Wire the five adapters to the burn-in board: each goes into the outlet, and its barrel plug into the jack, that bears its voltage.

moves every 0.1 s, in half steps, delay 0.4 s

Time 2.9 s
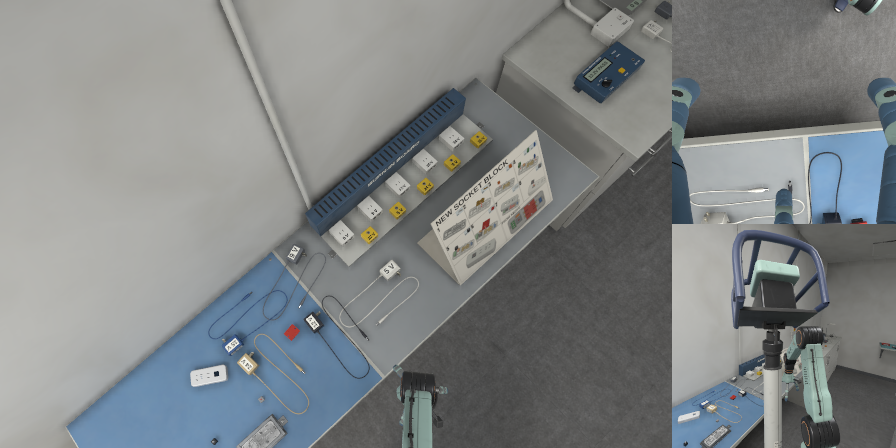C568 R517885275501600500400501491142t500418647i571541647m429541647e510768207

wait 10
R500492500
R499476503e500478500
R500462504e500458504
R499460506e501448509
R499472503500500500500e502454511
R501488497500500500500e501474509
R502502492
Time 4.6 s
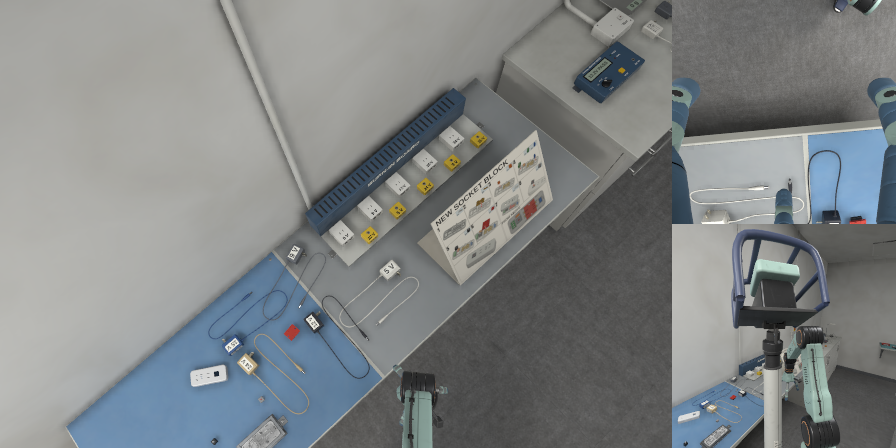C568 R517882275501600500400501491142t500418647i571541647m429541647e510766206

hold
hold
hold
hold
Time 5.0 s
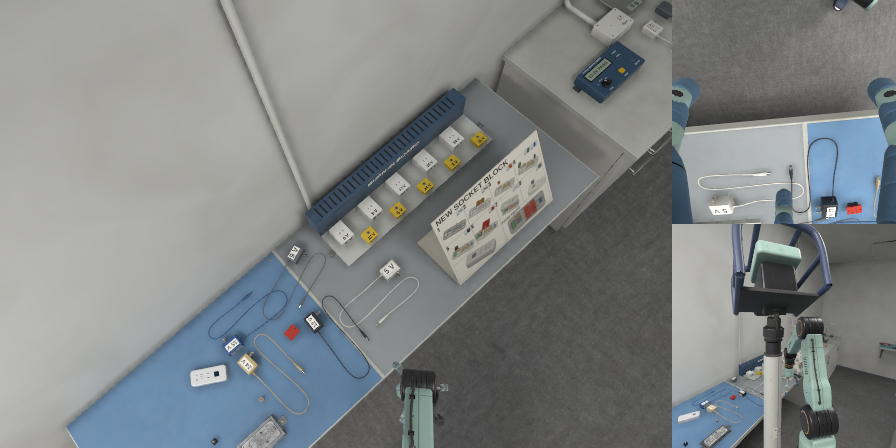C568 R517875276501600500400501491142t500418647i571541647m429541647e511757208

B501499501
B504496504
B508493508
B513489512
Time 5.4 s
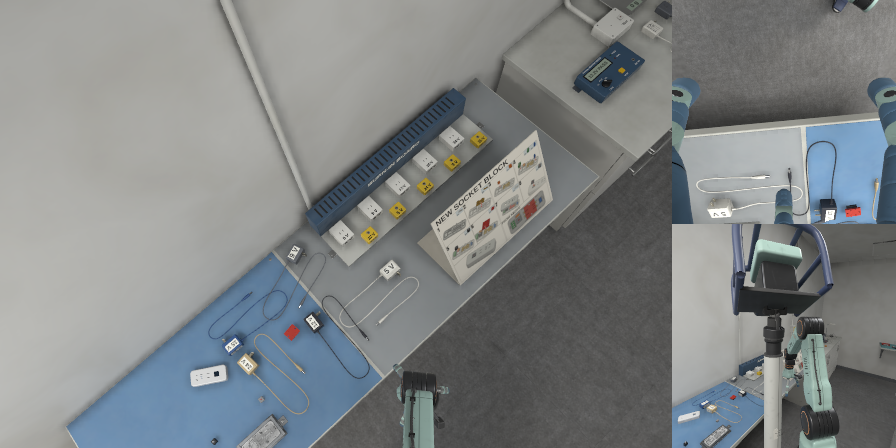C568 R517876275501600500400501491142t500418647i571541647m429541647e511757208

B517485516
B520482519
B523479522
B527476526
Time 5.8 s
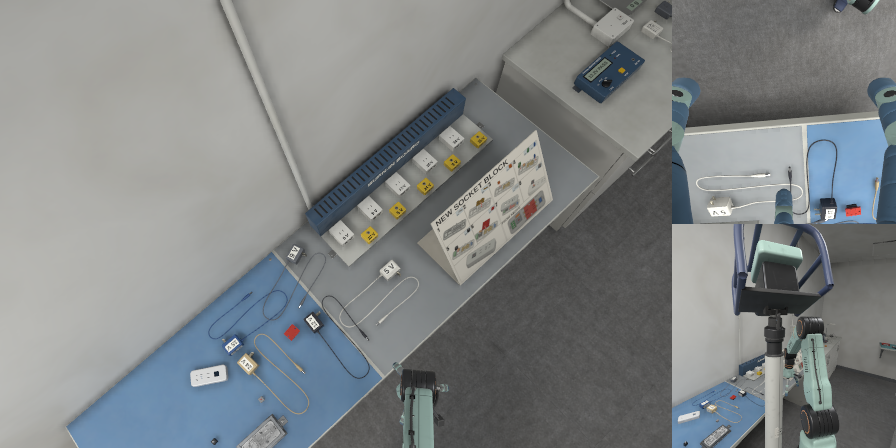C568 R517876277501600500401501489142t500418647i571541647m429541647e511757210

B531473529
B533471532
B536469534
B538467536
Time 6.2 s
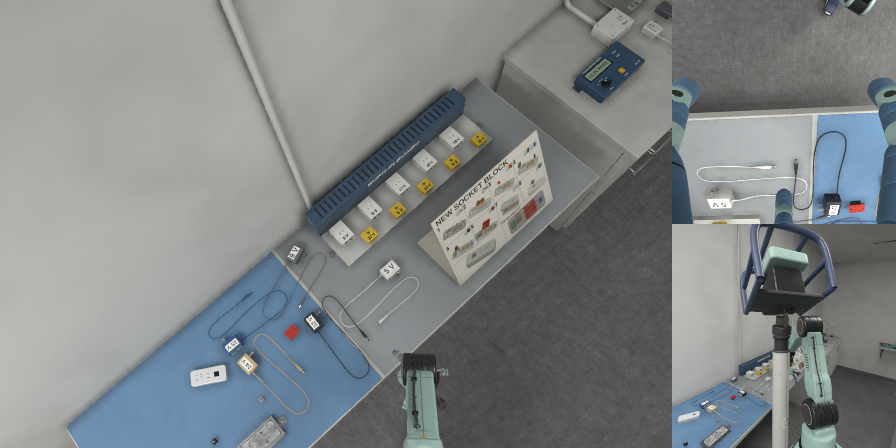C568 R518876286501600500401501484142t500418647i571541647m429541647e516757219

B539467537
B541465539
B542464540
B543463541
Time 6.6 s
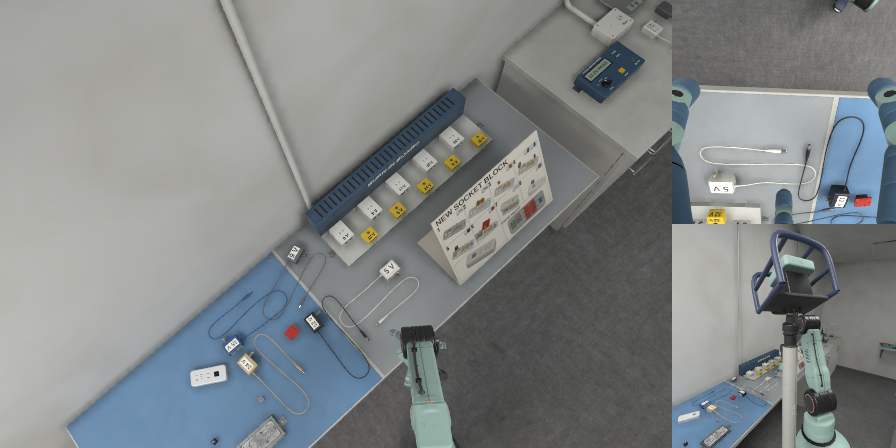C568 R518876303501600501403501474142t500418647i571541647m429541647e522757236

B543463541
B543464540
B542464540
B541465539
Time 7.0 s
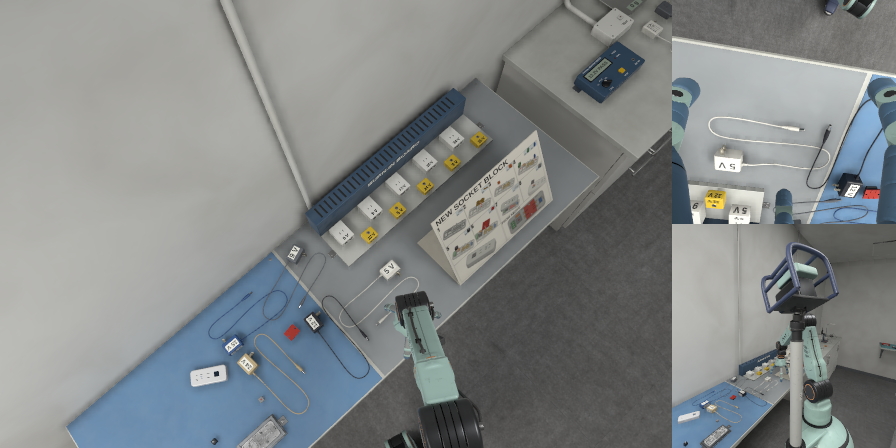C568 R515876322501600501407501463142t500418647i571541647m429541647e528757256

B539466538
B537469535
B535470533
B532472531
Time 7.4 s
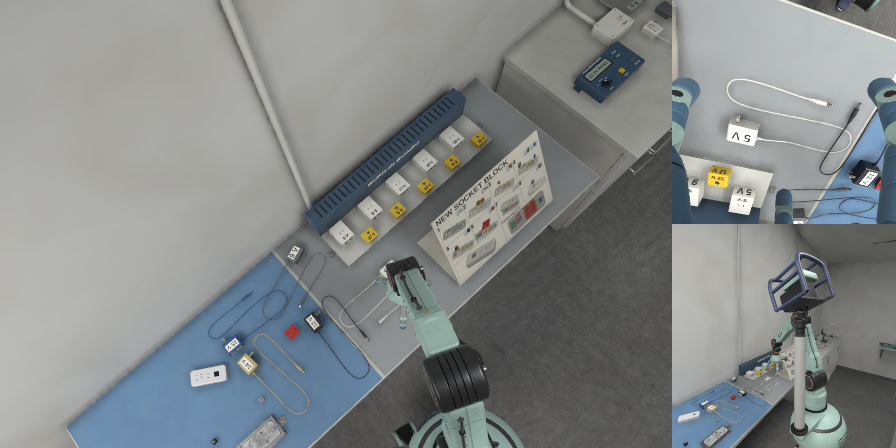C568 R511876343501600500412501452142t500418647i571541647m429541647e531757278

B529474528
B526477525
B523480522
B519483518
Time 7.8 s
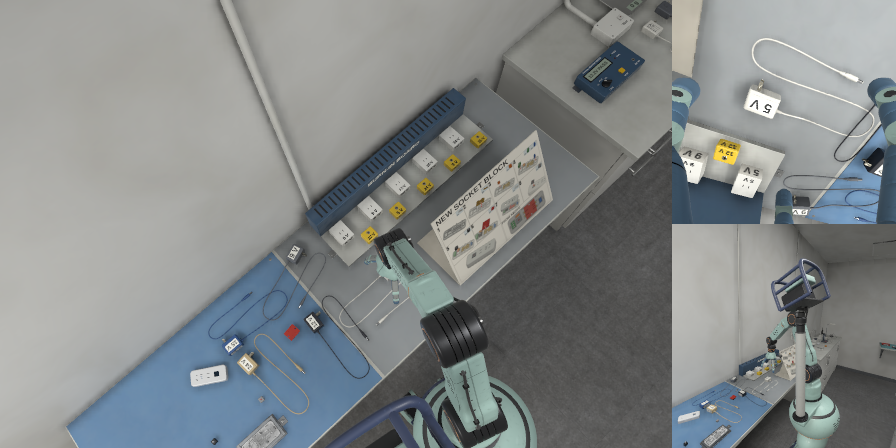C568 R504876360500600501418501442142t500418647i571541647m429541647e532757299

B516486515
B511490511
B507493507
hold
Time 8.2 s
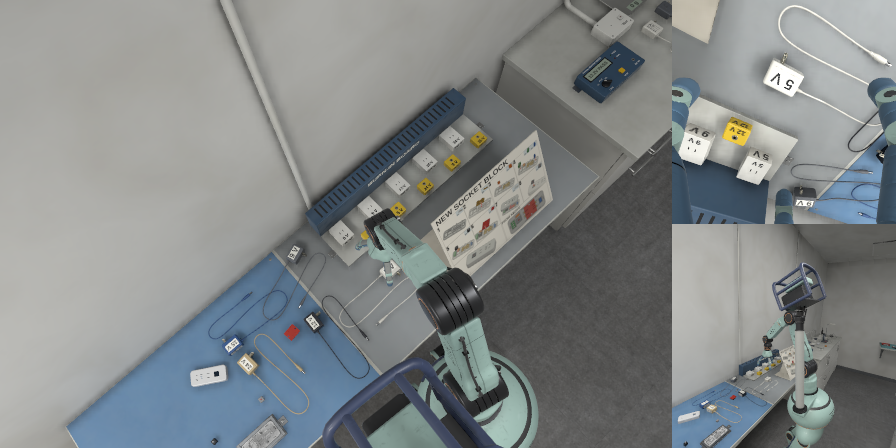C568 R498876372500600500423501436142t500418647i571541647m429541647e531757313

hold
hold
hold
hold
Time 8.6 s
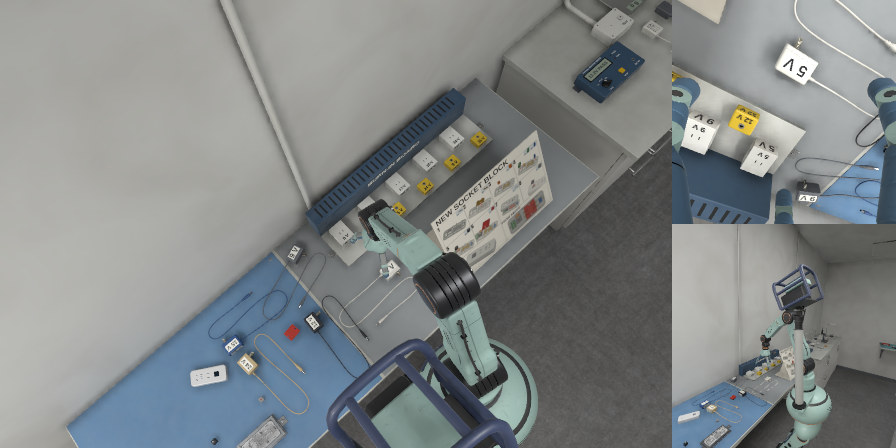C568 R495876378500600500425501433142t500418647i571541647m429541647e530757319

R502506499495496496500t500503500i497498500m503498500
R504514495490490492500t500512500i490494500m510494500
R506518494486486490500i490494500m510494500
R507518496484482486500t500510499i491495499m509495499
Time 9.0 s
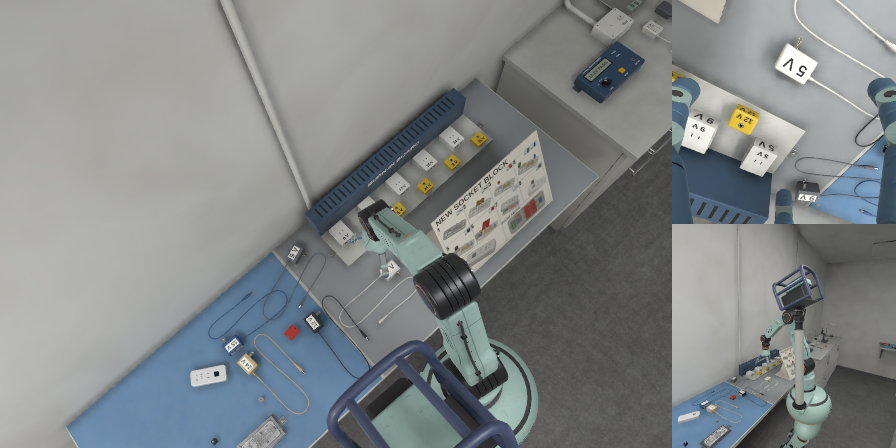C568 R495876377500600501425501433142t500418647i571541647m429541647e530757319

R507518496480478484500t500507499i491495499m509495499
R507522493476476482500t500506500i490495500m510495500
R506522494476474482500t500505500i489494500m511494500
R506522494474472481500t500506500i489494500m511494500
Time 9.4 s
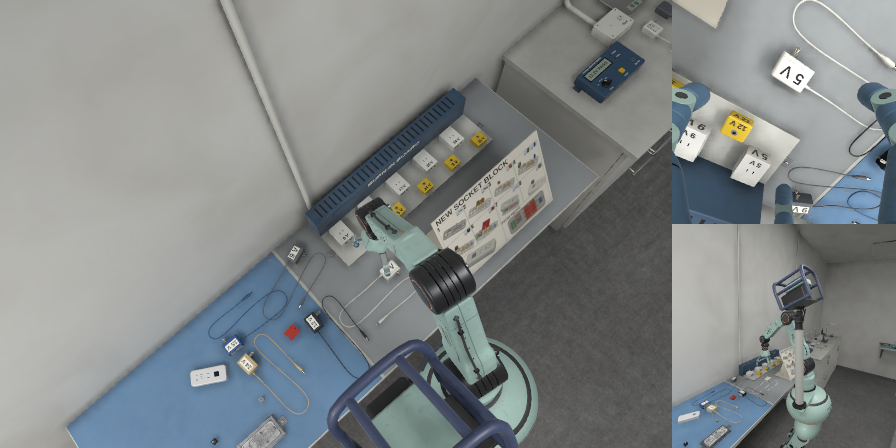C568 R496878376505600494430500429127t500428647i562536647m438536647e528759323

R506520494471472481500t500507500i490494500m510494500
R506520494471474481500t500508500i496497500m504497500
R506522494471474481500t500509500i497498500m503498500
R506522494471476481500t500509500
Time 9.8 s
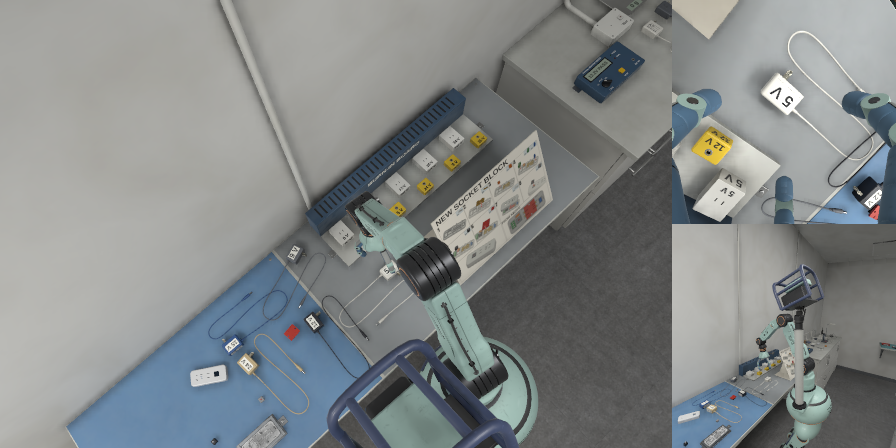C568 R498883375521596480444495418105t500436646i551530647m449530647e521766331

R504522495471478481500t500502500i492496499m508496499
R506522494469478482500t500517498i474485493m526485493
R506524494469480482500t500508499i491495499m509495499
R506524494469480482500t500501500i507504501m493504501
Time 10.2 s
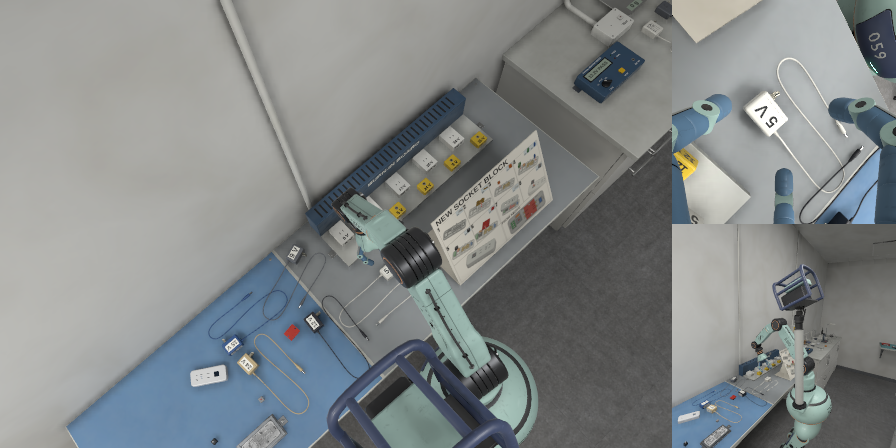C568 R500887373540585466460483410086t500445646i543525647m457525647e513776340

R504524495473484484500t500493501
R502522496477488486500
R503522498481490489500
R502522499485492491500
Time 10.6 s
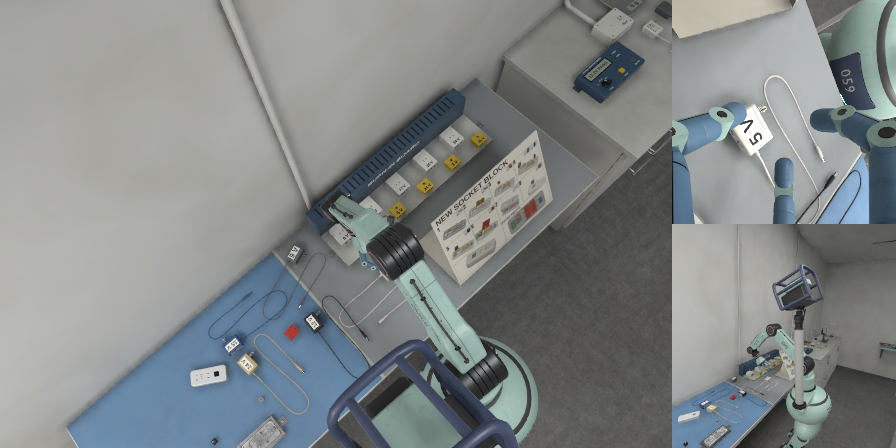C568 R502891371557569456471467410051t500459645i526515643m474515643e505789348

R500520500490496492500
R500518500495498496500
R502512499
R502506499
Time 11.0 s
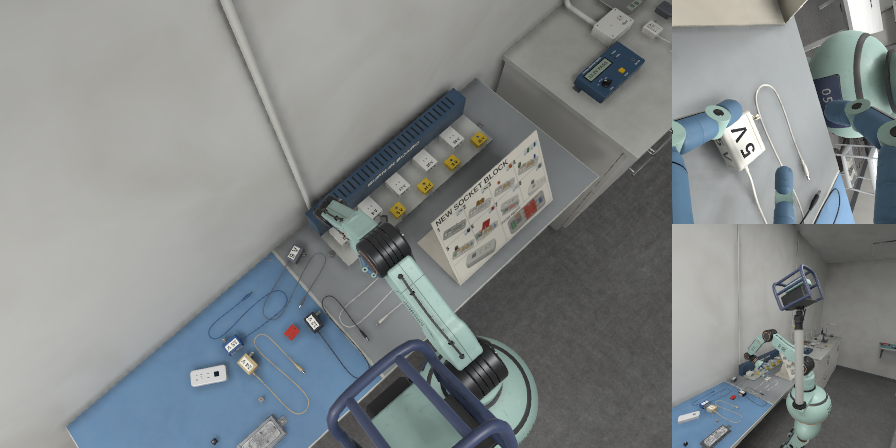C568 R503896371569554451476454415078t500453646i540523646m460523646e499801352

hold
hold
hold
R502518496
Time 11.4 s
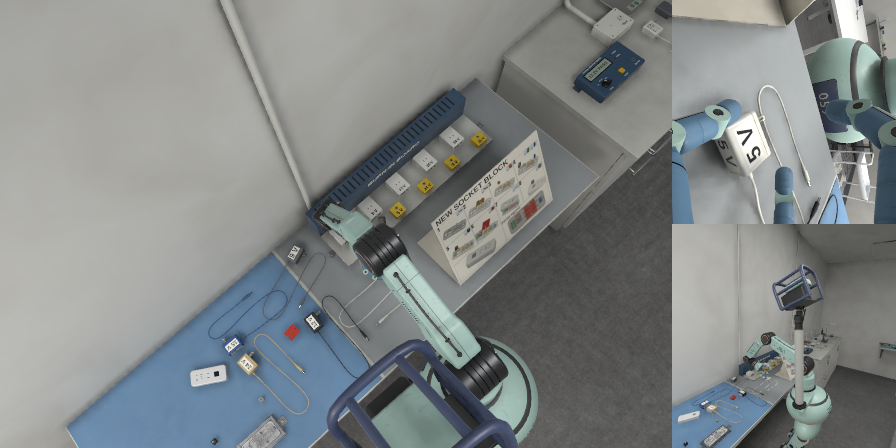C568 R503899370572549450476450417078t500452646i541524646m459524646e497807354

R506536491t500504500i497498500m503498500
R505538492i495497500m505497500
R501530497502500499500t500504500i497498500m503498500
R498516501t500506499i493496499m507496499
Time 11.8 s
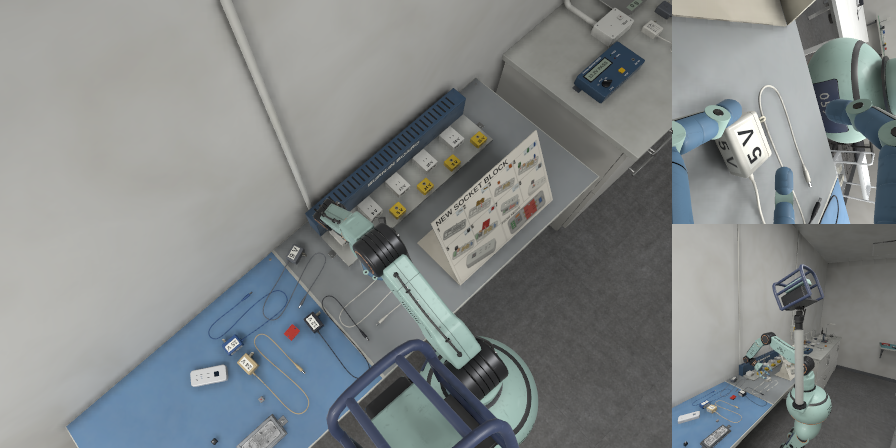C568 R503900370572549450476450416078t500452646i541524646m459524646e497807354

R500506500t500501500i500500501m500500501
Ri501500500
Ri496498501m499500501
Ri490494500
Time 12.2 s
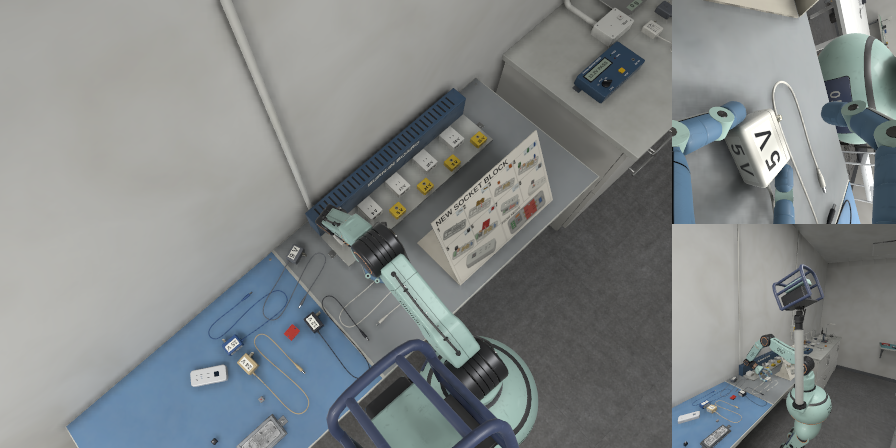C568 R504907369572549451476451416070t500456646i537522646m463522646e496811355

Ri490494500
Rt500501500i496498500m501499499
Rt500508499i495497498m510494498
Rt500515497i489493495m518489495
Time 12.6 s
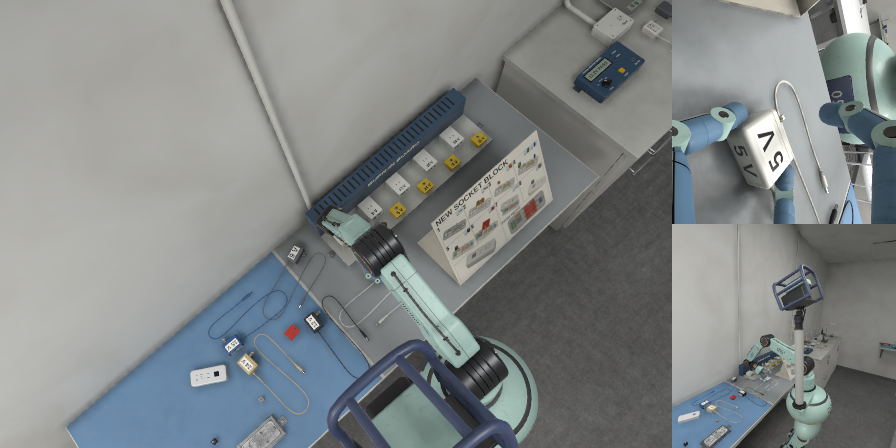C568 R504908369572549451476451416067t500457646i535520647m463522647e496812355

R500498500t500518496i483490493m522487493
R500490500t500518496i486492494m520486493
R500482500t500518495m518484493
R500474500t500518495m517482493
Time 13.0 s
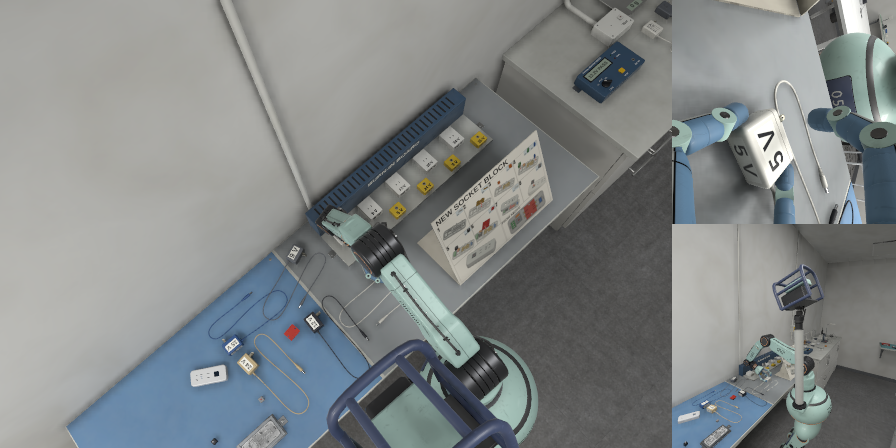C568 R504908369572549451476451416058t500459646i526515646m466521646e496812355

R500468500t500518495i498499500
R500470500
R500476500
R500486500
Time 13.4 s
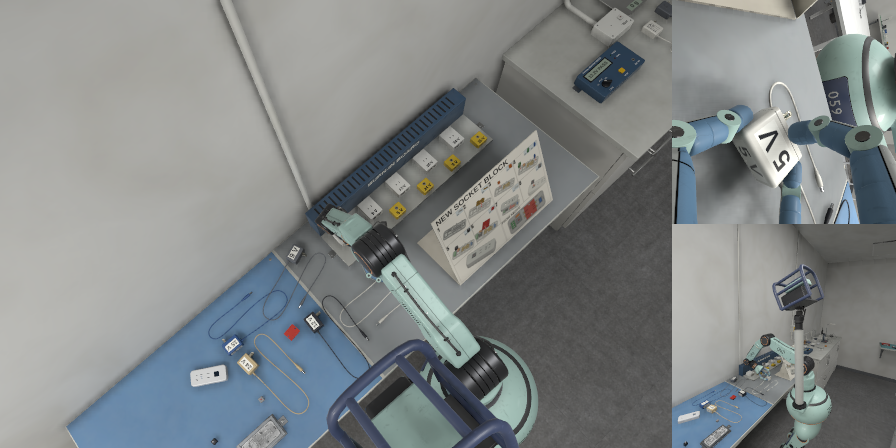C568 R504905369572549451476451416041t500462646i511506639m474525645e496810355

hold
hold
R498486501506506501500
R498472504514512500500
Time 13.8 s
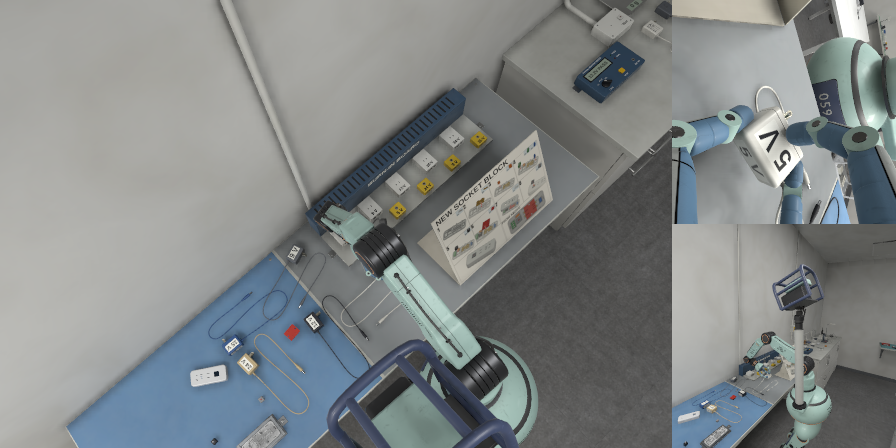C568 R504899369572549451476451416040t500463646i510505640m475526645e497805353

R495470508525522498500
R489476512533534496500
R483482518540548491500
R480486520543556489500
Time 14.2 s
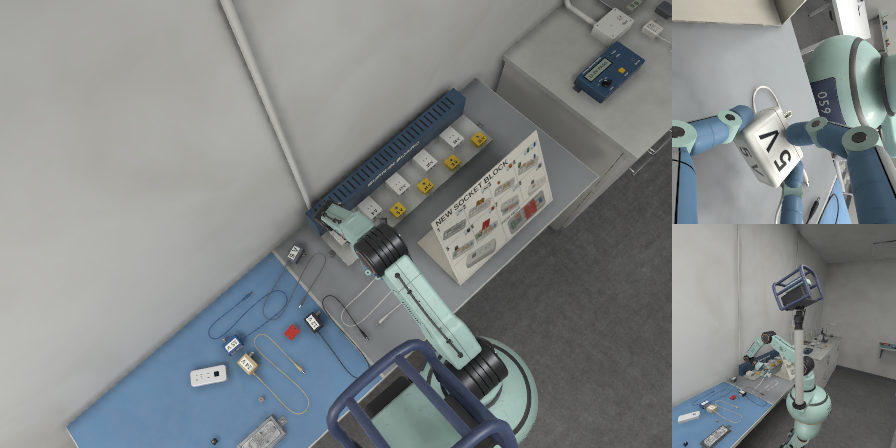C568 R504897369570551450474454415040t500463646i509505640m475526645e498804353

R481490522542560487500
R481490522541566486500
R482492521538568485500
R483494518534570483500
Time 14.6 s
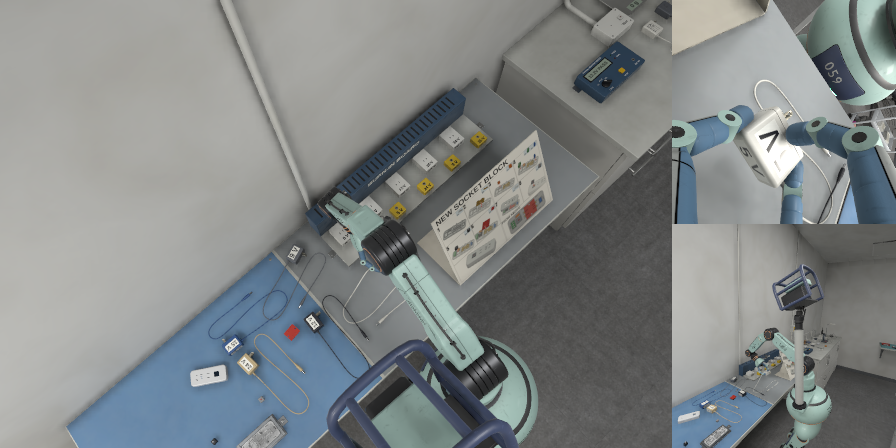C568 R501892372558562447447478418040t500463646i509505640m475526645e503797352

R483496518530572481500
R483496518526574478500
R486494519522574479500
R485496517518576479500
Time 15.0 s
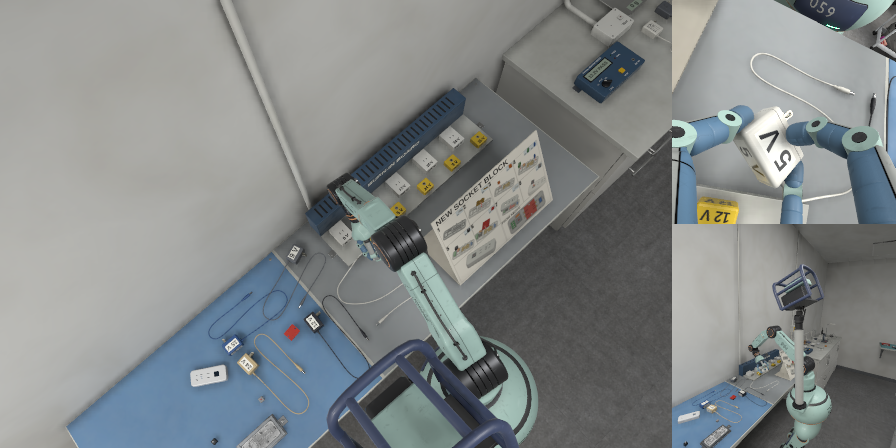C568 R496891377538574444413507451040t500463646i509505640m475526645e508792353

R485496517515578479500
R485496517511578476500
R486496516506578477500t500518495i499499500m516479493
R486498516502576477500
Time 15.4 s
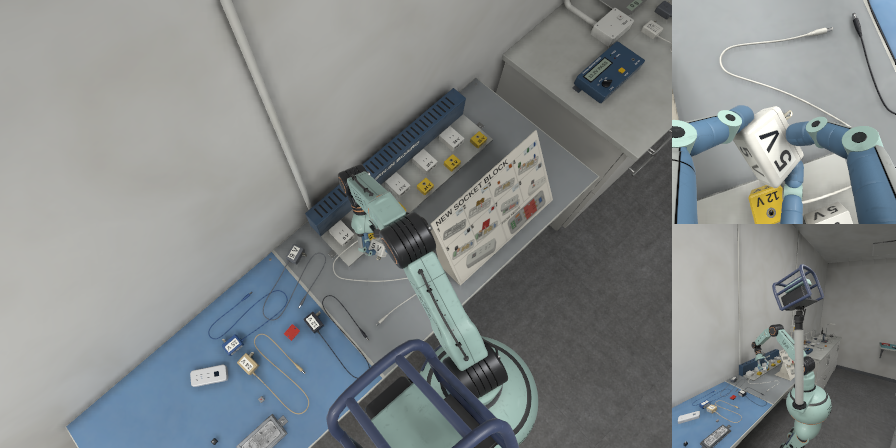C568 R492890381518580443404527508040t500463646i509505640m475526645e513789354

R486498516499576477500
R485498517498578478500
R485498517495578477500
R485498514490578478500
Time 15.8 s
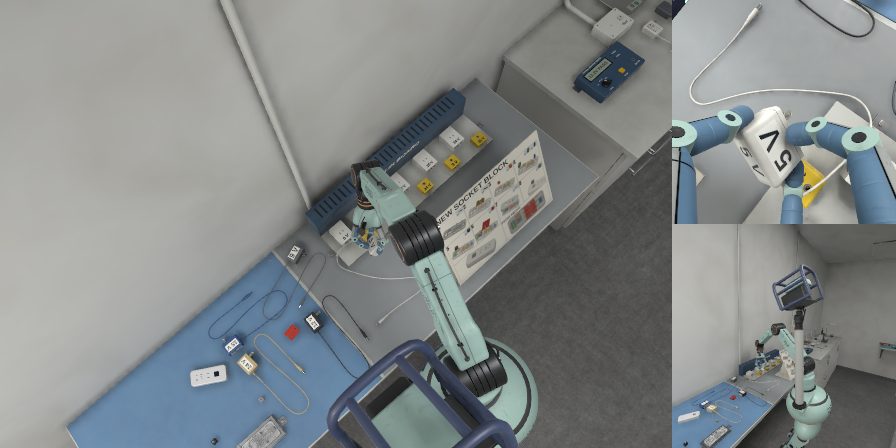C568 R488889384498583444431539561039t500463646i509505640m475526645e518787354

R484498515488578477500
R485498517486576478500
R485498517481578479500
R483498518480578480500
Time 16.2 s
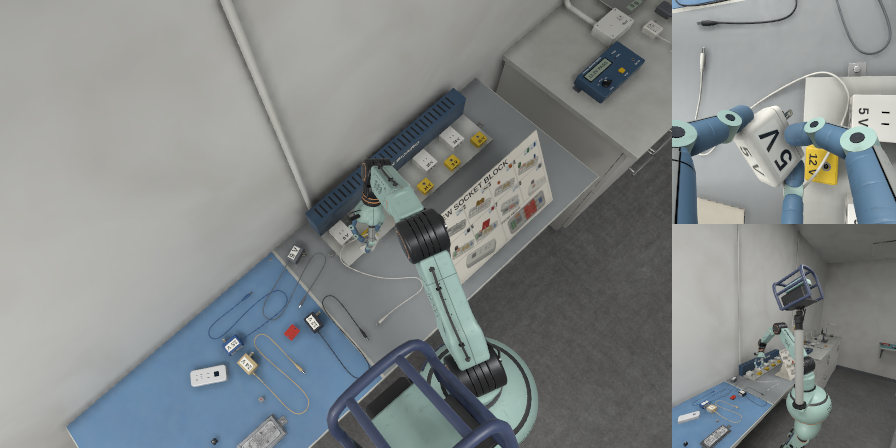C568 R484889388481583448485549586039t500463646i508504640m476526645e521785355

R481500519478578481500
R482500516475576483500
R480500517472576482500
R478500521470576483500
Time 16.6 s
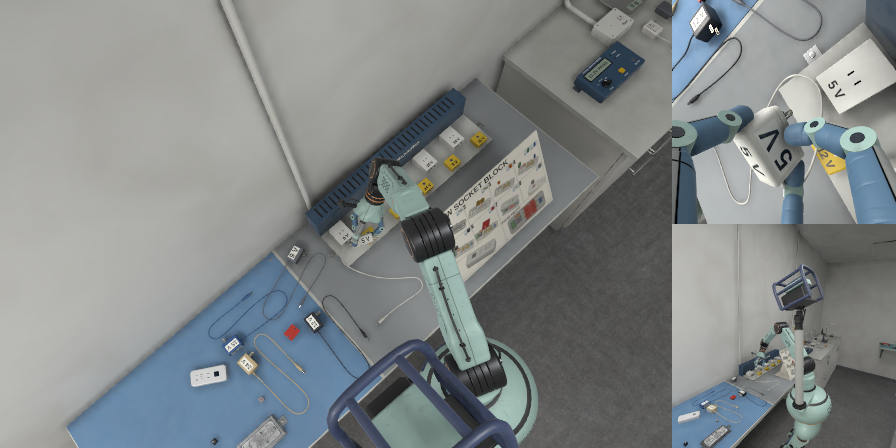C568 R480889392465582454542557571039t500463646i508504639m476526645e524784355

R476502522470572486500
R478504521468568487500
R480510520472556490500
R482516516476544492500
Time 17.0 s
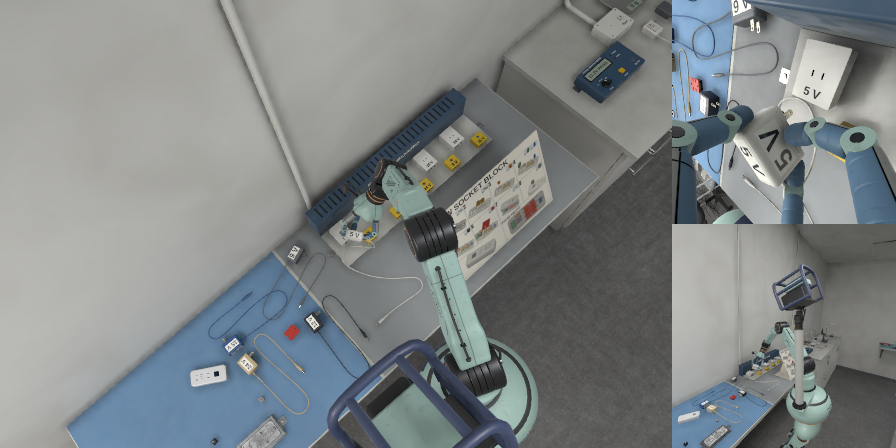C568 R475889396452580463579557523039t500463646i508504640m476526645e526784355

R489520509485526495500
R496522505493510497500
R498518501
R498512501500500500500
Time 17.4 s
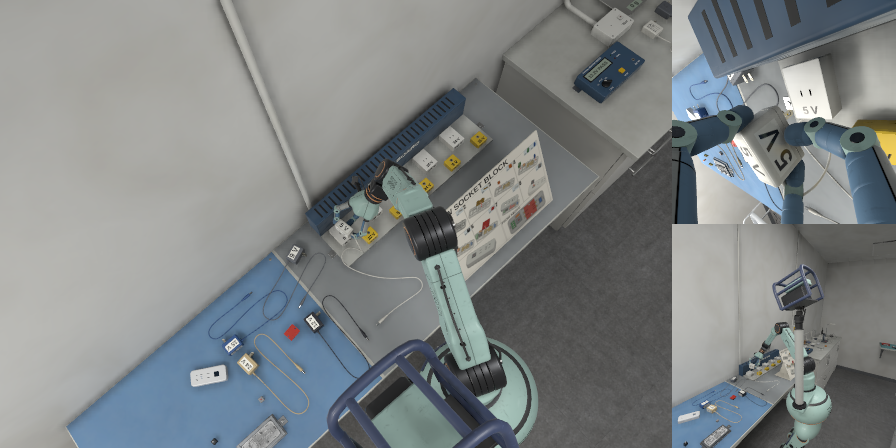C568 R470891401444577470582549472039t500463646i509504640m476526645e526785356

hold
hold
hold
R501508497497502499500
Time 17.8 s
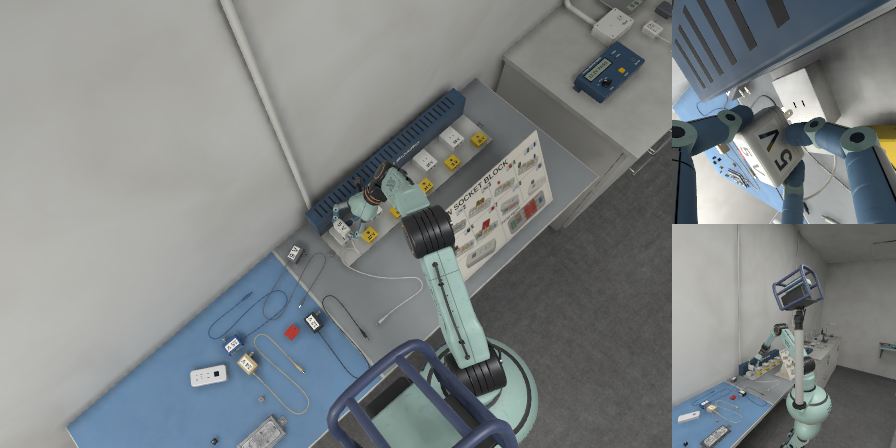C568 R469895402443577471581546462039t500463646i509504640m476526645e525788358

R501516494494506499500
R502516496496504500500
R502512499
R500508500
R500504500
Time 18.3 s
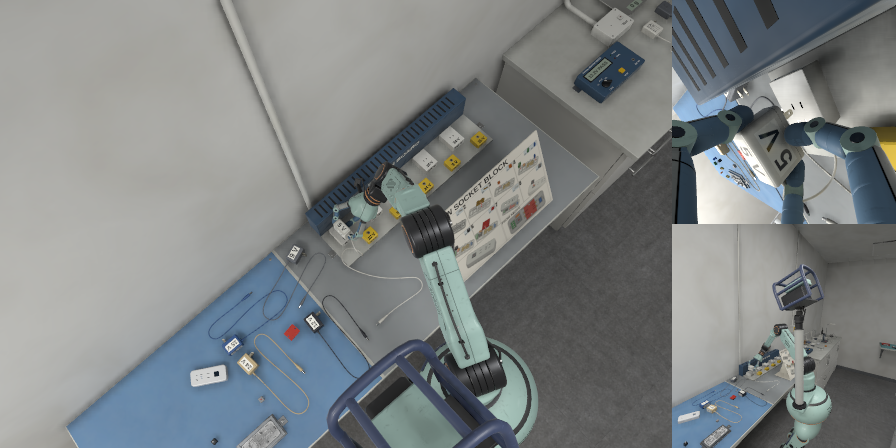C568 R469896401443577471580545461039t500463646i509504640m476526645e524789359

hold
hold
R500502500
R498504501499500498500
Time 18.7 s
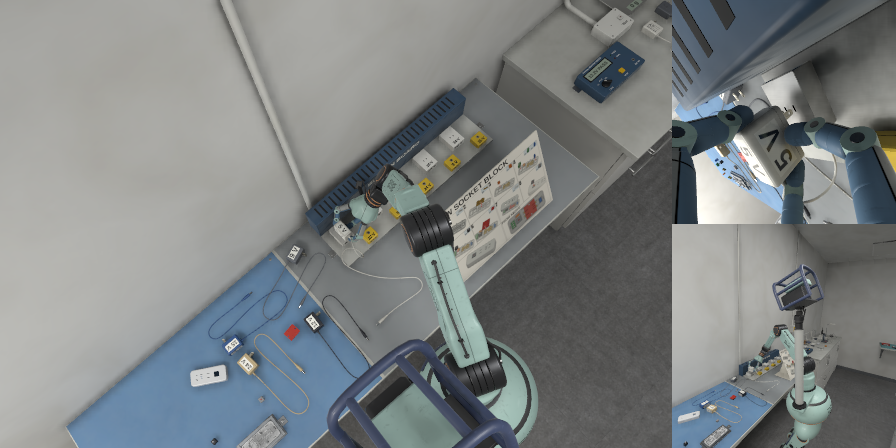C568 R469899401442576470580545459039t500463646i509504640m476526645e524790360

R498504501
R500506500
R502506499
R500506500
R500504500
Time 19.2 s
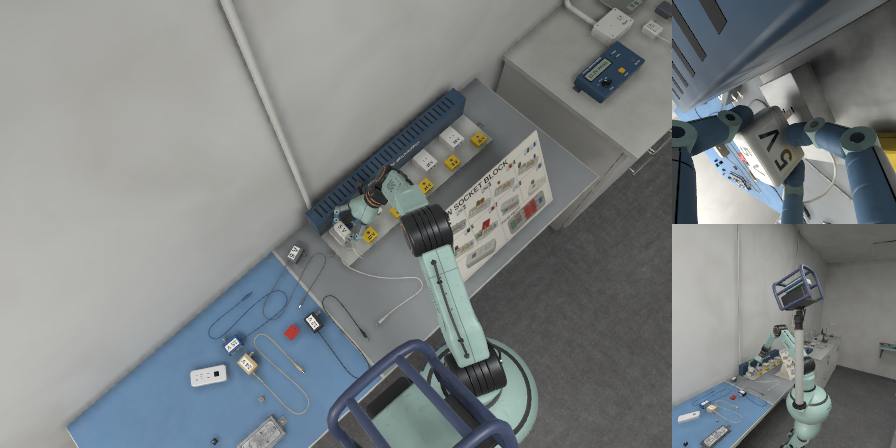C568 R469899401443576470580544459039t500463646i509504640m476526645e524791360

hold
R500502500
hold
hold
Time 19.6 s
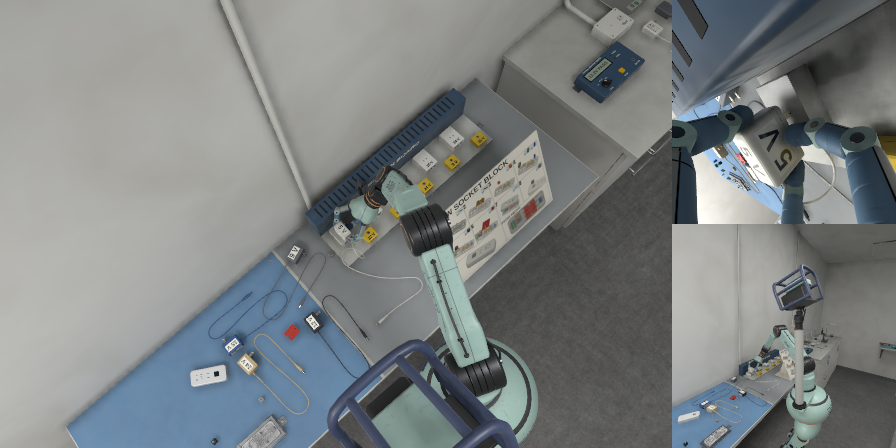C568 R469901401443576470580544459039t500463646i509504640m476526645e524792360

R500506500501500502500t500522493i496498498m518477491
R502512499505500504500t500527491i491495494m524474487
R503514498510502508500t500528490i490495493m525473486
R502516496514502510500
R501516497510500508500t500528490i491496495
R497514499
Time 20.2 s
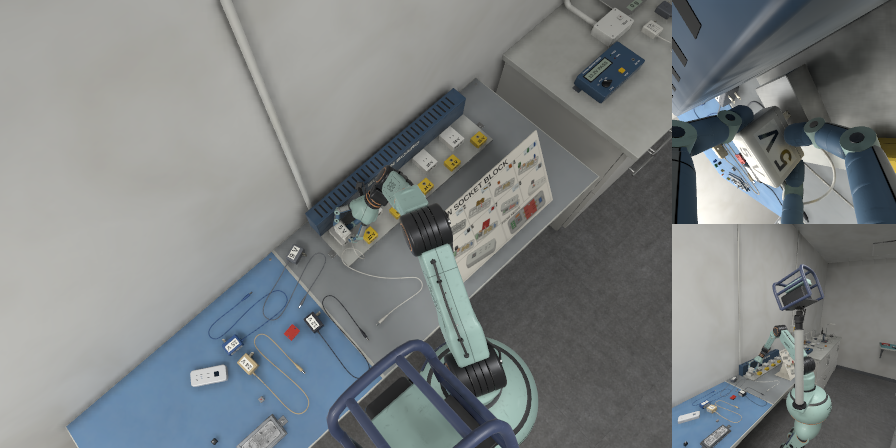C568 R469901401442576471579545460038t500463646i508504639m476526645e524792361

R496510500
hold
hold
R497502499
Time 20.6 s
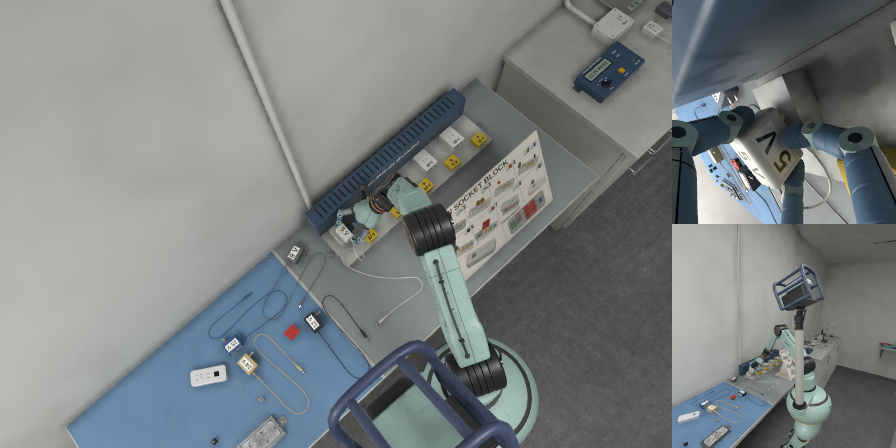C568 R470903401437574476576553463036t500464646i506503637m477526645e525791360

R500498500i493497496m526475485
Rt500519494i502501501m519479491
Rt500503499i519511508m502489499
Rt500492500i531518509m488497501
Rt500491500i529517507m485498501
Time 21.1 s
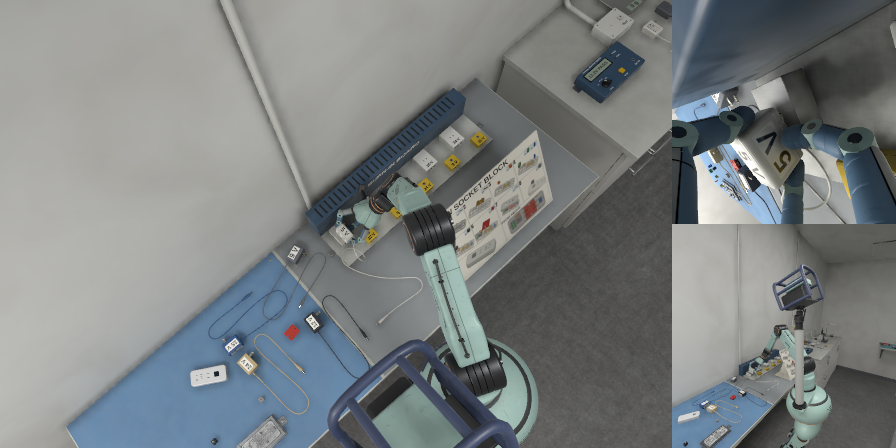C568 R470903401437574476576553463036t500464646i506503638m476526645e525791360

Rt500492500i532519506m484499501
Rt500495500i531520504m486498500
R497504499t500499500i517512501m489498500
R500496500501500497500t500501500i501501500m493498500
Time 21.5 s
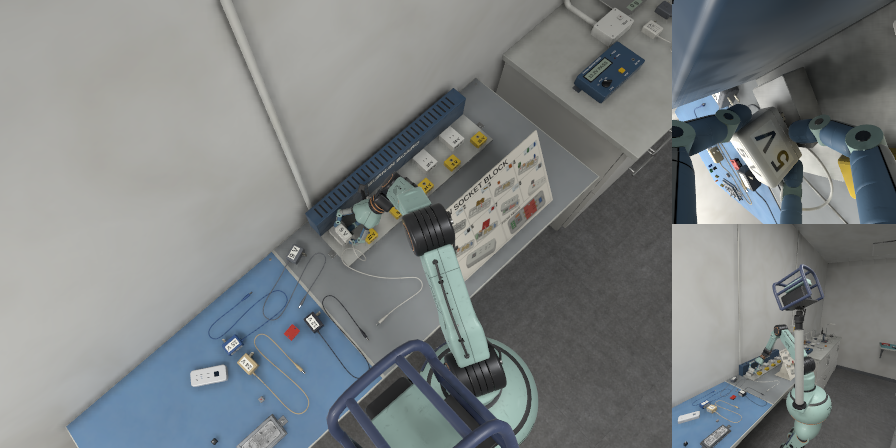C568 R470903401437574476576553463047t500459646i515507641m472525646e525791360

R505490504505500490500i496498500m496498500
R510480508510502479500m498499500
R509470506514502467500t500501500m501499500
R507464500516502461500m502500500
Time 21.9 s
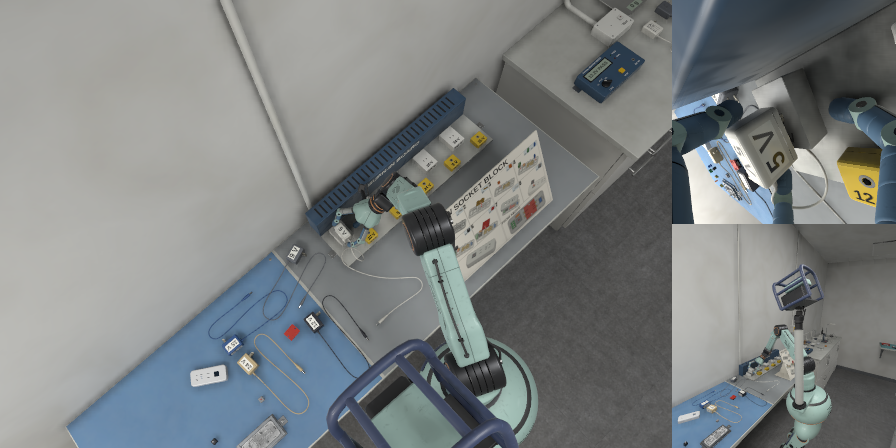C568 R470903401437574476576553463080t500454646i544525646m458523646e525791360

R506462491517502460500t500502500m502499500
R510466482517502460500t500503500m502499500
R510478475516500466500t500501500m502499500
R510492472513500472500m503500500
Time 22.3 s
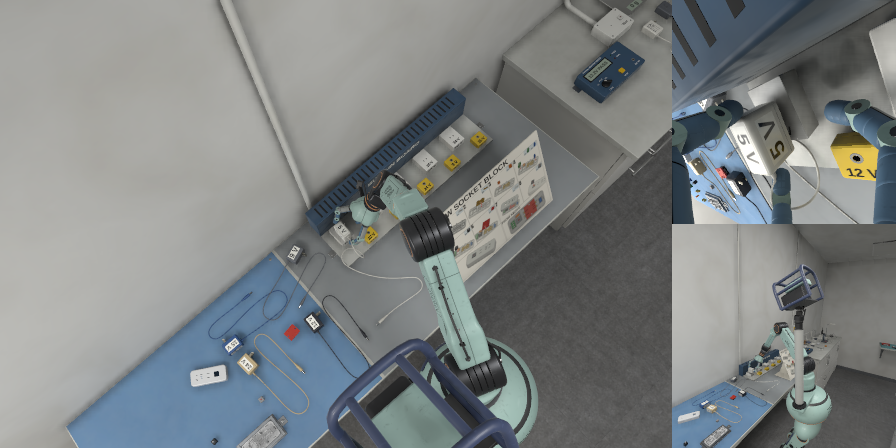C568 R472899402452586484585541466078t500453647i540523646m457522647e524785355

R509504477506500484500
R506514484501500494500
R506520491
R506524494
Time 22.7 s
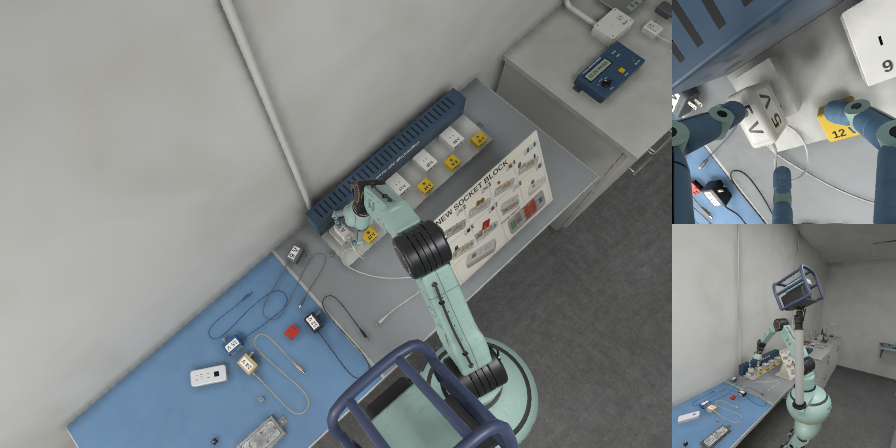C568 R475893399476597496593522469075t500456647i540523646m459522647e520775344

R506530494
R506536494t500505500
R503540493t500508501
R503542493495500492500t500512501
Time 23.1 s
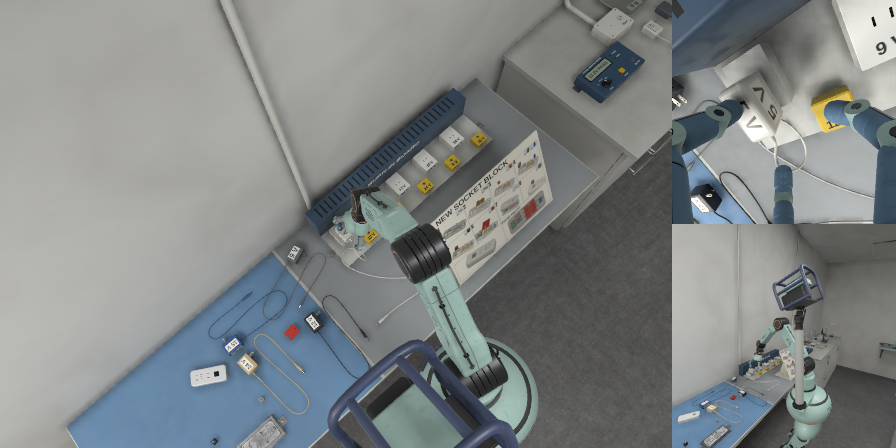C568 R476894396480598499593519470076t500452646i540523646m461522647e519773341

R500534493t500515501
Rt500516501
Rt500518501
Rt500520500
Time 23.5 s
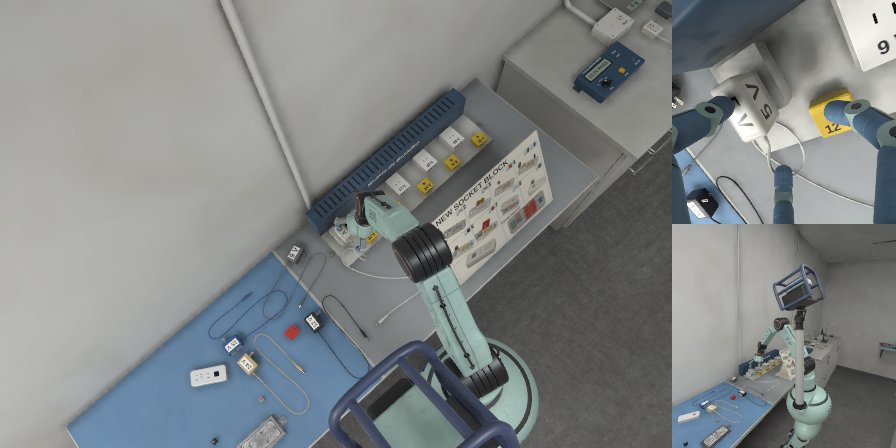C568 R477897396477597501593523470080t500446646i540523646m461522647e520774342

Rt500521500
Rt500522500
Rt500523499
R502534492t500524499
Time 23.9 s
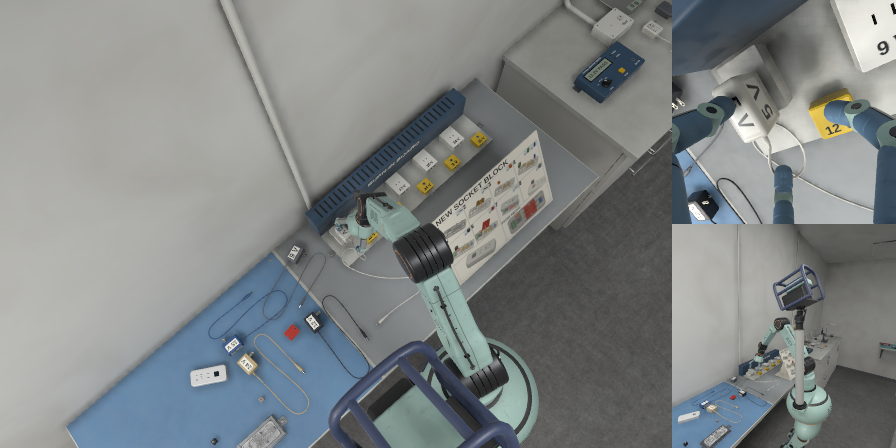C568 R477897396475597502592524469080t500447646i540523646m461522647e520773342

Rt500525498
Rt500526498
Rt500527497
Rt500528497
Rt500529497
Rt500530496
Rt500530496
R505534490
R506514494494500490500t500530495
R507492496498500497500t500530495
R505478497498500497500
R500464500t500499500i499499500
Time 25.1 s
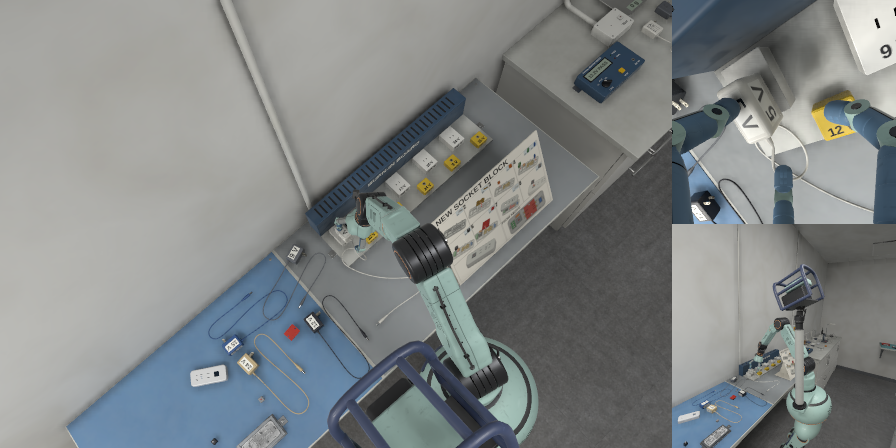C568 R476897396475597502592525470077t500451647i540523646m461522647e520773341

R499460498501492497500t500478504i502501501m498502500
R500462493506480498500t500475504i502501500
R504468483509464496500t500481502i502501500
R504474473511448495500
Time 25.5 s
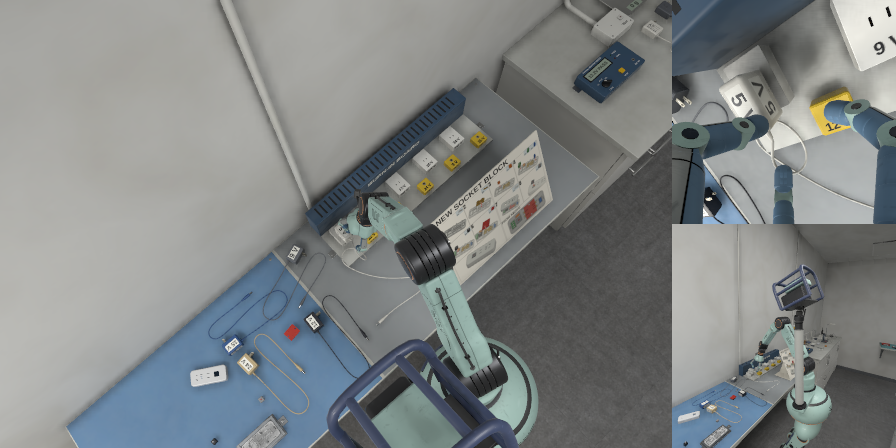C568 R477894396474597503592526469058t500479643i540523646m461522647e522771339

R502478466511434495500
R496482460510424494500
R483490463510418494500t500499500
R472500471510418494500
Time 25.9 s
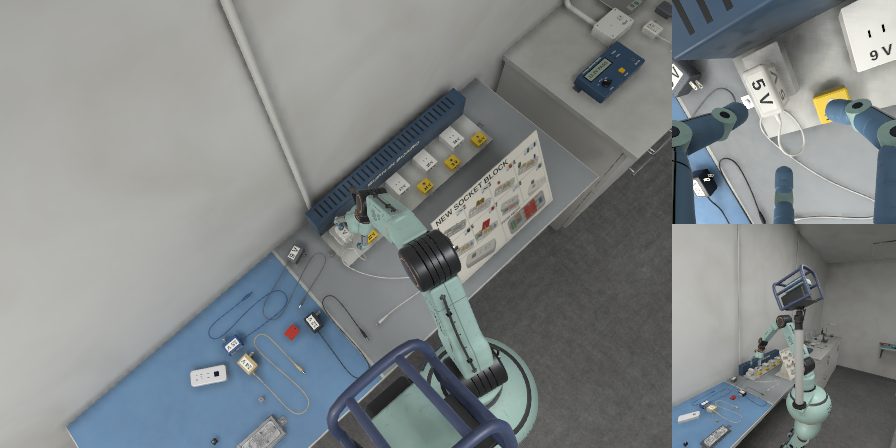C568 R477885394475597503596525484076t500456647i541524647m459524647e523767334

R465506475508420495500
R462508477508418497500
R460510478508418497500
R459510481508418497500
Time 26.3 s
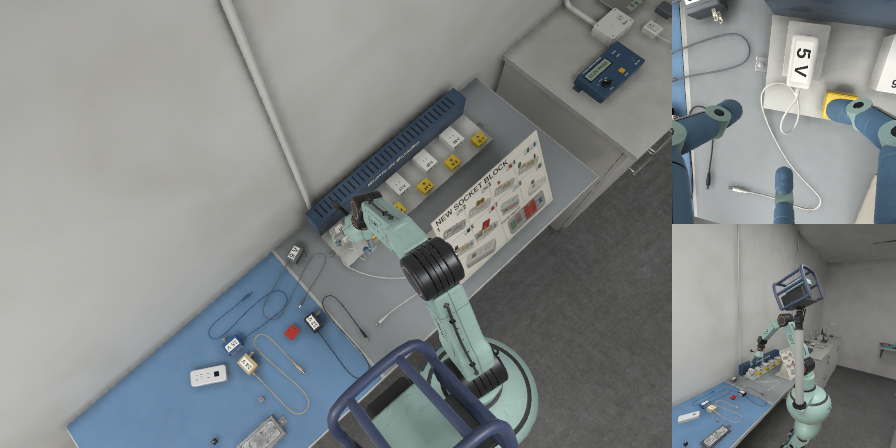C568 R476881386479598499590519540079t500453647i541524646m459524647e524764330

R455512482507418500500
R453512483507418500500
R450514482506416498500
R445514481504418500500
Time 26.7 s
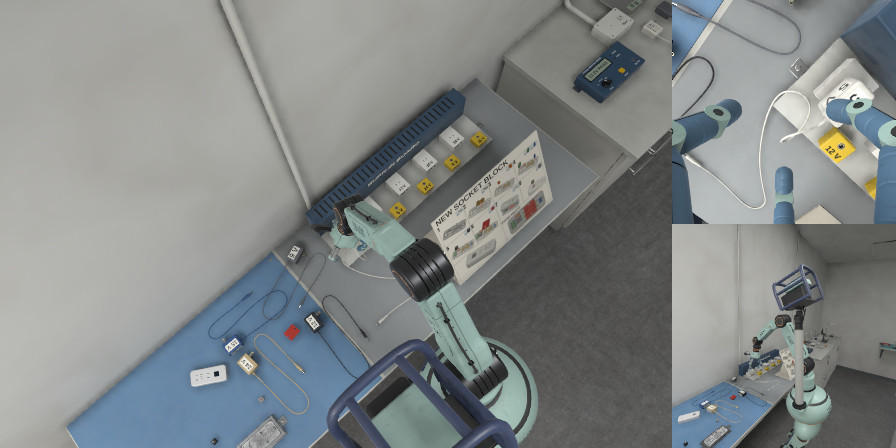C568 R468883381485599494550513586079t500452647i541524646m459524647e518766330

R440518481506420501500
R438520481506418501500
R433522484506420501500
R424526489507422503500
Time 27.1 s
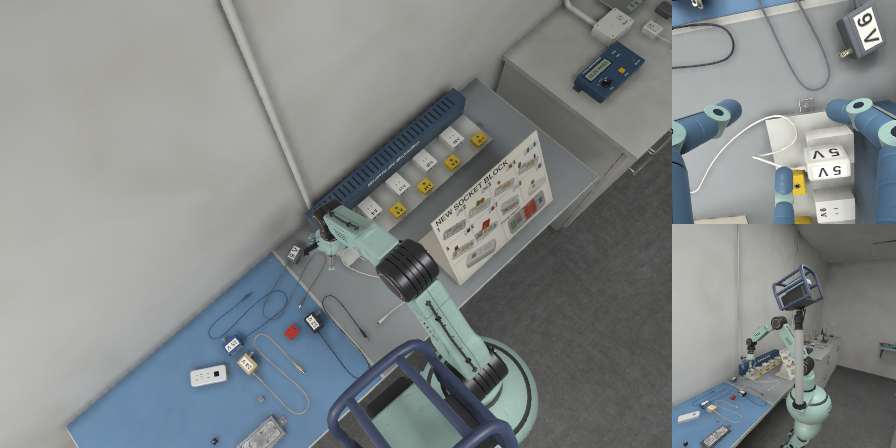C568 R457885377492599492488507599079t500452647i541524646m459524647e511771331

R427530509507430503500
R441532531507446503500
R464534544505462504500
R485536547504478502500
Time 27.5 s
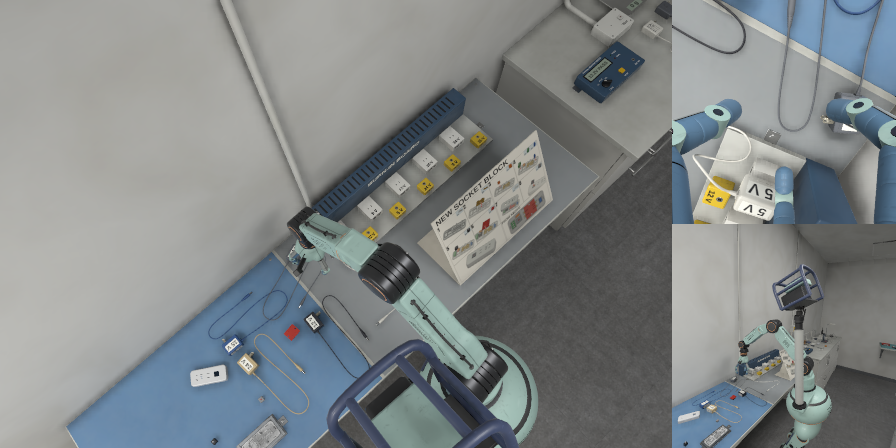C568 R444889373497600492433504574079t500452647i541524646m459524647e501778332

R498534534503488501500
R500530514502494499500
R499520503
R500512500
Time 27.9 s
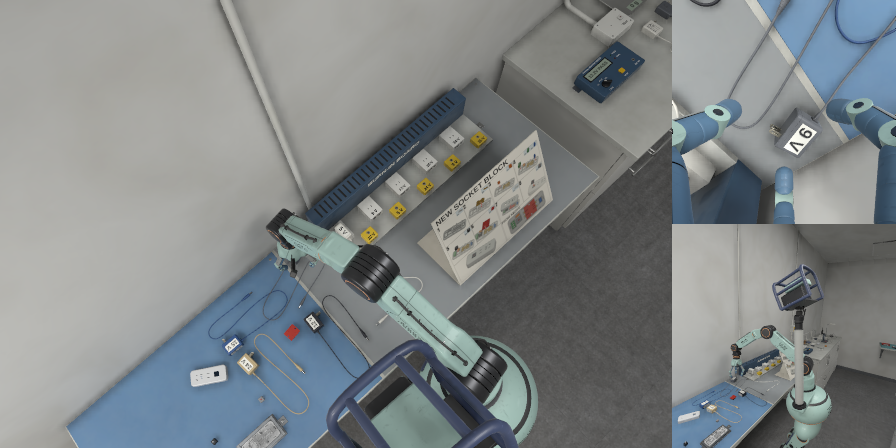C568 R431896378498600495408501539079t500452647i541524646m459524647e492790335

hold
hold
R500500500
hold
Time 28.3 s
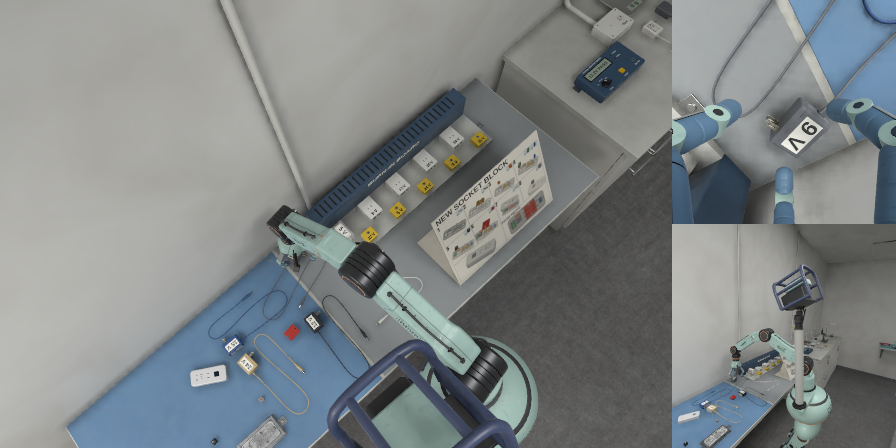C568 R430903383499600496406501533079t500452647i541524646m459524647e489796339

R500504500499500498500
R501520502
R502538506t500504500i496498500m503498500
R500542504501502497500m504497500
R499532503i497498500m503498500
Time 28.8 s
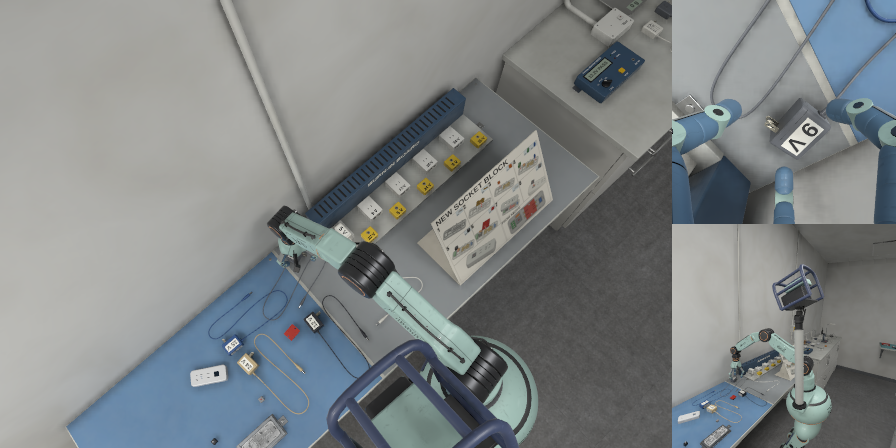C568 R430903383499600496406501533079t500452647i541524646m459524647e489796339

R500520500t500504499i495497499m505497499
Rt500501500i499500500m501500500
hold
Rt500504501i497498501m504498501
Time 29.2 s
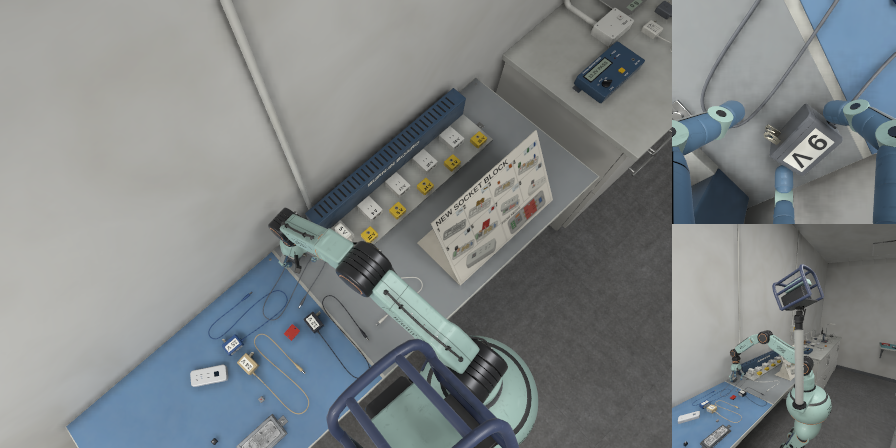C568 R431911384501600495406503534073t500455647i539522646m462522647e488800340

Rt500502500i499499500m501499500
Rt500505499i493496499m507496499
Rt500509498i487493497m513493497
Rt500513497i482490495m518490495
hold
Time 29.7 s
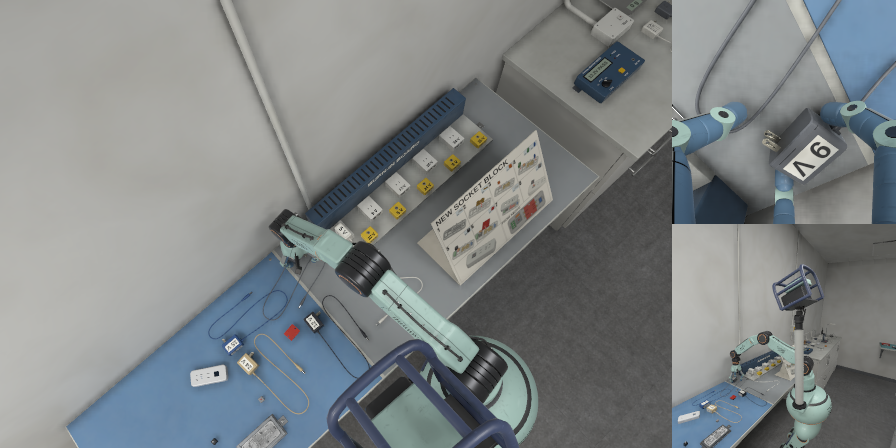C568 R431912384501600496406502534068t500458647i537521646m464521647e487802341

Rm516494495
Rt500501499
Ri484497496
hold
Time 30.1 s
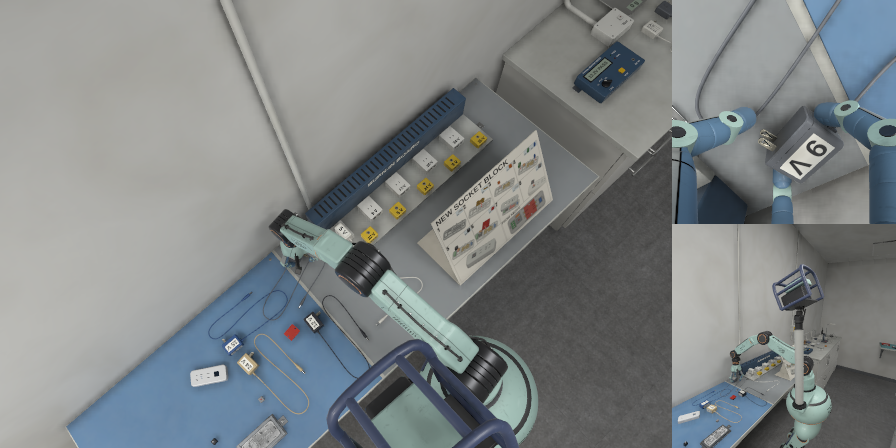C568 R431912384501600496406502534055t500468645i534516646m467516646e487802341

hold
hold
hold
hold
hold
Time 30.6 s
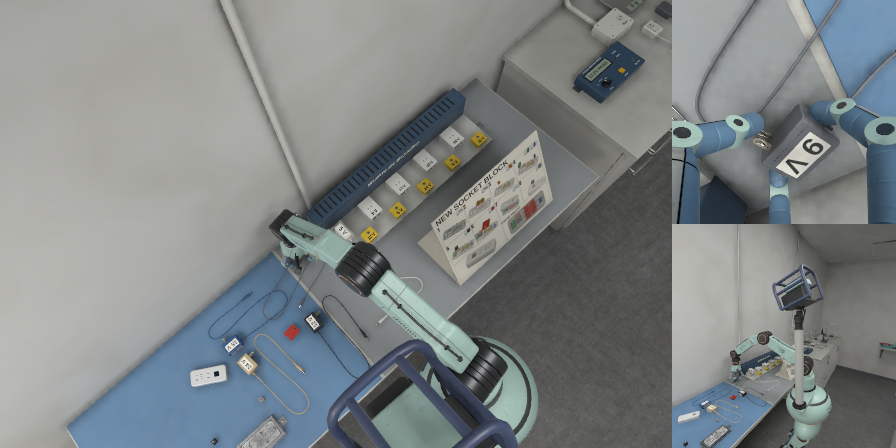C568 R431912384501600496406502534050t500472643i534513646m467513646e487802341

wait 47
R500490500500496500500
R498482501501488502500
R498482501501474502500
R497488499501458502500
R494492502499442503500
R492494503499432503500
R492496503499428503500
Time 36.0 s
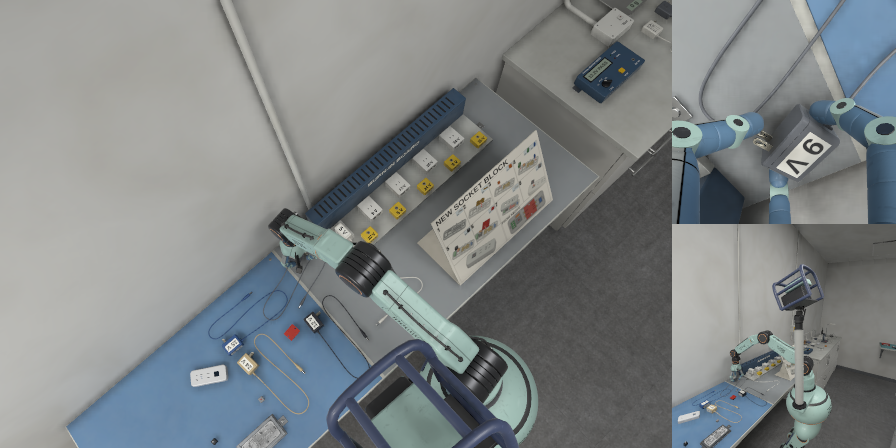C568 R431910384501600496404502527050t500472643i534513646m467513646e487800340

R489496502501424502500
R488498503501420502500
R489500502498422501500
R489502502498422501500
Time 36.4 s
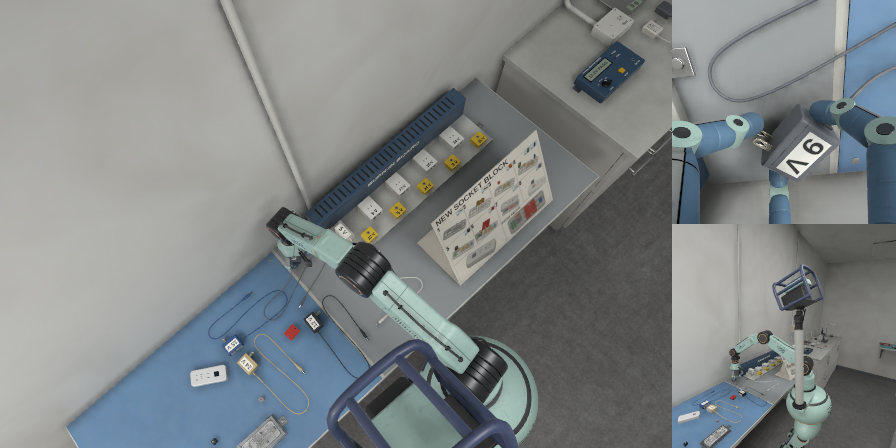C568 R429908384501600496402500482050t500472643i534513646m467513646e487800340

R491504504498424501500
R491504504498428501500
R491508501498430501500
R496510500498444501500
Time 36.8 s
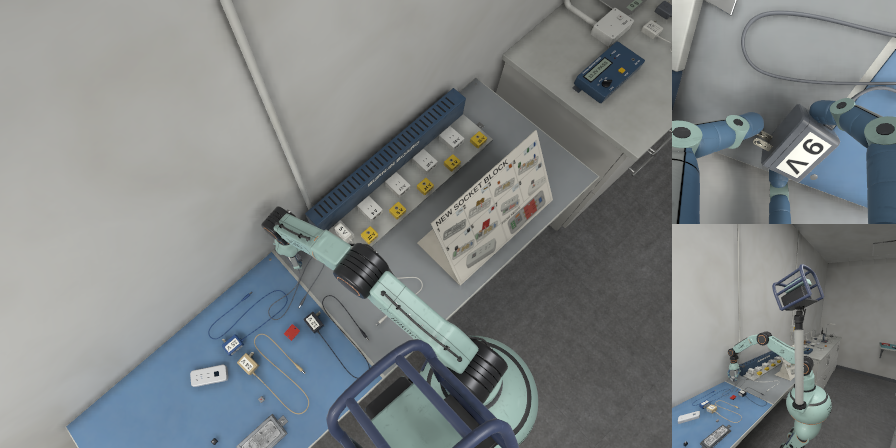C568 R427908385502600496429499430050t500472643i534513646m467513646e486803340

R498510501498456501500
R500514500498474501500
R499516498497488499500t500500501i486496496m514496496
R498510501t500495502i491499498m509499498
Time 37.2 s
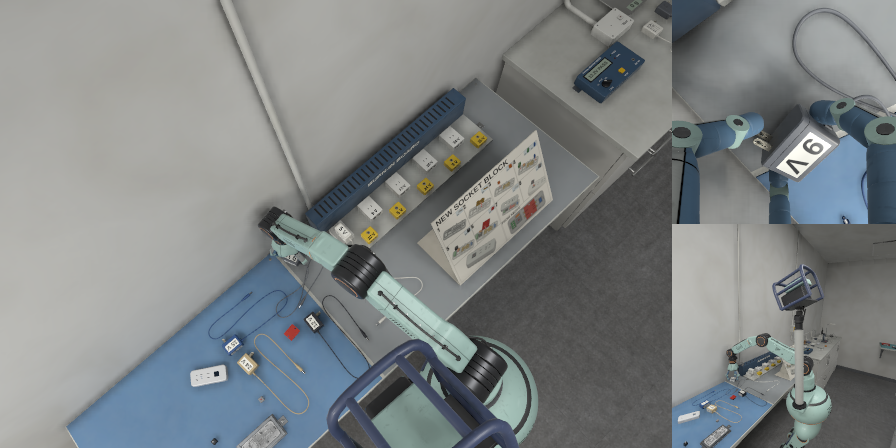C568 R425909385504600496475498403050t500472643i534513646m467513646e484806340

Rt500487503i501504500m499505500
Rt500482503i508509501m492509501
Rt500485502i509509501m491509501
Ri507510501m493509501
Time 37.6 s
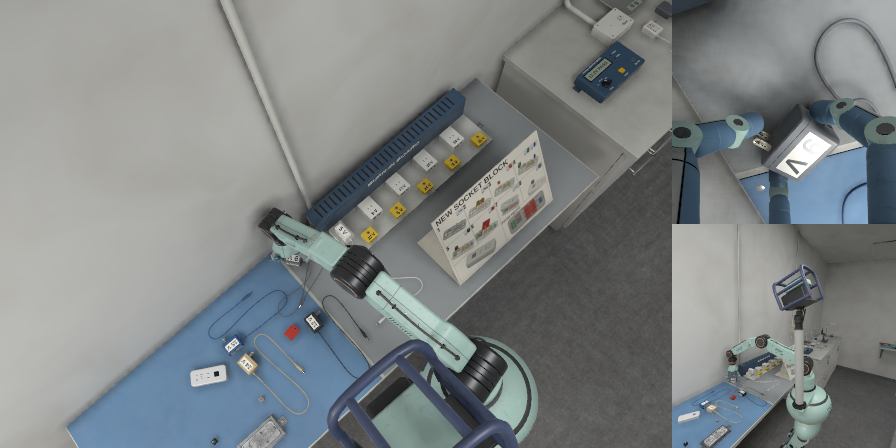C568 R425912385505600495492496400050t500472644i534512646m467512646e483809341

Rt500497500i502505500m497505500
Rm500502500
hold
hold
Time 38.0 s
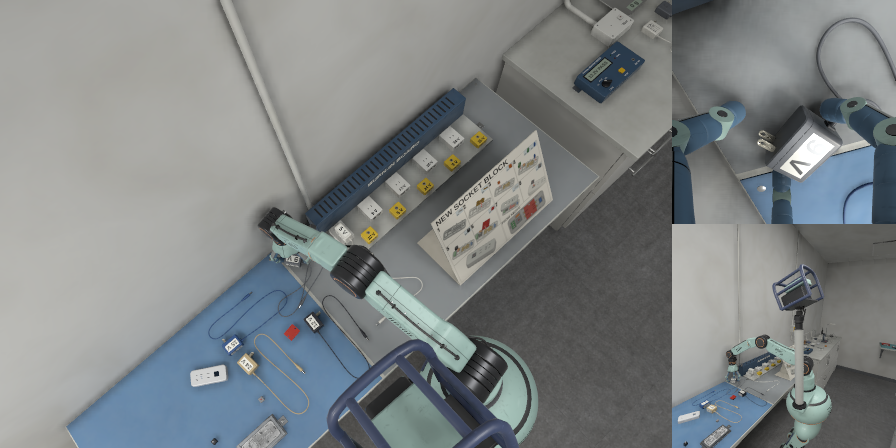C568 R425912386505600495492496400075t500454647i541520647m460521647e483809341

R500486500503494501500
R499472498507486500500
R501466497513474499500
R502472496519460497500
R501470497527448494500
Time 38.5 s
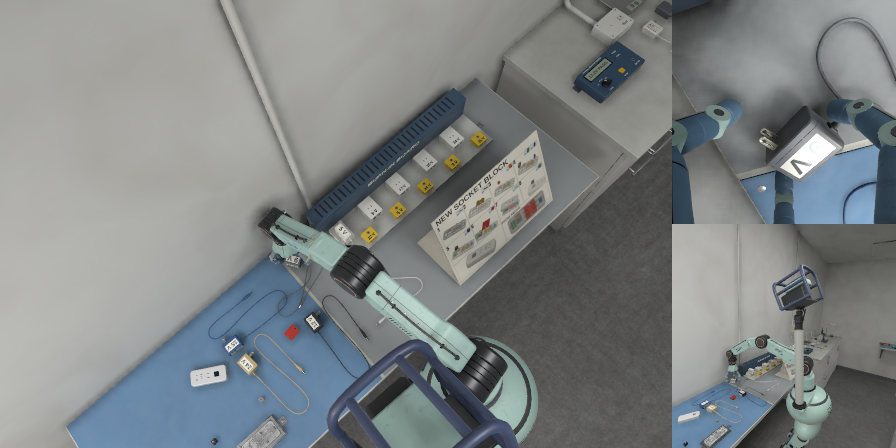C568 R425912386505600495492496400079t500453647i541524647m458524647e483809341

R500468496531440489500
R500470496532436484500
R500474496533436481500
R500474496534436476500
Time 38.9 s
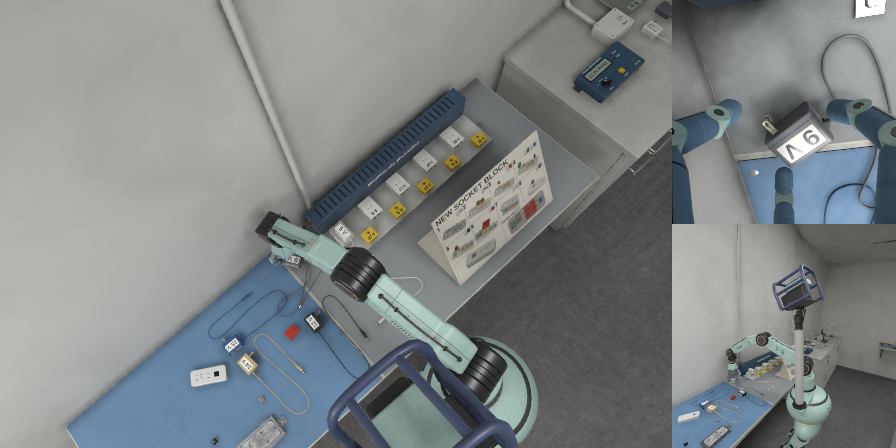C568 R425906385505600506512505401079t500453647i541524647m459524647e484802337

R502474496534438471500
R502476496533440467500
R501476497534442464500
R500476496533446459500
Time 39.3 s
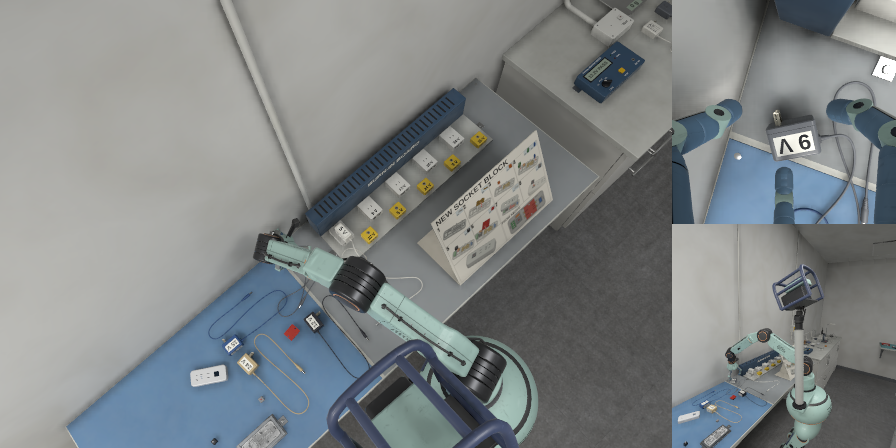C568 R425899385506594532557523421079t500453647i541524647m459524647e484793329

R500478496533448455500
R500486493534450449500
R498498489534456449500
R498514489533460448500
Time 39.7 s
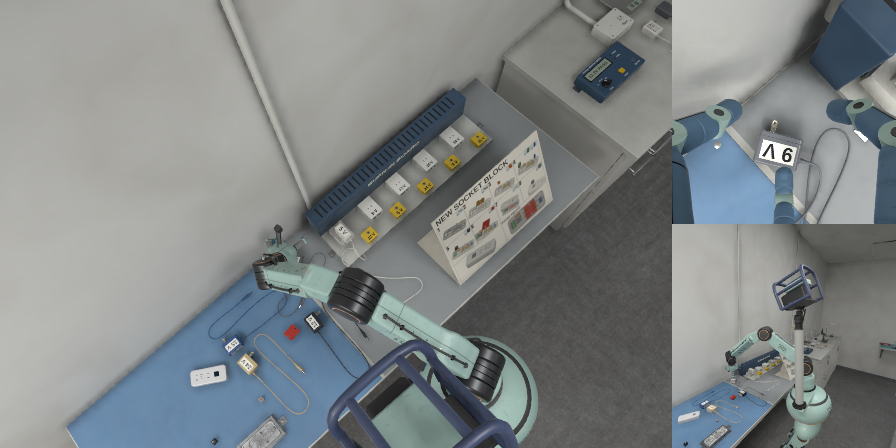C568 R425894385507581558591520462079t500453647i541524647m459524647e484788321

R498528494530464447500
R501532497527472454500
R501530497521480463500
R500528500514488477500
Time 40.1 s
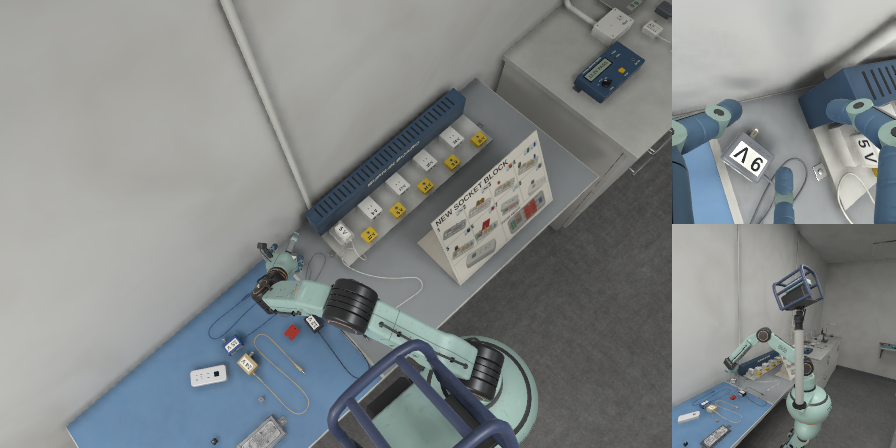C568 R425890384507561579599489500079t500453647i541524647m459524647e480790316

R501526502509494487500
R502518499
R502510499501500497500
hold
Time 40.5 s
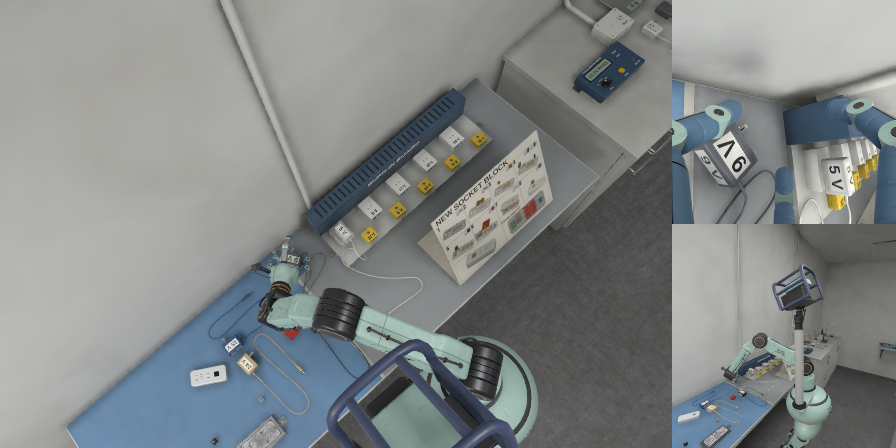C568 R424896383506542591587454516079t500453647i541524647m459524647e473800314

hold
hold
R497516495501496502500
R492532491499492503500t500504500i496498500m504497500
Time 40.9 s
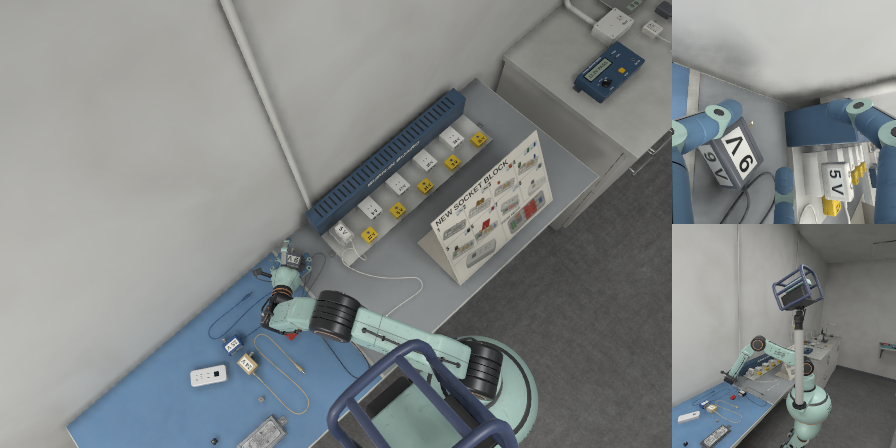C568 R425900383506538592584447516079t500453647i541524647m459524647e470805314

R496536493498494501500t500505499i495497499m506497499
R499530498500496500500t500504500i496498500m504498500
R500518500500496500500t500506499i493496499m507496499
Rt500500501i500500501m500500501
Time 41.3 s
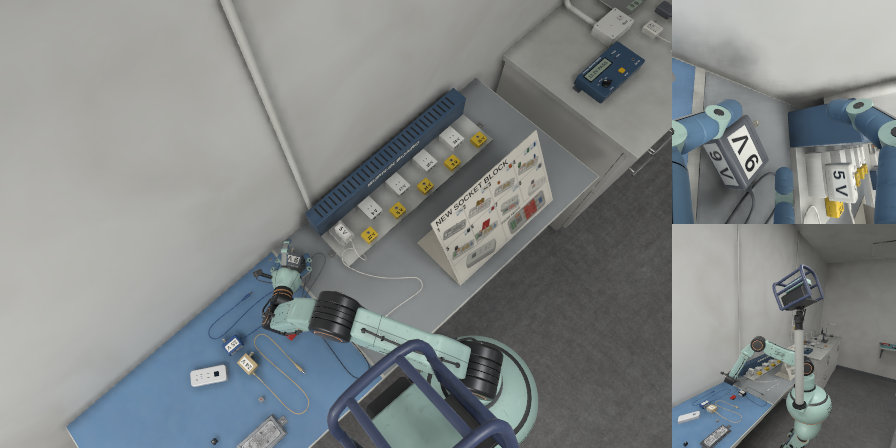C568 R424902382504538592583448518079t500453647i541524647m459524647e470806314

Rt500499500m498500500
Rt500499500i496497500m499499500
Rt500501500i490494500m500499500
Rt500501500i489494500
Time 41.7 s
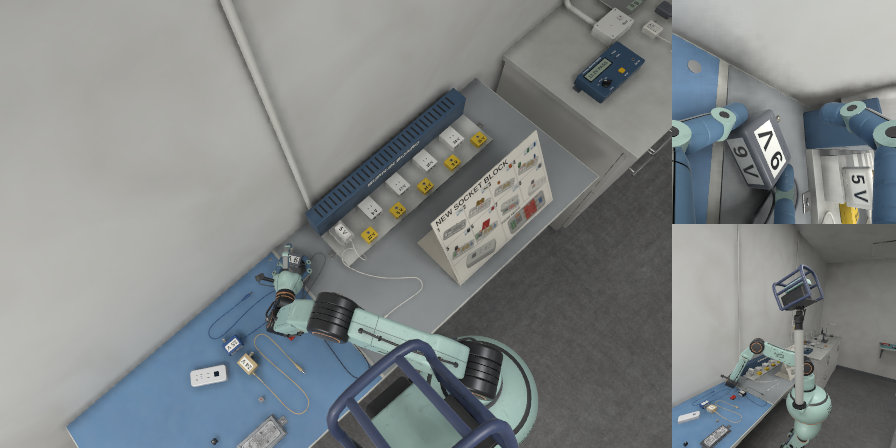C568 R423907382501538592583448521066t500458646i535521646m465521646e468809314

Ri496498500m501499500
Rt500508499i495497498m510494498
Rt500515497i489493495m517489495
Rt500519495i484490492m522487493
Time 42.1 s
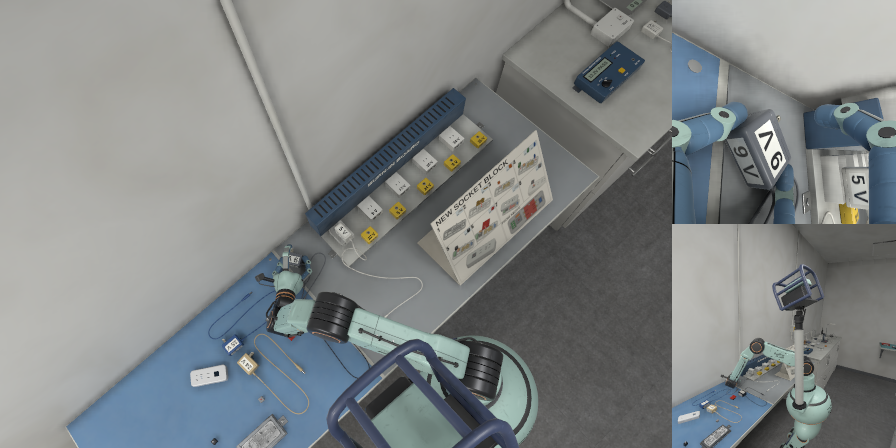C568 R424907382501539592583448521064t500457647i530517647m464521647e469809314

R500492500t500518495i486492494m520486493
R500482500t500518495m519484493
R500472500i496498500
R500468500t500518495
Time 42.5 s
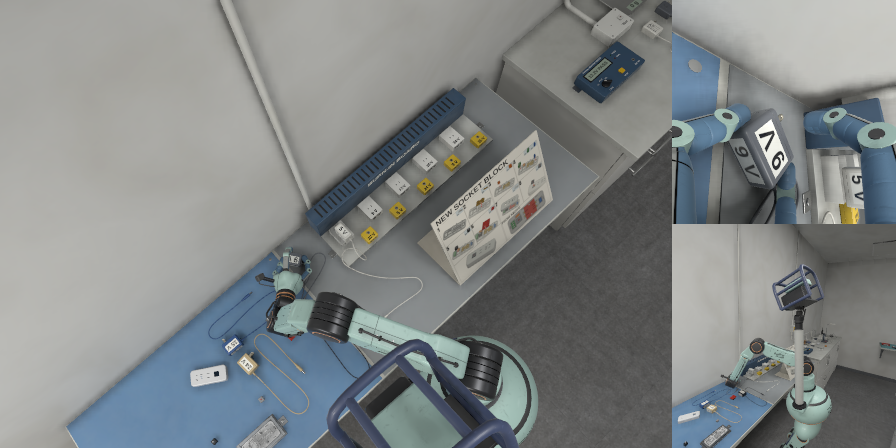C568 R424907382501539592583448521052t500461646i521512644m469522646e469809314

R500470500t500519495m516481493
R500474500
R500486500i499499499
R500496500
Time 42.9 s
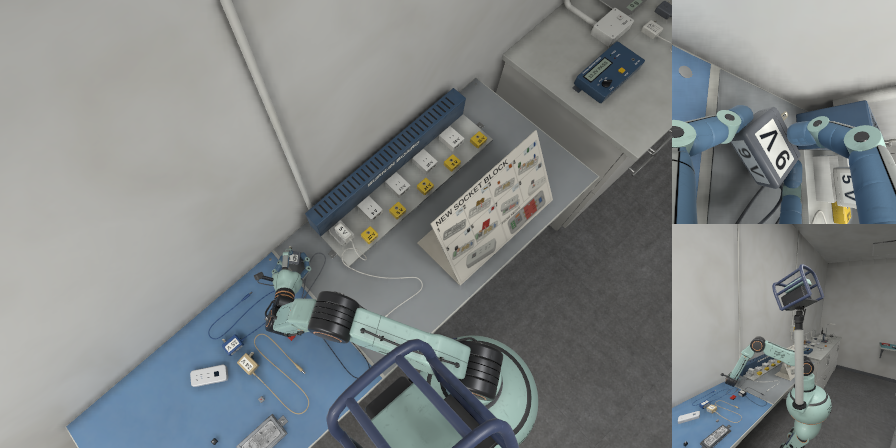C568 R424903382501539592583448521041t500463646i510506640m474525645e470806314

hold
hold
R506478498498498504500
R515458497493496507500
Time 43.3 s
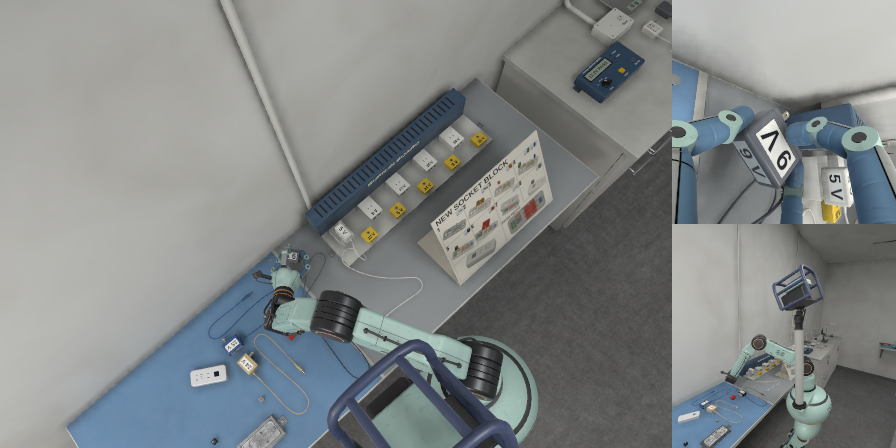C568 R424899382501539592583448521039t500464646i509505639m475526645e471803313

R541452493483494511500
R567456490474492515500
R587460487465492523500
R596464486455496529500
R599468488450502532500
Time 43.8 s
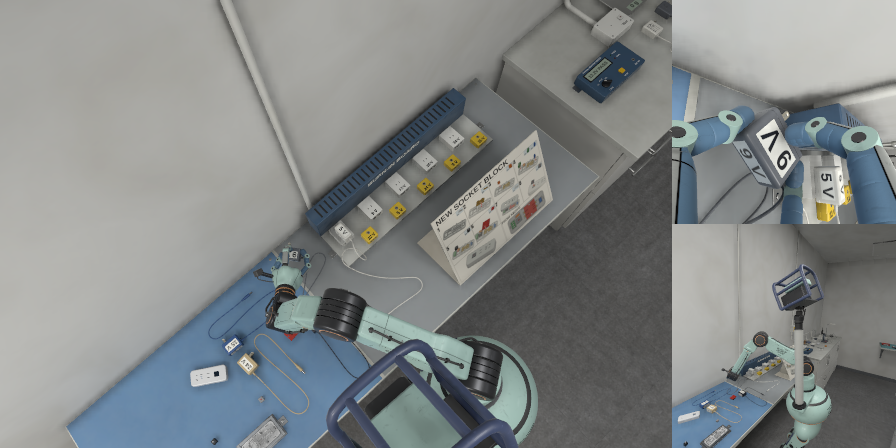C568 R426893381497542591584452525039t500464646i509505639m475526645e474797313

R600470493447508536500
R596474502446514537500
R595478515446520537500
R591482530449526535500
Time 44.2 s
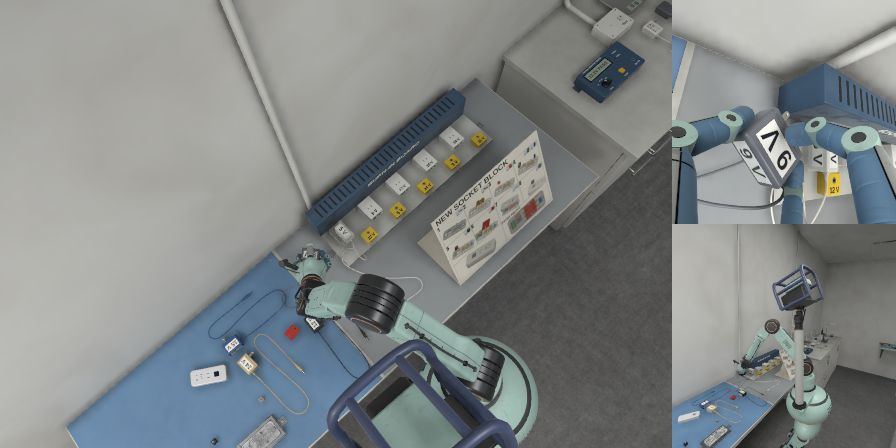C568 R444885378483564575589478539039t500464646i509505639m475526645e495774314

R586484542448530534500
R581490555447530529500
R576496566446528527500
R567504574448524522500
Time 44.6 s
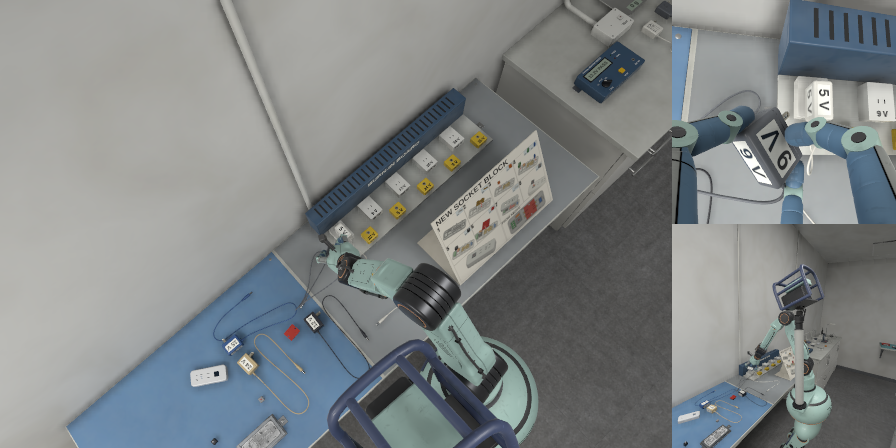C568 R465880378469582548594518529039t500464646i509505639m475526645e520759314

R559508584448522519500
R546516589452514514500
R530522588458506513500
R516530585465502508500
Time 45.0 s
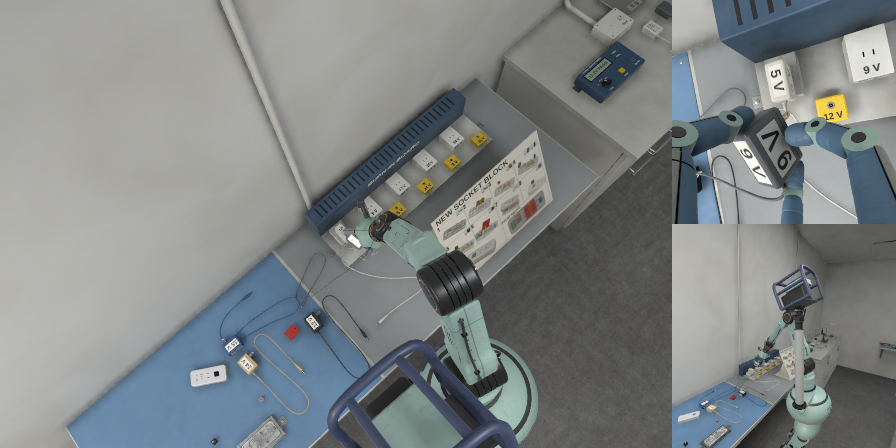C568 R482878390458588521590544495039t500464646i509505639m475527645e532758321

R505534578473498506500
R502540565478496502500
R502542551484498501500
R500538529491498501500
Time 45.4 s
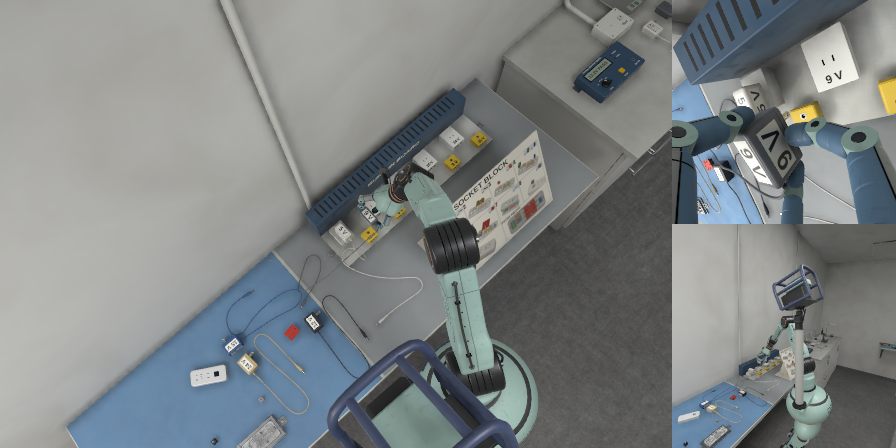C568 R491882409450586494584546471039t500464646i509505639m475527645e535770343

R498532511494500502500
R498520504497500499500
R500510500500500500500
R499504498
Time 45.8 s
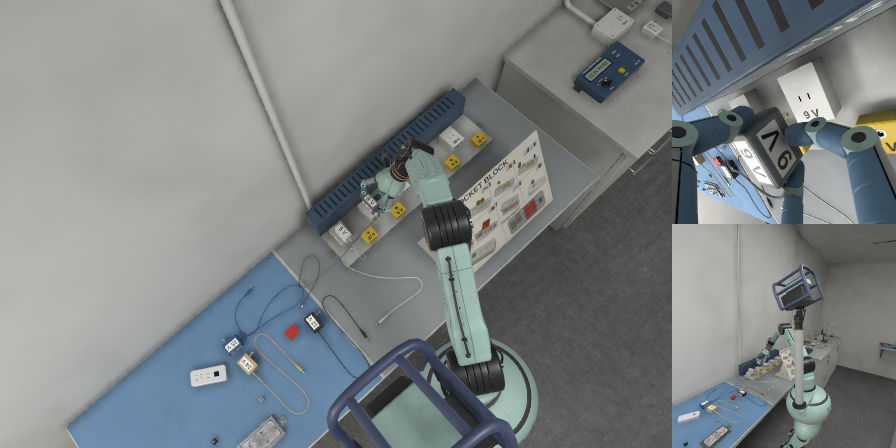C568 R492891421449584479584542465039t500464646i509505639m475527645e535788361

R500502500
hold
hold
hold
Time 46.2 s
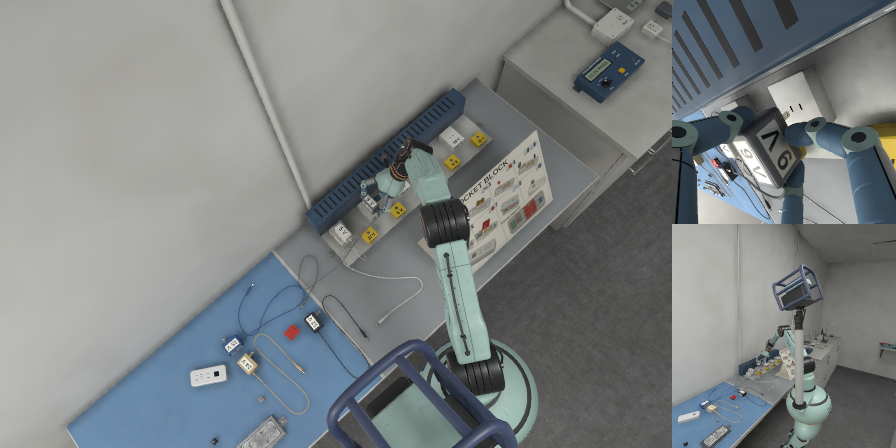C568 R492895422449583478584541464039t500464646i509505639m475527645e535793365

hold
hold
hold
hold
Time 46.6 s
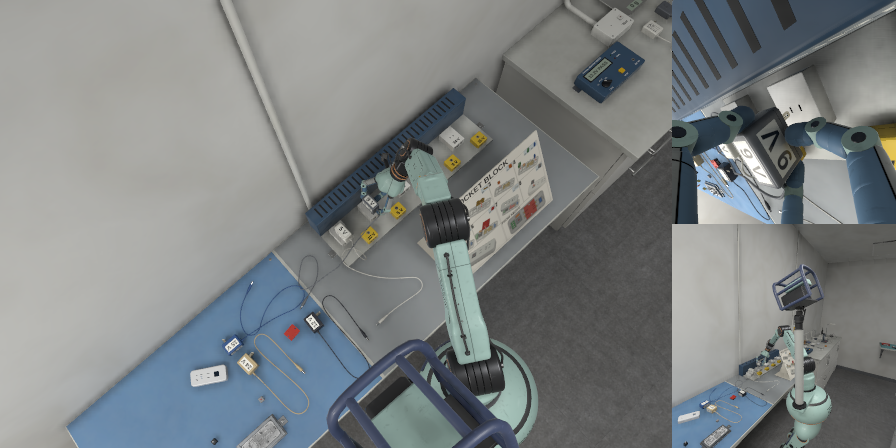C568 R492895422449583478584542464039t500464646i509505639m475527645e535793365

hold
hold
hold
R503506498497500499500
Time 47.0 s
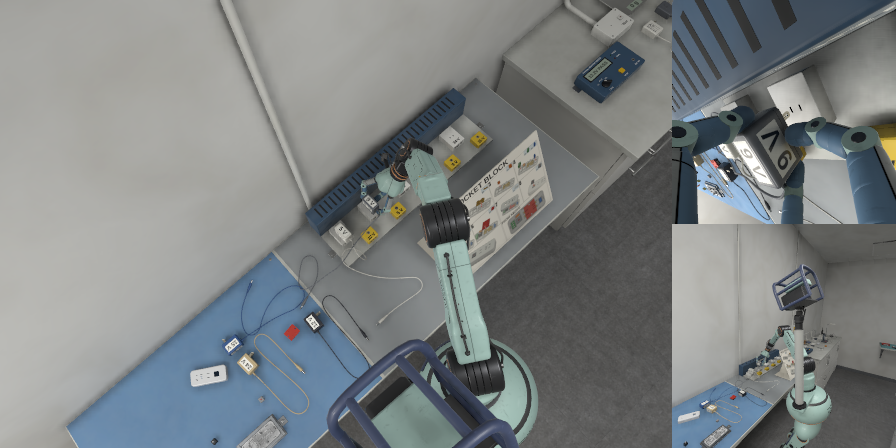C568 R492895422449583478584542464039t500464646i509505639m475527645e535793365

R508514497
R506516498
R502512499500502500500
R500508500
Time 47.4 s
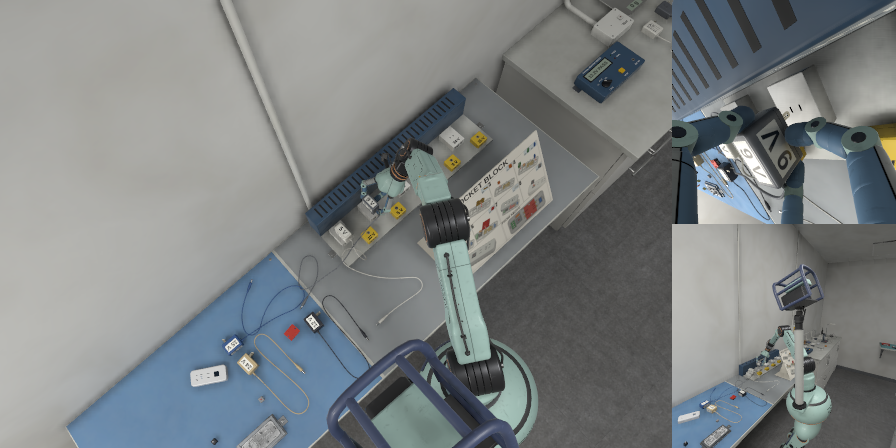C568 R492895422449583478584541464039t500464646i509505639m475527645e535793365

Rt500518495i499500500m516479493
hold
hold
R498502501499500498500
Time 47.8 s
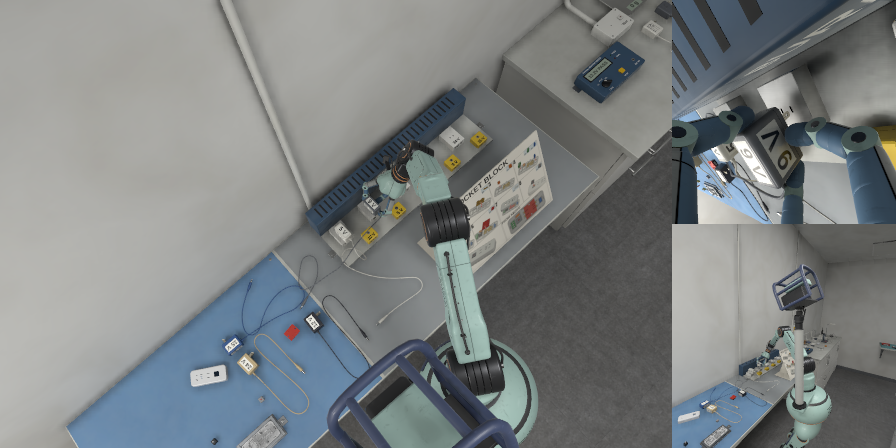C568 R493898421449583477584541463039t500464646i509505639m475527645e535795366

R499504503
R499506503
R500506500
R499506498
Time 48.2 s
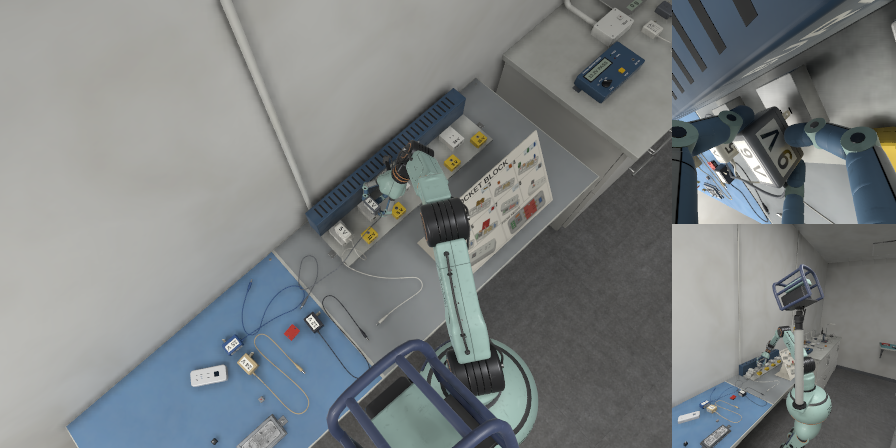C568 R493899421449583477584541463038t500464647i508505639m477527645e535795366

R500508500
R500508500
hold
hold
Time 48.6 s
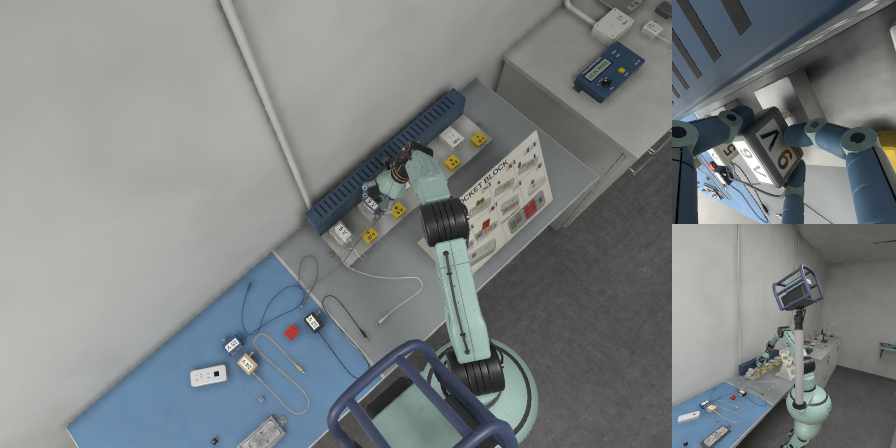C568 R493899422450583477584540463038t500463647i508505639m477527645e535796366

R499502498
R499498498
R499496498
R500494500
hold
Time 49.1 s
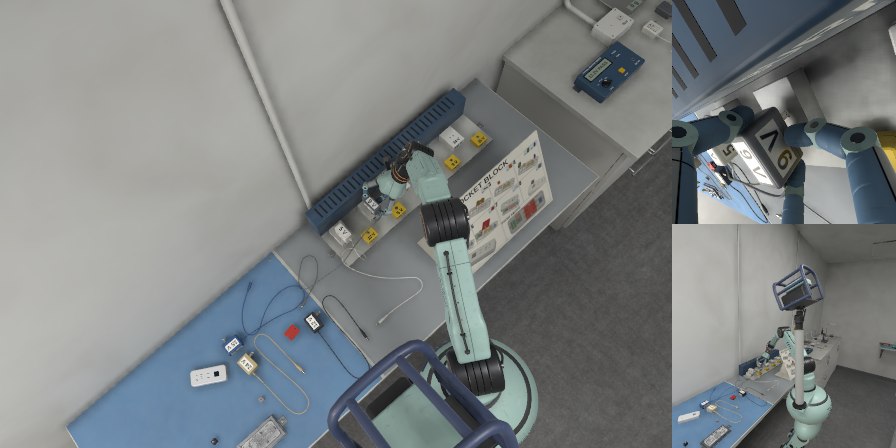C568 R493900422449583477584541463038t500463647i508505639m477527645e535796367

hold
R500498500
hold
hold
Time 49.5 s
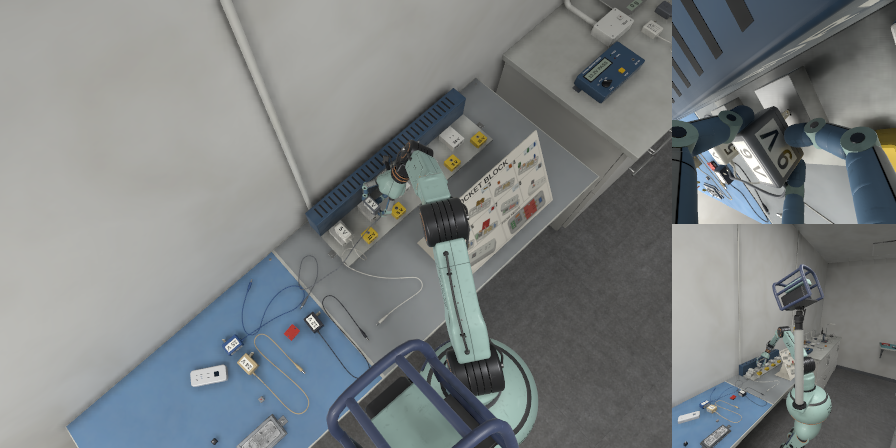C568 R493899422450583477584540463038t500463647i508505639m477527645e535796366

hold
R499500498496502500500
R501500497492504503500
hold
R500502500
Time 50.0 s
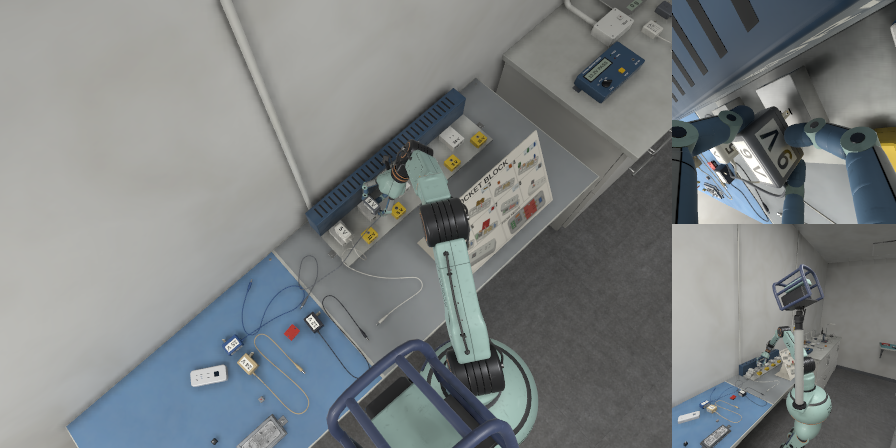C568 R493898422450583477584540463038t500463647i508505639m477527645e535795366

hold
R500500500
hold
hold
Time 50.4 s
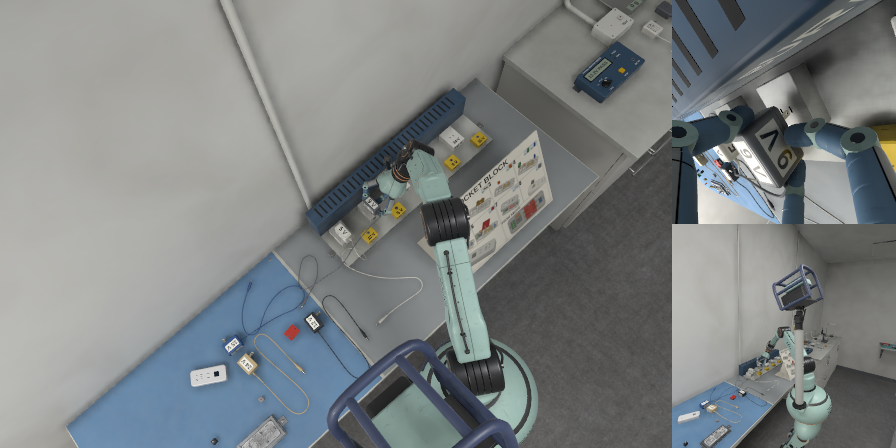C568 R493899421449582475583540460038t500463647i508505639m477527645e535796367

R500502500
R500502500497502499500
R500504500
R501506502500500500500
R500506500
R500504500
R500504500
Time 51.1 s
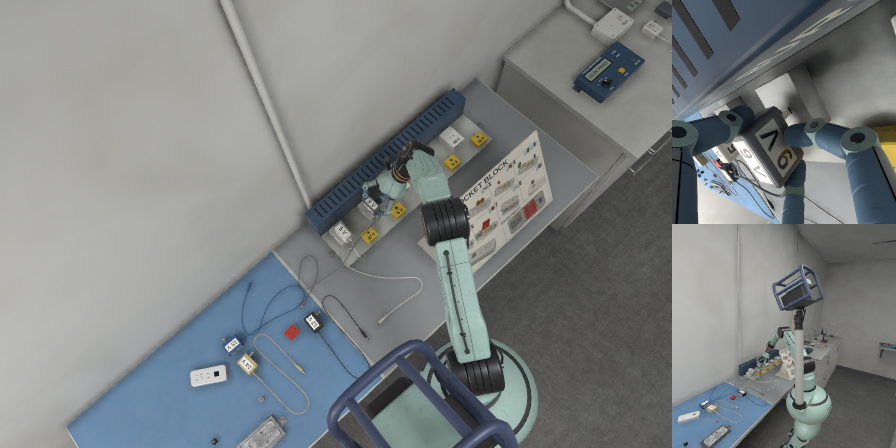C568 R493899421449582475583539459038t500463647i508505639m477527645e535797367

hold
hold
R500506500499500498500t500522493i497498498m518476491
R500510500t500527490i491495495m523473487
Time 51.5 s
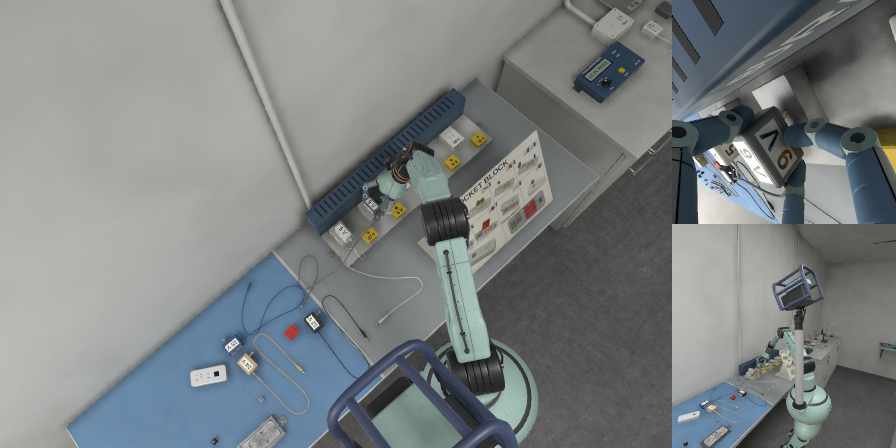C568 R493900421449582475583539459038t500463647i508505639m477527645e535797367

R500512500496500498500t500528490i491495495m524473487
R500514500m524473486
R499514498498500497500i492496495
R499510498
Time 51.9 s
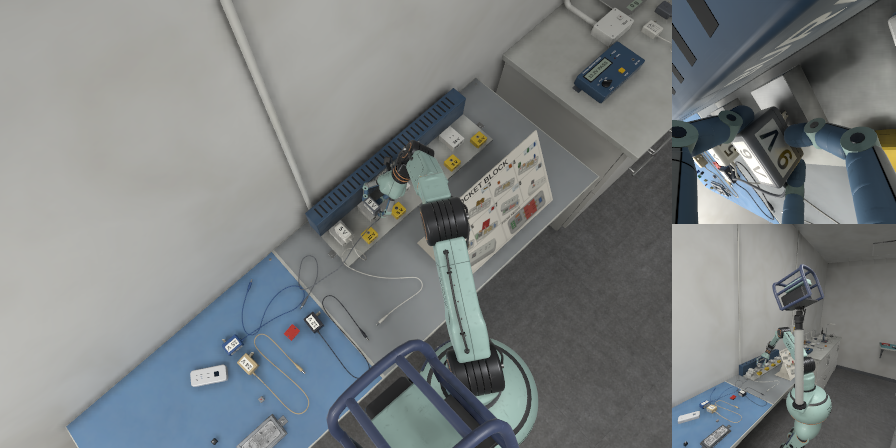C568 R493901421449582474583539459037t500463647i508504639m477527645e535798368

hold
hold
hold
R500502500
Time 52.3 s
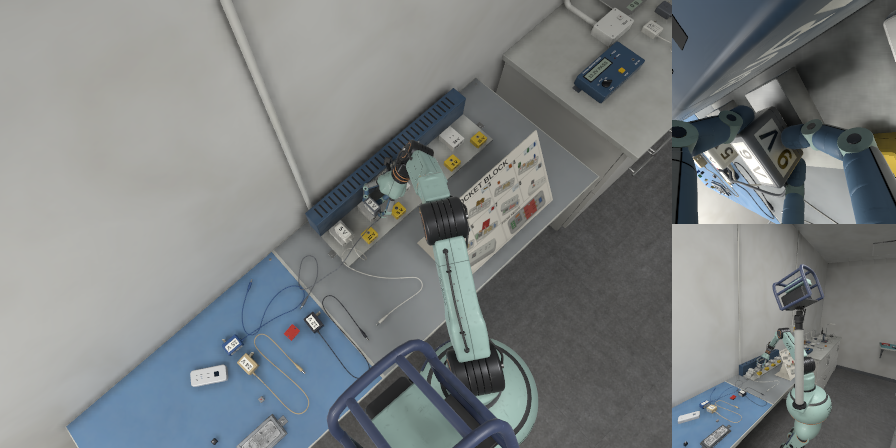C568 R493902421450582473583537459036t500463647i506503638m478526645e535799368

R500496500i493497496m525475486
Rt500520494i502501501m517479492
Rt500504498i519511507m501489499
Rt500493500i531518508m487496501
Rt500491500i530517507m483497502
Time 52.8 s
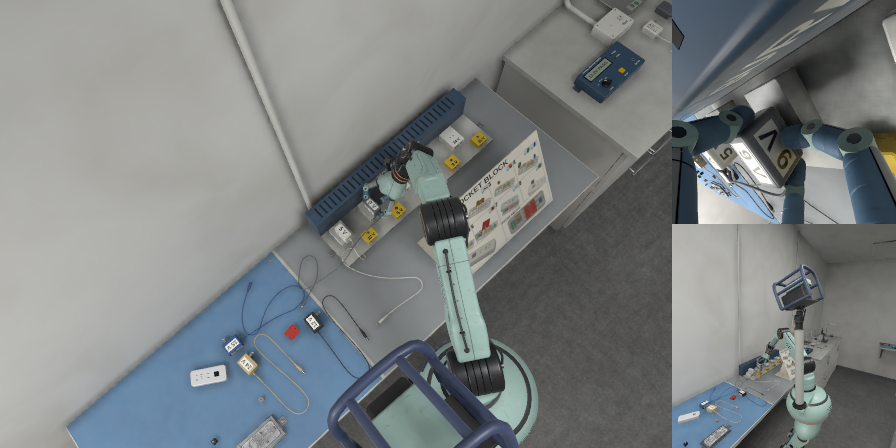C568 R493902421450582473583537458035t500463647i506503638m478526645e535799368

R500498500t500493500i523514504m483499501
Rt500495500i511507501m485498500
Rt500499500i503502500m489498500
R500498500t500501500m492497500
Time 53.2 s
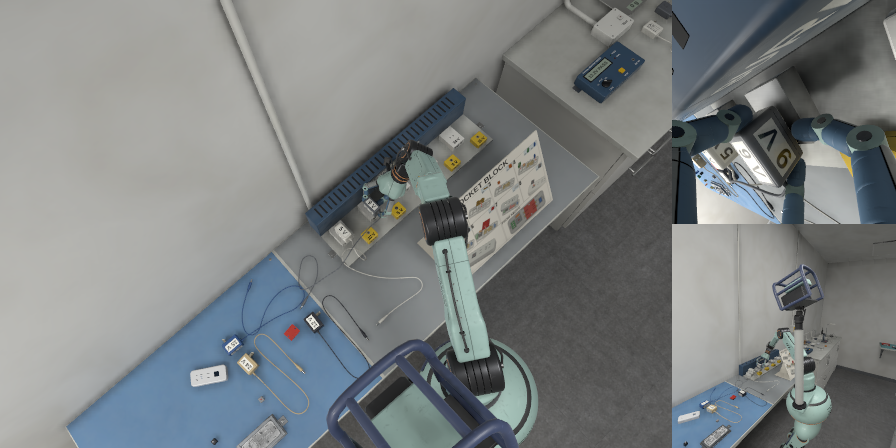C568 R493902421450583473583537458047t500460647i518510643m475526645e535799368

R505492504506500494500
R508482509512498485500m498498500
R509474506518498479500m500499500
R508470502521498474500t500501500m501499500
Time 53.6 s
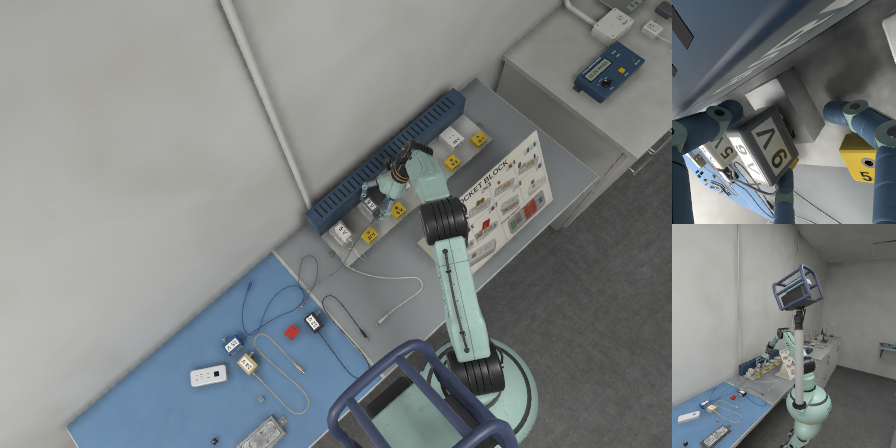C568 R493902421450583473583537459077t500453647i539523647m459523646e535799368

R509466492520498473500t500502500m502499500
R510470482519496474500m503499500
R513480475518496476500m504499500
R514492470514498481500m504500500
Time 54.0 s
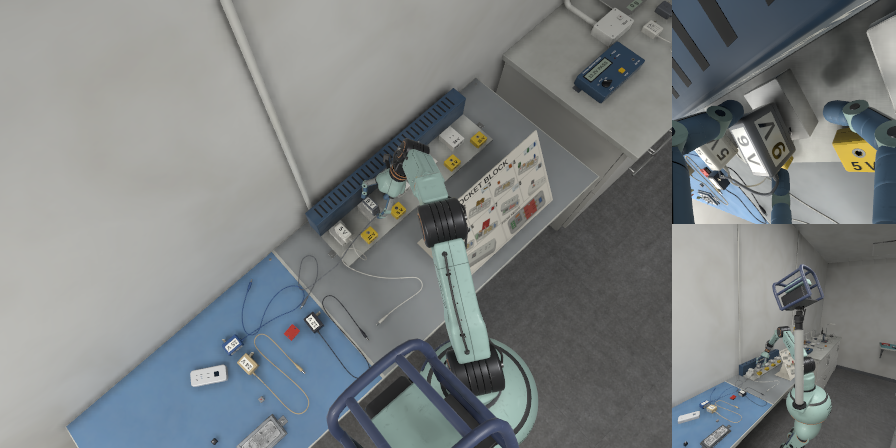C568 R494899423458589480587532462078t500454647i539523647m456522647e533794365

R512504474508500490500m503501500
R510514482
R506520491
R506522494
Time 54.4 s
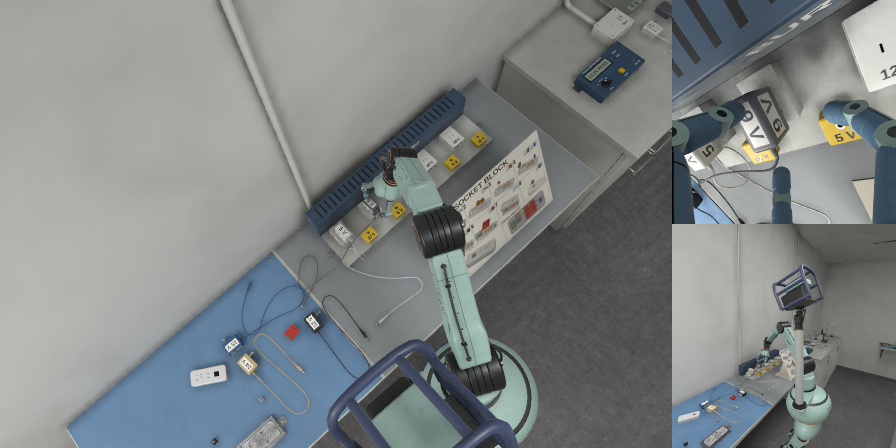C568 R497893420477597493593520469075t500455647i539523647m458521647e530782355

R504528495
R504534495
R504538495497500495500t500507500
R503536493t500509501
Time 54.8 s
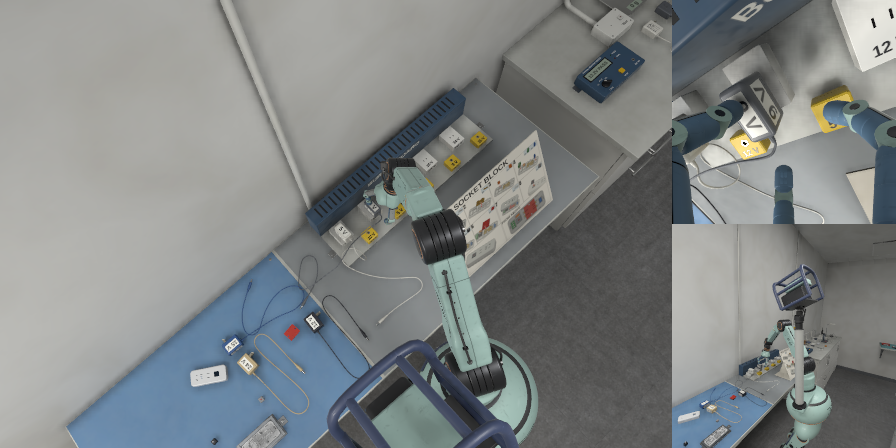C568 R500894416480598498593518470075t500453647i539523647m461522647e530779352

Rt500511501
R498532494t500514501
Rt500516501
Rt500517501
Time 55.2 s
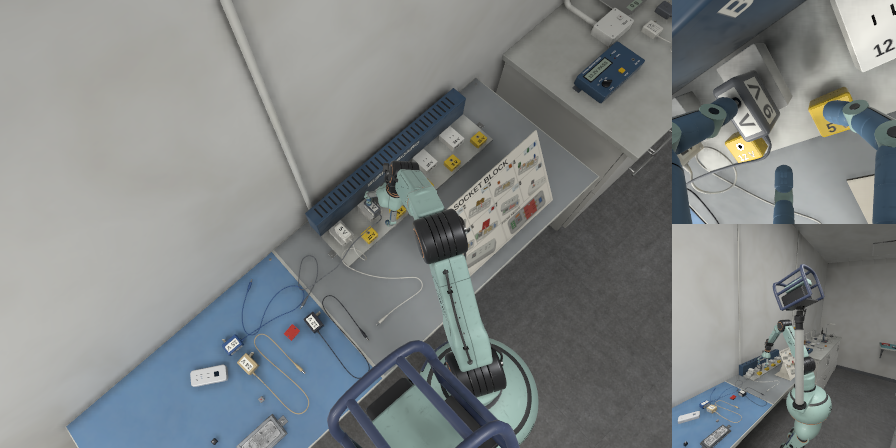C568 R500897416478597499593521470079t500448646i539523647m461522647e530779352

Rt500518500
Rt500519500
Rt500521499
Rt500522499
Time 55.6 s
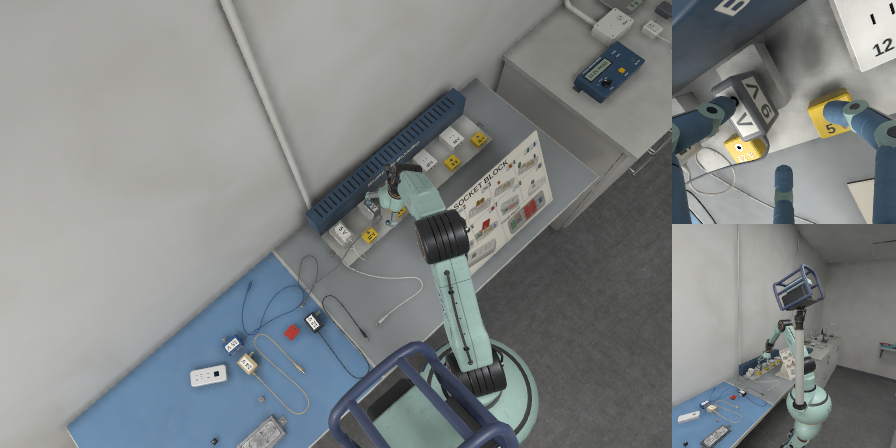C568 R501897416476597501592523470079t500447646i539523647m461522647e531779352

Rt500523499
Rt500523499
R501522494492498488500t500524498
R503502498497500495500t500525498
R505482497499500498500t500525497
R503468498t500516497
R502460499t500493501
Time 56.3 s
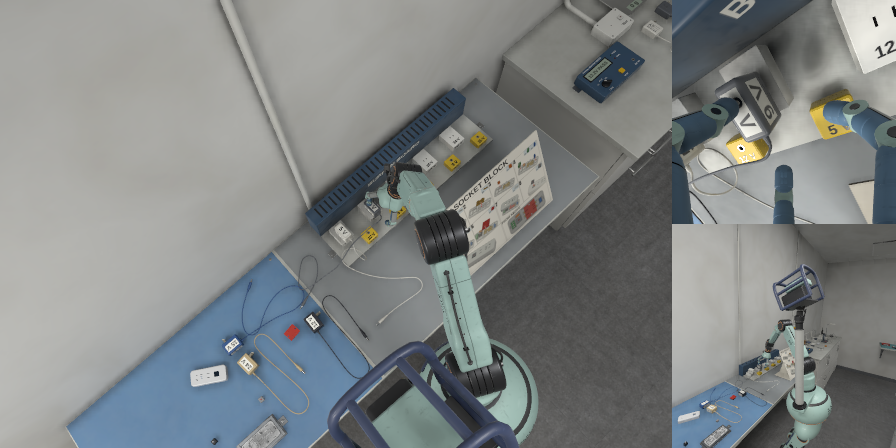C568 R500897416475597501592524470077t500450647i539523647m461522647e531778352

R501460497t500483502
R504462495t500483502
R507466493t500489501
R509480492t500495500
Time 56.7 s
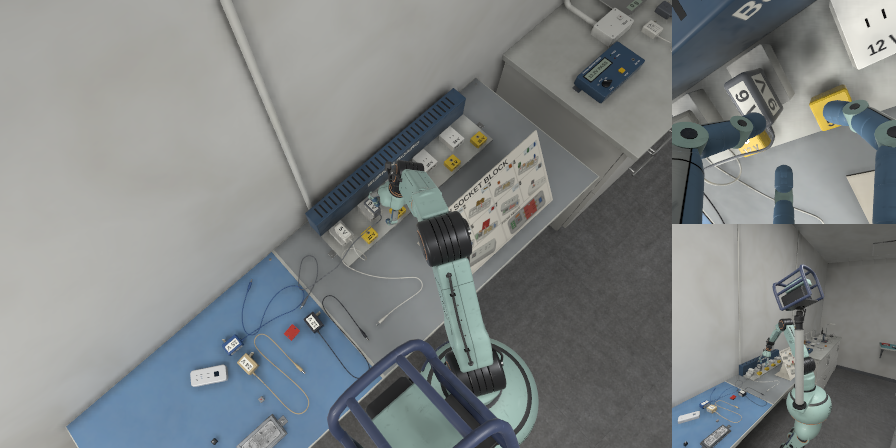C568 R501891416475597501592524470061t500475645i539523647m461522647e532776350

R505492497
hold
hold
hold
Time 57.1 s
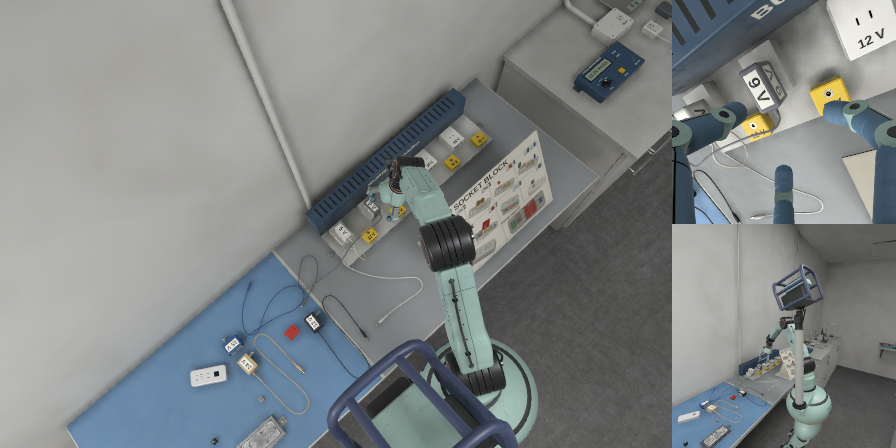C568 R502884414476597501592523470073t500456647i539523647m461522647e533772345

hold
R501502497
hold
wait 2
Rt500499500i501501500m499501500
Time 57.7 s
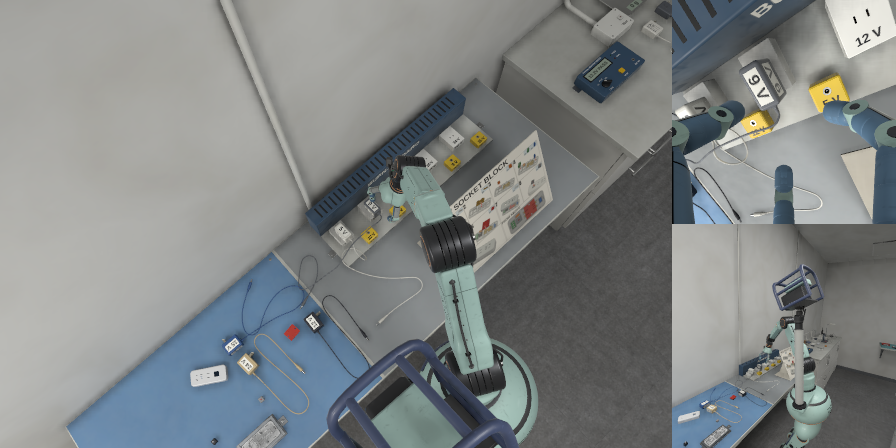C568 R502883414476597501592523470074t500455647i539523647m461522647e533771345

Rt500490502i508505502m492505502
Rt500479503i520511503m481511503
Rt500469500i527515500m473516500
Rt500473498i524514498m476514498
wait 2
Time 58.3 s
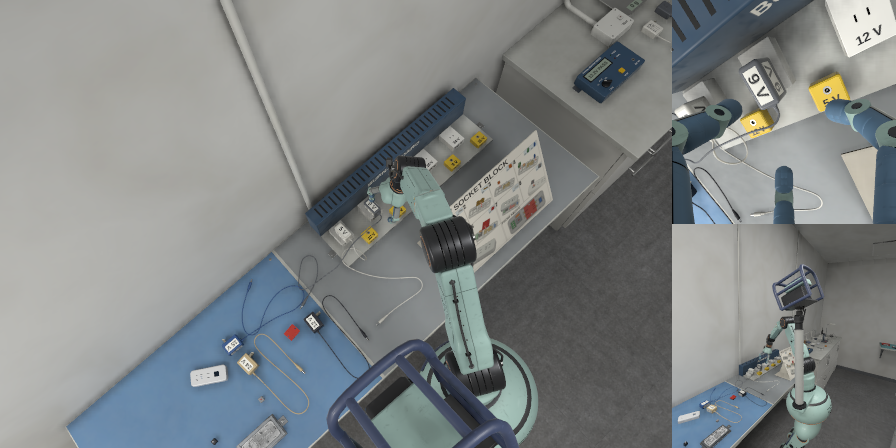C568 R502883414476597501592523470084t500449648i543525648m457525648e533771345

Ri502501499m498501499
hold
R500494500t500511500i491495500m509495500
R500478500503502501500t500512500i490494500m510494500
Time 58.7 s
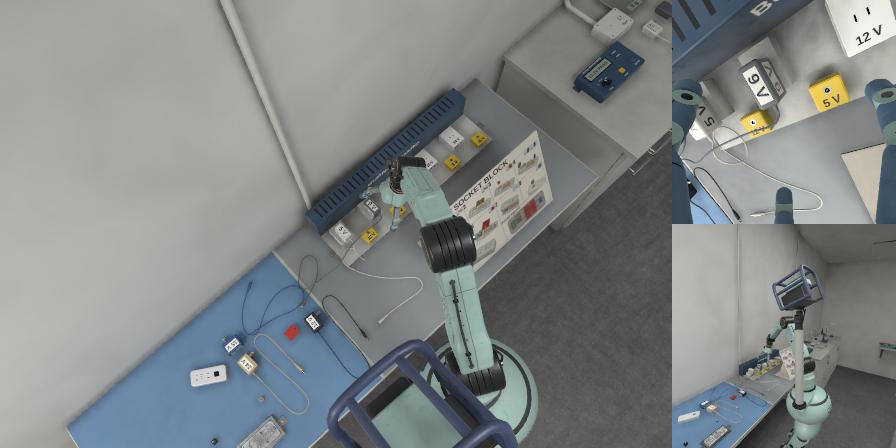C568 R502883414476597501592523470142t500419647i570541647m430541647e533771345

R503466493504508502500t500511499i491494499m509495499
R505460482502516503500t500507499i492495499m508495499
R505472468496522505500t500506500i491495500m509495500
R502500448486530504500t500505500i489494500m510494500
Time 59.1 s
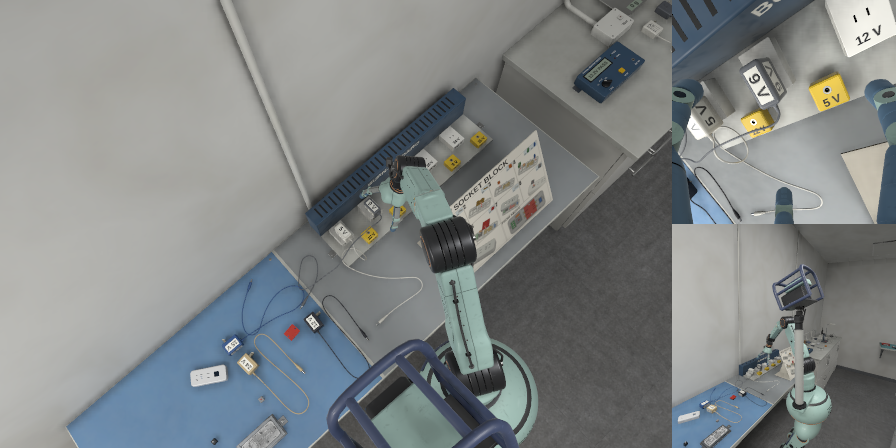C568 R502882414476597501592523470136t500424648i566538647m434538648e533771344

R487520435478536502500t500506500i489494500m510494500
R458518434476540504500t500507500i490494500m510494500
R437510436477542505500t500507500i490494500m510494500
R436508434475548506500t500508500i490494498m510494499
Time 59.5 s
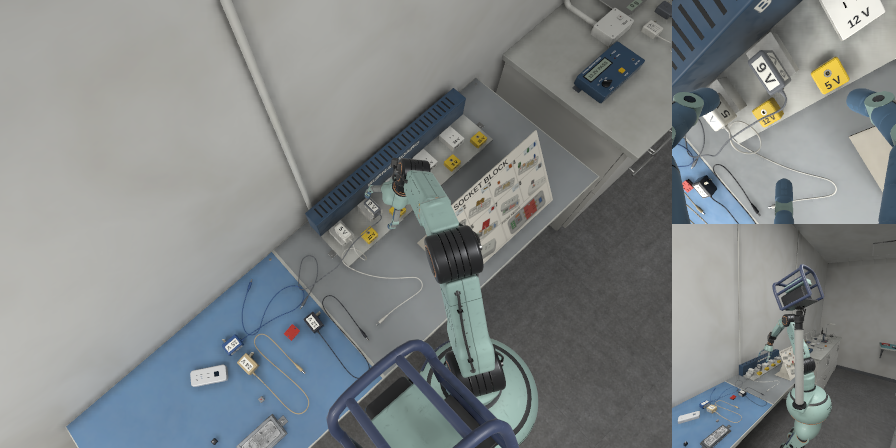C568 R503876409474596504587525457112t500435647i555531647m445532647e535765338

R451510432472552504500t500508500i490494494m510494495
R469516430469556501500t500509500i490494490m510494490
R487520432468558499500t500509500i489494488m511494487
R499520436469558496500t500511495i490494492m510494491
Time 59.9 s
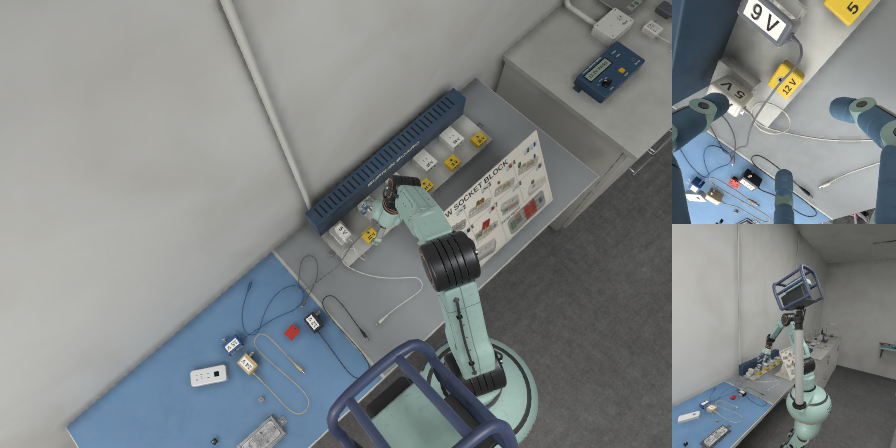C568 R493879394471596496568518429088t500443647i542524647m457525647e533763333

R504522440469558496500t500512490i491495495m510495495
R506522444470558493500t500512488i492495499m509495499
R510520446469556492500t500512490i495497499m505497499
R511520447470556491500t500509495i495497500m505497500
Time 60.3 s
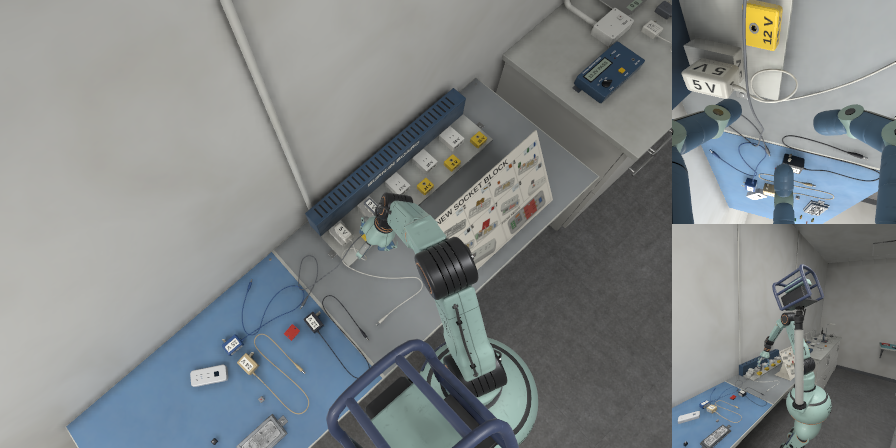C568 R488882379468594489531499405059t500454647i528516635m471517635e531762329

R514520451472556490500t500507498
R515520453471558488500t500505500
R515520453468558487500t500505500
R515522453470558486500t500506500
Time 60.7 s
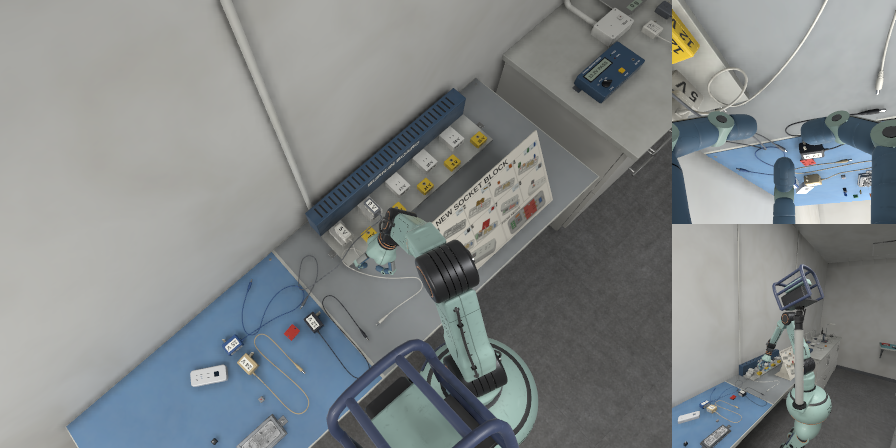C568 R489887366466592482486476404035t500470634i520511633m480512633e531761327

R515522453470556486500t500504499i497498498m503498498
R515522450469556485500t500503500i499500500m500500499
R514524451469554482500t500501500i500501500
R515526450468554480500i501501501m499501501
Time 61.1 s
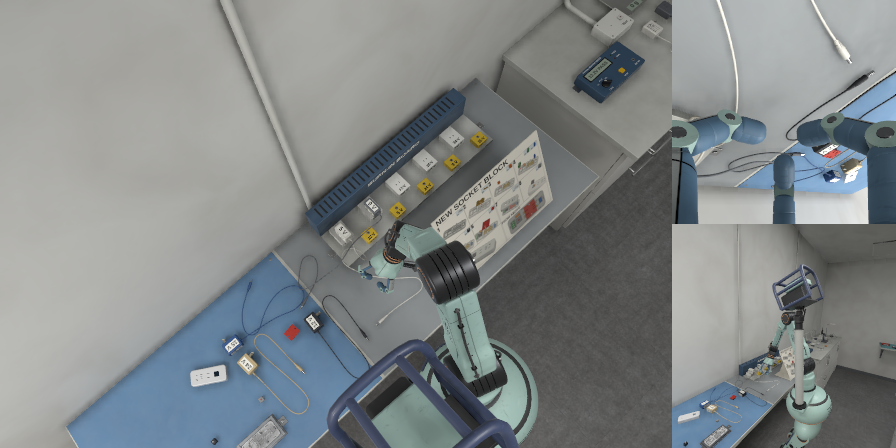C568 R492891355466591477445460426026t500477633i518510633m482510633e531760327

R514528451470552479500
R514530455473546480500
R511532462474540481500
R509534473478534484500
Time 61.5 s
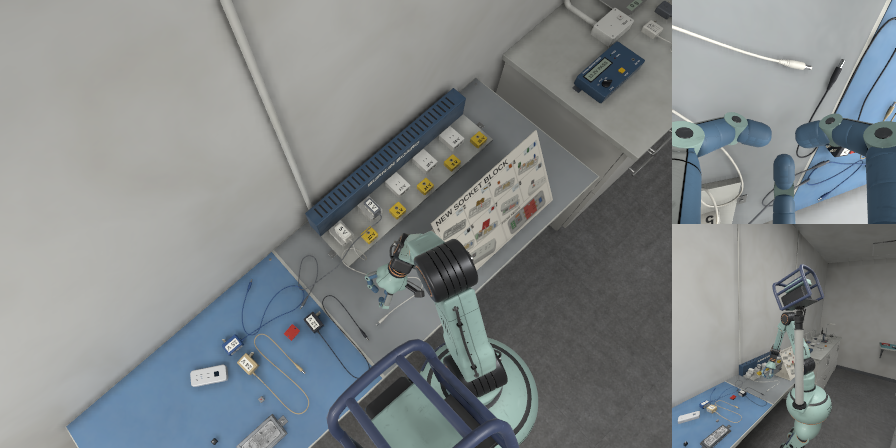C568 R495896344466589470416457467023t500480633i516510632m483510632e530761328

R506532484482522488500
R502528492487512491500
R499520498492504495500
R500512500
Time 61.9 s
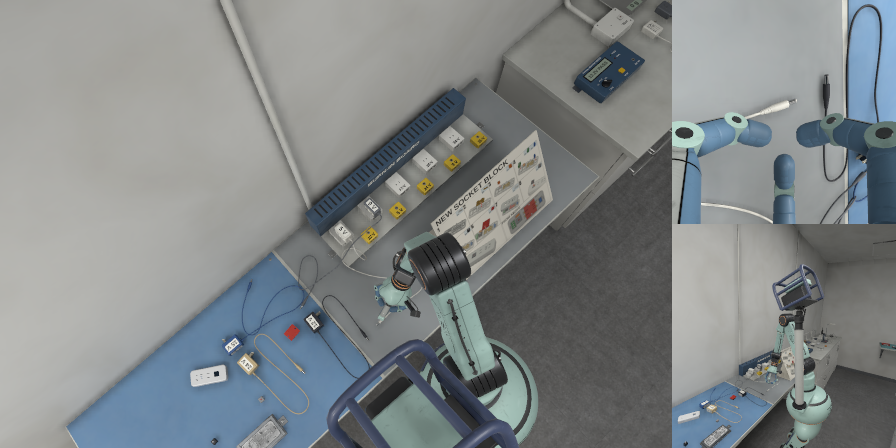C568 R498903335468587463405468505024t500480633i517510633m483510633e528764332

R500506500500502500500
hold
hold
hold
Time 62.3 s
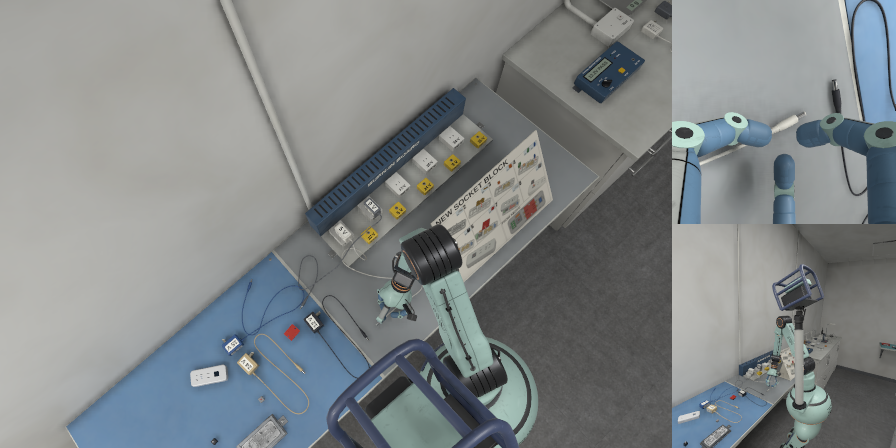C568 R499908333470586459405474515024t500480633i517510633m483510633e525769339

hold
hold
R501498502
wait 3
R492516491
R485530484501500497500
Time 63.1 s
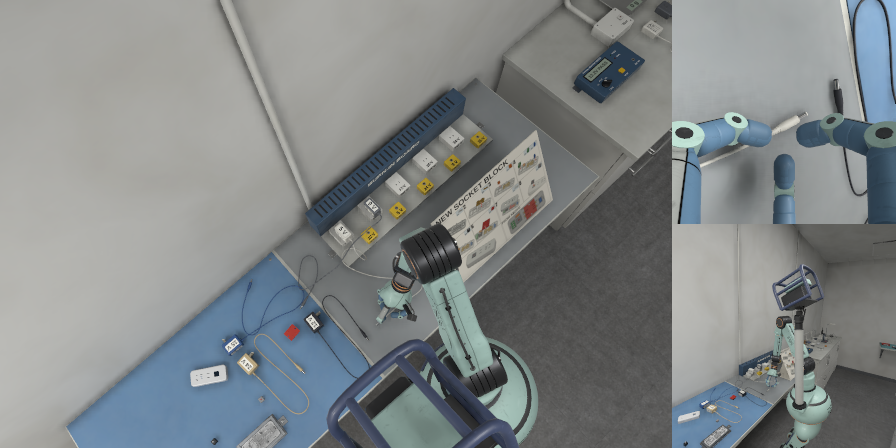C568 R499909333470586459405474516024t500480633i517510633m483510633e524770339

R484534486
R491526494
R499514498500502500500
R500506500
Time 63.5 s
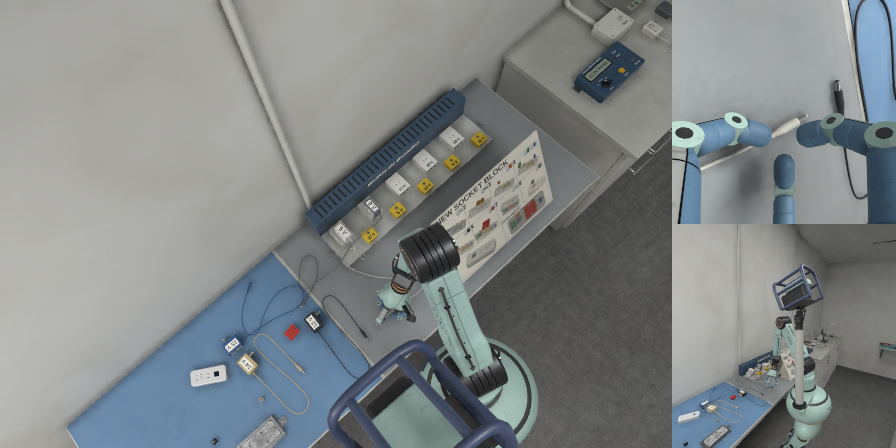C568 R498911332470586459405474516024t500480633i517510633m483510633e523771340

Rt500504501i496497500m503496501
hold
Rt500504501i495497500m503496501
Rt500503501i495497500m503497501
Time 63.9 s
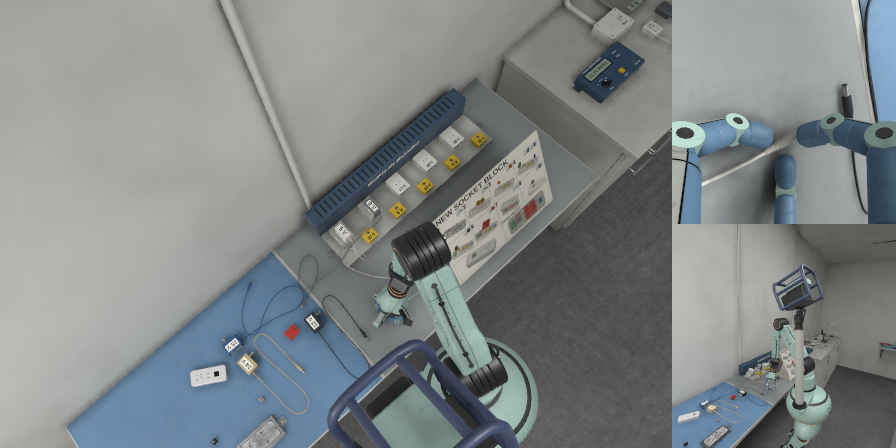C568 R496915330471587459405476517022t500482631i517510633m484511632e520775343

Rt500503501i495497500m503497501
Rt500504500i495497499m504497500
Rt500504501i495497500m500499500
Rt500504500
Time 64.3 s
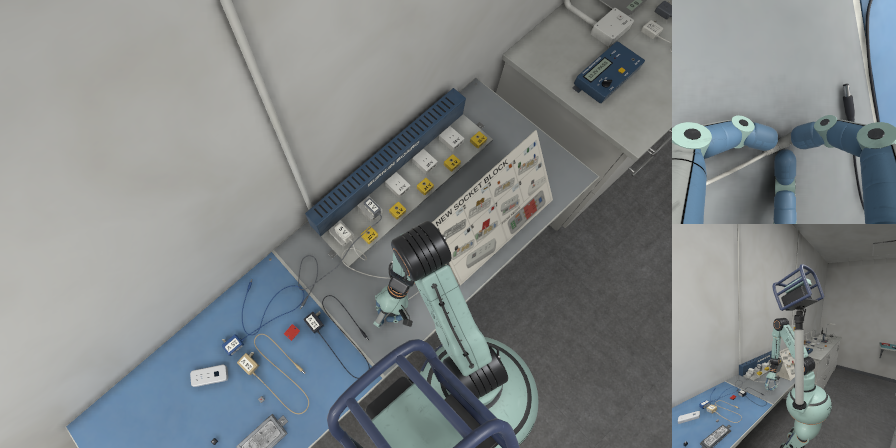C568 R496915330471587460404476517013t500486632i513507633m488508632e520775343

Rt500499500i495498500
Ri495498500
Ri496498500
R500506500t500501499i500500501
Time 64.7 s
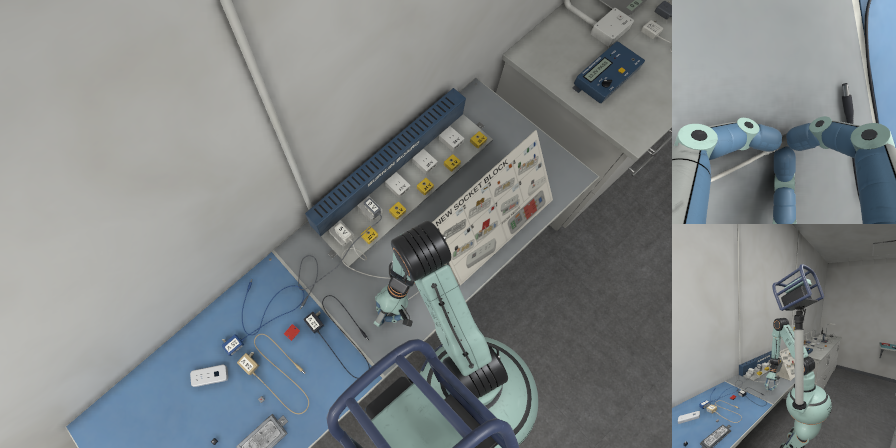C568 R496915331470586459405475517006t500489633i510505633m490507633e520775343

Rt500504498i498499499m504497497
Rt500506496i494497496m507495494
Rt500507496i492495495m509494493
hold
Ri495497498
Rt500507495i497498499
Rm509493493
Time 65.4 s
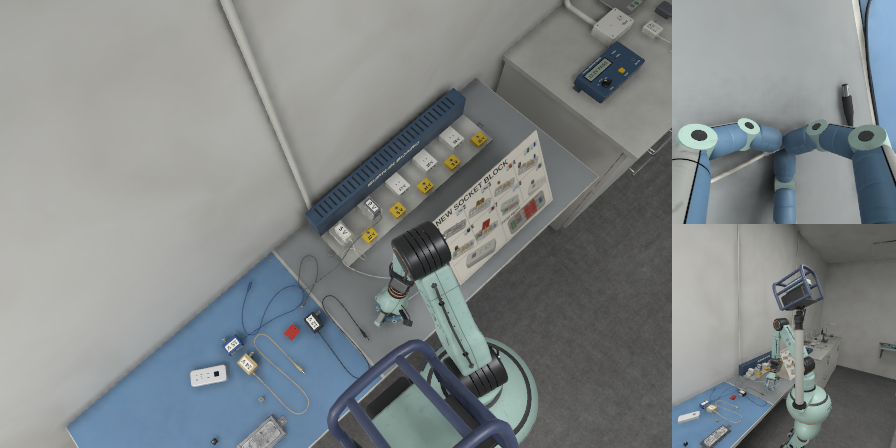C568 R496915330470586459405475517004t500490632i507504630m490507633e520775343

hold
hold
hold
R499498498
R499484498i497498500m508492493
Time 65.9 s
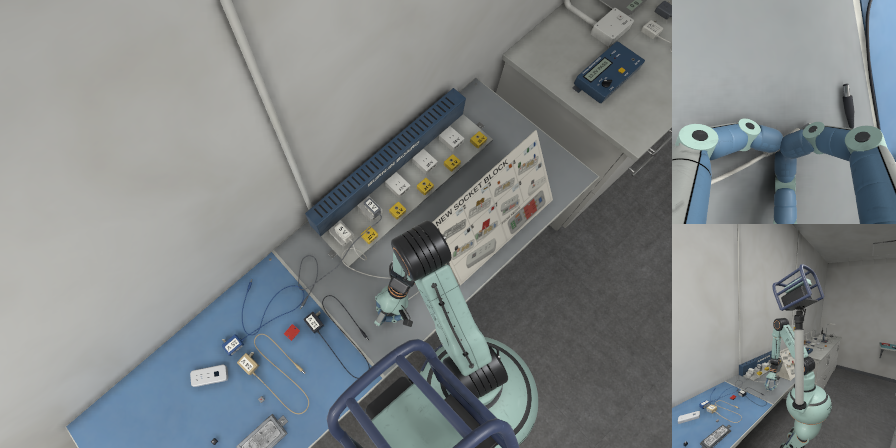C568 R496915330470587460405475517002t500490632i505503629m490507632e520775343

R500472500t500506496i496497499m507493494
R500468500t500505496i498498499m505493495
R500474500
R500484500i498499498
hold
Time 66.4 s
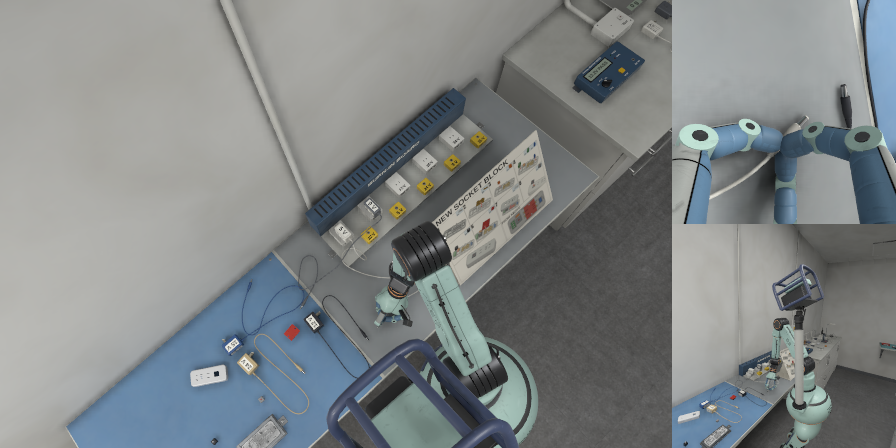C568 R496914330470587460405475517002t500490632i505503629m491507632e520774342

R500498500
hold
hold
hold
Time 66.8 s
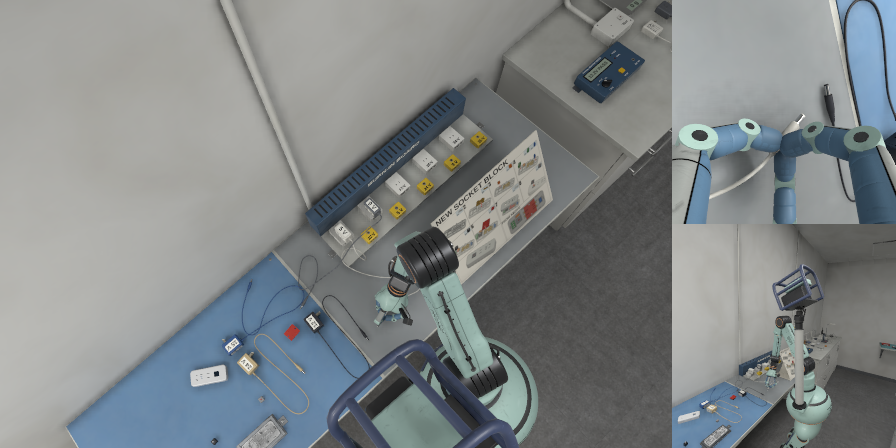C568 R496908330470587460405475517001t500490632i504503630m491506632e523769337

R502482506507500503500t500506496i496498498m506493495
R503464515515500505500t500507495
R507462536527502504500i496497497
R511468562535504503500
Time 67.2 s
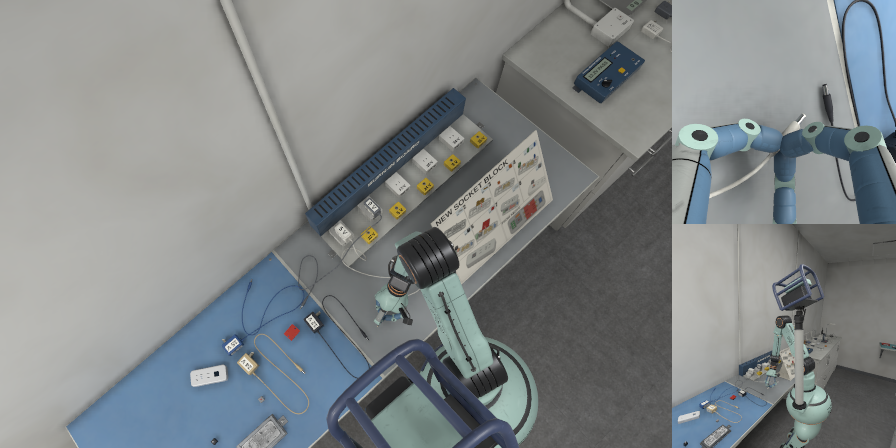C568 R496908330471586459405475517001t500490632i504503629m491506632e523769337

R514474584543502501500
R515476597552498495500
R515478605555494489500t500508494i494496496m508492493
R515482605555492481500t500509493i493496495m509492492
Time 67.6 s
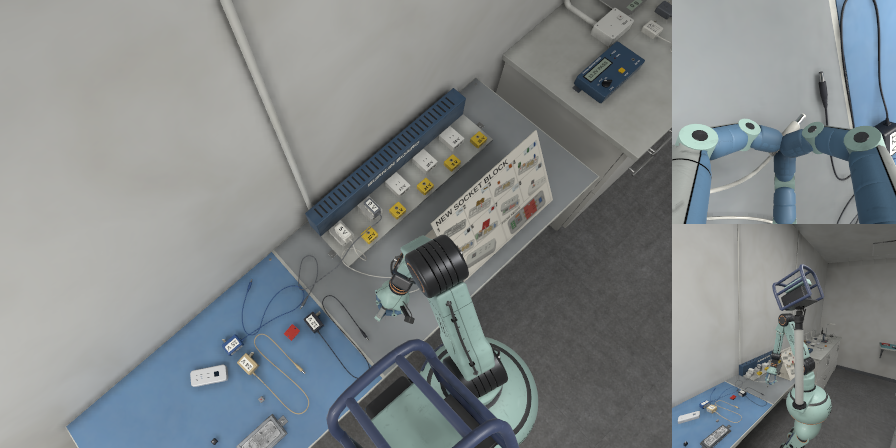C568 R497902335468590470405471514001t500490632i504503630m491506632e527763330

R512486597548490479500t500510493i492495494m510491491
R512488585540490477500
R508488576533492477500
R506490558525496479500
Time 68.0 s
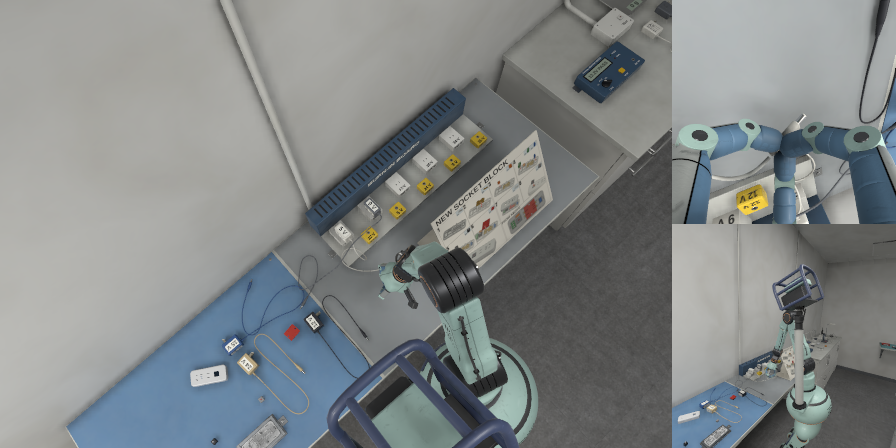C568 R500897356470595503405470502001t500490632i504503630m491506632e532758322

R504492543515498483500
R504494536512498485500t500509493i494496495m509492492
R502494537512498485500t500507495i496497497m506493495
R503496538512498485500
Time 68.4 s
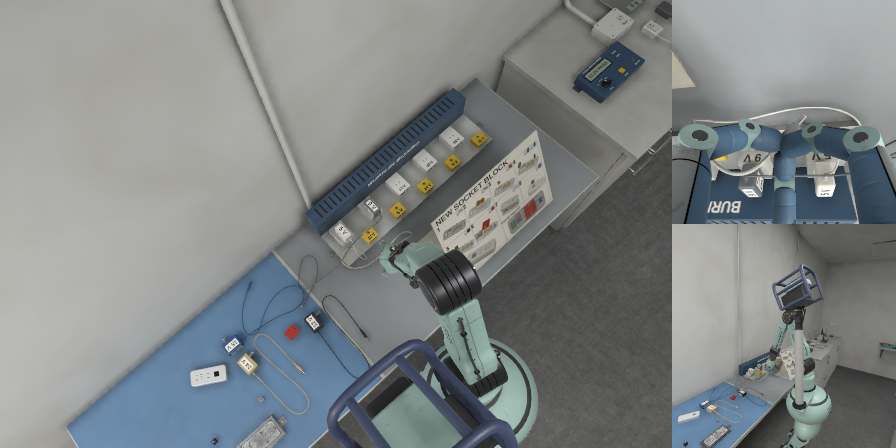C568 R503895376484594531402487488001t500490633i504503630m491506632e531758321

R505494549514498481500
R509492577519500474500
R511492598520502468500t500508494i495497496m507493494
R511496598518504469500i494496495m508492493
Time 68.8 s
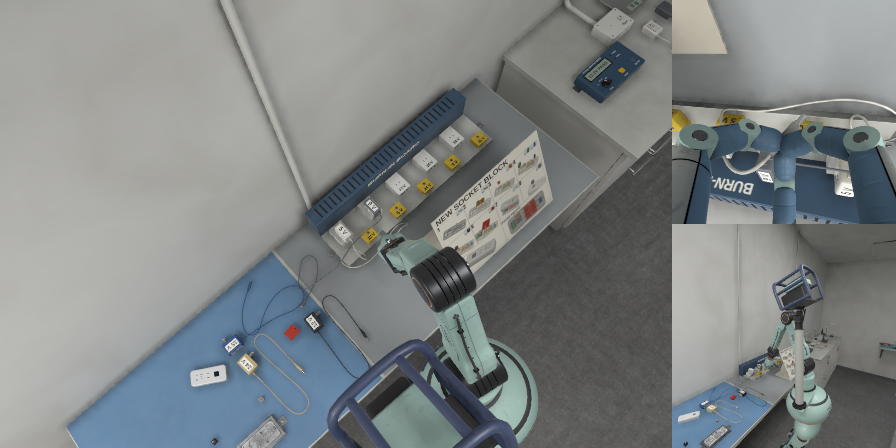C568 R504893385494591541401500485001t500490633i504503630m491506632e528759323

R510500586515506476500t500509493i493495494m509491492
R508510571510506482500t500510493
R505518549505504490500
R503524527501502494500
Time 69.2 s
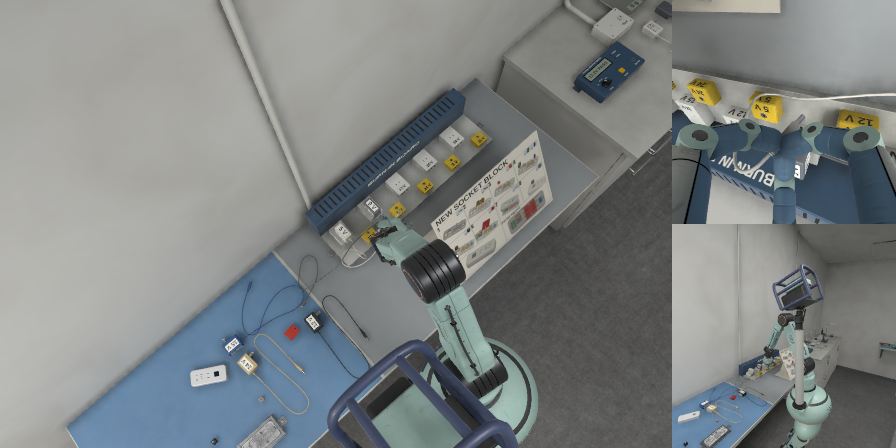C568 R507892402511585552403520486001t500490633i504503630m491506633e523764330

R501524509498502497500t500509493m508492493
R501516502t500507495i496497497m506493495
R500508500
Rt500507494
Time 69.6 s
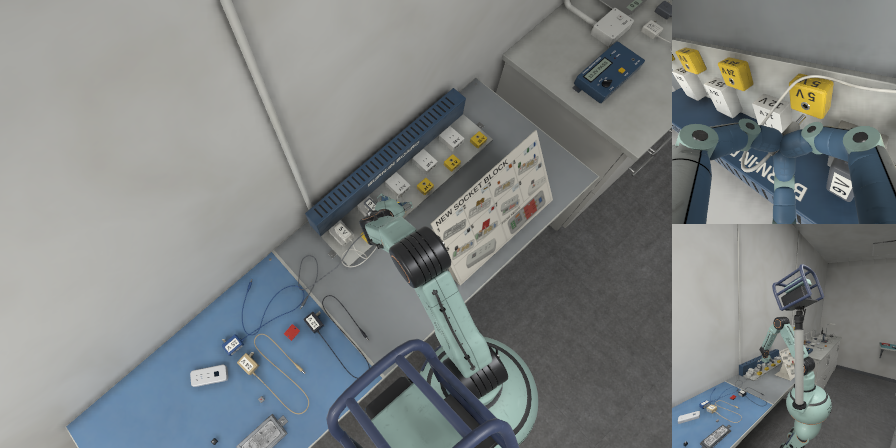C568 R509894418524579557407535492001t500490633i504502630m491506633e518772339

hold
hold
R497506507499500498500
R496510512495500496500
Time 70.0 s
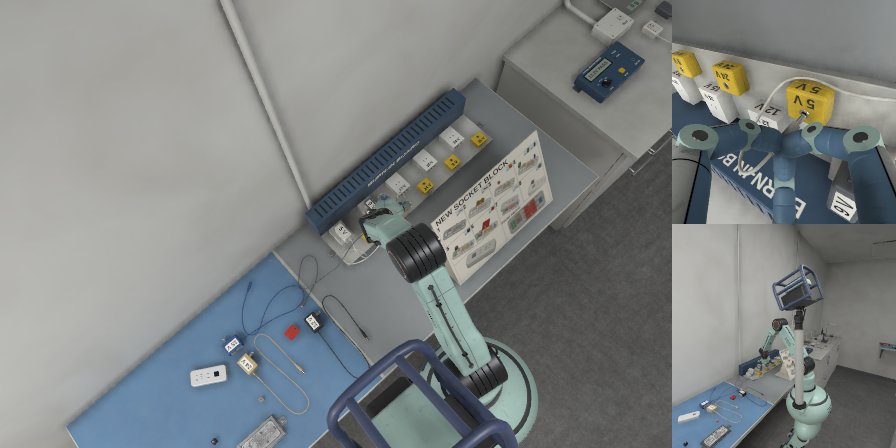C568 R509897419526579556407536492001t500490633i504503630m491506633e517775342

R498510511
R500504507
R499504503
R499504503
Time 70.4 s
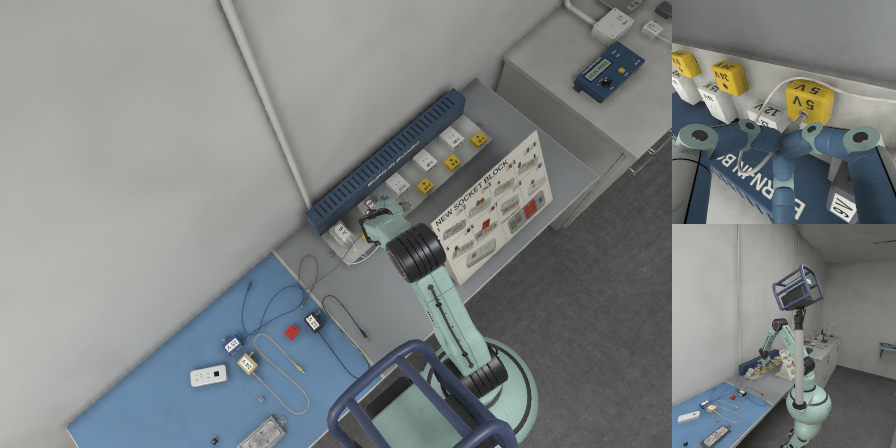C568 R509898419526579556407537492001t500490633i504503630m490505633e517776342

R498504504
R499504506
R499504506
hold
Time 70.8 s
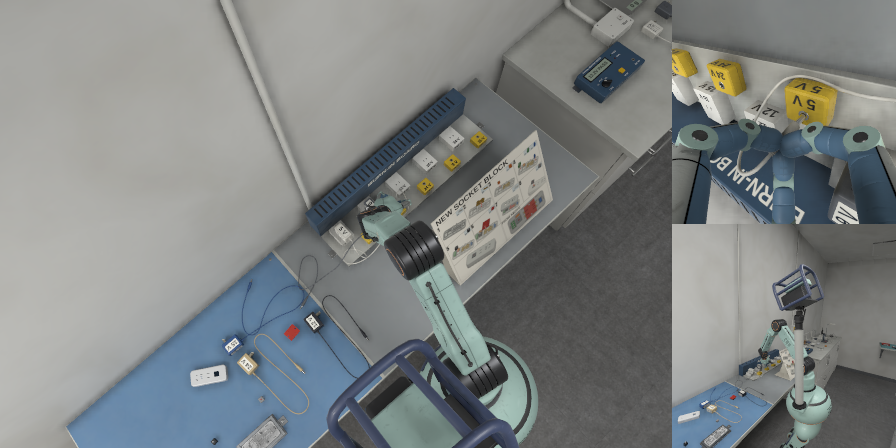C568 R509899421527579554408538491001t500490633i504503630m490505633e516778344

R501502497510500501500
R503504493519500504500
R502504492518500505500
R501502494509500503500t500508494i495495496m507494494
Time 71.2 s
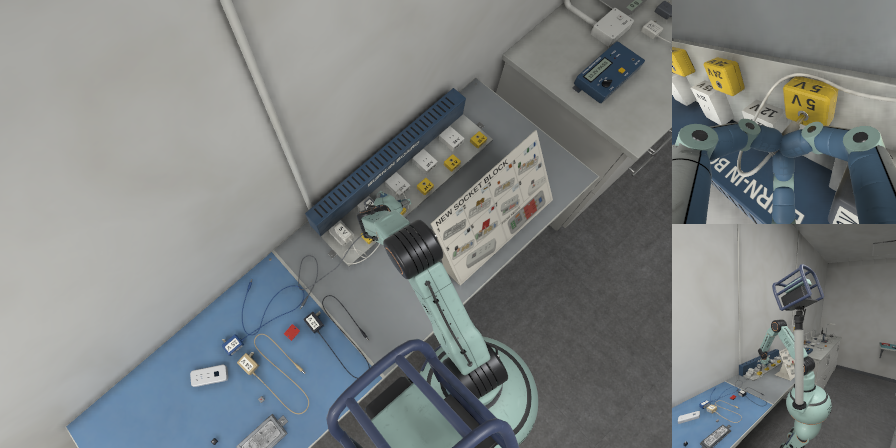C568 R508900422527579554408538491001t500490633i504503630m491505633e516778345

R499502498506498501500t500509493i494495494m509494493
Rt500509494i495495495m507494494
R500502500500500500500t500508494i496496496
Rt500509494i495495495m508494494
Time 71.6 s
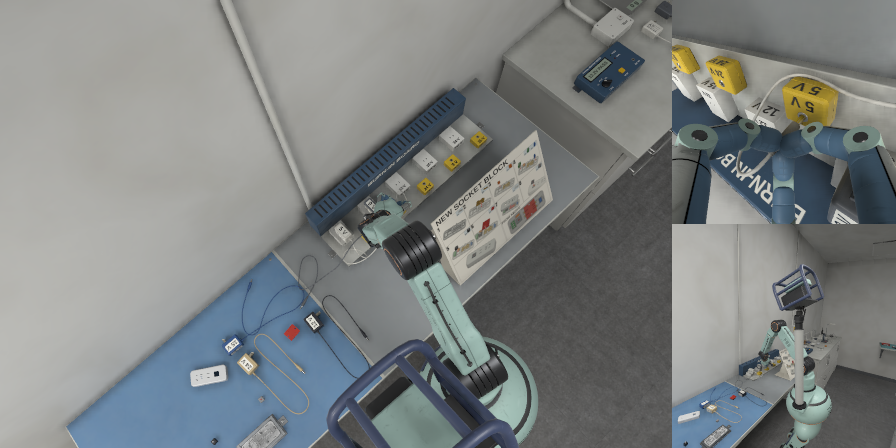C568 R509901421526574562407536495001t500490633i504502630m490505633e515779344

Rt500512491i491493491m512491490
R502506499506500501500t500520483i482488480m522486478
R502508496512500504500t500526474i475484467m529483464
R501512494510500505500m529482463
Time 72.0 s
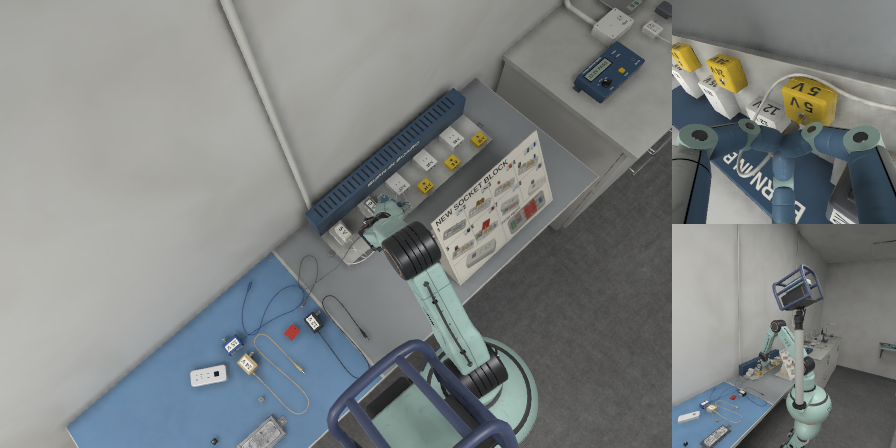C568 R509901421525573564407536495001t500490633i504502629m490505633e515779344

R500518496508500505500
R499520498i477485470m530482463
R500522500
R500522500
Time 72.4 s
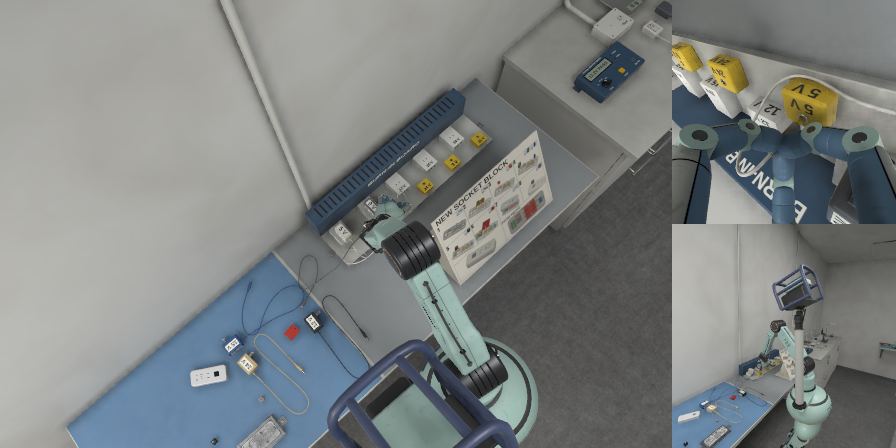C568 R509901421524570567406535497000t500490632i503502629m490505633e514779345

R498520501t500525475i478487472m531483462
hold
R500518500
hold
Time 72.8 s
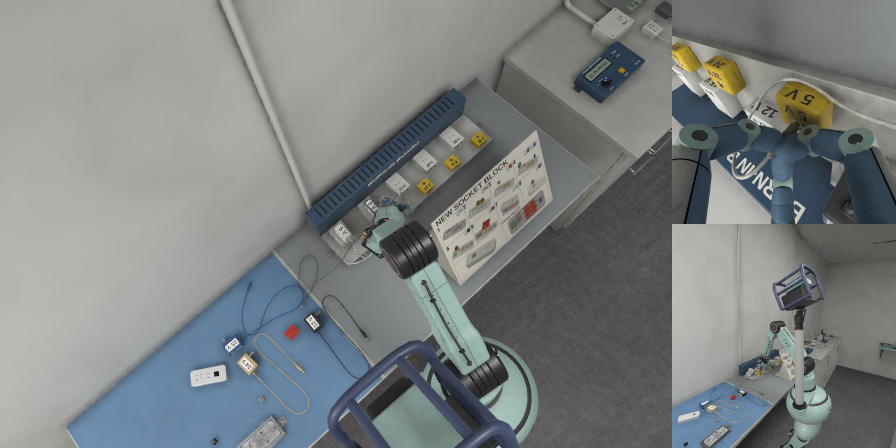C568 R509903420522568570406533498000t500490633i501501627m489505633e513781346

Rt500504498i501500503m507498497
Rt500507496i499499500m511495494
R500508500t500503499i503501503m505499498
R501496502t500500499i505503502m502500499
R502496503500500500500t500498499i507504502m499501499
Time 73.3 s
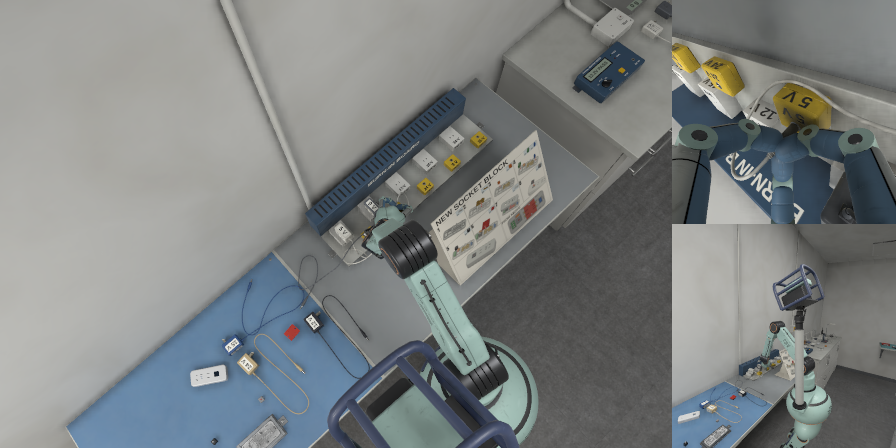C568 R509904420523568570406533499000t500490633i501501627m489505633e513781346

R501498502t500500499i504502501m500500499
R498494497t500493500i510505502m494503500
R497486492t500492500i513507503m492505500
R496474486i510505502m494503500
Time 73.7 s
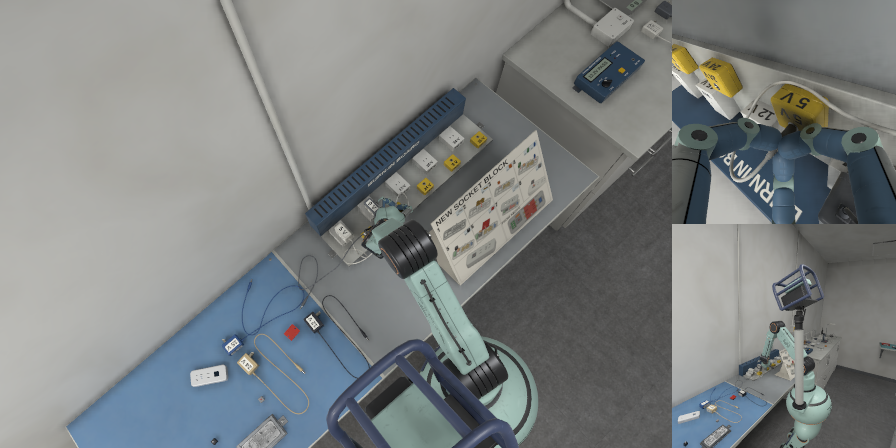C568 R509904420522568569406533498002t500489633i503503629m489506633e513781346

R494464480m498502500
R492450477
R494444475
R498444482
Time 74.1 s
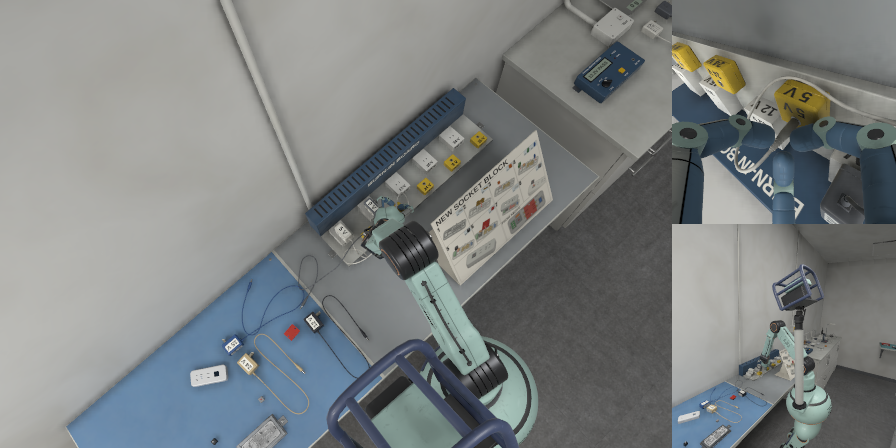C568 R508901419522568570405533498020t500482633i514509632m484509633e513780345

R505450490
R509452492
R511454491
R510462489
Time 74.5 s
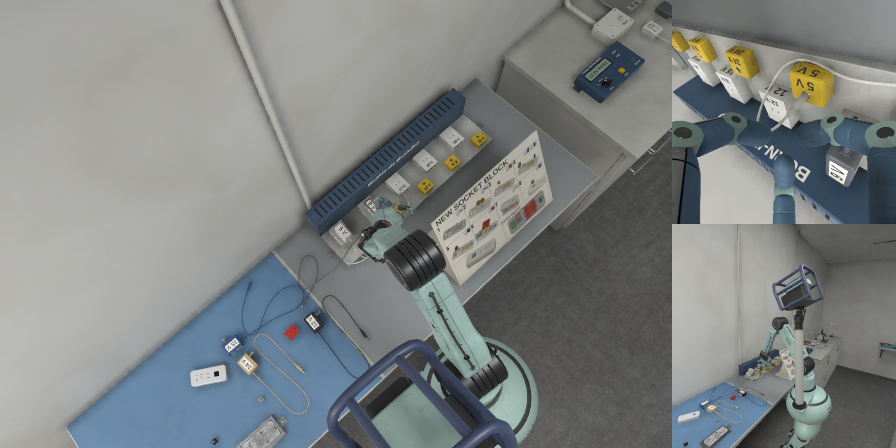C568 R507890414522568570405533498024t500480633i517510632m483510633e516772337

R508470490
R504484495
hold
R501500502
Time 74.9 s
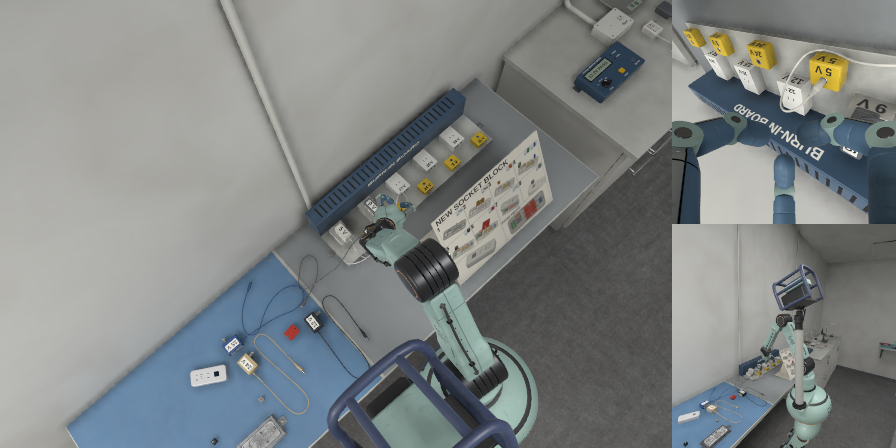C568 R509880412522568570405533498024t500480633i517510632m483510633e521765329

hold
R500500500m499500500
Rt500493506i506504506m493503506
Rt500475514i523513515m477513515
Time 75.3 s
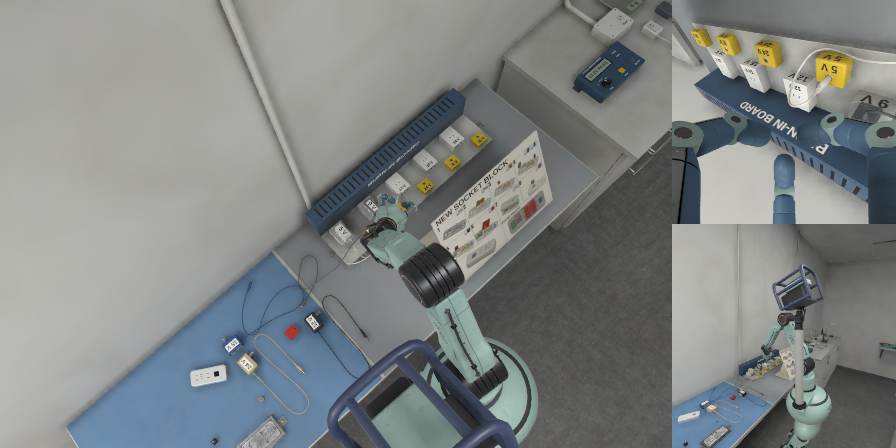C568 R510877411522568570406533498024t500480633i517510632m483510633e523762326

Rt500455515i538522515m462522515
Rt500453509i545526508m455526508
Rt500462500i534520500m466520500
Ri519511497
hold
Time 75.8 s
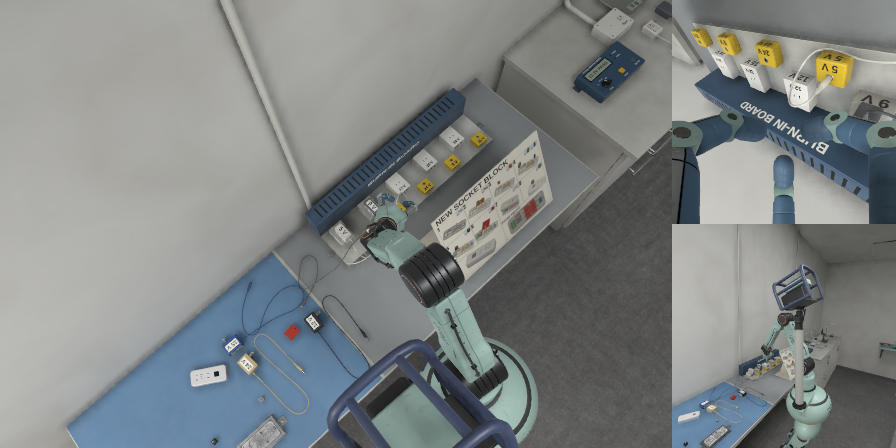C568 R510877411522568570406533498040t500471640i524514639m475514640e523762326

hold
R491490489501496497500t500505500i495497500m505497499
R480482477499488491500t500515500i490494500m510494500
R466488458494478480500t500513500i490494500
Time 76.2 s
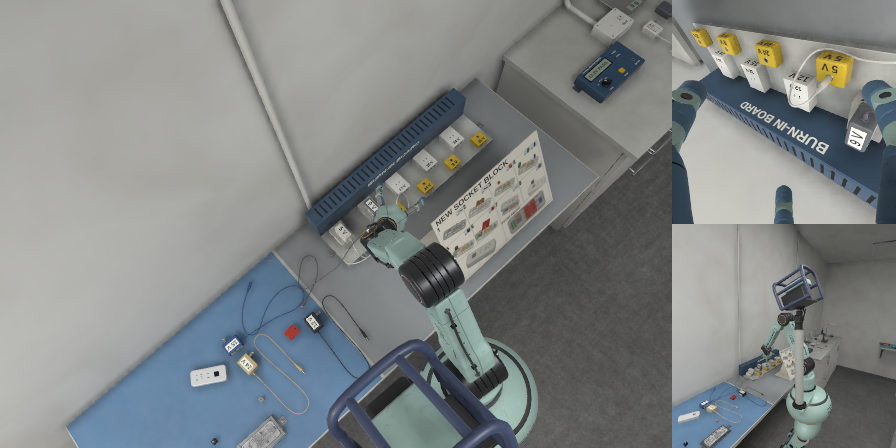C568 R510877411522568570406533498142t500420648i569540647m431540648e523762326

R454502444490468466500t500509499i491495499m509495499
R446512435487458454500t500505499i491495499m509495499
R443516430484452446500t500504500i490494500m509495500
R444516431484450441500t500505500i489494500m510494500
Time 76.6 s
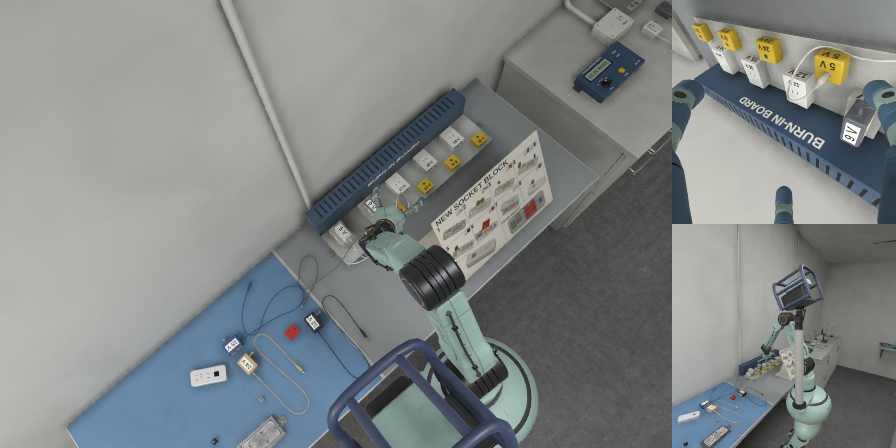C568 R507875409521568571407536494135t500425647i565538647m435538647e524761324

R445518433483450437500t500506500i489494500m510494500
R446518438482452435500t500508500i491495500m510494500
R449516443482454435500t500508500i496497500m504498500
R453516442482454435500t500508500i497498500m504498500
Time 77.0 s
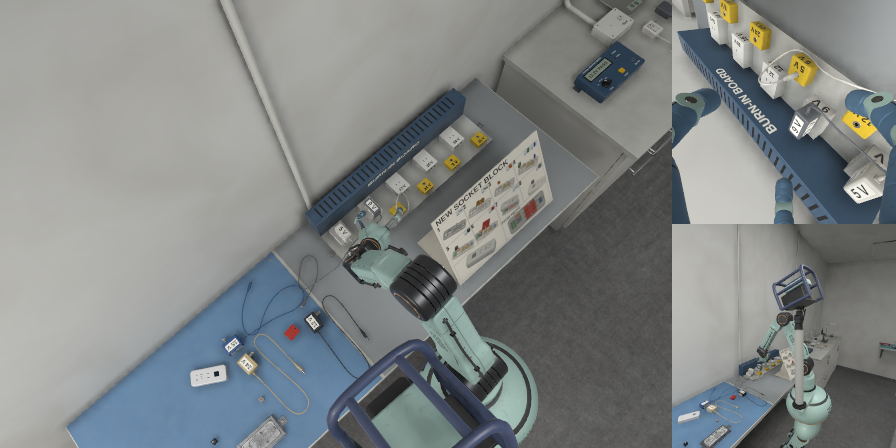C568 R496876395522567571429561465110t500435647i553531646m446531647e518761319

R452516440480456436500t500508500
R450516442479458435500t500502500i492495499m508495499
R450516442477458431500t500517497i474485493m526485493
R450518442476460432500t500507499i493496499m508495499
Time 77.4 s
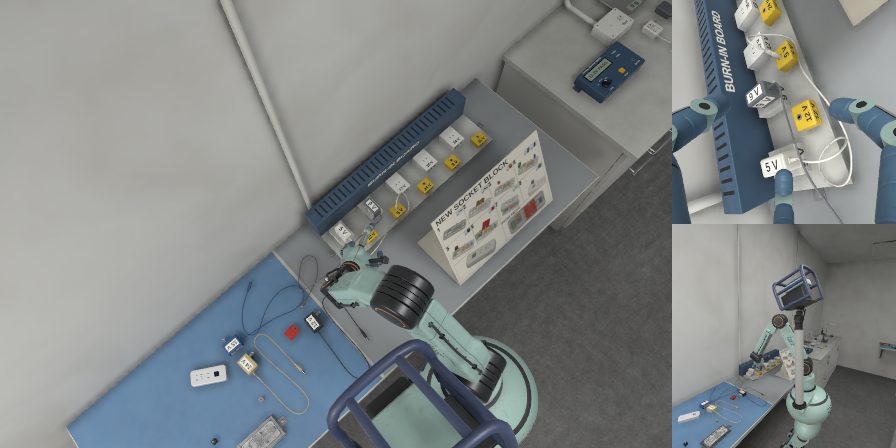C568 R485880381528563572483577439088t500444647i543525646m456525647e507765315

R448518438476462432500t500500501i508505501m493504501
R446518435473464432500t500493501
R443520434470466431500t500495501
R440522429467466433500
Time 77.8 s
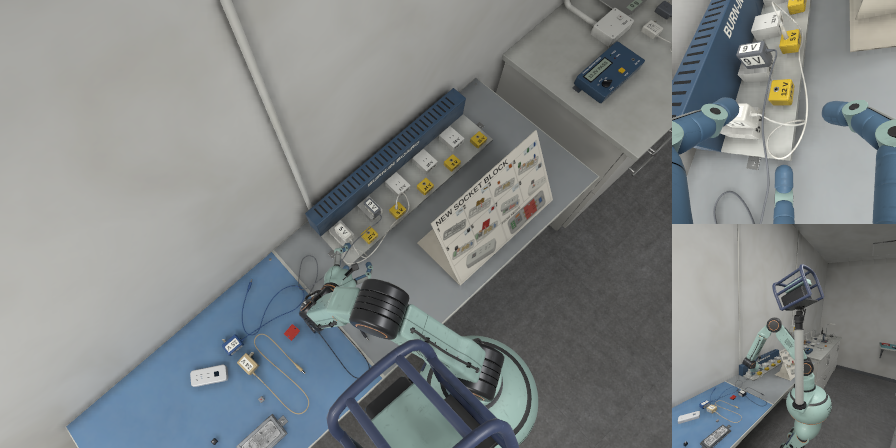C568 R474883368535559573541561432068t500452646i534519645m466520645e496771310

R437524424465468435500
R438524426466472443500
R442524433468476454500
R453524445474480464500
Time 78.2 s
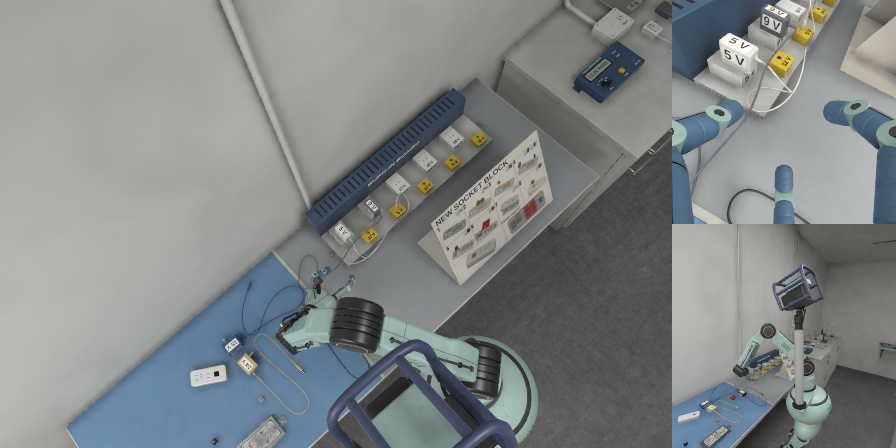C568 R463887354544553573579516441077t500453647i540523646m460523646e483781303

R464526454481486474500
R477528472487492484500
R489526486495496492500
R495518496498498497500
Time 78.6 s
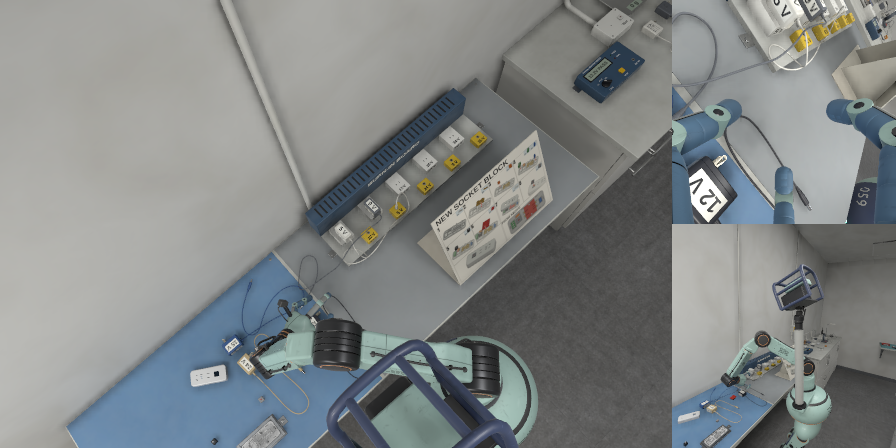C568 R449892337551550570586466462079t500452647i541524646m459524646e473793295

R497510499
R500504500500500500500
hold
hold
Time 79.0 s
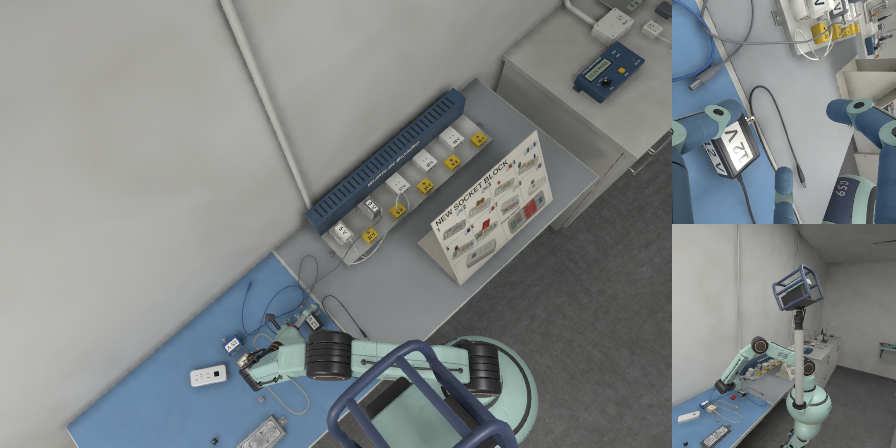C568 R444898330553549569582451472079t500452647i541524646m459524646e468801291

R498520504
R494538506t500505500i496498500m503498500
R495540503i495497500m506497500
R498530501i496498500m503498500
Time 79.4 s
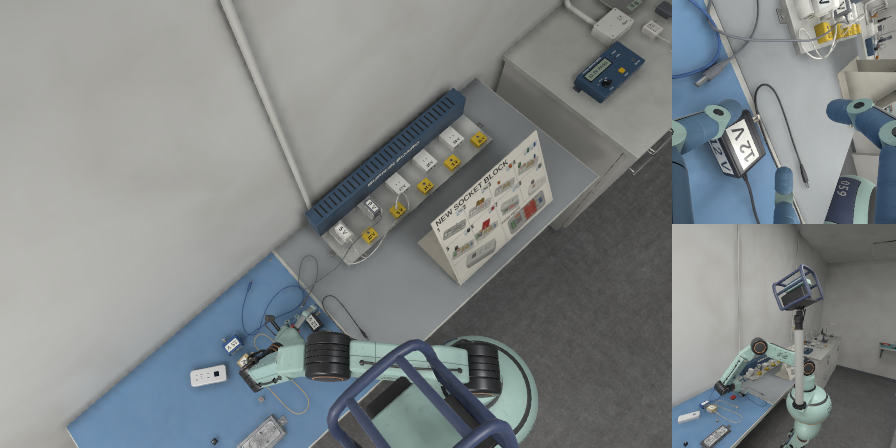C568 R443899330553549569582450472079t500452647i541524646m459524646e467802291

R500518500t500506499i493496499m507496499
Rt500500499i500500501m499500500
Rt500499500m499500500
Rt500500501i496498500m499500500
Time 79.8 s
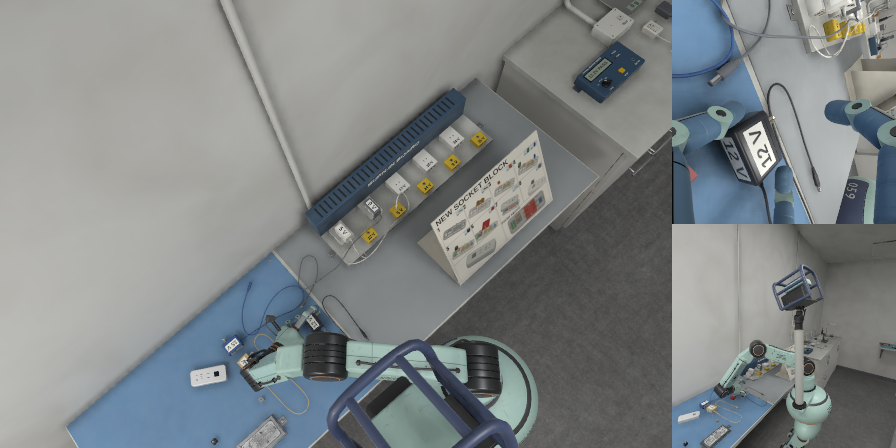C568 R442905331553549569582450472073t500456647i539523646m461522646e465807291

Rt500500501i489494500
hold
Rt500501499
Rt500509498i496497498m509495499
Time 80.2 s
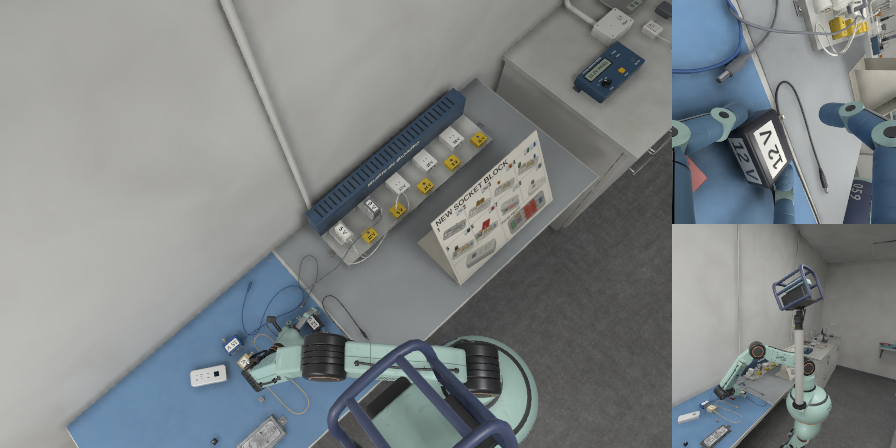C568 R442907331553549569582450472069t500457646i536521647m464521646e464809291

Rt500515497i490494495m517490496
R500498500t500519495i485491492m522487493
R500490500t500518495i487492494m520486493
R500482500t500518495m518484493
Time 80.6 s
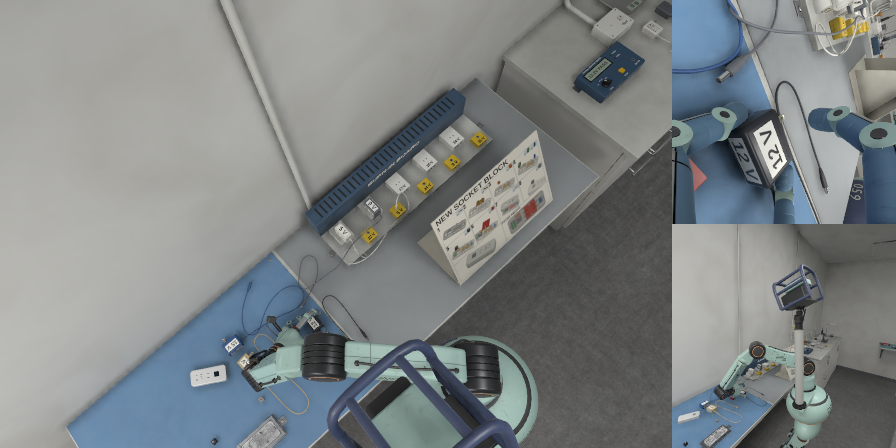C568 R442907331553549569582450473061t500458647i527516647m464521646e464809291

R500474500i496498500m517482494
R500470500t500518495
R500470500
R500474500t500518495i498499499m516480493
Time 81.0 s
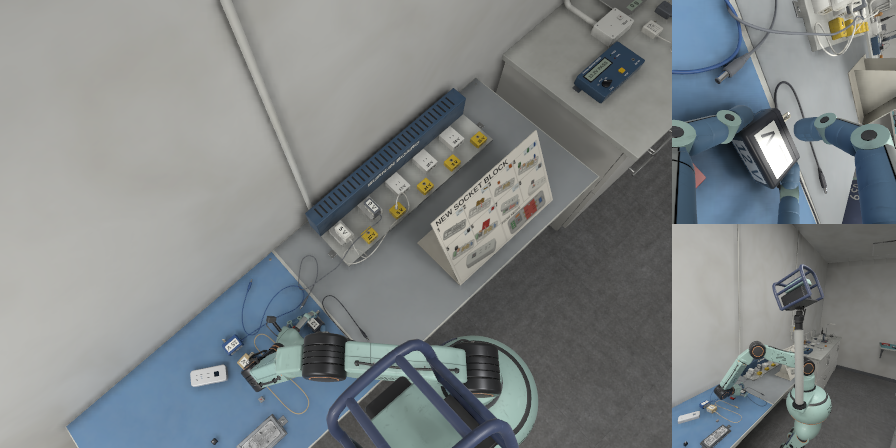C568 R442907331553549569582450472044t500463646i514508640m472525645e465808291

R500486500
hold
hold
R505480504502506506500
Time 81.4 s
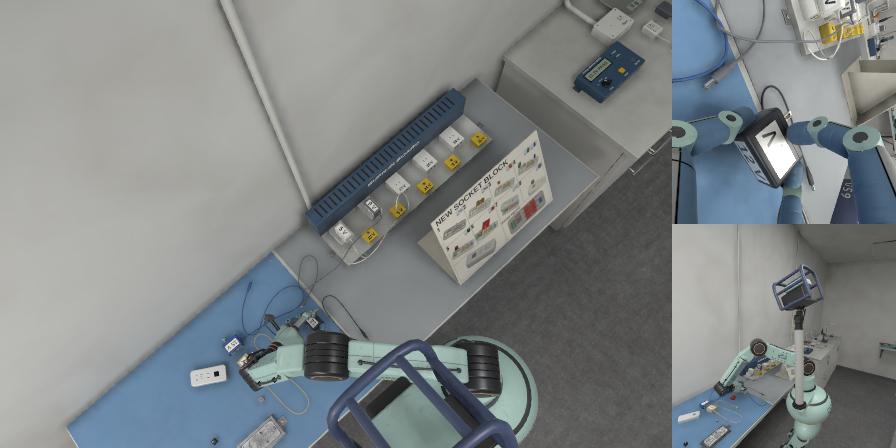C568 R442900331553549569582450473040t500464646i510506640m473526645e467804291

R512462511504514514500
R526460526509526521500
R537468538513540525500
R546472549518552529500
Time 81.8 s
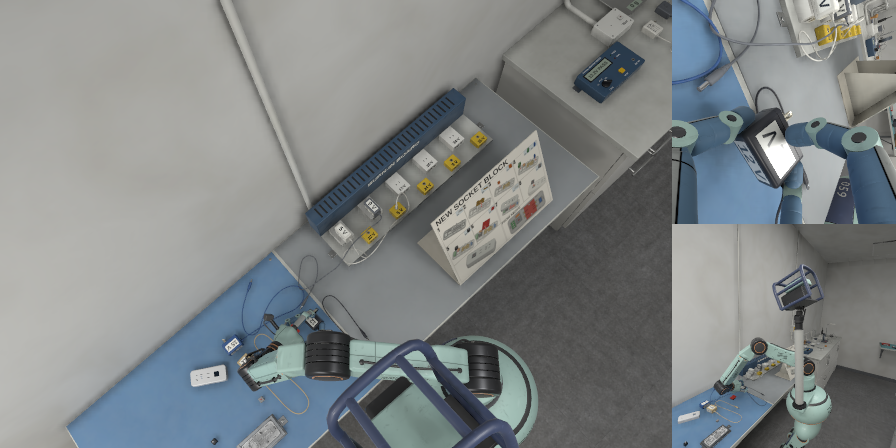C568 R442899331553549569582450472039t500464646i509505639m474526645e467803291

R551476553522560531500
R551478553527566530500
R549482550527566528500
R545484547529566527500
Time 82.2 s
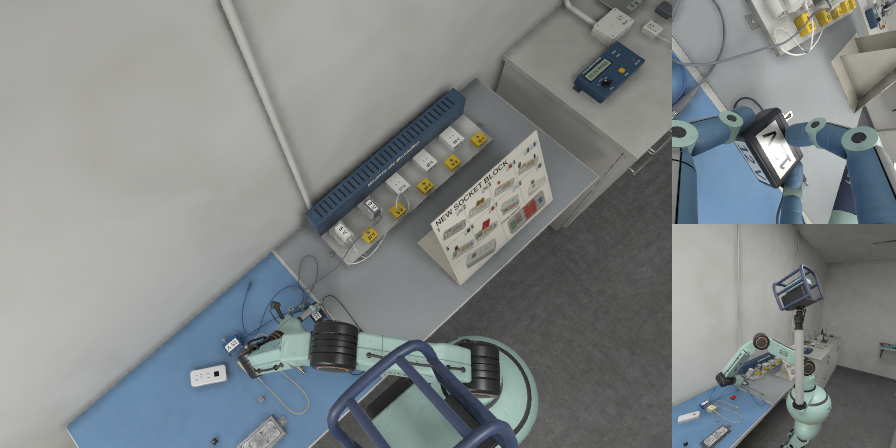C568 R448891336558553562581465454039t500464646i509505639m474526645e472795297

R544486546531568525500
R543486544531568523500
R542486542532568520500
R539486542532568517500
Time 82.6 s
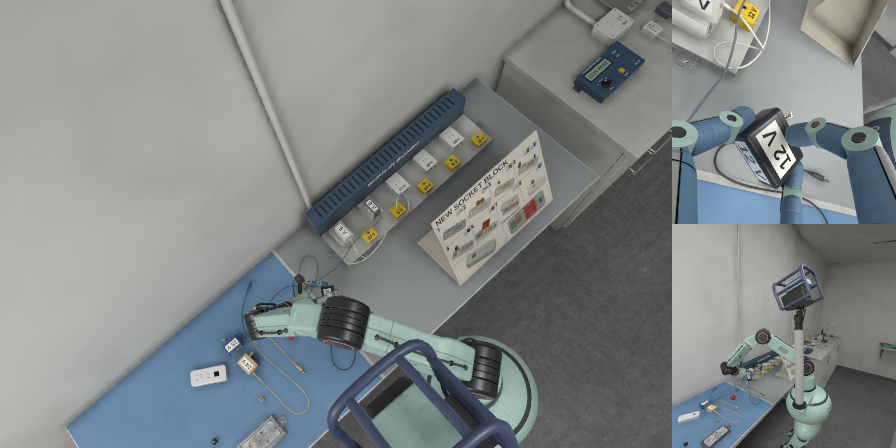C568 R459887347570559541554494416039t500464646i509505639m474526645e478790309

R539488542531570515500
R540488541532572513500
R538488540531572508500
R538490540530572507500
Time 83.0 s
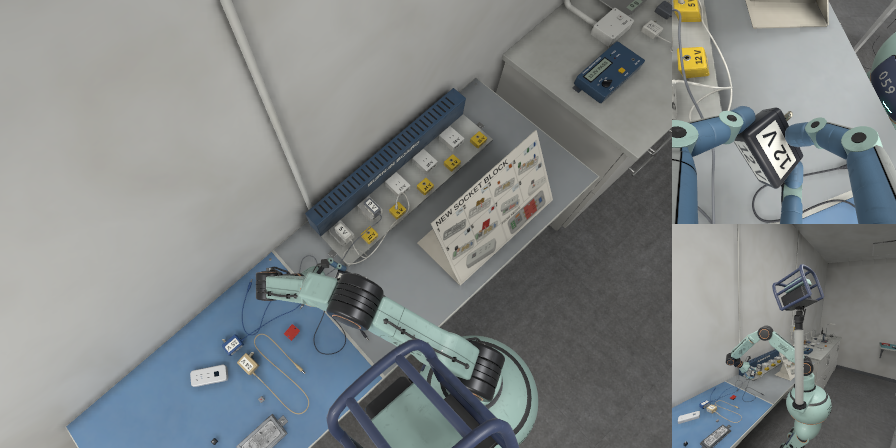C568 R469884356574565518504522403039t500464646i509505639m474526645e484786320

R538490540529572505500
R537490538530572502500
R537490538529572500500
R538490540527574497500
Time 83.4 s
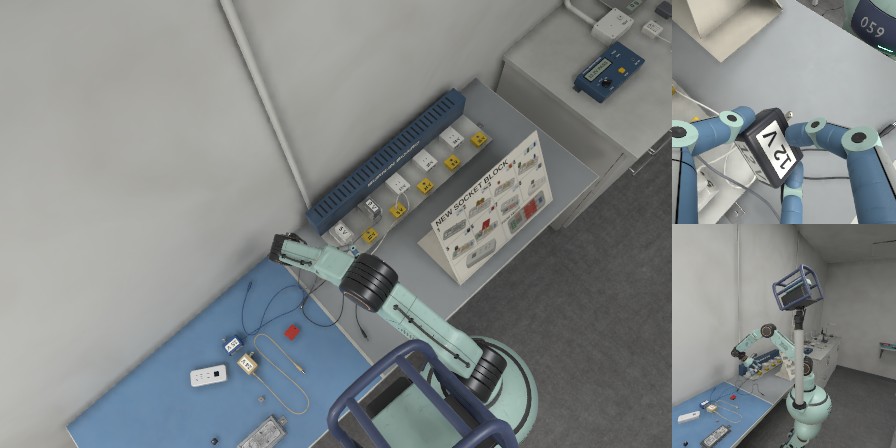C568 R478881364570571494451542423039t500464646i509505639m474527645e492784329

R538492540526576495500
R535494539525574494500
R536492541523576492500
R538492540520576490500
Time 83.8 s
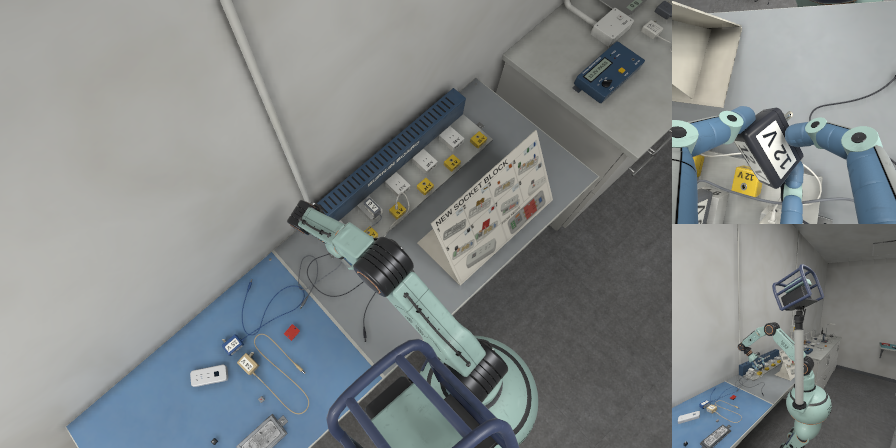C568 R486879372559576475420553471039t500464646i509505639m474527645e501783338

R538494540517576489500
R538494540516576487500
R536494541513576487500
R537494543510578486500
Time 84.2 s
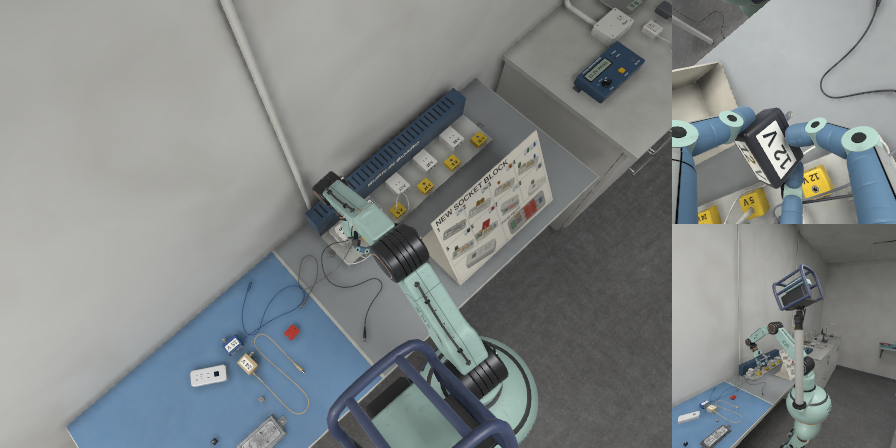C568 R493878381543581459423556530039t500464646i509505639m474527645e510783345

R537496543507576486500
R538496544506578484500
R538498544504578483500
R538500547500576486500
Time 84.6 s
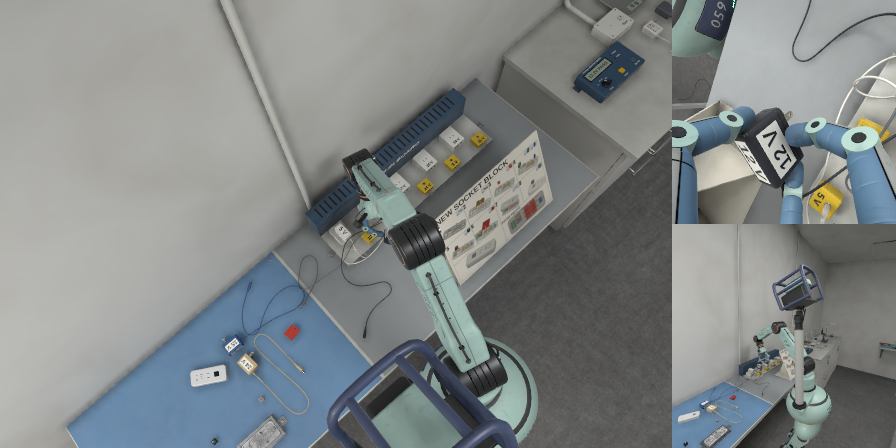C568 R501876390523583449460555573039t500464646i509505639m474527645e519783352

R537502550497578485500
R535502554495578484500
R534504557493578485500
R533506562491578487500
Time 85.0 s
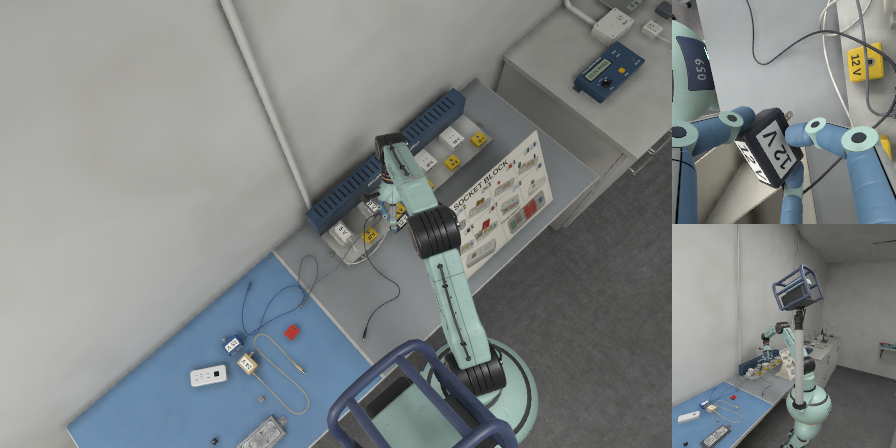C568 R509876399501584446514553583039t500464646i509505639m474527645e529785357

R528510565488576489500
R518518576486578490500
R506526584485576491500
R492534584484568494500
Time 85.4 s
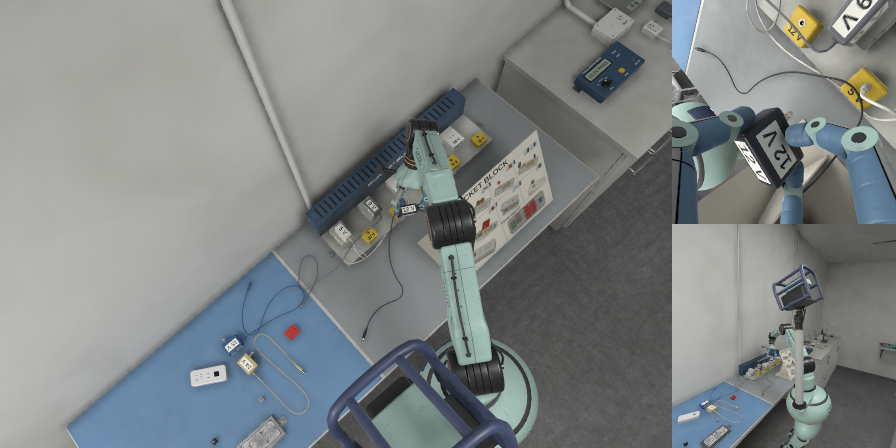C568 R516876411478583449564551557039t500464646i509505639m474527645e539790363

R480542580484558498500
R477546567487546499500
R481548548490534499500
R487542528493520500500
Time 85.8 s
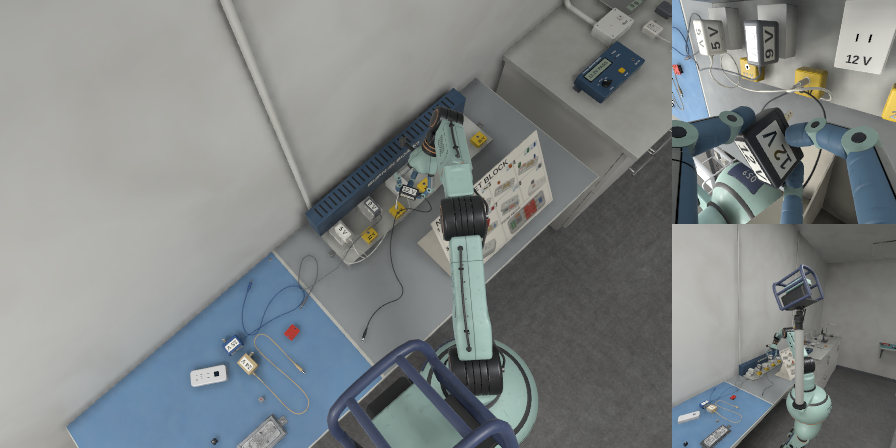C568 R520880428458581460588548505039t500464646i509505639m474527645e547801371

R493536512
R498522504500502500500
R499512503500502500500
hold
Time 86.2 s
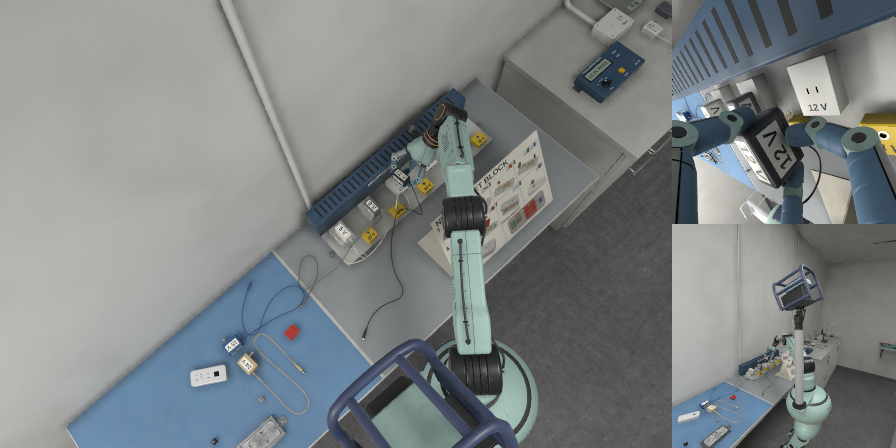C568 R515890442446578468584545469039t500464646i509505639m474527645e549819378

hold
R499500498
hold
hold
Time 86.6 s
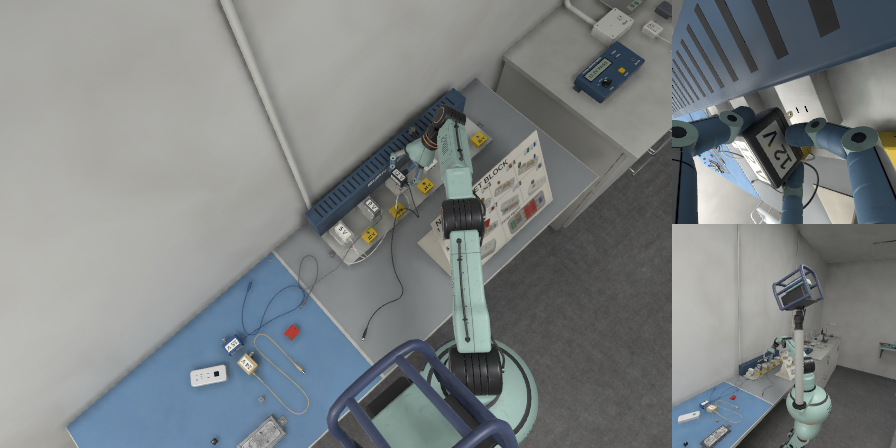C568 R515895444445578469582544465039t500464646i509505639m474527645e549825379

R505508497498504501500
R511514491
R509516492498504501500
R503512498
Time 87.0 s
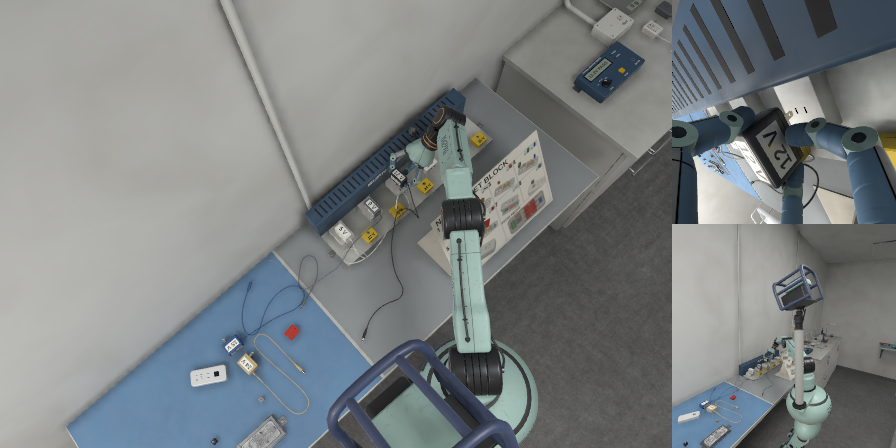C568 R514895444445578469582544465039t500464646i509505639m474527645e549825379

R500510500
hold
hold
hold
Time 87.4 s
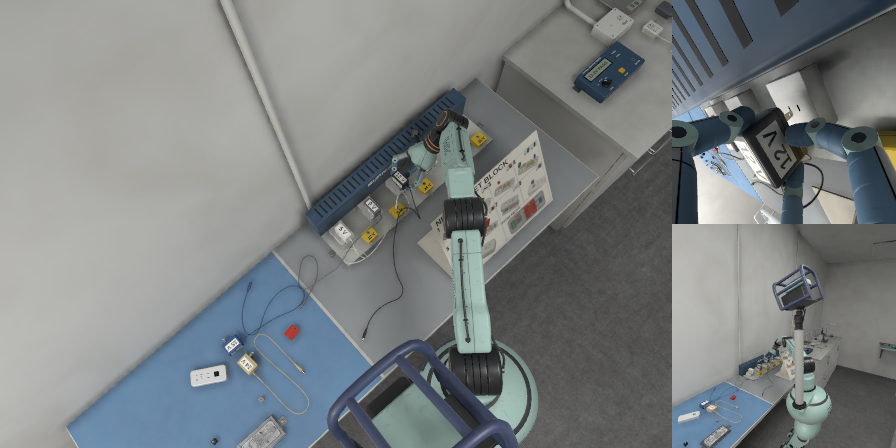C568 R516898443444577470581544462039t500464646i509505639m474527645e550823379

R501502502500498500500
R501504502
R500504500
R499504498499500498500
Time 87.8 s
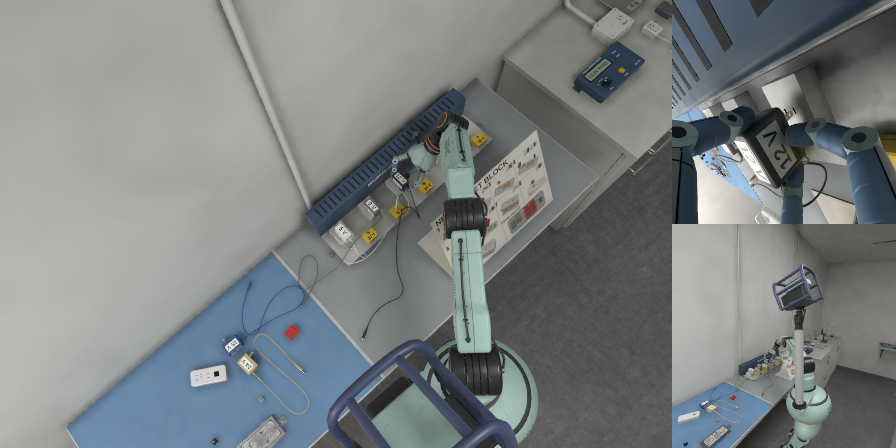C568 R516899443444577470581544462039t500464646i509505639m474527645e550824379

R500506500
R500506500
R500504500
R500502500
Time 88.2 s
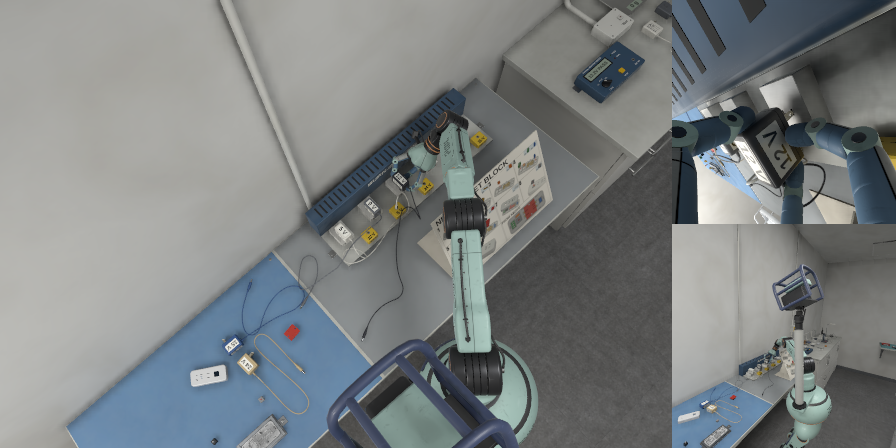C568 R516900443444577469581544462039t500464646i509505639m474527645e550825379

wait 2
R500506500t500525492i493496496m524474488
R500510500499500498500t500527491i491495495m525473487
R500512500504500502500t500527490i492495495m526473486
R502516499510500508500t500528490
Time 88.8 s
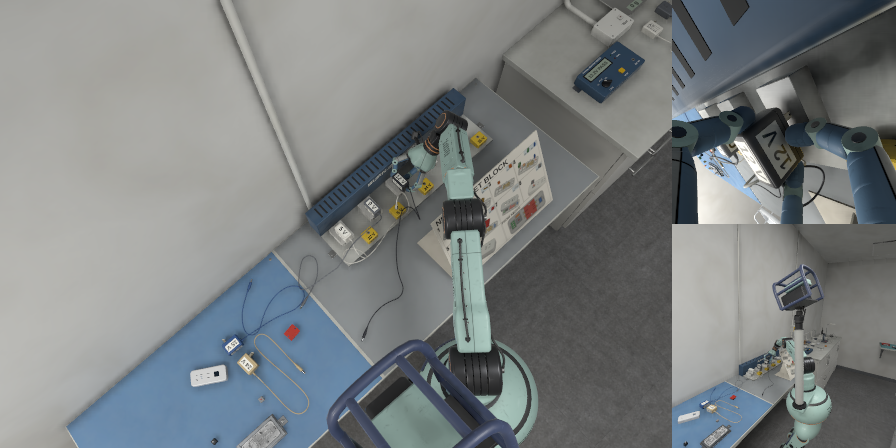C568 R516901443444577469582544462039t500464646i509505639m474527645e550826379

R501518497511500510500
R501514497510500508500
hold
hold
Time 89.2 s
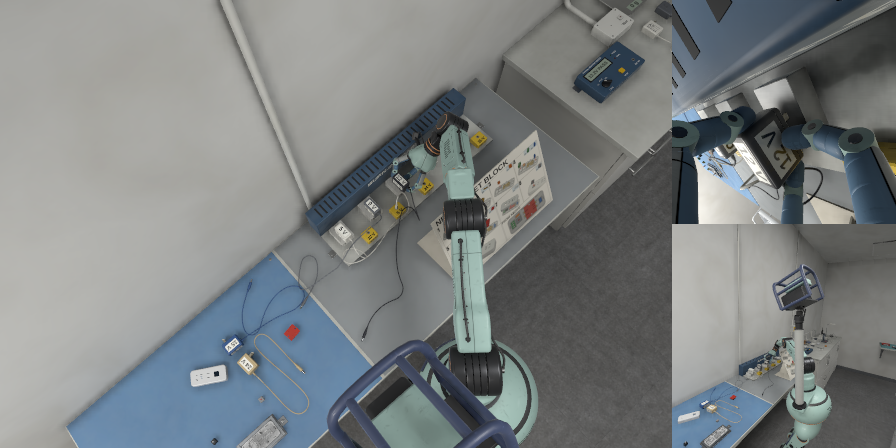C568 R516902443443577471581546463036t500465646i506503638m475527645e550826379

hold
R498502501
R498498501t500527490i494497497m526475486
R498498501502500499500t500519494i502502502m519479491
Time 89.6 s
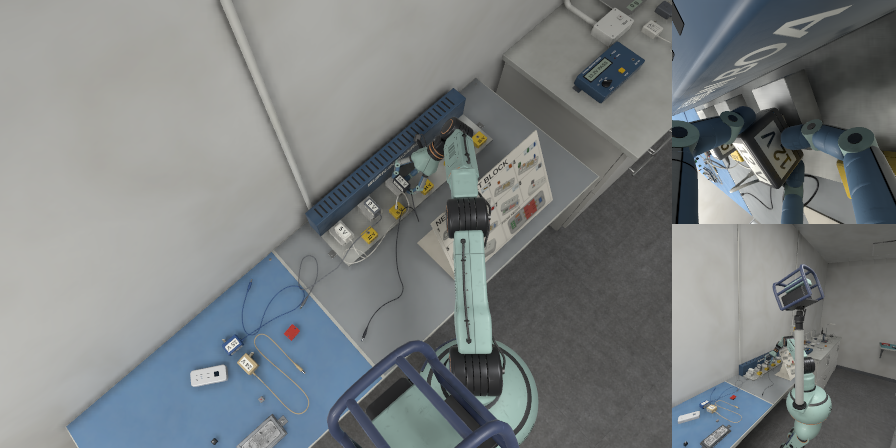C568 R517903442439575475578552466036t500465646i506503637m476527645e552821378

Rt500503499i519511508m503488499
Rt500491500i531518509m489496501
R500500500t500490500i530517507m486497501
Rt500491500i528516505m486498501
Rt500494500i525515503m488497500
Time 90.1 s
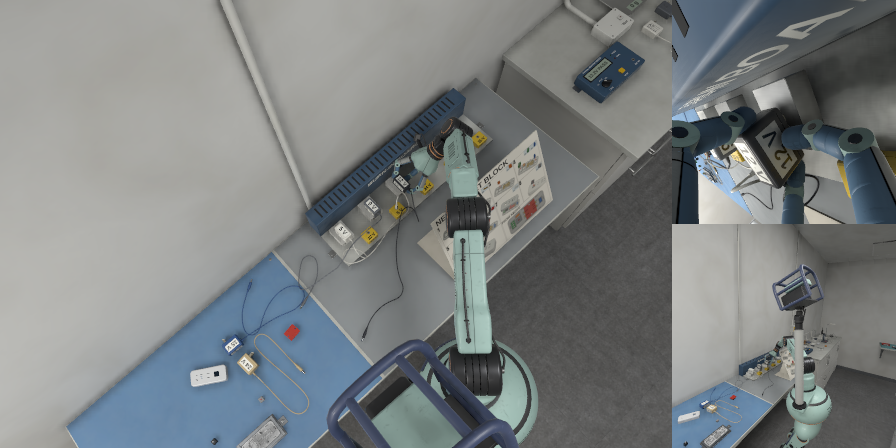C568 R517903442439576475578552466036t500465646i506504638m476527645e551821378

Rt500499500i507504500m490497500
R500496500t500501500i499500500
R505490504505502490500t500502500
R510482508510504479500
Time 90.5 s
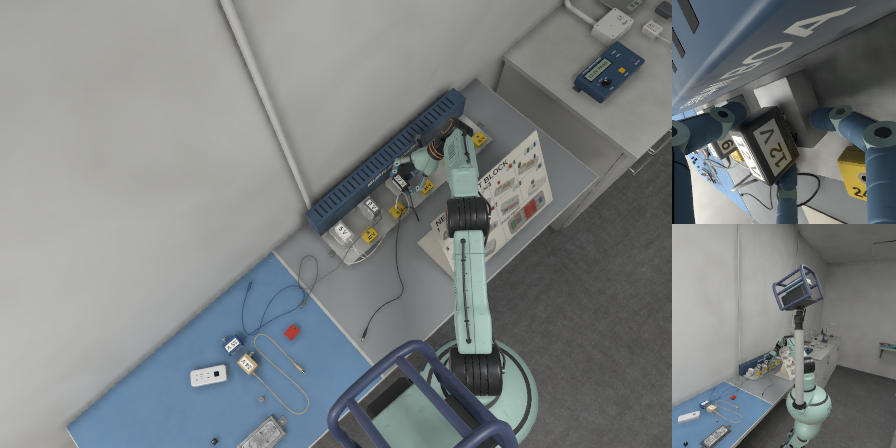C568 R517903442440576476579552466068t500455646i534519647m465524647e551820378

R509472506514504470500m499500500
R507466500517504463500m501500500
R508464490518506462500m502500500
R509468480517506463500m502500500
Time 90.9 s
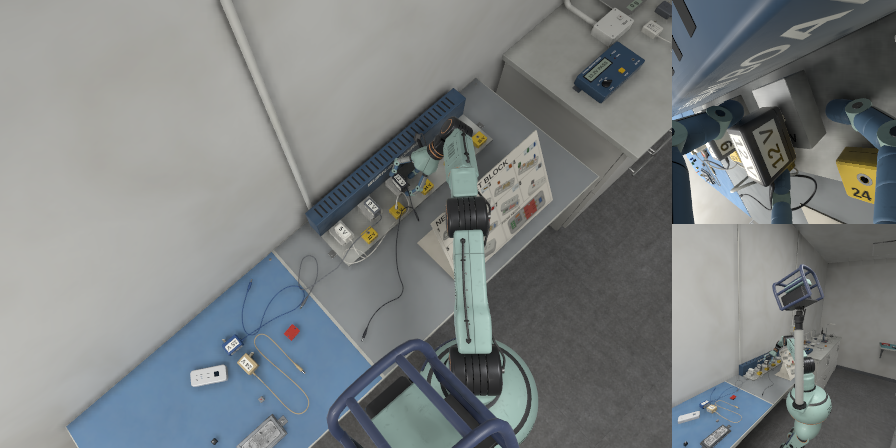C568 R517902443442578477580550467078t500454646i540523647m457521647e551818377

R510478475514504467500m502500500
R512490471513502472500m502500499
R511506476506502484500m502500500
R508514483
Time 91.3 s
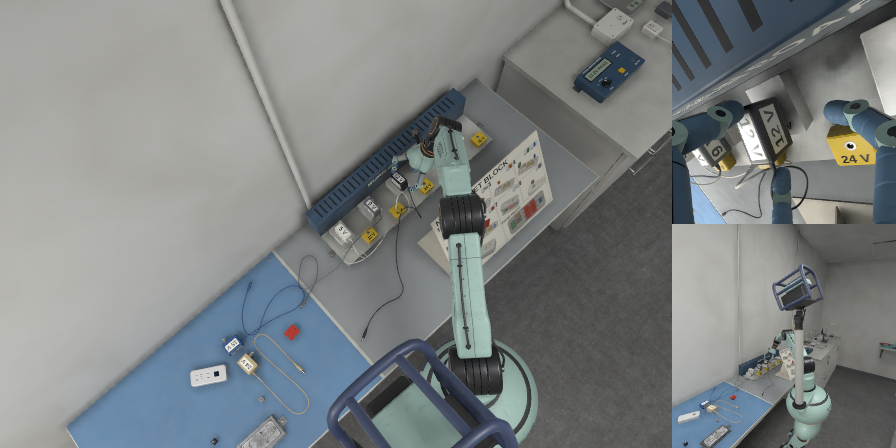C568 R519896443462592489589533469076t500455646i539523647m458522647e545801371

R506520491
R506524494m501500500
R504532495t500504500
R504536495
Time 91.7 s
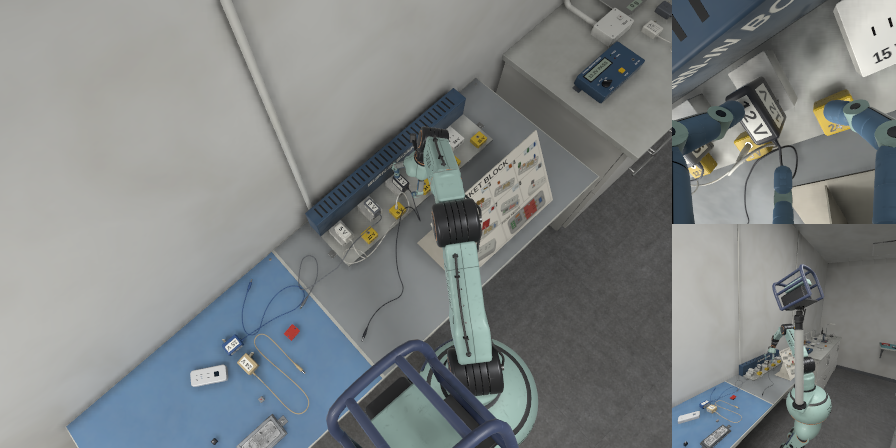C568 R522894438480598499593519469075t500455646i539523647m460522646e541789363

R503540493t500510501
R502542492t500514501
R500536493t500515501
Rt500518501
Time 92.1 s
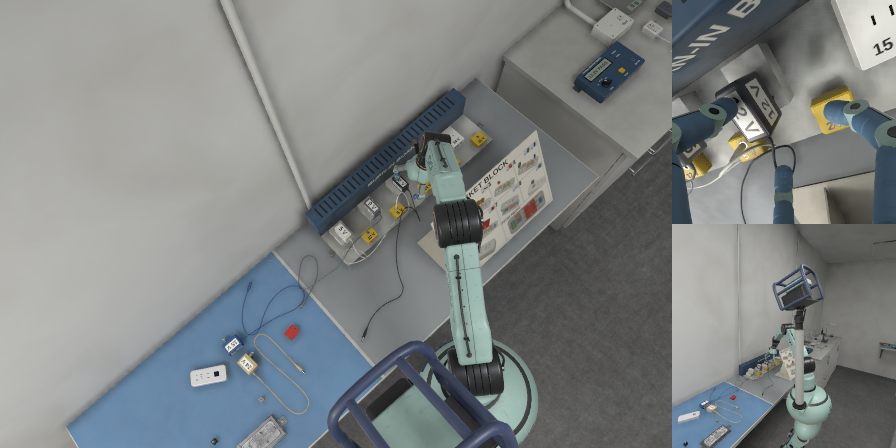C568 R523895437479598501593520469079t500448646i539523647m461522647e541789363

Rt500520501
Rt500522500
Rt500523500
Rt500524499
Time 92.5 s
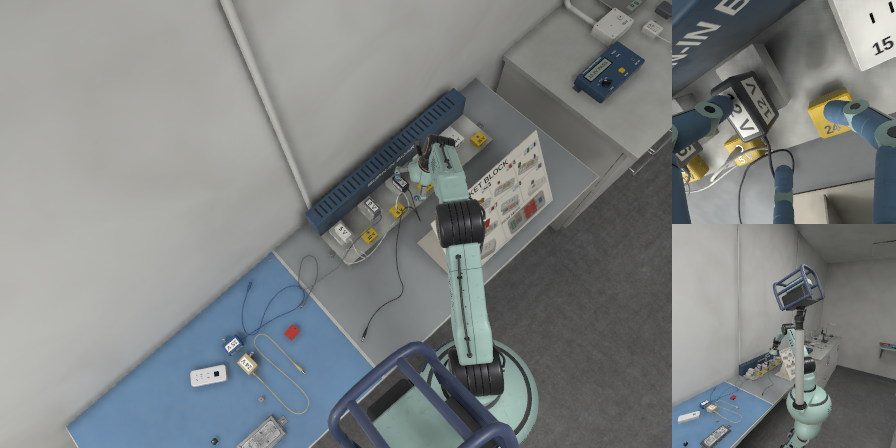C568 R524897437476597502592524469081t500445646i539523647m461522647e542789363

Rt500525498
Rt500526498
Rt500527497
Rt500528497
Rt500529496
Rt500530496
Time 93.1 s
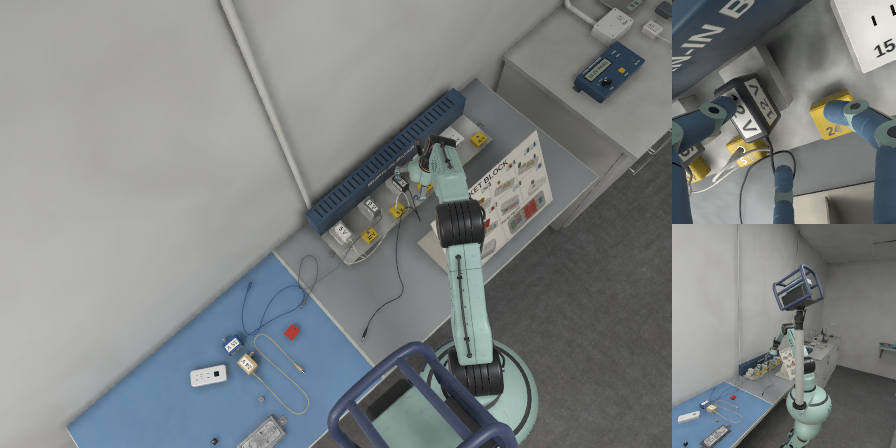C568 R524897437475597503592525469079t500448647i539523647m461522647e542789363

Rt500531496
Rt500532495
R505526492492498488500
R507504496497500495500
R506484498498500497500t500528494
R503472501t500514496
R498458501498500497500t500486503i502501500m498502500
R499452498t500475505
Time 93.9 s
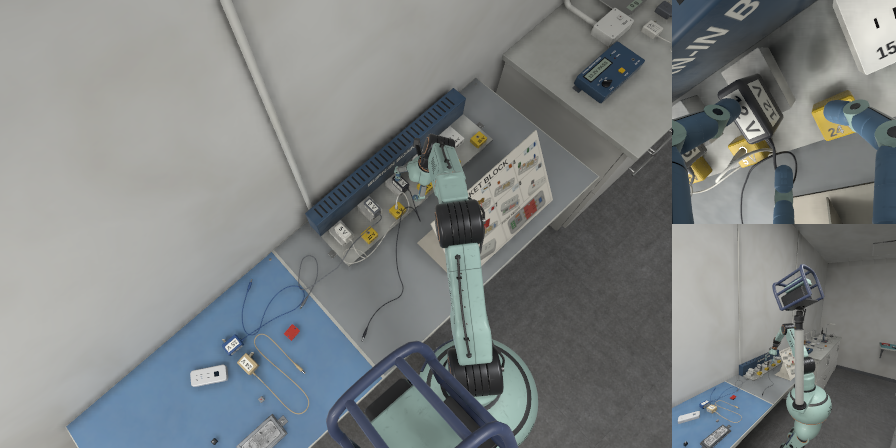C568 R523897437475597503592525469075t500454647i539523647m461522647e542788363

R502452499t500476504m498501500
R502458499t500485501
R500468500
hold
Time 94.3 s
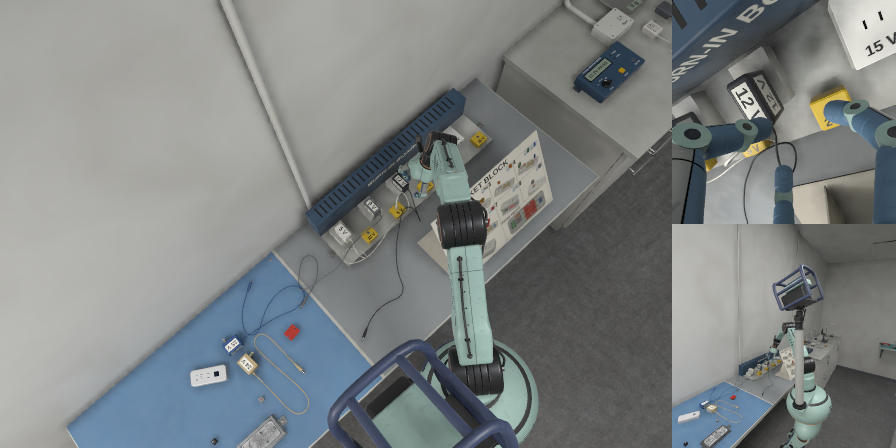C568 R524891437475597503592525469059t500478643i540523647m461523647e543785360

hold
hold
hold
hold
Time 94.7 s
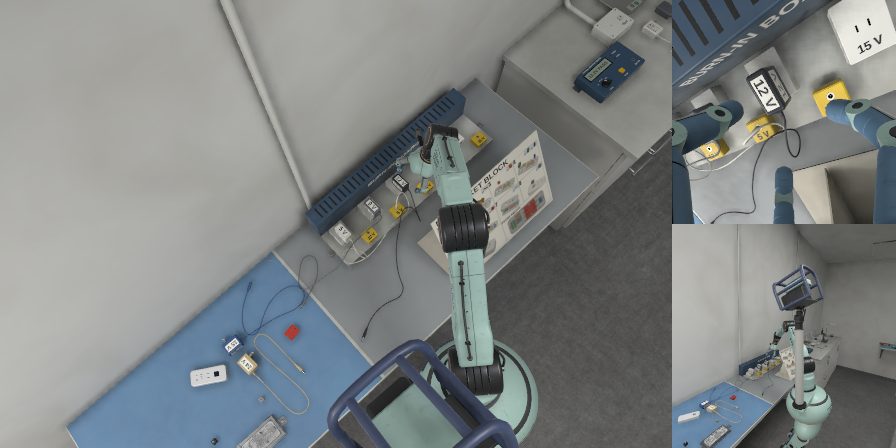C568 R524881437475597503592524468078t500453646i541524647m459524647e543781357

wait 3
B500499500
B500494500
B500488500
B501481500
B501475500
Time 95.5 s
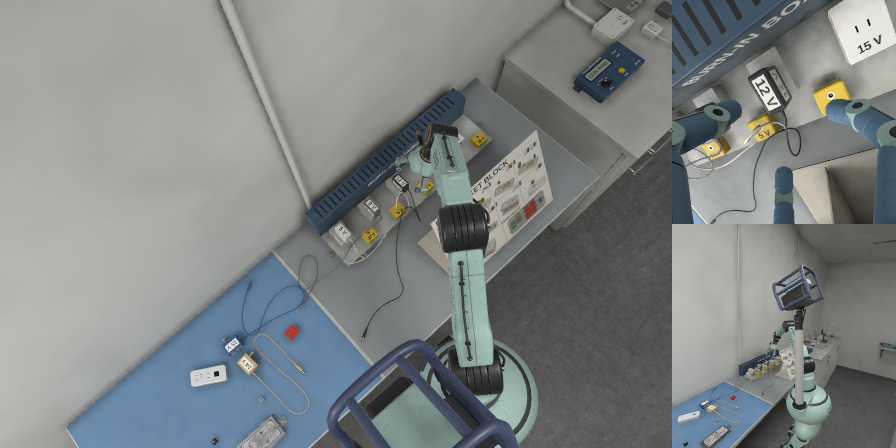C568 R524881437475597503592524468079t500452646i541524647m459523647e543781357

B501470499
R503502501 B501468499
B501466500
B501467500
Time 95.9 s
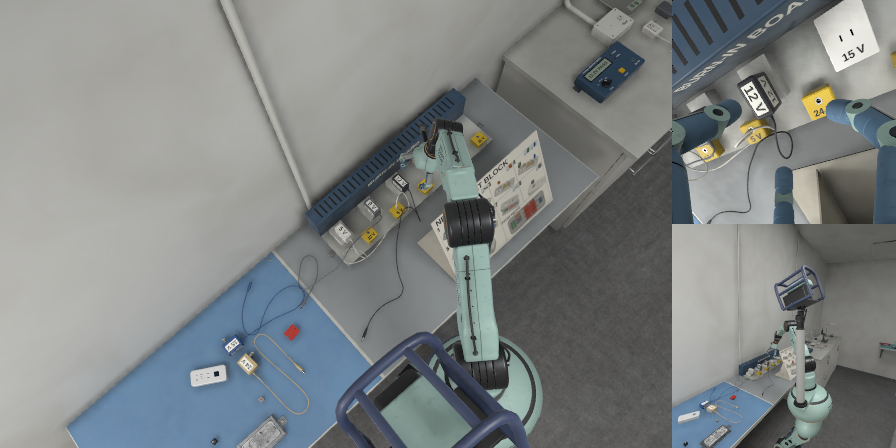C568 R528881441476597503592524468079t500452646i541524647m459523647e546781360

B501470500
B501473500
B501477500
B501484500
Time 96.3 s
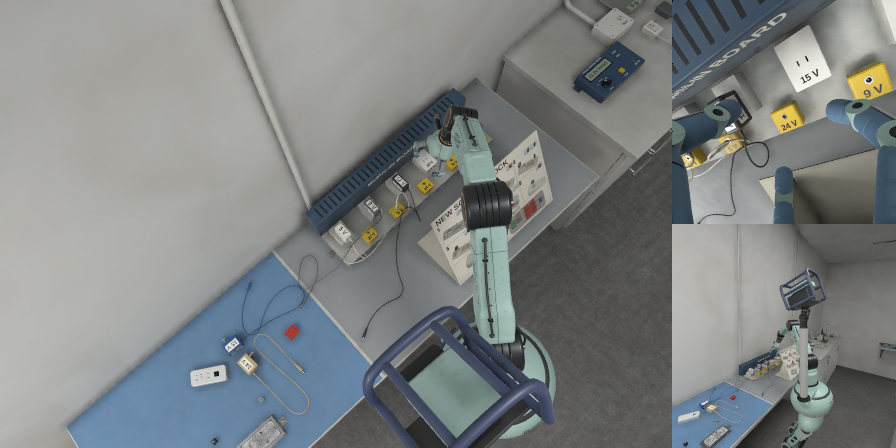C568 R539881451475597503592524468079t500452646i541524647m459523647e557781370

B501490500
hold
hold
hold
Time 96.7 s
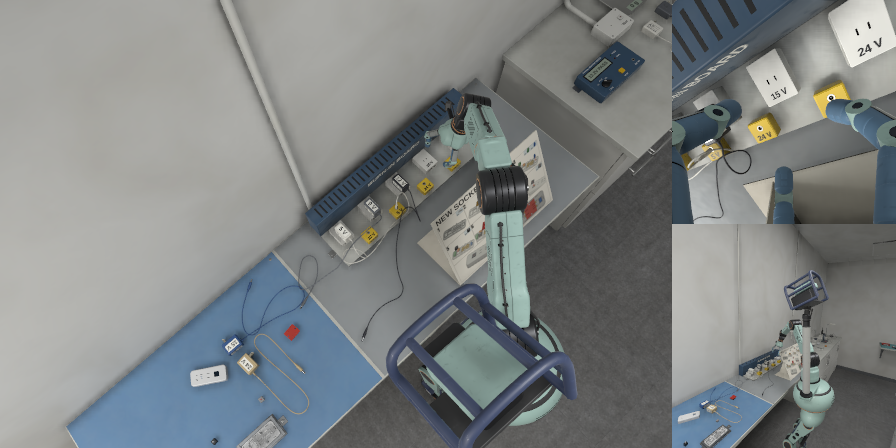C568 R548881459475597503592524468079t500452646i541524647m459523647e566781378

hold
hold
R483502485500496500500
R462502467501492502500
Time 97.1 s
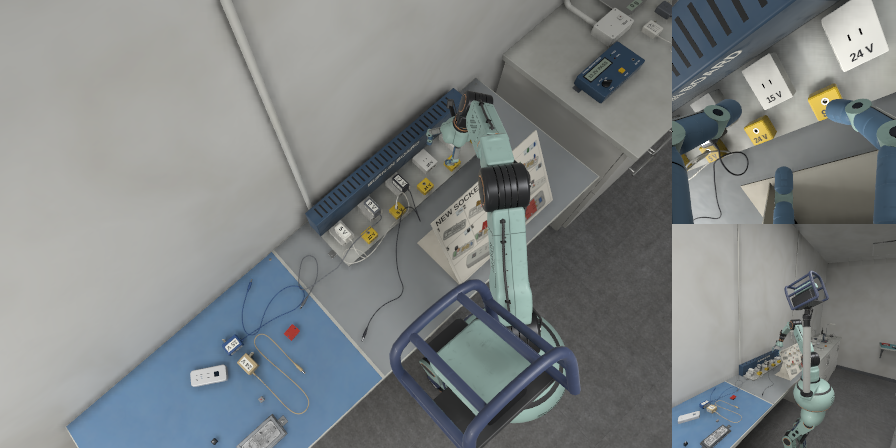C568 R548881460476597503592524468079t500452646i541524647m459523647e567781380

R446502454501486502500
R435504444502482503500
R424506434503480505500
R415506427506478506500
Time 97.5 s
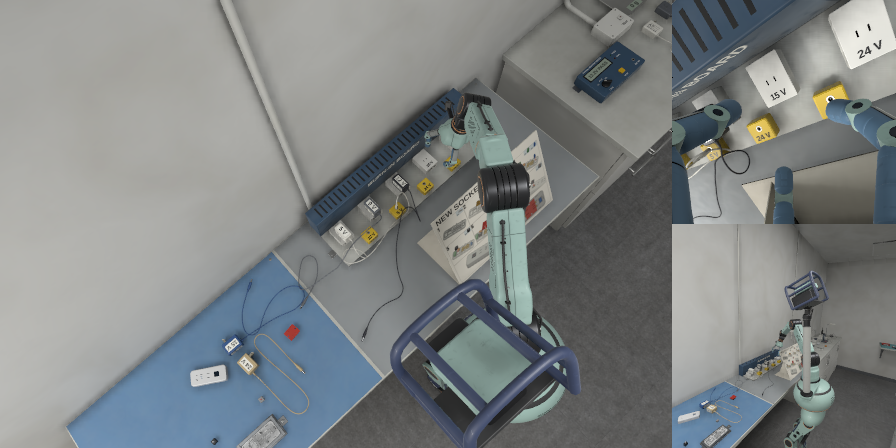C568 R546881458475597503592524470079t500452646i541524647m459523647e567780380

R408506419509474503500
R408508419510472505500
R409508421513470506500
R409506418515470505500
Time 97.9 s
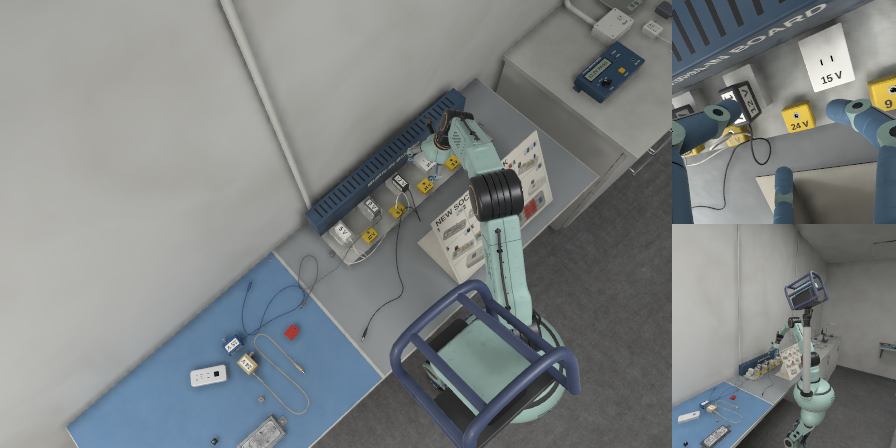C568 R531882445472596501595528484079t500452646i541524647m459523647e561775373

R409506418518468505500
R410508420519468504500
R410508420522468505500
R410506420522466505500
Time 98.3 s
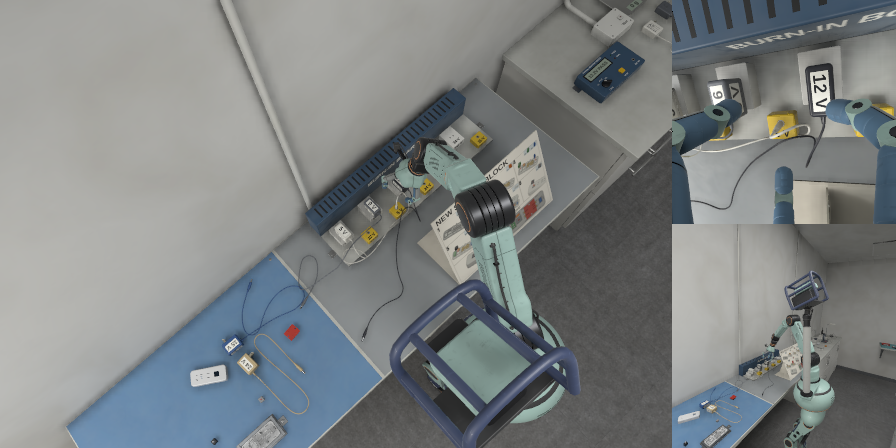C568 R510884427469595504595531508079t500452646i541524647m459523647e554769363

R408506419524464504500
R409506421525466503500
R408506419528466503500
R409506418528464503500
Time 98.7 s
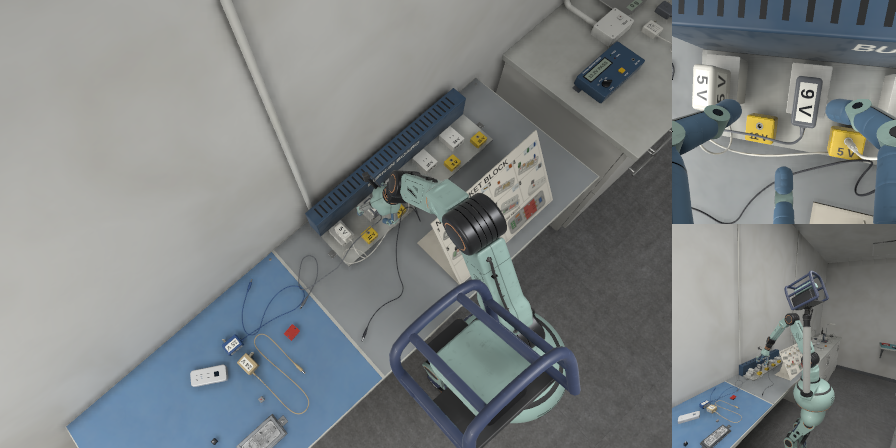C568 R490886409464593511588530536079t500452646i541524647m459523647e547765353

R409508418527464502500
R406506418530466502500
R406504420530468502500
R404504417532468501500
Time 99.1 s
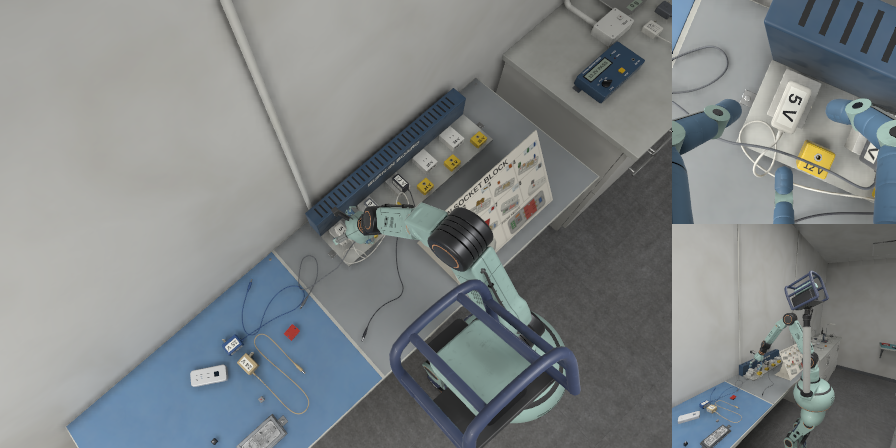C568 R469887392459589520575521563079t500452646i541524647m459523647e539764345

R405504419532472501500
R405504419533472503500
R408506419531474504500
R408508419531476504500
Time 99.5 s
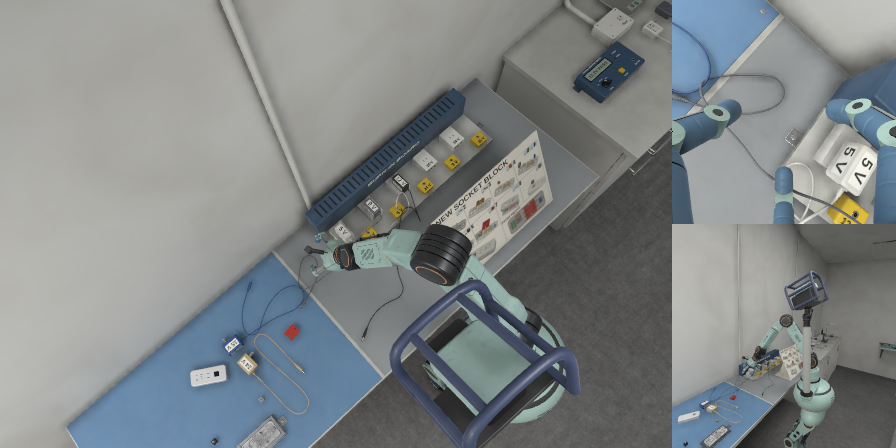C568 R449889374452583528556505583079t500452646i541524647m459523647e529766337

R406508418531480504500
R406508418529482505500
R408510419530484507500
R409510421529486508500
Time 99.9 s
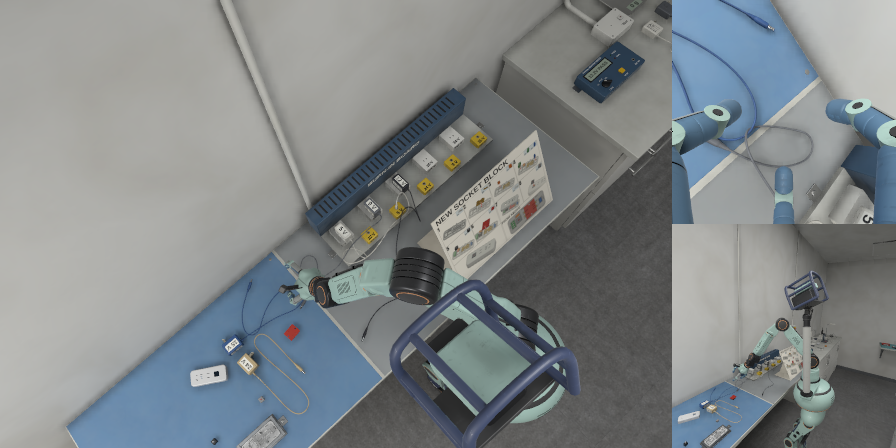C568 R429890357445575537538484591079t500452646i541524647m459523647e517772328

R409510421525490510500
R411512421522492512500
R417512427518492512500
R424512434515494512500
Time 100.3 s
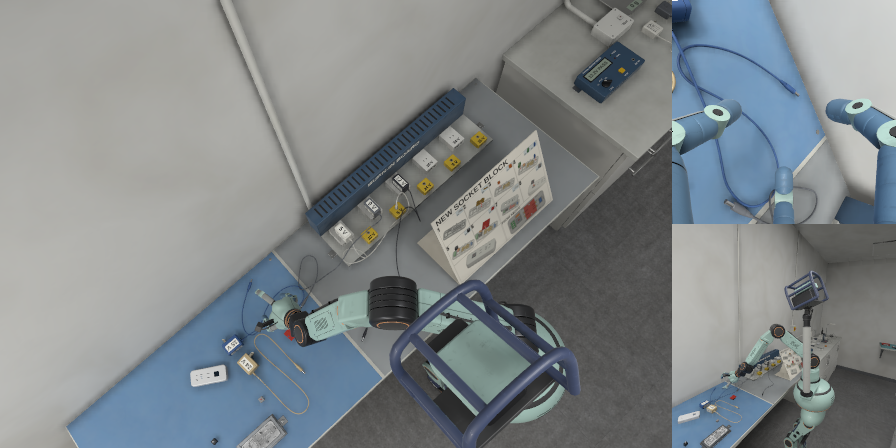C568 R408892339437563545527463589079t500452646i541524647m459523647e504783316

R435512447510496512500
R447516455508498512500
R463520469
R478524484502500503500
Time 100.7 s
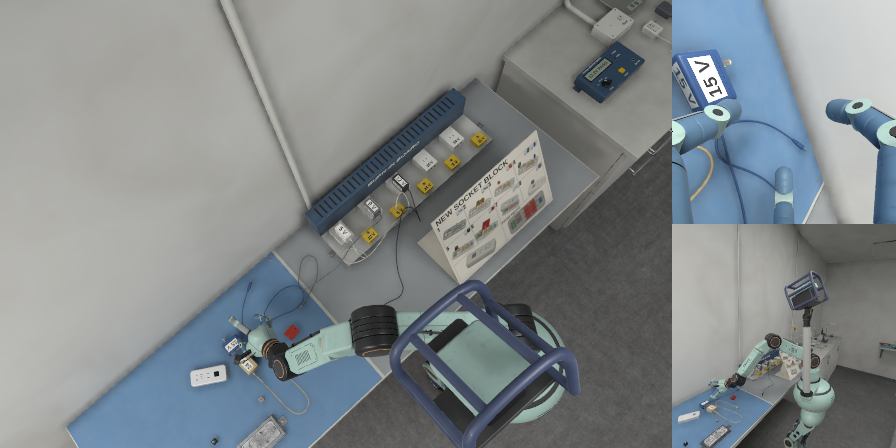C568 R389894322430551550525452584079t500452646i541524647m459523647e494798304

R490516495
R496510498501498502500
R499504498
hold
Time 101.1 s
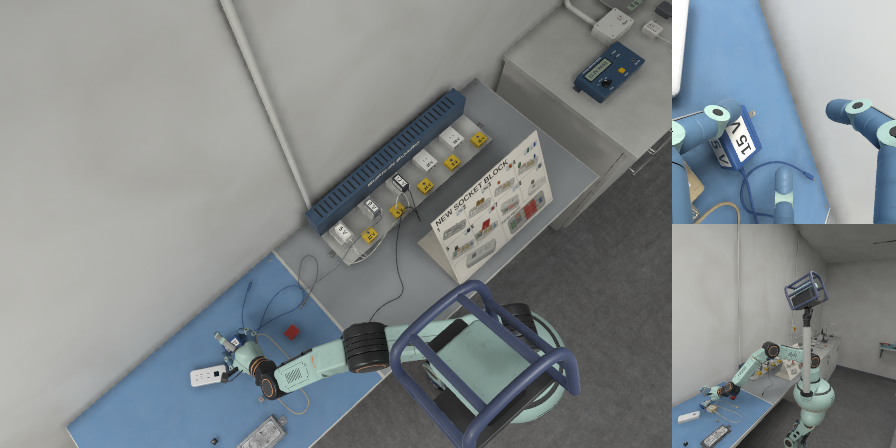C568 R379898313427544552528449581079t500452646i541524647m459523647e489812297

hold
hold
hold
hold
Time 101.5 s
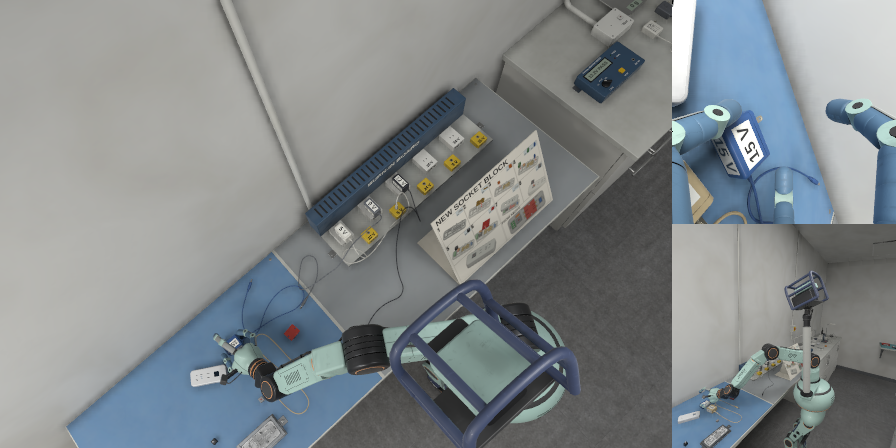C568 R378900313426543552528449581079t500452646i541524647m459523647e487815296

R498500501
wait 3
R497516502
R492534503t500505500i496498500m504498500
R492536503i494497499m506497500
R498528501t500504500i497498500m503498500
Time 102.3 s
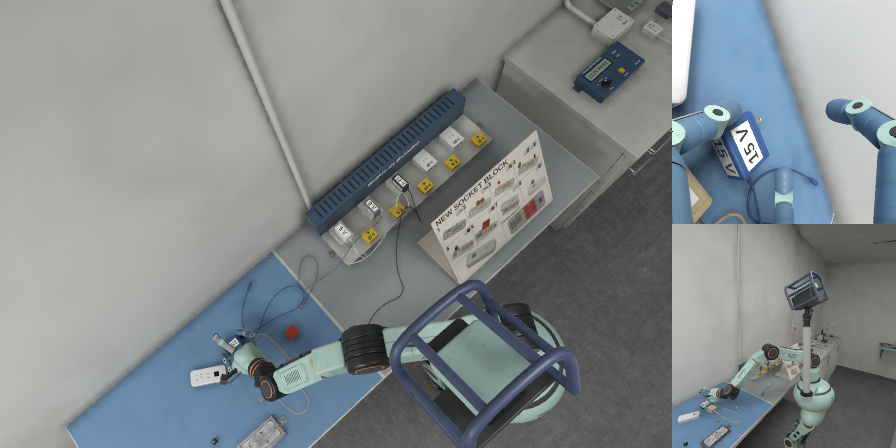C568 R378900313426543552528449581079t500452646i541524647m459523647e487815296

R500514500t500506499i493496499m507496499
Rt500501500i501500500m499500500
R500500500t500499500
Rt500499500i496497500m499500500
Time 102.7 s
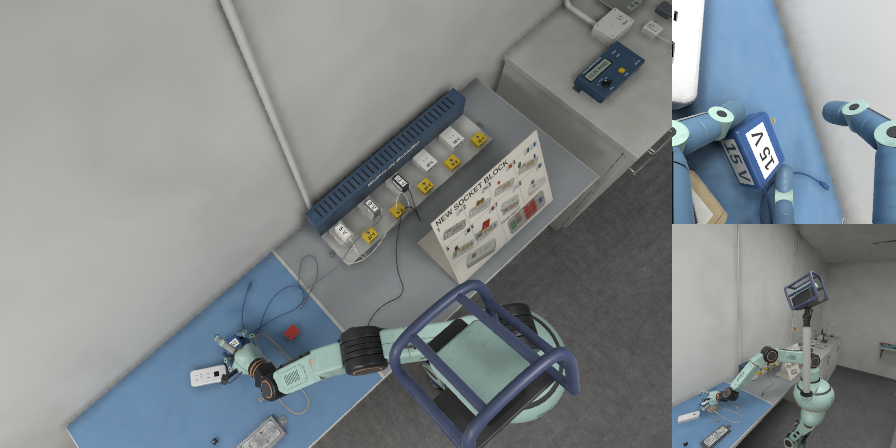C568 R376906313426543552528449581071t500456646i537522646m463522647e486820296

Ri490494500
hold
hold
Rt500507499i495498498m509495498
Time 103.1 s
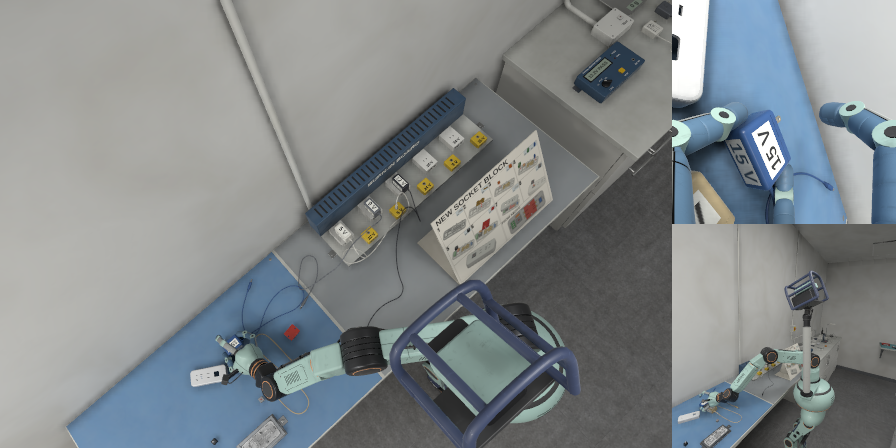C568 R377907313426543552528449581069t500457646i537521646m463521647e486822296

Rt500514498i489494496m517490496
Rt500518496i484491493m522487493
R500492500t500517496
R500482500t500518495i491495496m518484493
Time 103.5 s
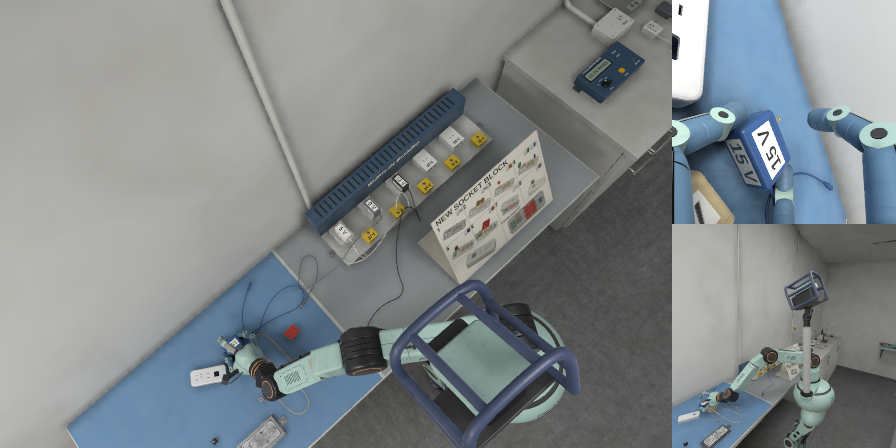C568 R377907313426543552528449581061t500457646i527515646m464521646e486822296

R500472500m517483494
R500468500t500518496i498499500m516482494
R500468500m516481494
R500476500
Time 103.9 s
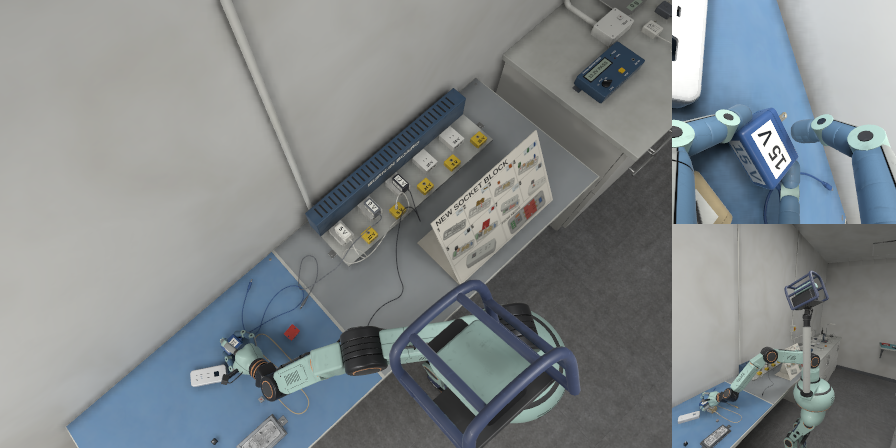C568 R377906313426543552528449581043t500462646i512507640m473524645e486821296

R500486500t500519495i498499500m516480493
hold
hold
hold
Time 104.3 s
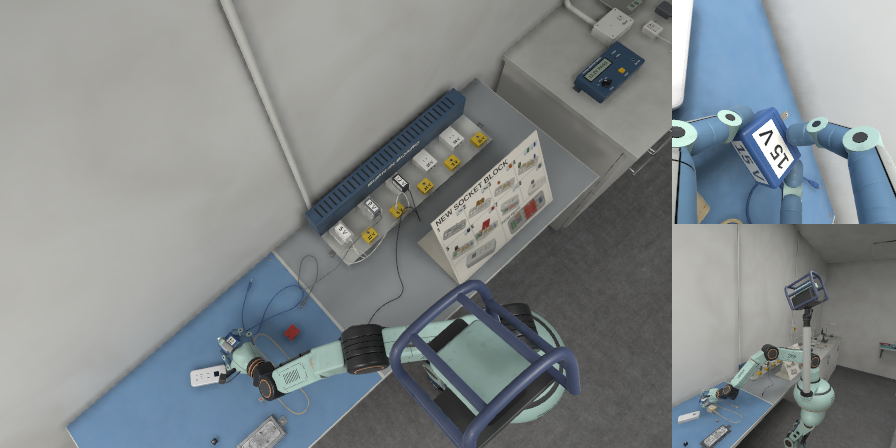C568 R377900313426543552528449581040t500463647i509506639m475525645e487816296

R501476502499500503500
R504448502
R510426505499498503500
R517414508500496504500
R526400514500494504500
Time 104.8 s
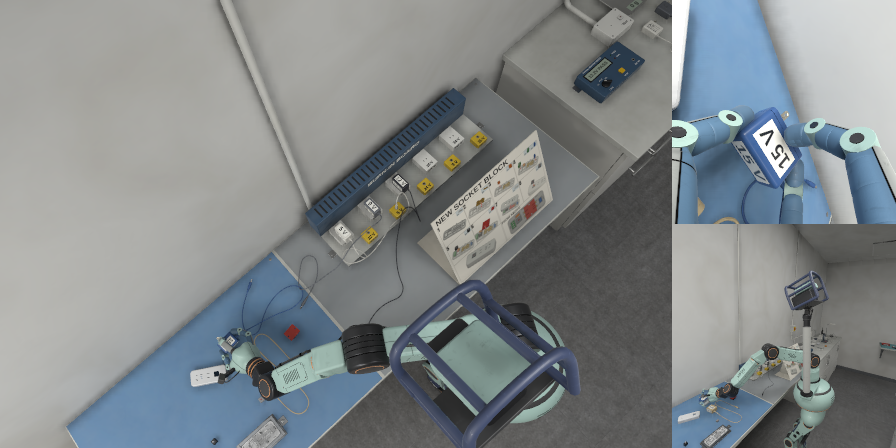C568 R377898313426543552528449581038t500463647i508505639m476526645e487815297

R534390519500492504500
R538384523500490504500
R541382526502490506500
R541386523503488508500
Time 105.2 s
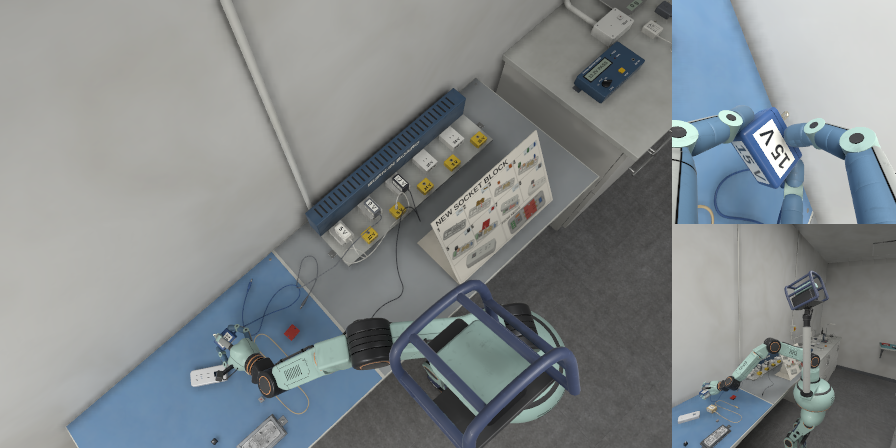C568 R379884314424541551528450582038t500463647i508505639m476526645e492803298

R542384525503488508500
R545384526503488508500
R544384524504490509500
R542386525503490512500
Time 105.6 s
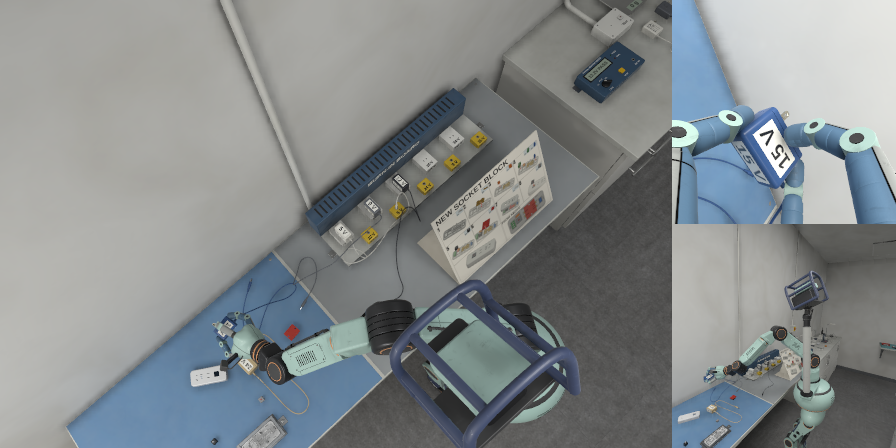C568 R387859319419537545524450583038t500463647i508505639m476526645e505782304

R543384527504488514500
R544386524506490513500
R544386524507492515500
R541386523507492515500
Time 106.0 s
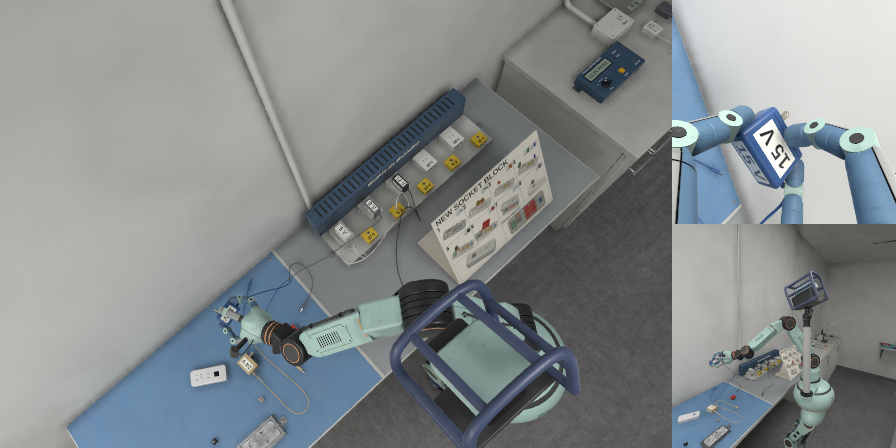C568 R396833324413531538519450584038t500463647i508505639m476526645e523766311

R540388524507492515500
R541386523510492515500
R541386523511494517500
R537386521509496518500
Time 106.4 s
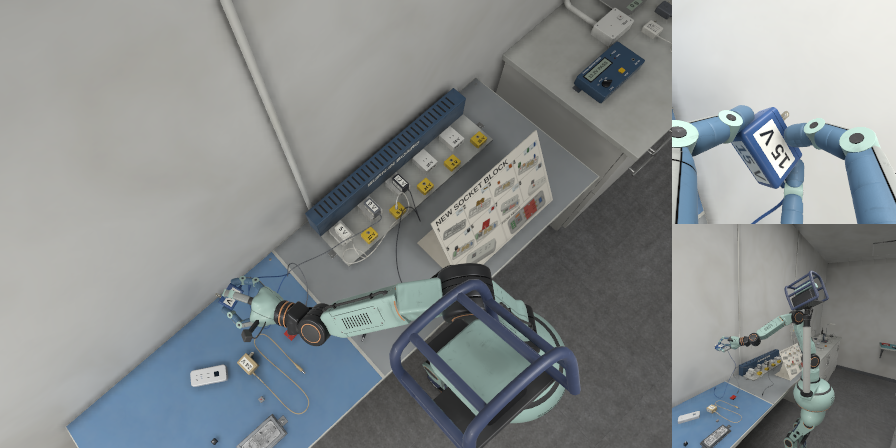C568 R406807329407520532518448584038t500463647i508505639m476526645e542755315

R536386519509498518500
R534384519511498517500
R534380519510498520500
R527382516509500521500
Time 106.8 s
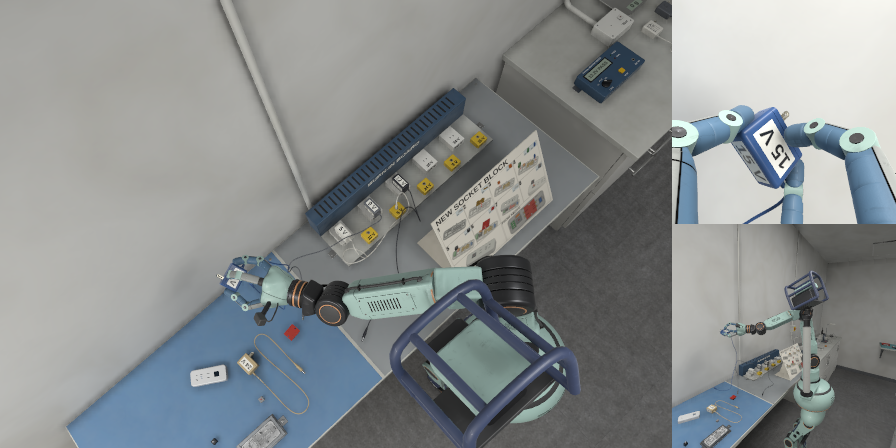C568 R415781334404507527519445581038t500463647i508505639m476526645e558751317

R521384510507500519500
R514388507506500520500
R508398505504500521500
R504410502503502519500
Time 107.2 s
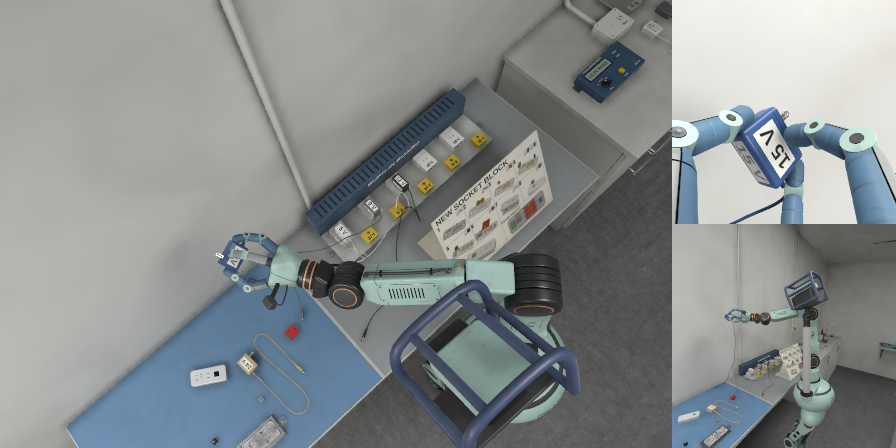C568 R422755338404492526526442577038t500463647i508505639m476526645e569749317

R500428500501500516500
R500442500500500512500
R500458500501500509500
R500474500502500506500
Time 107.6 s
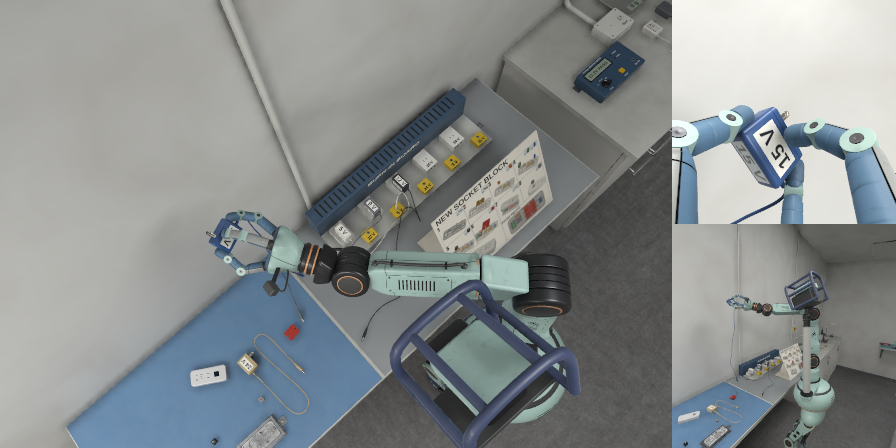C568 R426730340406476525534443575038t500463647i508505639m476526645e572749317

hold
hold
hold
hold
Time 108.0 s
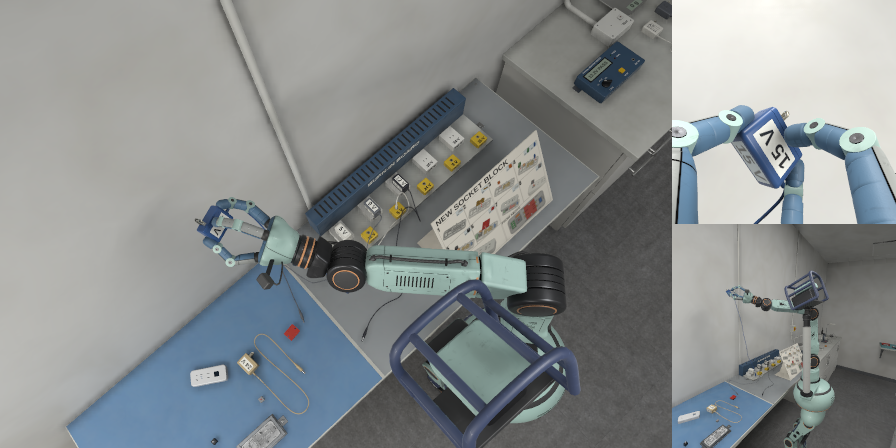C568 R426717340409468525539446575038t500463647i508505639m476526645e569749317

hold
hold
hold
hold
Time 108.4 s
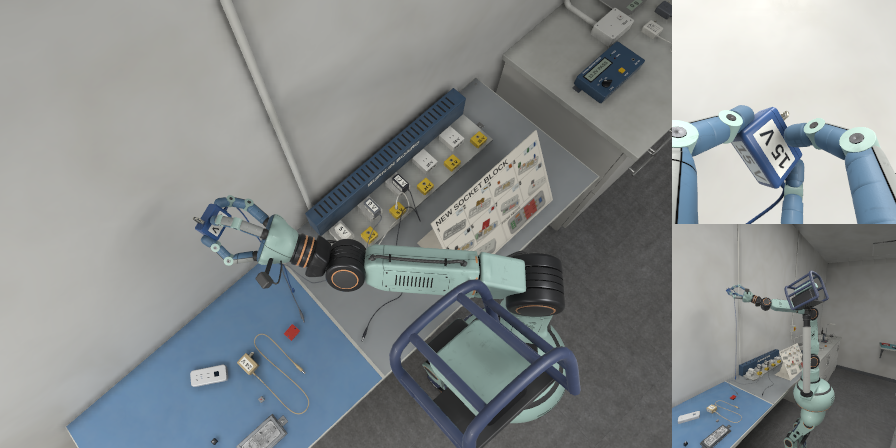C568 R426716341409467525540446574038t500463647i508505639m476526645e569749317

hold
hold
hold
hold
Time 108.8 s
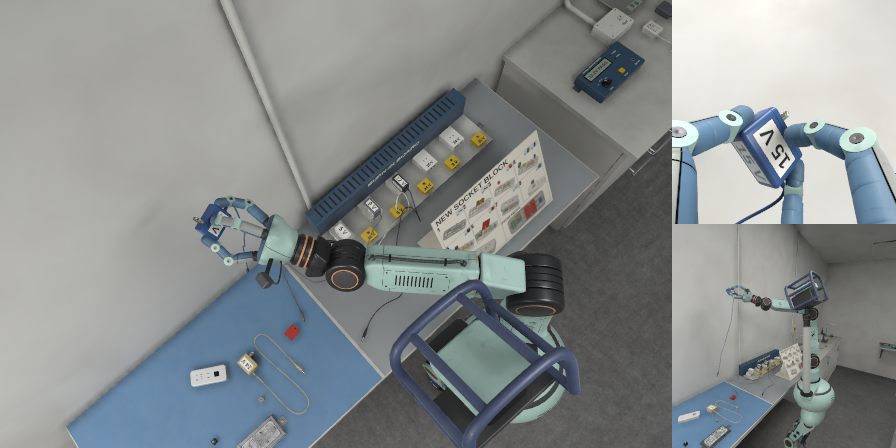C568 R426716340409467525540446574038t500463647i508505639m476526645e569749317

hold
hold
hold
hold
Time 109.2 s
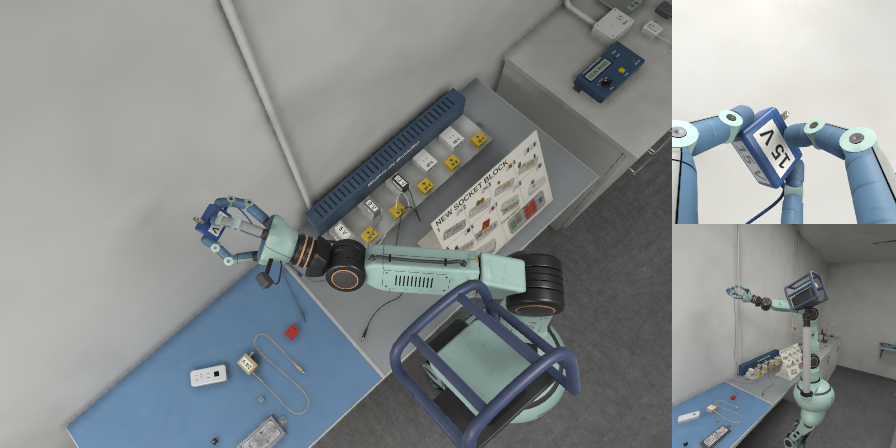C568 R426716340409467525540446574038t500463647i508505639m476526645e569749317

hold
hold
hold
hold
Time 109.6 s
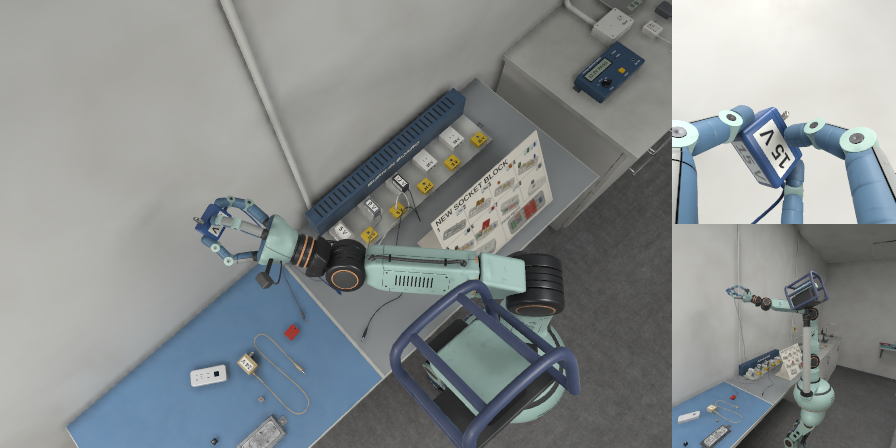C568 R426716340409467525540446574038t500463647i508505639m476526645e569749317

hold
hold
hold
hold
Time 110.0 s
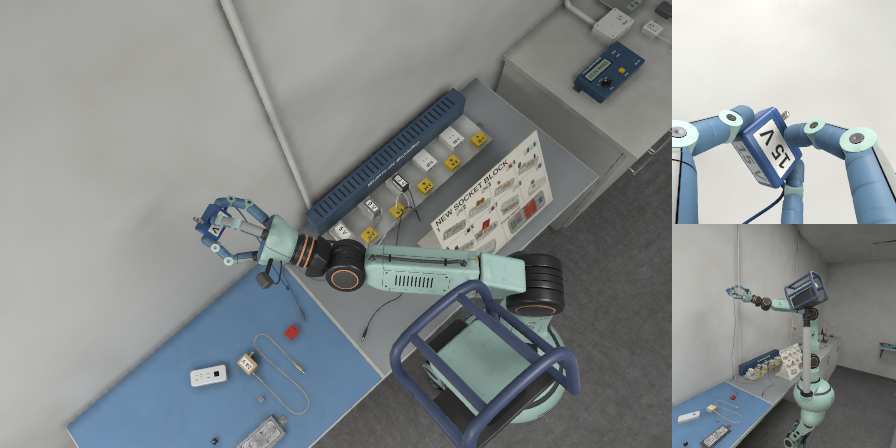C568 R426716340409467525540446574038t500463647i508505639m476526645e569749317

hold
hold
hold
hold
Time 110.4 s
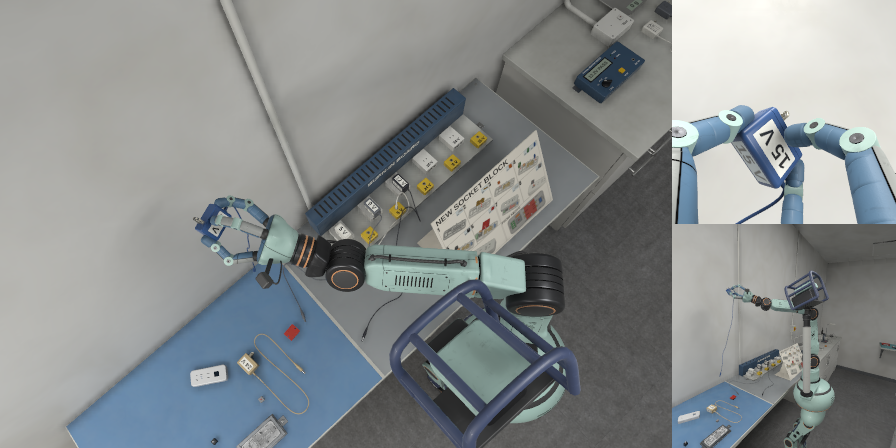C568 R426716340409467525540446574038t500463647i508505639m476526645e569749317

hold
hold
hold
hold
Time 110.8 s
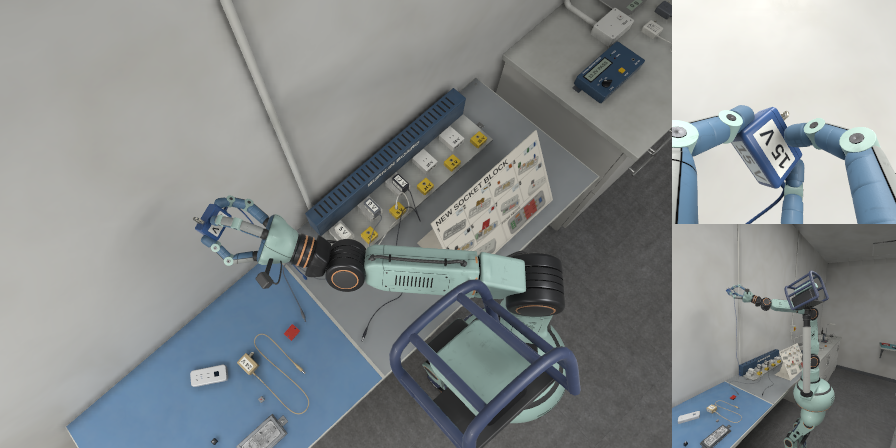C568 R426716340409467525540446574038t500463647i508505639m476526645e569749317

hold
hold
hold
hold
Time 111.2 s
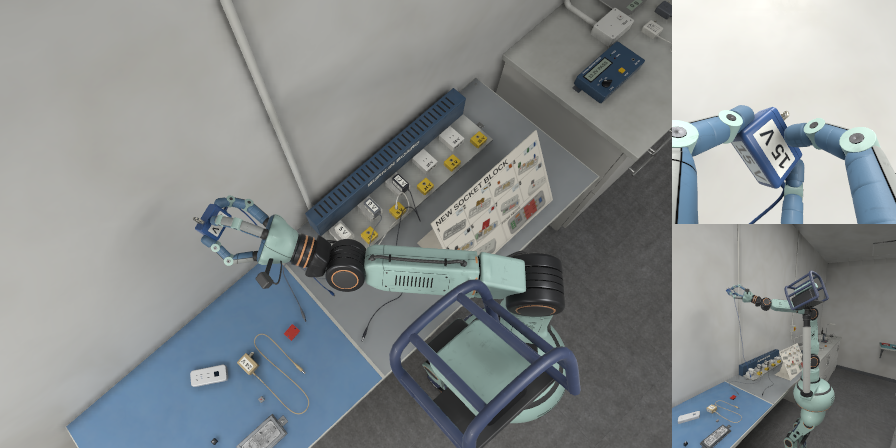C568 R426716340409467525540446574038t500463647i508505639m476526645e569749317

hold
hold
hold
hold
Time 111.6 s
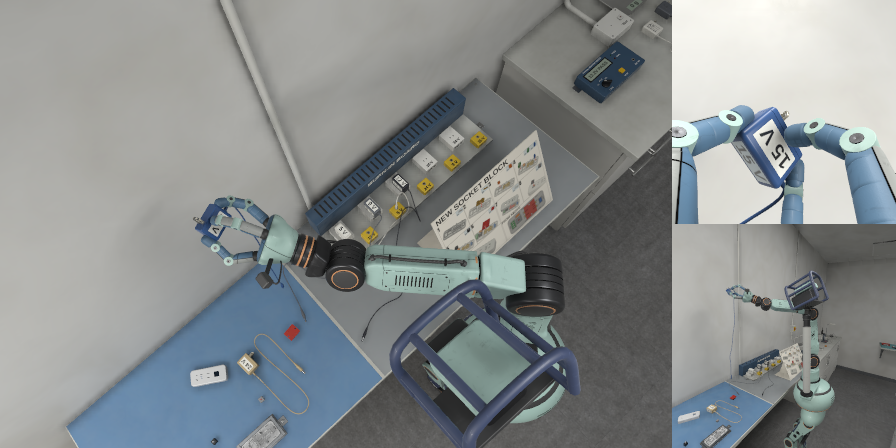C568 R426716340409467525540446574038t500463647i508505639m476526645e569749317

hold
hold
hold
R525500494
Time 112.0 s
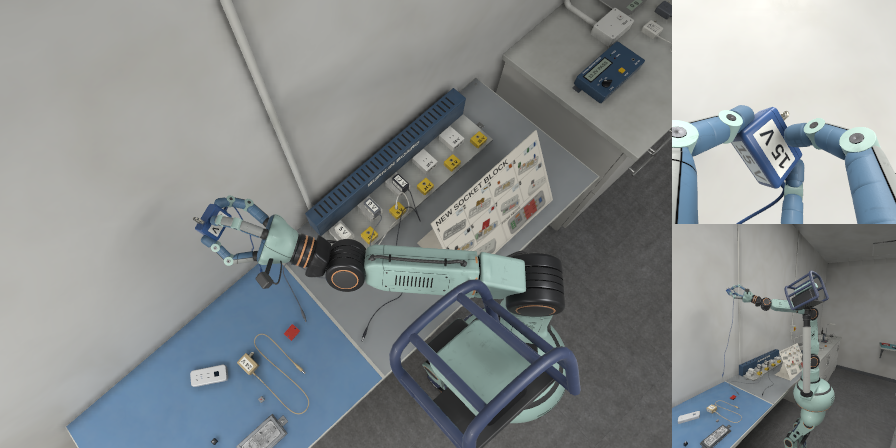C568 R426716340409467525540446574038t500463647i508505639m476526645e569749317

R547500489
R558498486
R556500488
R552500488
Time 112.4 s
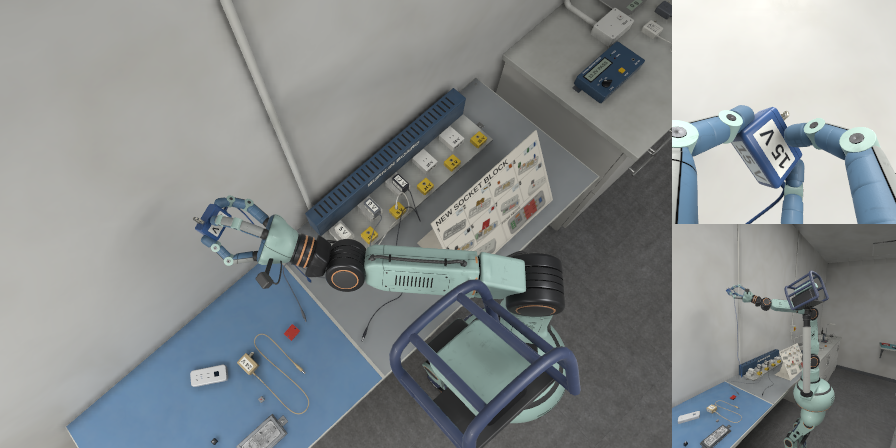C568 R426716340409467525540446574038t500463647i508505639m476526645e569749317

R552500488
R553500487
R555500486
R553510487
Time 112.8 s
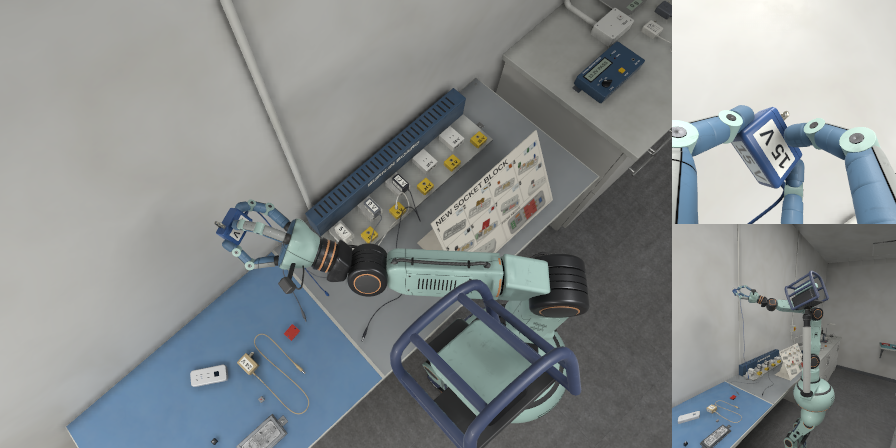C568 R437716338409466525540446574038t500463647i508505639m476526645e580749316

R552522488
R552536488
R555550489
R555566489
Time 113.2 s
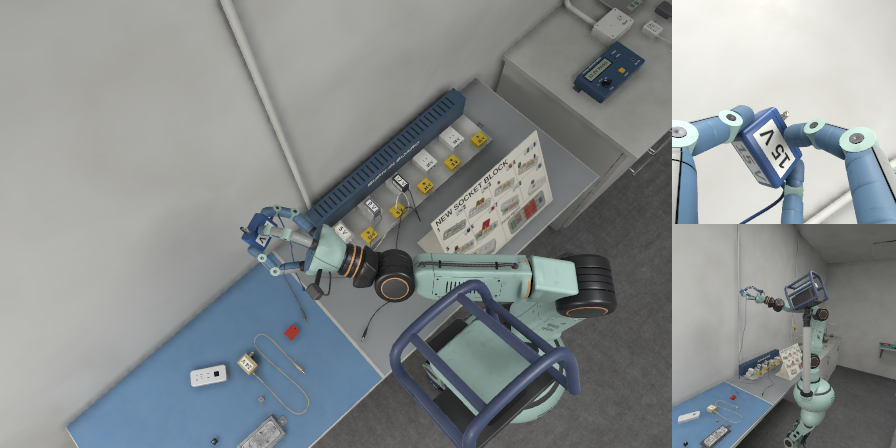C568 R449716335409466525540446574038t500463647i508505639m476526645e592750316

R548576490
R530592495499502491500
R509602503500502481500
R503610519500506478500
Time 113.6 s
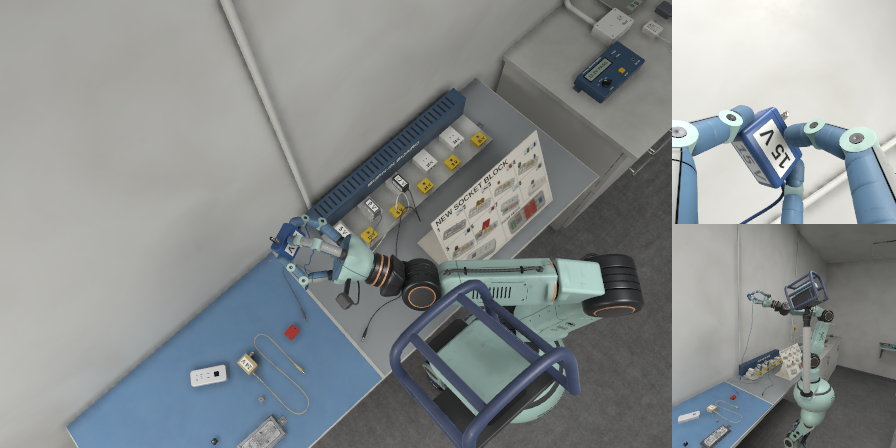C568 R461724332409466525540446574038t500463647i508505639m476526645e605753317

R504610536499512477500
R509606551498514475500
R512602563494516475500
R514598570487518475500
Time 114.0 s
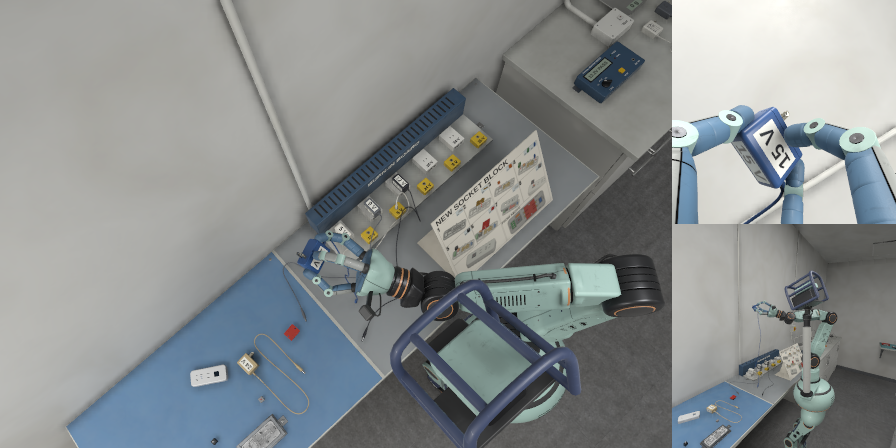C568 R468743331407472525537444574038t500463647i508505639m476526645e614757317

R513596572479518475500
R518592572473516477500
R522594571469516477500
R524596570463518476500
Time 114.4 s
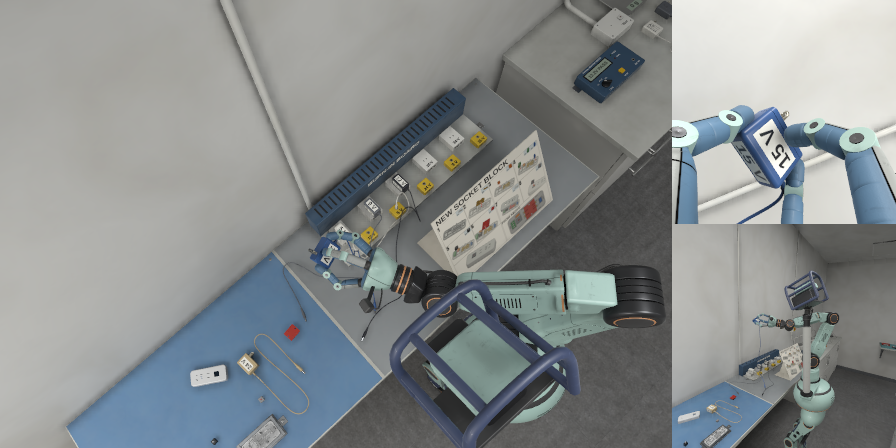C568 R470767342407489535534439571038t500463647i508505639m476526645e614756311

R524596570459520477500
R524598570455522479500
R523590566456522480500
R515554542474514488500
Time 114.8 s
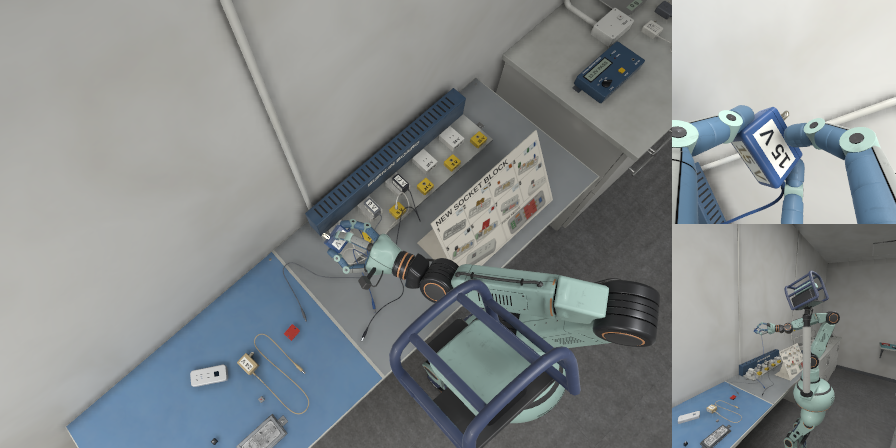C568 R474789358412513546533447578038t500463647i508505639m476526645e609755303

R508520516490506495500
R505504504
hold
hold
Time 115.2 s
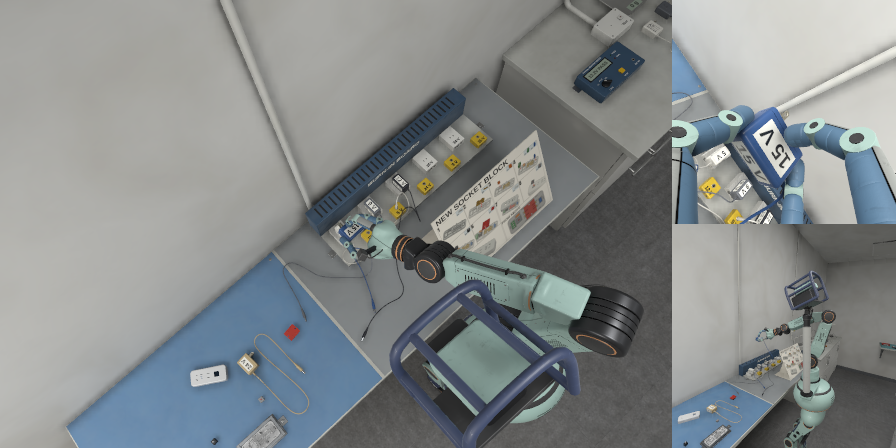C568 R480811372424542549539469587038t500463647i508505639m476526645e597751300

hold
hold
R510540527478510492500
R521582558455522486500
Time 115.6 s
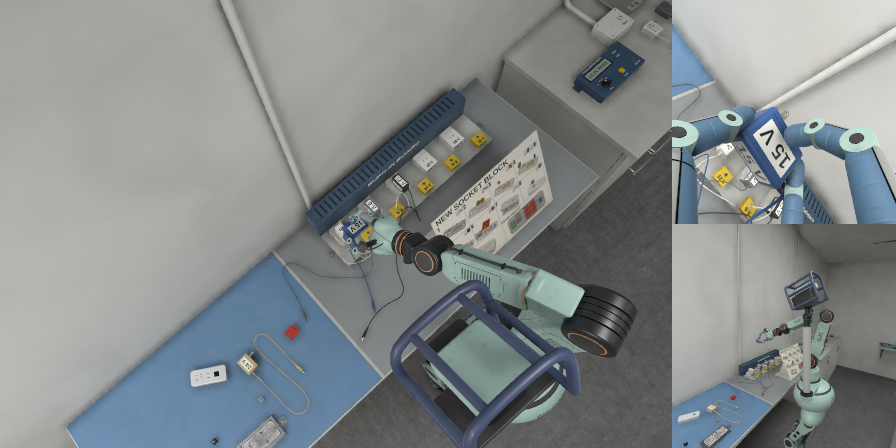C568 R481813374426546549540472587038t500463647i508505639m476526645e595751300

R525598572443530485500
R528600573440532484500t500520495i499499500m516478493
R532598572441534486500
R535596573440536489500
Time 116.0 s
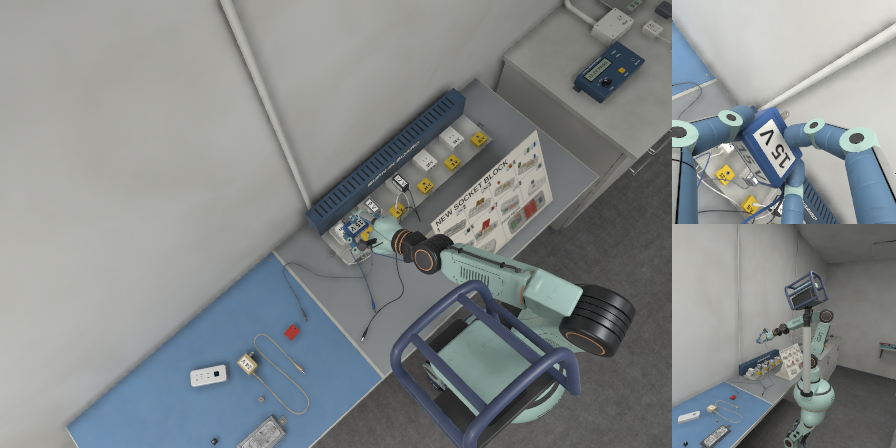C568 R482817376428550548542476587038t500463647i508505639m476526645e593750301

R536594574439536490500
R539592575440538491500t500520493i499499499m516477492
R544588576442540492500
R551582579444540494500
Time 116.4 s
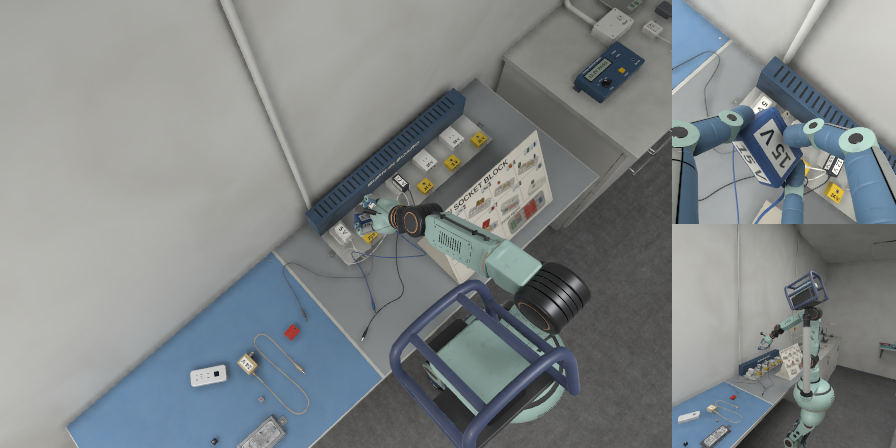C568 R488839391445576535561508579037t500464647i507504639m476527645e574749313

R560570582447540496500
R569560582454540499500
R579546582458540501500
R586532585462540503500
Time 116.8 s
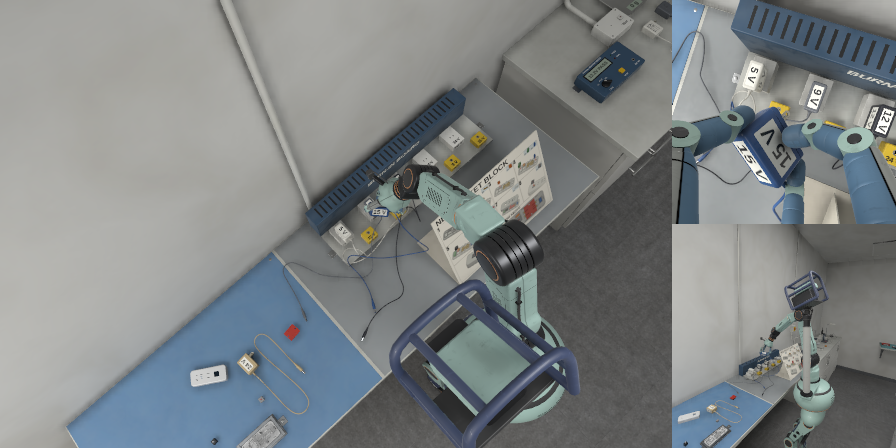C568 R497860407457590509581534548036t500464647i506503639m477527646e559755337

R586524590467536504500
R583522592472532504500
R580520594479528504500
R575520594484524505500
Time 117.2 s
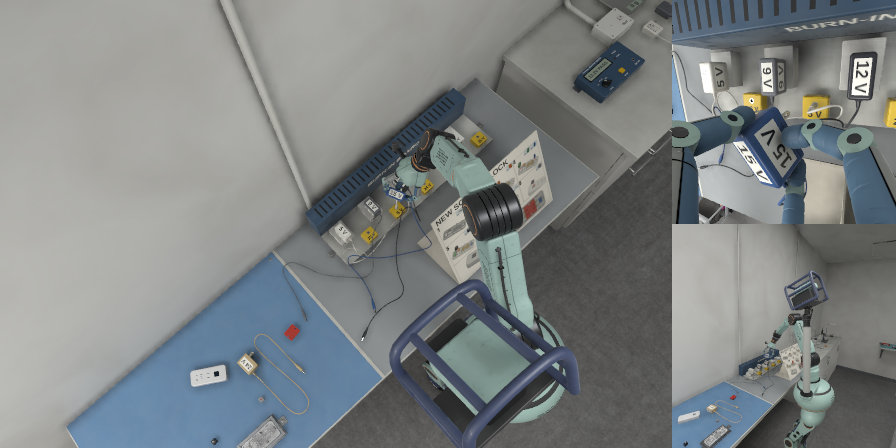C568 R513874424458590488590543506036t500464647i506503639m477527645e557767363

R558524591491520504500
R539532582495514503500
R514544562495506503500
R495552541495500503500
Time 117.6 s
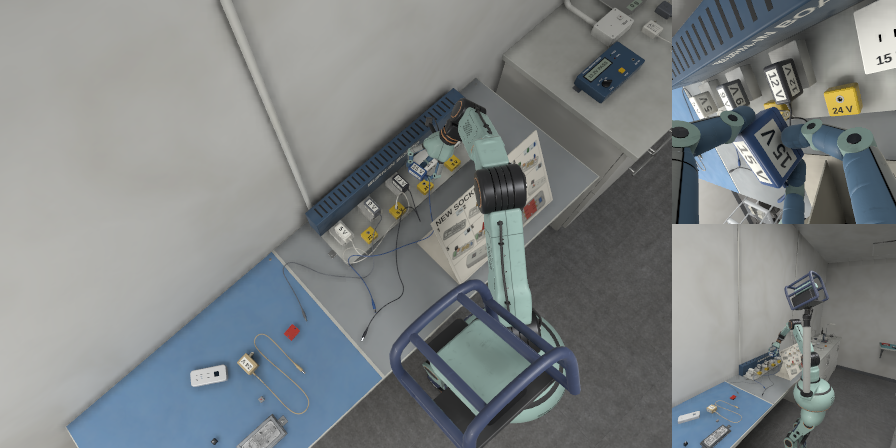C568 R531878444451585479586544474036t500464647i506503639m477527645e566782381

R490548521496500500500
R494536506496500500500
R497522499
R500512500
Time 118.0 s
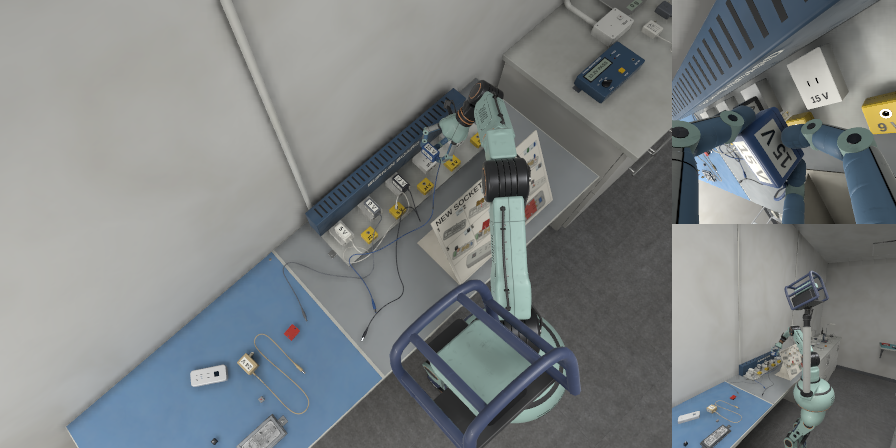C568 R540886461446582479581543462036t500464647i506503639m477527645e573801394

R500506500
hold
hold
hold
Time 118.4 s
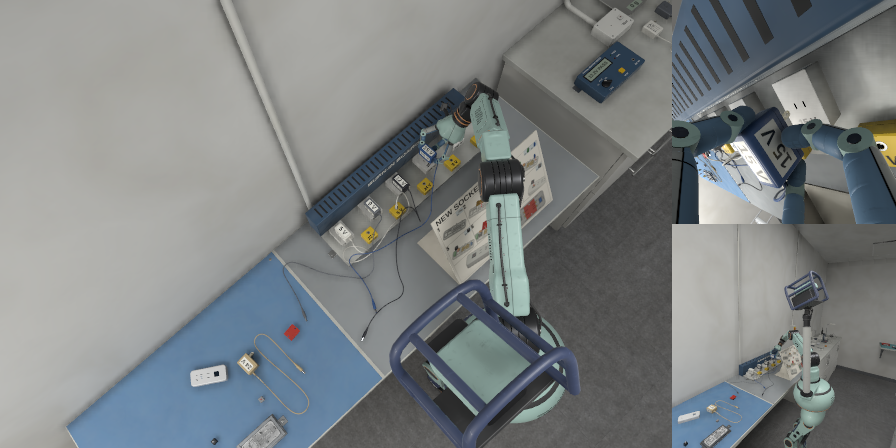C568 R539894464446580476581543460036t500464647i506503639m477527645e572811398

hold
hold
hold
hold
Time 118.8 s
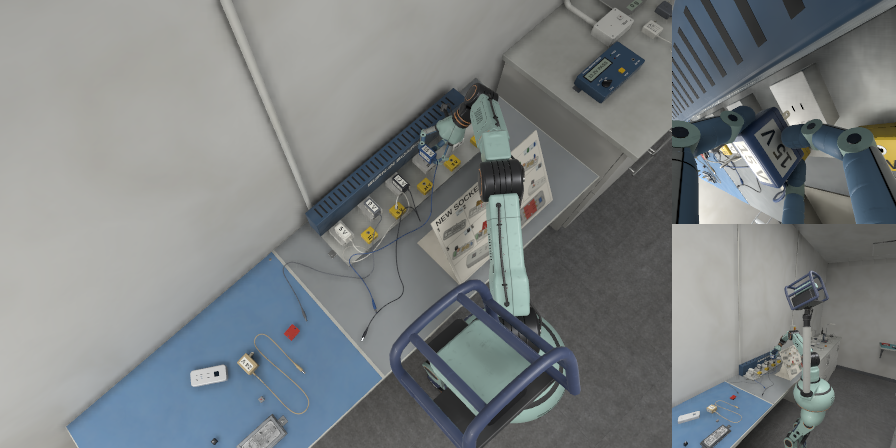C568 R539895464446581476581543460036t500464647i506503639m477527645e572811398

hold
hold
hold
hold
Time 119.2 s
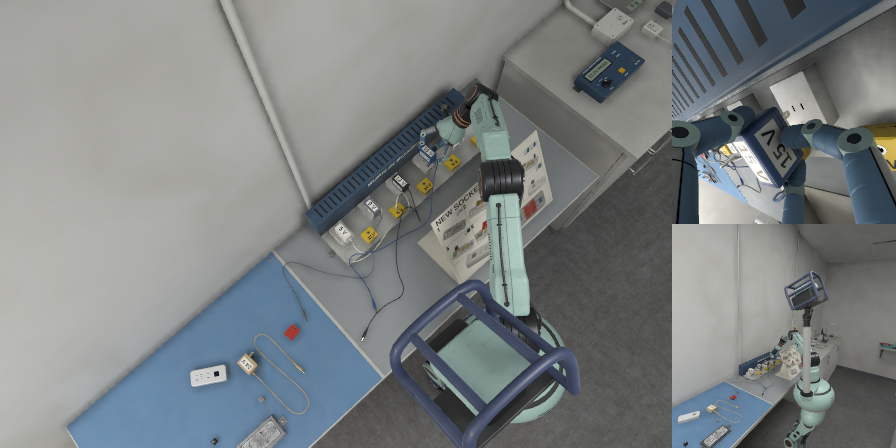C568 R539895464446581476581543461036t500464647i506503639m477527645e572811398

hold
hold
hold
hold
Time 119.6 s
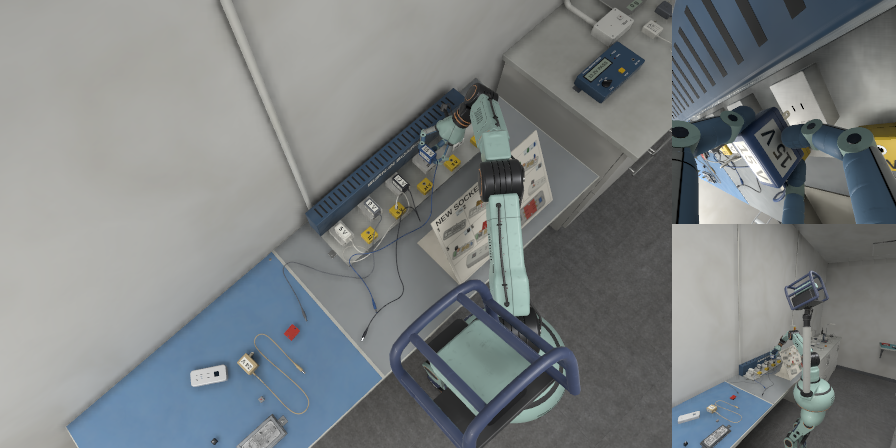C568 R539895464446581476581543461036t500464647i506503639m477527645e572811398

hold
hold
hold
hold
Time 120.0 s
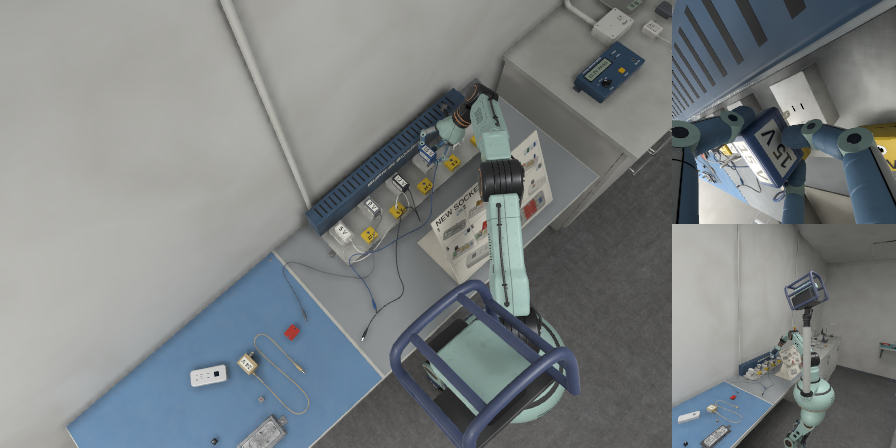C568 R539895464446581476581543461036t500464647i506503639m477527645e572811398

hold
hold
hold
hold
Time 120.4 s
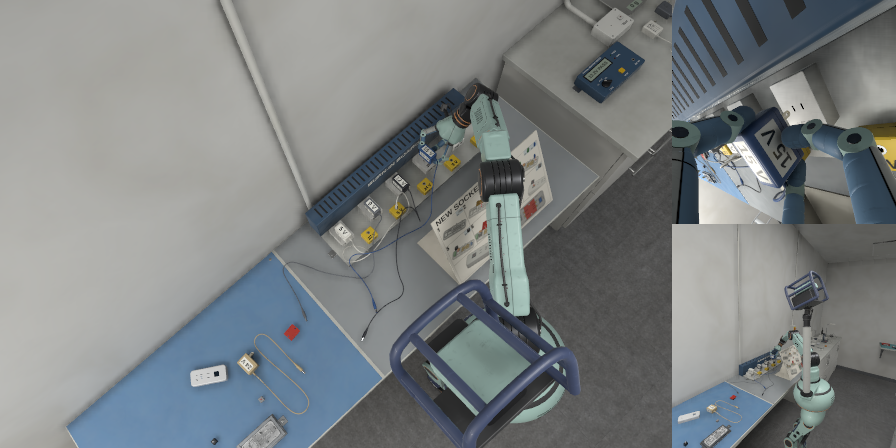C568 R539895464446581476581543461036t500464647i506503639m477527645e572811398

hold
hold
hold
hold
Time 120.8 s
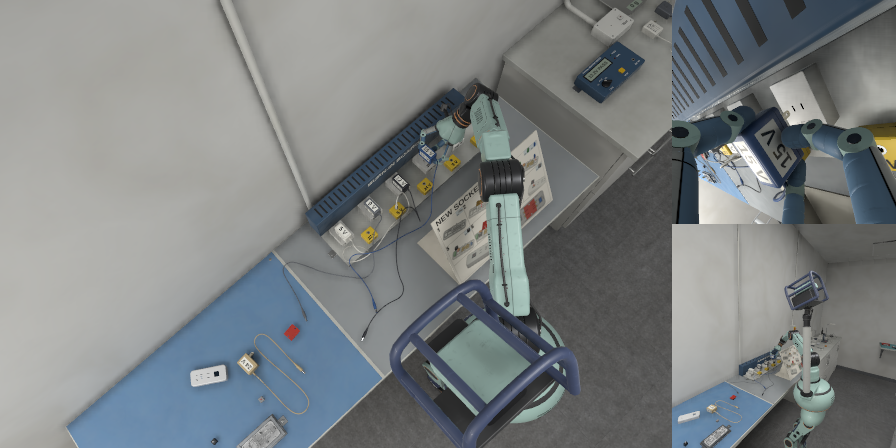C568 R539895464446581476581543461036t500464647i506503639m477527645e572811398

R503508498499504498500
R506518494498506497500
R504518495
R502514499
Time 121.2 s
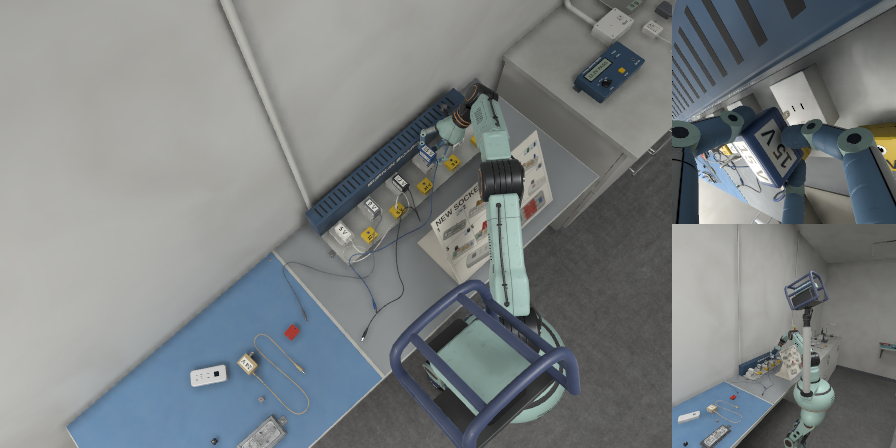C568 R539895464446581476581543461036t500464647i506503639m477527645e572811398

hold
R500504500
hold
R500500500
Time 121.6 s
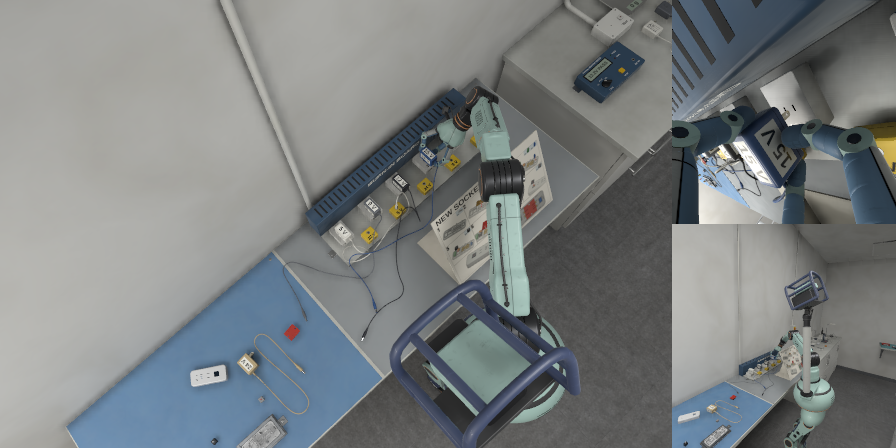C568 R540898463446581477581541458036t500464647i506503639m477527645e573811398

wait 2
R501502502
R501504502499500498500
R500504500
R500504500
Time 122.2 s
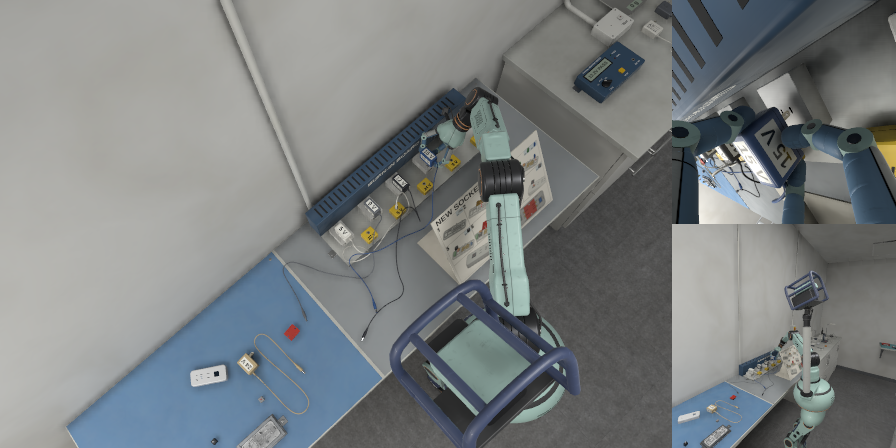C568 R540899463446581477581541458036t500464647i506503639m477527645e573812399

R500506500
hold
R500504500
hold
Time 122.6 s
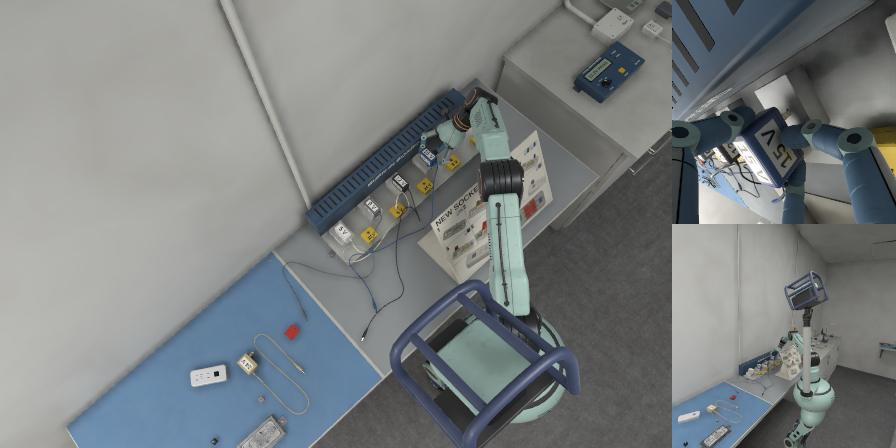C568 R540900463447581476581540458036t500464647i506503639m477527645e572813399

hold
R500506500t500523492i497498498m520475490
R500510500496500498500t500528490i492496495m525472486
R500512500t500528489i491495494m526471485
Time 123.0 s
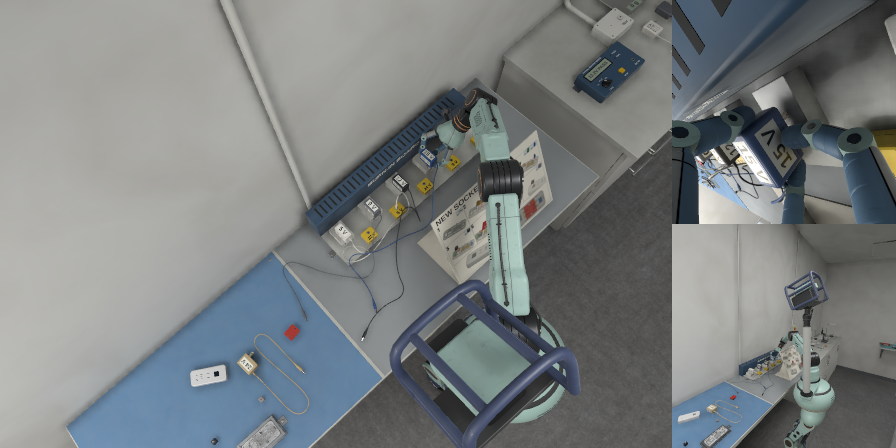C568 R540901463447581476581541458036t500464647i506503639m477527645e572813399

R498514501498500497500
R498514501t500529489
R497512499
hold
hold
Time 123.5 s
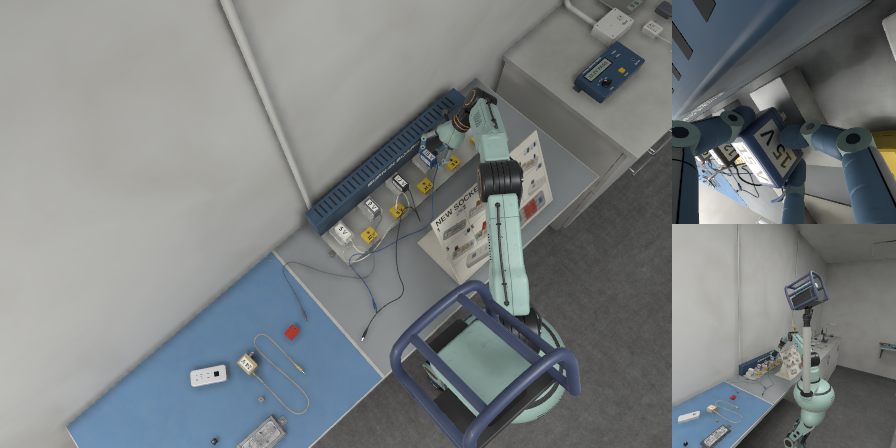C568 R540901463447581475581539457035t500464647i505502638m477527645e572815400

hold
R500502500
R500498500t500528489i493497496m526473485
R500496500t500520493i502502501m519478490
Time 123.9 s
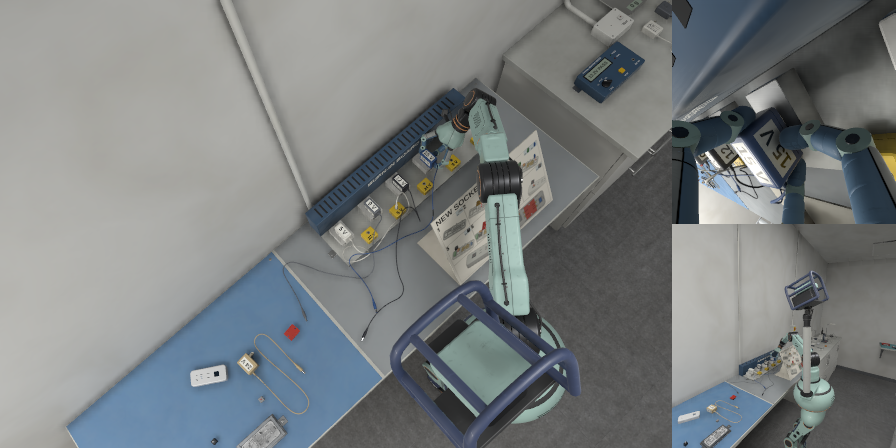C568 R540902464448582475582539457034t500464647i505502637m477527645e572816400

Rt500504498i519512507m502488498
R500498500t500492500i532519509m487496501
Rt500491500i530518507m483497501
Rt500492500i523513504m484498501
Ri510506500m486498500
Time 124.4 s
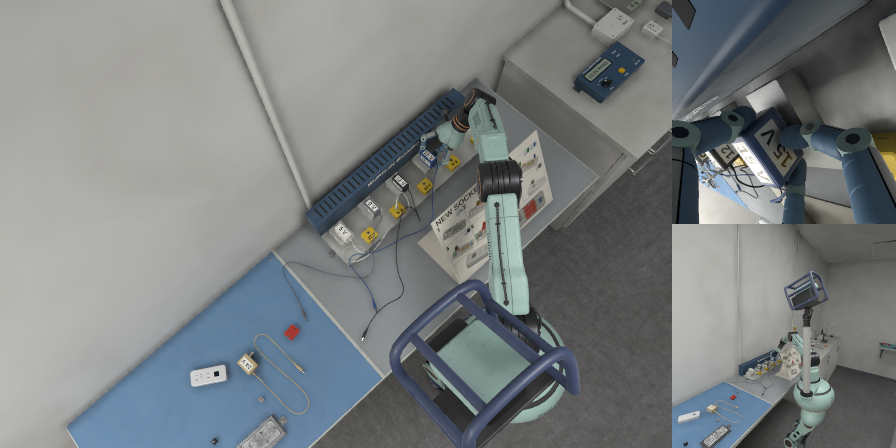C568 R540902464448582475582538457035t500464647i505502638m478528645e572815400

Rt500499500m489497500
R500498500t500501500
R503490505505500492500
R508482509511498484500m497498500
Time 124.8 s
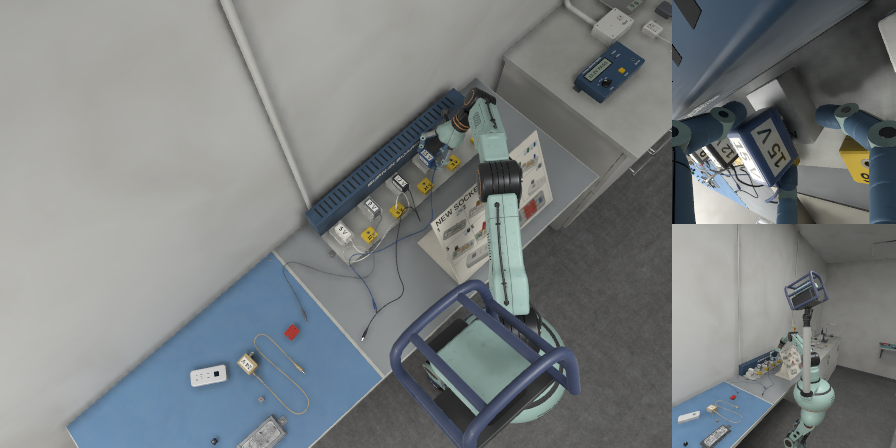C568 R540902464449582475582538457069t500456647i535521647m465524646e572815400

R509474503516498478500m499499500
R509470499521496474500m501499500
R509468492522496471500m502499500
R510470482520496473500t500502500m503499500
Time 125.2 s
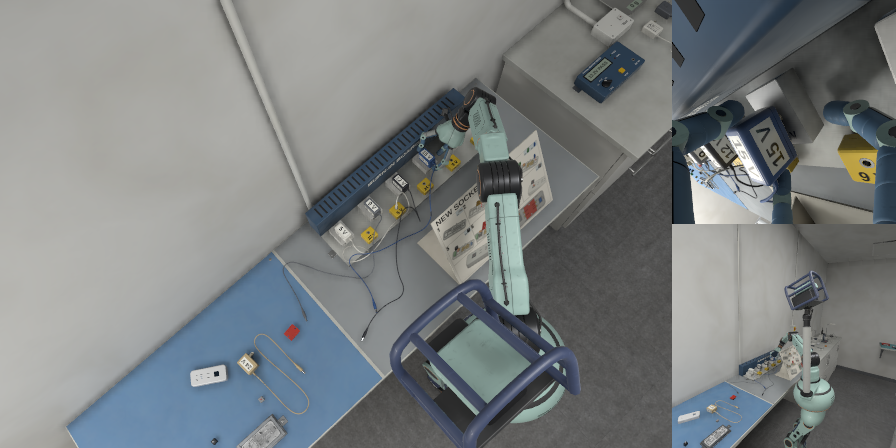C568 R541901464450583476583537458077t500455647i539523646m456522647e572814399

R512478474518496476500m503499500
R513492468515498479500m504500500
R512506474m503501500
R508514483
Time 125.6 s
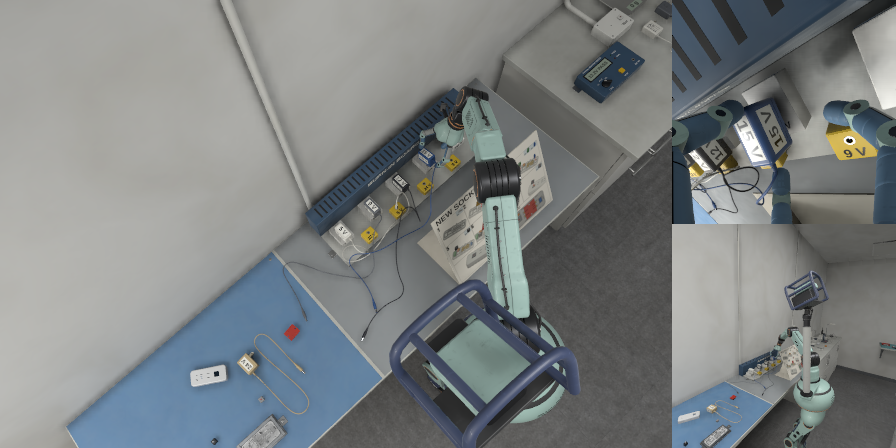C568 R543896465467594488590527465077t500454647i539523646m456522647e567800393

R505520490
R505524492499500498500
R504530495
R504536495t500505500
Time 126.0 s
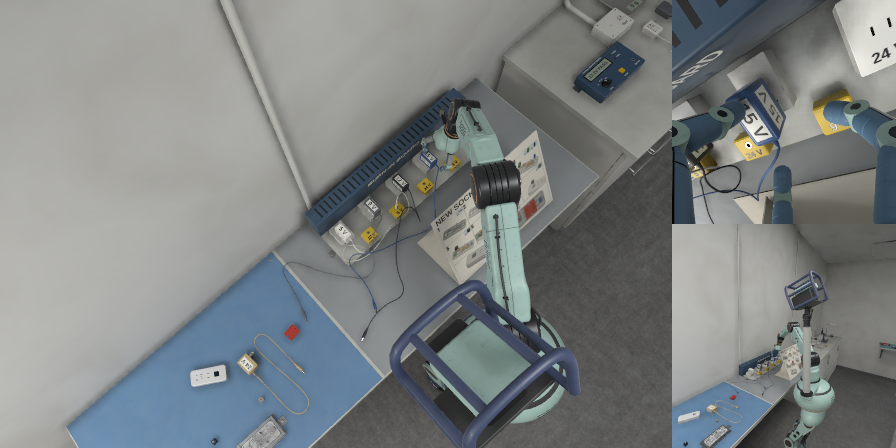C568 R546893459481598498593518469074t500455647i539523646m460522647e564788385

R503540493t500507500
R501540494t500510500
R500536493t500512500
R498534494t500514501
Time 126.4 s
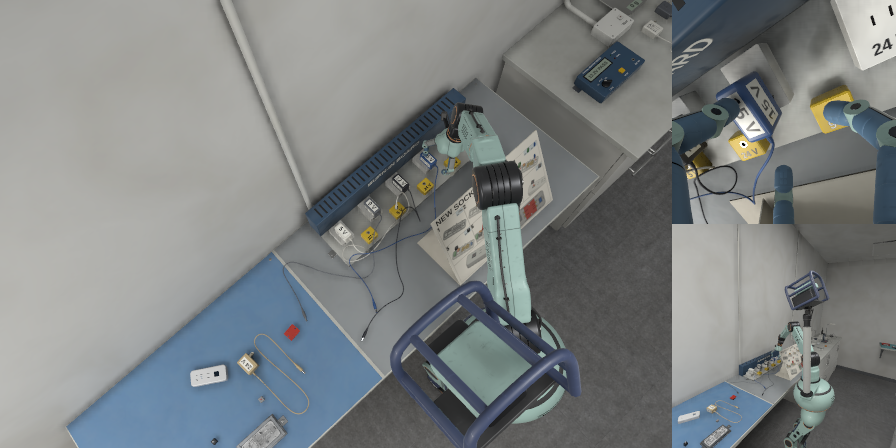C568 R547895458479598500593520469078t500450646i539523646m461522647e565787385

Rt500517501
Rt500518501
Rt500520500
Rt500521500
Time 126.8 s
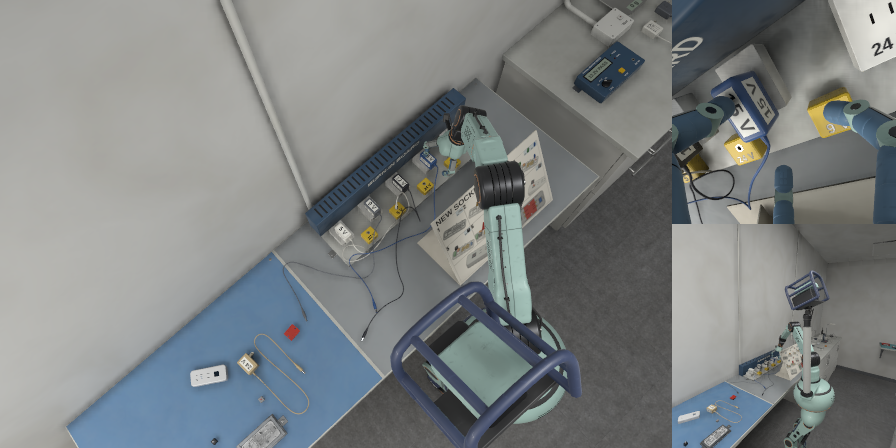C568 R548897458477597502592523469080t500447646i539523646m461522647e566787385

Rt500522499
Rt500523499
Rt500524499
Rt500525498
Rt500526498
Rt500527497
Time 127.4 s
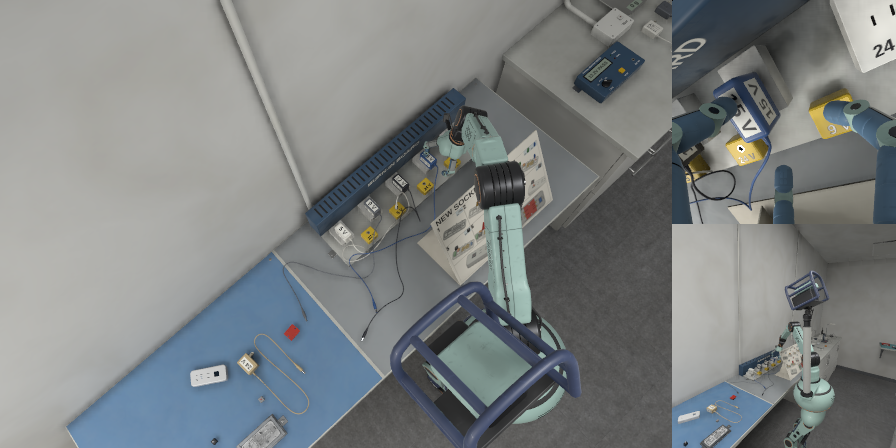C568 R547897458476597502592524469078t500449647i539523646m461522647e566787385

Rt500528497
Rt500528496
R503522493494498490500t500529496
R505500497497500495500t500529495
R504480500498500497500t500526495
R502468499498500497500t500516496i497498501m504498500
R494460494501500497500t500483503i502501500m498501500
R486460485503500501500t500475504
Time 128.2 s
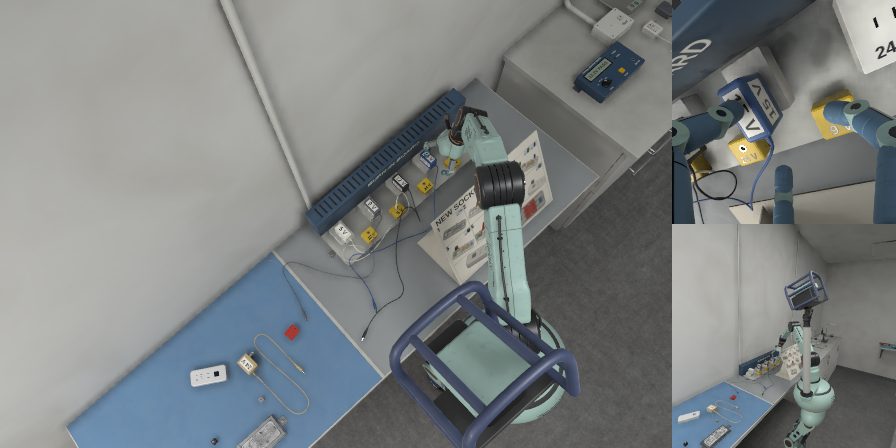C568 R547896458475597503592525469071t500459647i539523646m461522647e566787385

R471466466507498503500t500475503i503502500
R454474447510498505500
R437480429515498509500m499501500
R423484414521496510500
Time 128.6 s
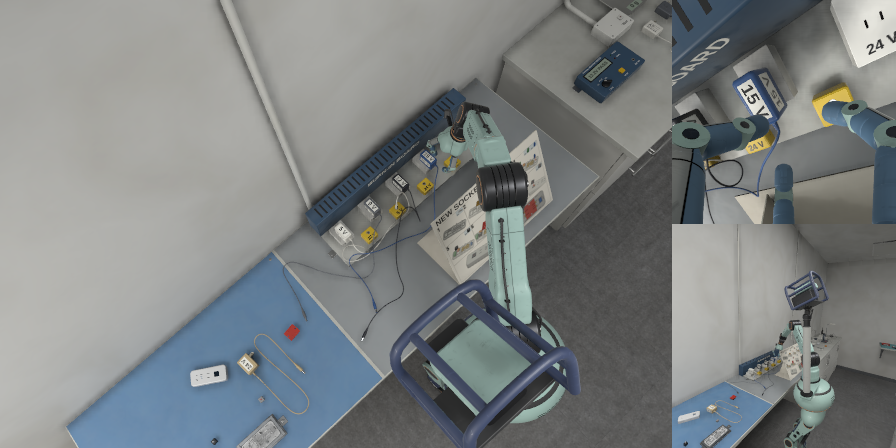C568 R547889457475597503592525469063t500471645i539522647m461522647e566783381

R418488406525496505500
R417492404530496502500
R416494402534494497500
R417498404534492490500
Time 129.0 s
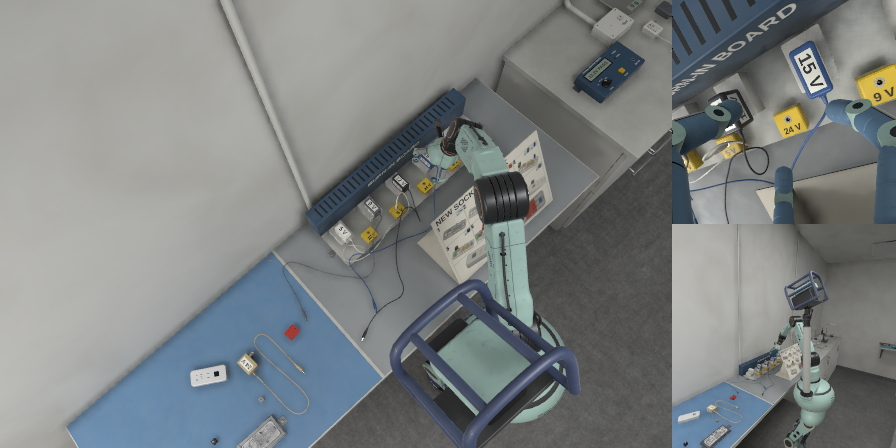C568 R535883444470594513591533474078t500453646i541524647m459523647e563772370

R419500407535490484500
R425500413535488480500
R425500417531486475500
R427500421531486471500
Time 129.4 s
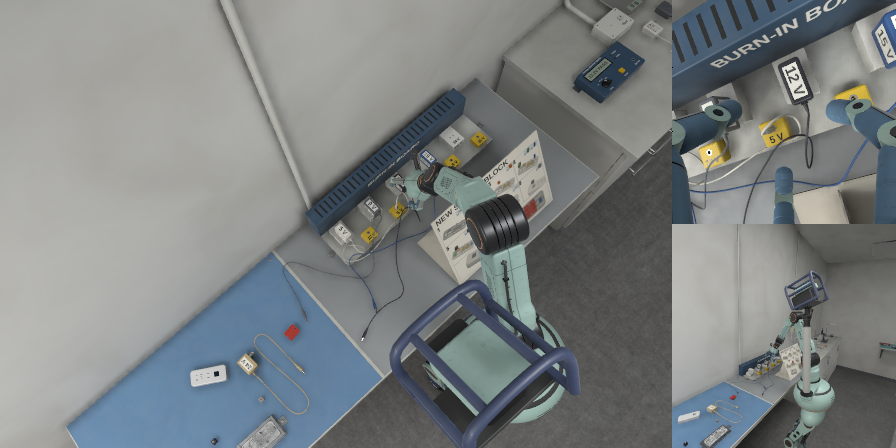C568 R516881424469589534592537486079t500453646i541524647m459524647e557760351

R427504421532488468500
R426504422530488466500
R424506418530490462500
R419508412531494456500
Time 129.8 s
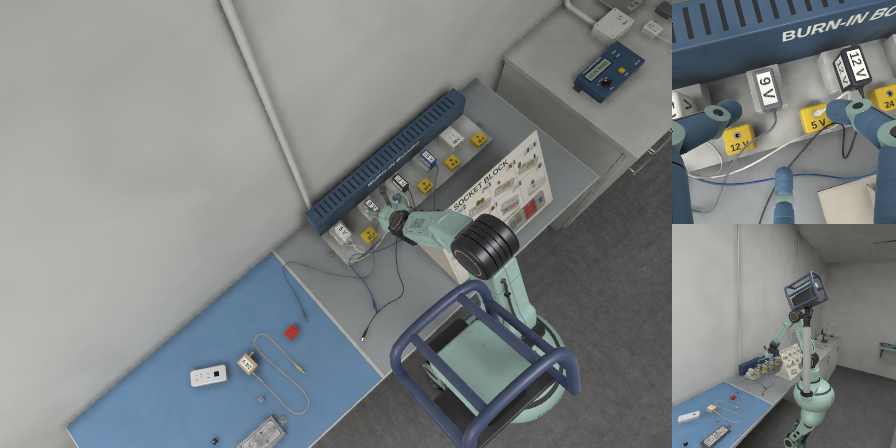C568 R499880405479582554597522504079t500453646i541524647m459524647e550757339

R415510409530500457500
R413512409526506459500
R415516409521514463500
R424518418517518470500
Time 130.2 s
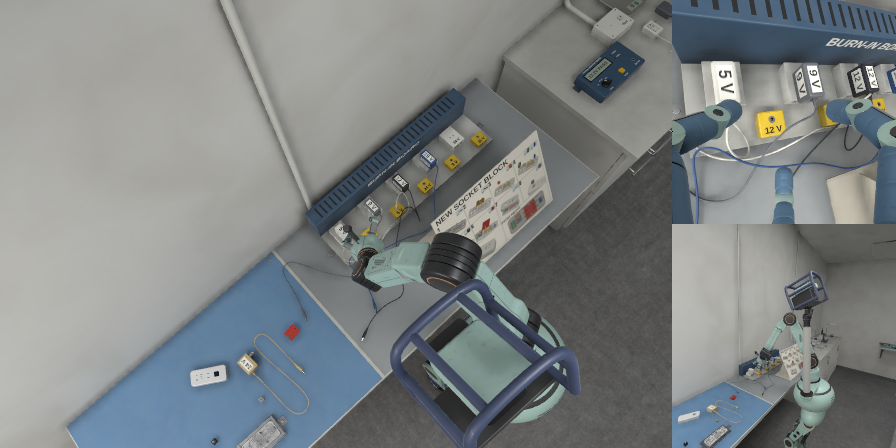C568 R483881388496570571599492514079t500453646i541524647m459524647e533762331

R431520426509518477500
R433522429504520483500
R438520437501518490500
R445518445498514494500
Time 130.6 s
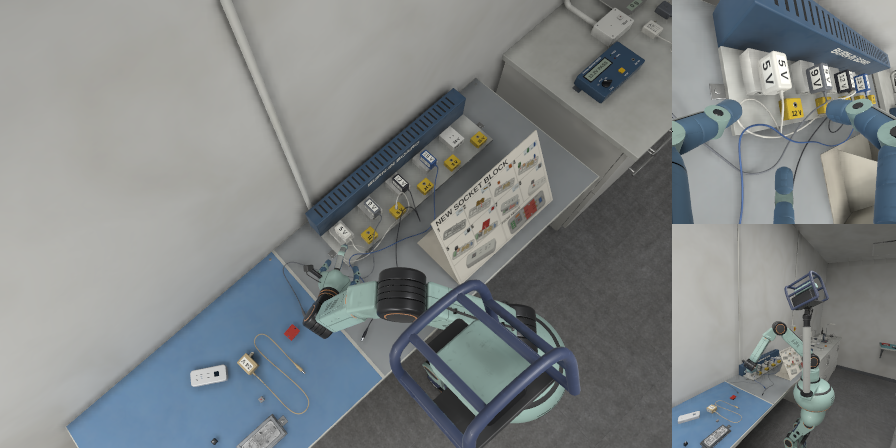C568 R465883368520554582592461503079t500453646i541524647m459524647e509778320

R456514454498510497500
R466512465498508501500
R476508477498504501500
R489504490
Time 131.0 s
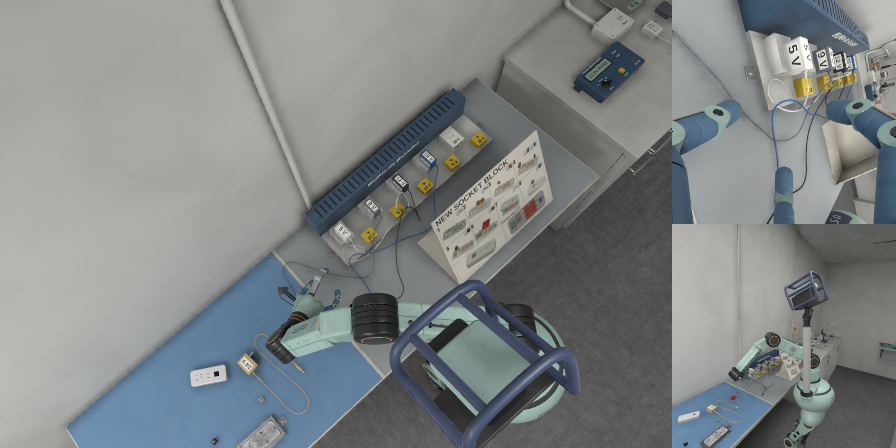C568 R452887353538548579586451489079t500453646i541524647m459524647e494797311

hold
hold
hold
B500503500
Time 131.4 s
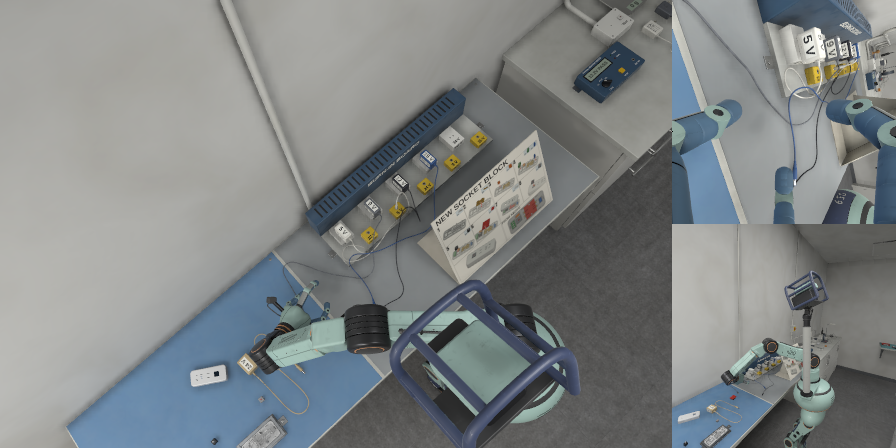C568 R445890346542549577585450485079t500453646i541524647m459524647e489808307

B500507500
B500511500
B500515499
B500519499
B500522500
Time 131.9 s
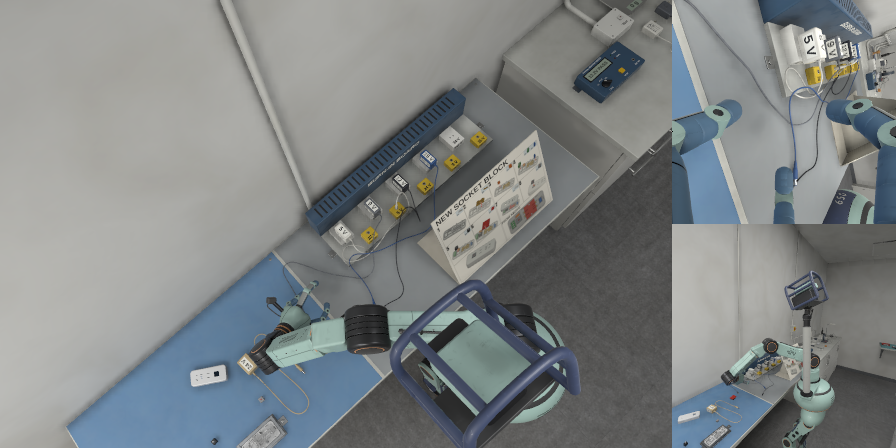C568 R445890346542549577585450485079t500453646i541524647m459524647e489808306

B500526500
B501529499
B501532499
B500534499
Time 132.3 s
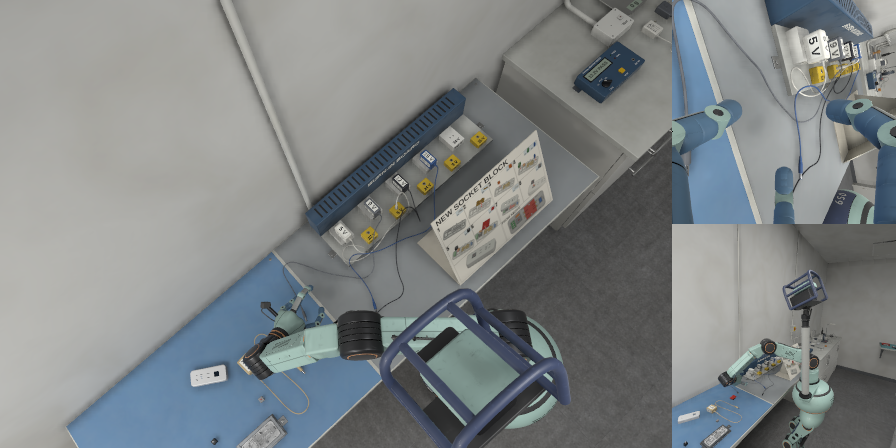C568 R440890342542549577585450485079t500453646i541524647m459524647e484808302

B500535499
B500536499
B500537499
B500537499
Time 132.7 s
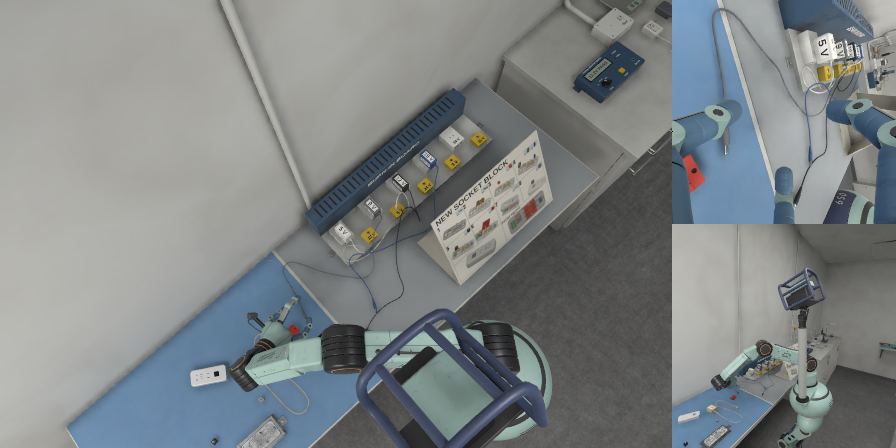C568 R431890334542549577585450485079t500453646i541524647m459524647e474808294

B501536499
B501535499
B500535499
B500533499
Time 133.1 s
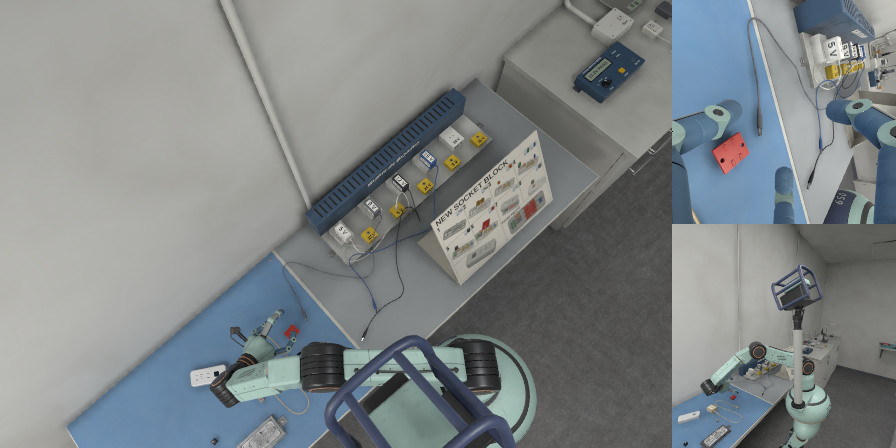C568 R419890324542549576585450485079t500453646i541524647m459524647e462808284

B500530499
B500526499
B500522500
B500519500
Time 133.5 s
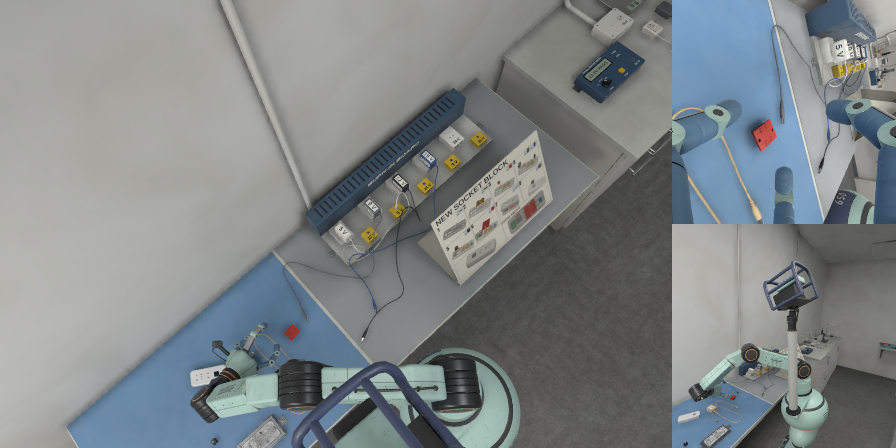C568 R407890314542549576585450485079t500453646i541524647m459524647e450808274

B500516499
B500512499
B500507500
hold
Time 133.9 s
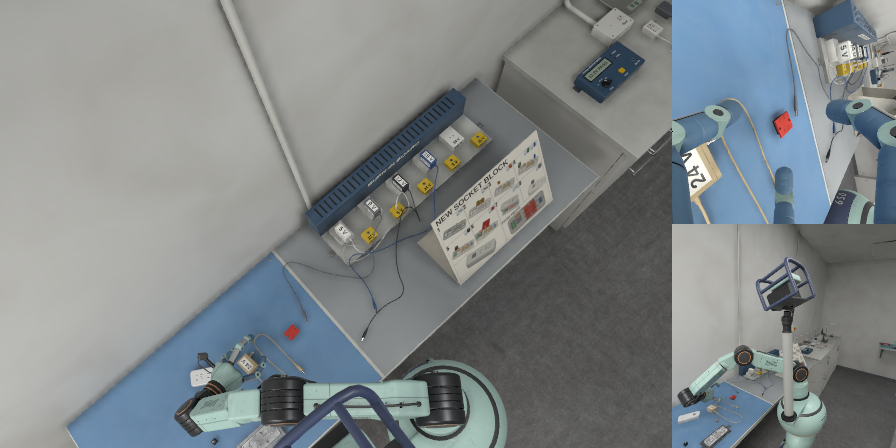C568 R398890306543549576585450484079t500453646i541524647m459524647e441808266

hold
hold
hold
hold
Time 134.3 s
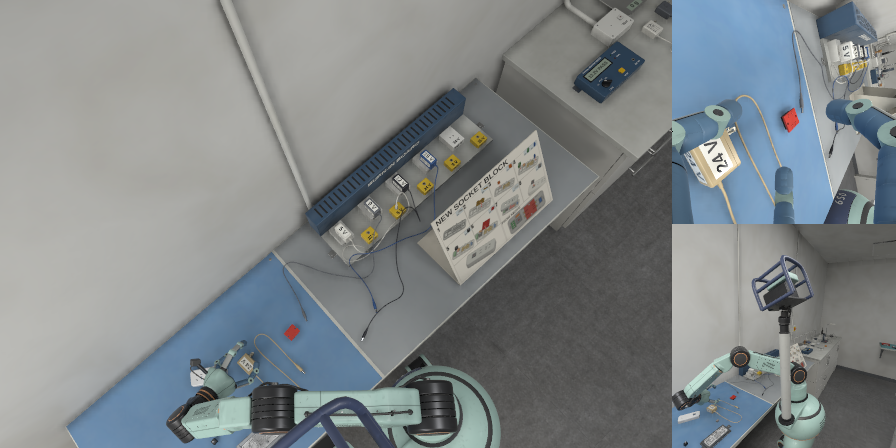C568 R393890303543549576585450484079t500453646i541524647m459524647e437808263

R494510490
R489522479499498503500
R489532479
R490536485
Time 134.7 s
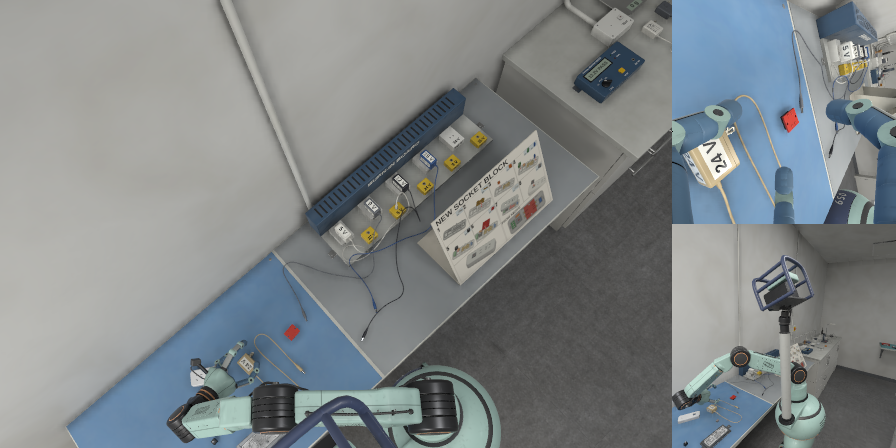C568 R394890303543549576585450484079t500453646i541524647m459524647e437808263

R495532492
R498524497501500497500
R500516500
R500510500
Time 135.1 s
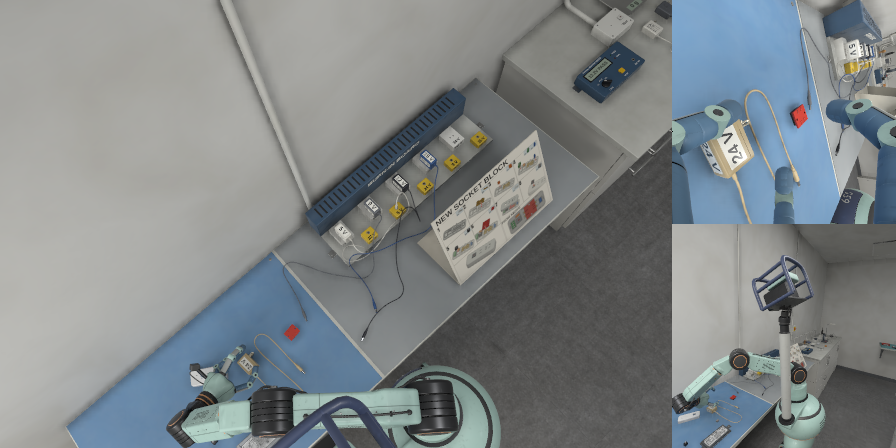C568 R392894300542549576586451485079t500453646i541524647m459524647e436812261

hold
hold
R504514507
R505528511t500504500i496498500m504498500
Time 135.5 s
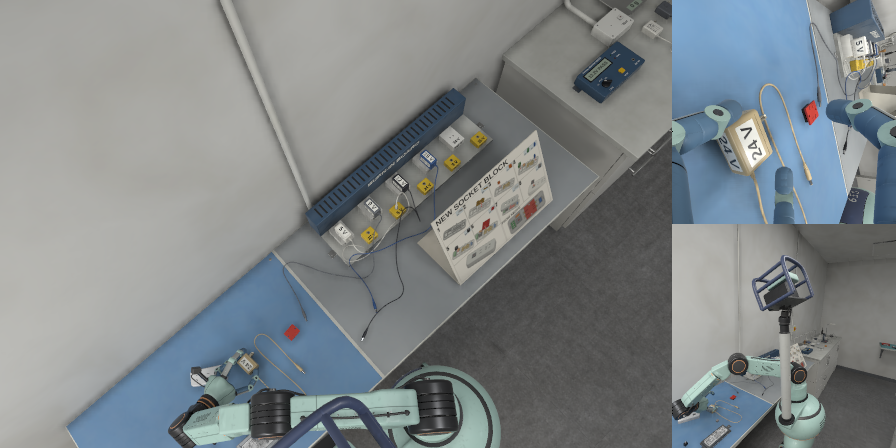C568 R391900298542549576585450485079t500453646i541524647m459524647e434817260

R504534509500498500500i495497499m506497499
R502530503i497498500m503498500
R502518499t500506499i493496499m507496499
Rt500501500i500500501m500500501
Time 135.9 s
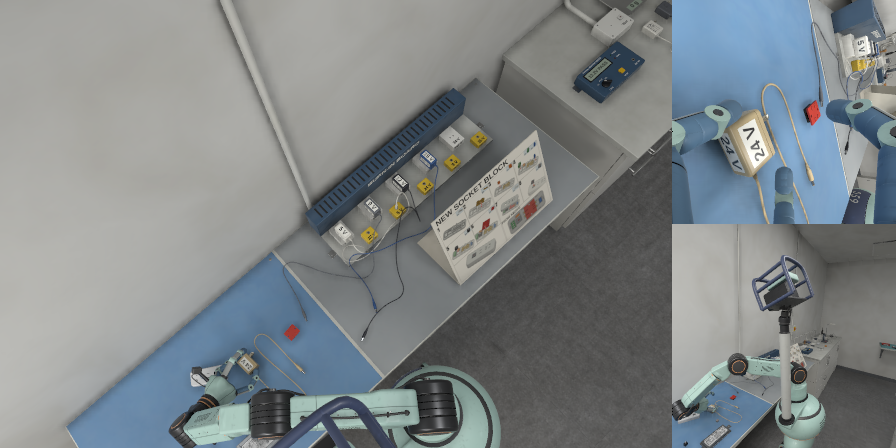C568 R391901299542549576585450485079t500453646i541524647m459524647e434818260

Ri501500500m499500500
Ri496497500m499500500
Ri490494500
hold
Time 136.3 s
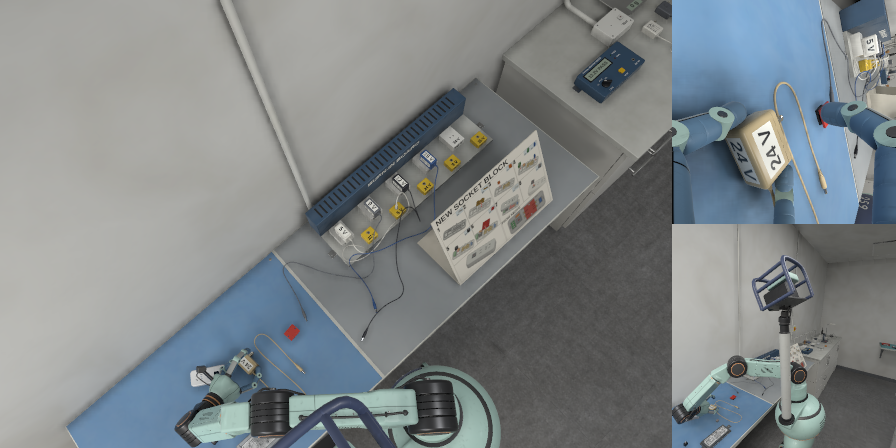C568 R392907300541549577585450486069t500457646i536521646m463521646e433821261

Ri496498500m501499500
Rt500508499i495497498m509494498
Rt500514498i489494495m517490496
R500500500t500518496i484491493m522487493
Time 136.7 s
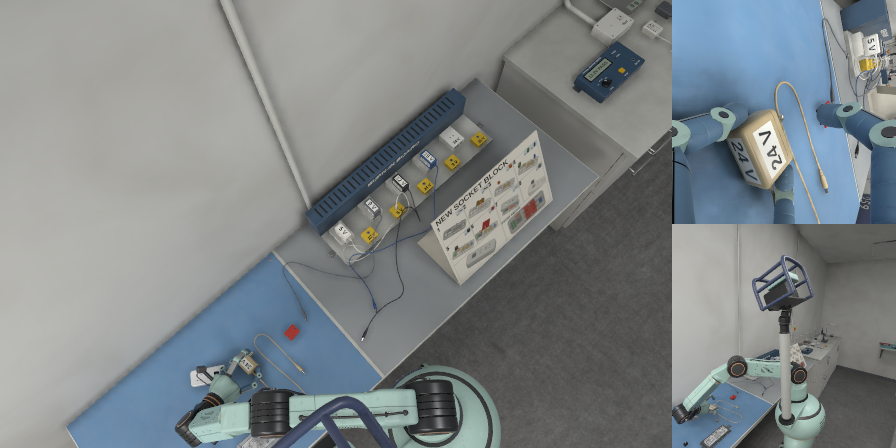C568 R392907300541549577586450486065t500457646i532518646m464521646e433821261

R500492500t500518495i486492494m520486493
R500482500t500518495m518484493
R500472500i496498499m517482493
R500466500t500518495i498499500
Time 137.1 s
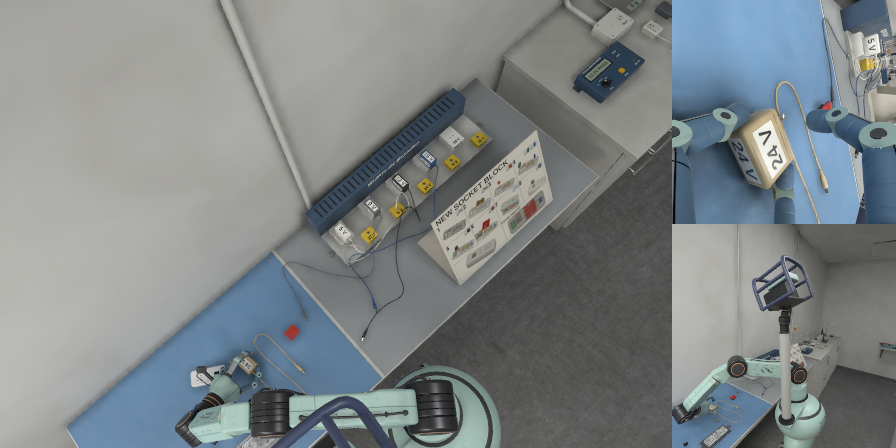C568 R392907300541549577586450486055t500460646i524514645m467521646e433821261

R500468500
R500476500
R500486500
hold
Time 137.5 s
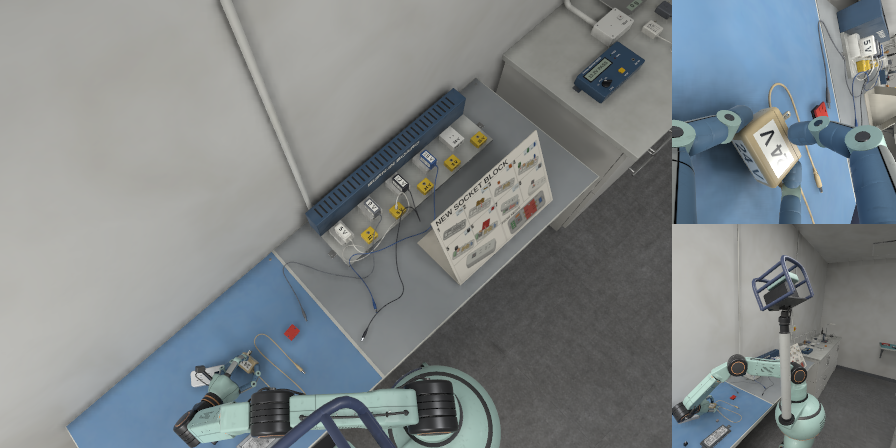C568 R392904300541549577586450486041t500462646i510506639m474525645e434818261

hold
hold
R500476500501500502500
R501450502500498507500
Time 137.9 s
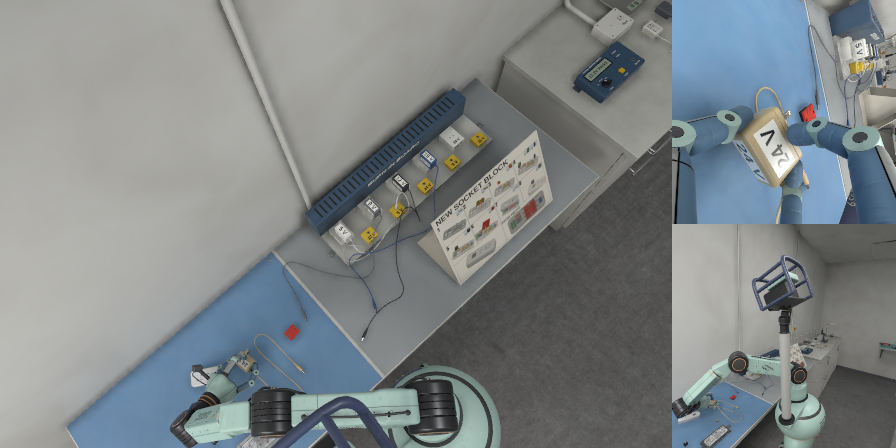C568 R392898300541549577586450486040t500463646i510506639m475525645e435815261

R507428503500494514500
R512412507500490519500
R516400511501488528500
R521396515501486535500
R525394517500484540500
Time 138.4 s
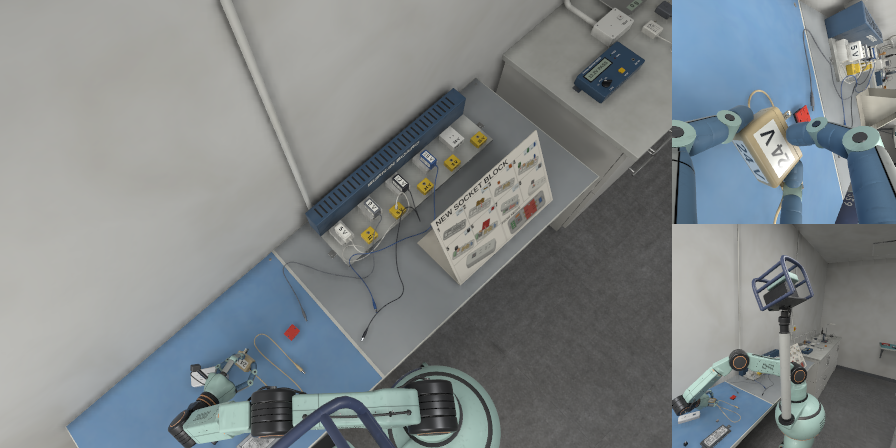C568 R392893300540550577587452486040t500463646i509506639m475525645e436810261

R526398519495484544500
R526400519493484548500
R526402519490486551500
R525400517488486555500
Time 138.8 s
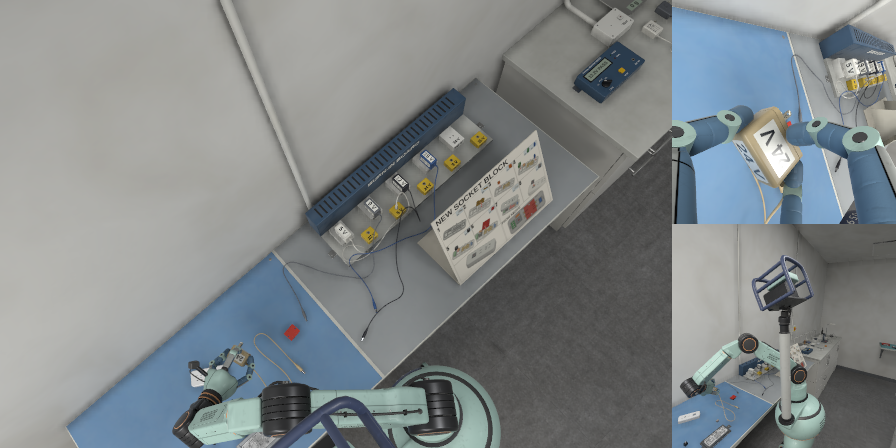C568 R395872303521555580596471495040t500463646i509506639m475525645e450785263

R527402516485488555500
R526402514482488557500
R526400514480486561500
R527396516478486562500
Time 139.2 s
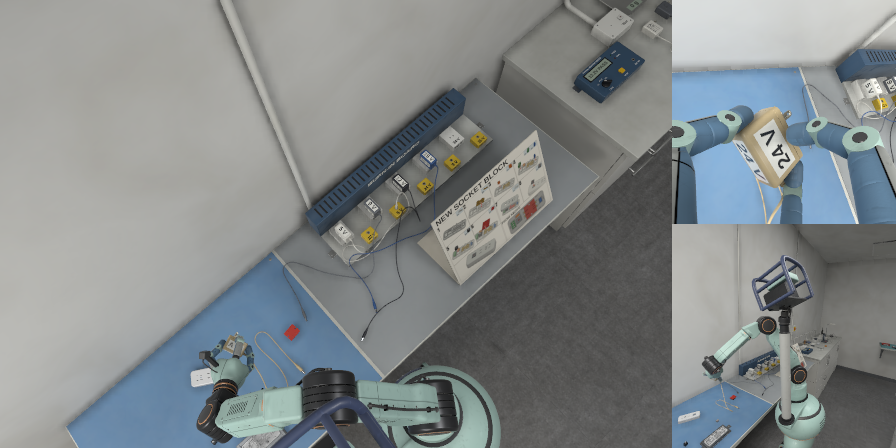C568 R399851306489562578599508508040t500463646i509506639m475526645e477762267

R529394515475488561500
R529390512474486560500
R530384509476484558500
R530384509476484551500
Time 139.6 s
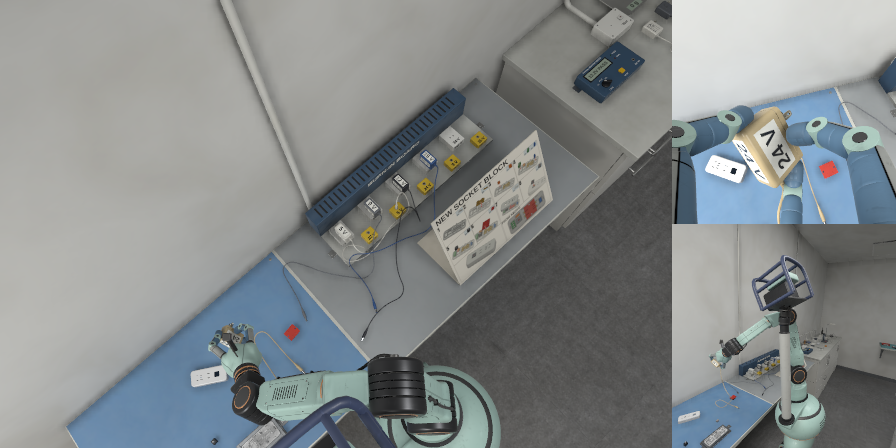C568 R404829309455559567585551513040t500463646i509506639m475526645e509750272

R531386511477484546500
R526408512483488532500
R524432511489492519500
R519442511491494515500t500518495i499499500m515480493
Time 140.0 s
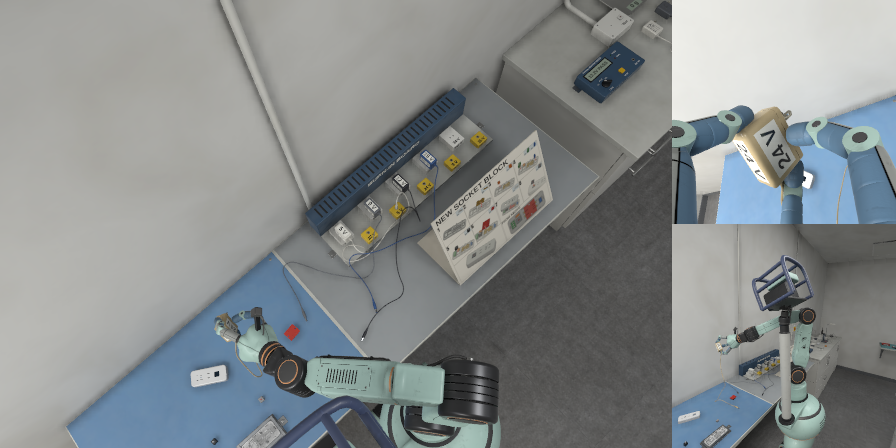C568 R410804312424542550552585508040t500463646i509506639m475526645e539750269

R524442515491496513500
R543436530490500511500
R563436545485504507500
R571462562481508500500
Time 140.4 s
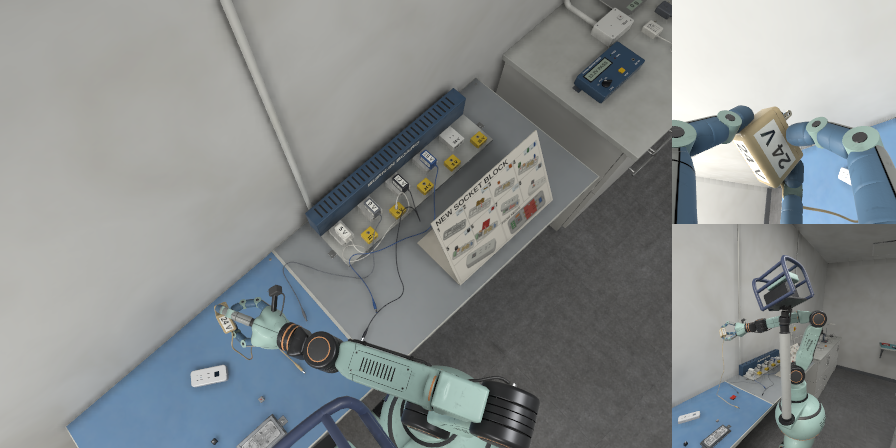C568 R415784314412527538529596499040t500463646i509506639m475526645e551753259

R575498576477514491500
R571532580469516482500
R562554581462516477500
R552574581454514473500
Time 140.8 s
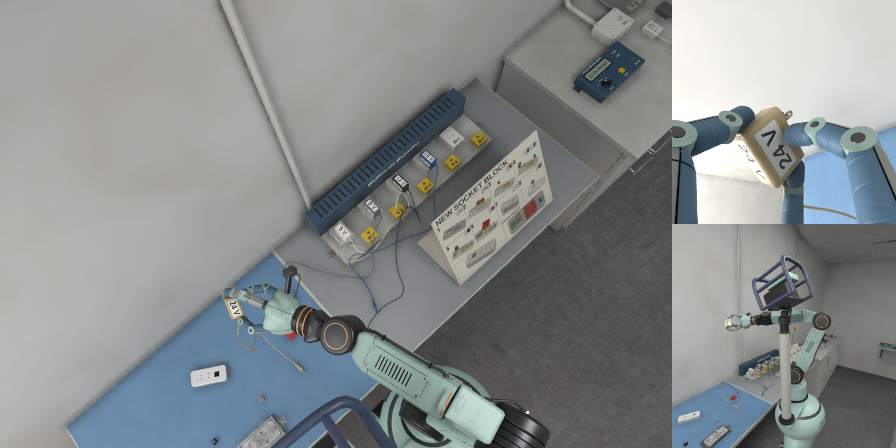C568 R425771320409523535521597491039t500464646i509505639m476527645e553755248

R543586574448512471500
R532588565450508475500
R524584556455506479500
R519574547462506482500
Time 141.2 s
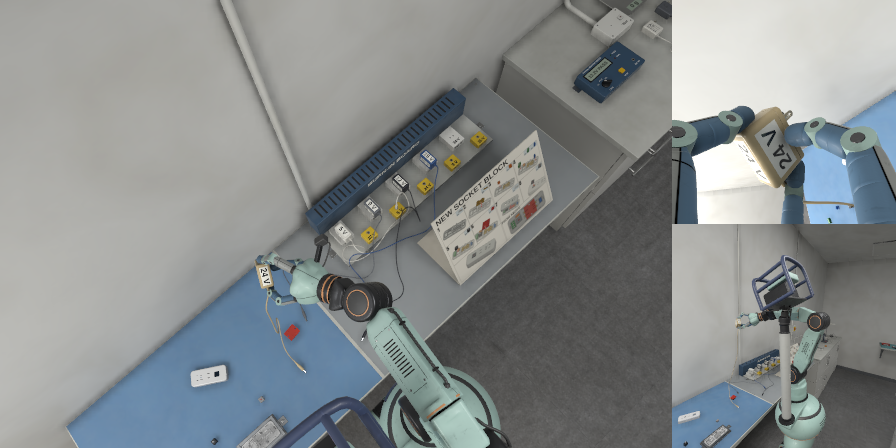C568 R440776337417541537529590467039t500464646i508505639m476527645e539753240

R515562538469506485500
R511550528475504487500
R508540523482502490500
R504522514
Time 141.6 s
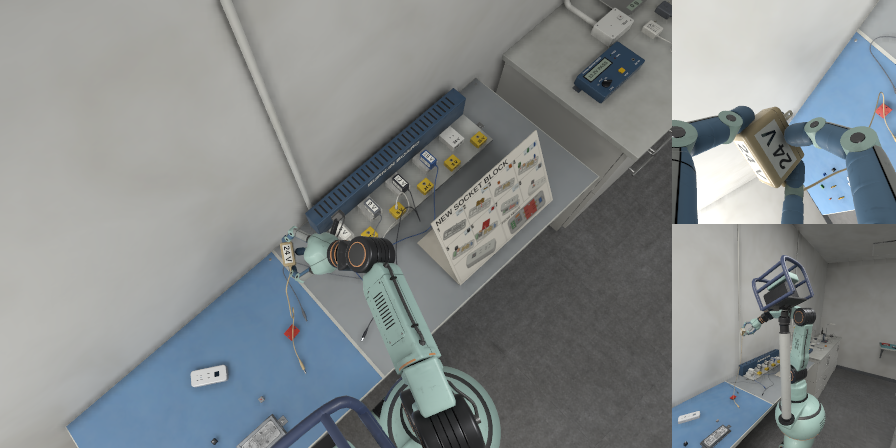C568 R449795351429567522541564435039t500464646i508505639m476527645e525749256

R502506503497500499500
hold
hold
hold
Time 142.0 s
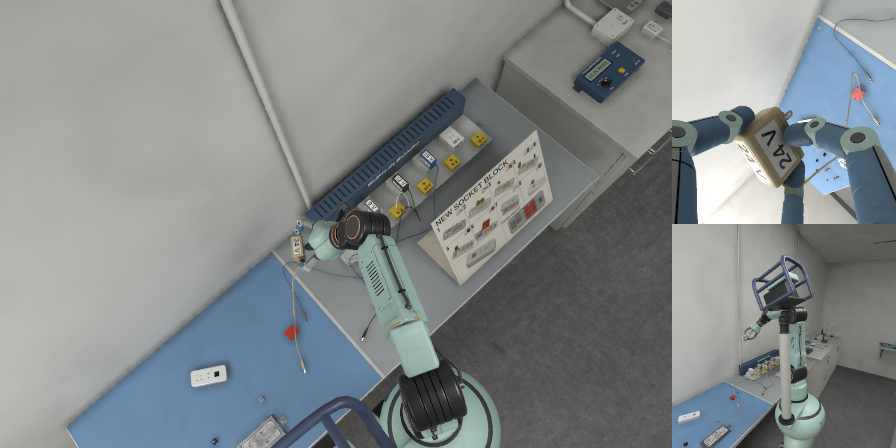C568 R452807358437577510544546423039t500464646i508505639m476527645e519749269

hold
B500498500
R500500500 B500495500
B500492500
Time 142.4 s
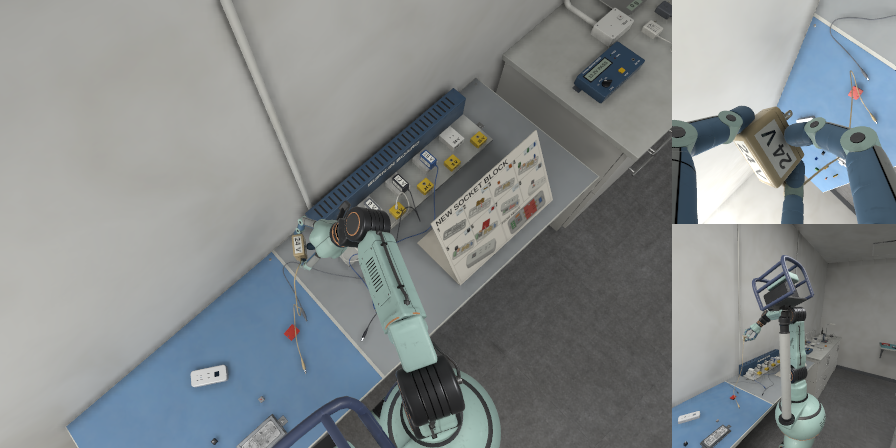C568 R452808358437577509544545422039t500464646i508505639m476527645e519749271

B500489500
B501486500
B501483500
B500480500
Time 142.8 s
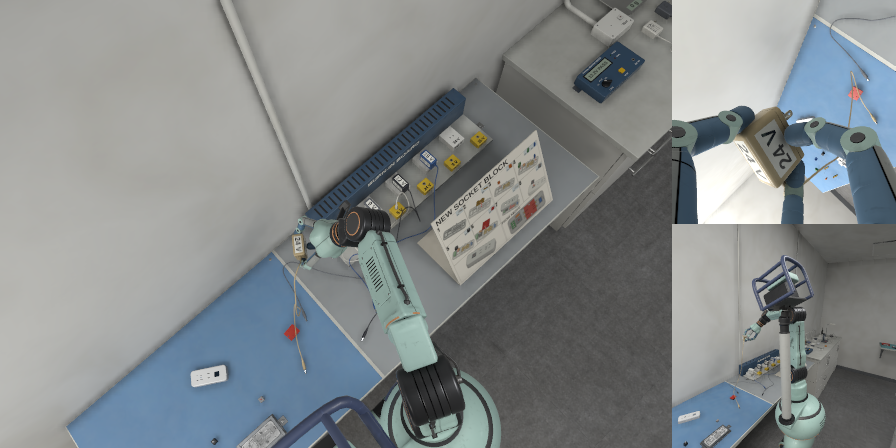C568 R453808359437577509544545422039t500464646i508505639m476527645e520749271

B500478500
B501475500
B501472500
B501470501
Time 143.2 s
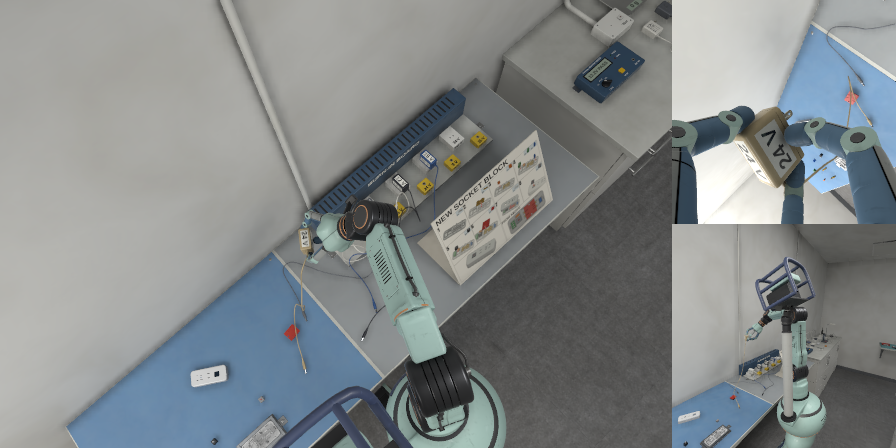C568 R457808363437577509544545422039t500464646i508505639m476527645e524749275

B501469501
B501467500
B500465500
B501463500
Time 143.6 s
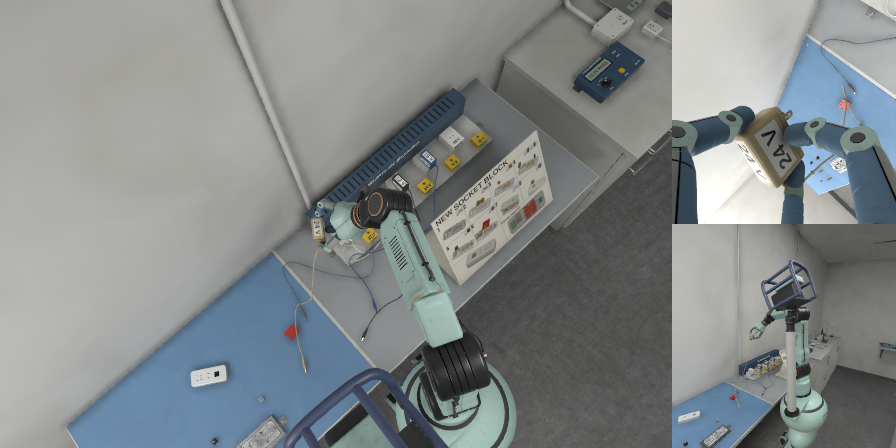C568 R465808370437577509544545422039t500464646i508505639m476527645e532749282

B501463500
B501462500
B501462500
B501462501
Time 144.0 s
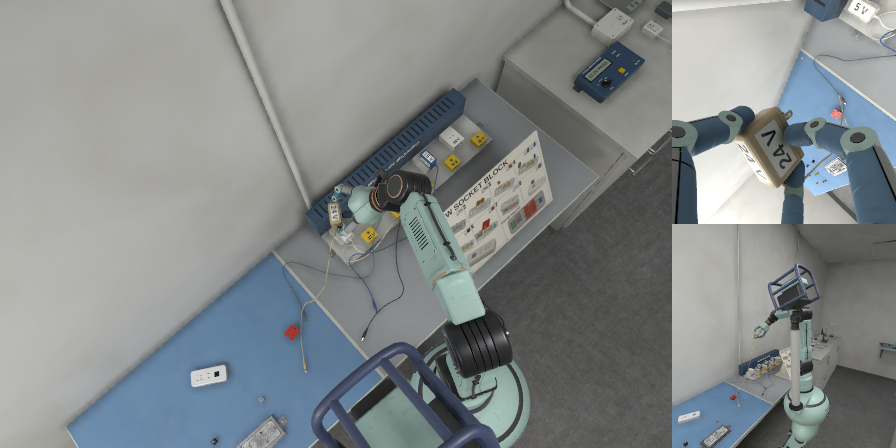C568 R476808380437577509544545422039t500464646i508505639m476527645e543749292

B501461501
B501461500
B501461500
B501462500
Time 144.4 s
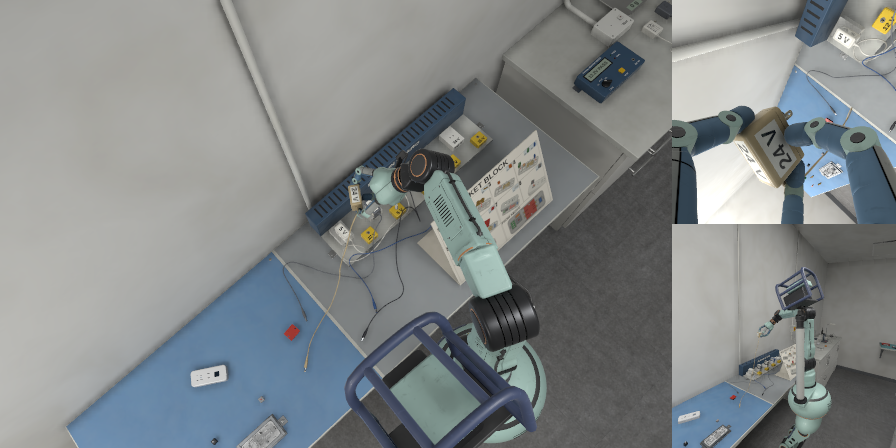C568 R488808391437577509544545422039t500464646i508505639m476527645e555749303

B501464500
B501465500
B501467500
B500468500
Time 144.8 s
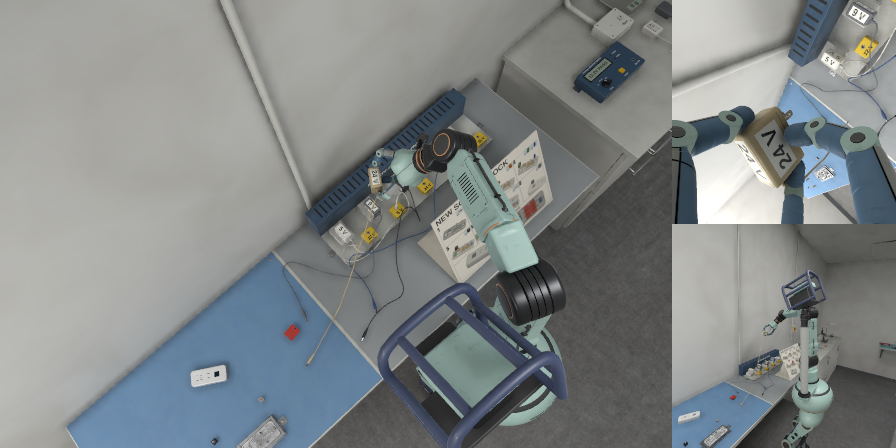C568 R501808403437577509544545422039t500464646i508505639m476527645e568749315

B500470501
B501473501
B501475500
B501477500
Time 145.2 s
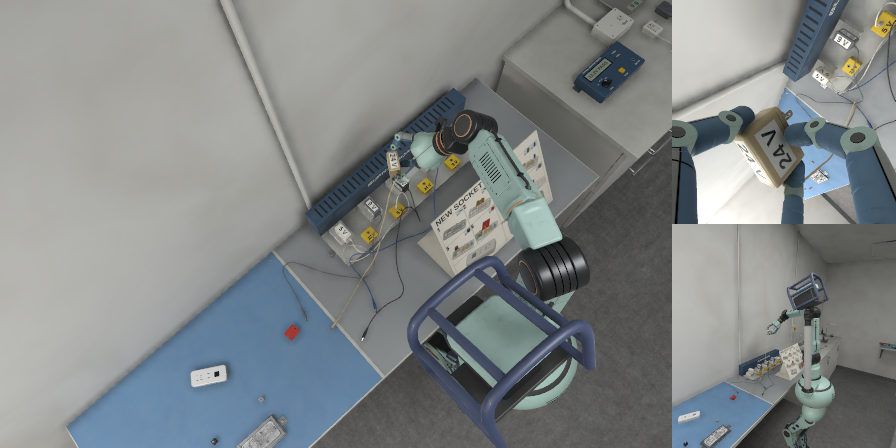C568 R513808413437577509544545422039t500464646i508505639m476527645e580749326

B500479500
B500483500
B500486500
B501488500
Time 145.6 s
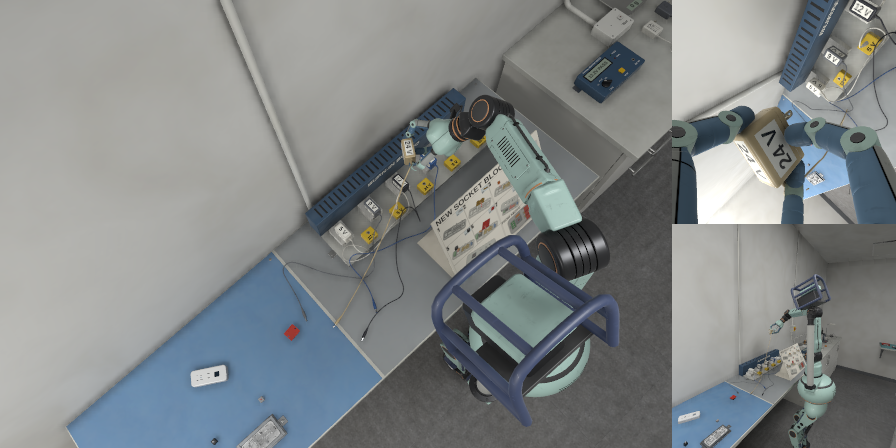C568 R522808421437577508544545422039t500464646i508505639m476527645e589749334

B501491500
B500495500
hold
hold
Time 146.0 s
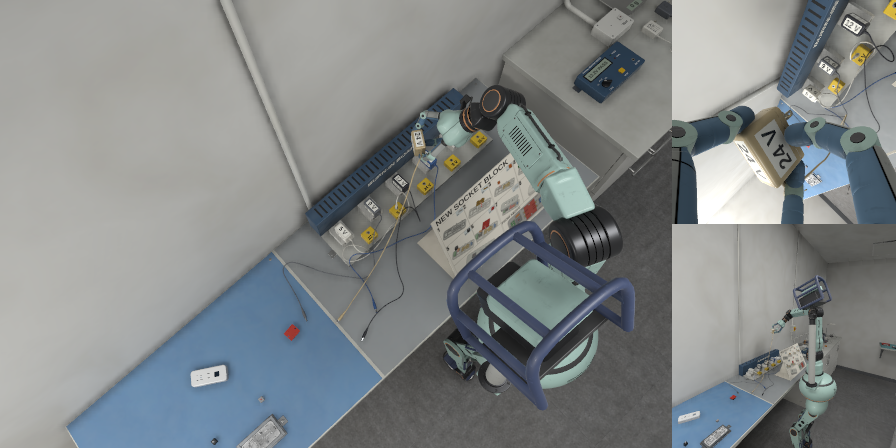C568 R528808427437577508544545423039t500464646i508505639m476527645e595749339

hold
hold
hold
hold
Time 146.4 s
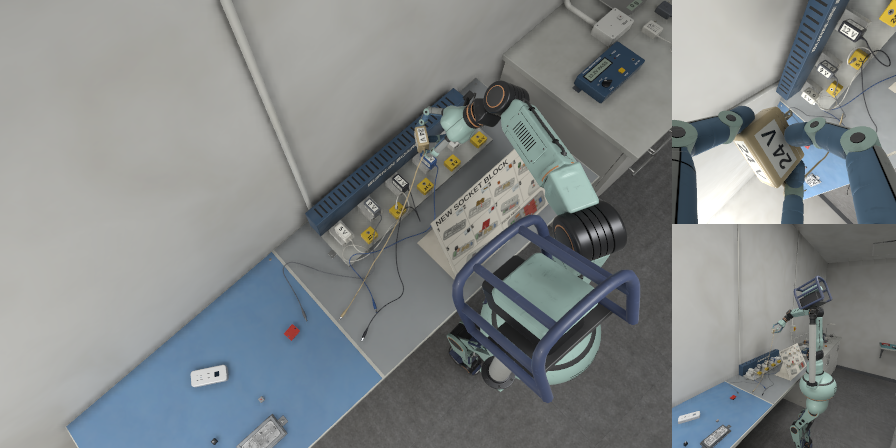C568 R530808429437577508544545422039t500464646i508505639m476527645e596749341

hold
R504516509496500498500
R510536522493498497500
R514554534492496495500
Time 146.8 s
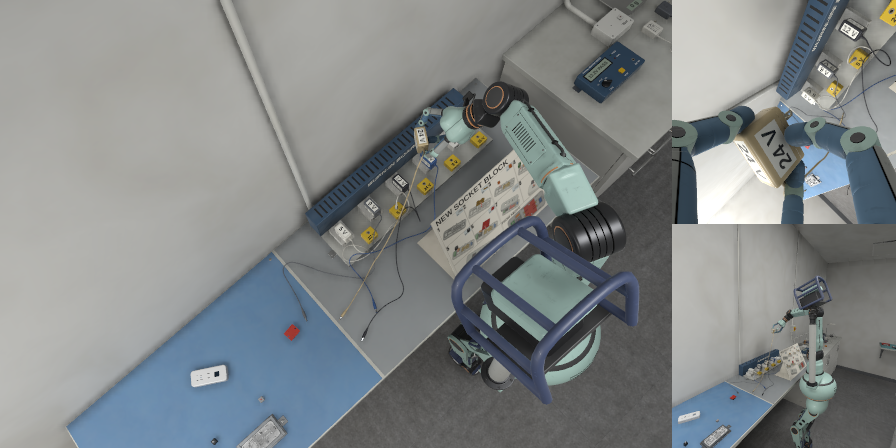C568 R529808428437577508544545422039t500464646i508505639m476527645e596749341

R518566539490494492500
R522578545490488492500
R525588553490484495500
R528596558490482495500
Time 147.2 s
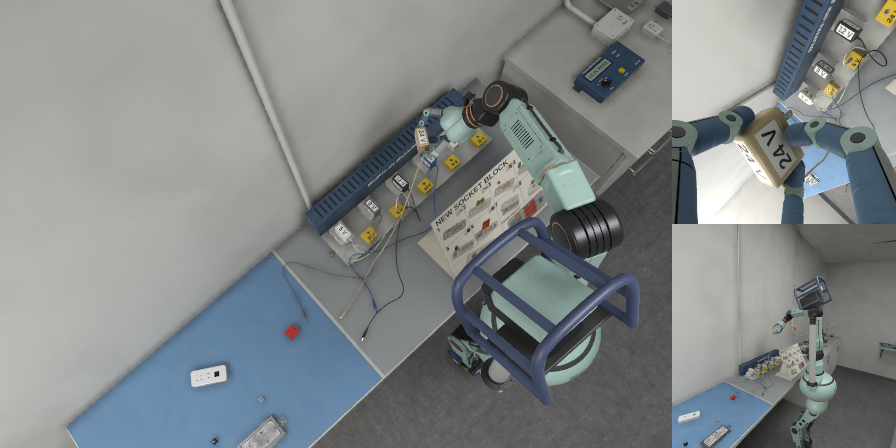C568 R530812430438578506546542422039t500464646i508505639m476527645e595749344

R530598561492480495500
R532596560494476499500
R536592560497476502500
R541590564500476504500
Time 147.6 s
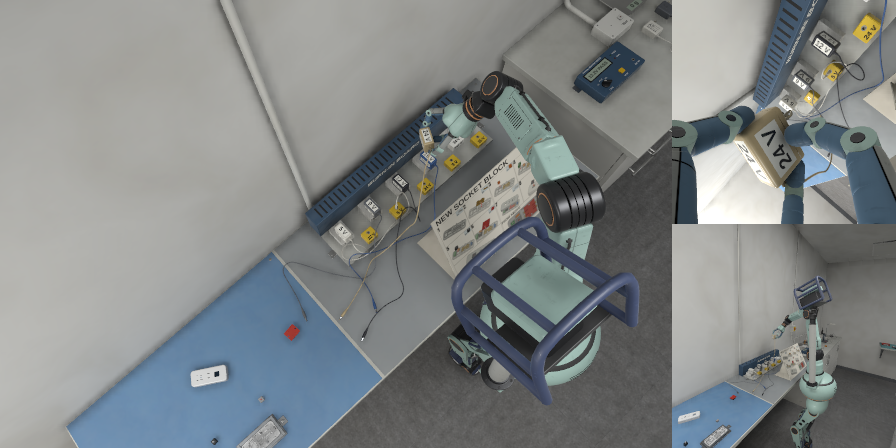C568 R535829440442581495554534423039t500464646i508505639m476527645e591753362

R544586564502478506500
R548582567504478507500
R552576569507480507500
R552574569510482508500
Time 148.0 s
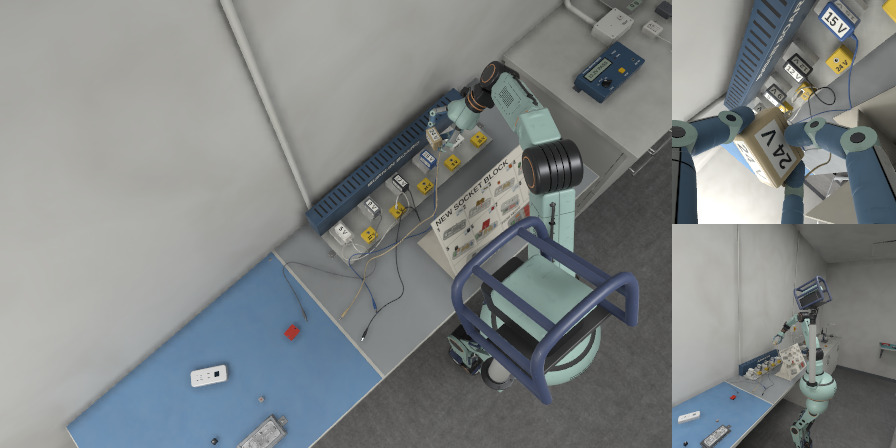C568 R542850453445581480567529432039t500464646i508505639m476527645e589764386

R549572568513484509500
R539566565512486507500
R530562557512488507500
R521558544509492503500
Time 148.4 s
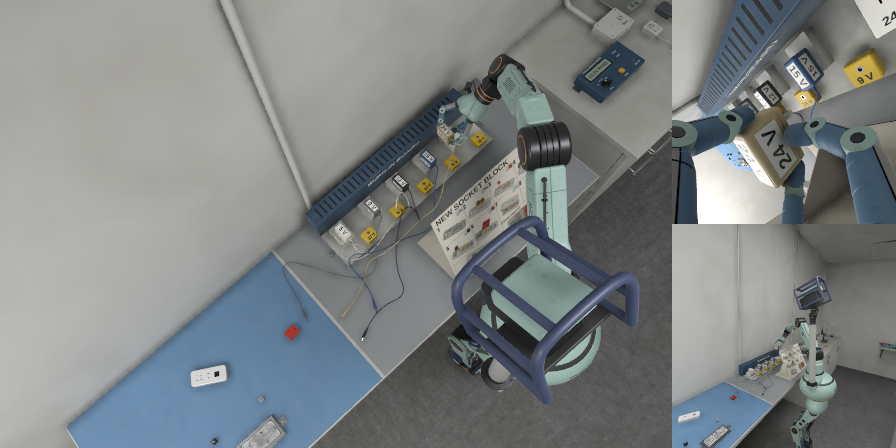C568 R553869467445579472576534445039t500464646i508505639m476527645e592781406

R512552530507494503500
R505542516503496501500
R502532506500498500500
R498518501
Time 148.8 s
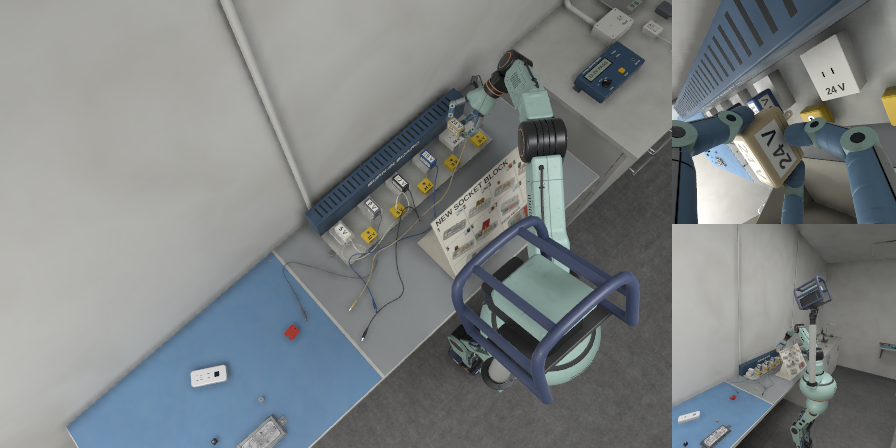C568 R562884481443578472580543458039t500464646i508505639m476527645e597800419

R500510500
hold
hold
hold
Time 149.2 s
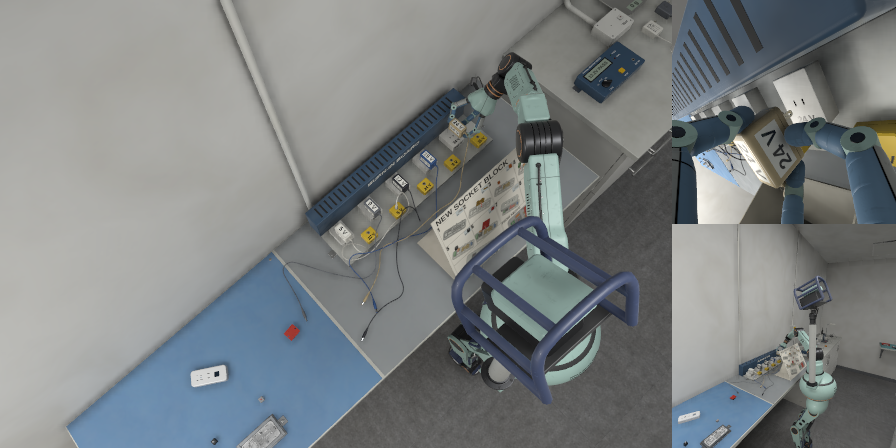C568 R564893485444578471581545462039t500464646i508505639m476527645e598810423

R496510493496502500500
R494518487494504502500
R495518492
R499512498
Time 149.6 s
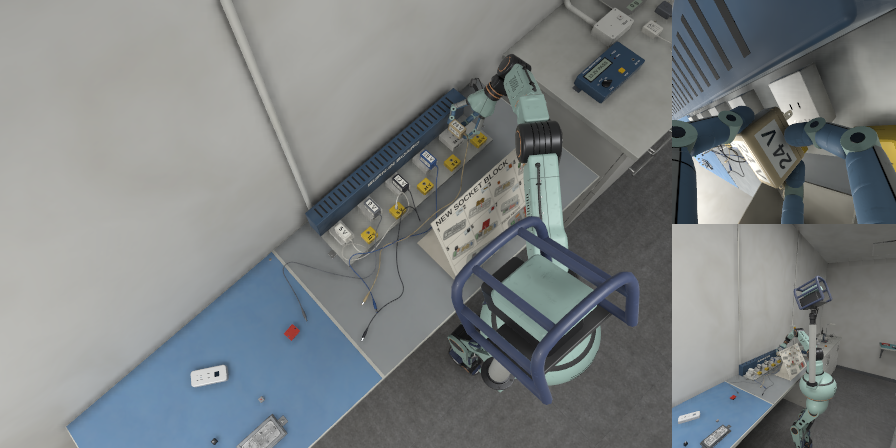C568 R564895486444578472581545462039t500464646i508505639m476527645e598811424

R500508500
R501504502
hold
R500500500
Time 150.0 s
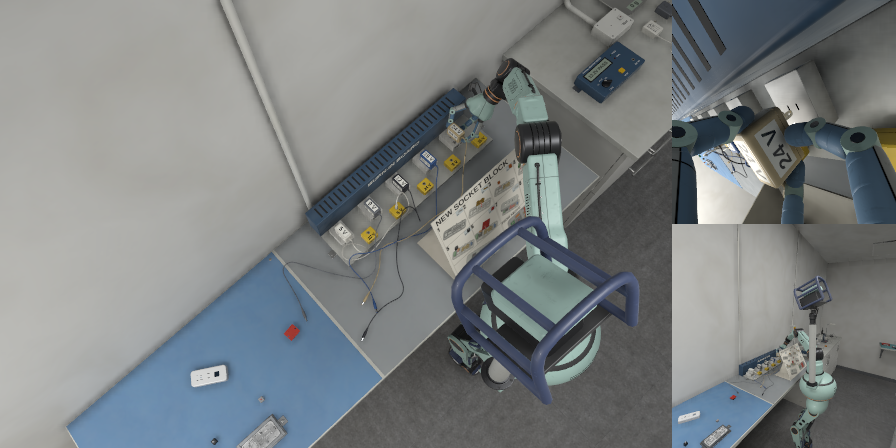C568 R563898484443576470580544459039t500464646i508505639m476527645e598811424

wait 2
R500502500497500499500
R498504501
R498506501
R500506500
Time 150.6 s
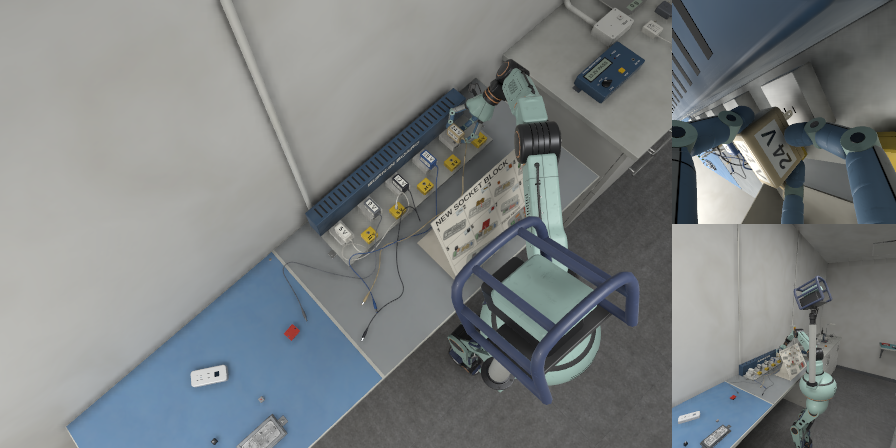C568 R563899484443576471580544459038t500464646i508505639m476527645e598812424

R500506500
R500504500
R500504500
hold
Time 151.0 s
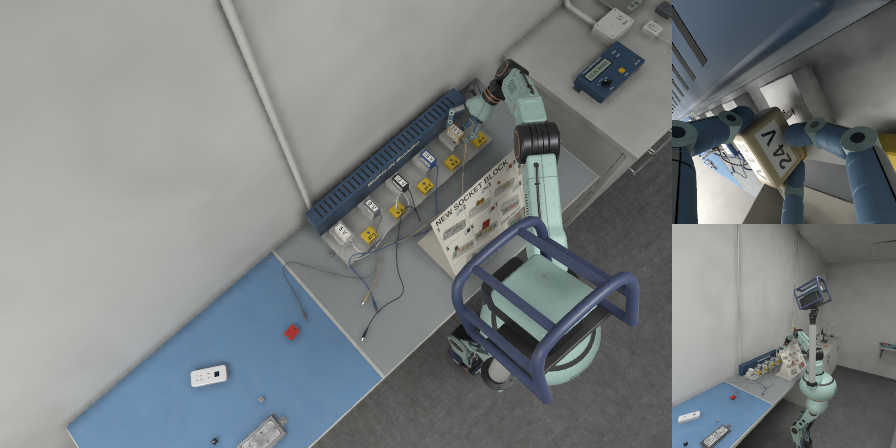C568 R563900484443576470580543459038t500464646i508505639m476527645e598814425

hold
R500506500499500498500t500521494i496498498m518477491
R500510500t500526491i491495494m524473487
R502512499503500501500t500527490i491495494m525473486
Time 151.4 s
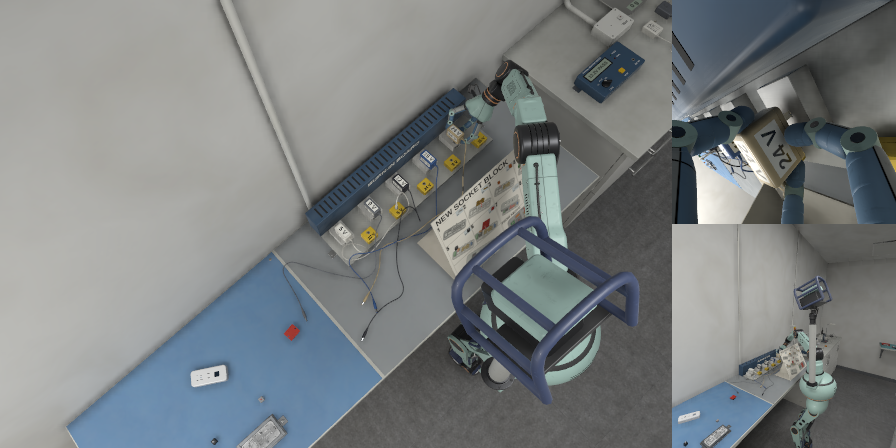C568 R563901484443576470580544459038t500464646i508505639m476527645e598814425

R502516496508500505500
R501516497510500508500
R499516498511500510500
hold
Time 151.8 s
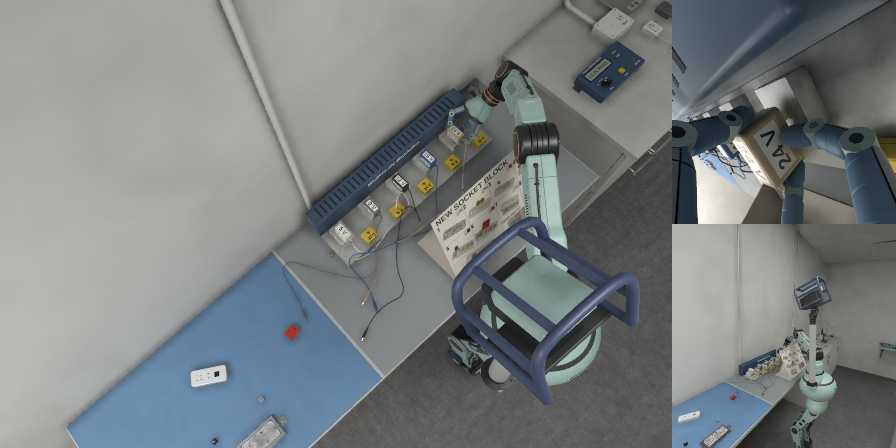C568 R563901484443576469580543459037t500464646i507504639m476526645e598815425

R498506501
hold
hold
R497502499
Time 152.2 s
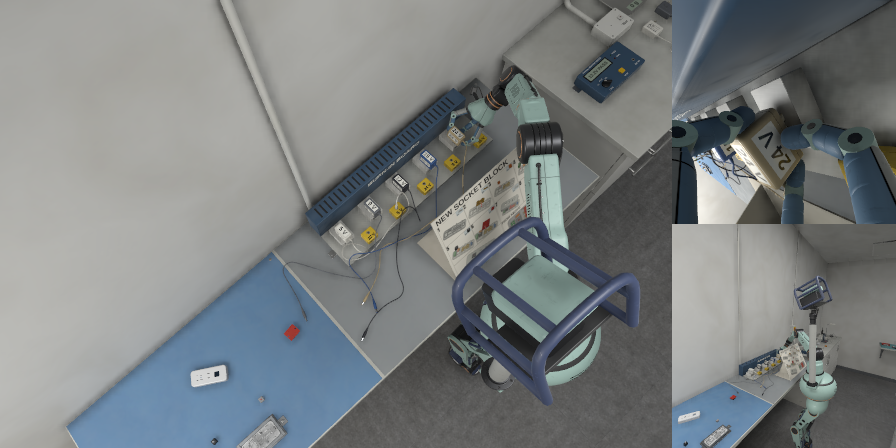C568 R564903484439575474577550462035t500464646i506503637m477526645e599813424

R499498498500500500500t500526491i494497497m526475487
Rt500519495i502502502m518479492
R500498500t500503499i519512508m502489499
Rt500492500i531518509m488496501
Rt500490500i529517506m484497501
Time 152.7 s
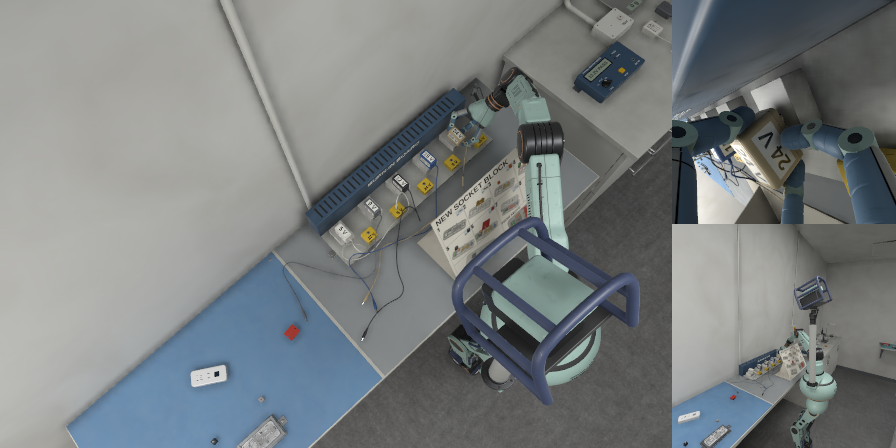C568 R564903483438575475577551462035t500464646i506503637m477526645e600812424

Rt500491500i531518506m484498501
Rt500494500i529519504m486498500
Rt500499500i511507501m489498500
R500498500502500499500t500502500i499500500
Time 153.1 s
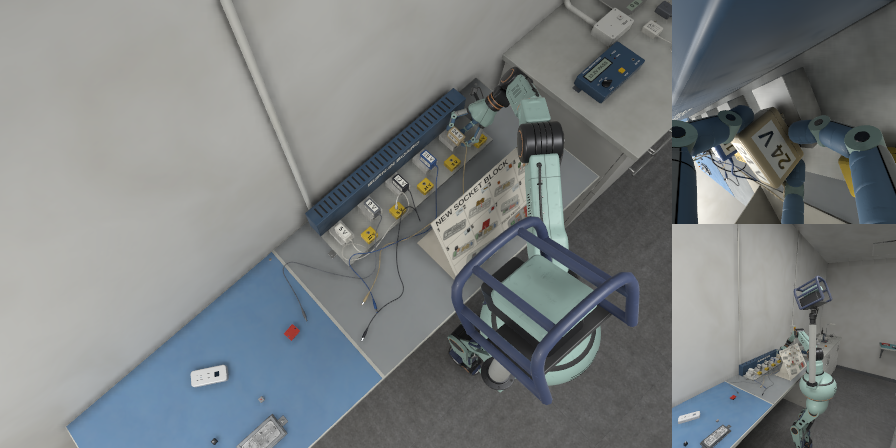C568 R563903483438574475577551462044t500462646i513507641m474526646e600812424

R505490504505500490500
R507480507510502479500i496498500m497499500
R509470506515502469500m499499500
R507464500518502462500m501499500
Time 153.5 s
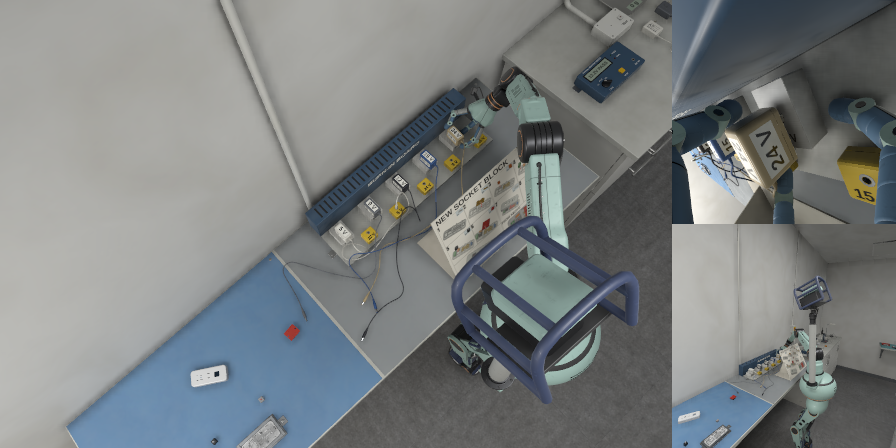C568 R564903484438575475577551462080t500453646i543525646m459523646e600812424

R506462491519502459500m502499500
R508466483518502462500t500502500m502499500
R510476475516500466500m503500500
R512490471512500474500
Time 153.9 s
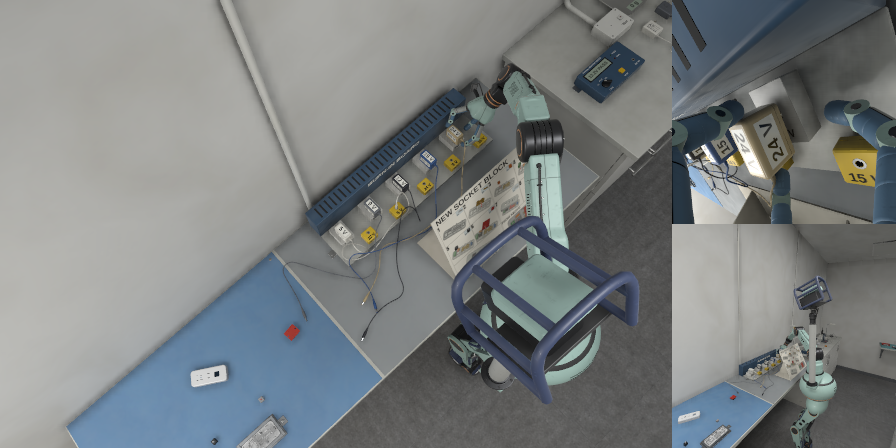C568 R565900485449584481583543465078t500454647i539523647m456522647e597804421

R511504476506500484500m503501500
R508514483
R505520490t500499500
R504524495
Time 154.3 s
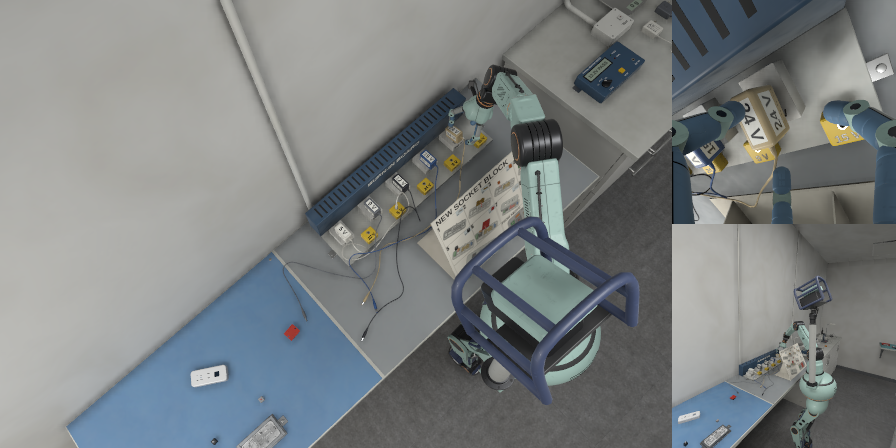C568 R568893482474597495592523469075t500456646i539523646m458522647e590788411

R504530495
R504536495t500504501
R503540493t500507501
R501544494t500511501
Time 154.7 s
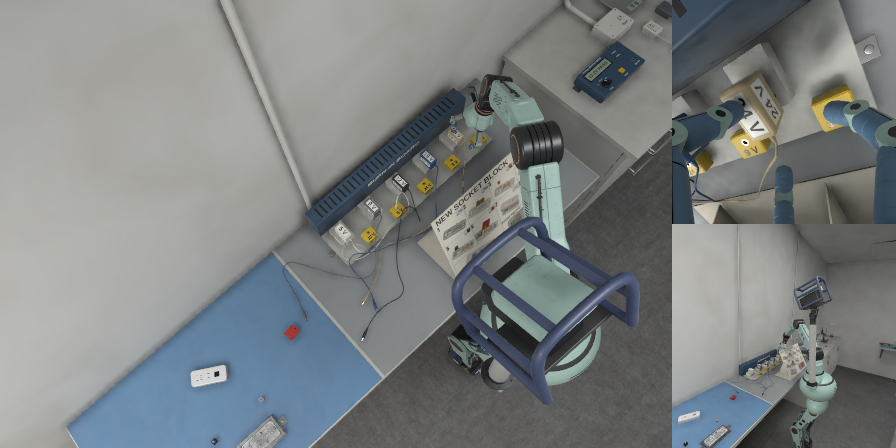C568 R570894478481598498594518470075t500454646i539523646m461523647e589784408

Rt500515501
Rt500519501
Rt500522500
R497532492t500521500
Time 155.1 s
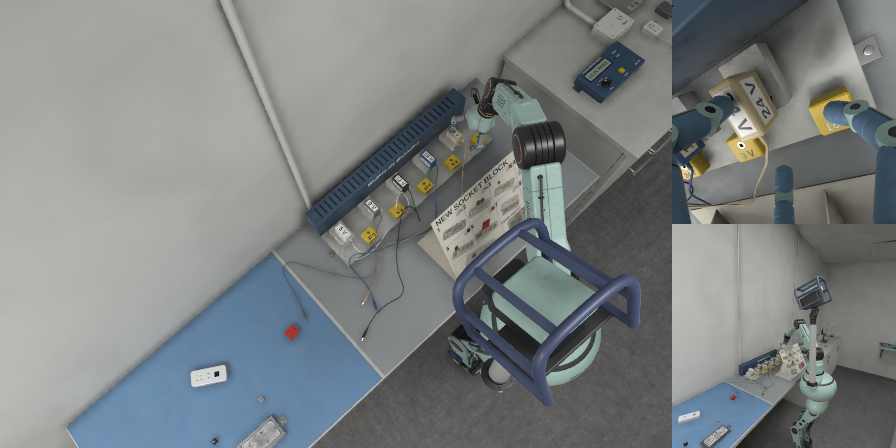C568 R571896478477597501593522470081t500445646i539523646m461523647e590784408

Rt500522500
Rt500523499
Rt500524499
Rt500525498
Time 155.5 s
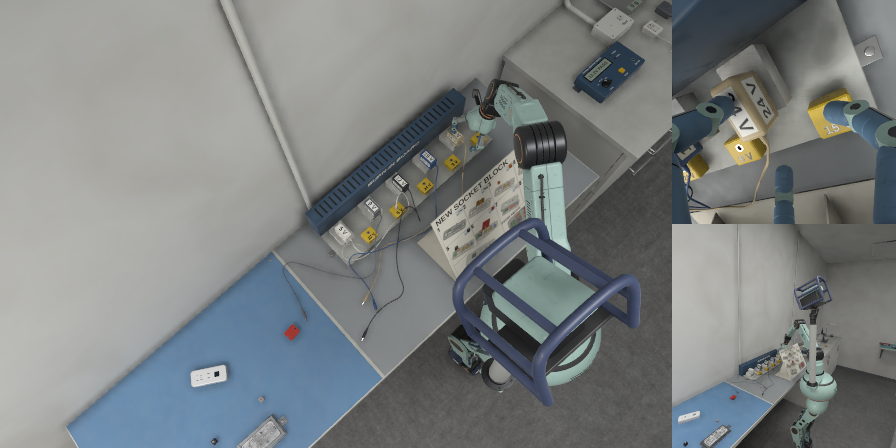C568 R571897478476597502592523469080t500446646i539523646m461523647e591784408

Rt500526498
Rt500527498
Rt500528497
Rt500528497
R502518492492498491500t500529496
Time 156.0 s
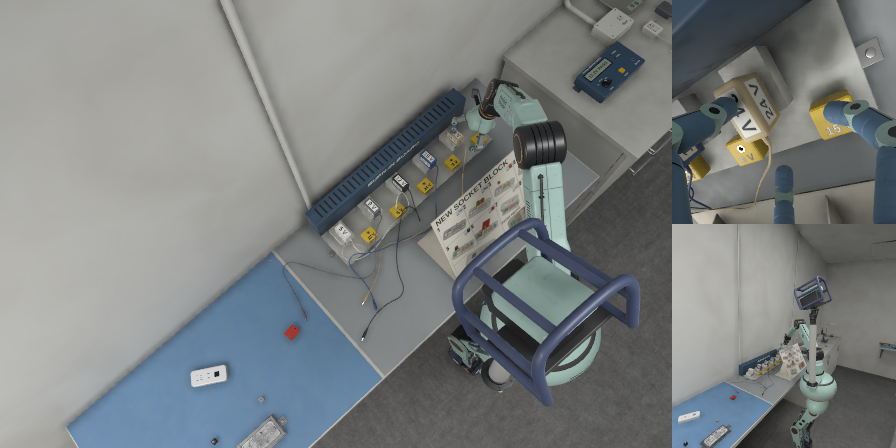C568 R570897479476597502592524469078t500449647i539523646m461523647e590784408

R504496495498500497500t500530496
R506480498498500497500t500525495
R503466501t500510497
R500458500t500484502
R502460496t500478504
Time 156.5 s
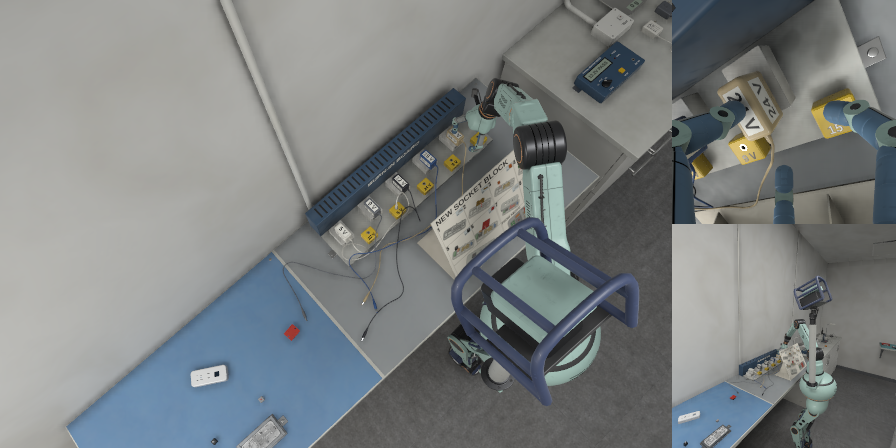C568 R570896478475597502592525469070t500461647i539523646m461523647e591784408

R506464494t500480503
R509470492500500500500t500490501
R507482493
R502494496t500498500
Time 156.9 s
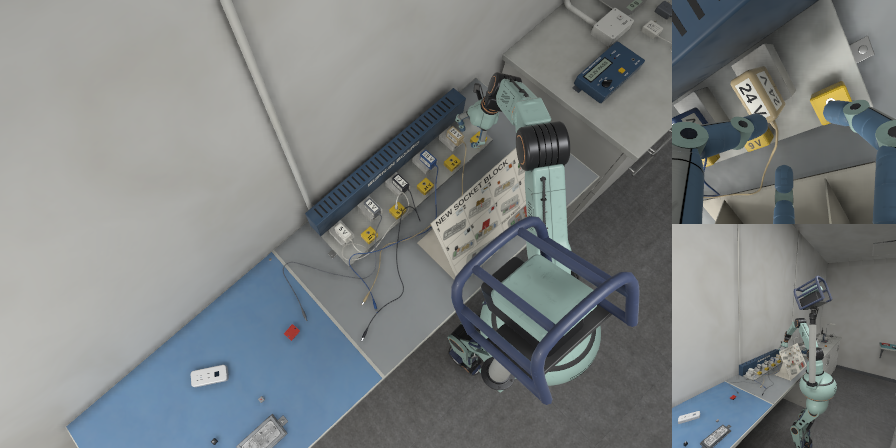C568 R571888478476597501592523469064t500471645i539523646m461523647e591780405

hold
hold
hold
hold
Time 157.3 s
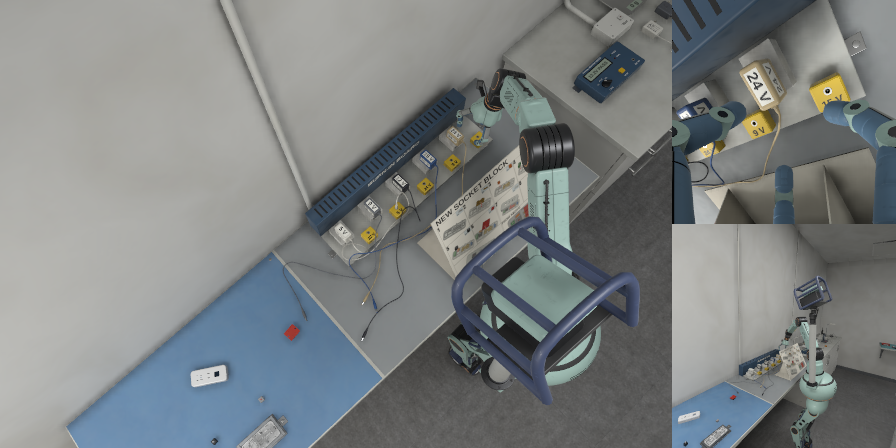C568 R572883477476597502592523469073t500456647i539523646m461523647e592777401

Rt500499500
Rt500492502i506503502m494503502
Rt500480503i517510503m483510503
Rt500470501i527515501m473515501
Rt500473498i526515498m474515498
Rt500482497
hold
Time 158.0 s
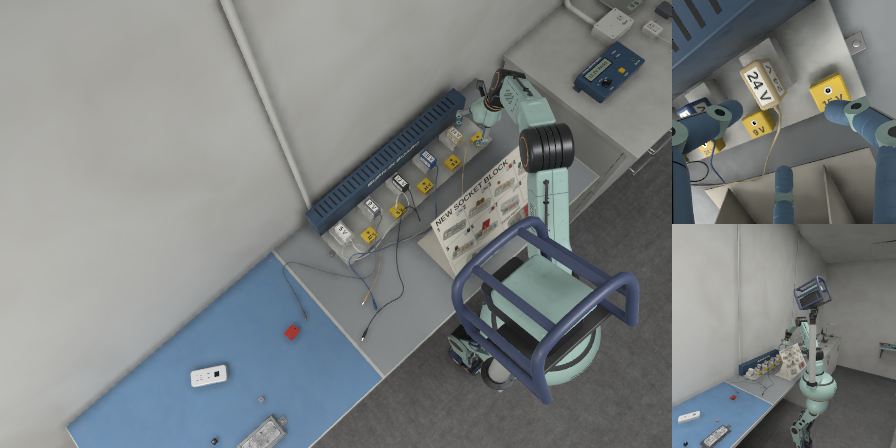C568 R572883477476597501592523469081t500451648i542524648m458524648e592777401

hold
hold
hold
R499480498500496500500t500508500i493496500m507496500
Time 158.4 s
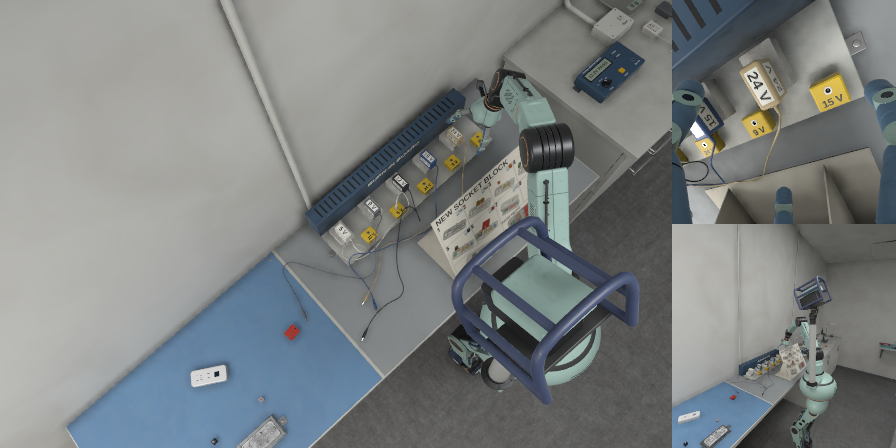C568 R572883477476597501592523469142t500420647i570540647m430540647e592777401

R494460494500490500500t500513500i490494500m510494500
R477456479503482501500t500512500i490494500m509495500
R459464462504472502500t500509499i491495499m509495499
R442478442506460501500t500506500i491495500m509495500
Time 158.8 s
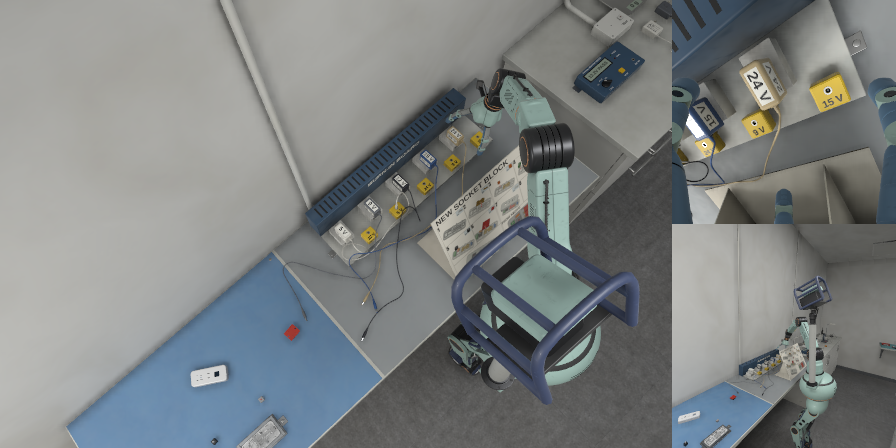C568 R572883477476597501592523469142t500418647i571541647m429541647e592777401

R428492430507452503500t500504500i491495500m509495500
R421502425508444505500t500505500i490494500m510494500
R420508423508438505500t500506500i490494500m509495500
R421510422509434506500t500508500i490494500m509495500
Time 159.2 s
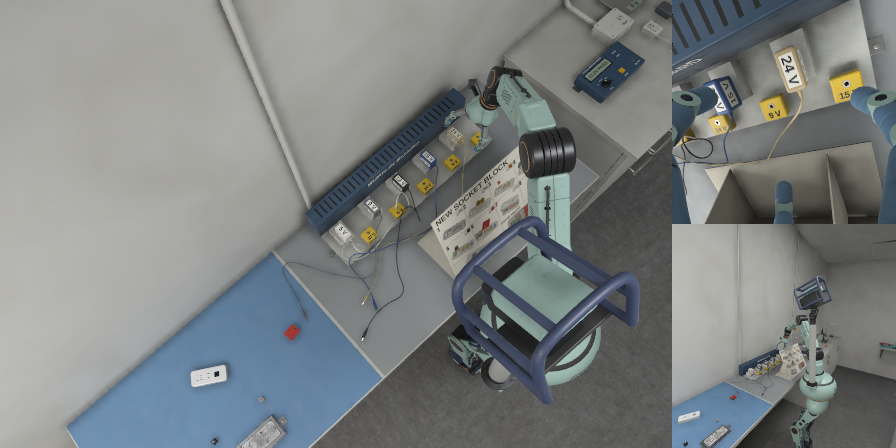C568 R566874471475597499596524486117t500433647i557533647m442533647e590772396

R422512419510430508500t500508500i490494499m510494500
R425516417509428511500t500508500i490494495m510494497
R428518418510426512500t500508500i490494491m510494492
R431520416511426514500t500508500i488493487m510494488
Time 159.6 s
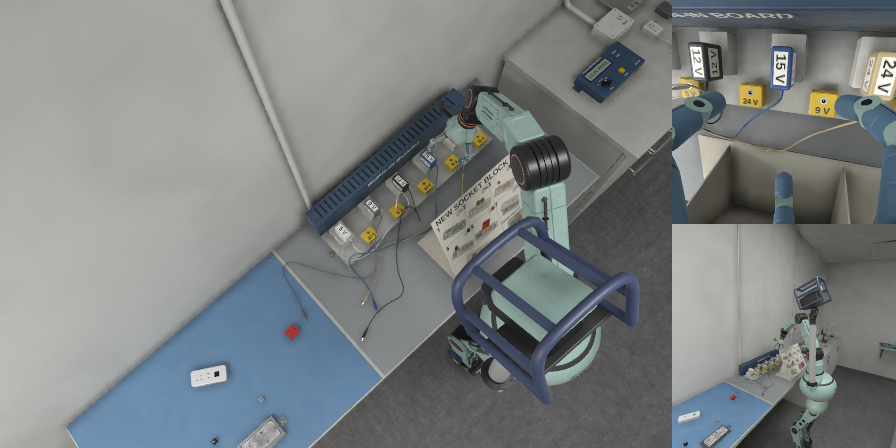C568 R548875454474596494592526530096t500440647i546527647m453527647e584767388

R436522415511426514500t500511495i490494490m510494488
R438526414513426516500t500512492i490495495m510494493
R440528415514426517500t500512489i491495498m510495497
R442530414515428519500t500513490i495497499m505497499
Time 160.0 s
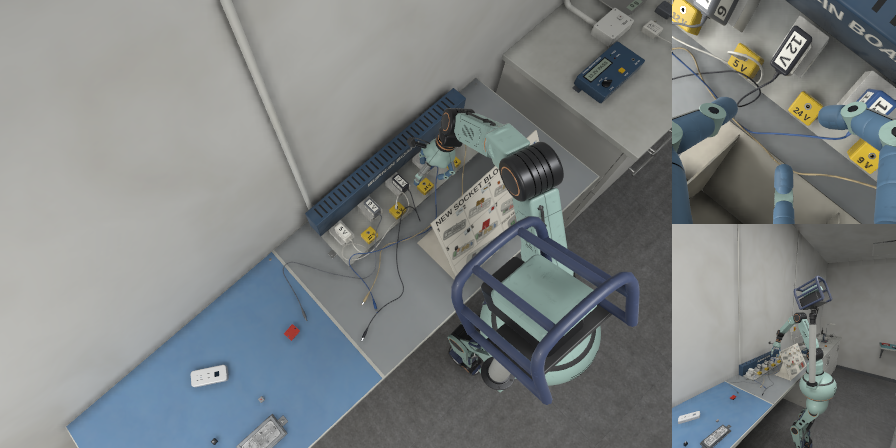C568 R532878435472595487559527576069t500450647i533519640m466520642e578764382

R442532409513426520500t500510494i495497500m505497500
R447534410513430520500t500507497i497498500m504497500
R448536408514430522500t500505499m504498500
R448534408514434522500t500504500
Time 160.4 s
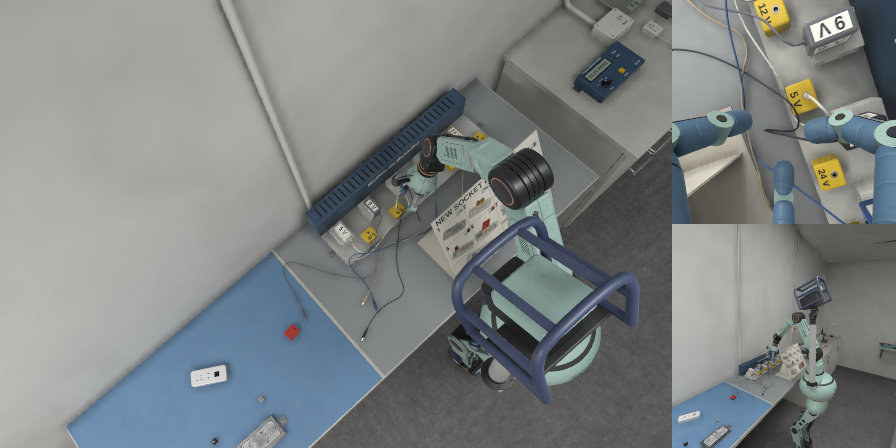C568 R518884416471594480505522597041t500465637i521512633m478513633e573764377

R447534406514436522500t500504500
R449532407511442521500t500504499i498499499m502499499
R449528407511446521500t500506497i493496496m506496496
R452524403511450521500t500502499i497499499m503498499
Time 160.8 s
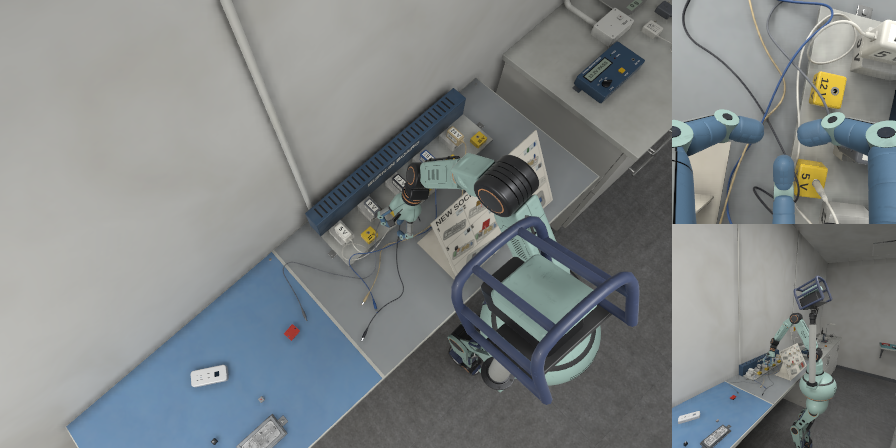C568 R506892395469591474452509587028t500475633i518510633m482510633e565765374

R455520405509456518500t500504498i494497497m506497497
R461512411508462516500t500499502i504502502m496502502
R468508421506470513500
R477518439505476511500
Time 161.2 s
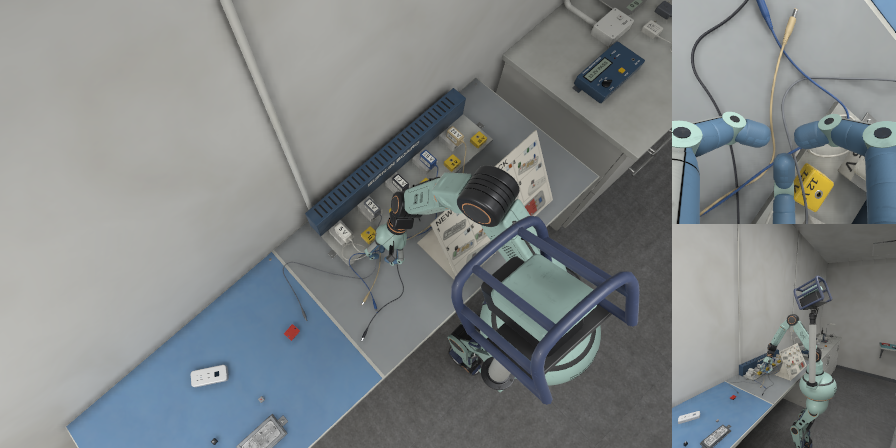C568 R495898374468589469419491558019t500480631i514508631m486508631e556768370

R485530458504482509500
R490532478
R497526492499496503500
R500520500
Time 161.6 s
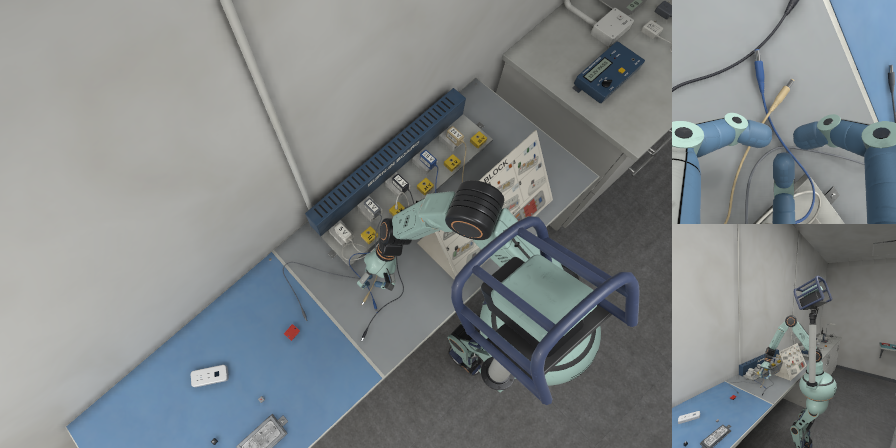C568 R487901355467588465408479534021t500480632i516509632m484509632e549770363

R501510502
R500504500
hold
hold
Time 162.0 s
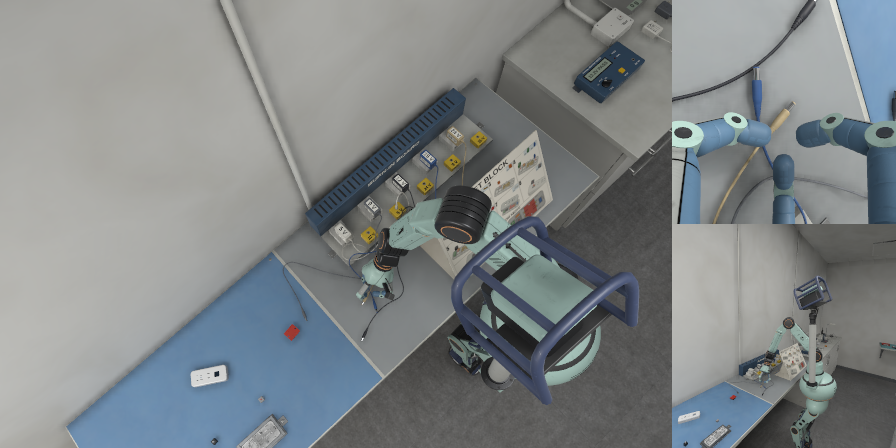C568 R485908351467587464407476527023t500480633i517510632m483510632e543774362

hold
R489498483
R477498467500498500500
R473502462
R474506464
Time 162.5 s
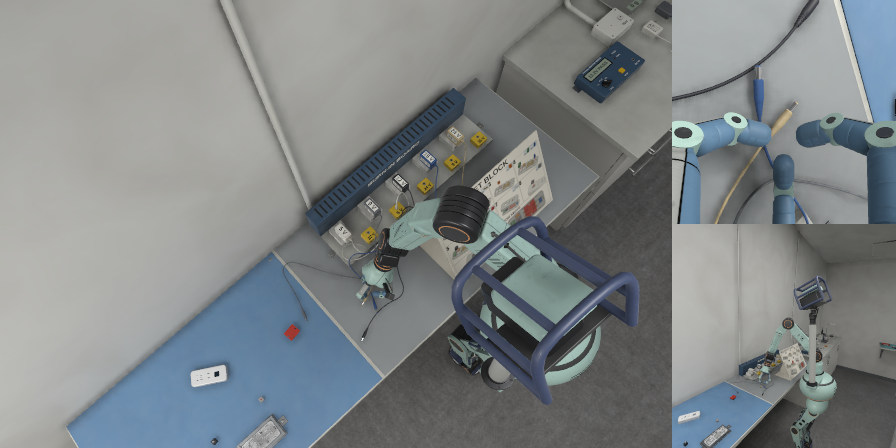C568 R485909351466587464407476527023t500480633i517510632m483510632e542775363

R477514465
R479522468
R486524478
R492522488
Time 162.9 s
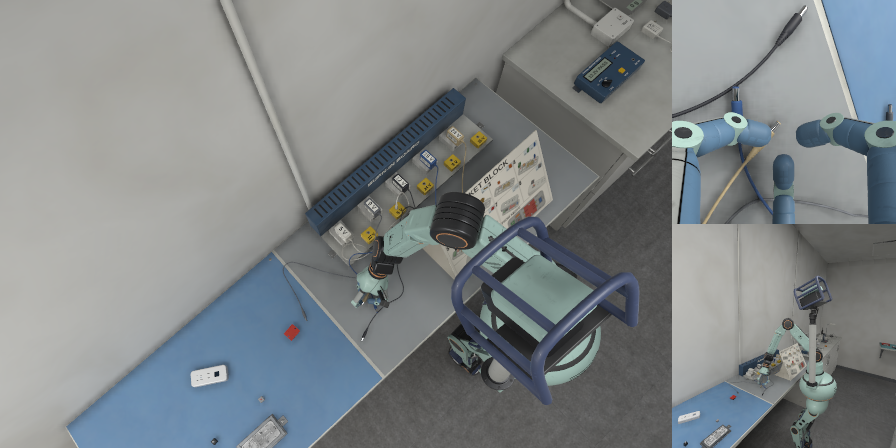C568 R481909344467587463407476527024t500480633i517510632m483510632e540776360

R499518498
R503510505
R507504515
R511502521
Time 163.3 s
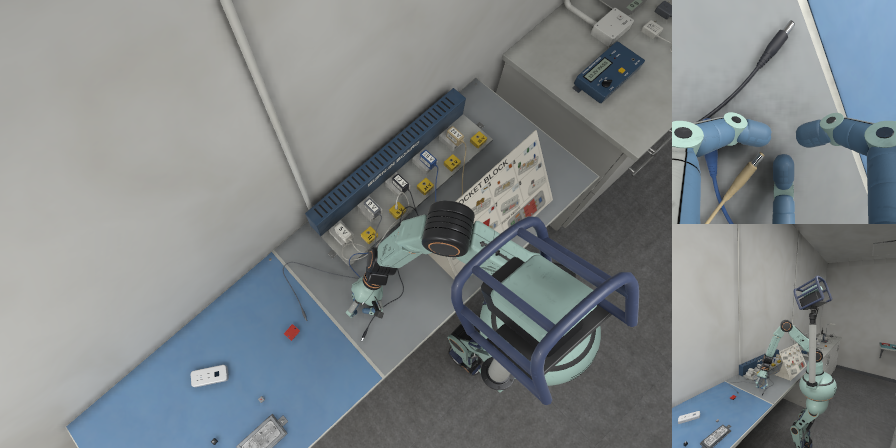C568 R477913338467587463407476526024t500480633i517510632m483510632e535780356

R515502526
R517502527
R517502527m499500501
R516502525
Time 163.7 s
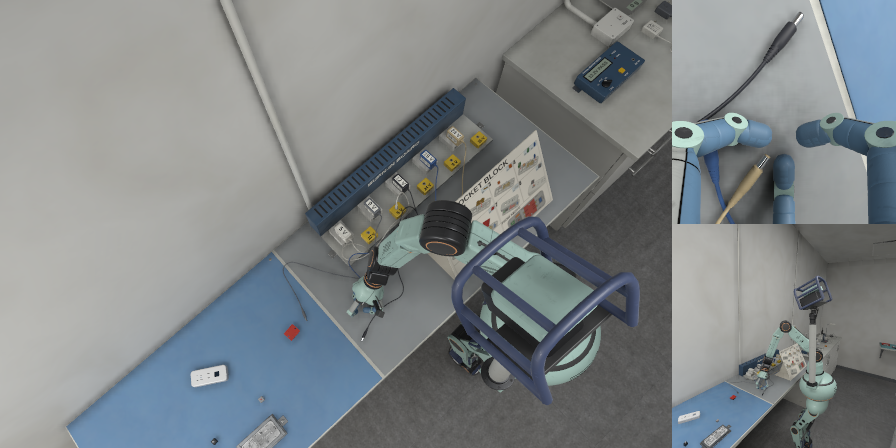C568 R478915340467587463407476527023t500481632i517510632m483510632e534781357

R512502523
R509502518
R506502510
R504502507
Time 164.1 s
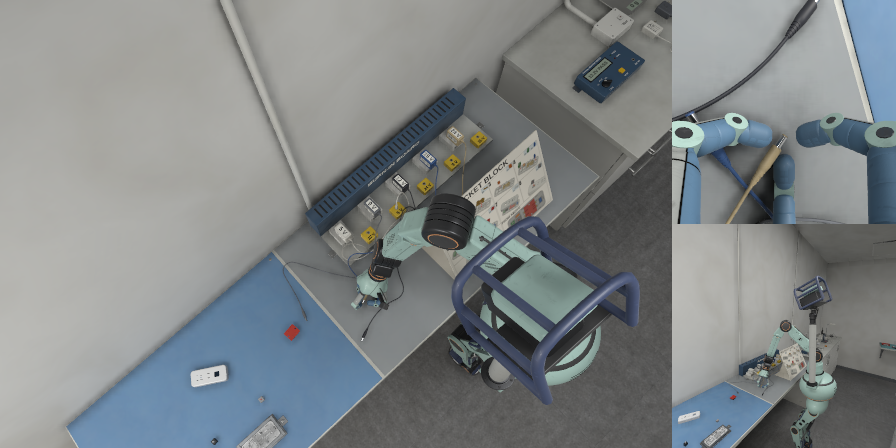C568 R481915346467587463407476527023t500481632i517510632m483510632e536781361

Rt500498501
Rm498500502
Rt500498502
hold
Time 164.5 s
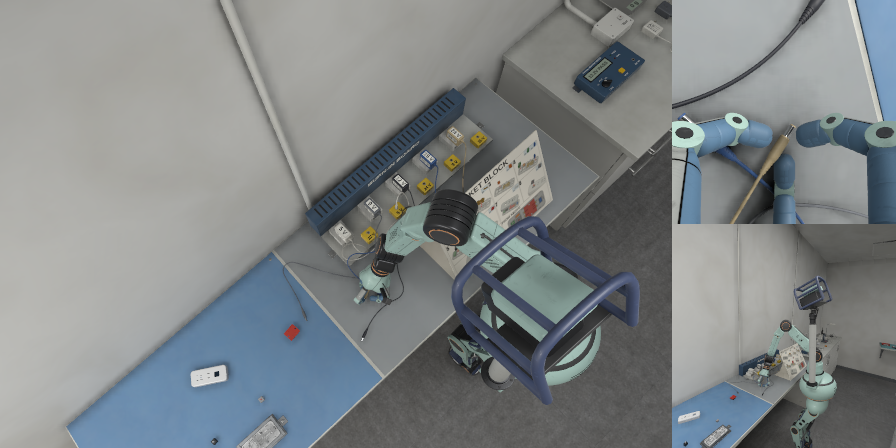C568 R483915349467587463407476527022t500481632i517510632m484510632e537781363

Rm497500502
hold
R499502503
R496502505
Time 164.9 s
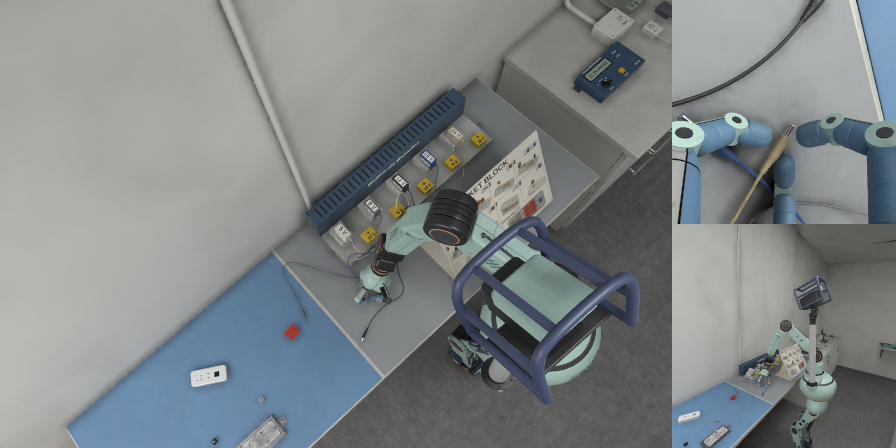C568 R483915349467587463407476527022t500481632i517510632m484510632e537780363

R497502509t500498501
R500502514t500498501m497501501
R503502515
R504502514
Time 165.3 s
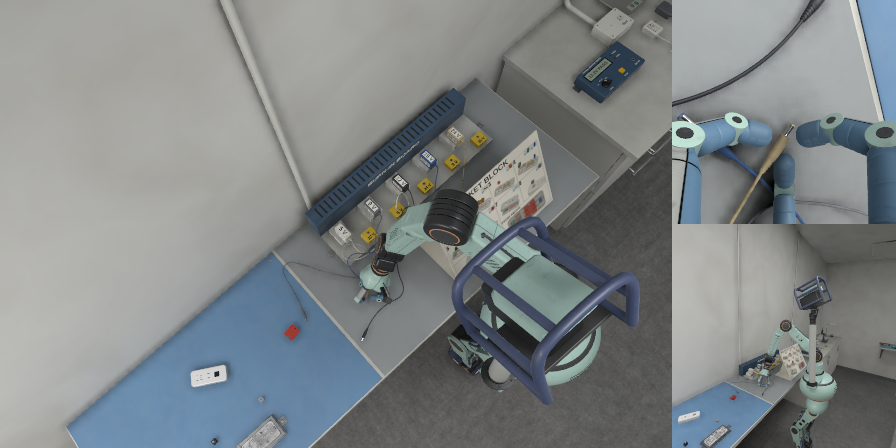C568 R483915349467587463407476527023t500480633i517510632m484510633e537780363

R505502511m497501501
hold
hold
hold
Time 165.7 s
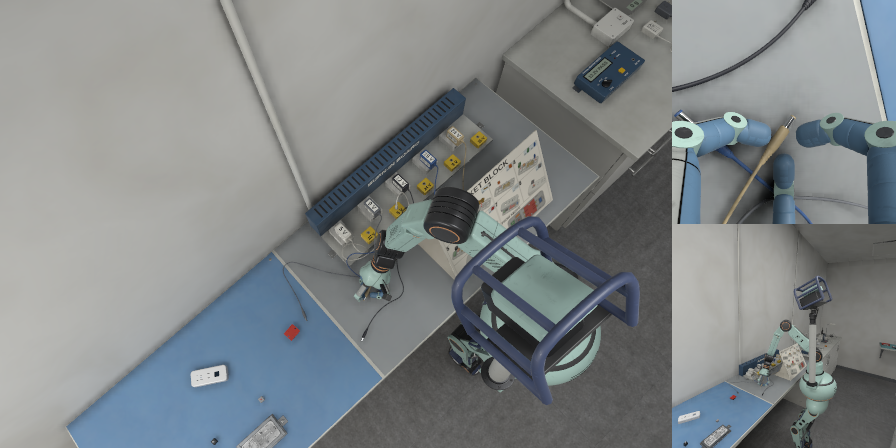C568 R483915352467587463407476527024t500480633i517510632m483510633e538781364

R501504502
R503506501t500504500i496498500m503498500
R503506501t500505500m504497500
Ri496498500
Rt500504500i496498500m504497500
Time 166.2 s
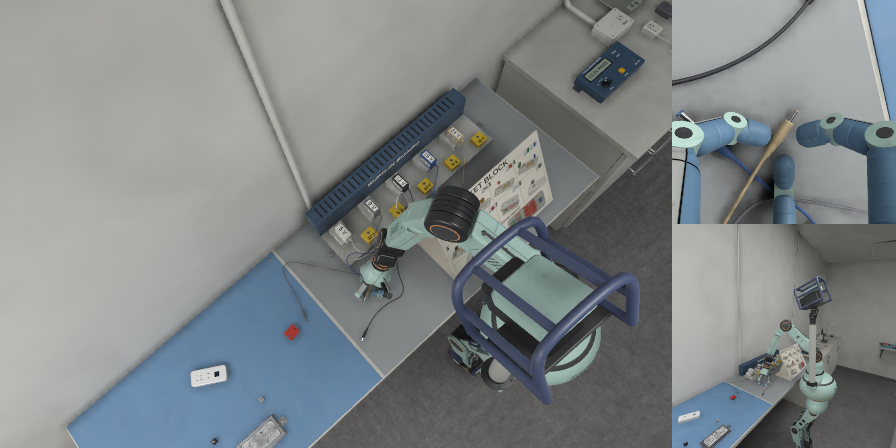C568 R483915353467587463407476527024t500480633i517510632m482510633e538781365

Rt500504500i496498500m504497500
R498504501499500503500i496498500
Rt500504500i496498500m504497500
Rt500504500i500500501m504497500
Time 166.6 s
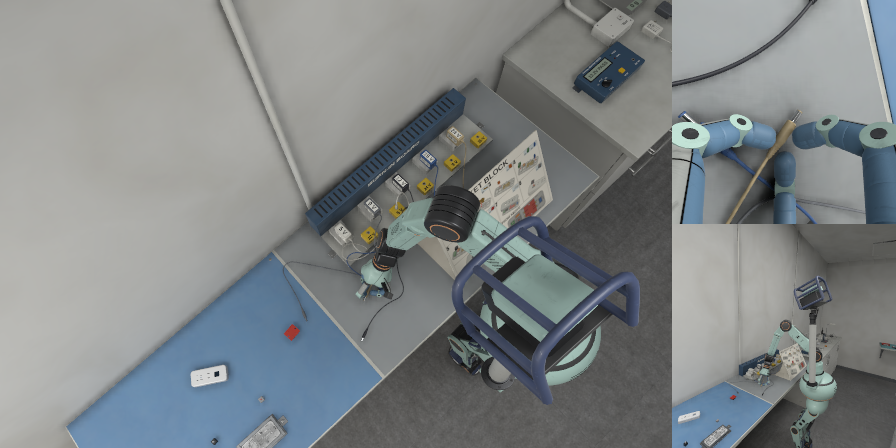C568 R484915353467587463407476527016t500484632i514508632m486509632e538781365

Rt500499500i501500500m501498500
Rt500502498i496497498m503497497
Rt500505497i493496496m506495495
Ri492496495
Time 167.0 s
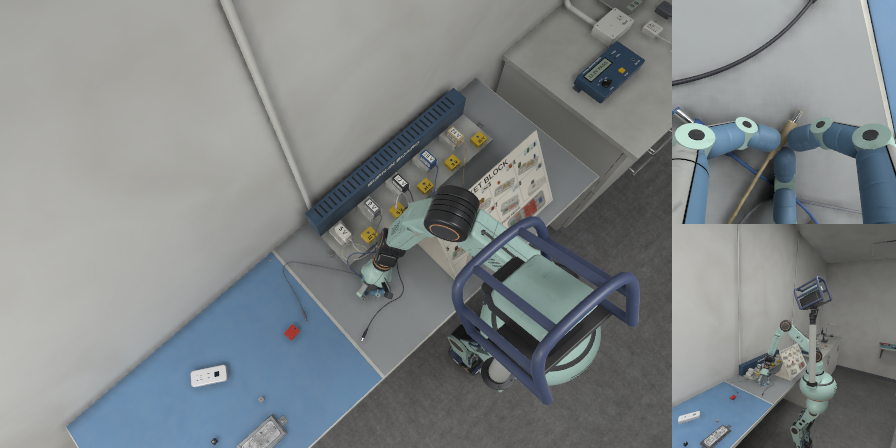C568 R484916353466587463407475527007t500488632i510506633m490506632e538781366

Rt500506497i493496496m507495495
Rt500506496i495497497m508494493
hold
R500504500t500507495i495497497m509494492
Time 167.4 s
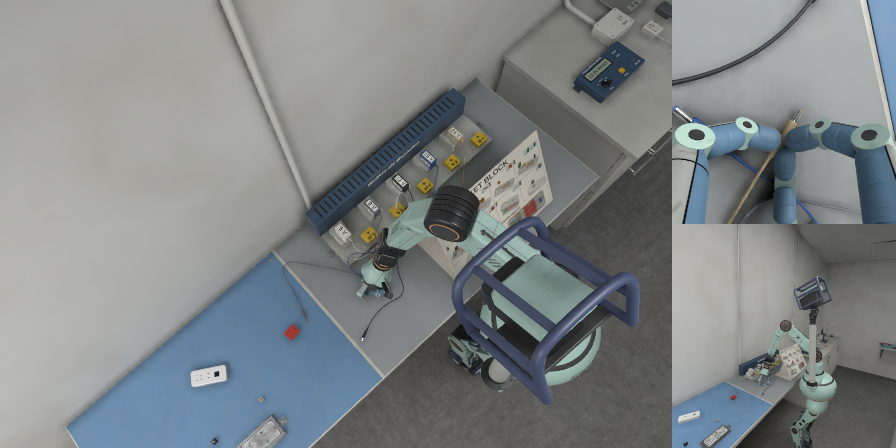C568 R484916353466587463407475527006t500488632i509505632m491506633e538781366

R500502500
R500490500
R500476500
R500468500t500505497i498499499m506495495
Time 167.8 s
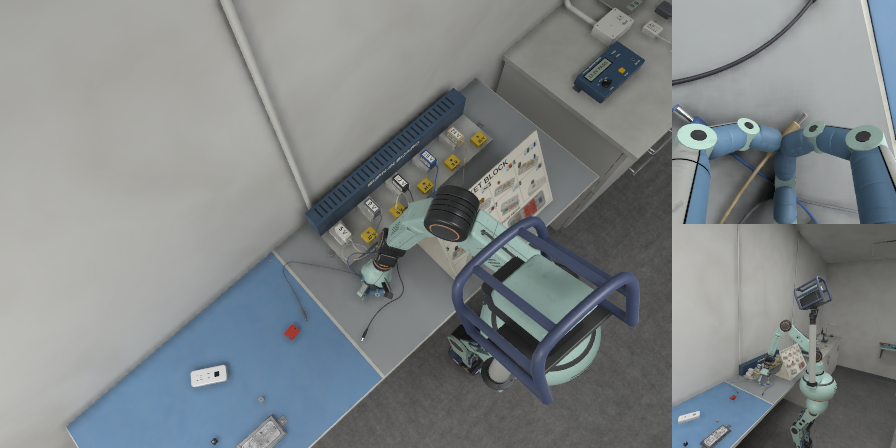C568 R484916353466587463407475527002t500489632i505503629m492506633e538781366

R502470499
R500478500
R500488500
hold
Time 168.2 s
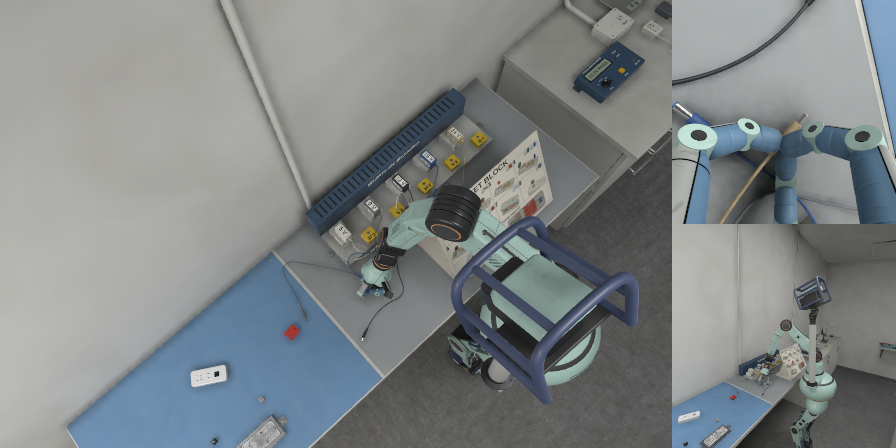C568 R484913353466587463407475527001t500490632i505503629m492506633e539779365

hold
hold
hold
hold
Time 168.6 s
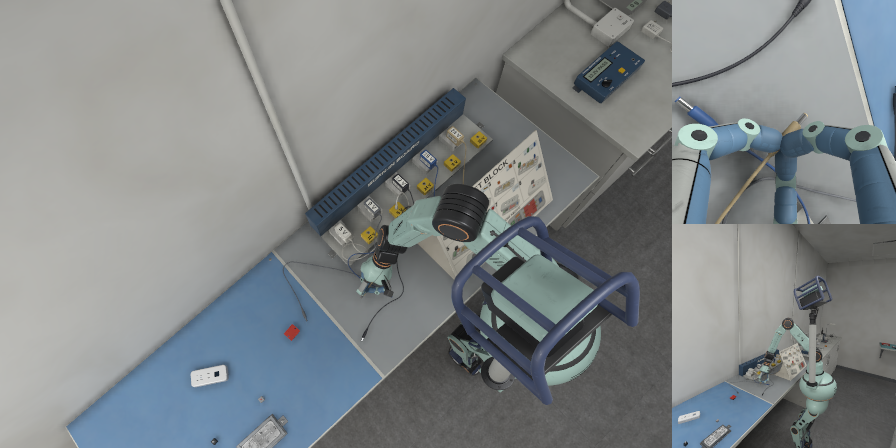C568 R484908353466587463407475527001t500490632i505503629m492507633e542776364

hold
hold
hold
hold
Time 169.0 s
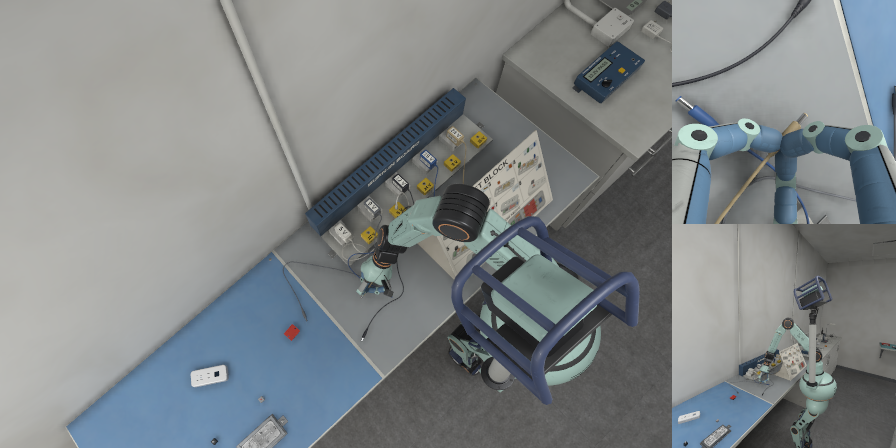C568 R484908353466587463407475527001t500490632i505503629m492507633e542776364

hold
hold
hold
R503478505502500499500t500506496i496498498m507494494
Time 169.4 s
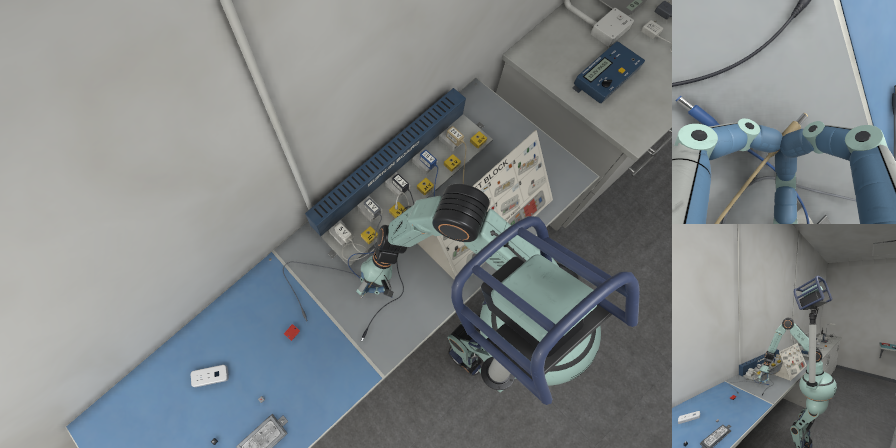C568 R484908353466587463407475527001t500490632i505503629m492507633e542776364

R507456515503500498500t500509494i492496495m511492490
R517450534507498496500i492495494m512491490
R526452559510498494500
R534450583515498490500t500510493i491495494m513490489
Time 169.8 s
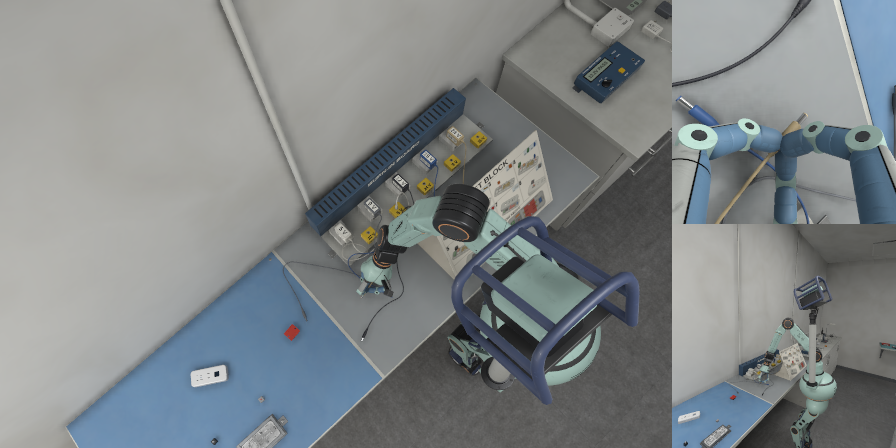C568 R484908353466587463407475527001t500490632i505503629m492507633e542776364

R541450593519498485500t500511492i489494492m515490487
R544450602524498482500t500513491i488493491m516489485
R544454602527496480500t500513490i487493490m517488484
R546456604533496477500t500514489i487493489
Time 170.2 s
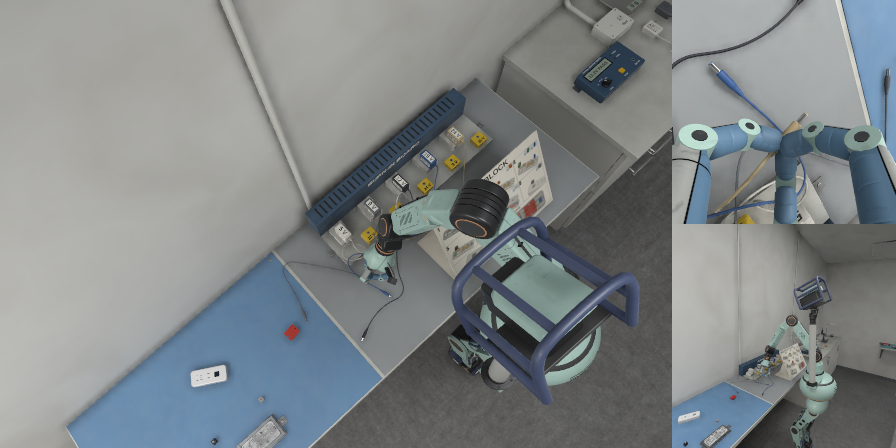C568 R488897363469590468406476524001t500490632i505502629m492507633e551769363

R547458606538496473500m518488483
R547462603541494471500
R553466604543494467500
R558478601544496465500
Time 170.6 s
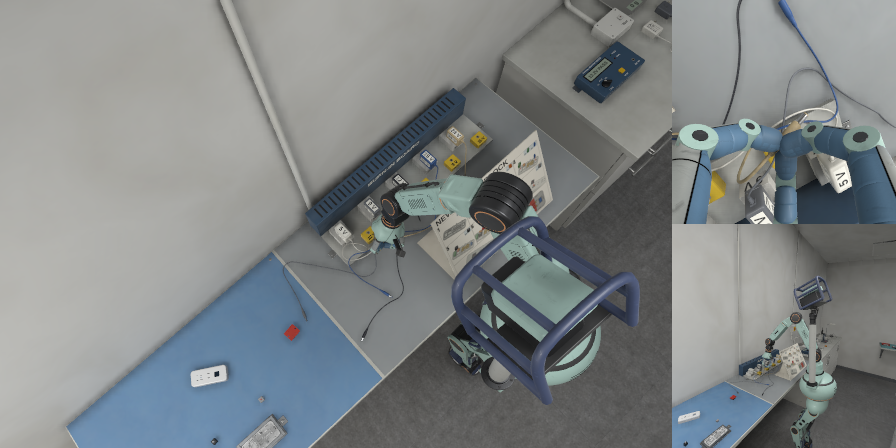C568 R498886386482597485403485519001t500490633i504502629m492507633e561763364

R563492598546496464500
R568512594546494461500
R566530588544494462500
R557544577541496464500
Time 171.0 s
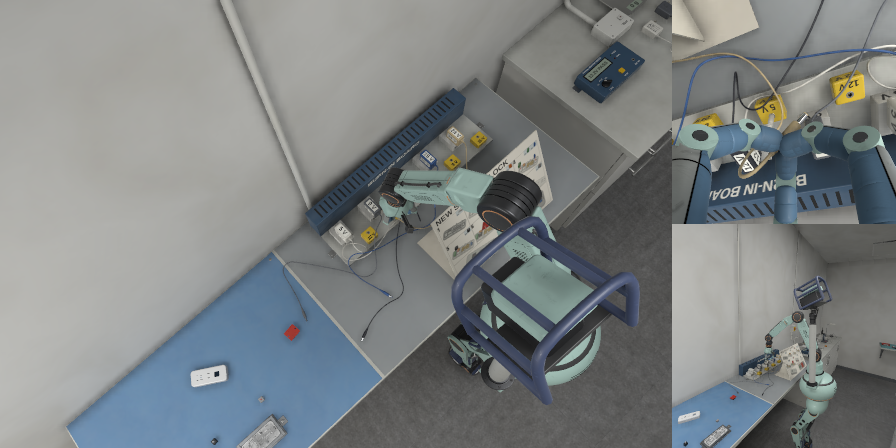C568 R510878409503599514401501513001t500490633i504502629m492507633e565761363

R547556565536496467500
R532562546527496475500
R522562531520498483500
R513550516512500490500
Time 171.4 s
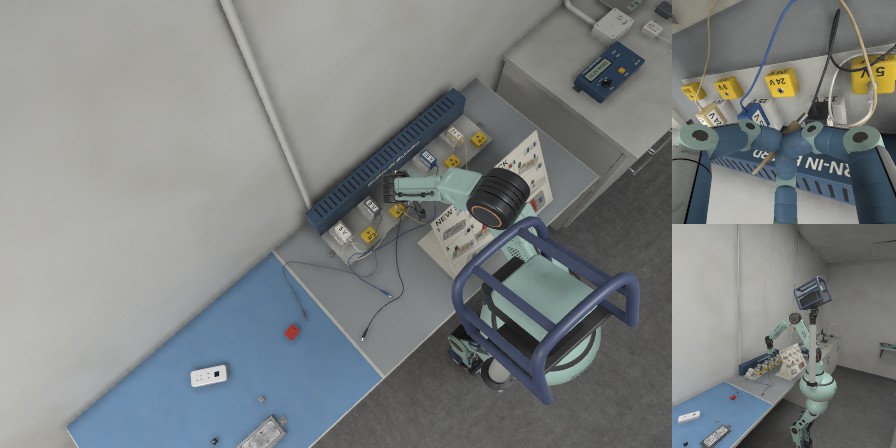C568 R525881430527585545404524513001t500490633i504502629m492507633e560765367

R503538505t500512491i489494491m516489485
R502524499t500510493i491495494m513490489
R501512497
R500506500
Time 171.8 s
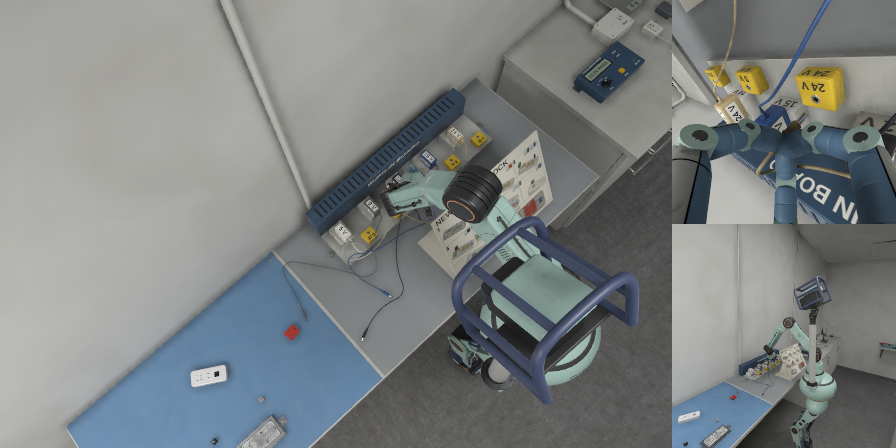C568 R532894440539570559408537517001t500490633i504502629m492507633e549776375

R500502500
hold
hold
R499504503502500503500
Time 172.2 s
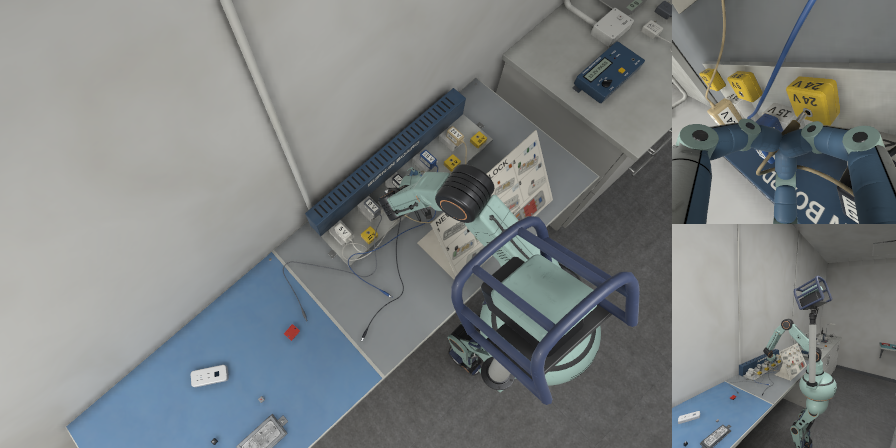C568 R532898440539569560409537517001t500490633i504502630m492506634e546780377

R499508506503500505500
R499508506502500503500
R499506506
R500504507
R502502506
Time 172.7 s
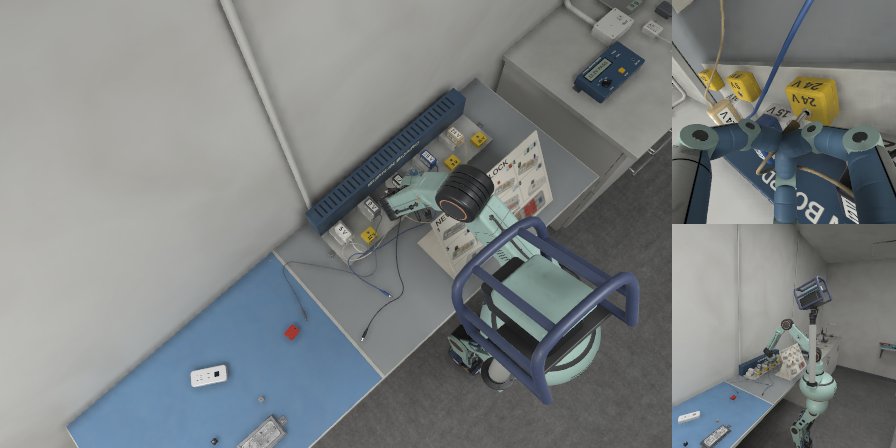C568 R532898440539569561408536517001t500490633i504502630m492506634e546780377

R502502506
R499504506
R499504506
R500504504503500501500
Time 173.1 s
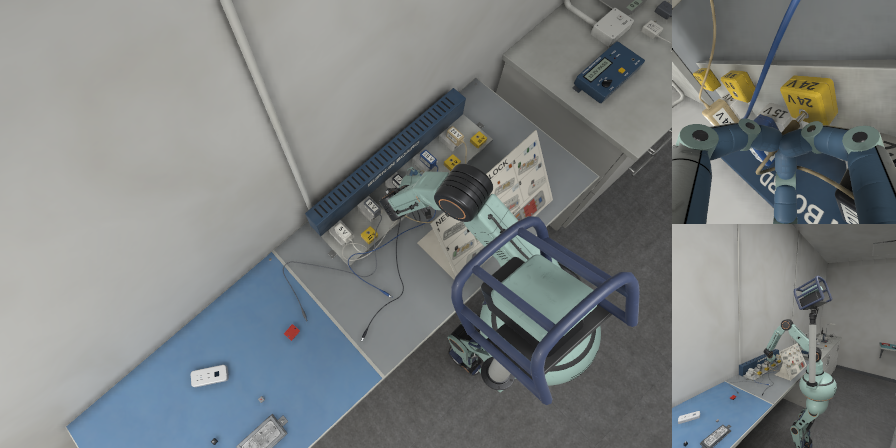C568 R532900442538569561408535518001t500490633i504502630m492506634e545781378

R500504500510500501500t500511492i490495492m514490487
R500504493517500501500t500513491i489494491m516489485
R500504493517500501500t500511492i490495492m514490487
R500504496512500500500t500513491i489494491m516489485
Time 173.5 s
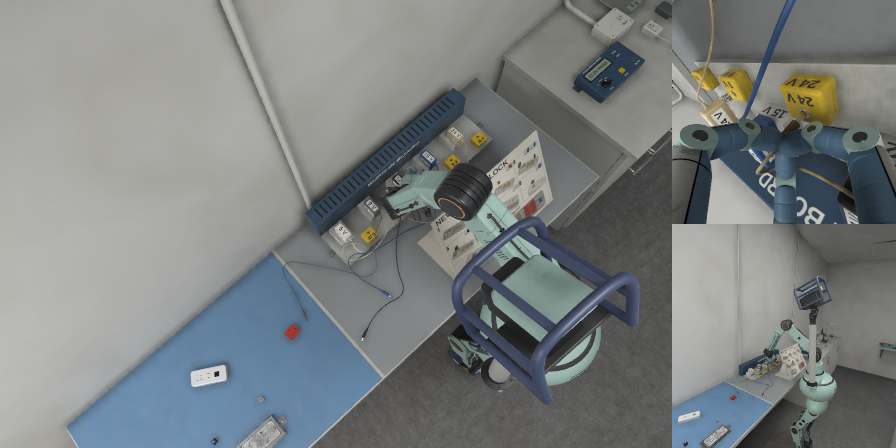C568 R532900443538569561408535518001t500490633i504502630m492506634e545782379

R501502497506500498500t500514489i487493489m517488483
Ri486492488m518488482
Rt500513490i488493490m516488484
Rt500511492i491495493m513490488
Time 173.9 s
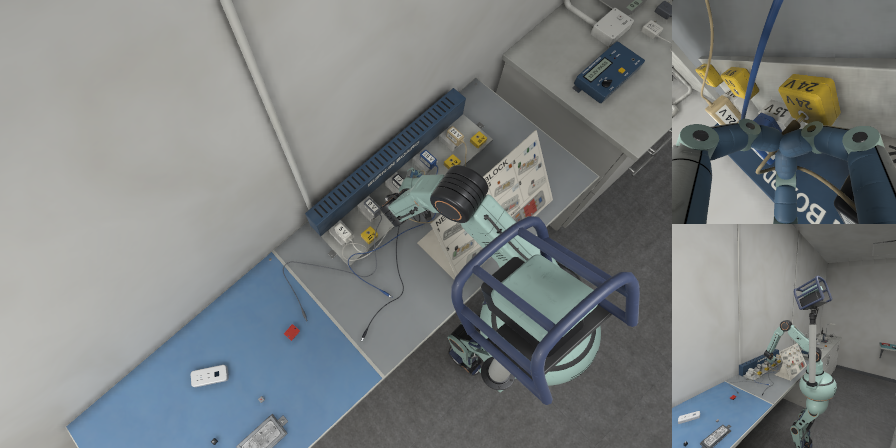C568 R532901442537563568408532521001t500490633i504502630m492507634e543783378

R500502500501500502500t500513491i488493491m516489485
R499504498506500501500t500518485i482490482m523485476
R500508496512500500500t500521481i478488477m526483470
R500512496512500500500t500524478i476486472m528481464
R499514498507500500500t500526475i474485468m530480459
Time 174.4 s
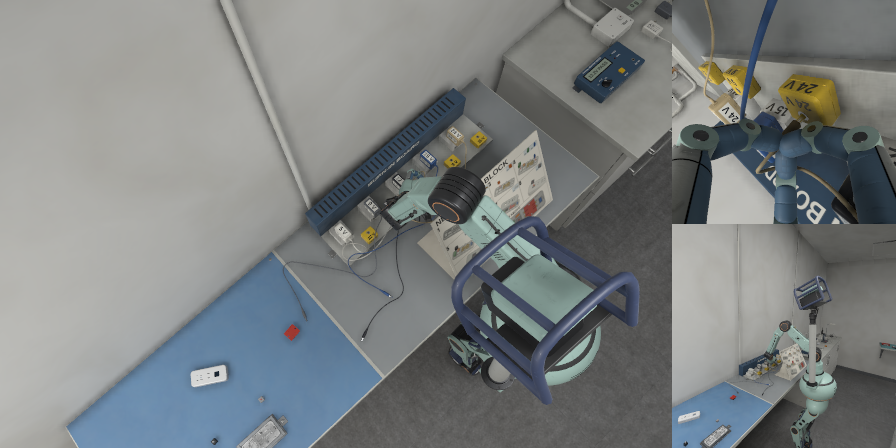C568 R532901442537561570408532522000t500490633i504502630m492507634e542784378

R500518500t500527474i474485466m531480457
R500520500
R500520500i476485468m531479457
R498522501i477486470
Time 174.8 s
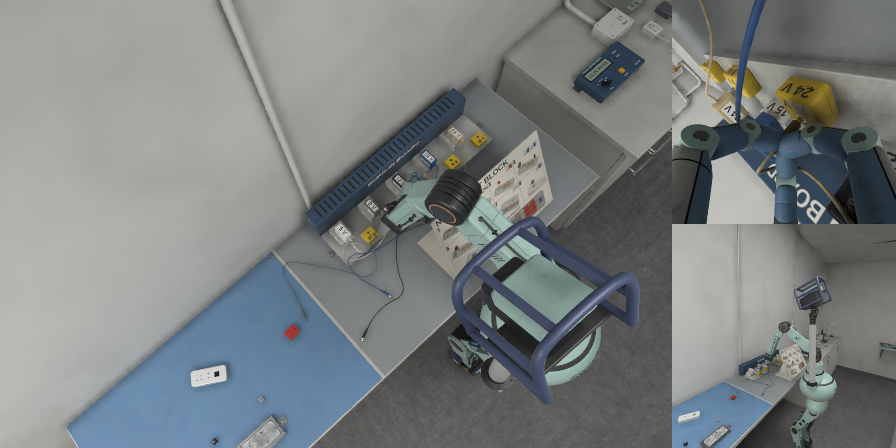C568 R532902441537557574408530524000t500490633i503502629m492507634e540786378

Ri490493491m531477457
Rt500527474i503501516m532477456
Ri506503519
Ri503501508
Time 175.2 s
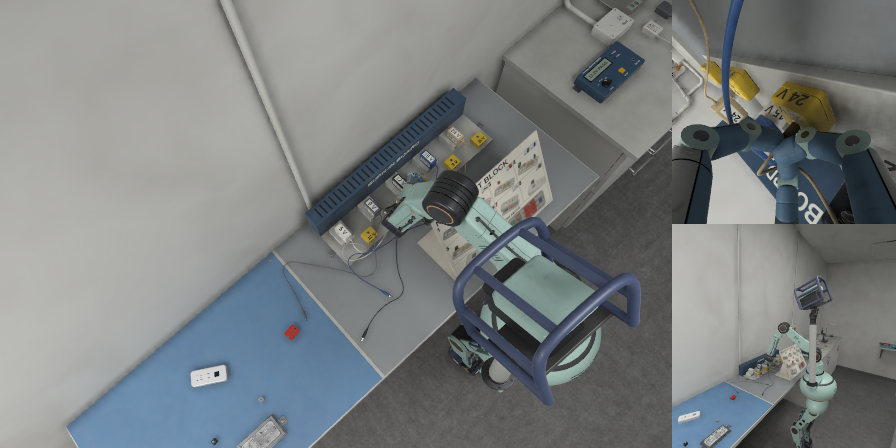C568 R532903441537555575408529524005t500491633i489495617m493509634e538788378

Ri499499496m532477457
R496512500t500520481i504503500m527481468
R496502500t500508493i517510512m513489488
R498502501t500492500i530518518m495499498
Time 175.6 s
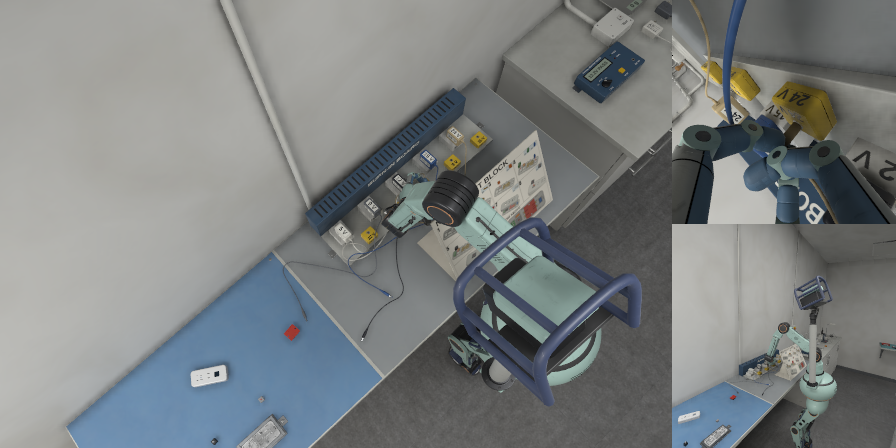C568 R532903441537555575407529525011t500492633i482489616m493509634e538788378

Rt500489501i528516515m492501499
R497502499t500490500i524513512m490501499
Rt500496499i514508506m494500499
Rt500500499i508504503m497499500
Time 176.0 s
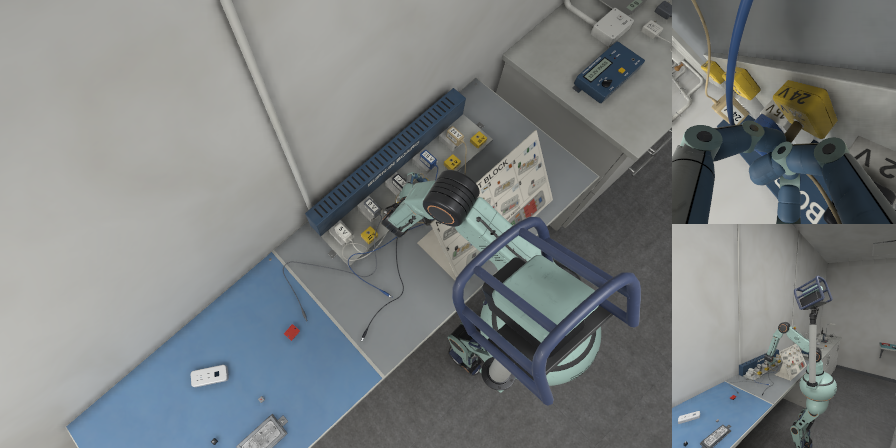C568 R532903441537556574407529524007t500493633i486492618m494510634e539788378

Rt500498500i509505503m497501501
R501496497i510505503
R497490492i510504503m498501500
R493480485i508503503
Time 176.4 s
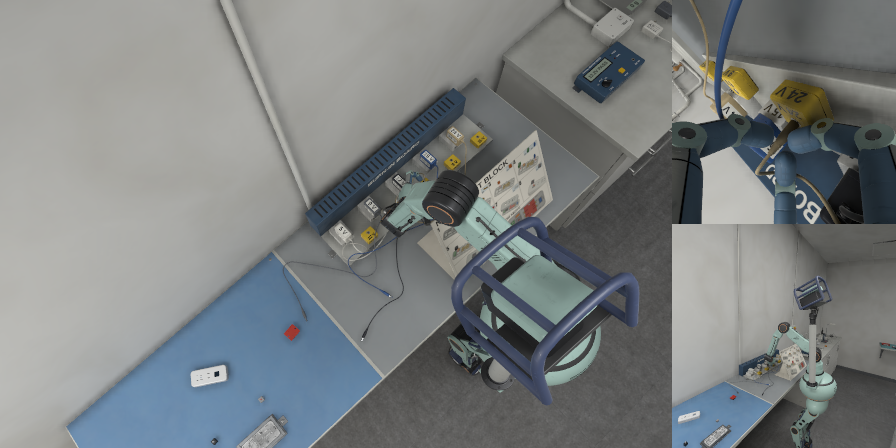C568 R532903441537556574407529524016t500482633i511507631m486509632e539788378

R489468479i500500501
R488454474i496498499
R488446474
R493446485497502499500
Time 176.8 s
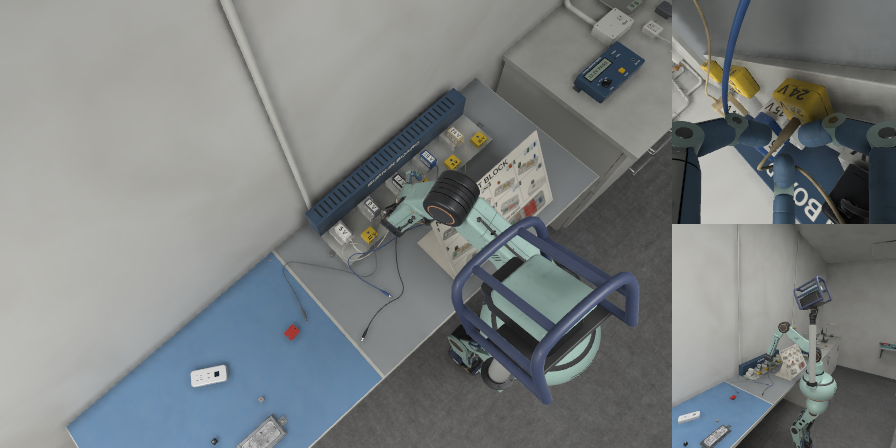C568 R531902440537556574407529524025t500480633i520511633m483510633e539787377

R497446495493500497500
R490440495485498491500
R475434487474494486500i499500500
R456452472463488483500
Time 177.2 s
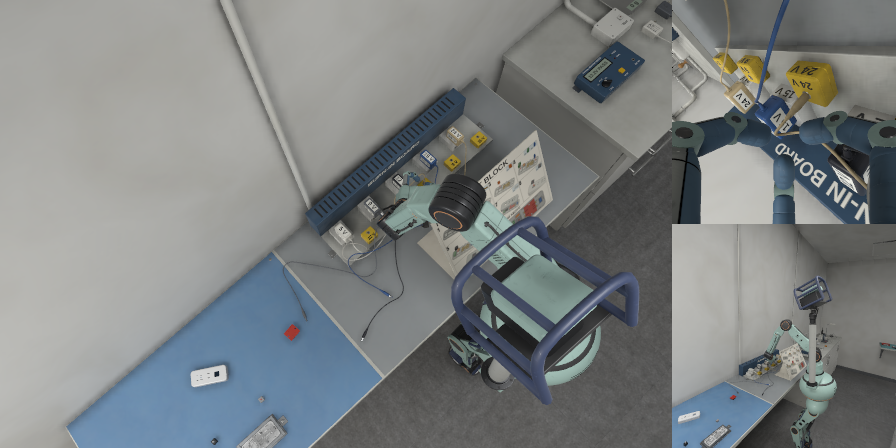C568 R529892435537556574407529524025t500480633i519511633m483510632e542780371

R441478457454480480500
R442504447448474479500
R449520440444470476500
R459530433441466479500
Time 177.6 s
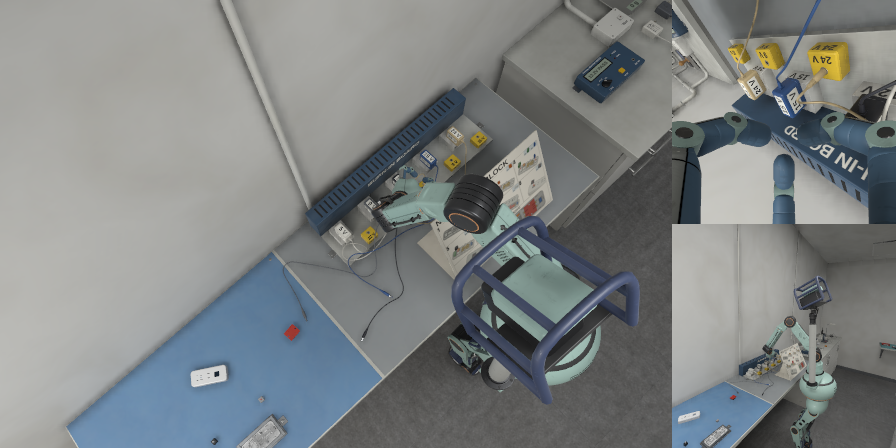C568 R526879433539562568409537518024t500480633i518510633m483510632e549771367

R466536429439464482500
R470540427436462486500
R471542426437462491500
R473546422439462494500
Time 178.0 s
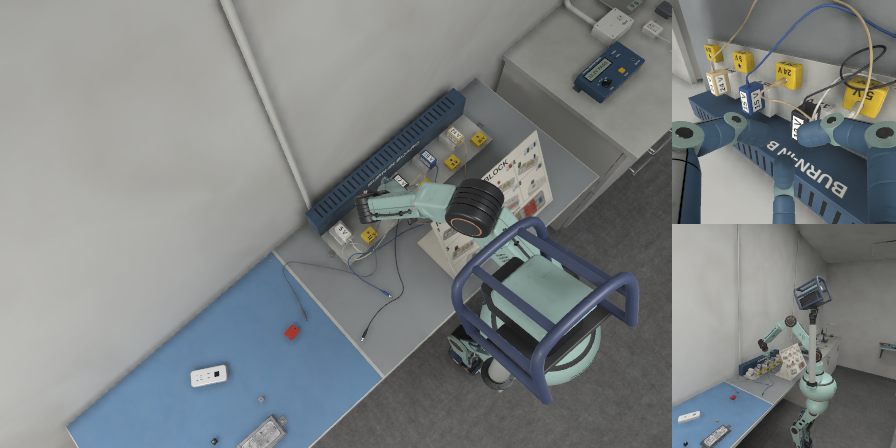C568 R514878421540577549416553485024t500480633i517510633m483510632e548771364

R474550419440460496500
R472554409440458498500
R472556401441458500500
R472550397447460503500
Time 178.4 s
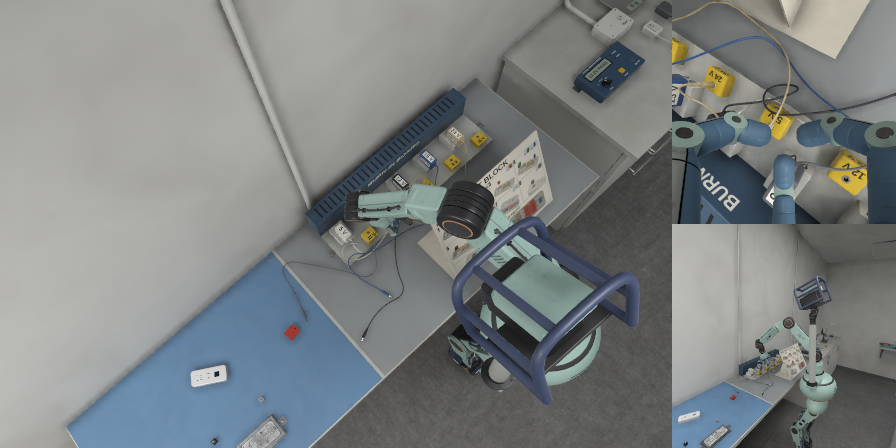C568 R507887404540589521433544440024t500480633i517510633m483510632e544775365

R473542396454462506500
R478522400464466507500
R484504408471472507500
R490502426477478505500
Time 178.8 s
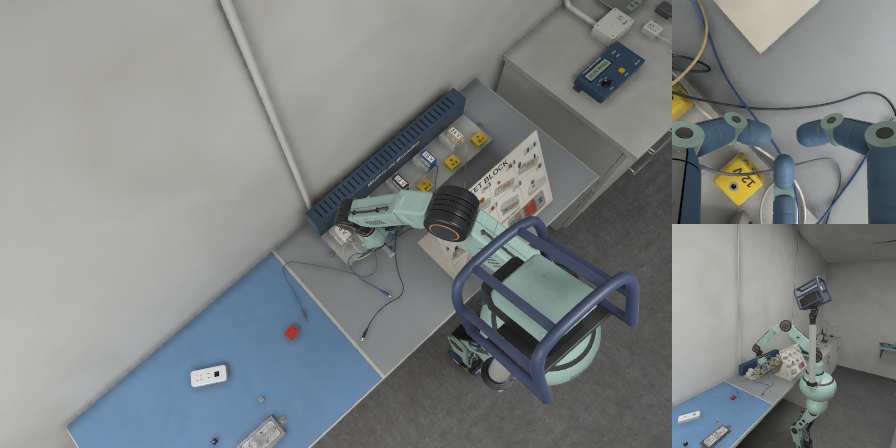C568 R501898384540592493458511410024t500480633i517510633m483510632e537782366

R494508447485484503500
R498520471490492499500
R498526489
R500522500498500497500
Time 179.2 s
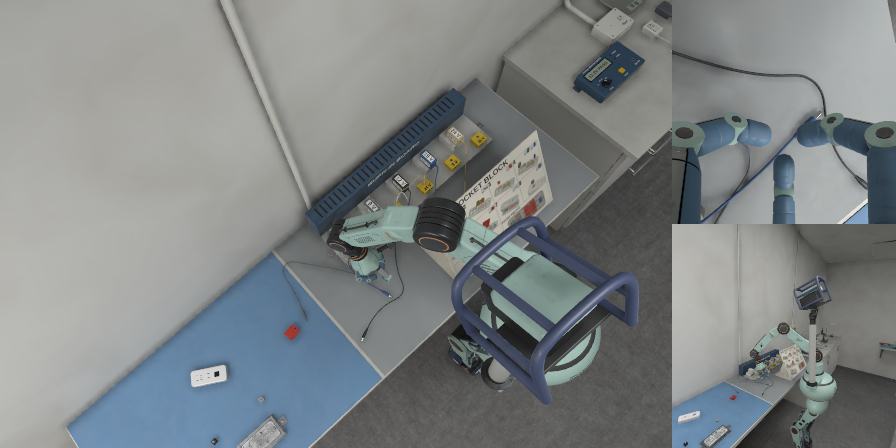C568 R495903362540589477483483403024t500480633i517510633m483510632e531786360

R501512502
hold
R500502500
hold
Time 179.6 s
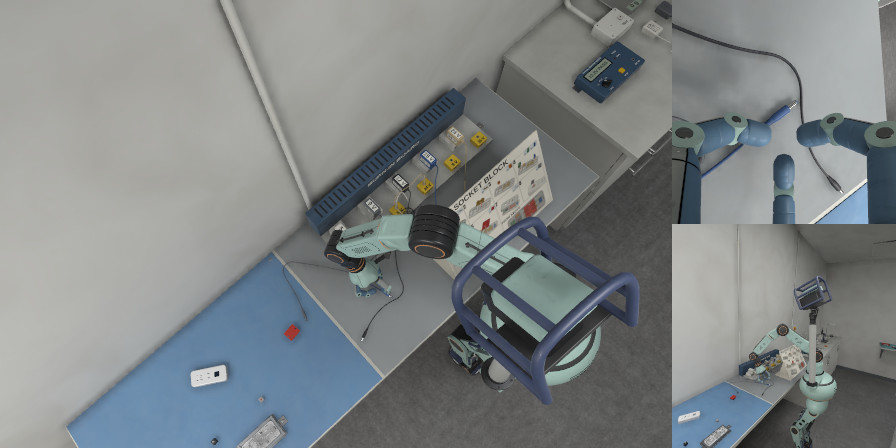C568 R494907354541587473490475404024t500480633i517510633m483510632e528789358

hold
R509516496500502500500
R520532494500504500500
R518534495500506500500
R508526497
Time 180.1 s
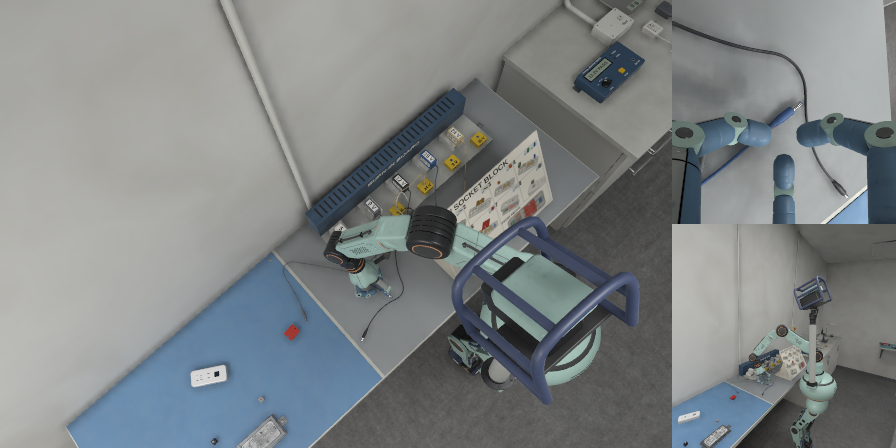C568 R494908354542586473490475404024t500480633i517510633m483510632e527791358

R503516498
hold
hold
R500502500t500504501i496497500m504498501
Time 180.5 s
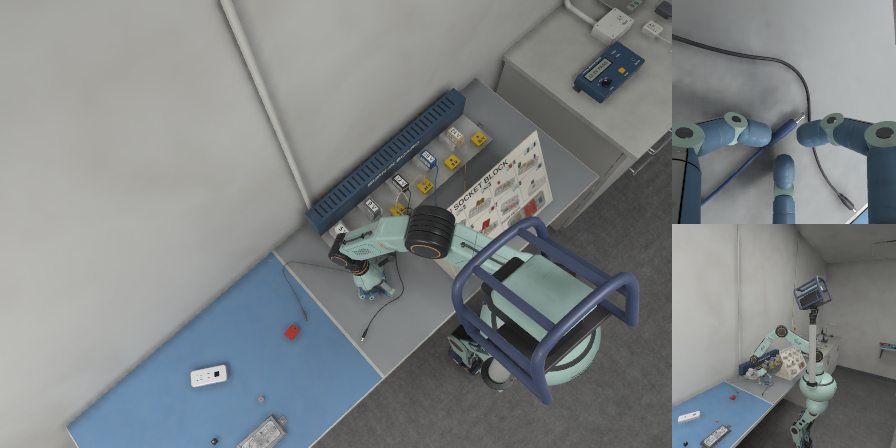C568 R497913353542586472487475404024t500480633i517510633m483510632e526792359

Rt500504500m504498500
R500504500t500504500i495497500m504498500
Rt500504500i495497500m504497500
Rt500504500i495498500m504497500
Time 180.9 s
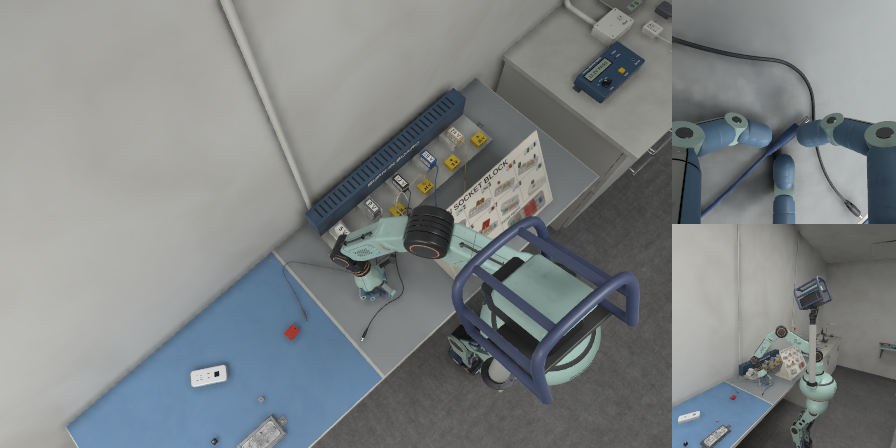C568 R498915353541587472487475404023t500481632i517510633m483510632e526793359

Rt500504500i495497500m504497500
Rt500504500i495497499m504497500
Rt500504501i499500500m500500499
Rt500499500i498500499m501499499
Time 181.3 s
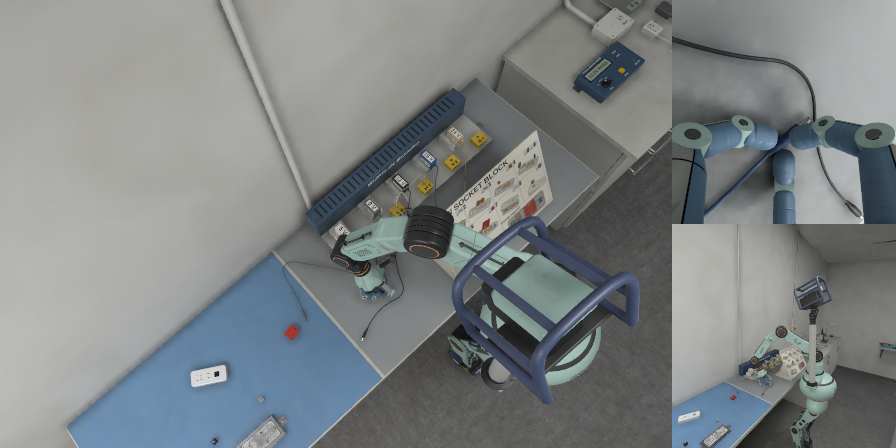C568 R498915353541587472487475404011t500486632i511506633m488507633e526793359

Rt500502497i496498497m505497496
Rt500502497i495497497m506496496
hold
Rt500504498m506497496
Rt500504497m507496495
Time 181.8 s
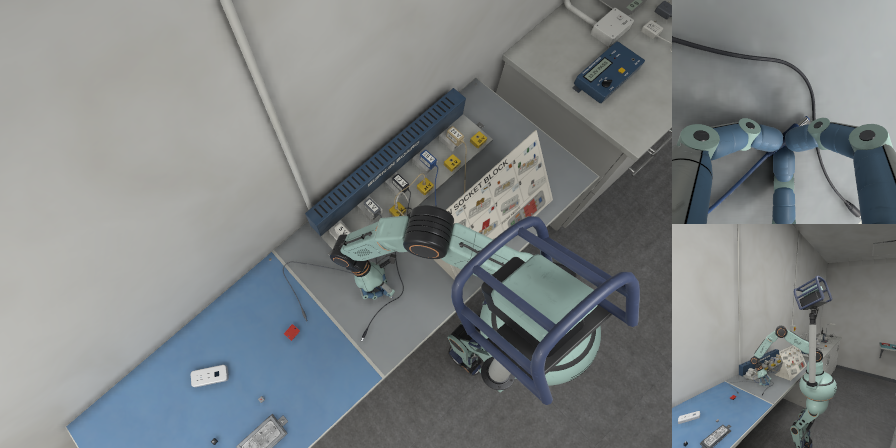C568 R498915353542586472487475404006t500490633i509505633m490506633e526793359

Rt500505496
Rt500504497m507495495
R500500500
R500488500i499499501
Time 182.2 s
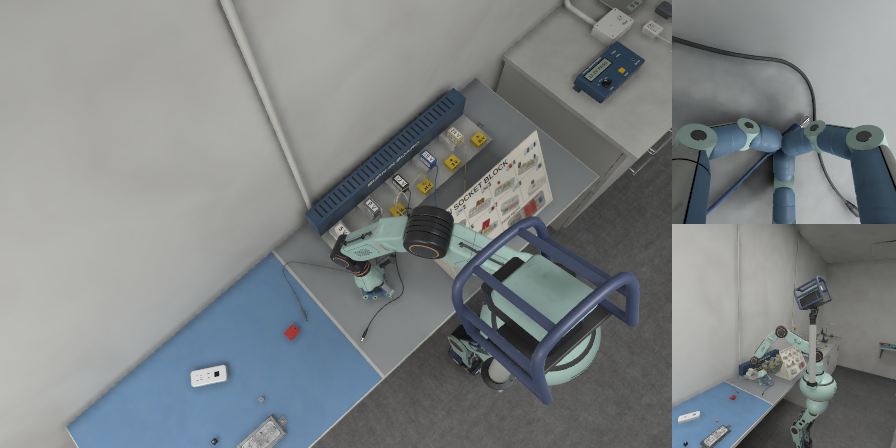C568 R498915353541587472487475404003t500489632i506503630m490506633e526793359

R500474500t500505496m507494494
R500468500
R500470500
R502480499
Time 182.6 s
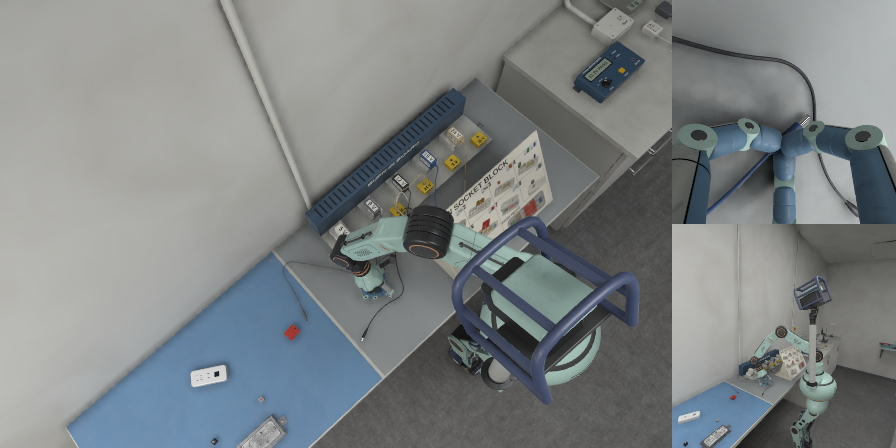C568 R498915353542586472487475404002t500489632i505503630m491506633e526793359

R500488500
hold
Rm505493495
hold
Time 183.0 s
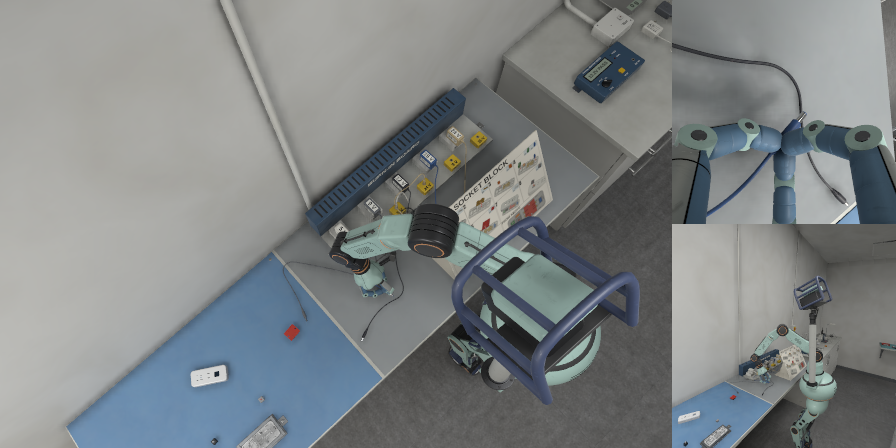C568 R498909353541587472487475404002t500490632i506503630m492505633e528789359

hold
R501476502502504503500t500507496i498499500m507492493
R502450503503510505500t500507495m507492492
R506428510506520506500
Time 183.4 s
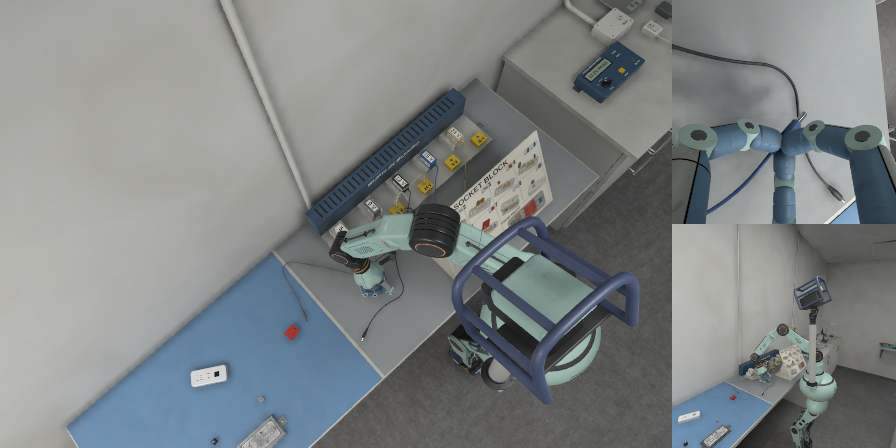C568 R498908353541587472487475404002t500489632i506503630m492505633e529789359

R510418520509530506500
R513404532512544507500m508492492
R517396541512556507500
R521392548512564507500t500508494m508491491
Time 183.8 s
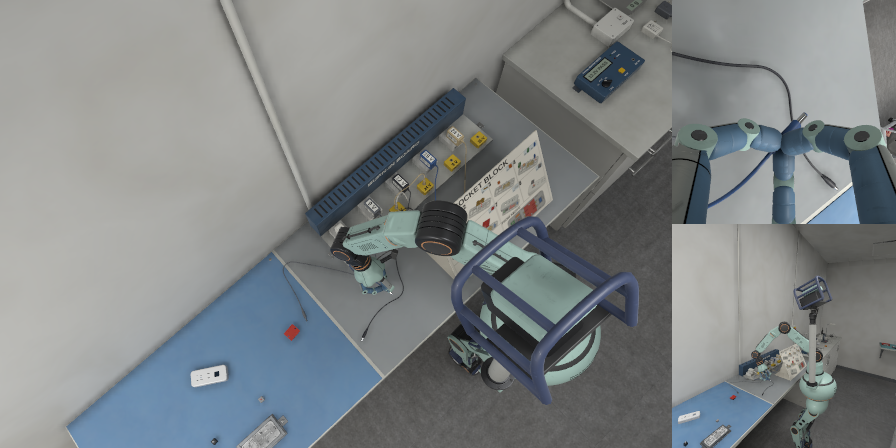C568 R498901354538588471482477404001t500489633i505503631m491505633e532784358

R524392551512570507500i497498499m509490490
R527400554509574506500t500509493i496497498m510490489
R533410555506576506500t500510492m511489488
R539420556504578502500
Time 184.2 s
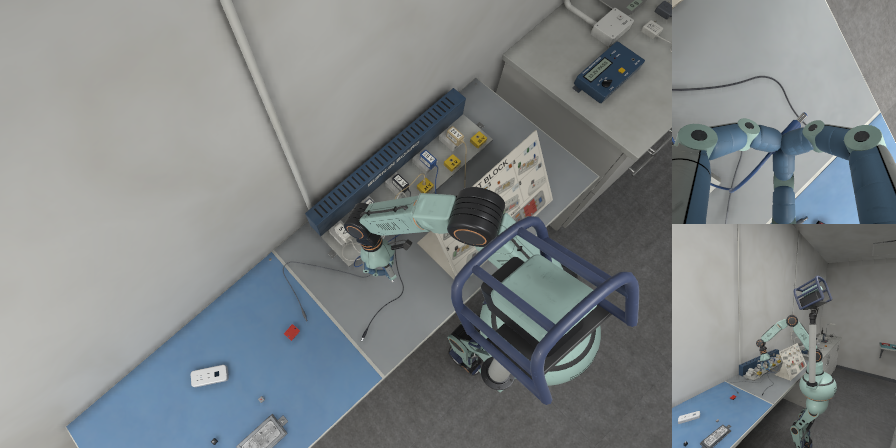C568 R501879361521593469450483415001t500489633i505503631m491505633e549768359

R542428558501578502500
R547440558498576501500
R550448558496578500500
R551454557494578499500
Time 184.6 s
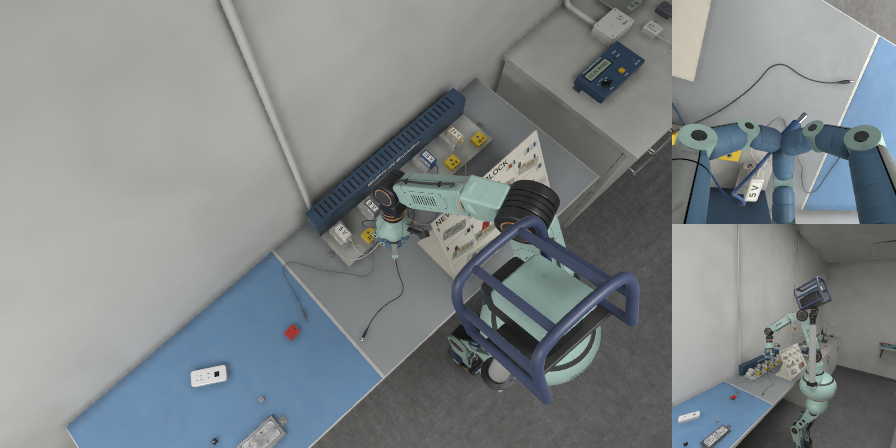C568 R507858373497595470412483455001t500489633i505502630m491504633e572756356

R554460558492578498500i497498499
R557466559490580499500
R557472556488580500500
R557474556487578499500
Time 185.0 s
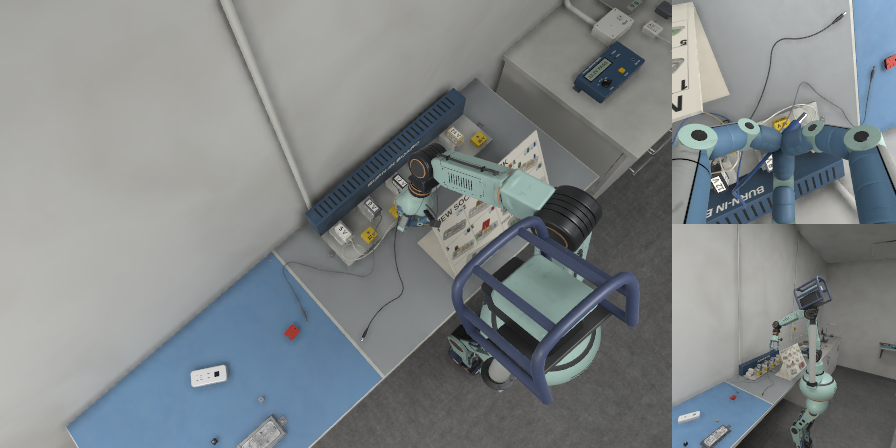C568 R517845386479594475403482513001t500489633i505502630m491504633e588751349

R557478556486578500500
R560484559484580501500i498498500
R560486559482578502500
R558490560481578503500
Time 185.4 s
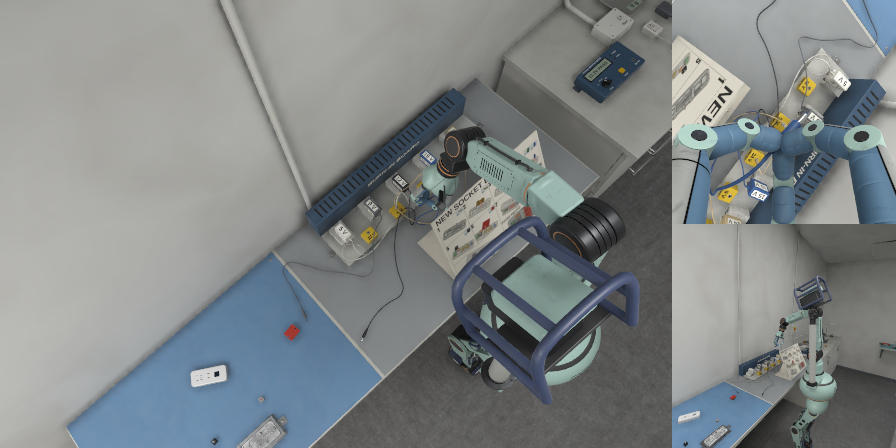C568 R529837399466593484428485568001t500489633i505502630m491504633e596749342

R558494560479578504500
R557496563477578505500
R558500565475578506500
R560506564474576507500
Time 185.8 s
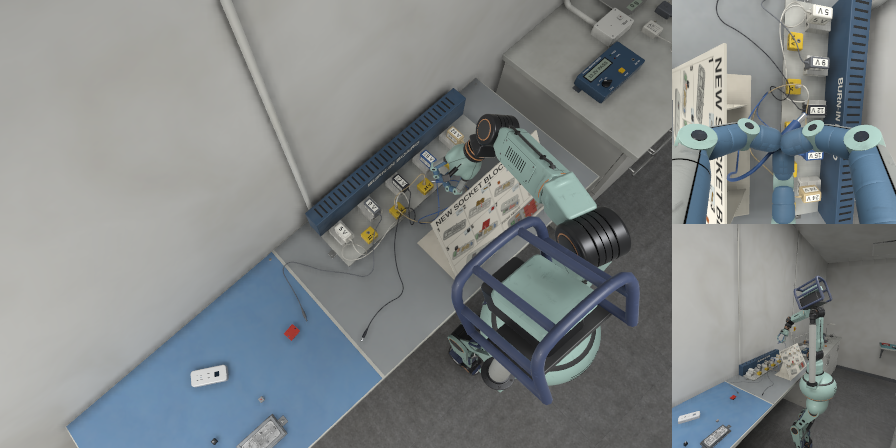C568 R542834412458590495480496598001t500489633i505502631m491504633e598749338

R562510567472576511500
R563514569472576511500
R564518570470576512500
R563522571469574515500
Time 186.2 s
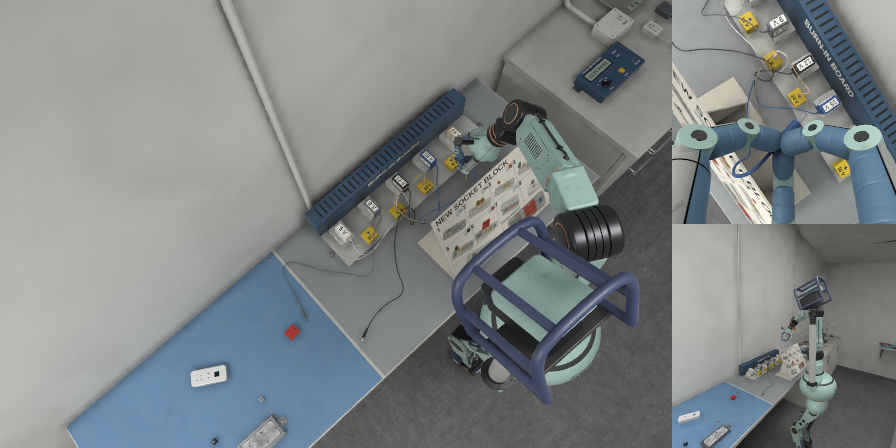C568 R555833426453588505538515591001t500489633i505502631m491504633e596749341

R562526574468574516500
R564536580466574517500
R562544581464570518500
R556556583463568519500
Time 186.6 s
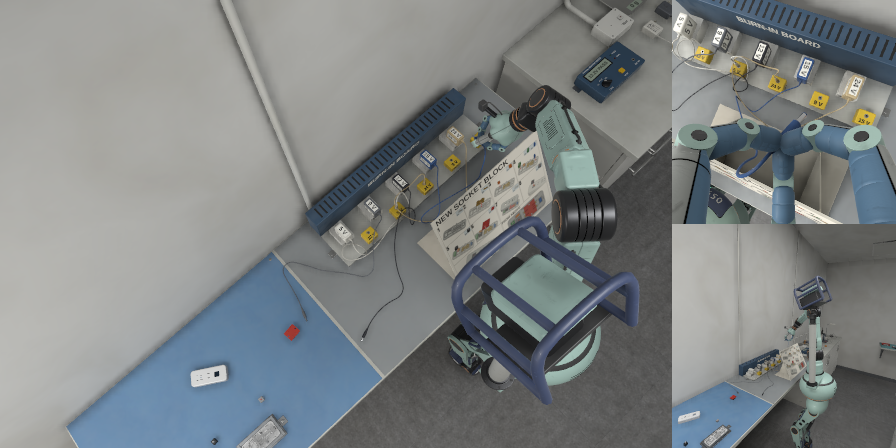C568 R569836442450586513578538550001t500489633i505502631m491504633e596750351

R547568584463566519500
R531586578461560520500
R511596569461552520500
R491606556460544519500
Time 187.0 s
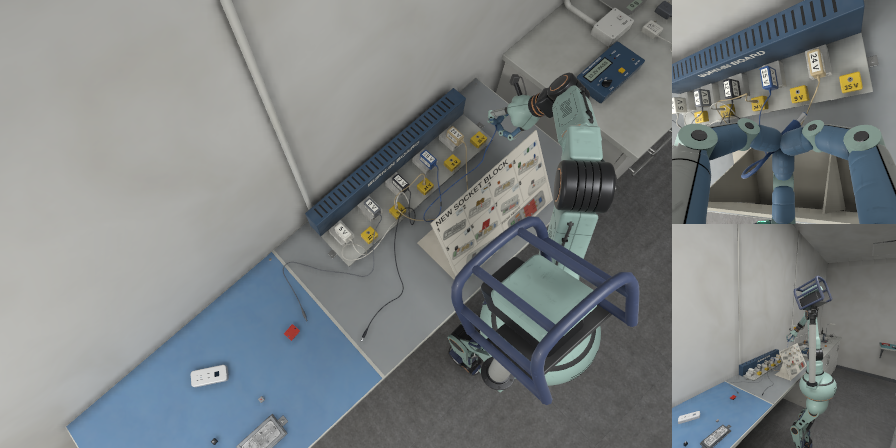C568 R583845459447583518583555491001t500489633i505502631m491504633e600754368

R472608542463536517500t499510491i499499501m511488487
R467604533466530514500
R470596527470526510500
R479582519477520508500
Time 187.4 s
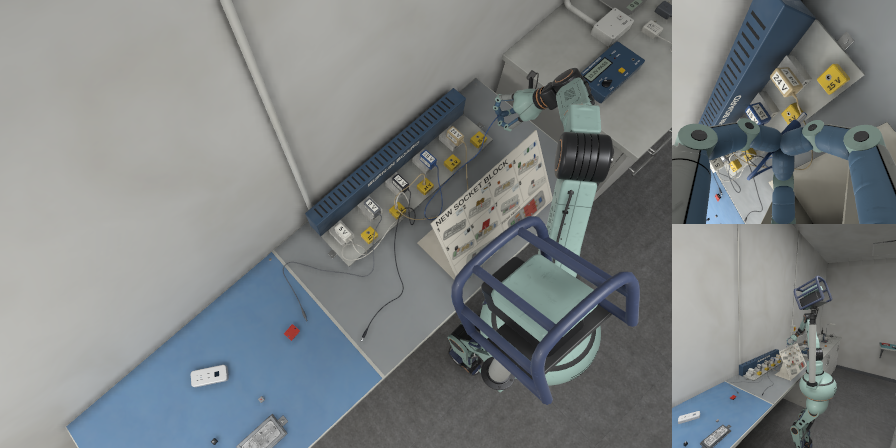C568 R588864475442580517559555441001t500489633i505502631m491504633e606766390

R484570513483514506500
R490552506489508502500t499509493m510491490
R497538502494502502500t500508494i500500501m508493492
R500522500
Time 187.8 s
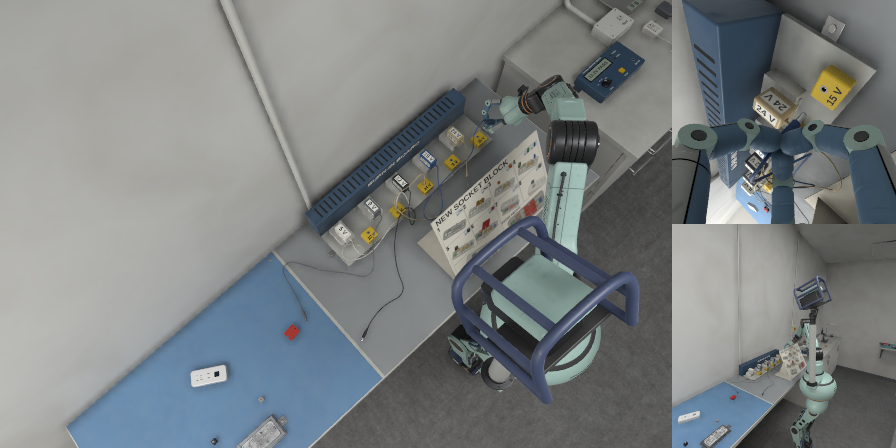C568 R582886482438578510539542418001t500489632i506502631m491503632e608782407

R500512500500500500500t500508493
hold
R500502500
hold
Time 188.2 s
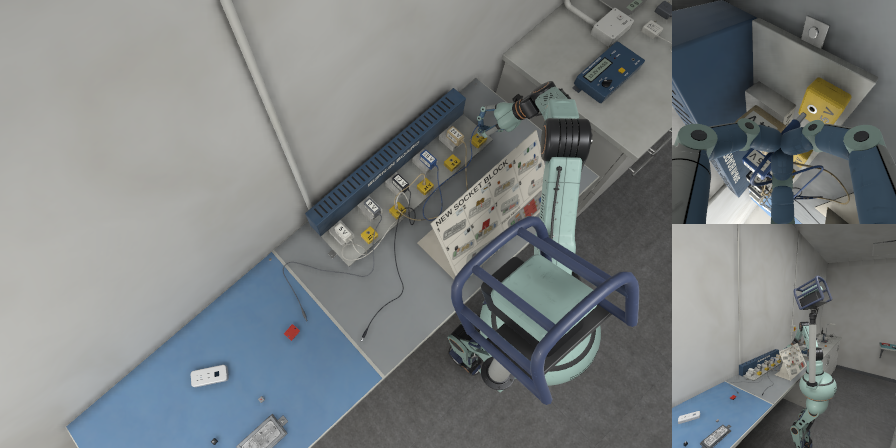C568 R580896483436577507534536413001t500489633i506502631m491504633e608791414

hold
R500506496501500497500
R500514493
R498512494502500499500
R497506495
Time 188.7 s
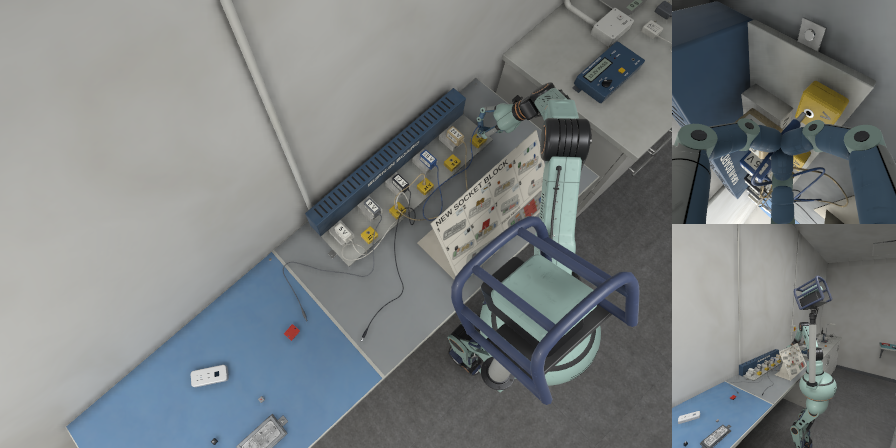C568 R580897483436577507534536413001t500490632i506502631m491504632e608792414

R496502498
R494504499
hold
R496504498
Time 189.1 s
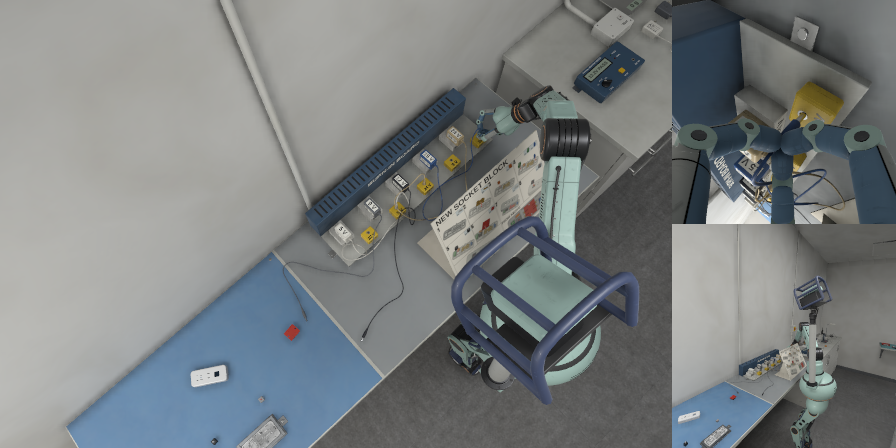C568 R580900482437578508534537414001t500490632i506502631m491504632e608792414

R496506498t499509493i499499501m510492491
R496506498498500501500t499510492i498498501m511492490
R502508499494500509500i497498500m512491489
R507508503491500515500
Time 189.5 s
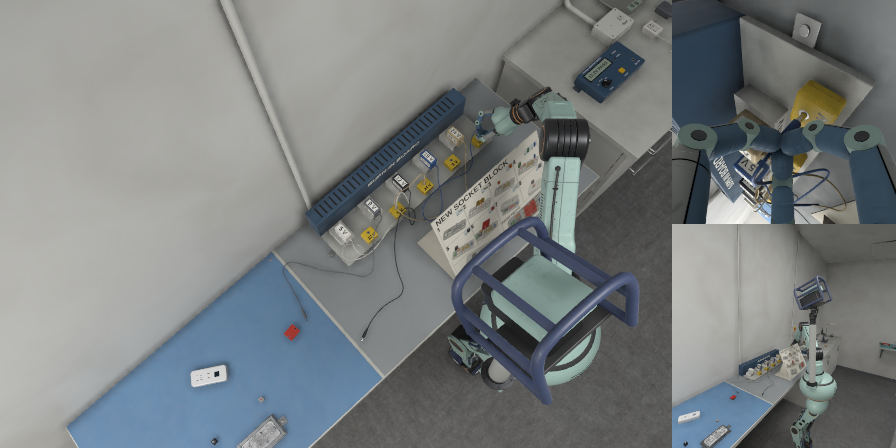C568 R579900482437578508534537414001t500489632i506502631m491504632e607792414

R508508505491500515500i498498501
R507508503492500510500m512491488
hold
R498508501
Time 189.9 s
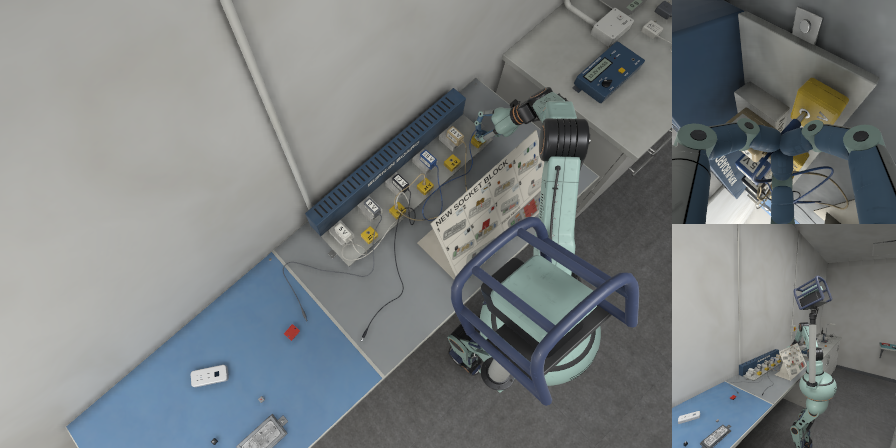C568 R579900482434575506533536413001t500489633i505502630m491503632e608793415

hold
R500508500500500500500
hold
hold
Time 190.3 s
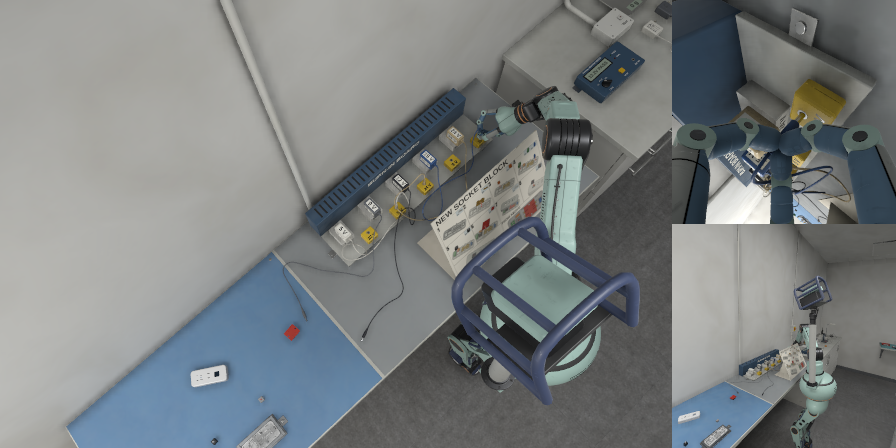C568 R580900482430571503531534411001t500489633i505501630m490503632e610797417

hold
hold
hold
hold
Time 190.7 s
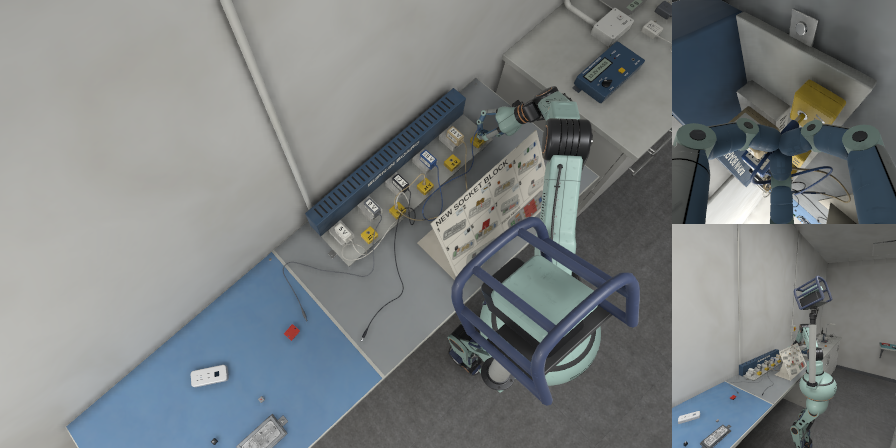C568 R580900482430571504531535411002t500489633i505501630m490503632e611797417

R497504499
R497502499
R497502499
R496502498
R494502499
R494502499
R497504499
Rt500508494i500500502m509494492
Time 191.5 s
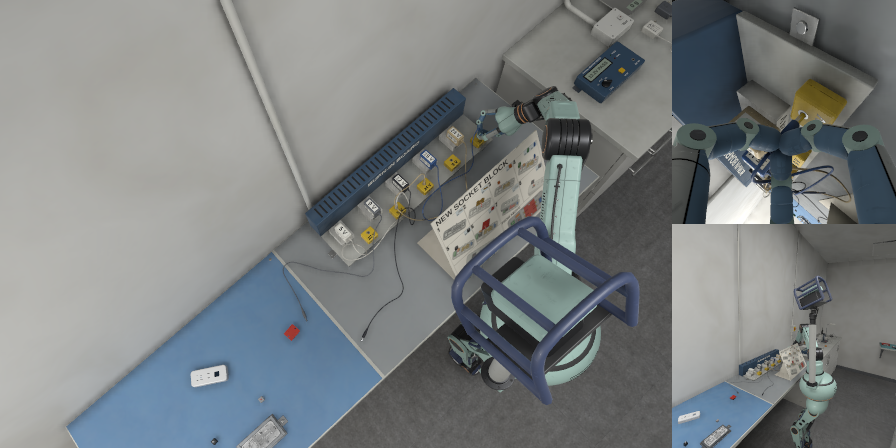C568 R580900482430571503531535411002t500489633i505501630m491503632e610797417

R500504500
R500506500t500509493
Rm510493491
R500502500t499510492i499500501m511493490
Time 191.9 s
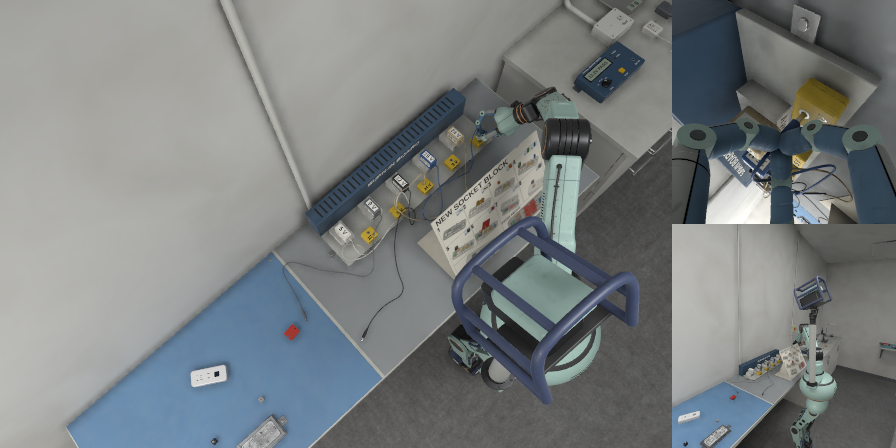C568 R579901482430571503531535411002t500489633i505501630m491503632e610797417

R500502500t499511491i498499500m512492489
hold
R500502500499500503500t499514489i494496497m515490485
R503506501498500511500t499521481i484491487m524485473
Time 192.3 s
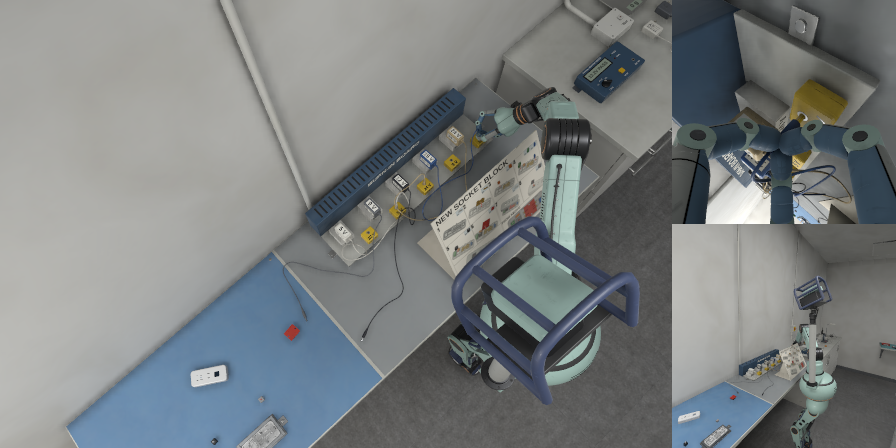C568 R579901482430571503531535411002t500489633i505501630m491503632e610797417

R507510503495500518500t499526472i476486475m529483459
R507512503495500518500t499526472
R506516501496500512500t499526472i478486477m530482458
R502520499497500507500t499526472i478486478
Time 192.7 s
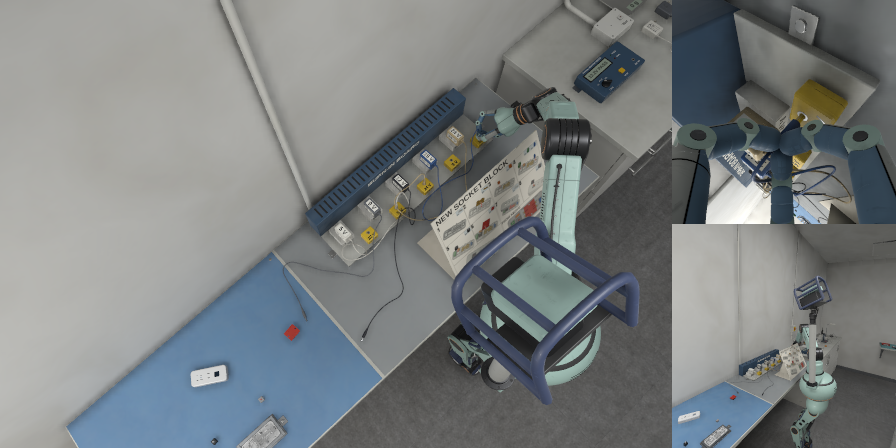C568 R579901482429571503530535411001t500489633i505502630m491503632e610797417

R499520498t499526472
R499522498
R499526498t500525475i475486467m531485461
hold
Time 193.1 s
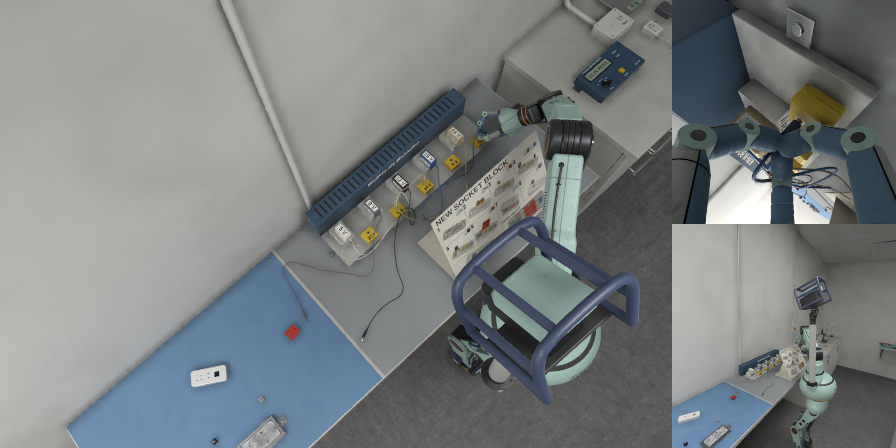C568 R580903482422562501527535410000t500490633i504502629m491503632e614804420

hold
hold
hold
R497512499t500521481i481490477m528488472
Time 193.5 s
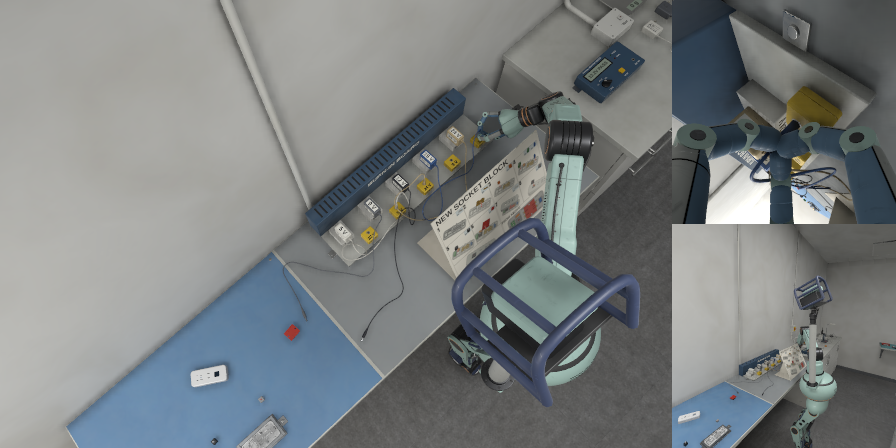C568 R580903482421561501526536410000t500489633i502501629m490503633e614805421

R497504499t500508494i493496493m512495492
R499502498t500499500i501500500m500500501
R499502498
R503498498t500497500i502501500m498501500
R509490499t500496500i504503500m496502500
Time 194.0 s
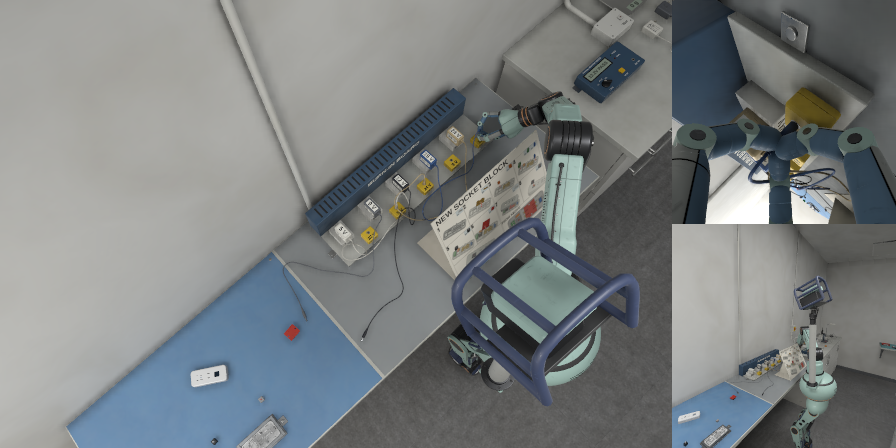C568 R580904482421562501526535410000t500489633i501500629m489502633e614805421

R517478501t500493499i514509501m493506499
R524466501i513508502m495506499
R526452500i510506503m497505500
R523444499502498499500
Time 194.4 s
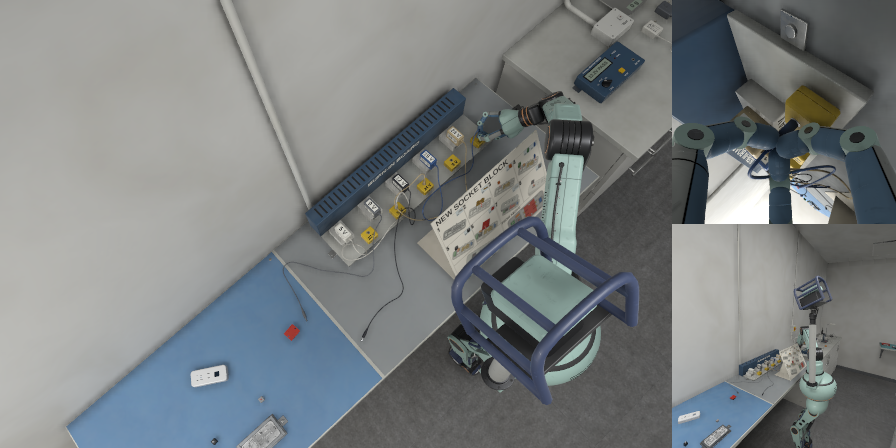C568 R581903482421562501526535410004t500486634i503501629m488503633e614804420

R515442497506496498500m500502500
R501444494511494498500i501501501
R484442486518484498500
R465438472524474496500
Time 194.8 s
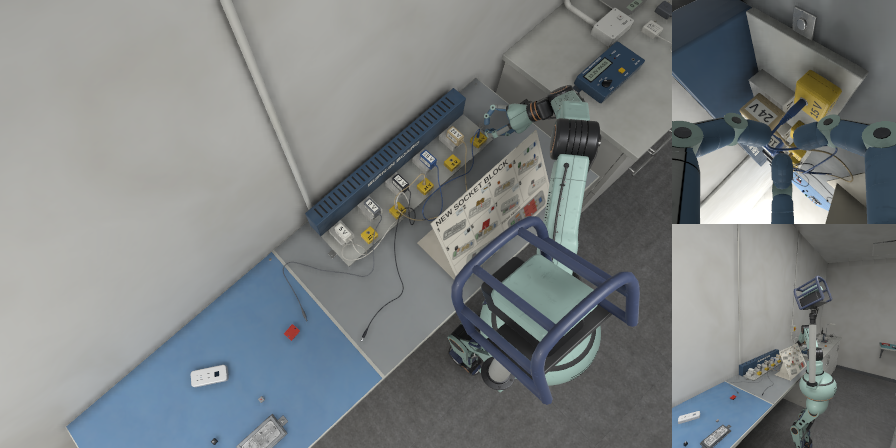C568 R586894482421562501526535410022t500480633i515509631m483509633e616800418

R443446451528462496500
R423464433529452498500
R414478425531442499500
R409484421533436503500
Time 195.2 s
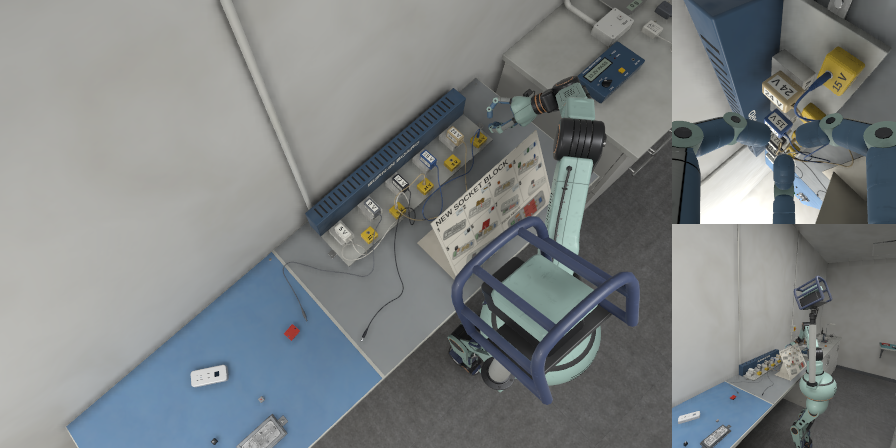C568 R585881480422563501535544417024t500480633i517510633m483510632e615791413

R411490421534432504500
R414492425536430508500
R420494431537430509500
R423496433536430512500
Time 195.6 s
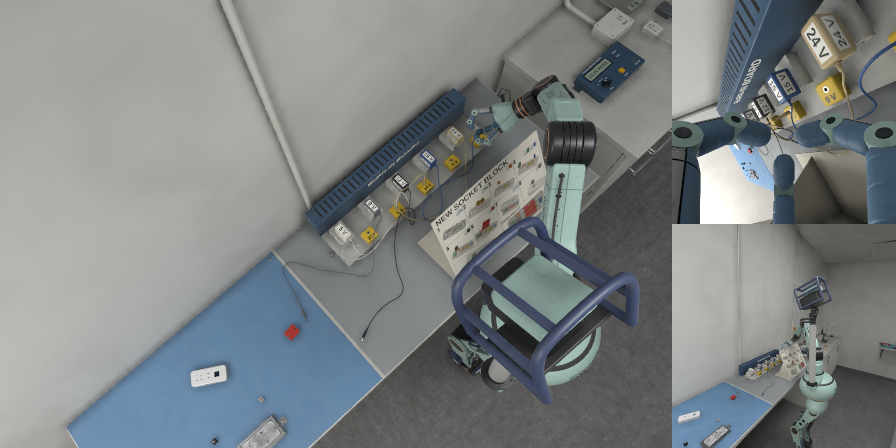C568 R568874465425565486562560448024t500480633i517510633m483510632e606780406

R424496434535430513500
R428498440532432517500
R430498440532430520500
R432498442532430520500
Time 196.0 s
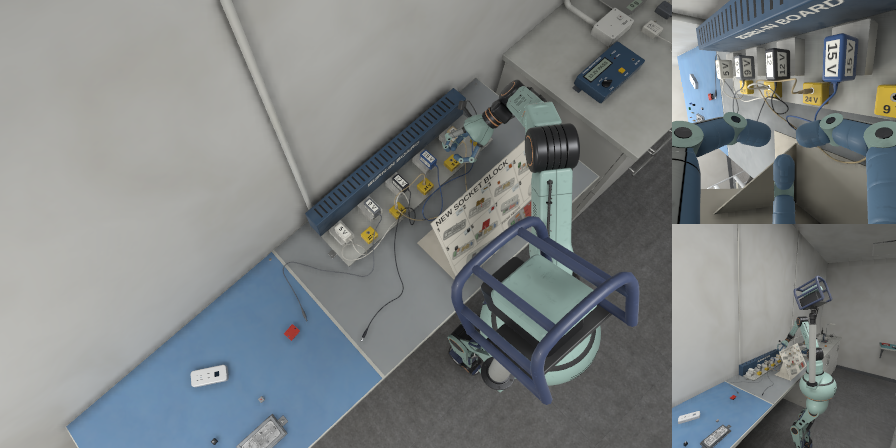C568 R550872448434568467571570504024t500480633i517510633m483510632e594776401

R432498442531430523500
R432500442528430525500
R434500442526428526500
R435500444525430527500
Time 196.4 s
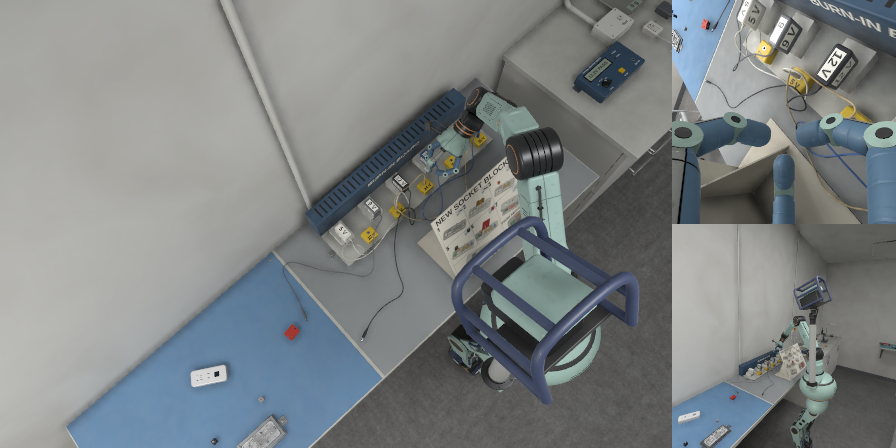C568 R534871434447570453545571554024t500480633i517510633m483510632e584774397

R434502442523430528500
R433504441523428528500
R433504441521428529500
R434506442518430531500
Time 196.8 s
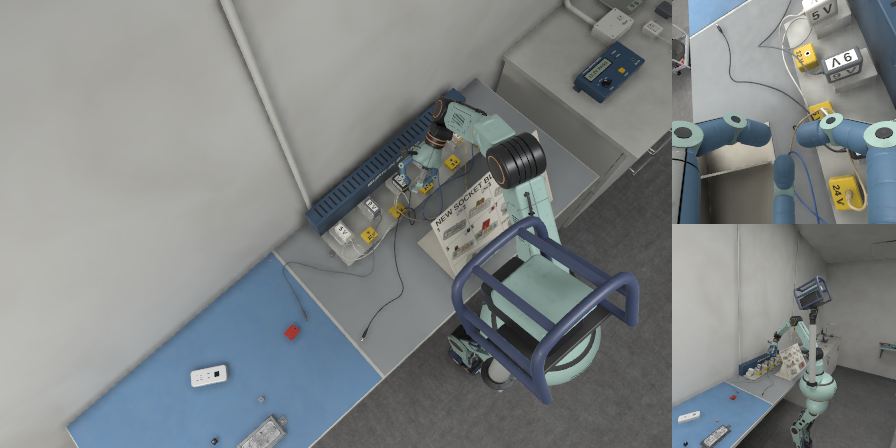C568 R520871421462573443495560580024t500480633i517510633m483510632e574774393

R433510441516430532500
R430514440513428532500
R429516438513428532500
R430522436511428531500
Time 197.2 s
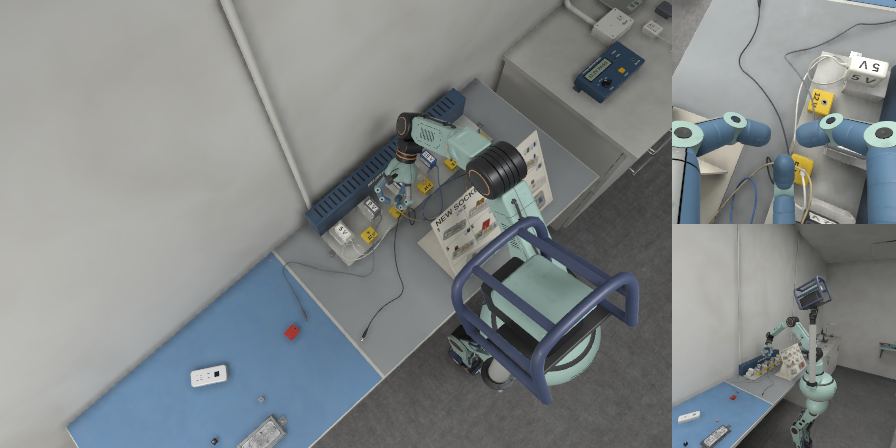C568 R506872408479576439441540570024t500480633i517510633m483510632e563775389

R427528435509426532500
R427536435506426532500
R425544432505428530500
R421550429505430530500
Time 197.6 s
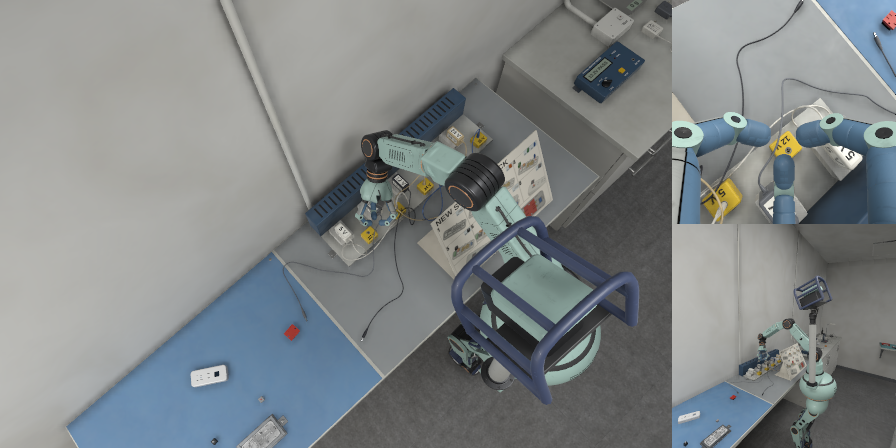C568 R491876395494580440405515529024t500480633i517510633m483510632e552780384

R427552435504438528500
R436552441502444525500
R447544451500456519500
R454538458501466516500
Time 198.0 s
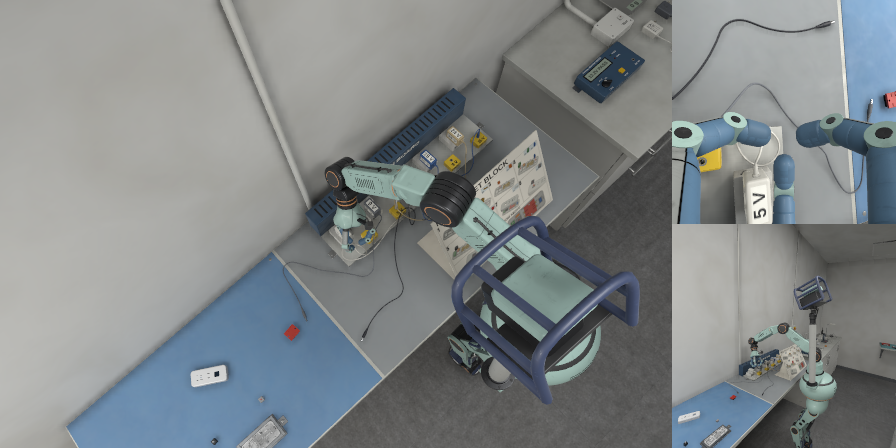C568 R475884380509583444404492473024t500480633i517510633m483510632e537789378

R464530466501476513500
R475522476501484509500
R485512488499492506500
R495504496499498503500
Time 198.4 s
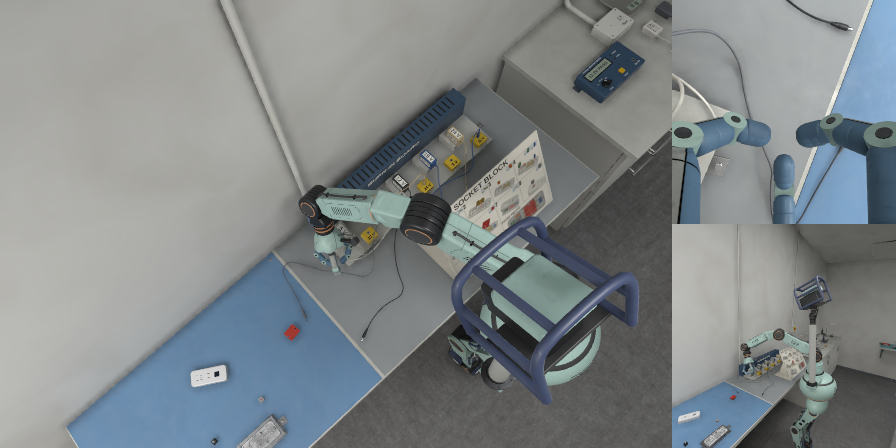C568 R461895368517585451424479438024t500480633i517510633m483510632e525802371

hold
R500500500500500500500
R500500500
hold
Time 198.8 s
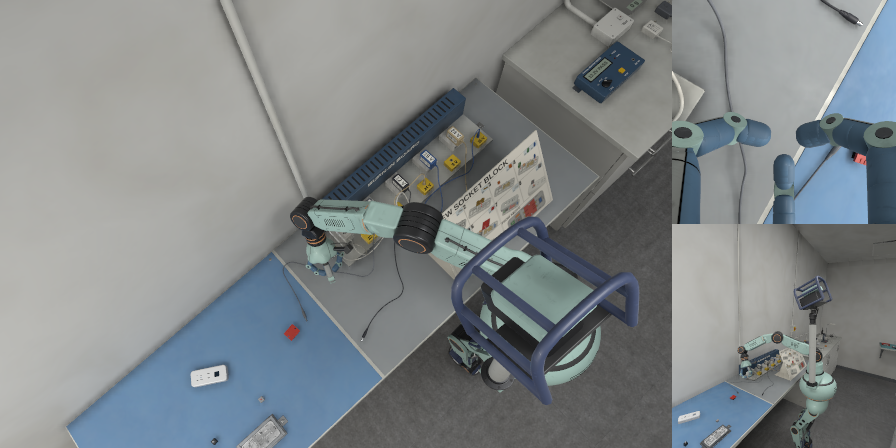C568 R456899364517586452433475430024t500480633i517510633m483510632e521808367

B500504500
B499510500
B499517500
B499523500
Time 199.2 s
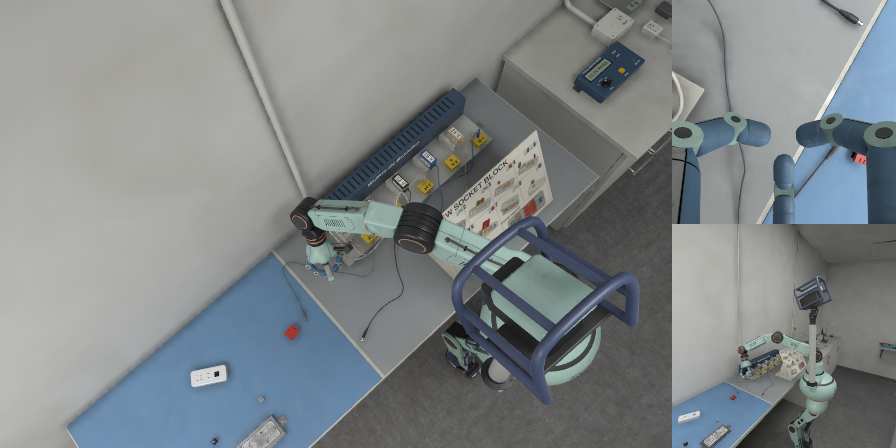C568 R457899364517586452433475430024t500480633i517510633m483510632e521808367

B498528500
B498531500
B498533500
B498533500
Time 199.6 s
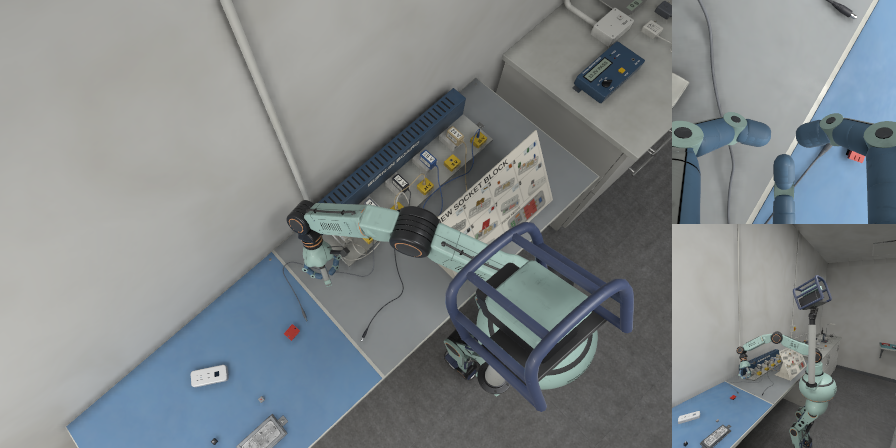C568 R453899360517586452433474430024t500480633i517510633m483510632e518808365

B498532500
B498529500
B498524500
B499519500
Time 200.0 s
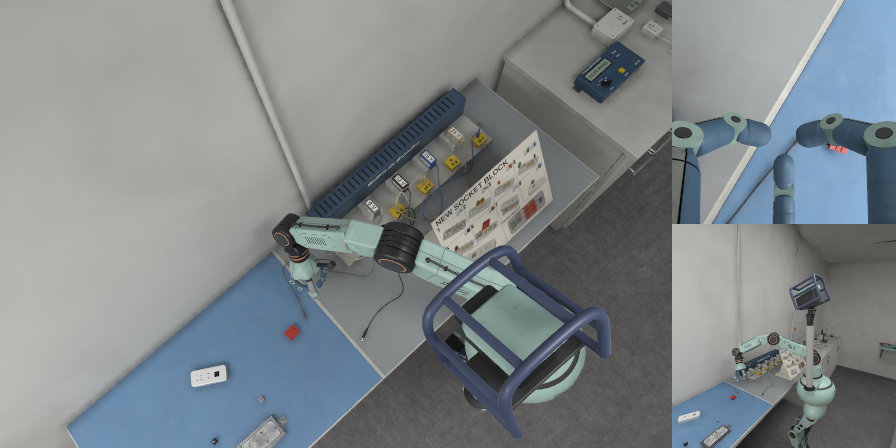C568 R443899350517586452433475430024t500480633i517510633m483510632e508808355

B499512500
B500505500
hold
hold
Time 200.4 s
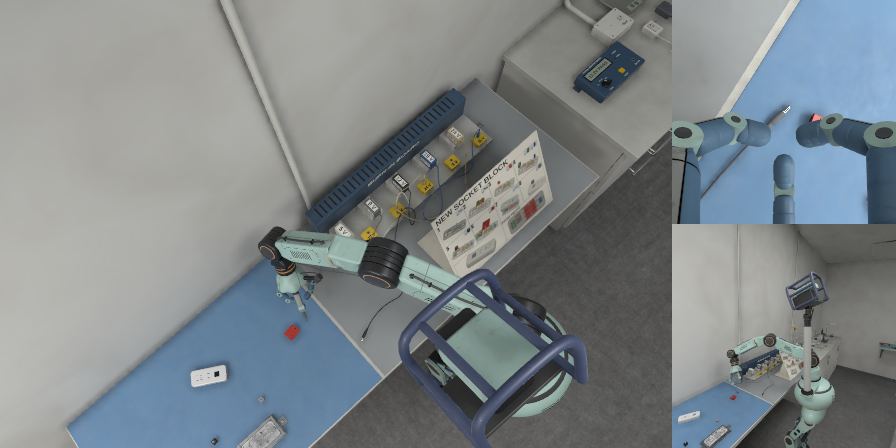C568 R434899341517586452433475430024t500480633i517510633m483510632e499808346

hold
hold
R497512495
R496526493501500502500
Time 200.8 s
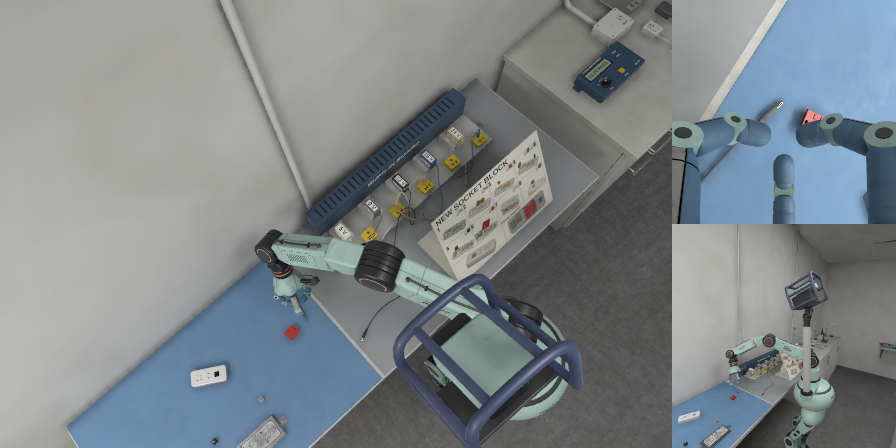C568 R433899340517586452433475430024t500480633i517510633m483510632e497808344

R495536496
R498536497
R499530498
R500522500
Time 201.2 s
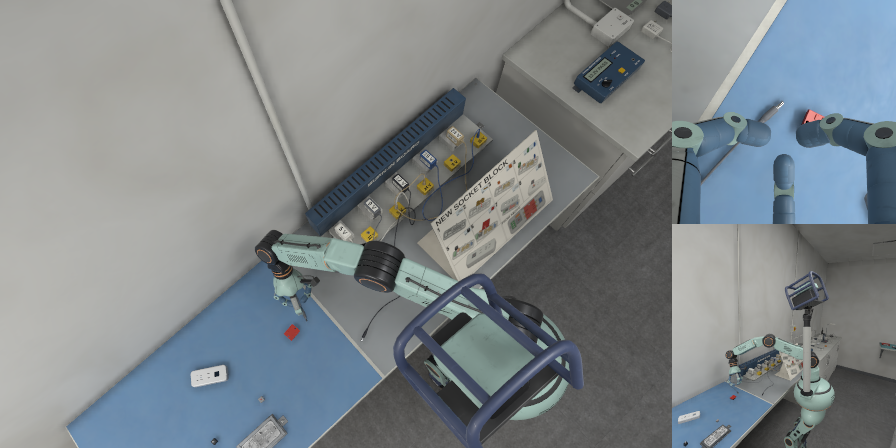C568 R432901340517586452433475430024t500480633i517510633m483510632e497808344

R501514502
R500506500499500498500
R500502500
hold
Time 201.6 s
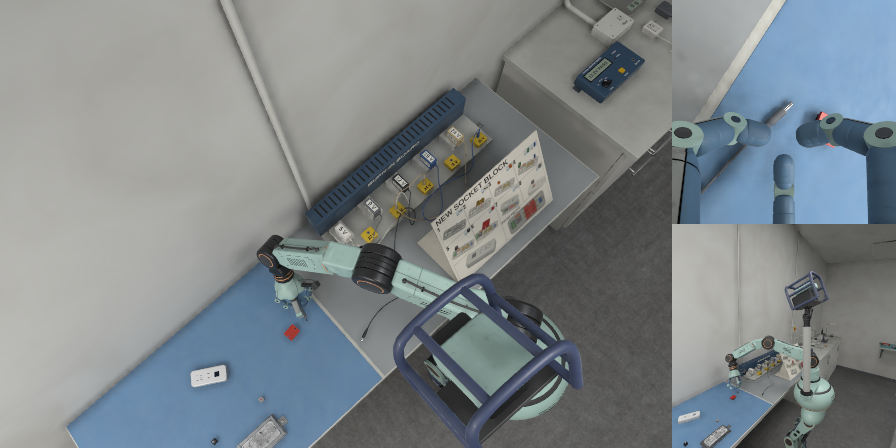C568 R432908339516587453433474430024t500480633i517510633m483510632e495812344

hold
hold
R504516495502496499500
R508532490503492501500
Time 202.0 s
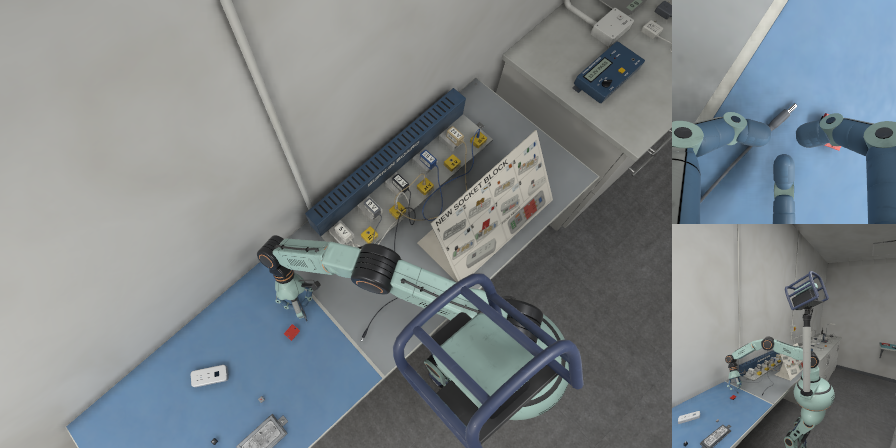C568 R432909339517586452433475430024t500480633i517510633m483510632e494814344

R508534490501492502500
R504526495500494500500
R502514499
R500506500
Rt500504501i496497500m504497501
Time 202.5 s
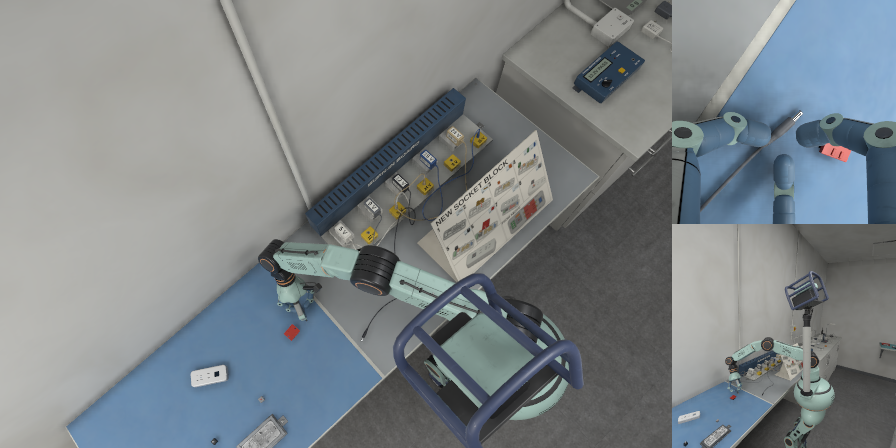C568 R433914338519587454436475427024t500480633i517510633m483510632e494816343

hold
R499506498t500504501i496497500
Rt500504500i495497500m504497500
Rt500504500i495498500m504497500
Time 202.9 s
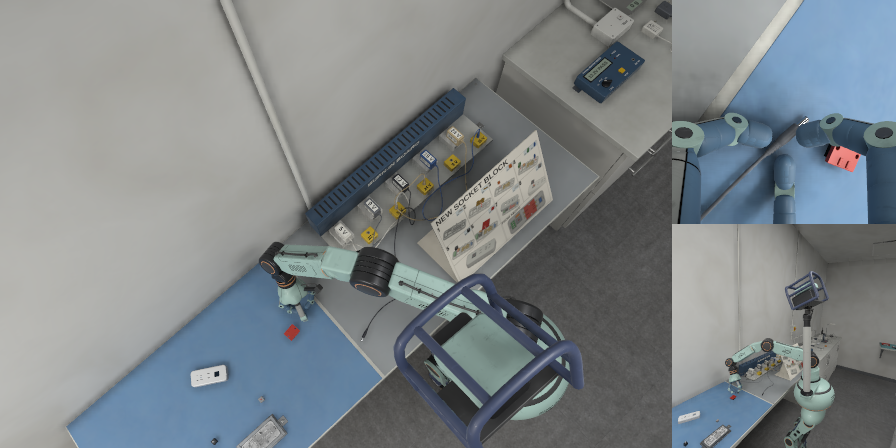C568 R434915338520587454437476426023t500481632i517510633m483510632e493818343

Rt500504500i495498500m504497500
Rt500504501i499500500m504497500
Rt500504500m504497500
Rt500501498i497499498m503498497
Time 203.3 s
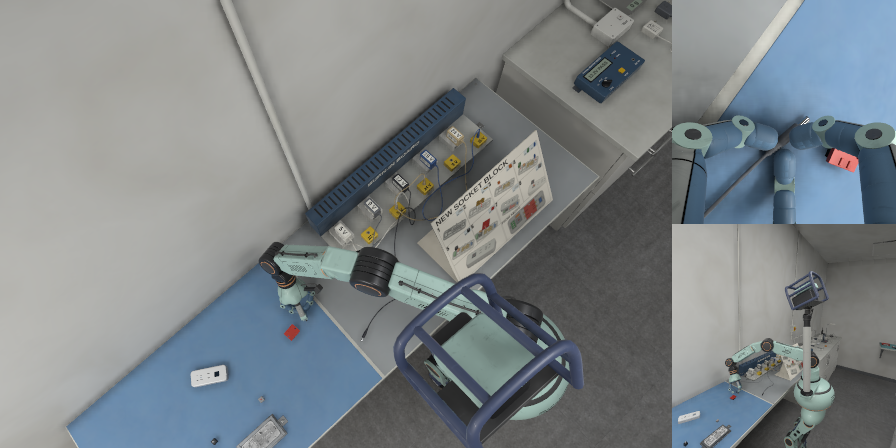C568 R433916338520587455437476426011t500486632i511506633m489507633e493818343

Rt500503497i494497496m505496495
Rt500503496m506495494
Rt500504497i494497497
Ri497498499m507495494
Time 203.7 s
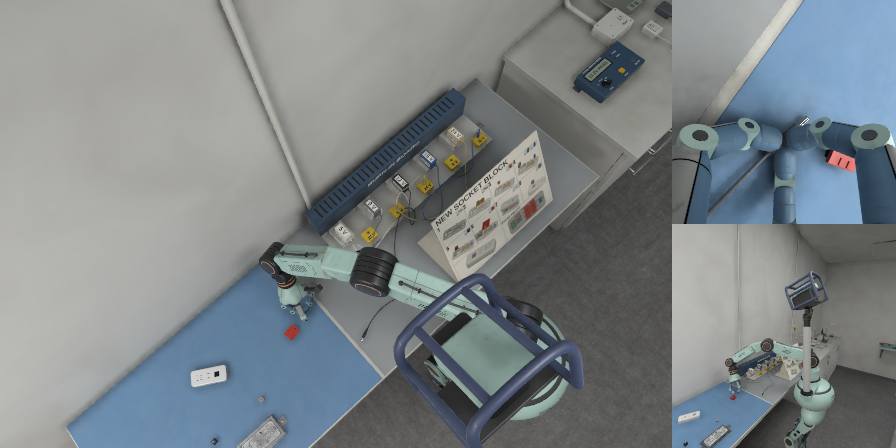C568 R433916338520587454437475426006t500490633i510506633m491506634e493818343

R500504500t500505496m508494493
hold
Rt500506495i498498500m509493492
R500496500
R500484500
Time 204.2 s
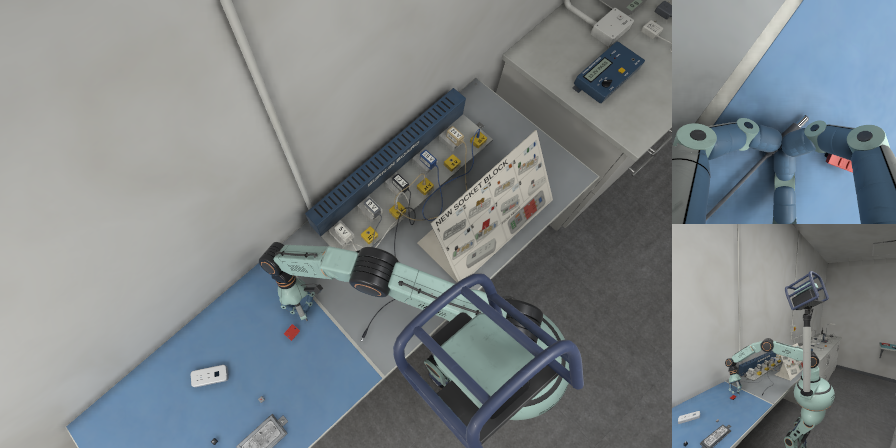C568 R433916337520587454437475426003t500489632i506503629m491506633e493818343

R500472500t500506496i499500501m507493493
R500468500t500504497i501501502m505494494
R500472500m505493494
R500484500
R500492500
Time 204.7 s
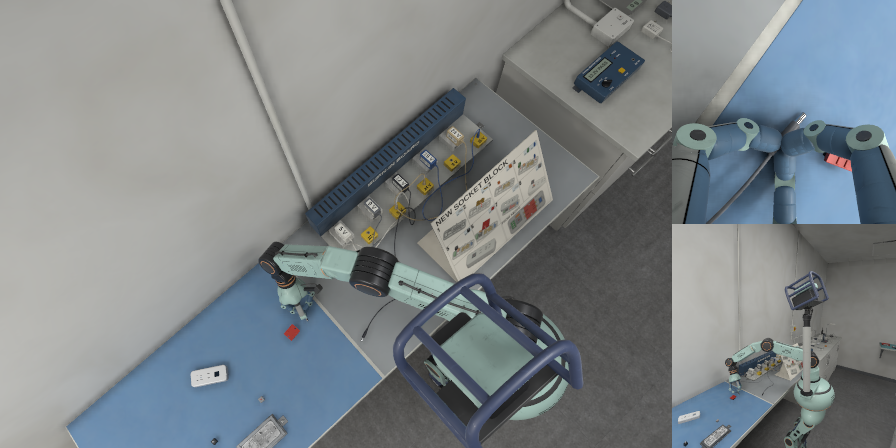C568 R433915337520587454437475426002t500489632i506503630m492506633e493817343

hold
hold
hold
R502476499t500506495i499500500m506493493
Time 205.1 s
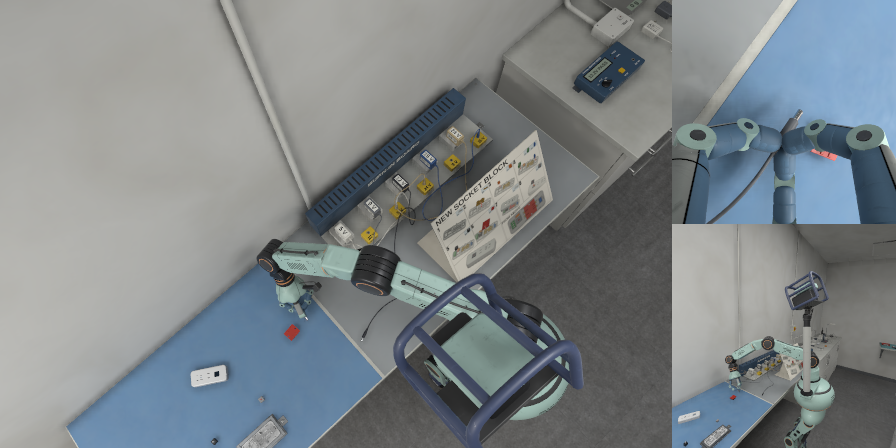C568 R433909338520587454437475426002t500489632i507503631m492505632e494813343

R506452501502502499500i498500500m507492493
R518432505505504497500
R533422510507504496500
R550414515508504495500t500507495m507492492
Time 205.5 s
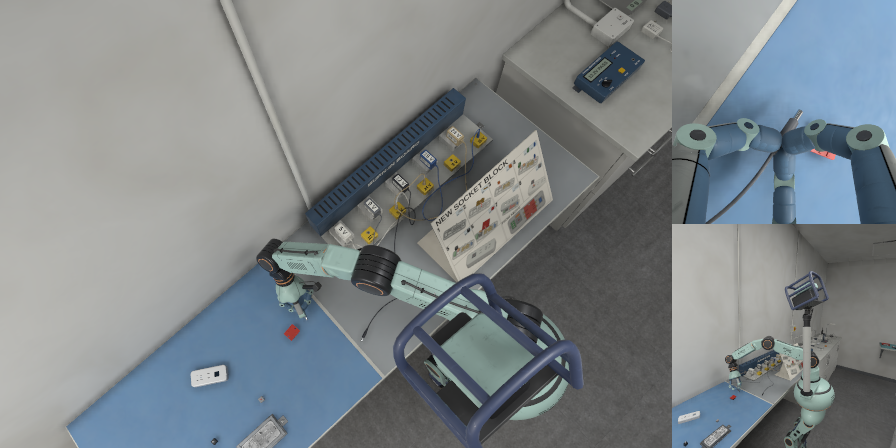C568 R434908337520587454437475426002t500489632i507503631m492505632e494813343

R566410522512506492500
R577410527513508491500t500508494i497499499m508491491
R579412527513508491500i496498498m509490489
R584412531515510493500t500509493m510490489
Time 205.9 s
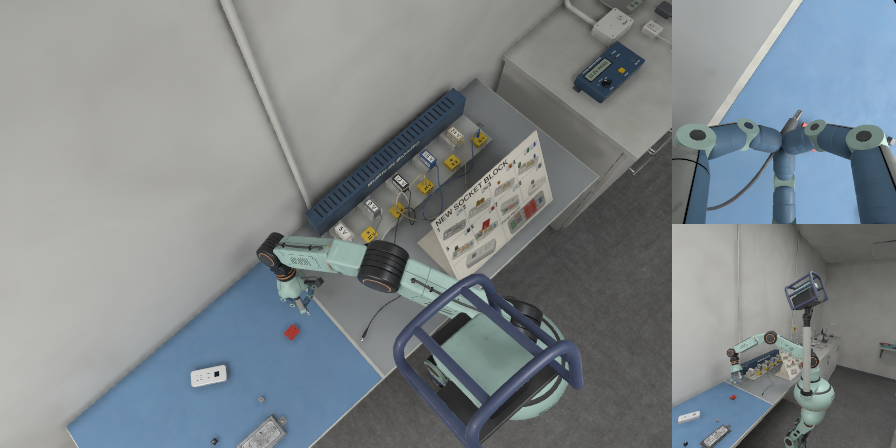C568 R438893339520588457434479427002t500489632i507503631m492505632e499801342

R585418536516510492500
R586426542517510489500m510489489
R585430547517512489500
R587432554518512491500
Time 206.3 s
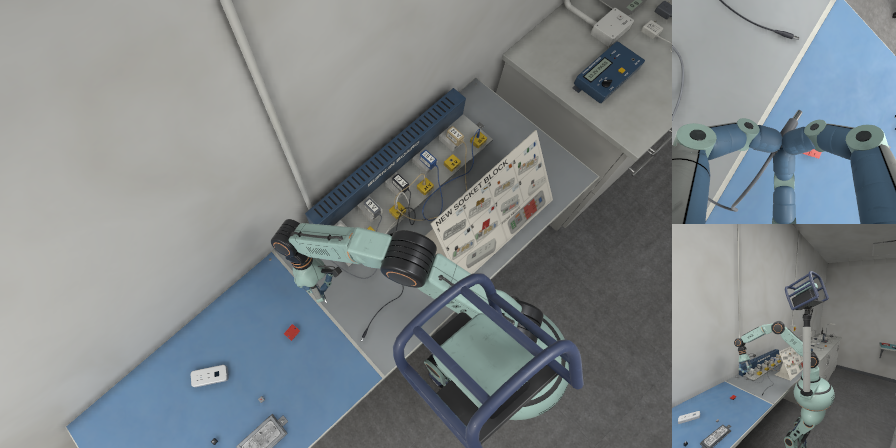C568 R455873345522591465429490430002t500489632i507503631m492505632e513781340

R589436557519512493500
R587444561521514491500
R588448567521514491500
R586454571522514493500
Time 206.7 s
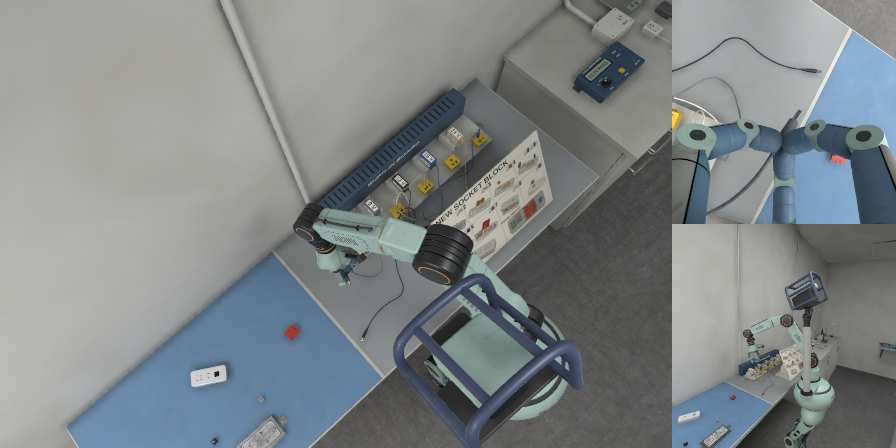C568 R474857355524594474423502437002t500489632i507503631m492505632e530766338

R585458573522514493500i497498499
R588462577522514493500
R587468580523514495500
R586476582523514495500
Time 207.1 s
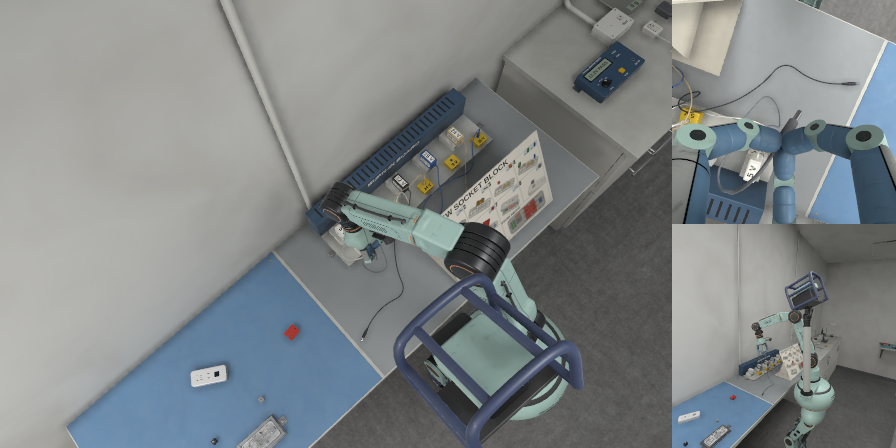C568 R494844369526595486417515446002t500489632i507503631m492505632e546757335

R585482583523514495500
R585488588524516496500
R583496589525516498500i498499499m510488488
R581502593525514498500
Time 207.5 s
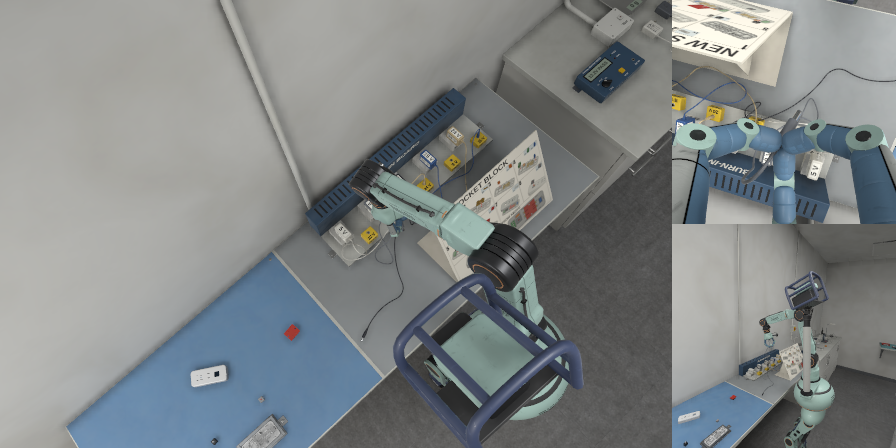C568 R513837386528596498412525459002t500489632i507503631m492505632e557753332

R580508594525514498500
R578516595523514499500
R576524596523514499500t500509492i498499500
R572534597522512500500
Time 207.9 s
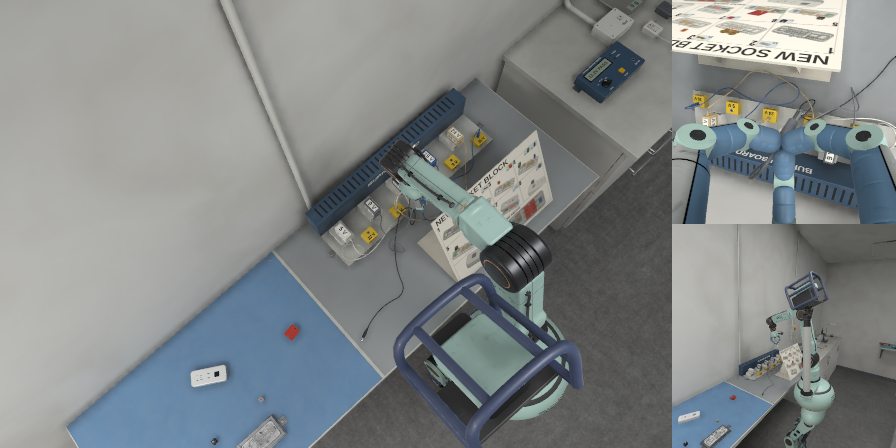C568 R531835405530595511409532475002t500489632i507503631m492505632e563752331

R565542594522512500500
R558558594523512502500
R546572589521510503500
R528588577518510503500
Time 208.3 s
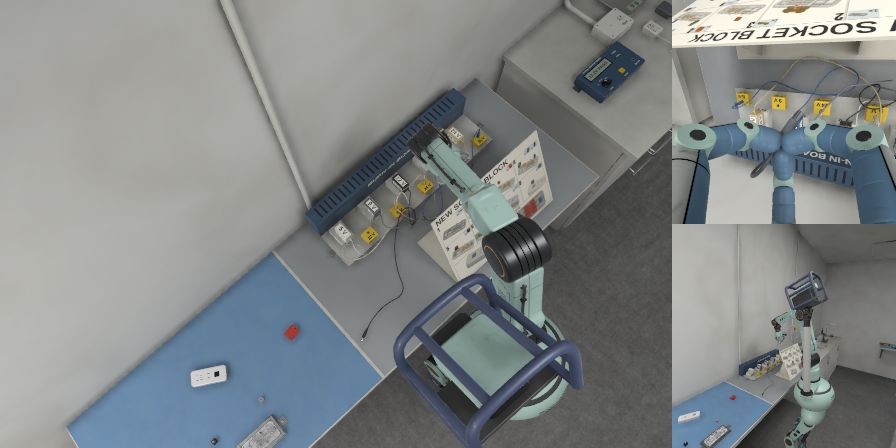C568 R548838426531592523407534490002t500489632i507503631m492504632e564753335

R512600566518510503500
R494612554518508503500
R484612541517508504500
R478610533514506503500
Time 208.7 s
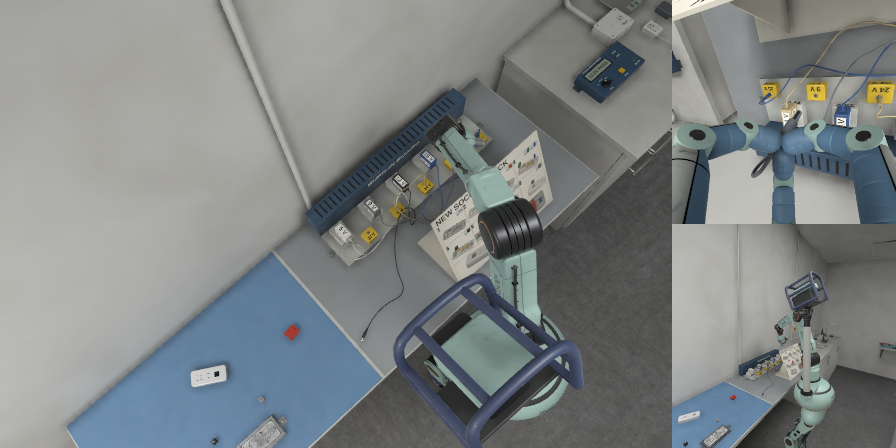C568 R560852445532589533406533502002t500489632i507503631m492504632e563757347

R480600527513506501500
R485588521511504502500
R490572514507502503500
R495556508
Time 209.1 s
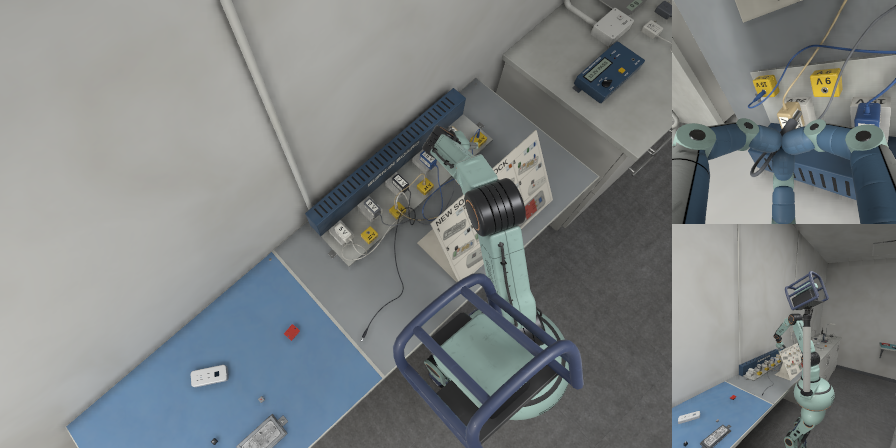C568 R558875456533585541405530513002t500489632i507503631m492504632e558766363

R498542504t499508494i499500501m508491491
R500526500t500507495i500500501m507492493
R500512500t500507494m507492492
hold
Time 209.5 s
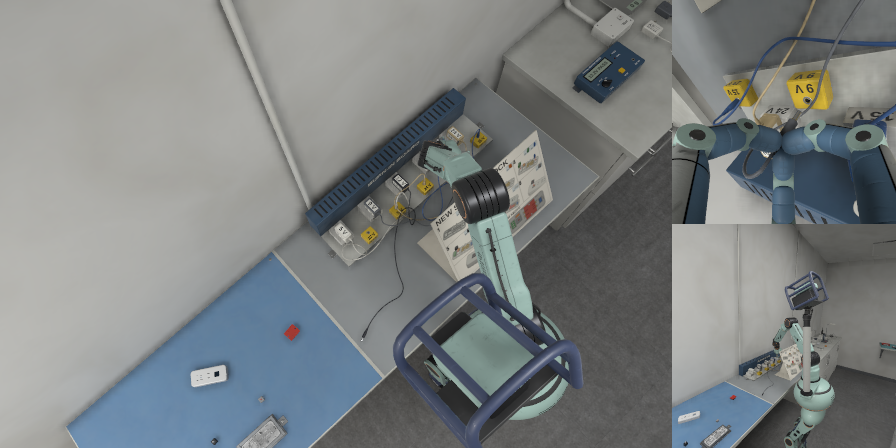C568 R555893460533583545405528517002t500489632i507503631m492504632e553776374

hold
hold
R503502508493500500500
R503502515487500501500
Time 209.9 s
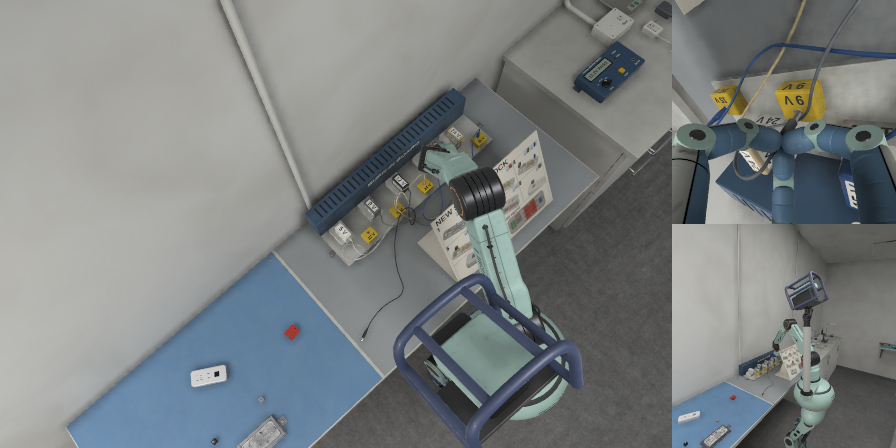C568 R555898460532583545405528517002t500489632i507503631m492504632e552780377

R500504512489500502500
R500504504
R499504503
R499504503
R500504504
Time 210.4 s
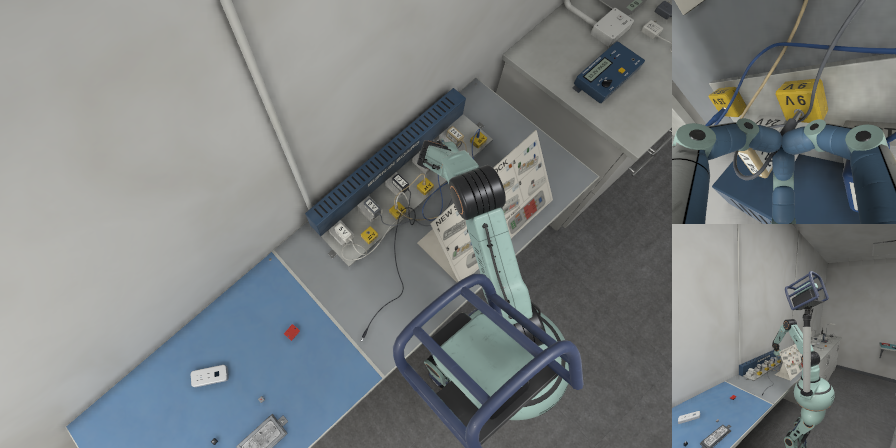C568 R556898462532585541405528516002t500489632i507503631m492504632e553781378

R500504504
R500504504
R500504504
R499502506
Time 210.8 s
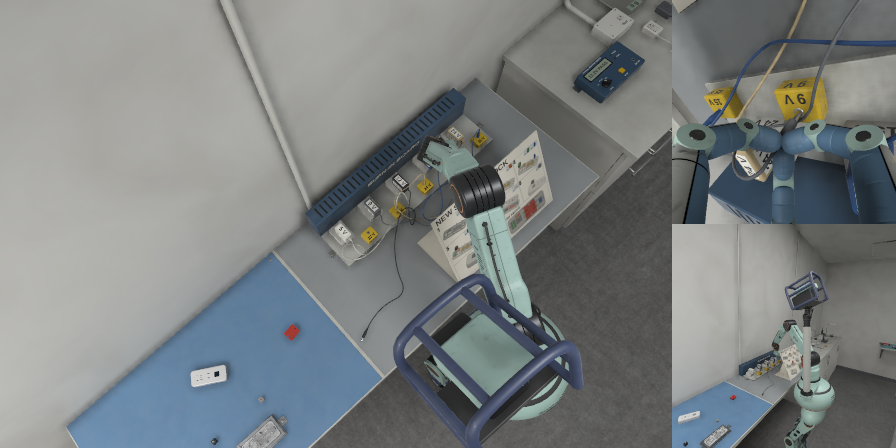C568 R555899462532586539405528515002t500489632i507503631m492504632e553782379

R499502503
R501504497510500501500
R502504492519500500500t500506496i494497495m508496494
R502502492516500499500
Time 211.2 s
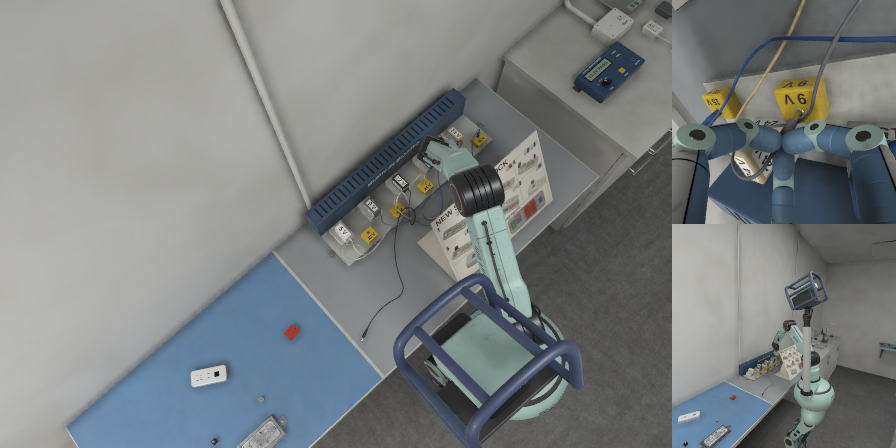C568 R556900463532586539405528515002t500489632i507503631m492504632e553783380

R500502496512500500500t500507496i493496495m510495493
Rt500506497i495498497m508495494
R499502498t500507496i494497496m510495493
Rt500508495i493496495m511494492
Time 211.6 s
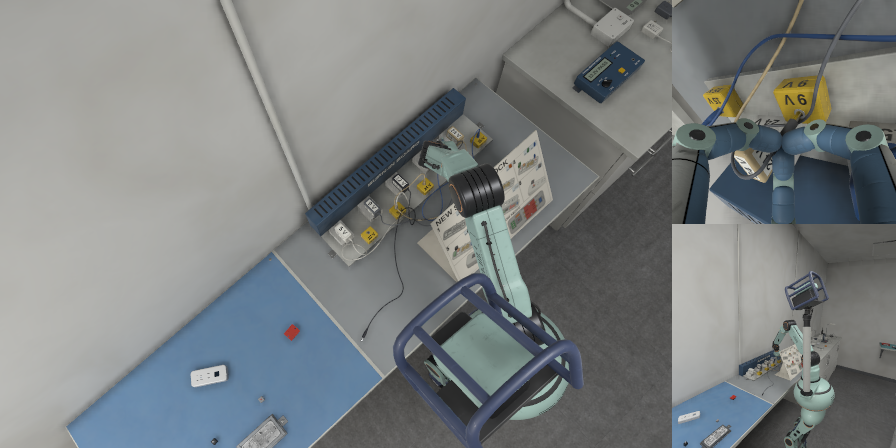C568 R556900463532583545405527517002t500489632i506503631m492504632e552782379

Rt500509494i492496494m512493491
R500504500500500500500t500511492i489494491m515491487
R501506497506500498500t500519485i480489480m524486475
R500510496512500500500t500525476i474485467m530482461
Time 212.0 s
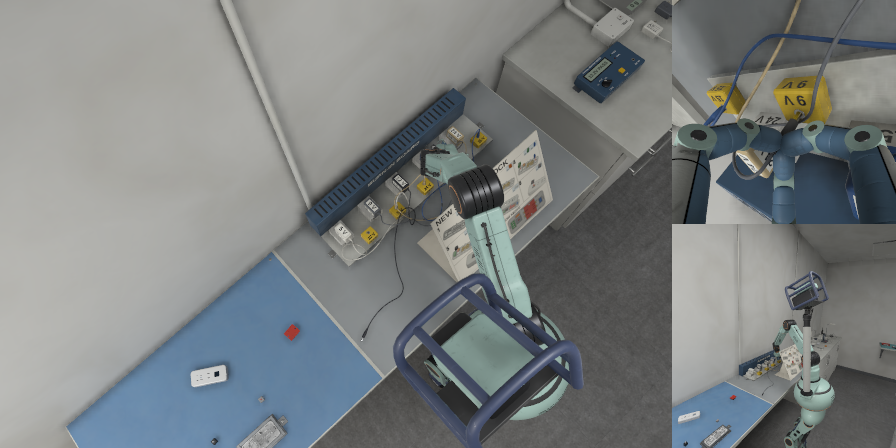C568 R556900463532581549405526518001t500489632i505503630m492505632e552782379

R500514496512500500500i474485467
R501518497507500500500t500525475i474485467m531482460
R499520498i474485468
R499524498500500500500
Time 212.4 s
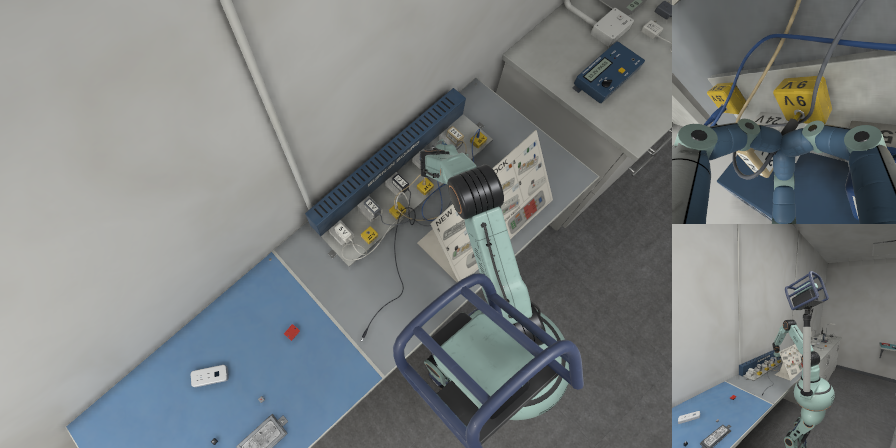C568 R556900462532580551405526519001t500490632i505502629m492505632e552782379

R500524500
R500522500
R500524500
hold
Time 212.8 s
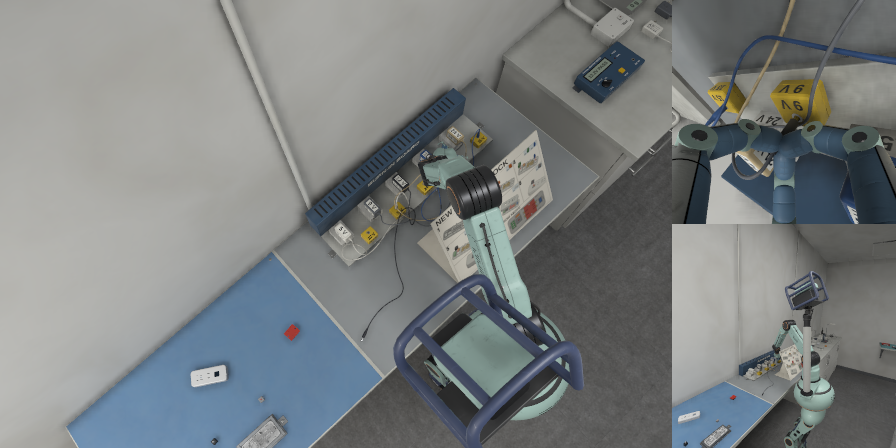C568 R555902462532576556405524520000t500490632i504502629m492505633e551783379

hold
R500510500t500525476i475486470
R500502500t500520483i481489480m526485471
R500500500t500506494i497498496m510494490
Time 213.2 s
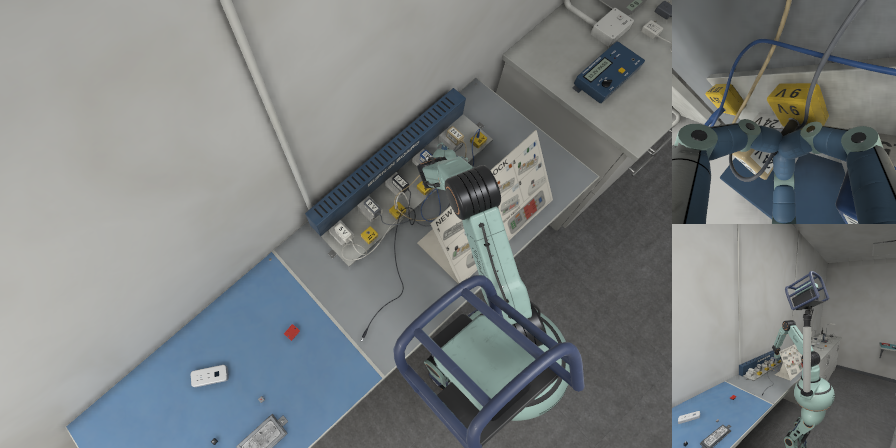C568 R555903462532576557405524521000t500490632i503502628m491505633e550784380

Rt500495499i509505503m496502498
Rt500493500i512507504m494503499
R500500500t500492501i510506504m493504500
Rt500496501i507505503m495503501
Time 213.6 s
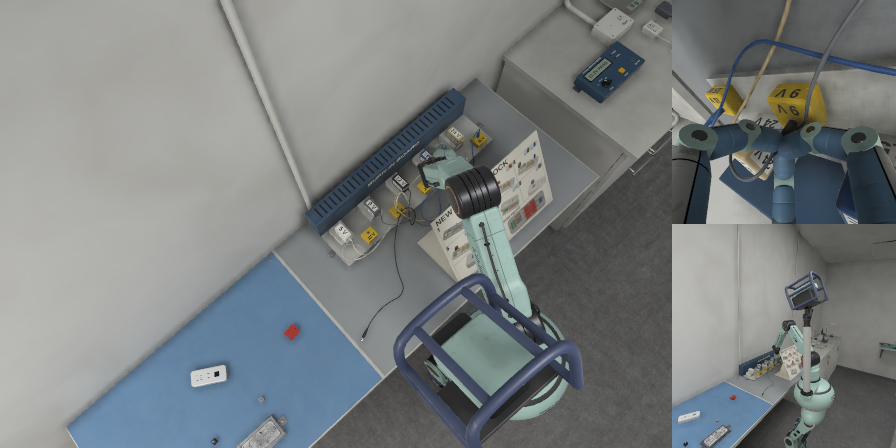C568 R555903462532576556405525520000t500490633i503502629m491505633e551783379

Rt500496501i507505502m495503501
R498494497i507504500m497501500
R496486493t500498500i506503500m498501500
R494474487
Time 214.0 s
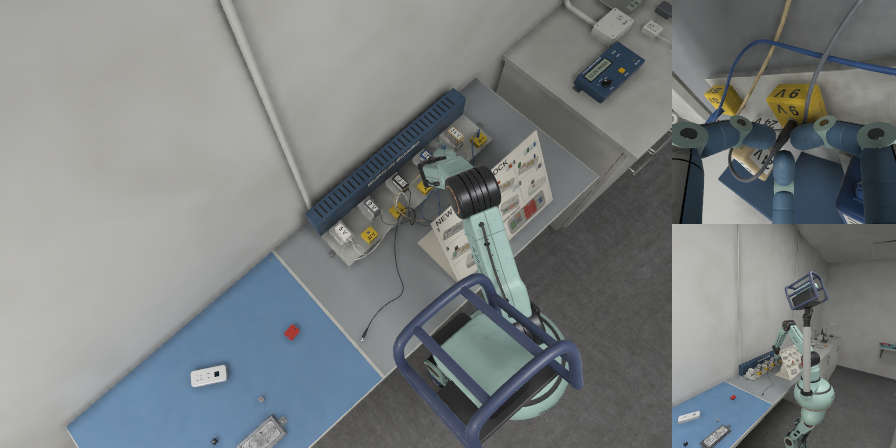C568 R555903462532577556405525520016t500483632i514508632m486508632e551783379

R492462484i499500500
R488448482i497498500
R490440480
R494440487501502502500
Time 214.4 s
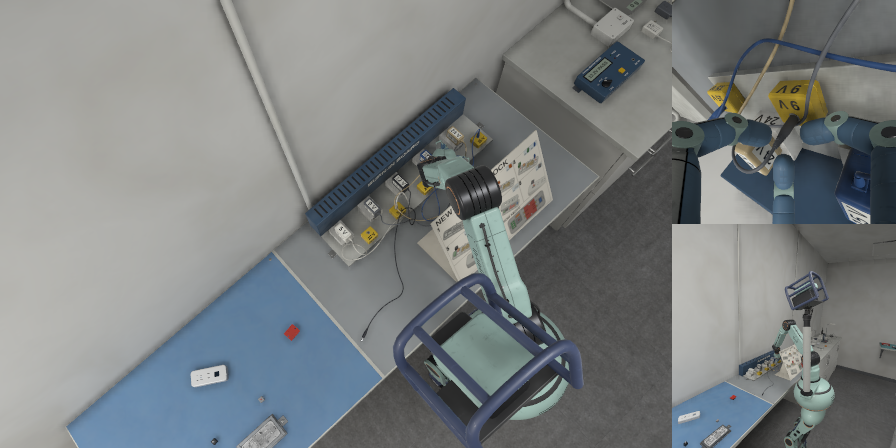C568 R555901461532577556405524520026t500480633i520512633m483510632e551782378

R495444492503504505500
R480448480501504509500
R459450462493500512500
R436466441485498514500
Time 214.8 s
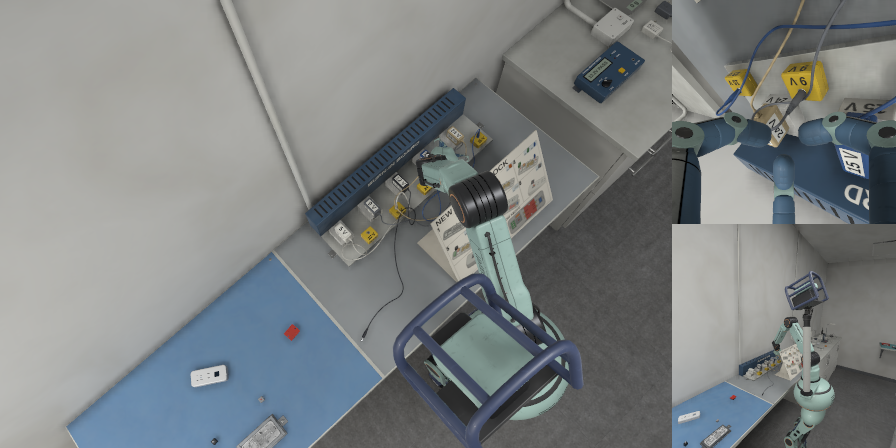C568 R553889457532576556405524520025t500480633i518510633m483510632e552774371

R421484425480498517500i499500500
R413498420475496521500
R412502419473494525500
R412506419471494526500
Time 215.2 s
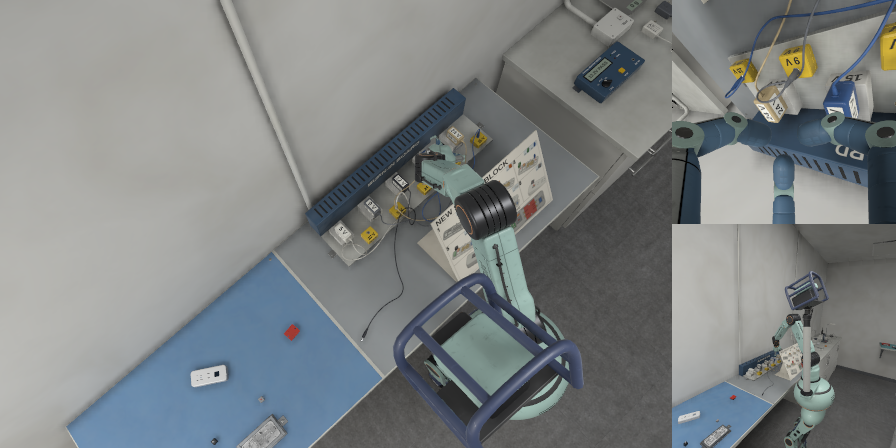C568 R546878451527580554404518521024t500480633i518510633m483510632e553767362

R410510415470494527500
R413512416471492528500
R416512414471492528500
R419516412471492528500
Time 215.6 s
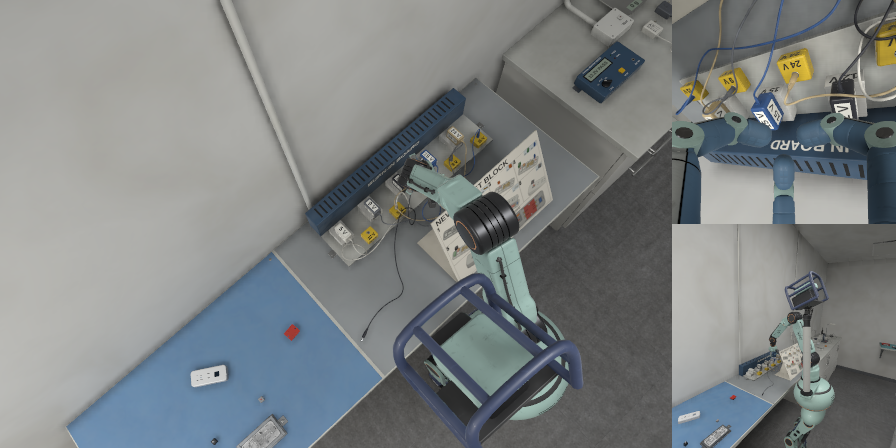C568 R527877433512591540401505516024t500480633i517510633m483510632e552762353

R423518409471492526500
R430524402471492526500
R445528400471494521500
R468536392470496517500
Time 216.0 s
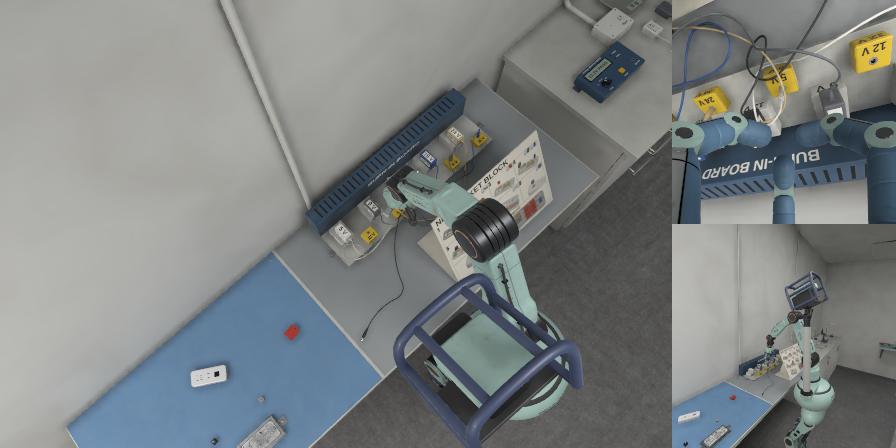C568 R508879414492598520401489512024t500480633i517510633m483510632e551760348

R492542391470500512500
R504542388470500510500
R503540384473498506500
R495534382474494505500
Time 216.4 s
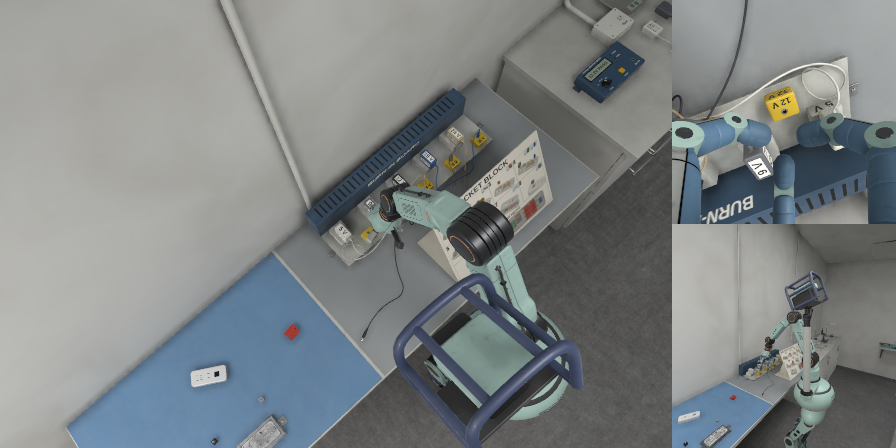C568 R494885392475597499404475511024t500480633i517510633m483510632e549760346

R486528383479490504500
R477524384482486505500
R473522384484482505500
R472520394488480503500
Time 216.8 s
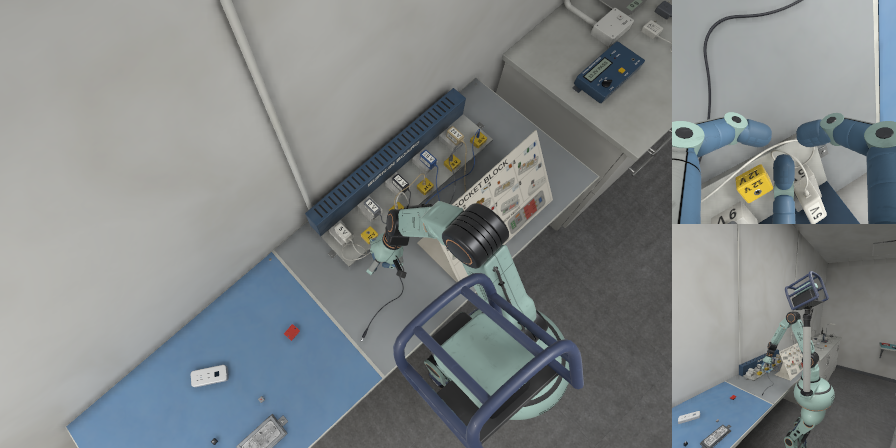C568 R493893366470593480405473516024t500480633i517510633m483510632e546761346

R474522405488480500500
R479530423490484499500
R482536443492488498500
R489534469492494495500
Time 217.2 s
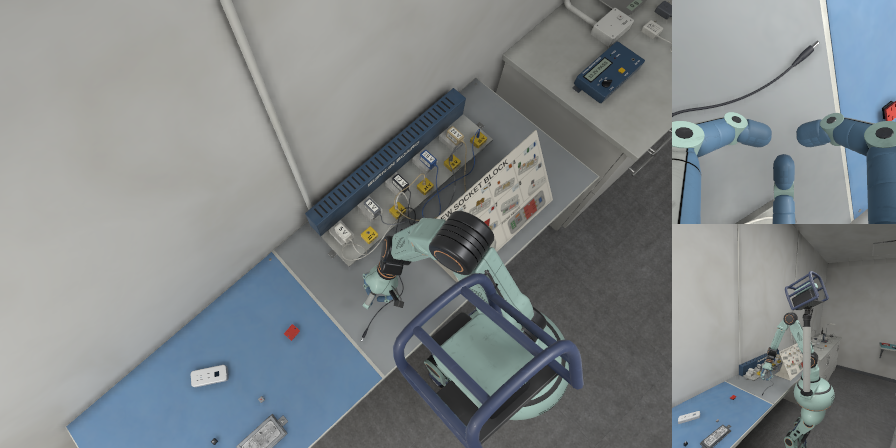C568 R488898340470589466405471508024t500480633i517510633m483510632e539763343

R497532488494498494500
R501522497
R500512500
R500504500
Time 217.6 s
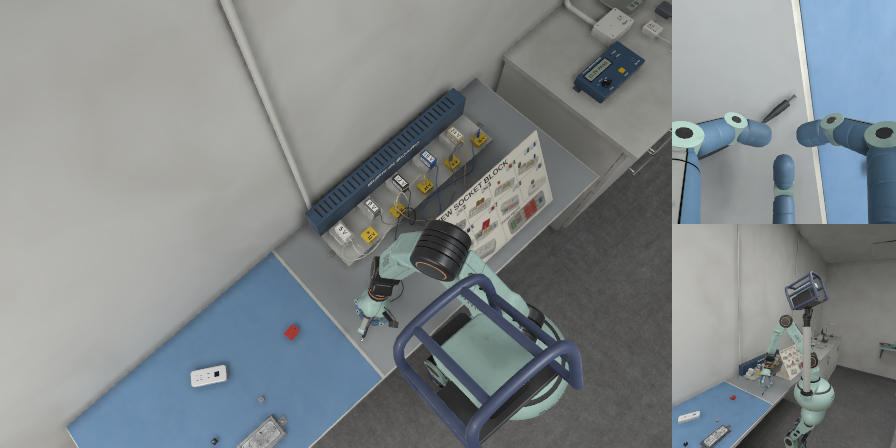C568 R484904325475587457404473500024t500480633i517510633m483510632e529767340

R500502500
hold
hold
R496516491
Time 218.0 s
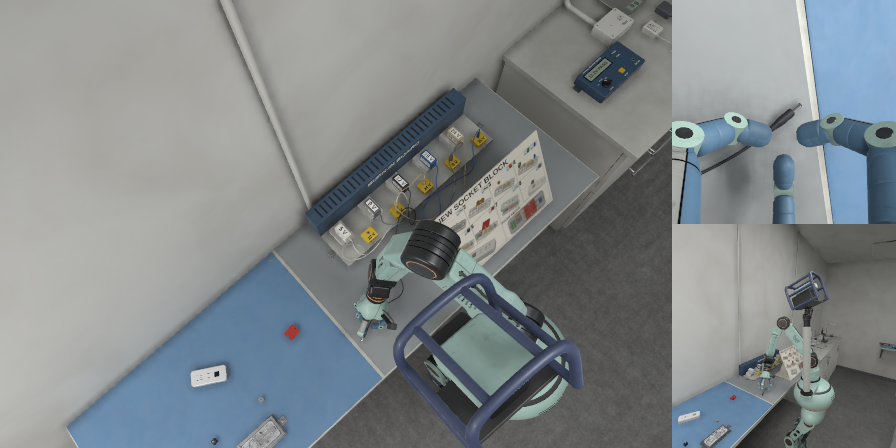C568 R484908324477587456403475500024t500480633i517510633m483510632e525771342

R493532481
R493534485
R497526492
R501516497
hold
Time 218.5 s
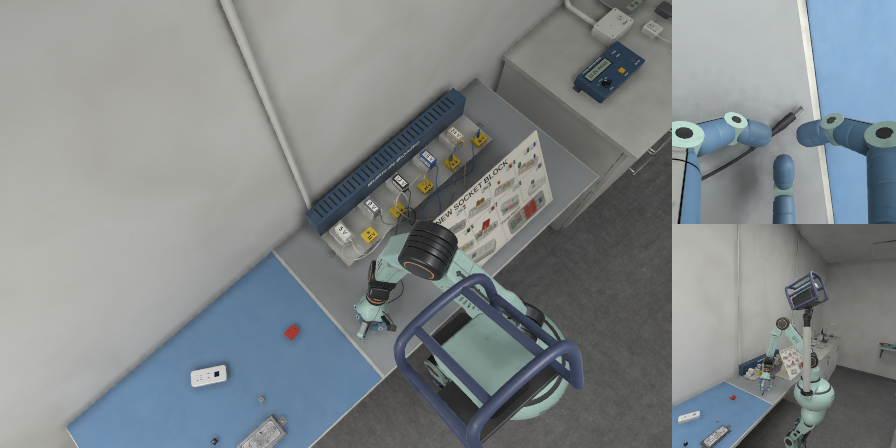C568 R483911323477587456403475500024t500480633i517510633m483510632e523773342

Rt500504501i495497500m503497501
hold
Rm503497501
Rt500504501i495497500m504497501
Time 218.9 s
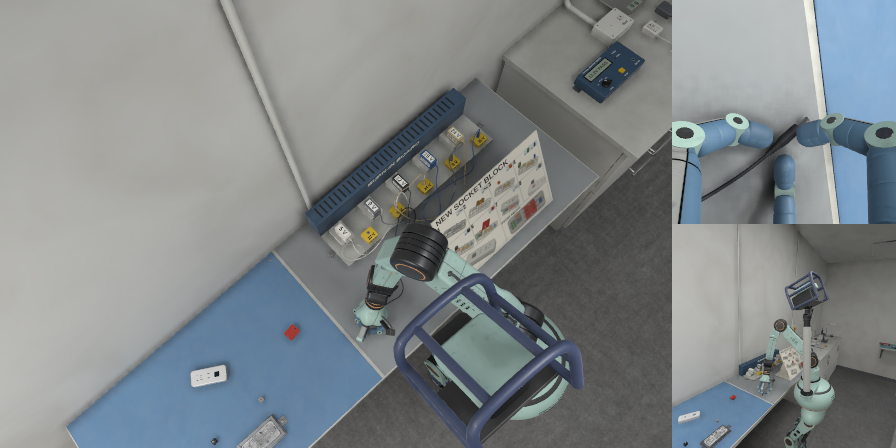C568 R483915321478587456403475500022t500482631i517510633m483510632e518777342

Ri495497500
Rt500504500m504497500
Rt500504500i495497499m504497500
Rt500504500i499500500m502498500
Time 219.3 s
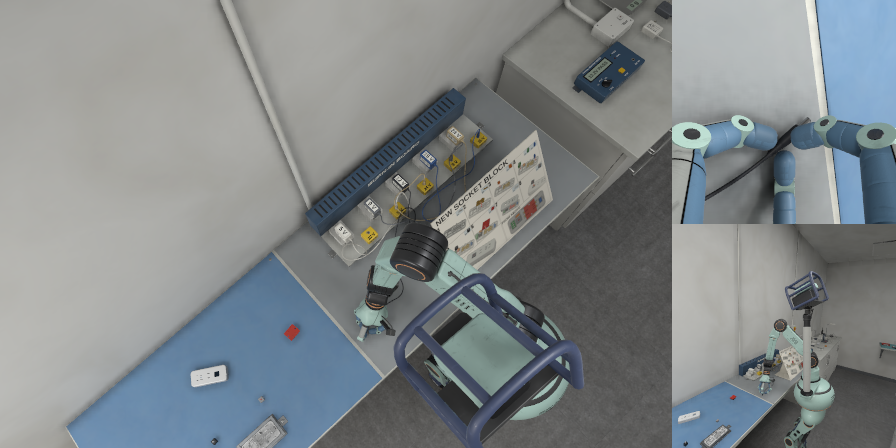C568 R483915321478587456403475500014t500485632i513507633m487508632e518777342

Rt500500499i498500499m501499499
Rt500502497i495498496m505497496
Rt500503497i494497496
Ri495498498
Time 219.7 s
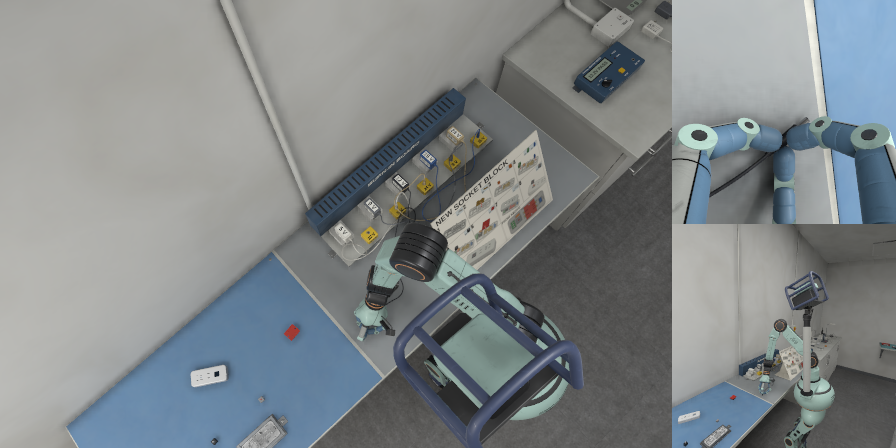C568 R482915321477587456403475500006t500489633i510505633m490506633e518777342

Rm505496496
R499504498t500504497m506495495
Rt500505496i498499500m507494494
hold
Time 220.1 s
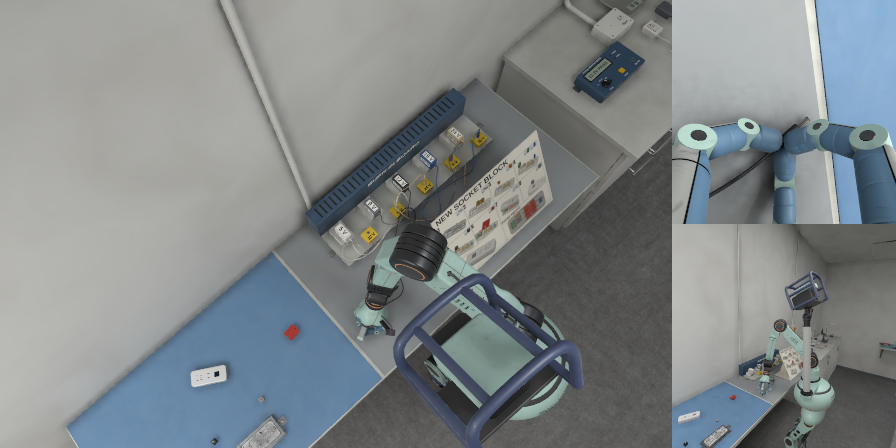C568 R483916321477587456403475500004t500489632i507504630m491506633e518777343

R499496498t500506496i497498500m508493493
R500482500
R500472500i498498500
R502468499t500505496i501500501m506494494
R500474500
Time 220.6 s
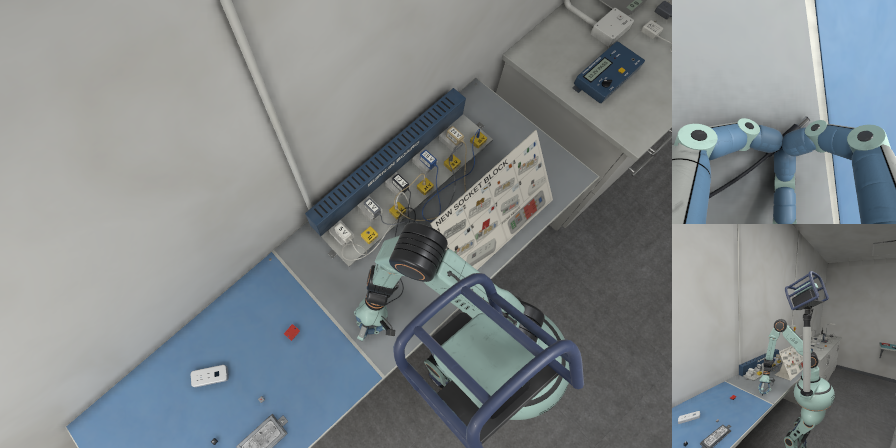C568 R483916321477587456403475500003t500490632i506504630m491506633e518777343

R500484500i501500501m505493494
R500492500
R500498500499498498500
hold
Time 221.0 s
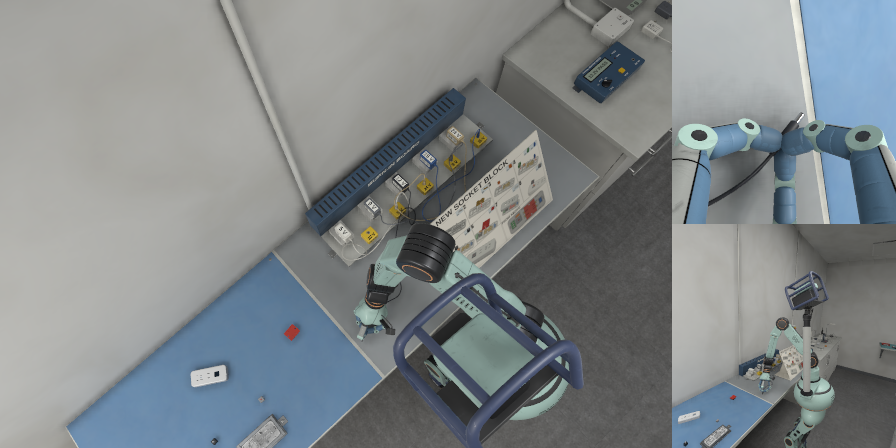C568 R483910321477587456403475500002t500490632i506503630m492506632e522773341

R500500500500500500500
hold
hold
R502482506501500502500t500507495m506491493
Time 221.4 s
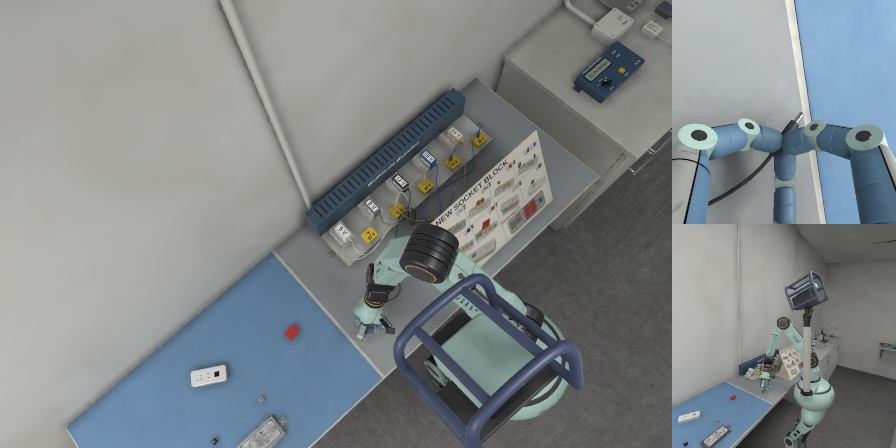C568 R482908321478587455403475499002t500490632i506503631m492506632e524771340

R502462518505500504500t500507494
R502460544507502500500m507491492
R503466572508502495500m507491492
R501474587513500487500t500508494i500500501
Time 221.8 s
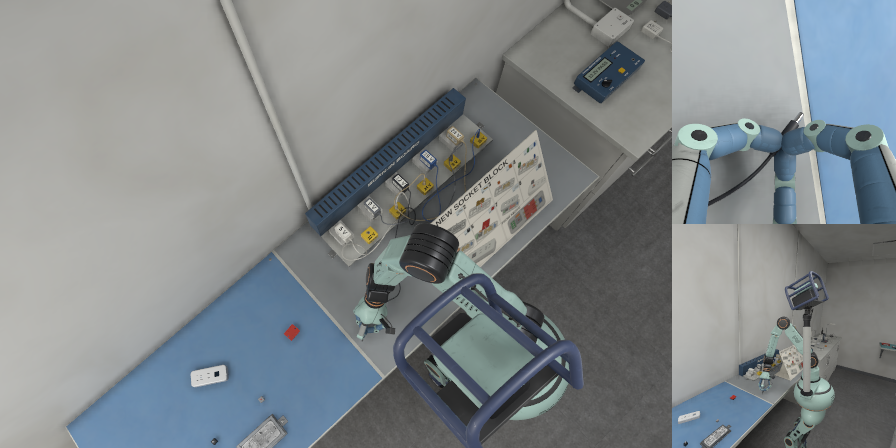C568 R483908321478587455403475499002t500490632i506503631m492506632e524771340

R502478592519496481500t500509493i499499501m508490491
R501482587524492478500i497498500m509489490
R500484585530490476500t500510492m510489489
R501486583536490474500
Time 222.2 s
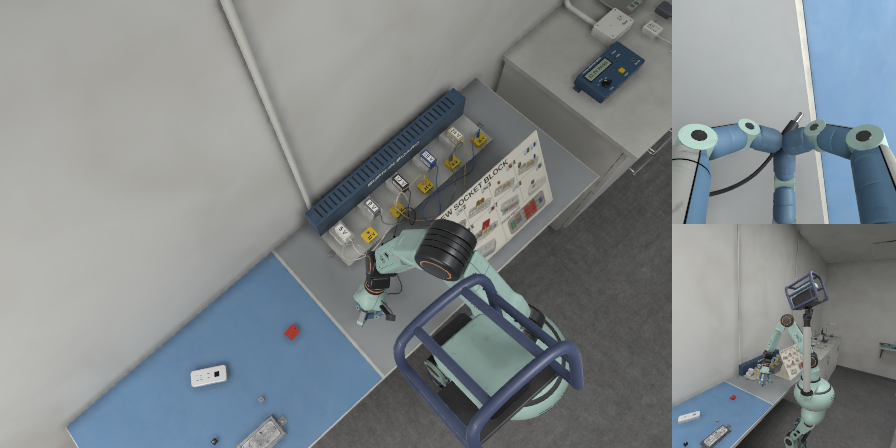C568 R483900333479590461403476499002t500490632i506503631m491505632e532766340

R502488577540490474500t500509492m510489489
R500488578546492475500
R499490577549492476500
R501490583552494478500
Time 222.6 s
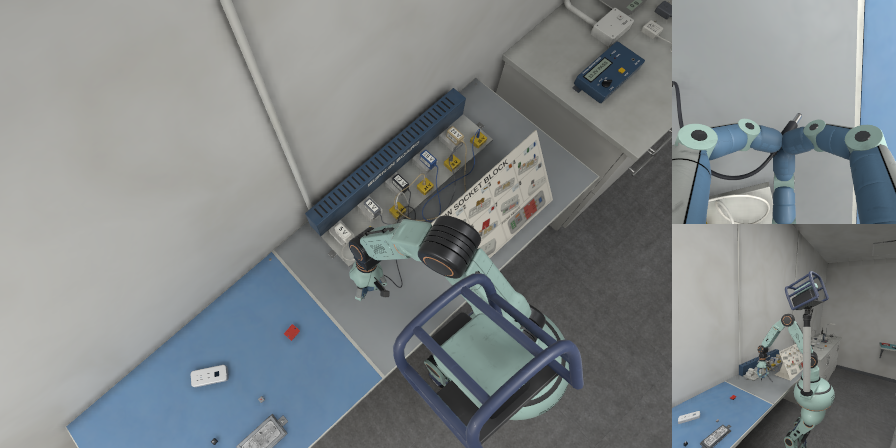C568 R484896353496597478401493490002t500490632i506503631m491505632e533765341

R501490587555494481500
R501492590553496487500t500510492i498499500
R501496587548498490500
R502506577539500494500
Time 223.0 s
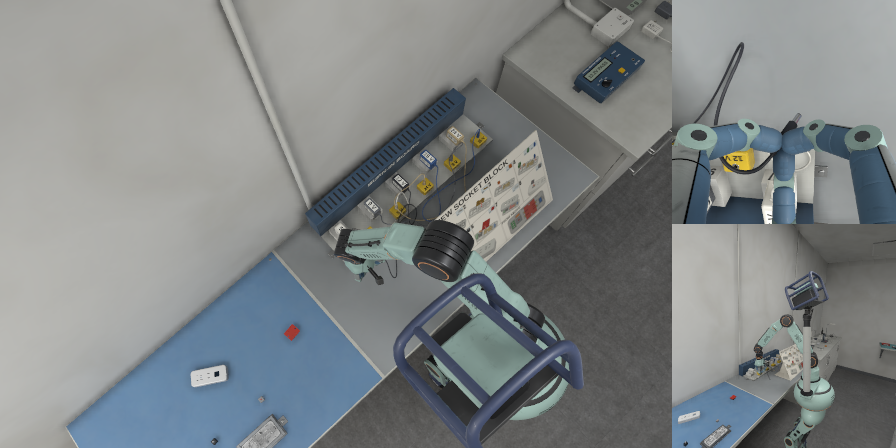C568 R485893371514598511402515486002t500490632i506503631m491505632e530767340

R501518564527502494500
R501526538514502496500t500509494i491495492m512493491
R500528514505500497500
R499520503501500497500t500508495i492496494m511494492
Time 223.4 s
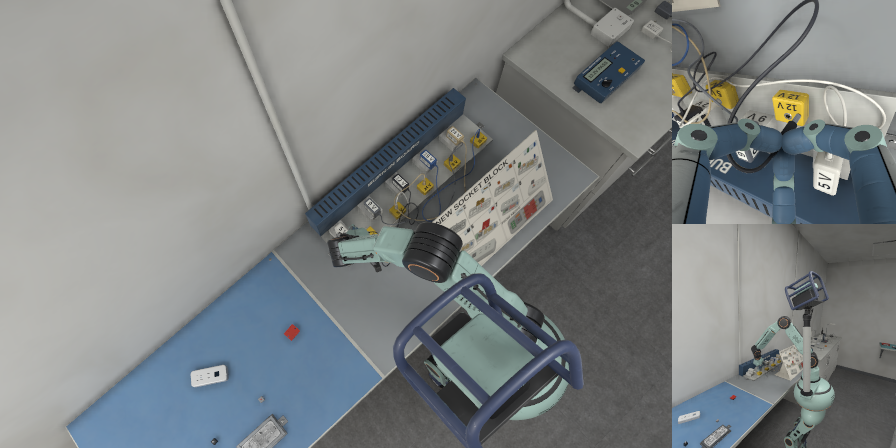C568 R485891392522586545404528492002t500490632i506503631m491505632e525770340

R500514500t500507496i495498497m509494494
hold
hold
R502500499i494497496m509494493
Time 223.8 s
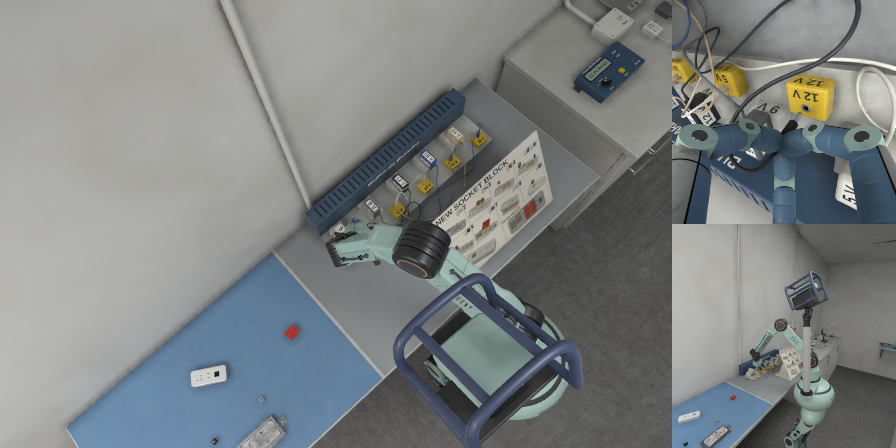C568 R486896399524582553405531496001t500490632i505503630m492505633e520776344

hold
hold
hold
R498506504496500500500
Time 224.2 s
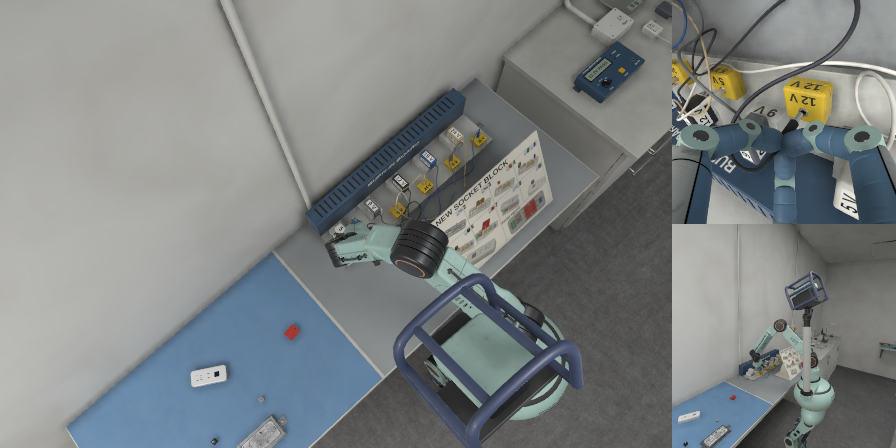C568 R486897399525582552405532496001t500490633i505503630m492506633e519777344

R497510509491500504500
R498508508
R499504506
R498504504
R498504504
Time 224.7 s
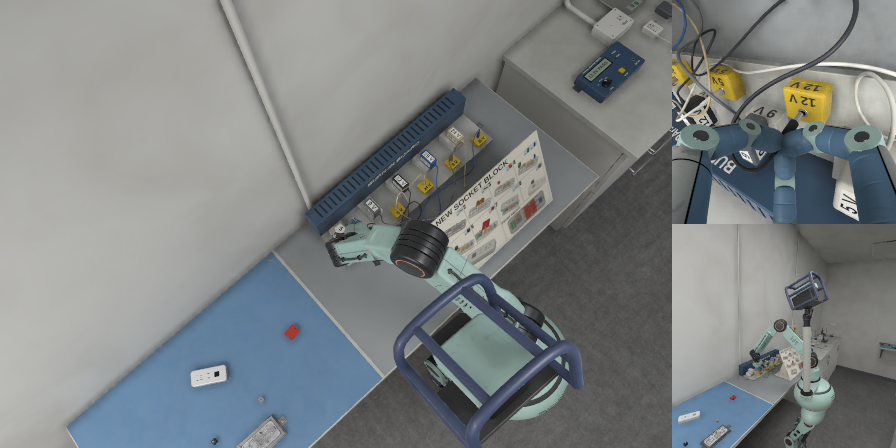C568 R485898399525582551405531495001t500490633i505503630m492506633e519777345

R500504504
R500504504
R498504504
R498502504
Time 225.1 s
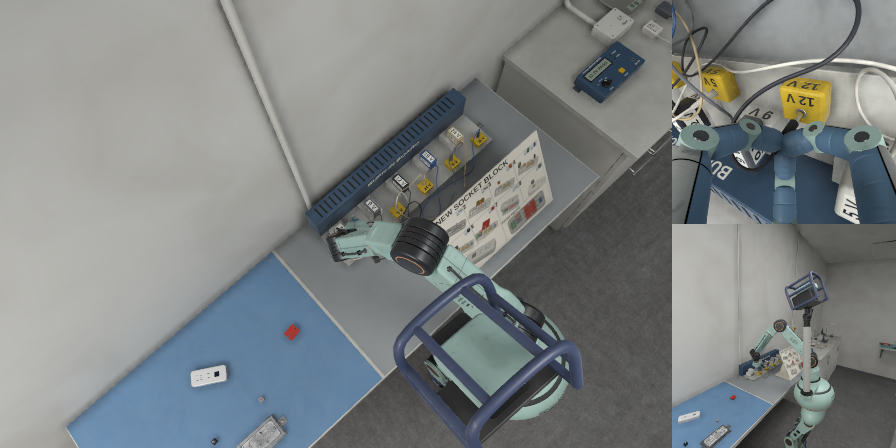C568 R485899401524584549405530494001t500490633i505503630m492506633e519778346

R501502497508500502500
R503504493518500505500
R502504492517500504500
R501502494511500502500t500507495m510493492
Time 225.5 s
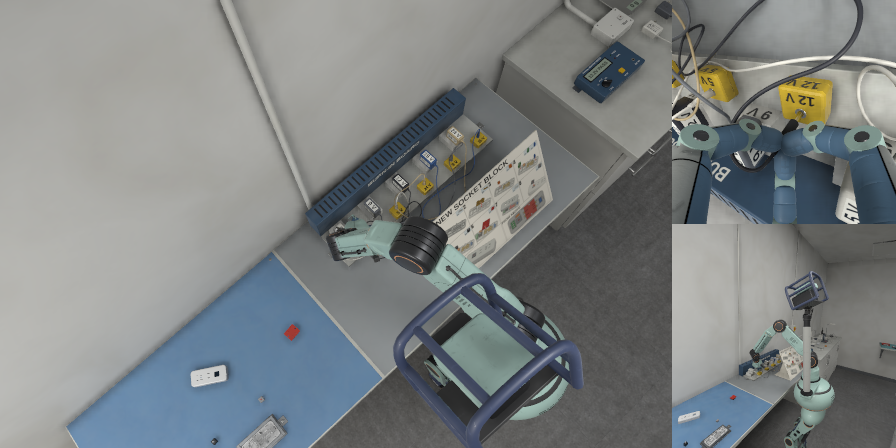C568 R485900402523584549405530494001t500490633i505503630m492506633e519779347

R501502497t500508494i493496495m511493491
Rt500509494i492495494m512492490
Rt500508494i493496495m511493491
R500502500500500500500t500509494i492495494m512492490
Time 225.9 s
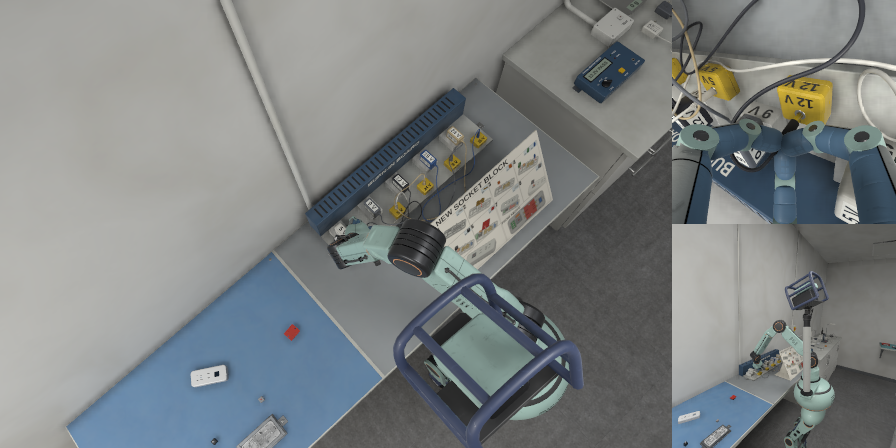C568 R485900401522580556404528497001t500490633i505503630m492506633e517779345

Ri491495493
Rt500512491i488493490m516490486
R501506497506500501500t500520483i479488478m524485473
R501508497513500501500t500526475i473485466m530481460
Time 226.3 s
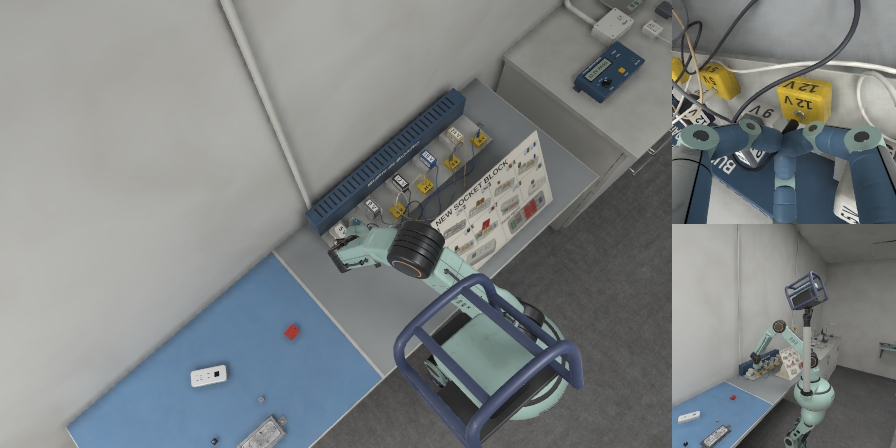C568 R485900400521579558404527498001t500490633i505503630m492506633e517779345

R501512497510500501500m531481459
R501516497507500500500i473484466
R500518500t500526474
R500518500
R500520500
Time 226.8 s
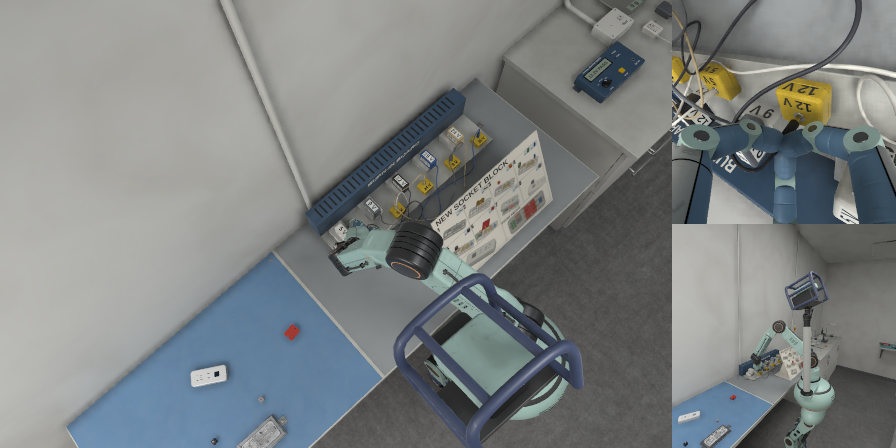C568 R485901400521576562404527499000t500491633i504503630m492506633e516780344

R500522500
R498522501
hold
hold
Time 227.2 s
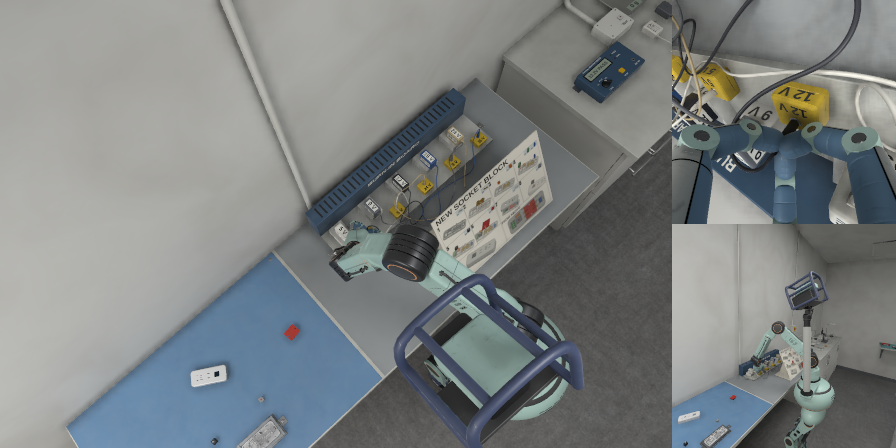C568 R485903400520574565404527500000t500491633i503503629m491506634e514782344

R499510503i475485469
R501502502t500520482i481488479m527484470
Rt500506493i497498496m510493489
R499502503t500494499i510505503m496501498
Rt500493500i512507504m495502499
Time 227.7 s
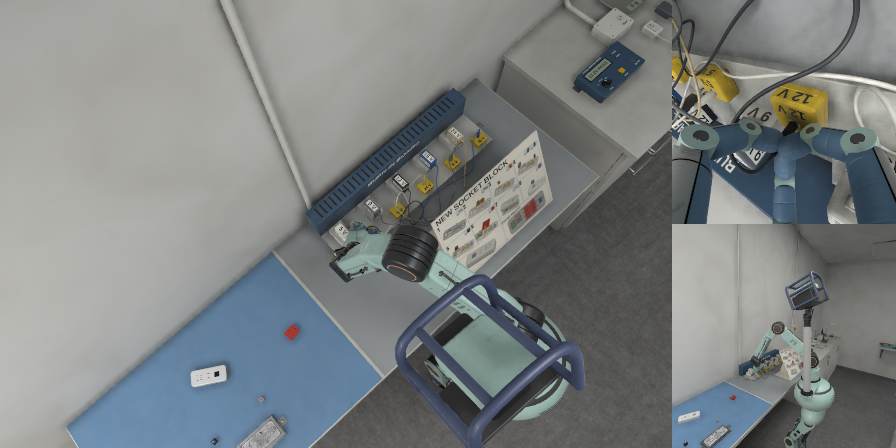C568 R485903400521573565404527500000t500491633i502502628m491506634e514782344

R500500500t500494501m494503500
Ri506503502
Rt500495500i505503500m495503500
R500494496t500496500i503502500
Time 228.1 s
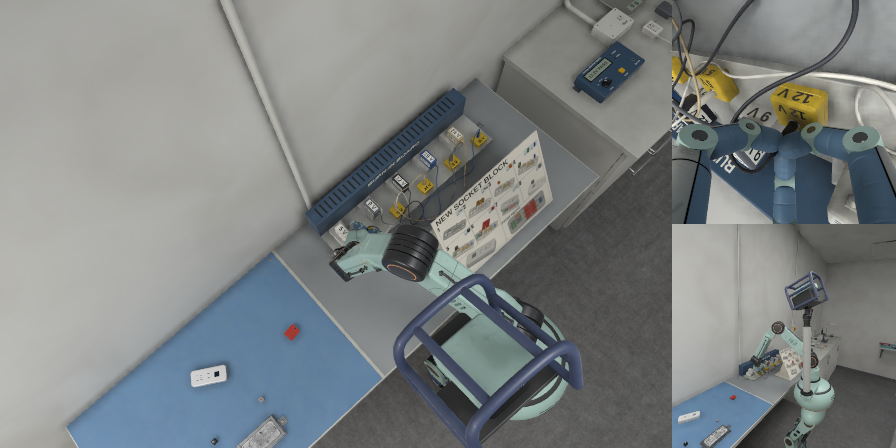C568 R485903400520574564404527500001t500490632i504503629m491506632e514782344

R497486492
R496474486m499500500
R494462480
R493450478
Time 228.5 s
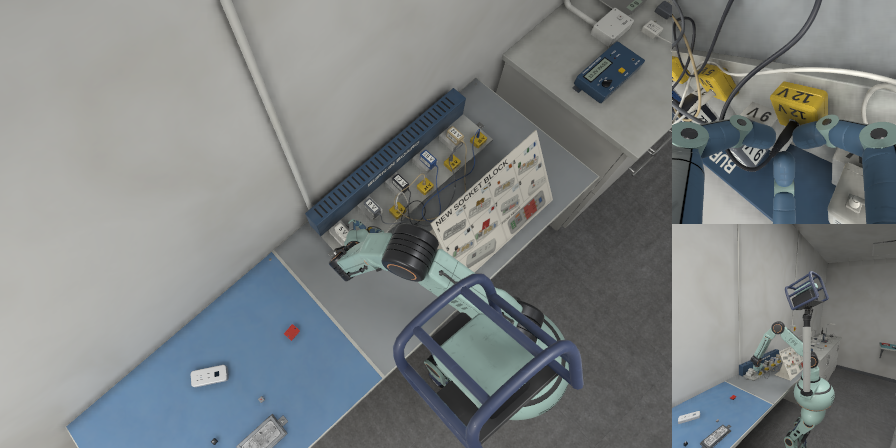C568 R485903400520574564404527500018t500483633i515509632m485509632e514782344

R494440480t500494500i506503500m495503500
R501436483t500487501i512506501m489506501
R511436484m490506501
R523432476i507504501
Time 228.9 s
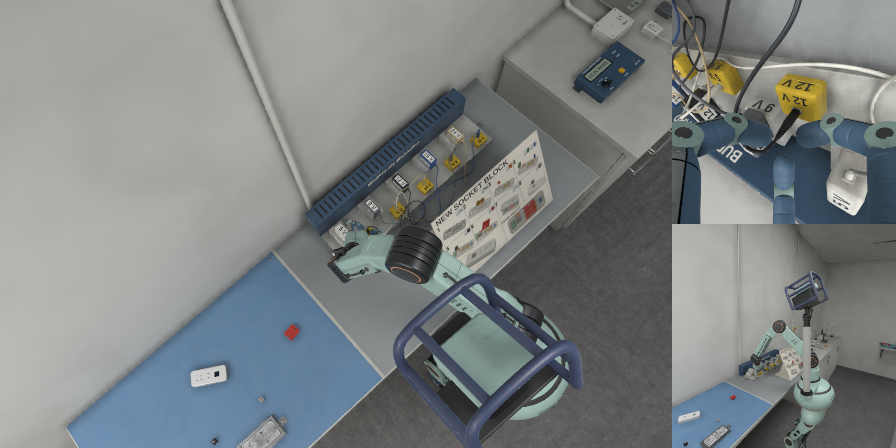C568 R484897397520574564404527500023t500480633i517510632m483510632e516778341

R529428467
R531432463
R530438466
R527446471
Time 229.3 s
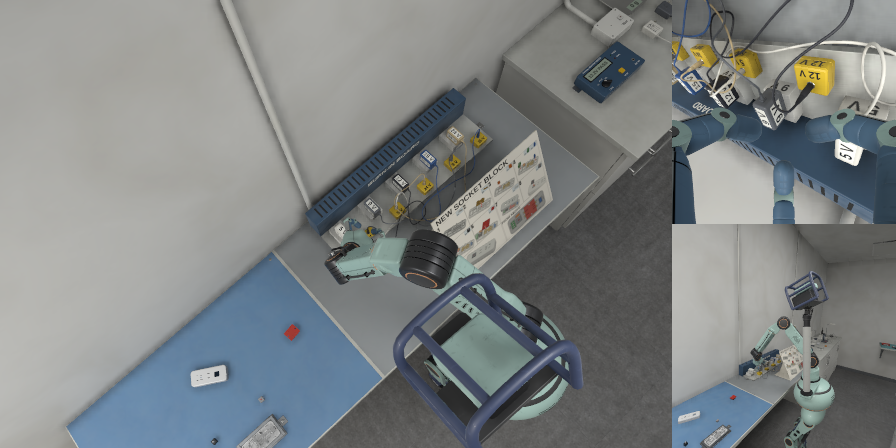C568 R485884393520574564404526500043t500470633i526515633m475514633e524769336

R523454476
R517464482
R512474485
R507486493
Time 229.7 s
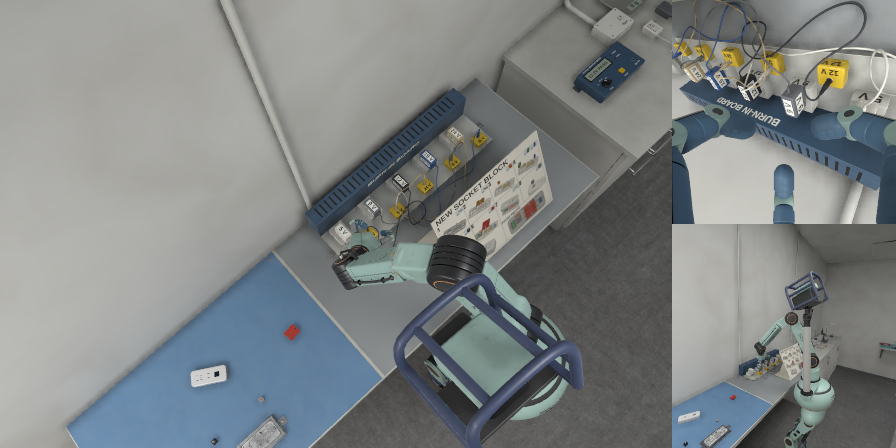C568 R491868385520574564404526500049t500467634i528516634m472516633e537760329

hold
hold
hold
hold
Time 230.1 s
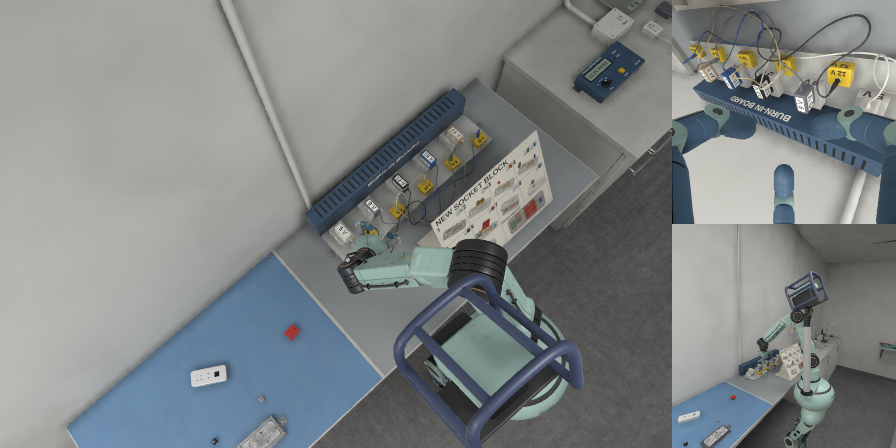C568 R495860381520574564404526500049t500467634i528516634m472516633e546755326

hold
hold
hold
hold
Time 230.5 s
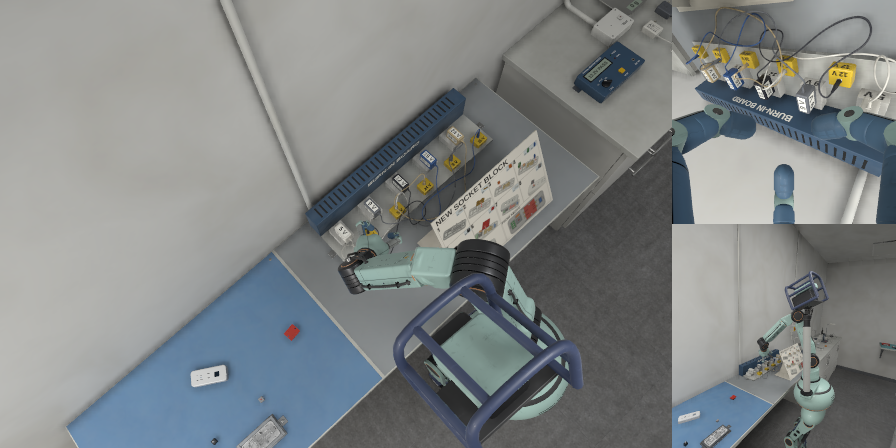C568 R495860381520574564404527500049t500467634i528516634m472516633e546755326

hold
hold
hold
hold
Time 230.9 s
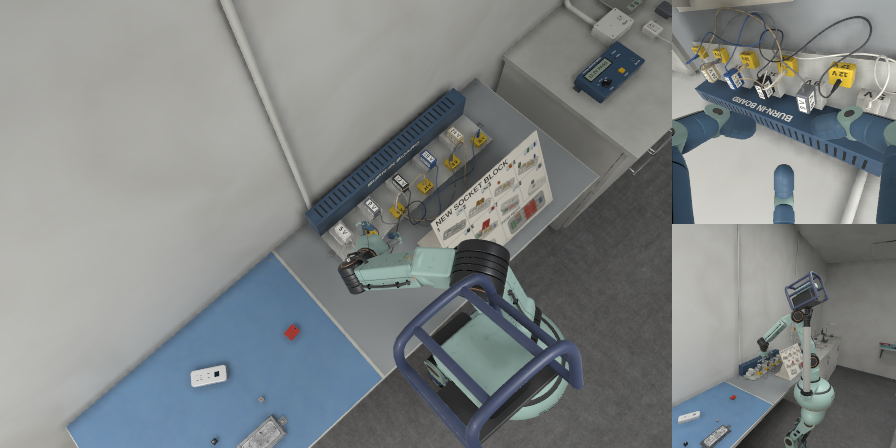C568 R495860381521574564404527500049t500467634i528516634m472516633e546755326

hold
hold
hold
hold
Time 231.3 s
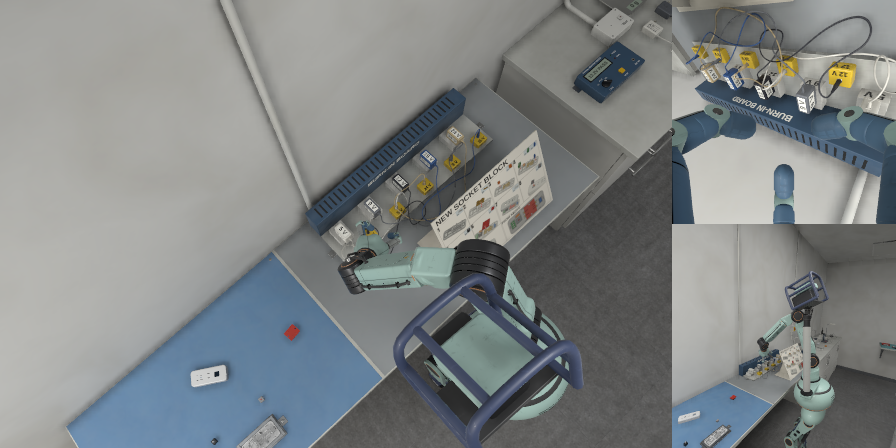C568 R495860381521574564404527500049t500467634i528516634m472516633e546755326

done
